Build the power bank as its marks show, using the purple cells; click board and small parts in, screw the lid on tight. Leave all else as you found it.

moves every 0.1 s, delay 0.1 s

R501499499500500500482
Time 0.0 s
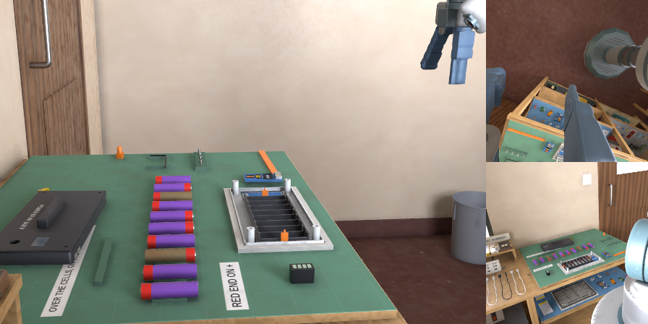C516 R606540536500600500525500403090e641402486

R500493494500502500500
R498485485500505500500
R495480471500509500500
R491480458499514500500
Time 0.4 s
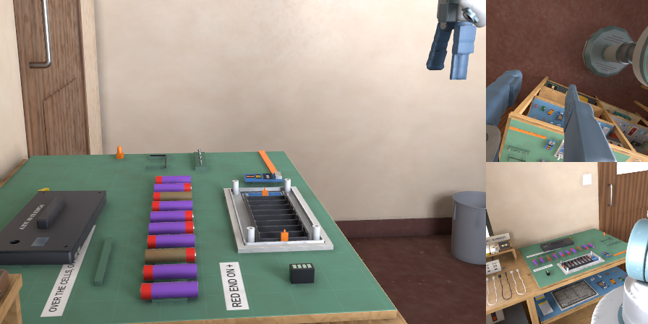C516 R605535530500600500518500402072e643398480

R488483449498516500500
R487486444498517500500
R487488441498517501500
R486489440498516501500
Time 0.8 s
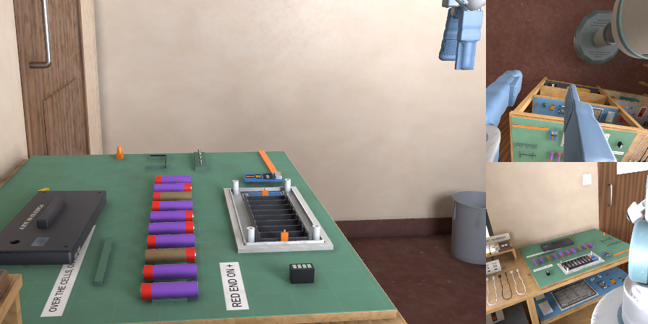C516 R599529507500600498493498400072e646393465

R486490440498515501500
R486491439498515500500
R486492439498515501500
R486493439498514501500
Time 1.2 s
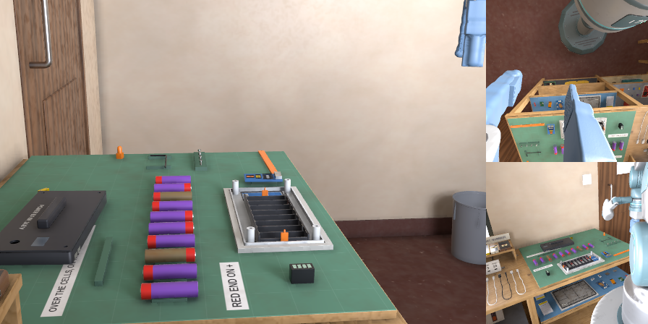C516 R592525481499600498470497404072e649389453

R487493439498514501500
R486493440498514501500
R486494440498514501500
R486495439497514501500
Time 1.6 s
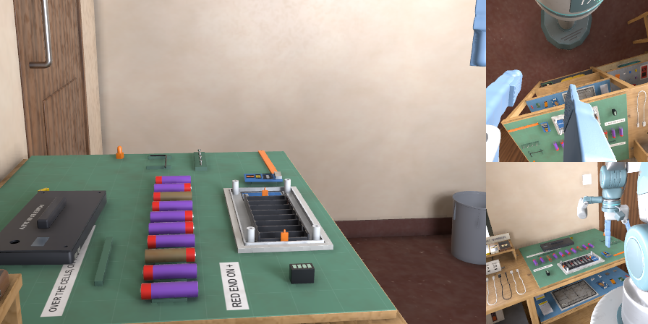C516 R586523455498600497451497413072e651388445

R485495439497514502500
R485494439498514502500
R485495439498514501500
R485495439498514501500
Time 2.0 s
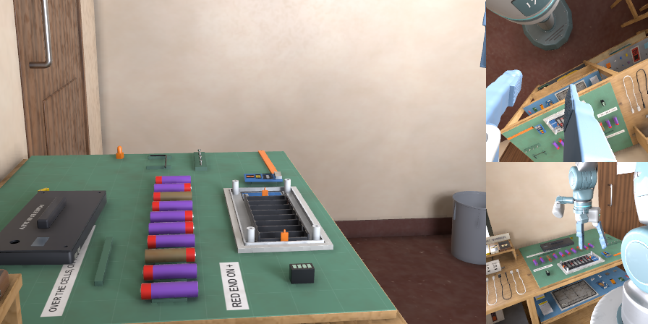C516 R580521429496600497434494425072e649389439

R485496439498514501500
R485496439498514501500
R485496439497514502500
R485496439498515502500
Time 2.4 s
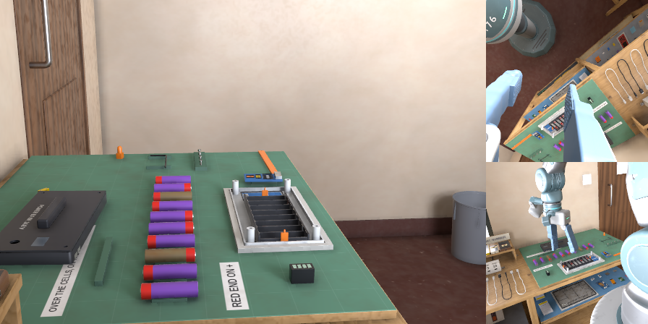C516 R573519403493600496419493441072e644391431

R485497440498515501500
R484497440498515501500
R484497440498516502500
R485498440498517502500
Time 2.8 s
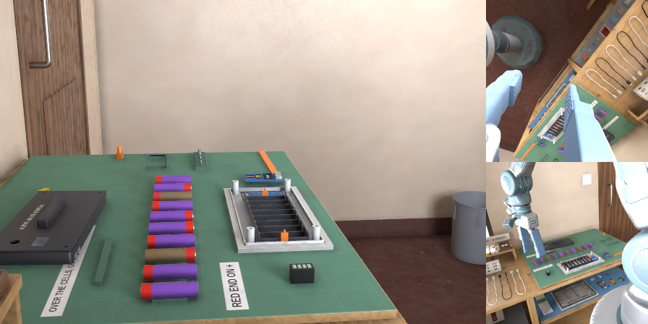C516 R567518377491600497408491462072e636395419

R486499446499517502500
R488499454499516502500
R491499465499512501500
R494500476499508501500
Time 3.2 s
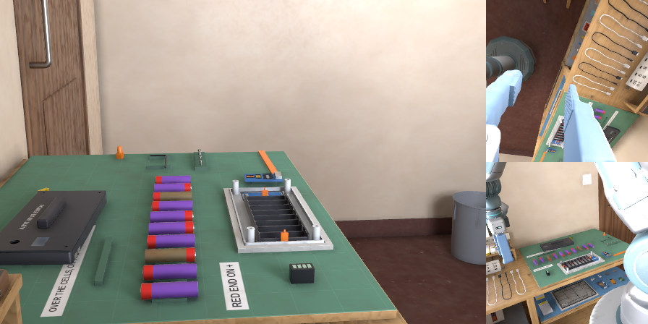C516 R562518357489599499402489484072e631401408

R496500488499504501500
R499499496
hold
R501499501499500500500
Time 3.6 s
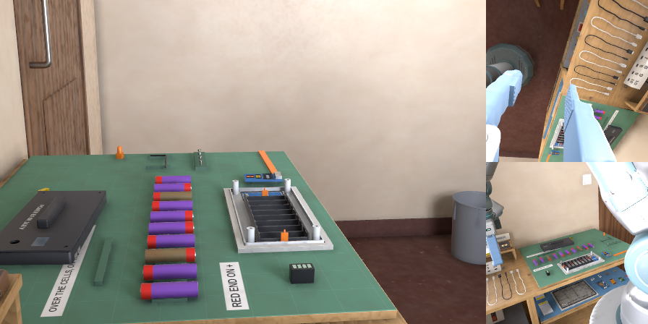C516 R561519353488599499402488487072e630402406

hold
hold
B501498500
B505491500
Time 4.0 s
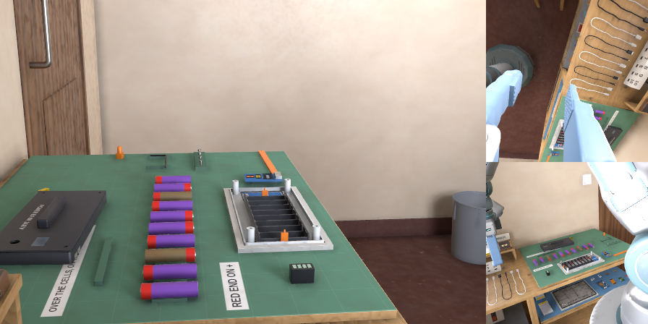C516 R561519353488599499401488488072e629402406

R500498502 B510483500
B514474500
B518466500
B522459500
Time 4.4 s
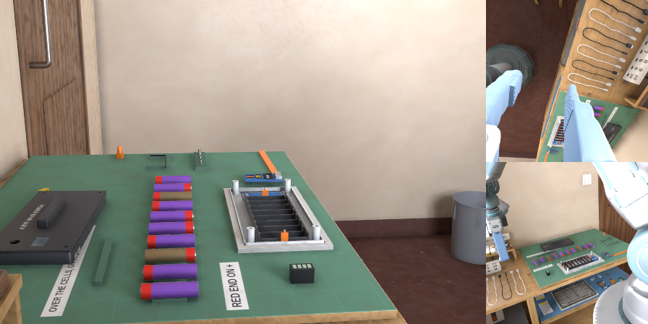C516 R552519362488599499401488488072e621402415

B526453499
B529448499
B531444500
B532441500
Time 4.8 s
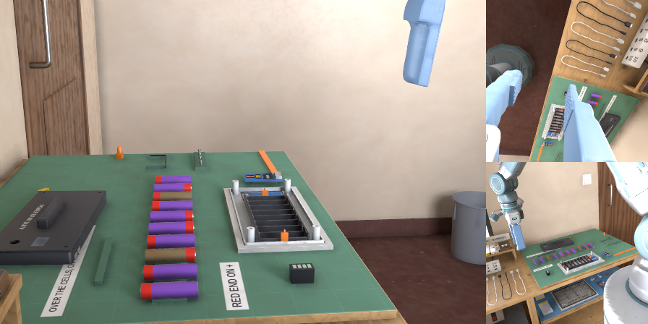C516 R535519380488599499401488488072e604402433

B532439499
B533439499
B532441500
B531443500
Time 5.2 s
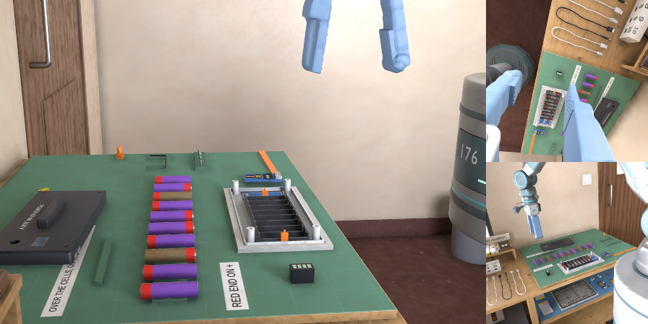C516 R514519402488599499401488488072e583402454

B529447500
B527452500
B523458499
B519464499
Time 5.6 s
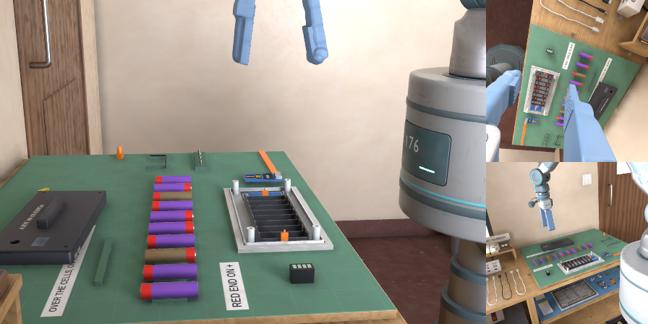C516 R497519419488599499401488488072e567402472

B515472500
B511481500
B506490500
hold
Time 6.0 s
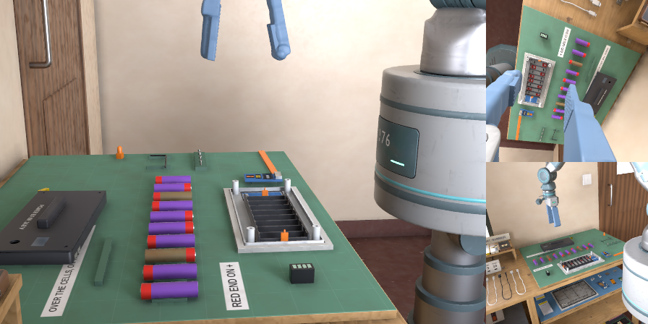C516 R490519427488599498401488488072e560402480

hold
hold
hold
hold
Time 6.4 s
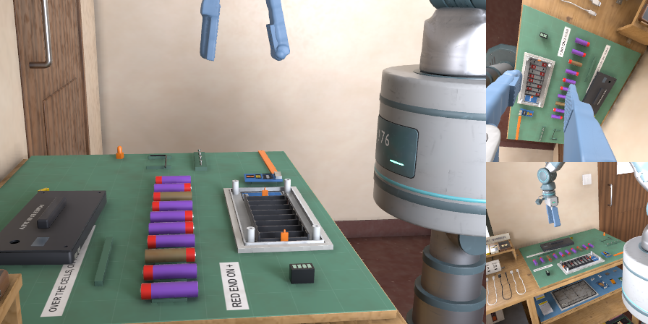C516 R491519427488599499401488488072e560402479

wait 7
R501499501
R501503501e498505499
R501508501e498511499
R501514502e498517499
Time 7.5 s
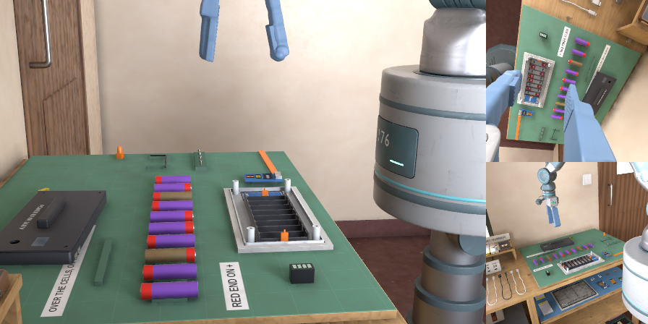C516 R491520427488599499401488488072e559404479

R501518502e498521499
R501522501e497523498
R500524501e497523498
R500523501e497523498
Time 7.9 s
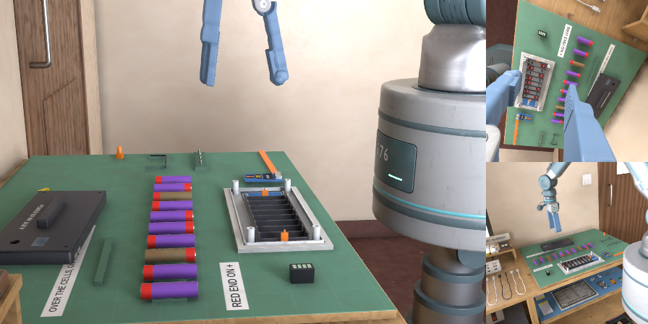C516 R491529427488599499401488488072e559413479

R501520502e498522499
R501517501e499521500
R501518501e499521499
R501520501e498522499
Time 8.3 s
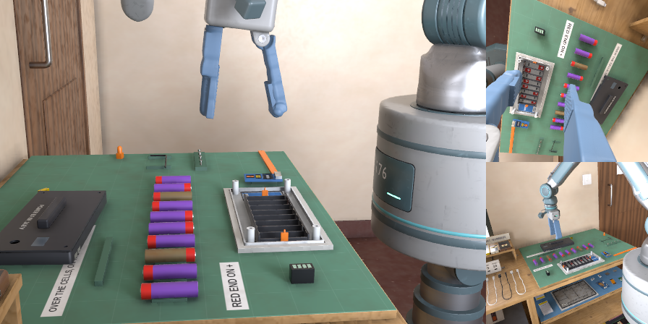C516 R490538427488599499401488488072e559422479

R501519501e499522499
R501518501e499522500
R501519501e499522499
R501520502e498522499
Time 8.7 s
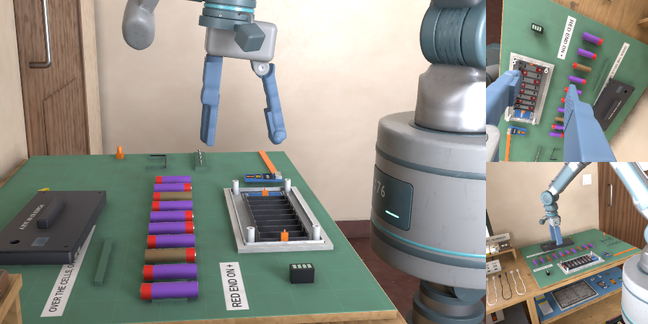C516 R491548427488599499401488488072e559431479

R500520502e498522499
R500518501e499522499
R501519501e499522499
R501520501e499522499
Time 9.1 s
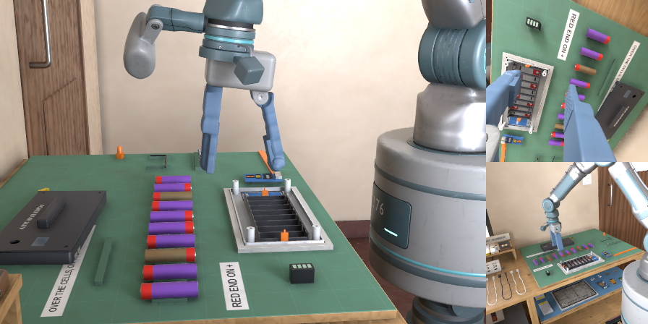C516 R490557427488599499401488488072e559440479

R501520501e498522499
R501518501e499521499
R501516501e499520500
R500513501e500519501
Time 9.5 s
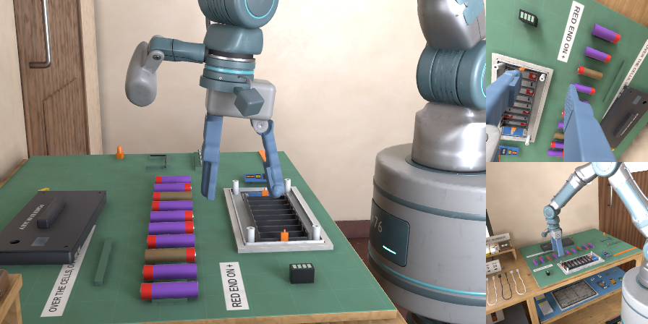C516 R491566427488599499401488488072e559449479

R500507501e500514501
hold
hold
hold
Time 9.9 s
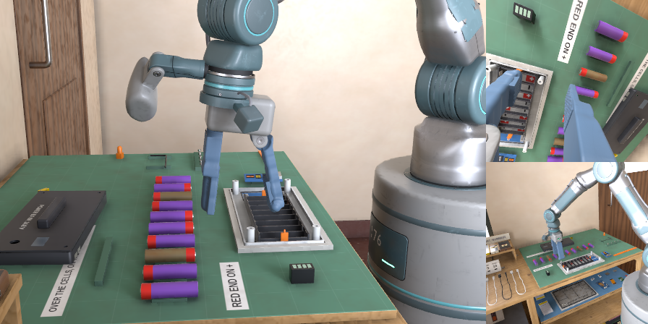C516 R491568427488599499401488488072e560452479

hold
R501500501
R500499499
R495494492
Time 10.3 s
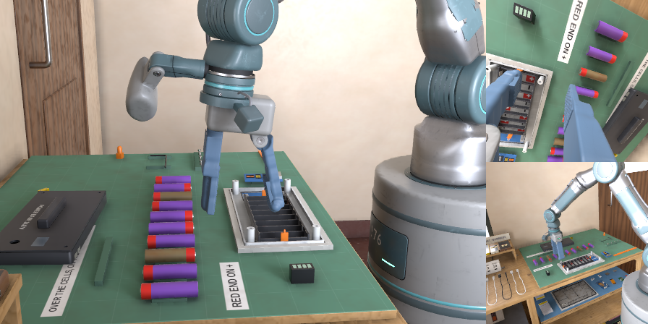C516 R490569426488599499401488488072e559452479

R489490484
R483491473500500499500
R477495465
R473499460
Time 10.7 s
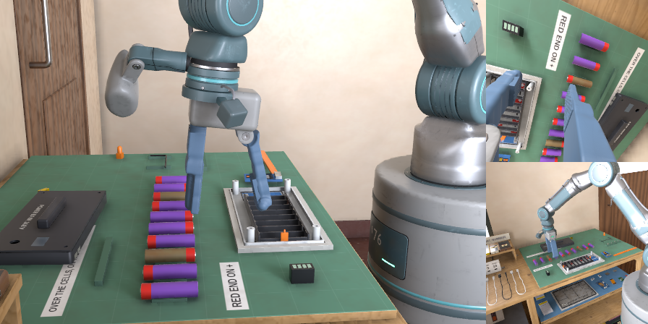C516 R482566413490599499401490488072e554458473

R473502459500500502500
R477505464
R482507472
R488508483
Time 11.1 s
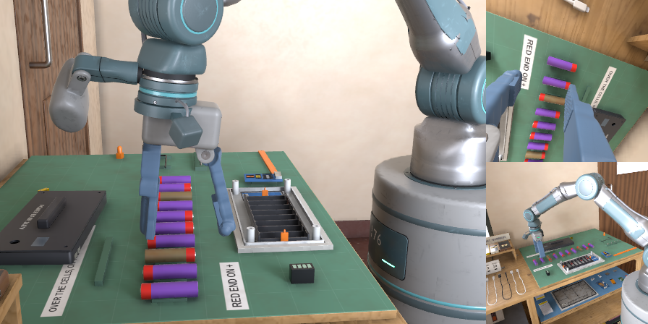C516 R472569398488599500401488488072e546471462

R494507491
R498503497
hold
hold
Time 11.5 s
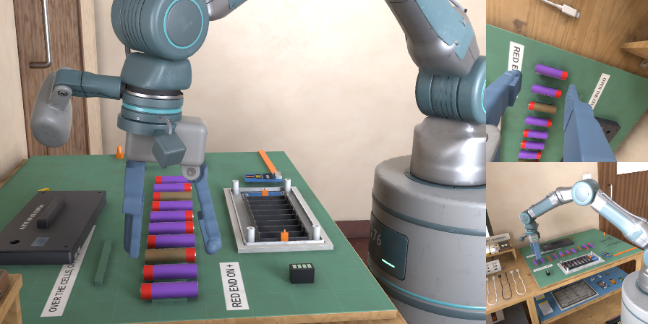C516 R471570397488599499401488488072e544474460

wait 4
R501498502
R501497502
hold
hold
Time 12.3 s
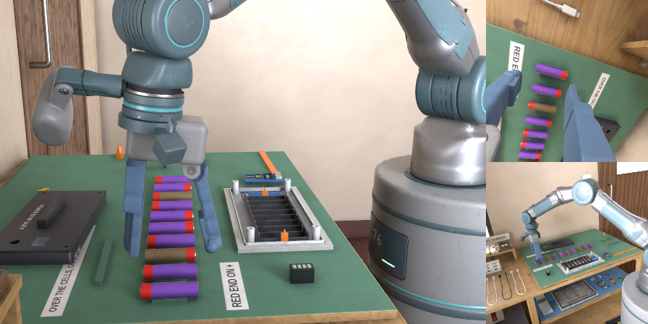C516 R471570397488599499401488488072e544473460

hold
R500509501500499500500
R500520502
R500524502
R500519501499501500500
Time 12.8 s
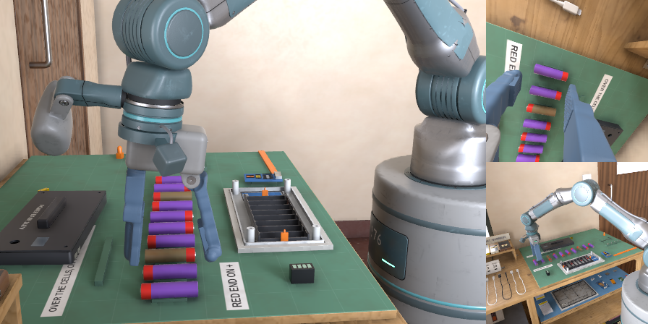C516 R471576397488599499402488487072e543476459

R501510501
hold
hold
hold
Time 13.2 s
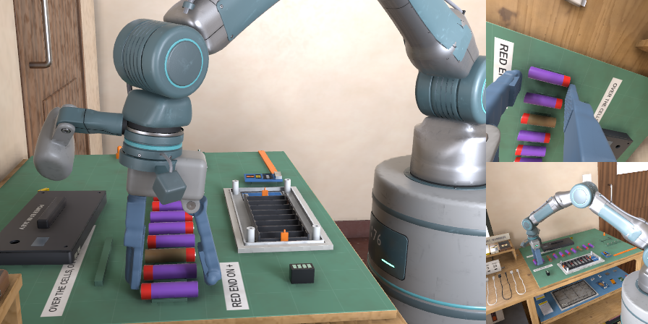C516 R471580397488599498401488488072e542477459

R500499501500500500487
hold
hold
hold
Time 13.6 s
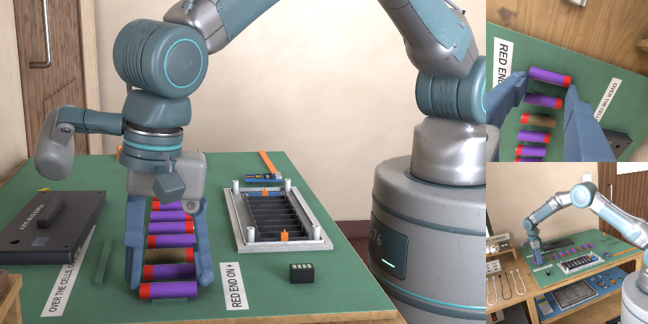C516 R471580397488599499401488488063e542477459

R501497501
R501491501500500500495
R501483501
R503474503
R506468507
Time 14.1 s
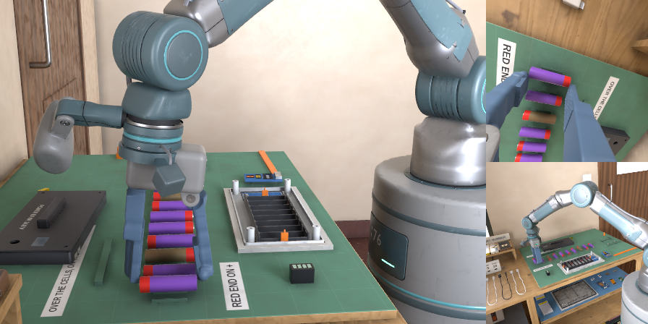C516 R471576397488599499401488488063e544474460

R514464517501501500500
R523463527501502500500
R531469535500501500500
R535478540499499499500
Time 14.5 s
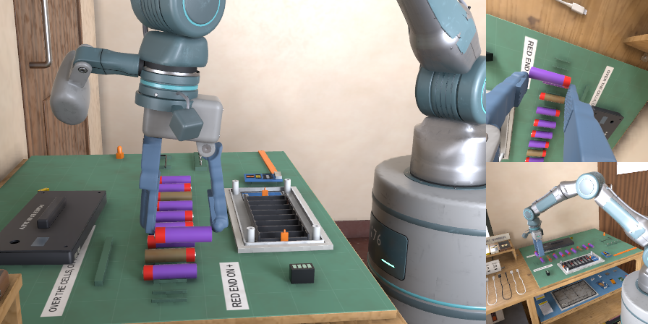C516 R478561405487599499401487489063e553460469

R538489543
R539496544
R538505544
R536512541
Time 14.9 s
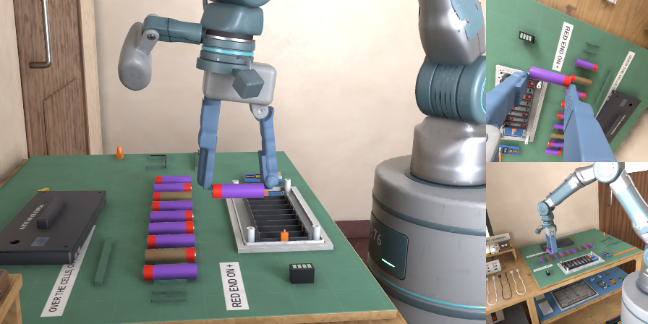C516 R494558423488599498401487489063e566448483

R529520533
R521523524
R512522514
R505516506
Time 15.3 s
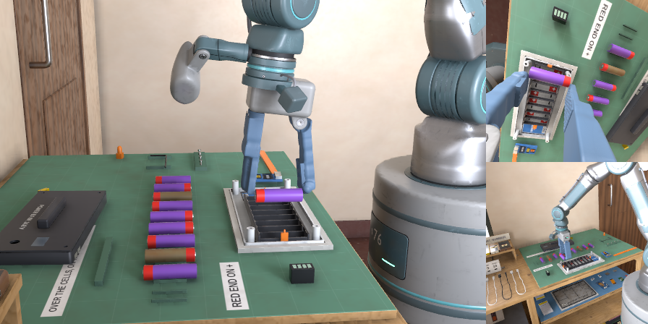C516 R505567436488599498401488489063e570445487

R502508502
R501502502
hold
hold
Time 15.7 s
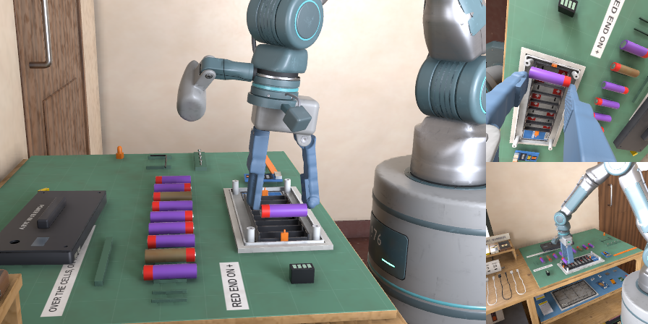C516 R506570437488599499401488489063e569446486

hold
R500507501
R500515501499501500500
R500518501500500500500
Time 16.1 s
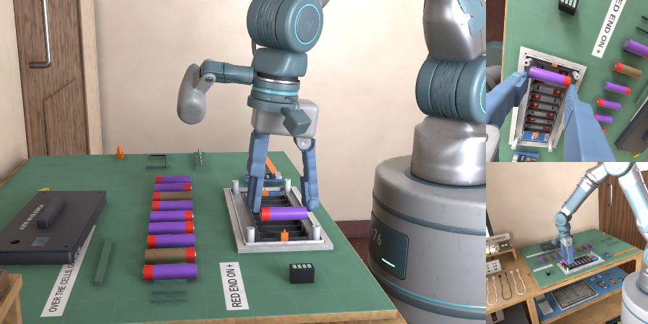C516 R505574437488599498401488489063e567447485

R501514501500499501500
R501508501500499501500
hold
hold
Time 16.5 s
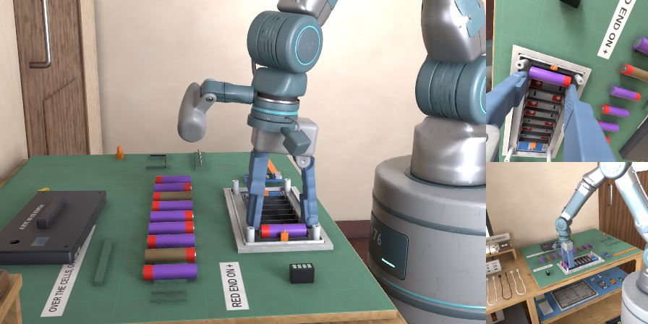C516 R506578437488599499401488488063e565448483

R500500501500500500510
R500500501500500500509
hold
R501499501
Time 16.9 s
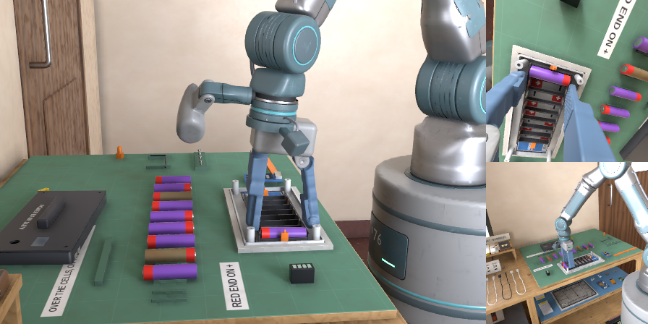C516 R505578437489599499401489488072e565448483

R501497501
R500492501
R497487501
R489483501499499500500
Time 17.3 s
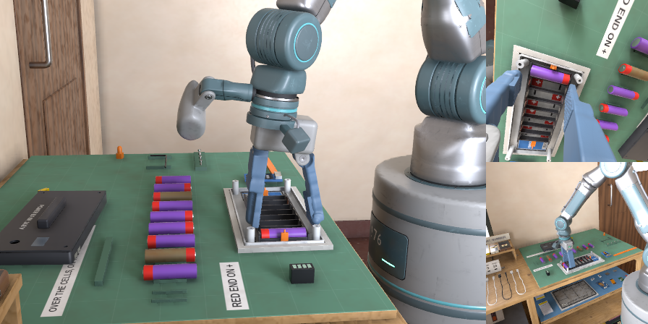C516 R505576437488599499401488488072e566447484

R479483502499499499500
R465485503500500500500
R453489504
R448493504501500501500
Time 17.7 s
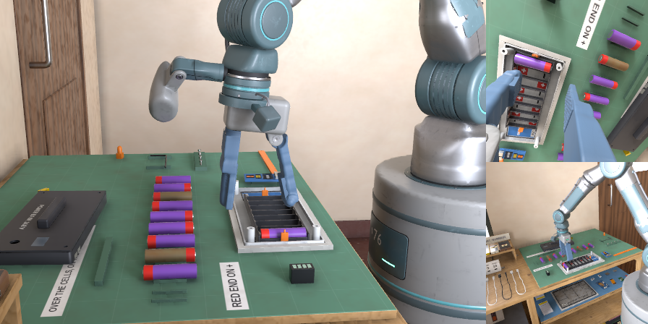C516 R491570438489599498401489487072e560450485

R447495505
R453497504
R462499504
R474500503
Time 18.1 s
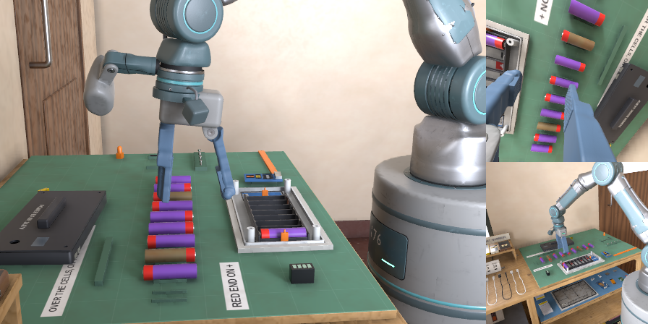C516 R469569439489599499401489487072e548457483

R484501502
R493500501
hold
hold
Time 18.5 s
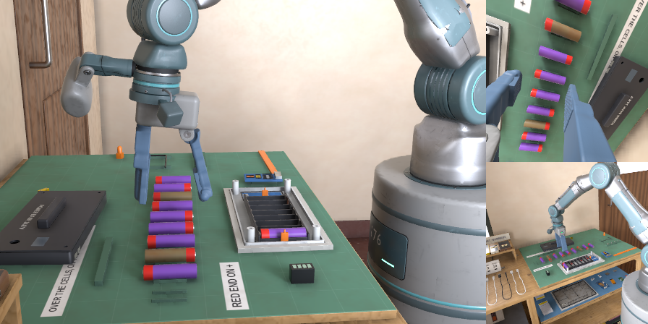C516 R466570439488599499402488487072e546459482

hold
hold
R500510500
R500521500
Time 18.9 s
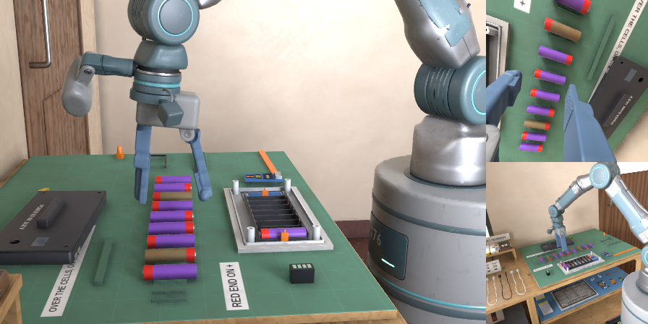C516 R466571439488599499402488487072e545460482

R500524500
R500519500499502501500
R501511501
hold
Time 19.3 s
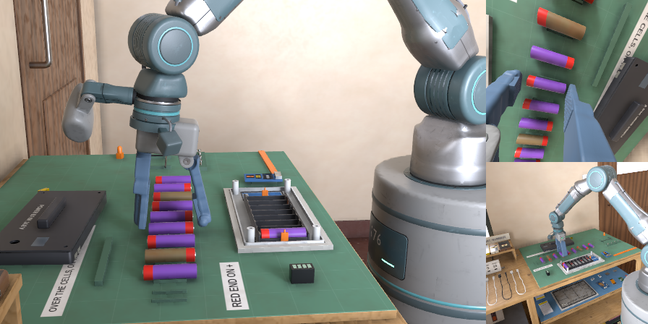C516 R466580439488599499401488489072e542463480

hold
hold
R501499501500500500487
hold
hold
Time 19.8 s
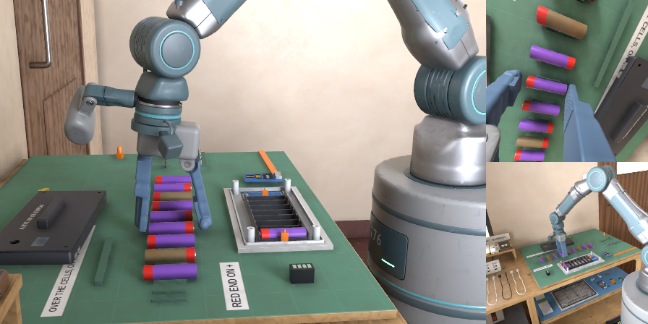C516 R466580439488599499401487489065e542462480

hold
R500497500
R500491500500500500495
R502484501
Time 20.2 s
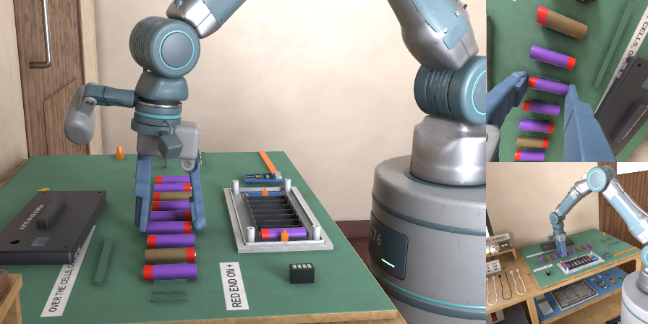C516 R465579439488599499401488489064e543462480

R512481501
R524481500
R538484500501499500500
R548488500
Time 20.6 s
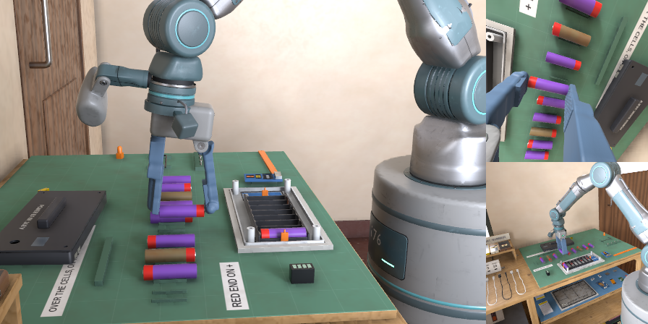C516 R475572439487599499402487488064e551455483

R554492500500500499500
R554494499499501499500
R547497499
R539499500
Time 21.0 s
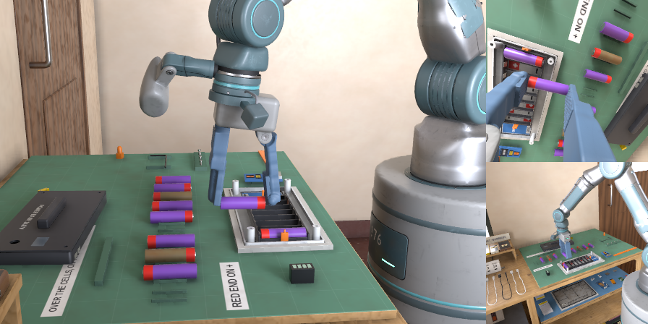C516 R497570438487599499401487489064e565447486

R527501500
R518502501
R509501501
hold
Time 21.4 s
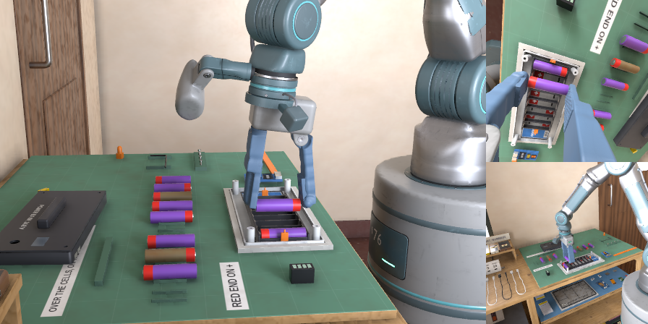C516 R505571438488599499401487489064e569445487

hold
hold
hold
R500506501500500501500
R500514501500500502500
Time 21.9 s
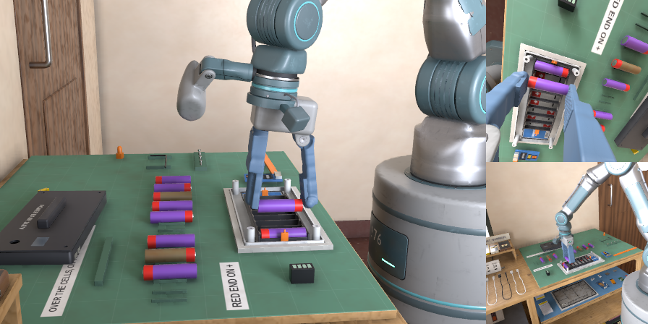C516 R505572438487599499401487489064e569446486

R501517501500500500500
R502514501
R501508502500500499500
R500502501
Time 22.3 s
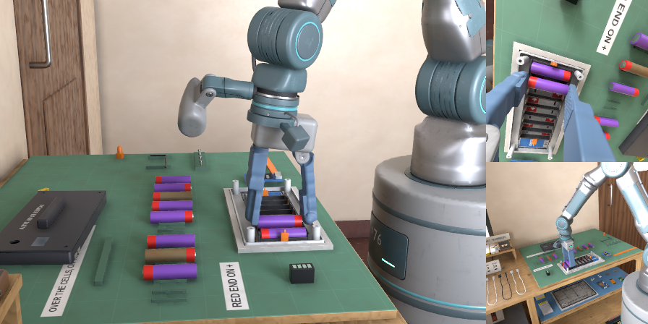C516 R505578438488599499401488489064e566448484

hold
hold
R500499501499500501510
R500499501499500500509
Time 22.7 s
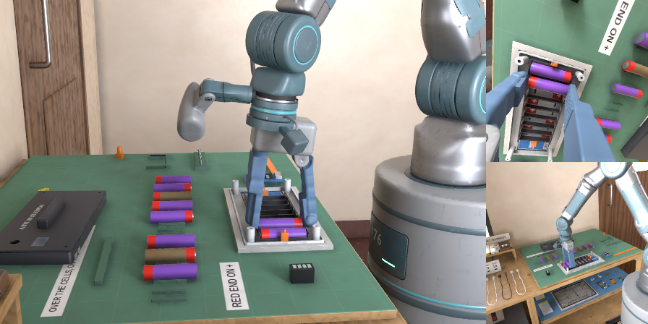C516 R505578438488599499401488489064e565448484

hold
hold
R501495501500500501500
R500489501
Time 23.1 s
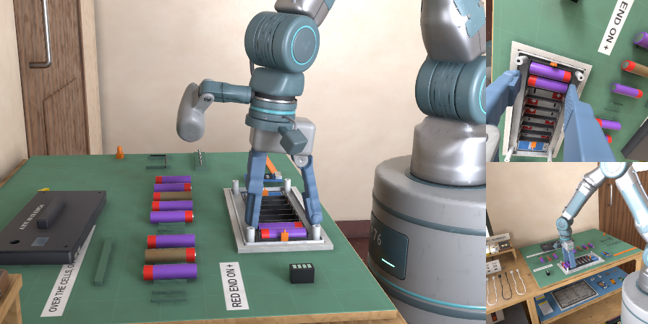C516 R505578438488599498401488489073e566448484

R496485497
R489484490
R480486482
R472488474
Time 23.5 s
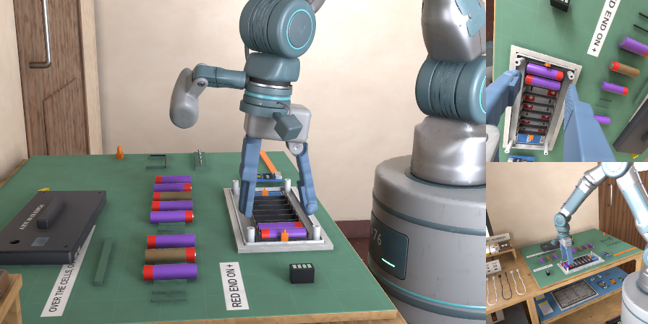C516 R500572434488599498401488489073e565448484

R466491468
R463493465
R462495464
R462496465500501500500
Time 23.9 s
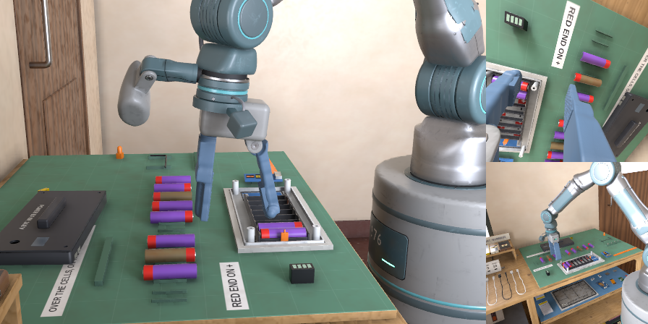C516 R485569419489599499401488489073e555457474

R466498468
R471499473499499502500
R479500481
R486501488
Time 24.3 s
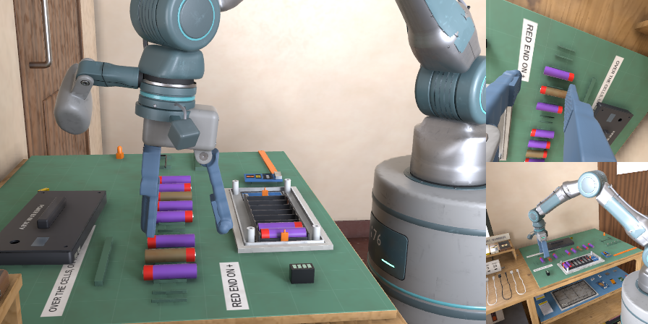C516 R472569407488599499401488489073e546468466

R492501493
hold
hold
hold
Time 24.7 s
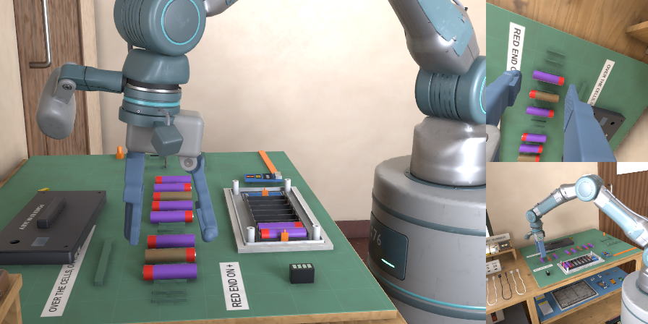C516 R470570405488599499401487489073e544470465

R501498501500500500500
hold
R500499501
hold
hold
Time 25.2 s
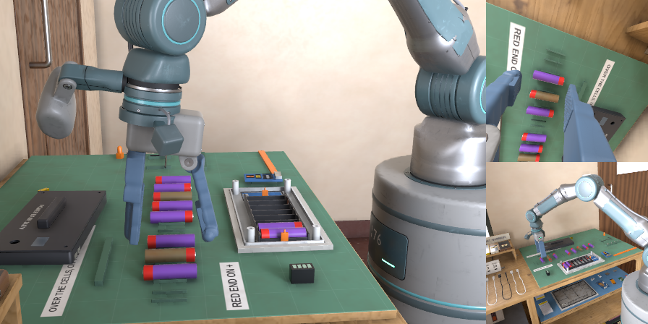C516 R470570405488599499401488489073e544470464

R501509501500499501500
R501520501499499501500
R501525501
R501520502500501499500
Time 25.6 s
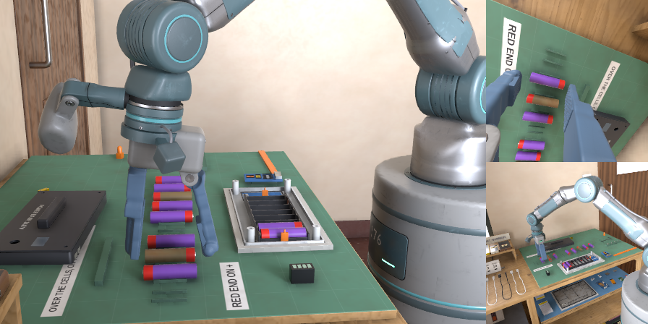C516 R470577405487599498402487488073e543472463

R501511501
hold
R501498501
hold
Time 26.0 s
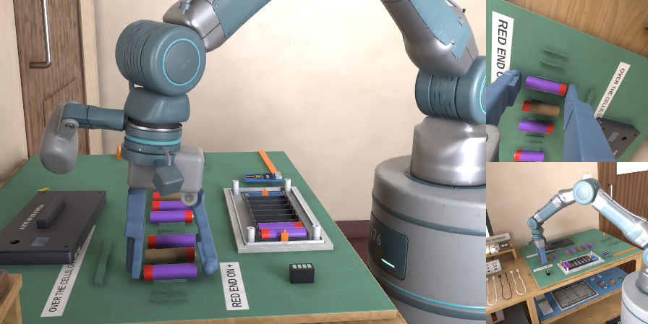C516 R470580405488599499401488489073e542474463

R501498501500500500487
hold
hold
hold
hold
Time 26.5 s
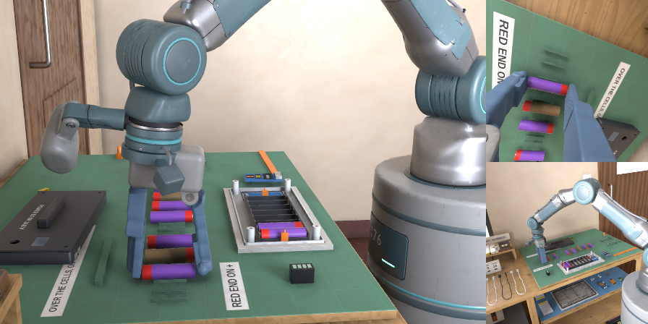C516 R470580405488599499401488489064e542474462

hold
R500498501500500500495
R500491501
R502485503
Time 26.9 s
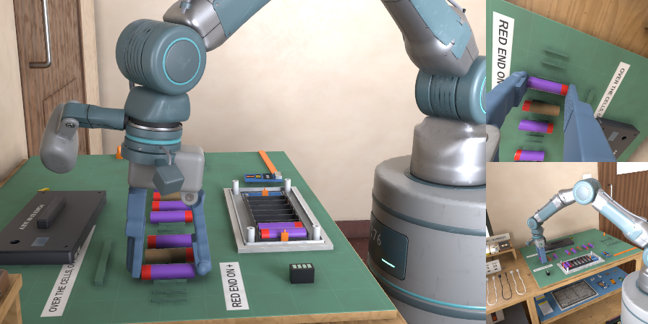C516 R470579405488599499401488488064e542473463

R509481510
R517482519
R526485529
R533488536
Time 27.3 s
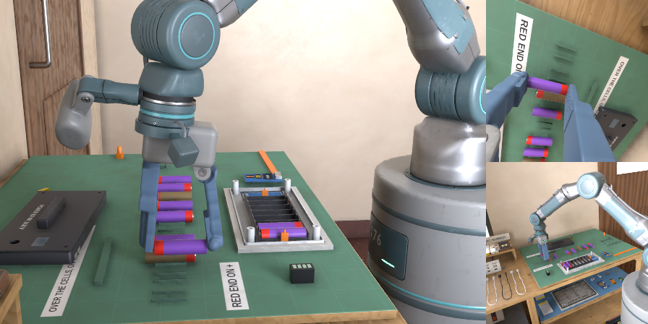C516 R476573412487599498401487489064e548464469

R537491541
R538493543
R538496543
R537497541
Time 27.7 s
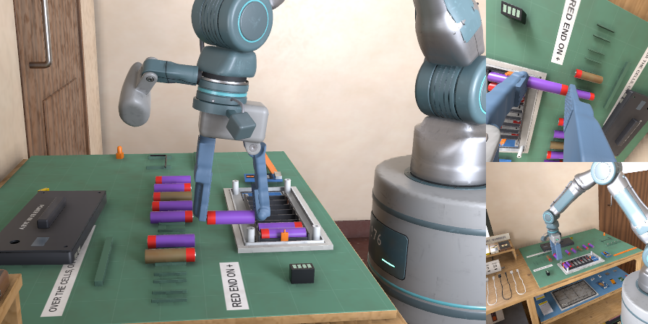C516 R492570430487599498401487489064e561451481

R532498536
R526500529
R518501521
R512501513
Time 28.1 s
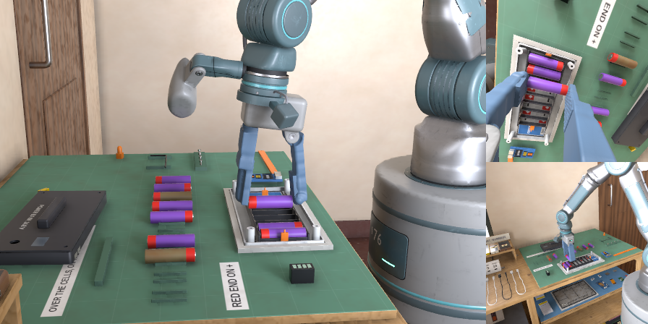C516 R504570443488599498401487489064e569445489

R506501507
hold
hold
R501498500
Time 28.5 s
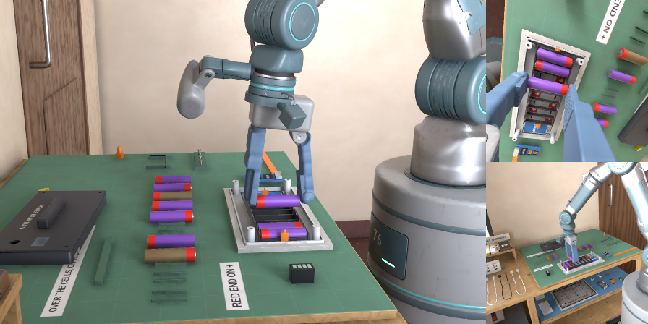C516 R505571444488599499401488489064e569445489

hold
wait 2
R501506501500500501500
R501514500500500502500
R501516500500500501500
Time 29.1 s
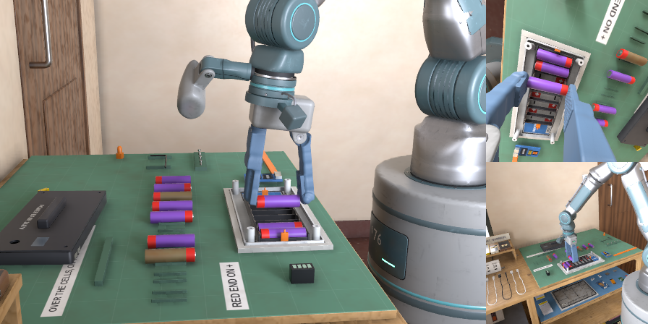C516 R505573444487599499402487489064e568445488

R501513501500500499500
R500507501499500498500
hold
hold
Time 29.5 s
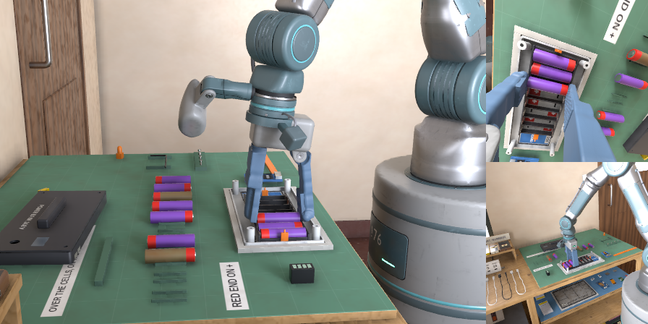C516 R505578443489599498401488489064e566447487

hold
R501499501500500501510
R501499501500500500509
R501499501500500500500
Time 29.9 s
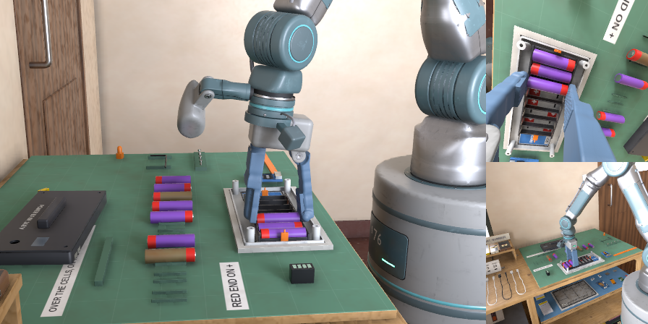C516 R505578443488599499401488489064e566447487

hold
hold
hold
R500496501
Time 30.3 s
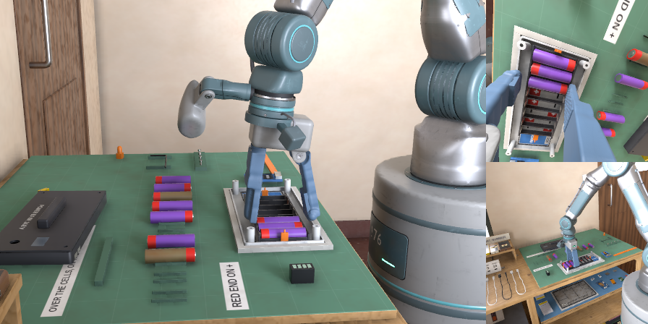C516 R505578443488599499401488489073e566447487

R499490501
R494484502
R484482503
R471484506
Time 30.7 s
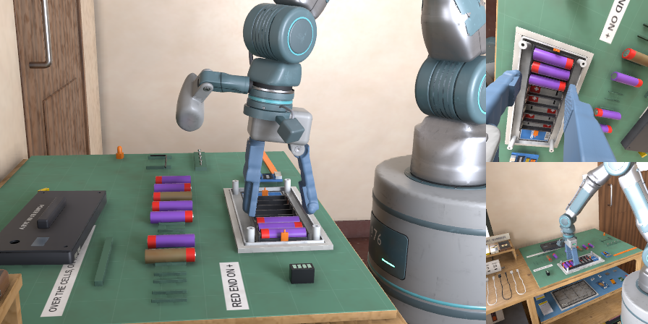C516 R501573444488599498401488489073e567446488

R458488508
R450491510
R446494511500501500500
R450496510
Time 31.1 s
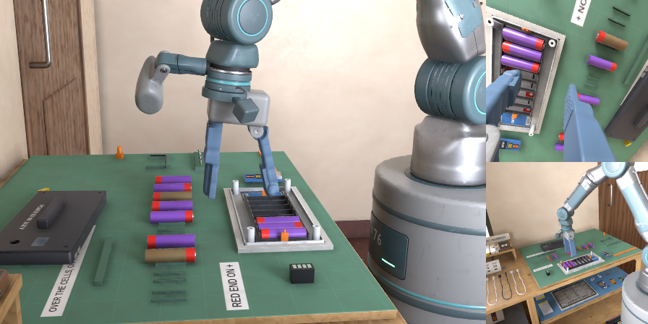C516 R481569447489599498401489489073e556451488

R457498508500499501500
R467499506
R478501505
R489502503
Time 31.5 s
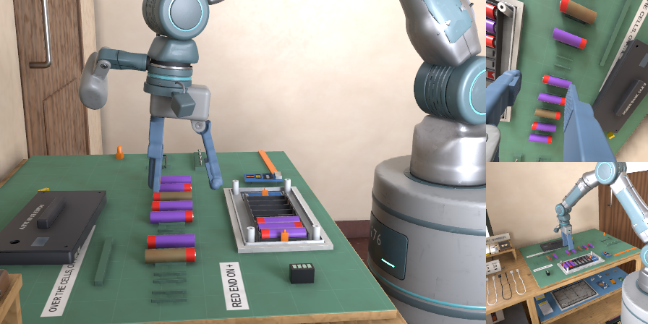C516 R466569450489599498401489488073e547456488

R496500502
hold
R501498500500500501500
R501499500
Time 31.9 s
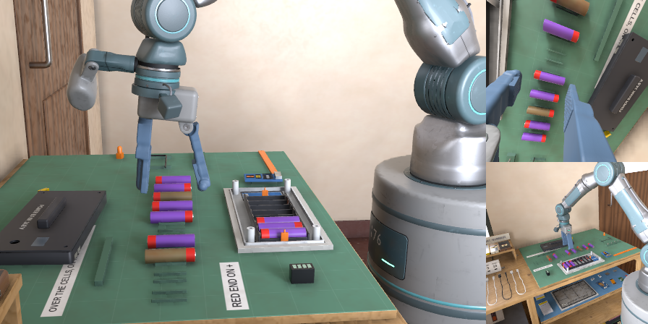C516 R464570450488599498401488488073e546457488

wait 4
R501499500
hold
hold
hold
R501510501500499500500
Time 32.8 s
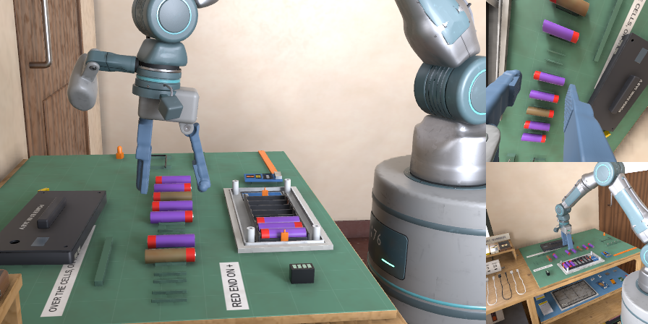C516 R464570450488599498401488488073e546457488

R501521501
R500525501500500500500
R500520501500502500500
R501511501
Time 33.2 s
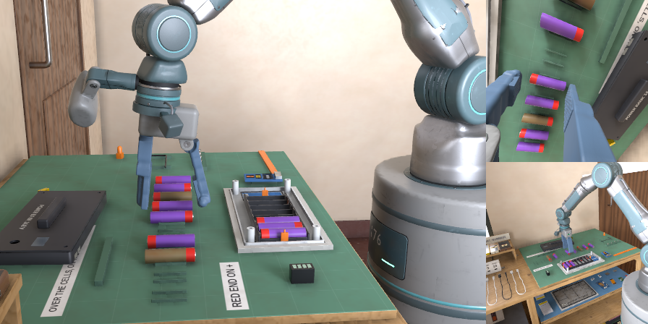C516 R464578450488599499401488488073e542460486

hold
hold
hold
R500499501500500500487
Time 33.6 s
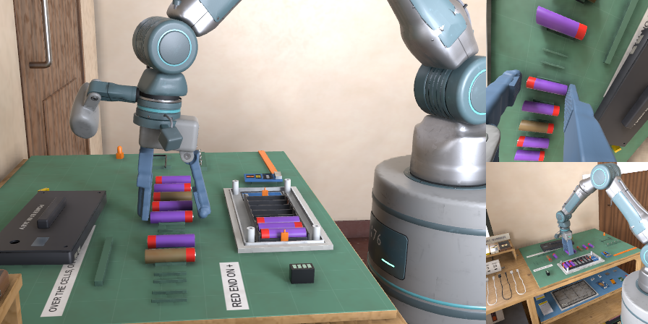C516 R464580450488599499401488489073e542460486

hold
hold
R501499500
hold
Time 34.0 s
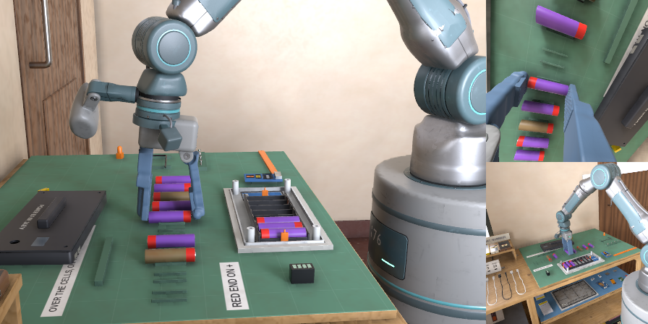C516 R464580450488599499401488489064e542461486

hold
R501497500500500501495
R501491500
R503485501
R511481501500499500500
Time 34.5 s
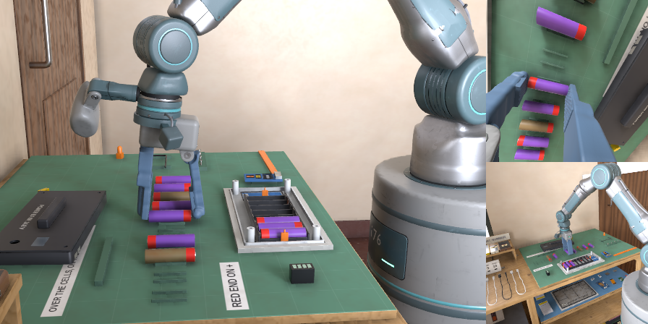C516 R464578450487599499401487489064e544459486

R523481500500498500500
R538484499500500500500
R549487499
R554491499500501499500
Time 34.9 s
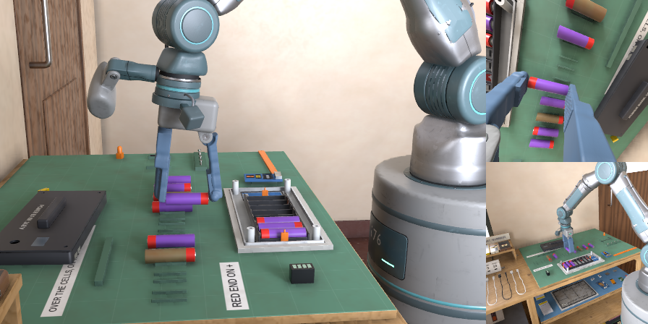C516 R476572450487599499402487488064e556451489

R554494499
R547498499
R539499499
R528501499
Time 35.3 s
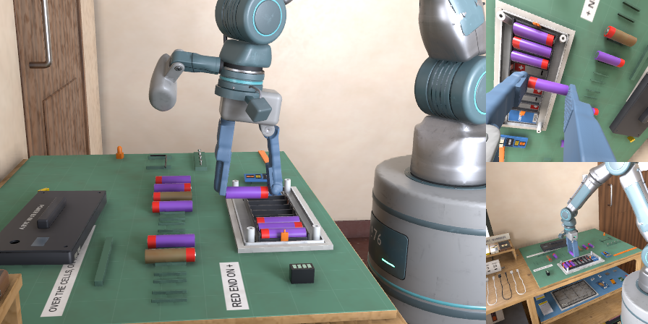C516 R498570449487599499401487489064e568445492

R518502500
R509501501
hold
hold
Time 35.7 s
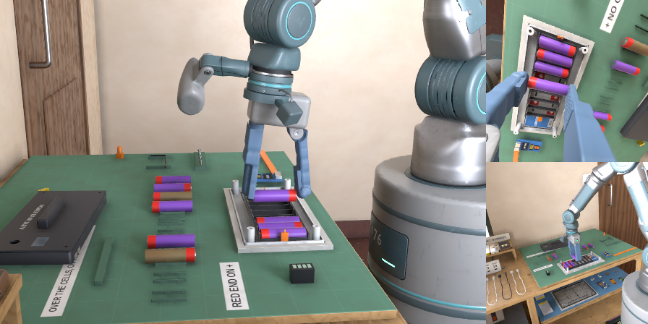C516 R504571449488599499401488489064e570444492

R500499501
hold
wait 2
R500507501500500501500
R500514501500500502500
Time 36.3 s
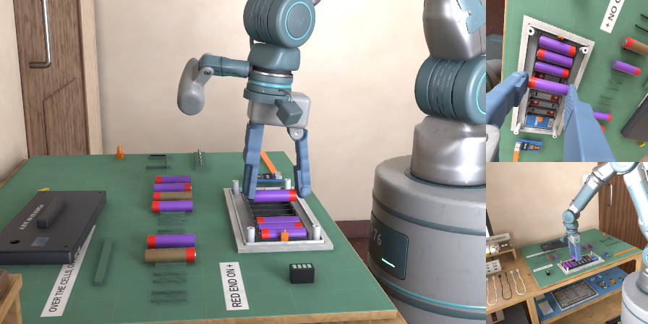C516 R504573449487599499401487489064e570444491

R501517501500500500500
R501514501
R501508501499500499500
hold
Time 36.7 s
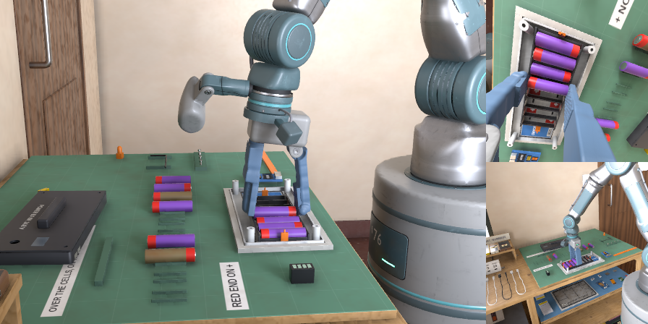C516 R504578449488599499401488489064e566446489

hold
R500500501500500501510
R500500501500500501509
hold
hold
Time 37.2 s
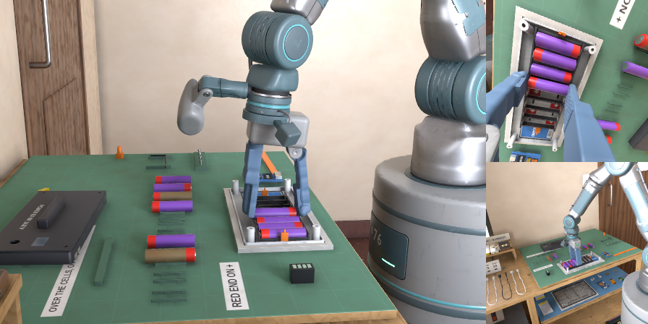C516 R504578449489599499401488489073e566446489

R501498501
R500493500
R498486501
R490482504500501500500
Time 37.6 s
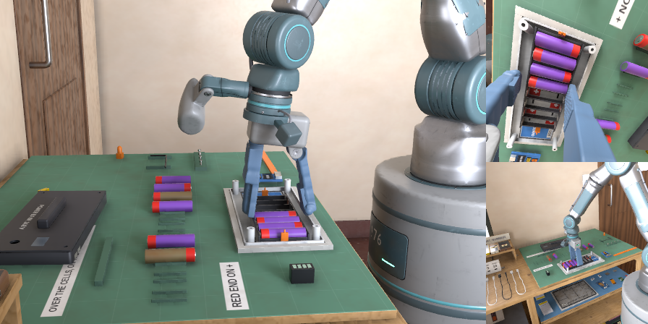C516 R503576449488599499401488489073e567445490

R480483509500502500500
R466486514500502500500
R456489517500503500500
R451493519500503500500
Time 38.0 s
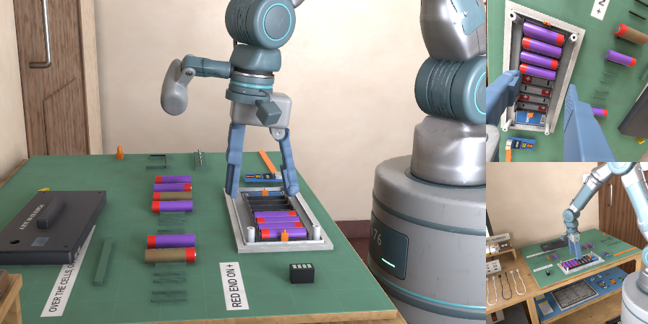C516 R492570453488599499401488492073e562447492

R450495520501503501500
R456497518
R464499514500501501500
R475500510500501501500
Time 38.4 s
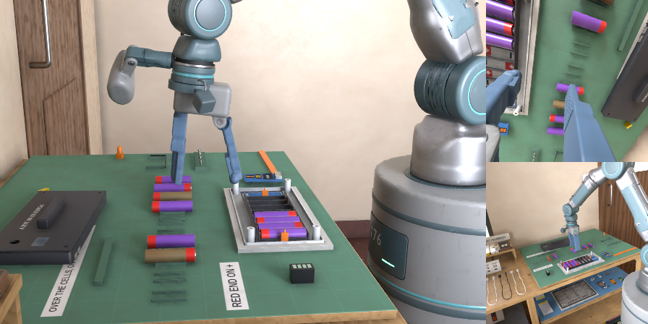C516 R472569461488599500401488495073e551452493

R485501507500502501500
R494501504
R499500501
hold
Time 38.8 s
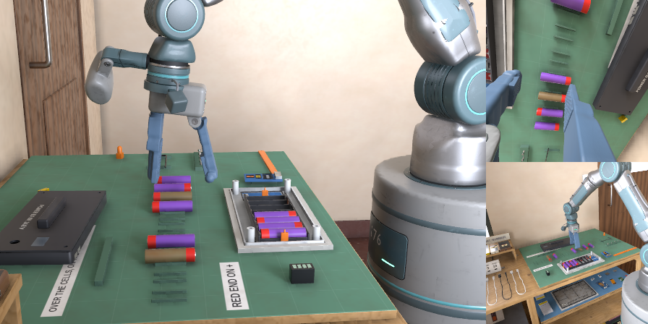C516 R466570463488599500401488497073e549454493

hold
hold
R500509499500497500500
R499520498500494500500
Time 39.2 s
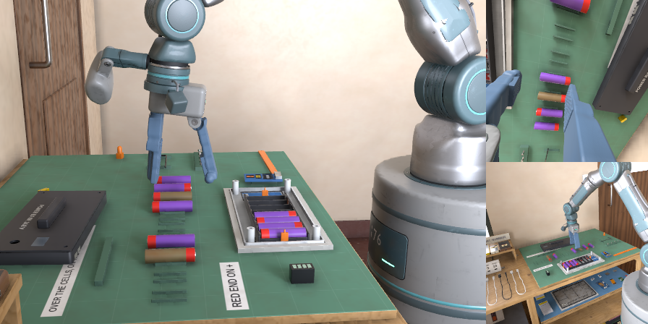C516 R466571463488599500401488495073e548454493

R499524498500494500500
R501520499500496500500
R502511500
R502507500
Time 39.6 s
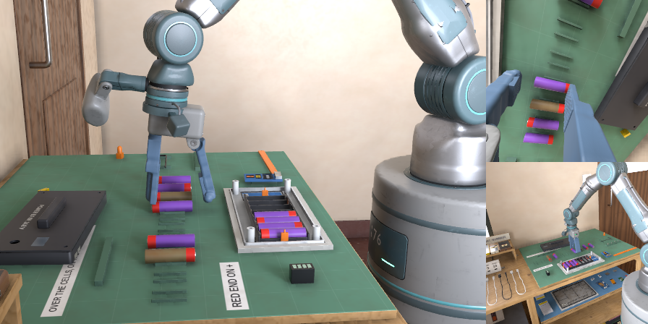C516 R465578462487599499401487489073e544457492

hold
hold
hold
R502493502500503499500
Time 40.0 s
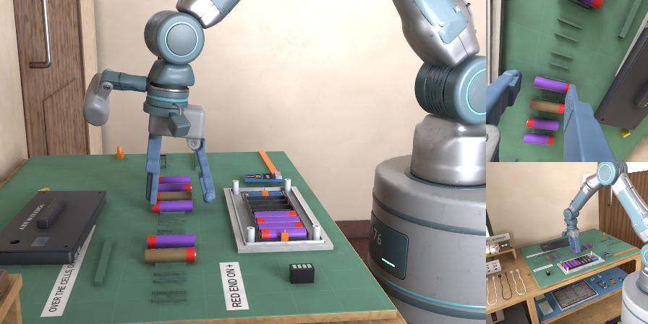C516 R465578462487599499401487489073e544457492

R503481503500506499500
R503475503500506500500
R502479502500504501500
R501489501500502500500
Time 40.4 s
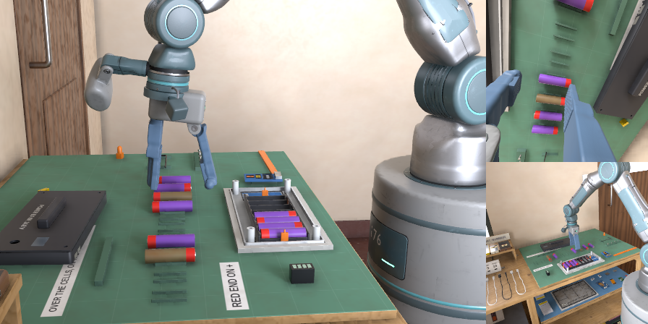C516 R466571463488599500401488496073e548454493

hold
hold
hold
hold
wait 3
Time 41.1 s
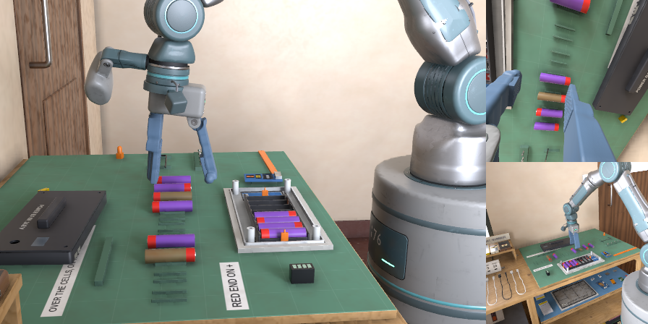C516 R466570463488599500401488497073e548454493

hold
R498504499500498500500
R496511497500496500500
R494516495500495500500
R494517494500494501500
R496515496500496501500
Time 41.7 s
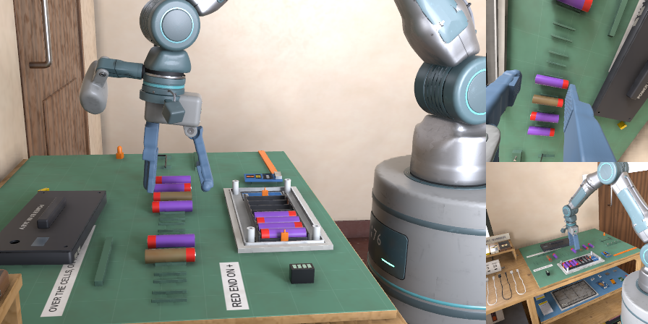C516 R464575461488599499401488491073e544457491

R500513499
R501507501
hold
hold
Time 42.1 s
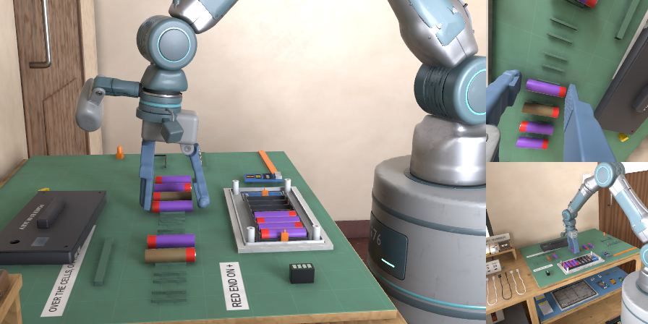C516 R463580461488599499401488488073e542459490

hold
R501499500500500500487
hold
hold
hold
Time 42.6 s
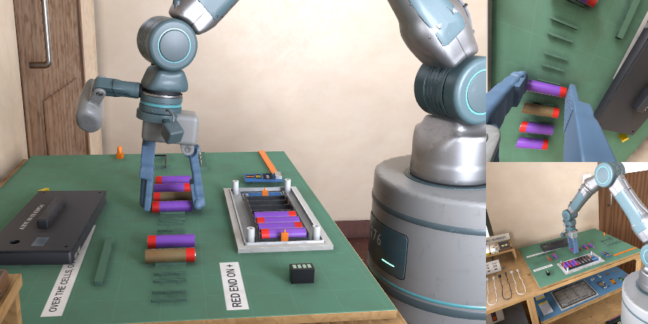C516 R463580461488599499401488488064e542459490

R500494501
R500488501500500500495
R503484500500495500500
R507486499500486500500
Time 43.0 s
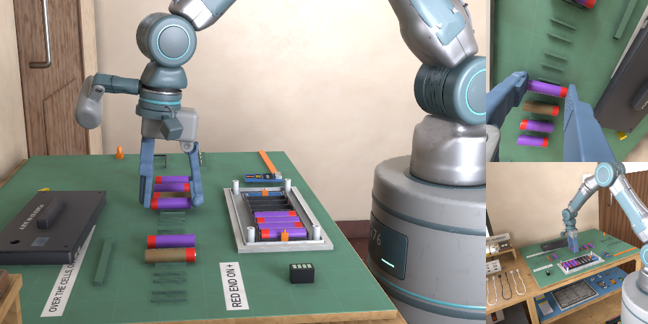C516 R463577461488599499402488488063e544457491

R512488499500476500500
R517491499500468500500
R521492498499464499500
R524494498499462499500
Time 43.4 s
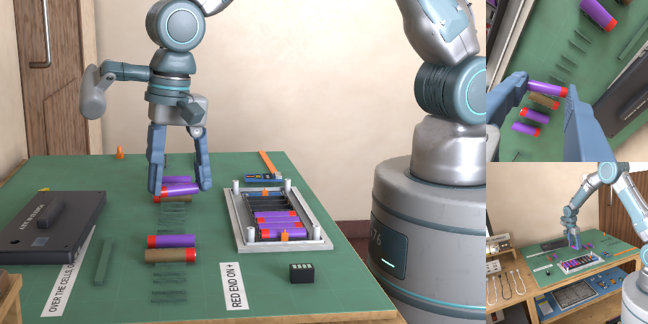C516 R469573460489599495414487451063e549453493

R526494498500461499500
R528495498500460500500
R528495498500460499500
R528496498499460499500
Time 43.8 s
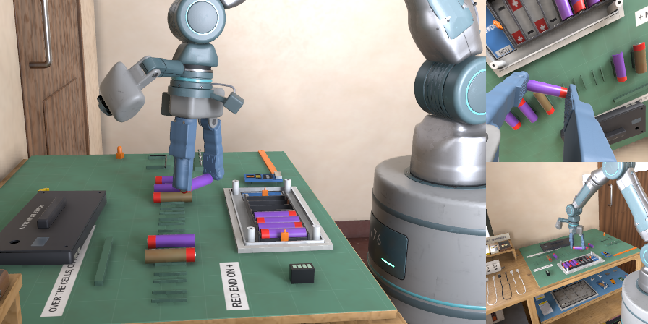C516 R480571459493599489456488411063e555449495

R529497498500460499500
R530496498500460499500
R529496498500460499500
R529497498499461499500
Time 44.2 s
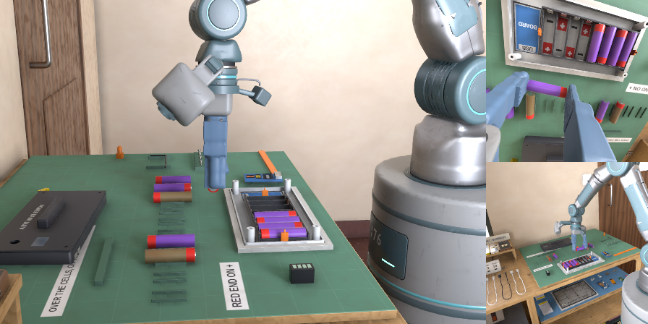C516 R492570458501599488514488402063e561446496

R529498499500461499500
R529498499500460500500
R528498499500460500500
R527499499500460499500
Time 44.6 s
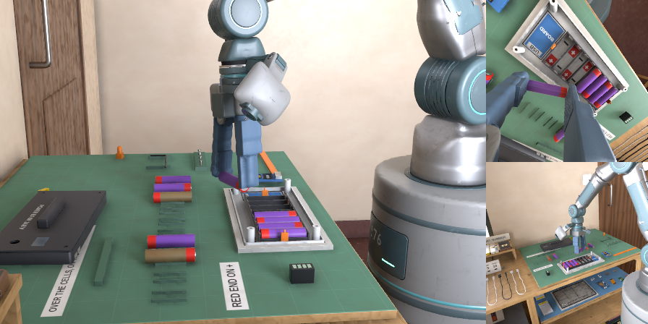C516 R505570457508599490567488427063e566444496

R526499500500461499500
R524500500500461499500
R521499500500464500500
R516500500500469500500
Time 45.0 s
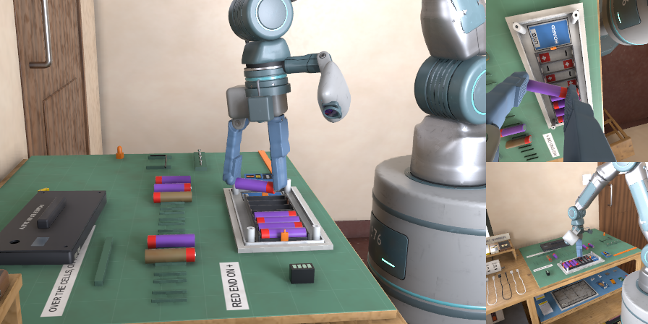C516 R515570457512599496596488477063e570443496

R512500501500476499500
R508501501500483499500
R505501500500490500500
R503500500
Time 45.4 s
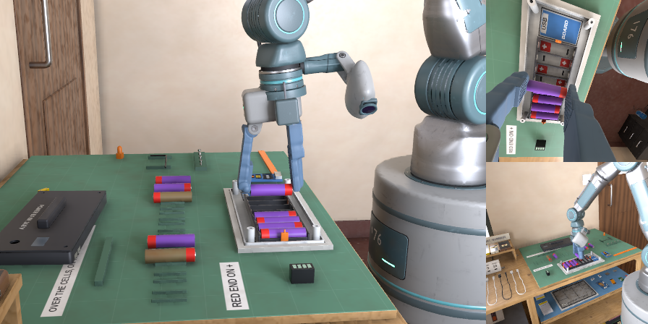C516 R519571456513599500599487509063e571443495

hold
hold
hold
hold
R501506501500500499500
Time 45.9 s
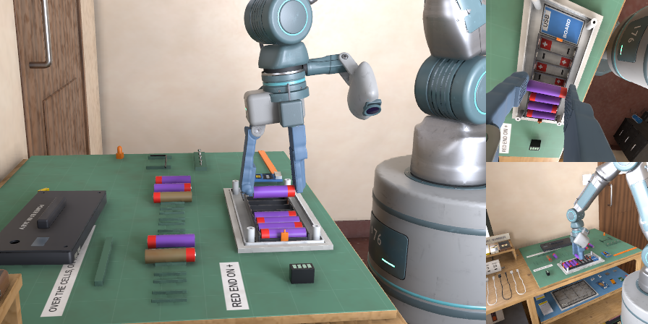C516 R520571456513599501599487510063e571443495

R501514502499500499500
R500516501500500500500
R500513501500500502500
R500507500
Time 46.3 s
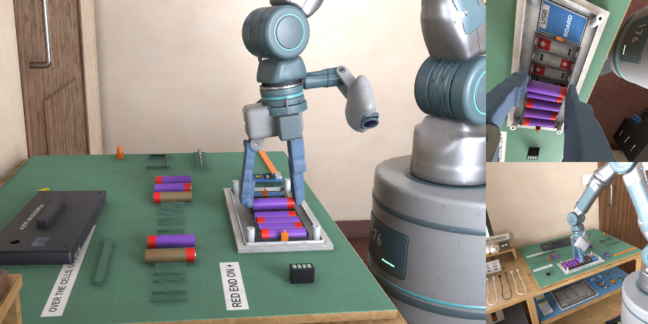C516 R520577457513599501599487510063e567445492

R501502501
R501499501
hold
R501499501501500500510
R501499501501500500509
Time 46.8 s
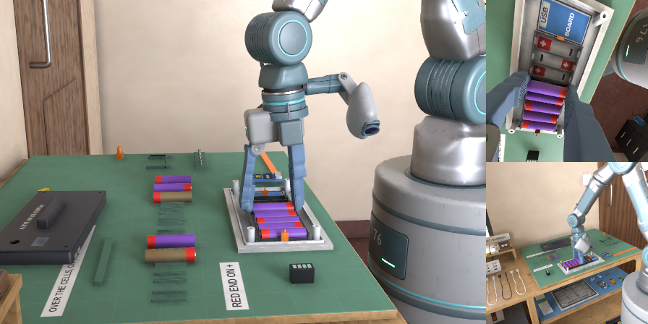C516 R520578457512599501599488510063e567445492

hold
hold
R501498501
R501493501
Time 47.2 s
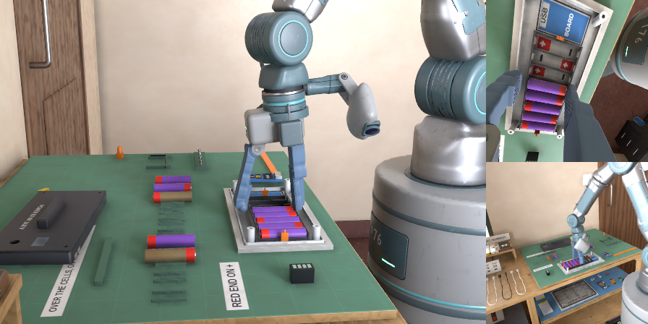C516 R520578457512599502599488510073e567445492

R500487499
R492483493499501500500
R481483486499502500500
R467486477500500500500
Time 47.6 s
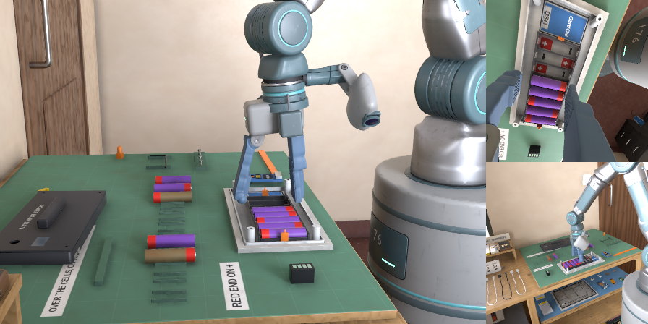C516 R517573455512599501599488509073e568444492

R458489469
R453493465501499500500
R453495466500499500500
R458498469
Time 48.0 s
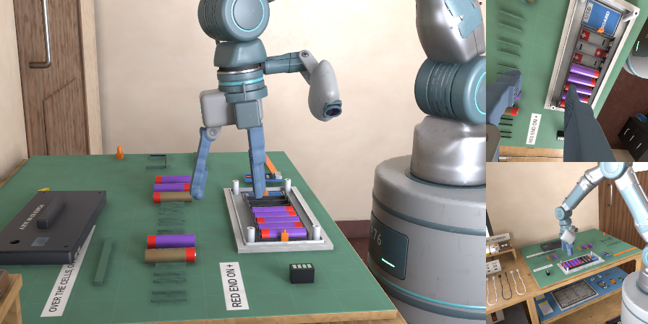C516 R499569441513599502599487510073e555453483

R465499475
R475501482
R485502489
R494501495
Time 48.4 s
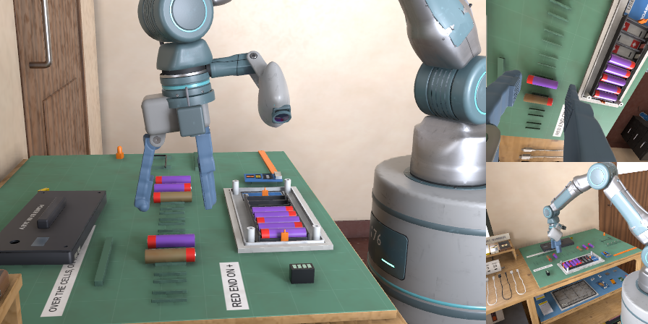C516 R485569431513599502599487511073e546461477

hold
R500498501
hold
hold
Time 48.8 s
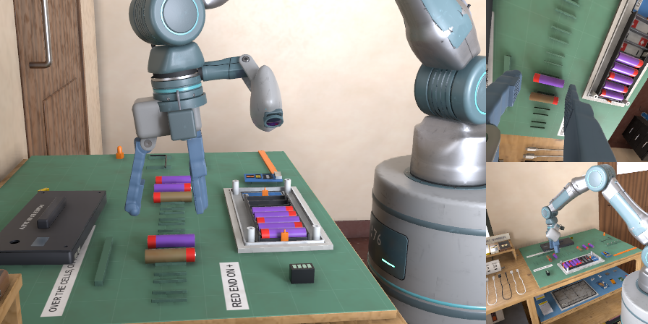C516 R484570430512599501599488511073e546461477

R501499501
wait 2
R501510501500501500500
R502521500500502500500
R502525500500501500500
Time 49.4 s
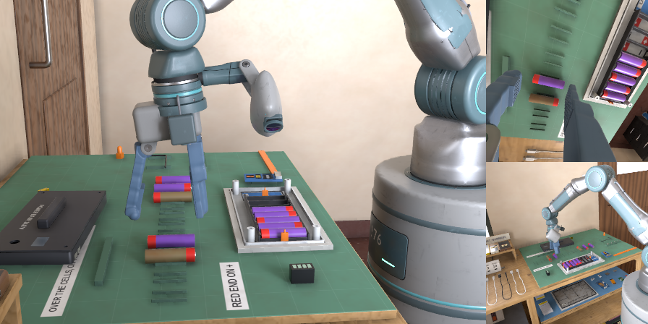C516 R484574430512599501599488509073e545463476

R502520501500499500500
R501511501
hold
hold
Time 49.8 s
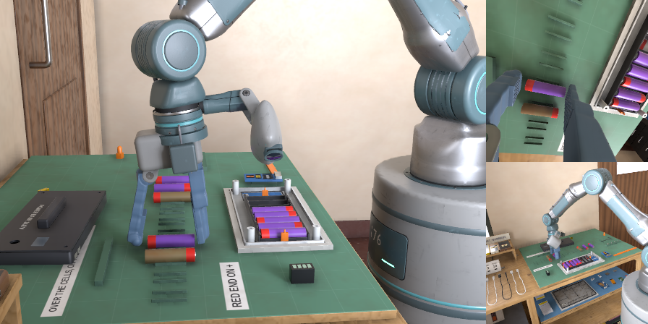C516 R485580430512599502599487510073e543465475

hold
R500499501500499500487
hold
hold
R501498501
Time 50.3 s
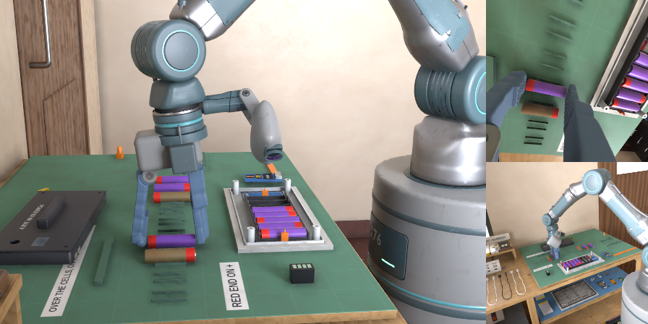C516 R484580430512599502599487511064e543465474

R501494501
R501487501500500500495
R506482506
R516480515
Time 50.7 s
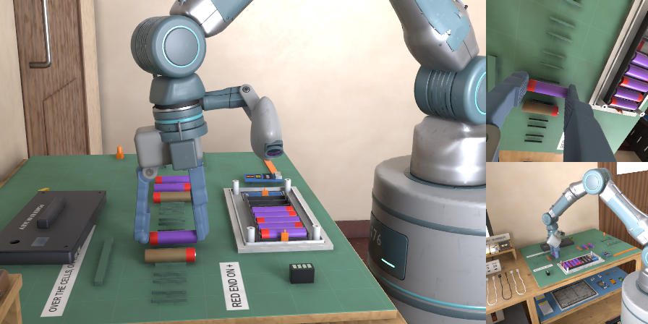C516 R485576430513599502599487511064e545463476

R527482526
R538486535500501500500
R545490541500500500500
R547493544500499500500
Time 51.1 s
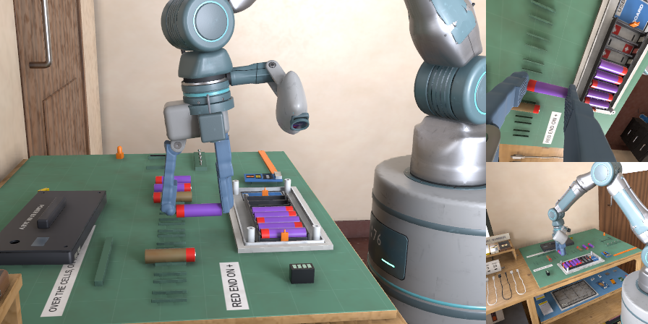C516 R498571442512599501599488511064e558451486

R544496541
R539498536501501499500
R530500528
R521501519501501499500
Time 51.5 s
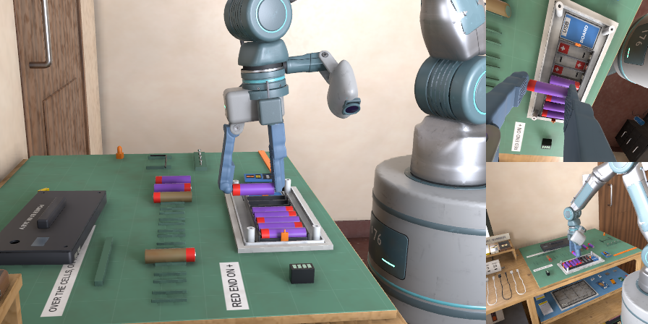C516 R515570458512599501599488511064e570443496

R512501511
hold
R501499501
hold
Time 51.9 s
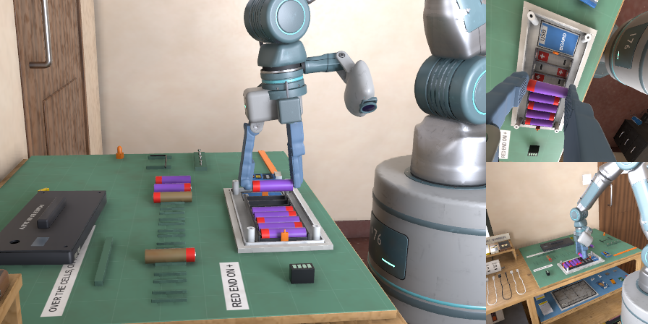C516 R519571462512599502599488510064e572442497

hold
hold
R500507501
R500515501500500499500
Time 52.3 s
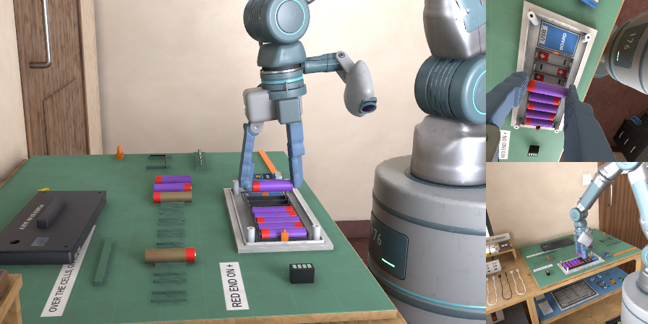C516 R519572462512599502599488510064e571442496

R500517501499500500500
R500514501499500502500
R500507501
hold
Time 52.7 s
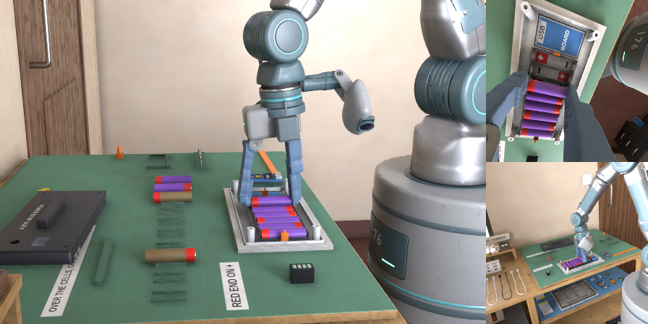C516 R519578462511599501599489510064e568444495

hold
R501499500500500500510
R501499500500500500509
R501499501
hold
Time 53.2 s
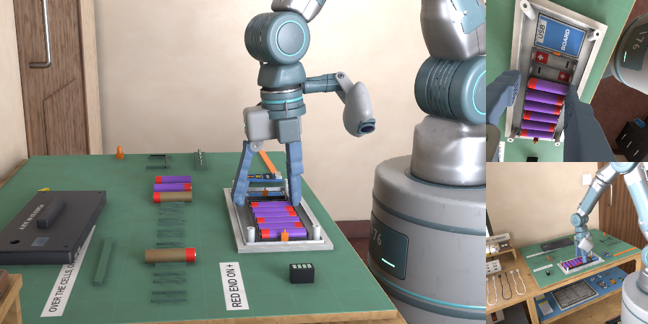C516 R519578462511599501599489510073e568444494

R501498501
R502493500
R501487501
R493484506
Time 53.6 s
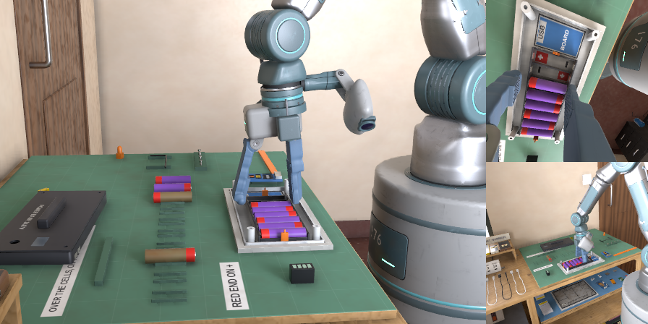C516 R519576462511599501599489510073e569443495

R483484512
R471487518
R463490523
R457493527500499499500
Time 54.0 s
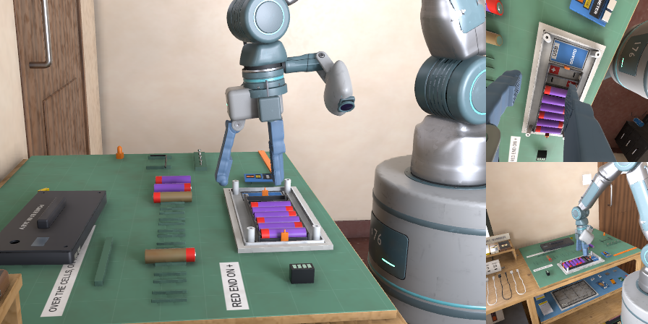C516 R508570469512599501599488510073e566444498

R455494529
R455496528501501501500
R457497527
R463499523500500501500
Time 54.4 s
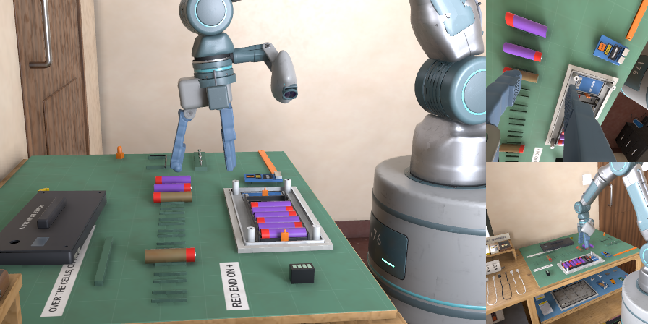C516 R488569481512599501599488510073e555448501

R470500518500499500500
R480501513
R488502508501499501500
R495501504
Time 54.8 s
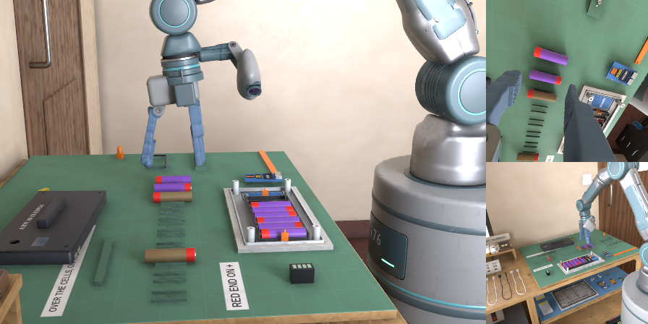C516 R478570487513599501599487511073e548452503

hold
hold
hold
hold
R500510500500499500500
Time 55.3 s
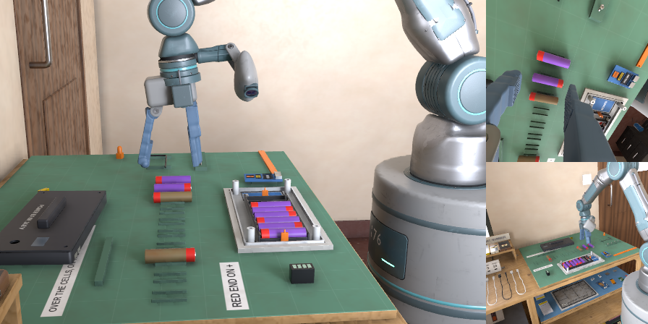C516 R478570487512599501599488511073e547452503

R500520499
R500524499
R501520500500501500500
R501512500
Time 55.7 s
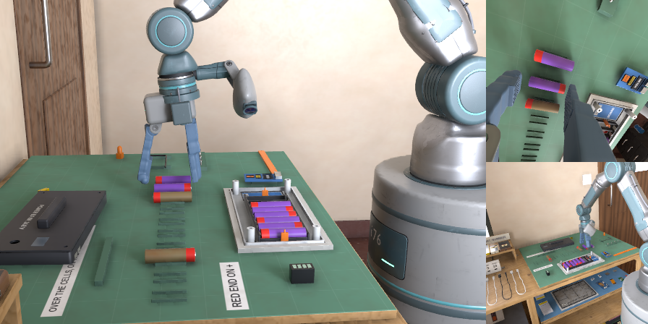C516 R477579487513599501598487512073e543456502

R501503500500501501500
hold
hold
R500498500500500500487
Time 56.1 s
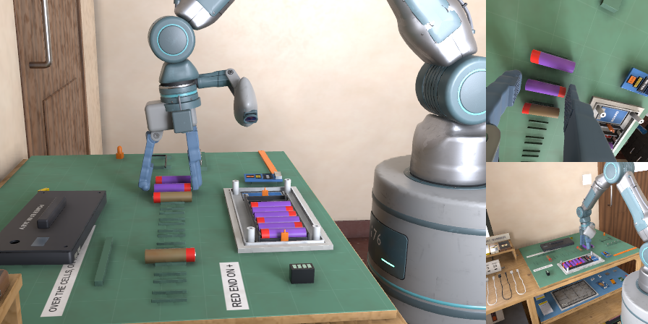C516 R477580487512599501599488511073e542456502

hold
hold
hold
hold
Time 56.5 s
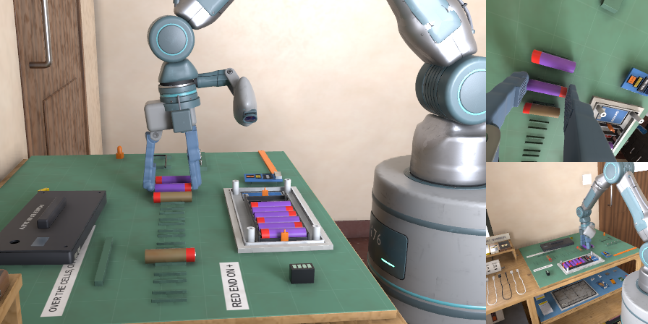C516 R477580487512599501599488511063e542456502

hold
R501498501500500500495
R501492501
R503485499
R512481494
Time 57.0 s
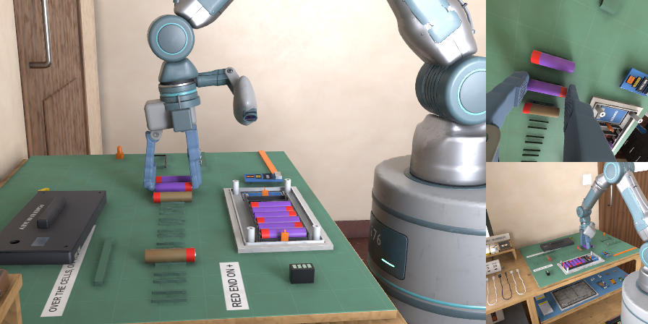C516 R478577487512599501599488511063e544455502

R525481489
R539484482
R549488477
R554492474
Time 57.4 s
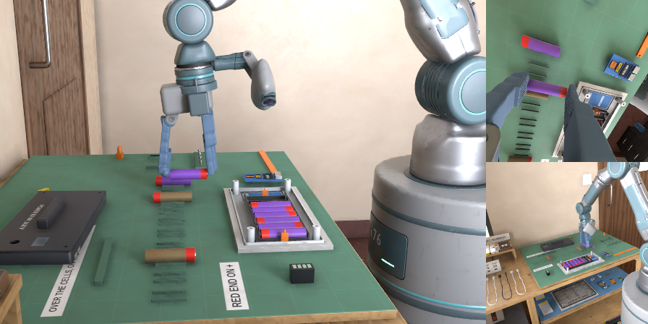C516 R490571481511599502599488511063e557447501

R555495474
R549498477
R541499481
R529501487
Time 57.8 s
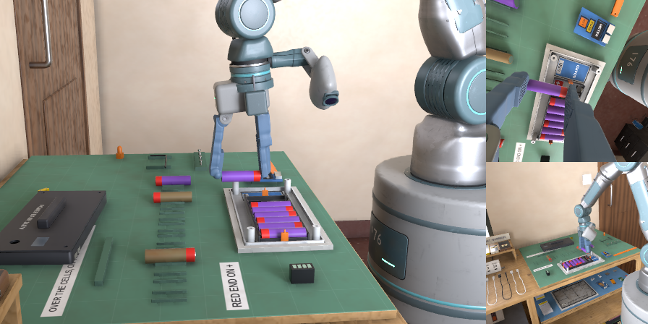C516 R511570471511599502599489511063e570442500

R519502492
R509501496
hold
hold
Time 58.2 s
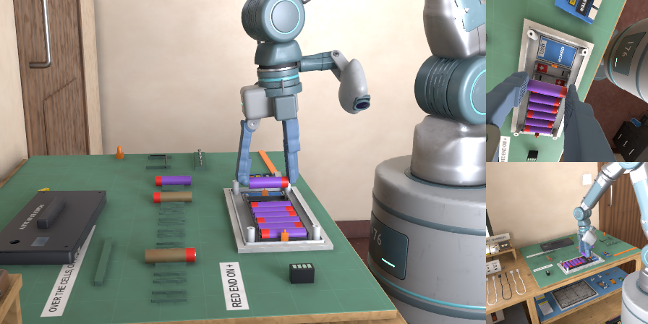C516 R518571467512599502599488511063e572442499

R501499501
hold
hold
hold
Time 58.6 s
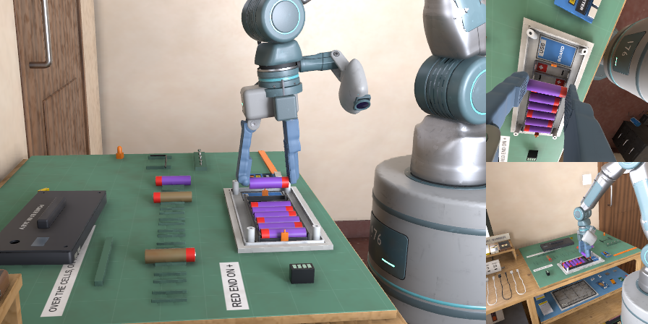C516 R518571468512599501599488511063e572442499

R501507500
R502515500
R502517500
R501513500
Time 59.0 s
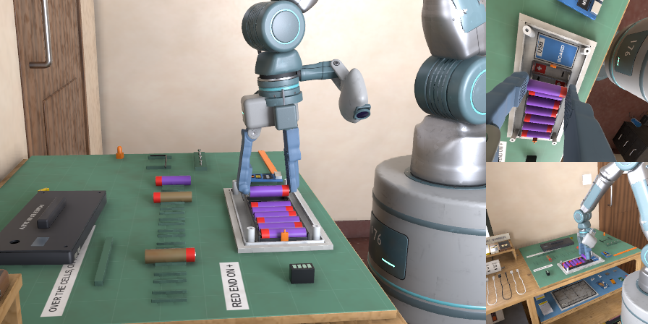C516 R519576467512599502599488511063e569443497

R501507501
hold
hold
R501499501500500500500
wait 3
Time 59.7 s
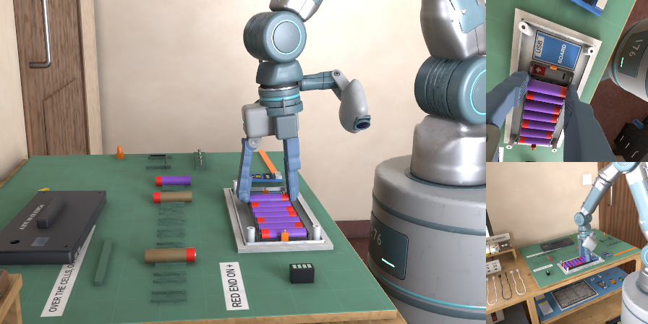C516 R518578467511599501599489511063e568443497

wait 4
R501499500500500500510
R501499500500500500509
hold
hold
hold
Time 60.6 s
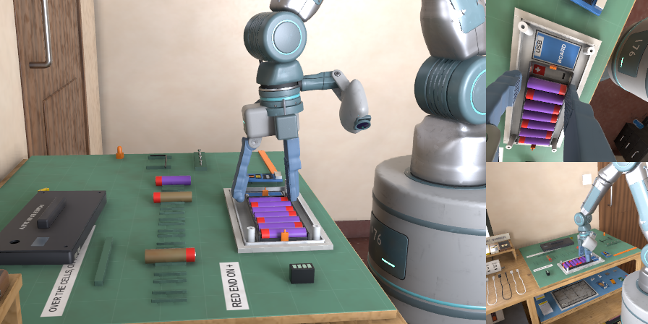C516 R519578467511599501599489511073e568443497

R501495501
R502489501500500499500
R499487502500505499500
R494489504500514500500
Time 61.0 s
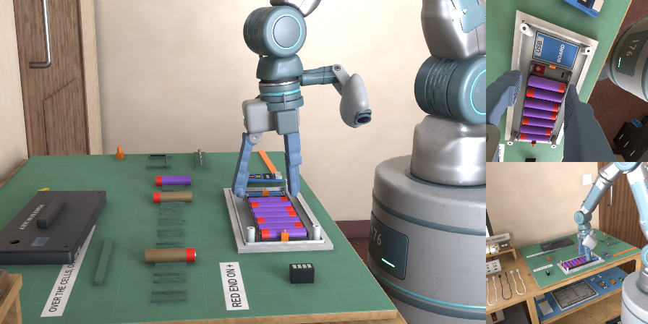C516 R518574468512599501599488505073e570443498

R489491506500524500500
R484492508500532500500
R480493510500537500500
R477494512500539500500
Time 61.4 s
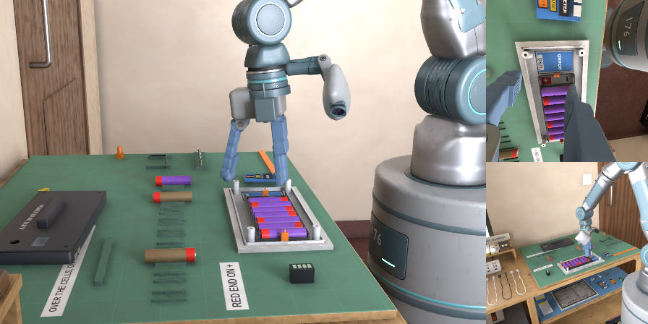C516 R512572471512599496593487464073e568443501

R474495513500540501500
R473495514500540501500
R472496514500539501500
R472496514500539501500
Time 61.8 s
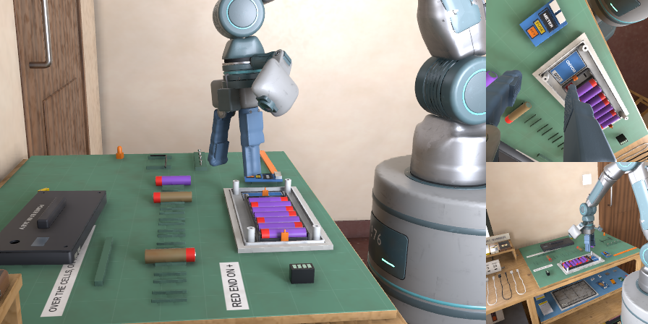C516 R498570477506599489550487414073e564444504

R471497514500539501500
R471497515501540501500
R470497515501540501500
R471497515500539501500
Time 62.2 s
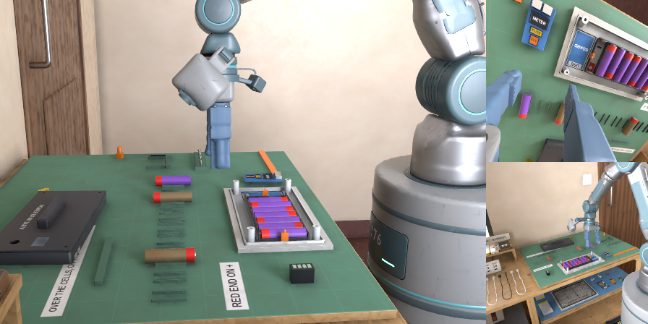C516 R487569483500599488500488401073e560445506

R471498515500539501500
R471498514500540501500
R472499514501540501500
R473499515501540501500
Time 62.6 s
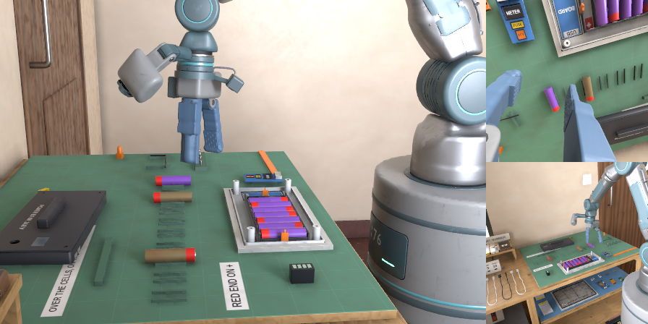C516 R474569489493599490444488418073e554448507

R474499514500540501500
R476499513500539501500
R480499511501536500500
R484500509501531500500
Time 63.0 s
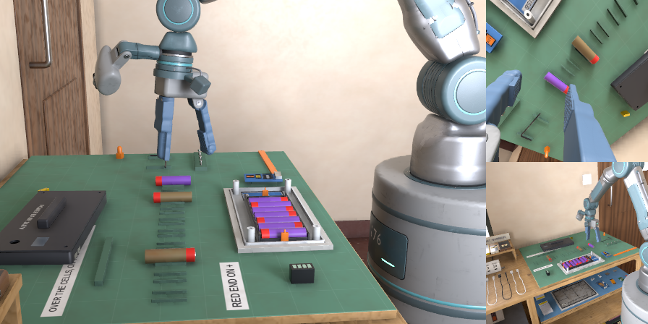C516 R463569495490599495408488462073e549451508

R489501506500524501500
R493501504500517501500
R496500503501509501500
hold
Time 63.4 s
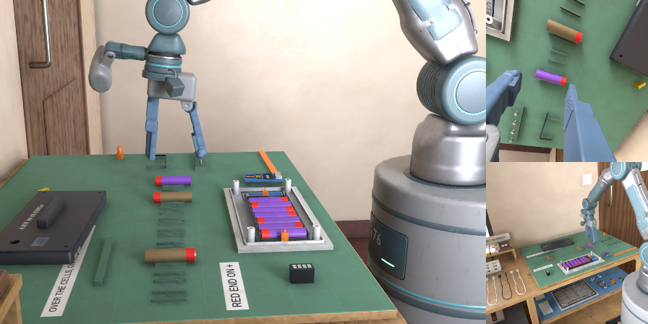C516 R459570497488599499401488488073e546453508

hold
R501498500500500500500
hold
R501499500
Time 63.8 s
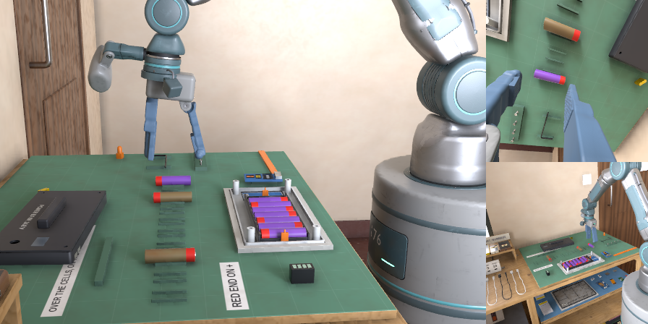C516 R459570497488599499401488488073e546453508

hold
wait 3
R501510499500499500500
R501520499
R501524499500500500500
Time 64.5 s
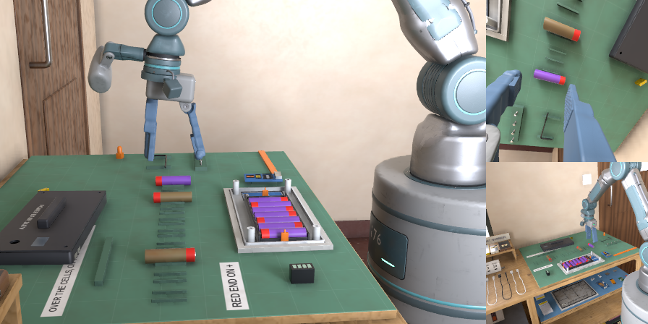C516 R459573497488599499401488488073e544454507

R500519499500502501500
R501511500
R501503500
R501499500
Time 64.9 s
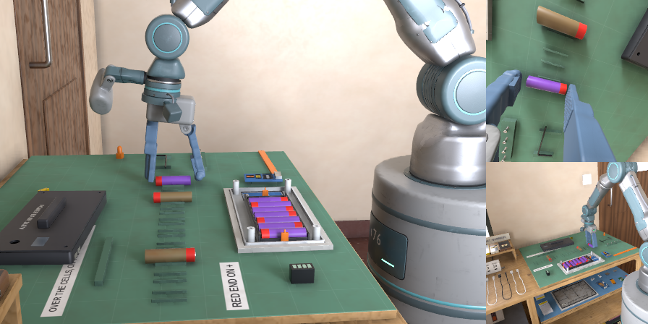C516 R459580497488599499401488489073e541456507

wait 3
R501499500500500500487
hold
hold
R501498500
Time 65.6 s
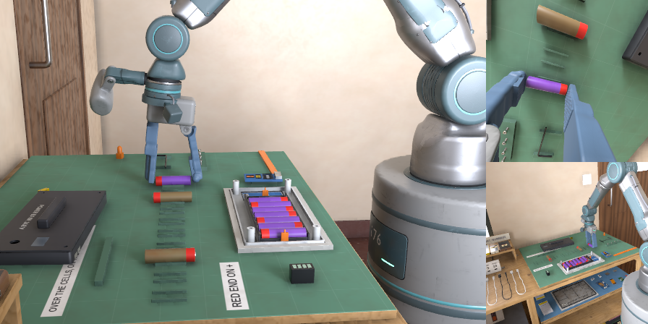C516 R459580496488599499401488489064e541456507

hold
hold
R501495500500500500495
R501488500
R506483497500499500500
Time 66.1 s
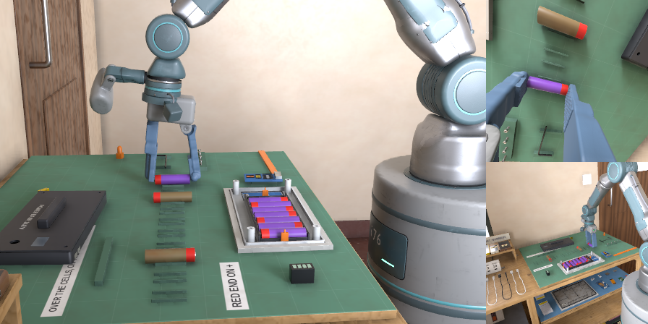C516 R459578497488599499401488489064e542456507

R515482492
R525484485500499500500
R535486479500500500500
R542490475500501500500
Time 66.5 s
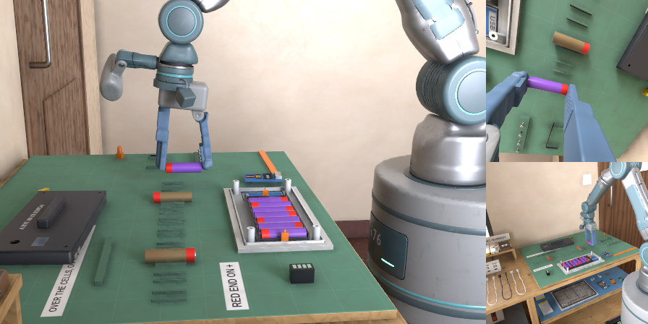C516 R469572491487599499402487488064e552450505

R546493472
R547495472
R546496473
R541498476
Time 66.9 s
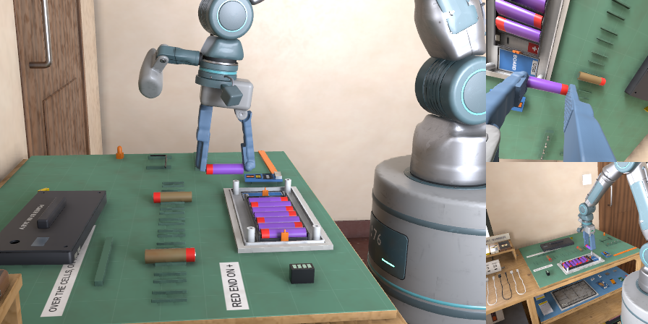C516 R488570479487599499401487489064e566443502

R535500480
R527501485
R518501490
R510501495
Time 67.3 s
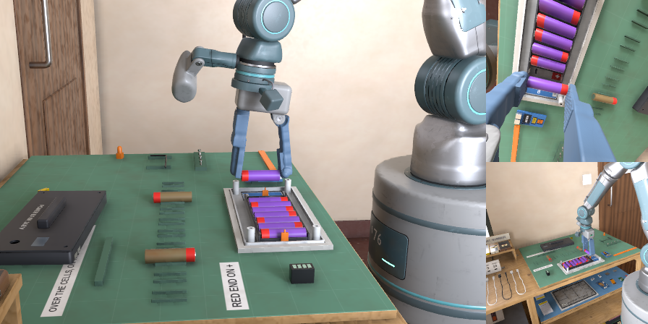C516 R500570472487599499401487489064e572441501

R504500498
hold
hold
hold
hold
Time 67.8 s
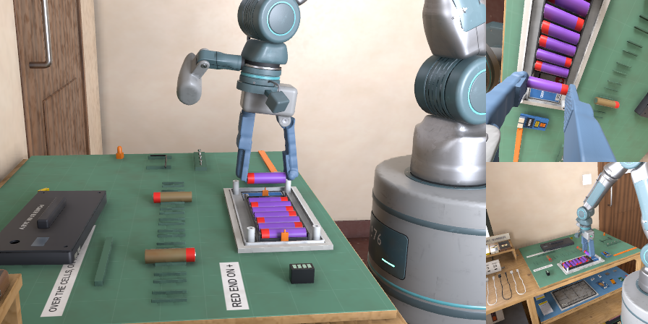C516 R501571471488599499401488489064e572441501

R501507501
R501514501500499501500
R501516501
R501513500500501499500
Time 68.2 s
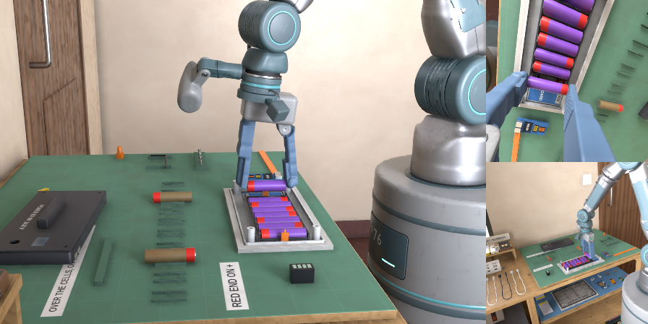C516 R501576471487599499402487488064e569443500

R502508500
hold
hold
R500499501500500501510
R500499501500500501509
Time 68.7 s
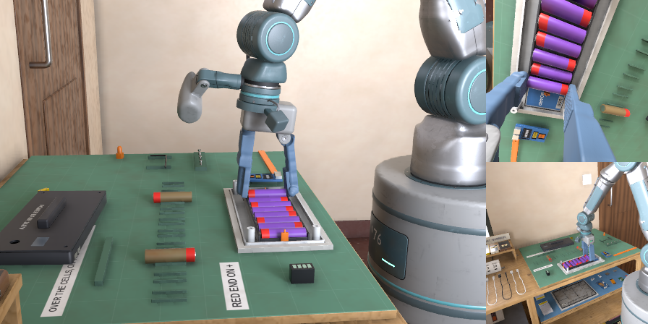C516 R501578471489599499401489489064e567443499

hold
hold
R501498500
R500492500
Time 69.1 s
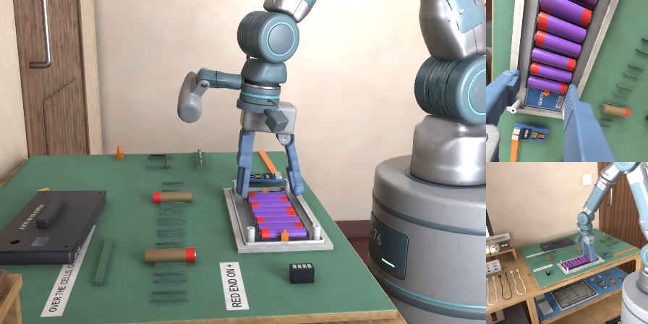C516 R501578471488599499401488489074e567443499

R499487502
R500484510500501500500
R500485520500502500500
R500487533500502500500
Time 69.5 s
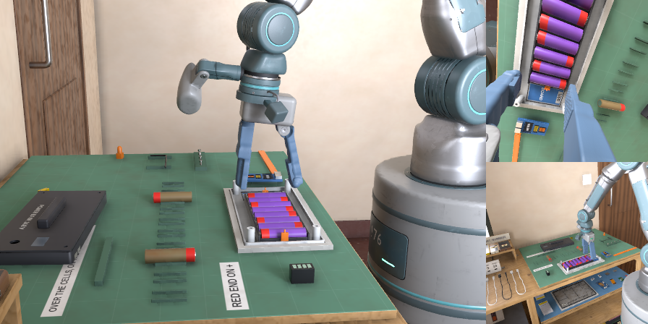C516 R501573474488599499401488490073e572441502

R500491543500502500500
R501494548500503500500
R500496548500503500500
R500499542
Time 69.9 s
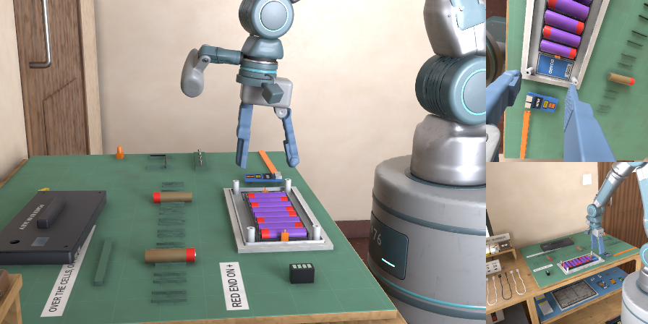C516 R500570492488599499401488494073e576440509

R500501534501501500500
R500501524501502500500
R501502515501503500500
R501501507
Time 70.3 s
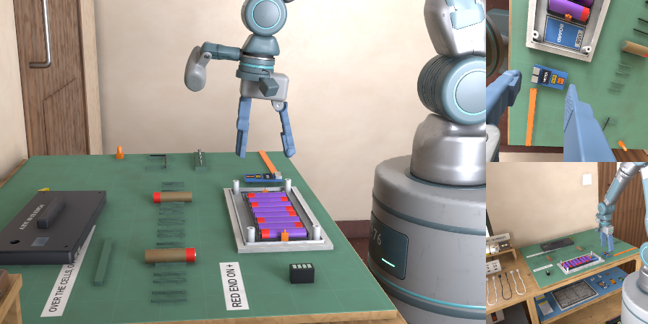C516 R500571506488599499401488497073e576439512

R501500502
hold
hold
hold
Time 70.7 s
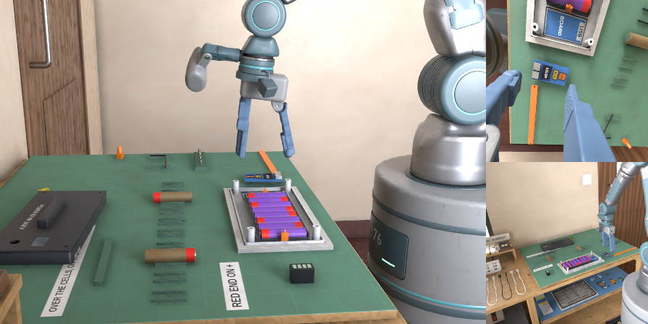C516 R500571507488599500401488498073e575440512

hold
R501499499
hold
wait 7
R500509498500500501508
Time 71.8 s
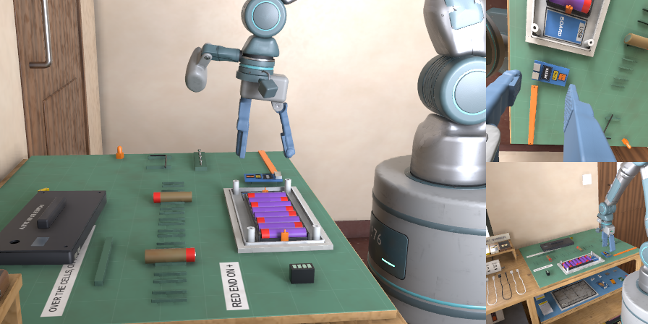C516 R500571506488599500401488498073e575440512

R500520495
R500523495500499500500
R500519498500498500500
R501510500
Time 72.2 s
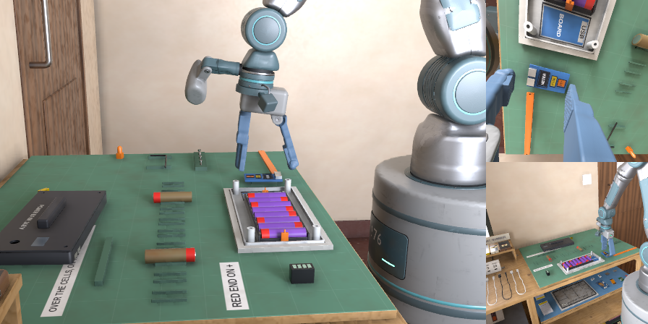C516 R500579505488599500401488497081e568442511

R501503500
hold
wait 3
R501499500500500500484
hold
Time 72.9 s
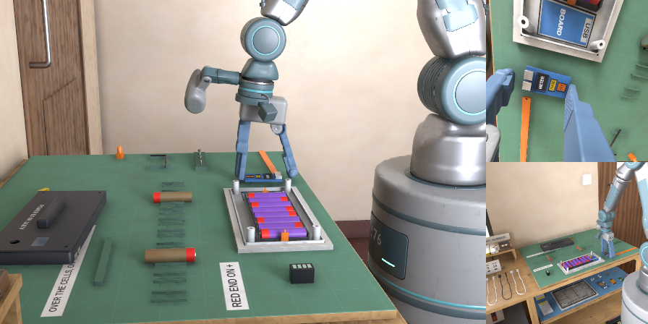C516 R500581505488599500401488496081e567442511

hold
hold
hold
hold
R501495500500500501496
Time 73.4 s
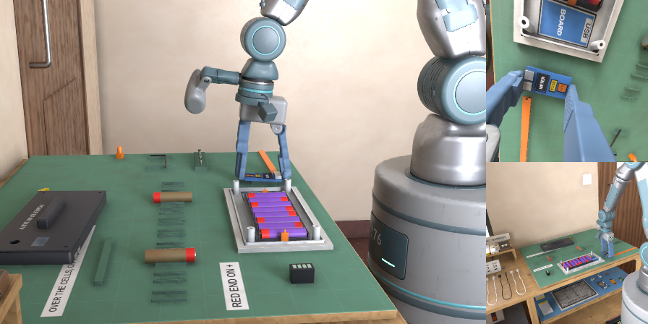C516 R500581505488599500401488496068e567442511

R501488500
R502485499500495500500
R503487497500485500500
R504491494500475500500
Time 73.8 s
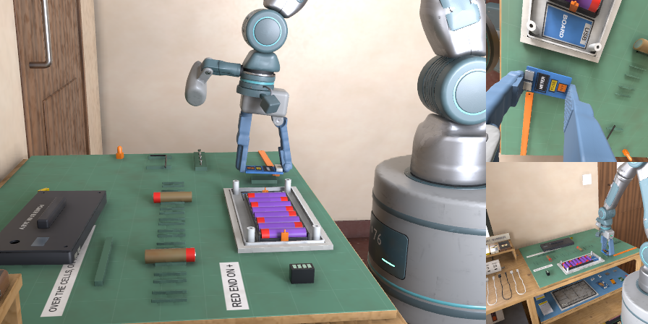C516 R500576504487599499402487486068e572441512

R505493492500468500500
R507495490500463499500
R508495489500460500500
R508495488499459500500
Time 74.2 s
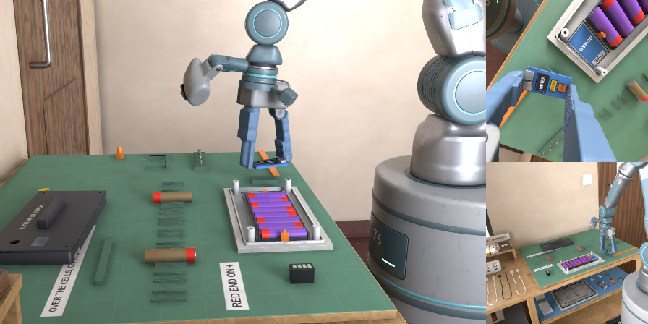C516 R503574500490599493423488437068e574440512

R509496487499460500500
R509497487499460499500
R510497488500459499500
R510497488500459500500
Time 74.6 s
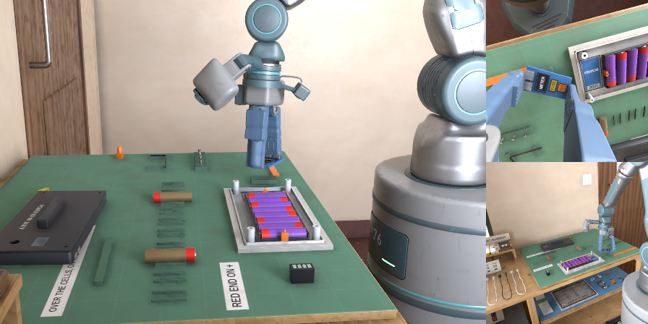C516 R506573495496599489473488405068e574440511

R510498487499459500500
R510498488499460499500
R509499488500460499500
R509499488500459500500
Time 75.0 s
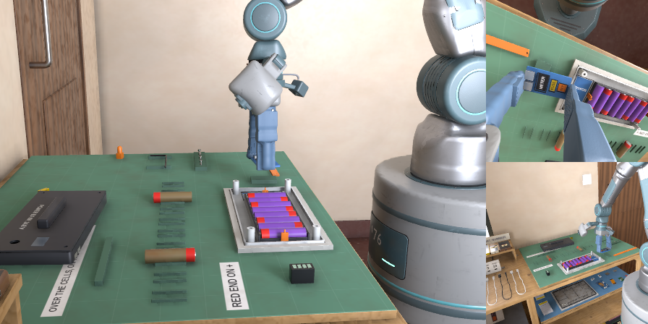C516 R510573489504599488532488406068e573440509

R509499488500459500500
R509499489499460500500
R509499490500460499500
R509499490500460499500
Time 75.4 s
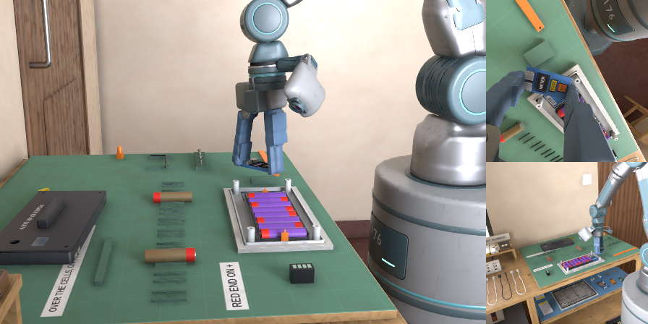C516 R514573484510599494585488448068e572441507

R508500491500460500500
R507501492500463500500
R506501494500468500500
R504501496500475499500
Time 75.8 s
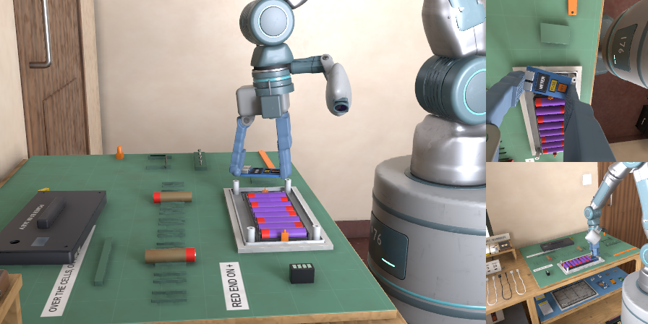C516 R517573481512599499599488493068e572441504

R503501498500483499500
R502501498500491500500
hold
R501499501500499500500
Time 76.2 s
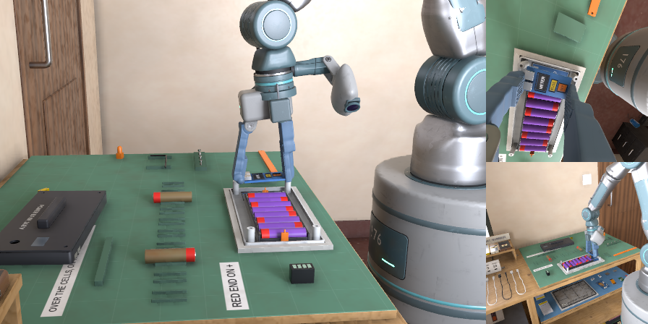C516 R517574480513599501599487510068e571441503

hold
hold
R500499500
hold
hold
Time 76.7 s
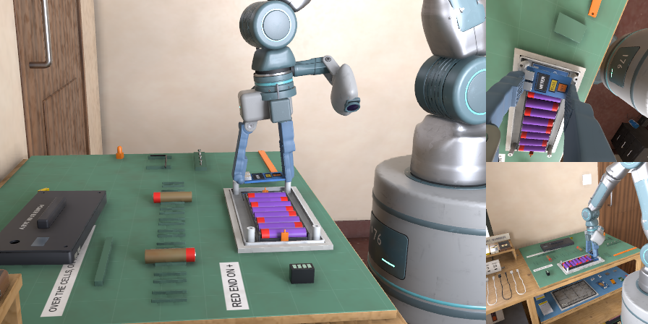C516 R517574480513599501599487510068e571442503

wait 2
R501507500499500501500
R501516500499500502500
R501518501499499502500
R501514501499499503500
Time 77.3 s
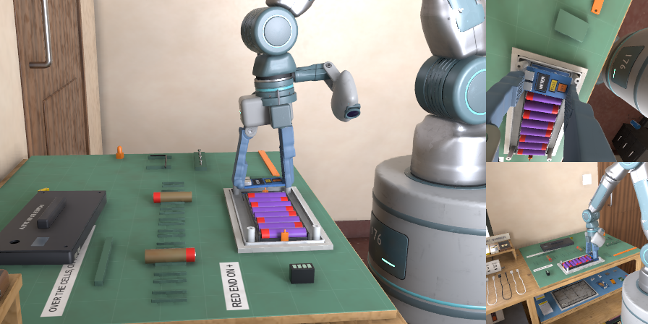C516 R517579480512599501599488511068e568443502

R501507501
R501502500
hold
hold
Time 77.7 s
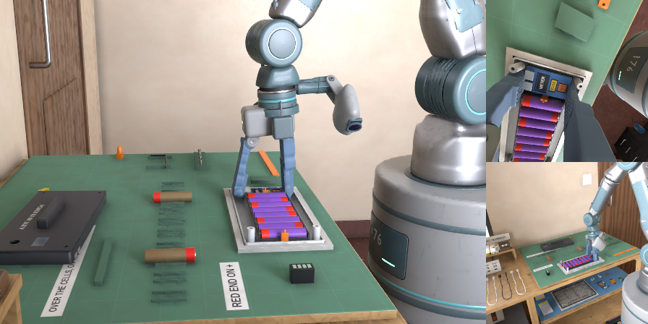C516 R517581480509600500599491511068e567443502

R500499500
hold
hold
hold
R501499501500500500510
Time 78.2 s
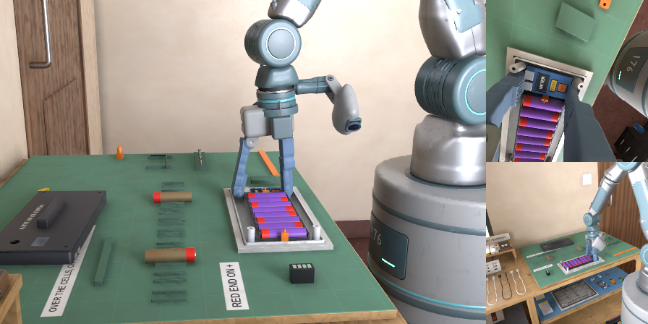C516 R517581480509600500599491511068e567443502

R501499501500500500505
hold
R500500500
R501500500
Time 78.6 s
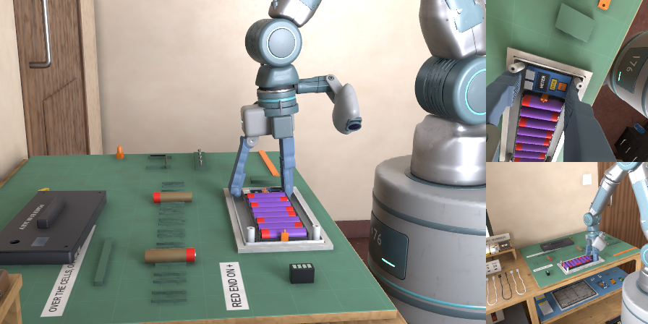C516 R517581480509600500599491511073e567443502

R502493500
R503485500
R498478501500500501500
R489474501500500503500
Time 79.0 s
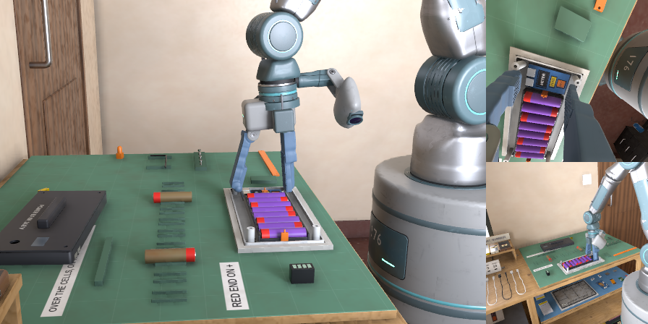C516 R516575480508600500599492511073e572441503

R480485502500500505500
R474504502500500505500
R478517501500500504500
R488519501500500504500
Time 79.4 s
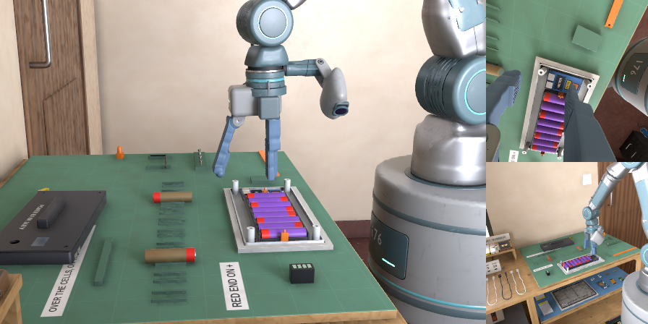C516 R507576481503600500599497511073e568442503

R497515501
R501510501
R501508500
R501509500
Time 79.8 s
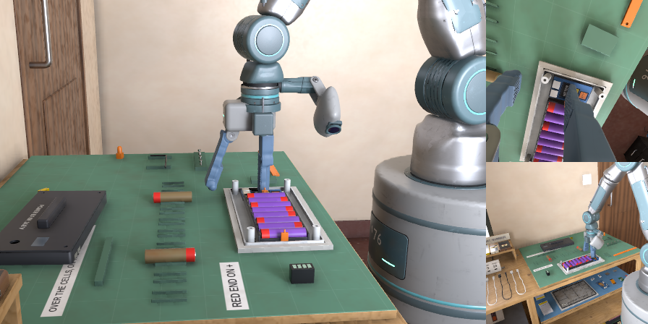C516 R506580481500600500599500511073e565444502

R501512500
R501515500
R501515500
hold
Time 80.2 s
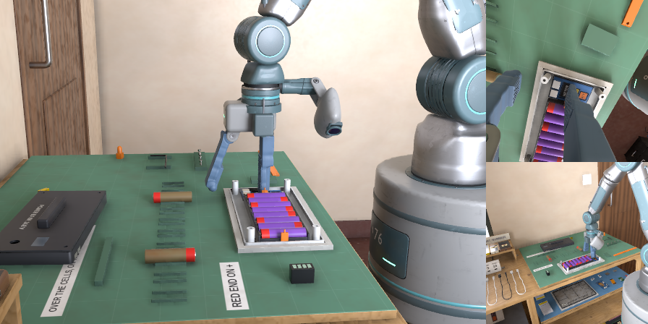C516 R507580481500600500599500511073e565444502

hold
R501502500500500500460
R500487500500500500460
R498467499500500500460
R497451499500501500465
R490445496500504501500
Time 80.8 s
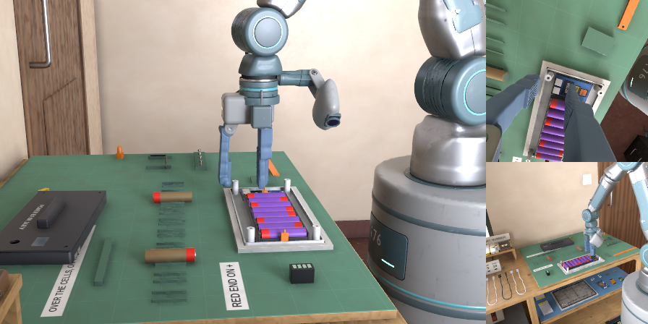C516 R506572480500600500599500511033e573441504

R481445492500509500500
R474450488500519499500
R471458487500529499500
R470467487500535498500
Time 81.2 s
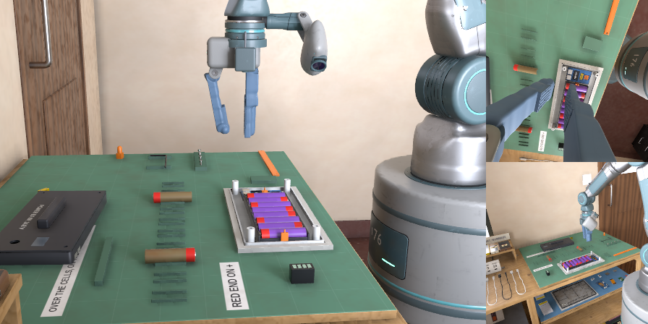C516 R497550476500600500600499491024e575440505

R470473487499538498500
R471480487499539499500
R472484487499540500500
R472487487499540500500
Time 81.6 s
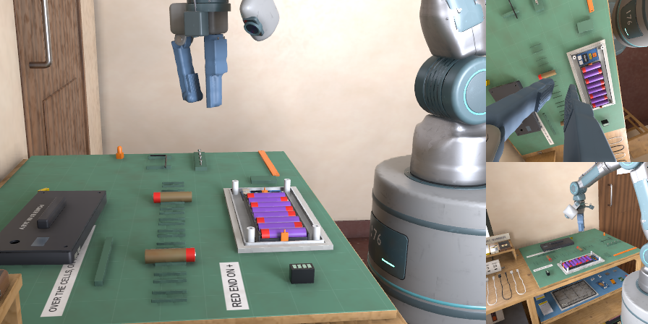C516 R482539470503600498574497433024e566443502

R472489487498540500500
R473492488498540500500
R473494488498540500500
R473496488498540500500
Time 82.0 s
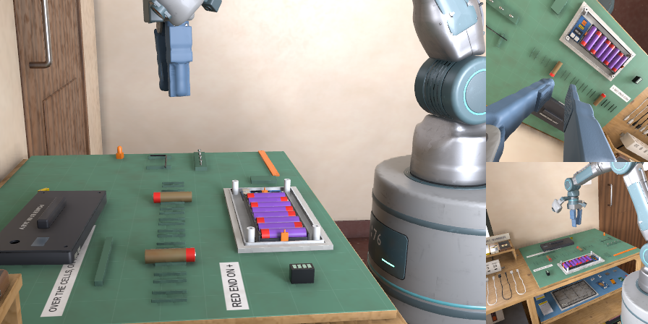C516 R472536465502600495530494405024e557448499

R473498488498540501500
R473500488498540501500
R473501488498540502500
R472503488498540502500
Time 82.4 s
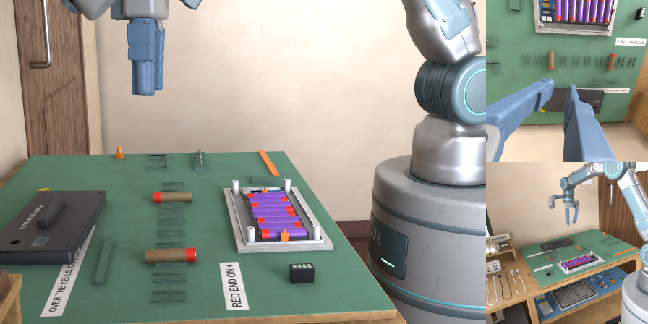C516 R460536460498600492470492405024e548453496

R472505488499540502500
R471508488499540502500
R471511488499539502500
R470515488499539503500
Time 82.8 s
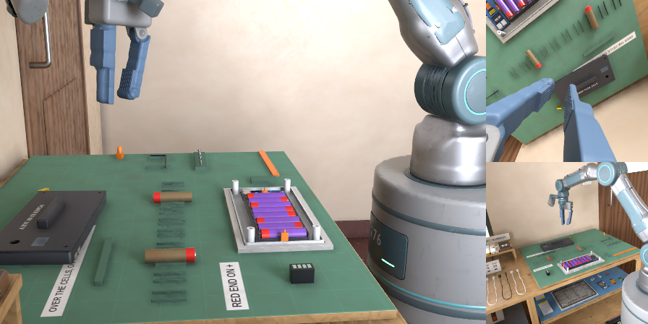C516 R447539454492599494422490439024e539461491

R469521488499538503500
R469530488499532502500
R470538488500525502500
R477542490500516502500
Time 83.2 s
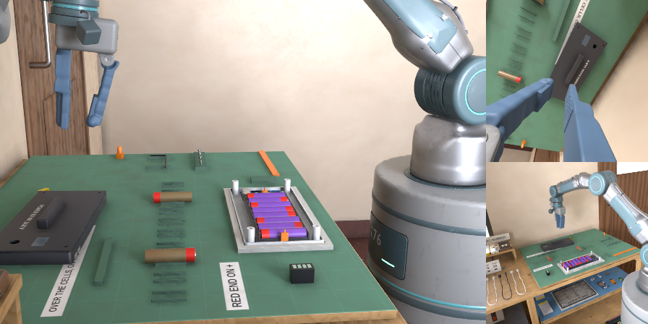C516 R433550449488599498402488485024e527475485

R486541493500507501500
R493533498
R497524500
R500512501
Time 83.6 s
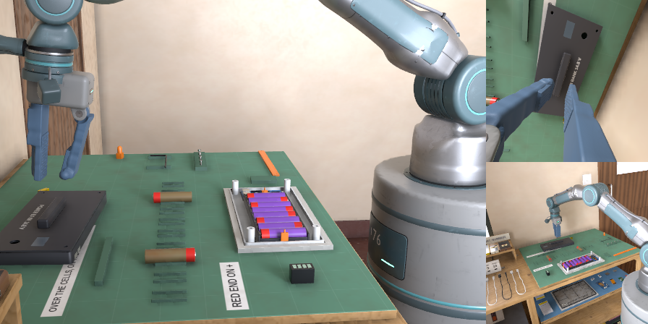C516 R427568446487599500401487496024e522483482

hold
hold
hold
hold
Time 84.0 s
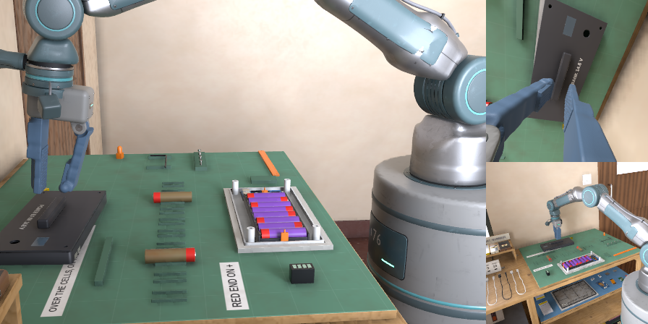C516 R427569446487599500401487495024e522484482

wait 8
R503507496500501500500
R504516491500501499500
R503520492500500500500
R501517498500499501500
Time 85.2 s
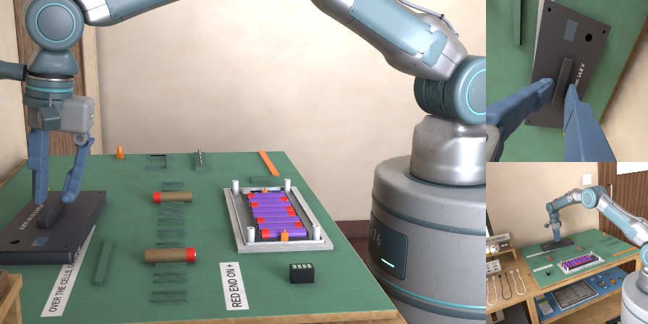C516 R428575443487599500401487496024e521486480

R501508501
R501501501499500501500
hold
hold
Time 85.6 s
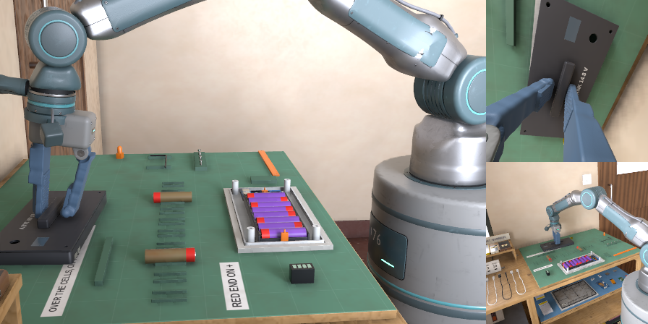C516 R428577443486599499401486496024e521486480

R501499500500500500486
hold
hold
hold
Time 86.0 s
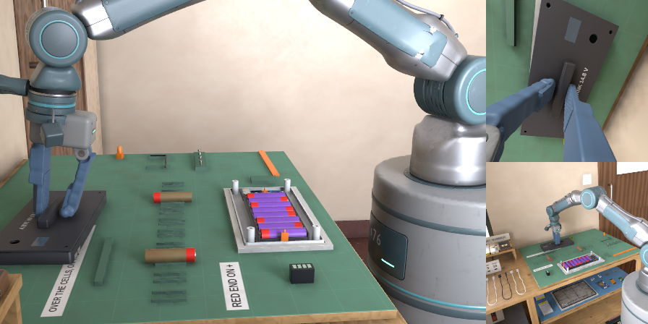C516 R428577443486599500401486496015e521486480

hold
hold
R501498500500500500494
R501496497
R501495493
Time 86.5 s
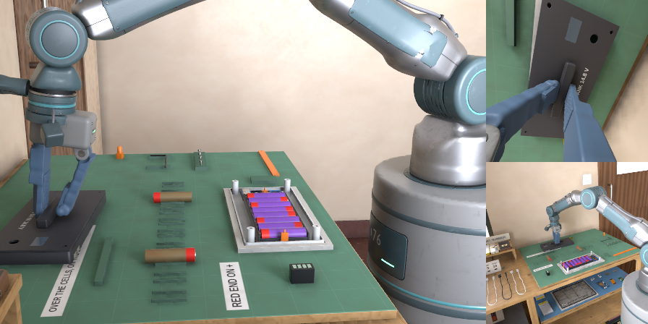C516 R428577443486599500401486496015e521486480

R501497492
R501500493
R501500496
hold
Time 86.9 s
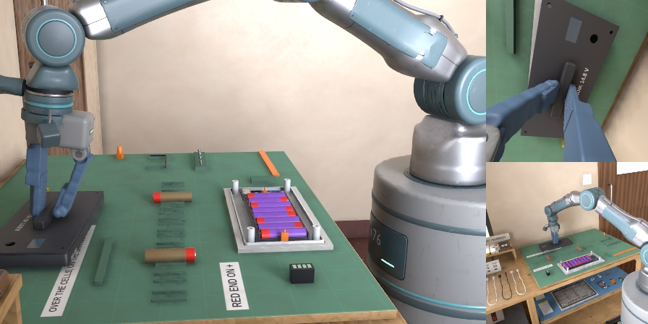C516 R428577439486599500401486496015e521488478

hold
hold
R501499501500500500510
R501499501500500500509
hold
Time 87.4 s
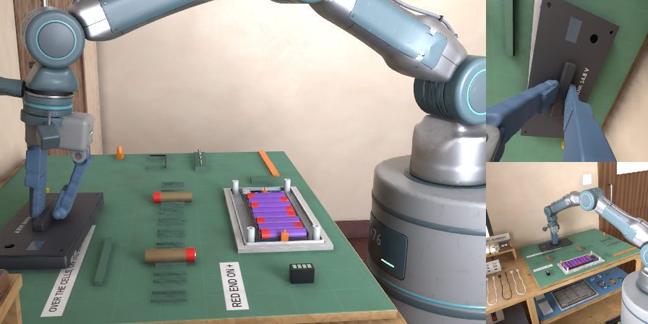C516 R428577439486599500401486496023e521488478

hold
R501493501
R501482501
R498477509500502502500
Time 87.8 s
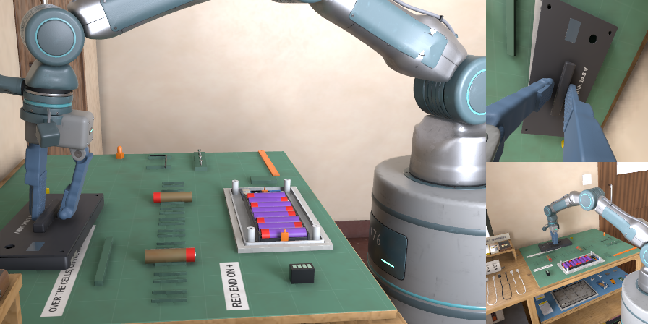C516 R428574440486599500401486496024e521487478

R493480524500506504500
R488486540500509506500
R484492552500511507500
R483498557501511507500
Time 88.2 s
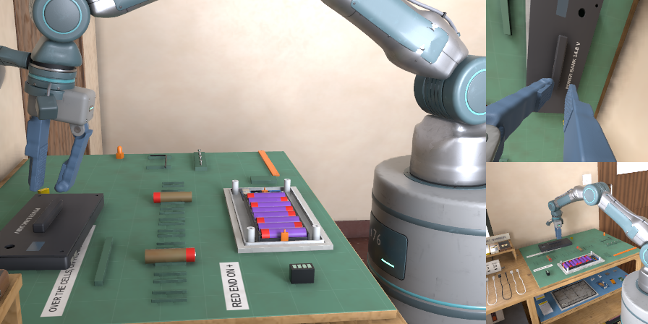C516 R423568455479598502403479508024e523480486

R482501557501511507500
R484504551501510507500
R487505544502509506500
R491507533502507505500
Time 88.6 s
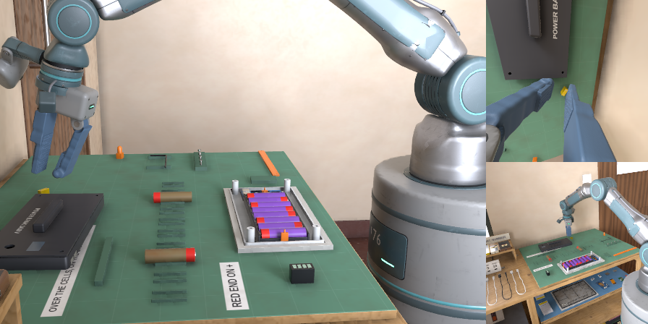C516 R415570477470595507407469522024e522477495

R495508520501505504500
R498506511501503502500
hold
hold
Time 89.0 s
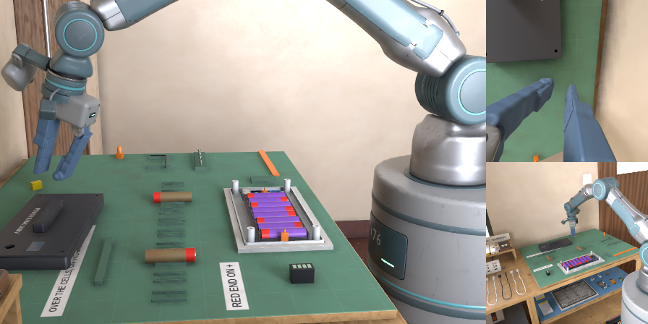C516 R414573483467594510410466526024e522477497

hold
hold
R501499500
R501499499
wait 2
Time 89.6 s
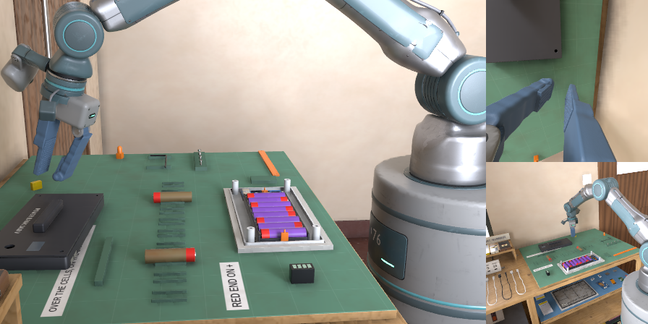C516 R414573482467594510410466526024e522477496

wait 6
R497496507500508500488
R493494515500515501500
R489496522500519501500
R489498524500520500500
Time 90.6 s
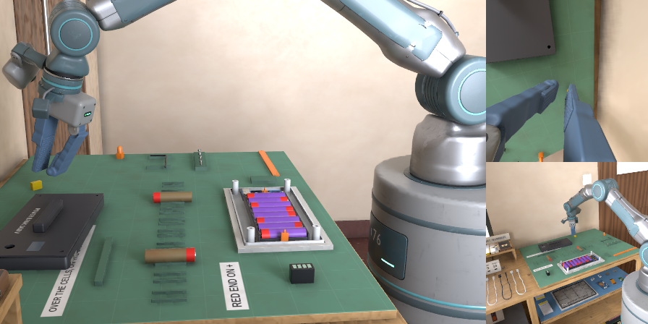C516 R411572486469594514414466539012e519480497

R491502519500517500500
R495503511500511500500
R499501504501505500500
hold
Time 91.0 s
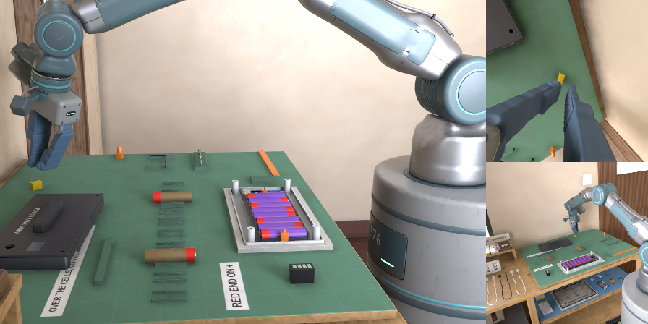C516 R408573493473594520424466556012e515486498

hold
hold
hold
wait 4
R497507495500501500500
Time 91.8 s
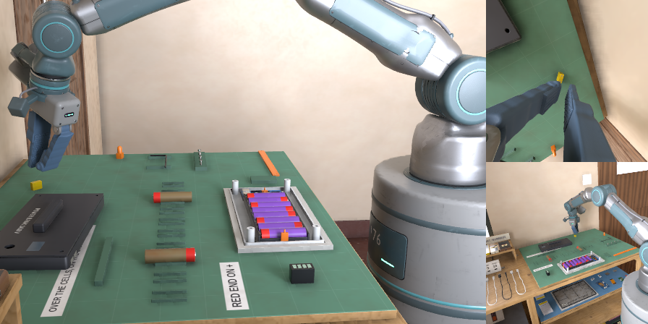C516 R408573493473594521425466556012e516486498

R494516491
R494521491500500500500
R497518496500499501500
R500510499
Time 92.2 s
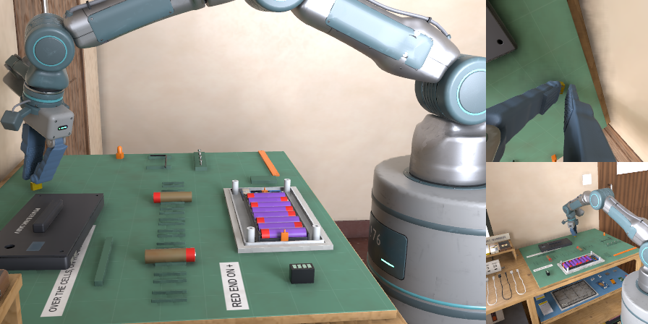C516 R405580490473594521425466556012e512493496

R501502500499499501500
hold
R501498500500500500500
R501499500
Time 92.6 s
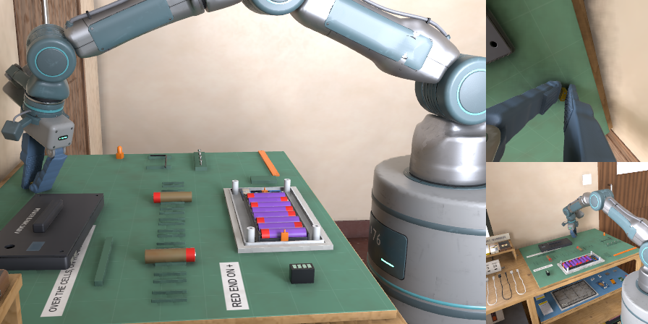C516 R405582490472594520425466556012e512492496

hold
hold
hold
R502498500500500500494
hold
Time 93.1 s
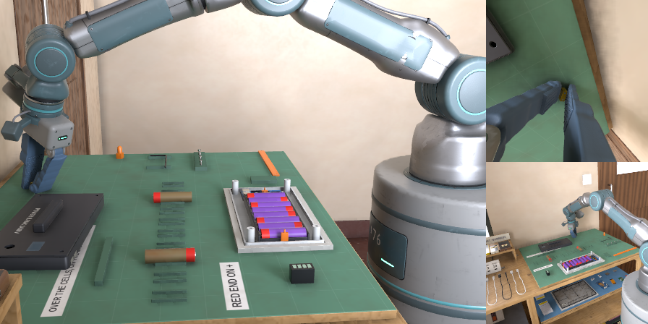C516 R405582490473594521425466556012e512493496

hold
hold
R501495500
R501488500500500500497
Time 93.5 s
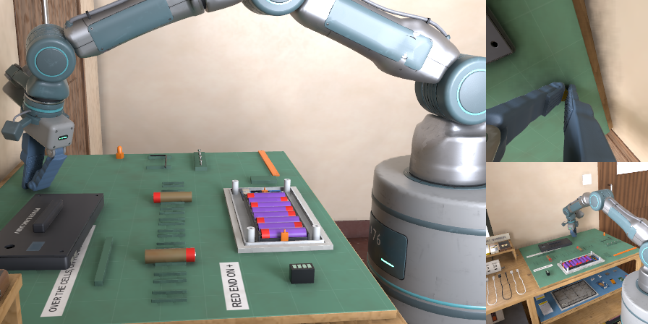C516 R405582490473594521424466556007e512492496

R504482500500496500500
R509481499500488500500
R516482497500479500500
R523485496500470500500
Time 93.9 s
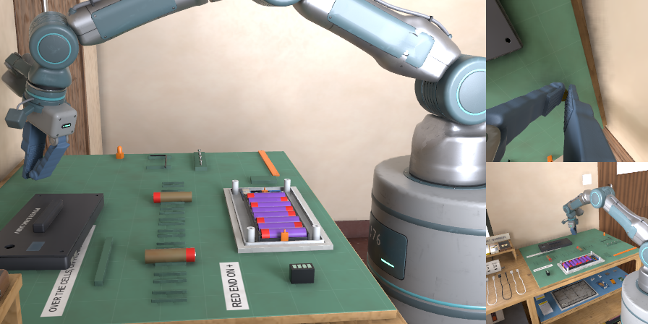C516 R407576490470594517418466546006e517483498

R529488495499464500500
R533490495499461500500
R536491494500460500500
R538492494500461499500
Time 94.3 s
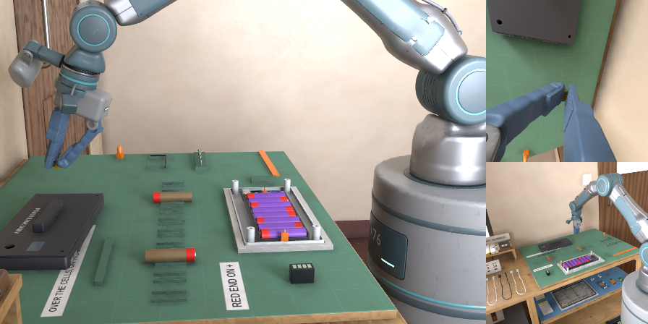C516 R420571488465594499406465498006e529467503

R539493493500461499500
R540494494499461499500
R542495494499461499500
R543496494499461499500
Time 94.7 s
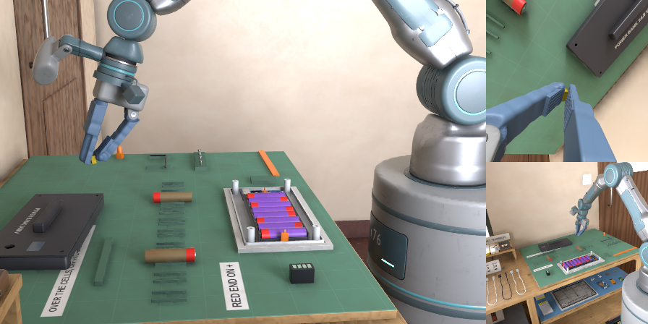C516 R437569485471594481423465447006e538458508

R543497494500461499500
R543497494500461499500
R544498494499461498500
R545498495499462498500
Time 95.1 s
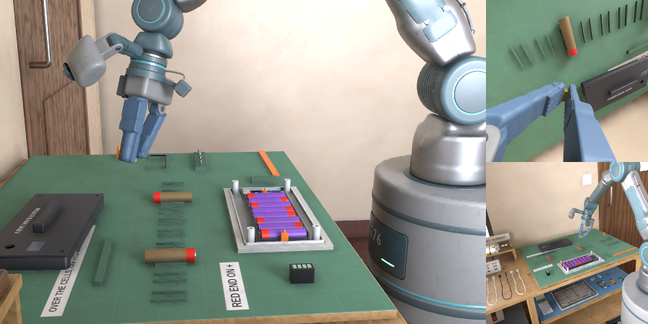C516 R455568483486594469465466413006e544454510

R545498495500462499500
R545499495500461499500
R544500496500461498500
R543500497500461498500
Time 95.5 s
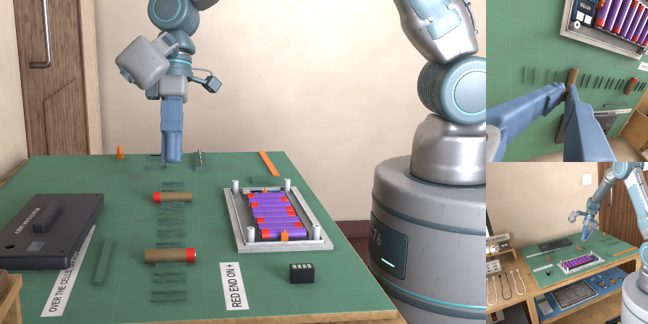C516 R474568481505594466517466408006e548451510

R543501497500461499500
R543501498500460499500
R541502498501460499500
R540503499501461499500
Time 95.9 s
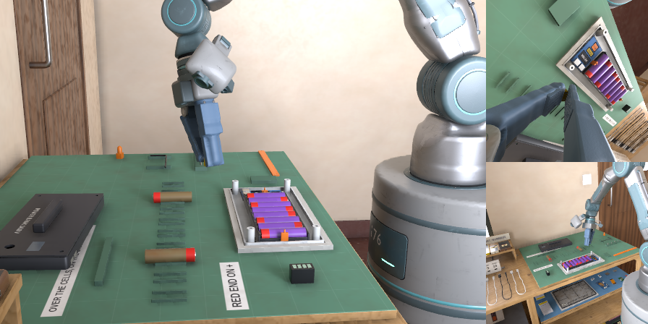C516 R492568480523594475565466432006e552449507

R538504499501461498500
R535504499500461499500
R530505500500463499500
R524505501501468499500
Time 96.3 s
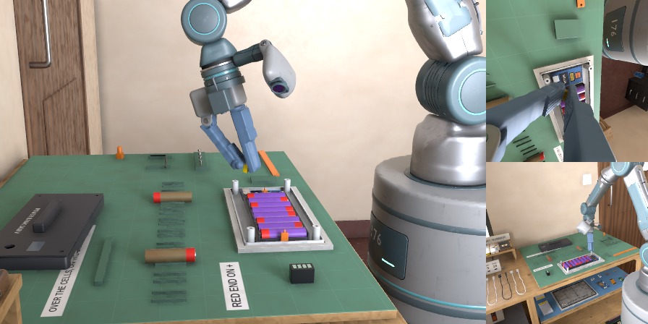C516 R507571479533594492592466479006e556447502

R516506500501476499500
R511507500500485499500
R507506501500492500500
hold
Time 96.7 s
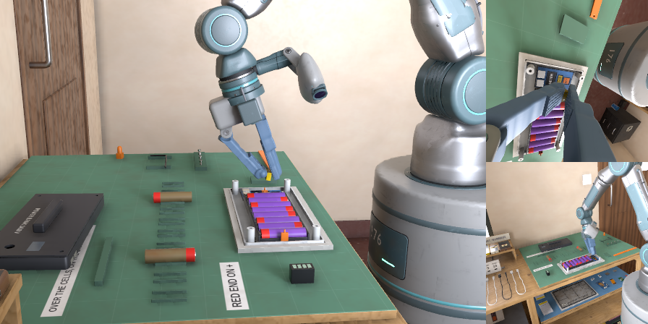C516 R514574479534594504593466510006e557448500

hold
hold
R501499500
hold
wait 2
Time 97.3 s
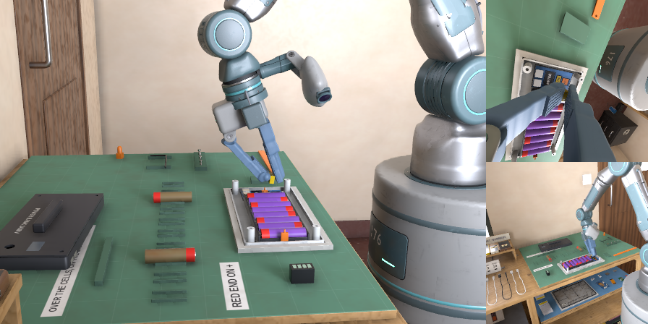C516 R514574479534594504593466510006e557448499

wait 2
R499505505
R498512508
R499514507
R501511503
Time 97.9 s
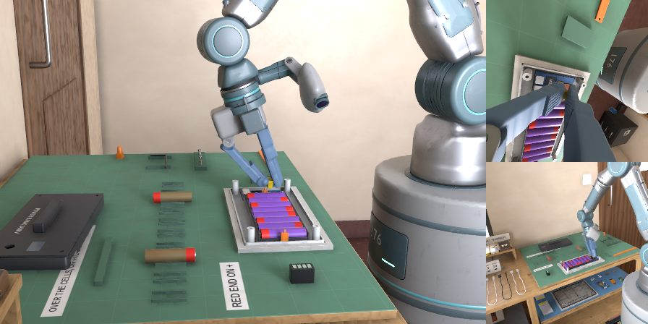C516 R513579482534594504593466510006e554449499

R501505501500500500500
R501501500
hold
hold
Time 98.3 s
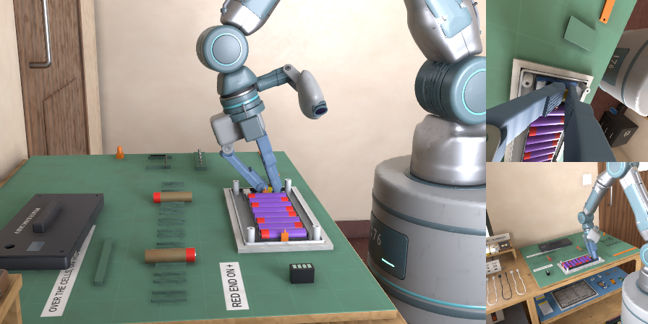C516 R513580482534594504593466510006e553450499

hold
hold
R501499500
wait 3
R501499500500500500506
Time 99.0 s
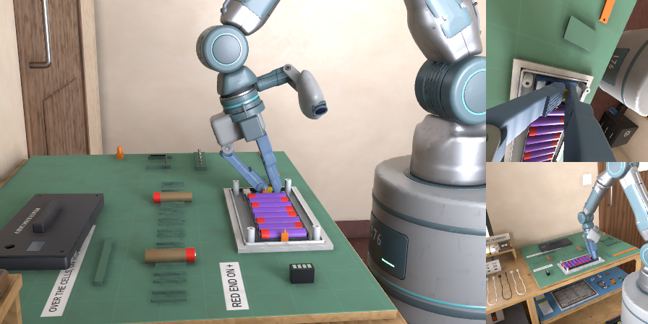C516 R513580482534594504593466510006e553450499

hold
hold
hold
R501495500
R503486500
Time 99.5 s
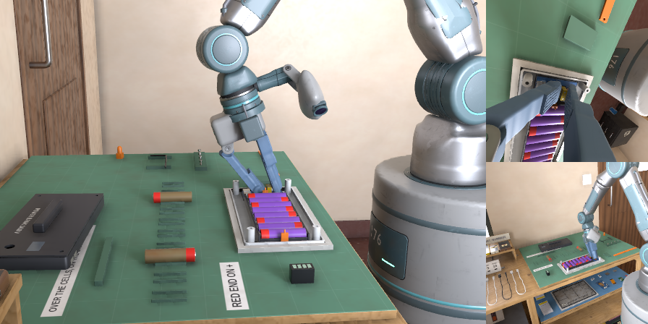C516 R513580482534594504593465510012e553449499

R501482500499500505500
R495489499498500516500
R490498498498500523500
R490501498498500522500
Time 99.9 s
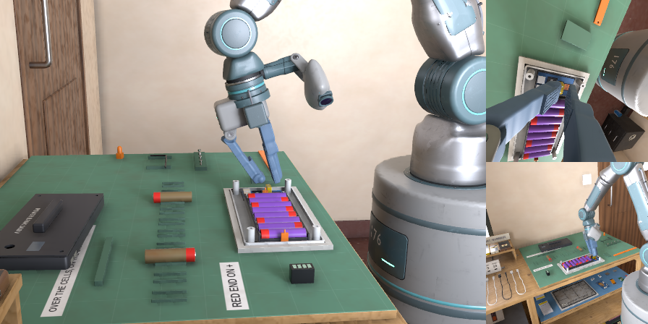C516 R511575481515599502598485510012e565444502

R492503498498500516500
R497505499498500508500
R500507500
R500507501500500501500
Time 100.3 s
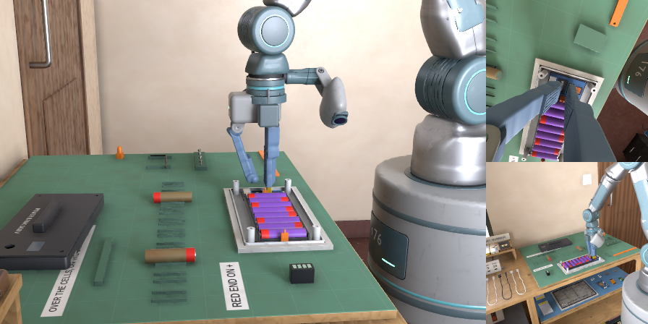C516 R509577481501600500599499511012e569442503

R501510501
R501512501
R501514501
hold
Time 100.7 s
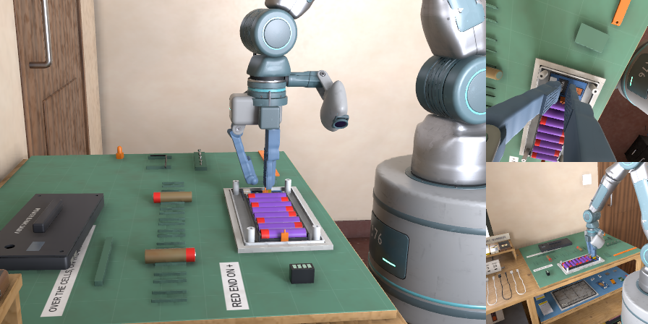C516 R509578481500600500599500511012e568442503

hold
R501497501500500499506
R499483502500502499500
R487477511500511500500
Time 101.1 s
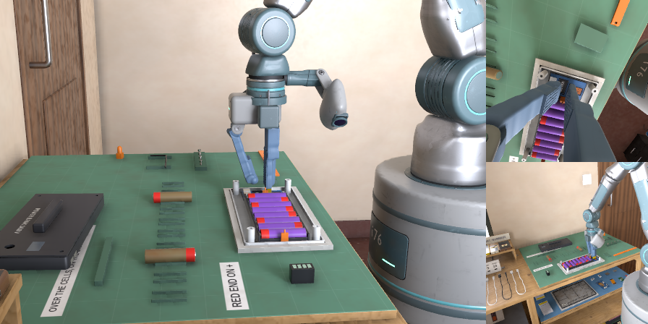C516 R508573481501600500600499508018e570442503

R475481522500522499500
R464490530500527498500
R459494533500528498500
R458495534500527499500
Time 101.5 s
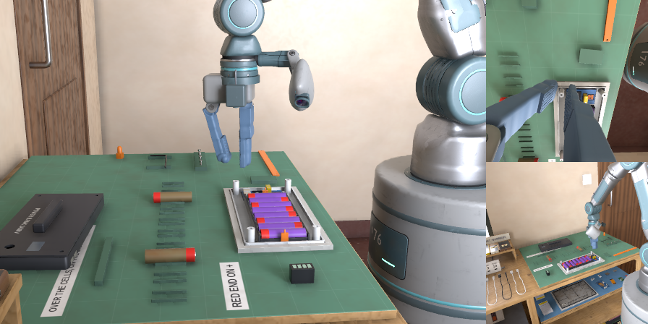C516 R494570492503600499596496473018e564444507

R458496534500526499500
R457497533500525499500
R457498533500525499500
R457498534500525500500
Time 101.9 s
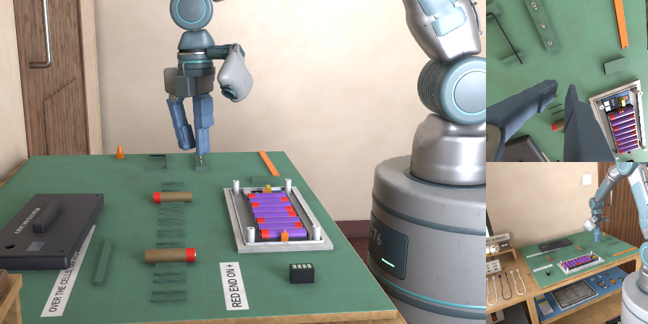C516 R475569507505600496579493439018e550450513

R457498534500524500500
R457499533499524500500
R456500533499524500500
R456500533499525500500
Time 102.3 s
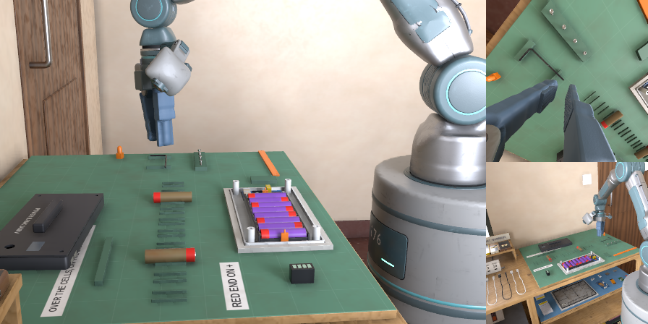C516 R453569523505600492547491412018e537459520

R457500533499526500500
R459500532499526500500
R460501530499525501500
R466502525500523501500
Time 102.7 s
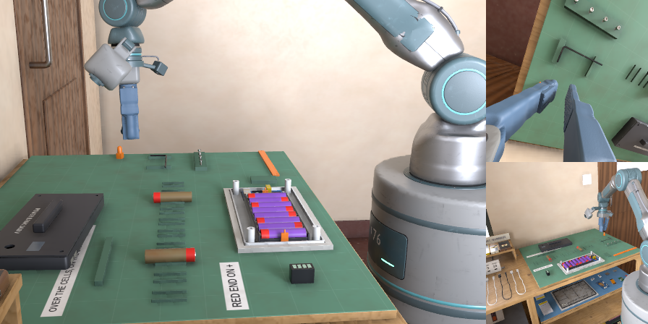C516 R437570535502599489515489402018e525473528

R473502520500521501500
R482502513500515501500
R489502508500509501500
R496501503500505501500
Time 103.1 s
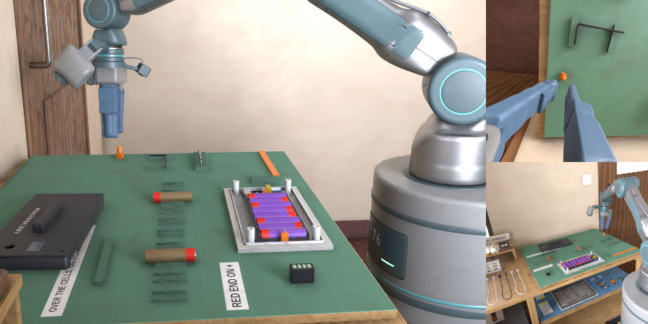C516 R428571542500599488490488401018e519481532

hold
hold
hold
hold
hold
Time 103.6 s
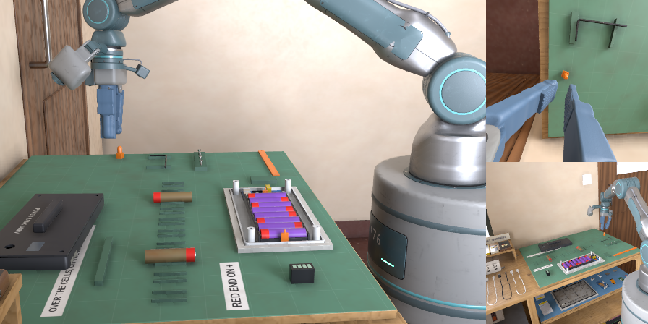C516 R428572543499599488490488401018e519481532

hold
hold
R501499500
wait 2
R506506497500504500500
R510515496500508500500
R509519496500507501500
R506518498500504501500
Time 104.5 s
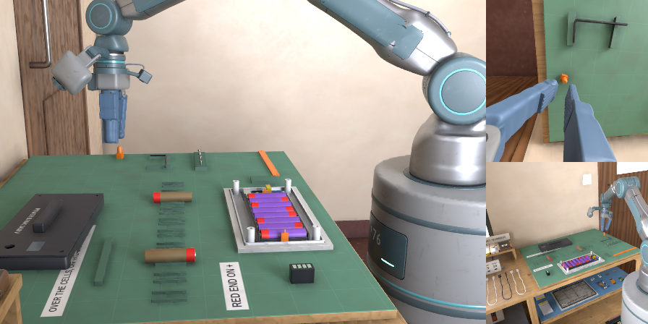C516 R430576542498599488483488402018e520480532

R504511500500502500500
R502504502
hold
hold
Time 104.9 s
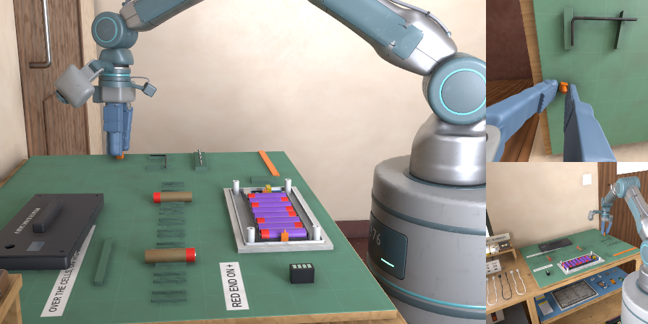C516 R431581542498599488480488403018e519480532

hold
hold
R501498499500500500488
hold
hold
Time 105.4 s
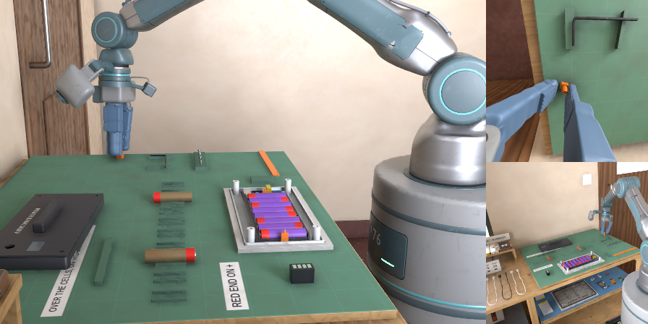C516 R431580542498599488480488403009e519480532

hold
hold
hold
R501494500
R501488500
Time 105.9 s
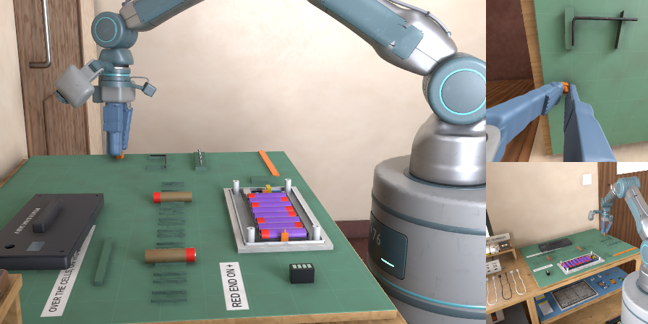C516 R431580542498599488480488403009e520480532

R507484495501496500500
R516486488500488500500
R527488479500479500500
R538491472500474500500
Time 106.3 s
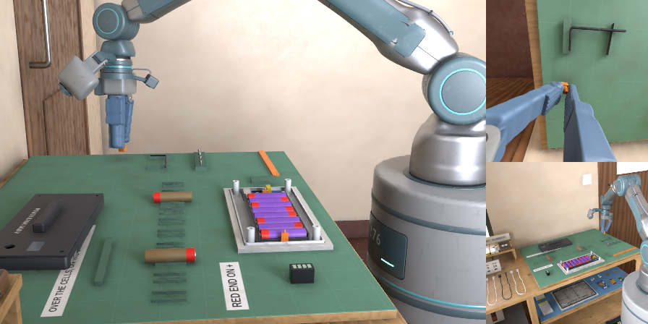C516 R435575539499599488492488401009e524473529

R545492466500471500500
R548494464500471500500
R549495464500472499500
R549496463500472499500
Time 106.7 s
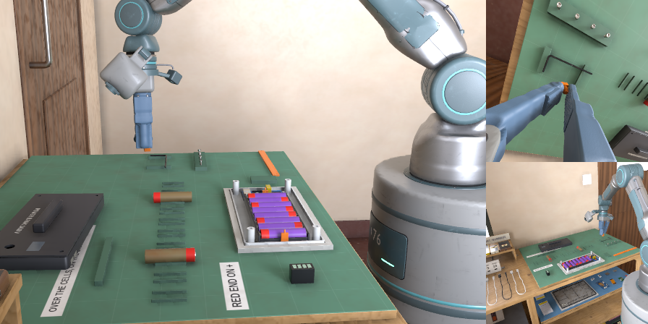C516 R454573525503599489534489407009e537460521

R549496463499472499500
R550497463499473499500
R550497463500473499500
R549498463500473499500
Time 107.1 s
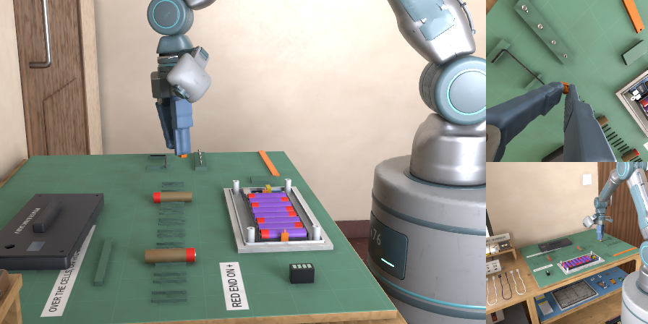C516 R475572509507599491569489428009e550450514

R549498463500473499500
R549498463499473499500
R549498464499472499500
R547499465500471499500
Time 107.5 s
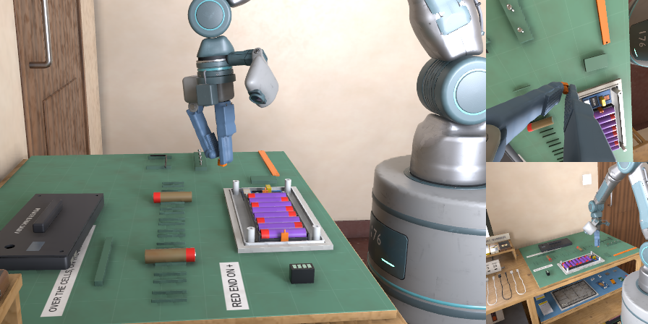C516 R499571491510599496594489467009e563444507

R543500468500472499500
R536501472499475499500
R527501480499480499500
R518501487499486499500
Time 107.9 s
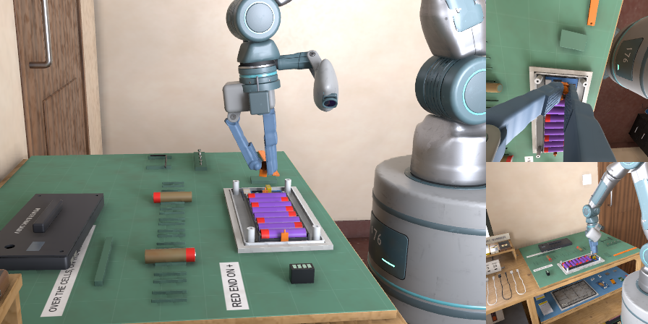C516 R513572480511599500599489501009e571441503

R510501493500492499500
R504500497
R501499499499499500500
R501499500499500500500
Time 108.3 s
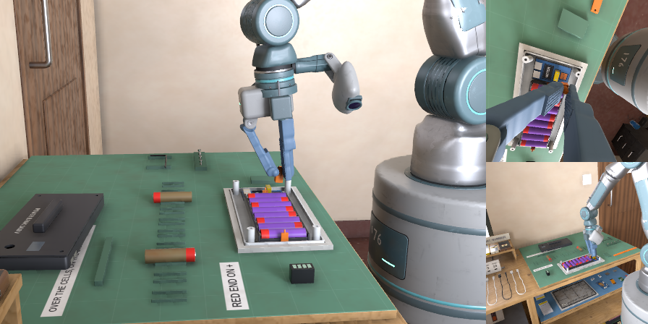C516 R517572477512599502599488511009e572441502

R501499501
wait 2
R500499501
hold
R500499500
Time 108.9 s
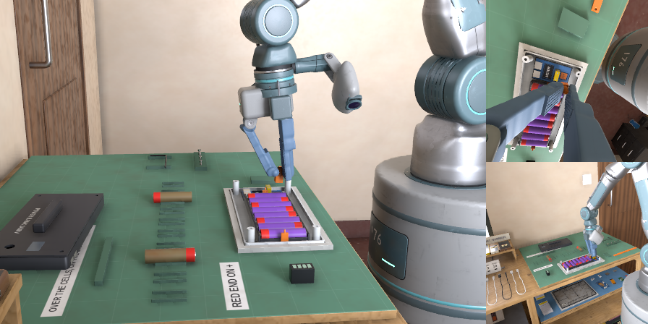C516 R517573478512599501599488511009e572441503

hold
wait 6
R501505505500499500500
R501511509499499500500
R501513508500500500500
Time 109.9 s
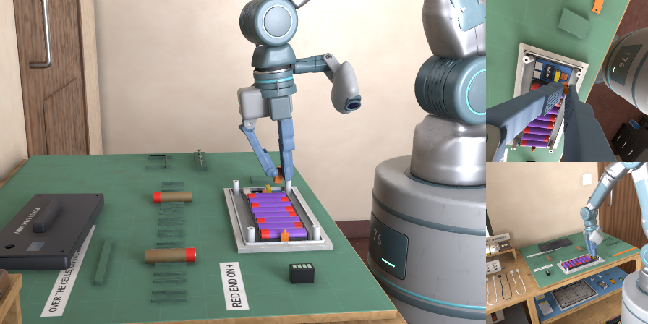C516 R517574479512599501599488512009e570442503

R500511504501501500500
R500506501
R501501500
hold
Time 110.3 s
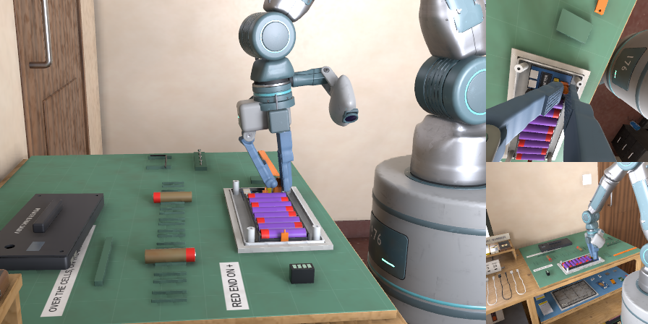C516 R517578480512599501599488511009e568443502

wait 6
R502499500500500500505
hold
R501499501
hold
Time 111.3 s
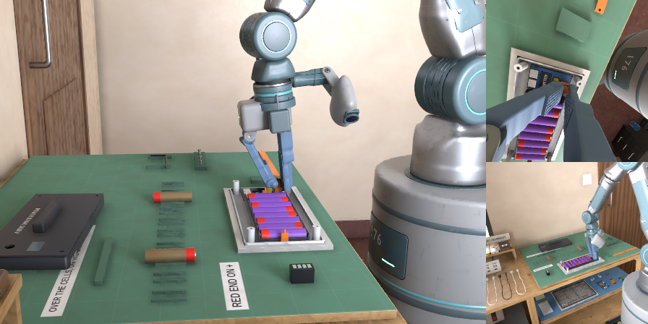C516 R517578480512599501599488511013e568443502

R501492500
R503479500
R499477502499500504500
R488491505499500510500
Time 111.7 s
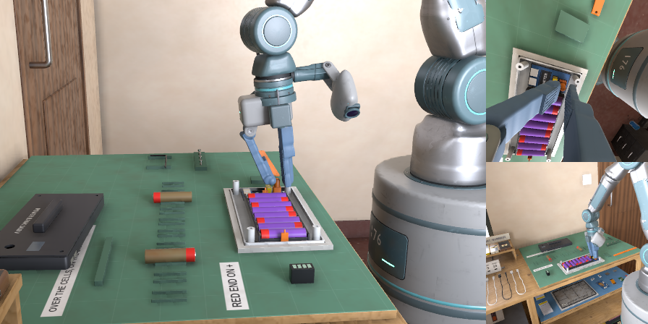C516 R517572480510600501599490511014e574441504

R485504505499500511500
R491507502
R498506500
R501507500
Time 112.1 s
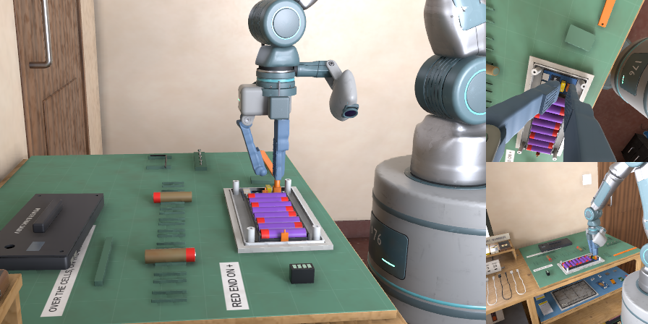C516 R513574482500600500599500511014e574440504

R501510500
R501512500
R501513500
hold
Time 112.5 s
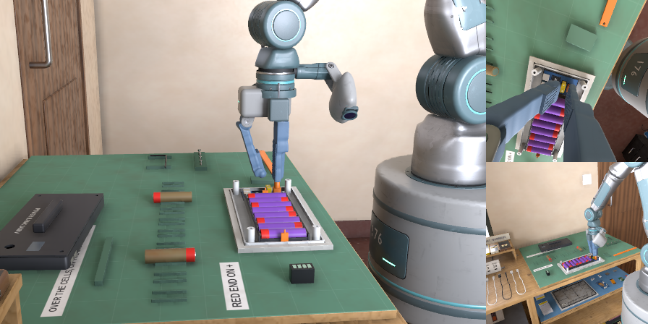C516 R513574482500600500599500511014e573441504

hold
R501497500500500500507
R502483497500498500500
R504477484501488498500
R507481469502477494500
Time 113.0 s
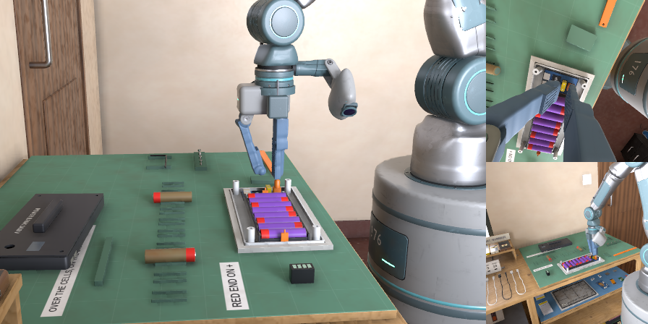C516 R513569479502600500598498519021e577440505

R507490457503471492500
R507494450503469492500
R508496448503470492500
R508498448504471493500
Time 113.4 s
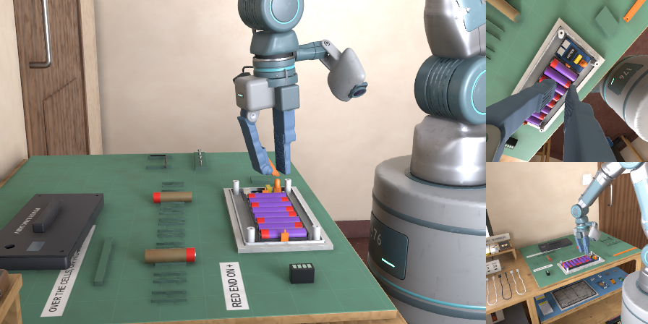C516 R516566461511599508583487554021e571443494

R507499448505471494500
R507499448506471495500
R506500448506471495500
R506501448506472496500
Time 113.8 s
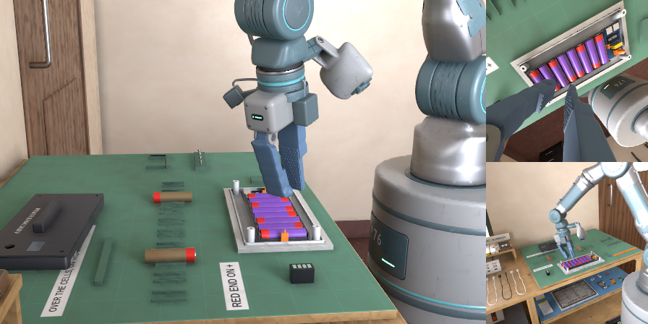C516 R519566438513597522551474582021e565450477

R505502450507471497500
R505503453507471498500
R504504460506474499500
R502504469505477500500
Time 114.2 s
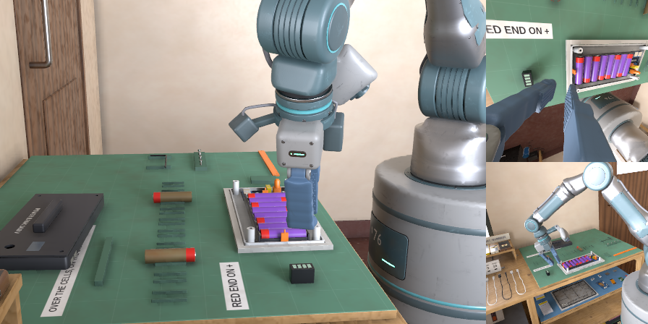C516 R521568416504593537511463592021e565461459

R501505480504484500500
R501505489502490500500
R501503495
hold
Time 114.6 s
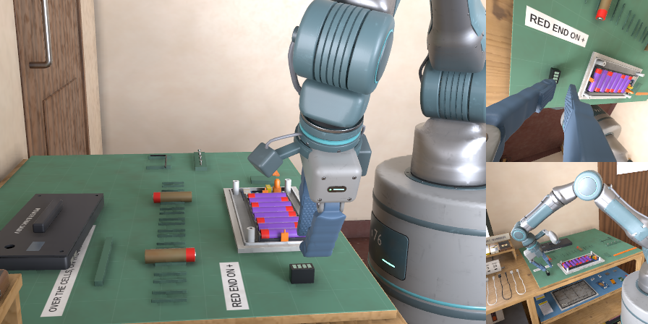C516 R521570408496591542490458590021e566465453

R501499501500500500500
hold
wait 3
R500498502
hold
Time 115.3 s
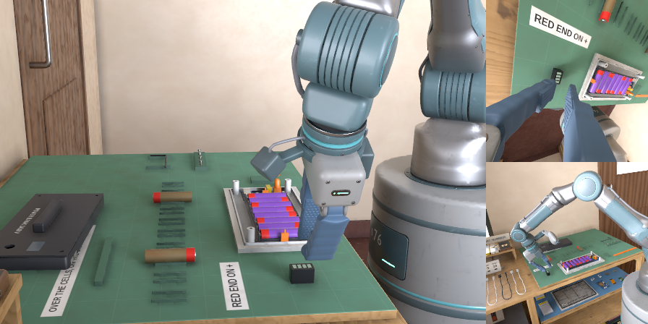C516 R521570408496591542490458590021e566465453

hold
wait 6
R496508501
R492517500500499499500
R493520500
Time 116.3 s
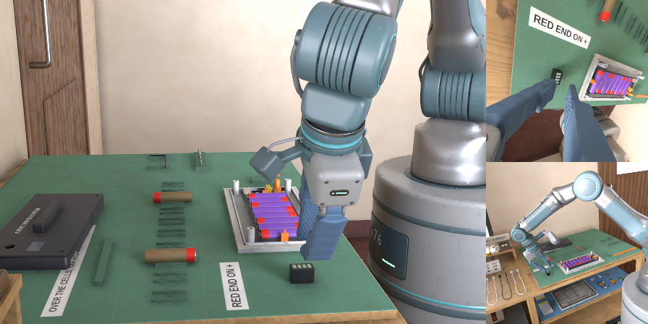C516 R520573408496591542490457590021e564467452

R497517501499500501500
R500510501499501502500
hold
hold
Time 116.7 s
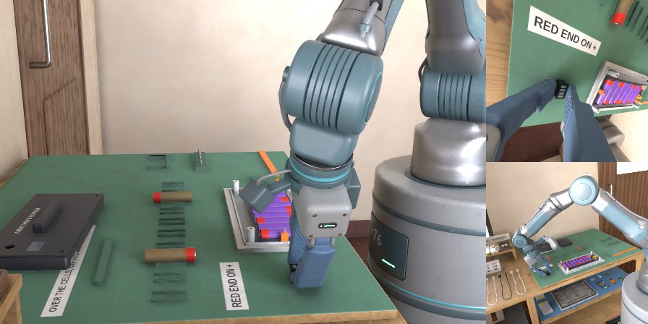C516 R519580408496591542491458590021e563469450

hold
R500498501500500500489
hold
hold
R501499502
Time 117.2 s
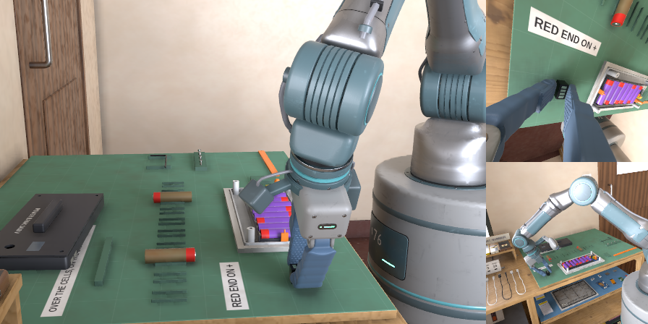C516 R519579408496591542491458590014e563469450

hold
hold
R501495501500500500496
R501488501500500500504
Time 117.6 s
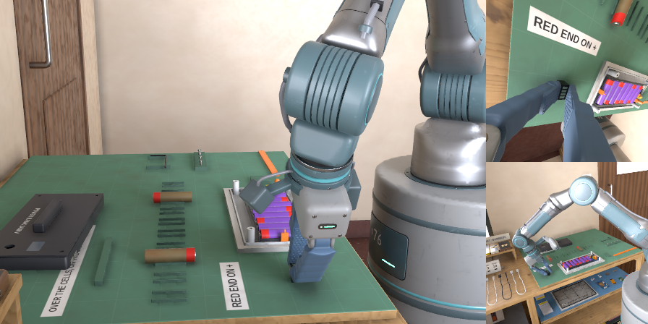C516 R519579408496591542491458590013e563469450

R500482505500504500500
R499479514500511500500
R498481527500519500500
R498484540500526500500
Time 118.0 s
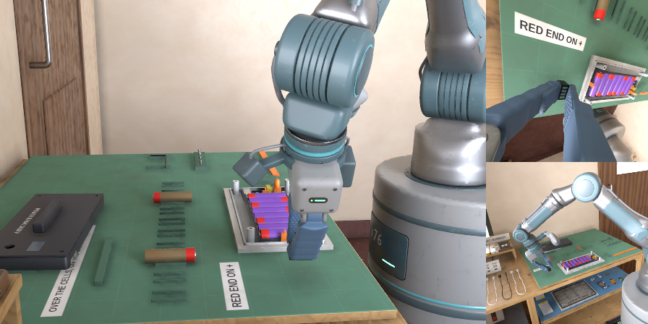C516 R518571414502591542505458590013e562465456

R496487549500531500500
R495490553500532500500
R495493554500531500500
R495495554501531500500
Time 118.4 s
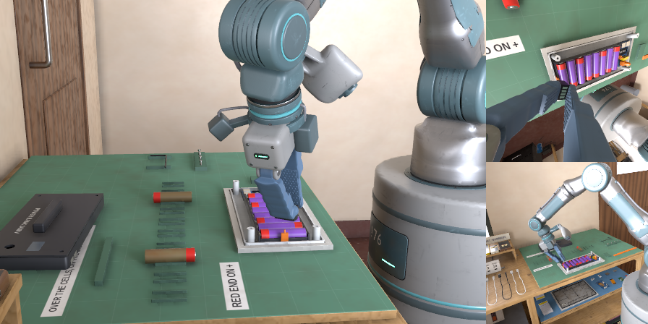C516 R516568436521591536545458579013e558457470

R495497555501531500500
R495499555500530500500
R495500554500530500500
R494501552500531500500
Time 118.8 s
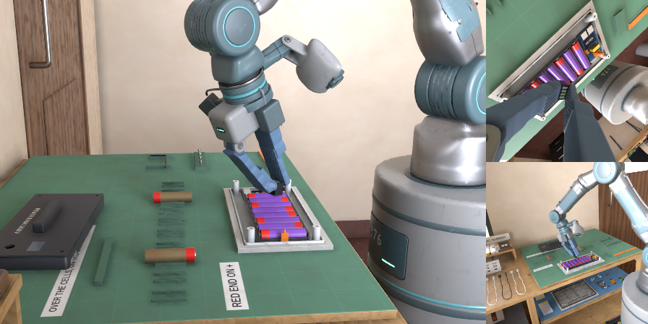C516 R513567459535591523576458550013e555452485

R494503546501530500500
R496505539501527500500
R497507528501521500500
R498507517500514500500
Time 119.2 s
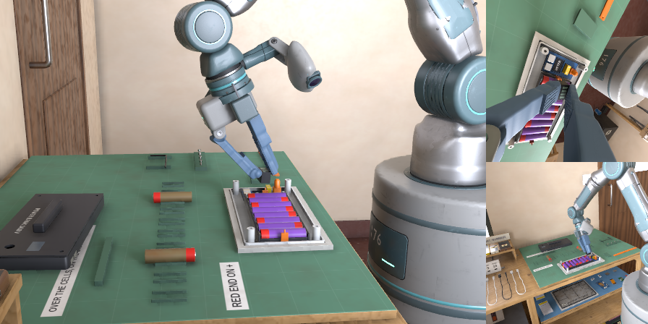C516 R511570476542590507589457516013e552451497

R500505508500507500500
R501502503
hold
hold
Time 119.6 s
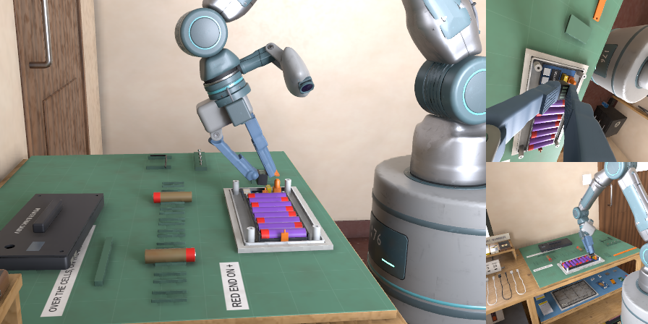C516 R510572478542590505590457510013e552451498

hold
hold
hold
R500499499
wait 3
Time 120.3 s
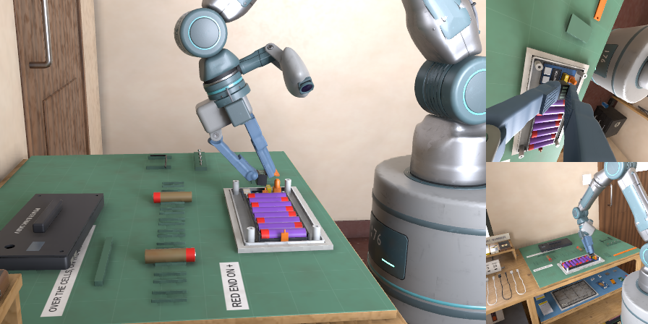C516 R510572478542590505590457510013e551451498

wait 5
R500505505
R498511510500499500500
R498514508500500500500
R499517506502501501500
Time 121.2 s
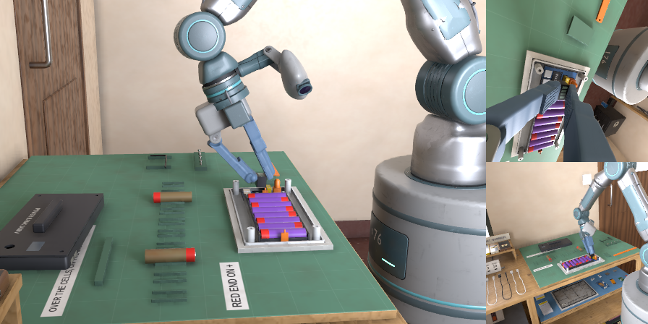C516 R510573479543590503589457511014e549452499

R500517504
hold
hold
hold
hold
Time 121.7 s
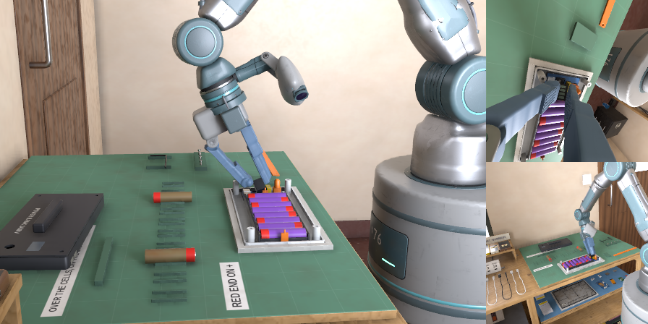C516 R508575480542591504590458510014e548453498

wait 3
R503506500
R502503500
R502501500500500500500
R501497500
R501485500
R500474502501500502500
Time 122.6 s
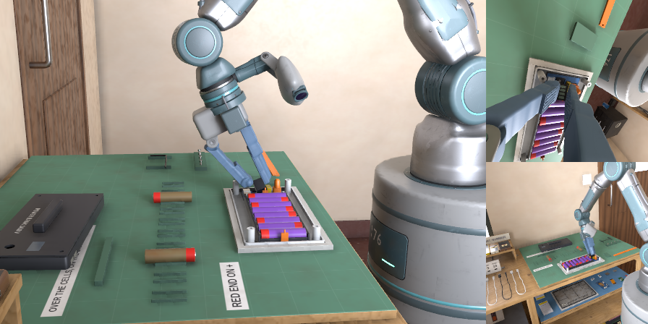C516 R508573480543590504590457510015e550452499

R492477512508499506500
R484486523515498510500
R478496529519497512500
R477501532519497513500
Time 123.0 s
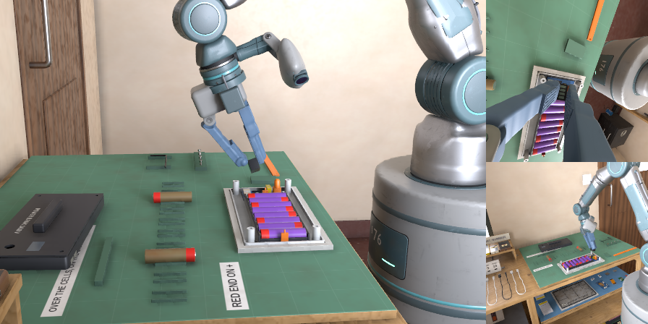C516 R504567487533593518594466506015e555449499

R476506533519497513500
R477509532518498513500
R480512527517498512500
R485513521514498510500
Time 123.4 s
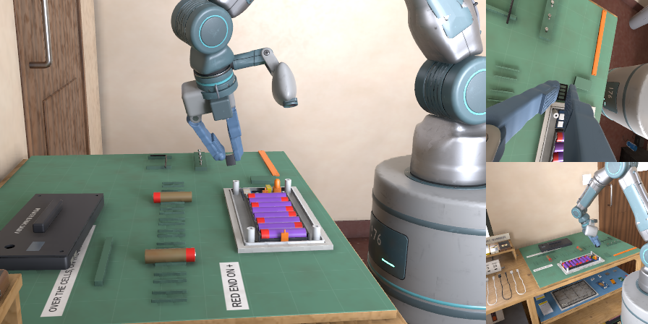C516 R493571502513588546599484502015e552451497

R491513512509498507500
R496511506505498504500
R499506503
hold
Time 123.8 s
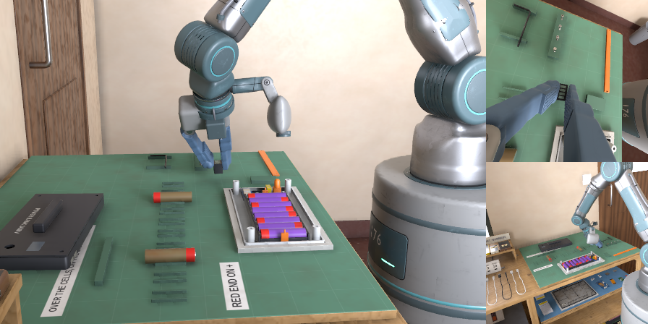C516 R490575505506584554600491503015e549453494

hold
hold
hold
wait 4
R501506500
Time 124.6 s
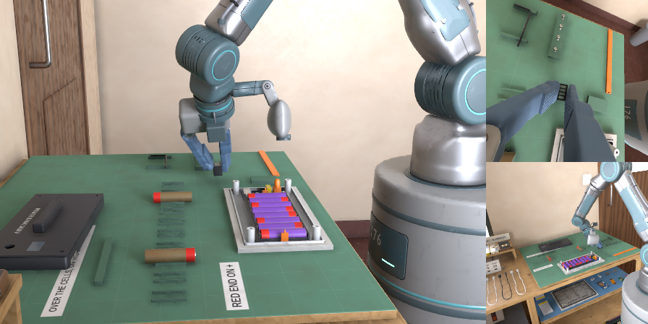C516 R490576505506584554600491503015e549453494

R501511500
R501509501
R501502501
hold
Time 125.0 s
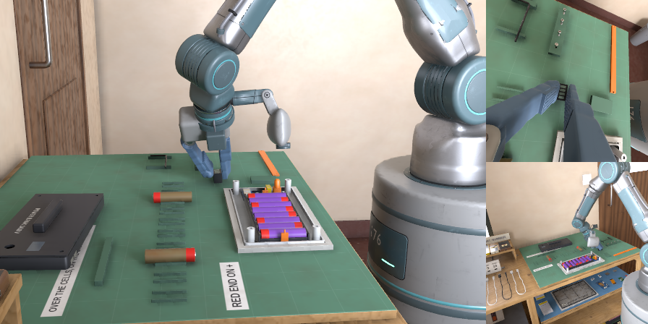C516 R490579505506584554600491503015e547455494

hold
R501499500500501500510
R501499500500500500506
hold
hold
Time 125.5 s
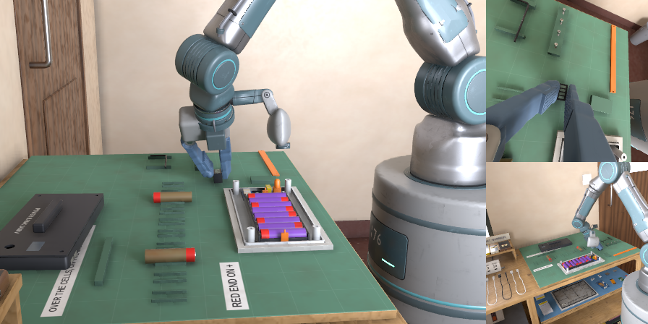C516 R490579505506584554600491503024e547455494

hold
hold
R501497500
R502489501
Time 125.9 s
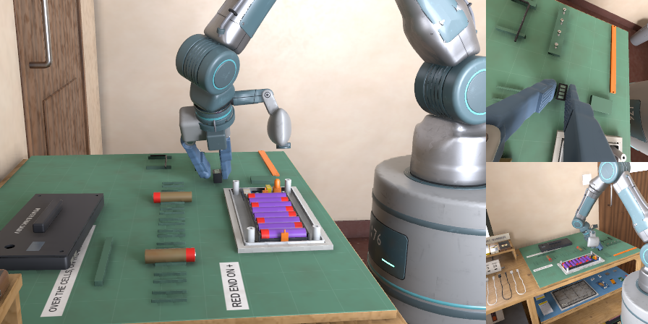C516 R490579505506584554600491503021e547455494

R503482500499501499500
R503482498493502495500
R502487496485502489500
R502492495479503484500
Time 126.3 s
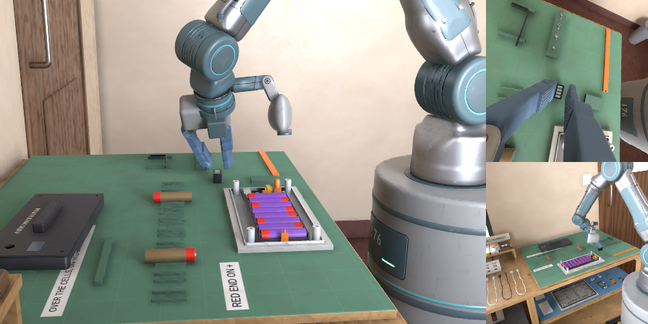C516 R491573504512587548599486502021e550452498

R501494493476503483500
R501496493477503484500
R501497494480503487500
R501498496486502491500
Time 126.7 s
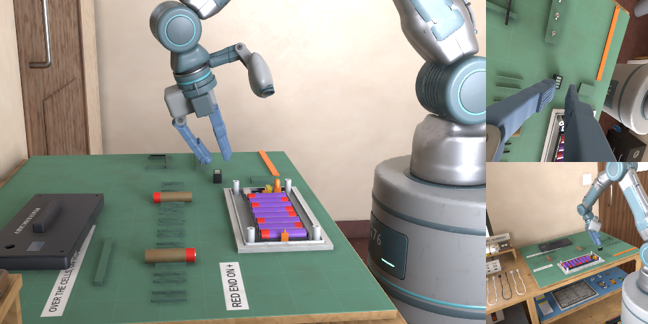C516 R491571501535592516593464507021e543455505

R501498497491501494500
hold
hold
R502499500
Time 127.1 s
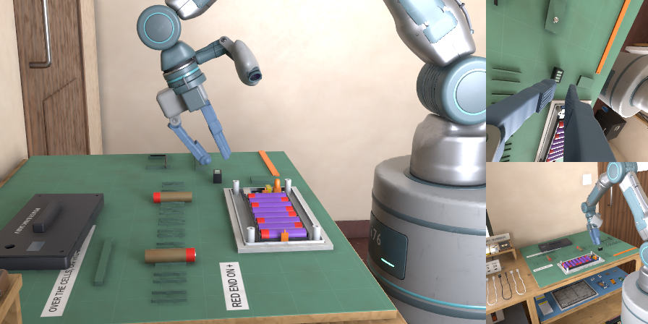C516 R491570500542591505590458510021e541456507

hold
hold
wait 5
R501499500499500500500
R501503502499501500500
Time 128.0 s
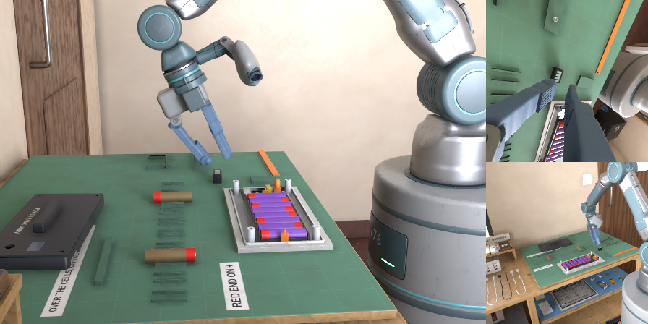C516 R491570500542591505590458510021e541456507

R500511508500503500500
R500518510500505500500
R500520507500504500500
R501515502500503500500
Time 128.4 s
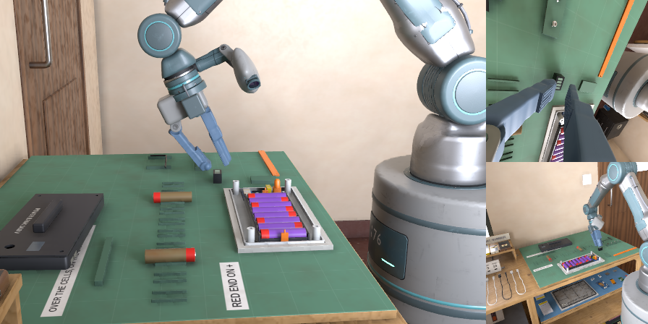C516 R491576503542591502590457506021e537459509

R501507500
hold
hold
R501499500500500500489
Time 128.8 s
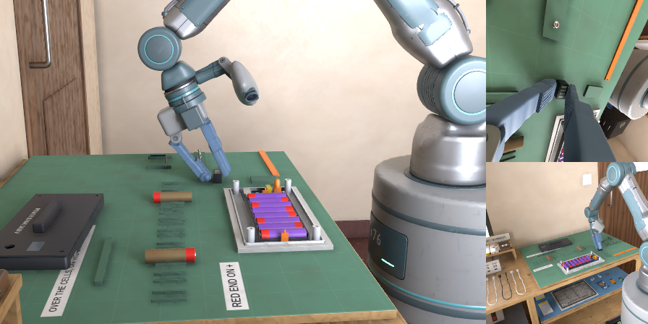C516 R491579504543590502590457504021e536460509

hold
hold
hold
hold
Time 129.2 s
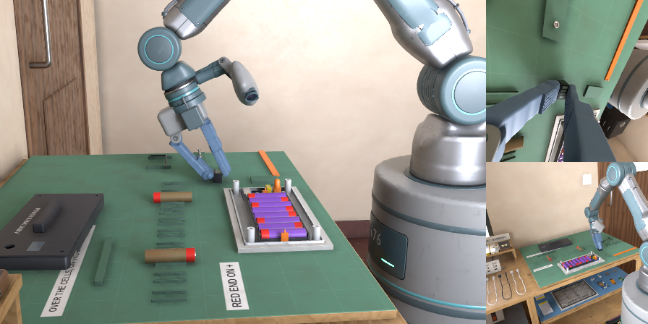C516 R491580504543590502590457504014e536460509

hold
R501495500500500501495
R501488500
R503481497500499500500
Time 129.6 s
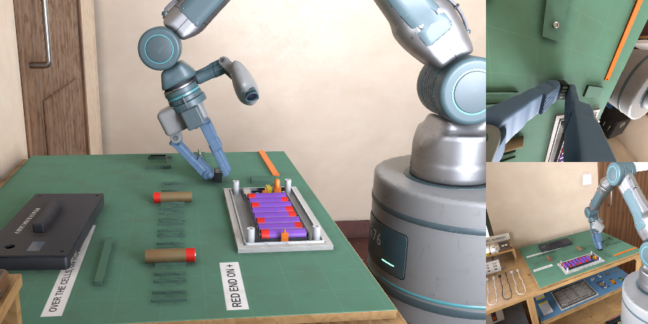C516 R491578504542591502591458504014e538459509

R509475489
R518475477500499500500
R529480463500498500500
R534490457500498500500
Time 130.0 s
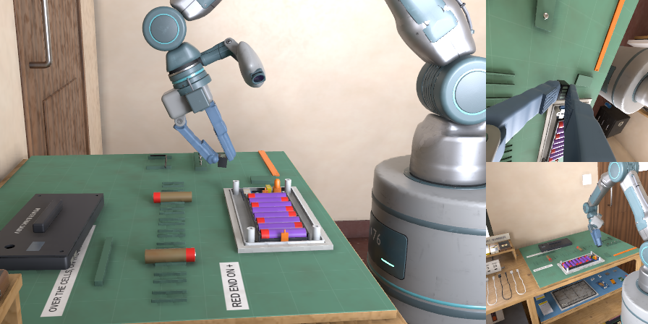C516 R496569497542591503591458506014e547453505

R533500458
R526506467499499499500
R516510480499498499500
R508510491
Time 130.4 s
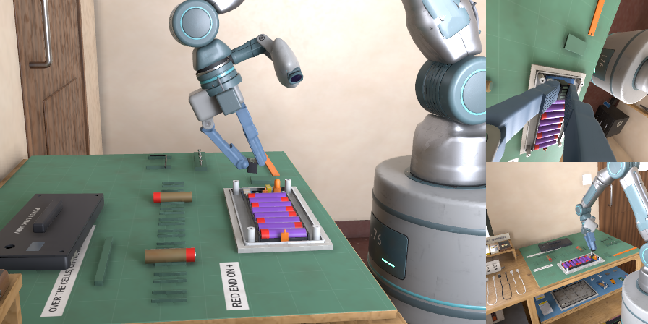C516 R508569481542591504590458508014e552451499

R504505497
hold
hold
R500499500
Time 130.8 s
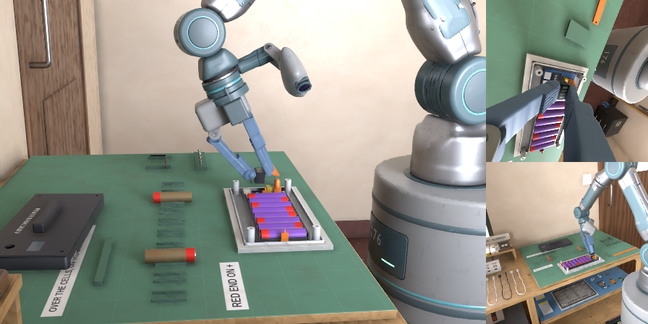C516 R510572479542591504590458509014e551451499

hold
hold
hold
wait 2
R501506502
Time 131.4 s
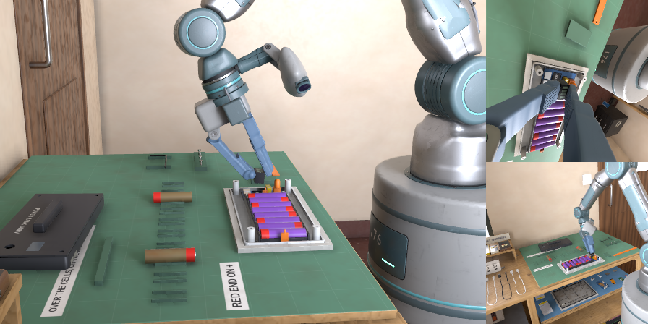C516 R509572479542591504590458509014e551451499

R501513503500501500500
R501514502500500500500
R501510501
R501505501500499501500
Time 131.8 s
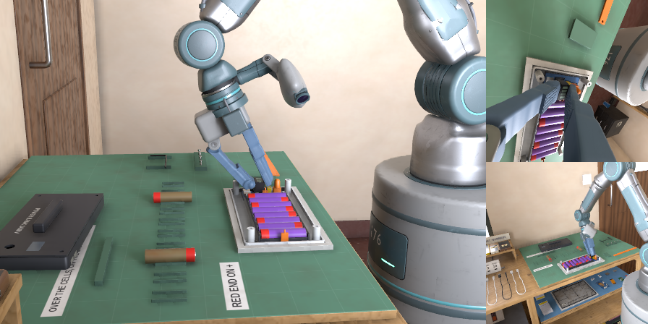C516 R509577480542590504590457509014e548453498

hold
R501500500500499500500
hold
R501500500500500500510
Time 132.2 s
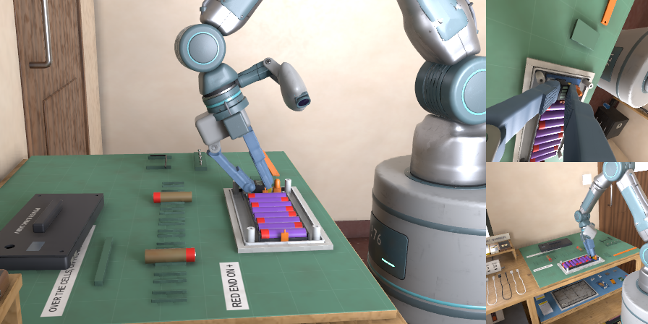C516 R509578480542590505590457510014e548453498

R501500500500500500503
R501499500
R502494500
R501491501500500502500
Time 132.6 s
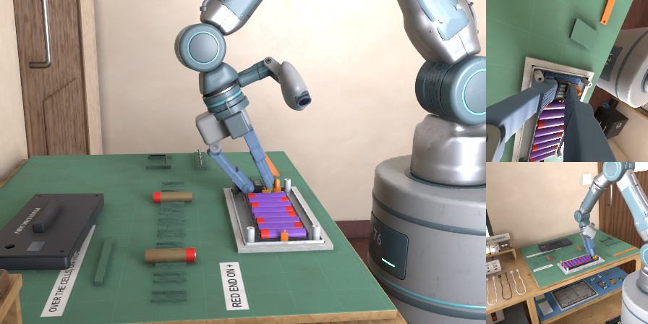C516 R510577480542590505590457509017e548453498

R499491501499500508500
R495495501498500515500
R492498501497500521500
R490499500497500524500
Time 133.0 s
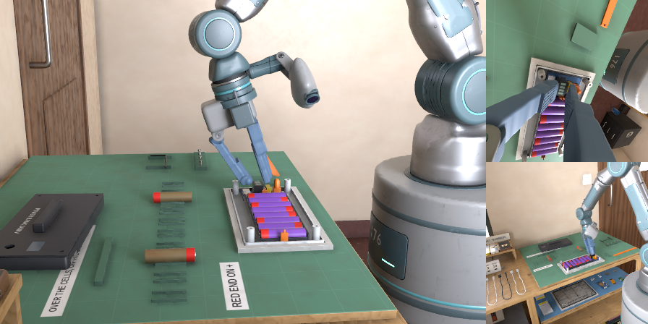C516 R507575481519598502598481510017e558447501

R492498500498500521500
R495499500499500515500
R497503500499500508500
R499506500
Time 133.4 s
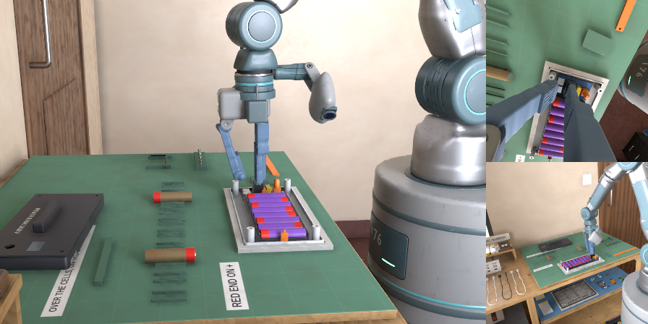C516 R505575480500600500599500510017e567443503

R501508501
R501509501
R501512501
R501515501
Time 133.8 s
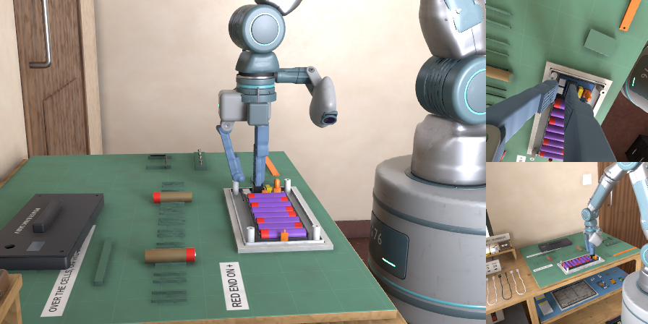C516 R504576480500600500599500510017e566443502

hold
hold
R502498501
R502483502501502500500
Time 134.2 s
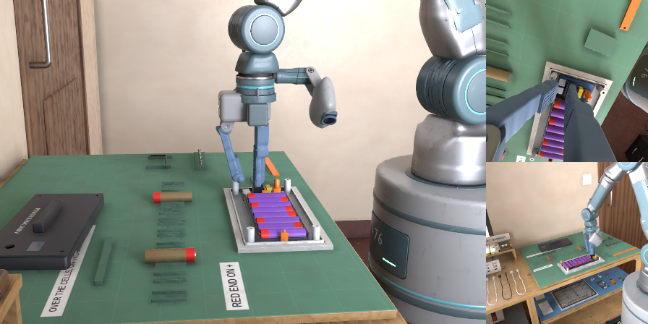C516 R504576480501600500599499510017e567443502

R502478509506514500500
R504483516511527498500
R504491521513535496500
R505494523514538494500
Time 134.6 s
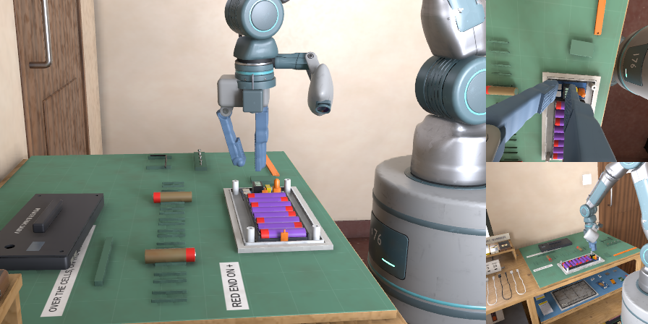C516 R505570486506599512597497476017e569442503

R506495525513538492500
R507497526512538490500
R508498526510538489500
R508498526509538488500
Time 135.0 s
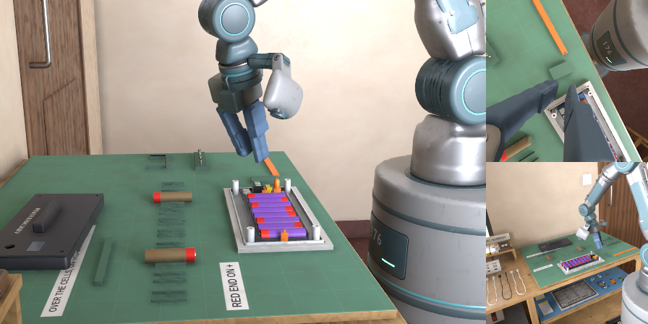C516 R508568497529594519567494426017e559446503

R508497525507537486500
R508498524504537485500
R507499524502537485500
R507499524501537485500
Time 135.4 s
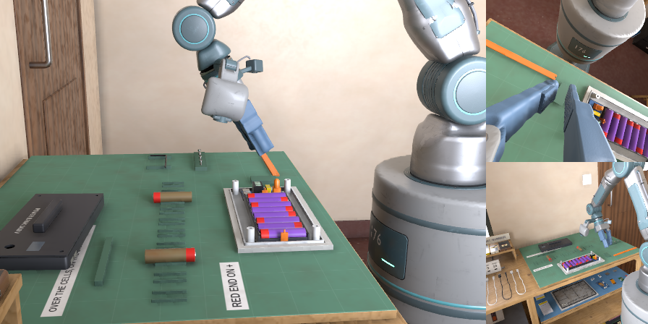C516 R511568508555583500515490402017e547452512

R506500522498537485500
R506500521496537486500
R505500521494537487500
R503500520492538488500
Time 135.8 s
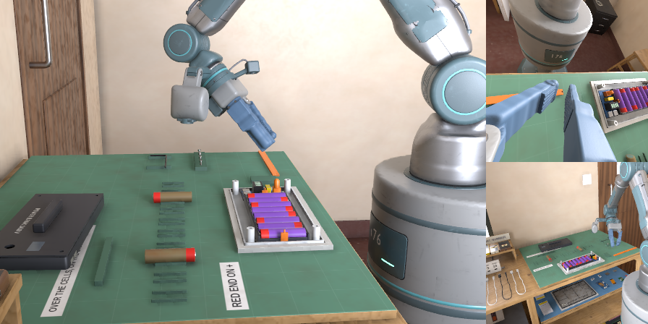C516 R513568518560567456451488414017e540458528

R502501519490538489500
R501501519489537490500
R500502518488536492500
R499502516487536494500
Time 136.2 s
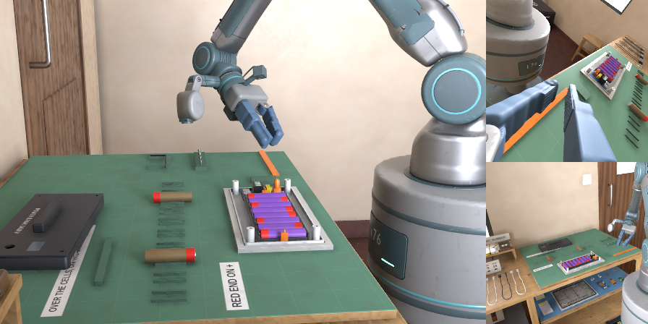C516 R512569526537551422415486450017e542463548

R498503513488532496500
R498503510490527498500
R498504507493519499500
R500505505496512500500
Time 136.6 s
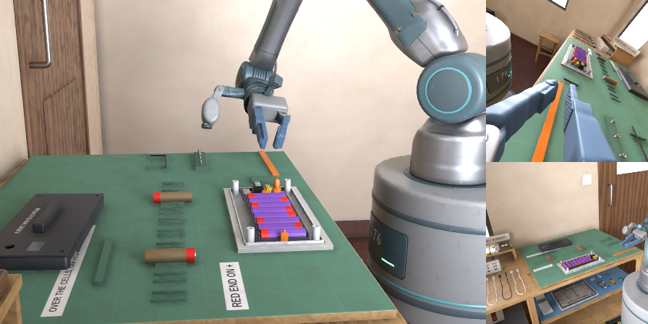C516 R511571531503536407402485491017e547466561

R500503502498505500500
R501500500
hold
R501499499501500500500
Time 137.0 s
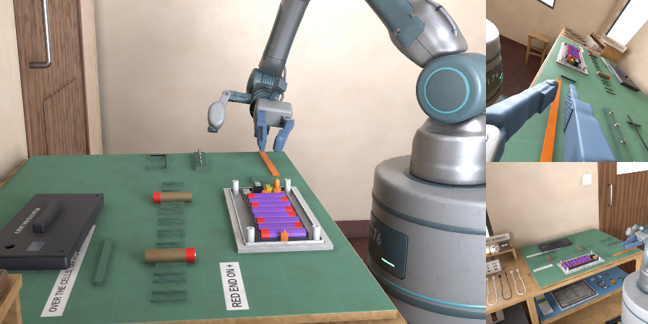C516 R511572532499534406401485496017e547467563

hold
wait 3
R502499499
hold
hold
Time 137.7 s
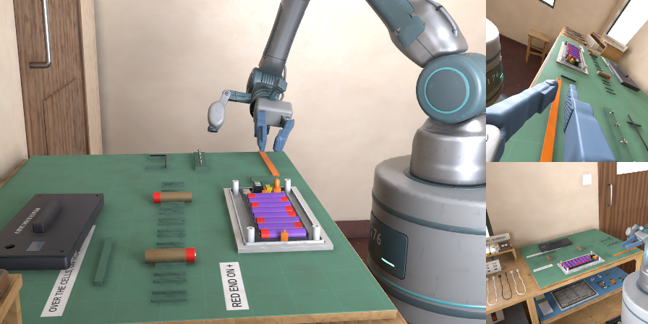C516 R511572532499535406401486496017e547466562

hold
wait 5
R500507500500501500500
R500515500499501499500
R501517500499500500500
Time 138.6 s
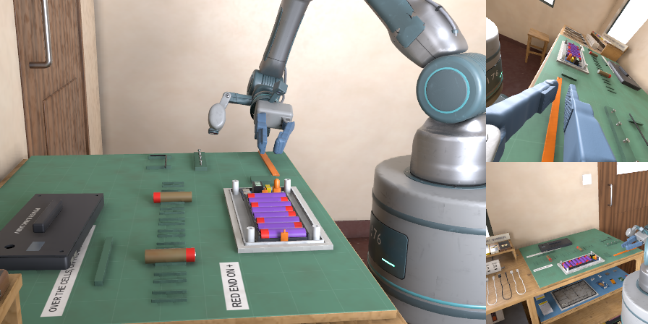C516 R511575532498534406401486497017e546469564

R501513500500499501500
R501507500501499501500
hold
hold
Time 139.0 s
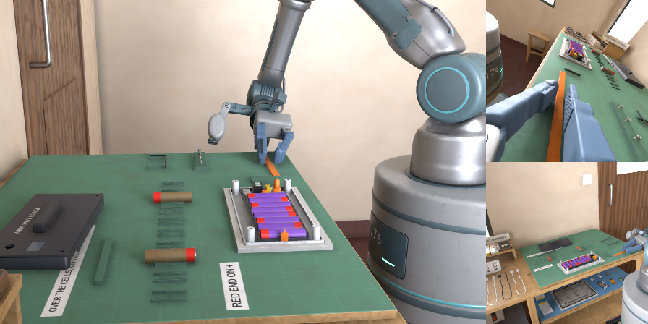C516 R511579532499534406401486496017e544471566

R501492499
R501483499
R502481498
R502486498
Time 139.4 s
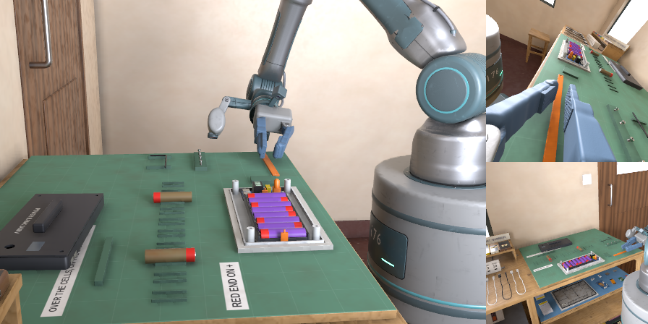C516 R511574532499535406401485496017e546468563

R501492499
hold
hold
hold
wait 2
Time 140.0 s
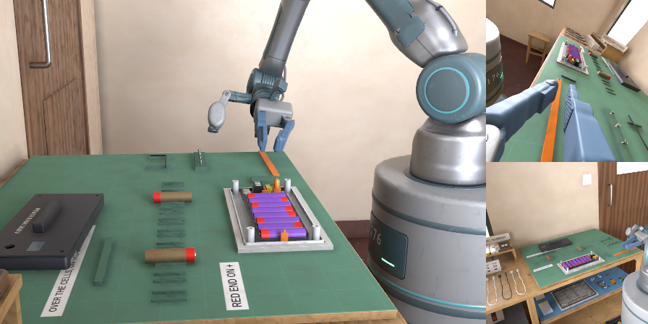C516 R511572532499535406401485496017e547466562

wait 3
R500507500500501499500
R500514501500502499500
R501516501500501500500
R501512500500499501500
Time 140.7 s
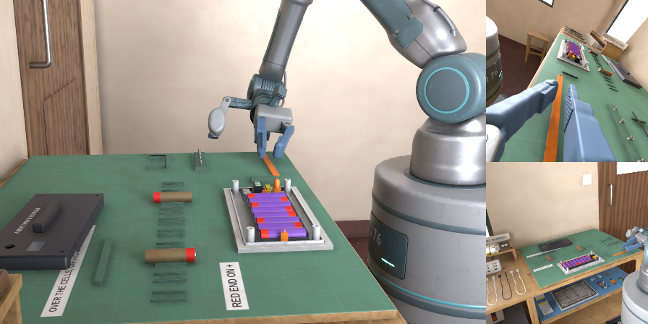C516 R511577532498534406401486497017e545470565

R501507499
R501501499501499501500
hold
hold
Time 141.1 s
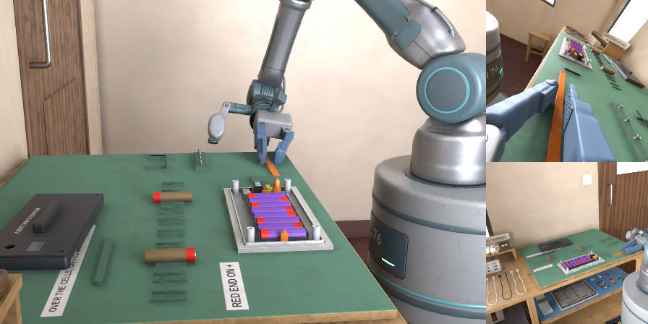C516 R511579532499535406401485496017e544471565

R501500500500500500495
hold
hold
hold
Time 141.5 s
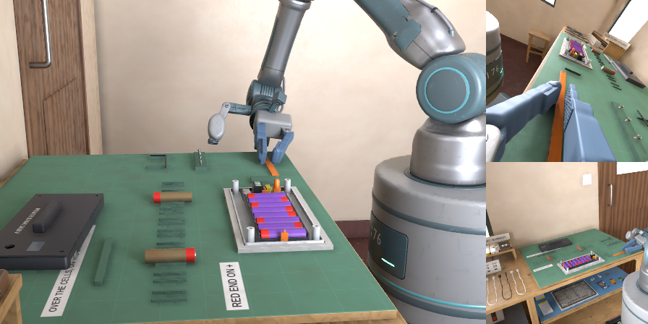C516 R511579532499534406401486496012e544471566

hold
hold
R500500499500500501505
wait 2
R502501499501500500500
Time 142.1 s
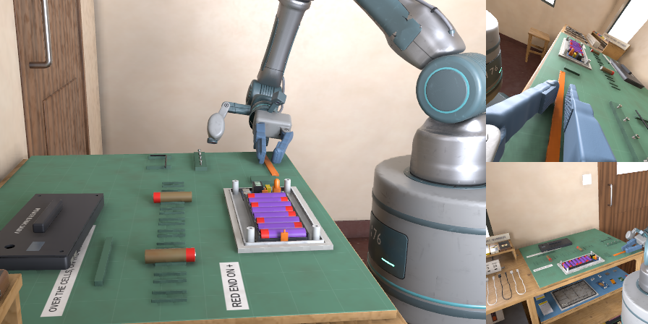C516 R511579532499534406401485496016e544471566

hold
hold
R502500499500500500495
hold
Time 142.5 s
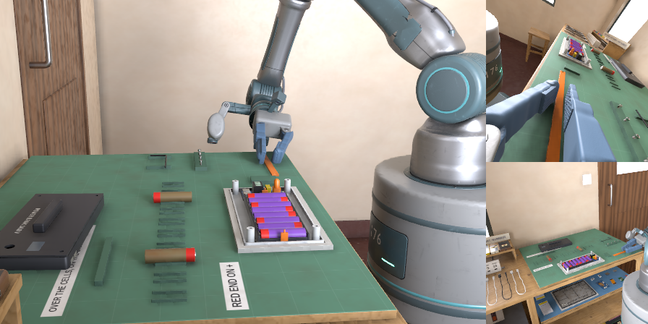C516 R511579532499534406401486496012e544471565

hold
hold
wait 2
R501497499
R501495499
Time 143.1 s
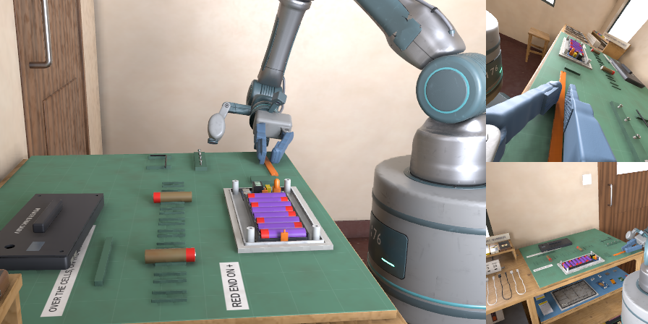C516 R511579532499534406401485496011e544471565

R501491499
R501489500
R502492500
R501495499
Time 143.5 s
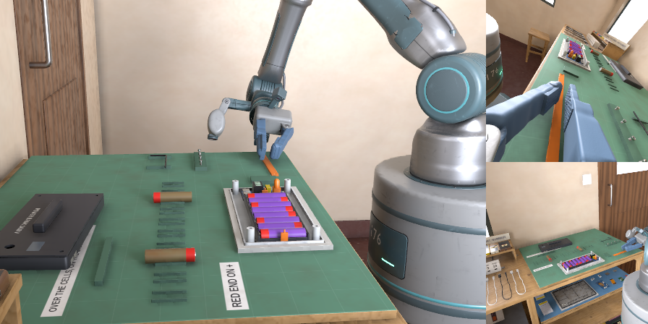C516 R511576532499535406401485496011e546469564

R501497499
hold
hold
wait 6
R500499505500500500506
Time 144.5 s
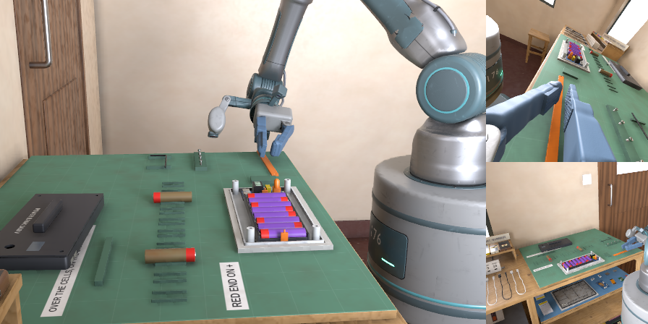C516 R511575532499534406401485496011e546469564

R499499511
R497500516
R497502517500499501500
R498504515
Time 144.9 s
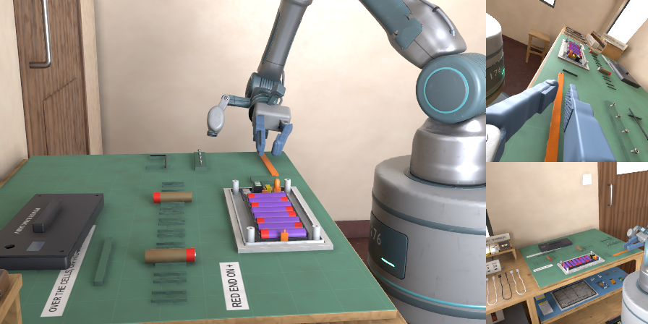C516 R510575538499534406401485496017e546471567

R499505511
R500505506
R500504502
R501503499
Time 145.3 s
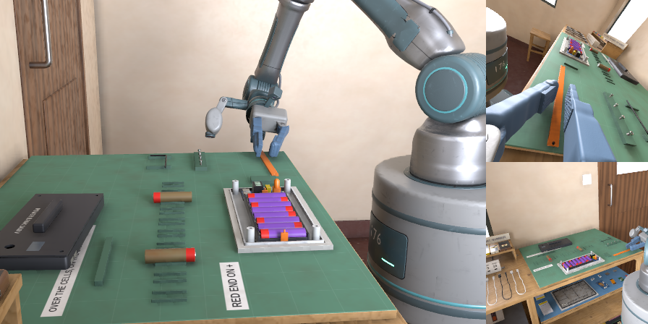C516 R509578542500534406401485495017e545474570

R501502499
hold
hold
R501500499501500500494
hold
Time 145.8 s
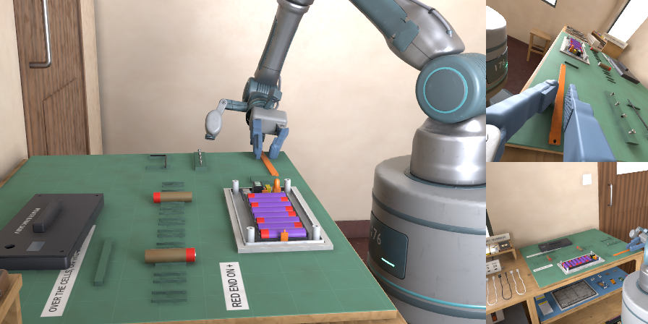C516 R509579542500534406401485495017e544474570

hold
hold
hold
hold
hold
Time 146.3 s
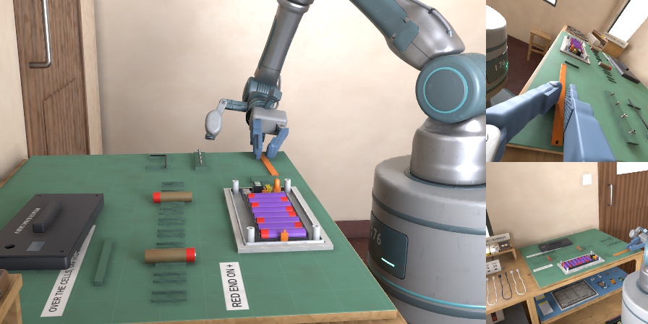C516 R509579542500535406401485495011e545474570

hold
R500499503
R500499510
R499500517500500500500
R498500520
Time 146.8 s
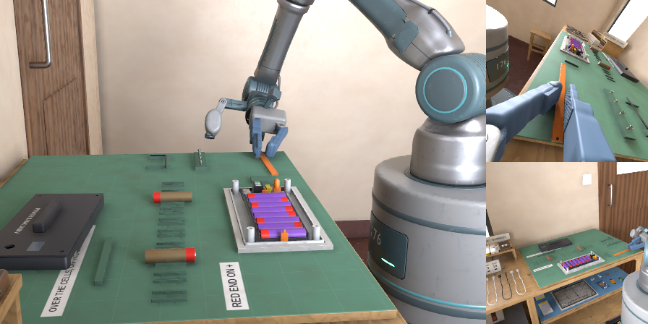C516 R509579546500534406401485495011e545475571

R498500522
R497500524
R497500525
R498500523
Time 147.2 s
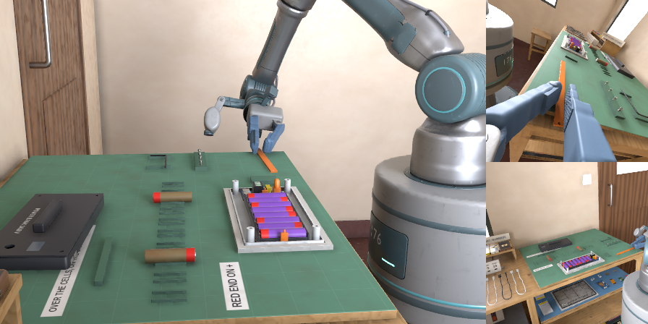C516 R507579555500534406401485495011e545479576

R498500519
R499500514
R500499508
hold
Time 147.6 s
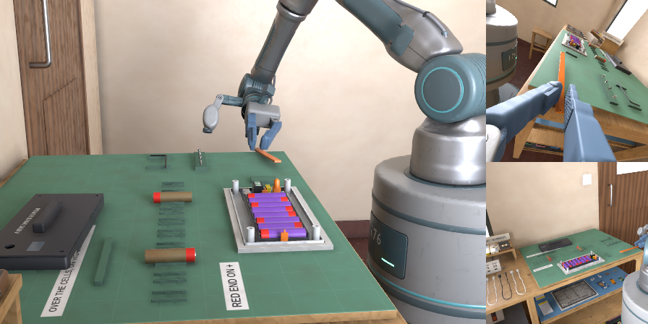C516 R506579562500535406401485495011e546482579

hold
hold
hold
hold
hold
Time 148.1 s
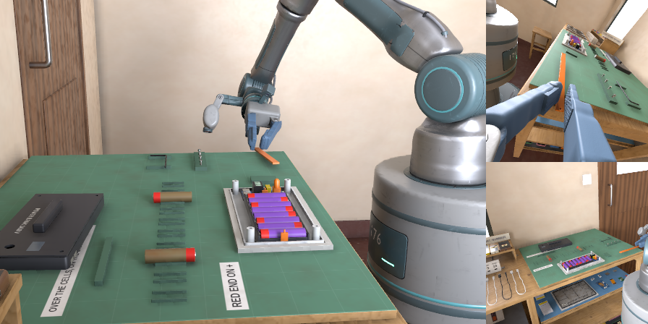C516 R506579562500535406401485495011e546482579

hold
hold
R501498499500500500506
hold
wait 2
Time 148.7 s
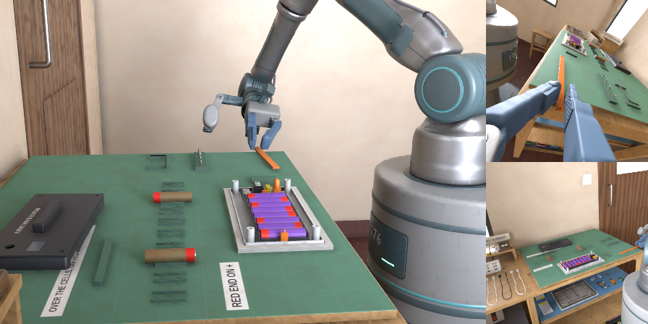C516 R506579562500535406401485495017e546482578

hold
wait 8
R501500499501496499500
R501501499501491497500
R501501498501489496500
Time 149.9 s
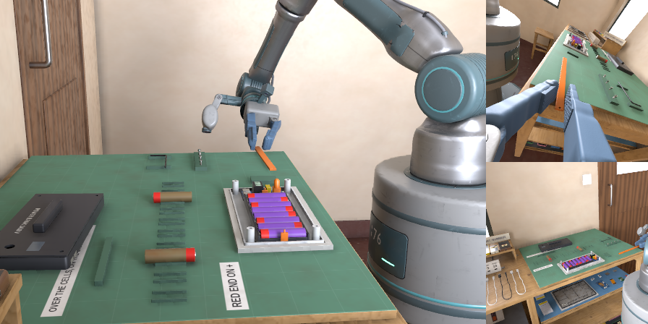C516 R506579562507535407401487488017e544483578

R502501498501490496500
R502499499501494498500
hold
hold
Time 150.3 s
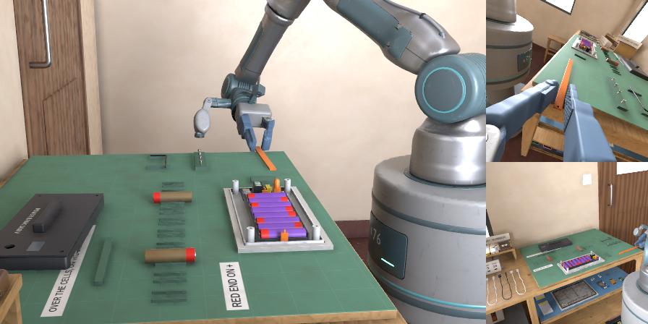C516 R507580562517536408403491479017e541485576

R501499499500500500493
hold
hold
hold
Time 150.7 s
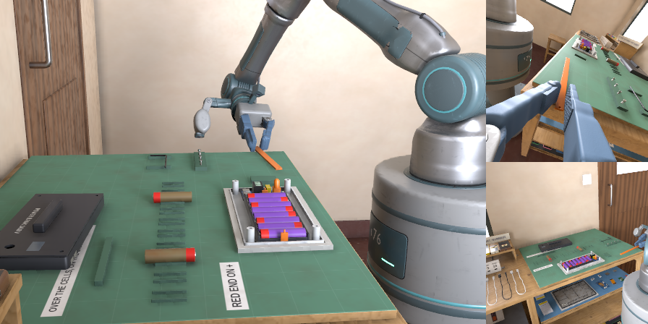C516 R507580561517536408403491479013e541485576

hold
R501499499500500500496
hold
hold
R501499502
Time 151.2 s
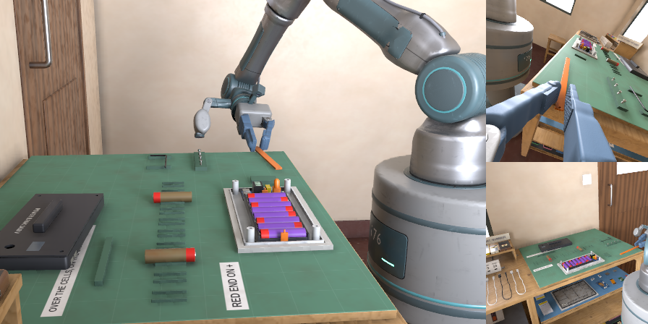C516 R507580561517536408403491479013e541485576

R500498505
R499498510
R498498513
R498499515
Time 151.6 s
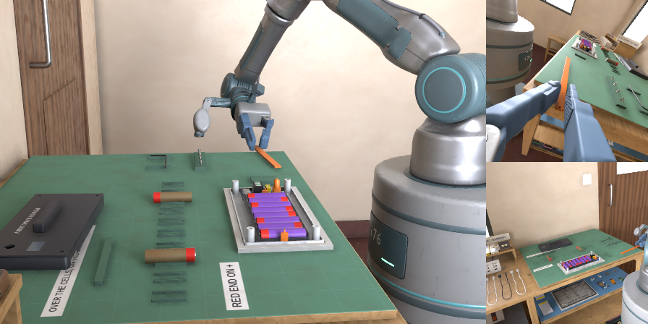C516 R506580565517536408403491479012e541487578

R498499514
R499499512
R499499509
R500499506
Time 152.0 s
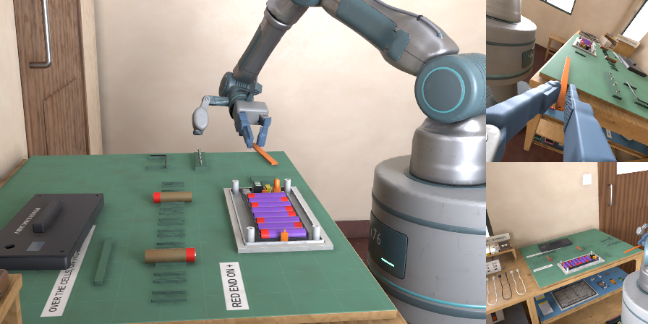C516 R505580571517536408403492479012e541490581

R500499502
hold
hold
hold
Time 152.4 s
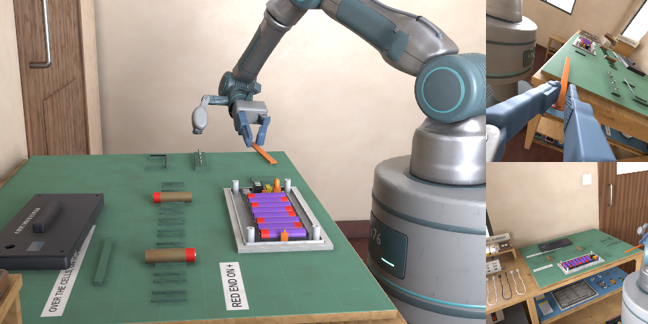C516 R505580572517536408403491479012e541490581

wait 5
R501499499500500500510
R501499499500500500504
hold
hold
hold
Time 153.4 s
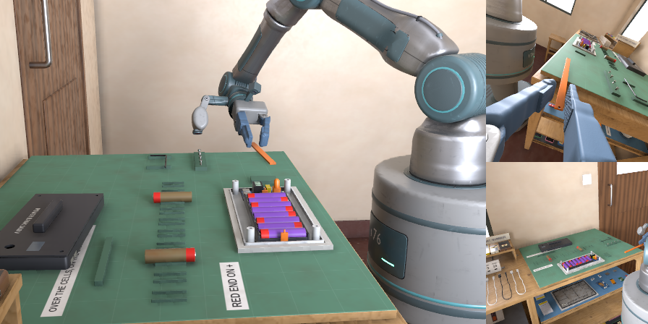C516 R505580572517536408403492479017e541490581

hold
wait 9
R502498493
R504498486500499500500
R505498481
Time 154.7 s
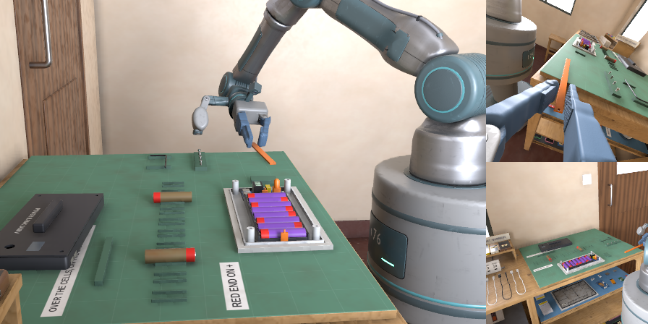C516 R505580569517536408403492478017e541489580

R505498480500499501500
R505499483500498501500
R505499488500498500500
R503499494500498500500
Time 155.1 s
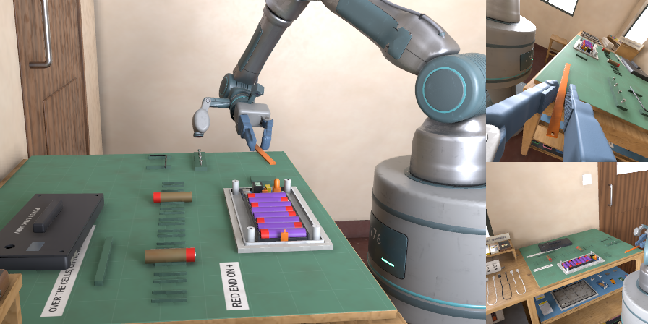C516 R507580562519536409403491476017e540486576

R502498498500499500500
hold
hold
R501499499500500500493
hold
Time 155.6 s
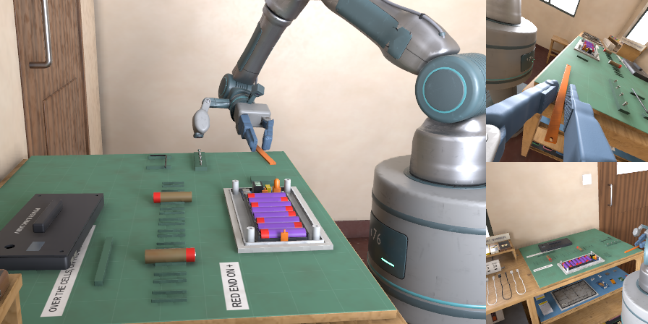C516 R507580562520536409403491475017e540485576

hold
hold
R501498499
R501493499
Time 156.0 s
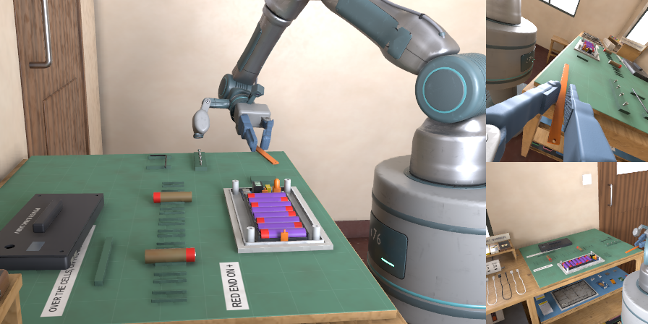C516 R507580561520536409403491475013e540485576

R501488498500500500497
R501483491500501500497
R501481480500501500497
R502482465500501500505
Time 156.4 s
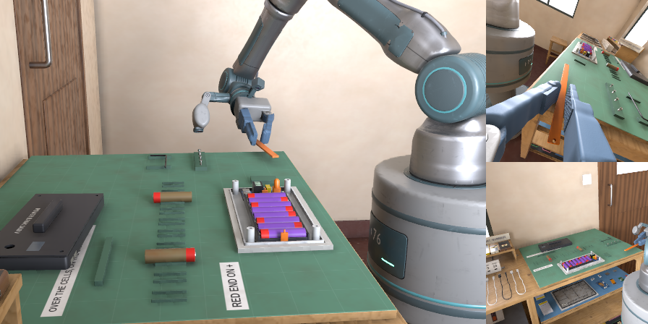C516 R507574557519536409403491476013e541480572

R502484454500501500500
R503487446500502500500
R503490442
R503492441500502500500
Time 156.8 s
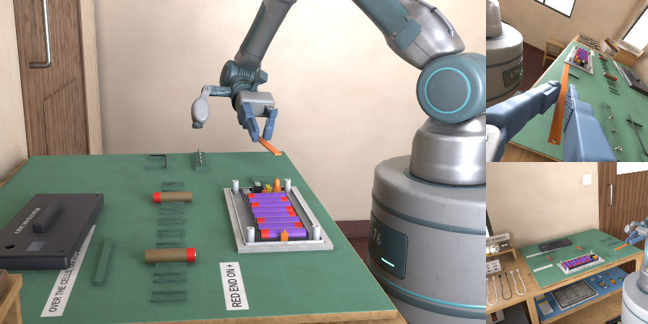C516 R508568535518536408403492478013e542469560

R502494440500502500500
R503495440499502501500
R503496440499502501500
R503497441500502500500
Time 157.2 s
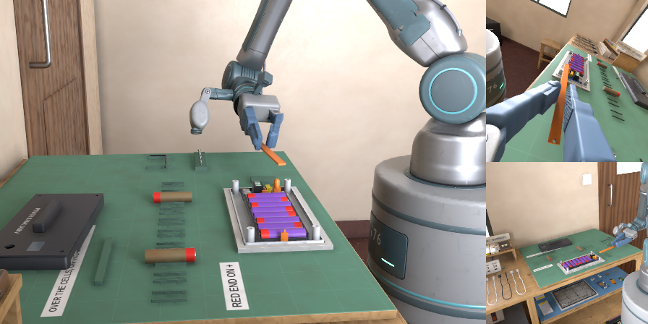C516 R509567506515535408402491481013e542462547

R502498441500502500500
R502500440500502500500
R503501440500502500500
R503502441500502500500
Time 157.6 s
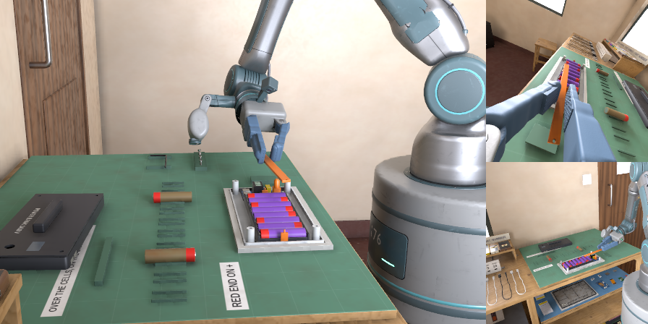C516 R510567484513536408402492483013e541458532

R502502443
R502504450
R502505459499501501500
R501506472499502501500
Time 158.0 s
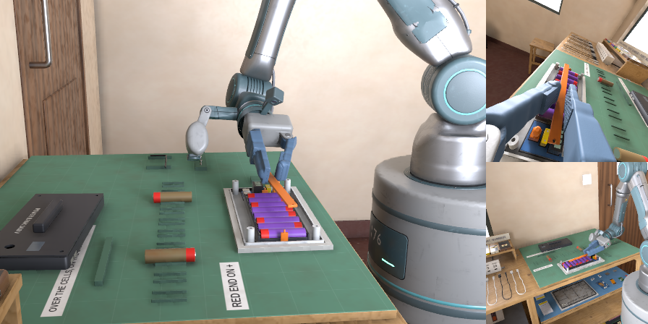C516 R510569462512536407402492484013e539458520

R500506483500503500500
R500504492
hold
hold
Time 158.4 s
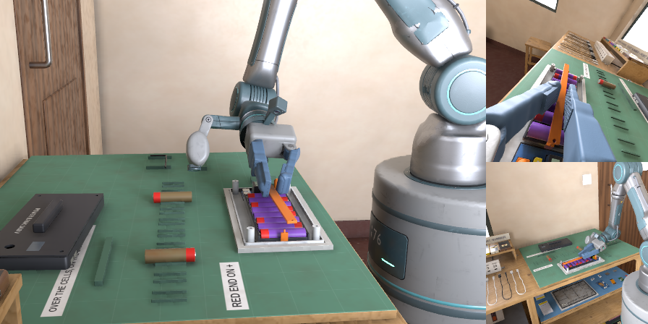C516 R510571457510536407401492486013e537459517

hold
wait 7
R500501499500502501500
R499502498500504501500
R499502498500504500500
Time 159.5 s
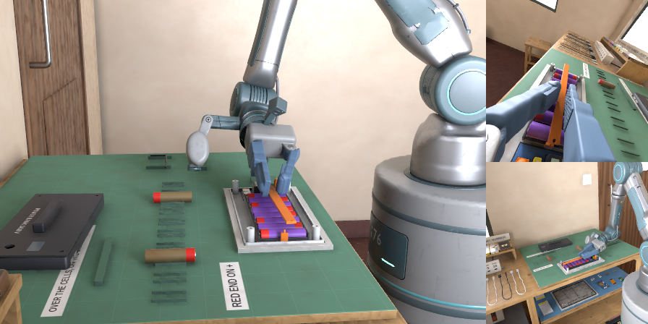C516 R510571457508536407401491488013e537459517

R500502499501503500500
R501502500
R501501500
hold
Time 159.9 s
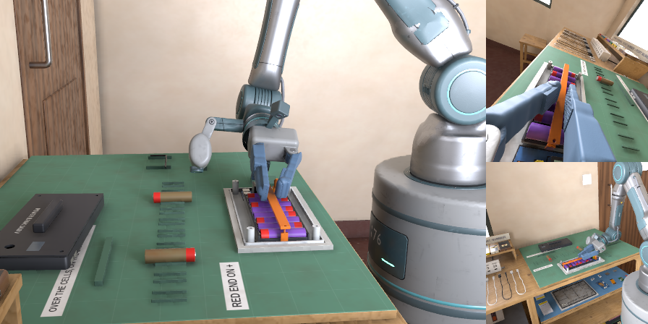C516 R510573457504536407401491492013e537459517

R500500500
R501500500
R501500500
R501500500
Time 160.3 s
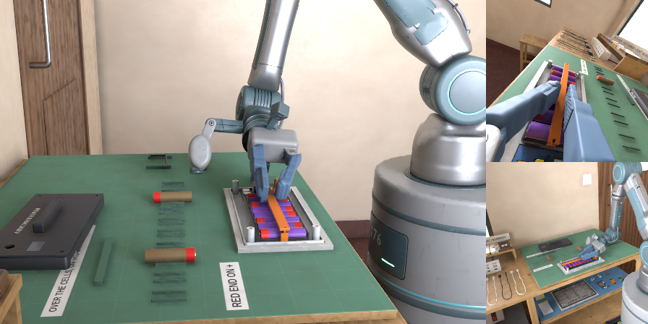C516 R509573457505536407401491492013e537459517

R501501500
R501499500
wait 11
R500500500
hold
R501500500
R502500500
hold
hold
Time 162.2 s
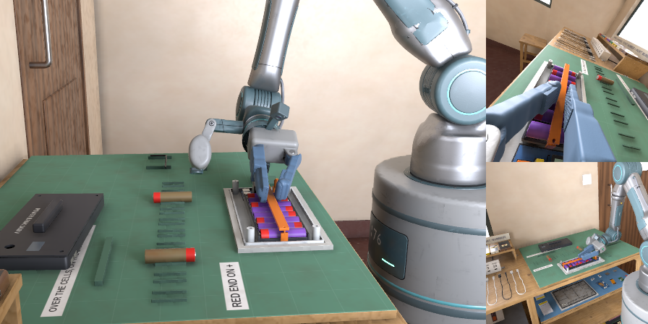C516 R509573457505536407401491492013e537459517

R501500500
hold
R500501500
hold
R501501499
R502501499
hold
hold
R501501500
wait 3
R501502500
hold
R501499500
hold
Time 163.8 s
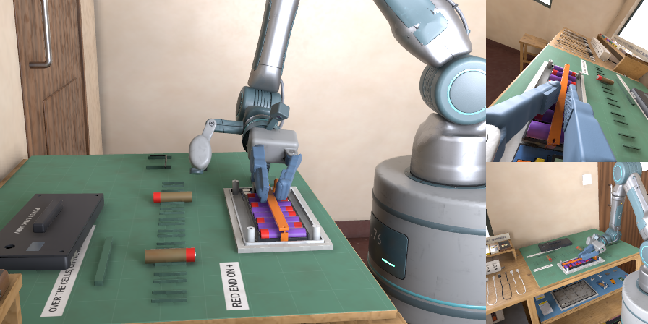C516 R509573457505536407401491492012e537460517

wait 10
R500500499
R501500499
hold
R503500500
hold
hold
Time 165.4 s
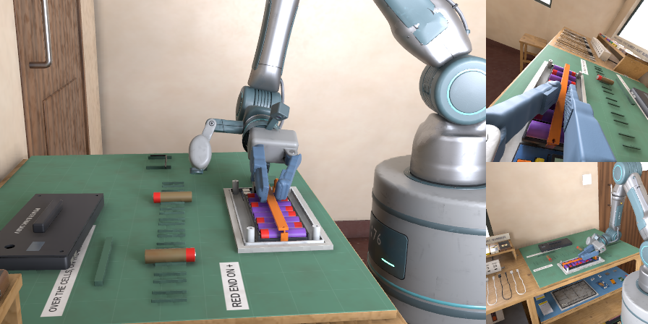C516 R510573457505536407401491492012e537459517

R501500500
hold
R500500499
R501500499
R502500499
hold
R503500499
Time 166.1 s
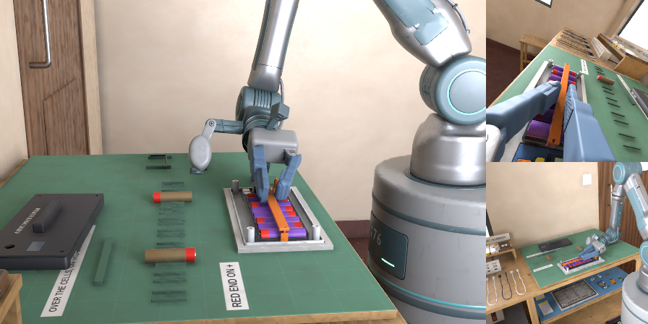C516 R510573457505536407401491491012e537460517

hold
R502500499
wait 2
R501501499
hold
R502502499
R501499500
R501498499
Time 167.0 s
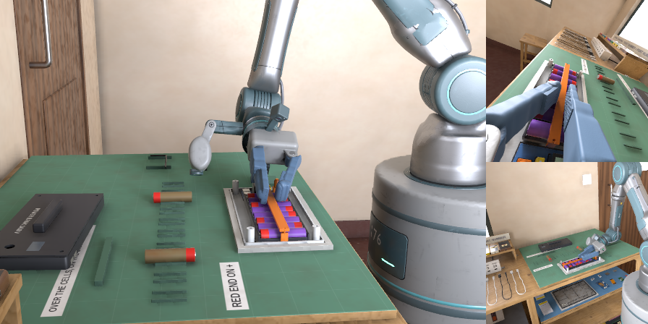C516 R510574457505536407401491491012e536460517

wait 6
R502499499
hold
hold
R500499499
hold
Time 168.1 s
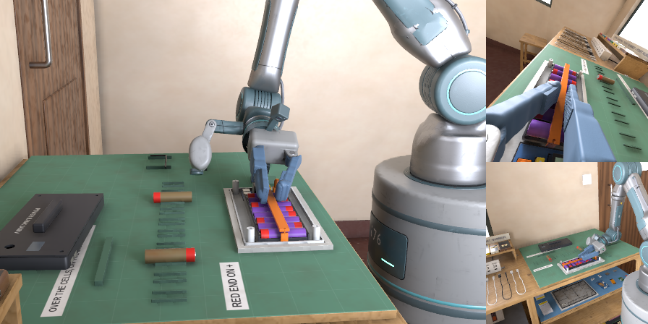C516 R510574457505536407401491492012e536460517

hold
R501500499
R502500499
R503500499
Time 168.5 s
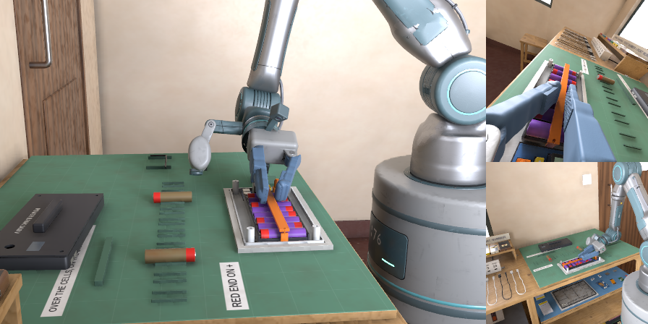C516 R510574457505536407401491492012e536460517

R502499499
R501499499
R500499499
R499500499
R500500499
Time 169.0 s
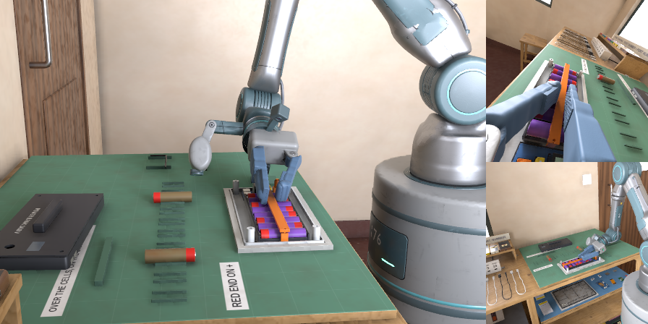C516 R509574457505536407401491491012e536460517

R501499498
R502499498
R503500498
R502500499
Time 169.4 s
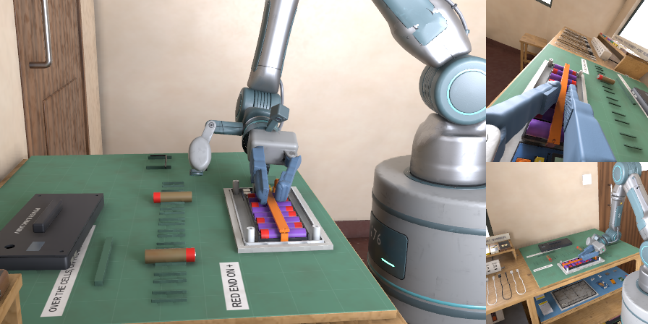C516 R510574457505536407401491492012e536460517

R501500499
hold
hold
hold
R501499499
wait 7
R501499499500500501510
R501499499500500501505
hold
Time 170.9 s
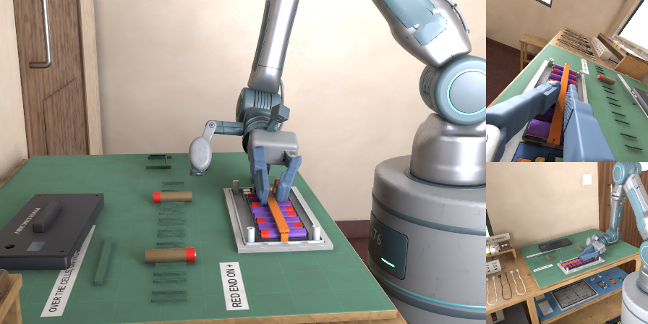C516 R510574457505536407401490491012e536460517

hold
hold
hold
R501497499
R501491499
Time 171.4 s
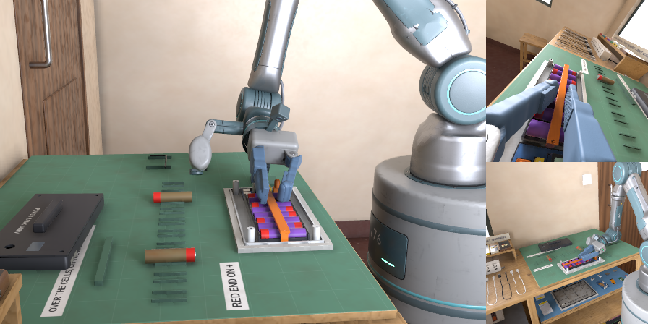C516 R509574457504536407401490491017e537460517

R496486498502501500500
R484486496506502501500
R470488493511502502500
R456491490515503503500
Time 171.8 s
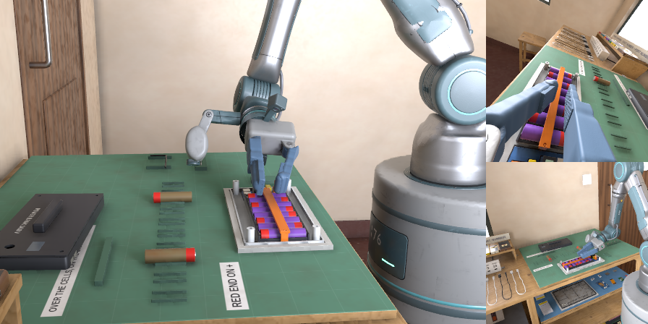C516 R505569456503542409401490493017e543454514

R447493488516504503500
R442495487516505503500
R440497487516505502500
R439497487516505502500
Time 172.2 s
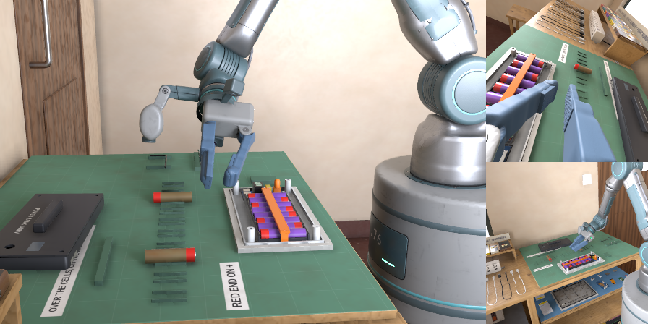C516 R481566450497562421401488495017e544454508

R439498487516505502500
R440499487517505502500
R440500487517505502500
R440500487517505502500
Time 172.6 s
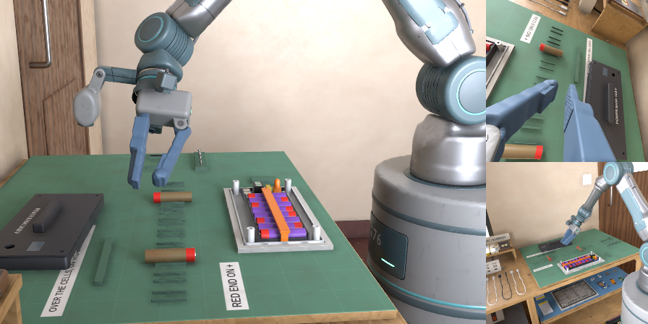C516 R455566444491579439401488498017e536461500

R444501489516505502500
R451501491515504502500
R463502494513504501500
R475503497510503501500
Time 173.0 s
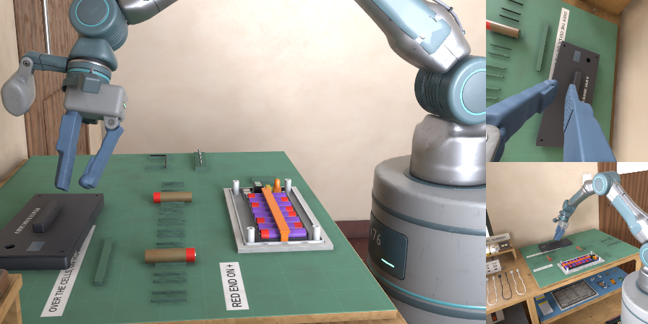C516 R433566439487590459401486501017e525474491

R486503498506502501500
hold
R500500501
hold
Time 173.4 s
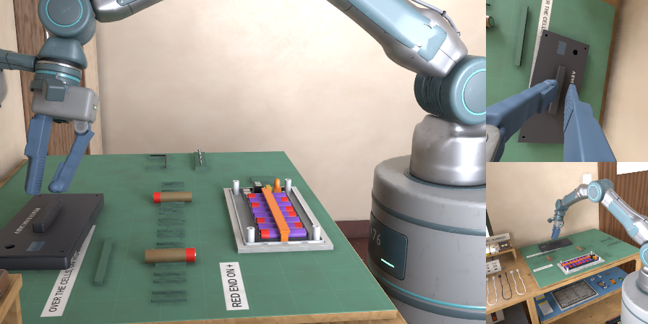C516 R427568438486593466401486502017e523478489

R501499501500500500500
hold
hold
hold
hold
R501498501
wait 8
R501507495500500501507
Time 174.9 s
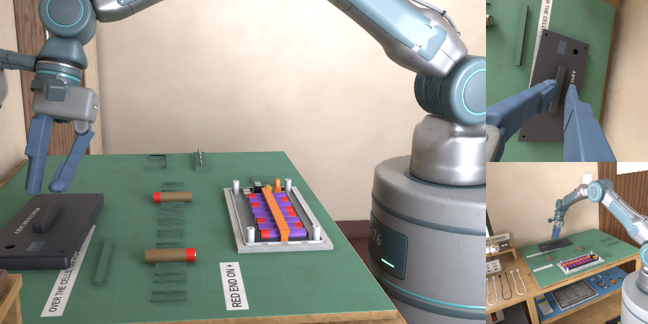C516 R427568439486593466401486502017e523478489

R502515491
R503519492
R502517496500500499500
R501510499
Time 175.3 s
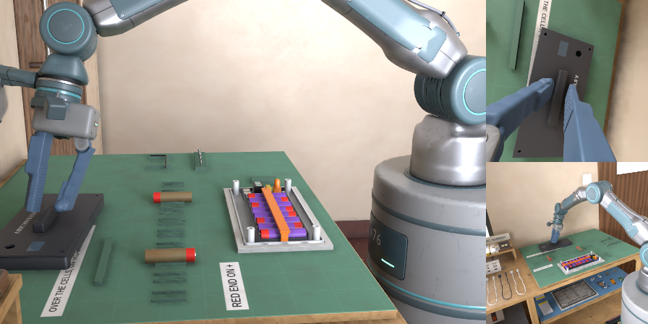C516 R428575436486593466401486502024e521481487

hold
hold
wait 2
R501499501500500500485
hold
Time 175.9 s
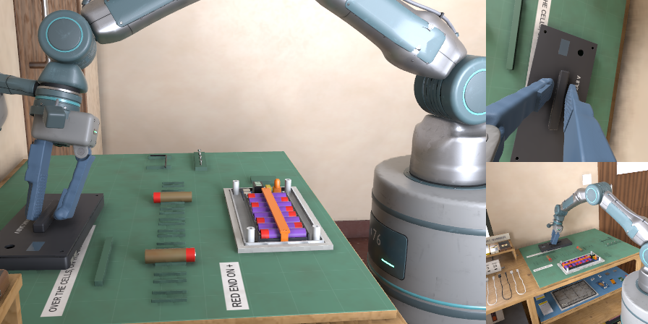C516 R428576436486593466401486502024e521482487

hold
hold
hold
hold
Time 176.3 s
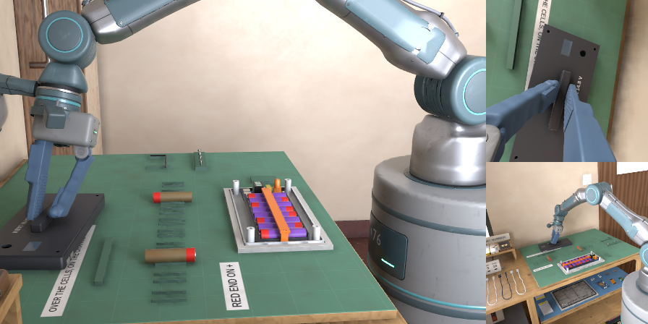C516 R428576436486593466401486502015e521482487

R501494501500500500494
R501487501
R504482502500495500500
R511480503500488500500
R519482506500479500500
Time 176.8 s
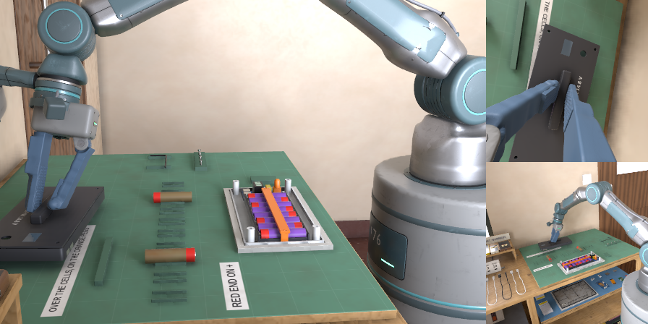C516 R429571436488593466401486497015e523479488

R527485509500470500500
R534488511500465499500
R538489513500463499500
R541491514500463499500
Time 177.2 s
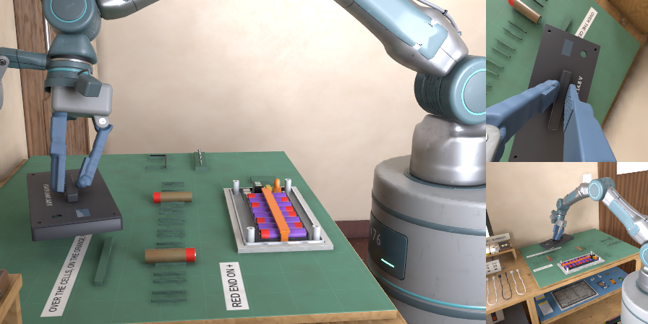C516 R441566440504593464413486453015e525475491

R543492515500463499500
R544494516500462499500
R545495517500462499500
R545495517500463499500
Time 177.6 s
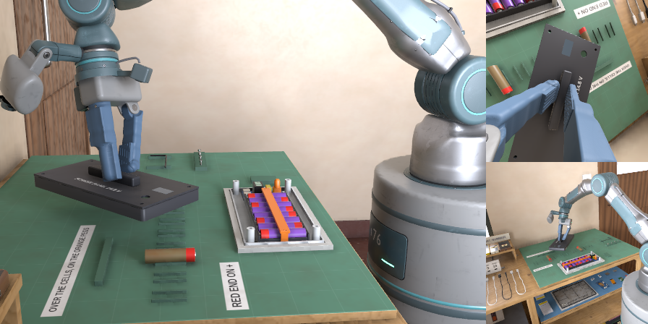C516 R459563446522593472451485414015e530468492

R545495517501463499500
R544496517501463499500
R544497518501463499500
R544498518500464499500
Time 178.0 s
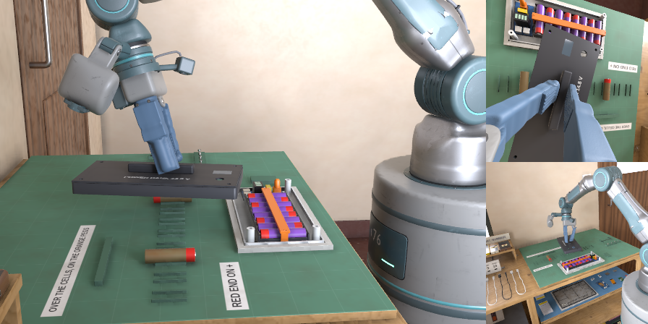C516 R477562454534593488504486401015e538461491

R544498518500464499500
R543499518501463500500
R542500518501462500500
R541500517501462499500
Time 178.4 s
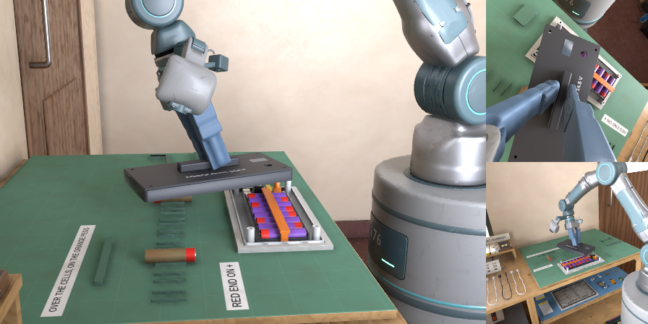C516 R496562461535593508555486418015e550453491

R539500517500463499500
R537501516500463500500
R535502515500463500500
R530503513501465500500
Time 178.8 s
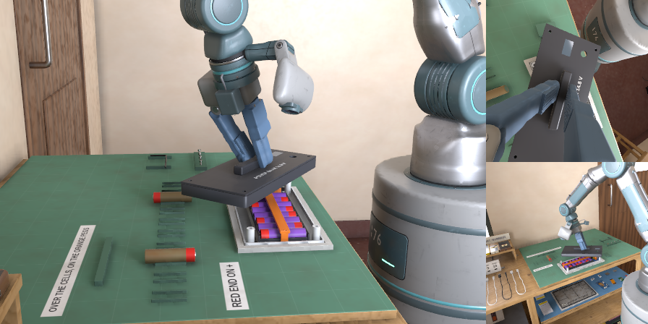C516 R512563468525593525591486460015e564446492

R523504511501470499500
R517504508500477499500
R512504505500485499500
R507503503500492500500
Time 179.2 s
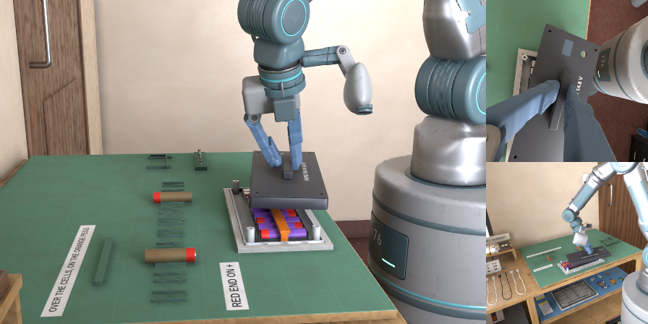C516 R521566472513593534599486500015e571443493

hold
R501499501
hold
hold
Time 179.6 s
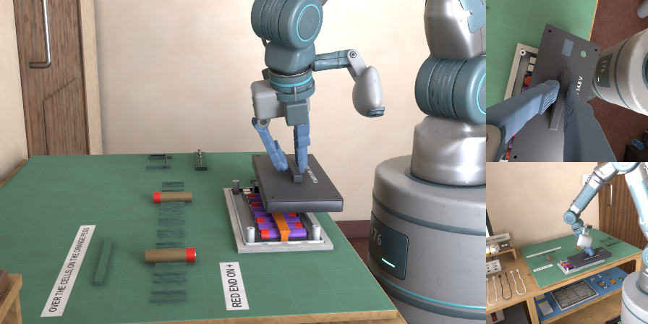C516 R522566473512593535599486504015e572443493

hold
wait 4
R494499493499499500500
R488500485
R484500480500499500500
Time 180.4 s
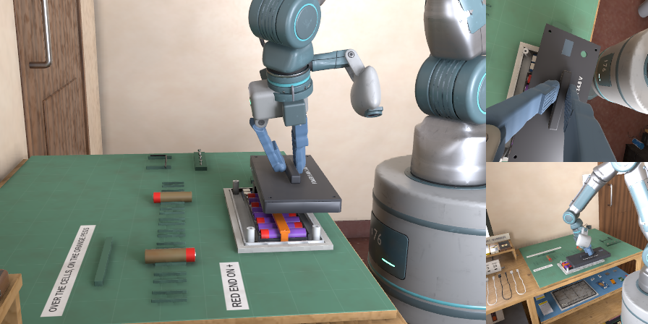C516 R519567469512593534599486505015e570444491

R483501480500498500500
R486503485499498501500
R492504491499498501500
R497502496
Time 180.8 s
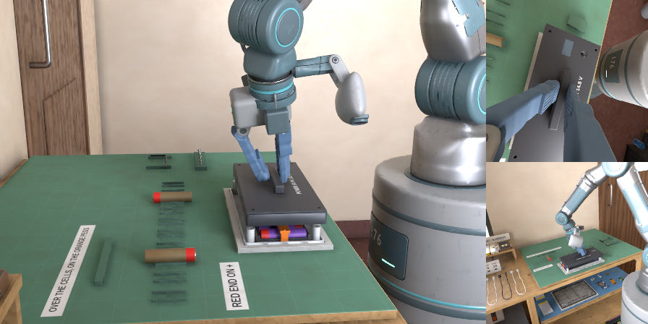C516 R514568462510593534599486508015e565447486

R500500499499499500500
hold
hold
hold
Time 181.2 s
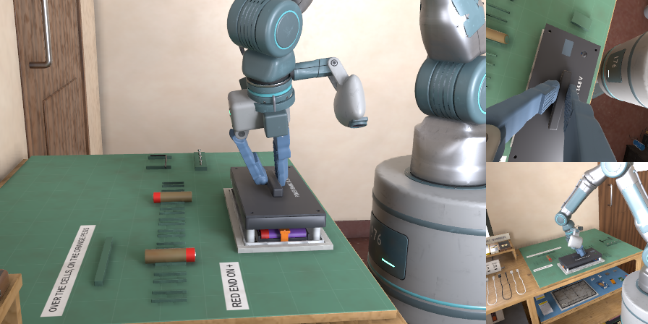C516 R513569462510594534599486509015e565448486

hold
R500500501
R500502501
R500504501
R501504501
R501504501
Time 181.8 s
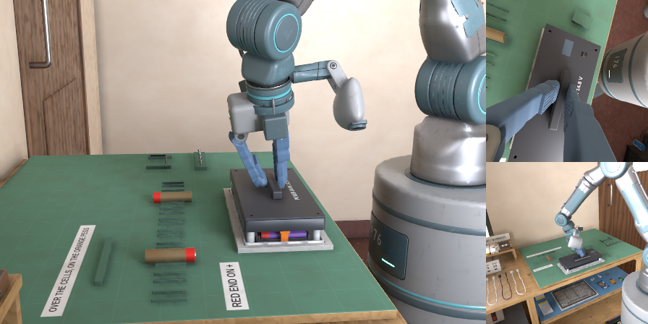C516 R513571462510593534599486509015e564448485

R501504501
R500504501
R500504501
R500504501
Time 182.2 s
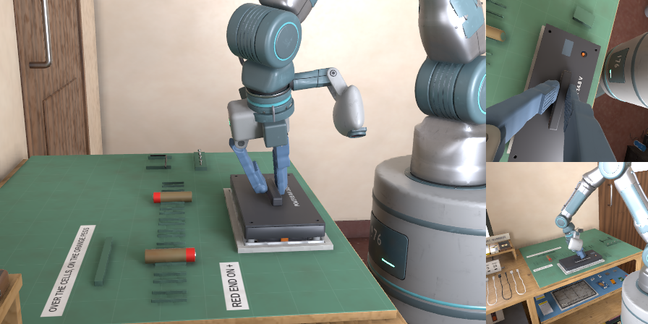C516 R513573462510593534599486509015e562449484

hold
R501498501
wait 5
R500499500500500500510
R500499500500500500507
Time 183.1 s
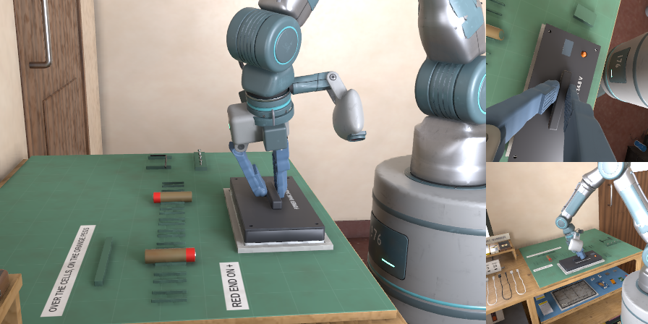C516 R513574462510593534599486509015e562449484

hold
R501499501
hold
R502492501
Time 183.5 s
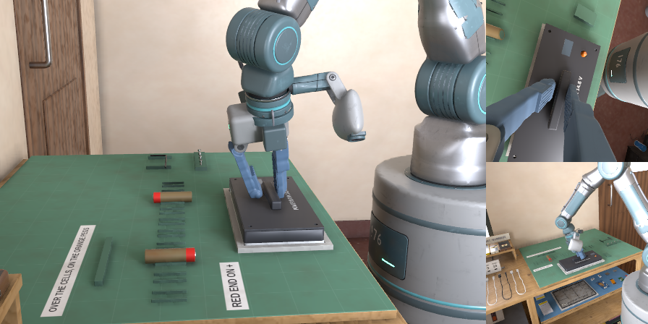C516 R513574462510593534599486509022e562449484

R503481501
R501479507502507500500
R497485516505518500500
R492491525508529499500
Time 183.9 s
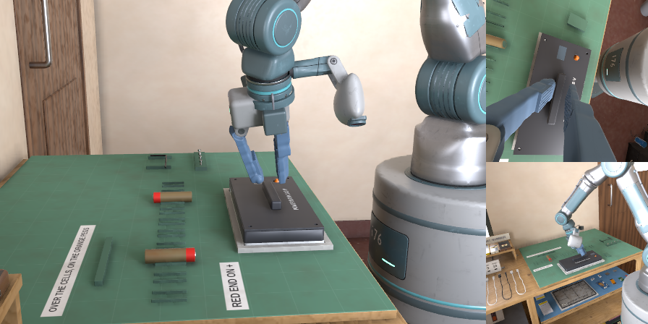C516 R513567465514592536599486496022e563448486

R490494531510535498500
R489496535511537496500
R488496537510537494500
R488497539509537493500
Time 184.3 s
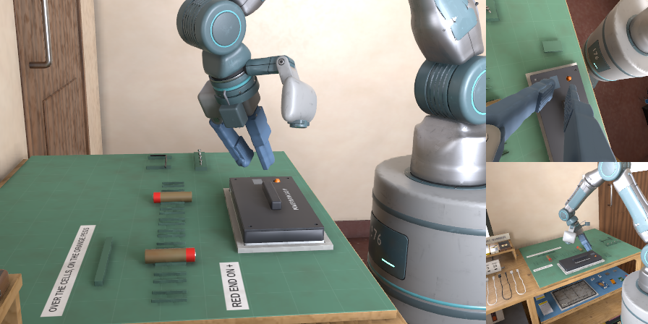C516 R508565479539585534581485444022e551453490

R487498539508537493500
R487498539507536492500
R486499539506536491500
R485499538504536490500
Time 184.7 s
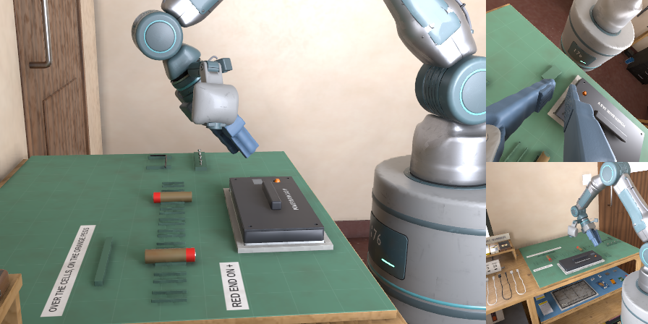C516 R501565496564576513536485408022e537460502

R484500537503536489500
R484500537501536489500
R484501536500535490500
R484501536498535490500
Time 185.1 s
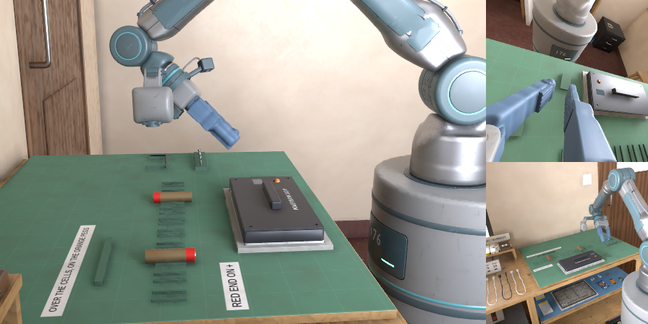C516 R493565514572563471474486404022e526470521

R483502535497536490500
R482502534495537490500
R481503533494537491500
R481504532493537493500
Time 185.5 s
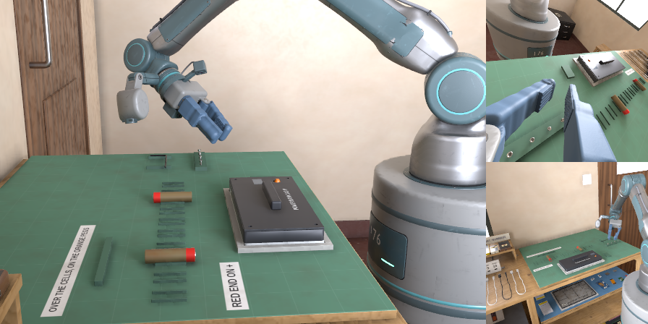C516 R484567529552549430426487435022e523480543

R481504531492537494500
R483504526492534495500
R486505521492530496500
R490506514494523498500
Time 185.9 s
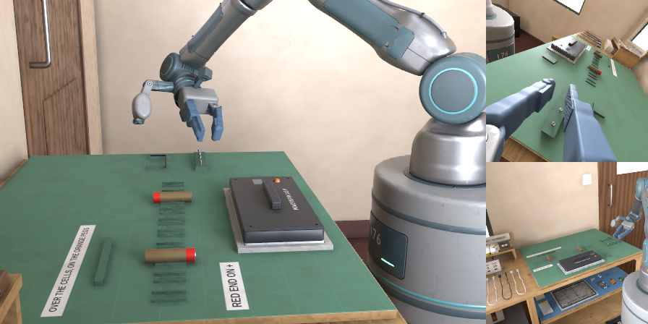C516 R477569540516536408403488479022e528484560

R493507510496515499500
R496505505498508500500
hold
hold
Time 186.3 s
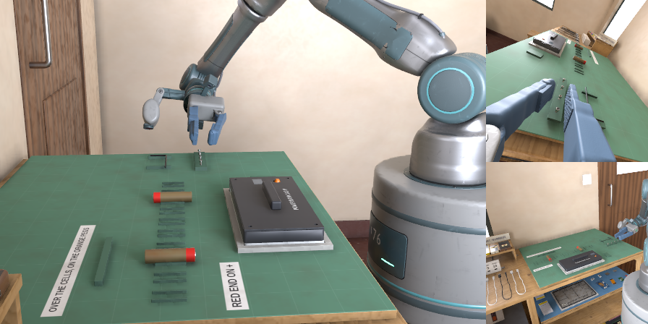C516 R475571542506534406401488489022e530485564

hold
hold
R501499499
R501499498
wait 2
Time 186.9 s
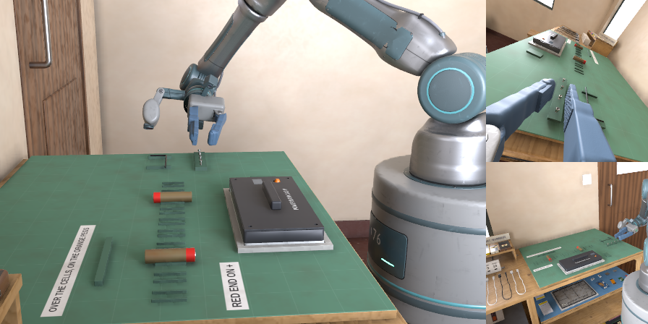C516 R475572542506534406401488489022e530485564

hold
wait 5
R501505499500501500490
R500511499
R500512500500500500500
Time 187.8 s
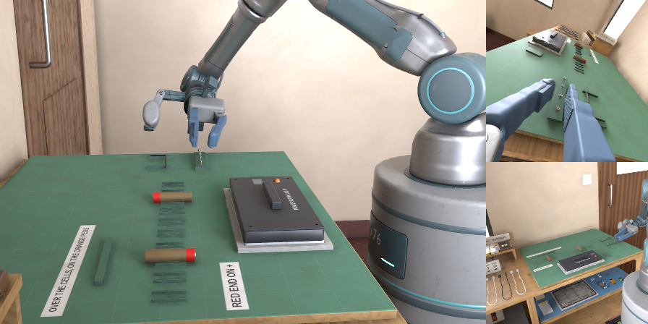C516 R475574542505534406401488490021e529487564

R501509500501498500500
R503505500
R503500499
R503498500
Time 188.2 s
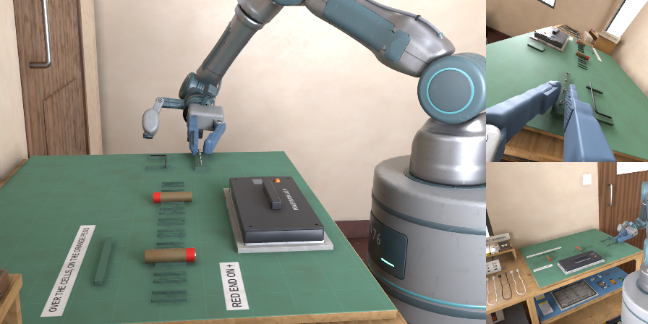C516 R475577542507534406401488488012e528488565

hold
hold
R501499499
R501499499500500500488
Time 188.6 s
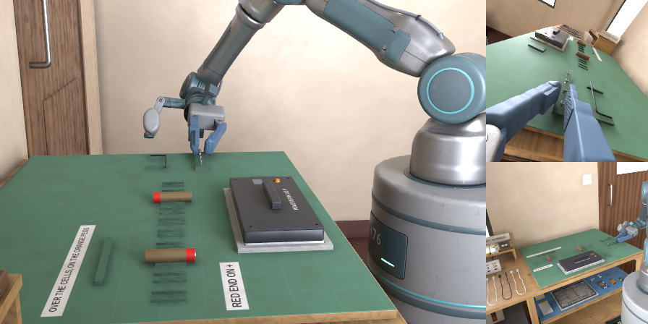C516 R476577542507535406401488488012e528488565

hold
hold
hold
hold
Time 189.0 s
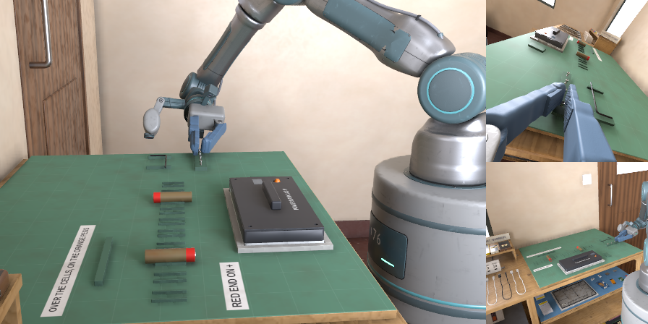C516 R476577542507534406401488488005e528488565

hold
hold
R501497500
R501495500
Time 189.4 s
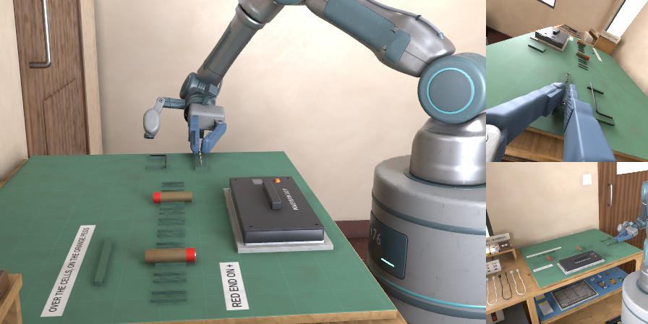C516 R476577542507534406401489488005e528488565

R501493500
R501492499
R501491499
R501490498
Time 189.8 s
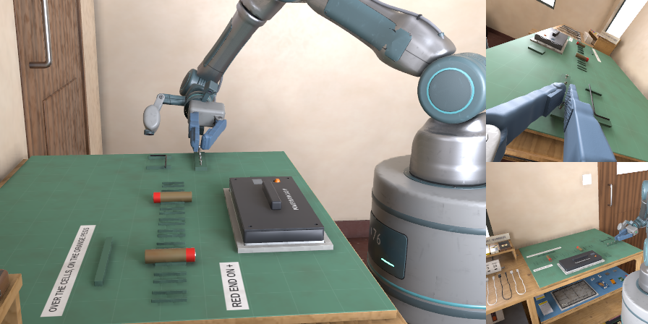C516 R476574542507535406401488488005e529486564

R504488491500499501500
R508486481500497501500
R513487468500495500500
R516489457500494500500
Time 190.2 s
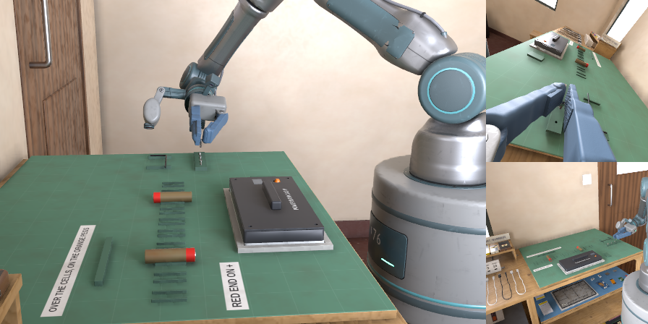C516 R478569534510535407402488484005e530480559

R519491448500494500500
R521493444500494500500
R522494442500494500500
R521495442500494500500
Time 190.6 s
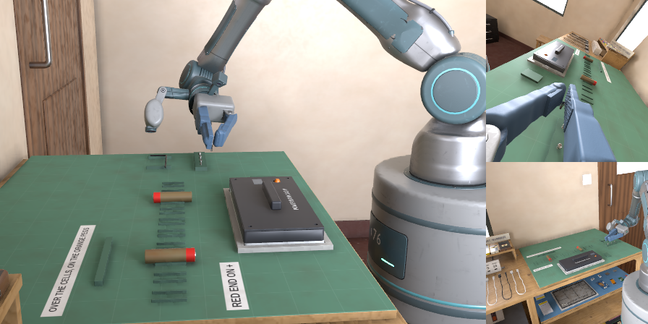C516 R488566508520535408404488475005e531471546

R521497442500494500500
R521498444500494500500
R519499451500494500500
R515499460500495500500
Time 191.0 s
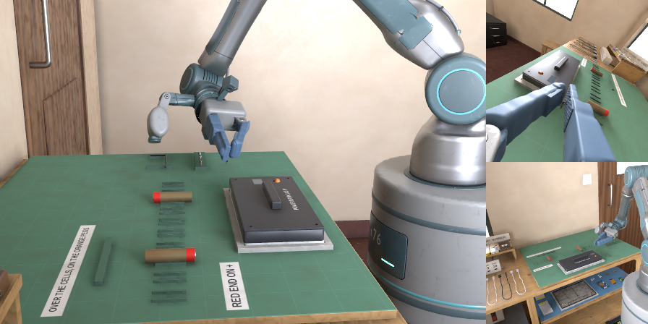C516 R495566487527535410406488467005e532466532

R511501471500497500500
R507502481500498500500
R504501491
R502499497499499500500
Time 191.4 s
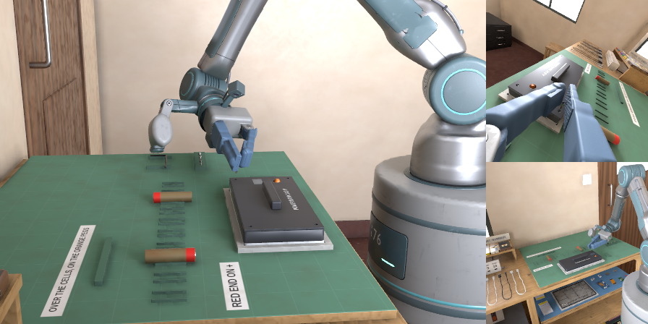C516 R499567478531535411408488464005e531465527

hold
hold
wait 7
R500500500
R500502500500499500500
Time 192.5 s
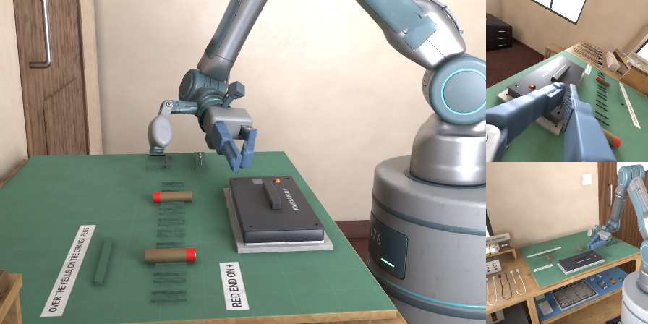C516 R498567479531534411408488463005e531466527

R499504500
R499504500
R500503500501501500500
R501502499
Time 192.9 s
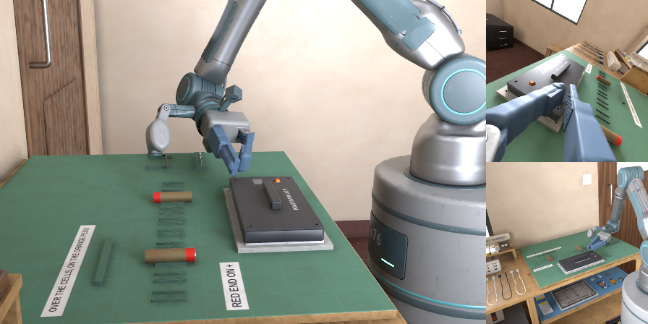C516 R498569479531534411408488463005e529467527

R502501499500501501500
R501501499
hold
R501500499
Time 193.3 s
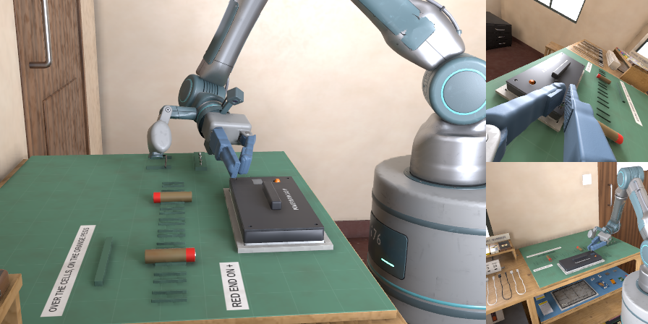C516 R498570479531534411408488464005e529468528

R501501499
hold
R501500500
R501501500
R501499499
hold
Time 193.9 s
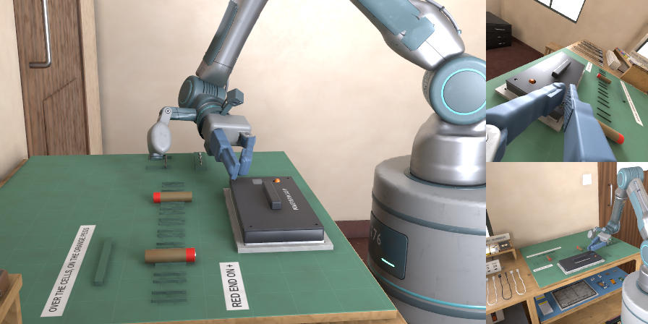C516 R498570479530534411408488464005e529468528

hold
R501499500
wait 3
R501499499500500501500
R501498499
R501498500
hold
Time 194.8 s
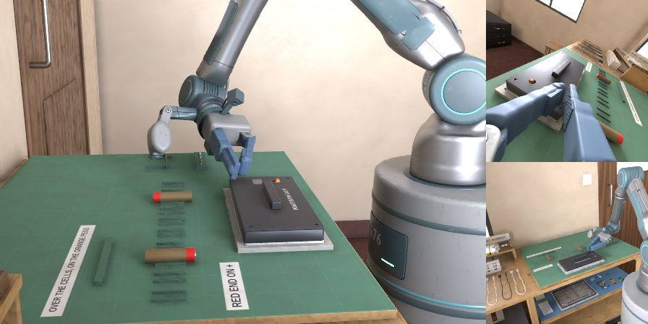C516 R498570479530535411408487464005e529468528

R501499500500500499500
R501500500
R501502500
R501502500
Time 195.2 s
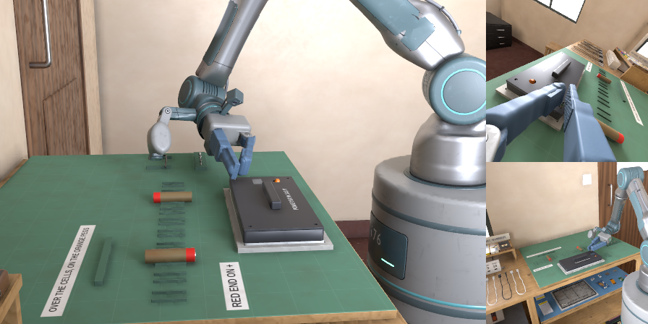C516 R498570479531534411408488464005e529468528

R501499499
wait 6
R501498500
hold
R502498500
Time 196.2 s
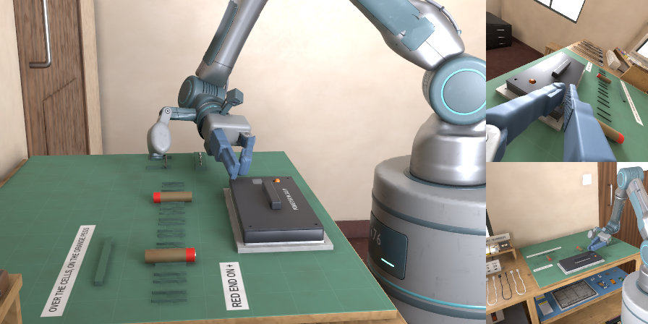C516 R498570479531534411408488464005e529468528

hold
R502500499
R501501499
R501502499
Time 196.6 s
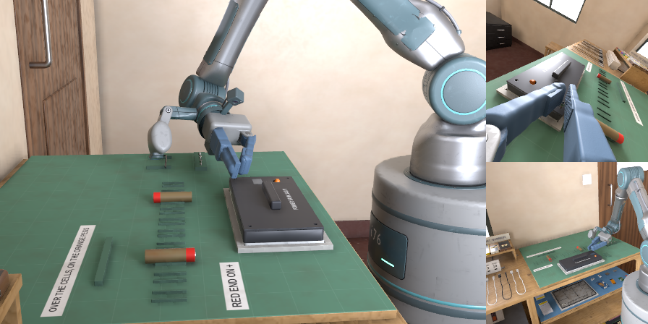C516 R498570479531534411408488464005e529468528

R501502500
hold
hold
R500498500
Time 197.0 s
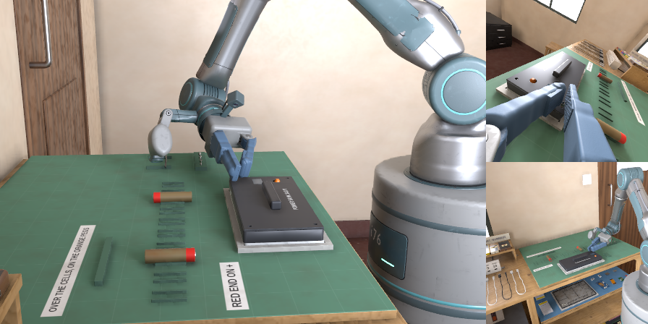C516 R498571479531534411408488464005e528468528

R500497500
hold
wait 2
R501498500500500500510
R501498500500500500506
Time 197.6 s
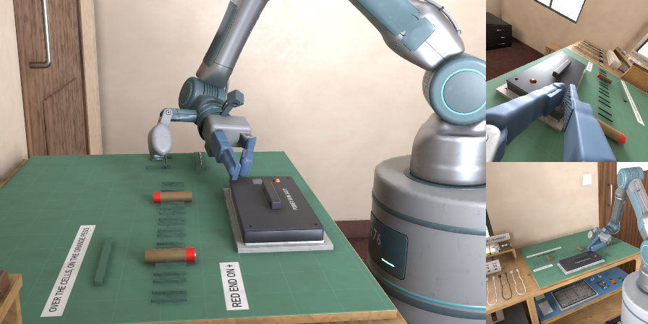C516 R498571479531534411408488464005e529468528

hold
hold
R501499499
R500499499
R500497499
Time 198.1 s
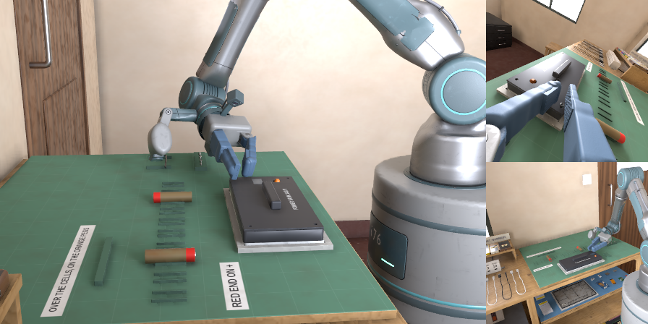C516 R498571479531534411408488464012e529468528

R500492499
R500487503
R496486515500502501500
R490488529500505501500
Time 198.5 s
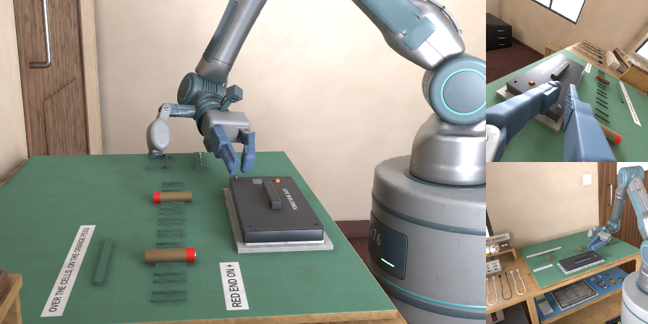C516 R497567480530534411408488464012e531466529

R484492543500507500500
R480496552500507499500
R478500557500507500500
R478502558500507500500
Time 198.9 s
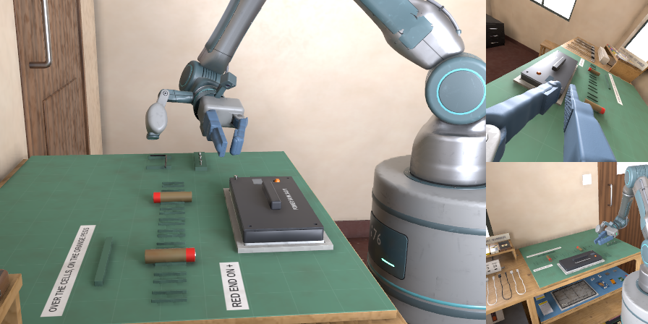C516 R489564500522534408404488473012e532469541

R478504558500507500500
R479506555500507500500
R482509549500506500500
R486510539500505500500
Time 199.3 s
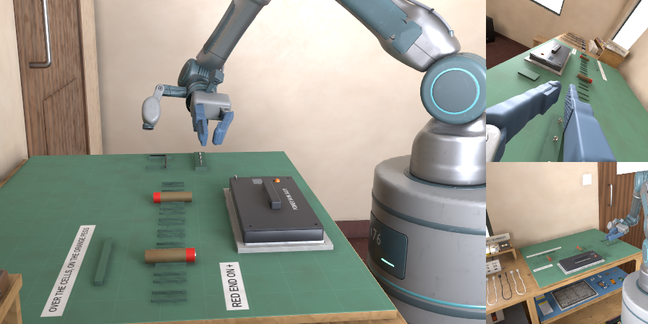C516 R480567525512534407402488483012e530478555

R490511525501504500500
R495509513501503501500
R499505505500502501500
hold
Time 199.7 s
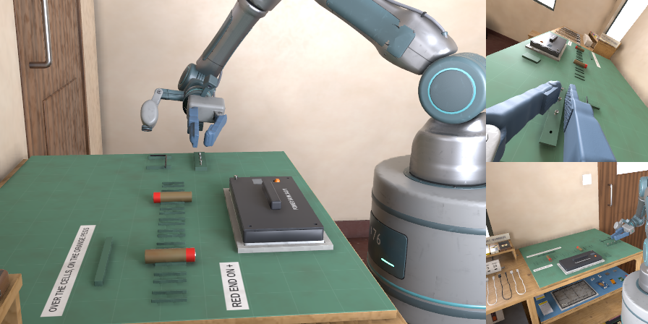C516 R476571535507534406401488488012e530482560

hold
hold
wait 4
R501499499
R500504499
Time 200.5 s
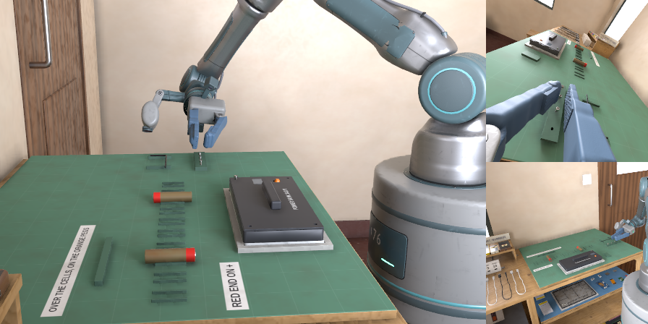C516 R476572535506534406401488489012e529482560

R500510499499501501500
R501512499500500500500
R502509500501499499500
R502505500
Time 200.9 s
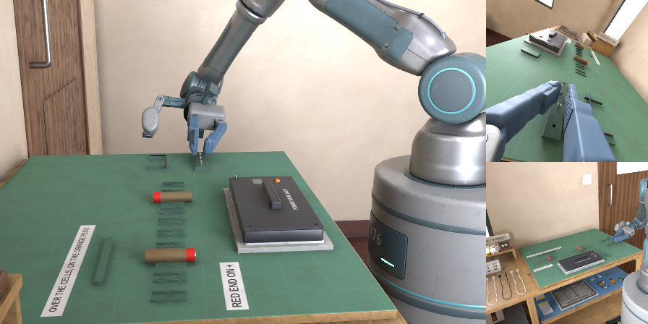C516 R476576535507534406401488489012e528485561

R503501500
hold
hold
R501499499
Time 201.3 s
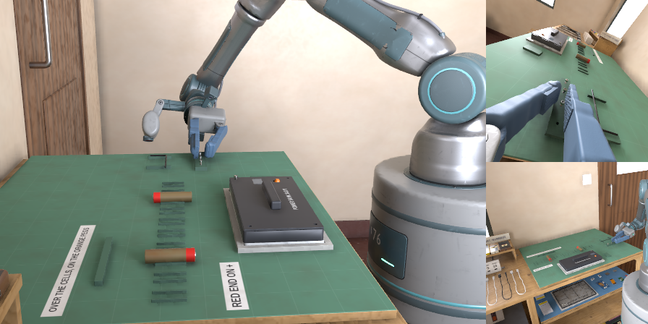C516 R476577535507534406401488488012e528486561

hold
hold
R501498499500500500488
hold
hold
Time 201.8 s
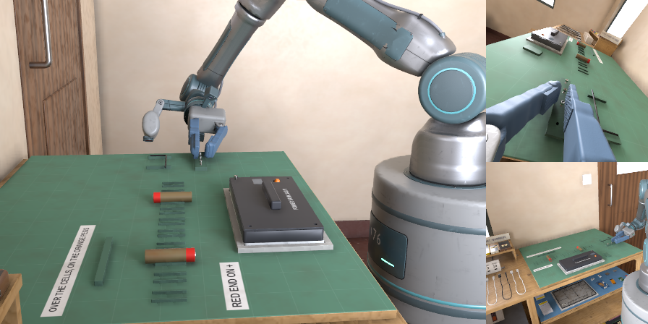C516 R476577535507534406401488488010e528485561

R501499500
hold
hold
hold
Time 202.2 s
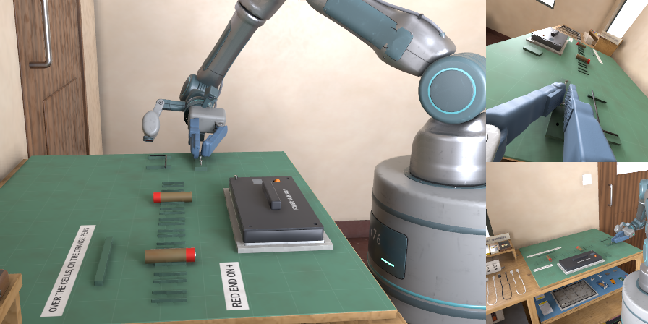C516 R476577535507534406401488488005e528486561

R501498500
R501496500
R500493500
R500491500
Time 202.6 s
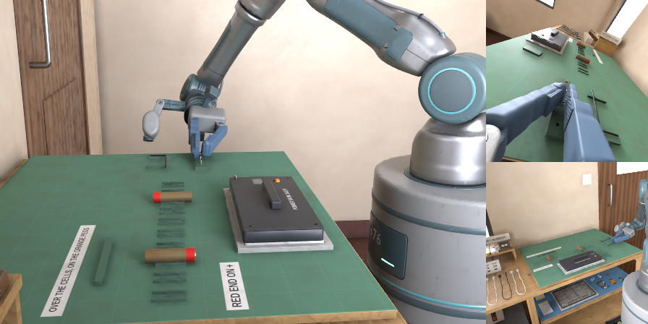C516 R476576535507534406401489488005e528485561

R501490500
R502489498
R505487492500497500500
R509484484500494500500
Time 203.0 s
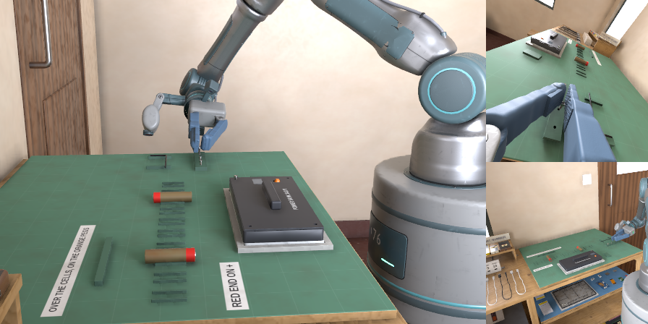C516 R477572534508534406402488487004e529482559

R515484471500490500500
R522485461500487500500
R526488452500485500500
R528489448500485500500
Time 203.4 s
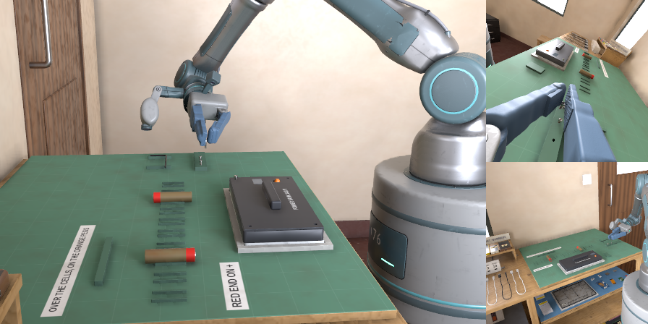C516 R484566521522534409405488472004e529475549

R529491446500485500500
R529493445500485500500
R529495445500486500500
R529496446499486500500
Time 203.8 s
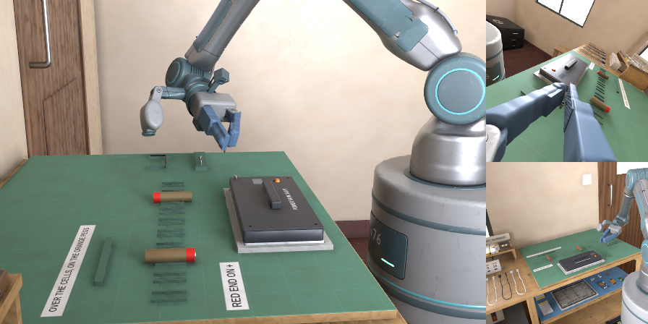C516 R496563497542535416413488452004e529468533

R528497446499486500500
R528498446500486500500
R528498446500487500500
R528498446500487500500
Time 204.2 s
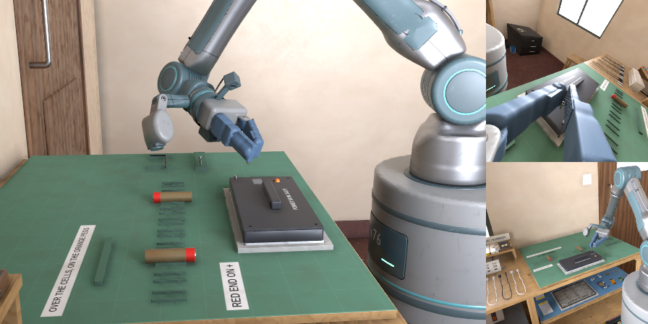C516 R508563474559534427425488435004e530466517

R528500446500487500500
R528501446500486500500
R527502446499486500500
R526503448499486500500
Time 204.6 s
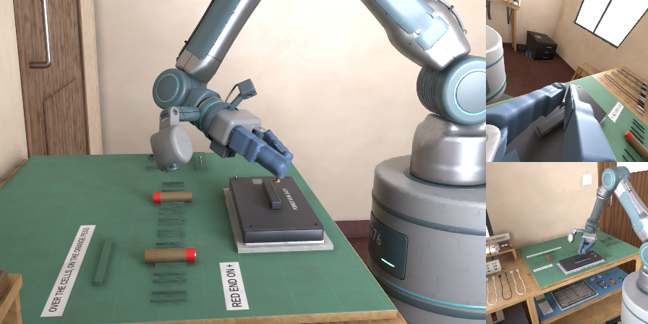C516 R520563451573535441441489420004e531466499

R524504455500486500500
R520505463500488500500
R513507474499491500500
R508507485499495500500
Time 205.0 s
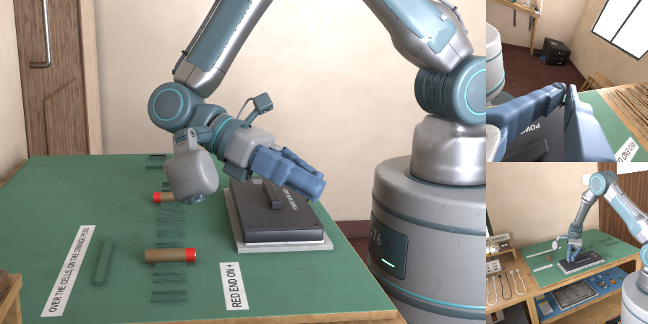C516 R529565433583534457458489410004e532470484

R503504494500498500500
hold
hold
R501498501
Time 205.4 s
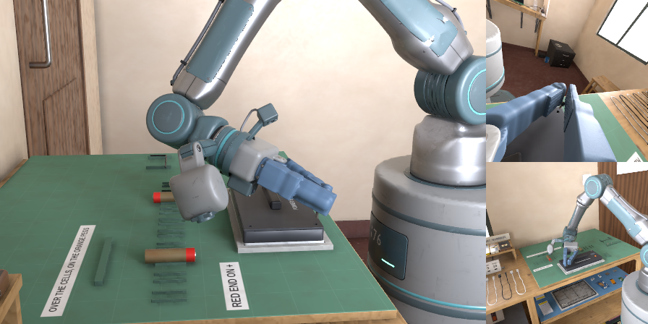C516 R531567430585534459461488409004e531472482

hold
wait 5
R500500501
R499502501
R498504501501499500500
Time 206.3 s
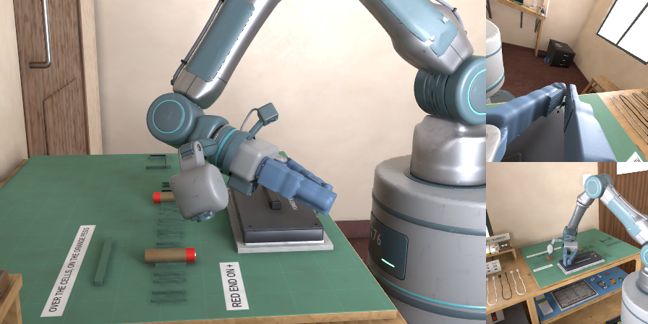C516 R530567430585534459461488409004e531472482

R499504500
R500503500499501500500
hold
R501501501
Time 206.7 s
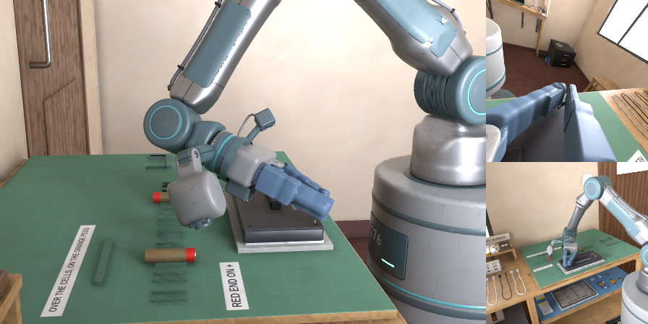C516 R530569430585534459461488409004e530473482

hold
R501499501
hold
hold
hold
R501499500
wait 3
R501497501
hold
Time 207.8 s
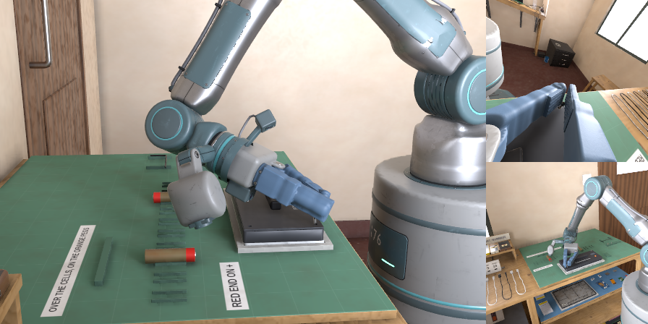C516 R530569430585534459460488409004e530473482

R501498500
R501500500
R501501500
R501501501
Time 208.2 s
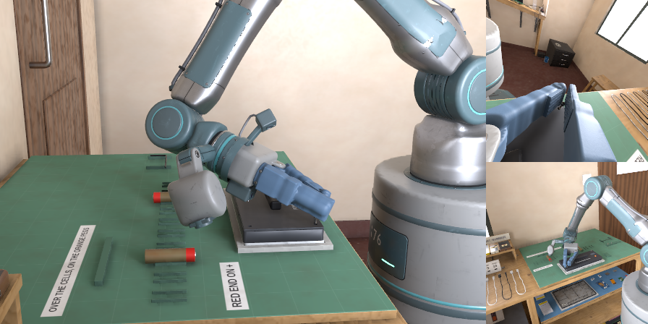C516 R530569430585534459460488409004e530473482

R501501501
R501499501
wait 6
R500498501
hold
R501497501
R501498501
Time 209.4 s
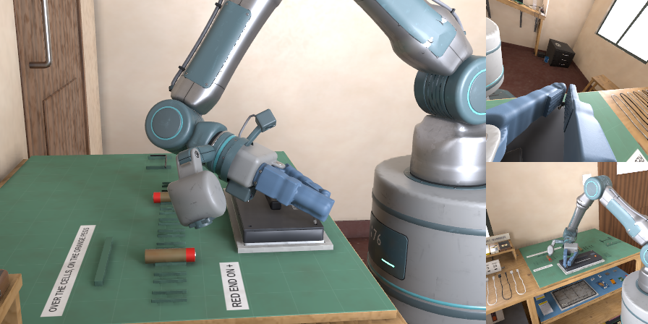C516 R530569430585534459460488409004e530473482

R501499501
R501501501
R501502501
hold
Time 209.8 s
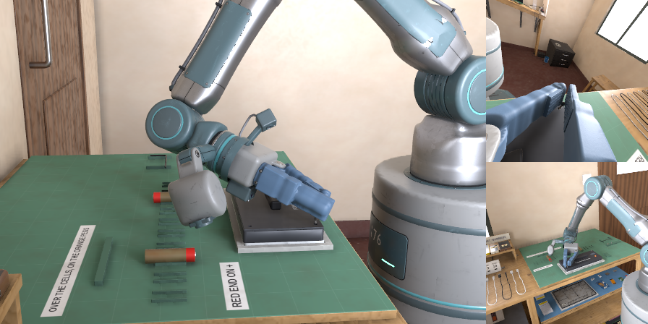C516 R530569430585534459460488409004e530473482

R500500501
R500500501
R501501501
R501501501
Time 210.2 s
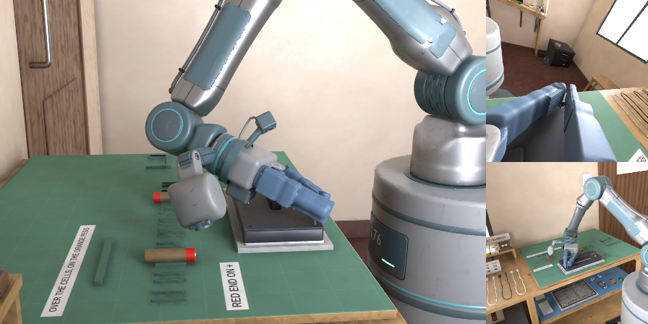C516 R530570430584534459460488409004e530474482

R501499501
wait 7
R501498500
hold
R501498501
R501499501
R501500501
R501501501
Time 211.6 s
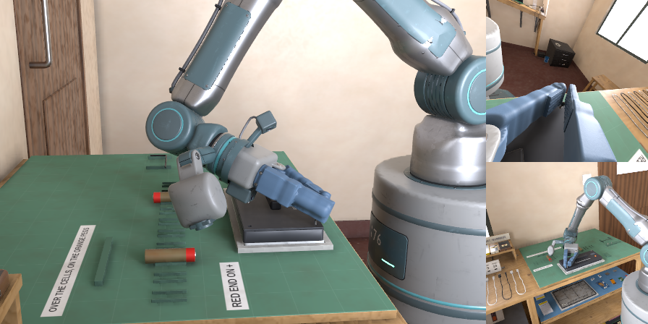C516 R530570430585534459460488409004e530474482

R501501501
R501499501
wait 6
R500498500
hold
R500498501
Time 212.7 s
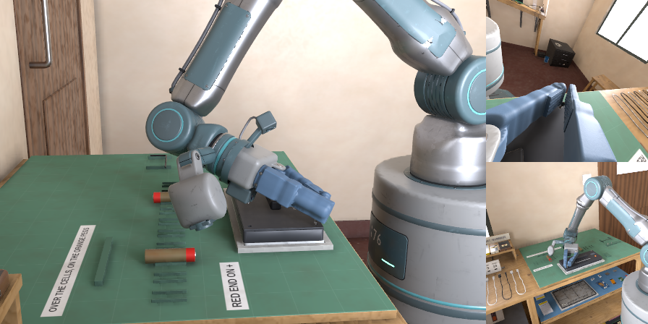C516 R530570430585534459460488409004e530473482

hold
R500499501
R501501501
R501501501
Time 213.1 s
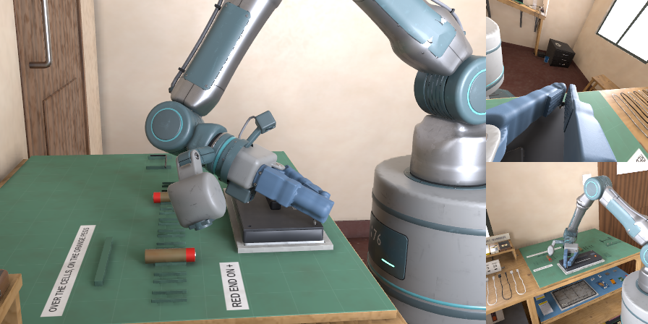C516 R530570430585534459460488409004e530474482

R501499501
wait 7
R501498501
R501498500
hold
hold
R501500500
R501501500
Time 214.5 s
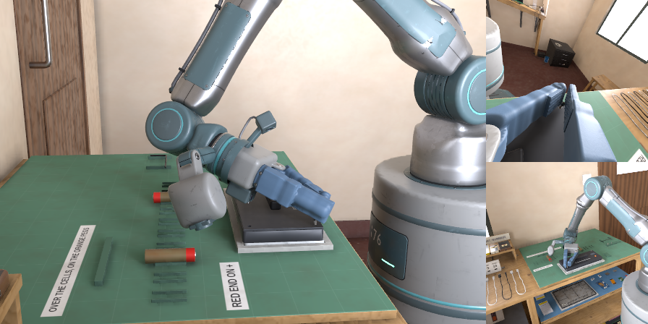C516 R530570430585534459460488409004e530474482

hold
R501499501
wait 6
R500498500
R500498501
hold
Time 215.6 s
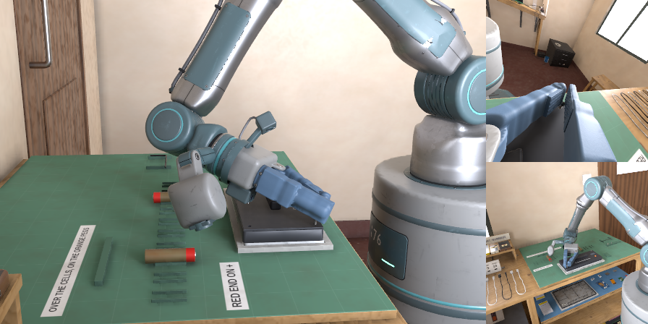C516 R530570430585534459460488409004e530474482

R501499502
hold
R501500501
R501501501
R501502501
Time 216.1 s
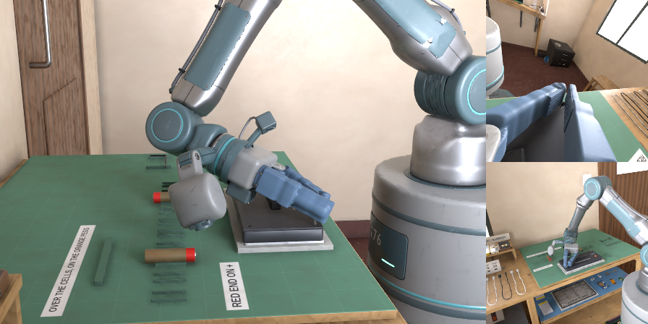C516 R530570430584534459460488409004e530474482

R501499501
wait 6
R501498500
hold
R500498500
hold
R500500500
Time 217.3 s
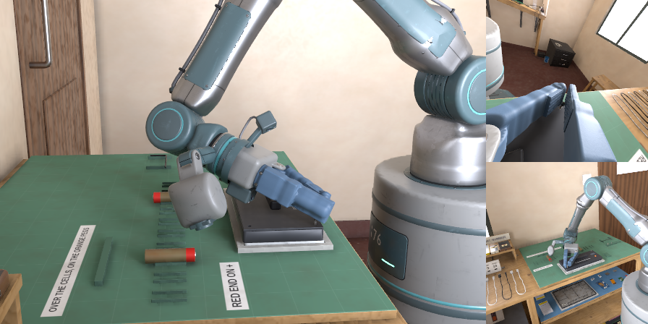C516 R530570430585534459460488409004e530473482

hold
R501501500
R501501501
R501499501
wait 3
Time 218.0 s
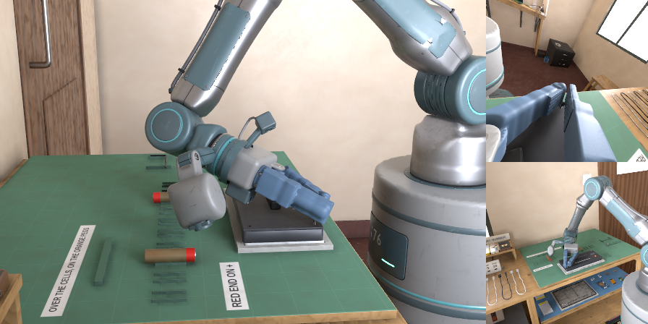C516 R530570430585534459460488409004e530474482

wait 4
R501498500
R501498501
R502498502
R502499502
R501500501
R500501501
R500501501
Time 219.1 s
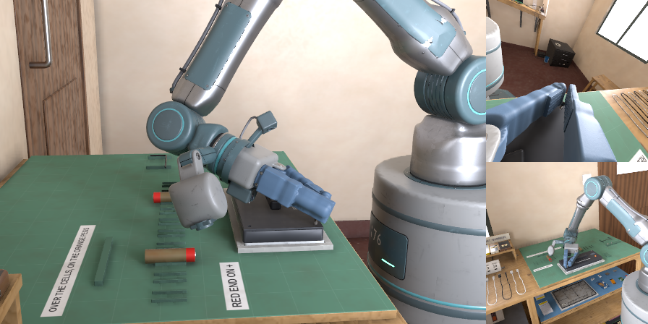C516 R530570430585534459460488409004e530474482

R501499501
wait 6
R500498500
hold
R500498501
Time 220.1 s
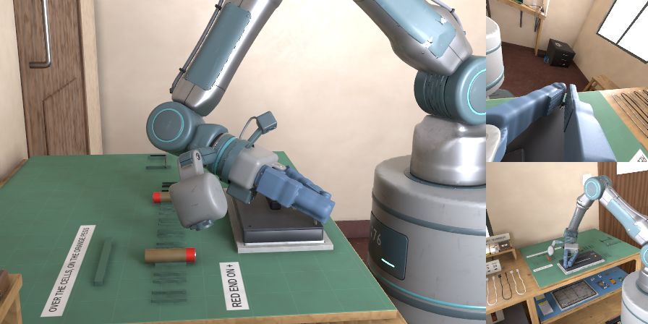C516 R530570430585534459460488409004e530473482

R500499501
hold
R500501500
hold
R501499501
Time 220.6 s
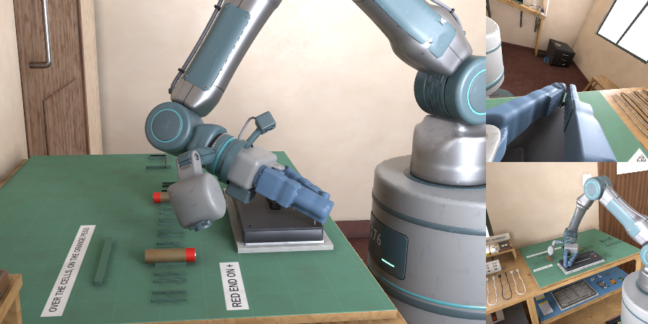C516 R530570430585534459460488409004e529474482

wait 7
R500498501
R501498500
R502498499
R502499499
R501500500
R501501501
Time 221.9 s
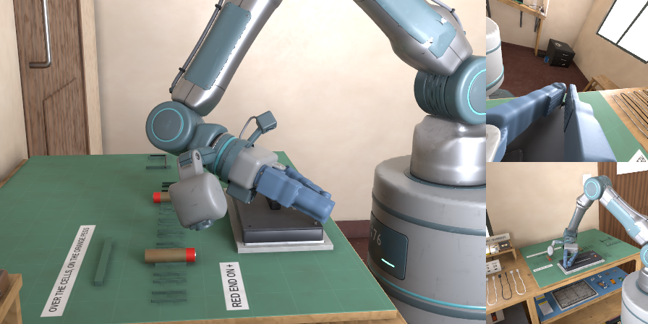C516 R530570430585534459460488409004e530474482

R501501501
R501499501
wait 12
R500498501
R501498501
R502498502
R503499502
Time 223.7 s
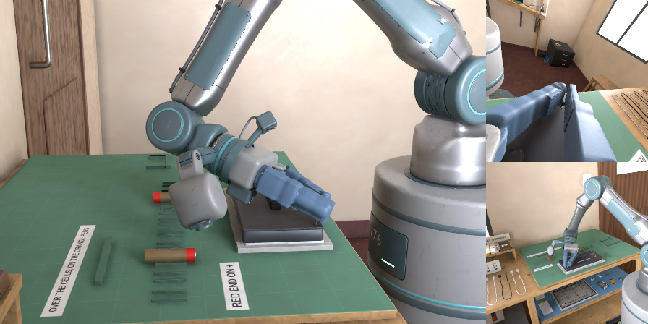C516 R531570430584534459460488409004e530473482

R502500501
R501501500
hold
R501501501
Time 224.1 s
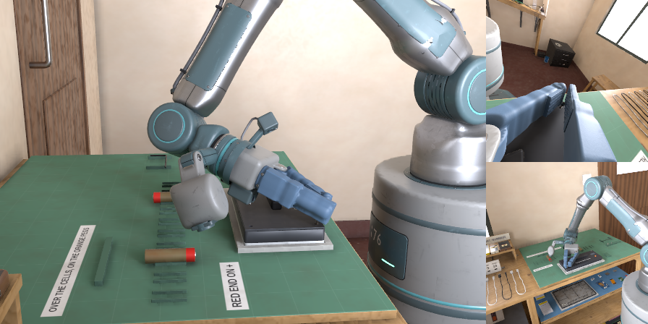C516 R531570430585534459460488409004e530474482

R501502501
hold
hold
R501498501
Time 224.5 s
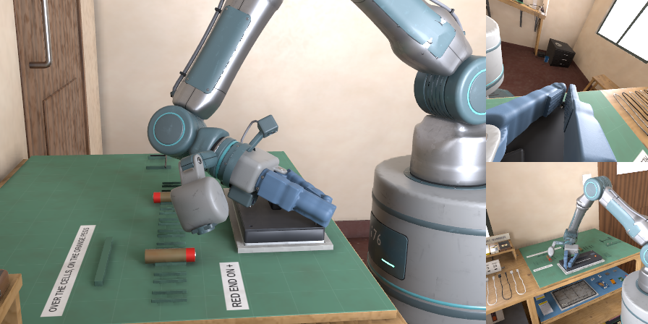C516 R531571430585534459460488409004e529474482

R501497501
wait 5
R500498502
hold
R501499502
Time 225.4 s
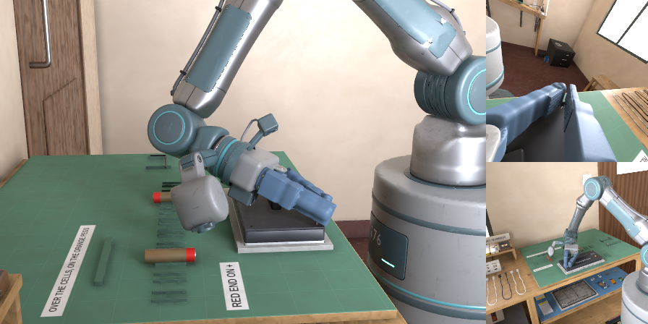C516 R531571430584534459460488409004e530474482

R501499502
R501499501
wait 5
R501499502500500500510
R501499502500500500506
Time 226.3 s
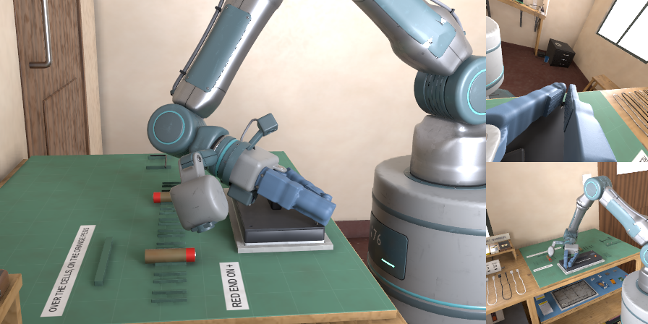C516 R531571430585534459460488409008e530474482

hold
hold
hold
hold
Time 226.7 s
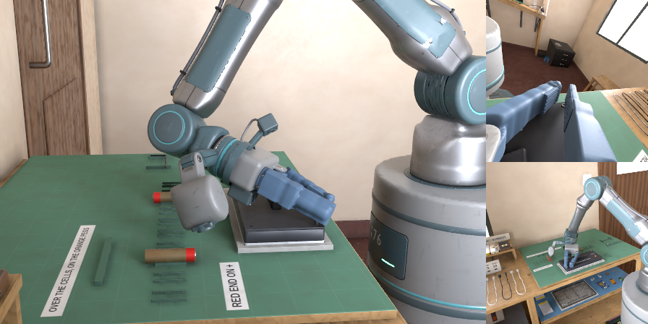C516 R531571431585534459460488409012e529474482

R500498500
R500494500
R500488501
R497486509500503500500
R490488520500508500500
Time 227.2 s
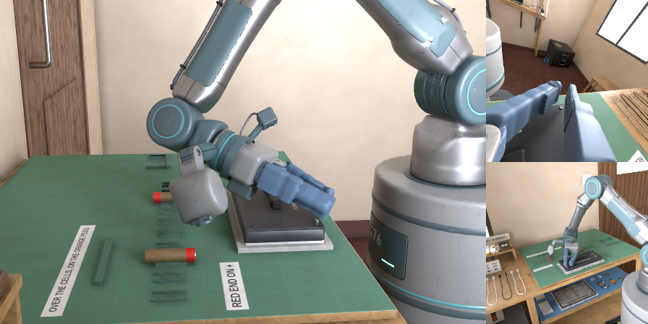C516 R530567432584534458459488410012e531471484

R483492533499513500500
R477494543499515501500
R474496550500516500500
R473497552500516500500
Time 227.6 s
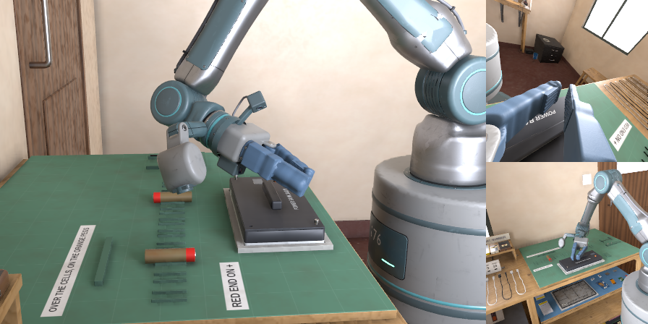C516 R520565449573534440440488421012e530467500

R472499553500515500500
R472499554501514500500
R471500554501514500500
R472500554500514500500
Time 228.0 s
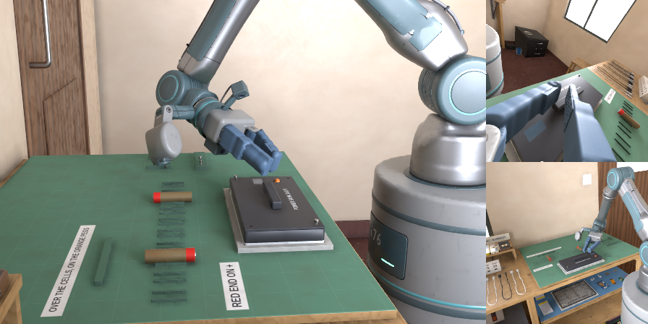C516 R507565472557534425424488436012e529467518

R472501553500514500500
R471502553501514500500
R471503553501515500500
R471503554500515500500
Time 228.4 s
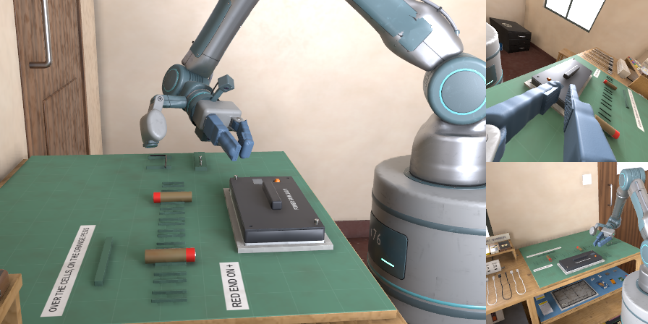C516 R493566499537534413410488457012e528470535

R471504554500515500500
R471505552501516501500
R474506547501516501500
R477507540500514500500
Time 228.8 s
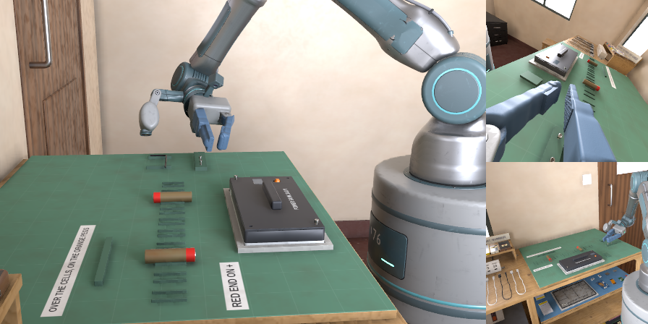C516 R482568518518534408404488476012e529476550

R483508529500511500500
R489508518500508500500
R495505508
hold
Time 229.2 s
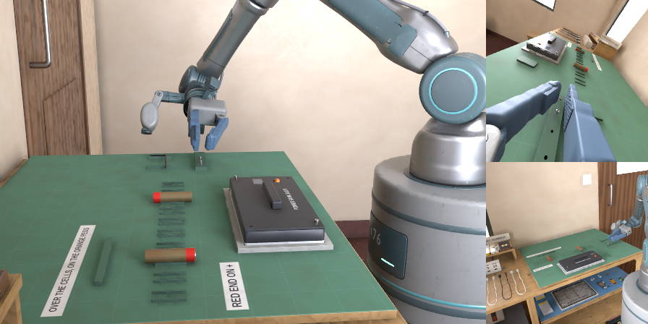C516 R477572528507534406401488488012e529480556

hold
R501498499
hold
hold
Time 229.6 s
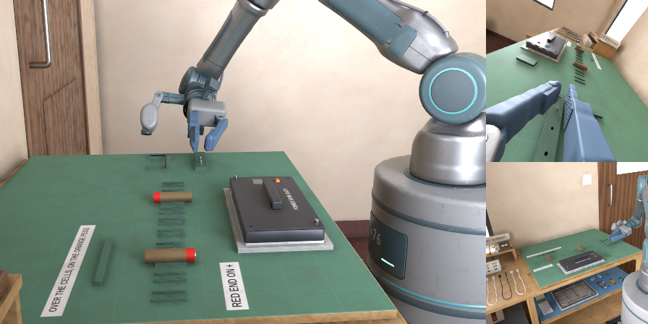C516 R477571528507534406401488488012e529480556

hold
R501499498
hold
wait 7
R501505499
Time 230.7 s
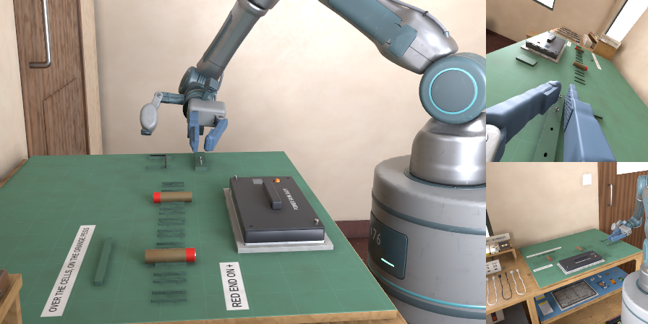C516 R477571527507534406401488488012e529480556

R501510499
R500512500
R501509500501501500500
R502505499
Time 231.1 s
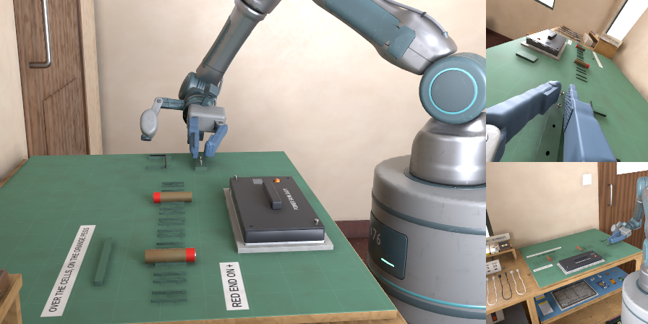C516 R477576527507534406401488488012e527483557

R503500499
hold
R502499500
hold
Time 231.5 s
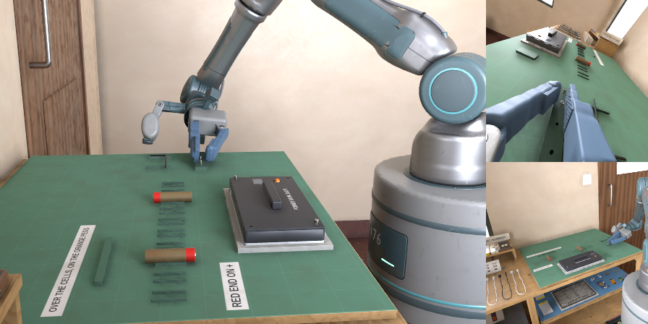C516 R477577527507534406401488489012e528483557

hold
R501499499500500501488
hold
hold
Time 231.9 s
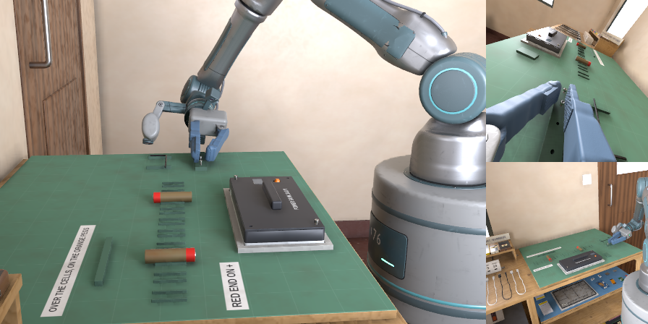C516 R477577527506534406401488489012e528483557

hold
hold
hold
hold
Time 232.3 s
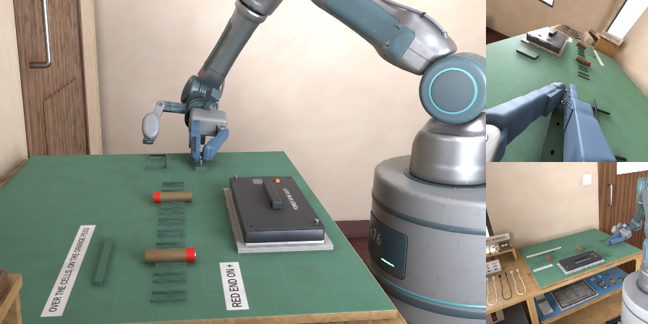C516 R477577527506534406401488489005e528483557

hold
hold
R500497500
R500495500
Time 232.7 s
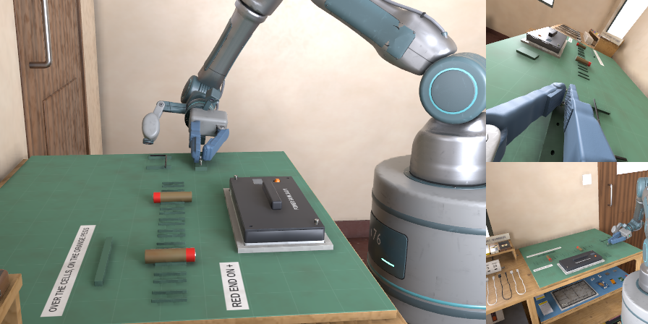C516 R477577527506534406401488489005e528483557

R501493500
R501492500
R501490499
R501489498
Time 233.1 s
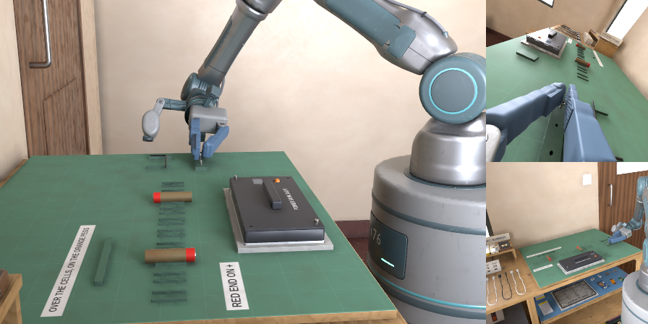C516 R477574527506534406401487489005e529481557

R507487493500498500500
R514487487500495500500
R523488477500491500500
R531489469500489500500
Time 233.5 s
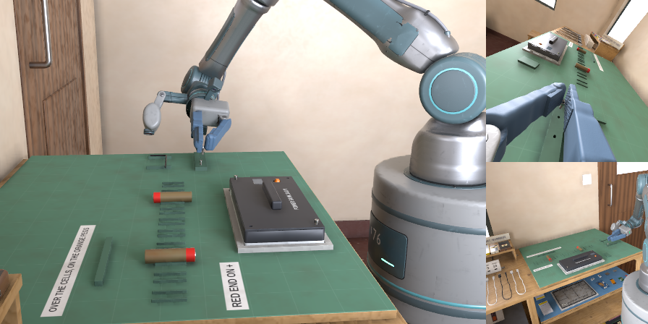C516 R481570524511535407402487484005e531476553

R538491462500488500500
R541492459500487500500
R543494458500487499500
R542495458500487500500
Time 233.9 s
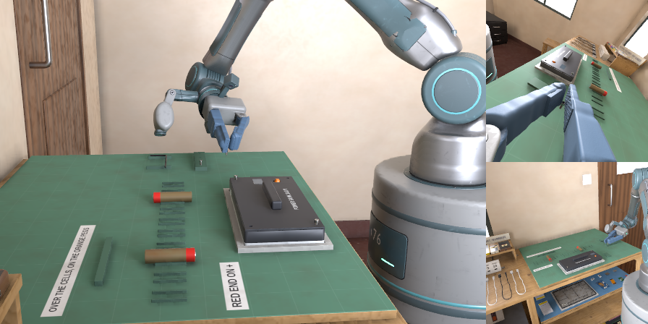C516 R497567507527535410407487467005e533467542

R542497458500487500500
R541498460500487500500
R536499465500488500500
R529500472500490500500
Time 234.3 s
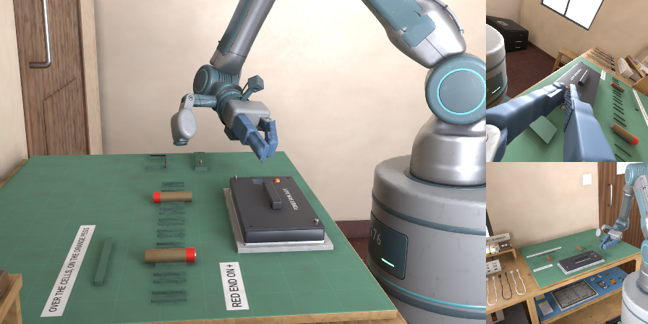C516 R514566490544535417414488450005e535462530

R521501480500492500500
R514502487500495500500
R507501494
R502500498500499500500
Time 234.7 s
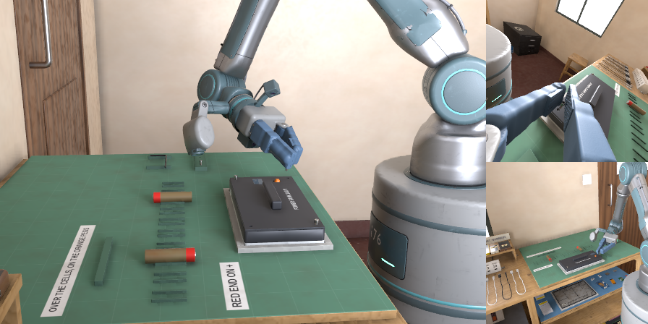C516 R522567482552535422420488441005e535461526

hold
hold
hold
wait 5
R501501500
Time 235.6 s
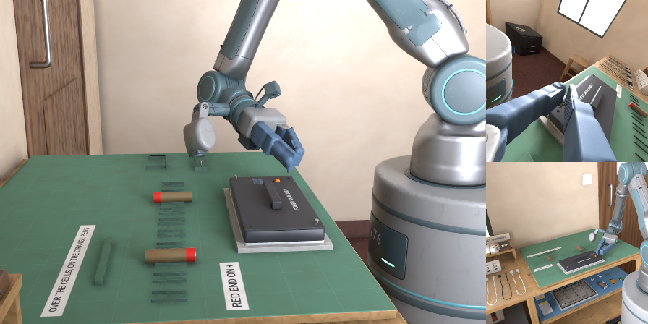C516 R522567482552535422420488441005e535462525

R500503500501501501500
R500504500
R501503500500500500500
R501502499499499499500
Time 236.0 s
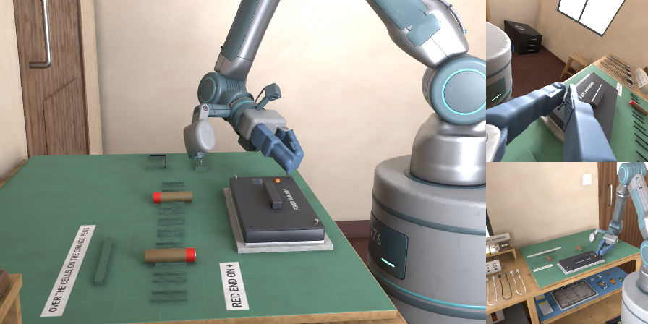C516 R522569482552535422420488441005e534462526

R501501499
R501501499
R501501500
hold
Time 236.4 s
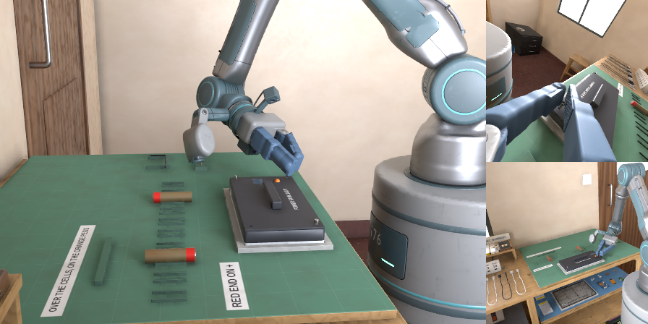C516 R522570482552534422420488441005e533464526

R501500500
R501501499
hold
R501501499
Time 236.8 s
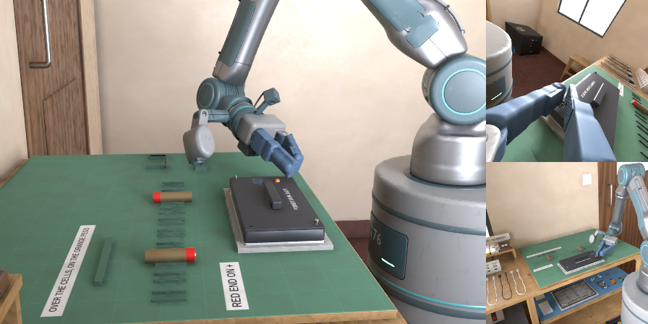C516 R522570482552534422420488441005e532464526

R501501500
R501499499
hold
hold
R501499500
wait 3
R501499499500501501500
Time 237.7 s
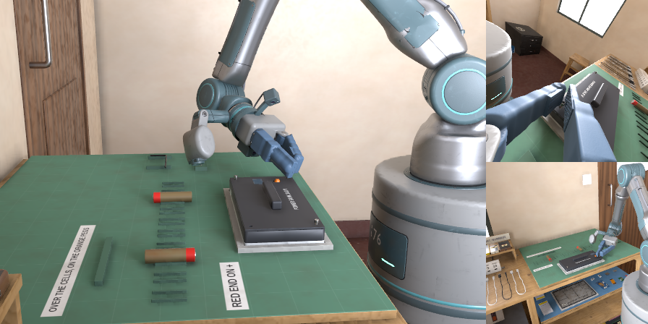C516 R522570482552534422420488441005e532464526

R501498500
hold
R500499500500499499500
R500500500
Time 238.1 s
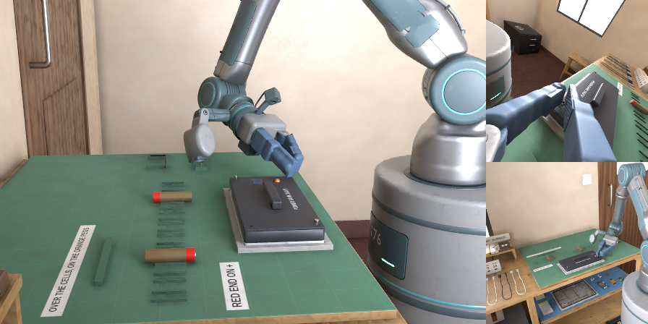C516 R522570482552534422420488441005e533464526

R501501500
R501501500
R501499500
hold
hold
R501499499
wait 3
R501499499500501500500
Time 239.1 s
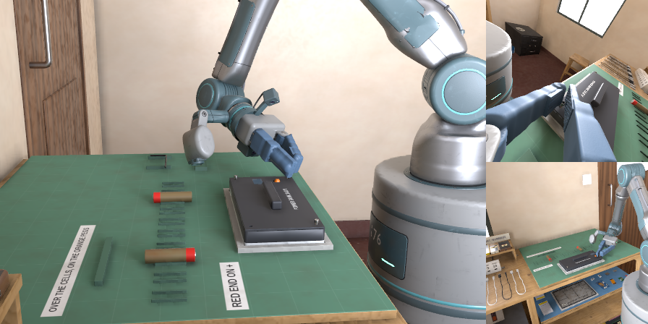C516 R522570482552534422420488441005e532464526

R501498499500502500500
R501498500500501500500
R501498500500498500500
R501500499
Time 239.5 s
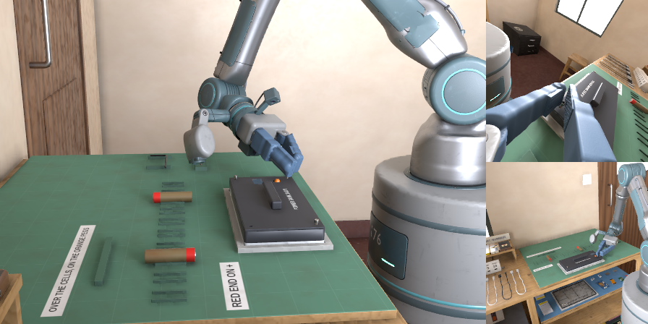C516 R522570482552534422420488441005e533464526

R501501499
R501501499
R501502499
R501499500
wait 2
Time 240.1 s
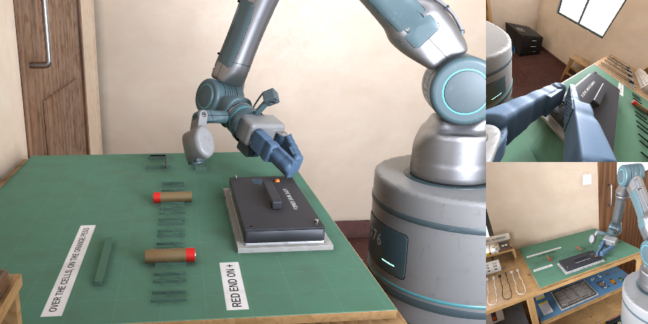C516 R522570482553534422420488441005e532464526

R501499499
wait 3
R501498499500500499500
R501498499499500498500
R502498500500500500500
R502499500500500502500
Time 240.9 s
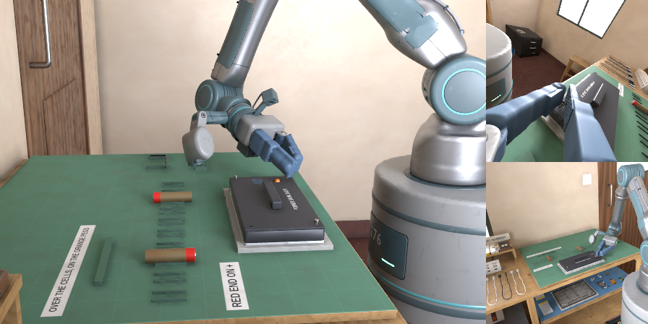C516 R522570482553533422420489441005e532465526

R502500499
R501501499
R501502500
R501502500
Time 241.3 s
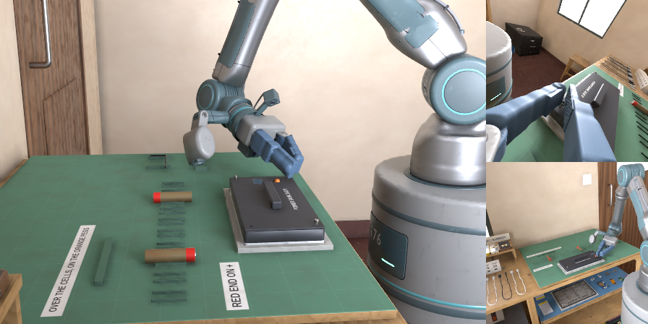C516 R522571482553534422420488441005e532465526

hold
hold
R501498499
R501497499
hold
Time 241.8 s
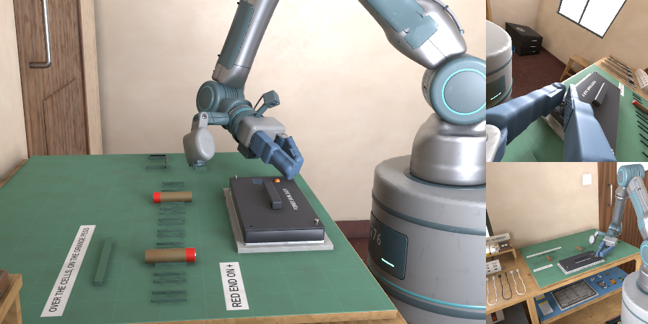C516 R522571482553534422420488441005e532465526

hold
hold
R501499500501500500510
R501499500501500500506
hold
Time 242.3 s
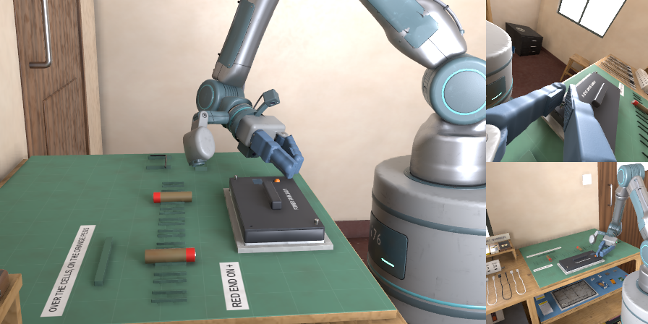C516 R522571482553534422420488441016e532464526

hold
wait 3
R500499499
R500496499
R500490499
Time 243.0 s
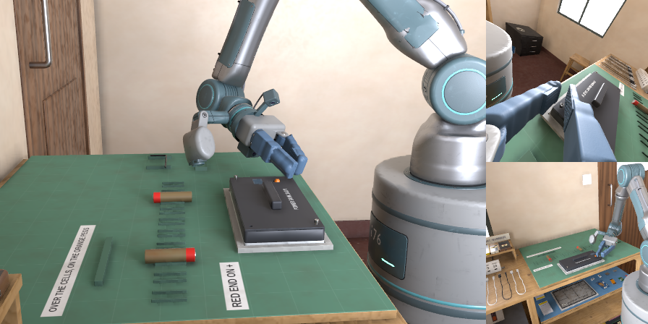C516 R522570482553534422420488441012e532464526

R496486504500502500500
R486486512500506500500
R474490522499510500500
R464494531500513500500
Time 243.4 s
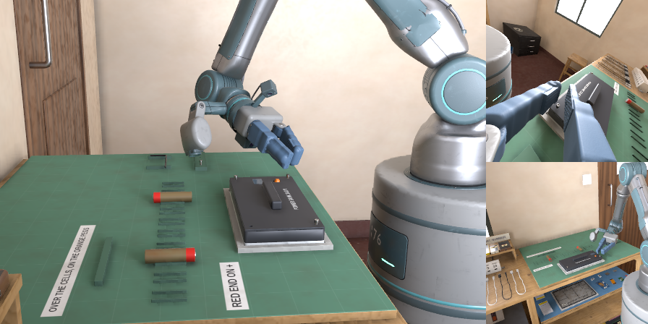C516 R517565486548534419417488446012e535462530

R458497537500514500500
R455500539500515501500
R454503539500515501500
R454505540500515500500
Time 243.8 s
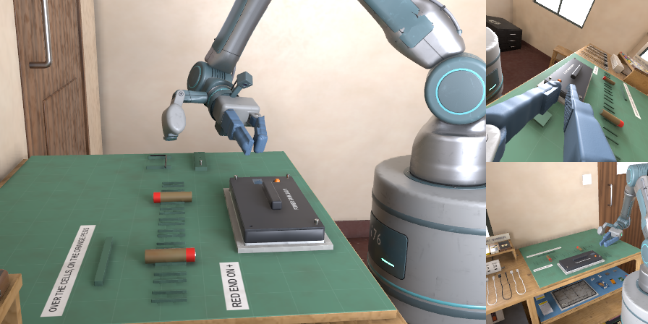C516 R499565502530534411407488464012e533468541

R457507537500514500500
R463509531500513500500
R473510522500511500500
R483510514500508501500
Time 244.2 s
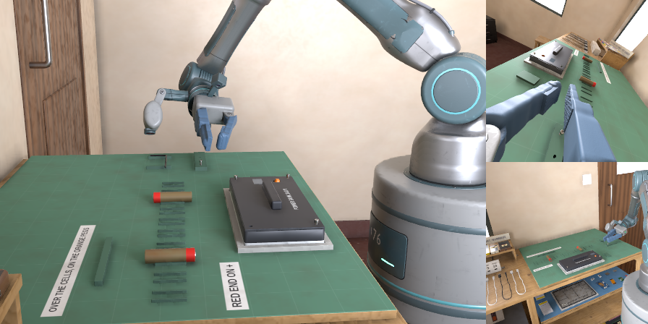C516 R481569517512534407402488483012e530476551

R492508507501505501500
hold
hold
R501499499500500500500
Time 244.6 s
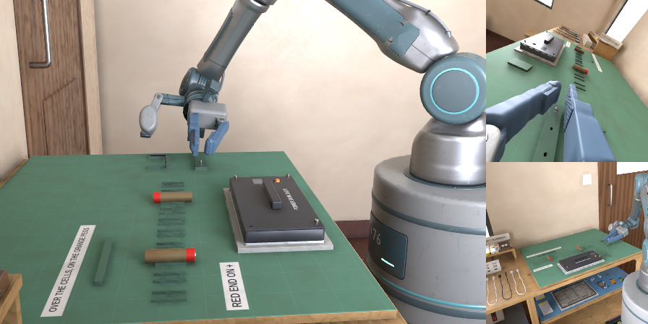C516 R477571520506534406401488489012e529477552

hold
hold
hold
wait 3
R501505499500501500500
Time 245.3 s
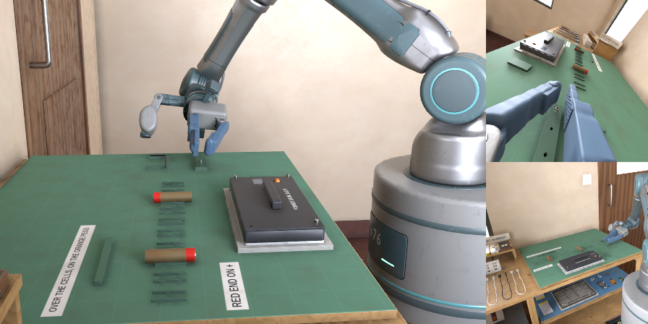C516 R477572520506534406401488489012e529477552

R501510499
R501512499
R501509500500499500500
R503505500
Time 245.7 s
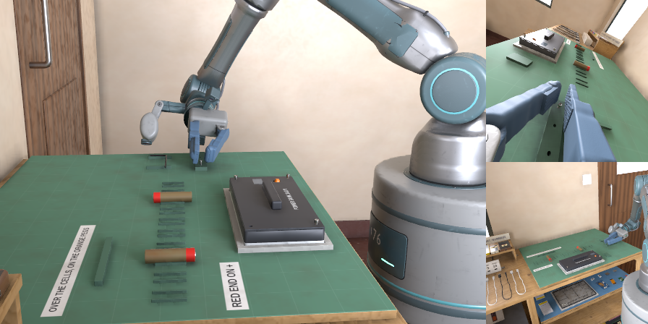C516 R477576520506534406401488489012e527480553

hold
hold
hold
R502499499
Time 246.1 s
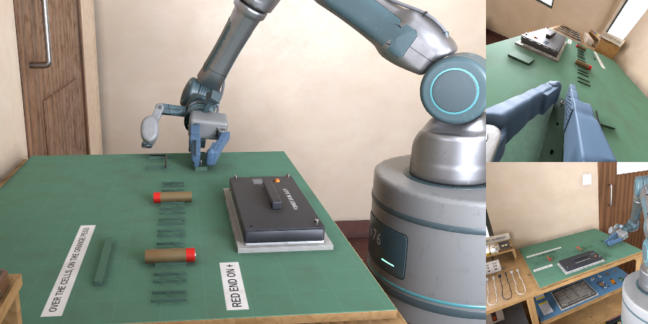C516 R478577520507534406401488489012e527481554

hold
hold
hold
R501498500500500500488
hold
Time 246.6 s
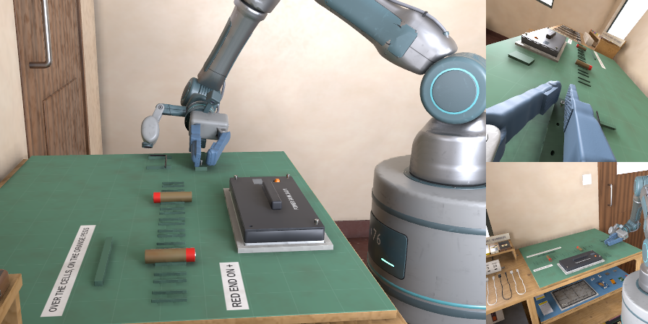C516 R478577520507534406401488489012e527480554

hold
hold
hold
hold
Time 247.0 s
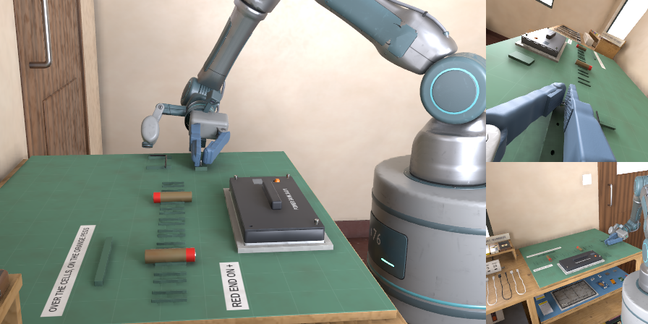C516 R478577520507534406401488489005e527480554

hold
R501498499
R501496499
R501494500
R501492500
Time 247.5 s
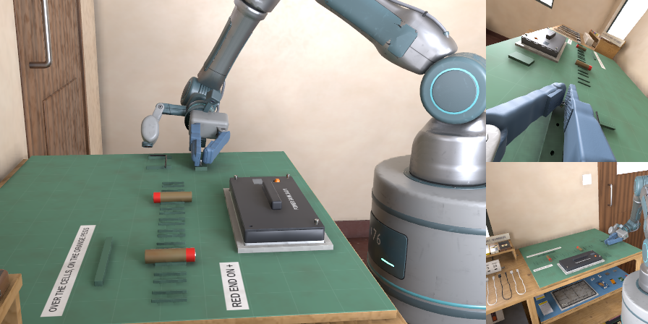C516 R478576520507534406401488489005e528480553

R501491499
R501490498
R504489491500499500500
R507488480500497500500
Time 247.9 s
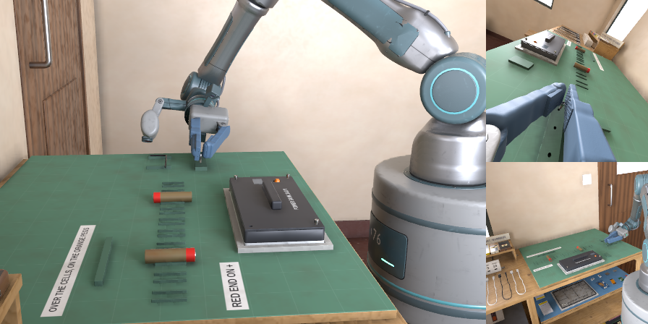C516 R478573519507534406401488489005e529477552

R510489465500496501500
R513490454500496500500
R516492445500496500500
R518493441500495500500
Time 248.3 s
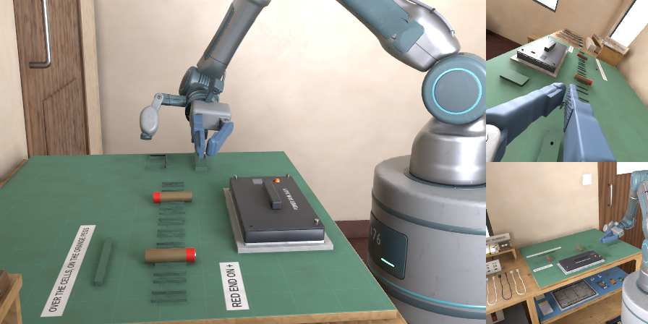C516 R483569503512534407402488483005e530470541

R518494439500495500500
R517495439500496500500
R517496439500496500500
R518496439500496500500
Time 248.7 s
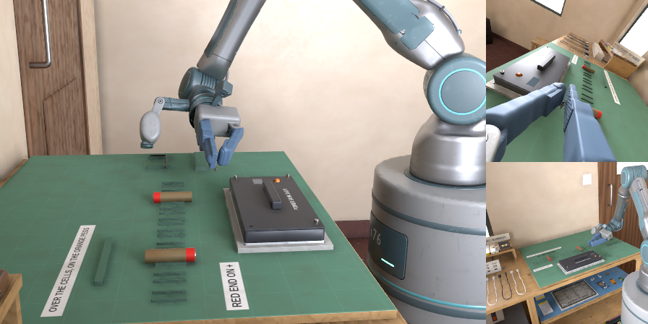C516 R490567477518534408404488476005e531465526

R518497438499496501500
R518498438499496501500
R517498439500496500500
R516498440500496500500
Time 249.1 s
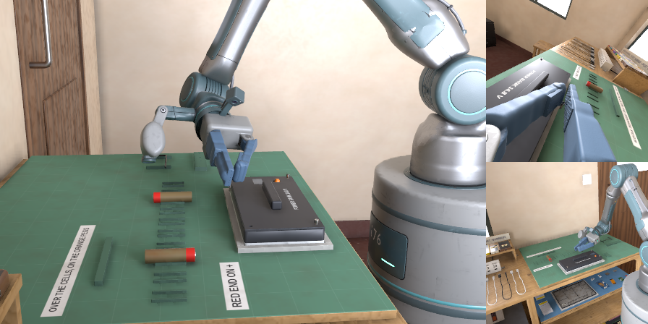C516 R498566450524534409405488470005e533463510

R515499446500497500500
R513501455500497500500
R510501467499497500500
R506501479499498500500
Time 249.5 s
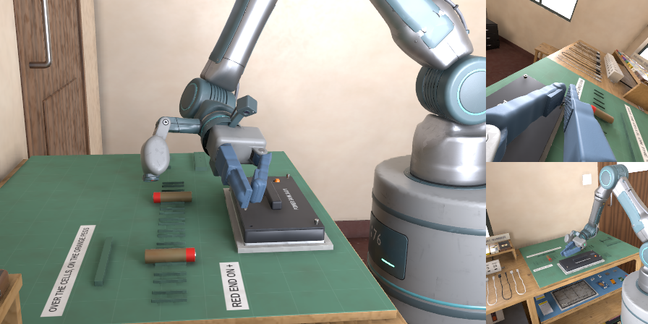C516 R504567428530535411407488465005e534464498

R503500490
R501499497
hold
hold
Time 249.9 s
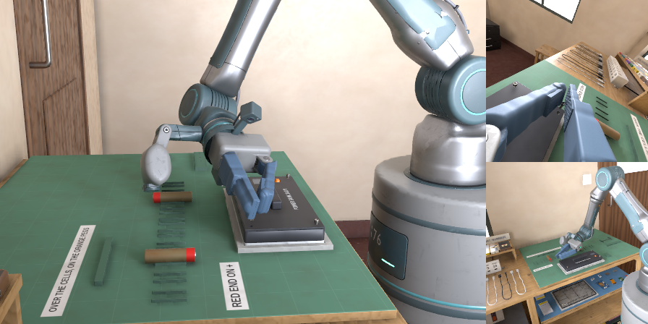C516 R505567424531534411408488464005e534464496

hold
hold
R500499502
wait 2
R501499500
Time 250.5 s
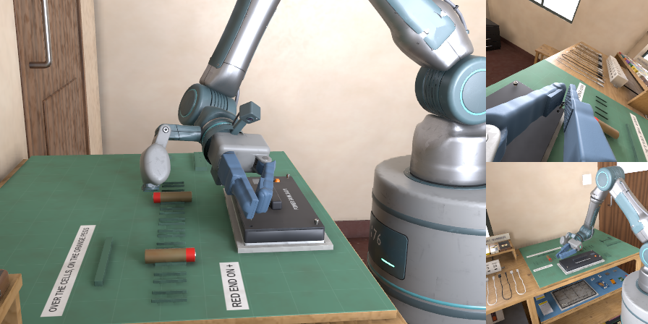C516 R504567425531534411408488464005e534464496

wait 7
R500501501
R500503501499501499500
R500504501
R501503500501499501500
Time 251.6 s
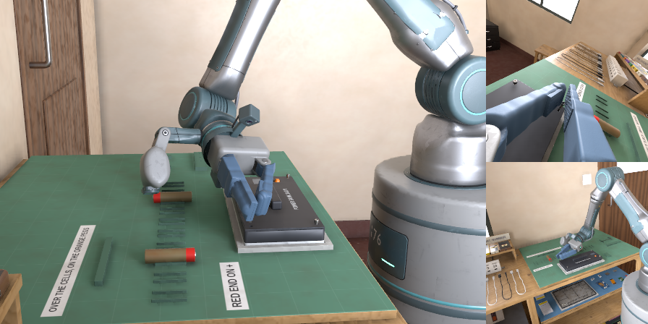C516 R504569425530533410407489465005e532466496

R501502500
R501501500
R501501501
hold
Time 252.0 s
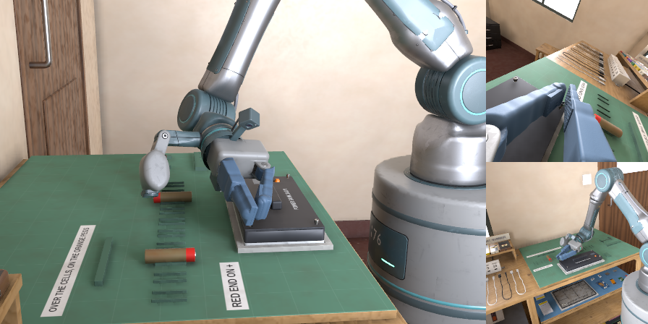C516 R504570425531534411408488463005e532466496

R501500500
R501500500
R501501500
hold
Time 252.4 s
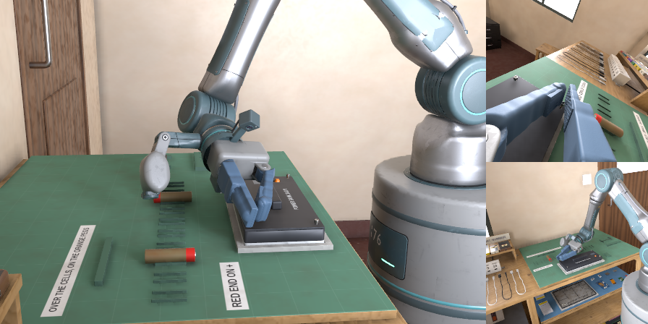C516 R504571425531534411408488463005e532466496

R500501500
R500501501
hold
R501500500
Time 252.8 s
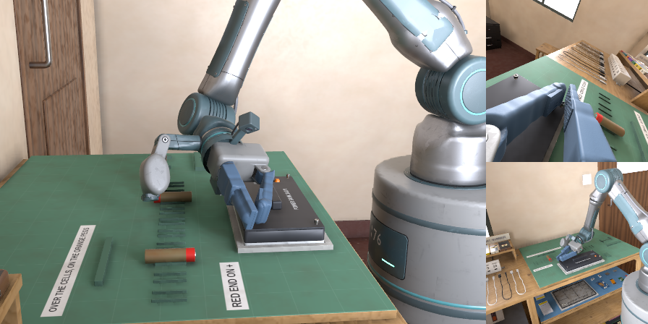C516 R504571425531534411408488463005e531467496

R501499500
R501497500
hold
hold
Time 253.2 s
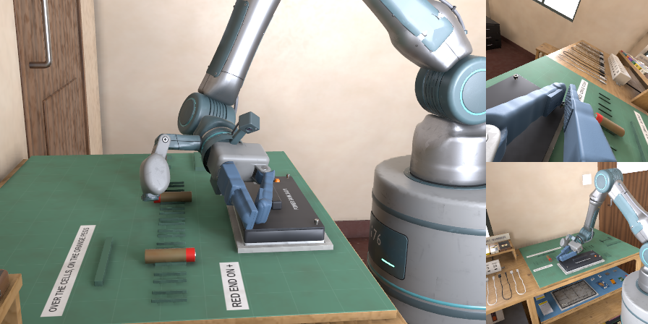C516 R504571425531534411408488463005e531467496

hold
R501499500500500500510
R501499500500500500506
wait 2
R500498501
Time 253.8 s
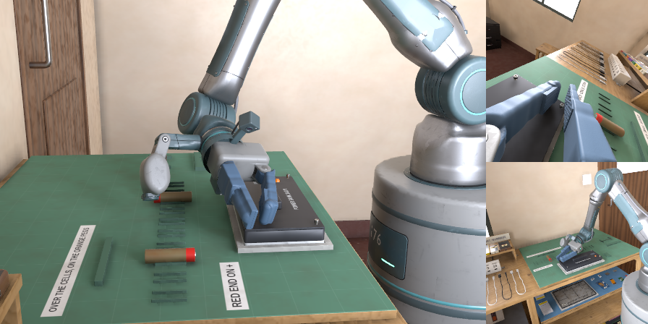C516 R504571425531534411408488463012e531467496

hold
R500497500
R500492500
R499487504
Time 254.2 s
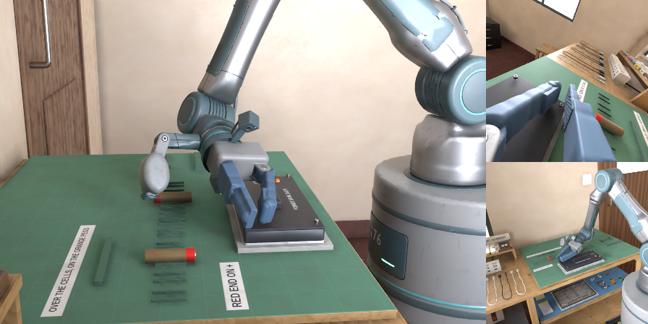C516 R504570425531534411408488463012e532466496

R495486515499501500500
R489490528499503500500
R483493542499504500500
R479495551499504500500
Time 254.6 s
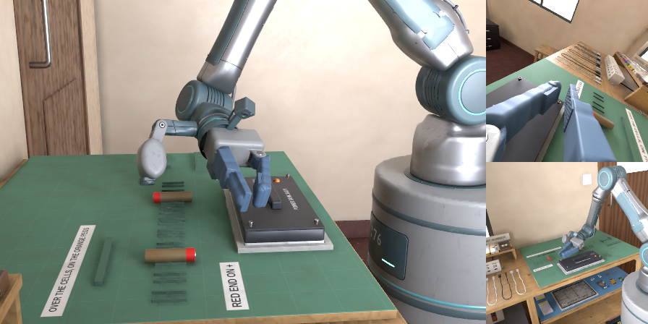C516 R500566433528534410407488466012e533464503

R477497555499504500500
R477498556499503499500
R477499557500503500500
R476501557500503500500
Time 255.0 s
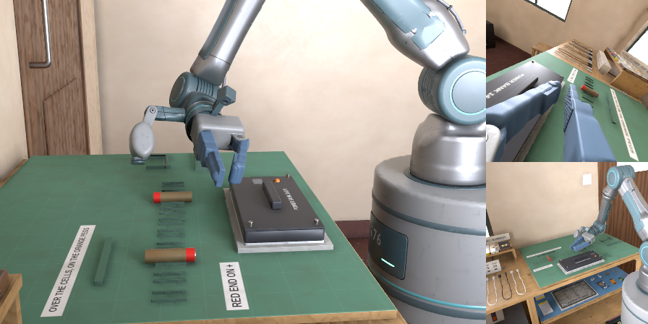C516 R490565457523532408405488472012e530466518

R476501557499504500500
R476502556499504500500
R477502556499503500500
R477503556500503500500
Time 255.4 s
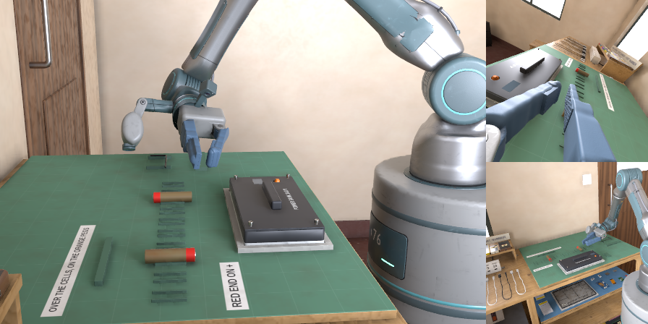C516 R479565482518531407403488477012e526472532

R476503556500504500500
R476504556499504500500
R477506556499504500500
R478507553499504500500
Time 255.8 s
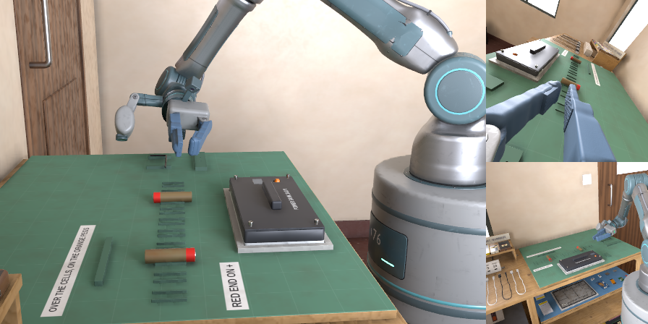C516 R469567507513530405402488482012e523482546

R481507546499503500500
R484508536500503500500
R489509524500503500500
R494508513
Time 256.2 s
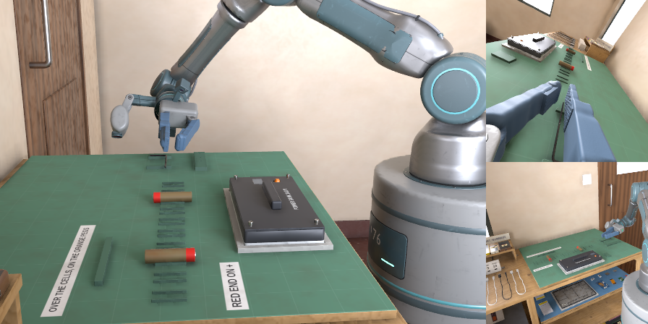C516 R461571526509529405402488487012e521491556

R498504505
R500500500500501500500
hold
hold
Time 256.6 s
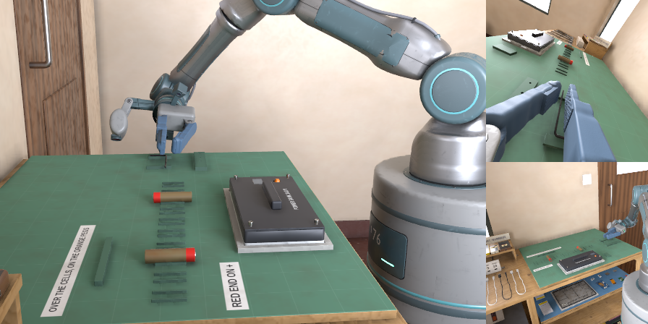C516 R460573528508528404401488489012e520493557

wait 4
R501498498
hold
hold
R501499500
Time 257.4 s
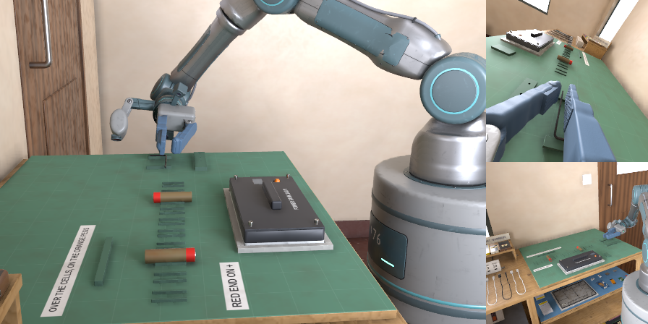C516 R460573528507529404401488489012e520493556

hold
R501500500500500501497
R500507501500501500500
R500513502
R500514502500500500500
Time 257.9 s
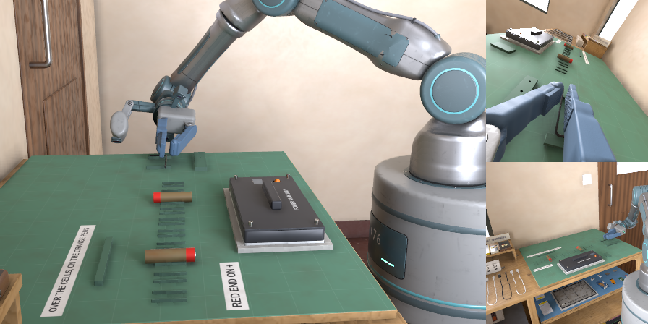C516 R460576528507528404401489490008e520495557

R501510500500499501500
hold
R501500499
hold
hold
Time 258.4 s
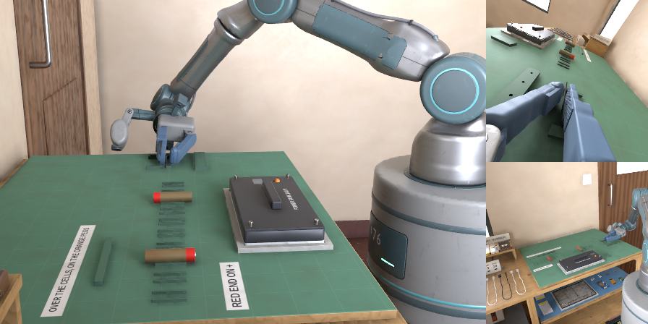C516 R459579528507528404401488489008e519498558

R501500499500500500492
hold
hold
hold
hold
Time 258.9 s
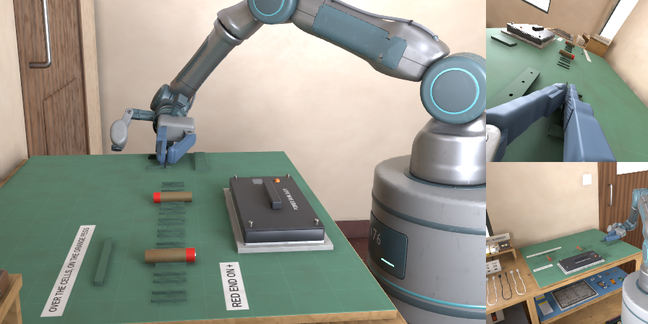C516 R459579528508528404401488489002e519498558

hold
R501498499
R501493499
R501486499502500501500
R503479500508501501500
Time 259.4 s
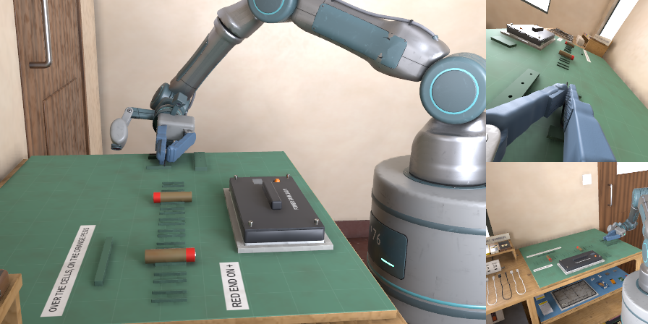C516 R459577528507529405401488489002e519496557

R506476500515503501500
R509478500525506502500
R512483500534508502500
R516488501539509501500
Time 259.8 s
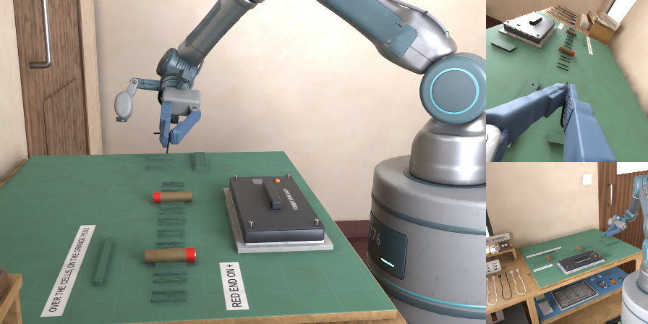C516 R462568529499559419401489494002e532472548

R517492502541509499500
R518495504541509497500
R518498505541509496500
R518500505541510495500
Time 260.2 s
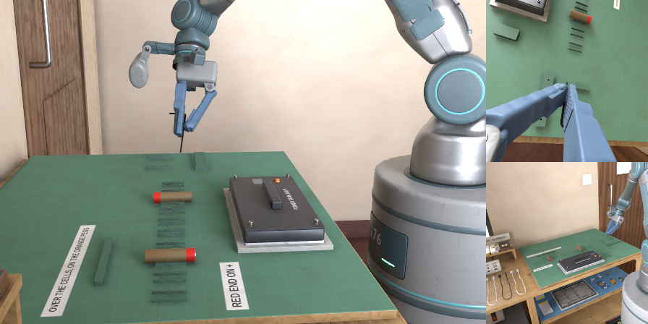C516 R471567530493596474400494504002e550451530

R516500504539510493500
R513502504534508493500
R510504504529507494500
R508505503521505495500
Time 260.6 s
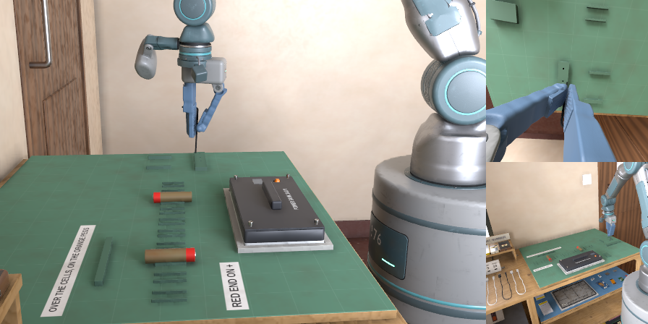C516 R476568532500599517401498513002e553448517

R505504502513503496500
hold
hold
hold
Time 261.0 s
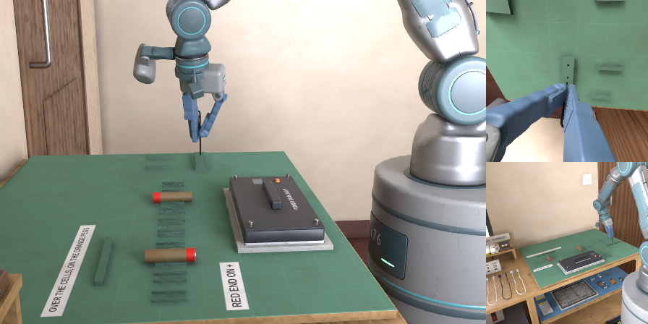C516 R477569532504596528401500516002e551450515

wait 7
R501500499
R501502497
R501503496
R501503496
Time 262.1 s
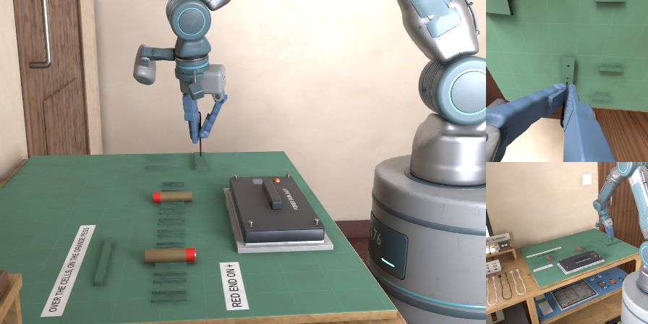C516 R477570531504596528401500516002e550450514

R501503498
R501503499
hold
R501500500
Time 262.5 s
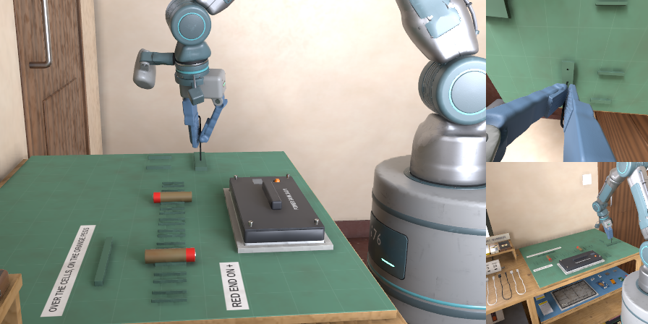C516 R477572531504596528401500516002e549451514

R501500500
R501501500
hold
R501501500
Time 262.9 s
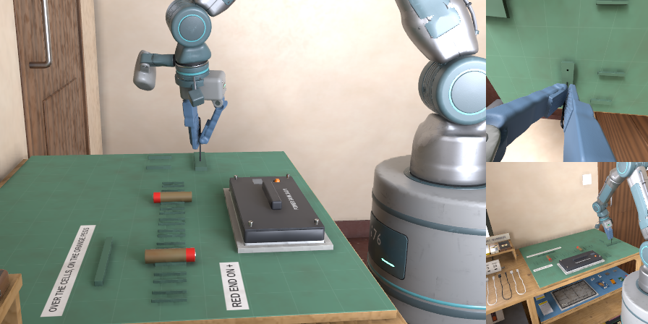C516 R477572531504596528401500516002e549451514

hold
R501500499
hold
hold
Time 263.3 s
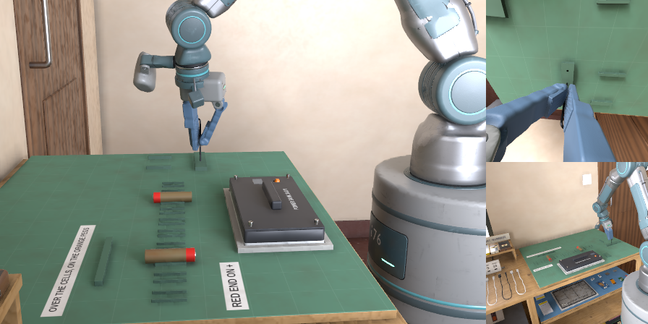C516 R477573531504596528401500516002e549451514

R501499500
R500500501498500497500
R499500501495500493500
R498500501494501492500
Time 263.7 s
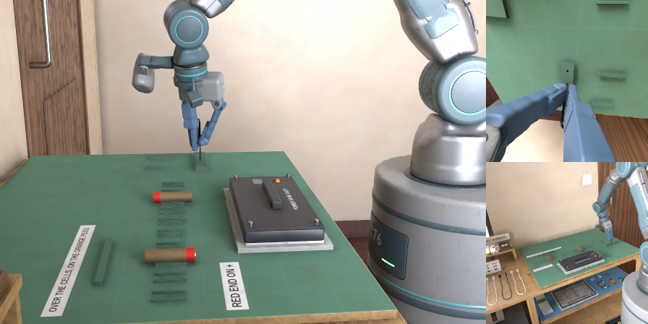C516 R476573531509596525401506516002e546453515

R499500502495501493500
R499500502495500493500
R499500501495500493500
R500500501497500496500
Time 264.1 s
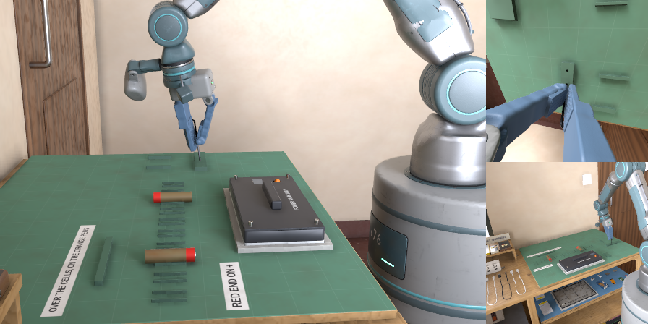C516 R475574532521596516403518515002e541456518

R501500500499500499500
hold
hold
R501500500500500499519
hold
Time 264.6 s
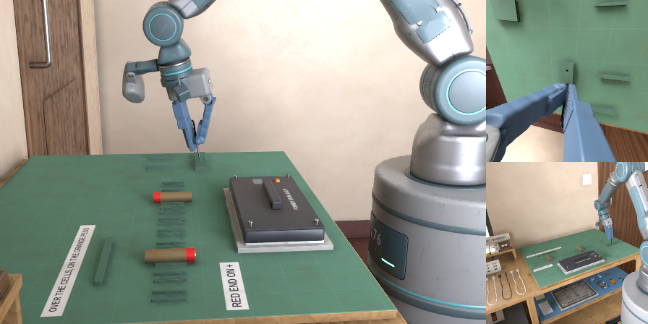C516 R475574532521596516403519515005e540457518

hold
hold
R500498499500497500500
R498499499499492501500
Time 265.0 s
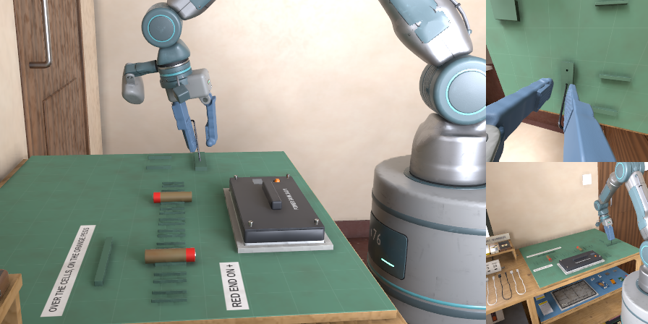C516 R475574532522596516403520515025e540457518

R498499499497485502500
R500499499496477503500
R502498498495471504500
R503496497493466504500
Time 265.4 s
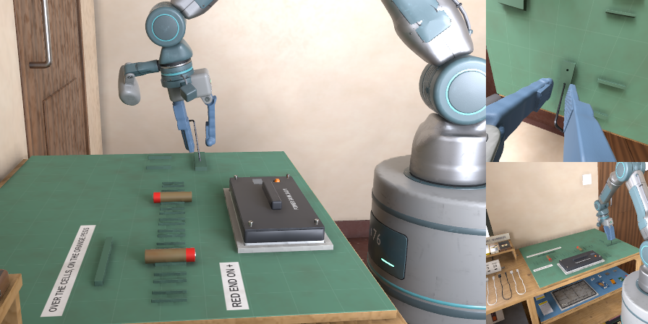C516 R474574532514598516402516487025e544454518

R502493499490464503500
R501491500487464502500
R500489502485468499500
R498487503484474495500
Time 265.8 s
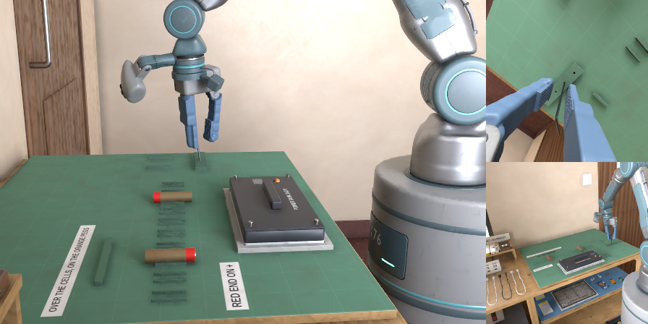C516 R475571532504600505422507438025e549451521

R497488505486483493500
R499491506490492494500
R501494505494497496500
hold
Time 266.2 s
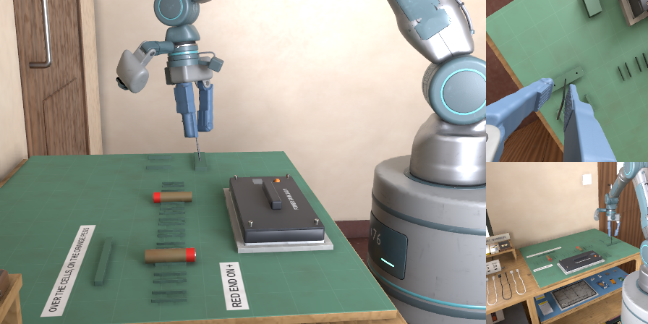C516 R474567534514598488438499422025e545454526

hold
hold
hold
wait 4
R501499500500500500475
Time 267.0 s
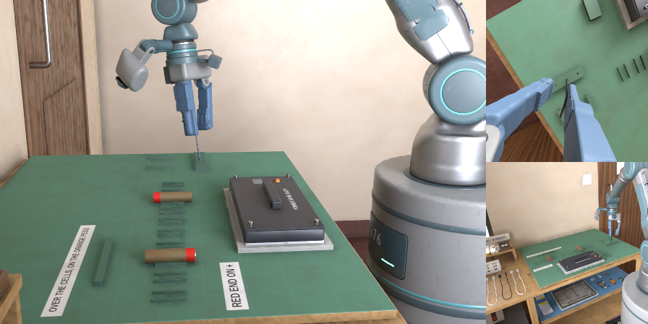C516 R474567534514598488438499422025e545454526

R501499501
hold
hold
R501497500501500500500
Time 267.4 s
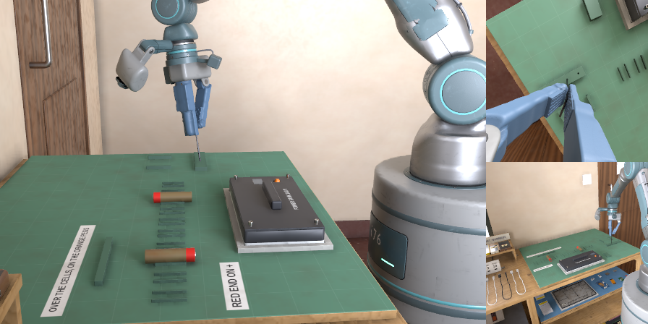C516 R474567535514598488438499422002e545454526

R501495500
R500492501
R500491501
R500489500
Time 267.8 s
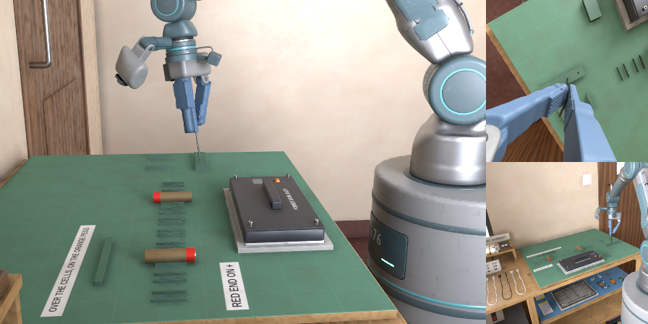C516 R474565535515598488438500422002e545454526

R501488499
R502488497
R502490495
R501493492
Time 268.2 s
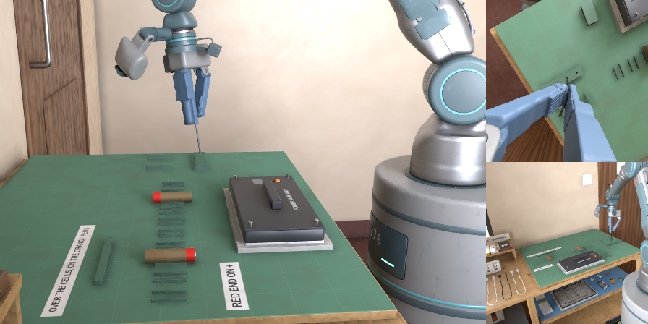C516 R474561534514598489438500422002e547452525

R501495491
R502496494
hold
hold
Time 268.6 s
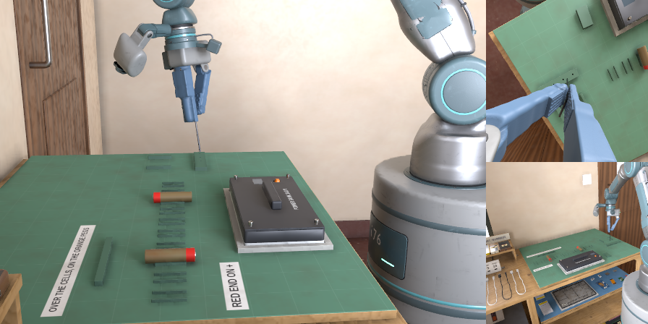C516 R474560532514598489438500422002e548452524

hold
R505493489501496501500
R510488477502492502500
R516487464503489504500
R519490456502487504500
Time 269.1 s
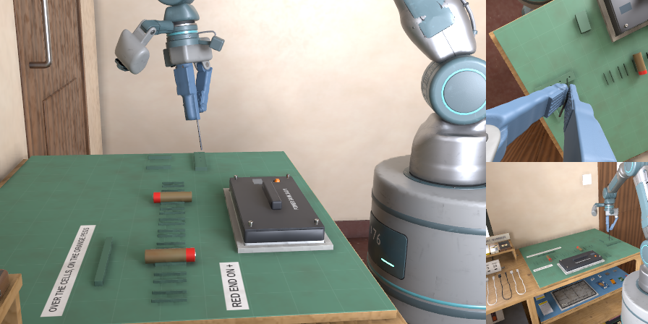C516 R476557525513599492444500417002e554448519

R521492450502486504500
R521494448502486504500
R521496448501486505500
R521498450501487505500
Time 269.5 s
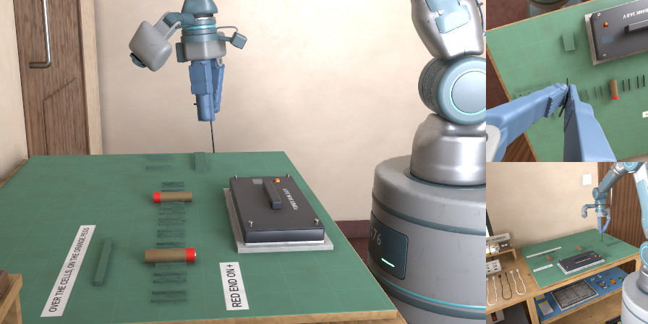C516 R485554504508600498463501407002e565443511

R519499457501488504500
R515500465500489504500
R510501475499491503500
R507502485499494502500
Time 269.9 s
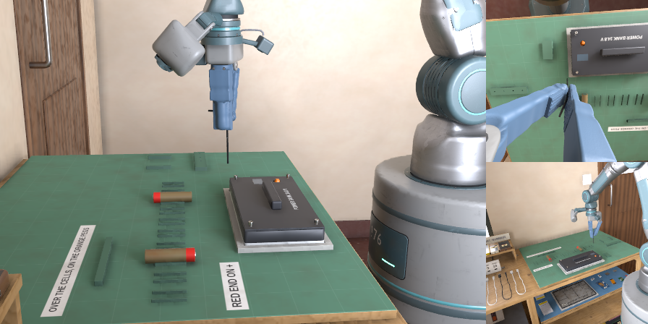C516 R492554486501600501480501402002e572441507

R503501493
hold
R501499500500500500500
R501499501
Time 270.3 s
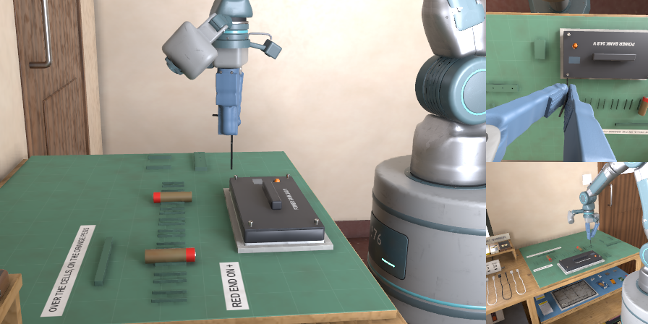C516 R493555484500600500483500401002e572441506

hold
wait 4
R503498499500485500500
R505498497500470500500
R505498497500458500500
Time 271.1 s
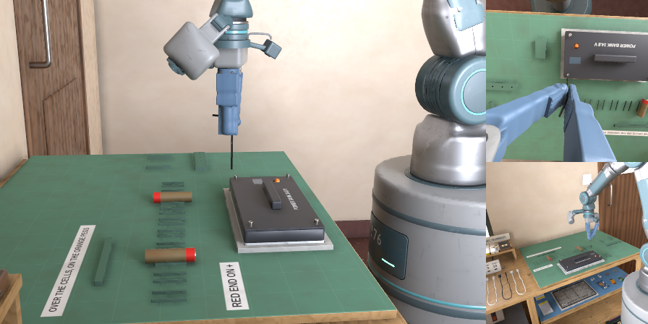C516 R494555483500600500499500400002e573441506

R503499497500451500500
R503499497500447499500
R504499497500445499500
R504499497500444500500
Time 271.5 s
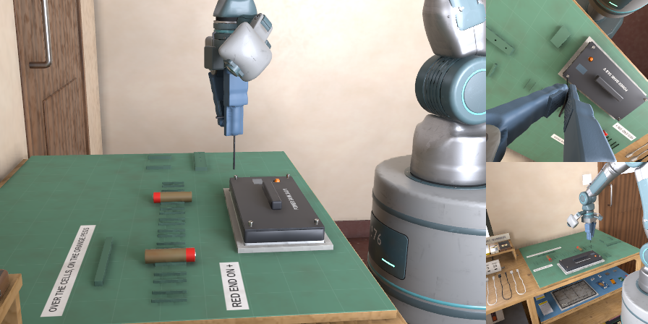C516 R495555482500600500566500425002e573440506

R505499498500444500500
R505499500500444499500
R505499501500444499500
R505499501500444500500
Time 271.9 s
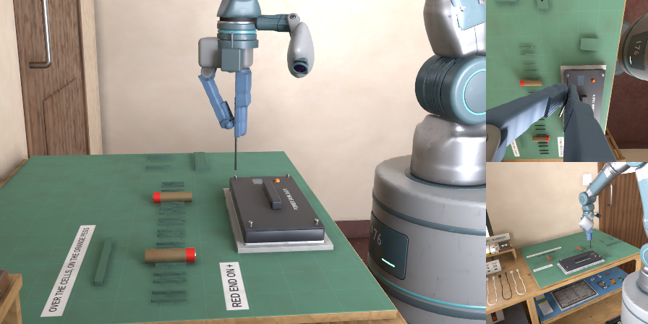C516 R497555481500600500600500500002e575440506

R505498502500444500500
R505498503500444500500
R504499504500445500500
R503499504501448500500
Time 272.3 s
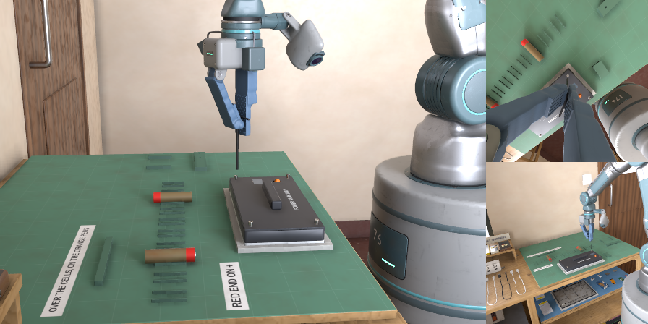C516 R499555482500600499567501575002e576440507

R502499504501452500500
R501499503500460500500
R501499503500471500500
R501499501500484500500
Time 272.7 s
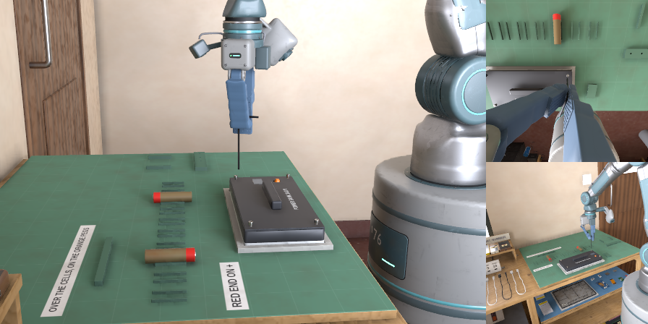C516 R499555483500600500507500600002e576440507

hold
R501499500500499500500
hold
hold
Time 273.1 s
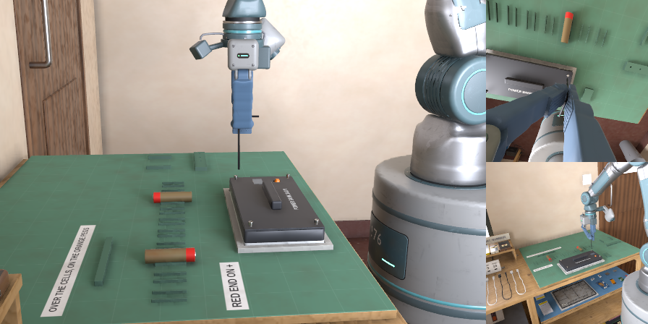C516 R499555484501600500498500600002e576440507

hold
hold
R501499501
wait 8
R498502500
R496504499500501501500
R497505499
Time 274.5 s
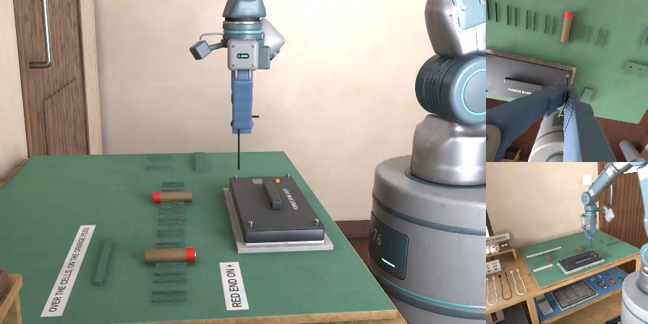C516 R498556484500600500498500600002e575440507

R500503500
R501502501
R501501501
R501502500
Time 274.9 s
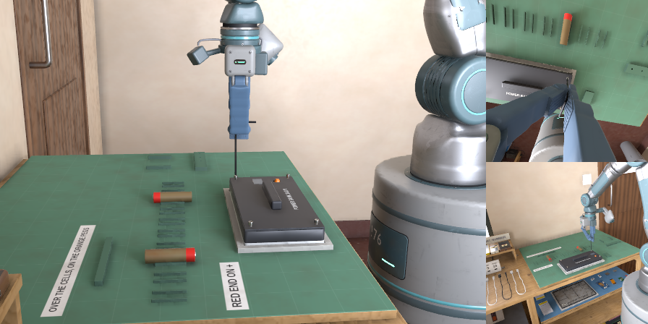C516 R498557484500600500499500600002e574440506

R501502500
hold
hold
R500502499500515500500
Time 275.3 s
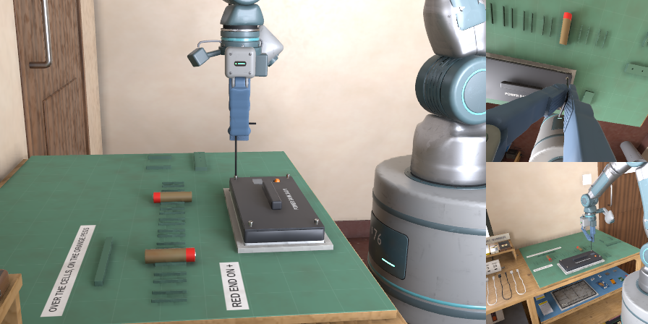C516 R498558484500600500501500600002e574440506

R500502498500530500500
R500502498499536500500
R500502498499536501500
R500502498499536501500
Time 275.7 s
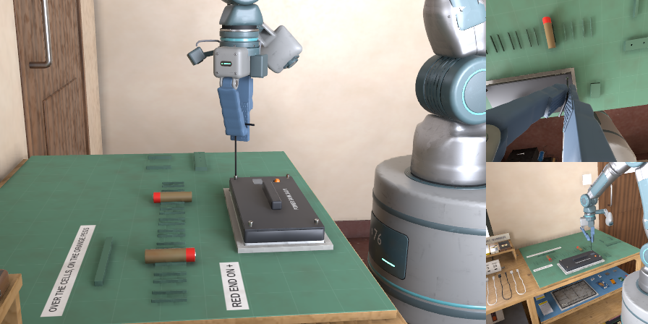C516 R498558483500600500551500586002e574440506

R500502499500536500500
R500502499499536500500
R500502500499538500500
R499502500500545501500
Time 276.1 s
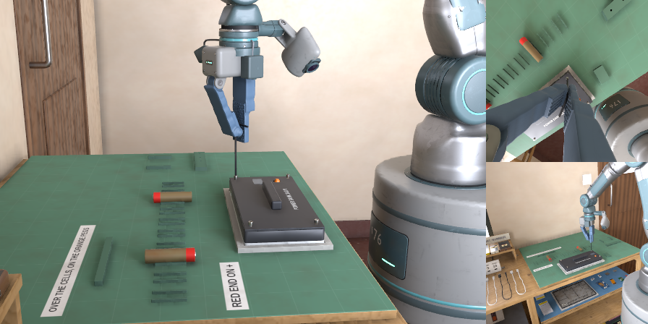C516 R497558482500600500589500545002e573440506

R498502500500553500500
R497502500500556500500
R497502500500557501500
R498502501500557501500
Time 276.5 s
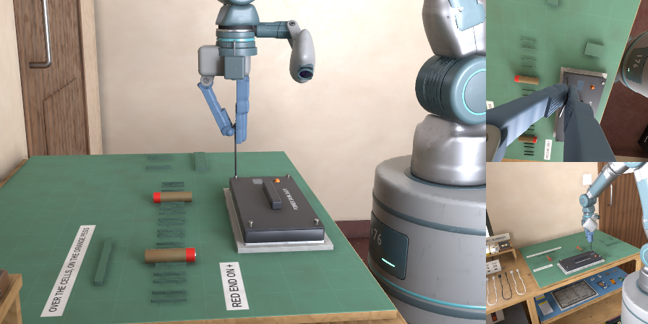C516 R496558482501600501597499474002e572441505

R499502502500557501500
R499502503500557501500
R499502503500557501500
R500502503500557501500
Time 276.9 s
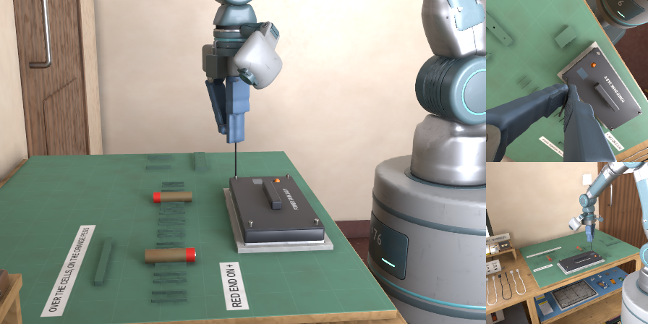C516 R495558483501600500545500411002e571441506

R500502503501557501500
R501502503501557501500
R501501504500557501500
R502501504500557501500
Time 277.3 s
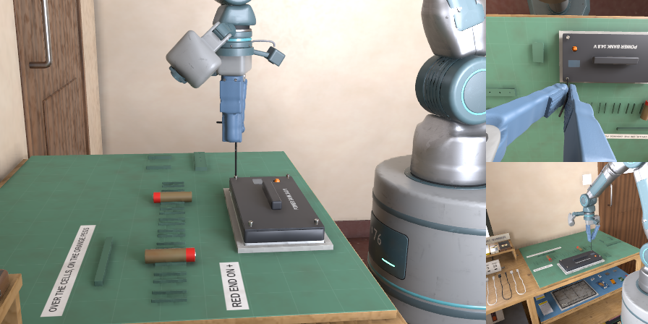C516 R495558484500600500463500407002e572441506

R503501503501557500500
R503501502501557500500
R504501502501557500500
R504501502500557500500
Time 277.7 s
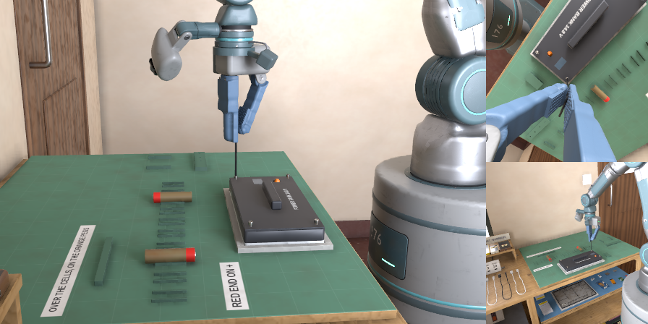C516 R496558485500600500406500467002e572441506

R504501501500557500500
R504501500501557500500
R504501499501557500500
R504501499500557500500
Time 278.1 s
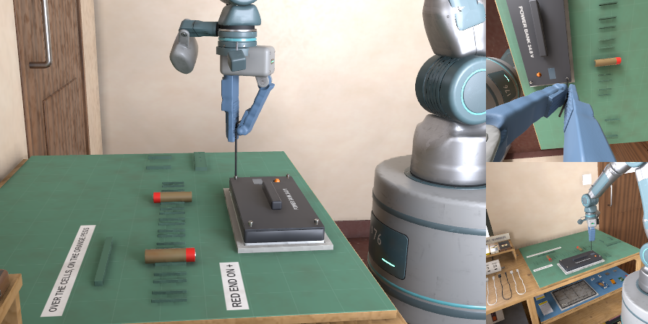C516 R497558485499600500413499549002e574440506

R503501499499553500500
R502501499500533499500
R501501499500512499500
R501501500
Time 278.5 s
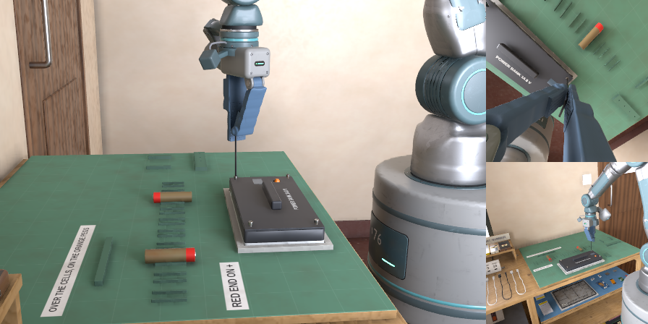C516 R497558484500600500447500585002e573440506

hold
R501501500500499500500
R501498500500493500500
R501496501499484500500
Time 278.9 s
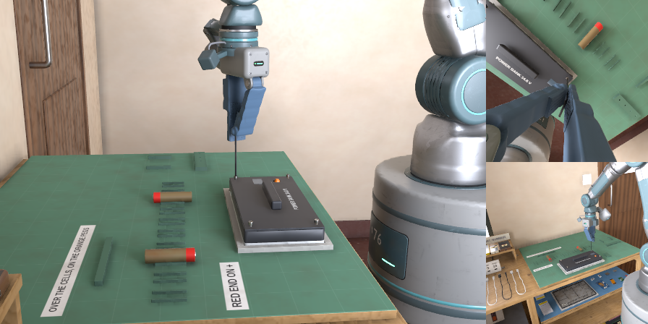C516 R497558484500600500441500581002e574440506

R500495501499467500500
R499495502500451500500
R498497501500444500500
R498498501500443500500
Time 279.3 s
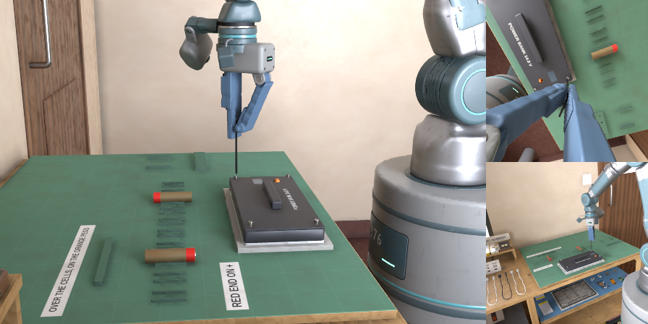C516 R497557485501600500405501532002e574440507

R499499501500443500500
R499499500499443500500
R499499499499442500500
R499499499500442500500
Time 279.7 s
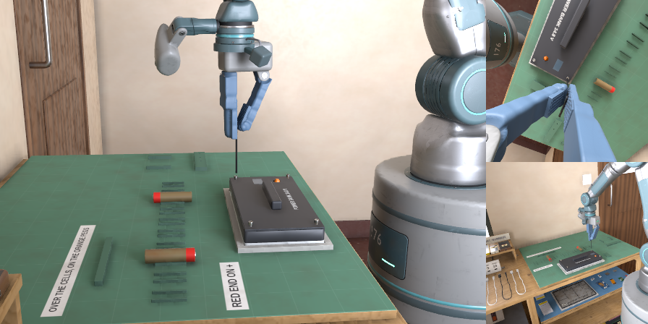C516 R496556485500600500414500449002e573441506

R499499498500442500500
R499499498499443500500
R500499498499443500500
R501499498500442500500
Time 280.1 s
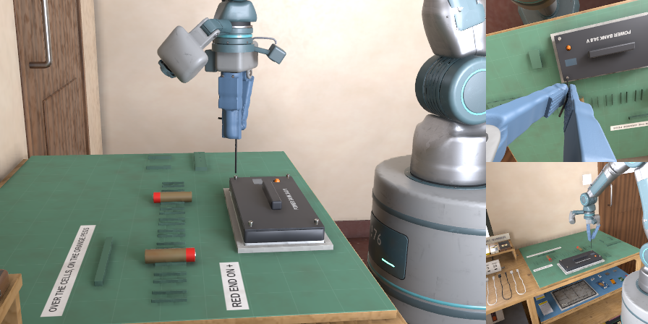C516 R495557484500600500483500401002e573441506

R502499498500442500500
R502499498500442499500
R502499498500442499500
R502499498500442499500
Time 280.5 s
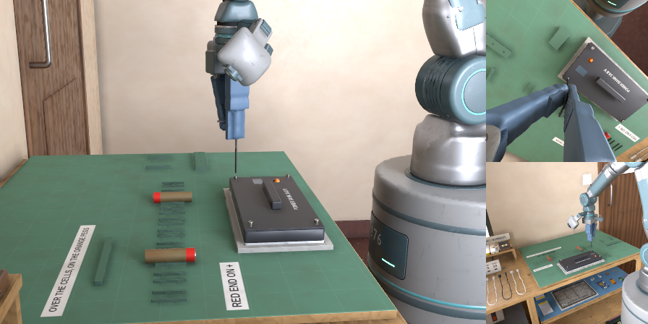C516 R496557483500600500565500424002e573441506

R503499499500442500500
R503499500500442500500
R504499500500443500500
R503499500500443499500
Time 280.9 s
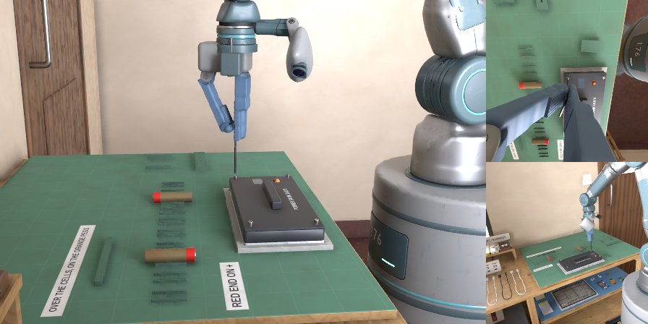C516 R497557482500600500600500500002e574440506

R503499501500442499500
R503500502500442500500
R503500502500442500500
R502499502500446500500
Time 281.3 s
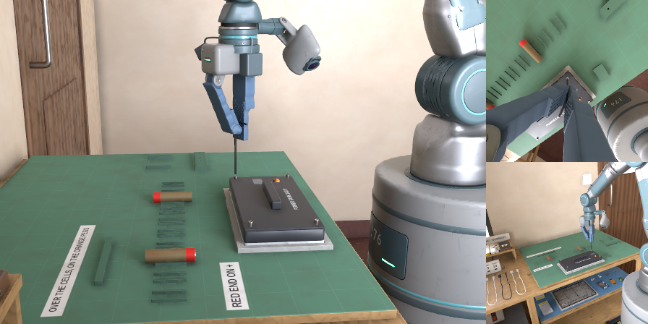C516 R498557483500600500564500577002e574440506

R501499502500466500500
R501499501
hold
R501498500500500501500
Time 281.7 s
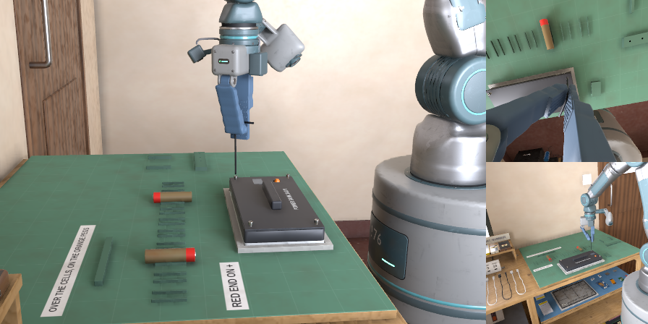C516 R498557483500600500539500592002e574440506

hold
R501499500500499500500
hold
hold
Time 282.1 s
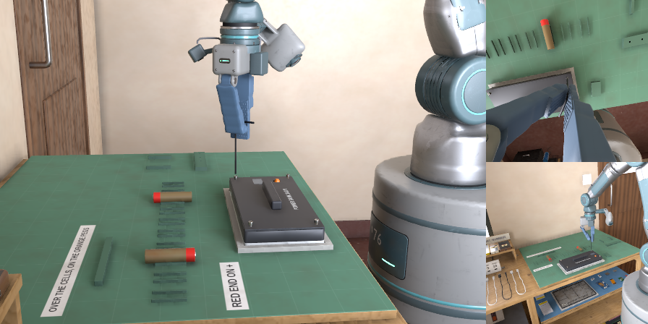C516 R498557483500600500538500593002e574440506

R501499500
R501500500
R501501500
R501502500
R501502501
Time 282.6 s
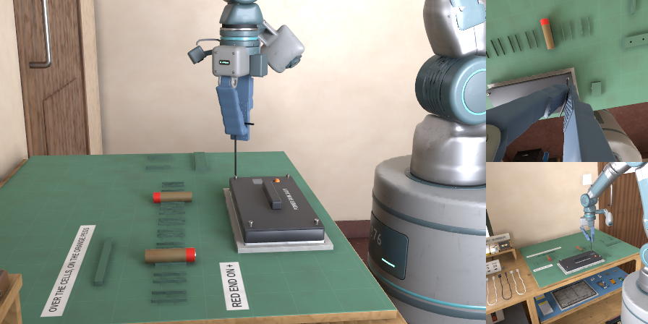C516 R498558483500600500538500593002e574440506

R501502501
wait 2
R501500500
R501497500
hold
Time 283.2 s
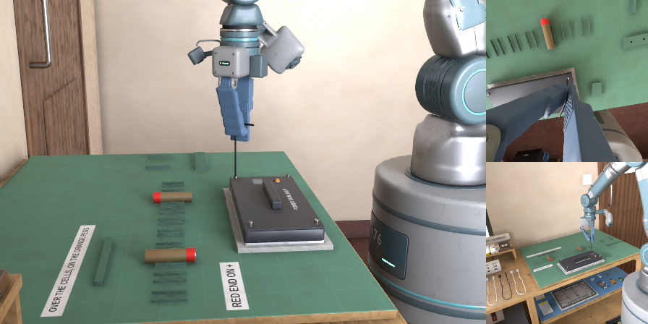C516 R498558483500600500538500593002e574440506

R502498501
R502500501
R501501501
R501502500
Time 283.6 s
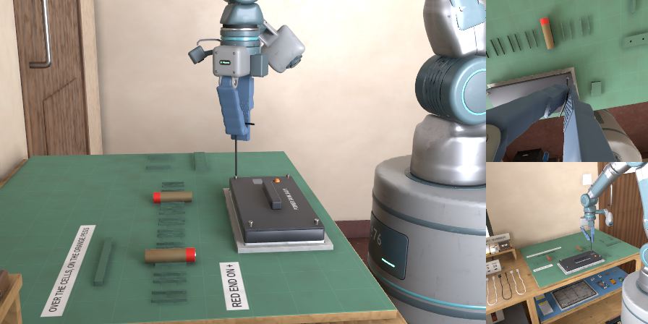C516 R498558483500600500538500593002e574440506

R501502500
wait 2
R501500500
R501498500
R501497500
hold
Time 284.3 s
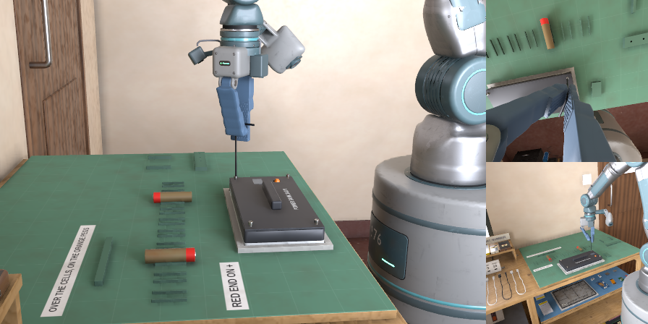C516 R498557483500600500538500593002e574440506

R501499500
R501501500
R501502500
R501502500
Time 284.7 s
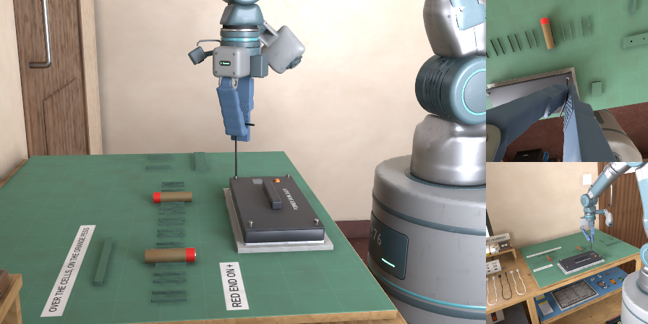C516 R498558483500600500538500593002e574440506

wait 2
R501500501
R501498501
R501497501
R500498501
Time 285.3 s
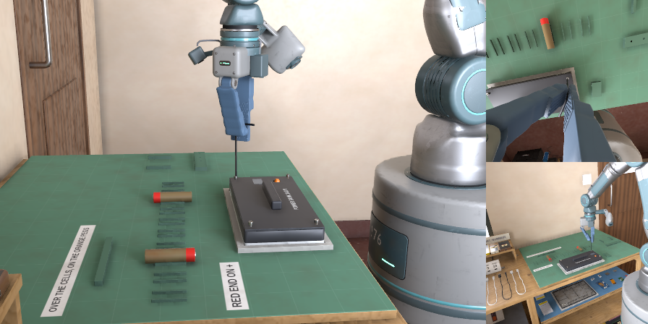C516 R498557483500600500538500593002e574440506

R500500501
R501501500
R501502500
R501502500
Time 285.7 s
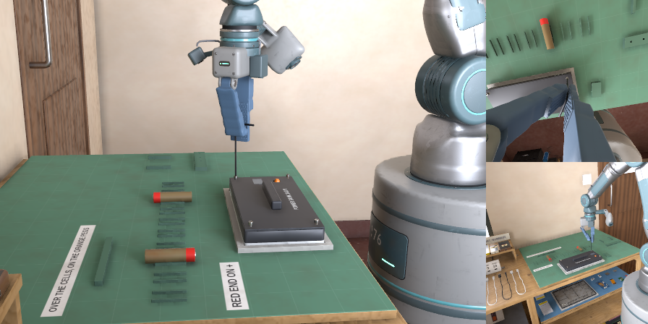C516 R498558483500600500538500593002e574440506

hold
hold
R500502499500515500500
R500502498500530500500
R500502498500536500500
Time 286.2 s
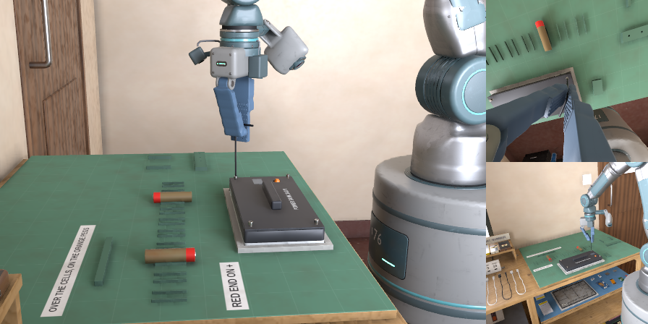C516 R498558483500600501557499582002e573440506

R500502498499536501500
R500502499499536501500
R500502499499536500500
R500502500499536500500
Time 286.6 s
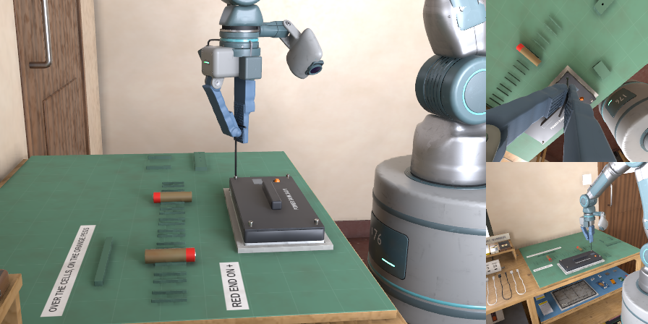C516 R497558482500600501591500542002e573441506

R499502500499538500500
R498502501499545500500
R497502501500553500500
R498502501500557501500
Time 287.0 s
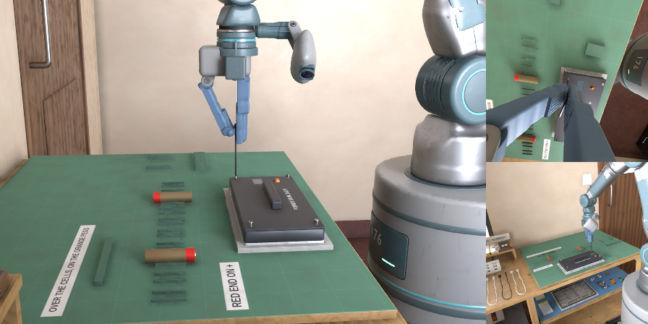C516 R496558482501600500597499477002e572441505

R498502501500557501500
R499502502500557501500
R499502503500557501500
R500502503500558501500
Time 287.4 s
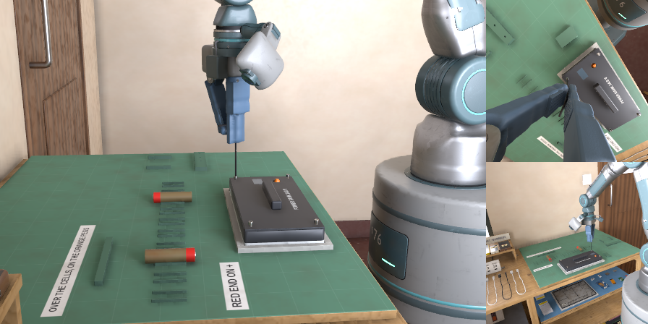C516 R495558483501600500547500412002e571441506

R500502504500558501500
R501502504501557501500
R501502504501557501500
R502502504501557501500
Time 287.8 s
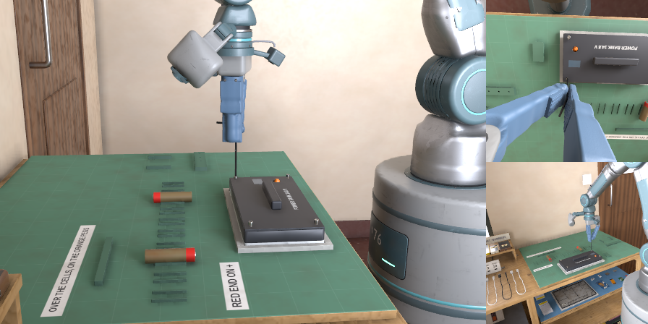C516 R495558484500600500464500407002e572441506

R503502504500557500500
R503502503501558500500
R504502502501558500500
R504502502501557500500
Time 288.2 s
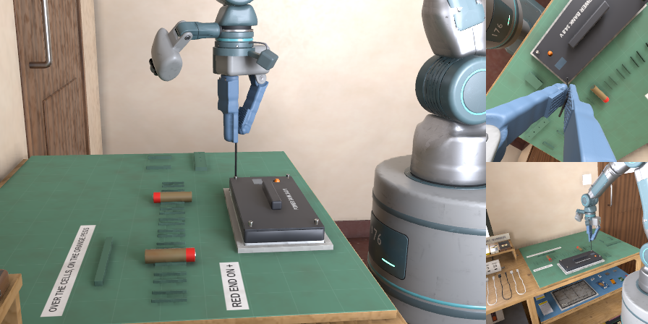C516 R496558485500600500403500476002e572441506

R505502502500557500500
R504502501500557499500
R504501500501558499500
R504501499501558499500
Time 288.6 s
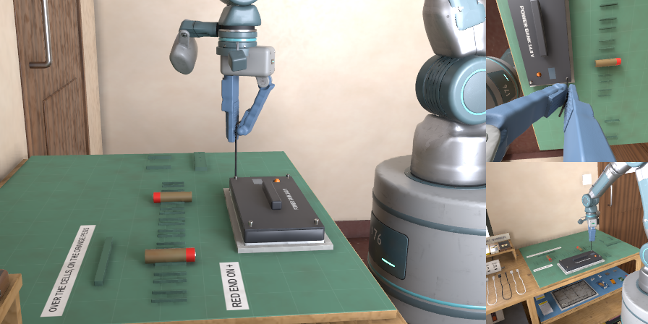C516 R497558485500600500412500548002e573440507

R504501499500553500500
R503501499500533500500
R502501500500513499500
hold
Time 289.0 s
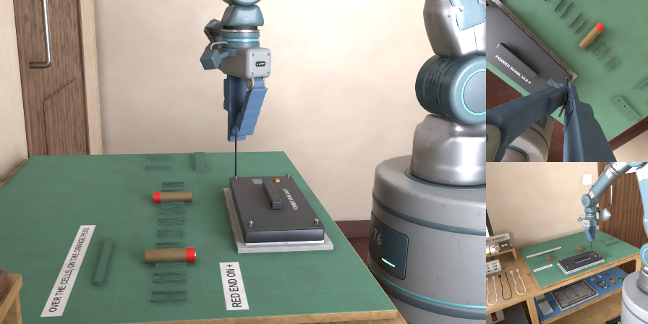C516 R498558484500600500447500585002e574440507

hold
R502498500500493500500
R501495501500483500500
R500491501500467499500
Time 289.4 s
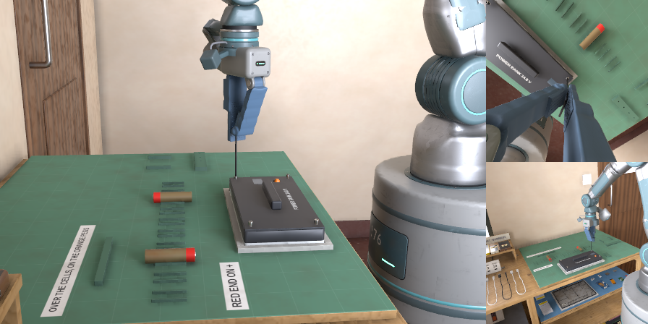C516 R498557484500600500437500578002e574440507

R499490502500452500500
R499493502500444500500
R499497501500443500500
R499499500500443500500
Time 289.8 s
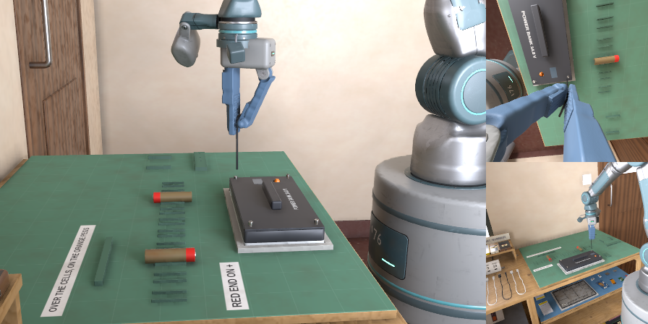C516 R497555485501600500401501511002e575440507

R499499500499442500500
R499499500499442500500
R499499499500443500500
R499499498500443500500
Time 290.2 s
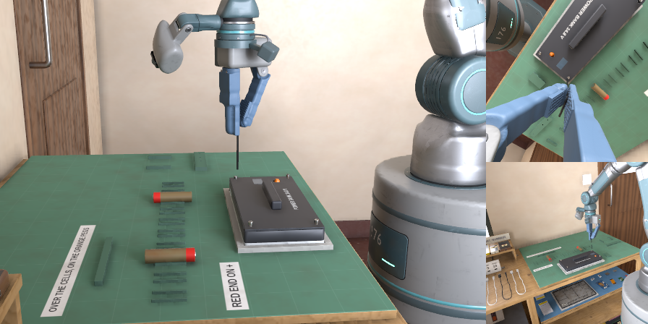C516 R496555485500600500427501432002e574440507

R500499498499442500500
R501499498499442500500
R501499498499443500500
R502499497500443500500
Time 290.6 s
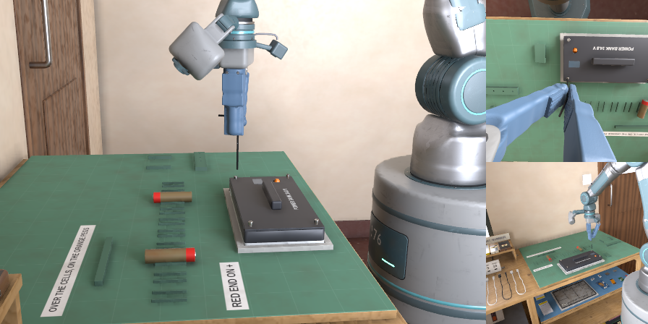C516 R496555484500600500505500400002e574440507

R502499497500442500500
R503499498500442499500
R504499499500442499500
R504499499500442500500
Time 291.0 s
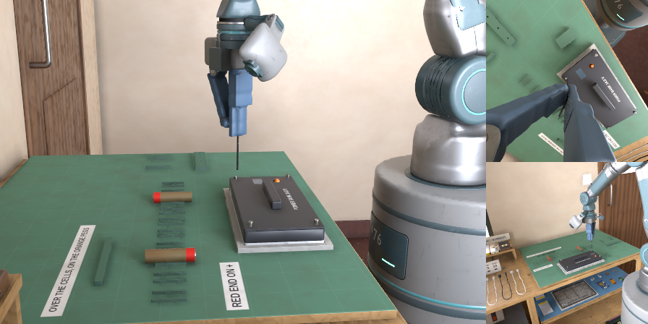C516 R497555483500600500579500439002e574440506

R504498499500443500500
R504499500500443500500
R504499501500442499500
R504499501500442500500
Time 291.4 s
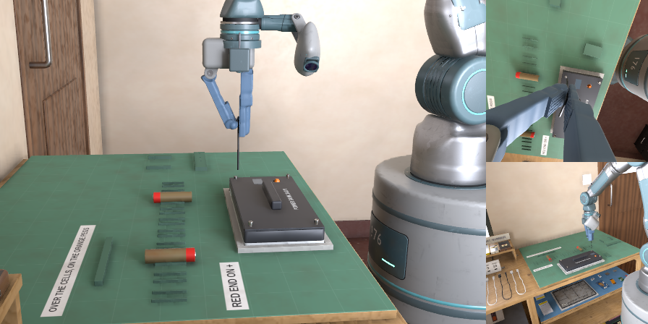C516 R498555482500600499595500532002e575440507

R503499501500443500500
R503499502501443500500
R503499503501442500500
R503499503500442500500
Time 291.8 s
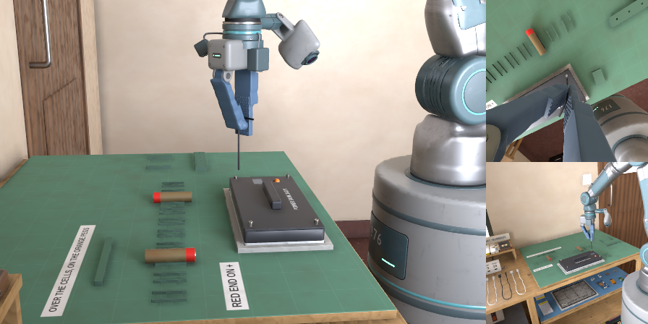C516 R499555483500600500547500588002e576440507

R502499503500446500500
R501499502500466500500
hold
hold
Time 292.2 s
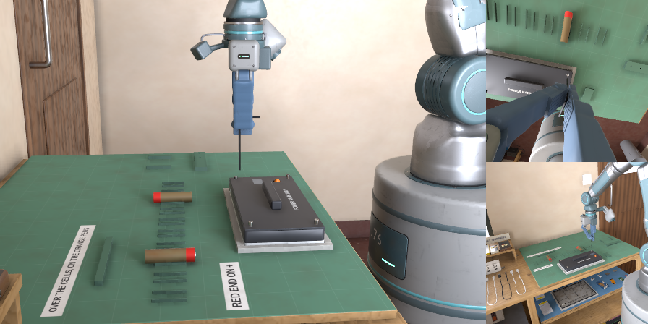C516 R499555484500600500498500600002e576439507

R501499500500500500500
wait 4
R501499500500499500500
hold
hold
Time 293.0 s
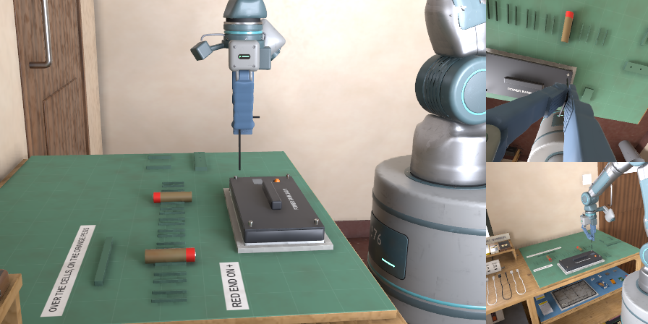C516 R499555484501600500496500600002e576440507

R498501500500501501500
R495504500500502501500
R496505500500502500500
R499504500
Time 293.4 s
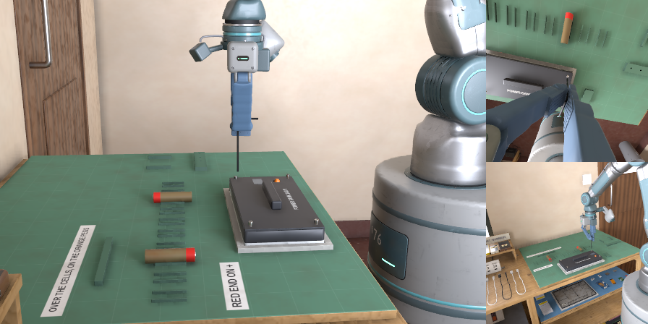C516 R498557484500600500498500600002e574440506

R501502500
R501501500
R501502500
R501502500
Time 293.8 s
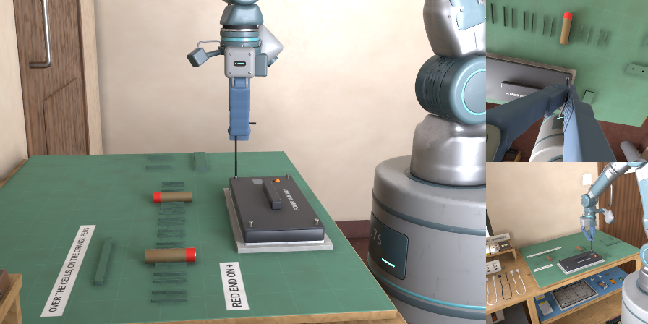C516 R498558483500600500499500600002e574440506

hold
hold
R501500500
R501498501
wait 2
R501499500
R501500500
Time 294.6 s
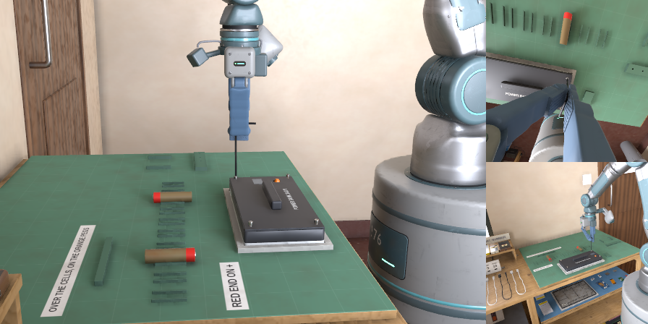C516 R498558484500600500499500600002e574440506

R501502500
R501502500
R501503500
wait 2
R501500500
R501497500
hold
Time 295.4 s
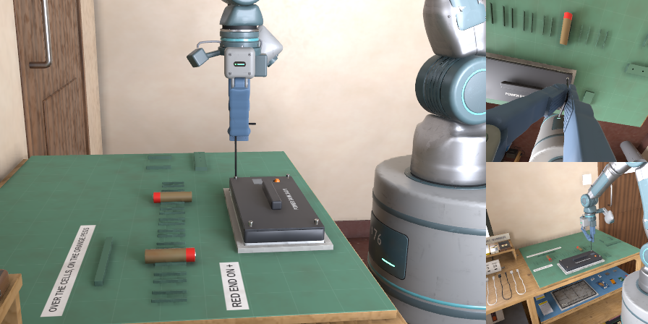C516 R498558483500600500499500600002e574440506

hold
R502500500
R501501500
R501502500
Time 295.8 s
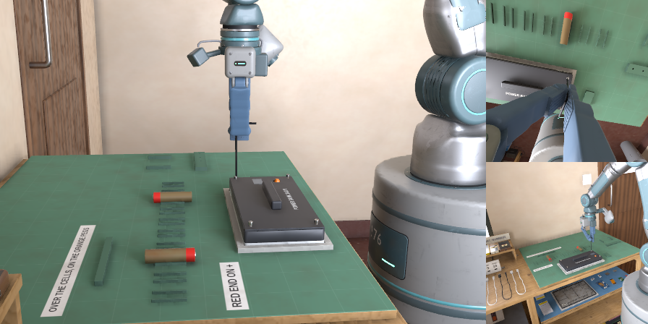C516 R498558483500600500499500600002e574440506

R501502501
hold
hold
R501500500
R501498500
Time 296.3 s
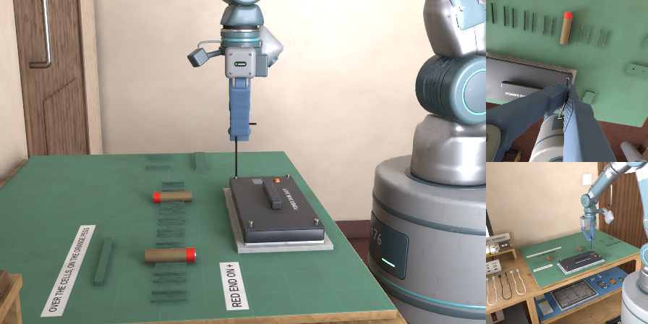C516 R498558483500600500499500600002e574440506

R501497501
hold
R501499501
R501501501
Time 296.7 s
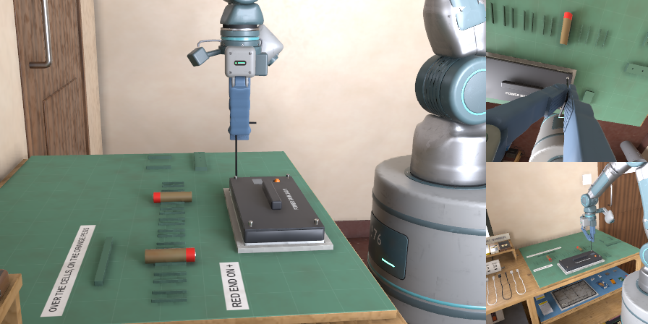C516 R498557484500600500499500600002e574440506

R501502501
R501502500
R501502500
hold
hold
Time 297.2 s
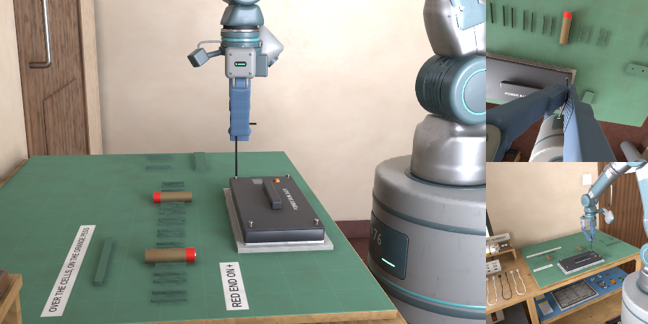C516 R498558484500600500499500600002e574440506

R501500500
R501498500
R500498500
R500498499
R500499499
R500501499
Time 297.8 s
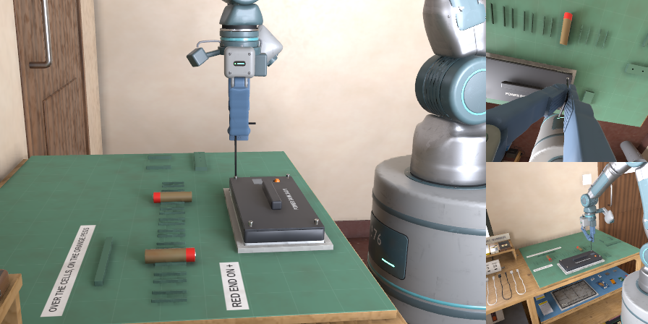C516 R498558483500600500499500600002e574440506

R501502500
R501503500
hold
hold
R501500501
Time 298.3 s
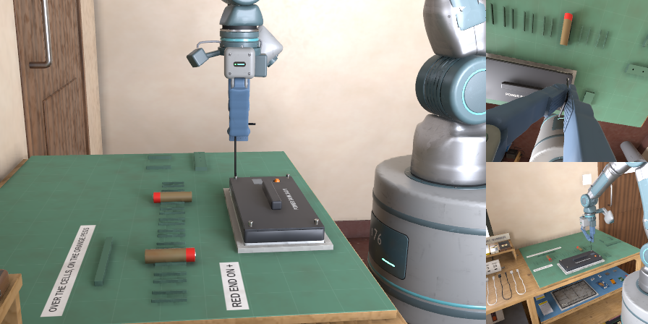C516 R498558483500600500499500600002e573440506

R501498501
R501497501
R501497501
R501499501
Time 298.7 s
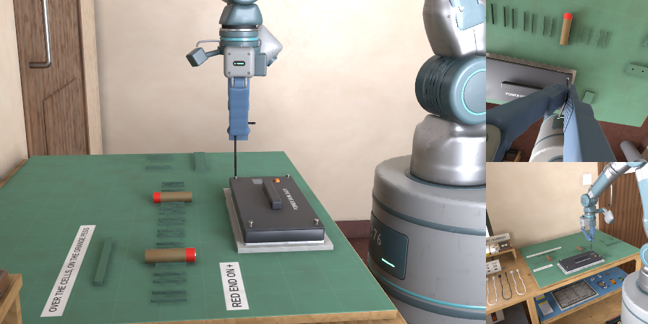C516 R498557483500600500499500600002e574440506

R501501501
R501502501
R501502500
hold
hold
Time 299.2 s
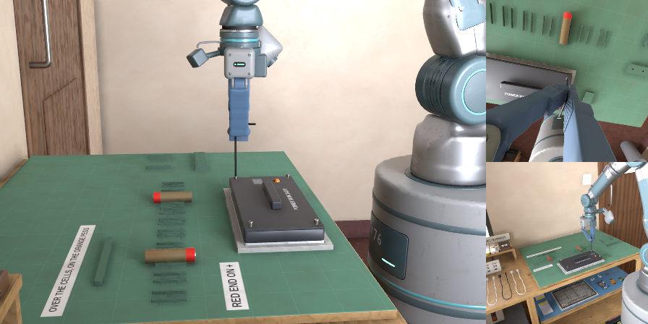C516 R498558484500600500499500600002e573440506

R500502499500515500500
R501502498500530501500
R501502498500536501500
R501502498499536500500
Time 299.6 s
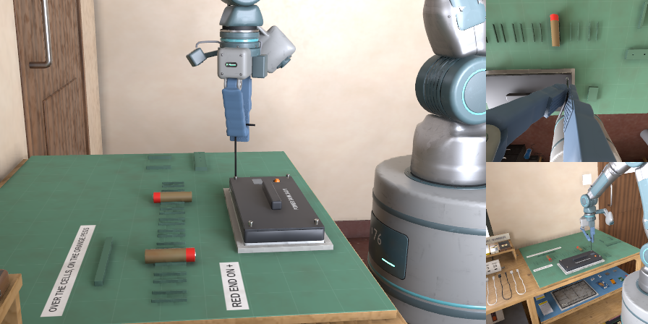C516 R498558483500600501533499594002e574440506

R500502498499536500500
R501502498499536500500
R500502499499536500500
R500502500499538500500
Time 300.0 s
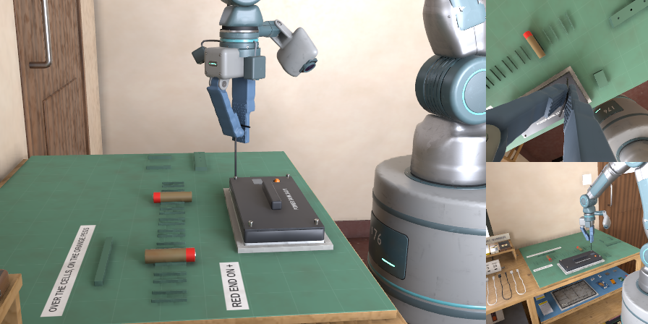C516 R497558483500600501577500564002e573440506

R499502500499545500500
R498502499500552500500
R498502499500556500500
R498502500500557501500
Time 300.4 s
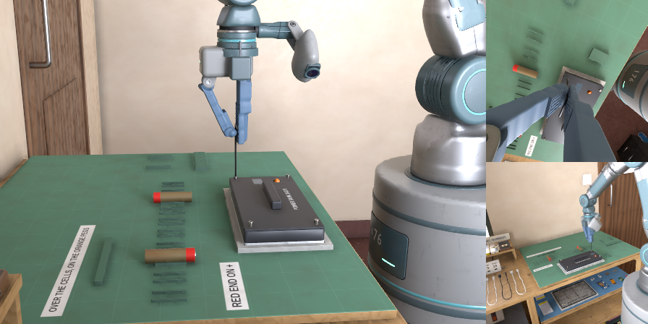C516 R497558482501600501600499496002e572441505

R498502501499557501500
R499502502499557501500
R499502502500557501500
R499502502500557501500
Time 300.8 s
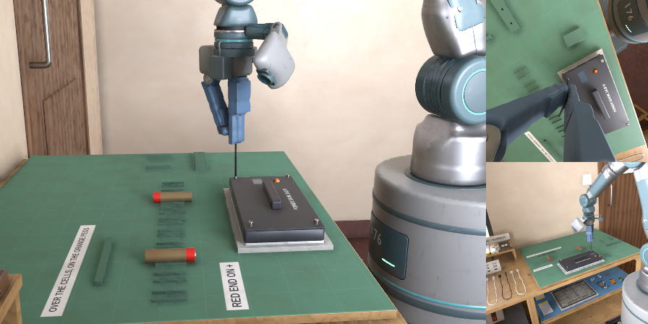C516 R495558483501600500554500416002e571441506

R500502503500557501500
R500502503500557501500
R501502503500557501500
R502502503500557500500
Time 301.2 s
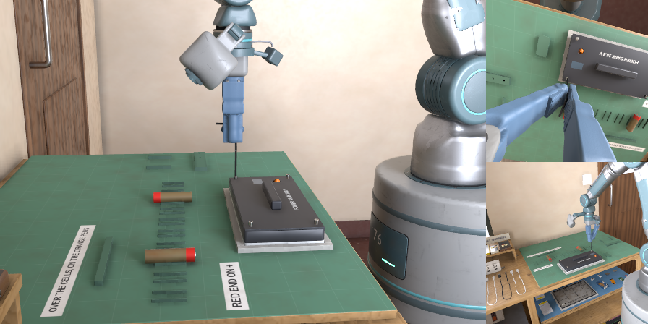C516 R495558484500600500473500404002e571441506

R502502503500557500500
R503502503501557500500
R504501502501557500500
R504501502501557500500
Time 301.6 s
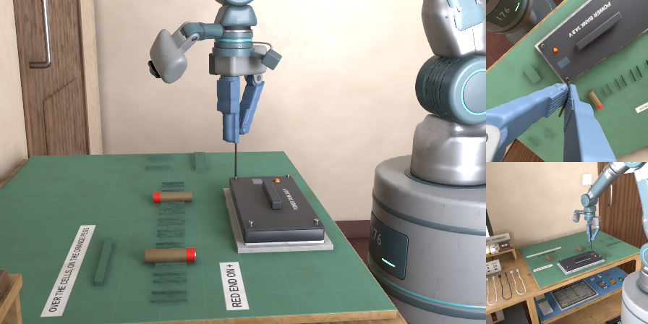C516 R496558484500600500415500447002e572441506

R504501501500557500500
R504501501500557500500
R504501500500557500500
R504501499500557500500
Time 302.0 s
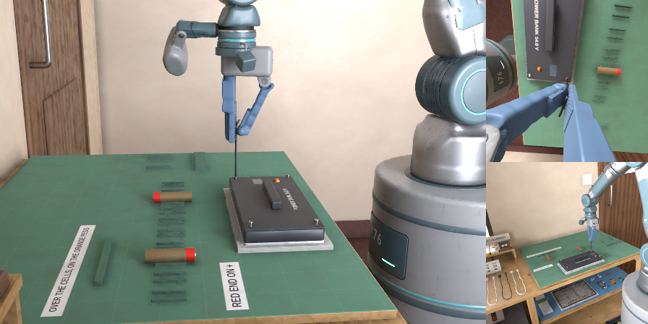C516 R497558485500600500404500529002e573440507

R504501499500557500500
R503501498500553499500
R502501499500533499500
R502501499500512500500
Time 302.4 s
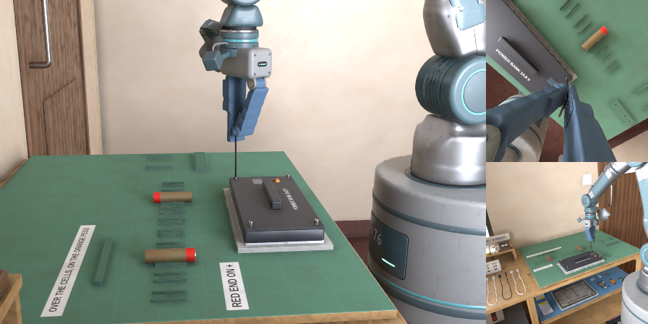C516 R497558484500600500445500584002e573440506

hold
hold
R501498500499493499500
R501496501499484499500
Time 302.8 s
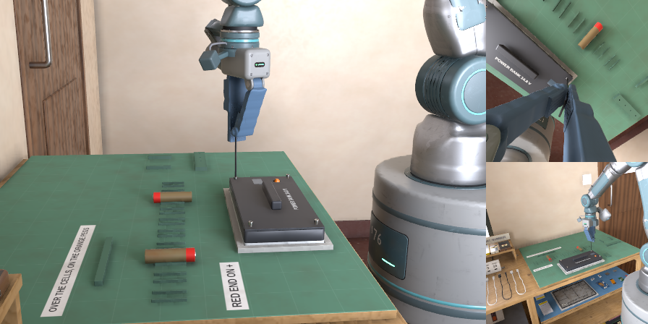C516 R498558484500600500444500583002e574440506

R500495502500467500500
R499495502500451500500
R499497501500444500500
R498498501500443500500
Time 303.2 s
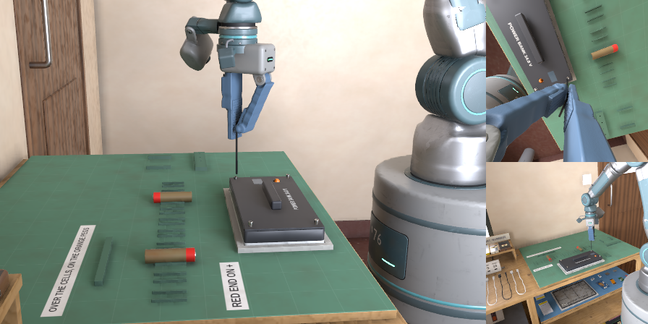C516 R497557485501600500405500532002e574440507

R498499500499442500500
R498499500499442500500
R499499499499443500500
R499499499500443500500
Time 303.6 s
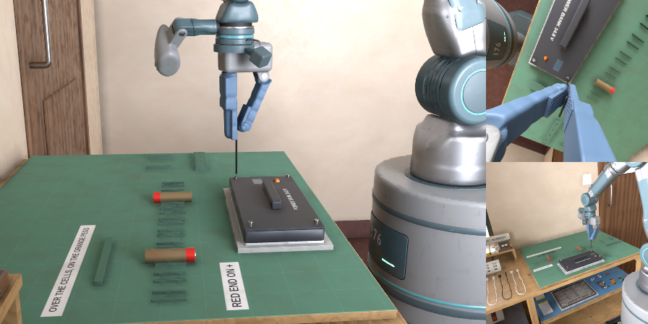C516 R496557484500600500414500449002e573441506

R499499498500442500500
R500499498499442500500
R501499498499442500500
R501499498500442500500
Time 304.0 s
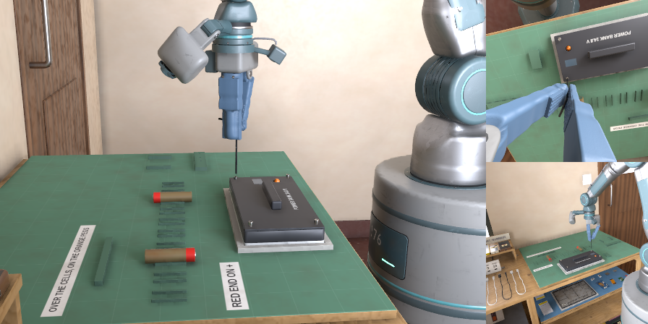C516 R495557484500600500484500401002e573441506

R501499498500442500500
R501499498500443499500
R502499498500443499500
R503499498500442500500
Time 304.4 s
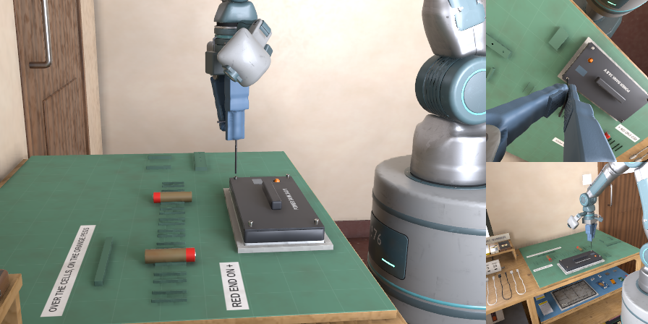C516 R496557482500600500573500431002e572441506

R503499499500442500500
R503499500500442500500
R503499500500442499500
R504499500500442499500
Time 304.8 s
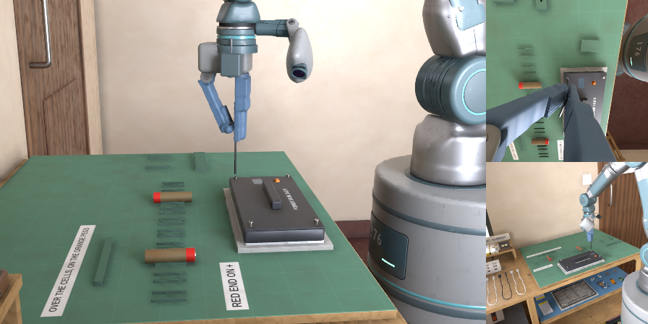C516 R497557482500600500600500501002e573440506

R503499501500442500500
R503500502500442500500
R503500502500443500500
R502499502500447500500
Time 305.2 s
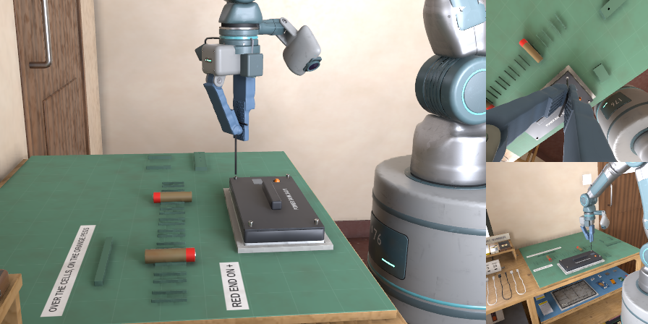C516 R498557483500600500564500577002e574440506

R501498502500466500500
hold
R501499500501498501500
hold
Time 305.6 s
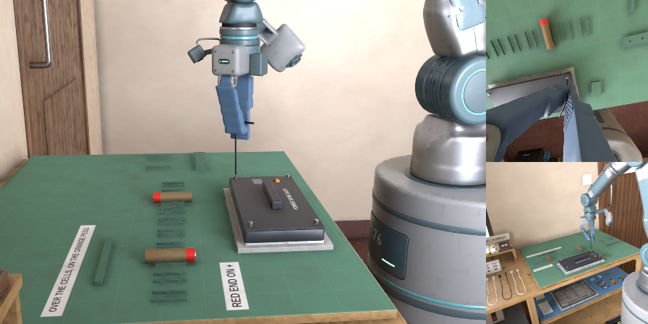C516 R498557483500600500538500592002e574440506

R501499500500500500500
hold
hold
R501499500
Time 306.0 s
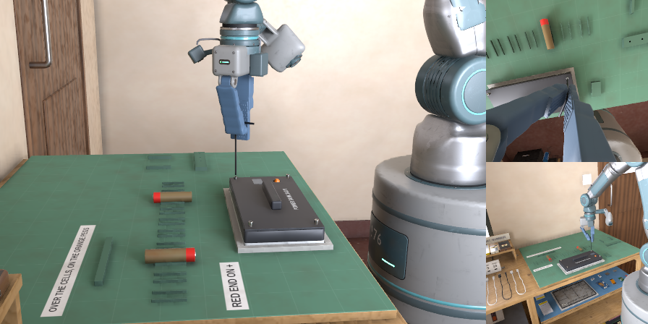C516 R498557483500600500538500592002e574440506

R501500500
R501501500
R501502500500499500500
R501502500
R501502500
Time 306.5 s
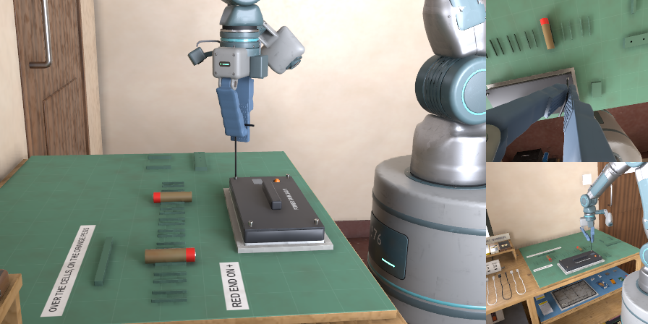C516 R498558483500600500537500593002e574440506

hold
hold
R501499501
R501497501
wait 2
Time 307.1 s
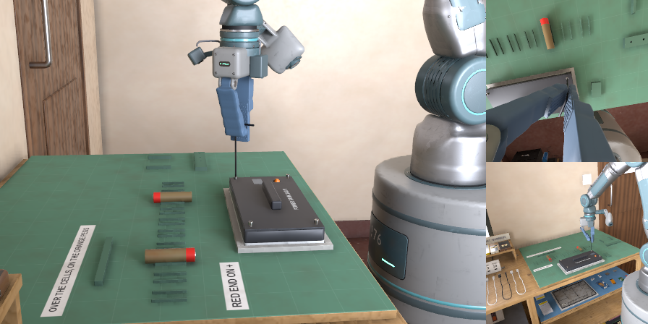C516 R498558483500600500537500593002e574440506

R501500500
R501501500
R501502500
R501502500
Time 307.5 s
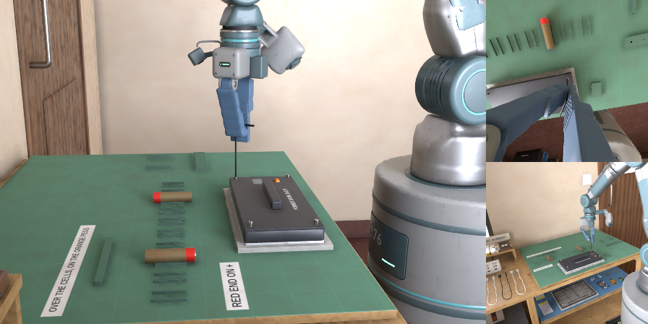C516 R498558483500600500537500593002e574440506

hold
hold
R501500501
R501497501
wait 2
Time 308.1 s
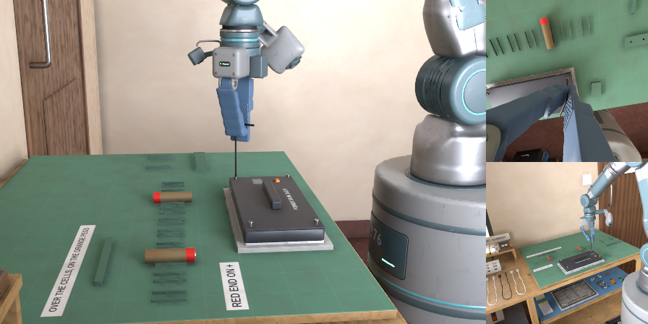C516 R498558483500600500537500593002e574440506

R501500500
R501501500
R501502500
R501502500
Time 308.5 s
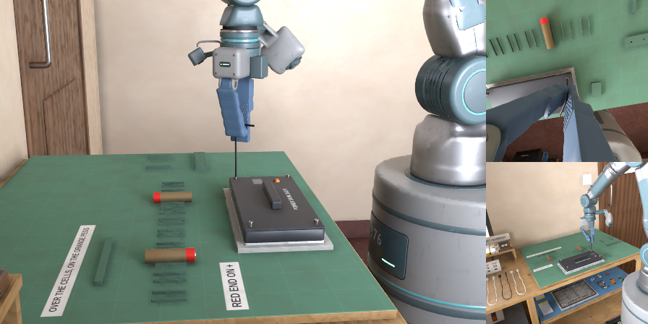C516 R498558483500600500537500593002e574440506

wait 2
R501500500
R501498500
R501497500
hold
R501499501
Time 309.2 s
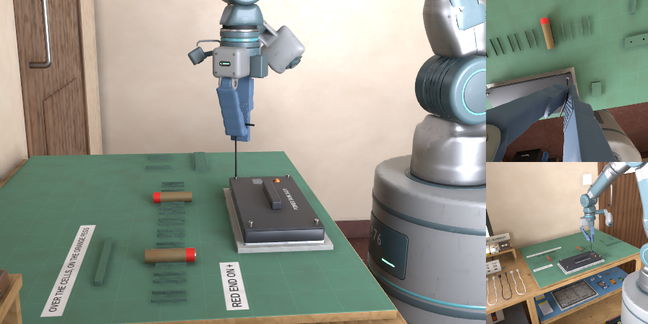C516 R498558483500600500537500593002e574440506

R501501501
R501502500
R501502500
hold
R501502500
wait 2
R501500500
R501498500
R501497500
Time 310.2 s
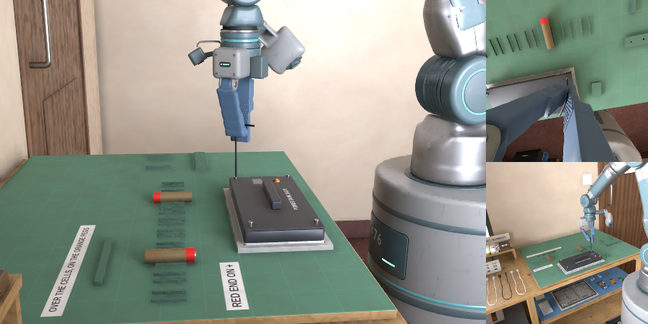C516 R498558483500600501537499593002e574440506

hold
R501500500
R501502500
R501502500
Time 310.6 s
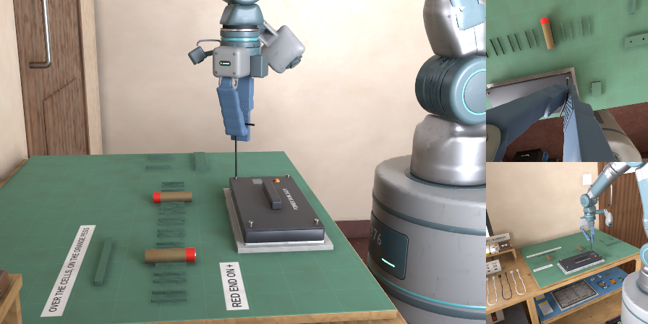C516 R498558483500600500537500593002e574440506

R501502500
R501503500
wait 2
R501500501
R501497501
hold
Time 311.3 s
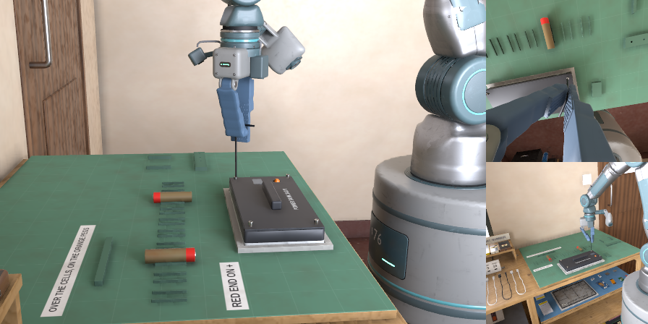C516 R498558483500600500537500593002e574440506

R500497501
R500499501
R500501500
R501502500
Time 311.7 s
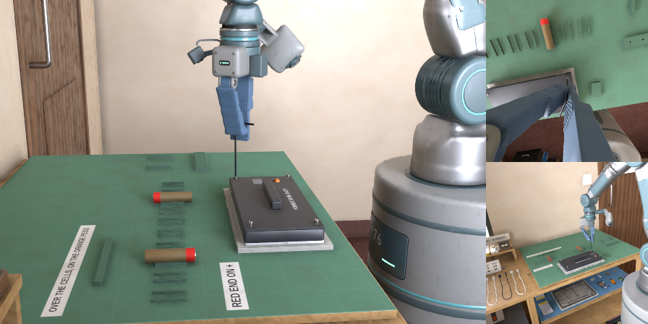C516 R498558483500600500537500593002e574440506

R501502500
hold
R501502500
hold
hold
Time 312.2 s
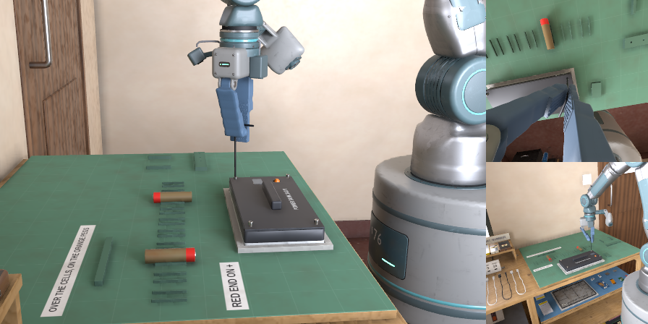C516 R498558483500600500537500593002e573440506

R501499501499493500500
R501496501499488500500
R501495501500491500500
R502495500500495500500
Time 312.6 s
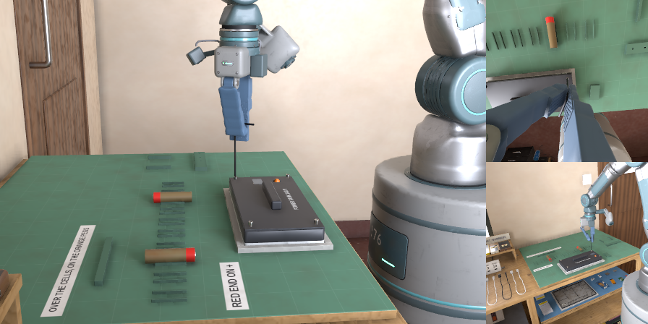C516 R498557483500600500526500596002e574440506

R503494500500491500500
R504493501500485500500
R505494501500481500500
R505497501500482500500
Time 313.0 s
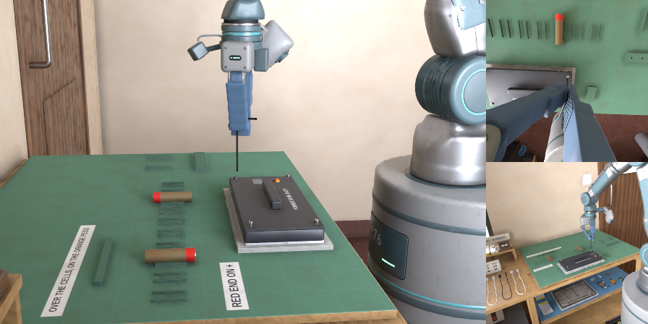C516 R499555483500600500507500600002e576440507

R503499501500489500500
hold
hold
hold
hold
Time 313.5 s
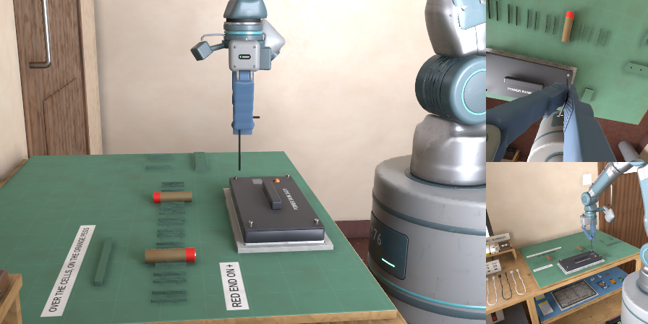C516 R499555484500600500497500600002e576440507

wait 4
R498502500500501500500
R495505500500502500500
R496505500
R499503500
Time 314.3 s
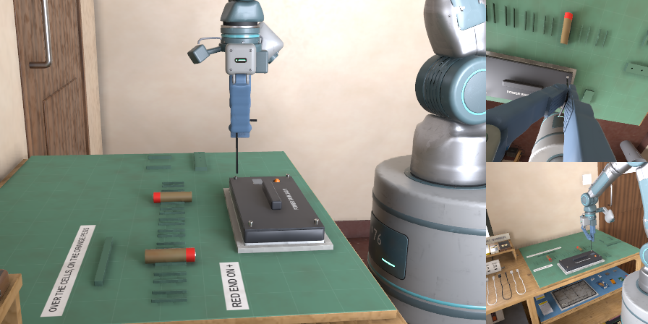C516 R498557483501600500499500600002e574440506

R501502500500500501500
R501502500
R501502500
R501502500
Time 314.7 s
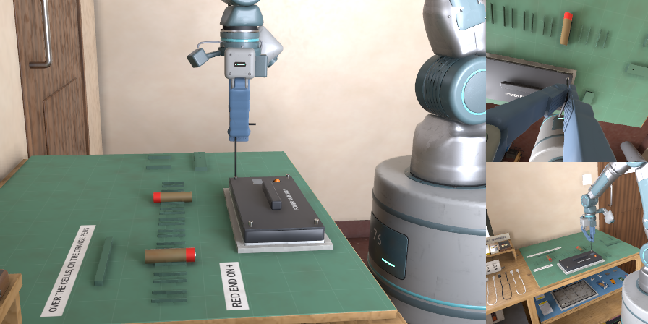C516 R498558483500600500499500600002e574440506

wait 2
R501500501
R501498501
R501497501
hold
R501499500
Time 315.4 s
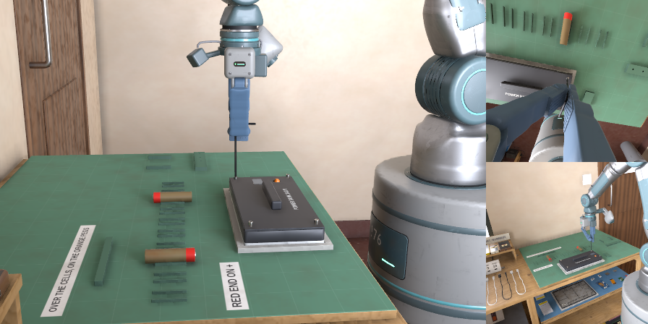C516 R498558484500600500499500600002e574440506

R501501500
R501502500
R501502500
R501502500
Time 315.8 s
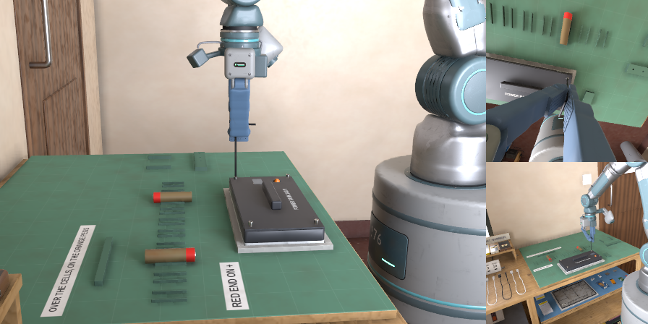C516 R498558484500600500499500600002e574440506

hold
hold
R501500500500507500500
R501500499500516500500
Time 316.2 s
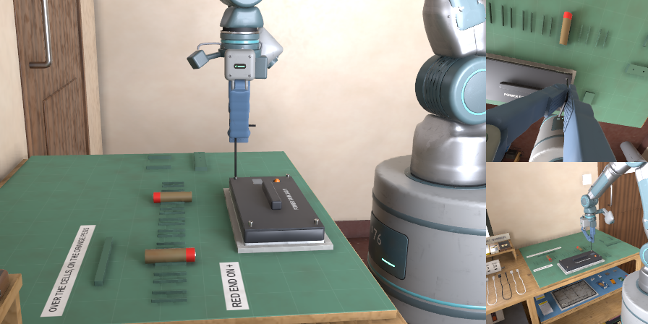C516 R498559484500600500500500600002e573440506

R501501499500533500500
R501501498500549500500
R500501498499557500500
R499501498499558500500
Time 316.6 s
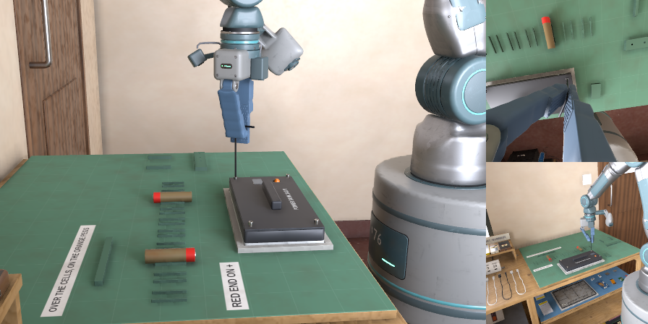C516 R498559483500600501562500578002e573440506

R499501499499558500500
R498501499500558500500
R498501500500558500500
R498501500500558500500
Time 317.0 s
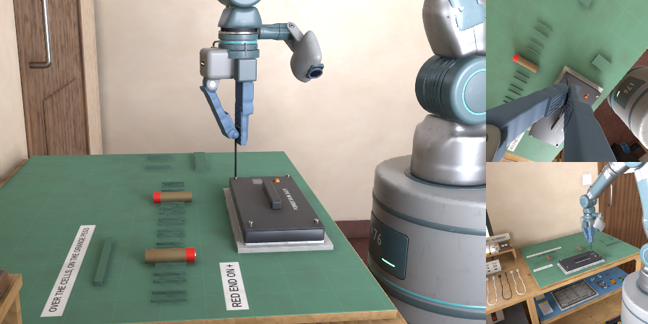C516 R497559482500600501599500515002e572441505

R498501501499558501500
R498501502499558501500
R499501502500558501500
R499501502500558501500
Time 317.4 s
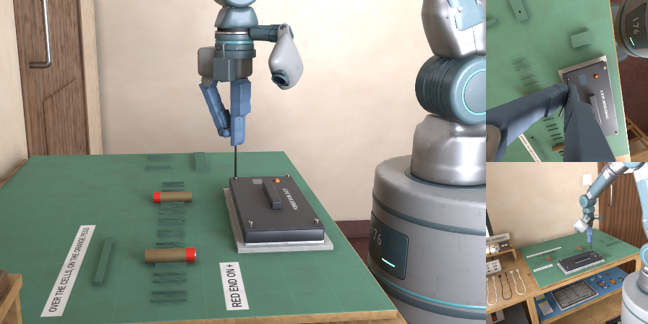C516 R496559482501600500575499434002e571441505

R500501503500558501500
R500501503500558501500
R501501503500558500500
R501501504500558500500
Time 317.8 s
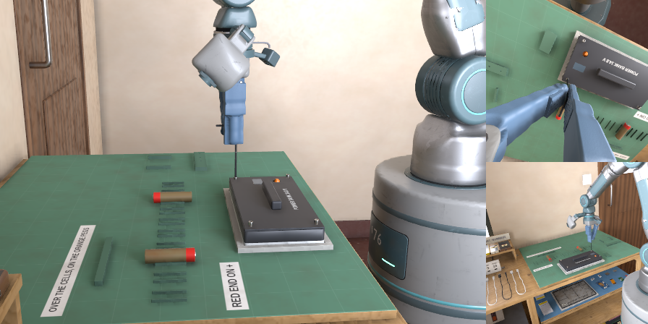C516 R495559483500600500499500400002e571441506

R502501504500559500500
R503501503501559501500
R503501502501558500500
R504501502500558500500
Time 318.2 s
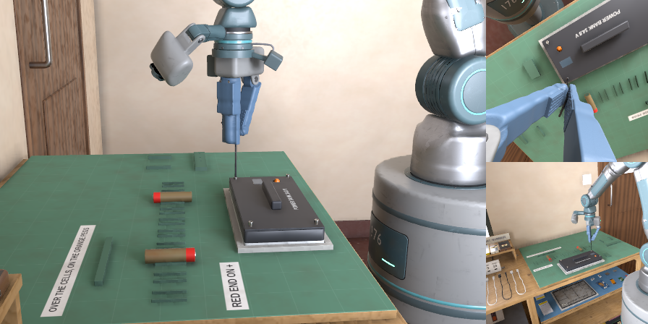C516 R496559484500600500423500436002e572441506

R504501502500558500500
R504501501500558500500
R504501500501558499500
R504501499500558499500
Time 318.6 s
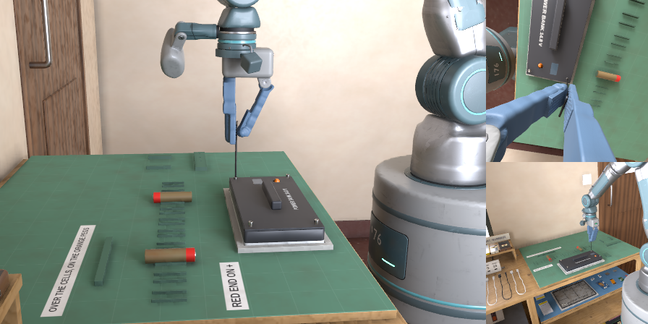C516 R497559485499600500404500527002e573441506

R504501499500558500500
R503501499500554500500
R502501499500534499500
R501501499500513499500
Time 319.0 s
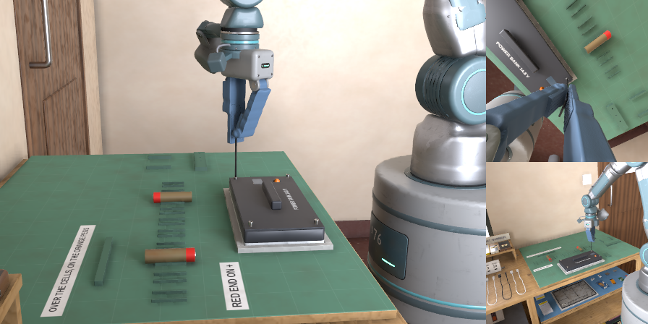C516 R497559484499600500445500584002e573440506

R501501500
hold
R501500500500499500500
R501497500500493500500
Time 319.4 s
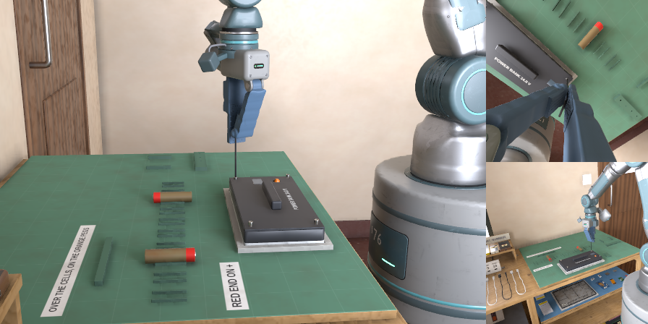C516 R497559484500600500447500585002e573440506

R501495501500488500500
R501494501499491500500
R501495500499493500500
R500497501500476500500
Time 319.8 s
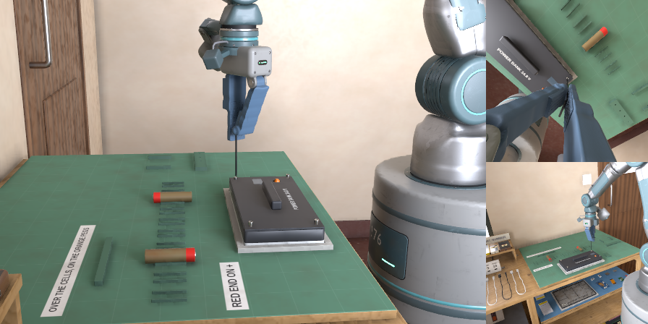C516 R498557484500600500432500574002e574440507

R499498501500455500500
R498499501500444500500
R498499501500443500500
R498499501500443500500
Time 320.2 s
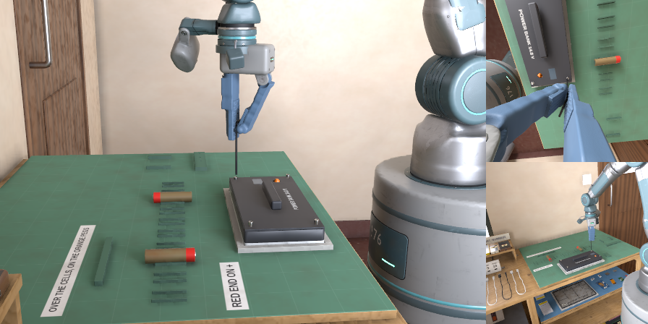C516 R497557485500600500401500511002e573440506

R499498500499442500500
R499499499499442500500
R499499499499443500500
R499499498500443500500
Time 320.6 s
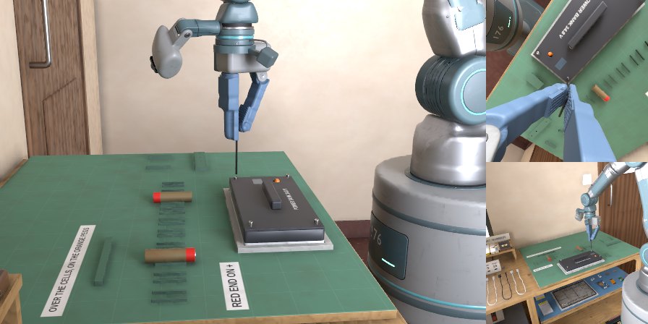C516 R496557484500600500427500432002e573441506

R500499498500442500500
R500499498499442500500
R500499498499442500500
R501499498500442500500
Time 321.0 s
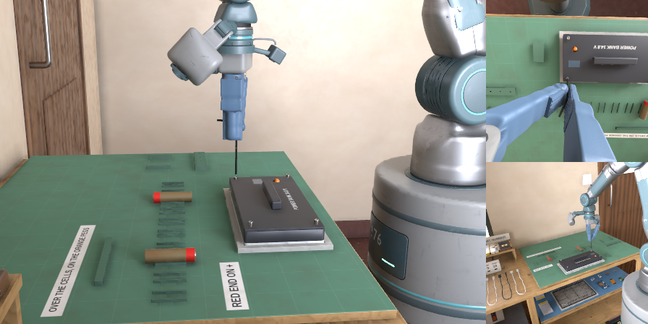C516 R495557483500600500505500400002e572441506

R502499498500442500500
R503499498500442499500
R503499498500442499500
R503499499500442500500
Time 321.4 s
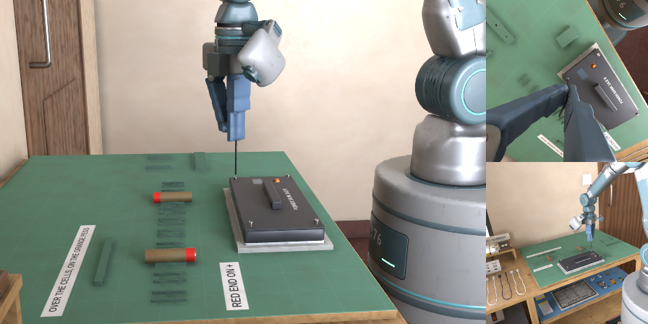C516 R496557482500600500580500440002e572441506

R503499500500443500500
R503499500500443500500
R503499500500442499500
R503499501501442500500
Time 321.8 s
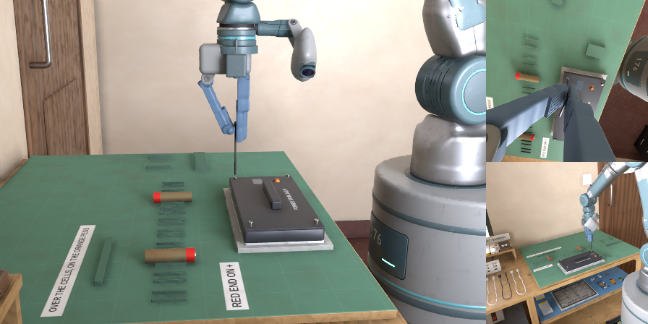C516 R497557482500600500598500522002e573441506

R503500502500442500500
R503500502500442500500
R502499502500446500500
R502499502501466500500
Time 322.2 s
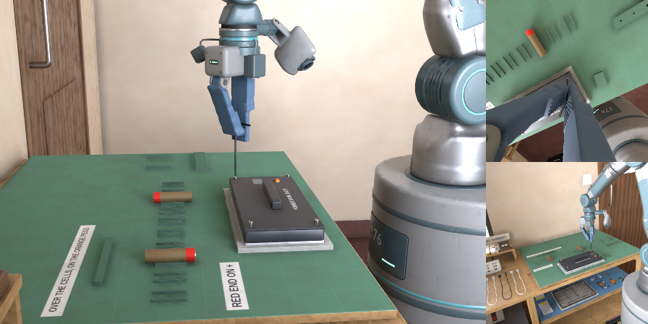C516 R498558483500600500548500588002e574440506

R501500501
R501501500500498500500
R501502500
R501502501
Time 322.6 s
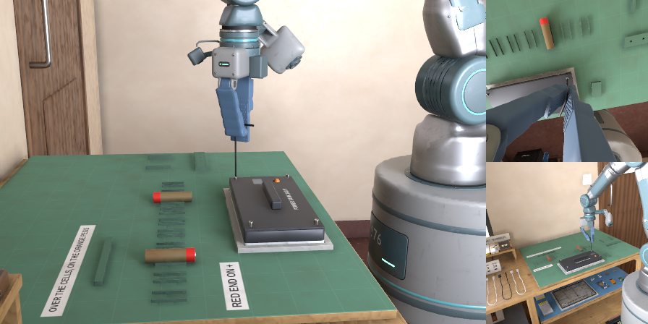C516 R498558483500600500538500593002e573440506

R501503501
hold
hold
R501500500
R501497500
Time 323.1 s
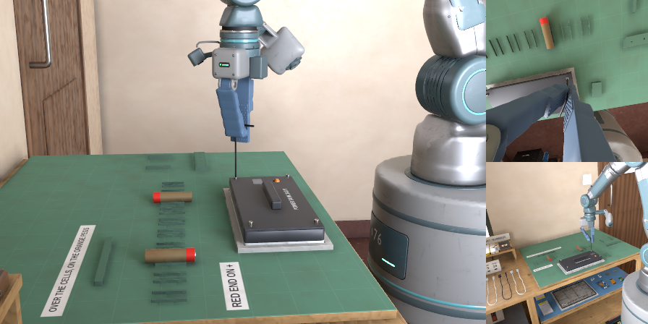C516 R498558483500600500538500593002e573440506

hold
hold
R501500501
R500501501
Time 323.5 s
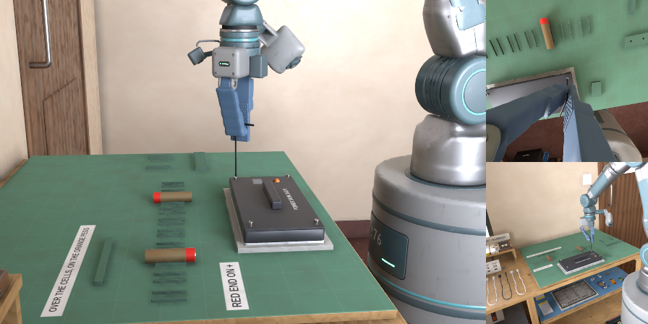C516 R498558483500600500538499593002e574440506

R500502500
R501502500
hold
hold
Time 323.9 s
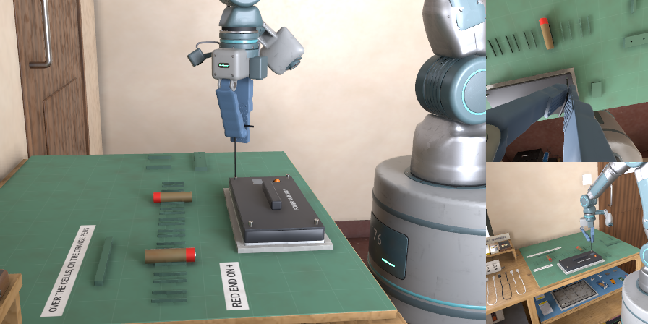C516 R498558483500600501538499592002e573440506

R501502500500515500500
R500502499500530500500
R500502499500535501500
R500502499500536501500
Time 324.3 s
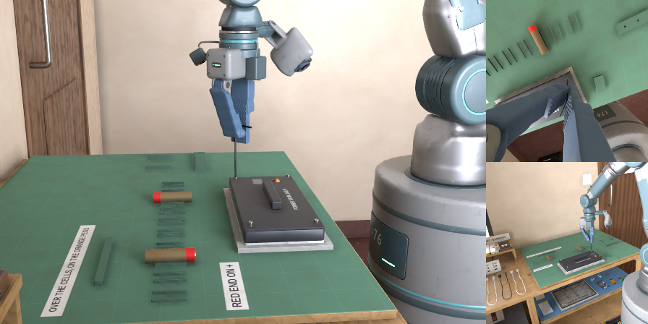C516 R498558483500600501567499574002e573441506

R500502499499536500500
R499502500499536500500
R499502500500536500500
R499502500500538501500
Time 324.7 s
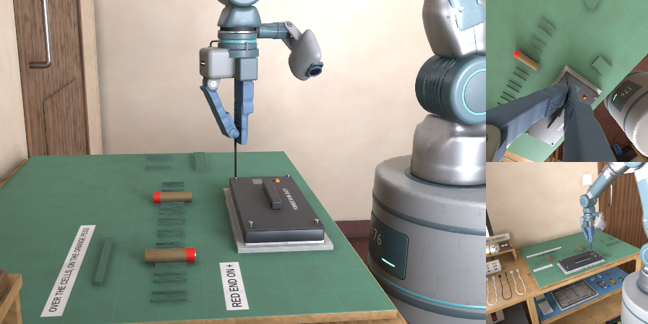C516 R497558482501600500596499529002e572441505

R499502500500545501500
R498502501500553501500
R498502501500557501500
R498502502500557501500
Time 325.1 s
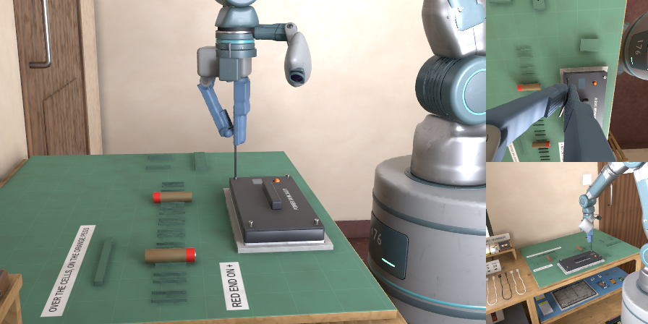C516 R496559482501600501590500456002e571441505

R499500502500557501500
R499500503500557501500
R500500503500557501500
R500500503500557501500
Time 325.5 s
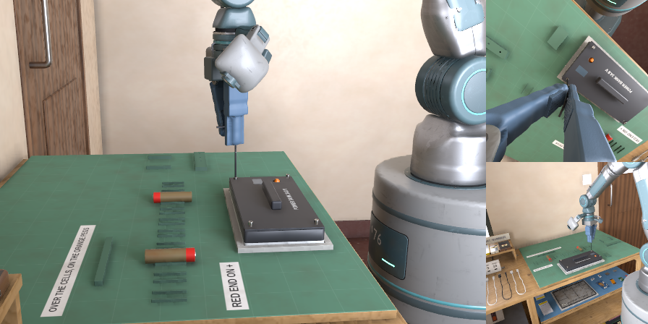C516 R495559483501600500526500404002e571441506

R501500503500557501500
R501500503500557501500
R502500503501557501500
R502500503501557500500
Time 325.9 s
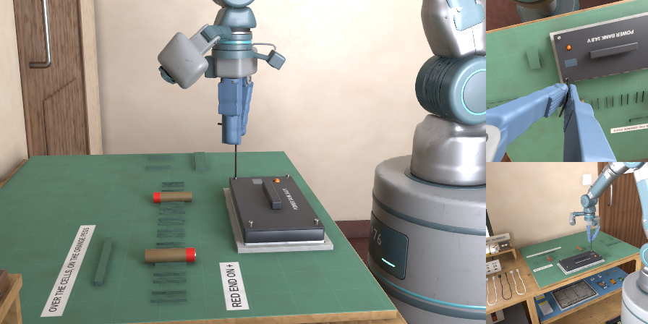C516 R495559484500600500445500417002e571441506

R503500503500557500500
R503500502500557501500
R504500501501557501500
R504500501501555500500
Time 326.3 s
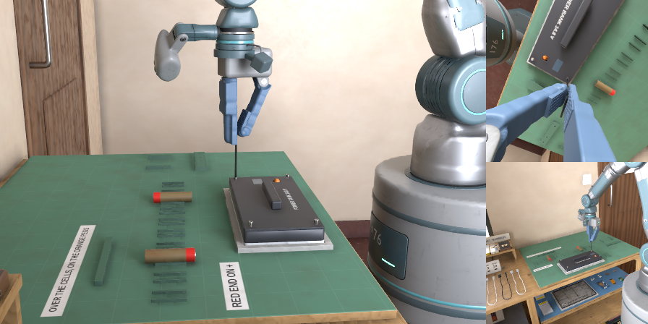C516 R496559485500600500401500485002e572441506

R503500501500543500500
R502500500500529500500
R502500500501521500500
R502500500501520500500
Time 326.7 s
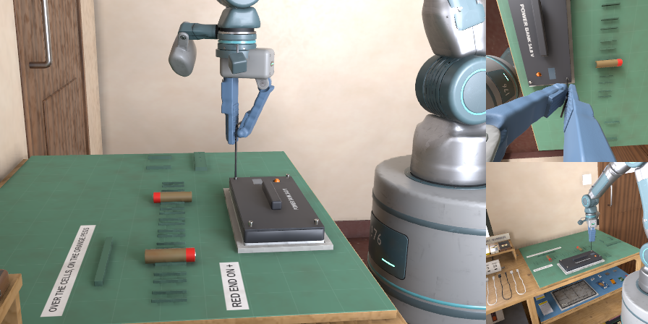C516 R497559485500600500406500533002e573441506

R502500500500520500500
R502500500500520500500
R502500500501521500500
R502500500501521500500
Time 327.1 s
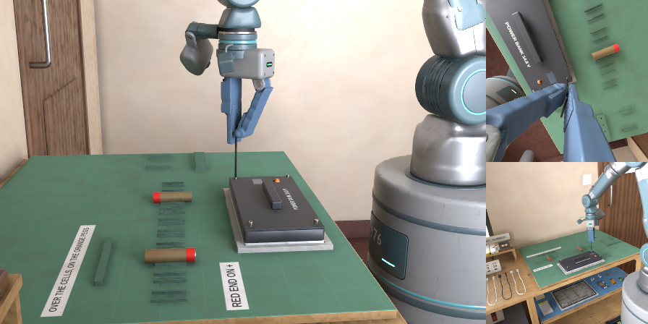C516 R497559485500600499419501558002e573441507

R502500500501521500500
R501499500500499500500
hold
hold
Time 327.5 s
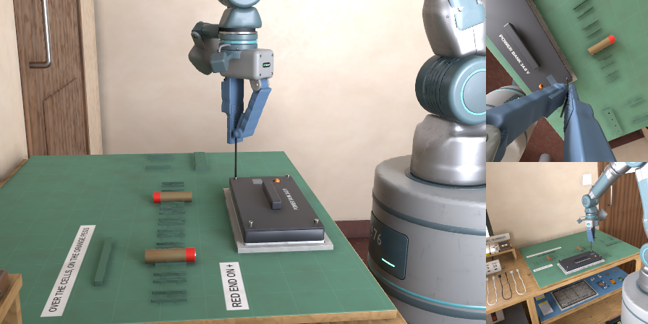C516 R497559485500600499422501563002e573441507

hold
hold
R501499500500492500500
R500499501500485500500
R500497500500489500500
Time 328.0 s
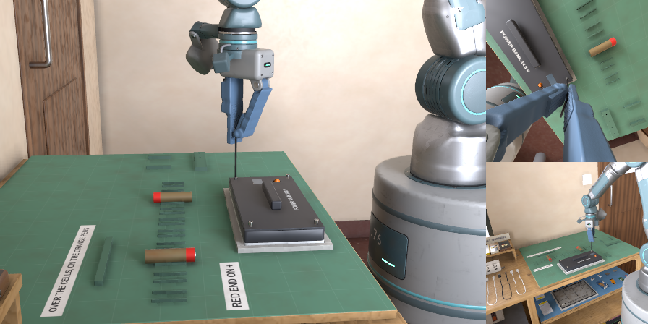C516 R497559485500600500417500556002e573441506

R501496500
R501495500
R501495500
hold
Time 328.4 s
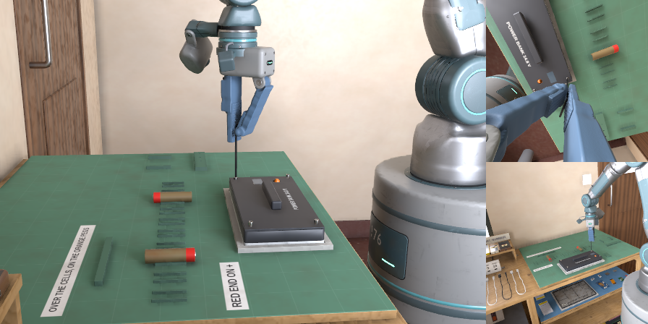C516 R497558485500600500414500551002e574440507

hold
hold
R501496501
R501493500500498500500
R501492498500492500500
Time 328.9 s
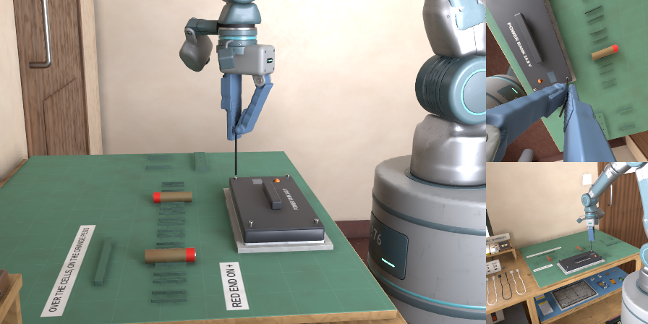C516 R497557485500600500414500551002e574440507

R501493496500484500500
R502494494500476500500
R502496493500469500500
R502497491499463500500
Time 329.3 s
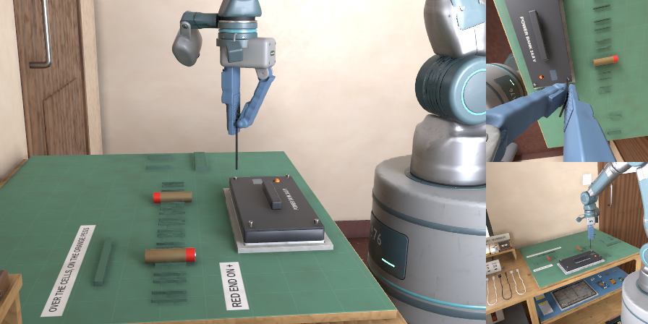C516 R497554482500600500402500518002e575440506

R502497490499460500500
R502496488500459500500
R503496487500459500500
R503497487499459500500
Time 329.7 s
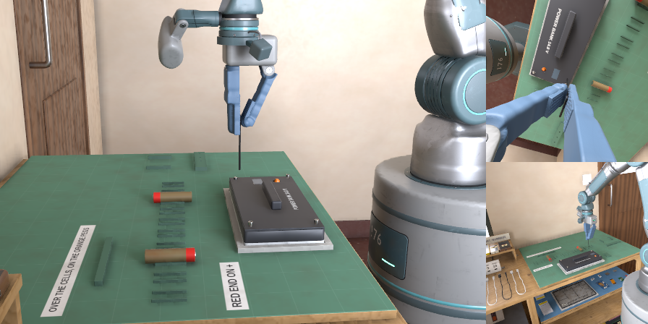C516 R498553478500600500406500465002e575440505

R503497487499459500500
R503497487500459500500
R503498486500459500500
R503498486499459500500
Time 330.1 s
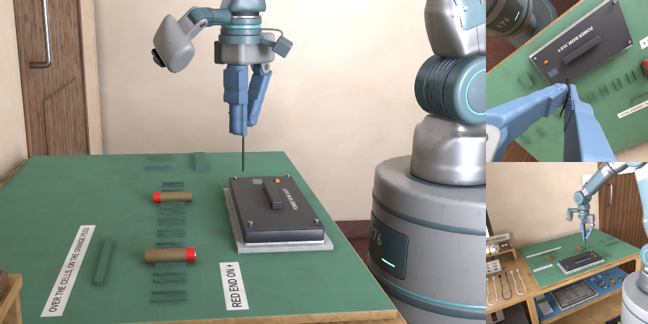C516 R499552472500600500444501417002e575440503

R502498486499459500500
R502498486500459500500
R503498485500459500500
R503498485499459499500
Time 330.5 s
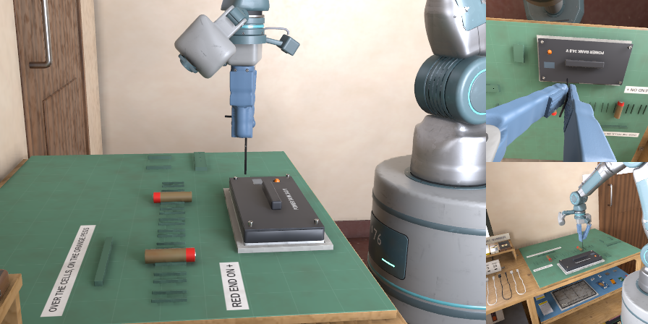C516 R500552465500600501503501400002e575441501

R503499485499459499500
R503499486500459500500
R503499485500459500500
R503498485499459500500
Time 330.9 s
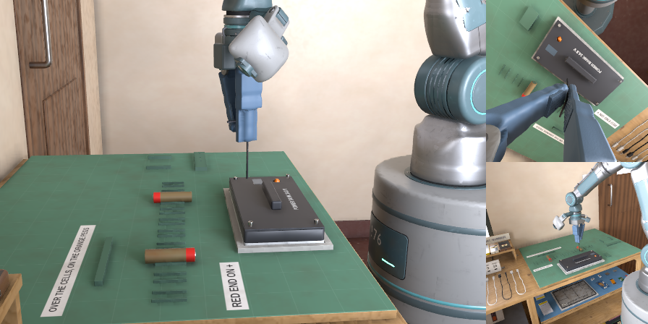C516 R501552459500600501560500420002e574441499

R503499485499459500500
R503499486500459500500
R503499486500459500500
R503499486500459499500
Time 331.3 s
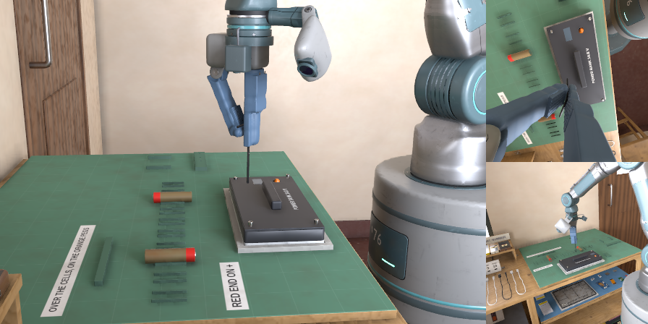C516 R502552452500600500596500470002e573442496

R503499486500459499500
R502500485500458500500
R502499486499458500500
R503499486499459500500
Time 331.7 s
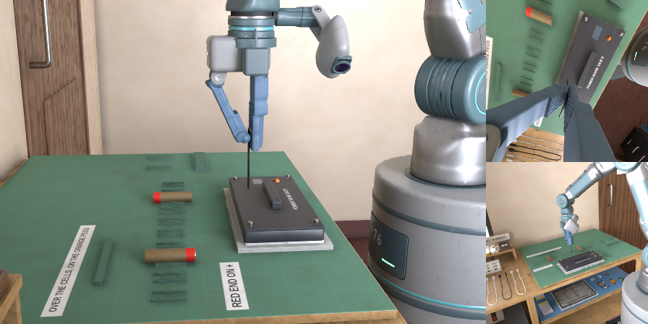C516 R503552445500600500595500532002e572443493

R503500487500459500500
R502500487500459500500
R502500487500459500500
R503500488500459500500
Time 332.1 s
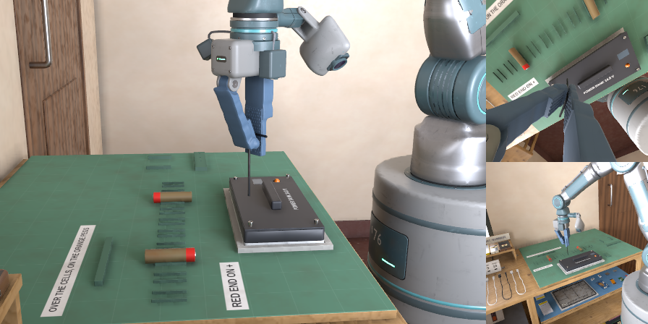C516 R503553439500600500558500581002e570444490

R503501489500459500500
R502501489499459500500
R502500490499460500500
R502500493500464500500
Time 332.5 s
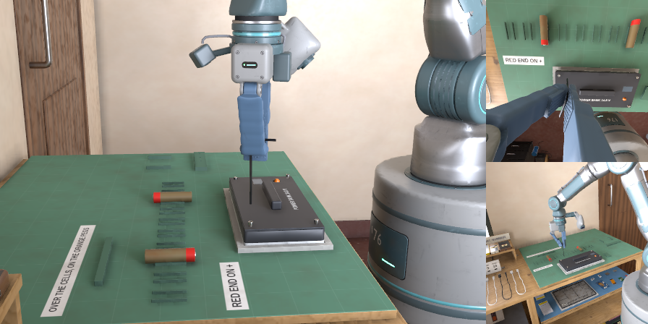C516 R504553434500600500500500600002e569445488

R502501494500470500500
R501502496500478500500
R501502497500485501500
hold
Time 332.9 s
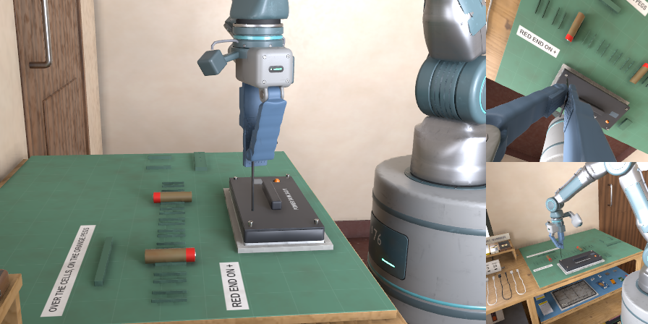C516 R505555431500600500461500592002e569446486

R501499500499498500500
hold
R500499502500500500500
hold
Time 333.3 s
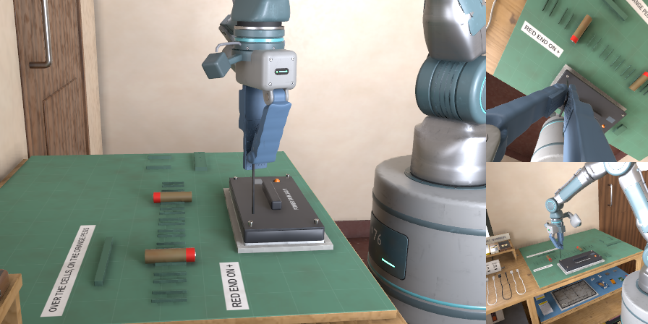C516 R505555431500600500457500590002e569446486

R501498501
hold
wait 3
R499502500
R498505499500501500500
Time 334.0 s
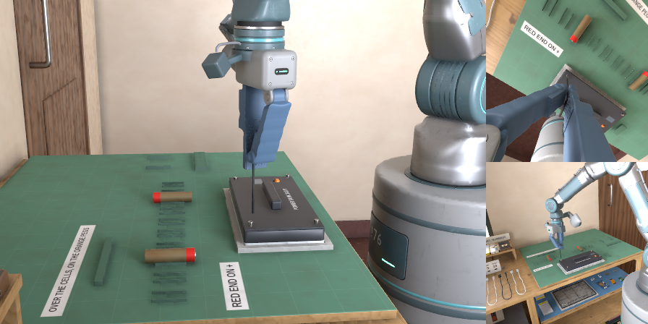C516 R505555431500600500457500590002e568446486

R499505499
R500503501
R501502501
R501502501
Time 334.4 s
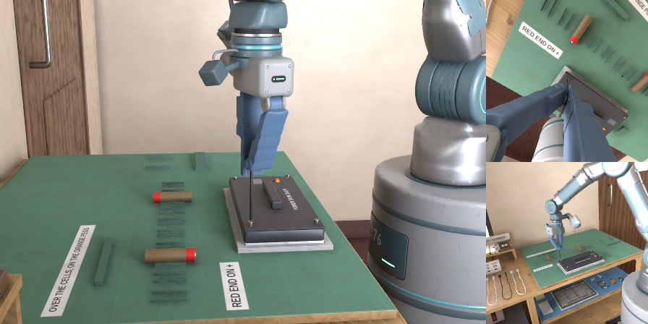C516 R504557430500600500458500591002e567447485

R501502501
R501502502
hold
hold
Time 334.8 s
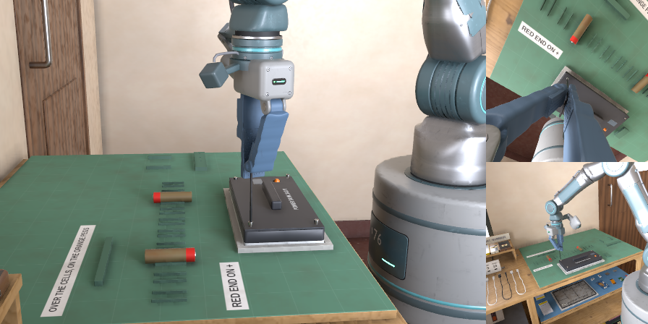C516 R504558430500600500458500591002e567447485

R500500501
R501498501
R501497501
hold
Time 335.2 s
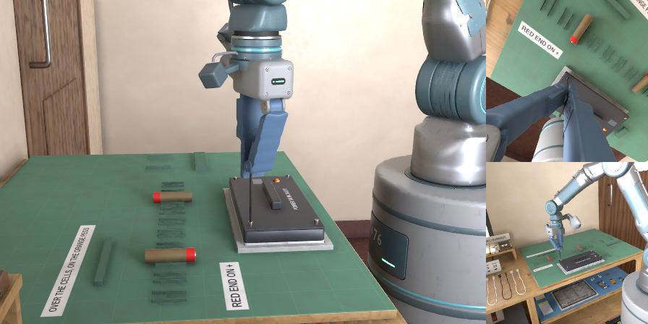C516 R504558430500600500458500591002e567447485

R501499502
R500501502
R500502501
R501502501
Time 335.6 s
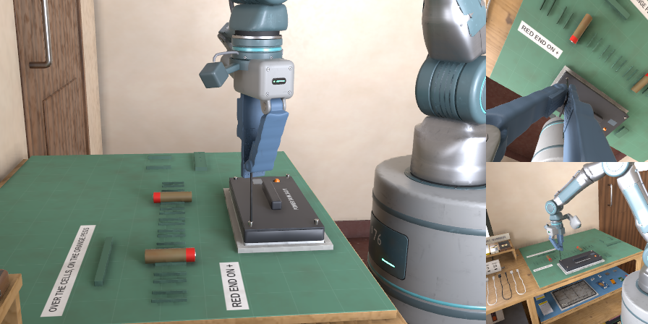C516 R504558430500600500458500591002e567447485

hold
R501500501
hold
hold
R501500501500507500500
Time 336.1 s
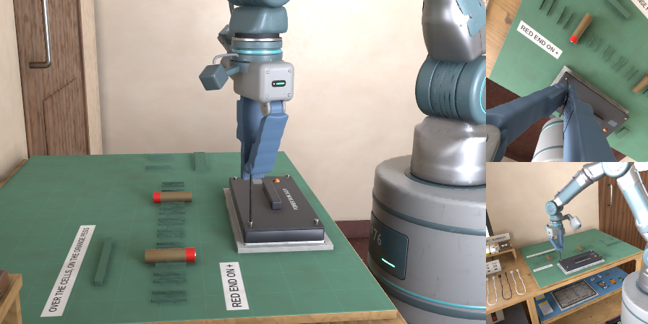C516 R504558430500600500458500591002e567447485

R501500500500517500500
R501500499500533500500
R501501499499549500500
R500501498499556500500
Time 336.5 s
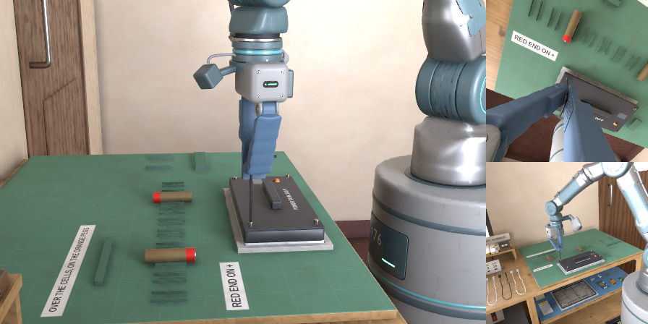C516 R504558430500600501493499600002e567447484

R500501498499558500500
R499501498500558500500
R498501498499558500500
R498501499499558500500
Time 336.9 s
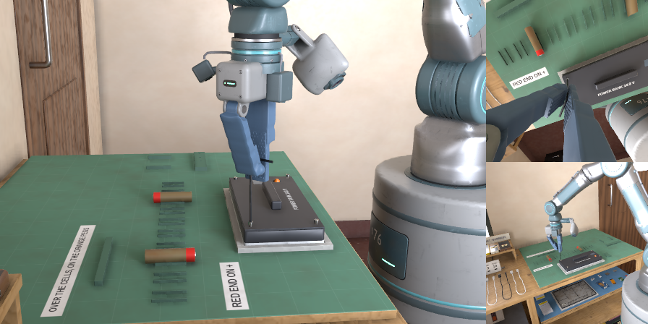C516 R504558429500600501571499571002e566448484

R498501499499558501500
R498501500499558501500
R497501500499558501500
R497501501499558501500
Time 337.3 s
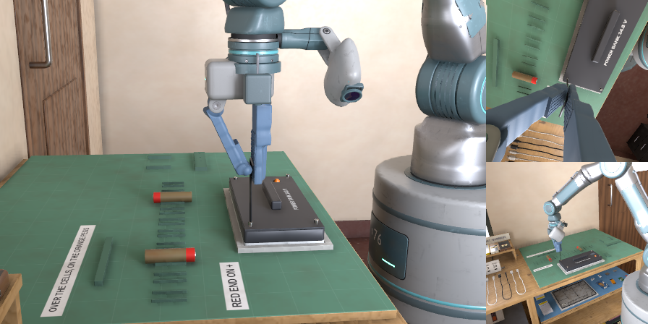C516 R503558428501600500600499492002e565448483

R497501502500558501500
R497501503500558501500
R498501503500558502500
R498501504500558502500
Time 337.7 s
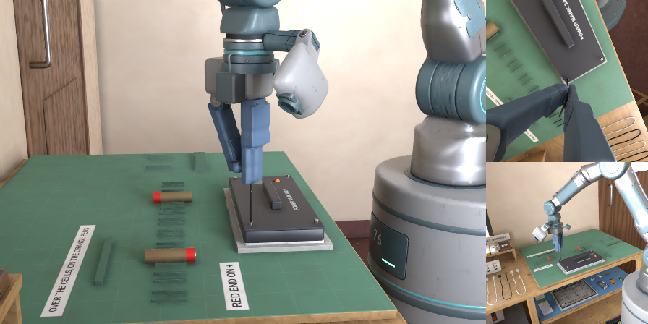C516 R502558429501600500559499419002e565448483

R499501504500558502500
R499501504500558502500
R500501504500558502500
R501501504500558501500
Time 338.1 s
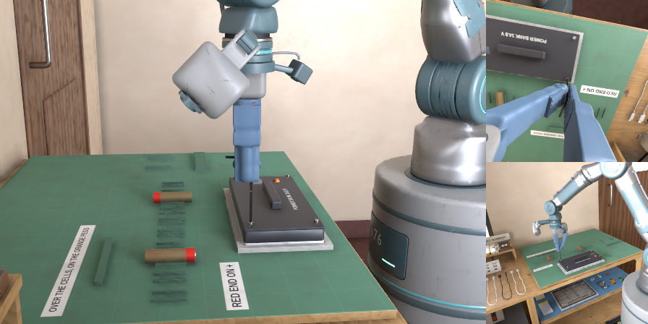C516 R502558430501600500476500403002e565448484

R502501504501558501500
R502501504501558501500
R503501503501558501500
R503501503501558501500
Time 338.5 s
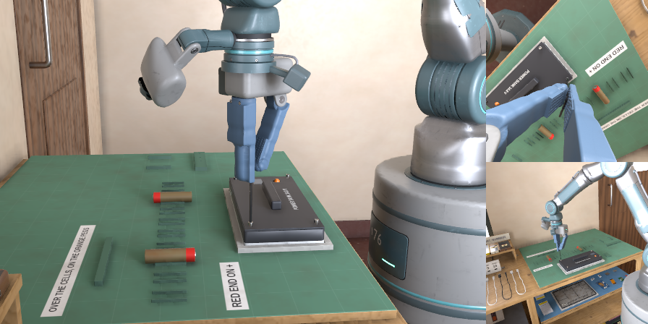C516 R502558431500600500411500455002e566447485

R504501502501558500500
R504501501500558500500
R503500501501554500500
R502500500501534500500
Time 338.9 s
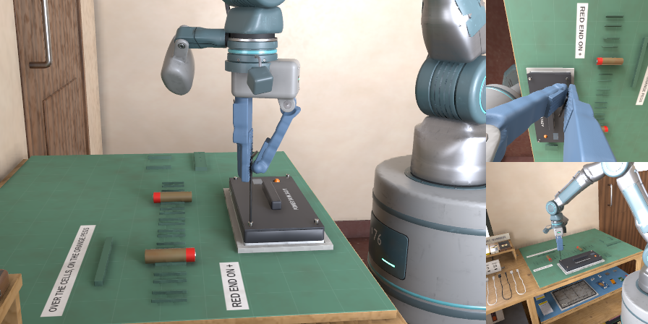C516 R503559431500600500408500538002e567447485

R502500501500513500500
R501500501
hold
R501500501501499500500
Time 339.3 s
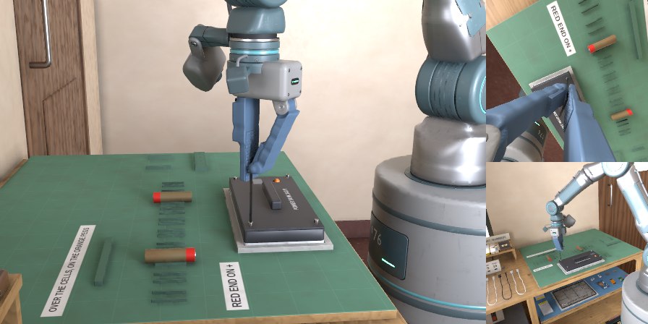C516 R503559431500600500417500556002e567447485

R501497501500493500500
R500494501500488500500
R500493502500491500500
R501495501500493500500
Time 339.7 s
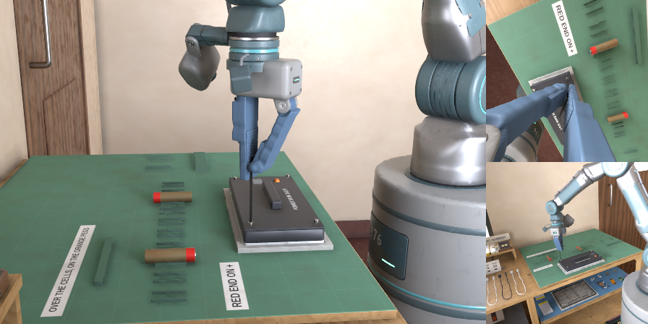C516 R503557431500600500412500547002e567447485

R500497501500476500500
R498498501500454500500
R497499501500444500500
R498499501499443500500
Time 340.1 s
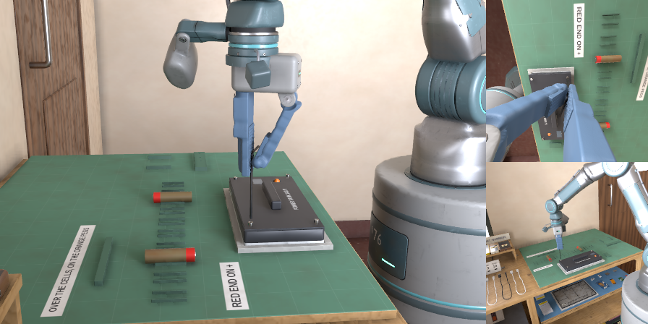C516 R503557431500600501400500501002e567447485

R499499500499443500500
R499498500499443500500
R499499499500442500500
R499499499500442500500
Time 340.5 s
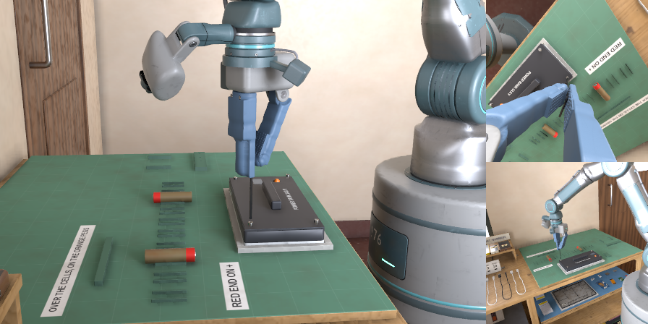C516 R502557431500600500434500425002e566447485

R499499498500442500500
R500498498499442500500
R501498498499442499500
R502498499500443499500
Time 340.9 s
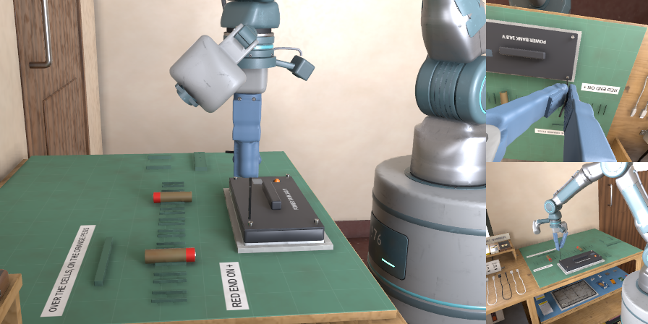C516 R501557429499600500515500401002e566447484

R502499499500443500500
R502499499500442500500
R503498500500442499500
R503498500500442499500
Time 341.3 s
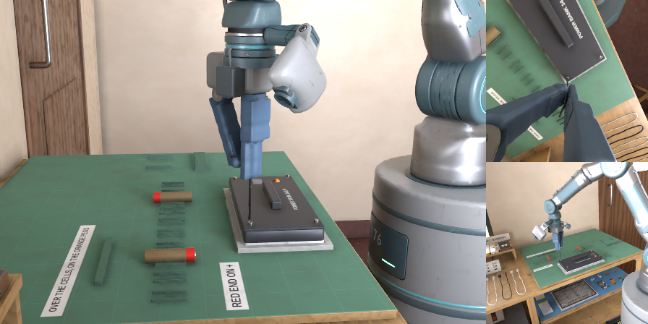C516 R502557428500600500585500447002e566447484

R503499501500442500500
R504499501500442500500
R504498502500442500500
R503499503500442500500
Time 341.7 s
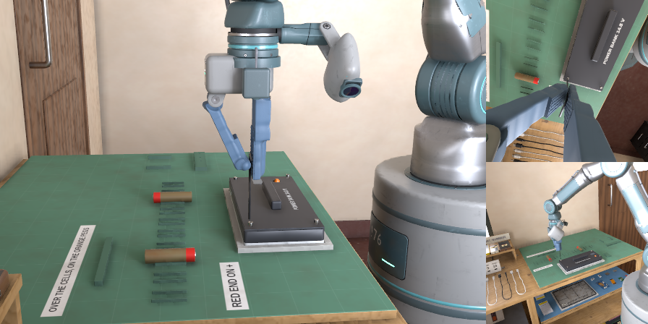C516 R503557428500600500595500531002e567447484

R502500503500443500500
R502500503501443500500
R502499504501442500500
R502499504500446500500
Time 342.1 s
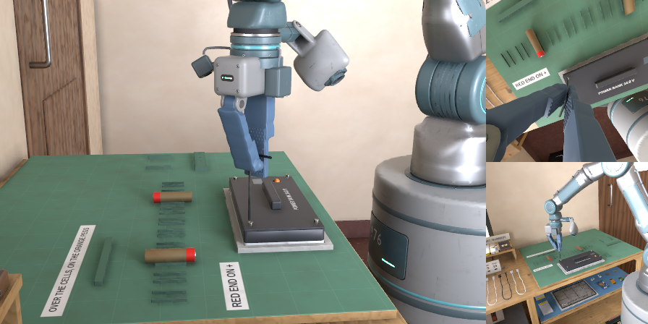C516 R504557429500600500538500593002e567447485

R501500503500466500500
hold
R500501501500498500500
R501501501
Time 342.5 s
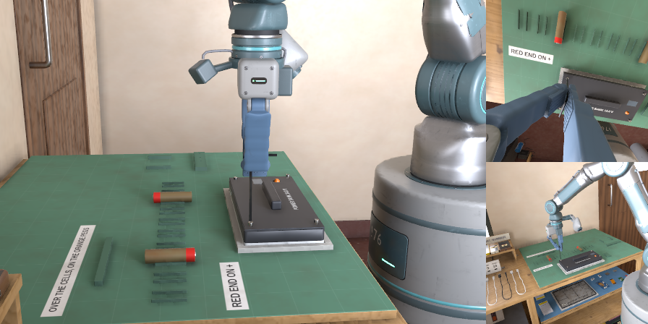C516 R504557430500600500497500600002e567447485

R501502501
R501502501
hold
R500502501
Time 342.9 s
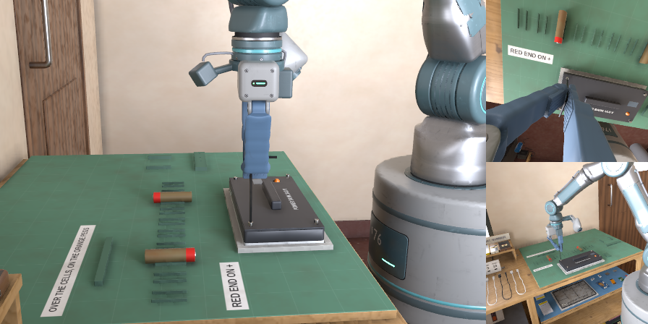C516 R504558430500600500497500600002e567447485

hold
hold
R501500500500506500500
R501500500500516501500
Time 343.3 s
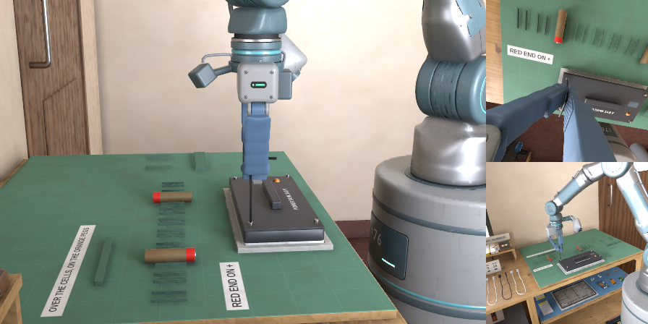C516 R504559430501600500498500600002e567447484

R500500499500534501500
R500501498499549500500
R499501498499557500500
R499501498499559501500
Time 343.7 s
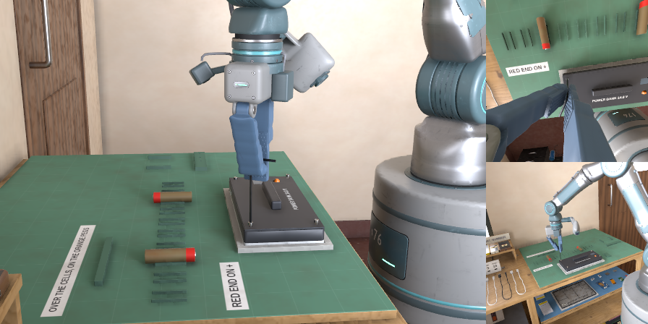C516 R504559429500600500551499586002e566447484

R498501499499559501500
R497501499499558501500
R497501500499558500500
R497501501499558501500
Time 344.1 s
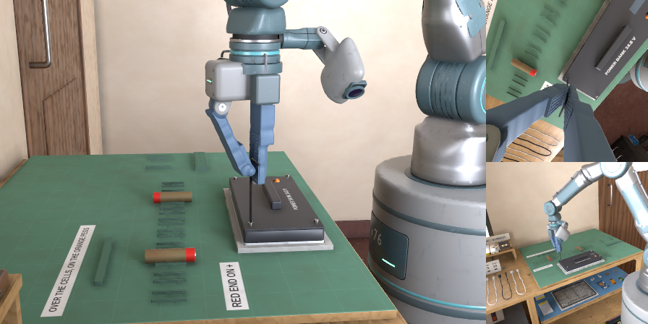C516 R503559428501600501599499516002e565448483

R497501501499559501500
R497501502500559501500
R497501503500559501500
R498501503500558502500
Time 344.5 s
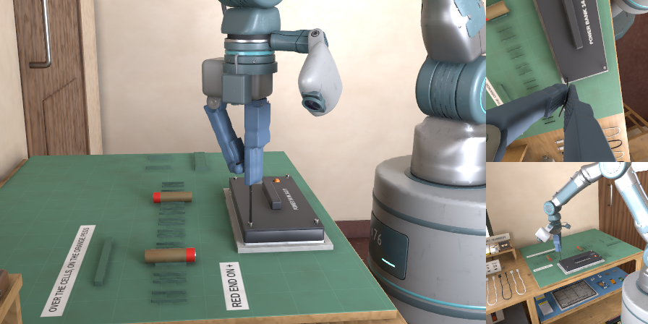C516 R502559429501600500568499427002e565448483

R499501504500558502500
R499501504500559502500
R499501504500559502500
R500501504500558501500
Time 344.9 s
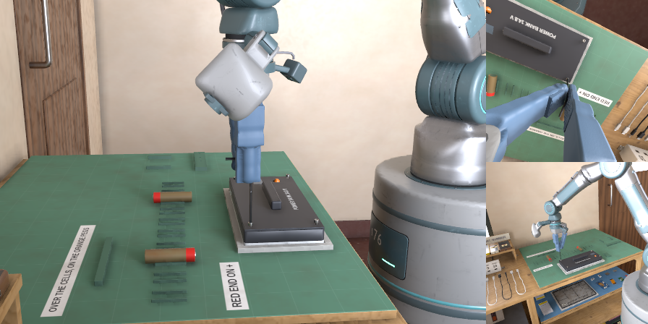C516 R502559429501600500499500400002e565448484

R501501505500558501500
R502501504501559501500
R503501504501559501500
R503501503501559501500
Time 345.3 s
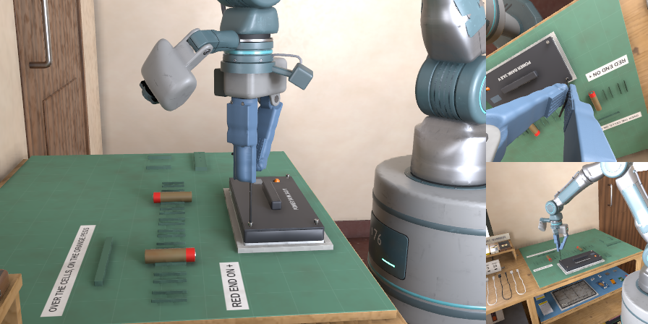C516 R502559431500600500423500436002e566447485

R503501503501559501500
R503501502501558500500
R504501501501558500500
R504500501501555500500
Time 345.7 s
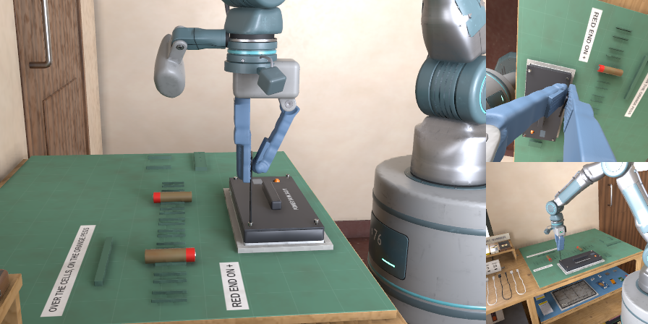C516 R503559431500600500404500528002e566447485

R503500501500535500500
hold
hold
hold
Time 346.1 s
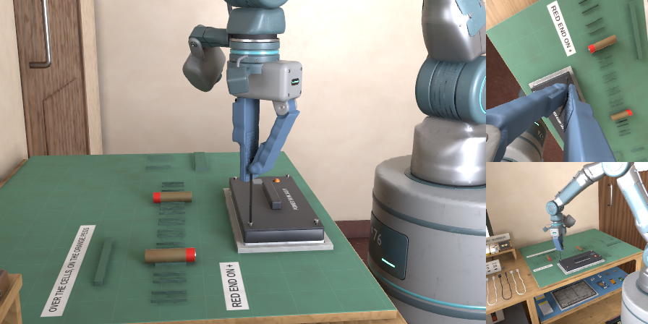C516 R503559431500600500417500556002e567447485

R501497501501494500500
R500494501501488500500
R500493502500491500500
R500494502499493500500
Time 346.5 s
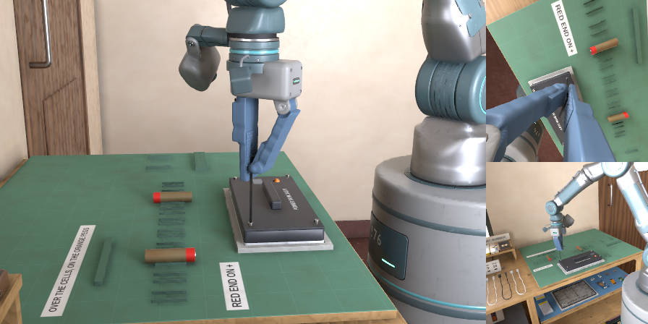C516 R503558431500600501412500547002e567447485

R500497501500476500500
R499498501500454500500
R498499501500444500500
R497499501499443500500
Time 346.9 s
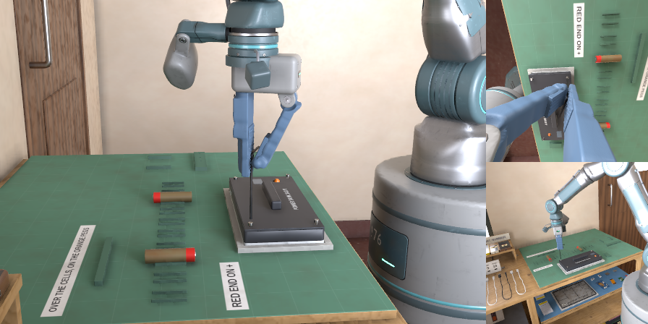C516 R503557431500600501400500491002e567447485

R498499500499443500500
R499499499500442500500
R499498499500442500500
R499498499499442500500
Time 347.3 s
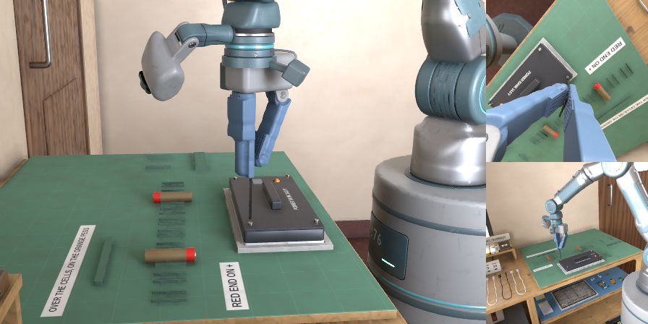C516 R502557430500600501443501418002e566447485

R499498499499442500500
R500499498500443500500
R501499498500443500500
R502499498500442499500
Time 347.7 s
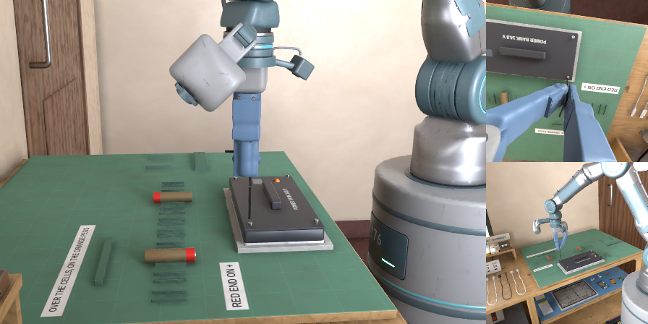C516 R501557429499600500514500401002e566447484

R502498499500442499500
R503499499500442499500
R503499500500442500500
R503499500500442500500
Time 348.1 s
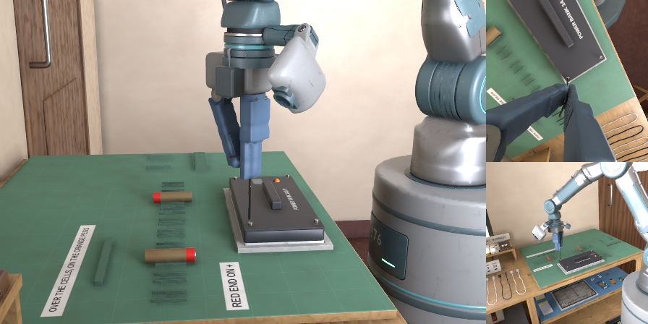C516 R502557428500600500585500448002e566447484

R503498501500442499500
R503498501500442499500
R503498502500443500500
R504499503500443500500
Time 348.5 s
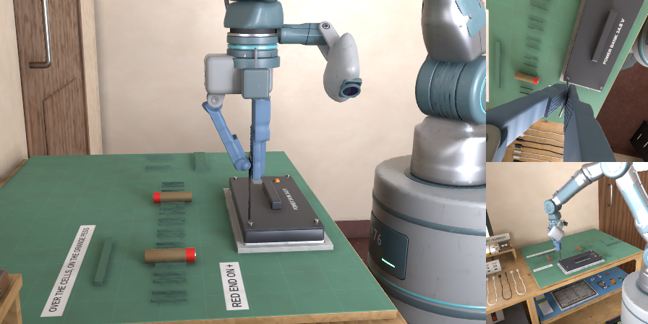C516 R503557428500600500595500531002e567447484

R503500503500442500500
R502500503500442500500
R502499504500442500500
R502499504501446500500
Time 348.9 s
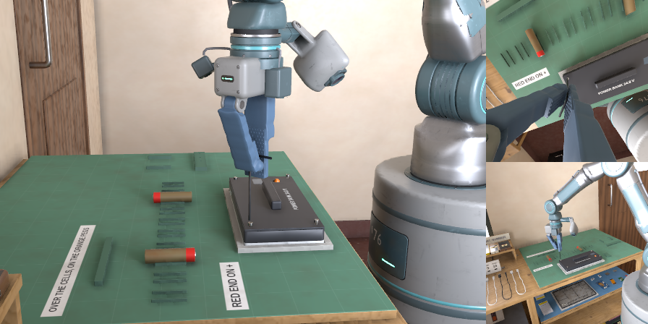C516 R504557429500600500527500596002e567447485

R501500503501466500500
R500501501500488500500
R500501501
R501501501
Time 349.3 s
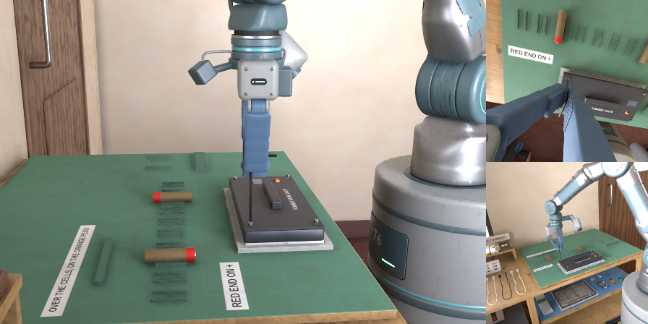C516 R504558430500600500497500600002e567447485

R501501501
R501502501
R501503501
hold
hold
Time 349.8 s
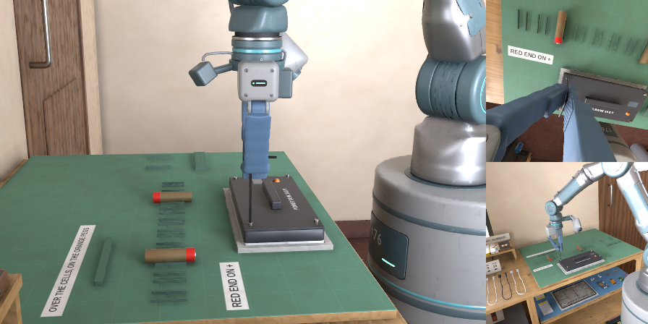C516 R504558430500600500497500600002e567447484

R501500501
R501497501
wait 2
R501499501
R501501501500499500500
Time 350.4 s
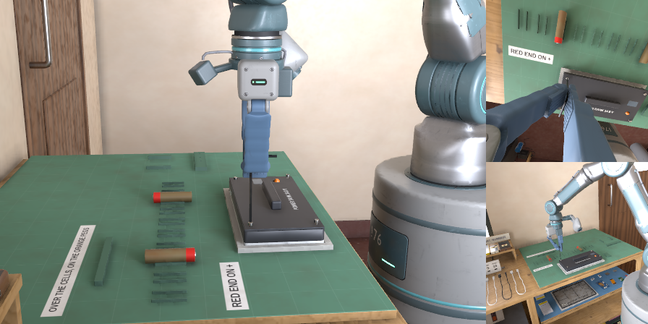C516 R504558430500600500497500600002e567447485

R501502501
R500502501
R500502501
hold
hold
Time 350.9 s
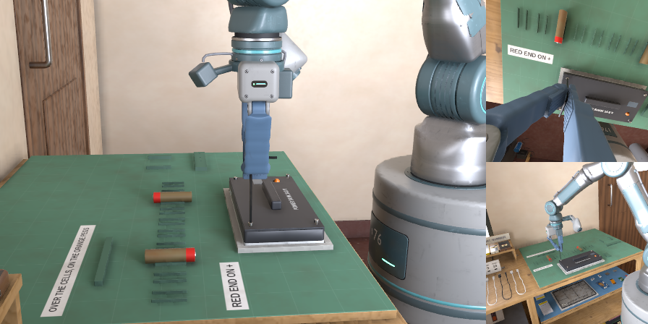C516 R504558430501600500497500600002e567447484

R501502500500515501500
R501502500500530501500
R500502499499536500500
R500502499499536500500
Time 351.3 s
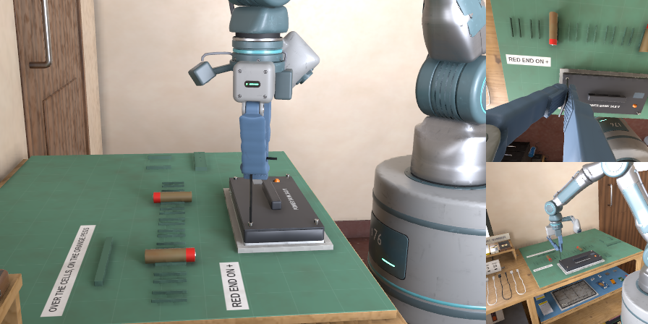C516 R504558429500600501525500597002e567447484

R499502499500536500500
R499502499500536500500
R499502500499537501500
R499502500499538501500
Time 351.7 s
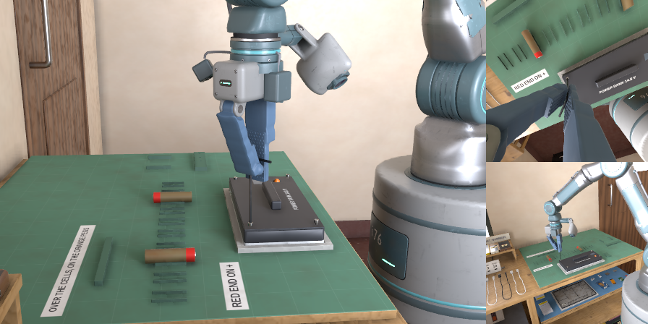C516 R504558429501600501571499571002e566448484

R499501500499545501500
R498500500500552501500
R497500500500556501500
R497500501499557501500
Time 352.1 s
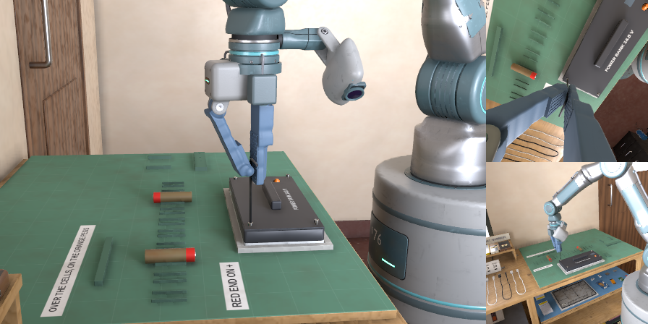C516 R503559428500600501600500508002e565448483

R497500502499557501500
R497500502499557501500
R498500503500557501500
R498500503500557501500
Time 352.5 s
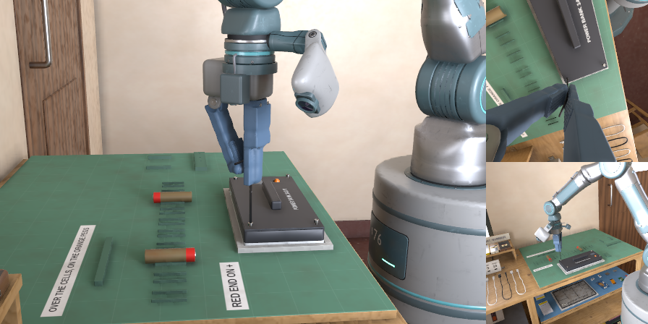C516 R502559429501600500571499430002e565448483

R499499504500556501500
R499499504500556501500
R500499504501557502500
R501499504501557501500
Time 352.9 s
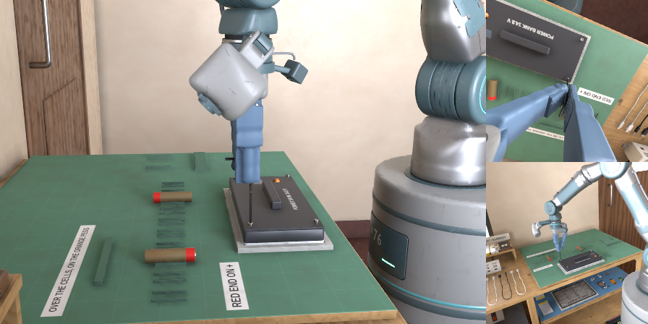C516 R501559430501600500494500400002e565448484

R501499504500556501500
R502499504500557501500
R503499504501557501500
R503499503501556500500
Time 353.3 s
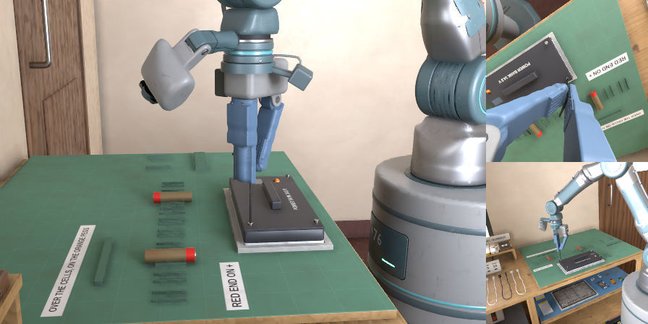C516 R502559431500600499421500439002e566447485

R503499502501556500500
R503499502501557500500
R504499501501557500500
R504499500500553500500
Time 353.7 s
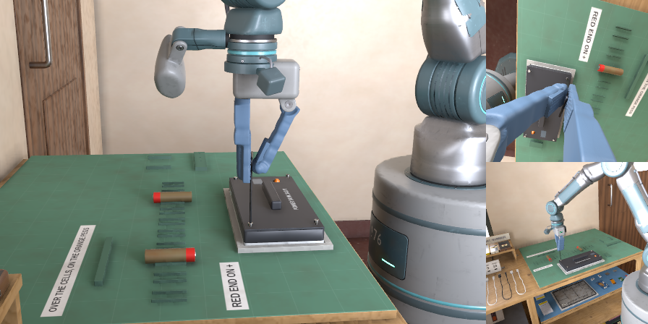C516 R503559431500600500402500519002e566447485

R502499500500533500500
R501499501
hold
hold
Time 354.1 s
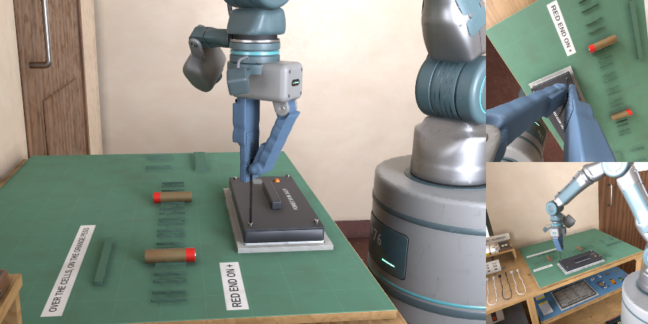C516 R503559431500600500417500556002e567447485

hold
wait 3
R501497502500494500500
R500494502500488500500
R500493502500491500500
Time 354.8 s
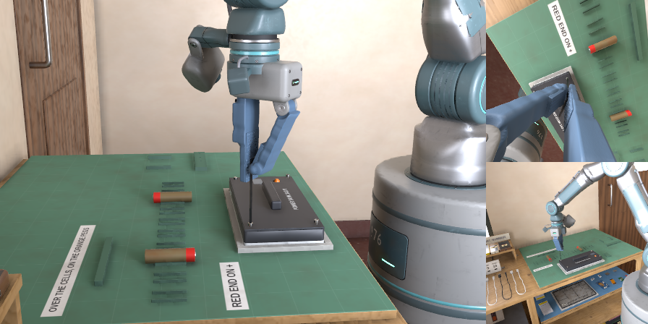C516 R503558431500600500414500550002e567447485

R500495501500493500500
R500497501500475500500
R499498501500454500500
R498499501500445500500
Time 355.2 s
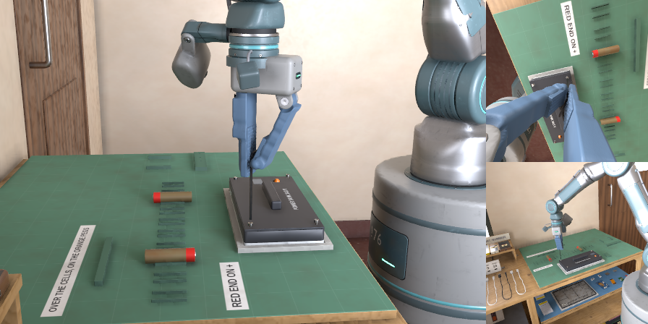C516 R503557431500600500402500522002e567447485

R497499501500443500500
R498499500500443500500
R499498500499443500500
R499498499499442500500
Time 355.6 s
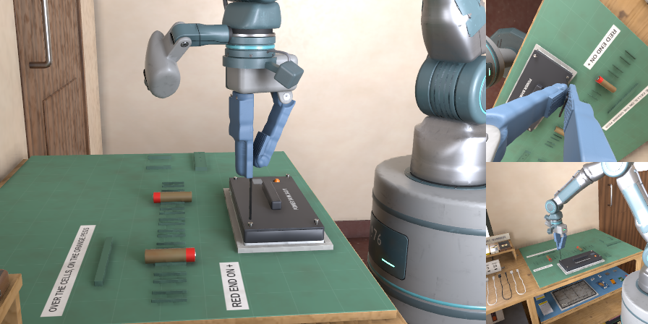C516 R502557431500600501419500441002e566447485

R499498499500442500500
R500499498500442500500
R500499498500442500500
R501499499499442499500
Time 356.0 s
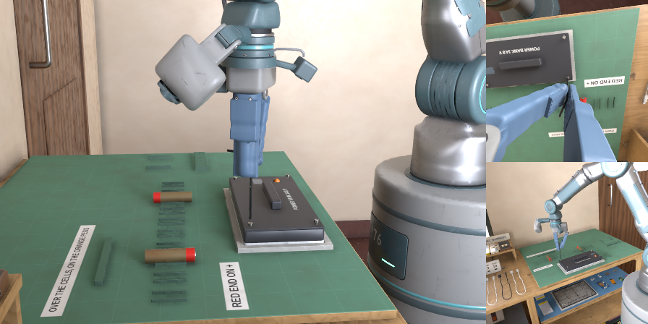C516 R501557430499600500493500400002e566447484

R501498499500443499500
R502498499500443500500
R503499498500442500500
R503499499500442499500
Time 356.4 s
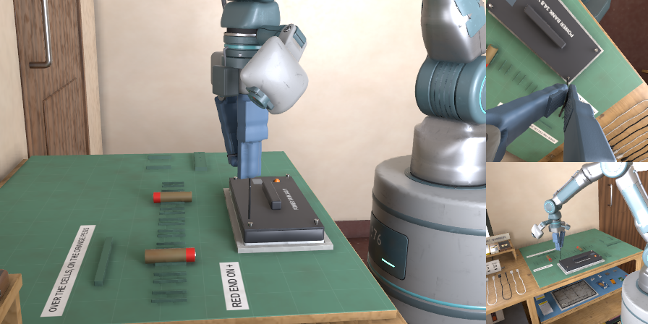C516 R502557429499600500572500430002e566447484

R503499500500442499500
R503498501500442499500
R503498502500442500500
R503499502500442500500
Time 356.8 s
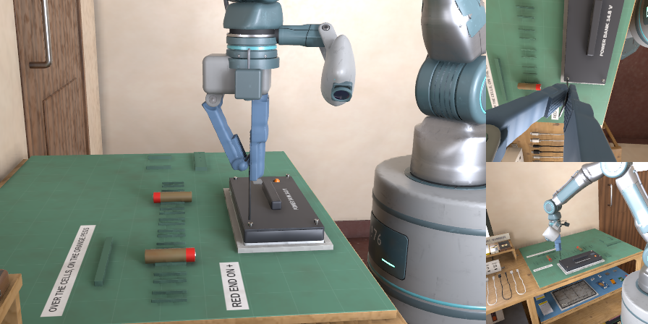C516 R503557428501600500599500510002e566447484

R503499502500442500500
R503499503500442500500
R503500504500443500500
R502500504501443500500
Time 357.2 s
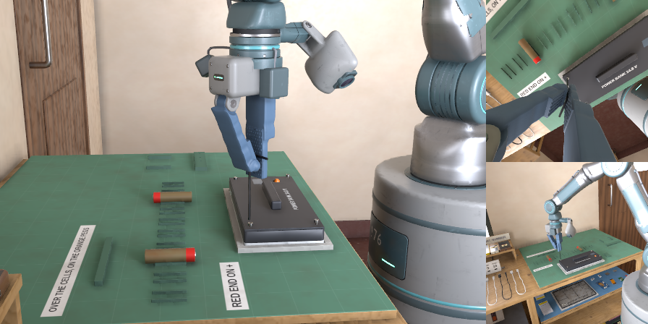C516 R504557429500600500556500583002e567447485

R501499504501446500500
R501499502500466500500
R501500502500488500500
R500501501
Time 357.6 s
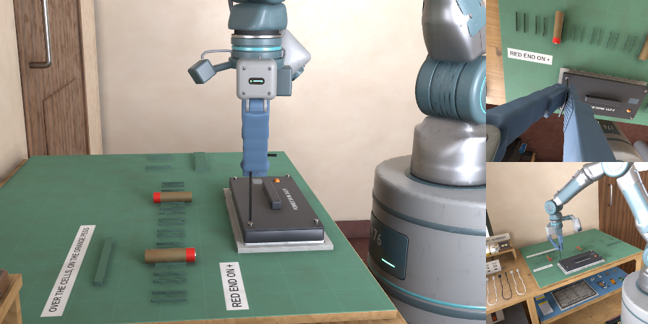C516 R504557430500600500498500600002e567447485

R500502501500500500500
R501502501
R501502501
hold
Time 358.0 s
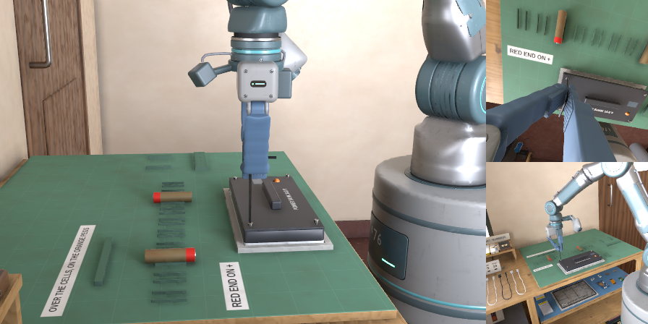C516 R504558430500600500497500600002e567447484

hold
R501500501
R501498501
hold
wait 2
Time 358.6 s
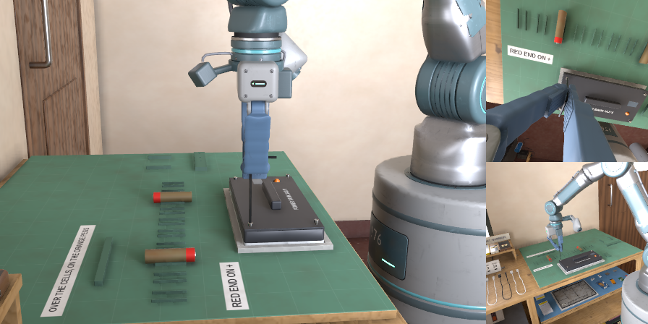C516 R504558430500600501497499600002e567447484

R501500501
R501502501499499500500
R501503501
hold
hold
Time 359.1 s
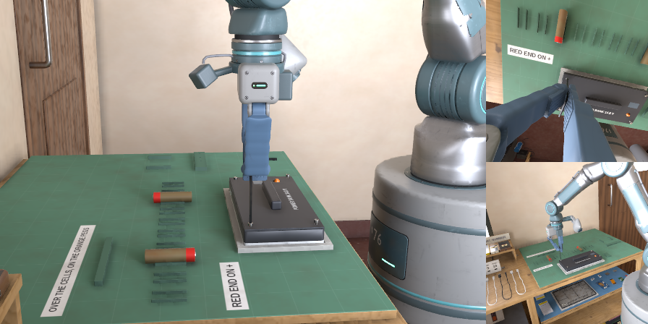C516 R504559430500600500496500600002e567447484

R500501501500507500500
R500500500500516500500
R500500499500533500500
R500501499500550501500
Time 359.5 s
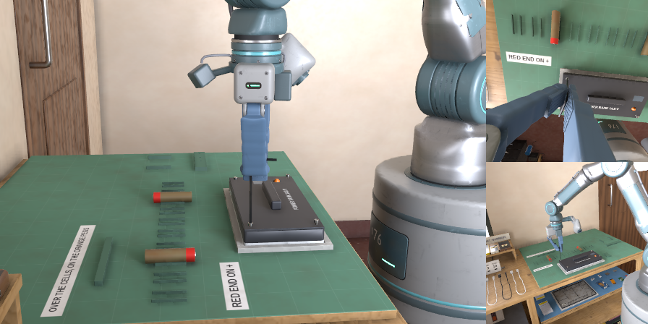C516 R504559429501600500522500597002e566447484

R499501499500557501500
R499501499500558500500
R498501499500559500500
R498501500500559501500
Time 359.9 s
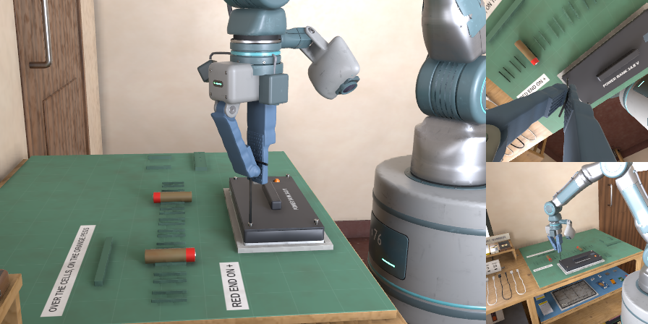C516 R504559428501600500588499547002e566448483

R497501501499558501500
R497501501499558501500
R497501502500559501500
R497501502500559501500
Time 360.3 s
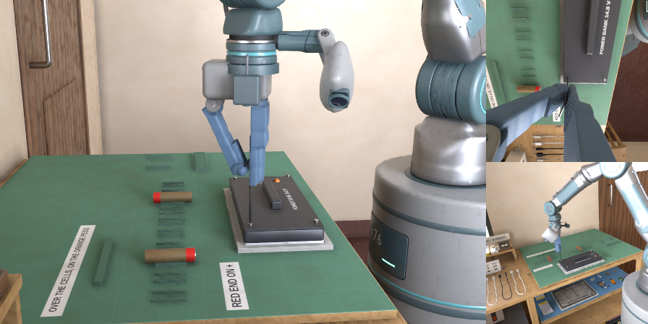C516 R502559428501600500593500462002e565448483

R498501503500558501500
R498501504500558501500
R499501504500559501500
R499501505500559501500
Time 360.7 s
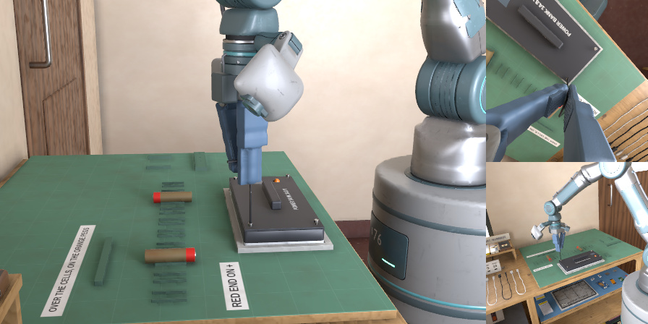C516 R502559429501600500531499405002e565448484

R500501505501558501500
R501501505501558501500
R501501504501558501500
R502501504501559501500
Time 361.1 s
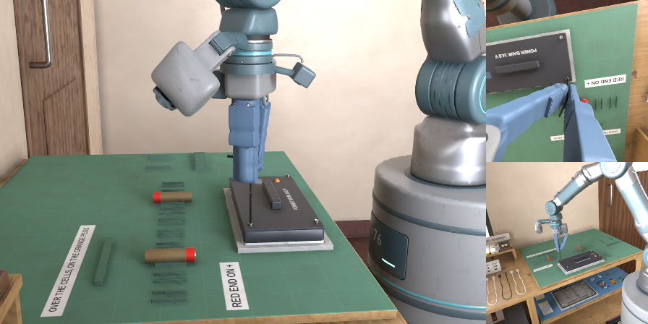C516 R502559430501600499448500415002e565448484

R503501504501559501500
R503501504501558501500
R503501503501558500500
R504501502501559500500
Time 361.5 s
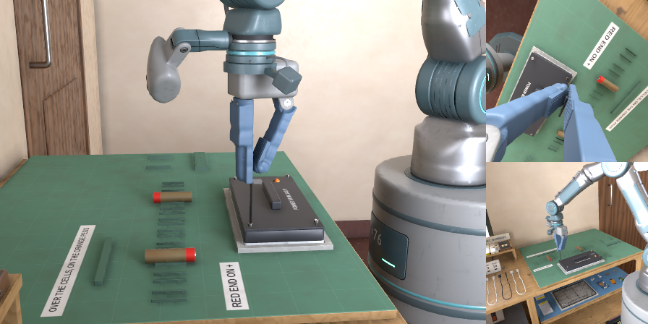C516 R502559431500600499401500485002e566447485

R504500501501559500500
R504500501501554500500
R502500501501534500500
hold
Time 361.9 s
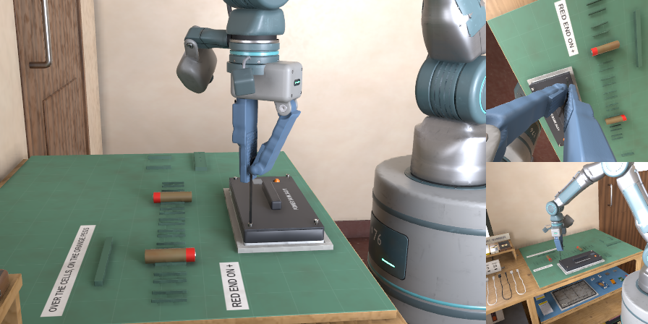C516 R503559431500600500416500555002e567447485

R501500501500502500500
hold
R501500502500499500500
R501497502500493500500
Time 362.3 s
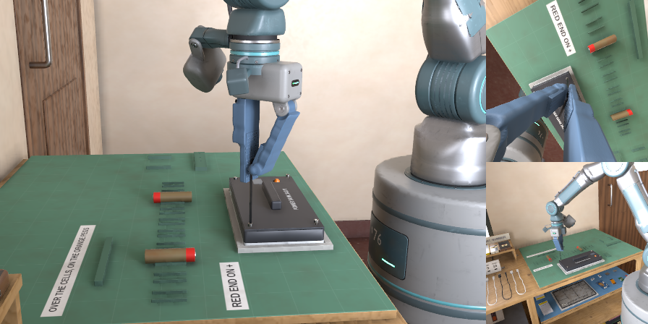C516 R503559431500600500417500556002e567447485

R500494502500488500500
R500493502501490500500
R500495501500492500500
R500498501500475500500
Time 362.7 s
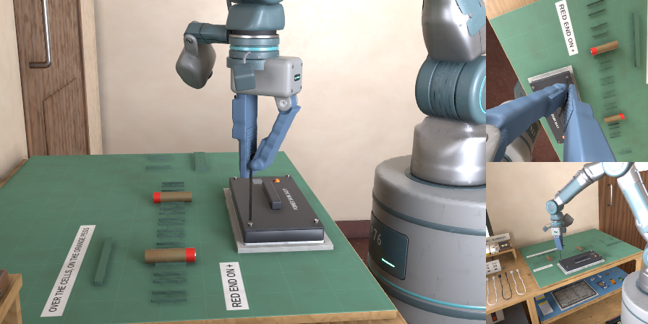C516 R503557431500600500408500539002e567447485

R499498501500455500500
R498498501500445500500
R498499500500443500500
R498499500499442500500
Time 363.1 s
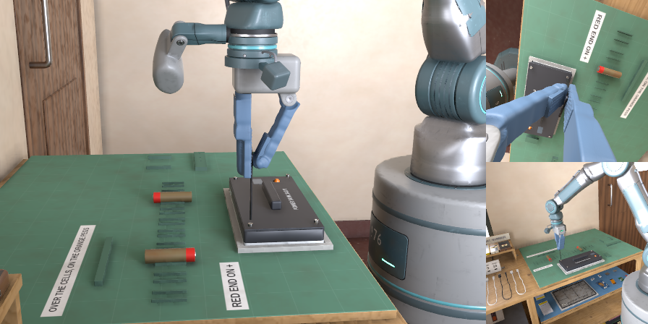C516 R502557431500600501405500469002e567447485

R498499500499442500500
R498498500500443500500
R499498498500443500500
R500499498500442499500
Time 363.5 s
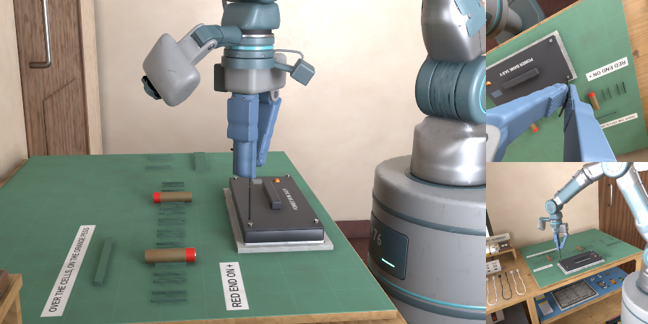C516 R501557430499600500462500408002e566447485

R501499498500442499500
R501498498499442500500
R502498499499442500500
R502499499500443500500
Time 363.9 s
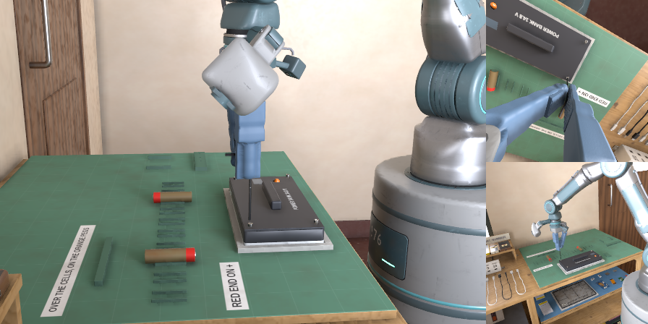C516 R502557429500600500555500417002e566447484

R502499499500443499500
R503499500500442499500
R503498501500442500500
R504498501500442500500
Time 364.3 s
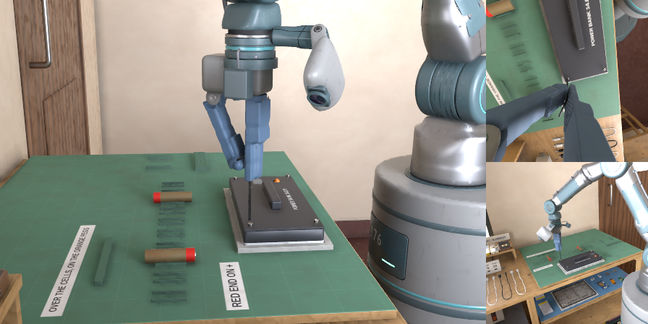C516 R502557429500600499597500478002e566447484

R504499501500442500500
R503499502500443500500
R503499502501443500500
R503499503501442500500
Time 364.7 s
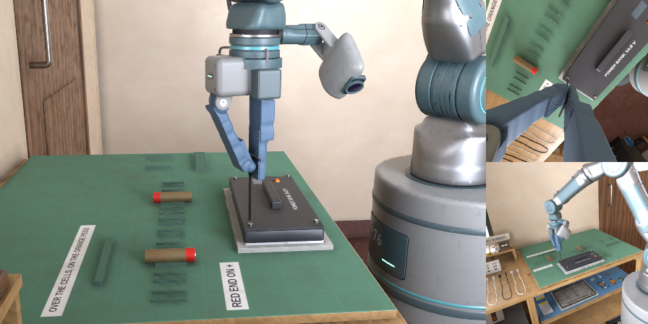C516 R504557429500600500573500568002e567447484

R502500503500442499500
R501499504500442499500
R501499504500446500500
R501499503500466501500
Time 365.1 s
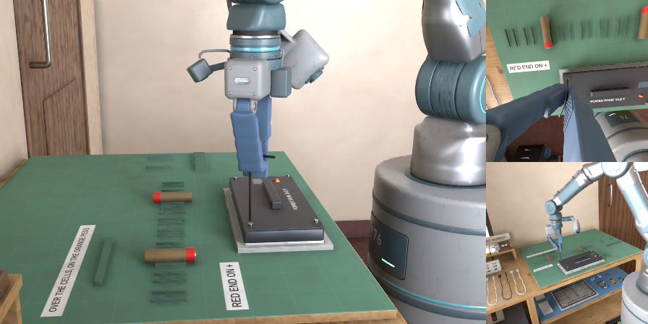C516 R504558430501600500501500600002e567447485

R501500502
R501501501
R501502501500500500500
R500502501
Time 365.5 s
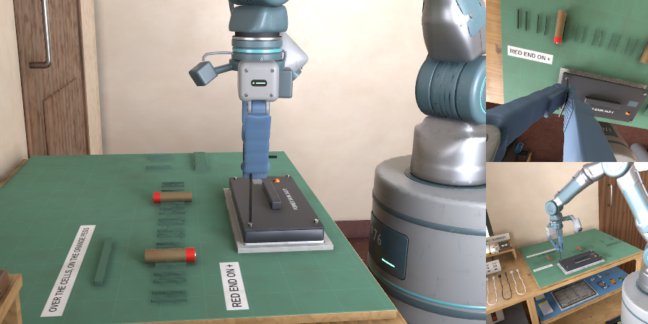C516 R504558430500600500497500600002e567447485

R500502501
hold
hold
R501500501500506500500
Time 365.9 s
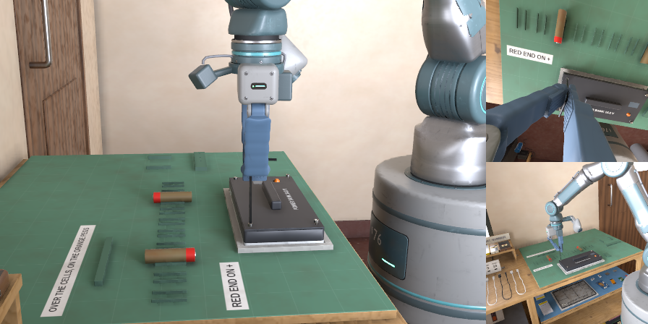C516 R504559430500600500497500600002e567447484

R501500500500516500500
R500500499500533500500
R500500499500549500500
R499501498500557501500
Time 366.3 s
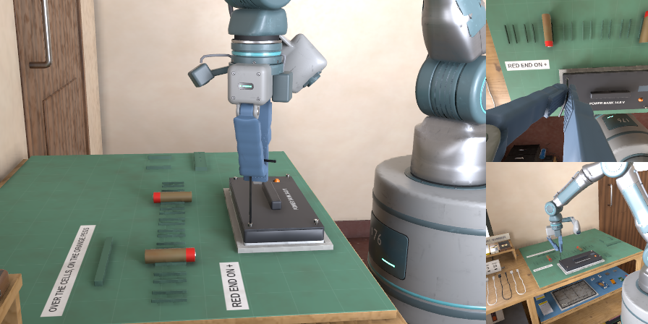C516 R504559429501600500542499591002e566447484

R499501499500559501500
R498501499499559501500
R497501500499558501500
R497501500499558500500
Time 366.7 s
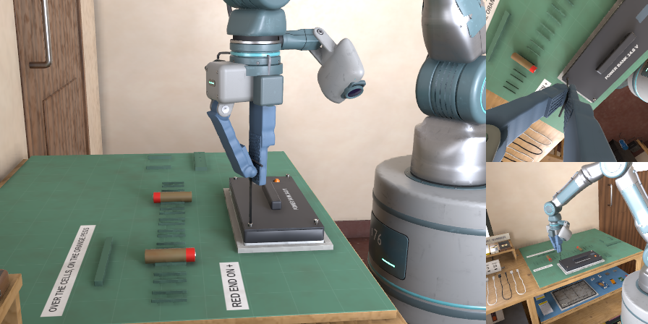C516 R503559428500600500596500526002e566448483

R497501501500559501500
R497501502500559501500
R497501503500558501500
R497501503499558501500
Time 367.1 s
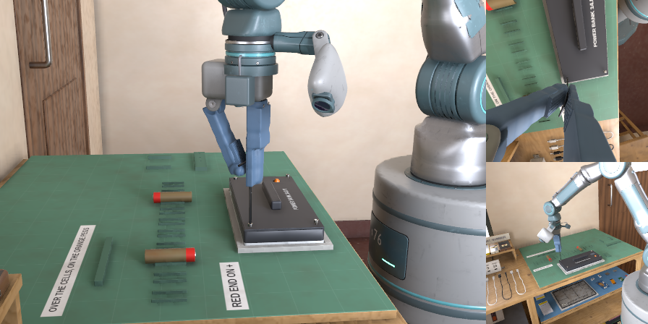C516 R502559428501600500582499443002e565448483

R498501504500559502500
R499500504501559502500
R499500504501558501500
R500500505500558501500
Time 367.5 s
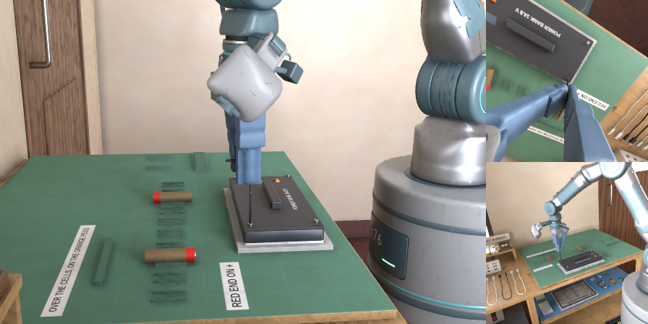C516 R501559429501600500510500400002e565448484

R500500505500559502500
R501500505501559502500
R502500504501558501500
R502500504501558500500
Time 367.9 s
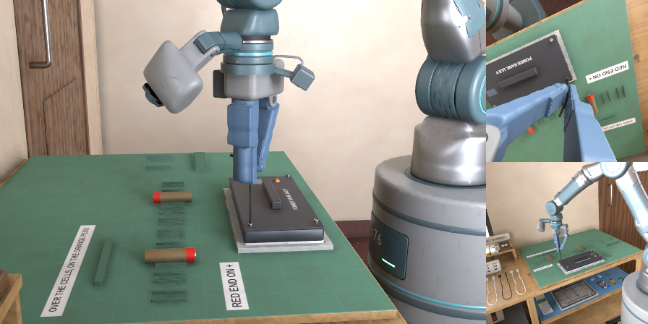C516 R502559431500600499430500429002e565448485

R503500504501558500500
R503500503501558501500
R504500502501559501500
R504500501501559500500
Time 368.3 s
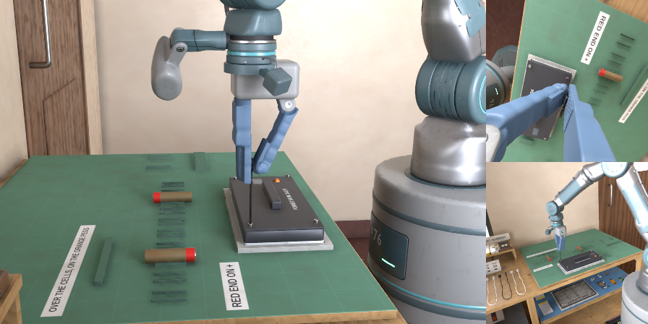C516 R503559431500600500400500507002e566447485

R503500501500555500500
R502500501500535500500
R501500501500514500500
hold
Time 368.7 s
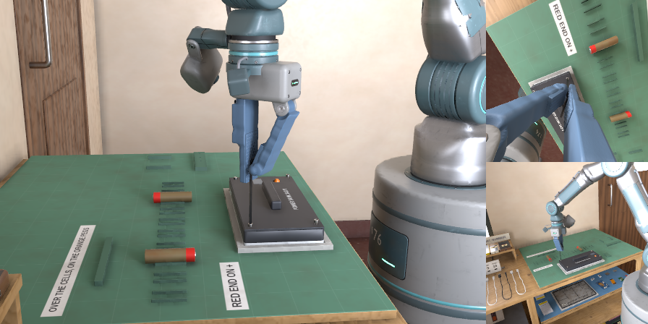C516 R503559431501600500417501555002e566447485

hold
R500500501501490501500
R500500502501481501500
R500497502500485501500
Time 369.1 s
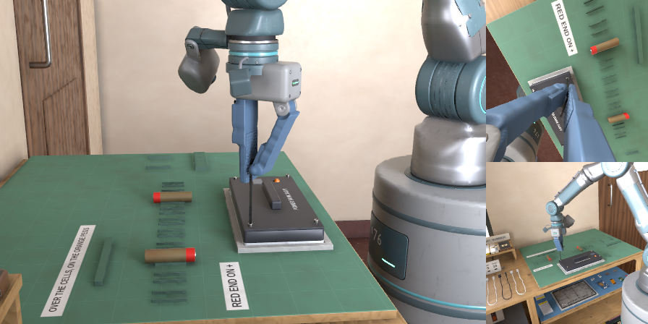C516 R503559431500600501410500543002e566447485

R500494502
R501493501
R501495501500497500500
R500497501500480500500
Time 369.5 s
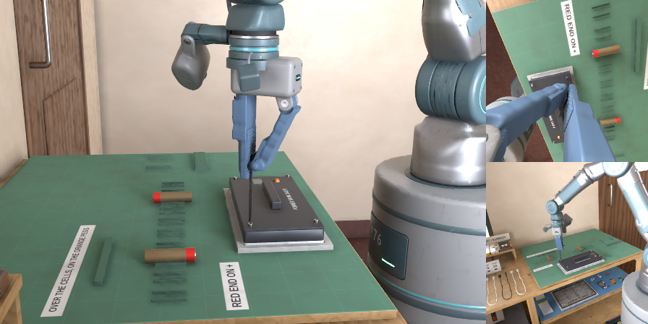C516 R503557431500600500407500537002e567447485

R499498501500463500500
R498499501500456500500
R498499501500455500500
R499499501500455500500
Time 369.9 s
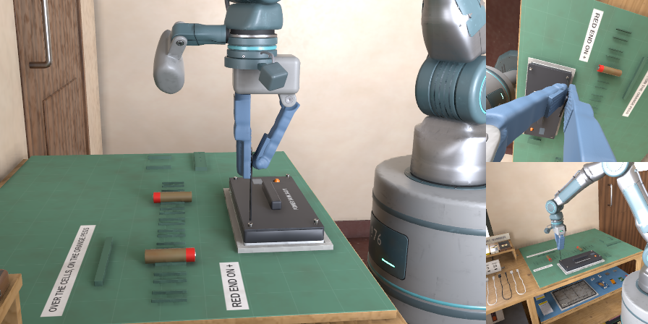C516 R502557431500600501405500469002e566447485

R499500500500458500500
R500500500499474500500
R500500501499491500500
R501500501
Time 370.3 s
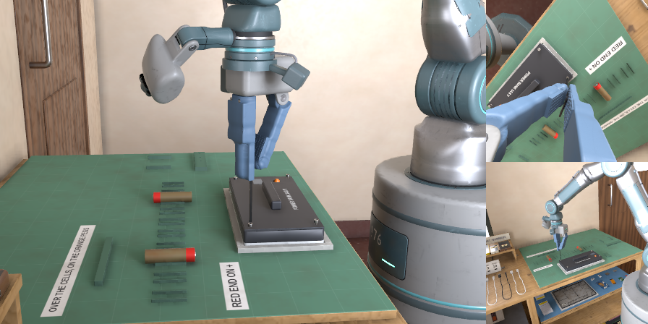C516 R502558431500600500419500441002e566447485

R501501501500500500500
R500502501
R500502501
R500502501500500500500
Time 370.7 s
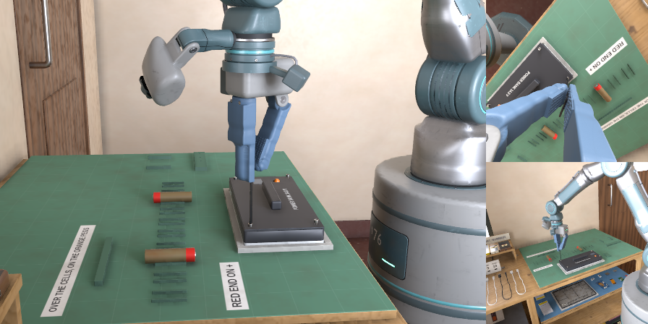C516 R502558431500600500420500441002e566447485

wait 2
R501500501
R501498501
R501497501
hold
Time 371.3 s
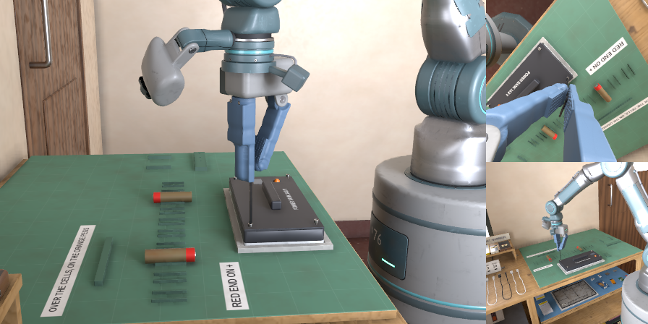C516 R502558431500600500420500441002e566447485

R501499501
R501501501
R501502501
R501503501
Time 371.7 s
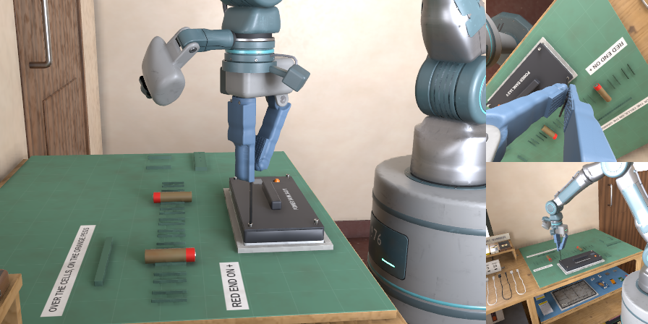C516 R502558431500600500420500441002e566447485

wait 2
R501500501
R501498501
R501497501
hold
R501499501
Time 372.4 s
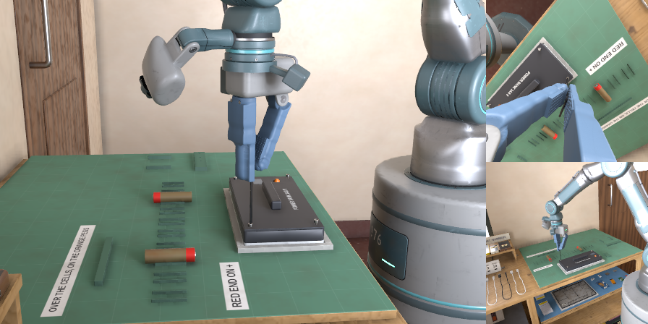C516 R502558431500600500420500441002e566447485

R501501501
R500502501
R500503501
hold
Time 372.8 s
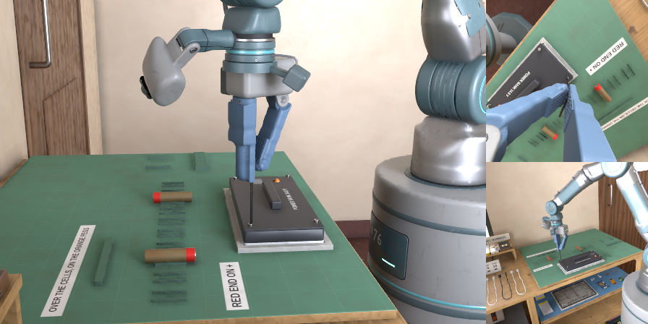C516 R502558431500600500420500441002e566447485

hold
R501500501
R501498501
R501497501
hold
R501499501
R501501501
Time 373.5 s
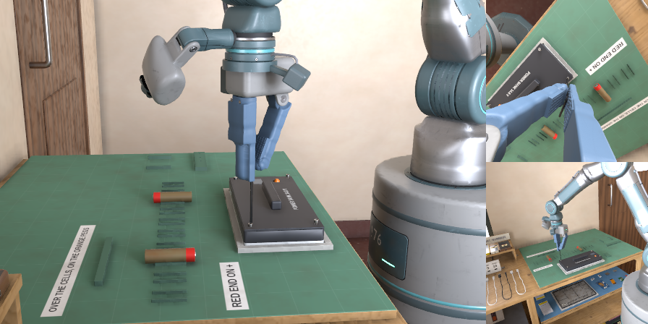C516 R502558431500600500420500441002e566447485

R501502501
R501503501
hold
hold
R500500501
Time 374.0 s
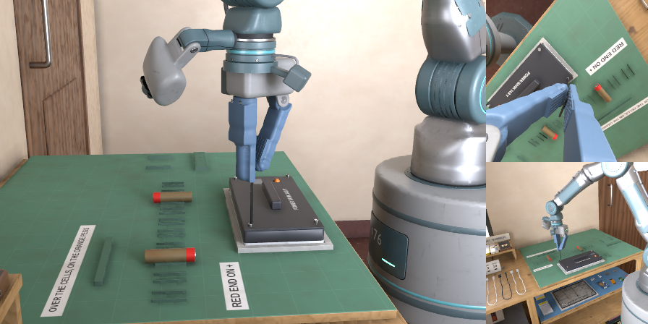C516 R502558431500600500420500441002e566447485

R501497501
R501497500
hold
R500500501
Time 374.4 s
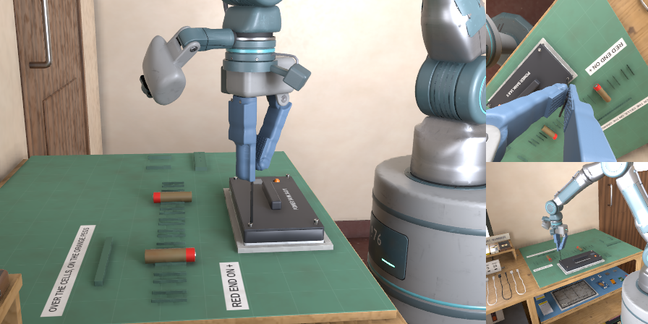C516 R502558431500600500420500441002e566447485

R500501501
R500502501
R501502501
R501503501
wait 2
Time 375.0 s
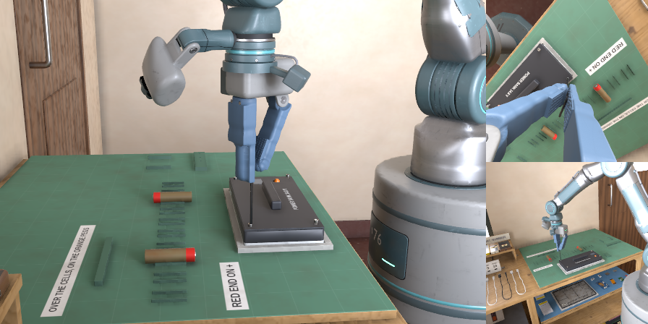C516 R502558431500600500420500441002e566447484

R501500501
R501498501
R501497501
R502497501
R502499501
R501501501
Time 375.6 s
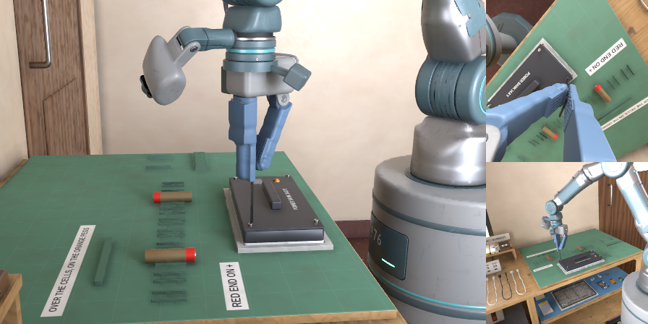C516 R502558431500600500420500441002e566447485

R500502501
R500502502
R500503502
hold
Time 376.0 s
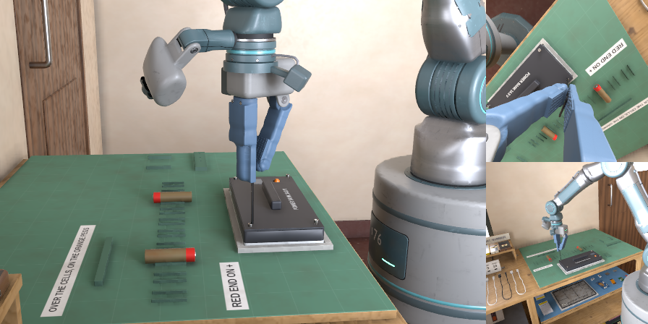C516 R502559431500600500420500441002e566447485

hold
R500500501501493501500
R500497501501487501500
R500495501500491500500
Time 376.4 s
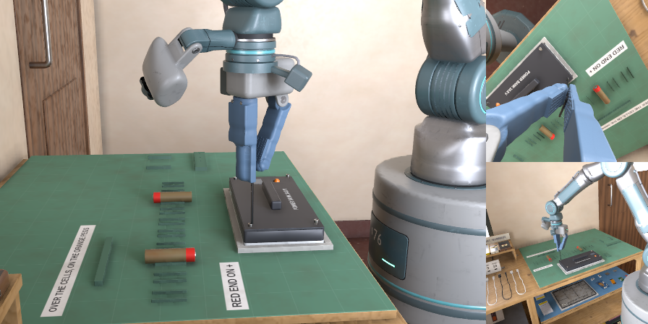C516 R502558430500600501427500432002e566447484

R501494501500493500500
R501493501500475500500
R500492499500453500500
R500494499500444500500
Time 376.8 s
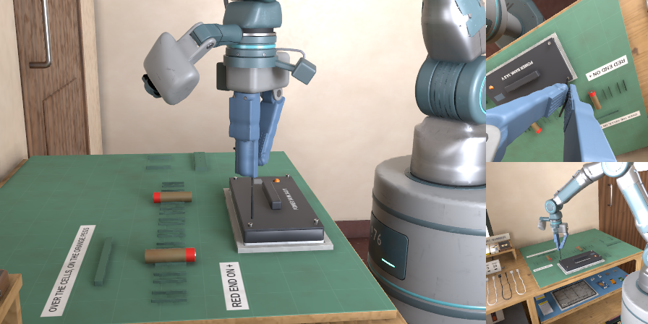C516 R502556430500600501456500410002e567447485

R500498499499442499500
R501499498499442499500
R502499498500442499500
R503498499500442500500
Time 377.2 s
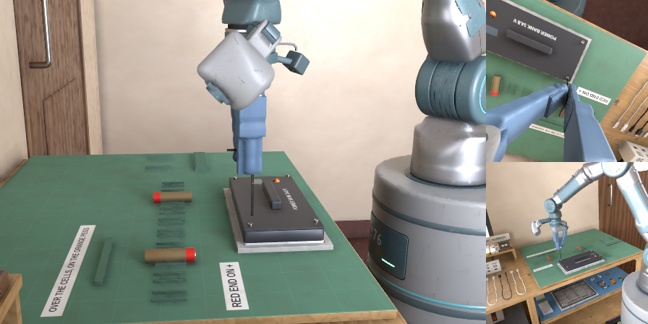C516 R502556429500600500541500409002e567447485

R503498500500442500500
R503498500500442499500
R504499500500441499500
R504499501500441499500
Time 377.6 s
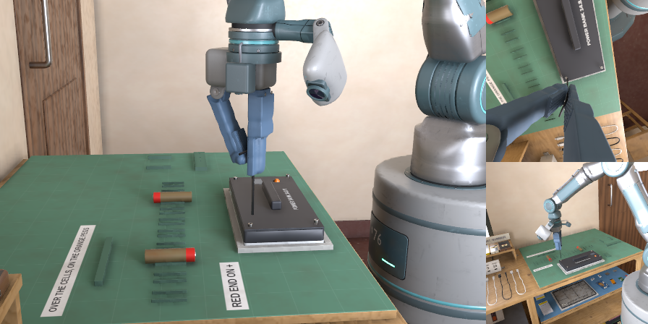C516 R503556428500600500596500473002e567447485

R504499502500442500500
R504499502500442500500
R504499503500441500500
R503499503500441499500
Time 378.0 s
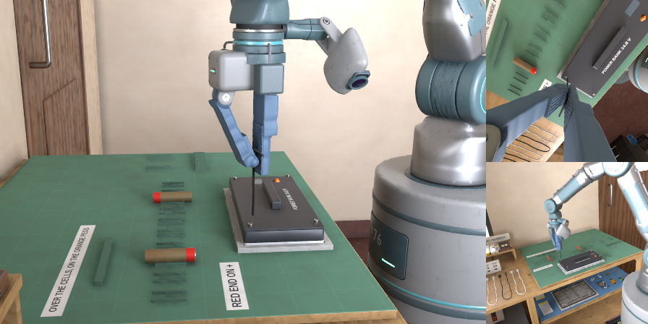C516 R505556429500600500582500557002e568446485

R503499504500442500500
R502499504500442500500
R502498504500441500500
R501498504500441500500
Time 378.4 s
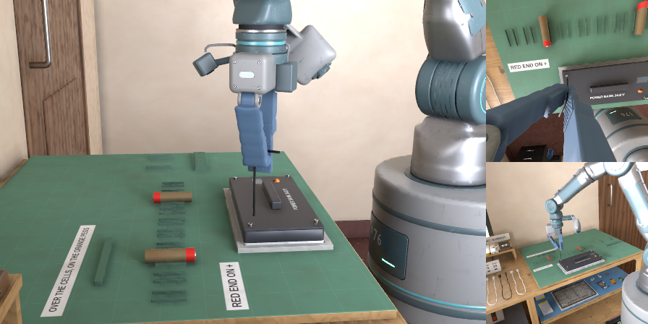C516 R506556430501600500508500600002e569446486

R500498504500446500500
R500499503500466501500
R501499502500488501500
R501498501500498500500
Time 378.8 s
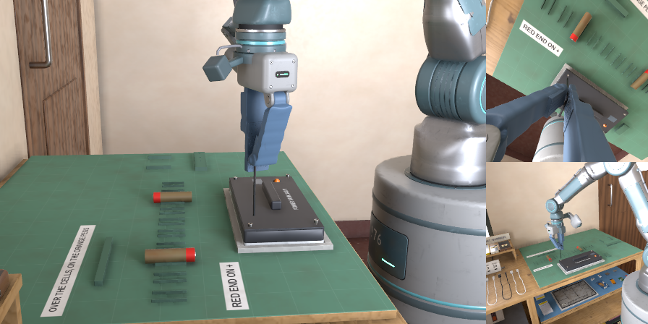C516 R506556431500600500457500590002e569446486

hold
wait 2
R501499501
R501499501500499500500
hold
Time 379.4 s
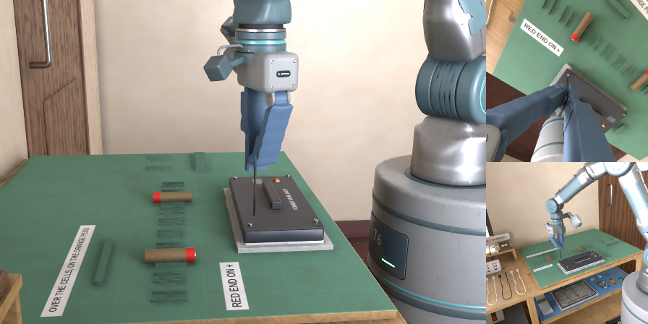C516 R506556431500600500457500590002e569446486

hold
R498502500500502500500
R496505500
R497505500499502501500
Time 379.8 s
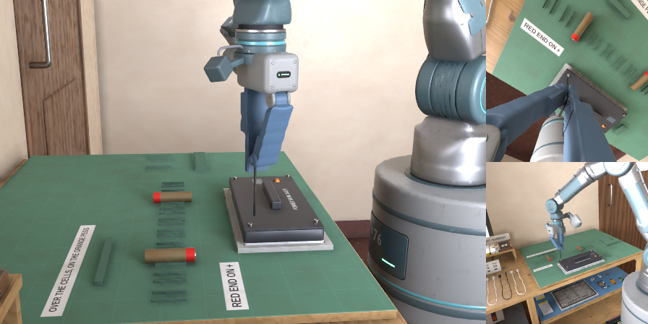C516 R505557431501600501458500591002e568447485

R500503500499501501500
R501502501
R501502501
R501502501
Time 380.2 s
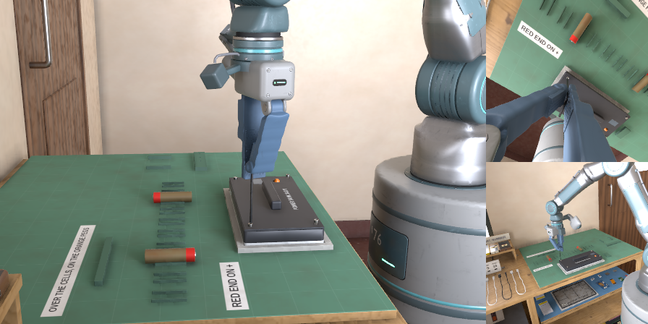C516 R504558430500600500458500591002e567447485

R501503501
hold
hold
R501500501
R501498501
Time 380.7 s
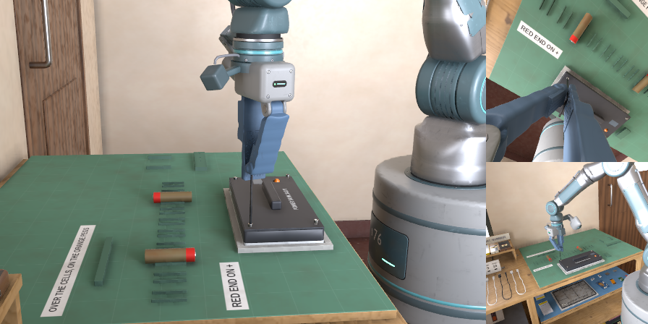C516 R504558430500600500458500591002e567447485

R501497502
hold
R501499502
R501501501
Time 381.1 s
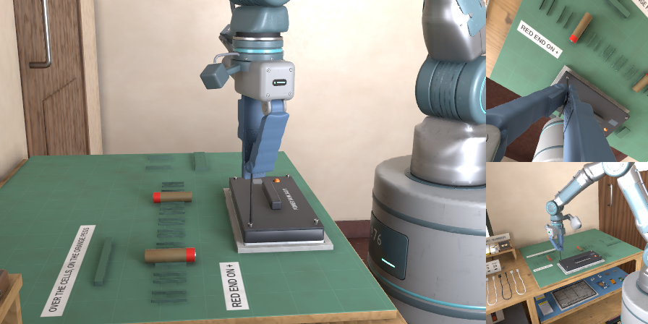C516 R504558431500600500458500591002e567447485

R501502501
R501502501
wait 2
R501500501
R501498501
hold
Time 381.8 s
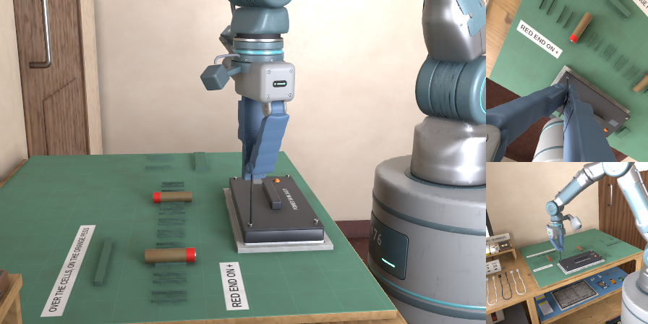C516 R505558431500600500458500591002e567447485

hold
R500499500
R500501500
R501502501
R501503501
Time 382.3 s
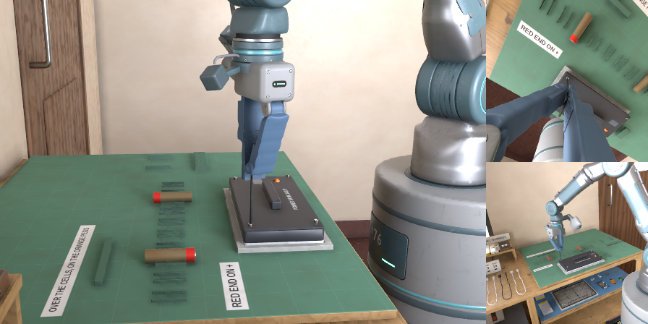C516 R504559430500600500458500591002e567447485

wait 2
R501500501
R501498502
hold
R500498502
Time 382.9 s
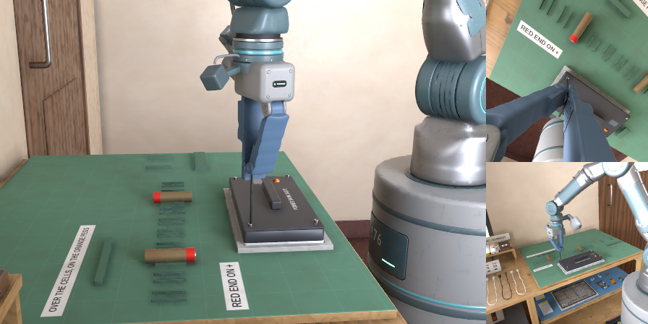C516 R504558431500600500458500591002e567447485

R500499501
R500501501
R501502501
R501502501
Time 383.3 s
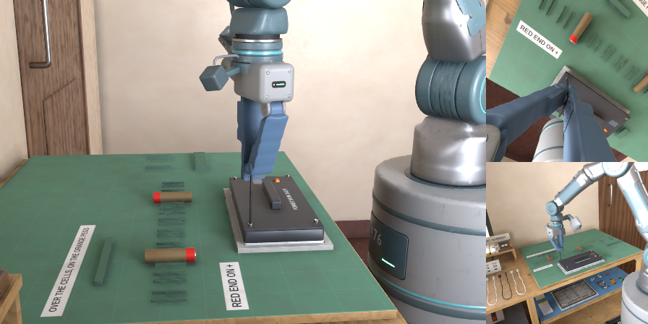C516 R504559431500600500458500591002e567447485

hold
hold
R501502500500510500500
R501502500500520500500
R501502499500524500500
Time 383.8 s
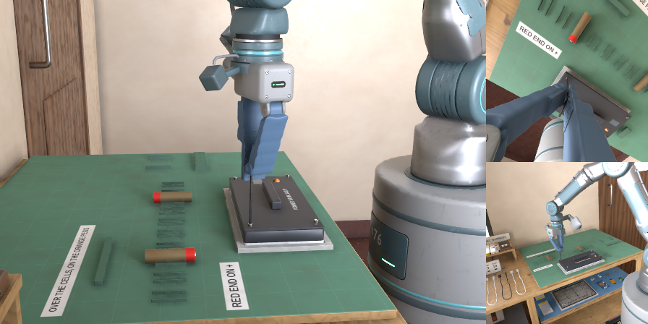C516 R504559430500600500468500595002e567447485

R502500499500524500500
R502500499500524500500
R502500500499524500500
R502500500499524499500
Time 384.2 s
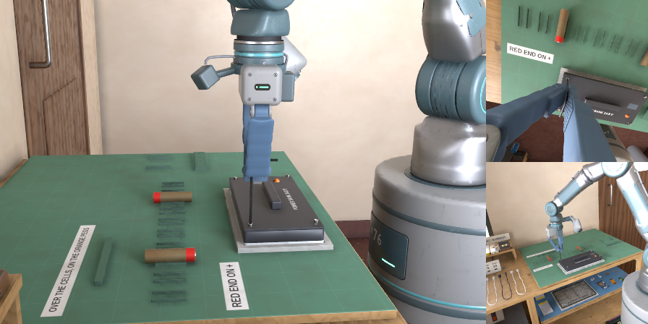C516 R505559430499600500503500600002e567447484

R501500500500524499500
R501500500500519500500
R501500501500513500500
R501500501500510500500
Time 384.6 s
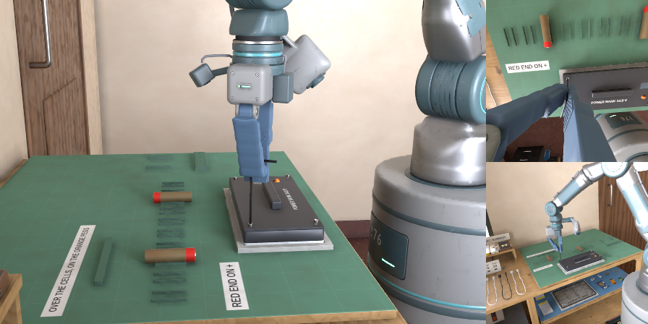C516 R504559429500600500531500595002e567447484

R501500501500509500500
R501500501501509500500
R501500501501510500500
R501500500500510500500
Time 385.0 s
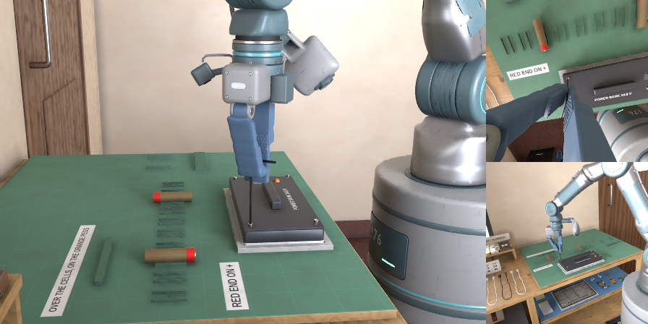C516 R504559429500600500542500591002e567447484

R501500500500509500500
R501500500500509500500
R501500500501510500500
R501500500500510500500
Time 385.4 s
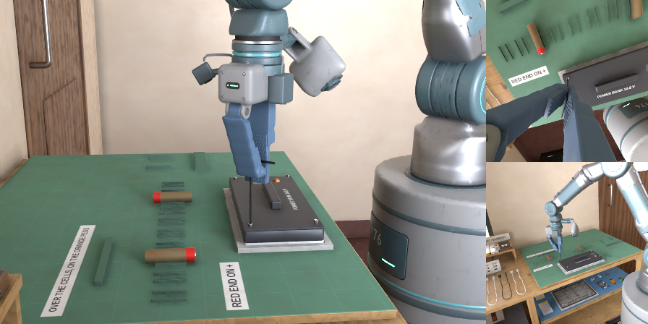C516 R504559429500600500552500585002e567447484

R501500500500510500500
R500500500500514500500
R500500500501518500500
R500500500500520500500
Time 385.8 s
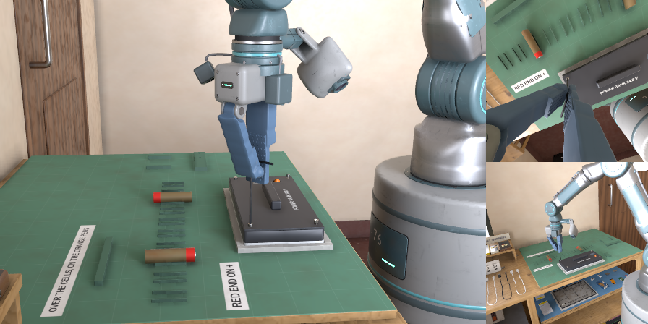C516 R504559429500600500565500576002e566447484

R501499501500495500500
R501499501500487500500
hold
hold
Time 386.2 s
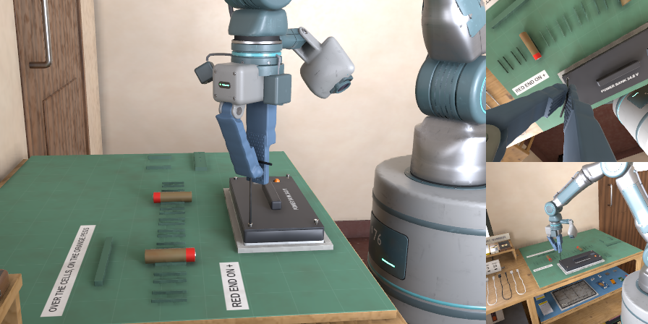C516 R504559429500600500564500577002e566447484

hold
R501499501499493500500
R501499501499486500500
R501497501500490500500
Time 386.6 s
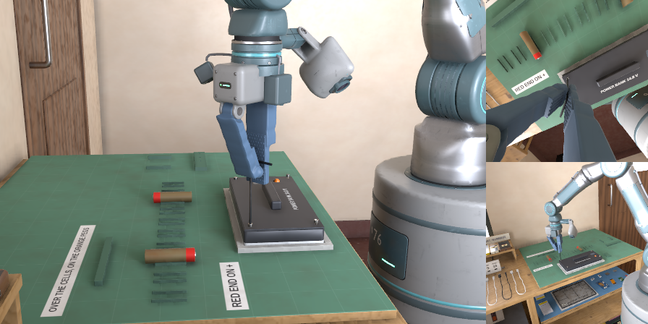C516 R504559429500600500559500581002e567447484

R501496501
R501495501
R501494501499500500500
hold
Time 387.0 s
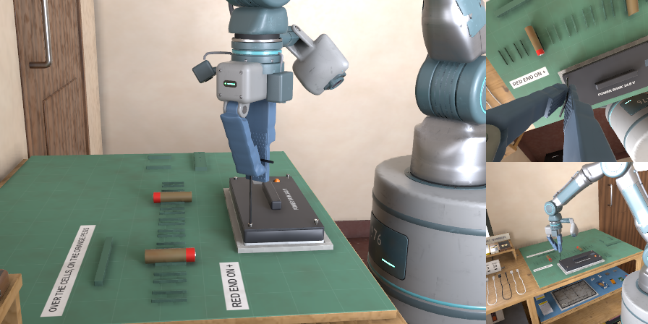C516 R504558429500600500554500584002e567447484

hold
R500499501
hold
hold
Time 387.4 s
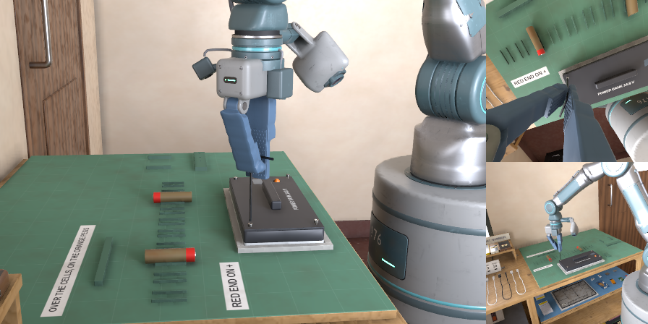C516 R504557429500600500554500584002e567447484

R501496501
R502493501500499501500
R504491502500494501500
R508491503500487500500
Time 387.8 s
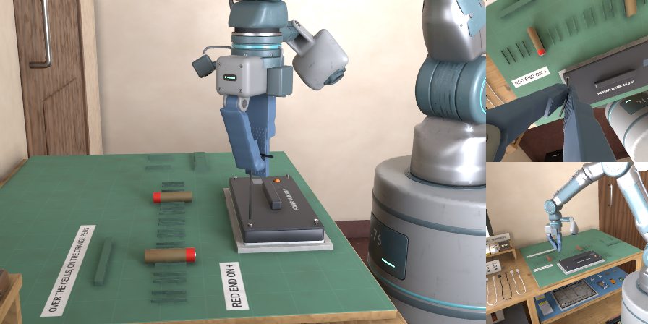C516 R505556429500600500553500585002e568446485

R514491504500479499500
R521493505500473500500
R527495507500468500500
R531496508500465500500
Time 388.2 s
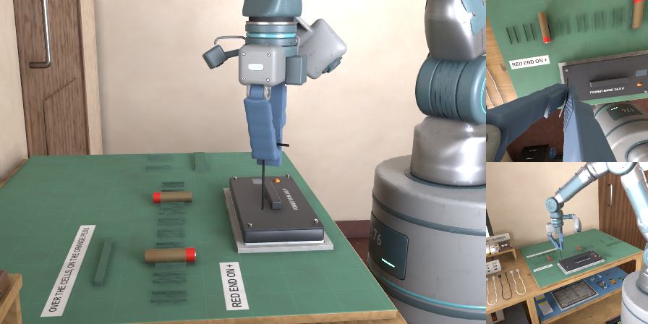C516 R511553430500600500521500598002e574443489

R531498508500464499500
R530501507500465499500
R524502506500469499500
R519502505500474500500
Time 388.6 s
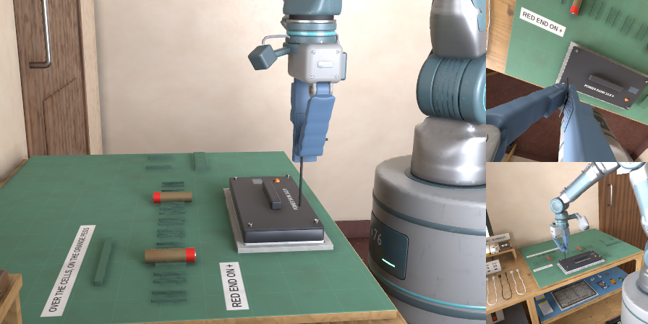C516 R525553433500600500464500593002e581440493

R512503504500482500500
R507503502500489500500
R504502502
R502500501500499500500
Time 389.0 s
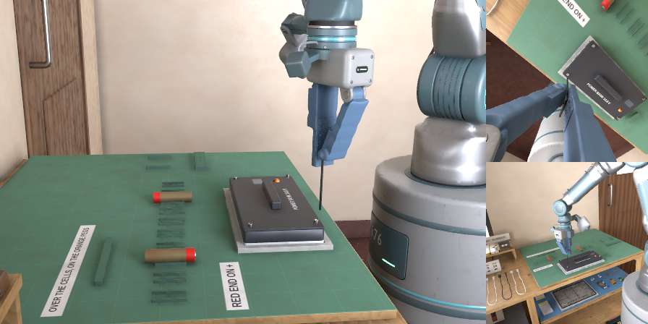C516 R529555434500600500447500585002e583440494

hold
hold
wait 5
R497502499
R494504498500501500500
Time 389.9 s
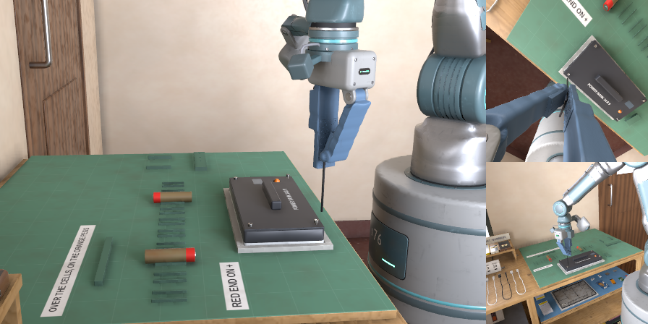C516 R528555434500600500447500585002e582440494

R495504498
R499503500
R501502501
R501502501
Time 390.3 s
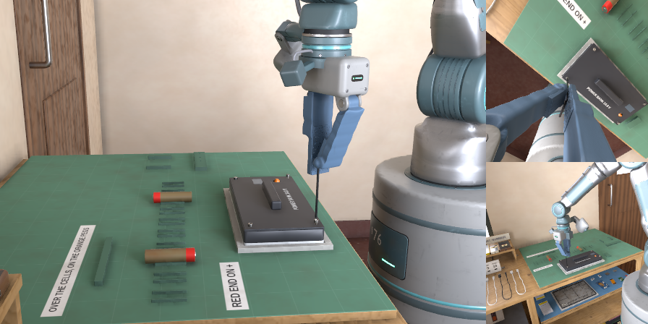C516 R527558433501600500447500585002e581441492

R501502501
R501502501
hold
hold
R501502500500516500500
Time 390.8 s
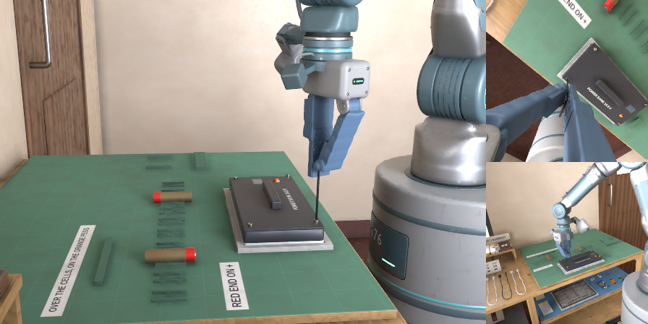C516 R527558433500600500447500585002e581441492

R501501500500531500500
R501501499500536500500
R501501499500536500500
R501501499500536501500
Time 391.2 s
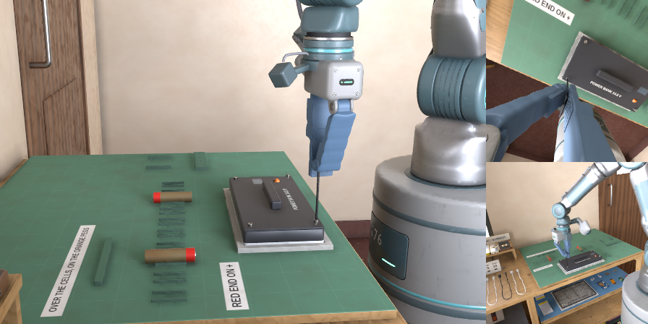C516 R527558433501600500487500599002e580441491

R501501499500536501500
R500501499499536500500
R499501499499538500500
R499501499499545500500
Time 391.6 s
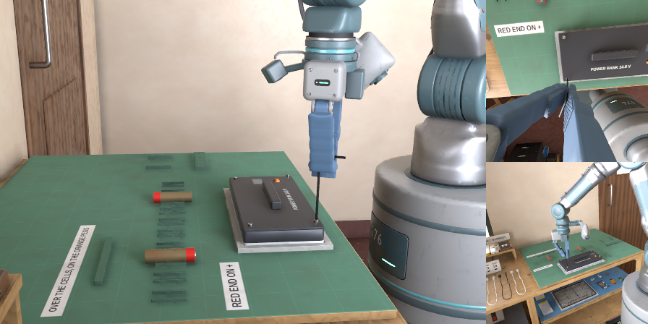C516 R527558432500600500540500592002e580441491

R498501499500552501500
R498501499500556501500
R497501500499557501500
R497501500499557501500
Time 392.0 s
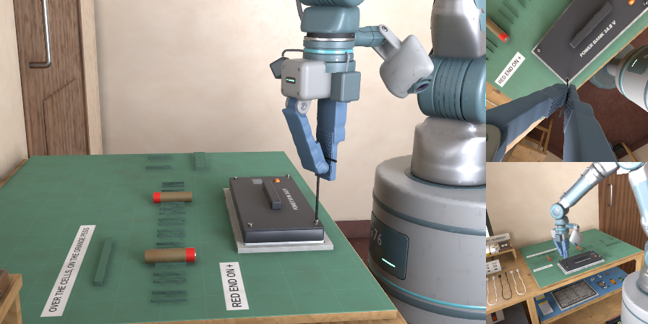C516 R526558431500600501593500538002e580441490

R497501501499557501500
R497501502499557501500
R497501503499557501500
R497501503500557501500
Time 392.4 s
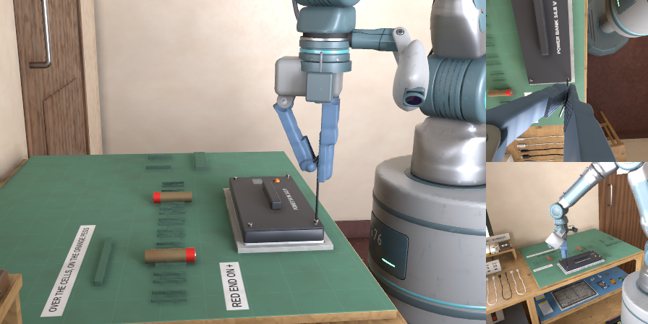C516 R525558431500600500584500446002e579442490

R497501503500557501500
R498501504500557501500
R499501505500557501500
R500501505500557502500
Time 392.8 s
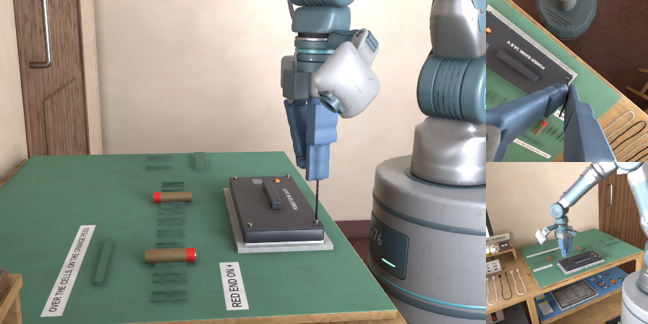C516 R524558432501600500526500403002e579442490

R500501505500557501500
R501501505501557501500
R502501505501557501500
R503501504501557501500
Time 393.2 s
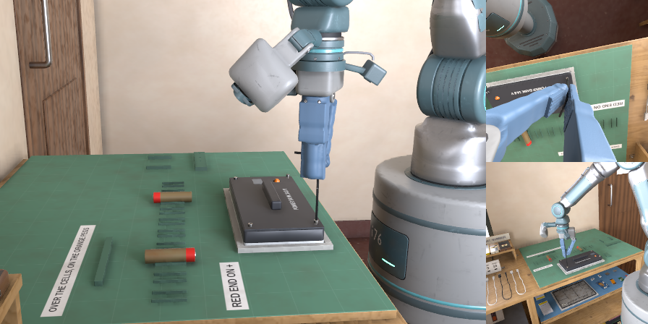C516 R524558433500600500445500417002e579441491

R503501504500557500500
R503501503501557500500
R504501502501557500500
R504501502501557500500
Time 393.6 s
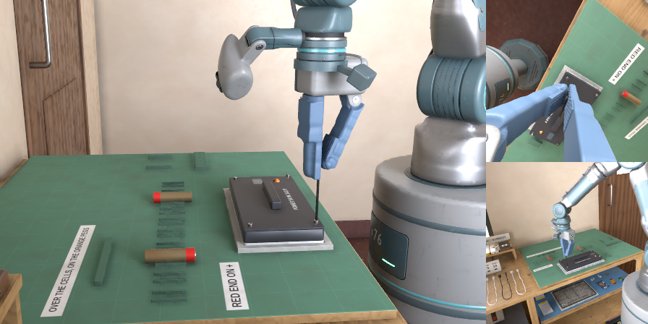C516 R525558434500600500401500486002e580441492

R504501501500553500500
R503501501500534500500
hold
hold
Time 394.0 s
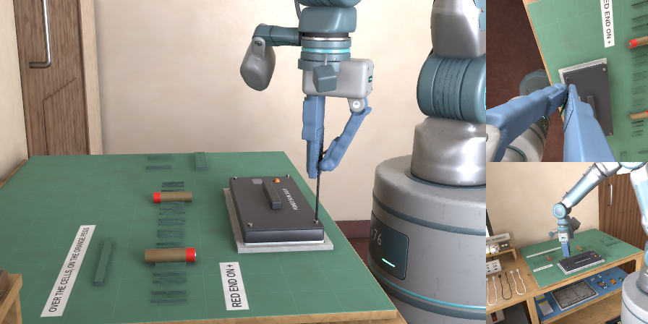C516 R526558434500600500411500546002e581441492

hold
R500498502500494500500
R500495502500484500500
R499494501500467500500
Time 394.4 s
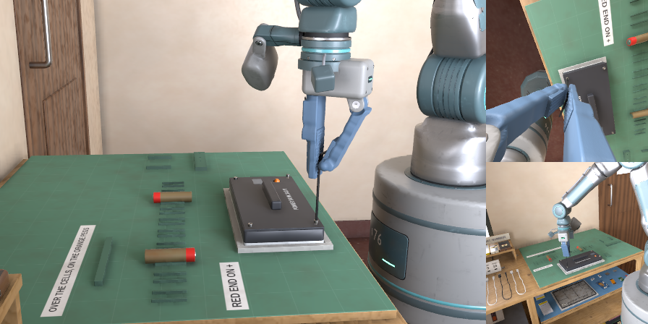C516 R526558434500600500408500540002e581441492

R498495501500451500500
R498498501500444500500
R498498500500443500500
R498498500500443500500
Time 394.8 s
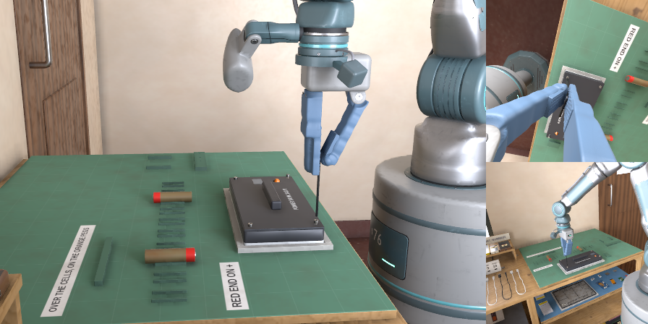C516 R525557434500600500405500469002e580441492

R498499499500442500500
R498499499499442500500
R499499498499442499500
R500498498500443500500
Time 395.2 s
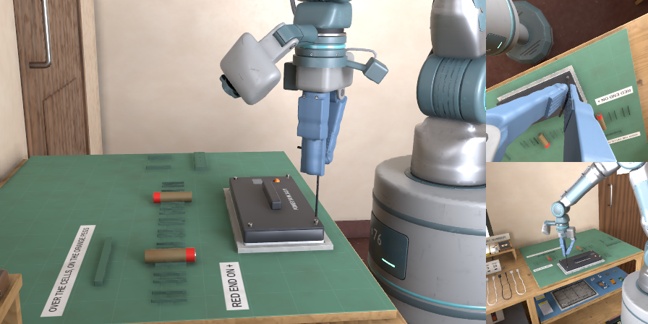C516 R524557433500600500473500404002e580441491

R501499498500443500500
R502498498500442500500
R502499499500442499500
R503499499500442499500
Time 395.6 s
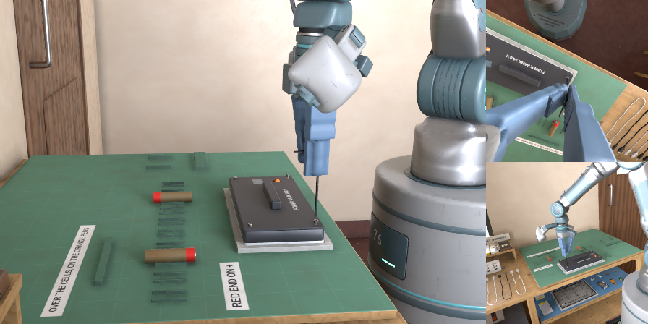C516 R524556431499600500546500411002e580441491

R503499499500442499500
R503498500500442500500
R503499500500442500500
R504499501500442499500
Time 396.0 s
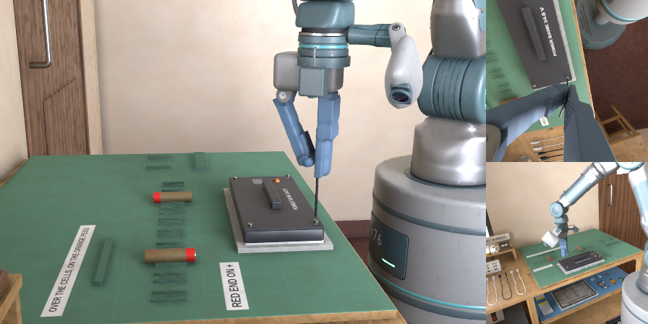C516 R525557431500600500598500478002e580441491

R504499502500443499500
R503498503500443500500
R503498503500442500500
R503499503500442500500
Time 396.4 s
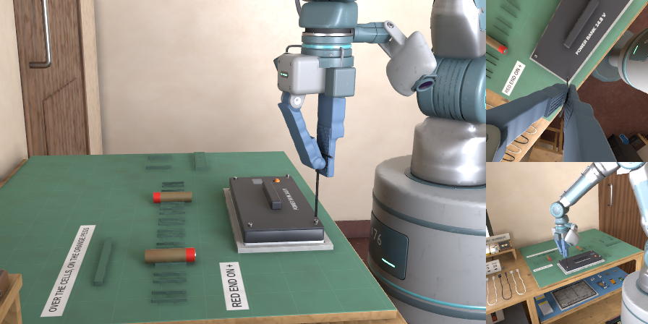C516 R527556431500600500580500560002e581441492

R502501503500442500500
R501500504500442500500
R501499504500446500500
R501499503500466501500
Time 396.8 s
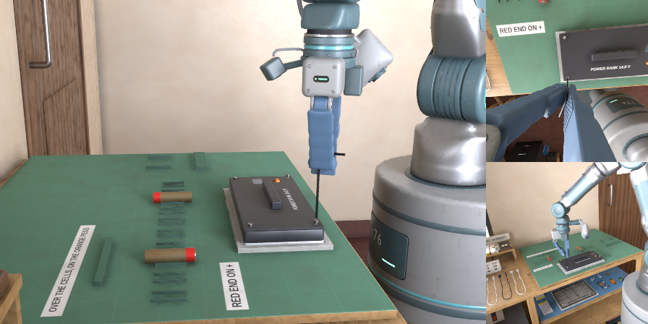C516 R527557432501600500506500600002e581441492

R501500502
R501501501
R500502501500500500500
R500502501
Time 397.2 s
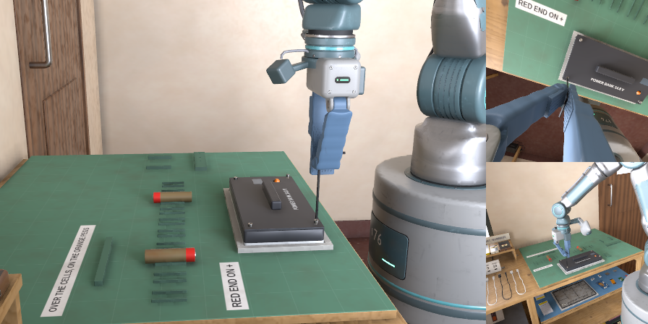C516 R527558433500600500486500599002e581441492

R501502501
R501502501500500500500
hold
hold
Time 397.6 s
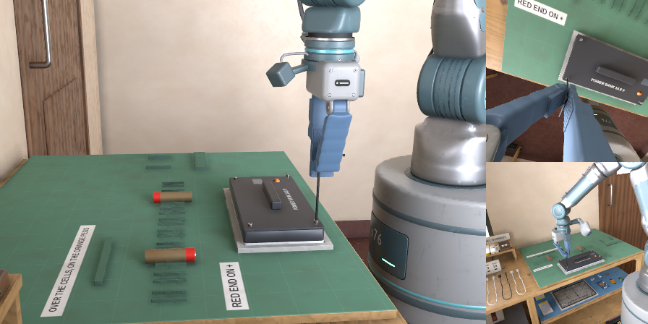C516 R527558433500600500485500599002e581441491

R501501500500515500500
R501501500500530500500
R501501499499536500500
R500501499499536500500
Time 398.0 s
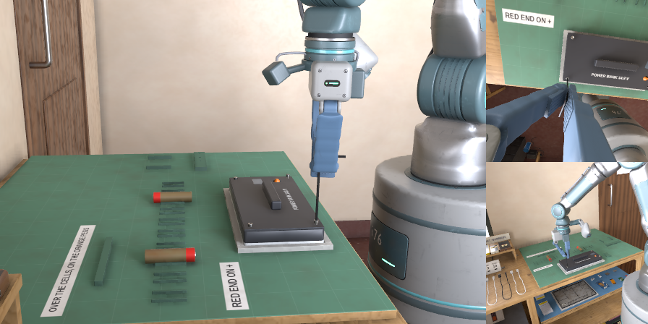C516 R527558432500600500520500598002e581441491

R500501499500536500500
R499501499500537500500
R499501499499537500500
R499501500499538500500
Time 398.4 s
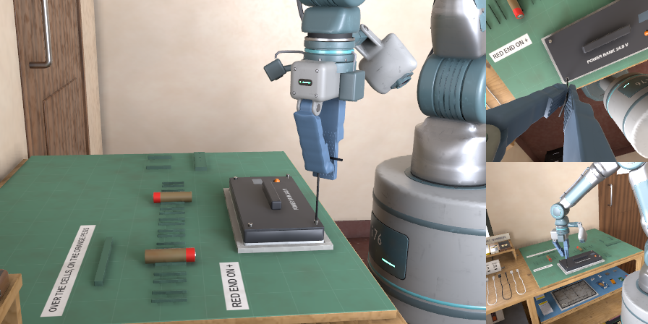C516 R527558431500600500568500574002e580441491

R498501500500545501500
R498501499500553501500
R497501500500556501500
R497501501499557501500
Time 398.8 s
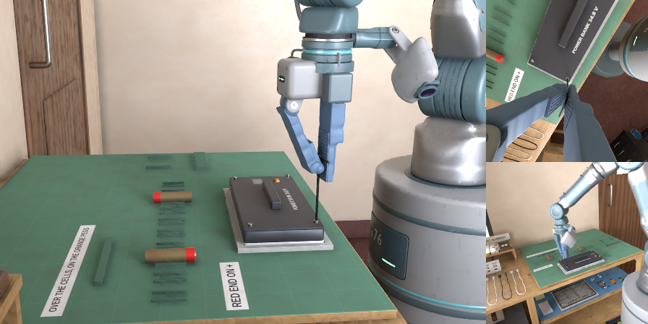C516 R526558431500600501600500509002e579442490

R497501502499557501500
R497501502499558501500
R497501503500558501500
R498501504500557501500
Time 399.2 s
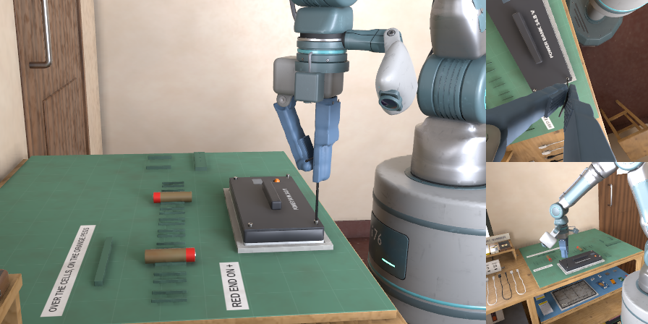C516 R525558431501600500564500423002e578442490

R498501504500557502500
R499501504500557502500
R500501505500557501500
R500501505500558501500
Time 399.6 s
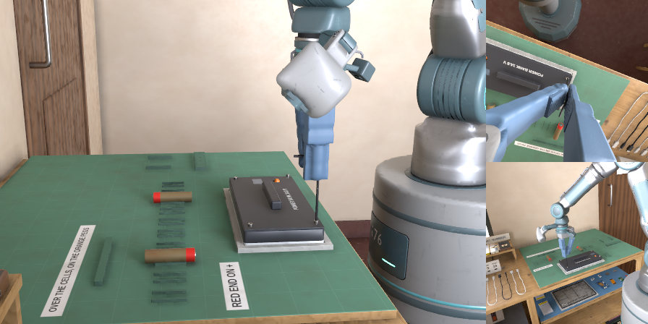C516 R524558432501600499485500401002e579442491

R501501505501558501500
R502501505501557501500
R502501504501557501500
R503501504501558500500
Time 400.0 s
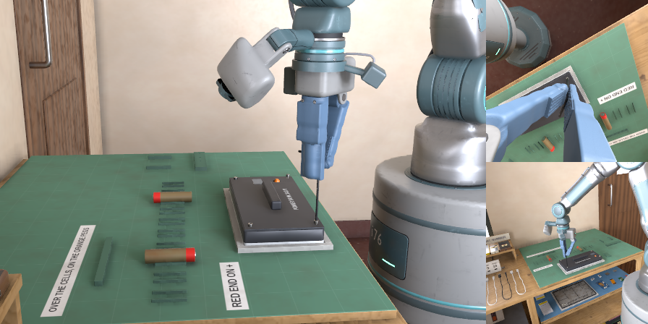C516 R525558433500600499422500437002e579441491

R503501503501558500500
R504501503501557500500
R504501502501557500500
R504501501501554500500
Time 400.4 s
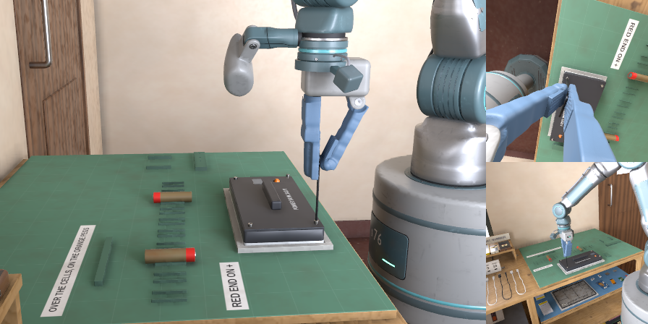C516 R526558434500600500402500518002e580441492

R503501501501534500500
R502501501500512500500
R501501502500502500500
hold
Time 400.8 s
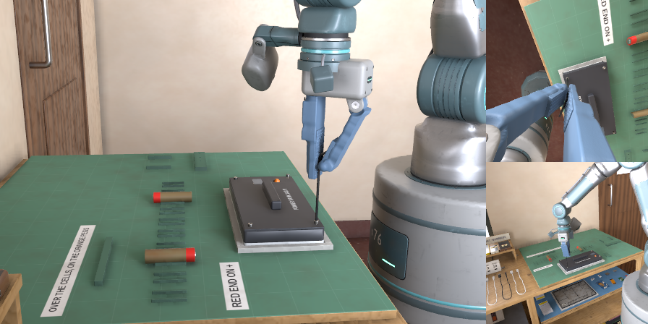C516 R526558434500600500411500546002e580441492

R501500501500499500500
R501498501500493500500
R500495502500484500500
R499494502500467500500
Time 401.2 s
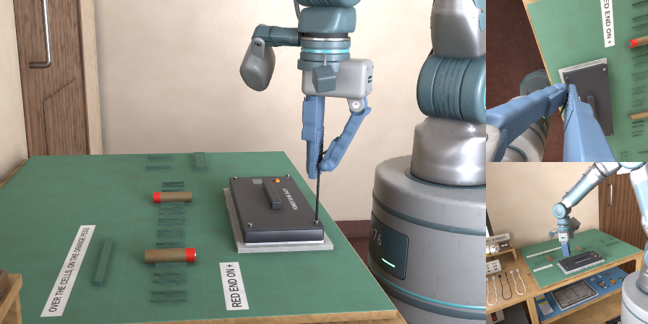C516 R526558434500600500406500535002e581441492

R498495501500451500500
R498497500500444500500
R498498500500443500500
R498499500500443500500
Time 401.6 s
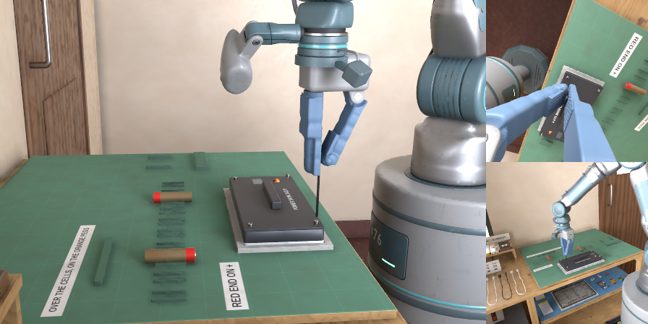C516 R525557434500600501409500458002e580441492

R498499500499443500500
R499498499499442500500
R499498498500442500500
R500499498500442500500
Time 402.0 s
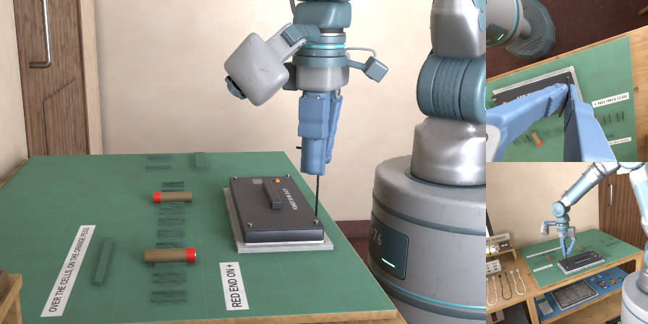C516 R524556433499600500473500404002e580441491

R501499498500443499500
R502498498500443499500
R502499498500442500500
R502499499499442500500
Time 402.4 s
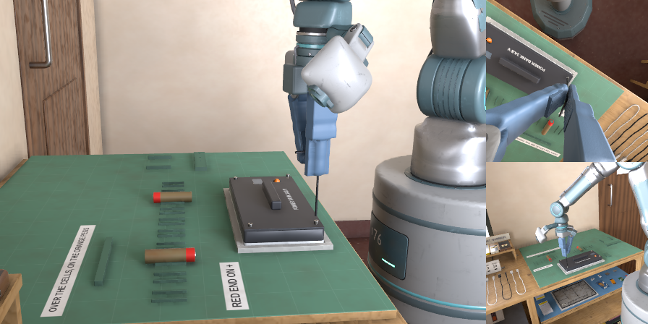C516 R525557431499600500565500424002e580441491

R503499500500442499500
R503499500500442499500
R504499500500442500500
R504498501500443500500
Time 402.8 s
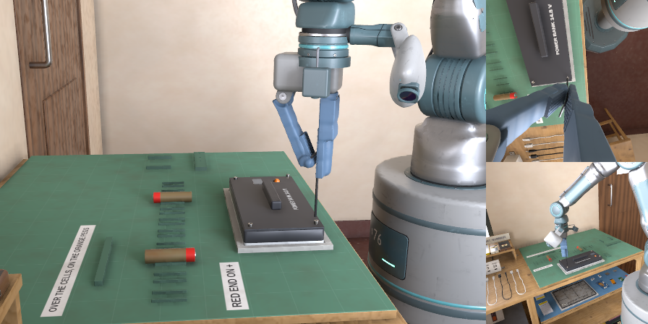C516 R526557431500600500599500489002e580441491

R504498502500443500500
R503499502500442499500
R503499503501442500500
R502499503501442500500
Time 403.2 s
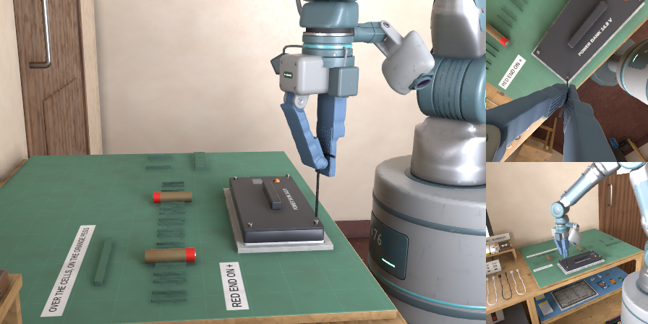C516 R527557431500600500573500569002e581441491

R502500504500442500500
R501500504500442500500
R501499504500447500500
R501499503500467500500
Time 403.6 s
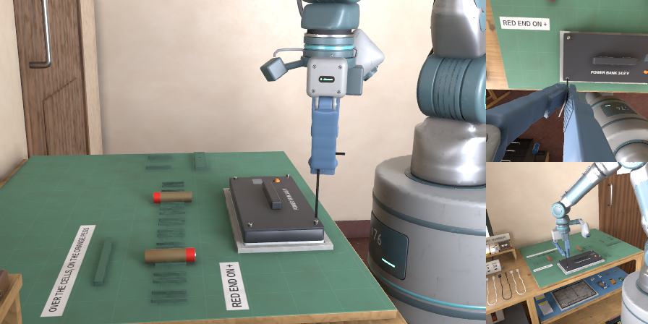C516 R527557432500600500497500600002e581441492

R501500502500488500500
R501501501
R501502501
R501502501
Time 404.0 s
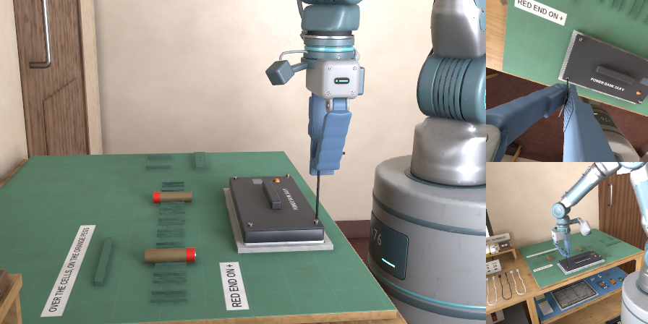C516 R527558433500600500486500599002e581441492

R500502501500499500500
R500502501
hold
hold
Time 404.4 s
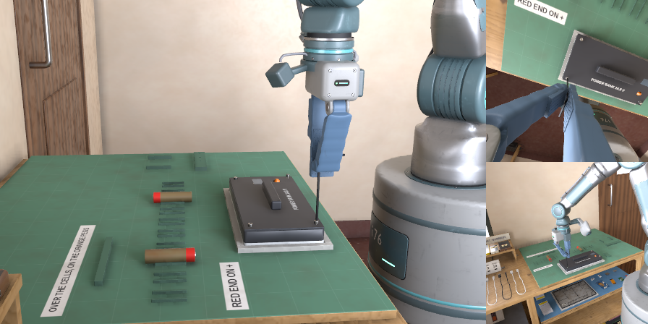C516 R527558433501600500485500599002e580441491

R501499501
R501497501
R500496501
R500497501
R500499501
R501501501
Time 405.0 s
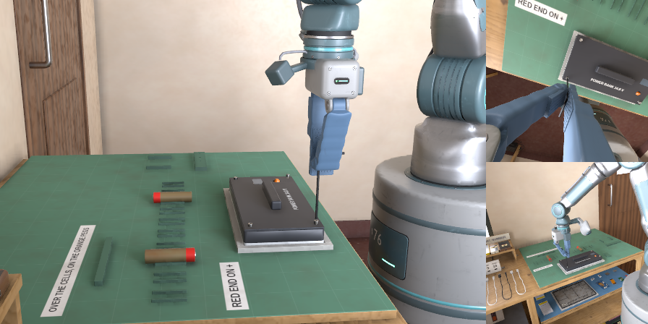C516 R527558433500600500485500599002e581441492

R501502501
R501502501
R501501501
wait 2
R501502500499515500500
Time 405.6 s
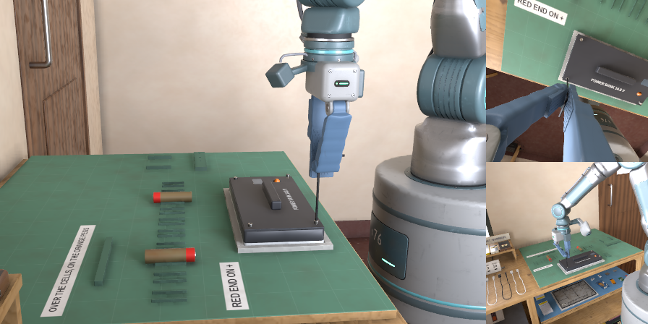C516 R527558433500600500485500599002e580441491

R501502499499530500500
R500502499500536500500
R500502499500536500500
R500502499500536500500
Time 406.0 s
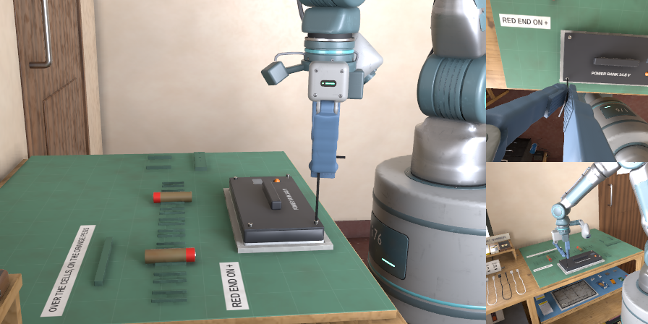C516 R527558432500600500526500596002e580441491

R500502499499536500500
R499502499499537500500
R499502499499538501500
R498502499500545501500
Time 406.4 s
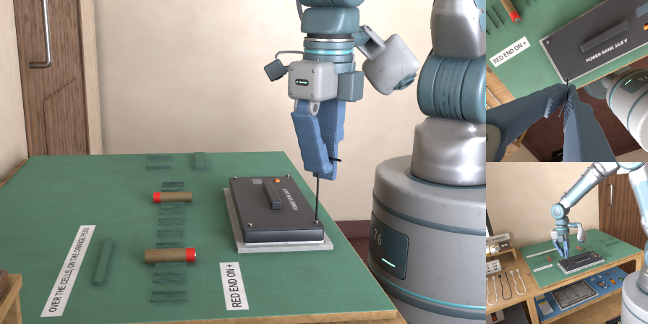C516 R527558431500600500577500563002e580441490

R498502499500553500500
R497502500499556500500
R497502501499557501500
R497502502499557501500
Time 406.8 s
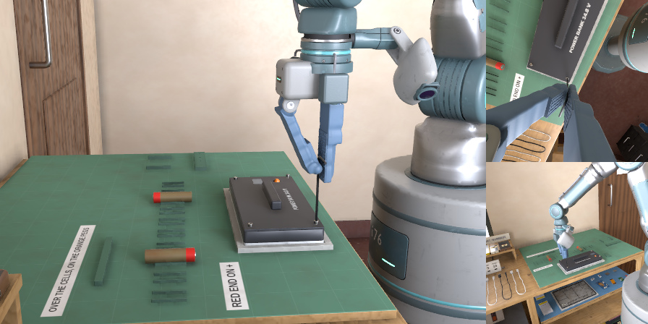C516 R526558431501600501600499499002e579442490

R497502502499557501500
R497502503500558502500
R498501503500558502500
R498501504500557501500
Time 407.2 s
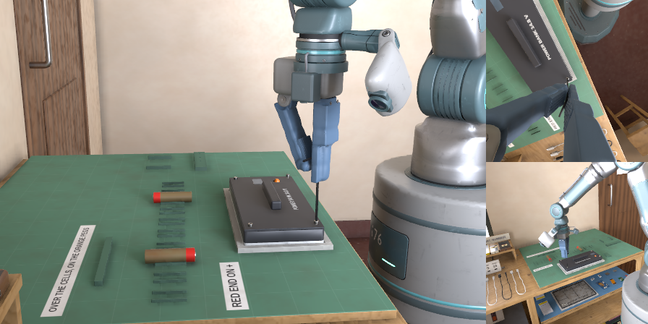C516 R525558431501600500564500423002e579442490

R498501504500557501500
R499501505500557501500
R500501505501557502500
R501501505501557502500
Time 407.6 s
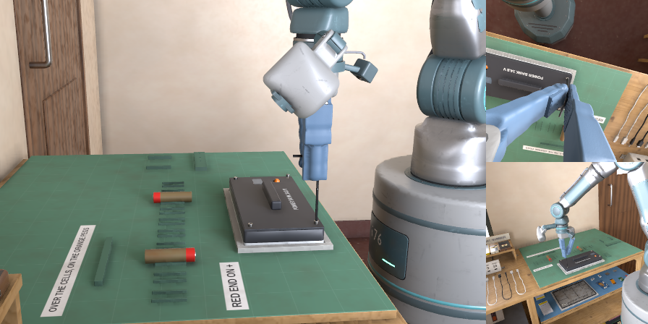C516 R524558432501600500485500401002e579442491

R502501505501557501500
R502501504500558501500
R503501504501558501500
R503501503501557500500
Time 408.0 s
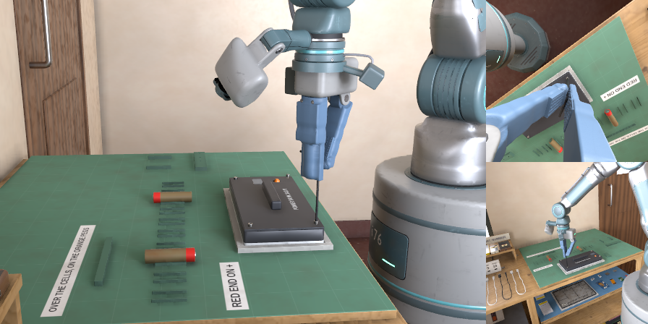C516 R525558433500600499416500446002e580441491

R504501503501557500500
R504501502500557500500
R504501501500554500500
R503501501501534500500
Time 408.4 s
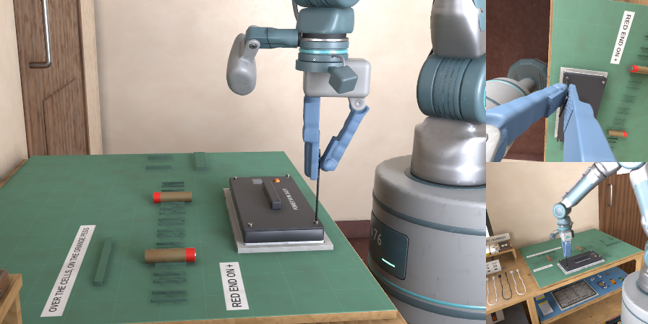C516 R526558434500600499404500527002e580441492

R501501501501512500500
hold
hold
R501498501500494500500
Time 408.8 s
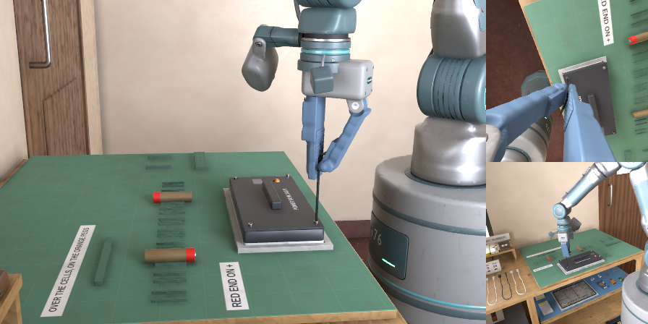C516 R526558434500600500411500546002e580441492

R500495502500484500500
R499494502500466500500
R498496501500451500500
R498498500500444500500
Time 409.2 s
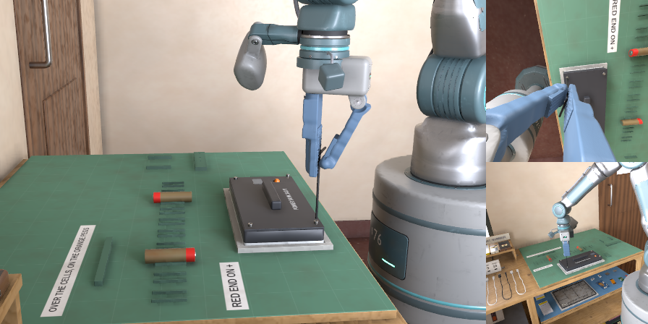C516 R526557434500600500400500500002e580441492

R498498500500443500500
R498498500499443500500
R498499499499442500500
R498499499500442500500
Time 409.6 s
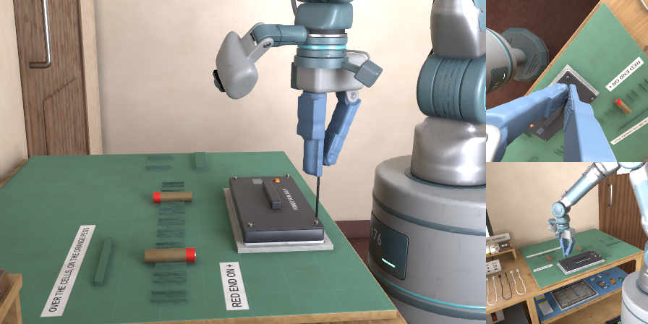C516 R525557433500600500427500432002e580441492

R499498498500443500500
R500498498500443499500
R501499498500442499500
R502499498499442500500
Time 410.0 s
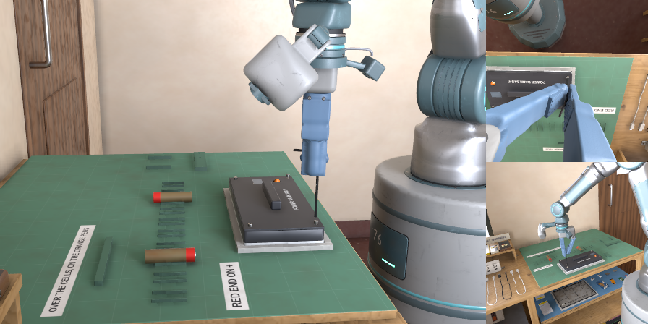C516 R524557432500600500505500400002e579441491

R502499499499442500500
R503499499500442500500
R503499499500442499500
R503499500500442499500
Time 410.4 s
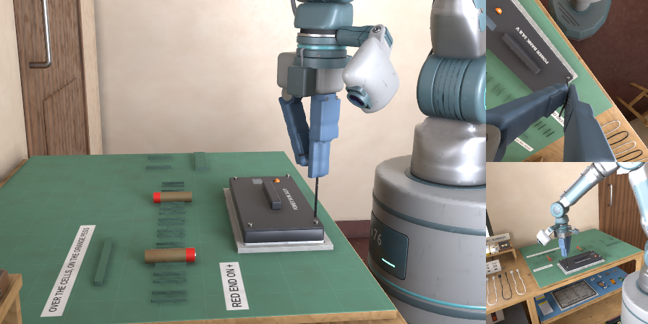C516 R525557431500600500586500449002e580441491

R503499501500443500500
R504498501500443500500
R504498501501442500500
R503499502501442500500
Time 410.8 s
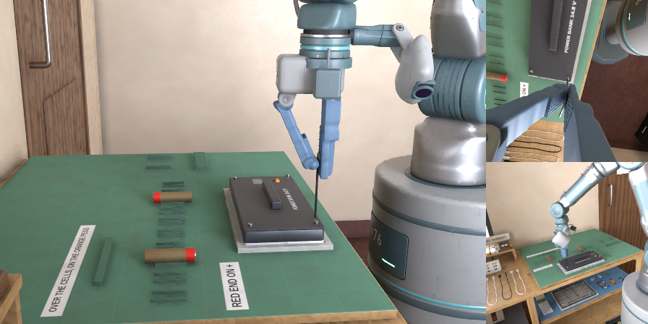C516 R526557431500600500598500521002e580441491

R503499503500442500500
R503499504500442499500
R502500504500443500500
R501500504500443500500
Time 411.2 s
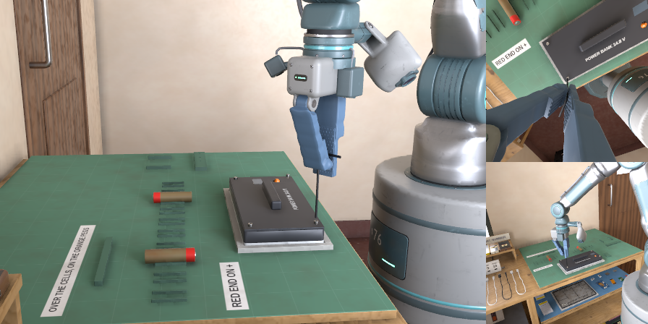C516 R527557432501600500546500589002e581441491

R501499504500446500500
R501499503500466500500
R501500501500488501500
R501501501
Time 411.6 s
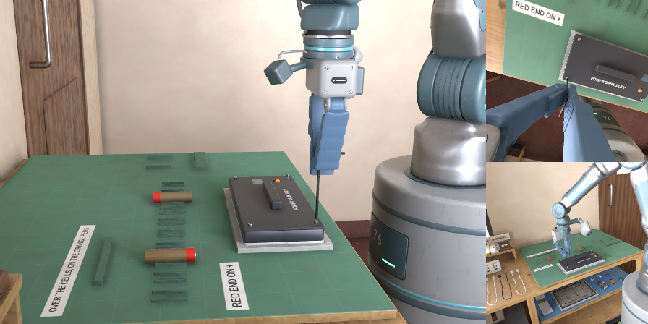C516 R527557433500600500486500599002e581441492

R501502501500500500500
R500502501
R500502501
hold
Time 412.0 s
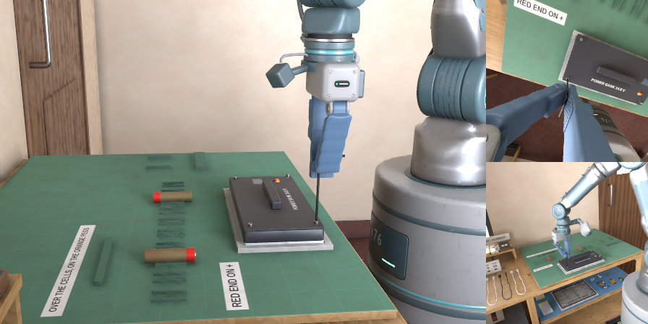C516 R527558433500600500486500599002e580441491

hold
R501502500500515500500
R501502499500530500500
R501502499500535500500
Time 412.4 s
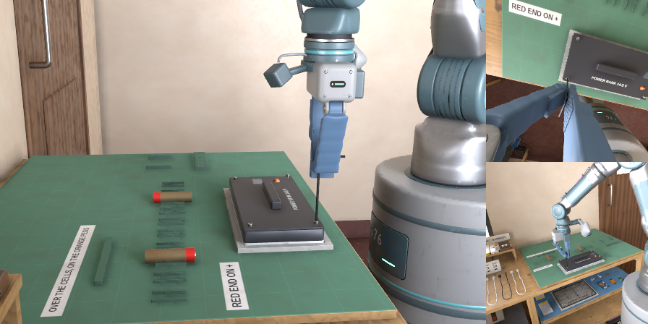C516 R527558432500600501507499600002e580441491

R500501499499536500500
R500501499499537500500
R499501499499537500500
R499501499500536500500
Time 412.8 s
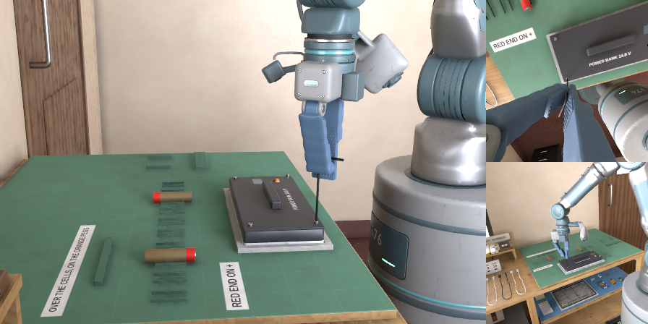C516 R527558432500600500557500582002e580441491

R499501499500537501500
R498501499500545501500
R498501500499553501500
R497501500499557501500
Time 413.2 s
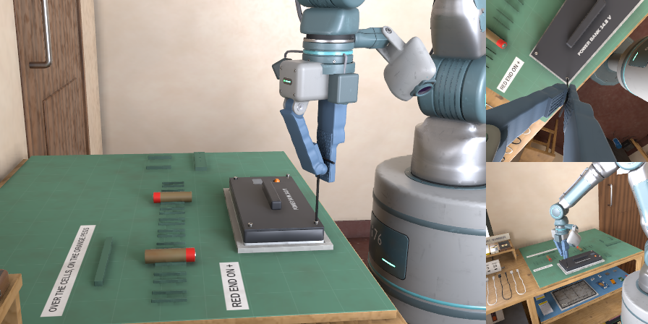C516 R526558431500600501596499530002e579442490

R497501501499557501500
R497501502499557501500
R497501502499558501500
R497501503500558501500
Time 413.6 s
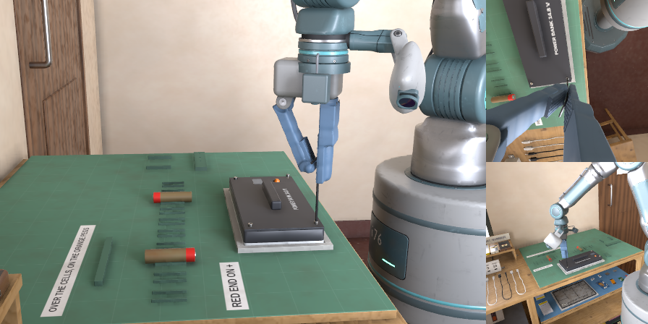C516 R525558431501600500585500448002e579442490

R497501503500557501500
R498501504500557502500
R499501504500557502500
R500501505500558502500
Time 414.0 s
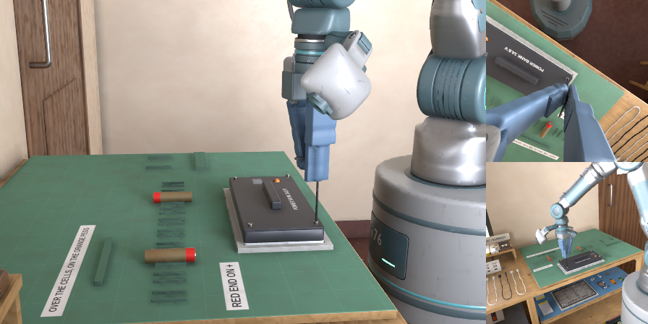C516 R524558432501600500517500401002e578442490

R500501505500558501500
R501501505500557501500
R502501505501557501500
R502501504501558501500
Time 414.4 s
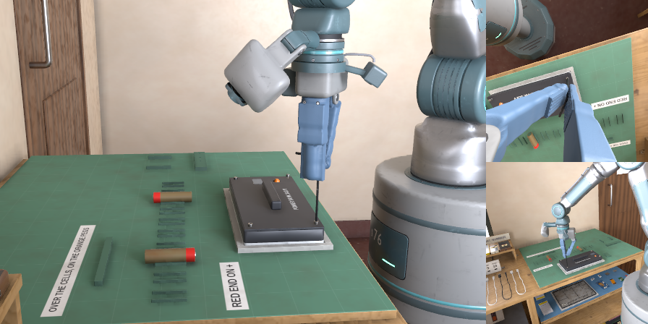C516 R524558433500600500437500422002e579441491

R503501504501558500500
R503501503501557500500
R504501503501557500500
R504501502501557500500
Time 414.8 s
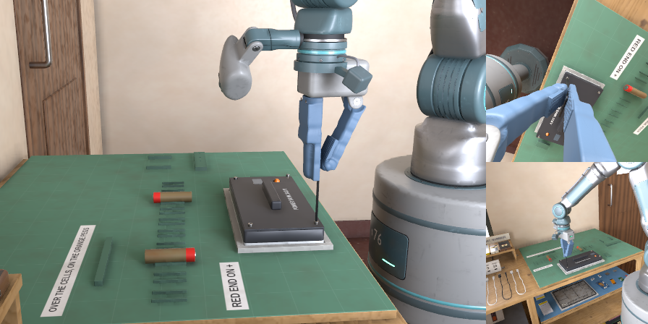C516 R525559434500600500400500496002e580441492

R504501501500554500500
R503501501500534500500
hold
R501501501501502500500
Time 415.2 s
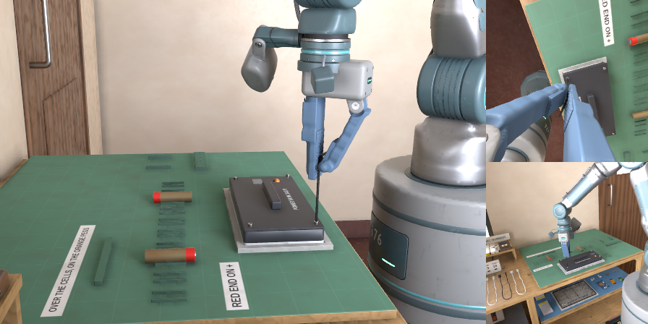C516 R526559434500600500411500545002e580441492

hold
hold
R501498502500493500500
R500495502500484500500
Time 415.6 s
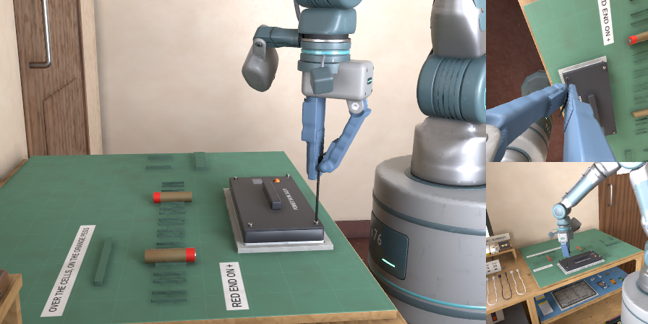C516 R526558434500600500409500542002e580441492

R499494502500467500500
R498495501500451500500
R497497500500444500500
R497499500500443500500
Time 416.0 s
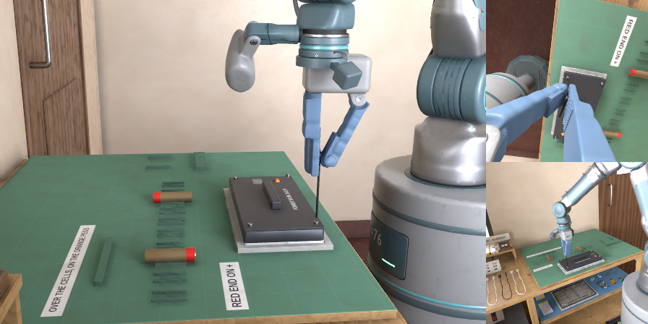C516 R525557434500600501402500479002e580441492

R498499500499442500500
R499498499499442500500
R499498499500443500500
R499499498500443500500
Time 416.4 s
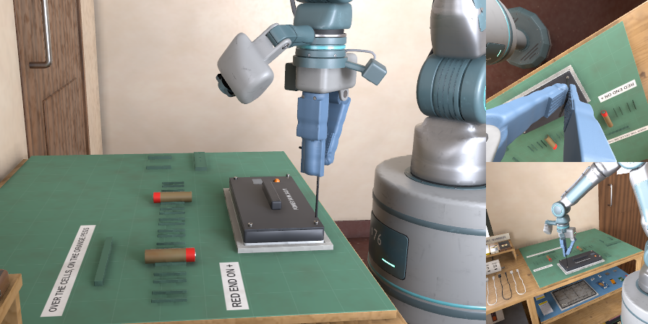C516 R524557433499600500452500412002e580441492

R500499498500442499500
R501499498500442499500
R502499498500442499500
R502499498499442500500
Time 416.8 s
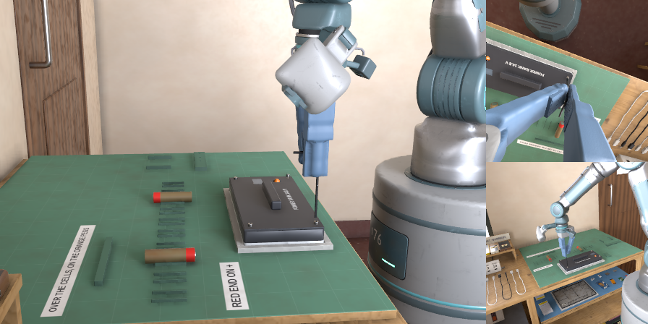C516 R524557431500600500547500412002e579441491

R502499499499442500500
R503498500500443500500
R504498500501443499500
R504499500501442499500
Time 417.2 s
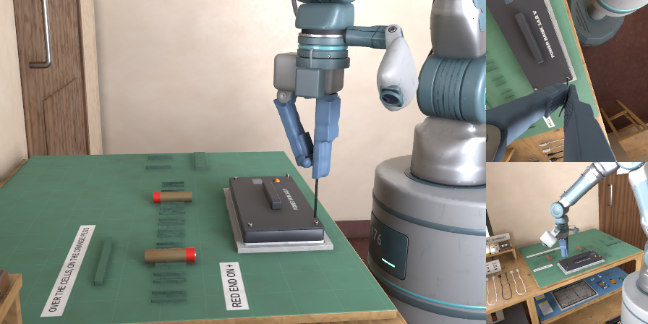C516 R525557431500600500595500468002e580441491

R503499501500442499500
R504499502500442500500
R504499503500442500500
R503499503500442500500
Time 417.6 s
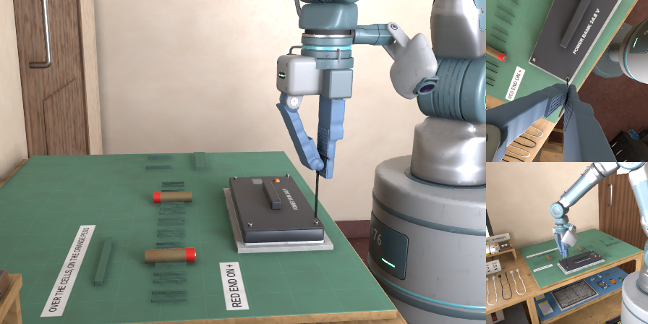C516 R527557431500600500579500561002e580441491

R502499503500443500500
R502499503500443500500
R501499504500442500500
R501499504500446500500
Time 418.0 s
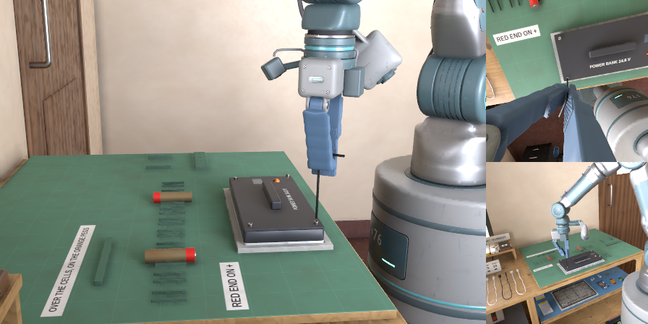C516 R527557432500600500516500599002e581441492

R501500503500466500500
R501501501
R500501501
R500501501500500500500
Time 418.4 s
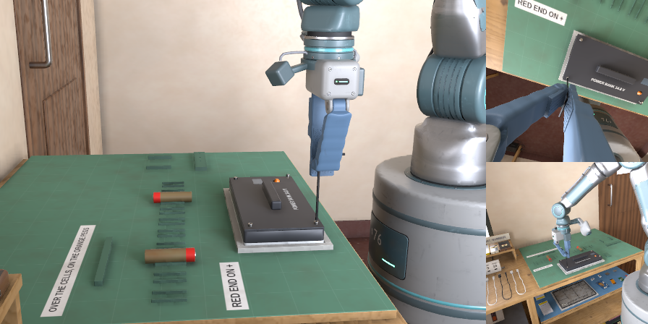C516 R527558433500600500486500599002e581441492

R501502501
R501503501
hold
hold
R501501500500515500500
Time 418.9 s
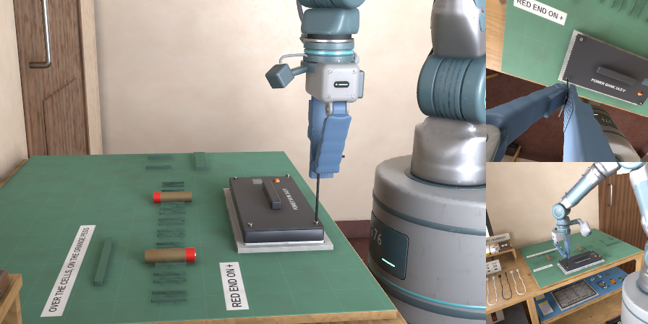C516 R527559433500600500486500599002e580441491

R501501499500530500500
R501501499500535501500
R500501499499536500500
R500501499499536500500
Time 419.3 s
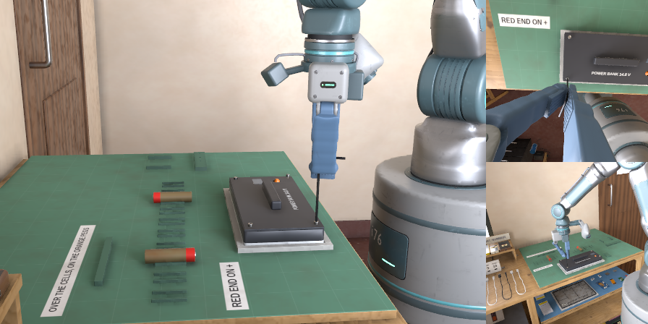C516 R527559432500600501526499596002e580441491

R499501499499536500500
R499501499500537500500
R499501499499538500500
R498501500499545501500
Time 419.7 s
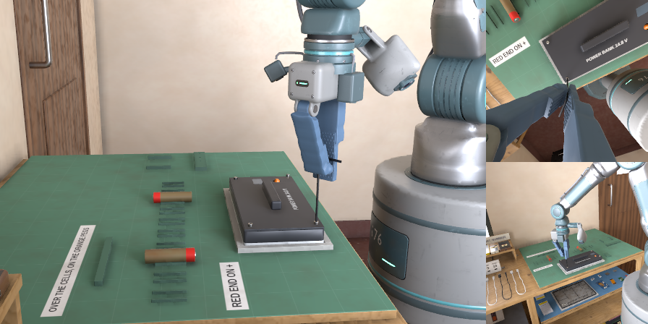C516 R527559431501600501573499569002e580441490

R498501500499553501500
R497501500500557501500
R497501500500557501500
R497501502499557501500
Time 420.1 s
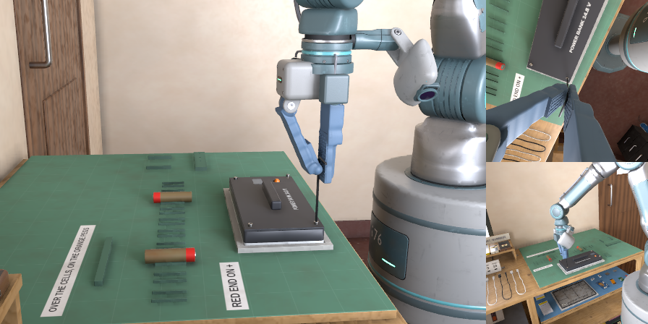C516 R526559431500600501600500498002e579442489

R497501503499557501500
R497501503499558501500
R498501503500558501500
R498501504500557501500
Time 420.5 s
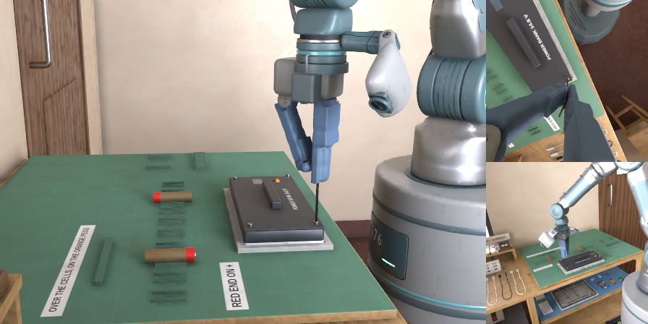C516 R525559431501600500564499423002e578442490

R499501504500557501500
R500501505500557501500
R500501505501558501500
R501501505501558501500
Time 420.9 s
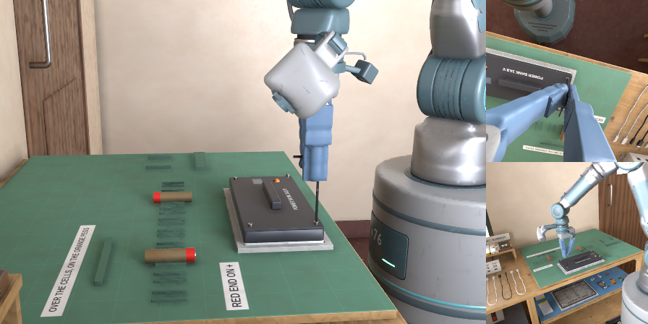C516 R524559432501600499485500401002e579442491

R502501505501557501500
R503501504501557501500
R503500504501558500500
R503499503501557500500
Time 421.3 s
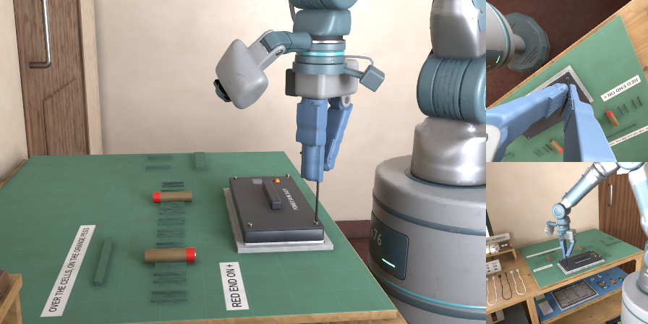C516 R525559433500600500415500447002e579441491

R504499503500557500500
R504499502500557501500
R504499501501553500500
R502499500501533500500
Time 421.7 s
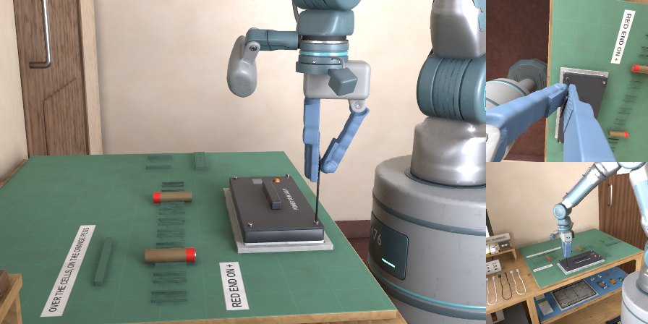C516 R526559434500600499404500528002e580441492

R501499501500513500500
R501499501500503500500
hold
hold
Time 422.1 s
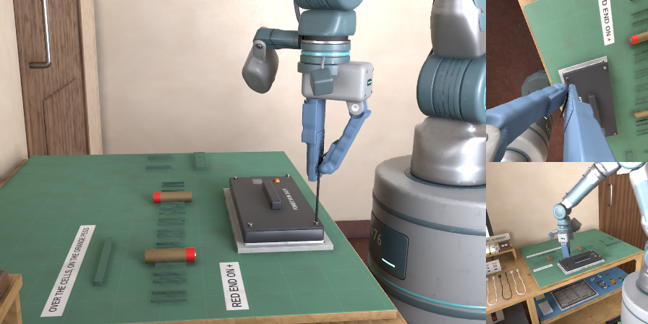C516 R526559434500600500411500546002e580441491

R500499502500490500500
R500498502500481500500
R500496502500486500500
R501493501500495500500
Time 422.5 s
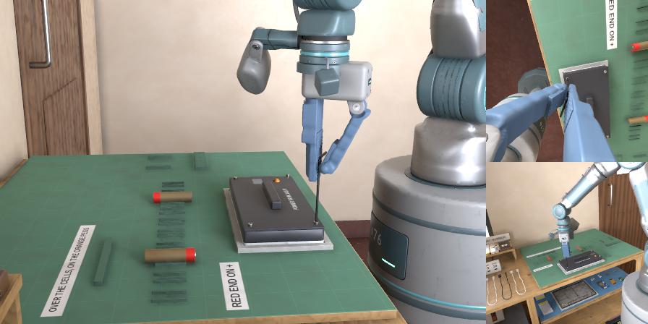C516 R526559434500600500405500530002e580441492

R501493501
R500496501500497500500
R499498501500481500500
R498498501500464500500
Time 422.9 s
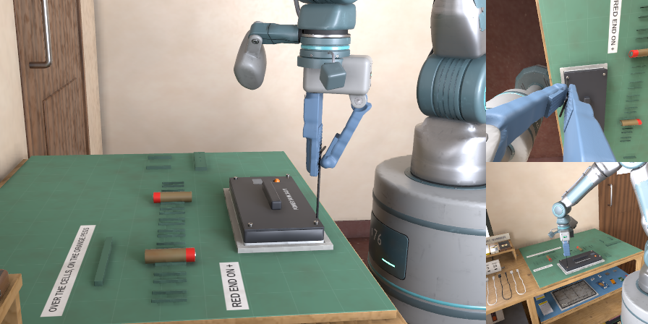C516 R526557434500600500403500524002e581441492

R498498501500456500500
R498499501499455500500
R498500500499454500500
R499500500500457500500
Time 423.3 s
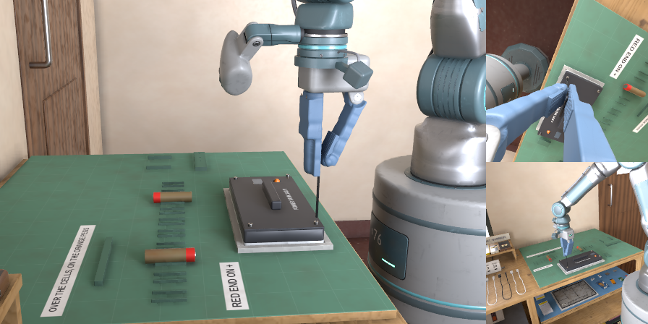C516 R525557434500600500409500460002e580441492

R500500500500474500500
R500500501499491500500
R500501501
R500501501
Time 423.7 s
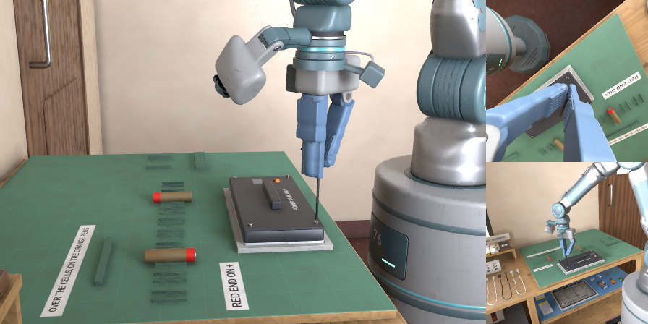C516 R525558434500600500426500432002e580441491

R501502501
R501502501
hold
hold
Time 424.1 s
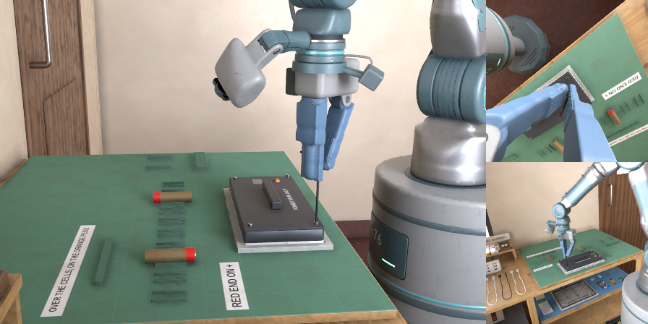C516 R525559433500600500426500433002e579441491

hold
R501500502501506500500
R501500502501514500500
R502500502500524500500
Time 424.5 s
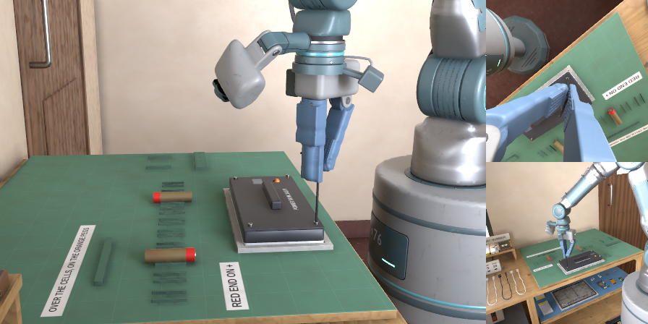C516 R525559433500600500422500437002e579441491

R502500502500533501500
R502501502500537501500
R502501502500536500500
R502501502500528500500
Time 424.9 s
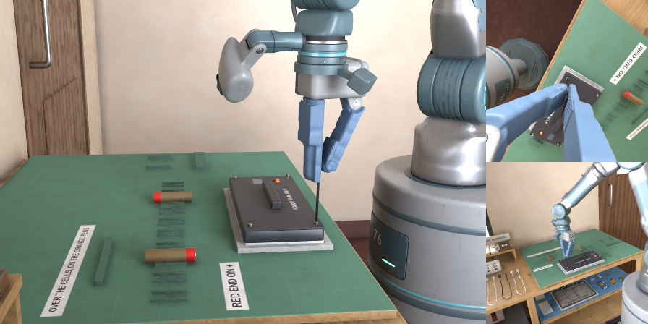C516 R525559434500600500402500479002e579441491

R501501502500520500500
R501501501500515501500
R501501501500514501500
R501501501500514501500
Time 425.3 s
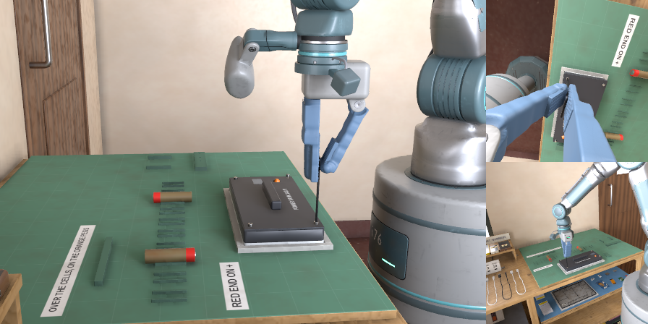C516 R526559434500600500400500508002e580441491

R501501501500514500500
R501501501500514501500
R501501501500514501500
R501499501500498500500
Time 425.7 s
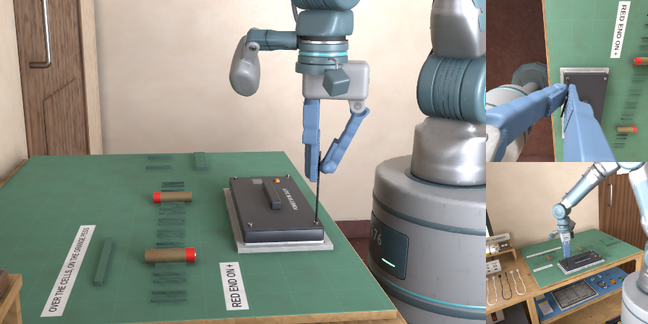C516 R526559434501600500403501525002e580441491

hold
hold
R501499501
hold
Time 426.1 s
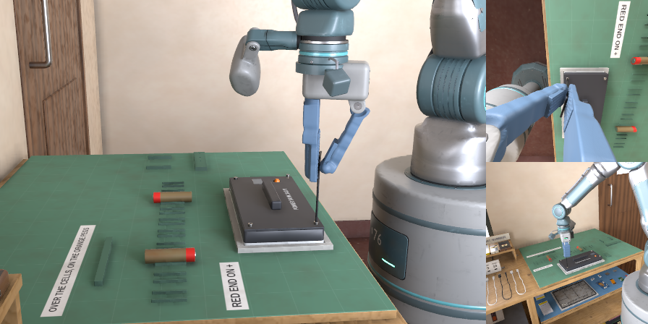C516 R526559434501600500402500519002e580441491

R500499501500499500500
R500499501500491500500
R500499501500485500500
R500497501500489500500
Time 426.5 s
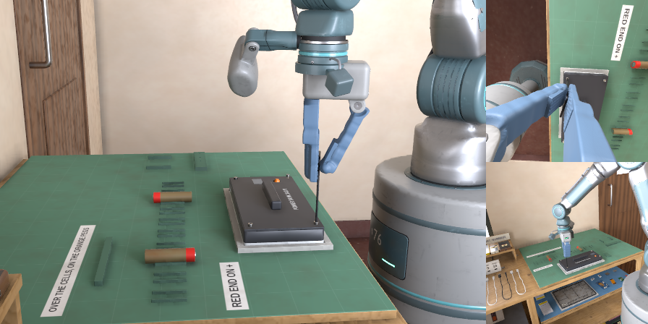C516 R526559434501600501400501507002e580441491

R500496501
R501495501500499500500
R501495501
hold
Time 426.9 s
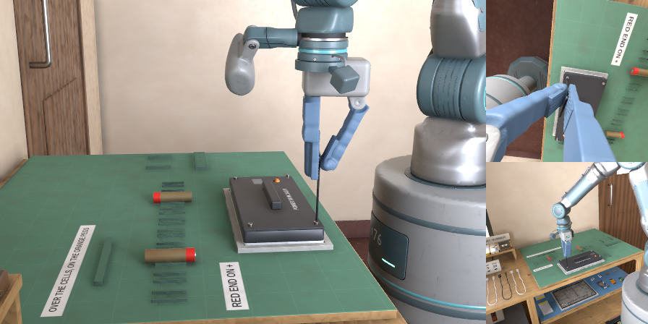C516 R526558434501600501400501503002e580441492

hold
hold
R500495501
R500492502499499500500
R501492504499493500500
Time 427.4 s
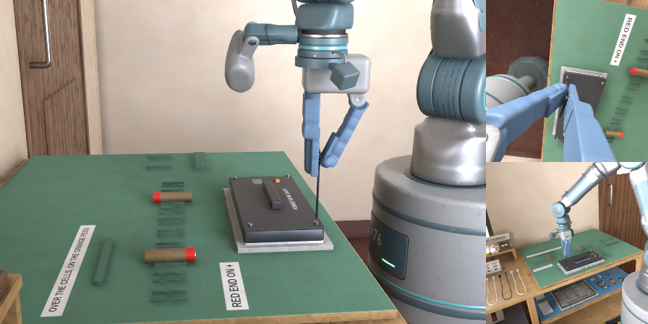C516 R525556434501600500400501503002e581441492

R501493506500486500500
R500494507500477500500
R500495509500470500500
R500496511500466500500
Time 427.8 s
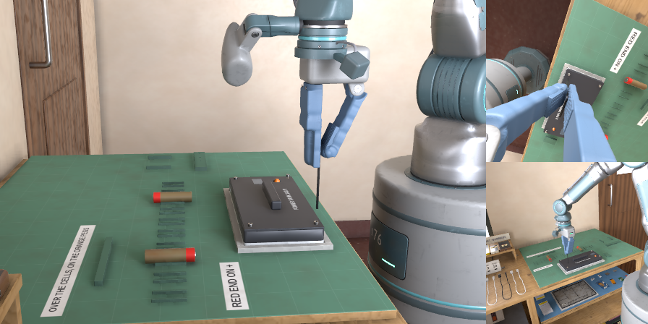C516 R525554436501600501404501471002e582440495

R500496513500463500500
R500497515500461500500
R500497516500461500500
R500496516500461500500
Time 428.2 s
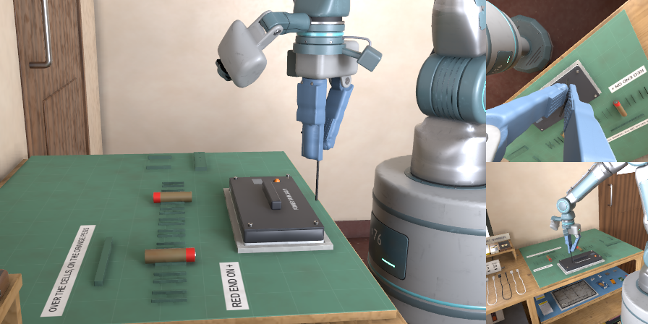C516 R525553442500600501436501424002e584439498

R500497516500460500500
R500498517500460500500
R500498517500461500500
R500498517500461500500
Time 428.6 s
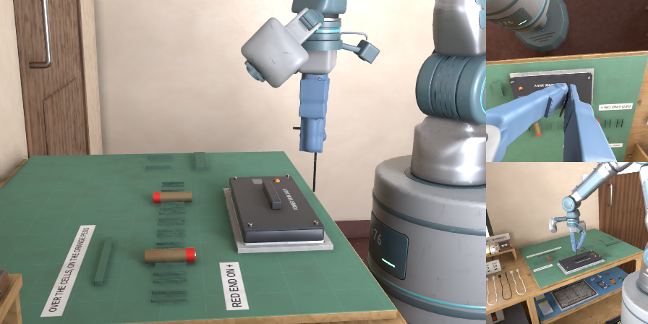C516 R525552449500600500490500401002e587438502

R499497517500461500500
R500498518501460499500
R500499518501460499500
R500499517500461500500
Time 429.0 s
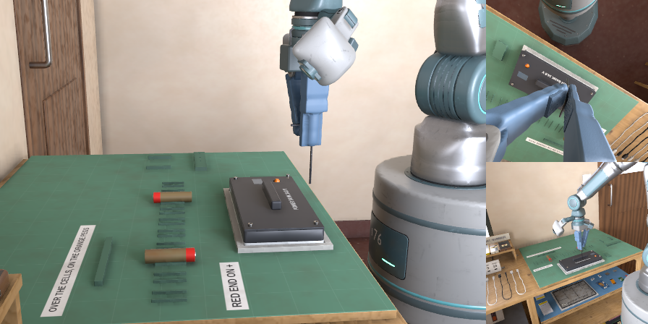C516 R524552456500600500547500412002e589437505

R500498518500461500500
R500498518500460500500
R500499517501460500500
R500500517501461500500
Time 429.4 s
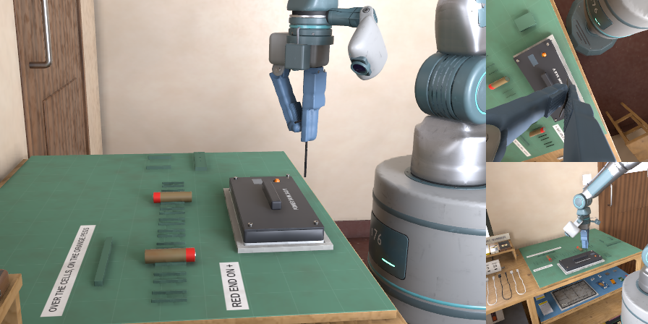C516 R524552464499600500589501454002e592437508

R500500517500461500500
R500499518500460499500
R500499517501460500500
R500500517501461500500
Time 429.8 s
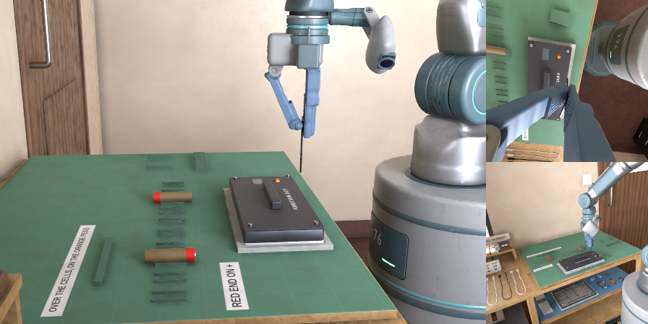C516 R523552471500600499599500511002e594436510

R500500516501461500500
R500500516500461500500
R500500516500460500500
R500500515501460500500
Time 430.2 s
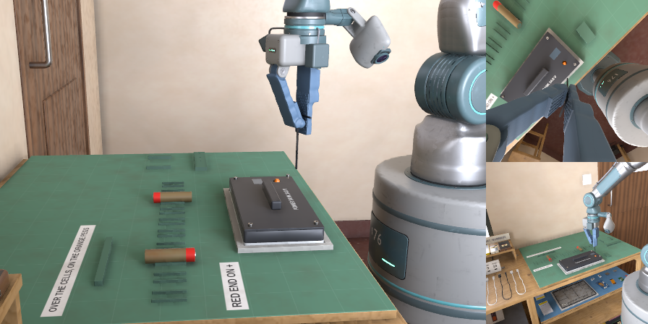C516 R523553479500600499571501571002e596436512

R500501514501461500500
R501501513500461500500
R501501513500462500500
R501501511501466500500
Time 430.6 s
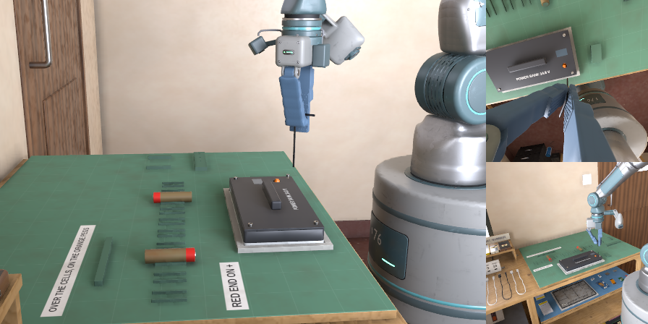C516 R523553484500600499527501596002e597436513

R500502508501472500500
R500502505500480500500
R500502504500487500500
R501501503500493501500
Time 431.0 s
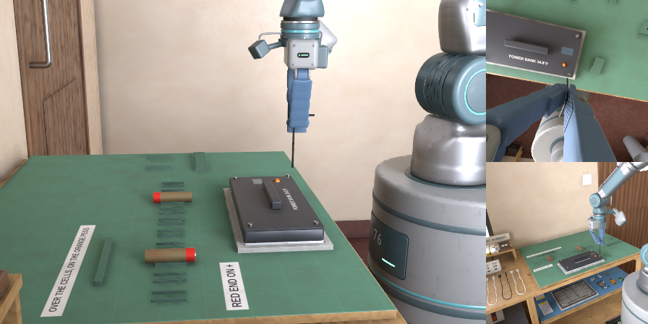C516 R523555486501600500494500600002e596436513

hold
hold
hold
hold
hold
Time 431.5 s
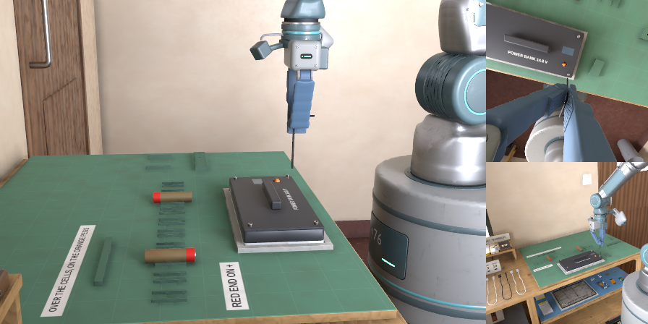C516 R523555486500600500493500600002e597436513

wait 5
R497502500
R494505500500501499500
R495505500
R499503500
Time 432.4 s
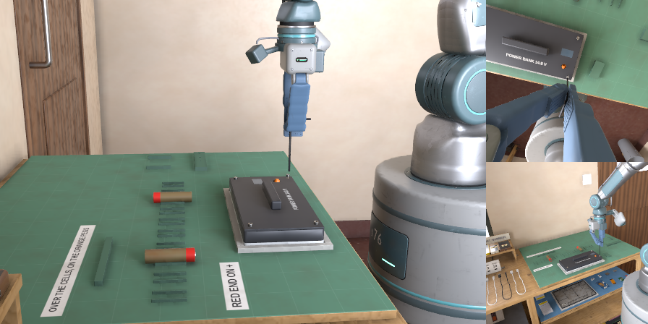C516 R521557486501600500494500600002e593436512

R501502500500500501500
R501502500
R501502500
R501502500
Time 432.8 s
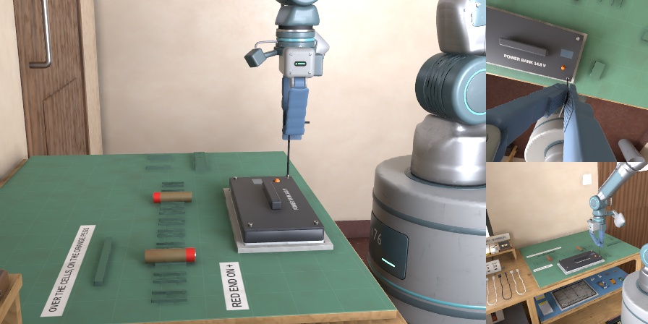C516 R521558486500600500494500600002e593437511

hold
hold
hold
R501500500500507500500
R501501499500516500500
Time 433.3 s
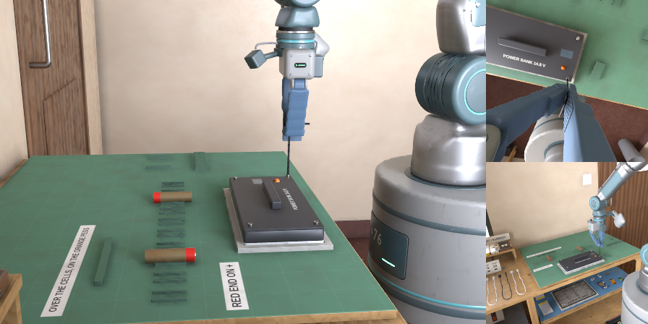C516 R521558486500600500495500600002e592437511

R501501498500533500500
R500501498499549500500
R500501497499557500500
R499501497500558500500
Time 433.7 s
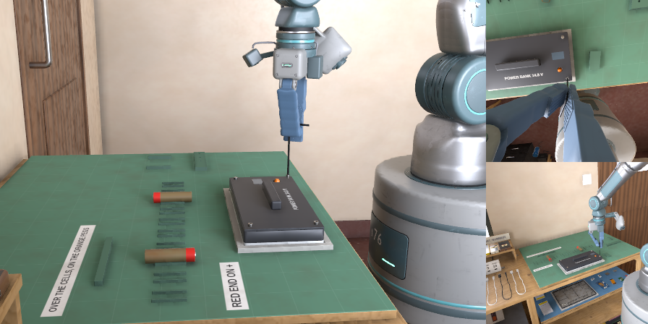C516 R521558485501600500558500581002e592437511

R498501498500558500500
R498501499499558501500
R498501499499558501500
R497501500500558501500
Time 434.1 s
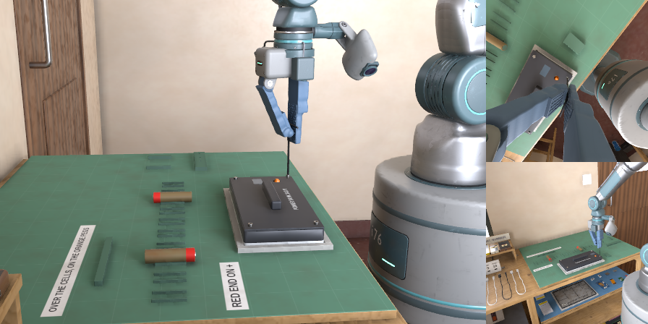C516 R520558485500600500598500519002e591437511

R497501501500558501500
R497501501500558501500
R498501502500558501500
R498501503500558501500
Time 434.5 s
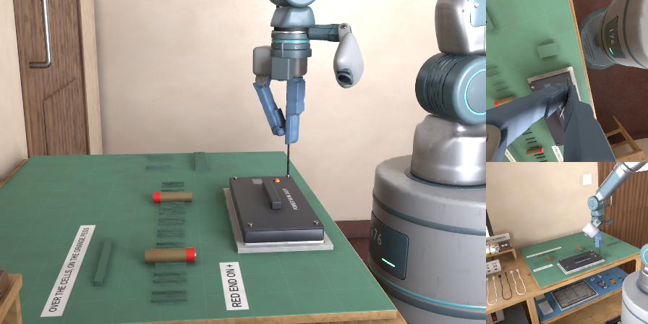C516 R518558485501600500578500438002e590437510

R499501504500558502500
R499501504500558502500
R500501504500558501500
R501501504500558501500
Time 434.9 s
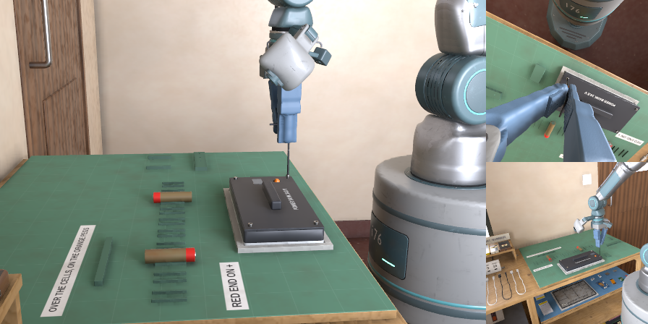C516 R518558486500600500504500400002e590437511

R502501504501558501500
R502501504501558501500
R503501503501559500500
R503501503501559500500
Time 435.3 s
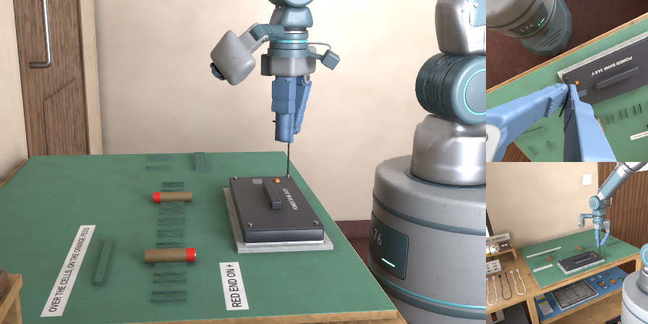C516 R518558487500600500426500432002e591437511

R504501502501558501500
R505501501501558501500
R505501501501558500500
R504501500500558500500
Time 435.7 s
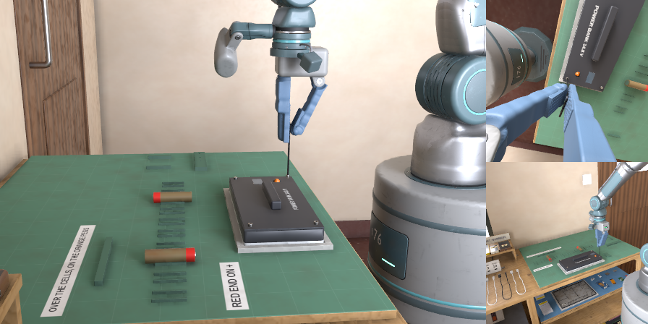C516 R519558488499600500401499513002e592437511

R504501499500558500500
R503501498500554500500
R502501499500534500500
hold
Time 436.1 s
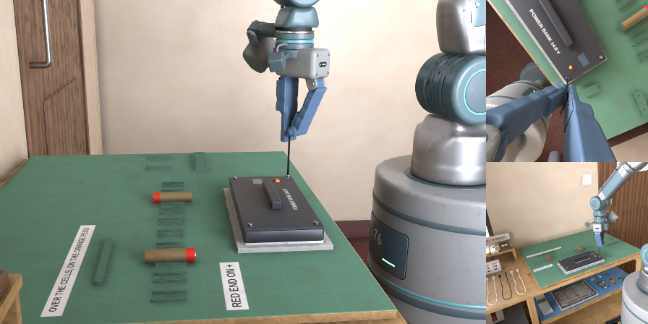C516 R520558487500600500440500580002e592437511

R501501500500502500500
hold
hold
R501498501500493500500
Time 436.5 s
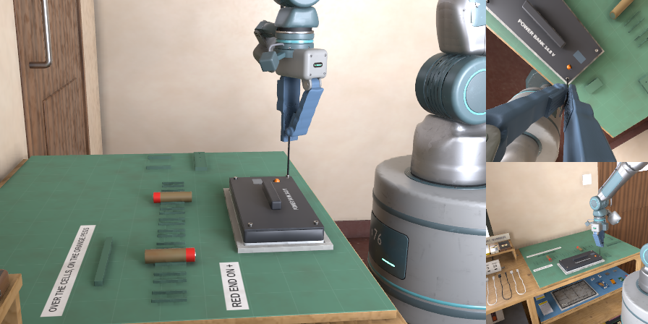C516 R520558487500600500444500583002e592437511

R501495501500488500500
R501493501500491500500
R501494500500493500500
R499497501500475500500
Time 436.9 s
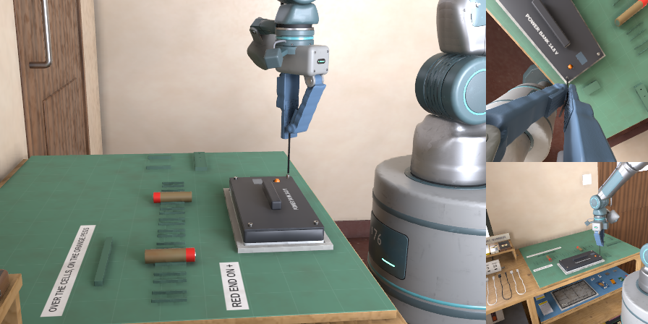C516 R520557487500600500433500574002e593436512

R498499502500454500500
R498499502500445500500
R498499501500443500500
R498499500500442500500
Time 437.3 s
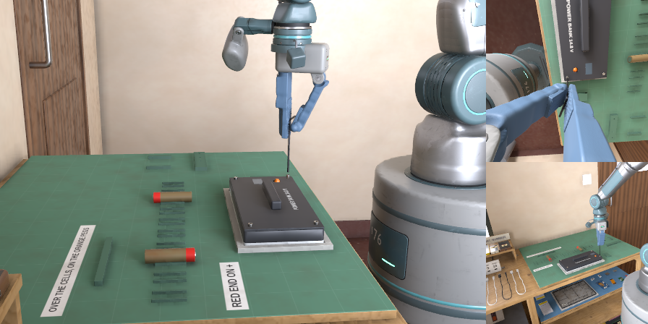C516 R519557488500600501400500507002e593437512

R498499499499442500500
R498499499499443500500
R499499499500443500500
R499499498500442500500
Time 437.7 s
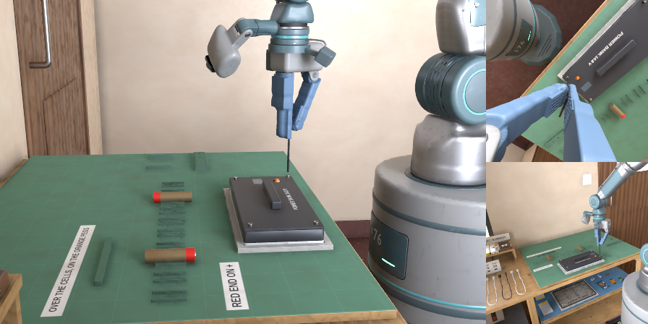C516 R518557487500600501430500429002e592437511

R500499497499442500500
R500499497499442500500
R501499498500442500500
R501499497500443500500
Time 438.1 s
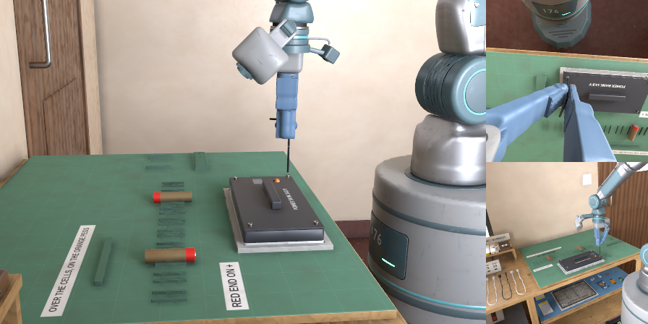C516 R518557486499600500510500400002e592437511

R502499497500443499500
R502499498500442499500
R503499499500442500500
R504499499500442500500
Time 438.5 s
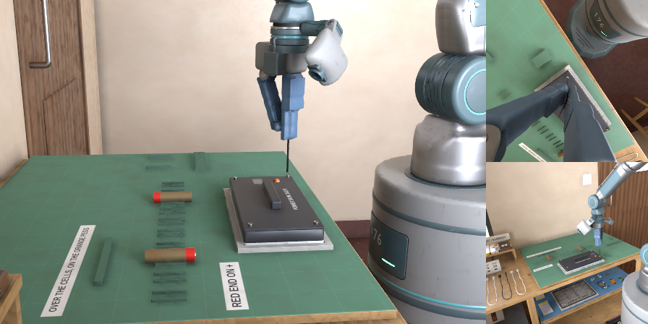C516 R518557485500600499582500443002e592437511

R504499499500442499500
R504499500500442499500
R504499501500442500500
R504499502500442500500
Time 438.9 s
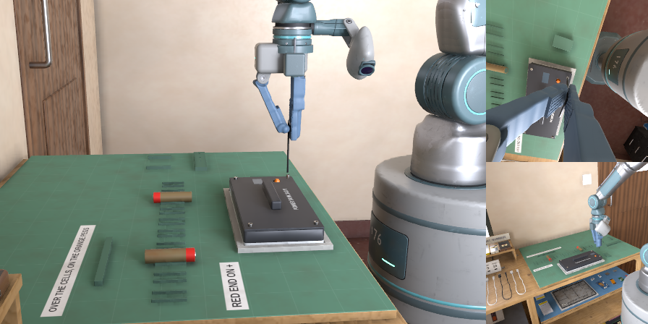C516 R520557485500600499596500526002e592437511

R503500502500442500500
R502500503500443500500
R502500503501447500500
R502500502501466500500
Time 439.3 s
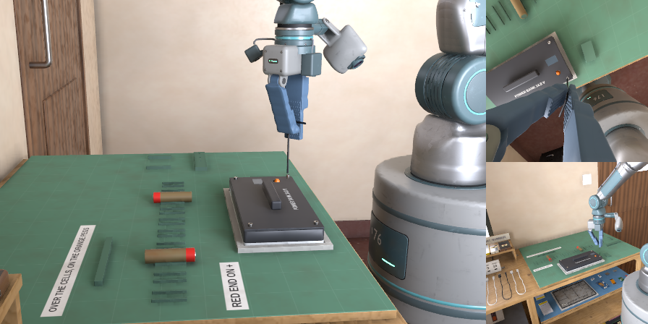C516 R521557486501600500545500590002e593437511

hold
R501501500500498501500
R501502500
R501502500
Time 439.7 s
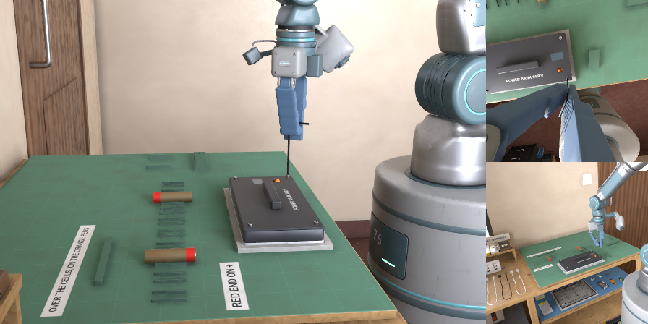C516 R521558486500600500534499594002e593437511

R500502500499500500500
hold
R500502500
hold
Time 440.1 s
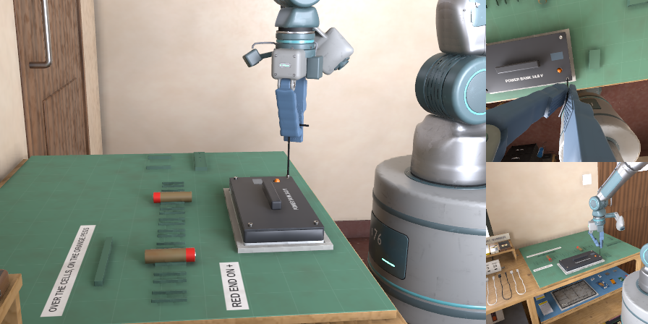C516 R521558486501600500534500594002e592437511

hold
R501500500500507500500
R500500499500516500500
R500501498500533501500
R499501498500549501500
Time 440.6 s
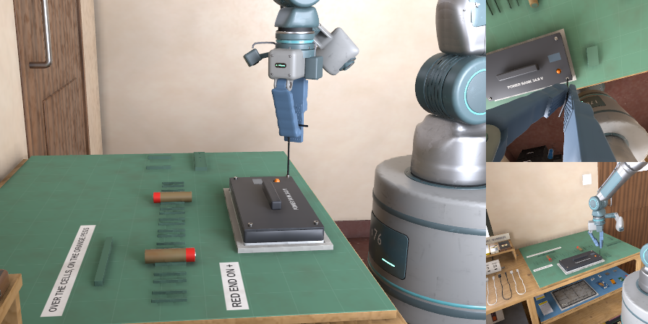C516 R521558485501600500557499582002e592437511

R498501498499557501500
R497501499499559500500
R497501499500559500500
R497501500500559501500
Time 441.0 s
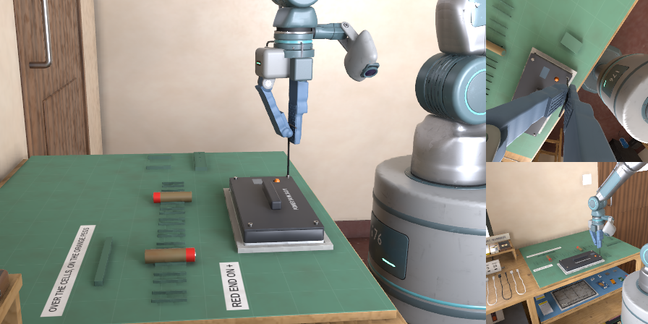C516 R519559485501600500600499500002e590437510

R498501501500558502500
R498501502500558502500
R498501502500559501500
R498501503500559501500
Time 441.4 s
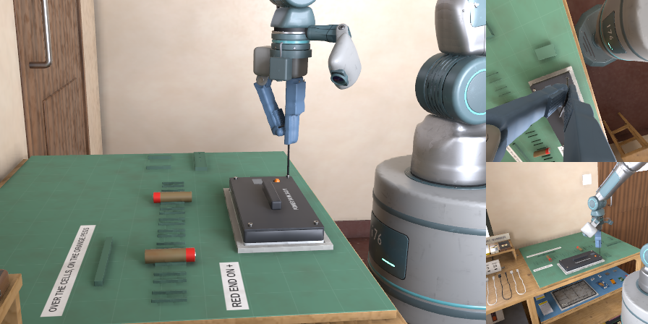C516 R518559485500600500572500431002e590437510

R498501503500559501500
R499501504500559501500
R500501504500558501500
R501501504500558502500
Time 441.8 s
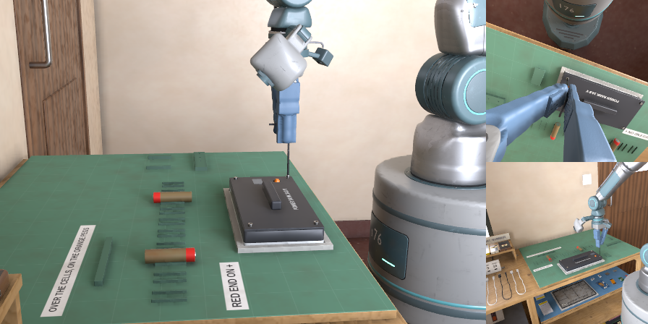C516 R518559486501600500494500400002e590437511

R502501504501559501500
R502501504501559501500
R503501503501559500500
R503501503501559501500
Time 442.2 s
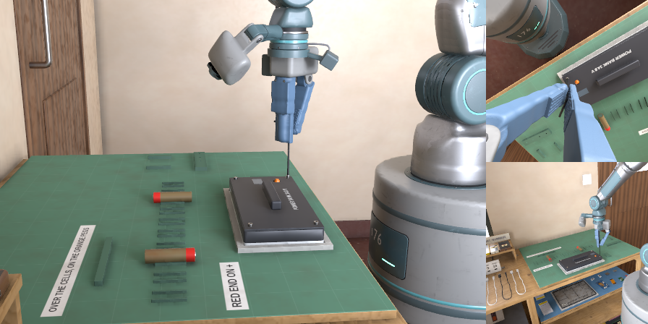C516 R518559487500600500420500440002e591437511

R504501502501558500500
R504501502501558500500
R504501501501559500500
R504501500501559500500
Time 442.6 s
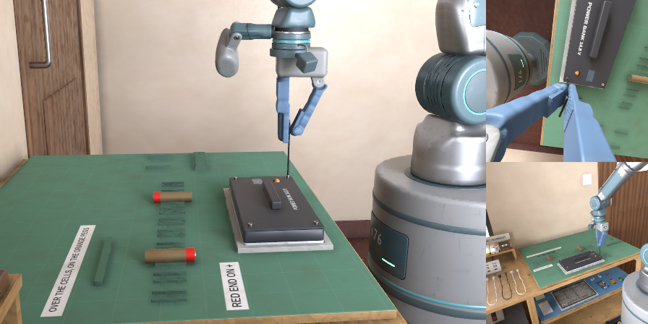C516 R519559488500600500403500523002e592437511

R504501499501559500500
R504501499500555500500
R503501499500534500500
R502501500500512500500
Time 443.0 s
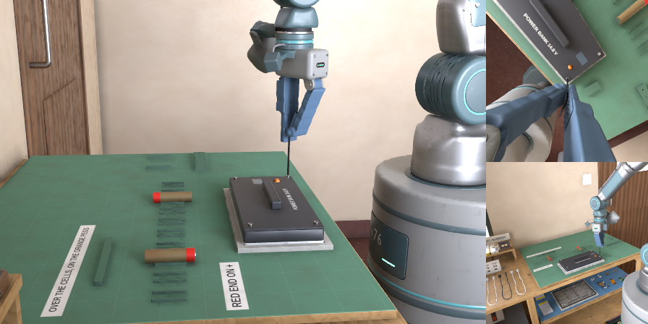C516 R520559487500600500443500582002e592437511

R501501500
R501501500500501500500
hold
hold
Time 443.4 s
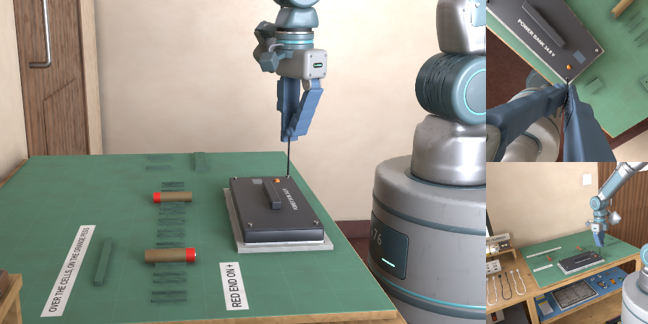C516 R520559487500600500444500583002e592437511

R501497501500493500500
R501494501500488500500
R501494501500491500500
R500495500500493500500
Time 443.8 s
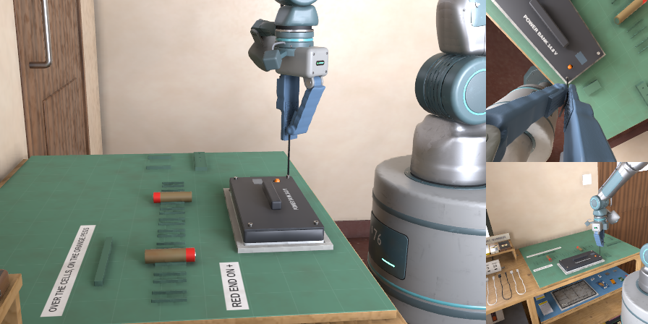C516 R521557487500600500435500576002e593436512

R499497501500475500500
R499498502500454500500
R499499502500444500500
R498499501500443500500
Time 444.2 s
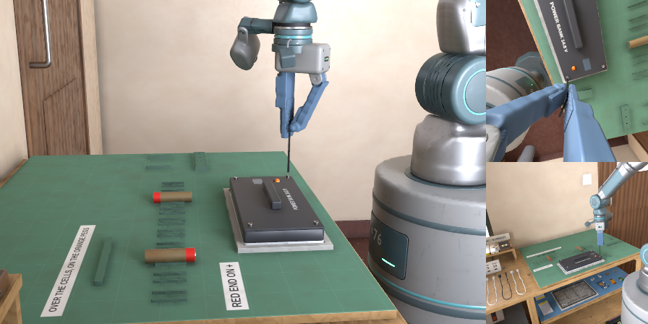C516 R520557488500600501404500528002e593436512

R497499500500443500500
R498499499500443500500
R499499499499442500500
R499499499499442500500
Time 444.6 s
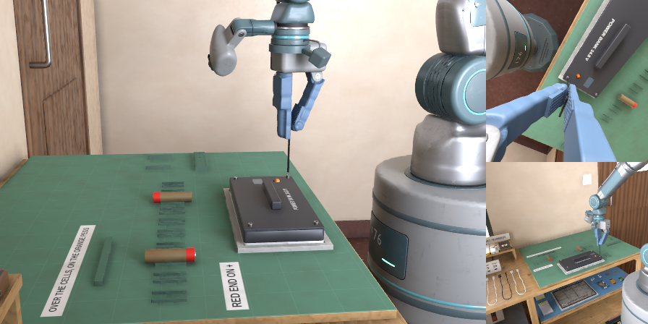C516 R518557487500600501416500445002e592437511

R499499498499442500500
R499499497500442500500
R500499497500442500500
R501499497500443500500
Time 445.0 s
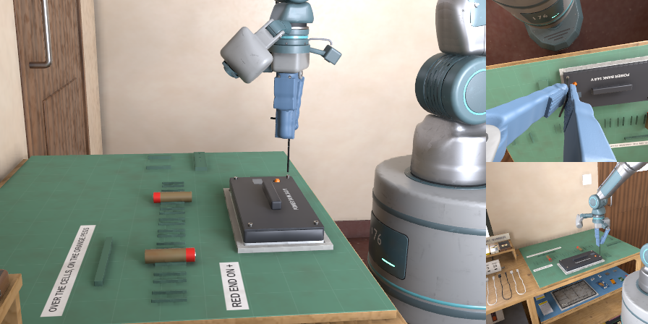C516 R518557486499600500488500401002e592437511

R501499498499443499500
R502499498500442499500
R502499498500442500500
R503499498500442500500
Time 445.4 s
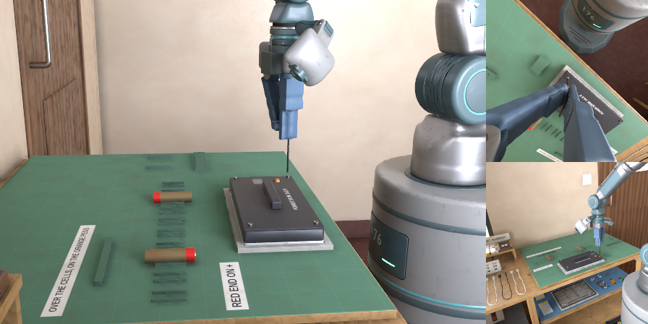C516 R518557485499600500576500435002e592437511

R504499499500442499500
R504499500500442499500
R504499500500442500500
R504499501500443500500
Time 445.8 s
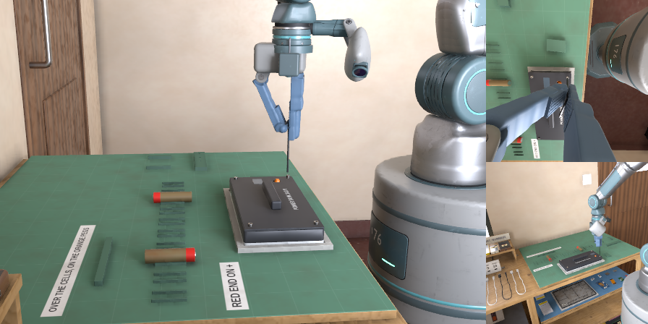C516 R520557485500600499599500516002e592437511

R504500501500443500500
R503500502500442500500
R503500503500442500500
R502499503501446500500
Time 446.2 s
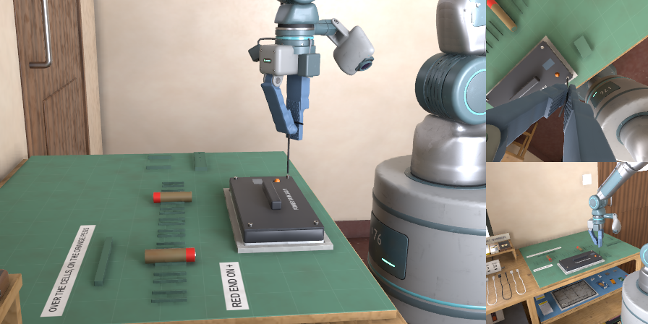C516 R521557485501600499561500579002e593436511

R501500502501466500500
R501500501500488500500
R501501500
R501501500500500500500
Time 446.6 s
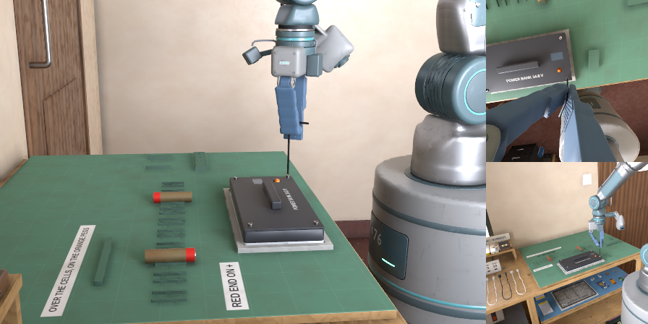C516 R521558486501600500534500594002e593437511

R501502500
R501503500
hold
hold
R500502500500515500500
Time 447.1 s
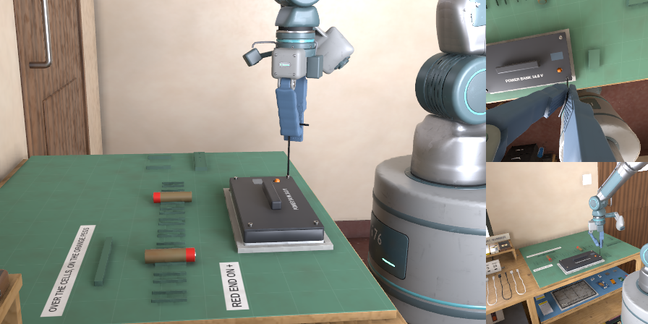C516 R521558486501600500534500594002e592437511

R500502499500530500500
R500502499500536501500
R500502499500536501500
R499502499500536501500
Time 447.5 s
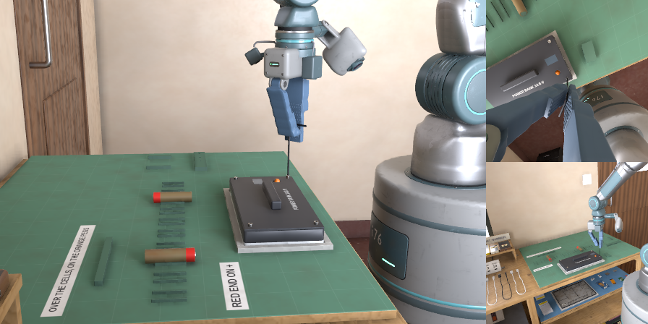C516 R521558485500600500569500572002e592437511

R499502499500536500500
R499502500499536500500
R499502500499538501500
R498502500500545501500
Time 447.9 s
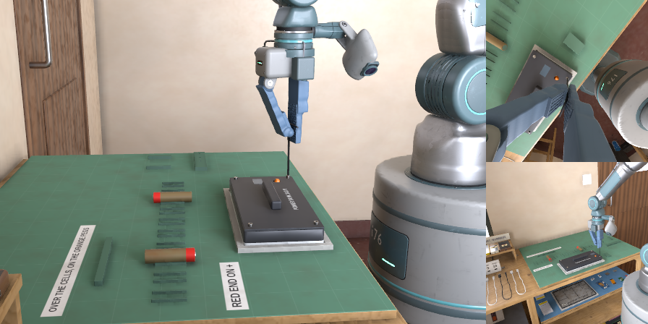C516 R520558485501600500596499527002e591437511

R498502500500553501500
R497502501500557501500
R498500502500557501500
R498500503500557501500
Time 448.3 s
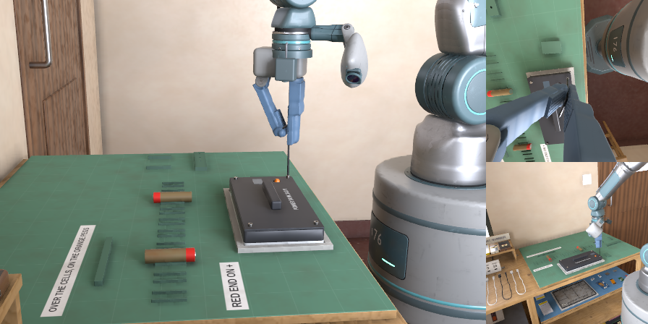C516 R519559485500600500587500450002e590437510

R498500503500557501500
R499500504500556501500
R500500504500556501500
R500500504501557501500
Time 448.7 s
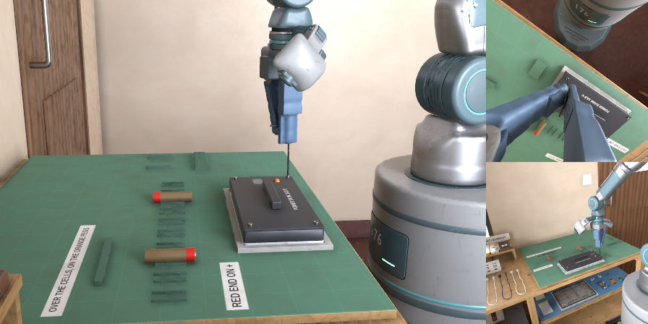C516 R518559486500600499520499402002e590437511

R501500504501557501500
R502500504501556501500
R502500504501556501500
R503500503501557500500
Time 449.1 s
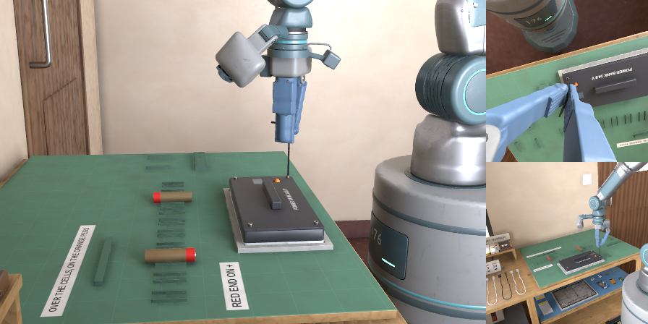C516 R518559487500600500440500420002e590437511

R503500503501557500500
R504500502501557501500
R504500502501557500500
R504499501501556500500
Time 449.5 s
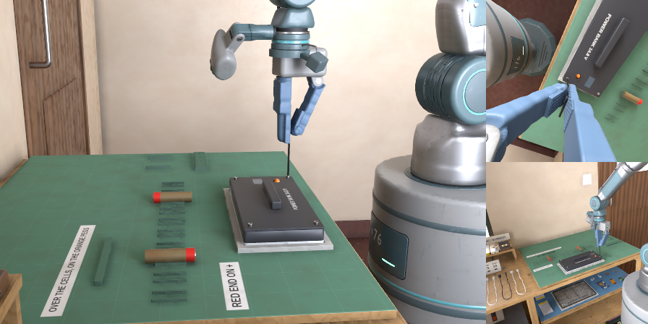C516 R519559488500600500400500494002e592437511

R504499500501556500500
R504499499501557500500
R503499499500553500500
R502499499500532499500
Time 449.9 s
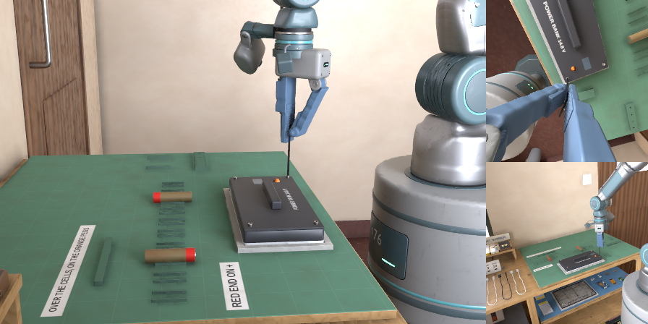C516 R520559487500600500429500570002e592437511

R501499500500511499500
hold
hold
R501497501500493500500
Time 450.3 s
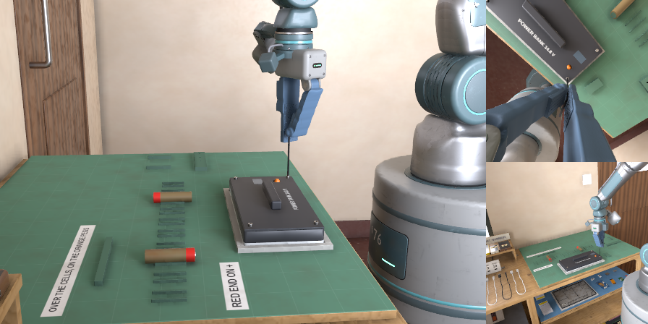C516 R520559487501600500443500582002e592437511

R501494501500488500500
R501493501500491500500
R501495500500493500500
R499498501500475500500
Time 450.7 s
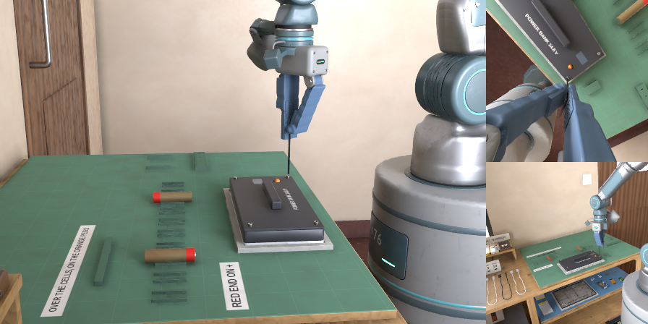C516 R521557487501600500433500575002e593436512

R498499502500454500500
R498499502500445500500
R498499501500443501500
R498499500499442501500
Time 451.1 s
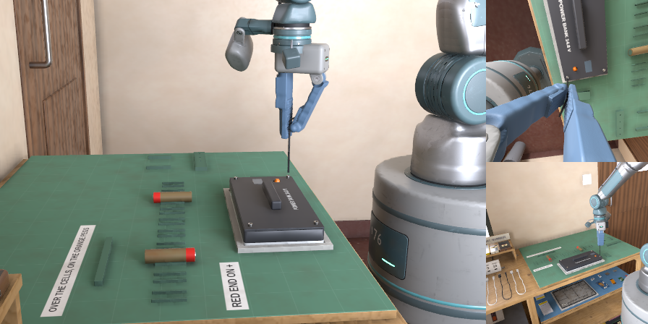C516 R519557488501600501402500518002e592437511

R498499499499442500500
R498499499500443500500
R499499499500443500500
R499499498500442500500
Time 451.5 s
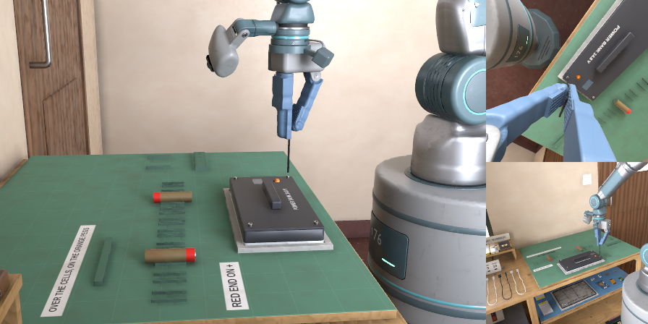C516 R518557487500600501423500436002e592437511

R499499497499442500500
R500499497499442499500
R501499498500442499500
R502499498500443500500
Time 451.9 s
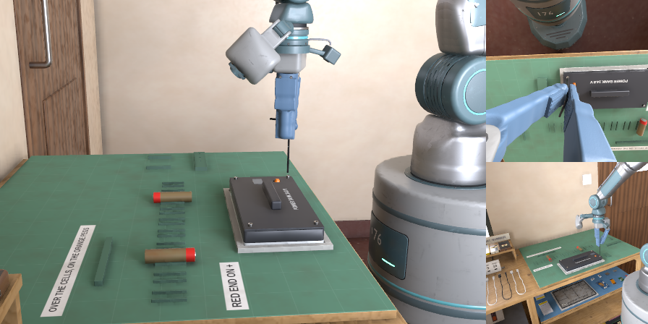C516 R518557486500600500510500401002e591437511

R502499497500443500500
R502499498500442500500
R503499498500442499500
R504499499500442499500
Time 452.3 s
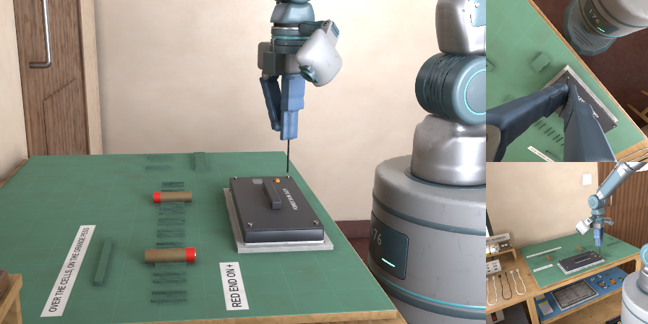C516 R518557485499600500576500435002e592437511

R504499499500442499500
R504499500500442500500
R504499501500442500500
R504499502500442500500
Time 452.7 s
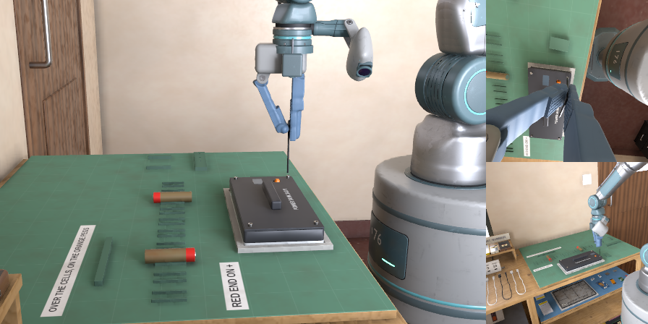C516 R520557485500600500599500516002e593437511

R503500502500443499500
R502500503500443500500
R502499503500446500500
R502499502500466500500
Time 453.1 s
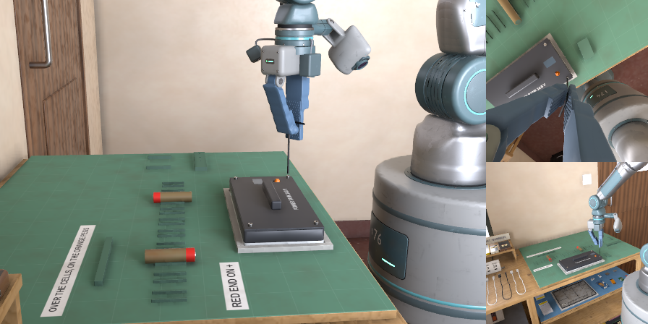C516 R521557486501600499552500585002e593436511

R501500501501488500500
R501502500
R501502500500500501500
R501502500
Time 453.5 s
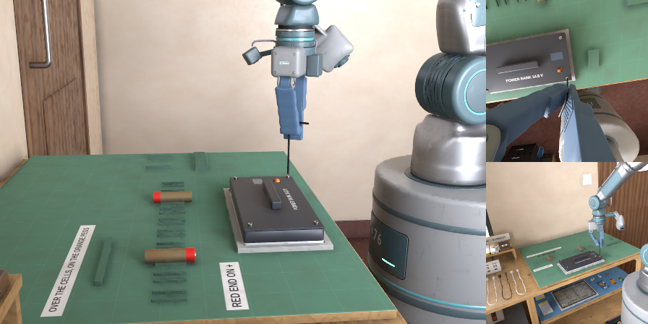C516 R521558486501600500534499594002e592437511

R501502500
hold
hold
R500500500500506500500
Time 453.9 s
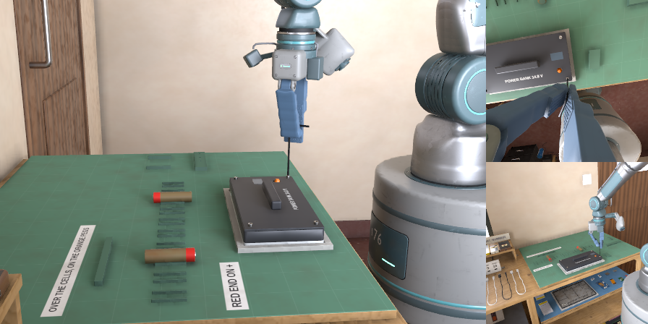C516 R521559486500600500534500594002e592437511

R500500500500516500500
R500501499500533500500
R499501498500549501500
R498501498500557501500
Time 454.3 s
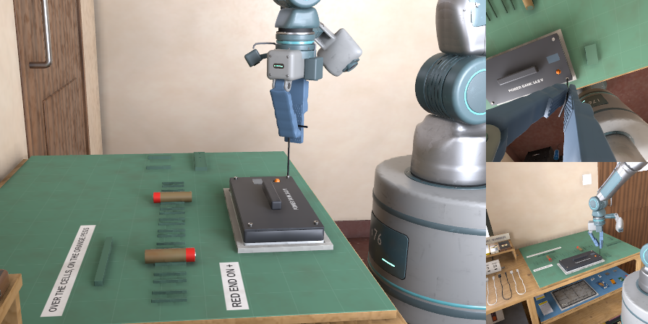C516 R521559485500600500565500576002e592437511

R498501499499558500500
R497501500499558500500
R497501500500559501500
R497501501500559501500
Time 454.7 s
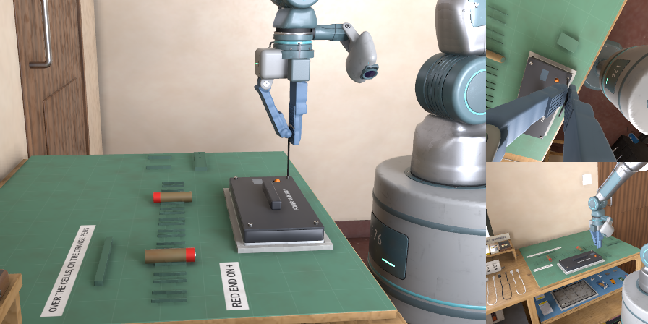C516 R519559485501600500600499500002e590437510

R497501502500558501500
R498501502500558501500
R498501503500559501500
R499501504500559502500
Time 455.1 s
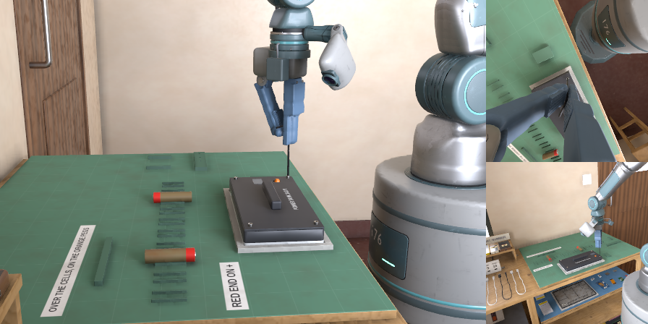C516 R518559485501600500556499417002e590437510

R499501504500559501500
R500501504501558501500
R500501504501558501500
R501501504501559501500
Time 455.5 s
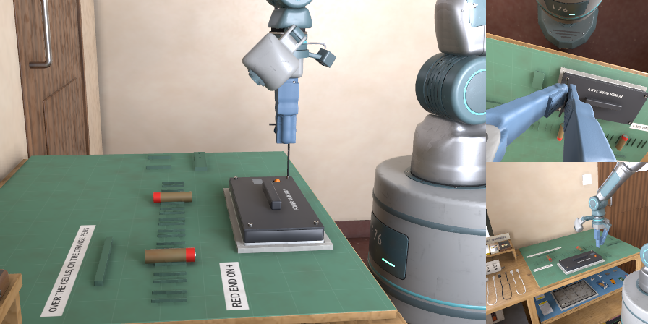C516 R518559486500600500483500401002e590437511

R502501504501559501500
R503501504501558501500
R504501503501558501500
R504501503501559500500
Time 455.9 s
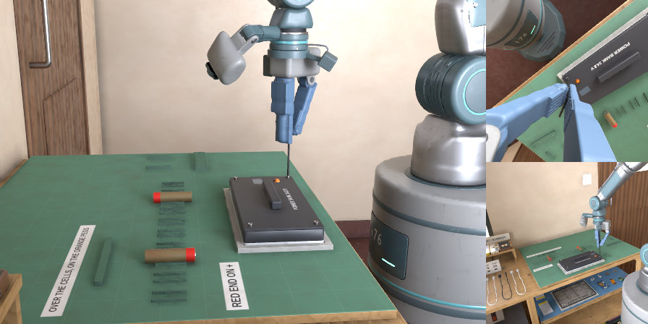C516 R518559487500600499414500449002e591437511

R504501502501559500500
R504501501501558500500
R504501500501558500500
R504501499501559500500
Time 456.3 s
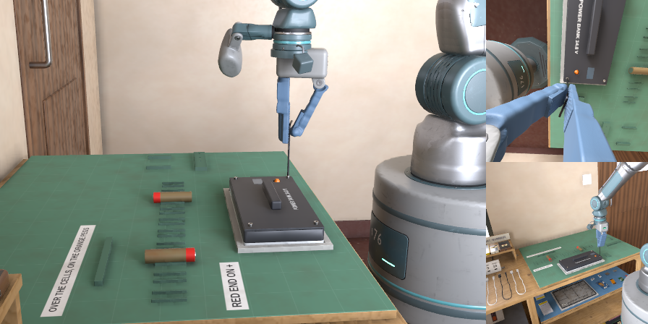C516 R520559488500600500406500533002e592437511

R504501499500555500500
R503501499500534500500
hold
R501501500500502499500
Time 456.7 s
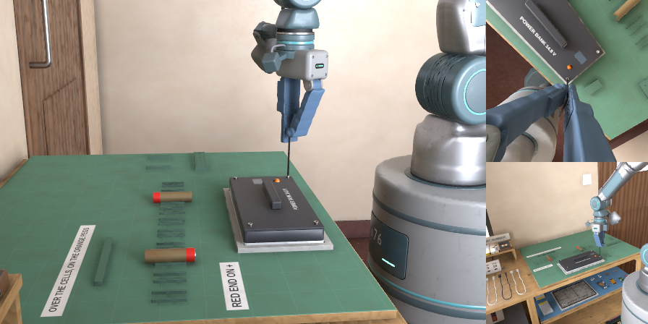C516 R521559487500600500443500582002e592437511

hold
hold
R501497501500493500500
R501494501500488500500
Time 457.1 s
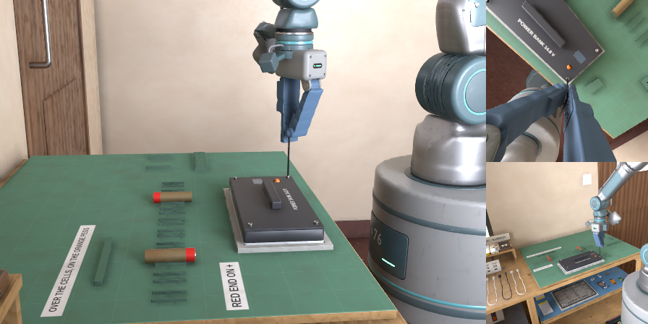C516 R520559487501600500443500582002e592437511

R501494501500491500500
R501496501500493500500
R499497501500475500500
R498498501500454500500
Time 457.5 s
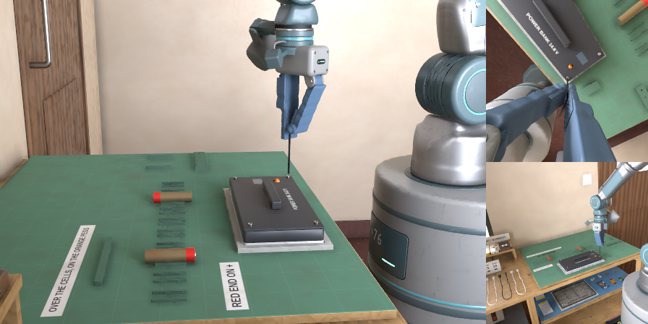C516 R520557488501600500423500564002e593436512

R498499501500445500500
R498499501500443501500
R498499501500442501500
R498499500500442500500
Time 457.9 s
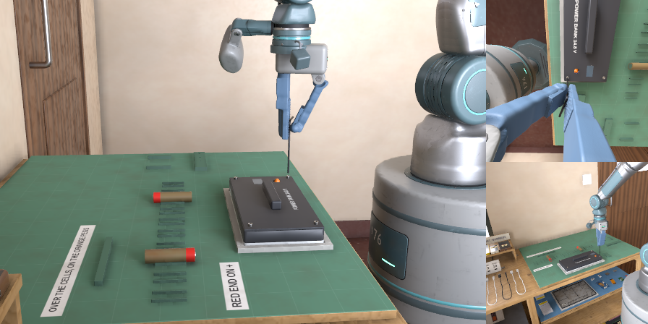C516 R519557488500600501400500496002e592437511

R498499499499443500500
R499499498499443500500
R499499498500442500500
R499499498500442500500
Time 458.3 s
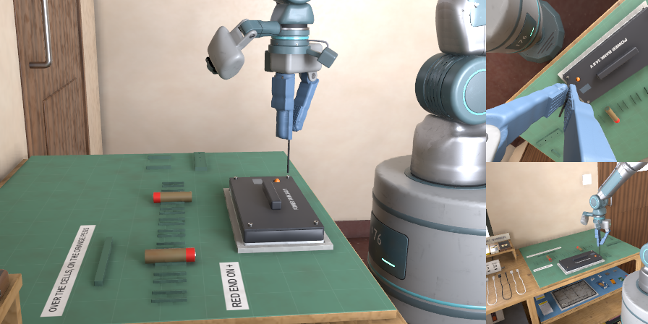C516 R518557487499600500438500421002e592437511

R500499497500442499500
R501499497500442499500
R502499497499442500500
R502499498499443500500
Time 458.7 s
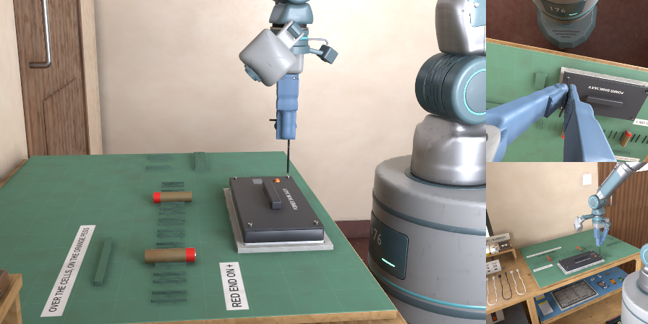C516 R518557486500600500521500402002e591437511

R503499498500443500500
R503499498500442499500
R503499499500442499500
R503499500500442500500
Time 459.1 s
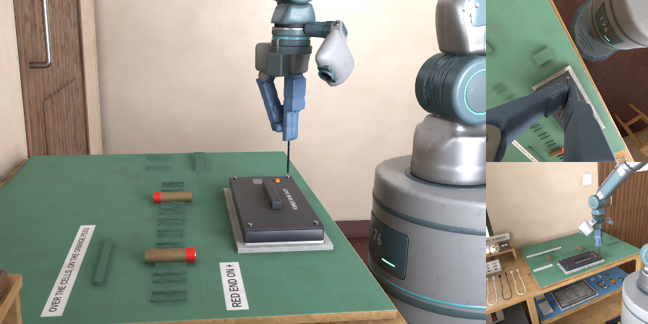C516 R519557485500600499593500462002e592437511

R504499500500442500500
R504499501500442500500
R504500502500442500500
R504500502501442500500
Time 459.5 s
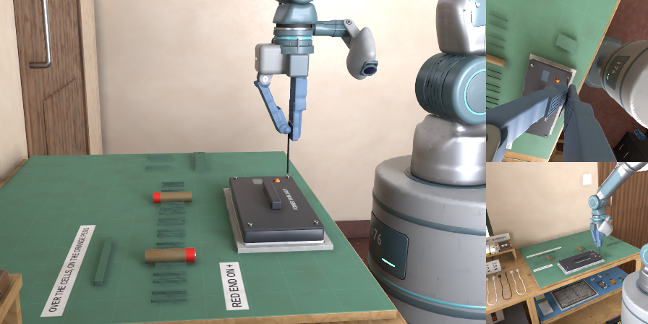C516 R520557485500600499588500547002e592437511

R503500502501442500500
R502499502500446500500
R501500502500467500500
R501500501500488500500
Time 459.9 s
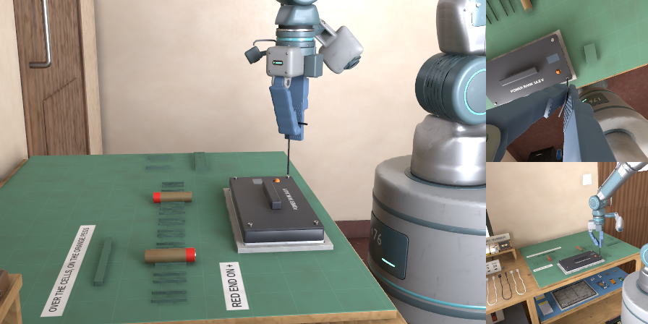C516 R521558486501600500538500593002e593437511

R501501501
R501502501
R501502500
R501503500
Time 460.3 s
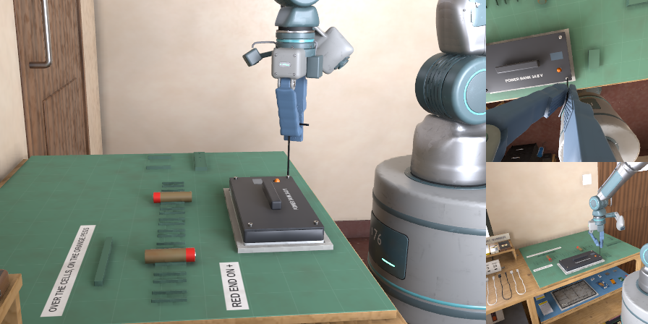C516 R521558486501600500534500594002e592437511

hold
hold
R501500500
R501497500
hold
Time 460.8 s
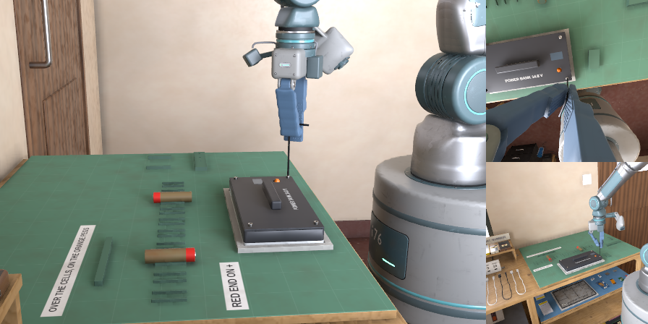C516 R521558486501600500534500594002e592437511

hold
R500500500
R500501500
R501502500
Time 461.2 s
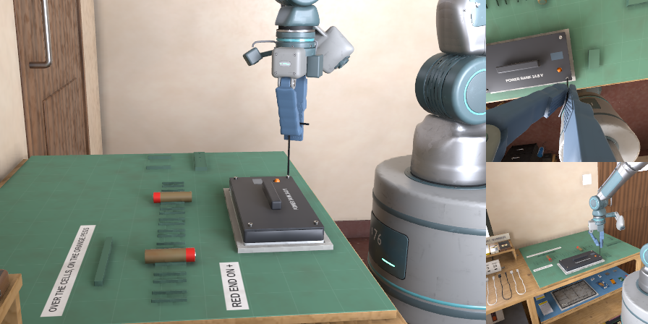C516 R521558486501600500534500594002e592437511

R501502500
hold
hold
R501500500500506501500
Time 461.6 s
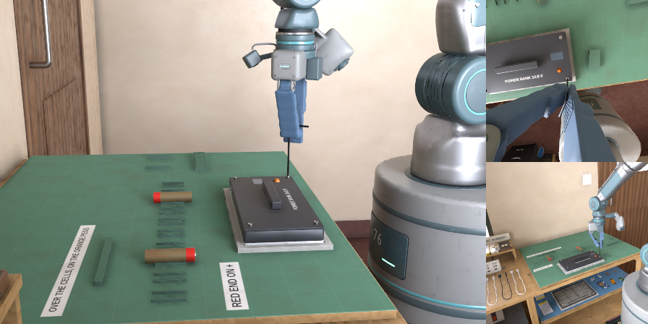C516 R521559486501600500534500594002e592437511

R500501500500516501500
R500501499500533500500
R499501498500549500500
R498501498500557501500
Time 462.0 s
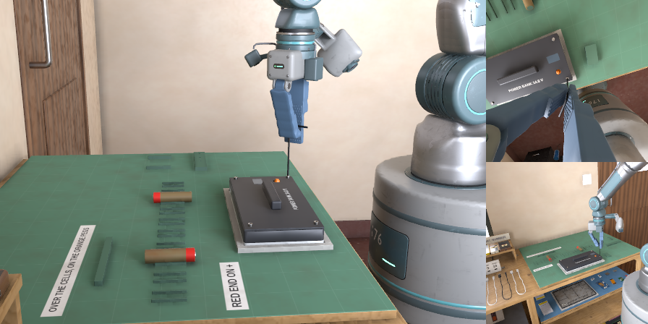C516 R521559485501600500565500576002e591437511

R498501499500558501500
R497501500499558500500
R497501500499559501500
R497501501500559501500
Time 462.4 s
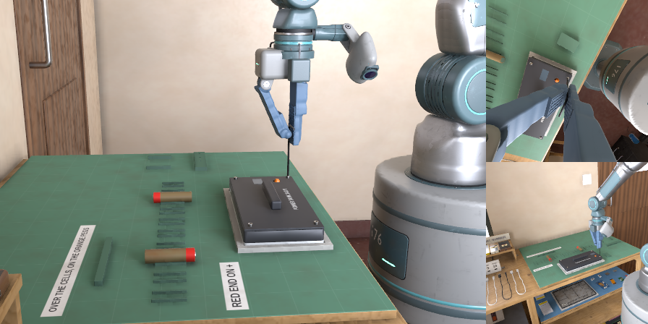C516 R519559485501600499600499500002e590437510

R497501501500558501500
R498501502500558501500
R498501503500558501500
R499501504500559501500
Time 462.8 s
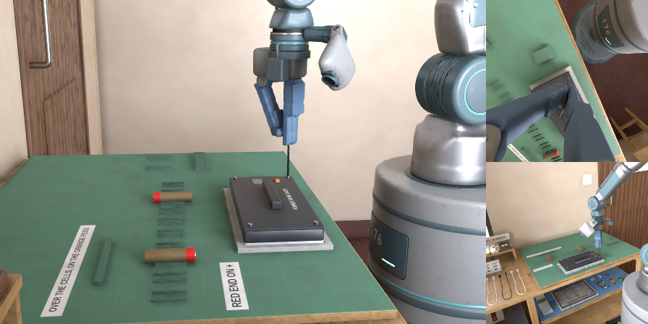C516 R518559485501600500565500424002e589437510

R499501504500559501500
R500501504501558501500
R501501504501558501500
R502501504501558501500
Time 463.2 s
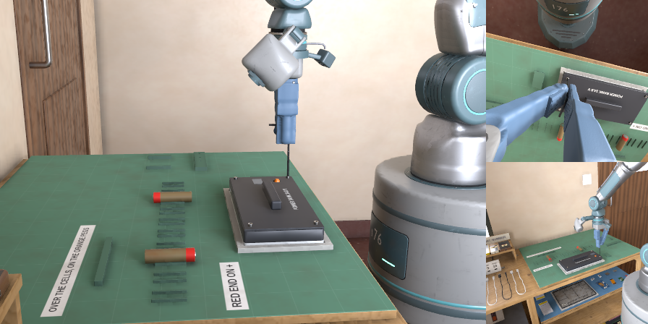C516 R518559486501600500483500401002e589437511

R502501504501559501500
R503501504501559501500
R503501503501558501500
R504501502501558500500
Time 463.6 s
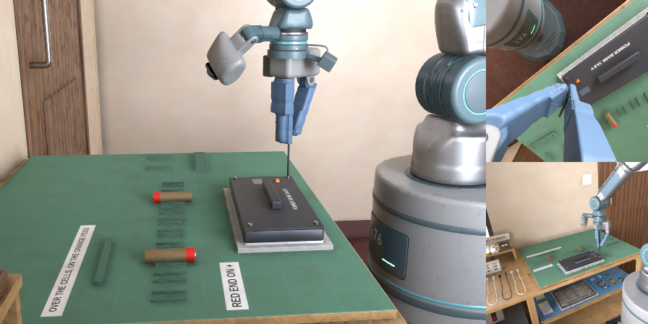C516 R518559487500600499414500449002e591437511

R504501502501559500500
R504501501501559500500
R504501500501558500500
R504501499501558500500
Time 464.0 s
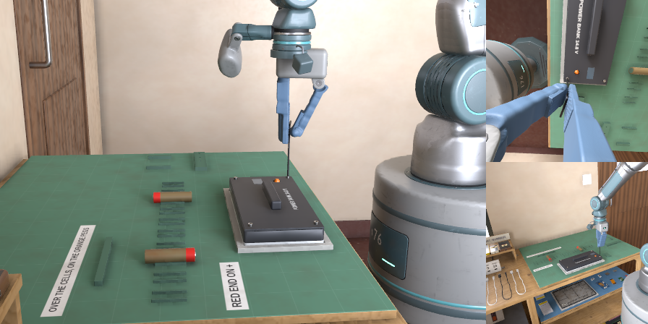C516 R520559488500600500406500533002e591437511

R504501499500555500500
R503501499500536500500
hold
hold
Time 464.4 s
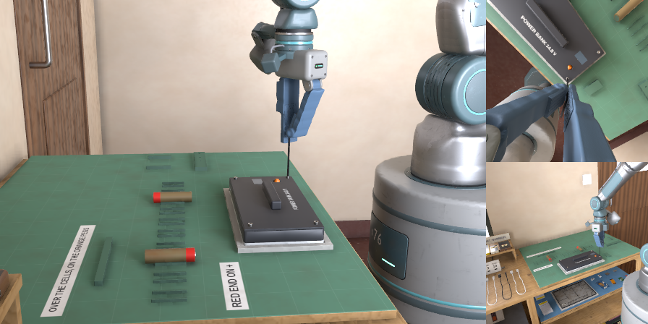C516 R520559487501600500443501582002e592437511

hold
R501501501500491500500
R500500501500482500500
R501498501501486501500
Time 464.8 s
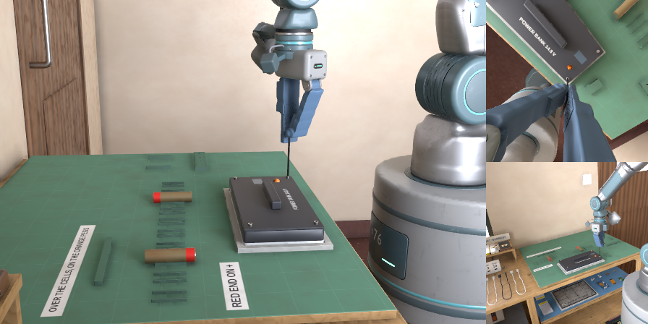C516 R520559487501600500435501576002e592437511

R501495501501494501500
R501493501
R501495501500497500500
R500497501500481500500
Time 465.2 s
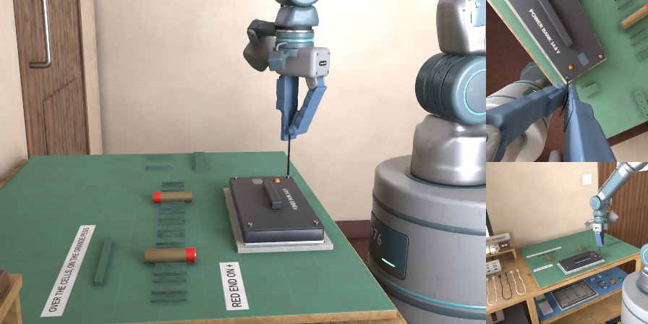C516 R520557488500600501428499570002e593436512

R499499501500464499500
R498499501500456499500
R498499501499455500500
R499499501499455501500
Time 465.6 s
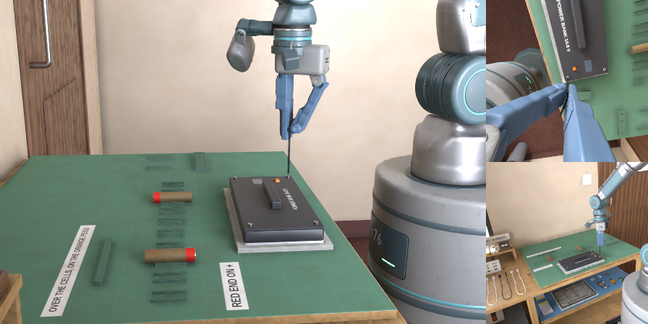C516 R519557488501600501403501524002e592437511

R499500500500458501500
R499501500500473500500
R500501500
R501501500
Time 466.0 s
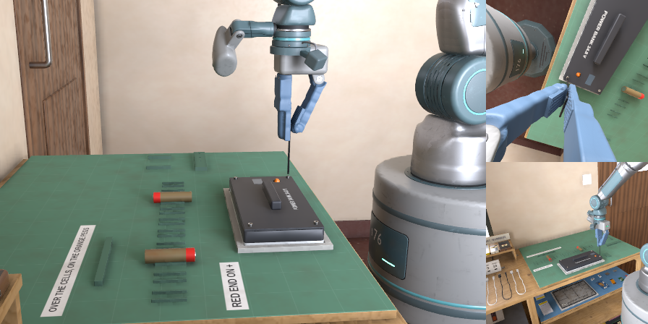C516 R519558488500600501403500475002e592437511

R501501500
R501502500500500500500
R501503501
hold
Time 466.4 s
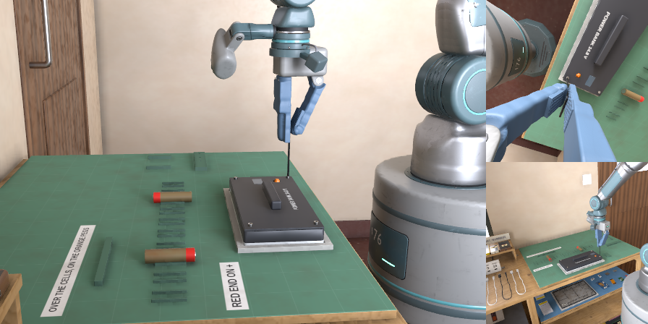C516 R519558488500600500403500475002e591437511

hold
R501500500
R501497500
hold
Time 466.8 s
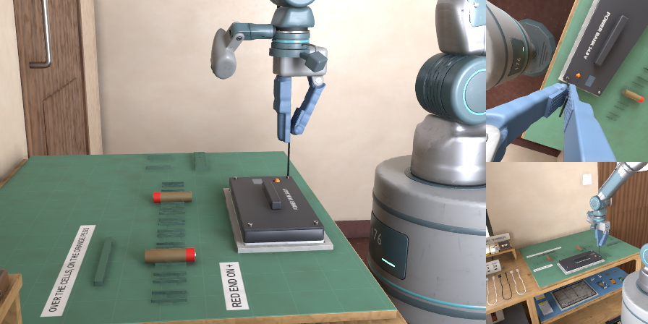C516 R519558488500600500403500475002e591437511

hold
R501500500
R501501500
R501502500
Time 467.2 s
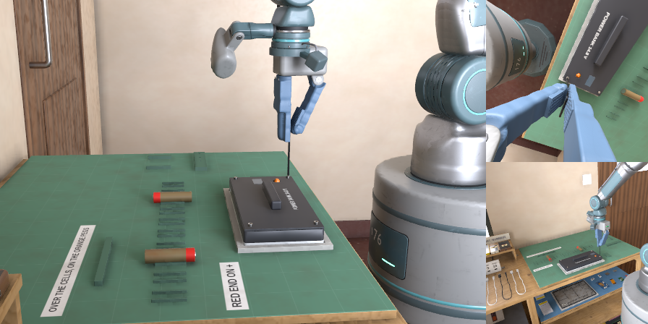C516 R519558488500600500403500475002e591437511

R501503500
R501503500500499500500
hold
hold
R501500501
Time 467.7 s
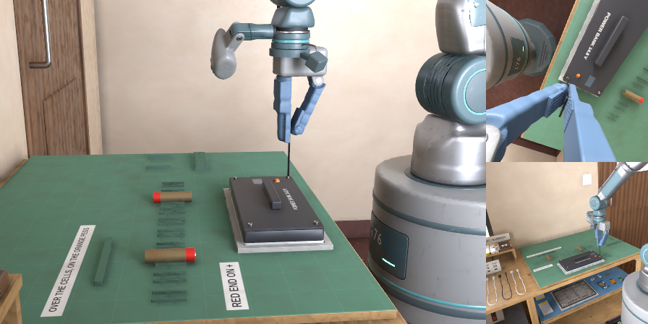C516 R519558488500600501403500474002e591437511

R501497501
R502497500
hold
R501500500
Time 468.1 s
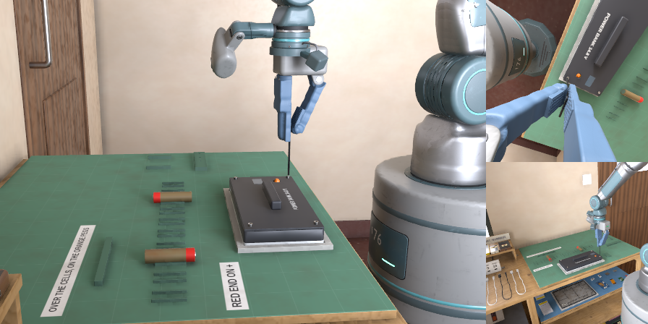C516 R519558488500600501403500475002e592437511

R500501500
R501502500
R501502500
R501503500
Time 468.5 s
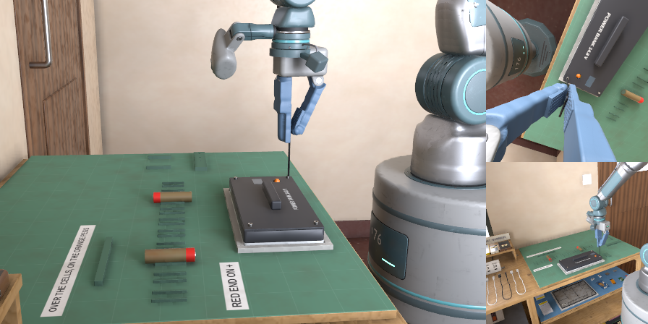C516 R519558488500600501403500475002e591437511

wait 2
R501500501
R502497501
R502497500
hold
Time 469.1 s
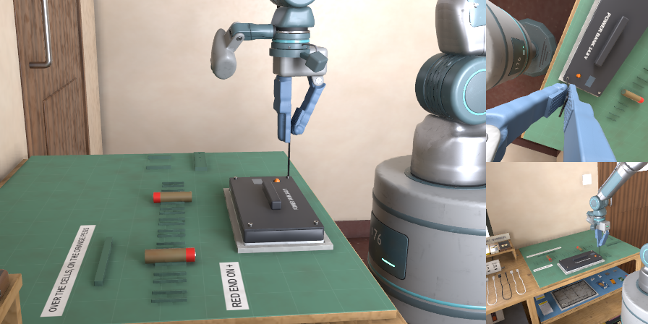C516 R519558488500600500403500475002e592437511

R500500500
R500501500
R501502500
R501502500
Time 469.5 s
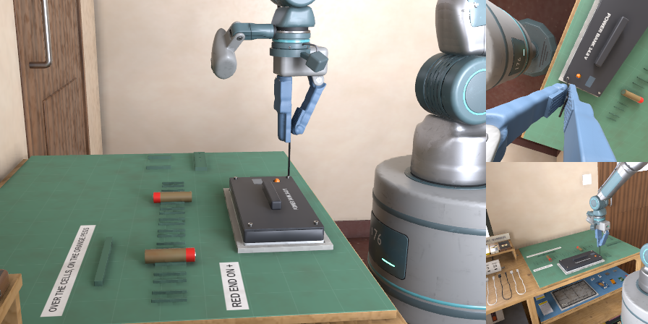C516 R519558488500600501403500475002e591437511

hold
R501503500
hold
hold
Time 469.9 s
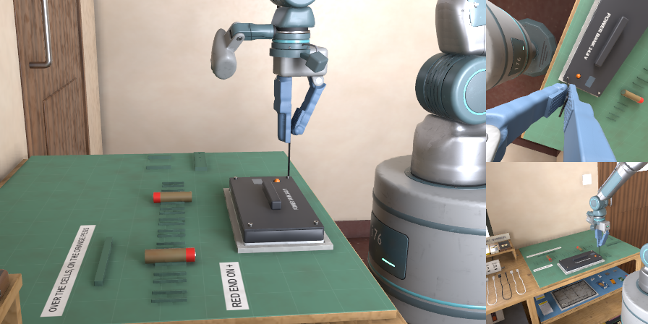C516 R519558488500600501403500475002e591437511

R502500500
R502497500
hold
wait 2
R501501500
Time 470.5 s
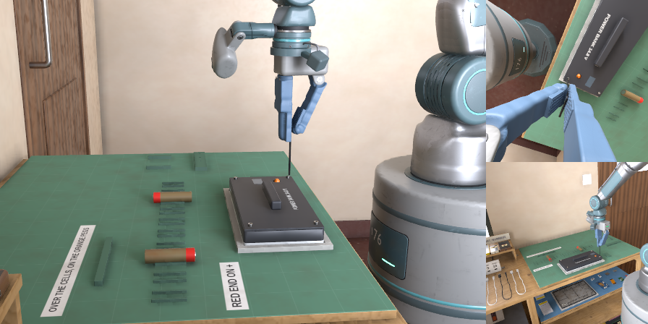C516 R519558487500600501403500475002e592437511

R501502500
R501503500
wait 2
R500499501
R501497501
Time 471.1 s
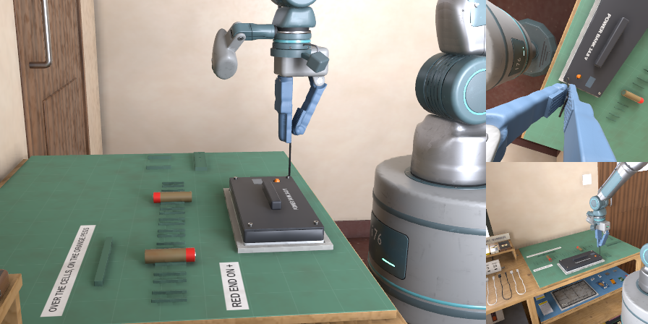C516 R519558487500600500403500474002e591437511

R501497500
hold
R500500500
R500501500
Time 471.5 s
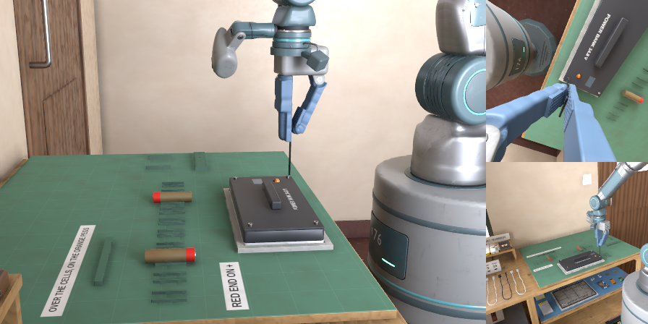C516 R519558487500600501403500475002e592437511

R501502501
R501502501
hold
hold
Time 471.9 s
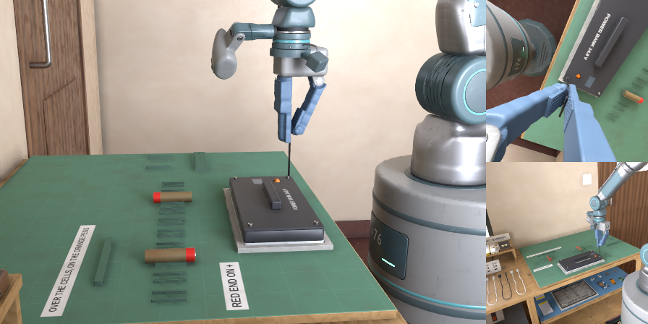C516 R519558487500600500403500474002e591437511

R501500500500494500500
R501497500500488500500
R501496500500491500500
R500495500500493500500
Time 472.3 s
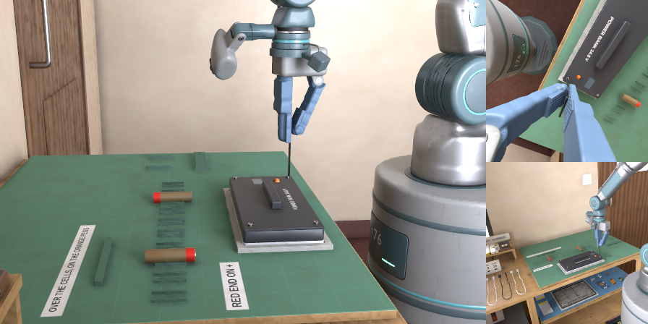C516 R519558487500600500407500464002e592437511

R500494500500475500500
R500492499500453500500
R500494498500443500500
R500497498500442500500
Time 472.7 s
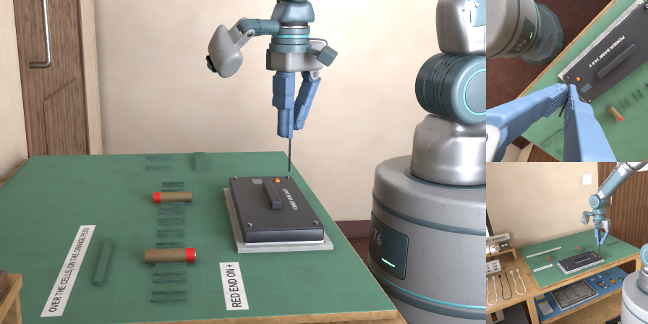C516 R519556487500600501434500425002e593437511

R500499498499442500500
R501499497499442500500
R502499497499442500500
R502499498500442499500
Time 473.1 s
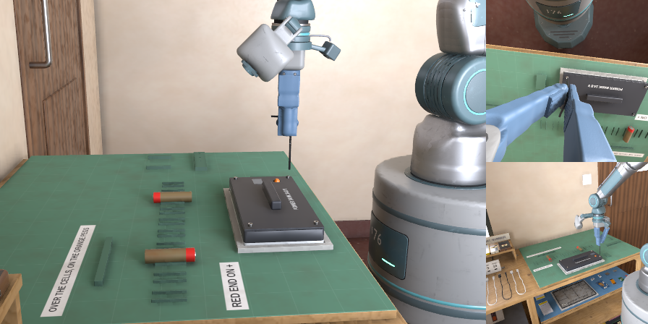C516 R519556486499600500515500401002e593436512

R503499498500442499500
R504500498500441500500
R504499499500441500500
R504499500500441500500
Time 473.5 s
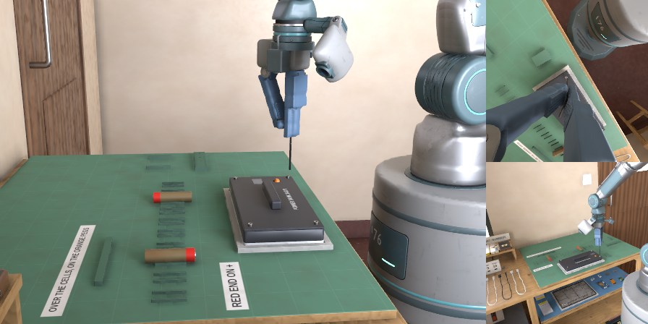C516 R520556485499600499586500449002e593436512

R505499500500442499500
R505499501500442499500
R504499501500441500500
R504499502500441500500
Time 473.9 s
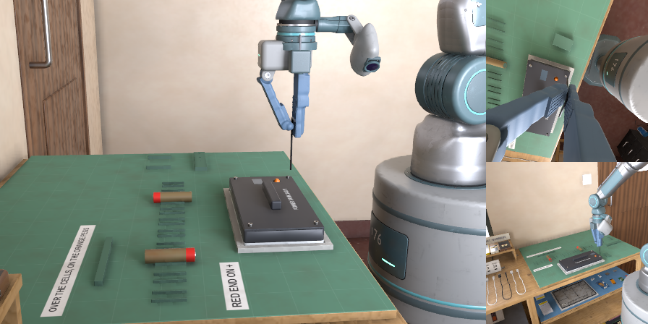C516 R521556485501600499594500533002e594436512

R504499503500441500500
R503499503500441500500
R502499503500442500500
R502499503501446501500
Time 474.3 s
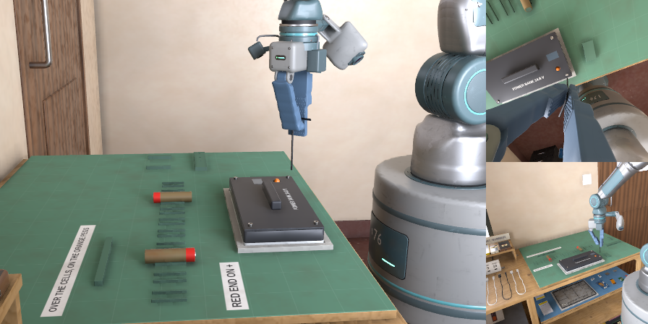C516 R522556486501600500534500594002e595436512

R501499503500466501500
R501499501500487500500
hold
R501499500
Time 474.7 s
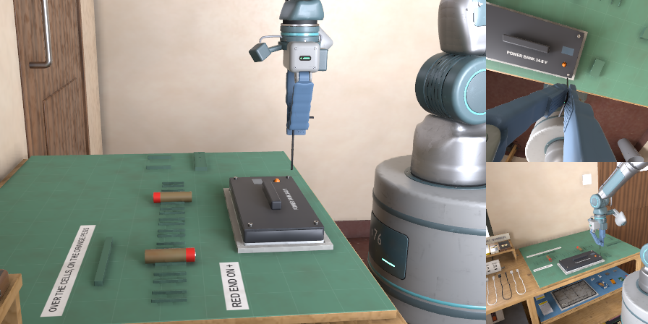C516 R522556486501600500493500600002e595436512

hold
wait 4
R498502500
R495505500500501501500
R496505500
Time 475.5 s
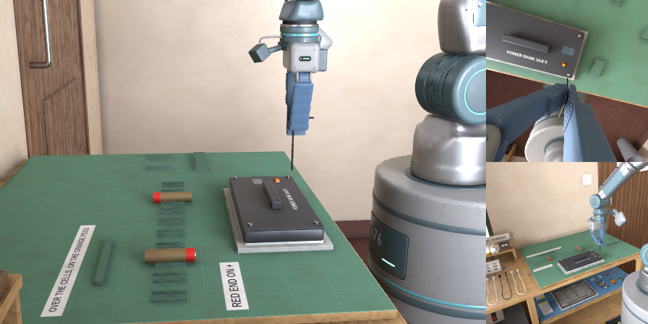C516 R522557486501600500493500600002e594436512

R499503500
R501502501
R501502501
R501502500
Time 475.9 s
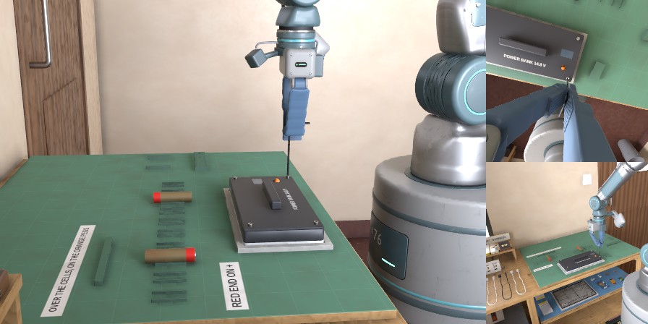C516 R521558486500600500494500600002e593437511

R501502500
hold
hold
R500502499499510500500
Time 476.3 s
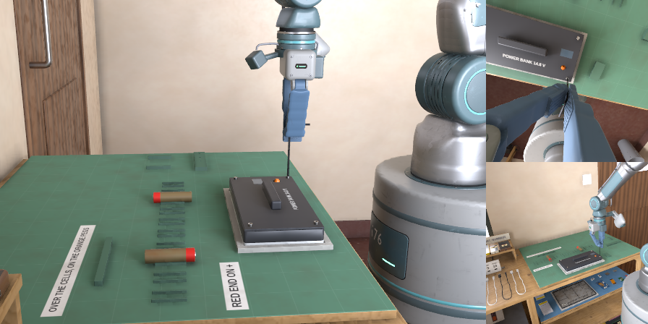C516 R521559486500600500494500600002e592437511

R500502499499520500500
R500501498500524500500
R501501498500525501500
R501500498500524501500
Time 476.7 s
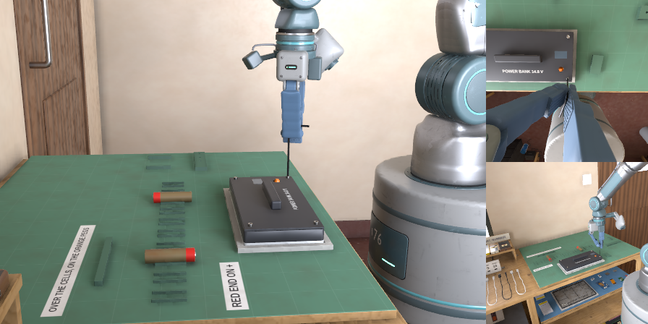C516 R521559486500600501527499596002e592437511

R501500499499524500500
R501500500499524500500
R501500500500524500500
R501500500500518500500
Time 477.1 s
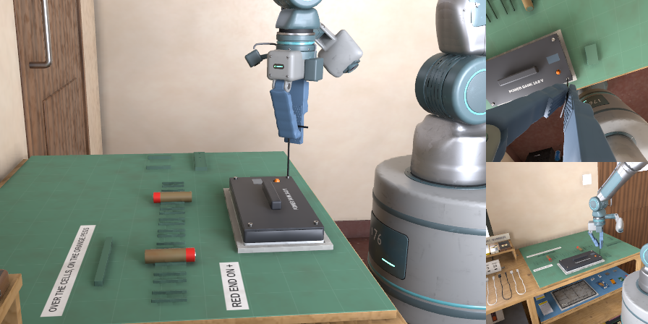C516 R521559485500600500557500582002e592437511

R500500500500512500500
R500500500500510500500
R500500500500510500500
R500500500500509500500
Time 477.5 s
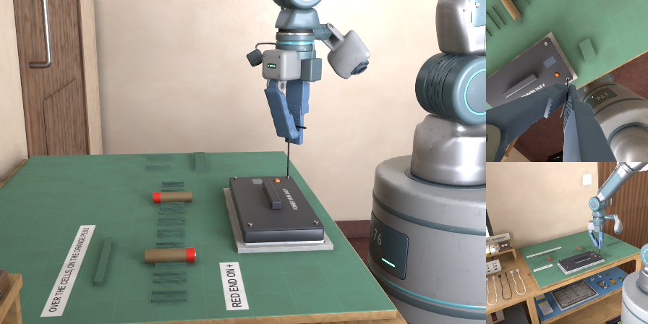C516 R520559485500600499569500572002e592437511

R500500500500509500500
R500500500501509500500
R500500500501510500500
R500500500500510500500
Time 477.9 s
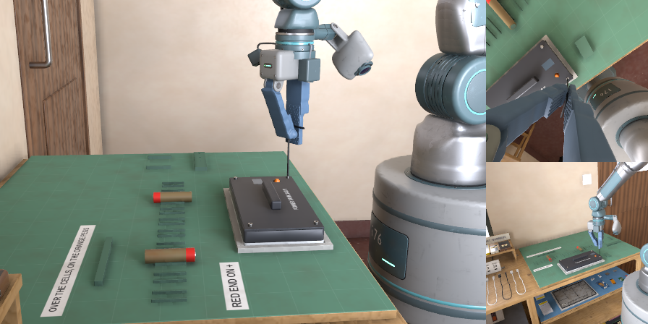C516 R520559485500600500577500564002e591437511

R500500500500509500500
R500500500500509500500
R500500499500510500500
R500500499500514500500
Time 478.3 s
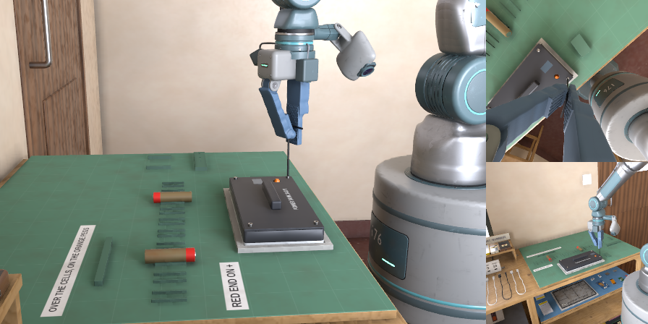C516 R520559485500600500584500554002e591437511

R500500499500518500500
R501499500500499500500
hold
hold
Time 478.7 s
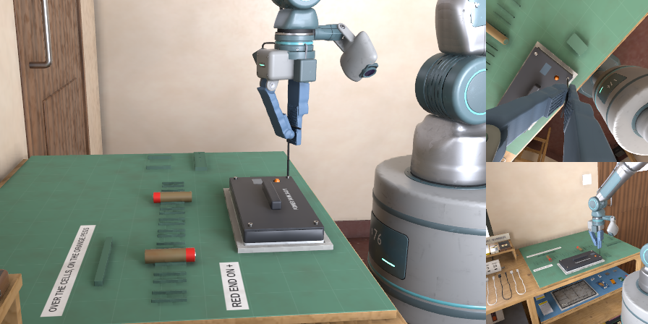C516 R520559485500600500586500551002e591437511

hold
hold
R501499500500492500500
R501499501500485500500
R501498500500489501500
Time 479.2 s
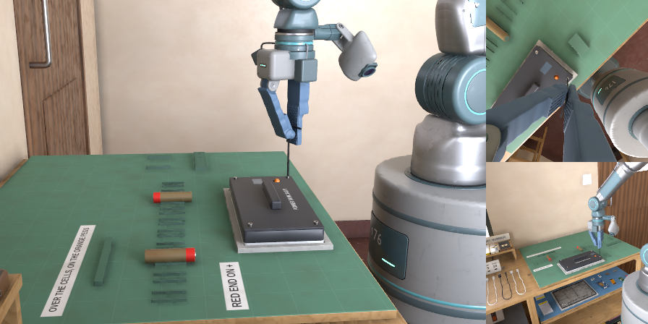C516 R520559485501600500582499557002e591437511

R501496500
R501495500
R500495500499500500500
R500496501
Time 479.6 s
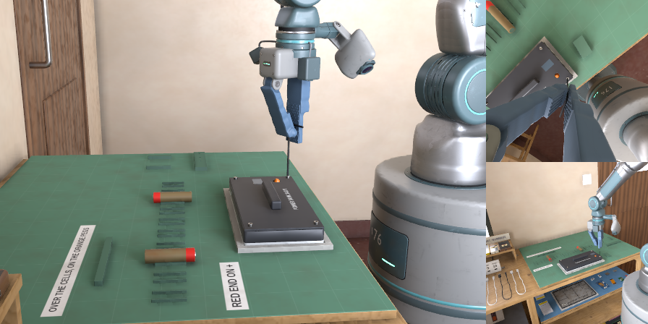C516 R520558485500600500578500562002e592437511

hold
hold
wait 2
R501496500
R501493501500501500500
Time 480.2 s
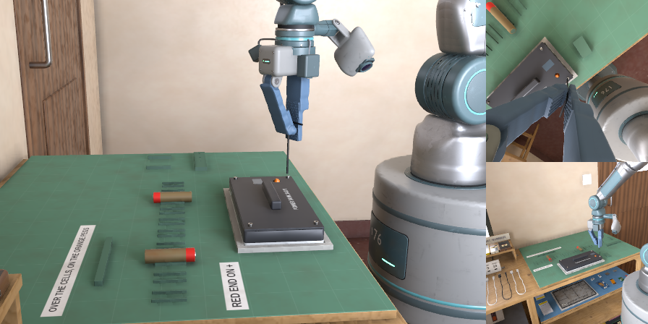C516 R520557485500600500578500562002e593437511

R497492506500505500500
R491492512500511500500
R483493521500518500500
R476495529500523500500
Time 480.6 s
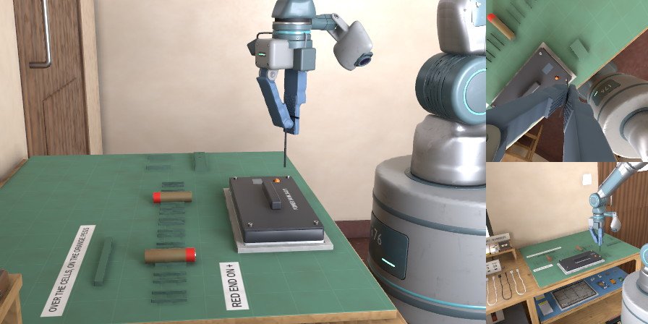C516 R517554488500600499585500553002e592437512

R470497537500527500500
R466499541500528500500
R465500543500528501500
R465502543501528501500
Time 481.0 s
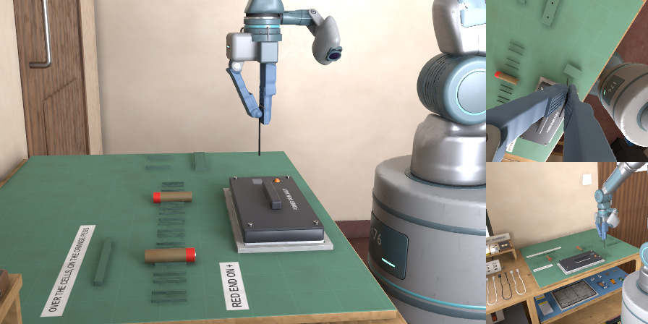C516 R502554507501600498599500510002e582438513

R465503542501528501500
R465505542501528501500
R465506542500528501500
R467507540500527501500
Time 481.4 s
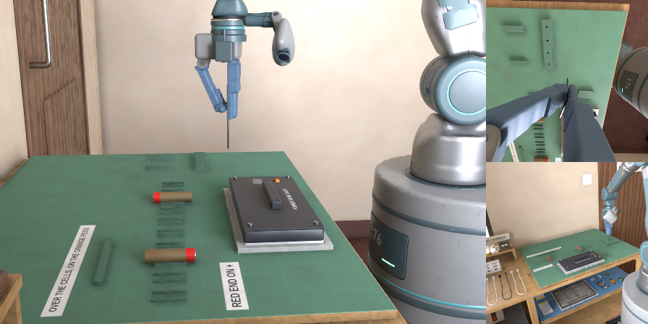C516 R488556523500600498596499473002e568442518

R472509533501525501500
R478510526501522501500
R486510516501516501500
R493509509501509501500
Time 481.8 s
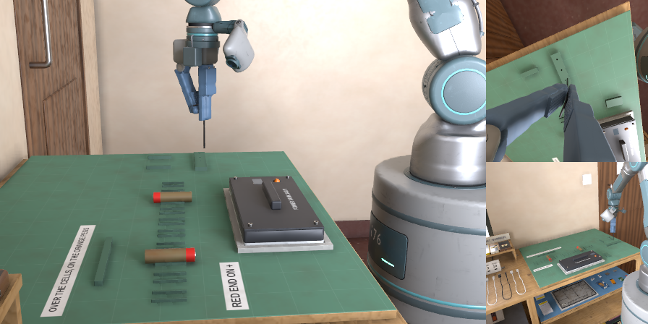C516 R477560536499600498581499442002e557447523

R498505503501504501500
hold
hold
hold
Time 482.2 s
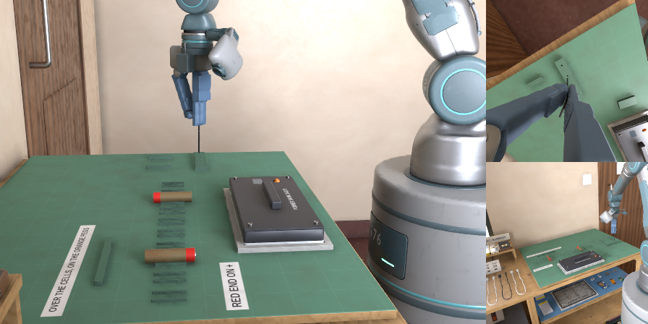C516 R475562538498600499578500437002e556447523

hold
R501498498
hold
R501498498
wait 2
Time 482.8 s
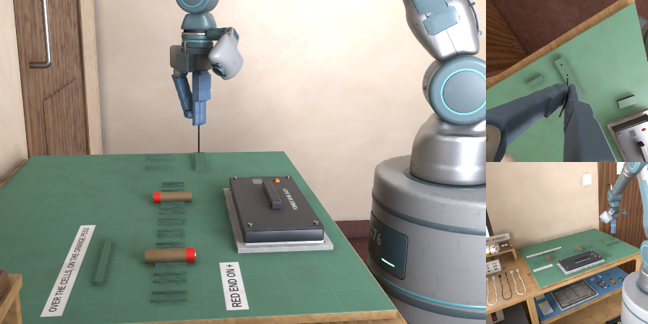C516 R475562537498600499578500437002e556447523

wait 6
R501500500
R502501502
R502502503
R502503503
R502503502
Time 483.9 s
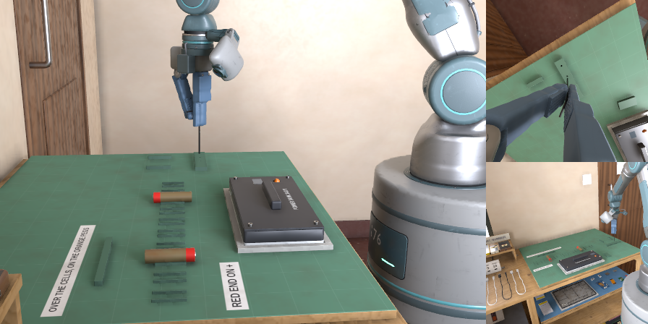C516 R475563538498600498578500437002e556447524

R501503500
R501502499
R501501499
R501500500
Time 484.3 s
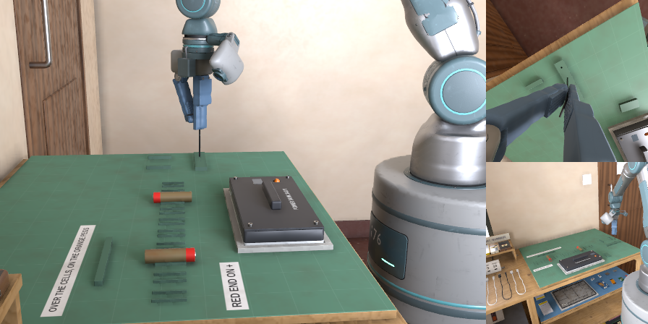C516 R476565539498600499578500437002e555448524

R501500500
R501500499
R501501499
hold
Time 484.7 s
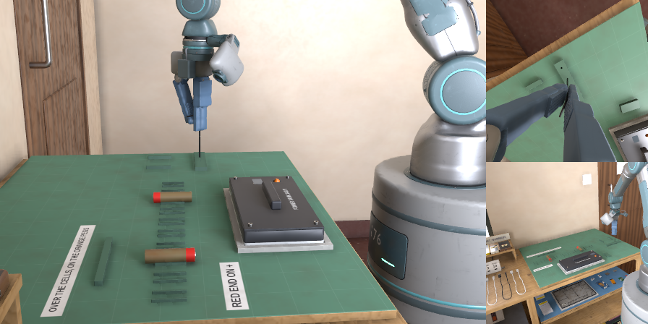C516 R476566539498600499578500437002e555448524

R501500500
hold
hold
R501499499
R500500498503500498500
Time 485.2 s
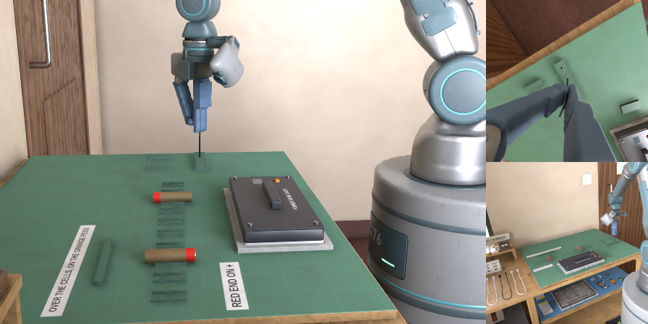C516 R476566539498600499578500437002e555448524

R498500496506500495500
R497501495508499494500
R498501496508499494500
R498501496507500494500
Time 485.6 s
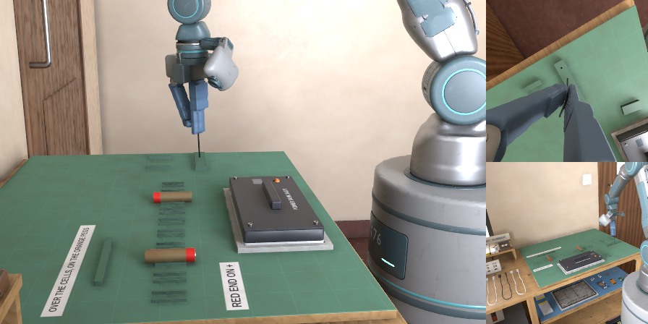C516 R475567537506600508578500438002e550451521

R498500496506500495500
R499500498504499497500
R500499499
hold
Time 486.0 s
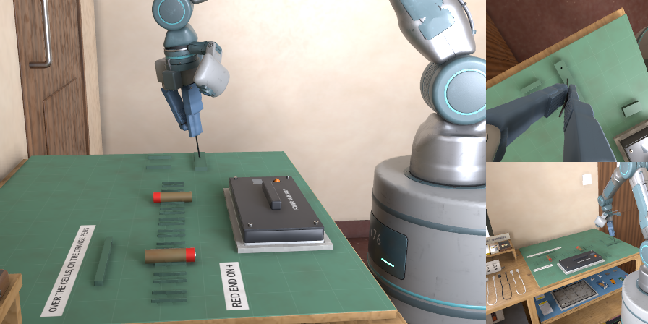C516 R474568536513598515578500438002e546453520

hold
R501499500500500500519
hold
hold
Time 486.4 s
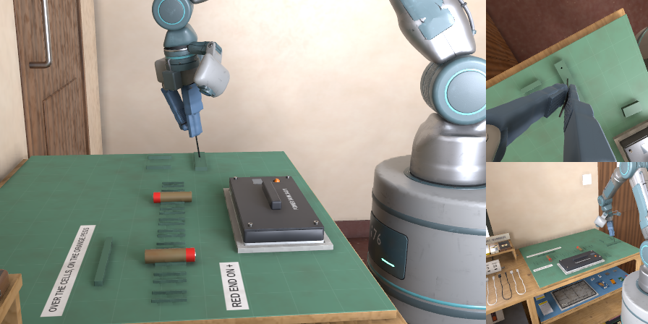C516 R474568536512598515578499438002e546453520

hold
hold
hold
R503500499499501502500
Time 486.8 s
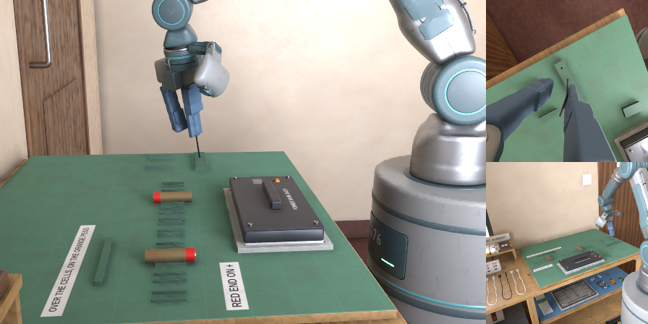C516 R474568536512598515578499438025e546453520

R506502499496502505500
R508505501493507508500
R508508503492515512500
R506509503493523515500
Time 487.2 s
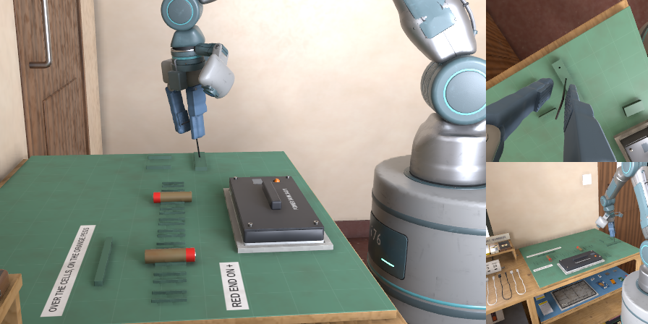C516 R476570537504600507573502432025e551450522

R504508501496531516500
R502506499500535514500
R501504498503537511500
R499501498504535508500
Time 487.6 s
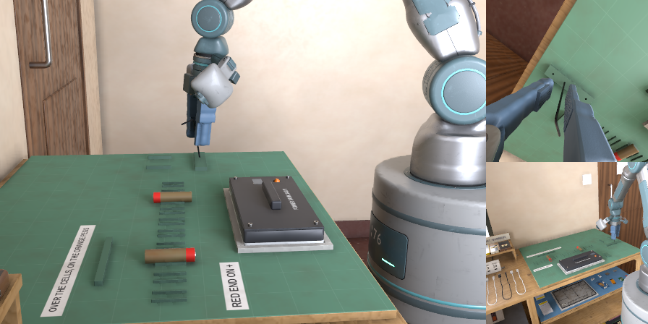C516 R477573537486599506533511406025e557446521

R499500499503531506500
R499499501503524504500
R500498502502517503500
R501498502501510502500
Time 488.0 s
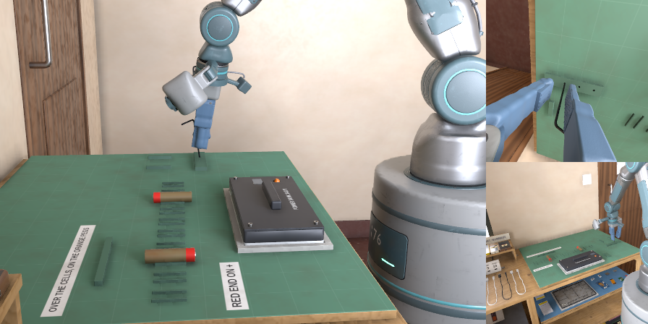C516 R476574538483597518491516402025e557447519

hold
R501498500500501500500
hold
hold
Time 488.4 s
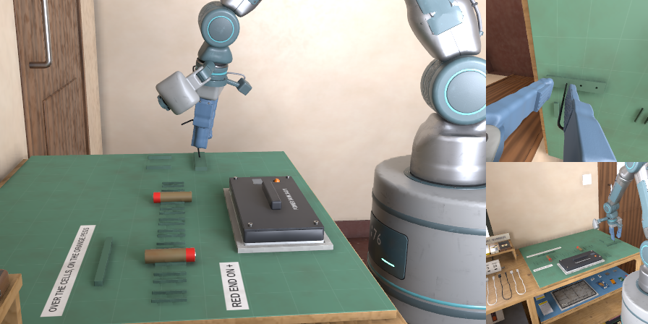C516 R476574538483597519485516403025e557446519

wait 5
R502499500501500500475
hold
R502499500
hold
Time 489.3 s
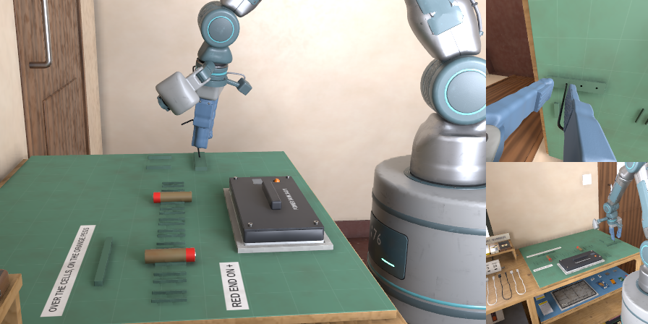C516 R476574538484597520485517403009e557446519

R501497500
R501495499
R500492499500500501500
R500490498
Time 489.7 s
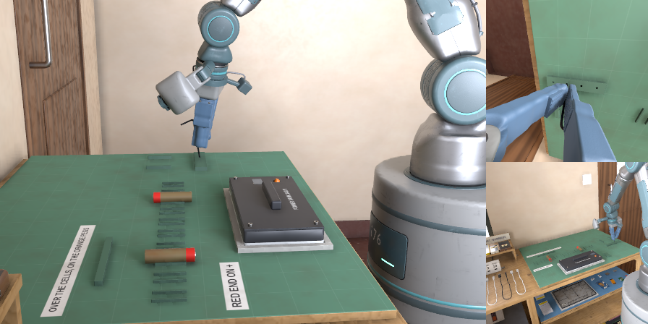C516 R476573538484597520485517403002e558446519

R500489499
R500489499499501499500
R500491499497507496500
R499494498494514492500
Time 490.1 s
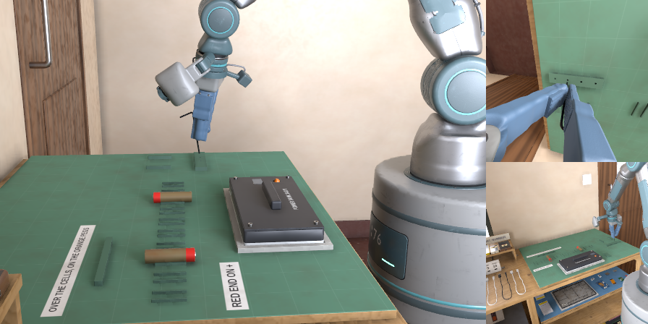C516 R476569538484597519483516403002e559445519

R497497497489521488500
R495499496485527485500
R493500494481529483500
R491500493478530482500
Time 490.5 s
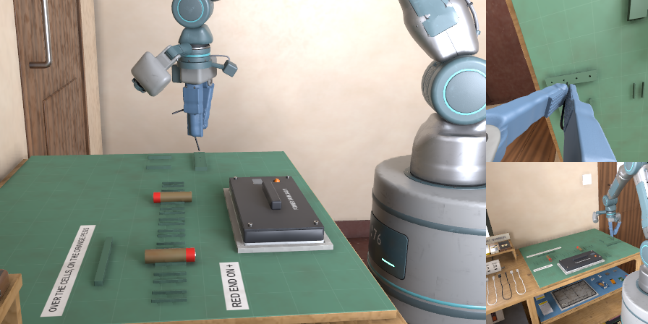C516 R474568536507600502453505412002e546453524

R490500492475529482500
R489501491473528482500
R488502491471526484500
R486502491469525486500
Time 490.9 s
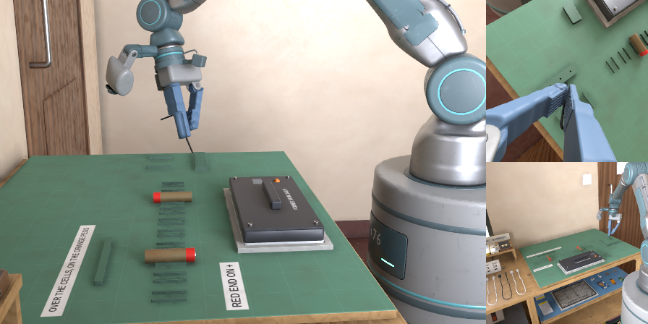C516 R469569533525588459420495440002e531468538

R486503491467523487500
R486504491466521489500
R487505493468518493500
R490505495472515496500
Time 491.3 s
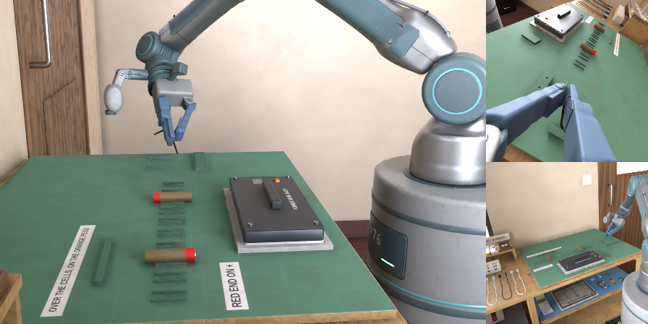C516 R462570530518553417404490472002e523486552

R494507496480510498500
R498508497488506499500
R500504498
R501501499499501500500
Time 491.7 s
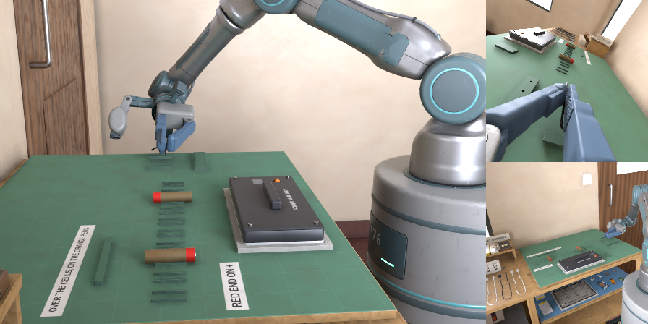C516 R460574528508529405401488488002e520494557

R501499500
hold
hold
hold
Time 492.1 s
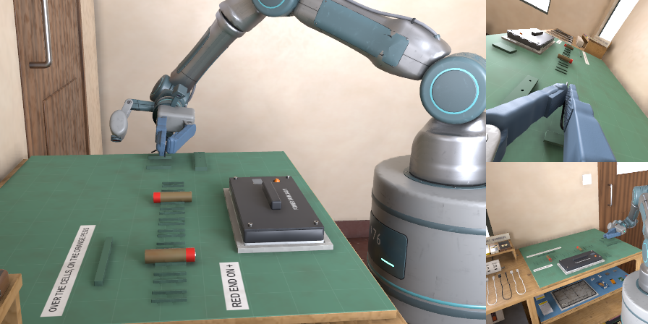C516 R459574529508529404401488489002e520494557

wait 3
R502505499500501500500
R502511498
R501512499
R501508499500499500500
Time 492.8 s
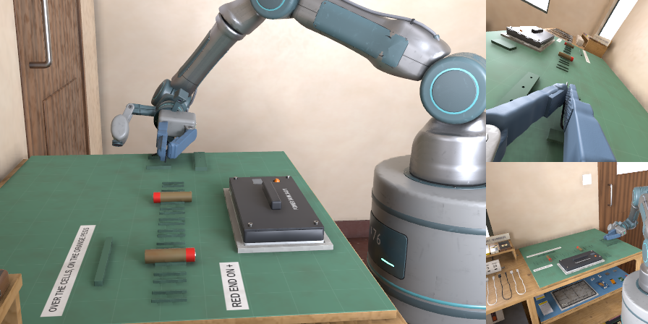C516 R460578528507529404401488490002e519496558

R501504499
R501501499
hold
hold
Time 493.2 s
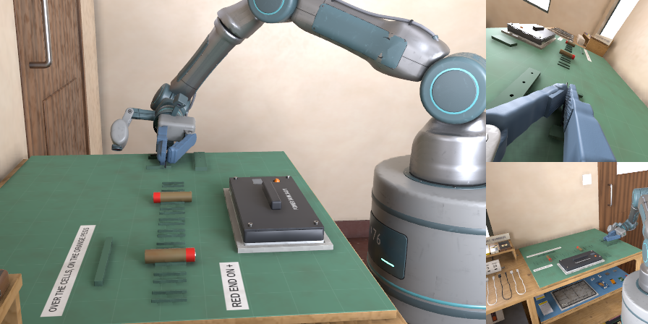C516 R460579528508528404401488489002e519497558

R501499499500500500510
R501499499500500500508
hold
hold
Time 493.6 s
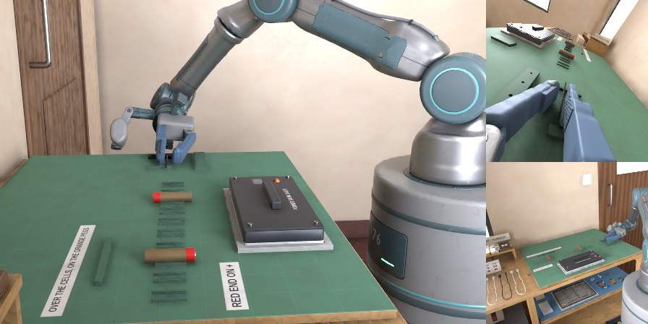C516 R460579529508529404401488489014e519497558

hold
R501500499
R500495499
R500487499
R499474502
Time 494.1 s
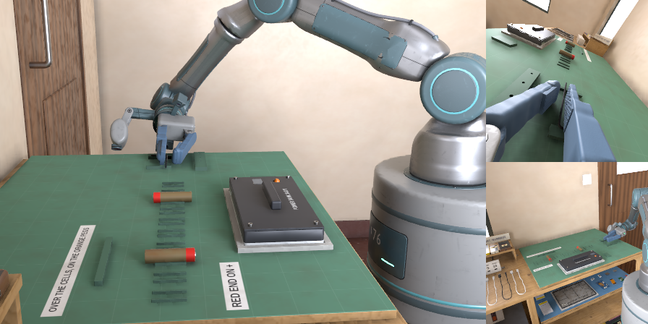C516 R459578528508528404401488489014e519496557

R497463506
R495456510
R493456514
R492461515
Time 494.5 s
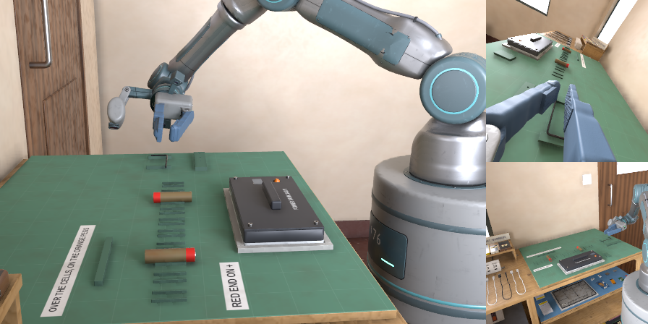C516 R457562532508529405401488489014e523489557

R493471513
R496481509
hold
R501497500
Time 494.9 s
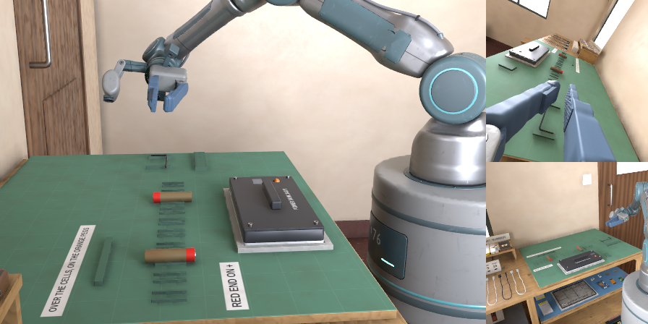C516 R454551537508529405401488488014e524489558

hold
hold
hold
hold
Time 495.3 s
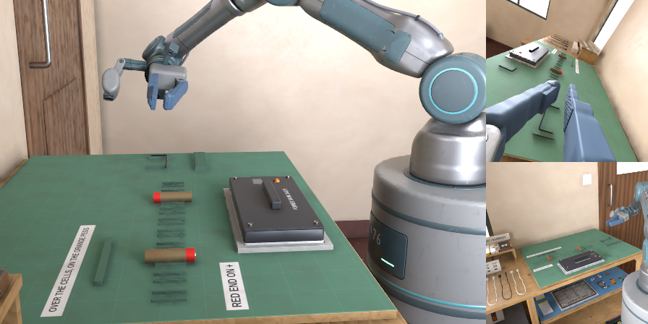C516 R454551537508528404401488489014e524489558

hold
hold
hold
hold
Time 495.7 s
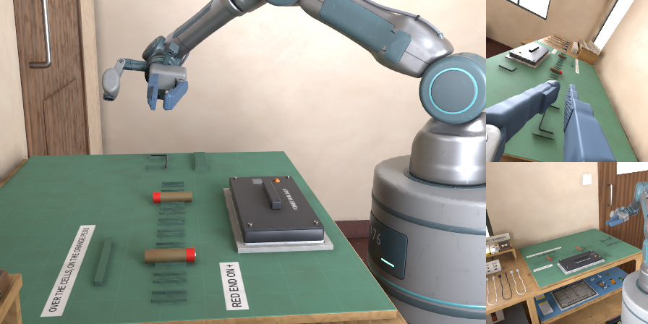C516 R454551537508528404401488489014e524489558

done
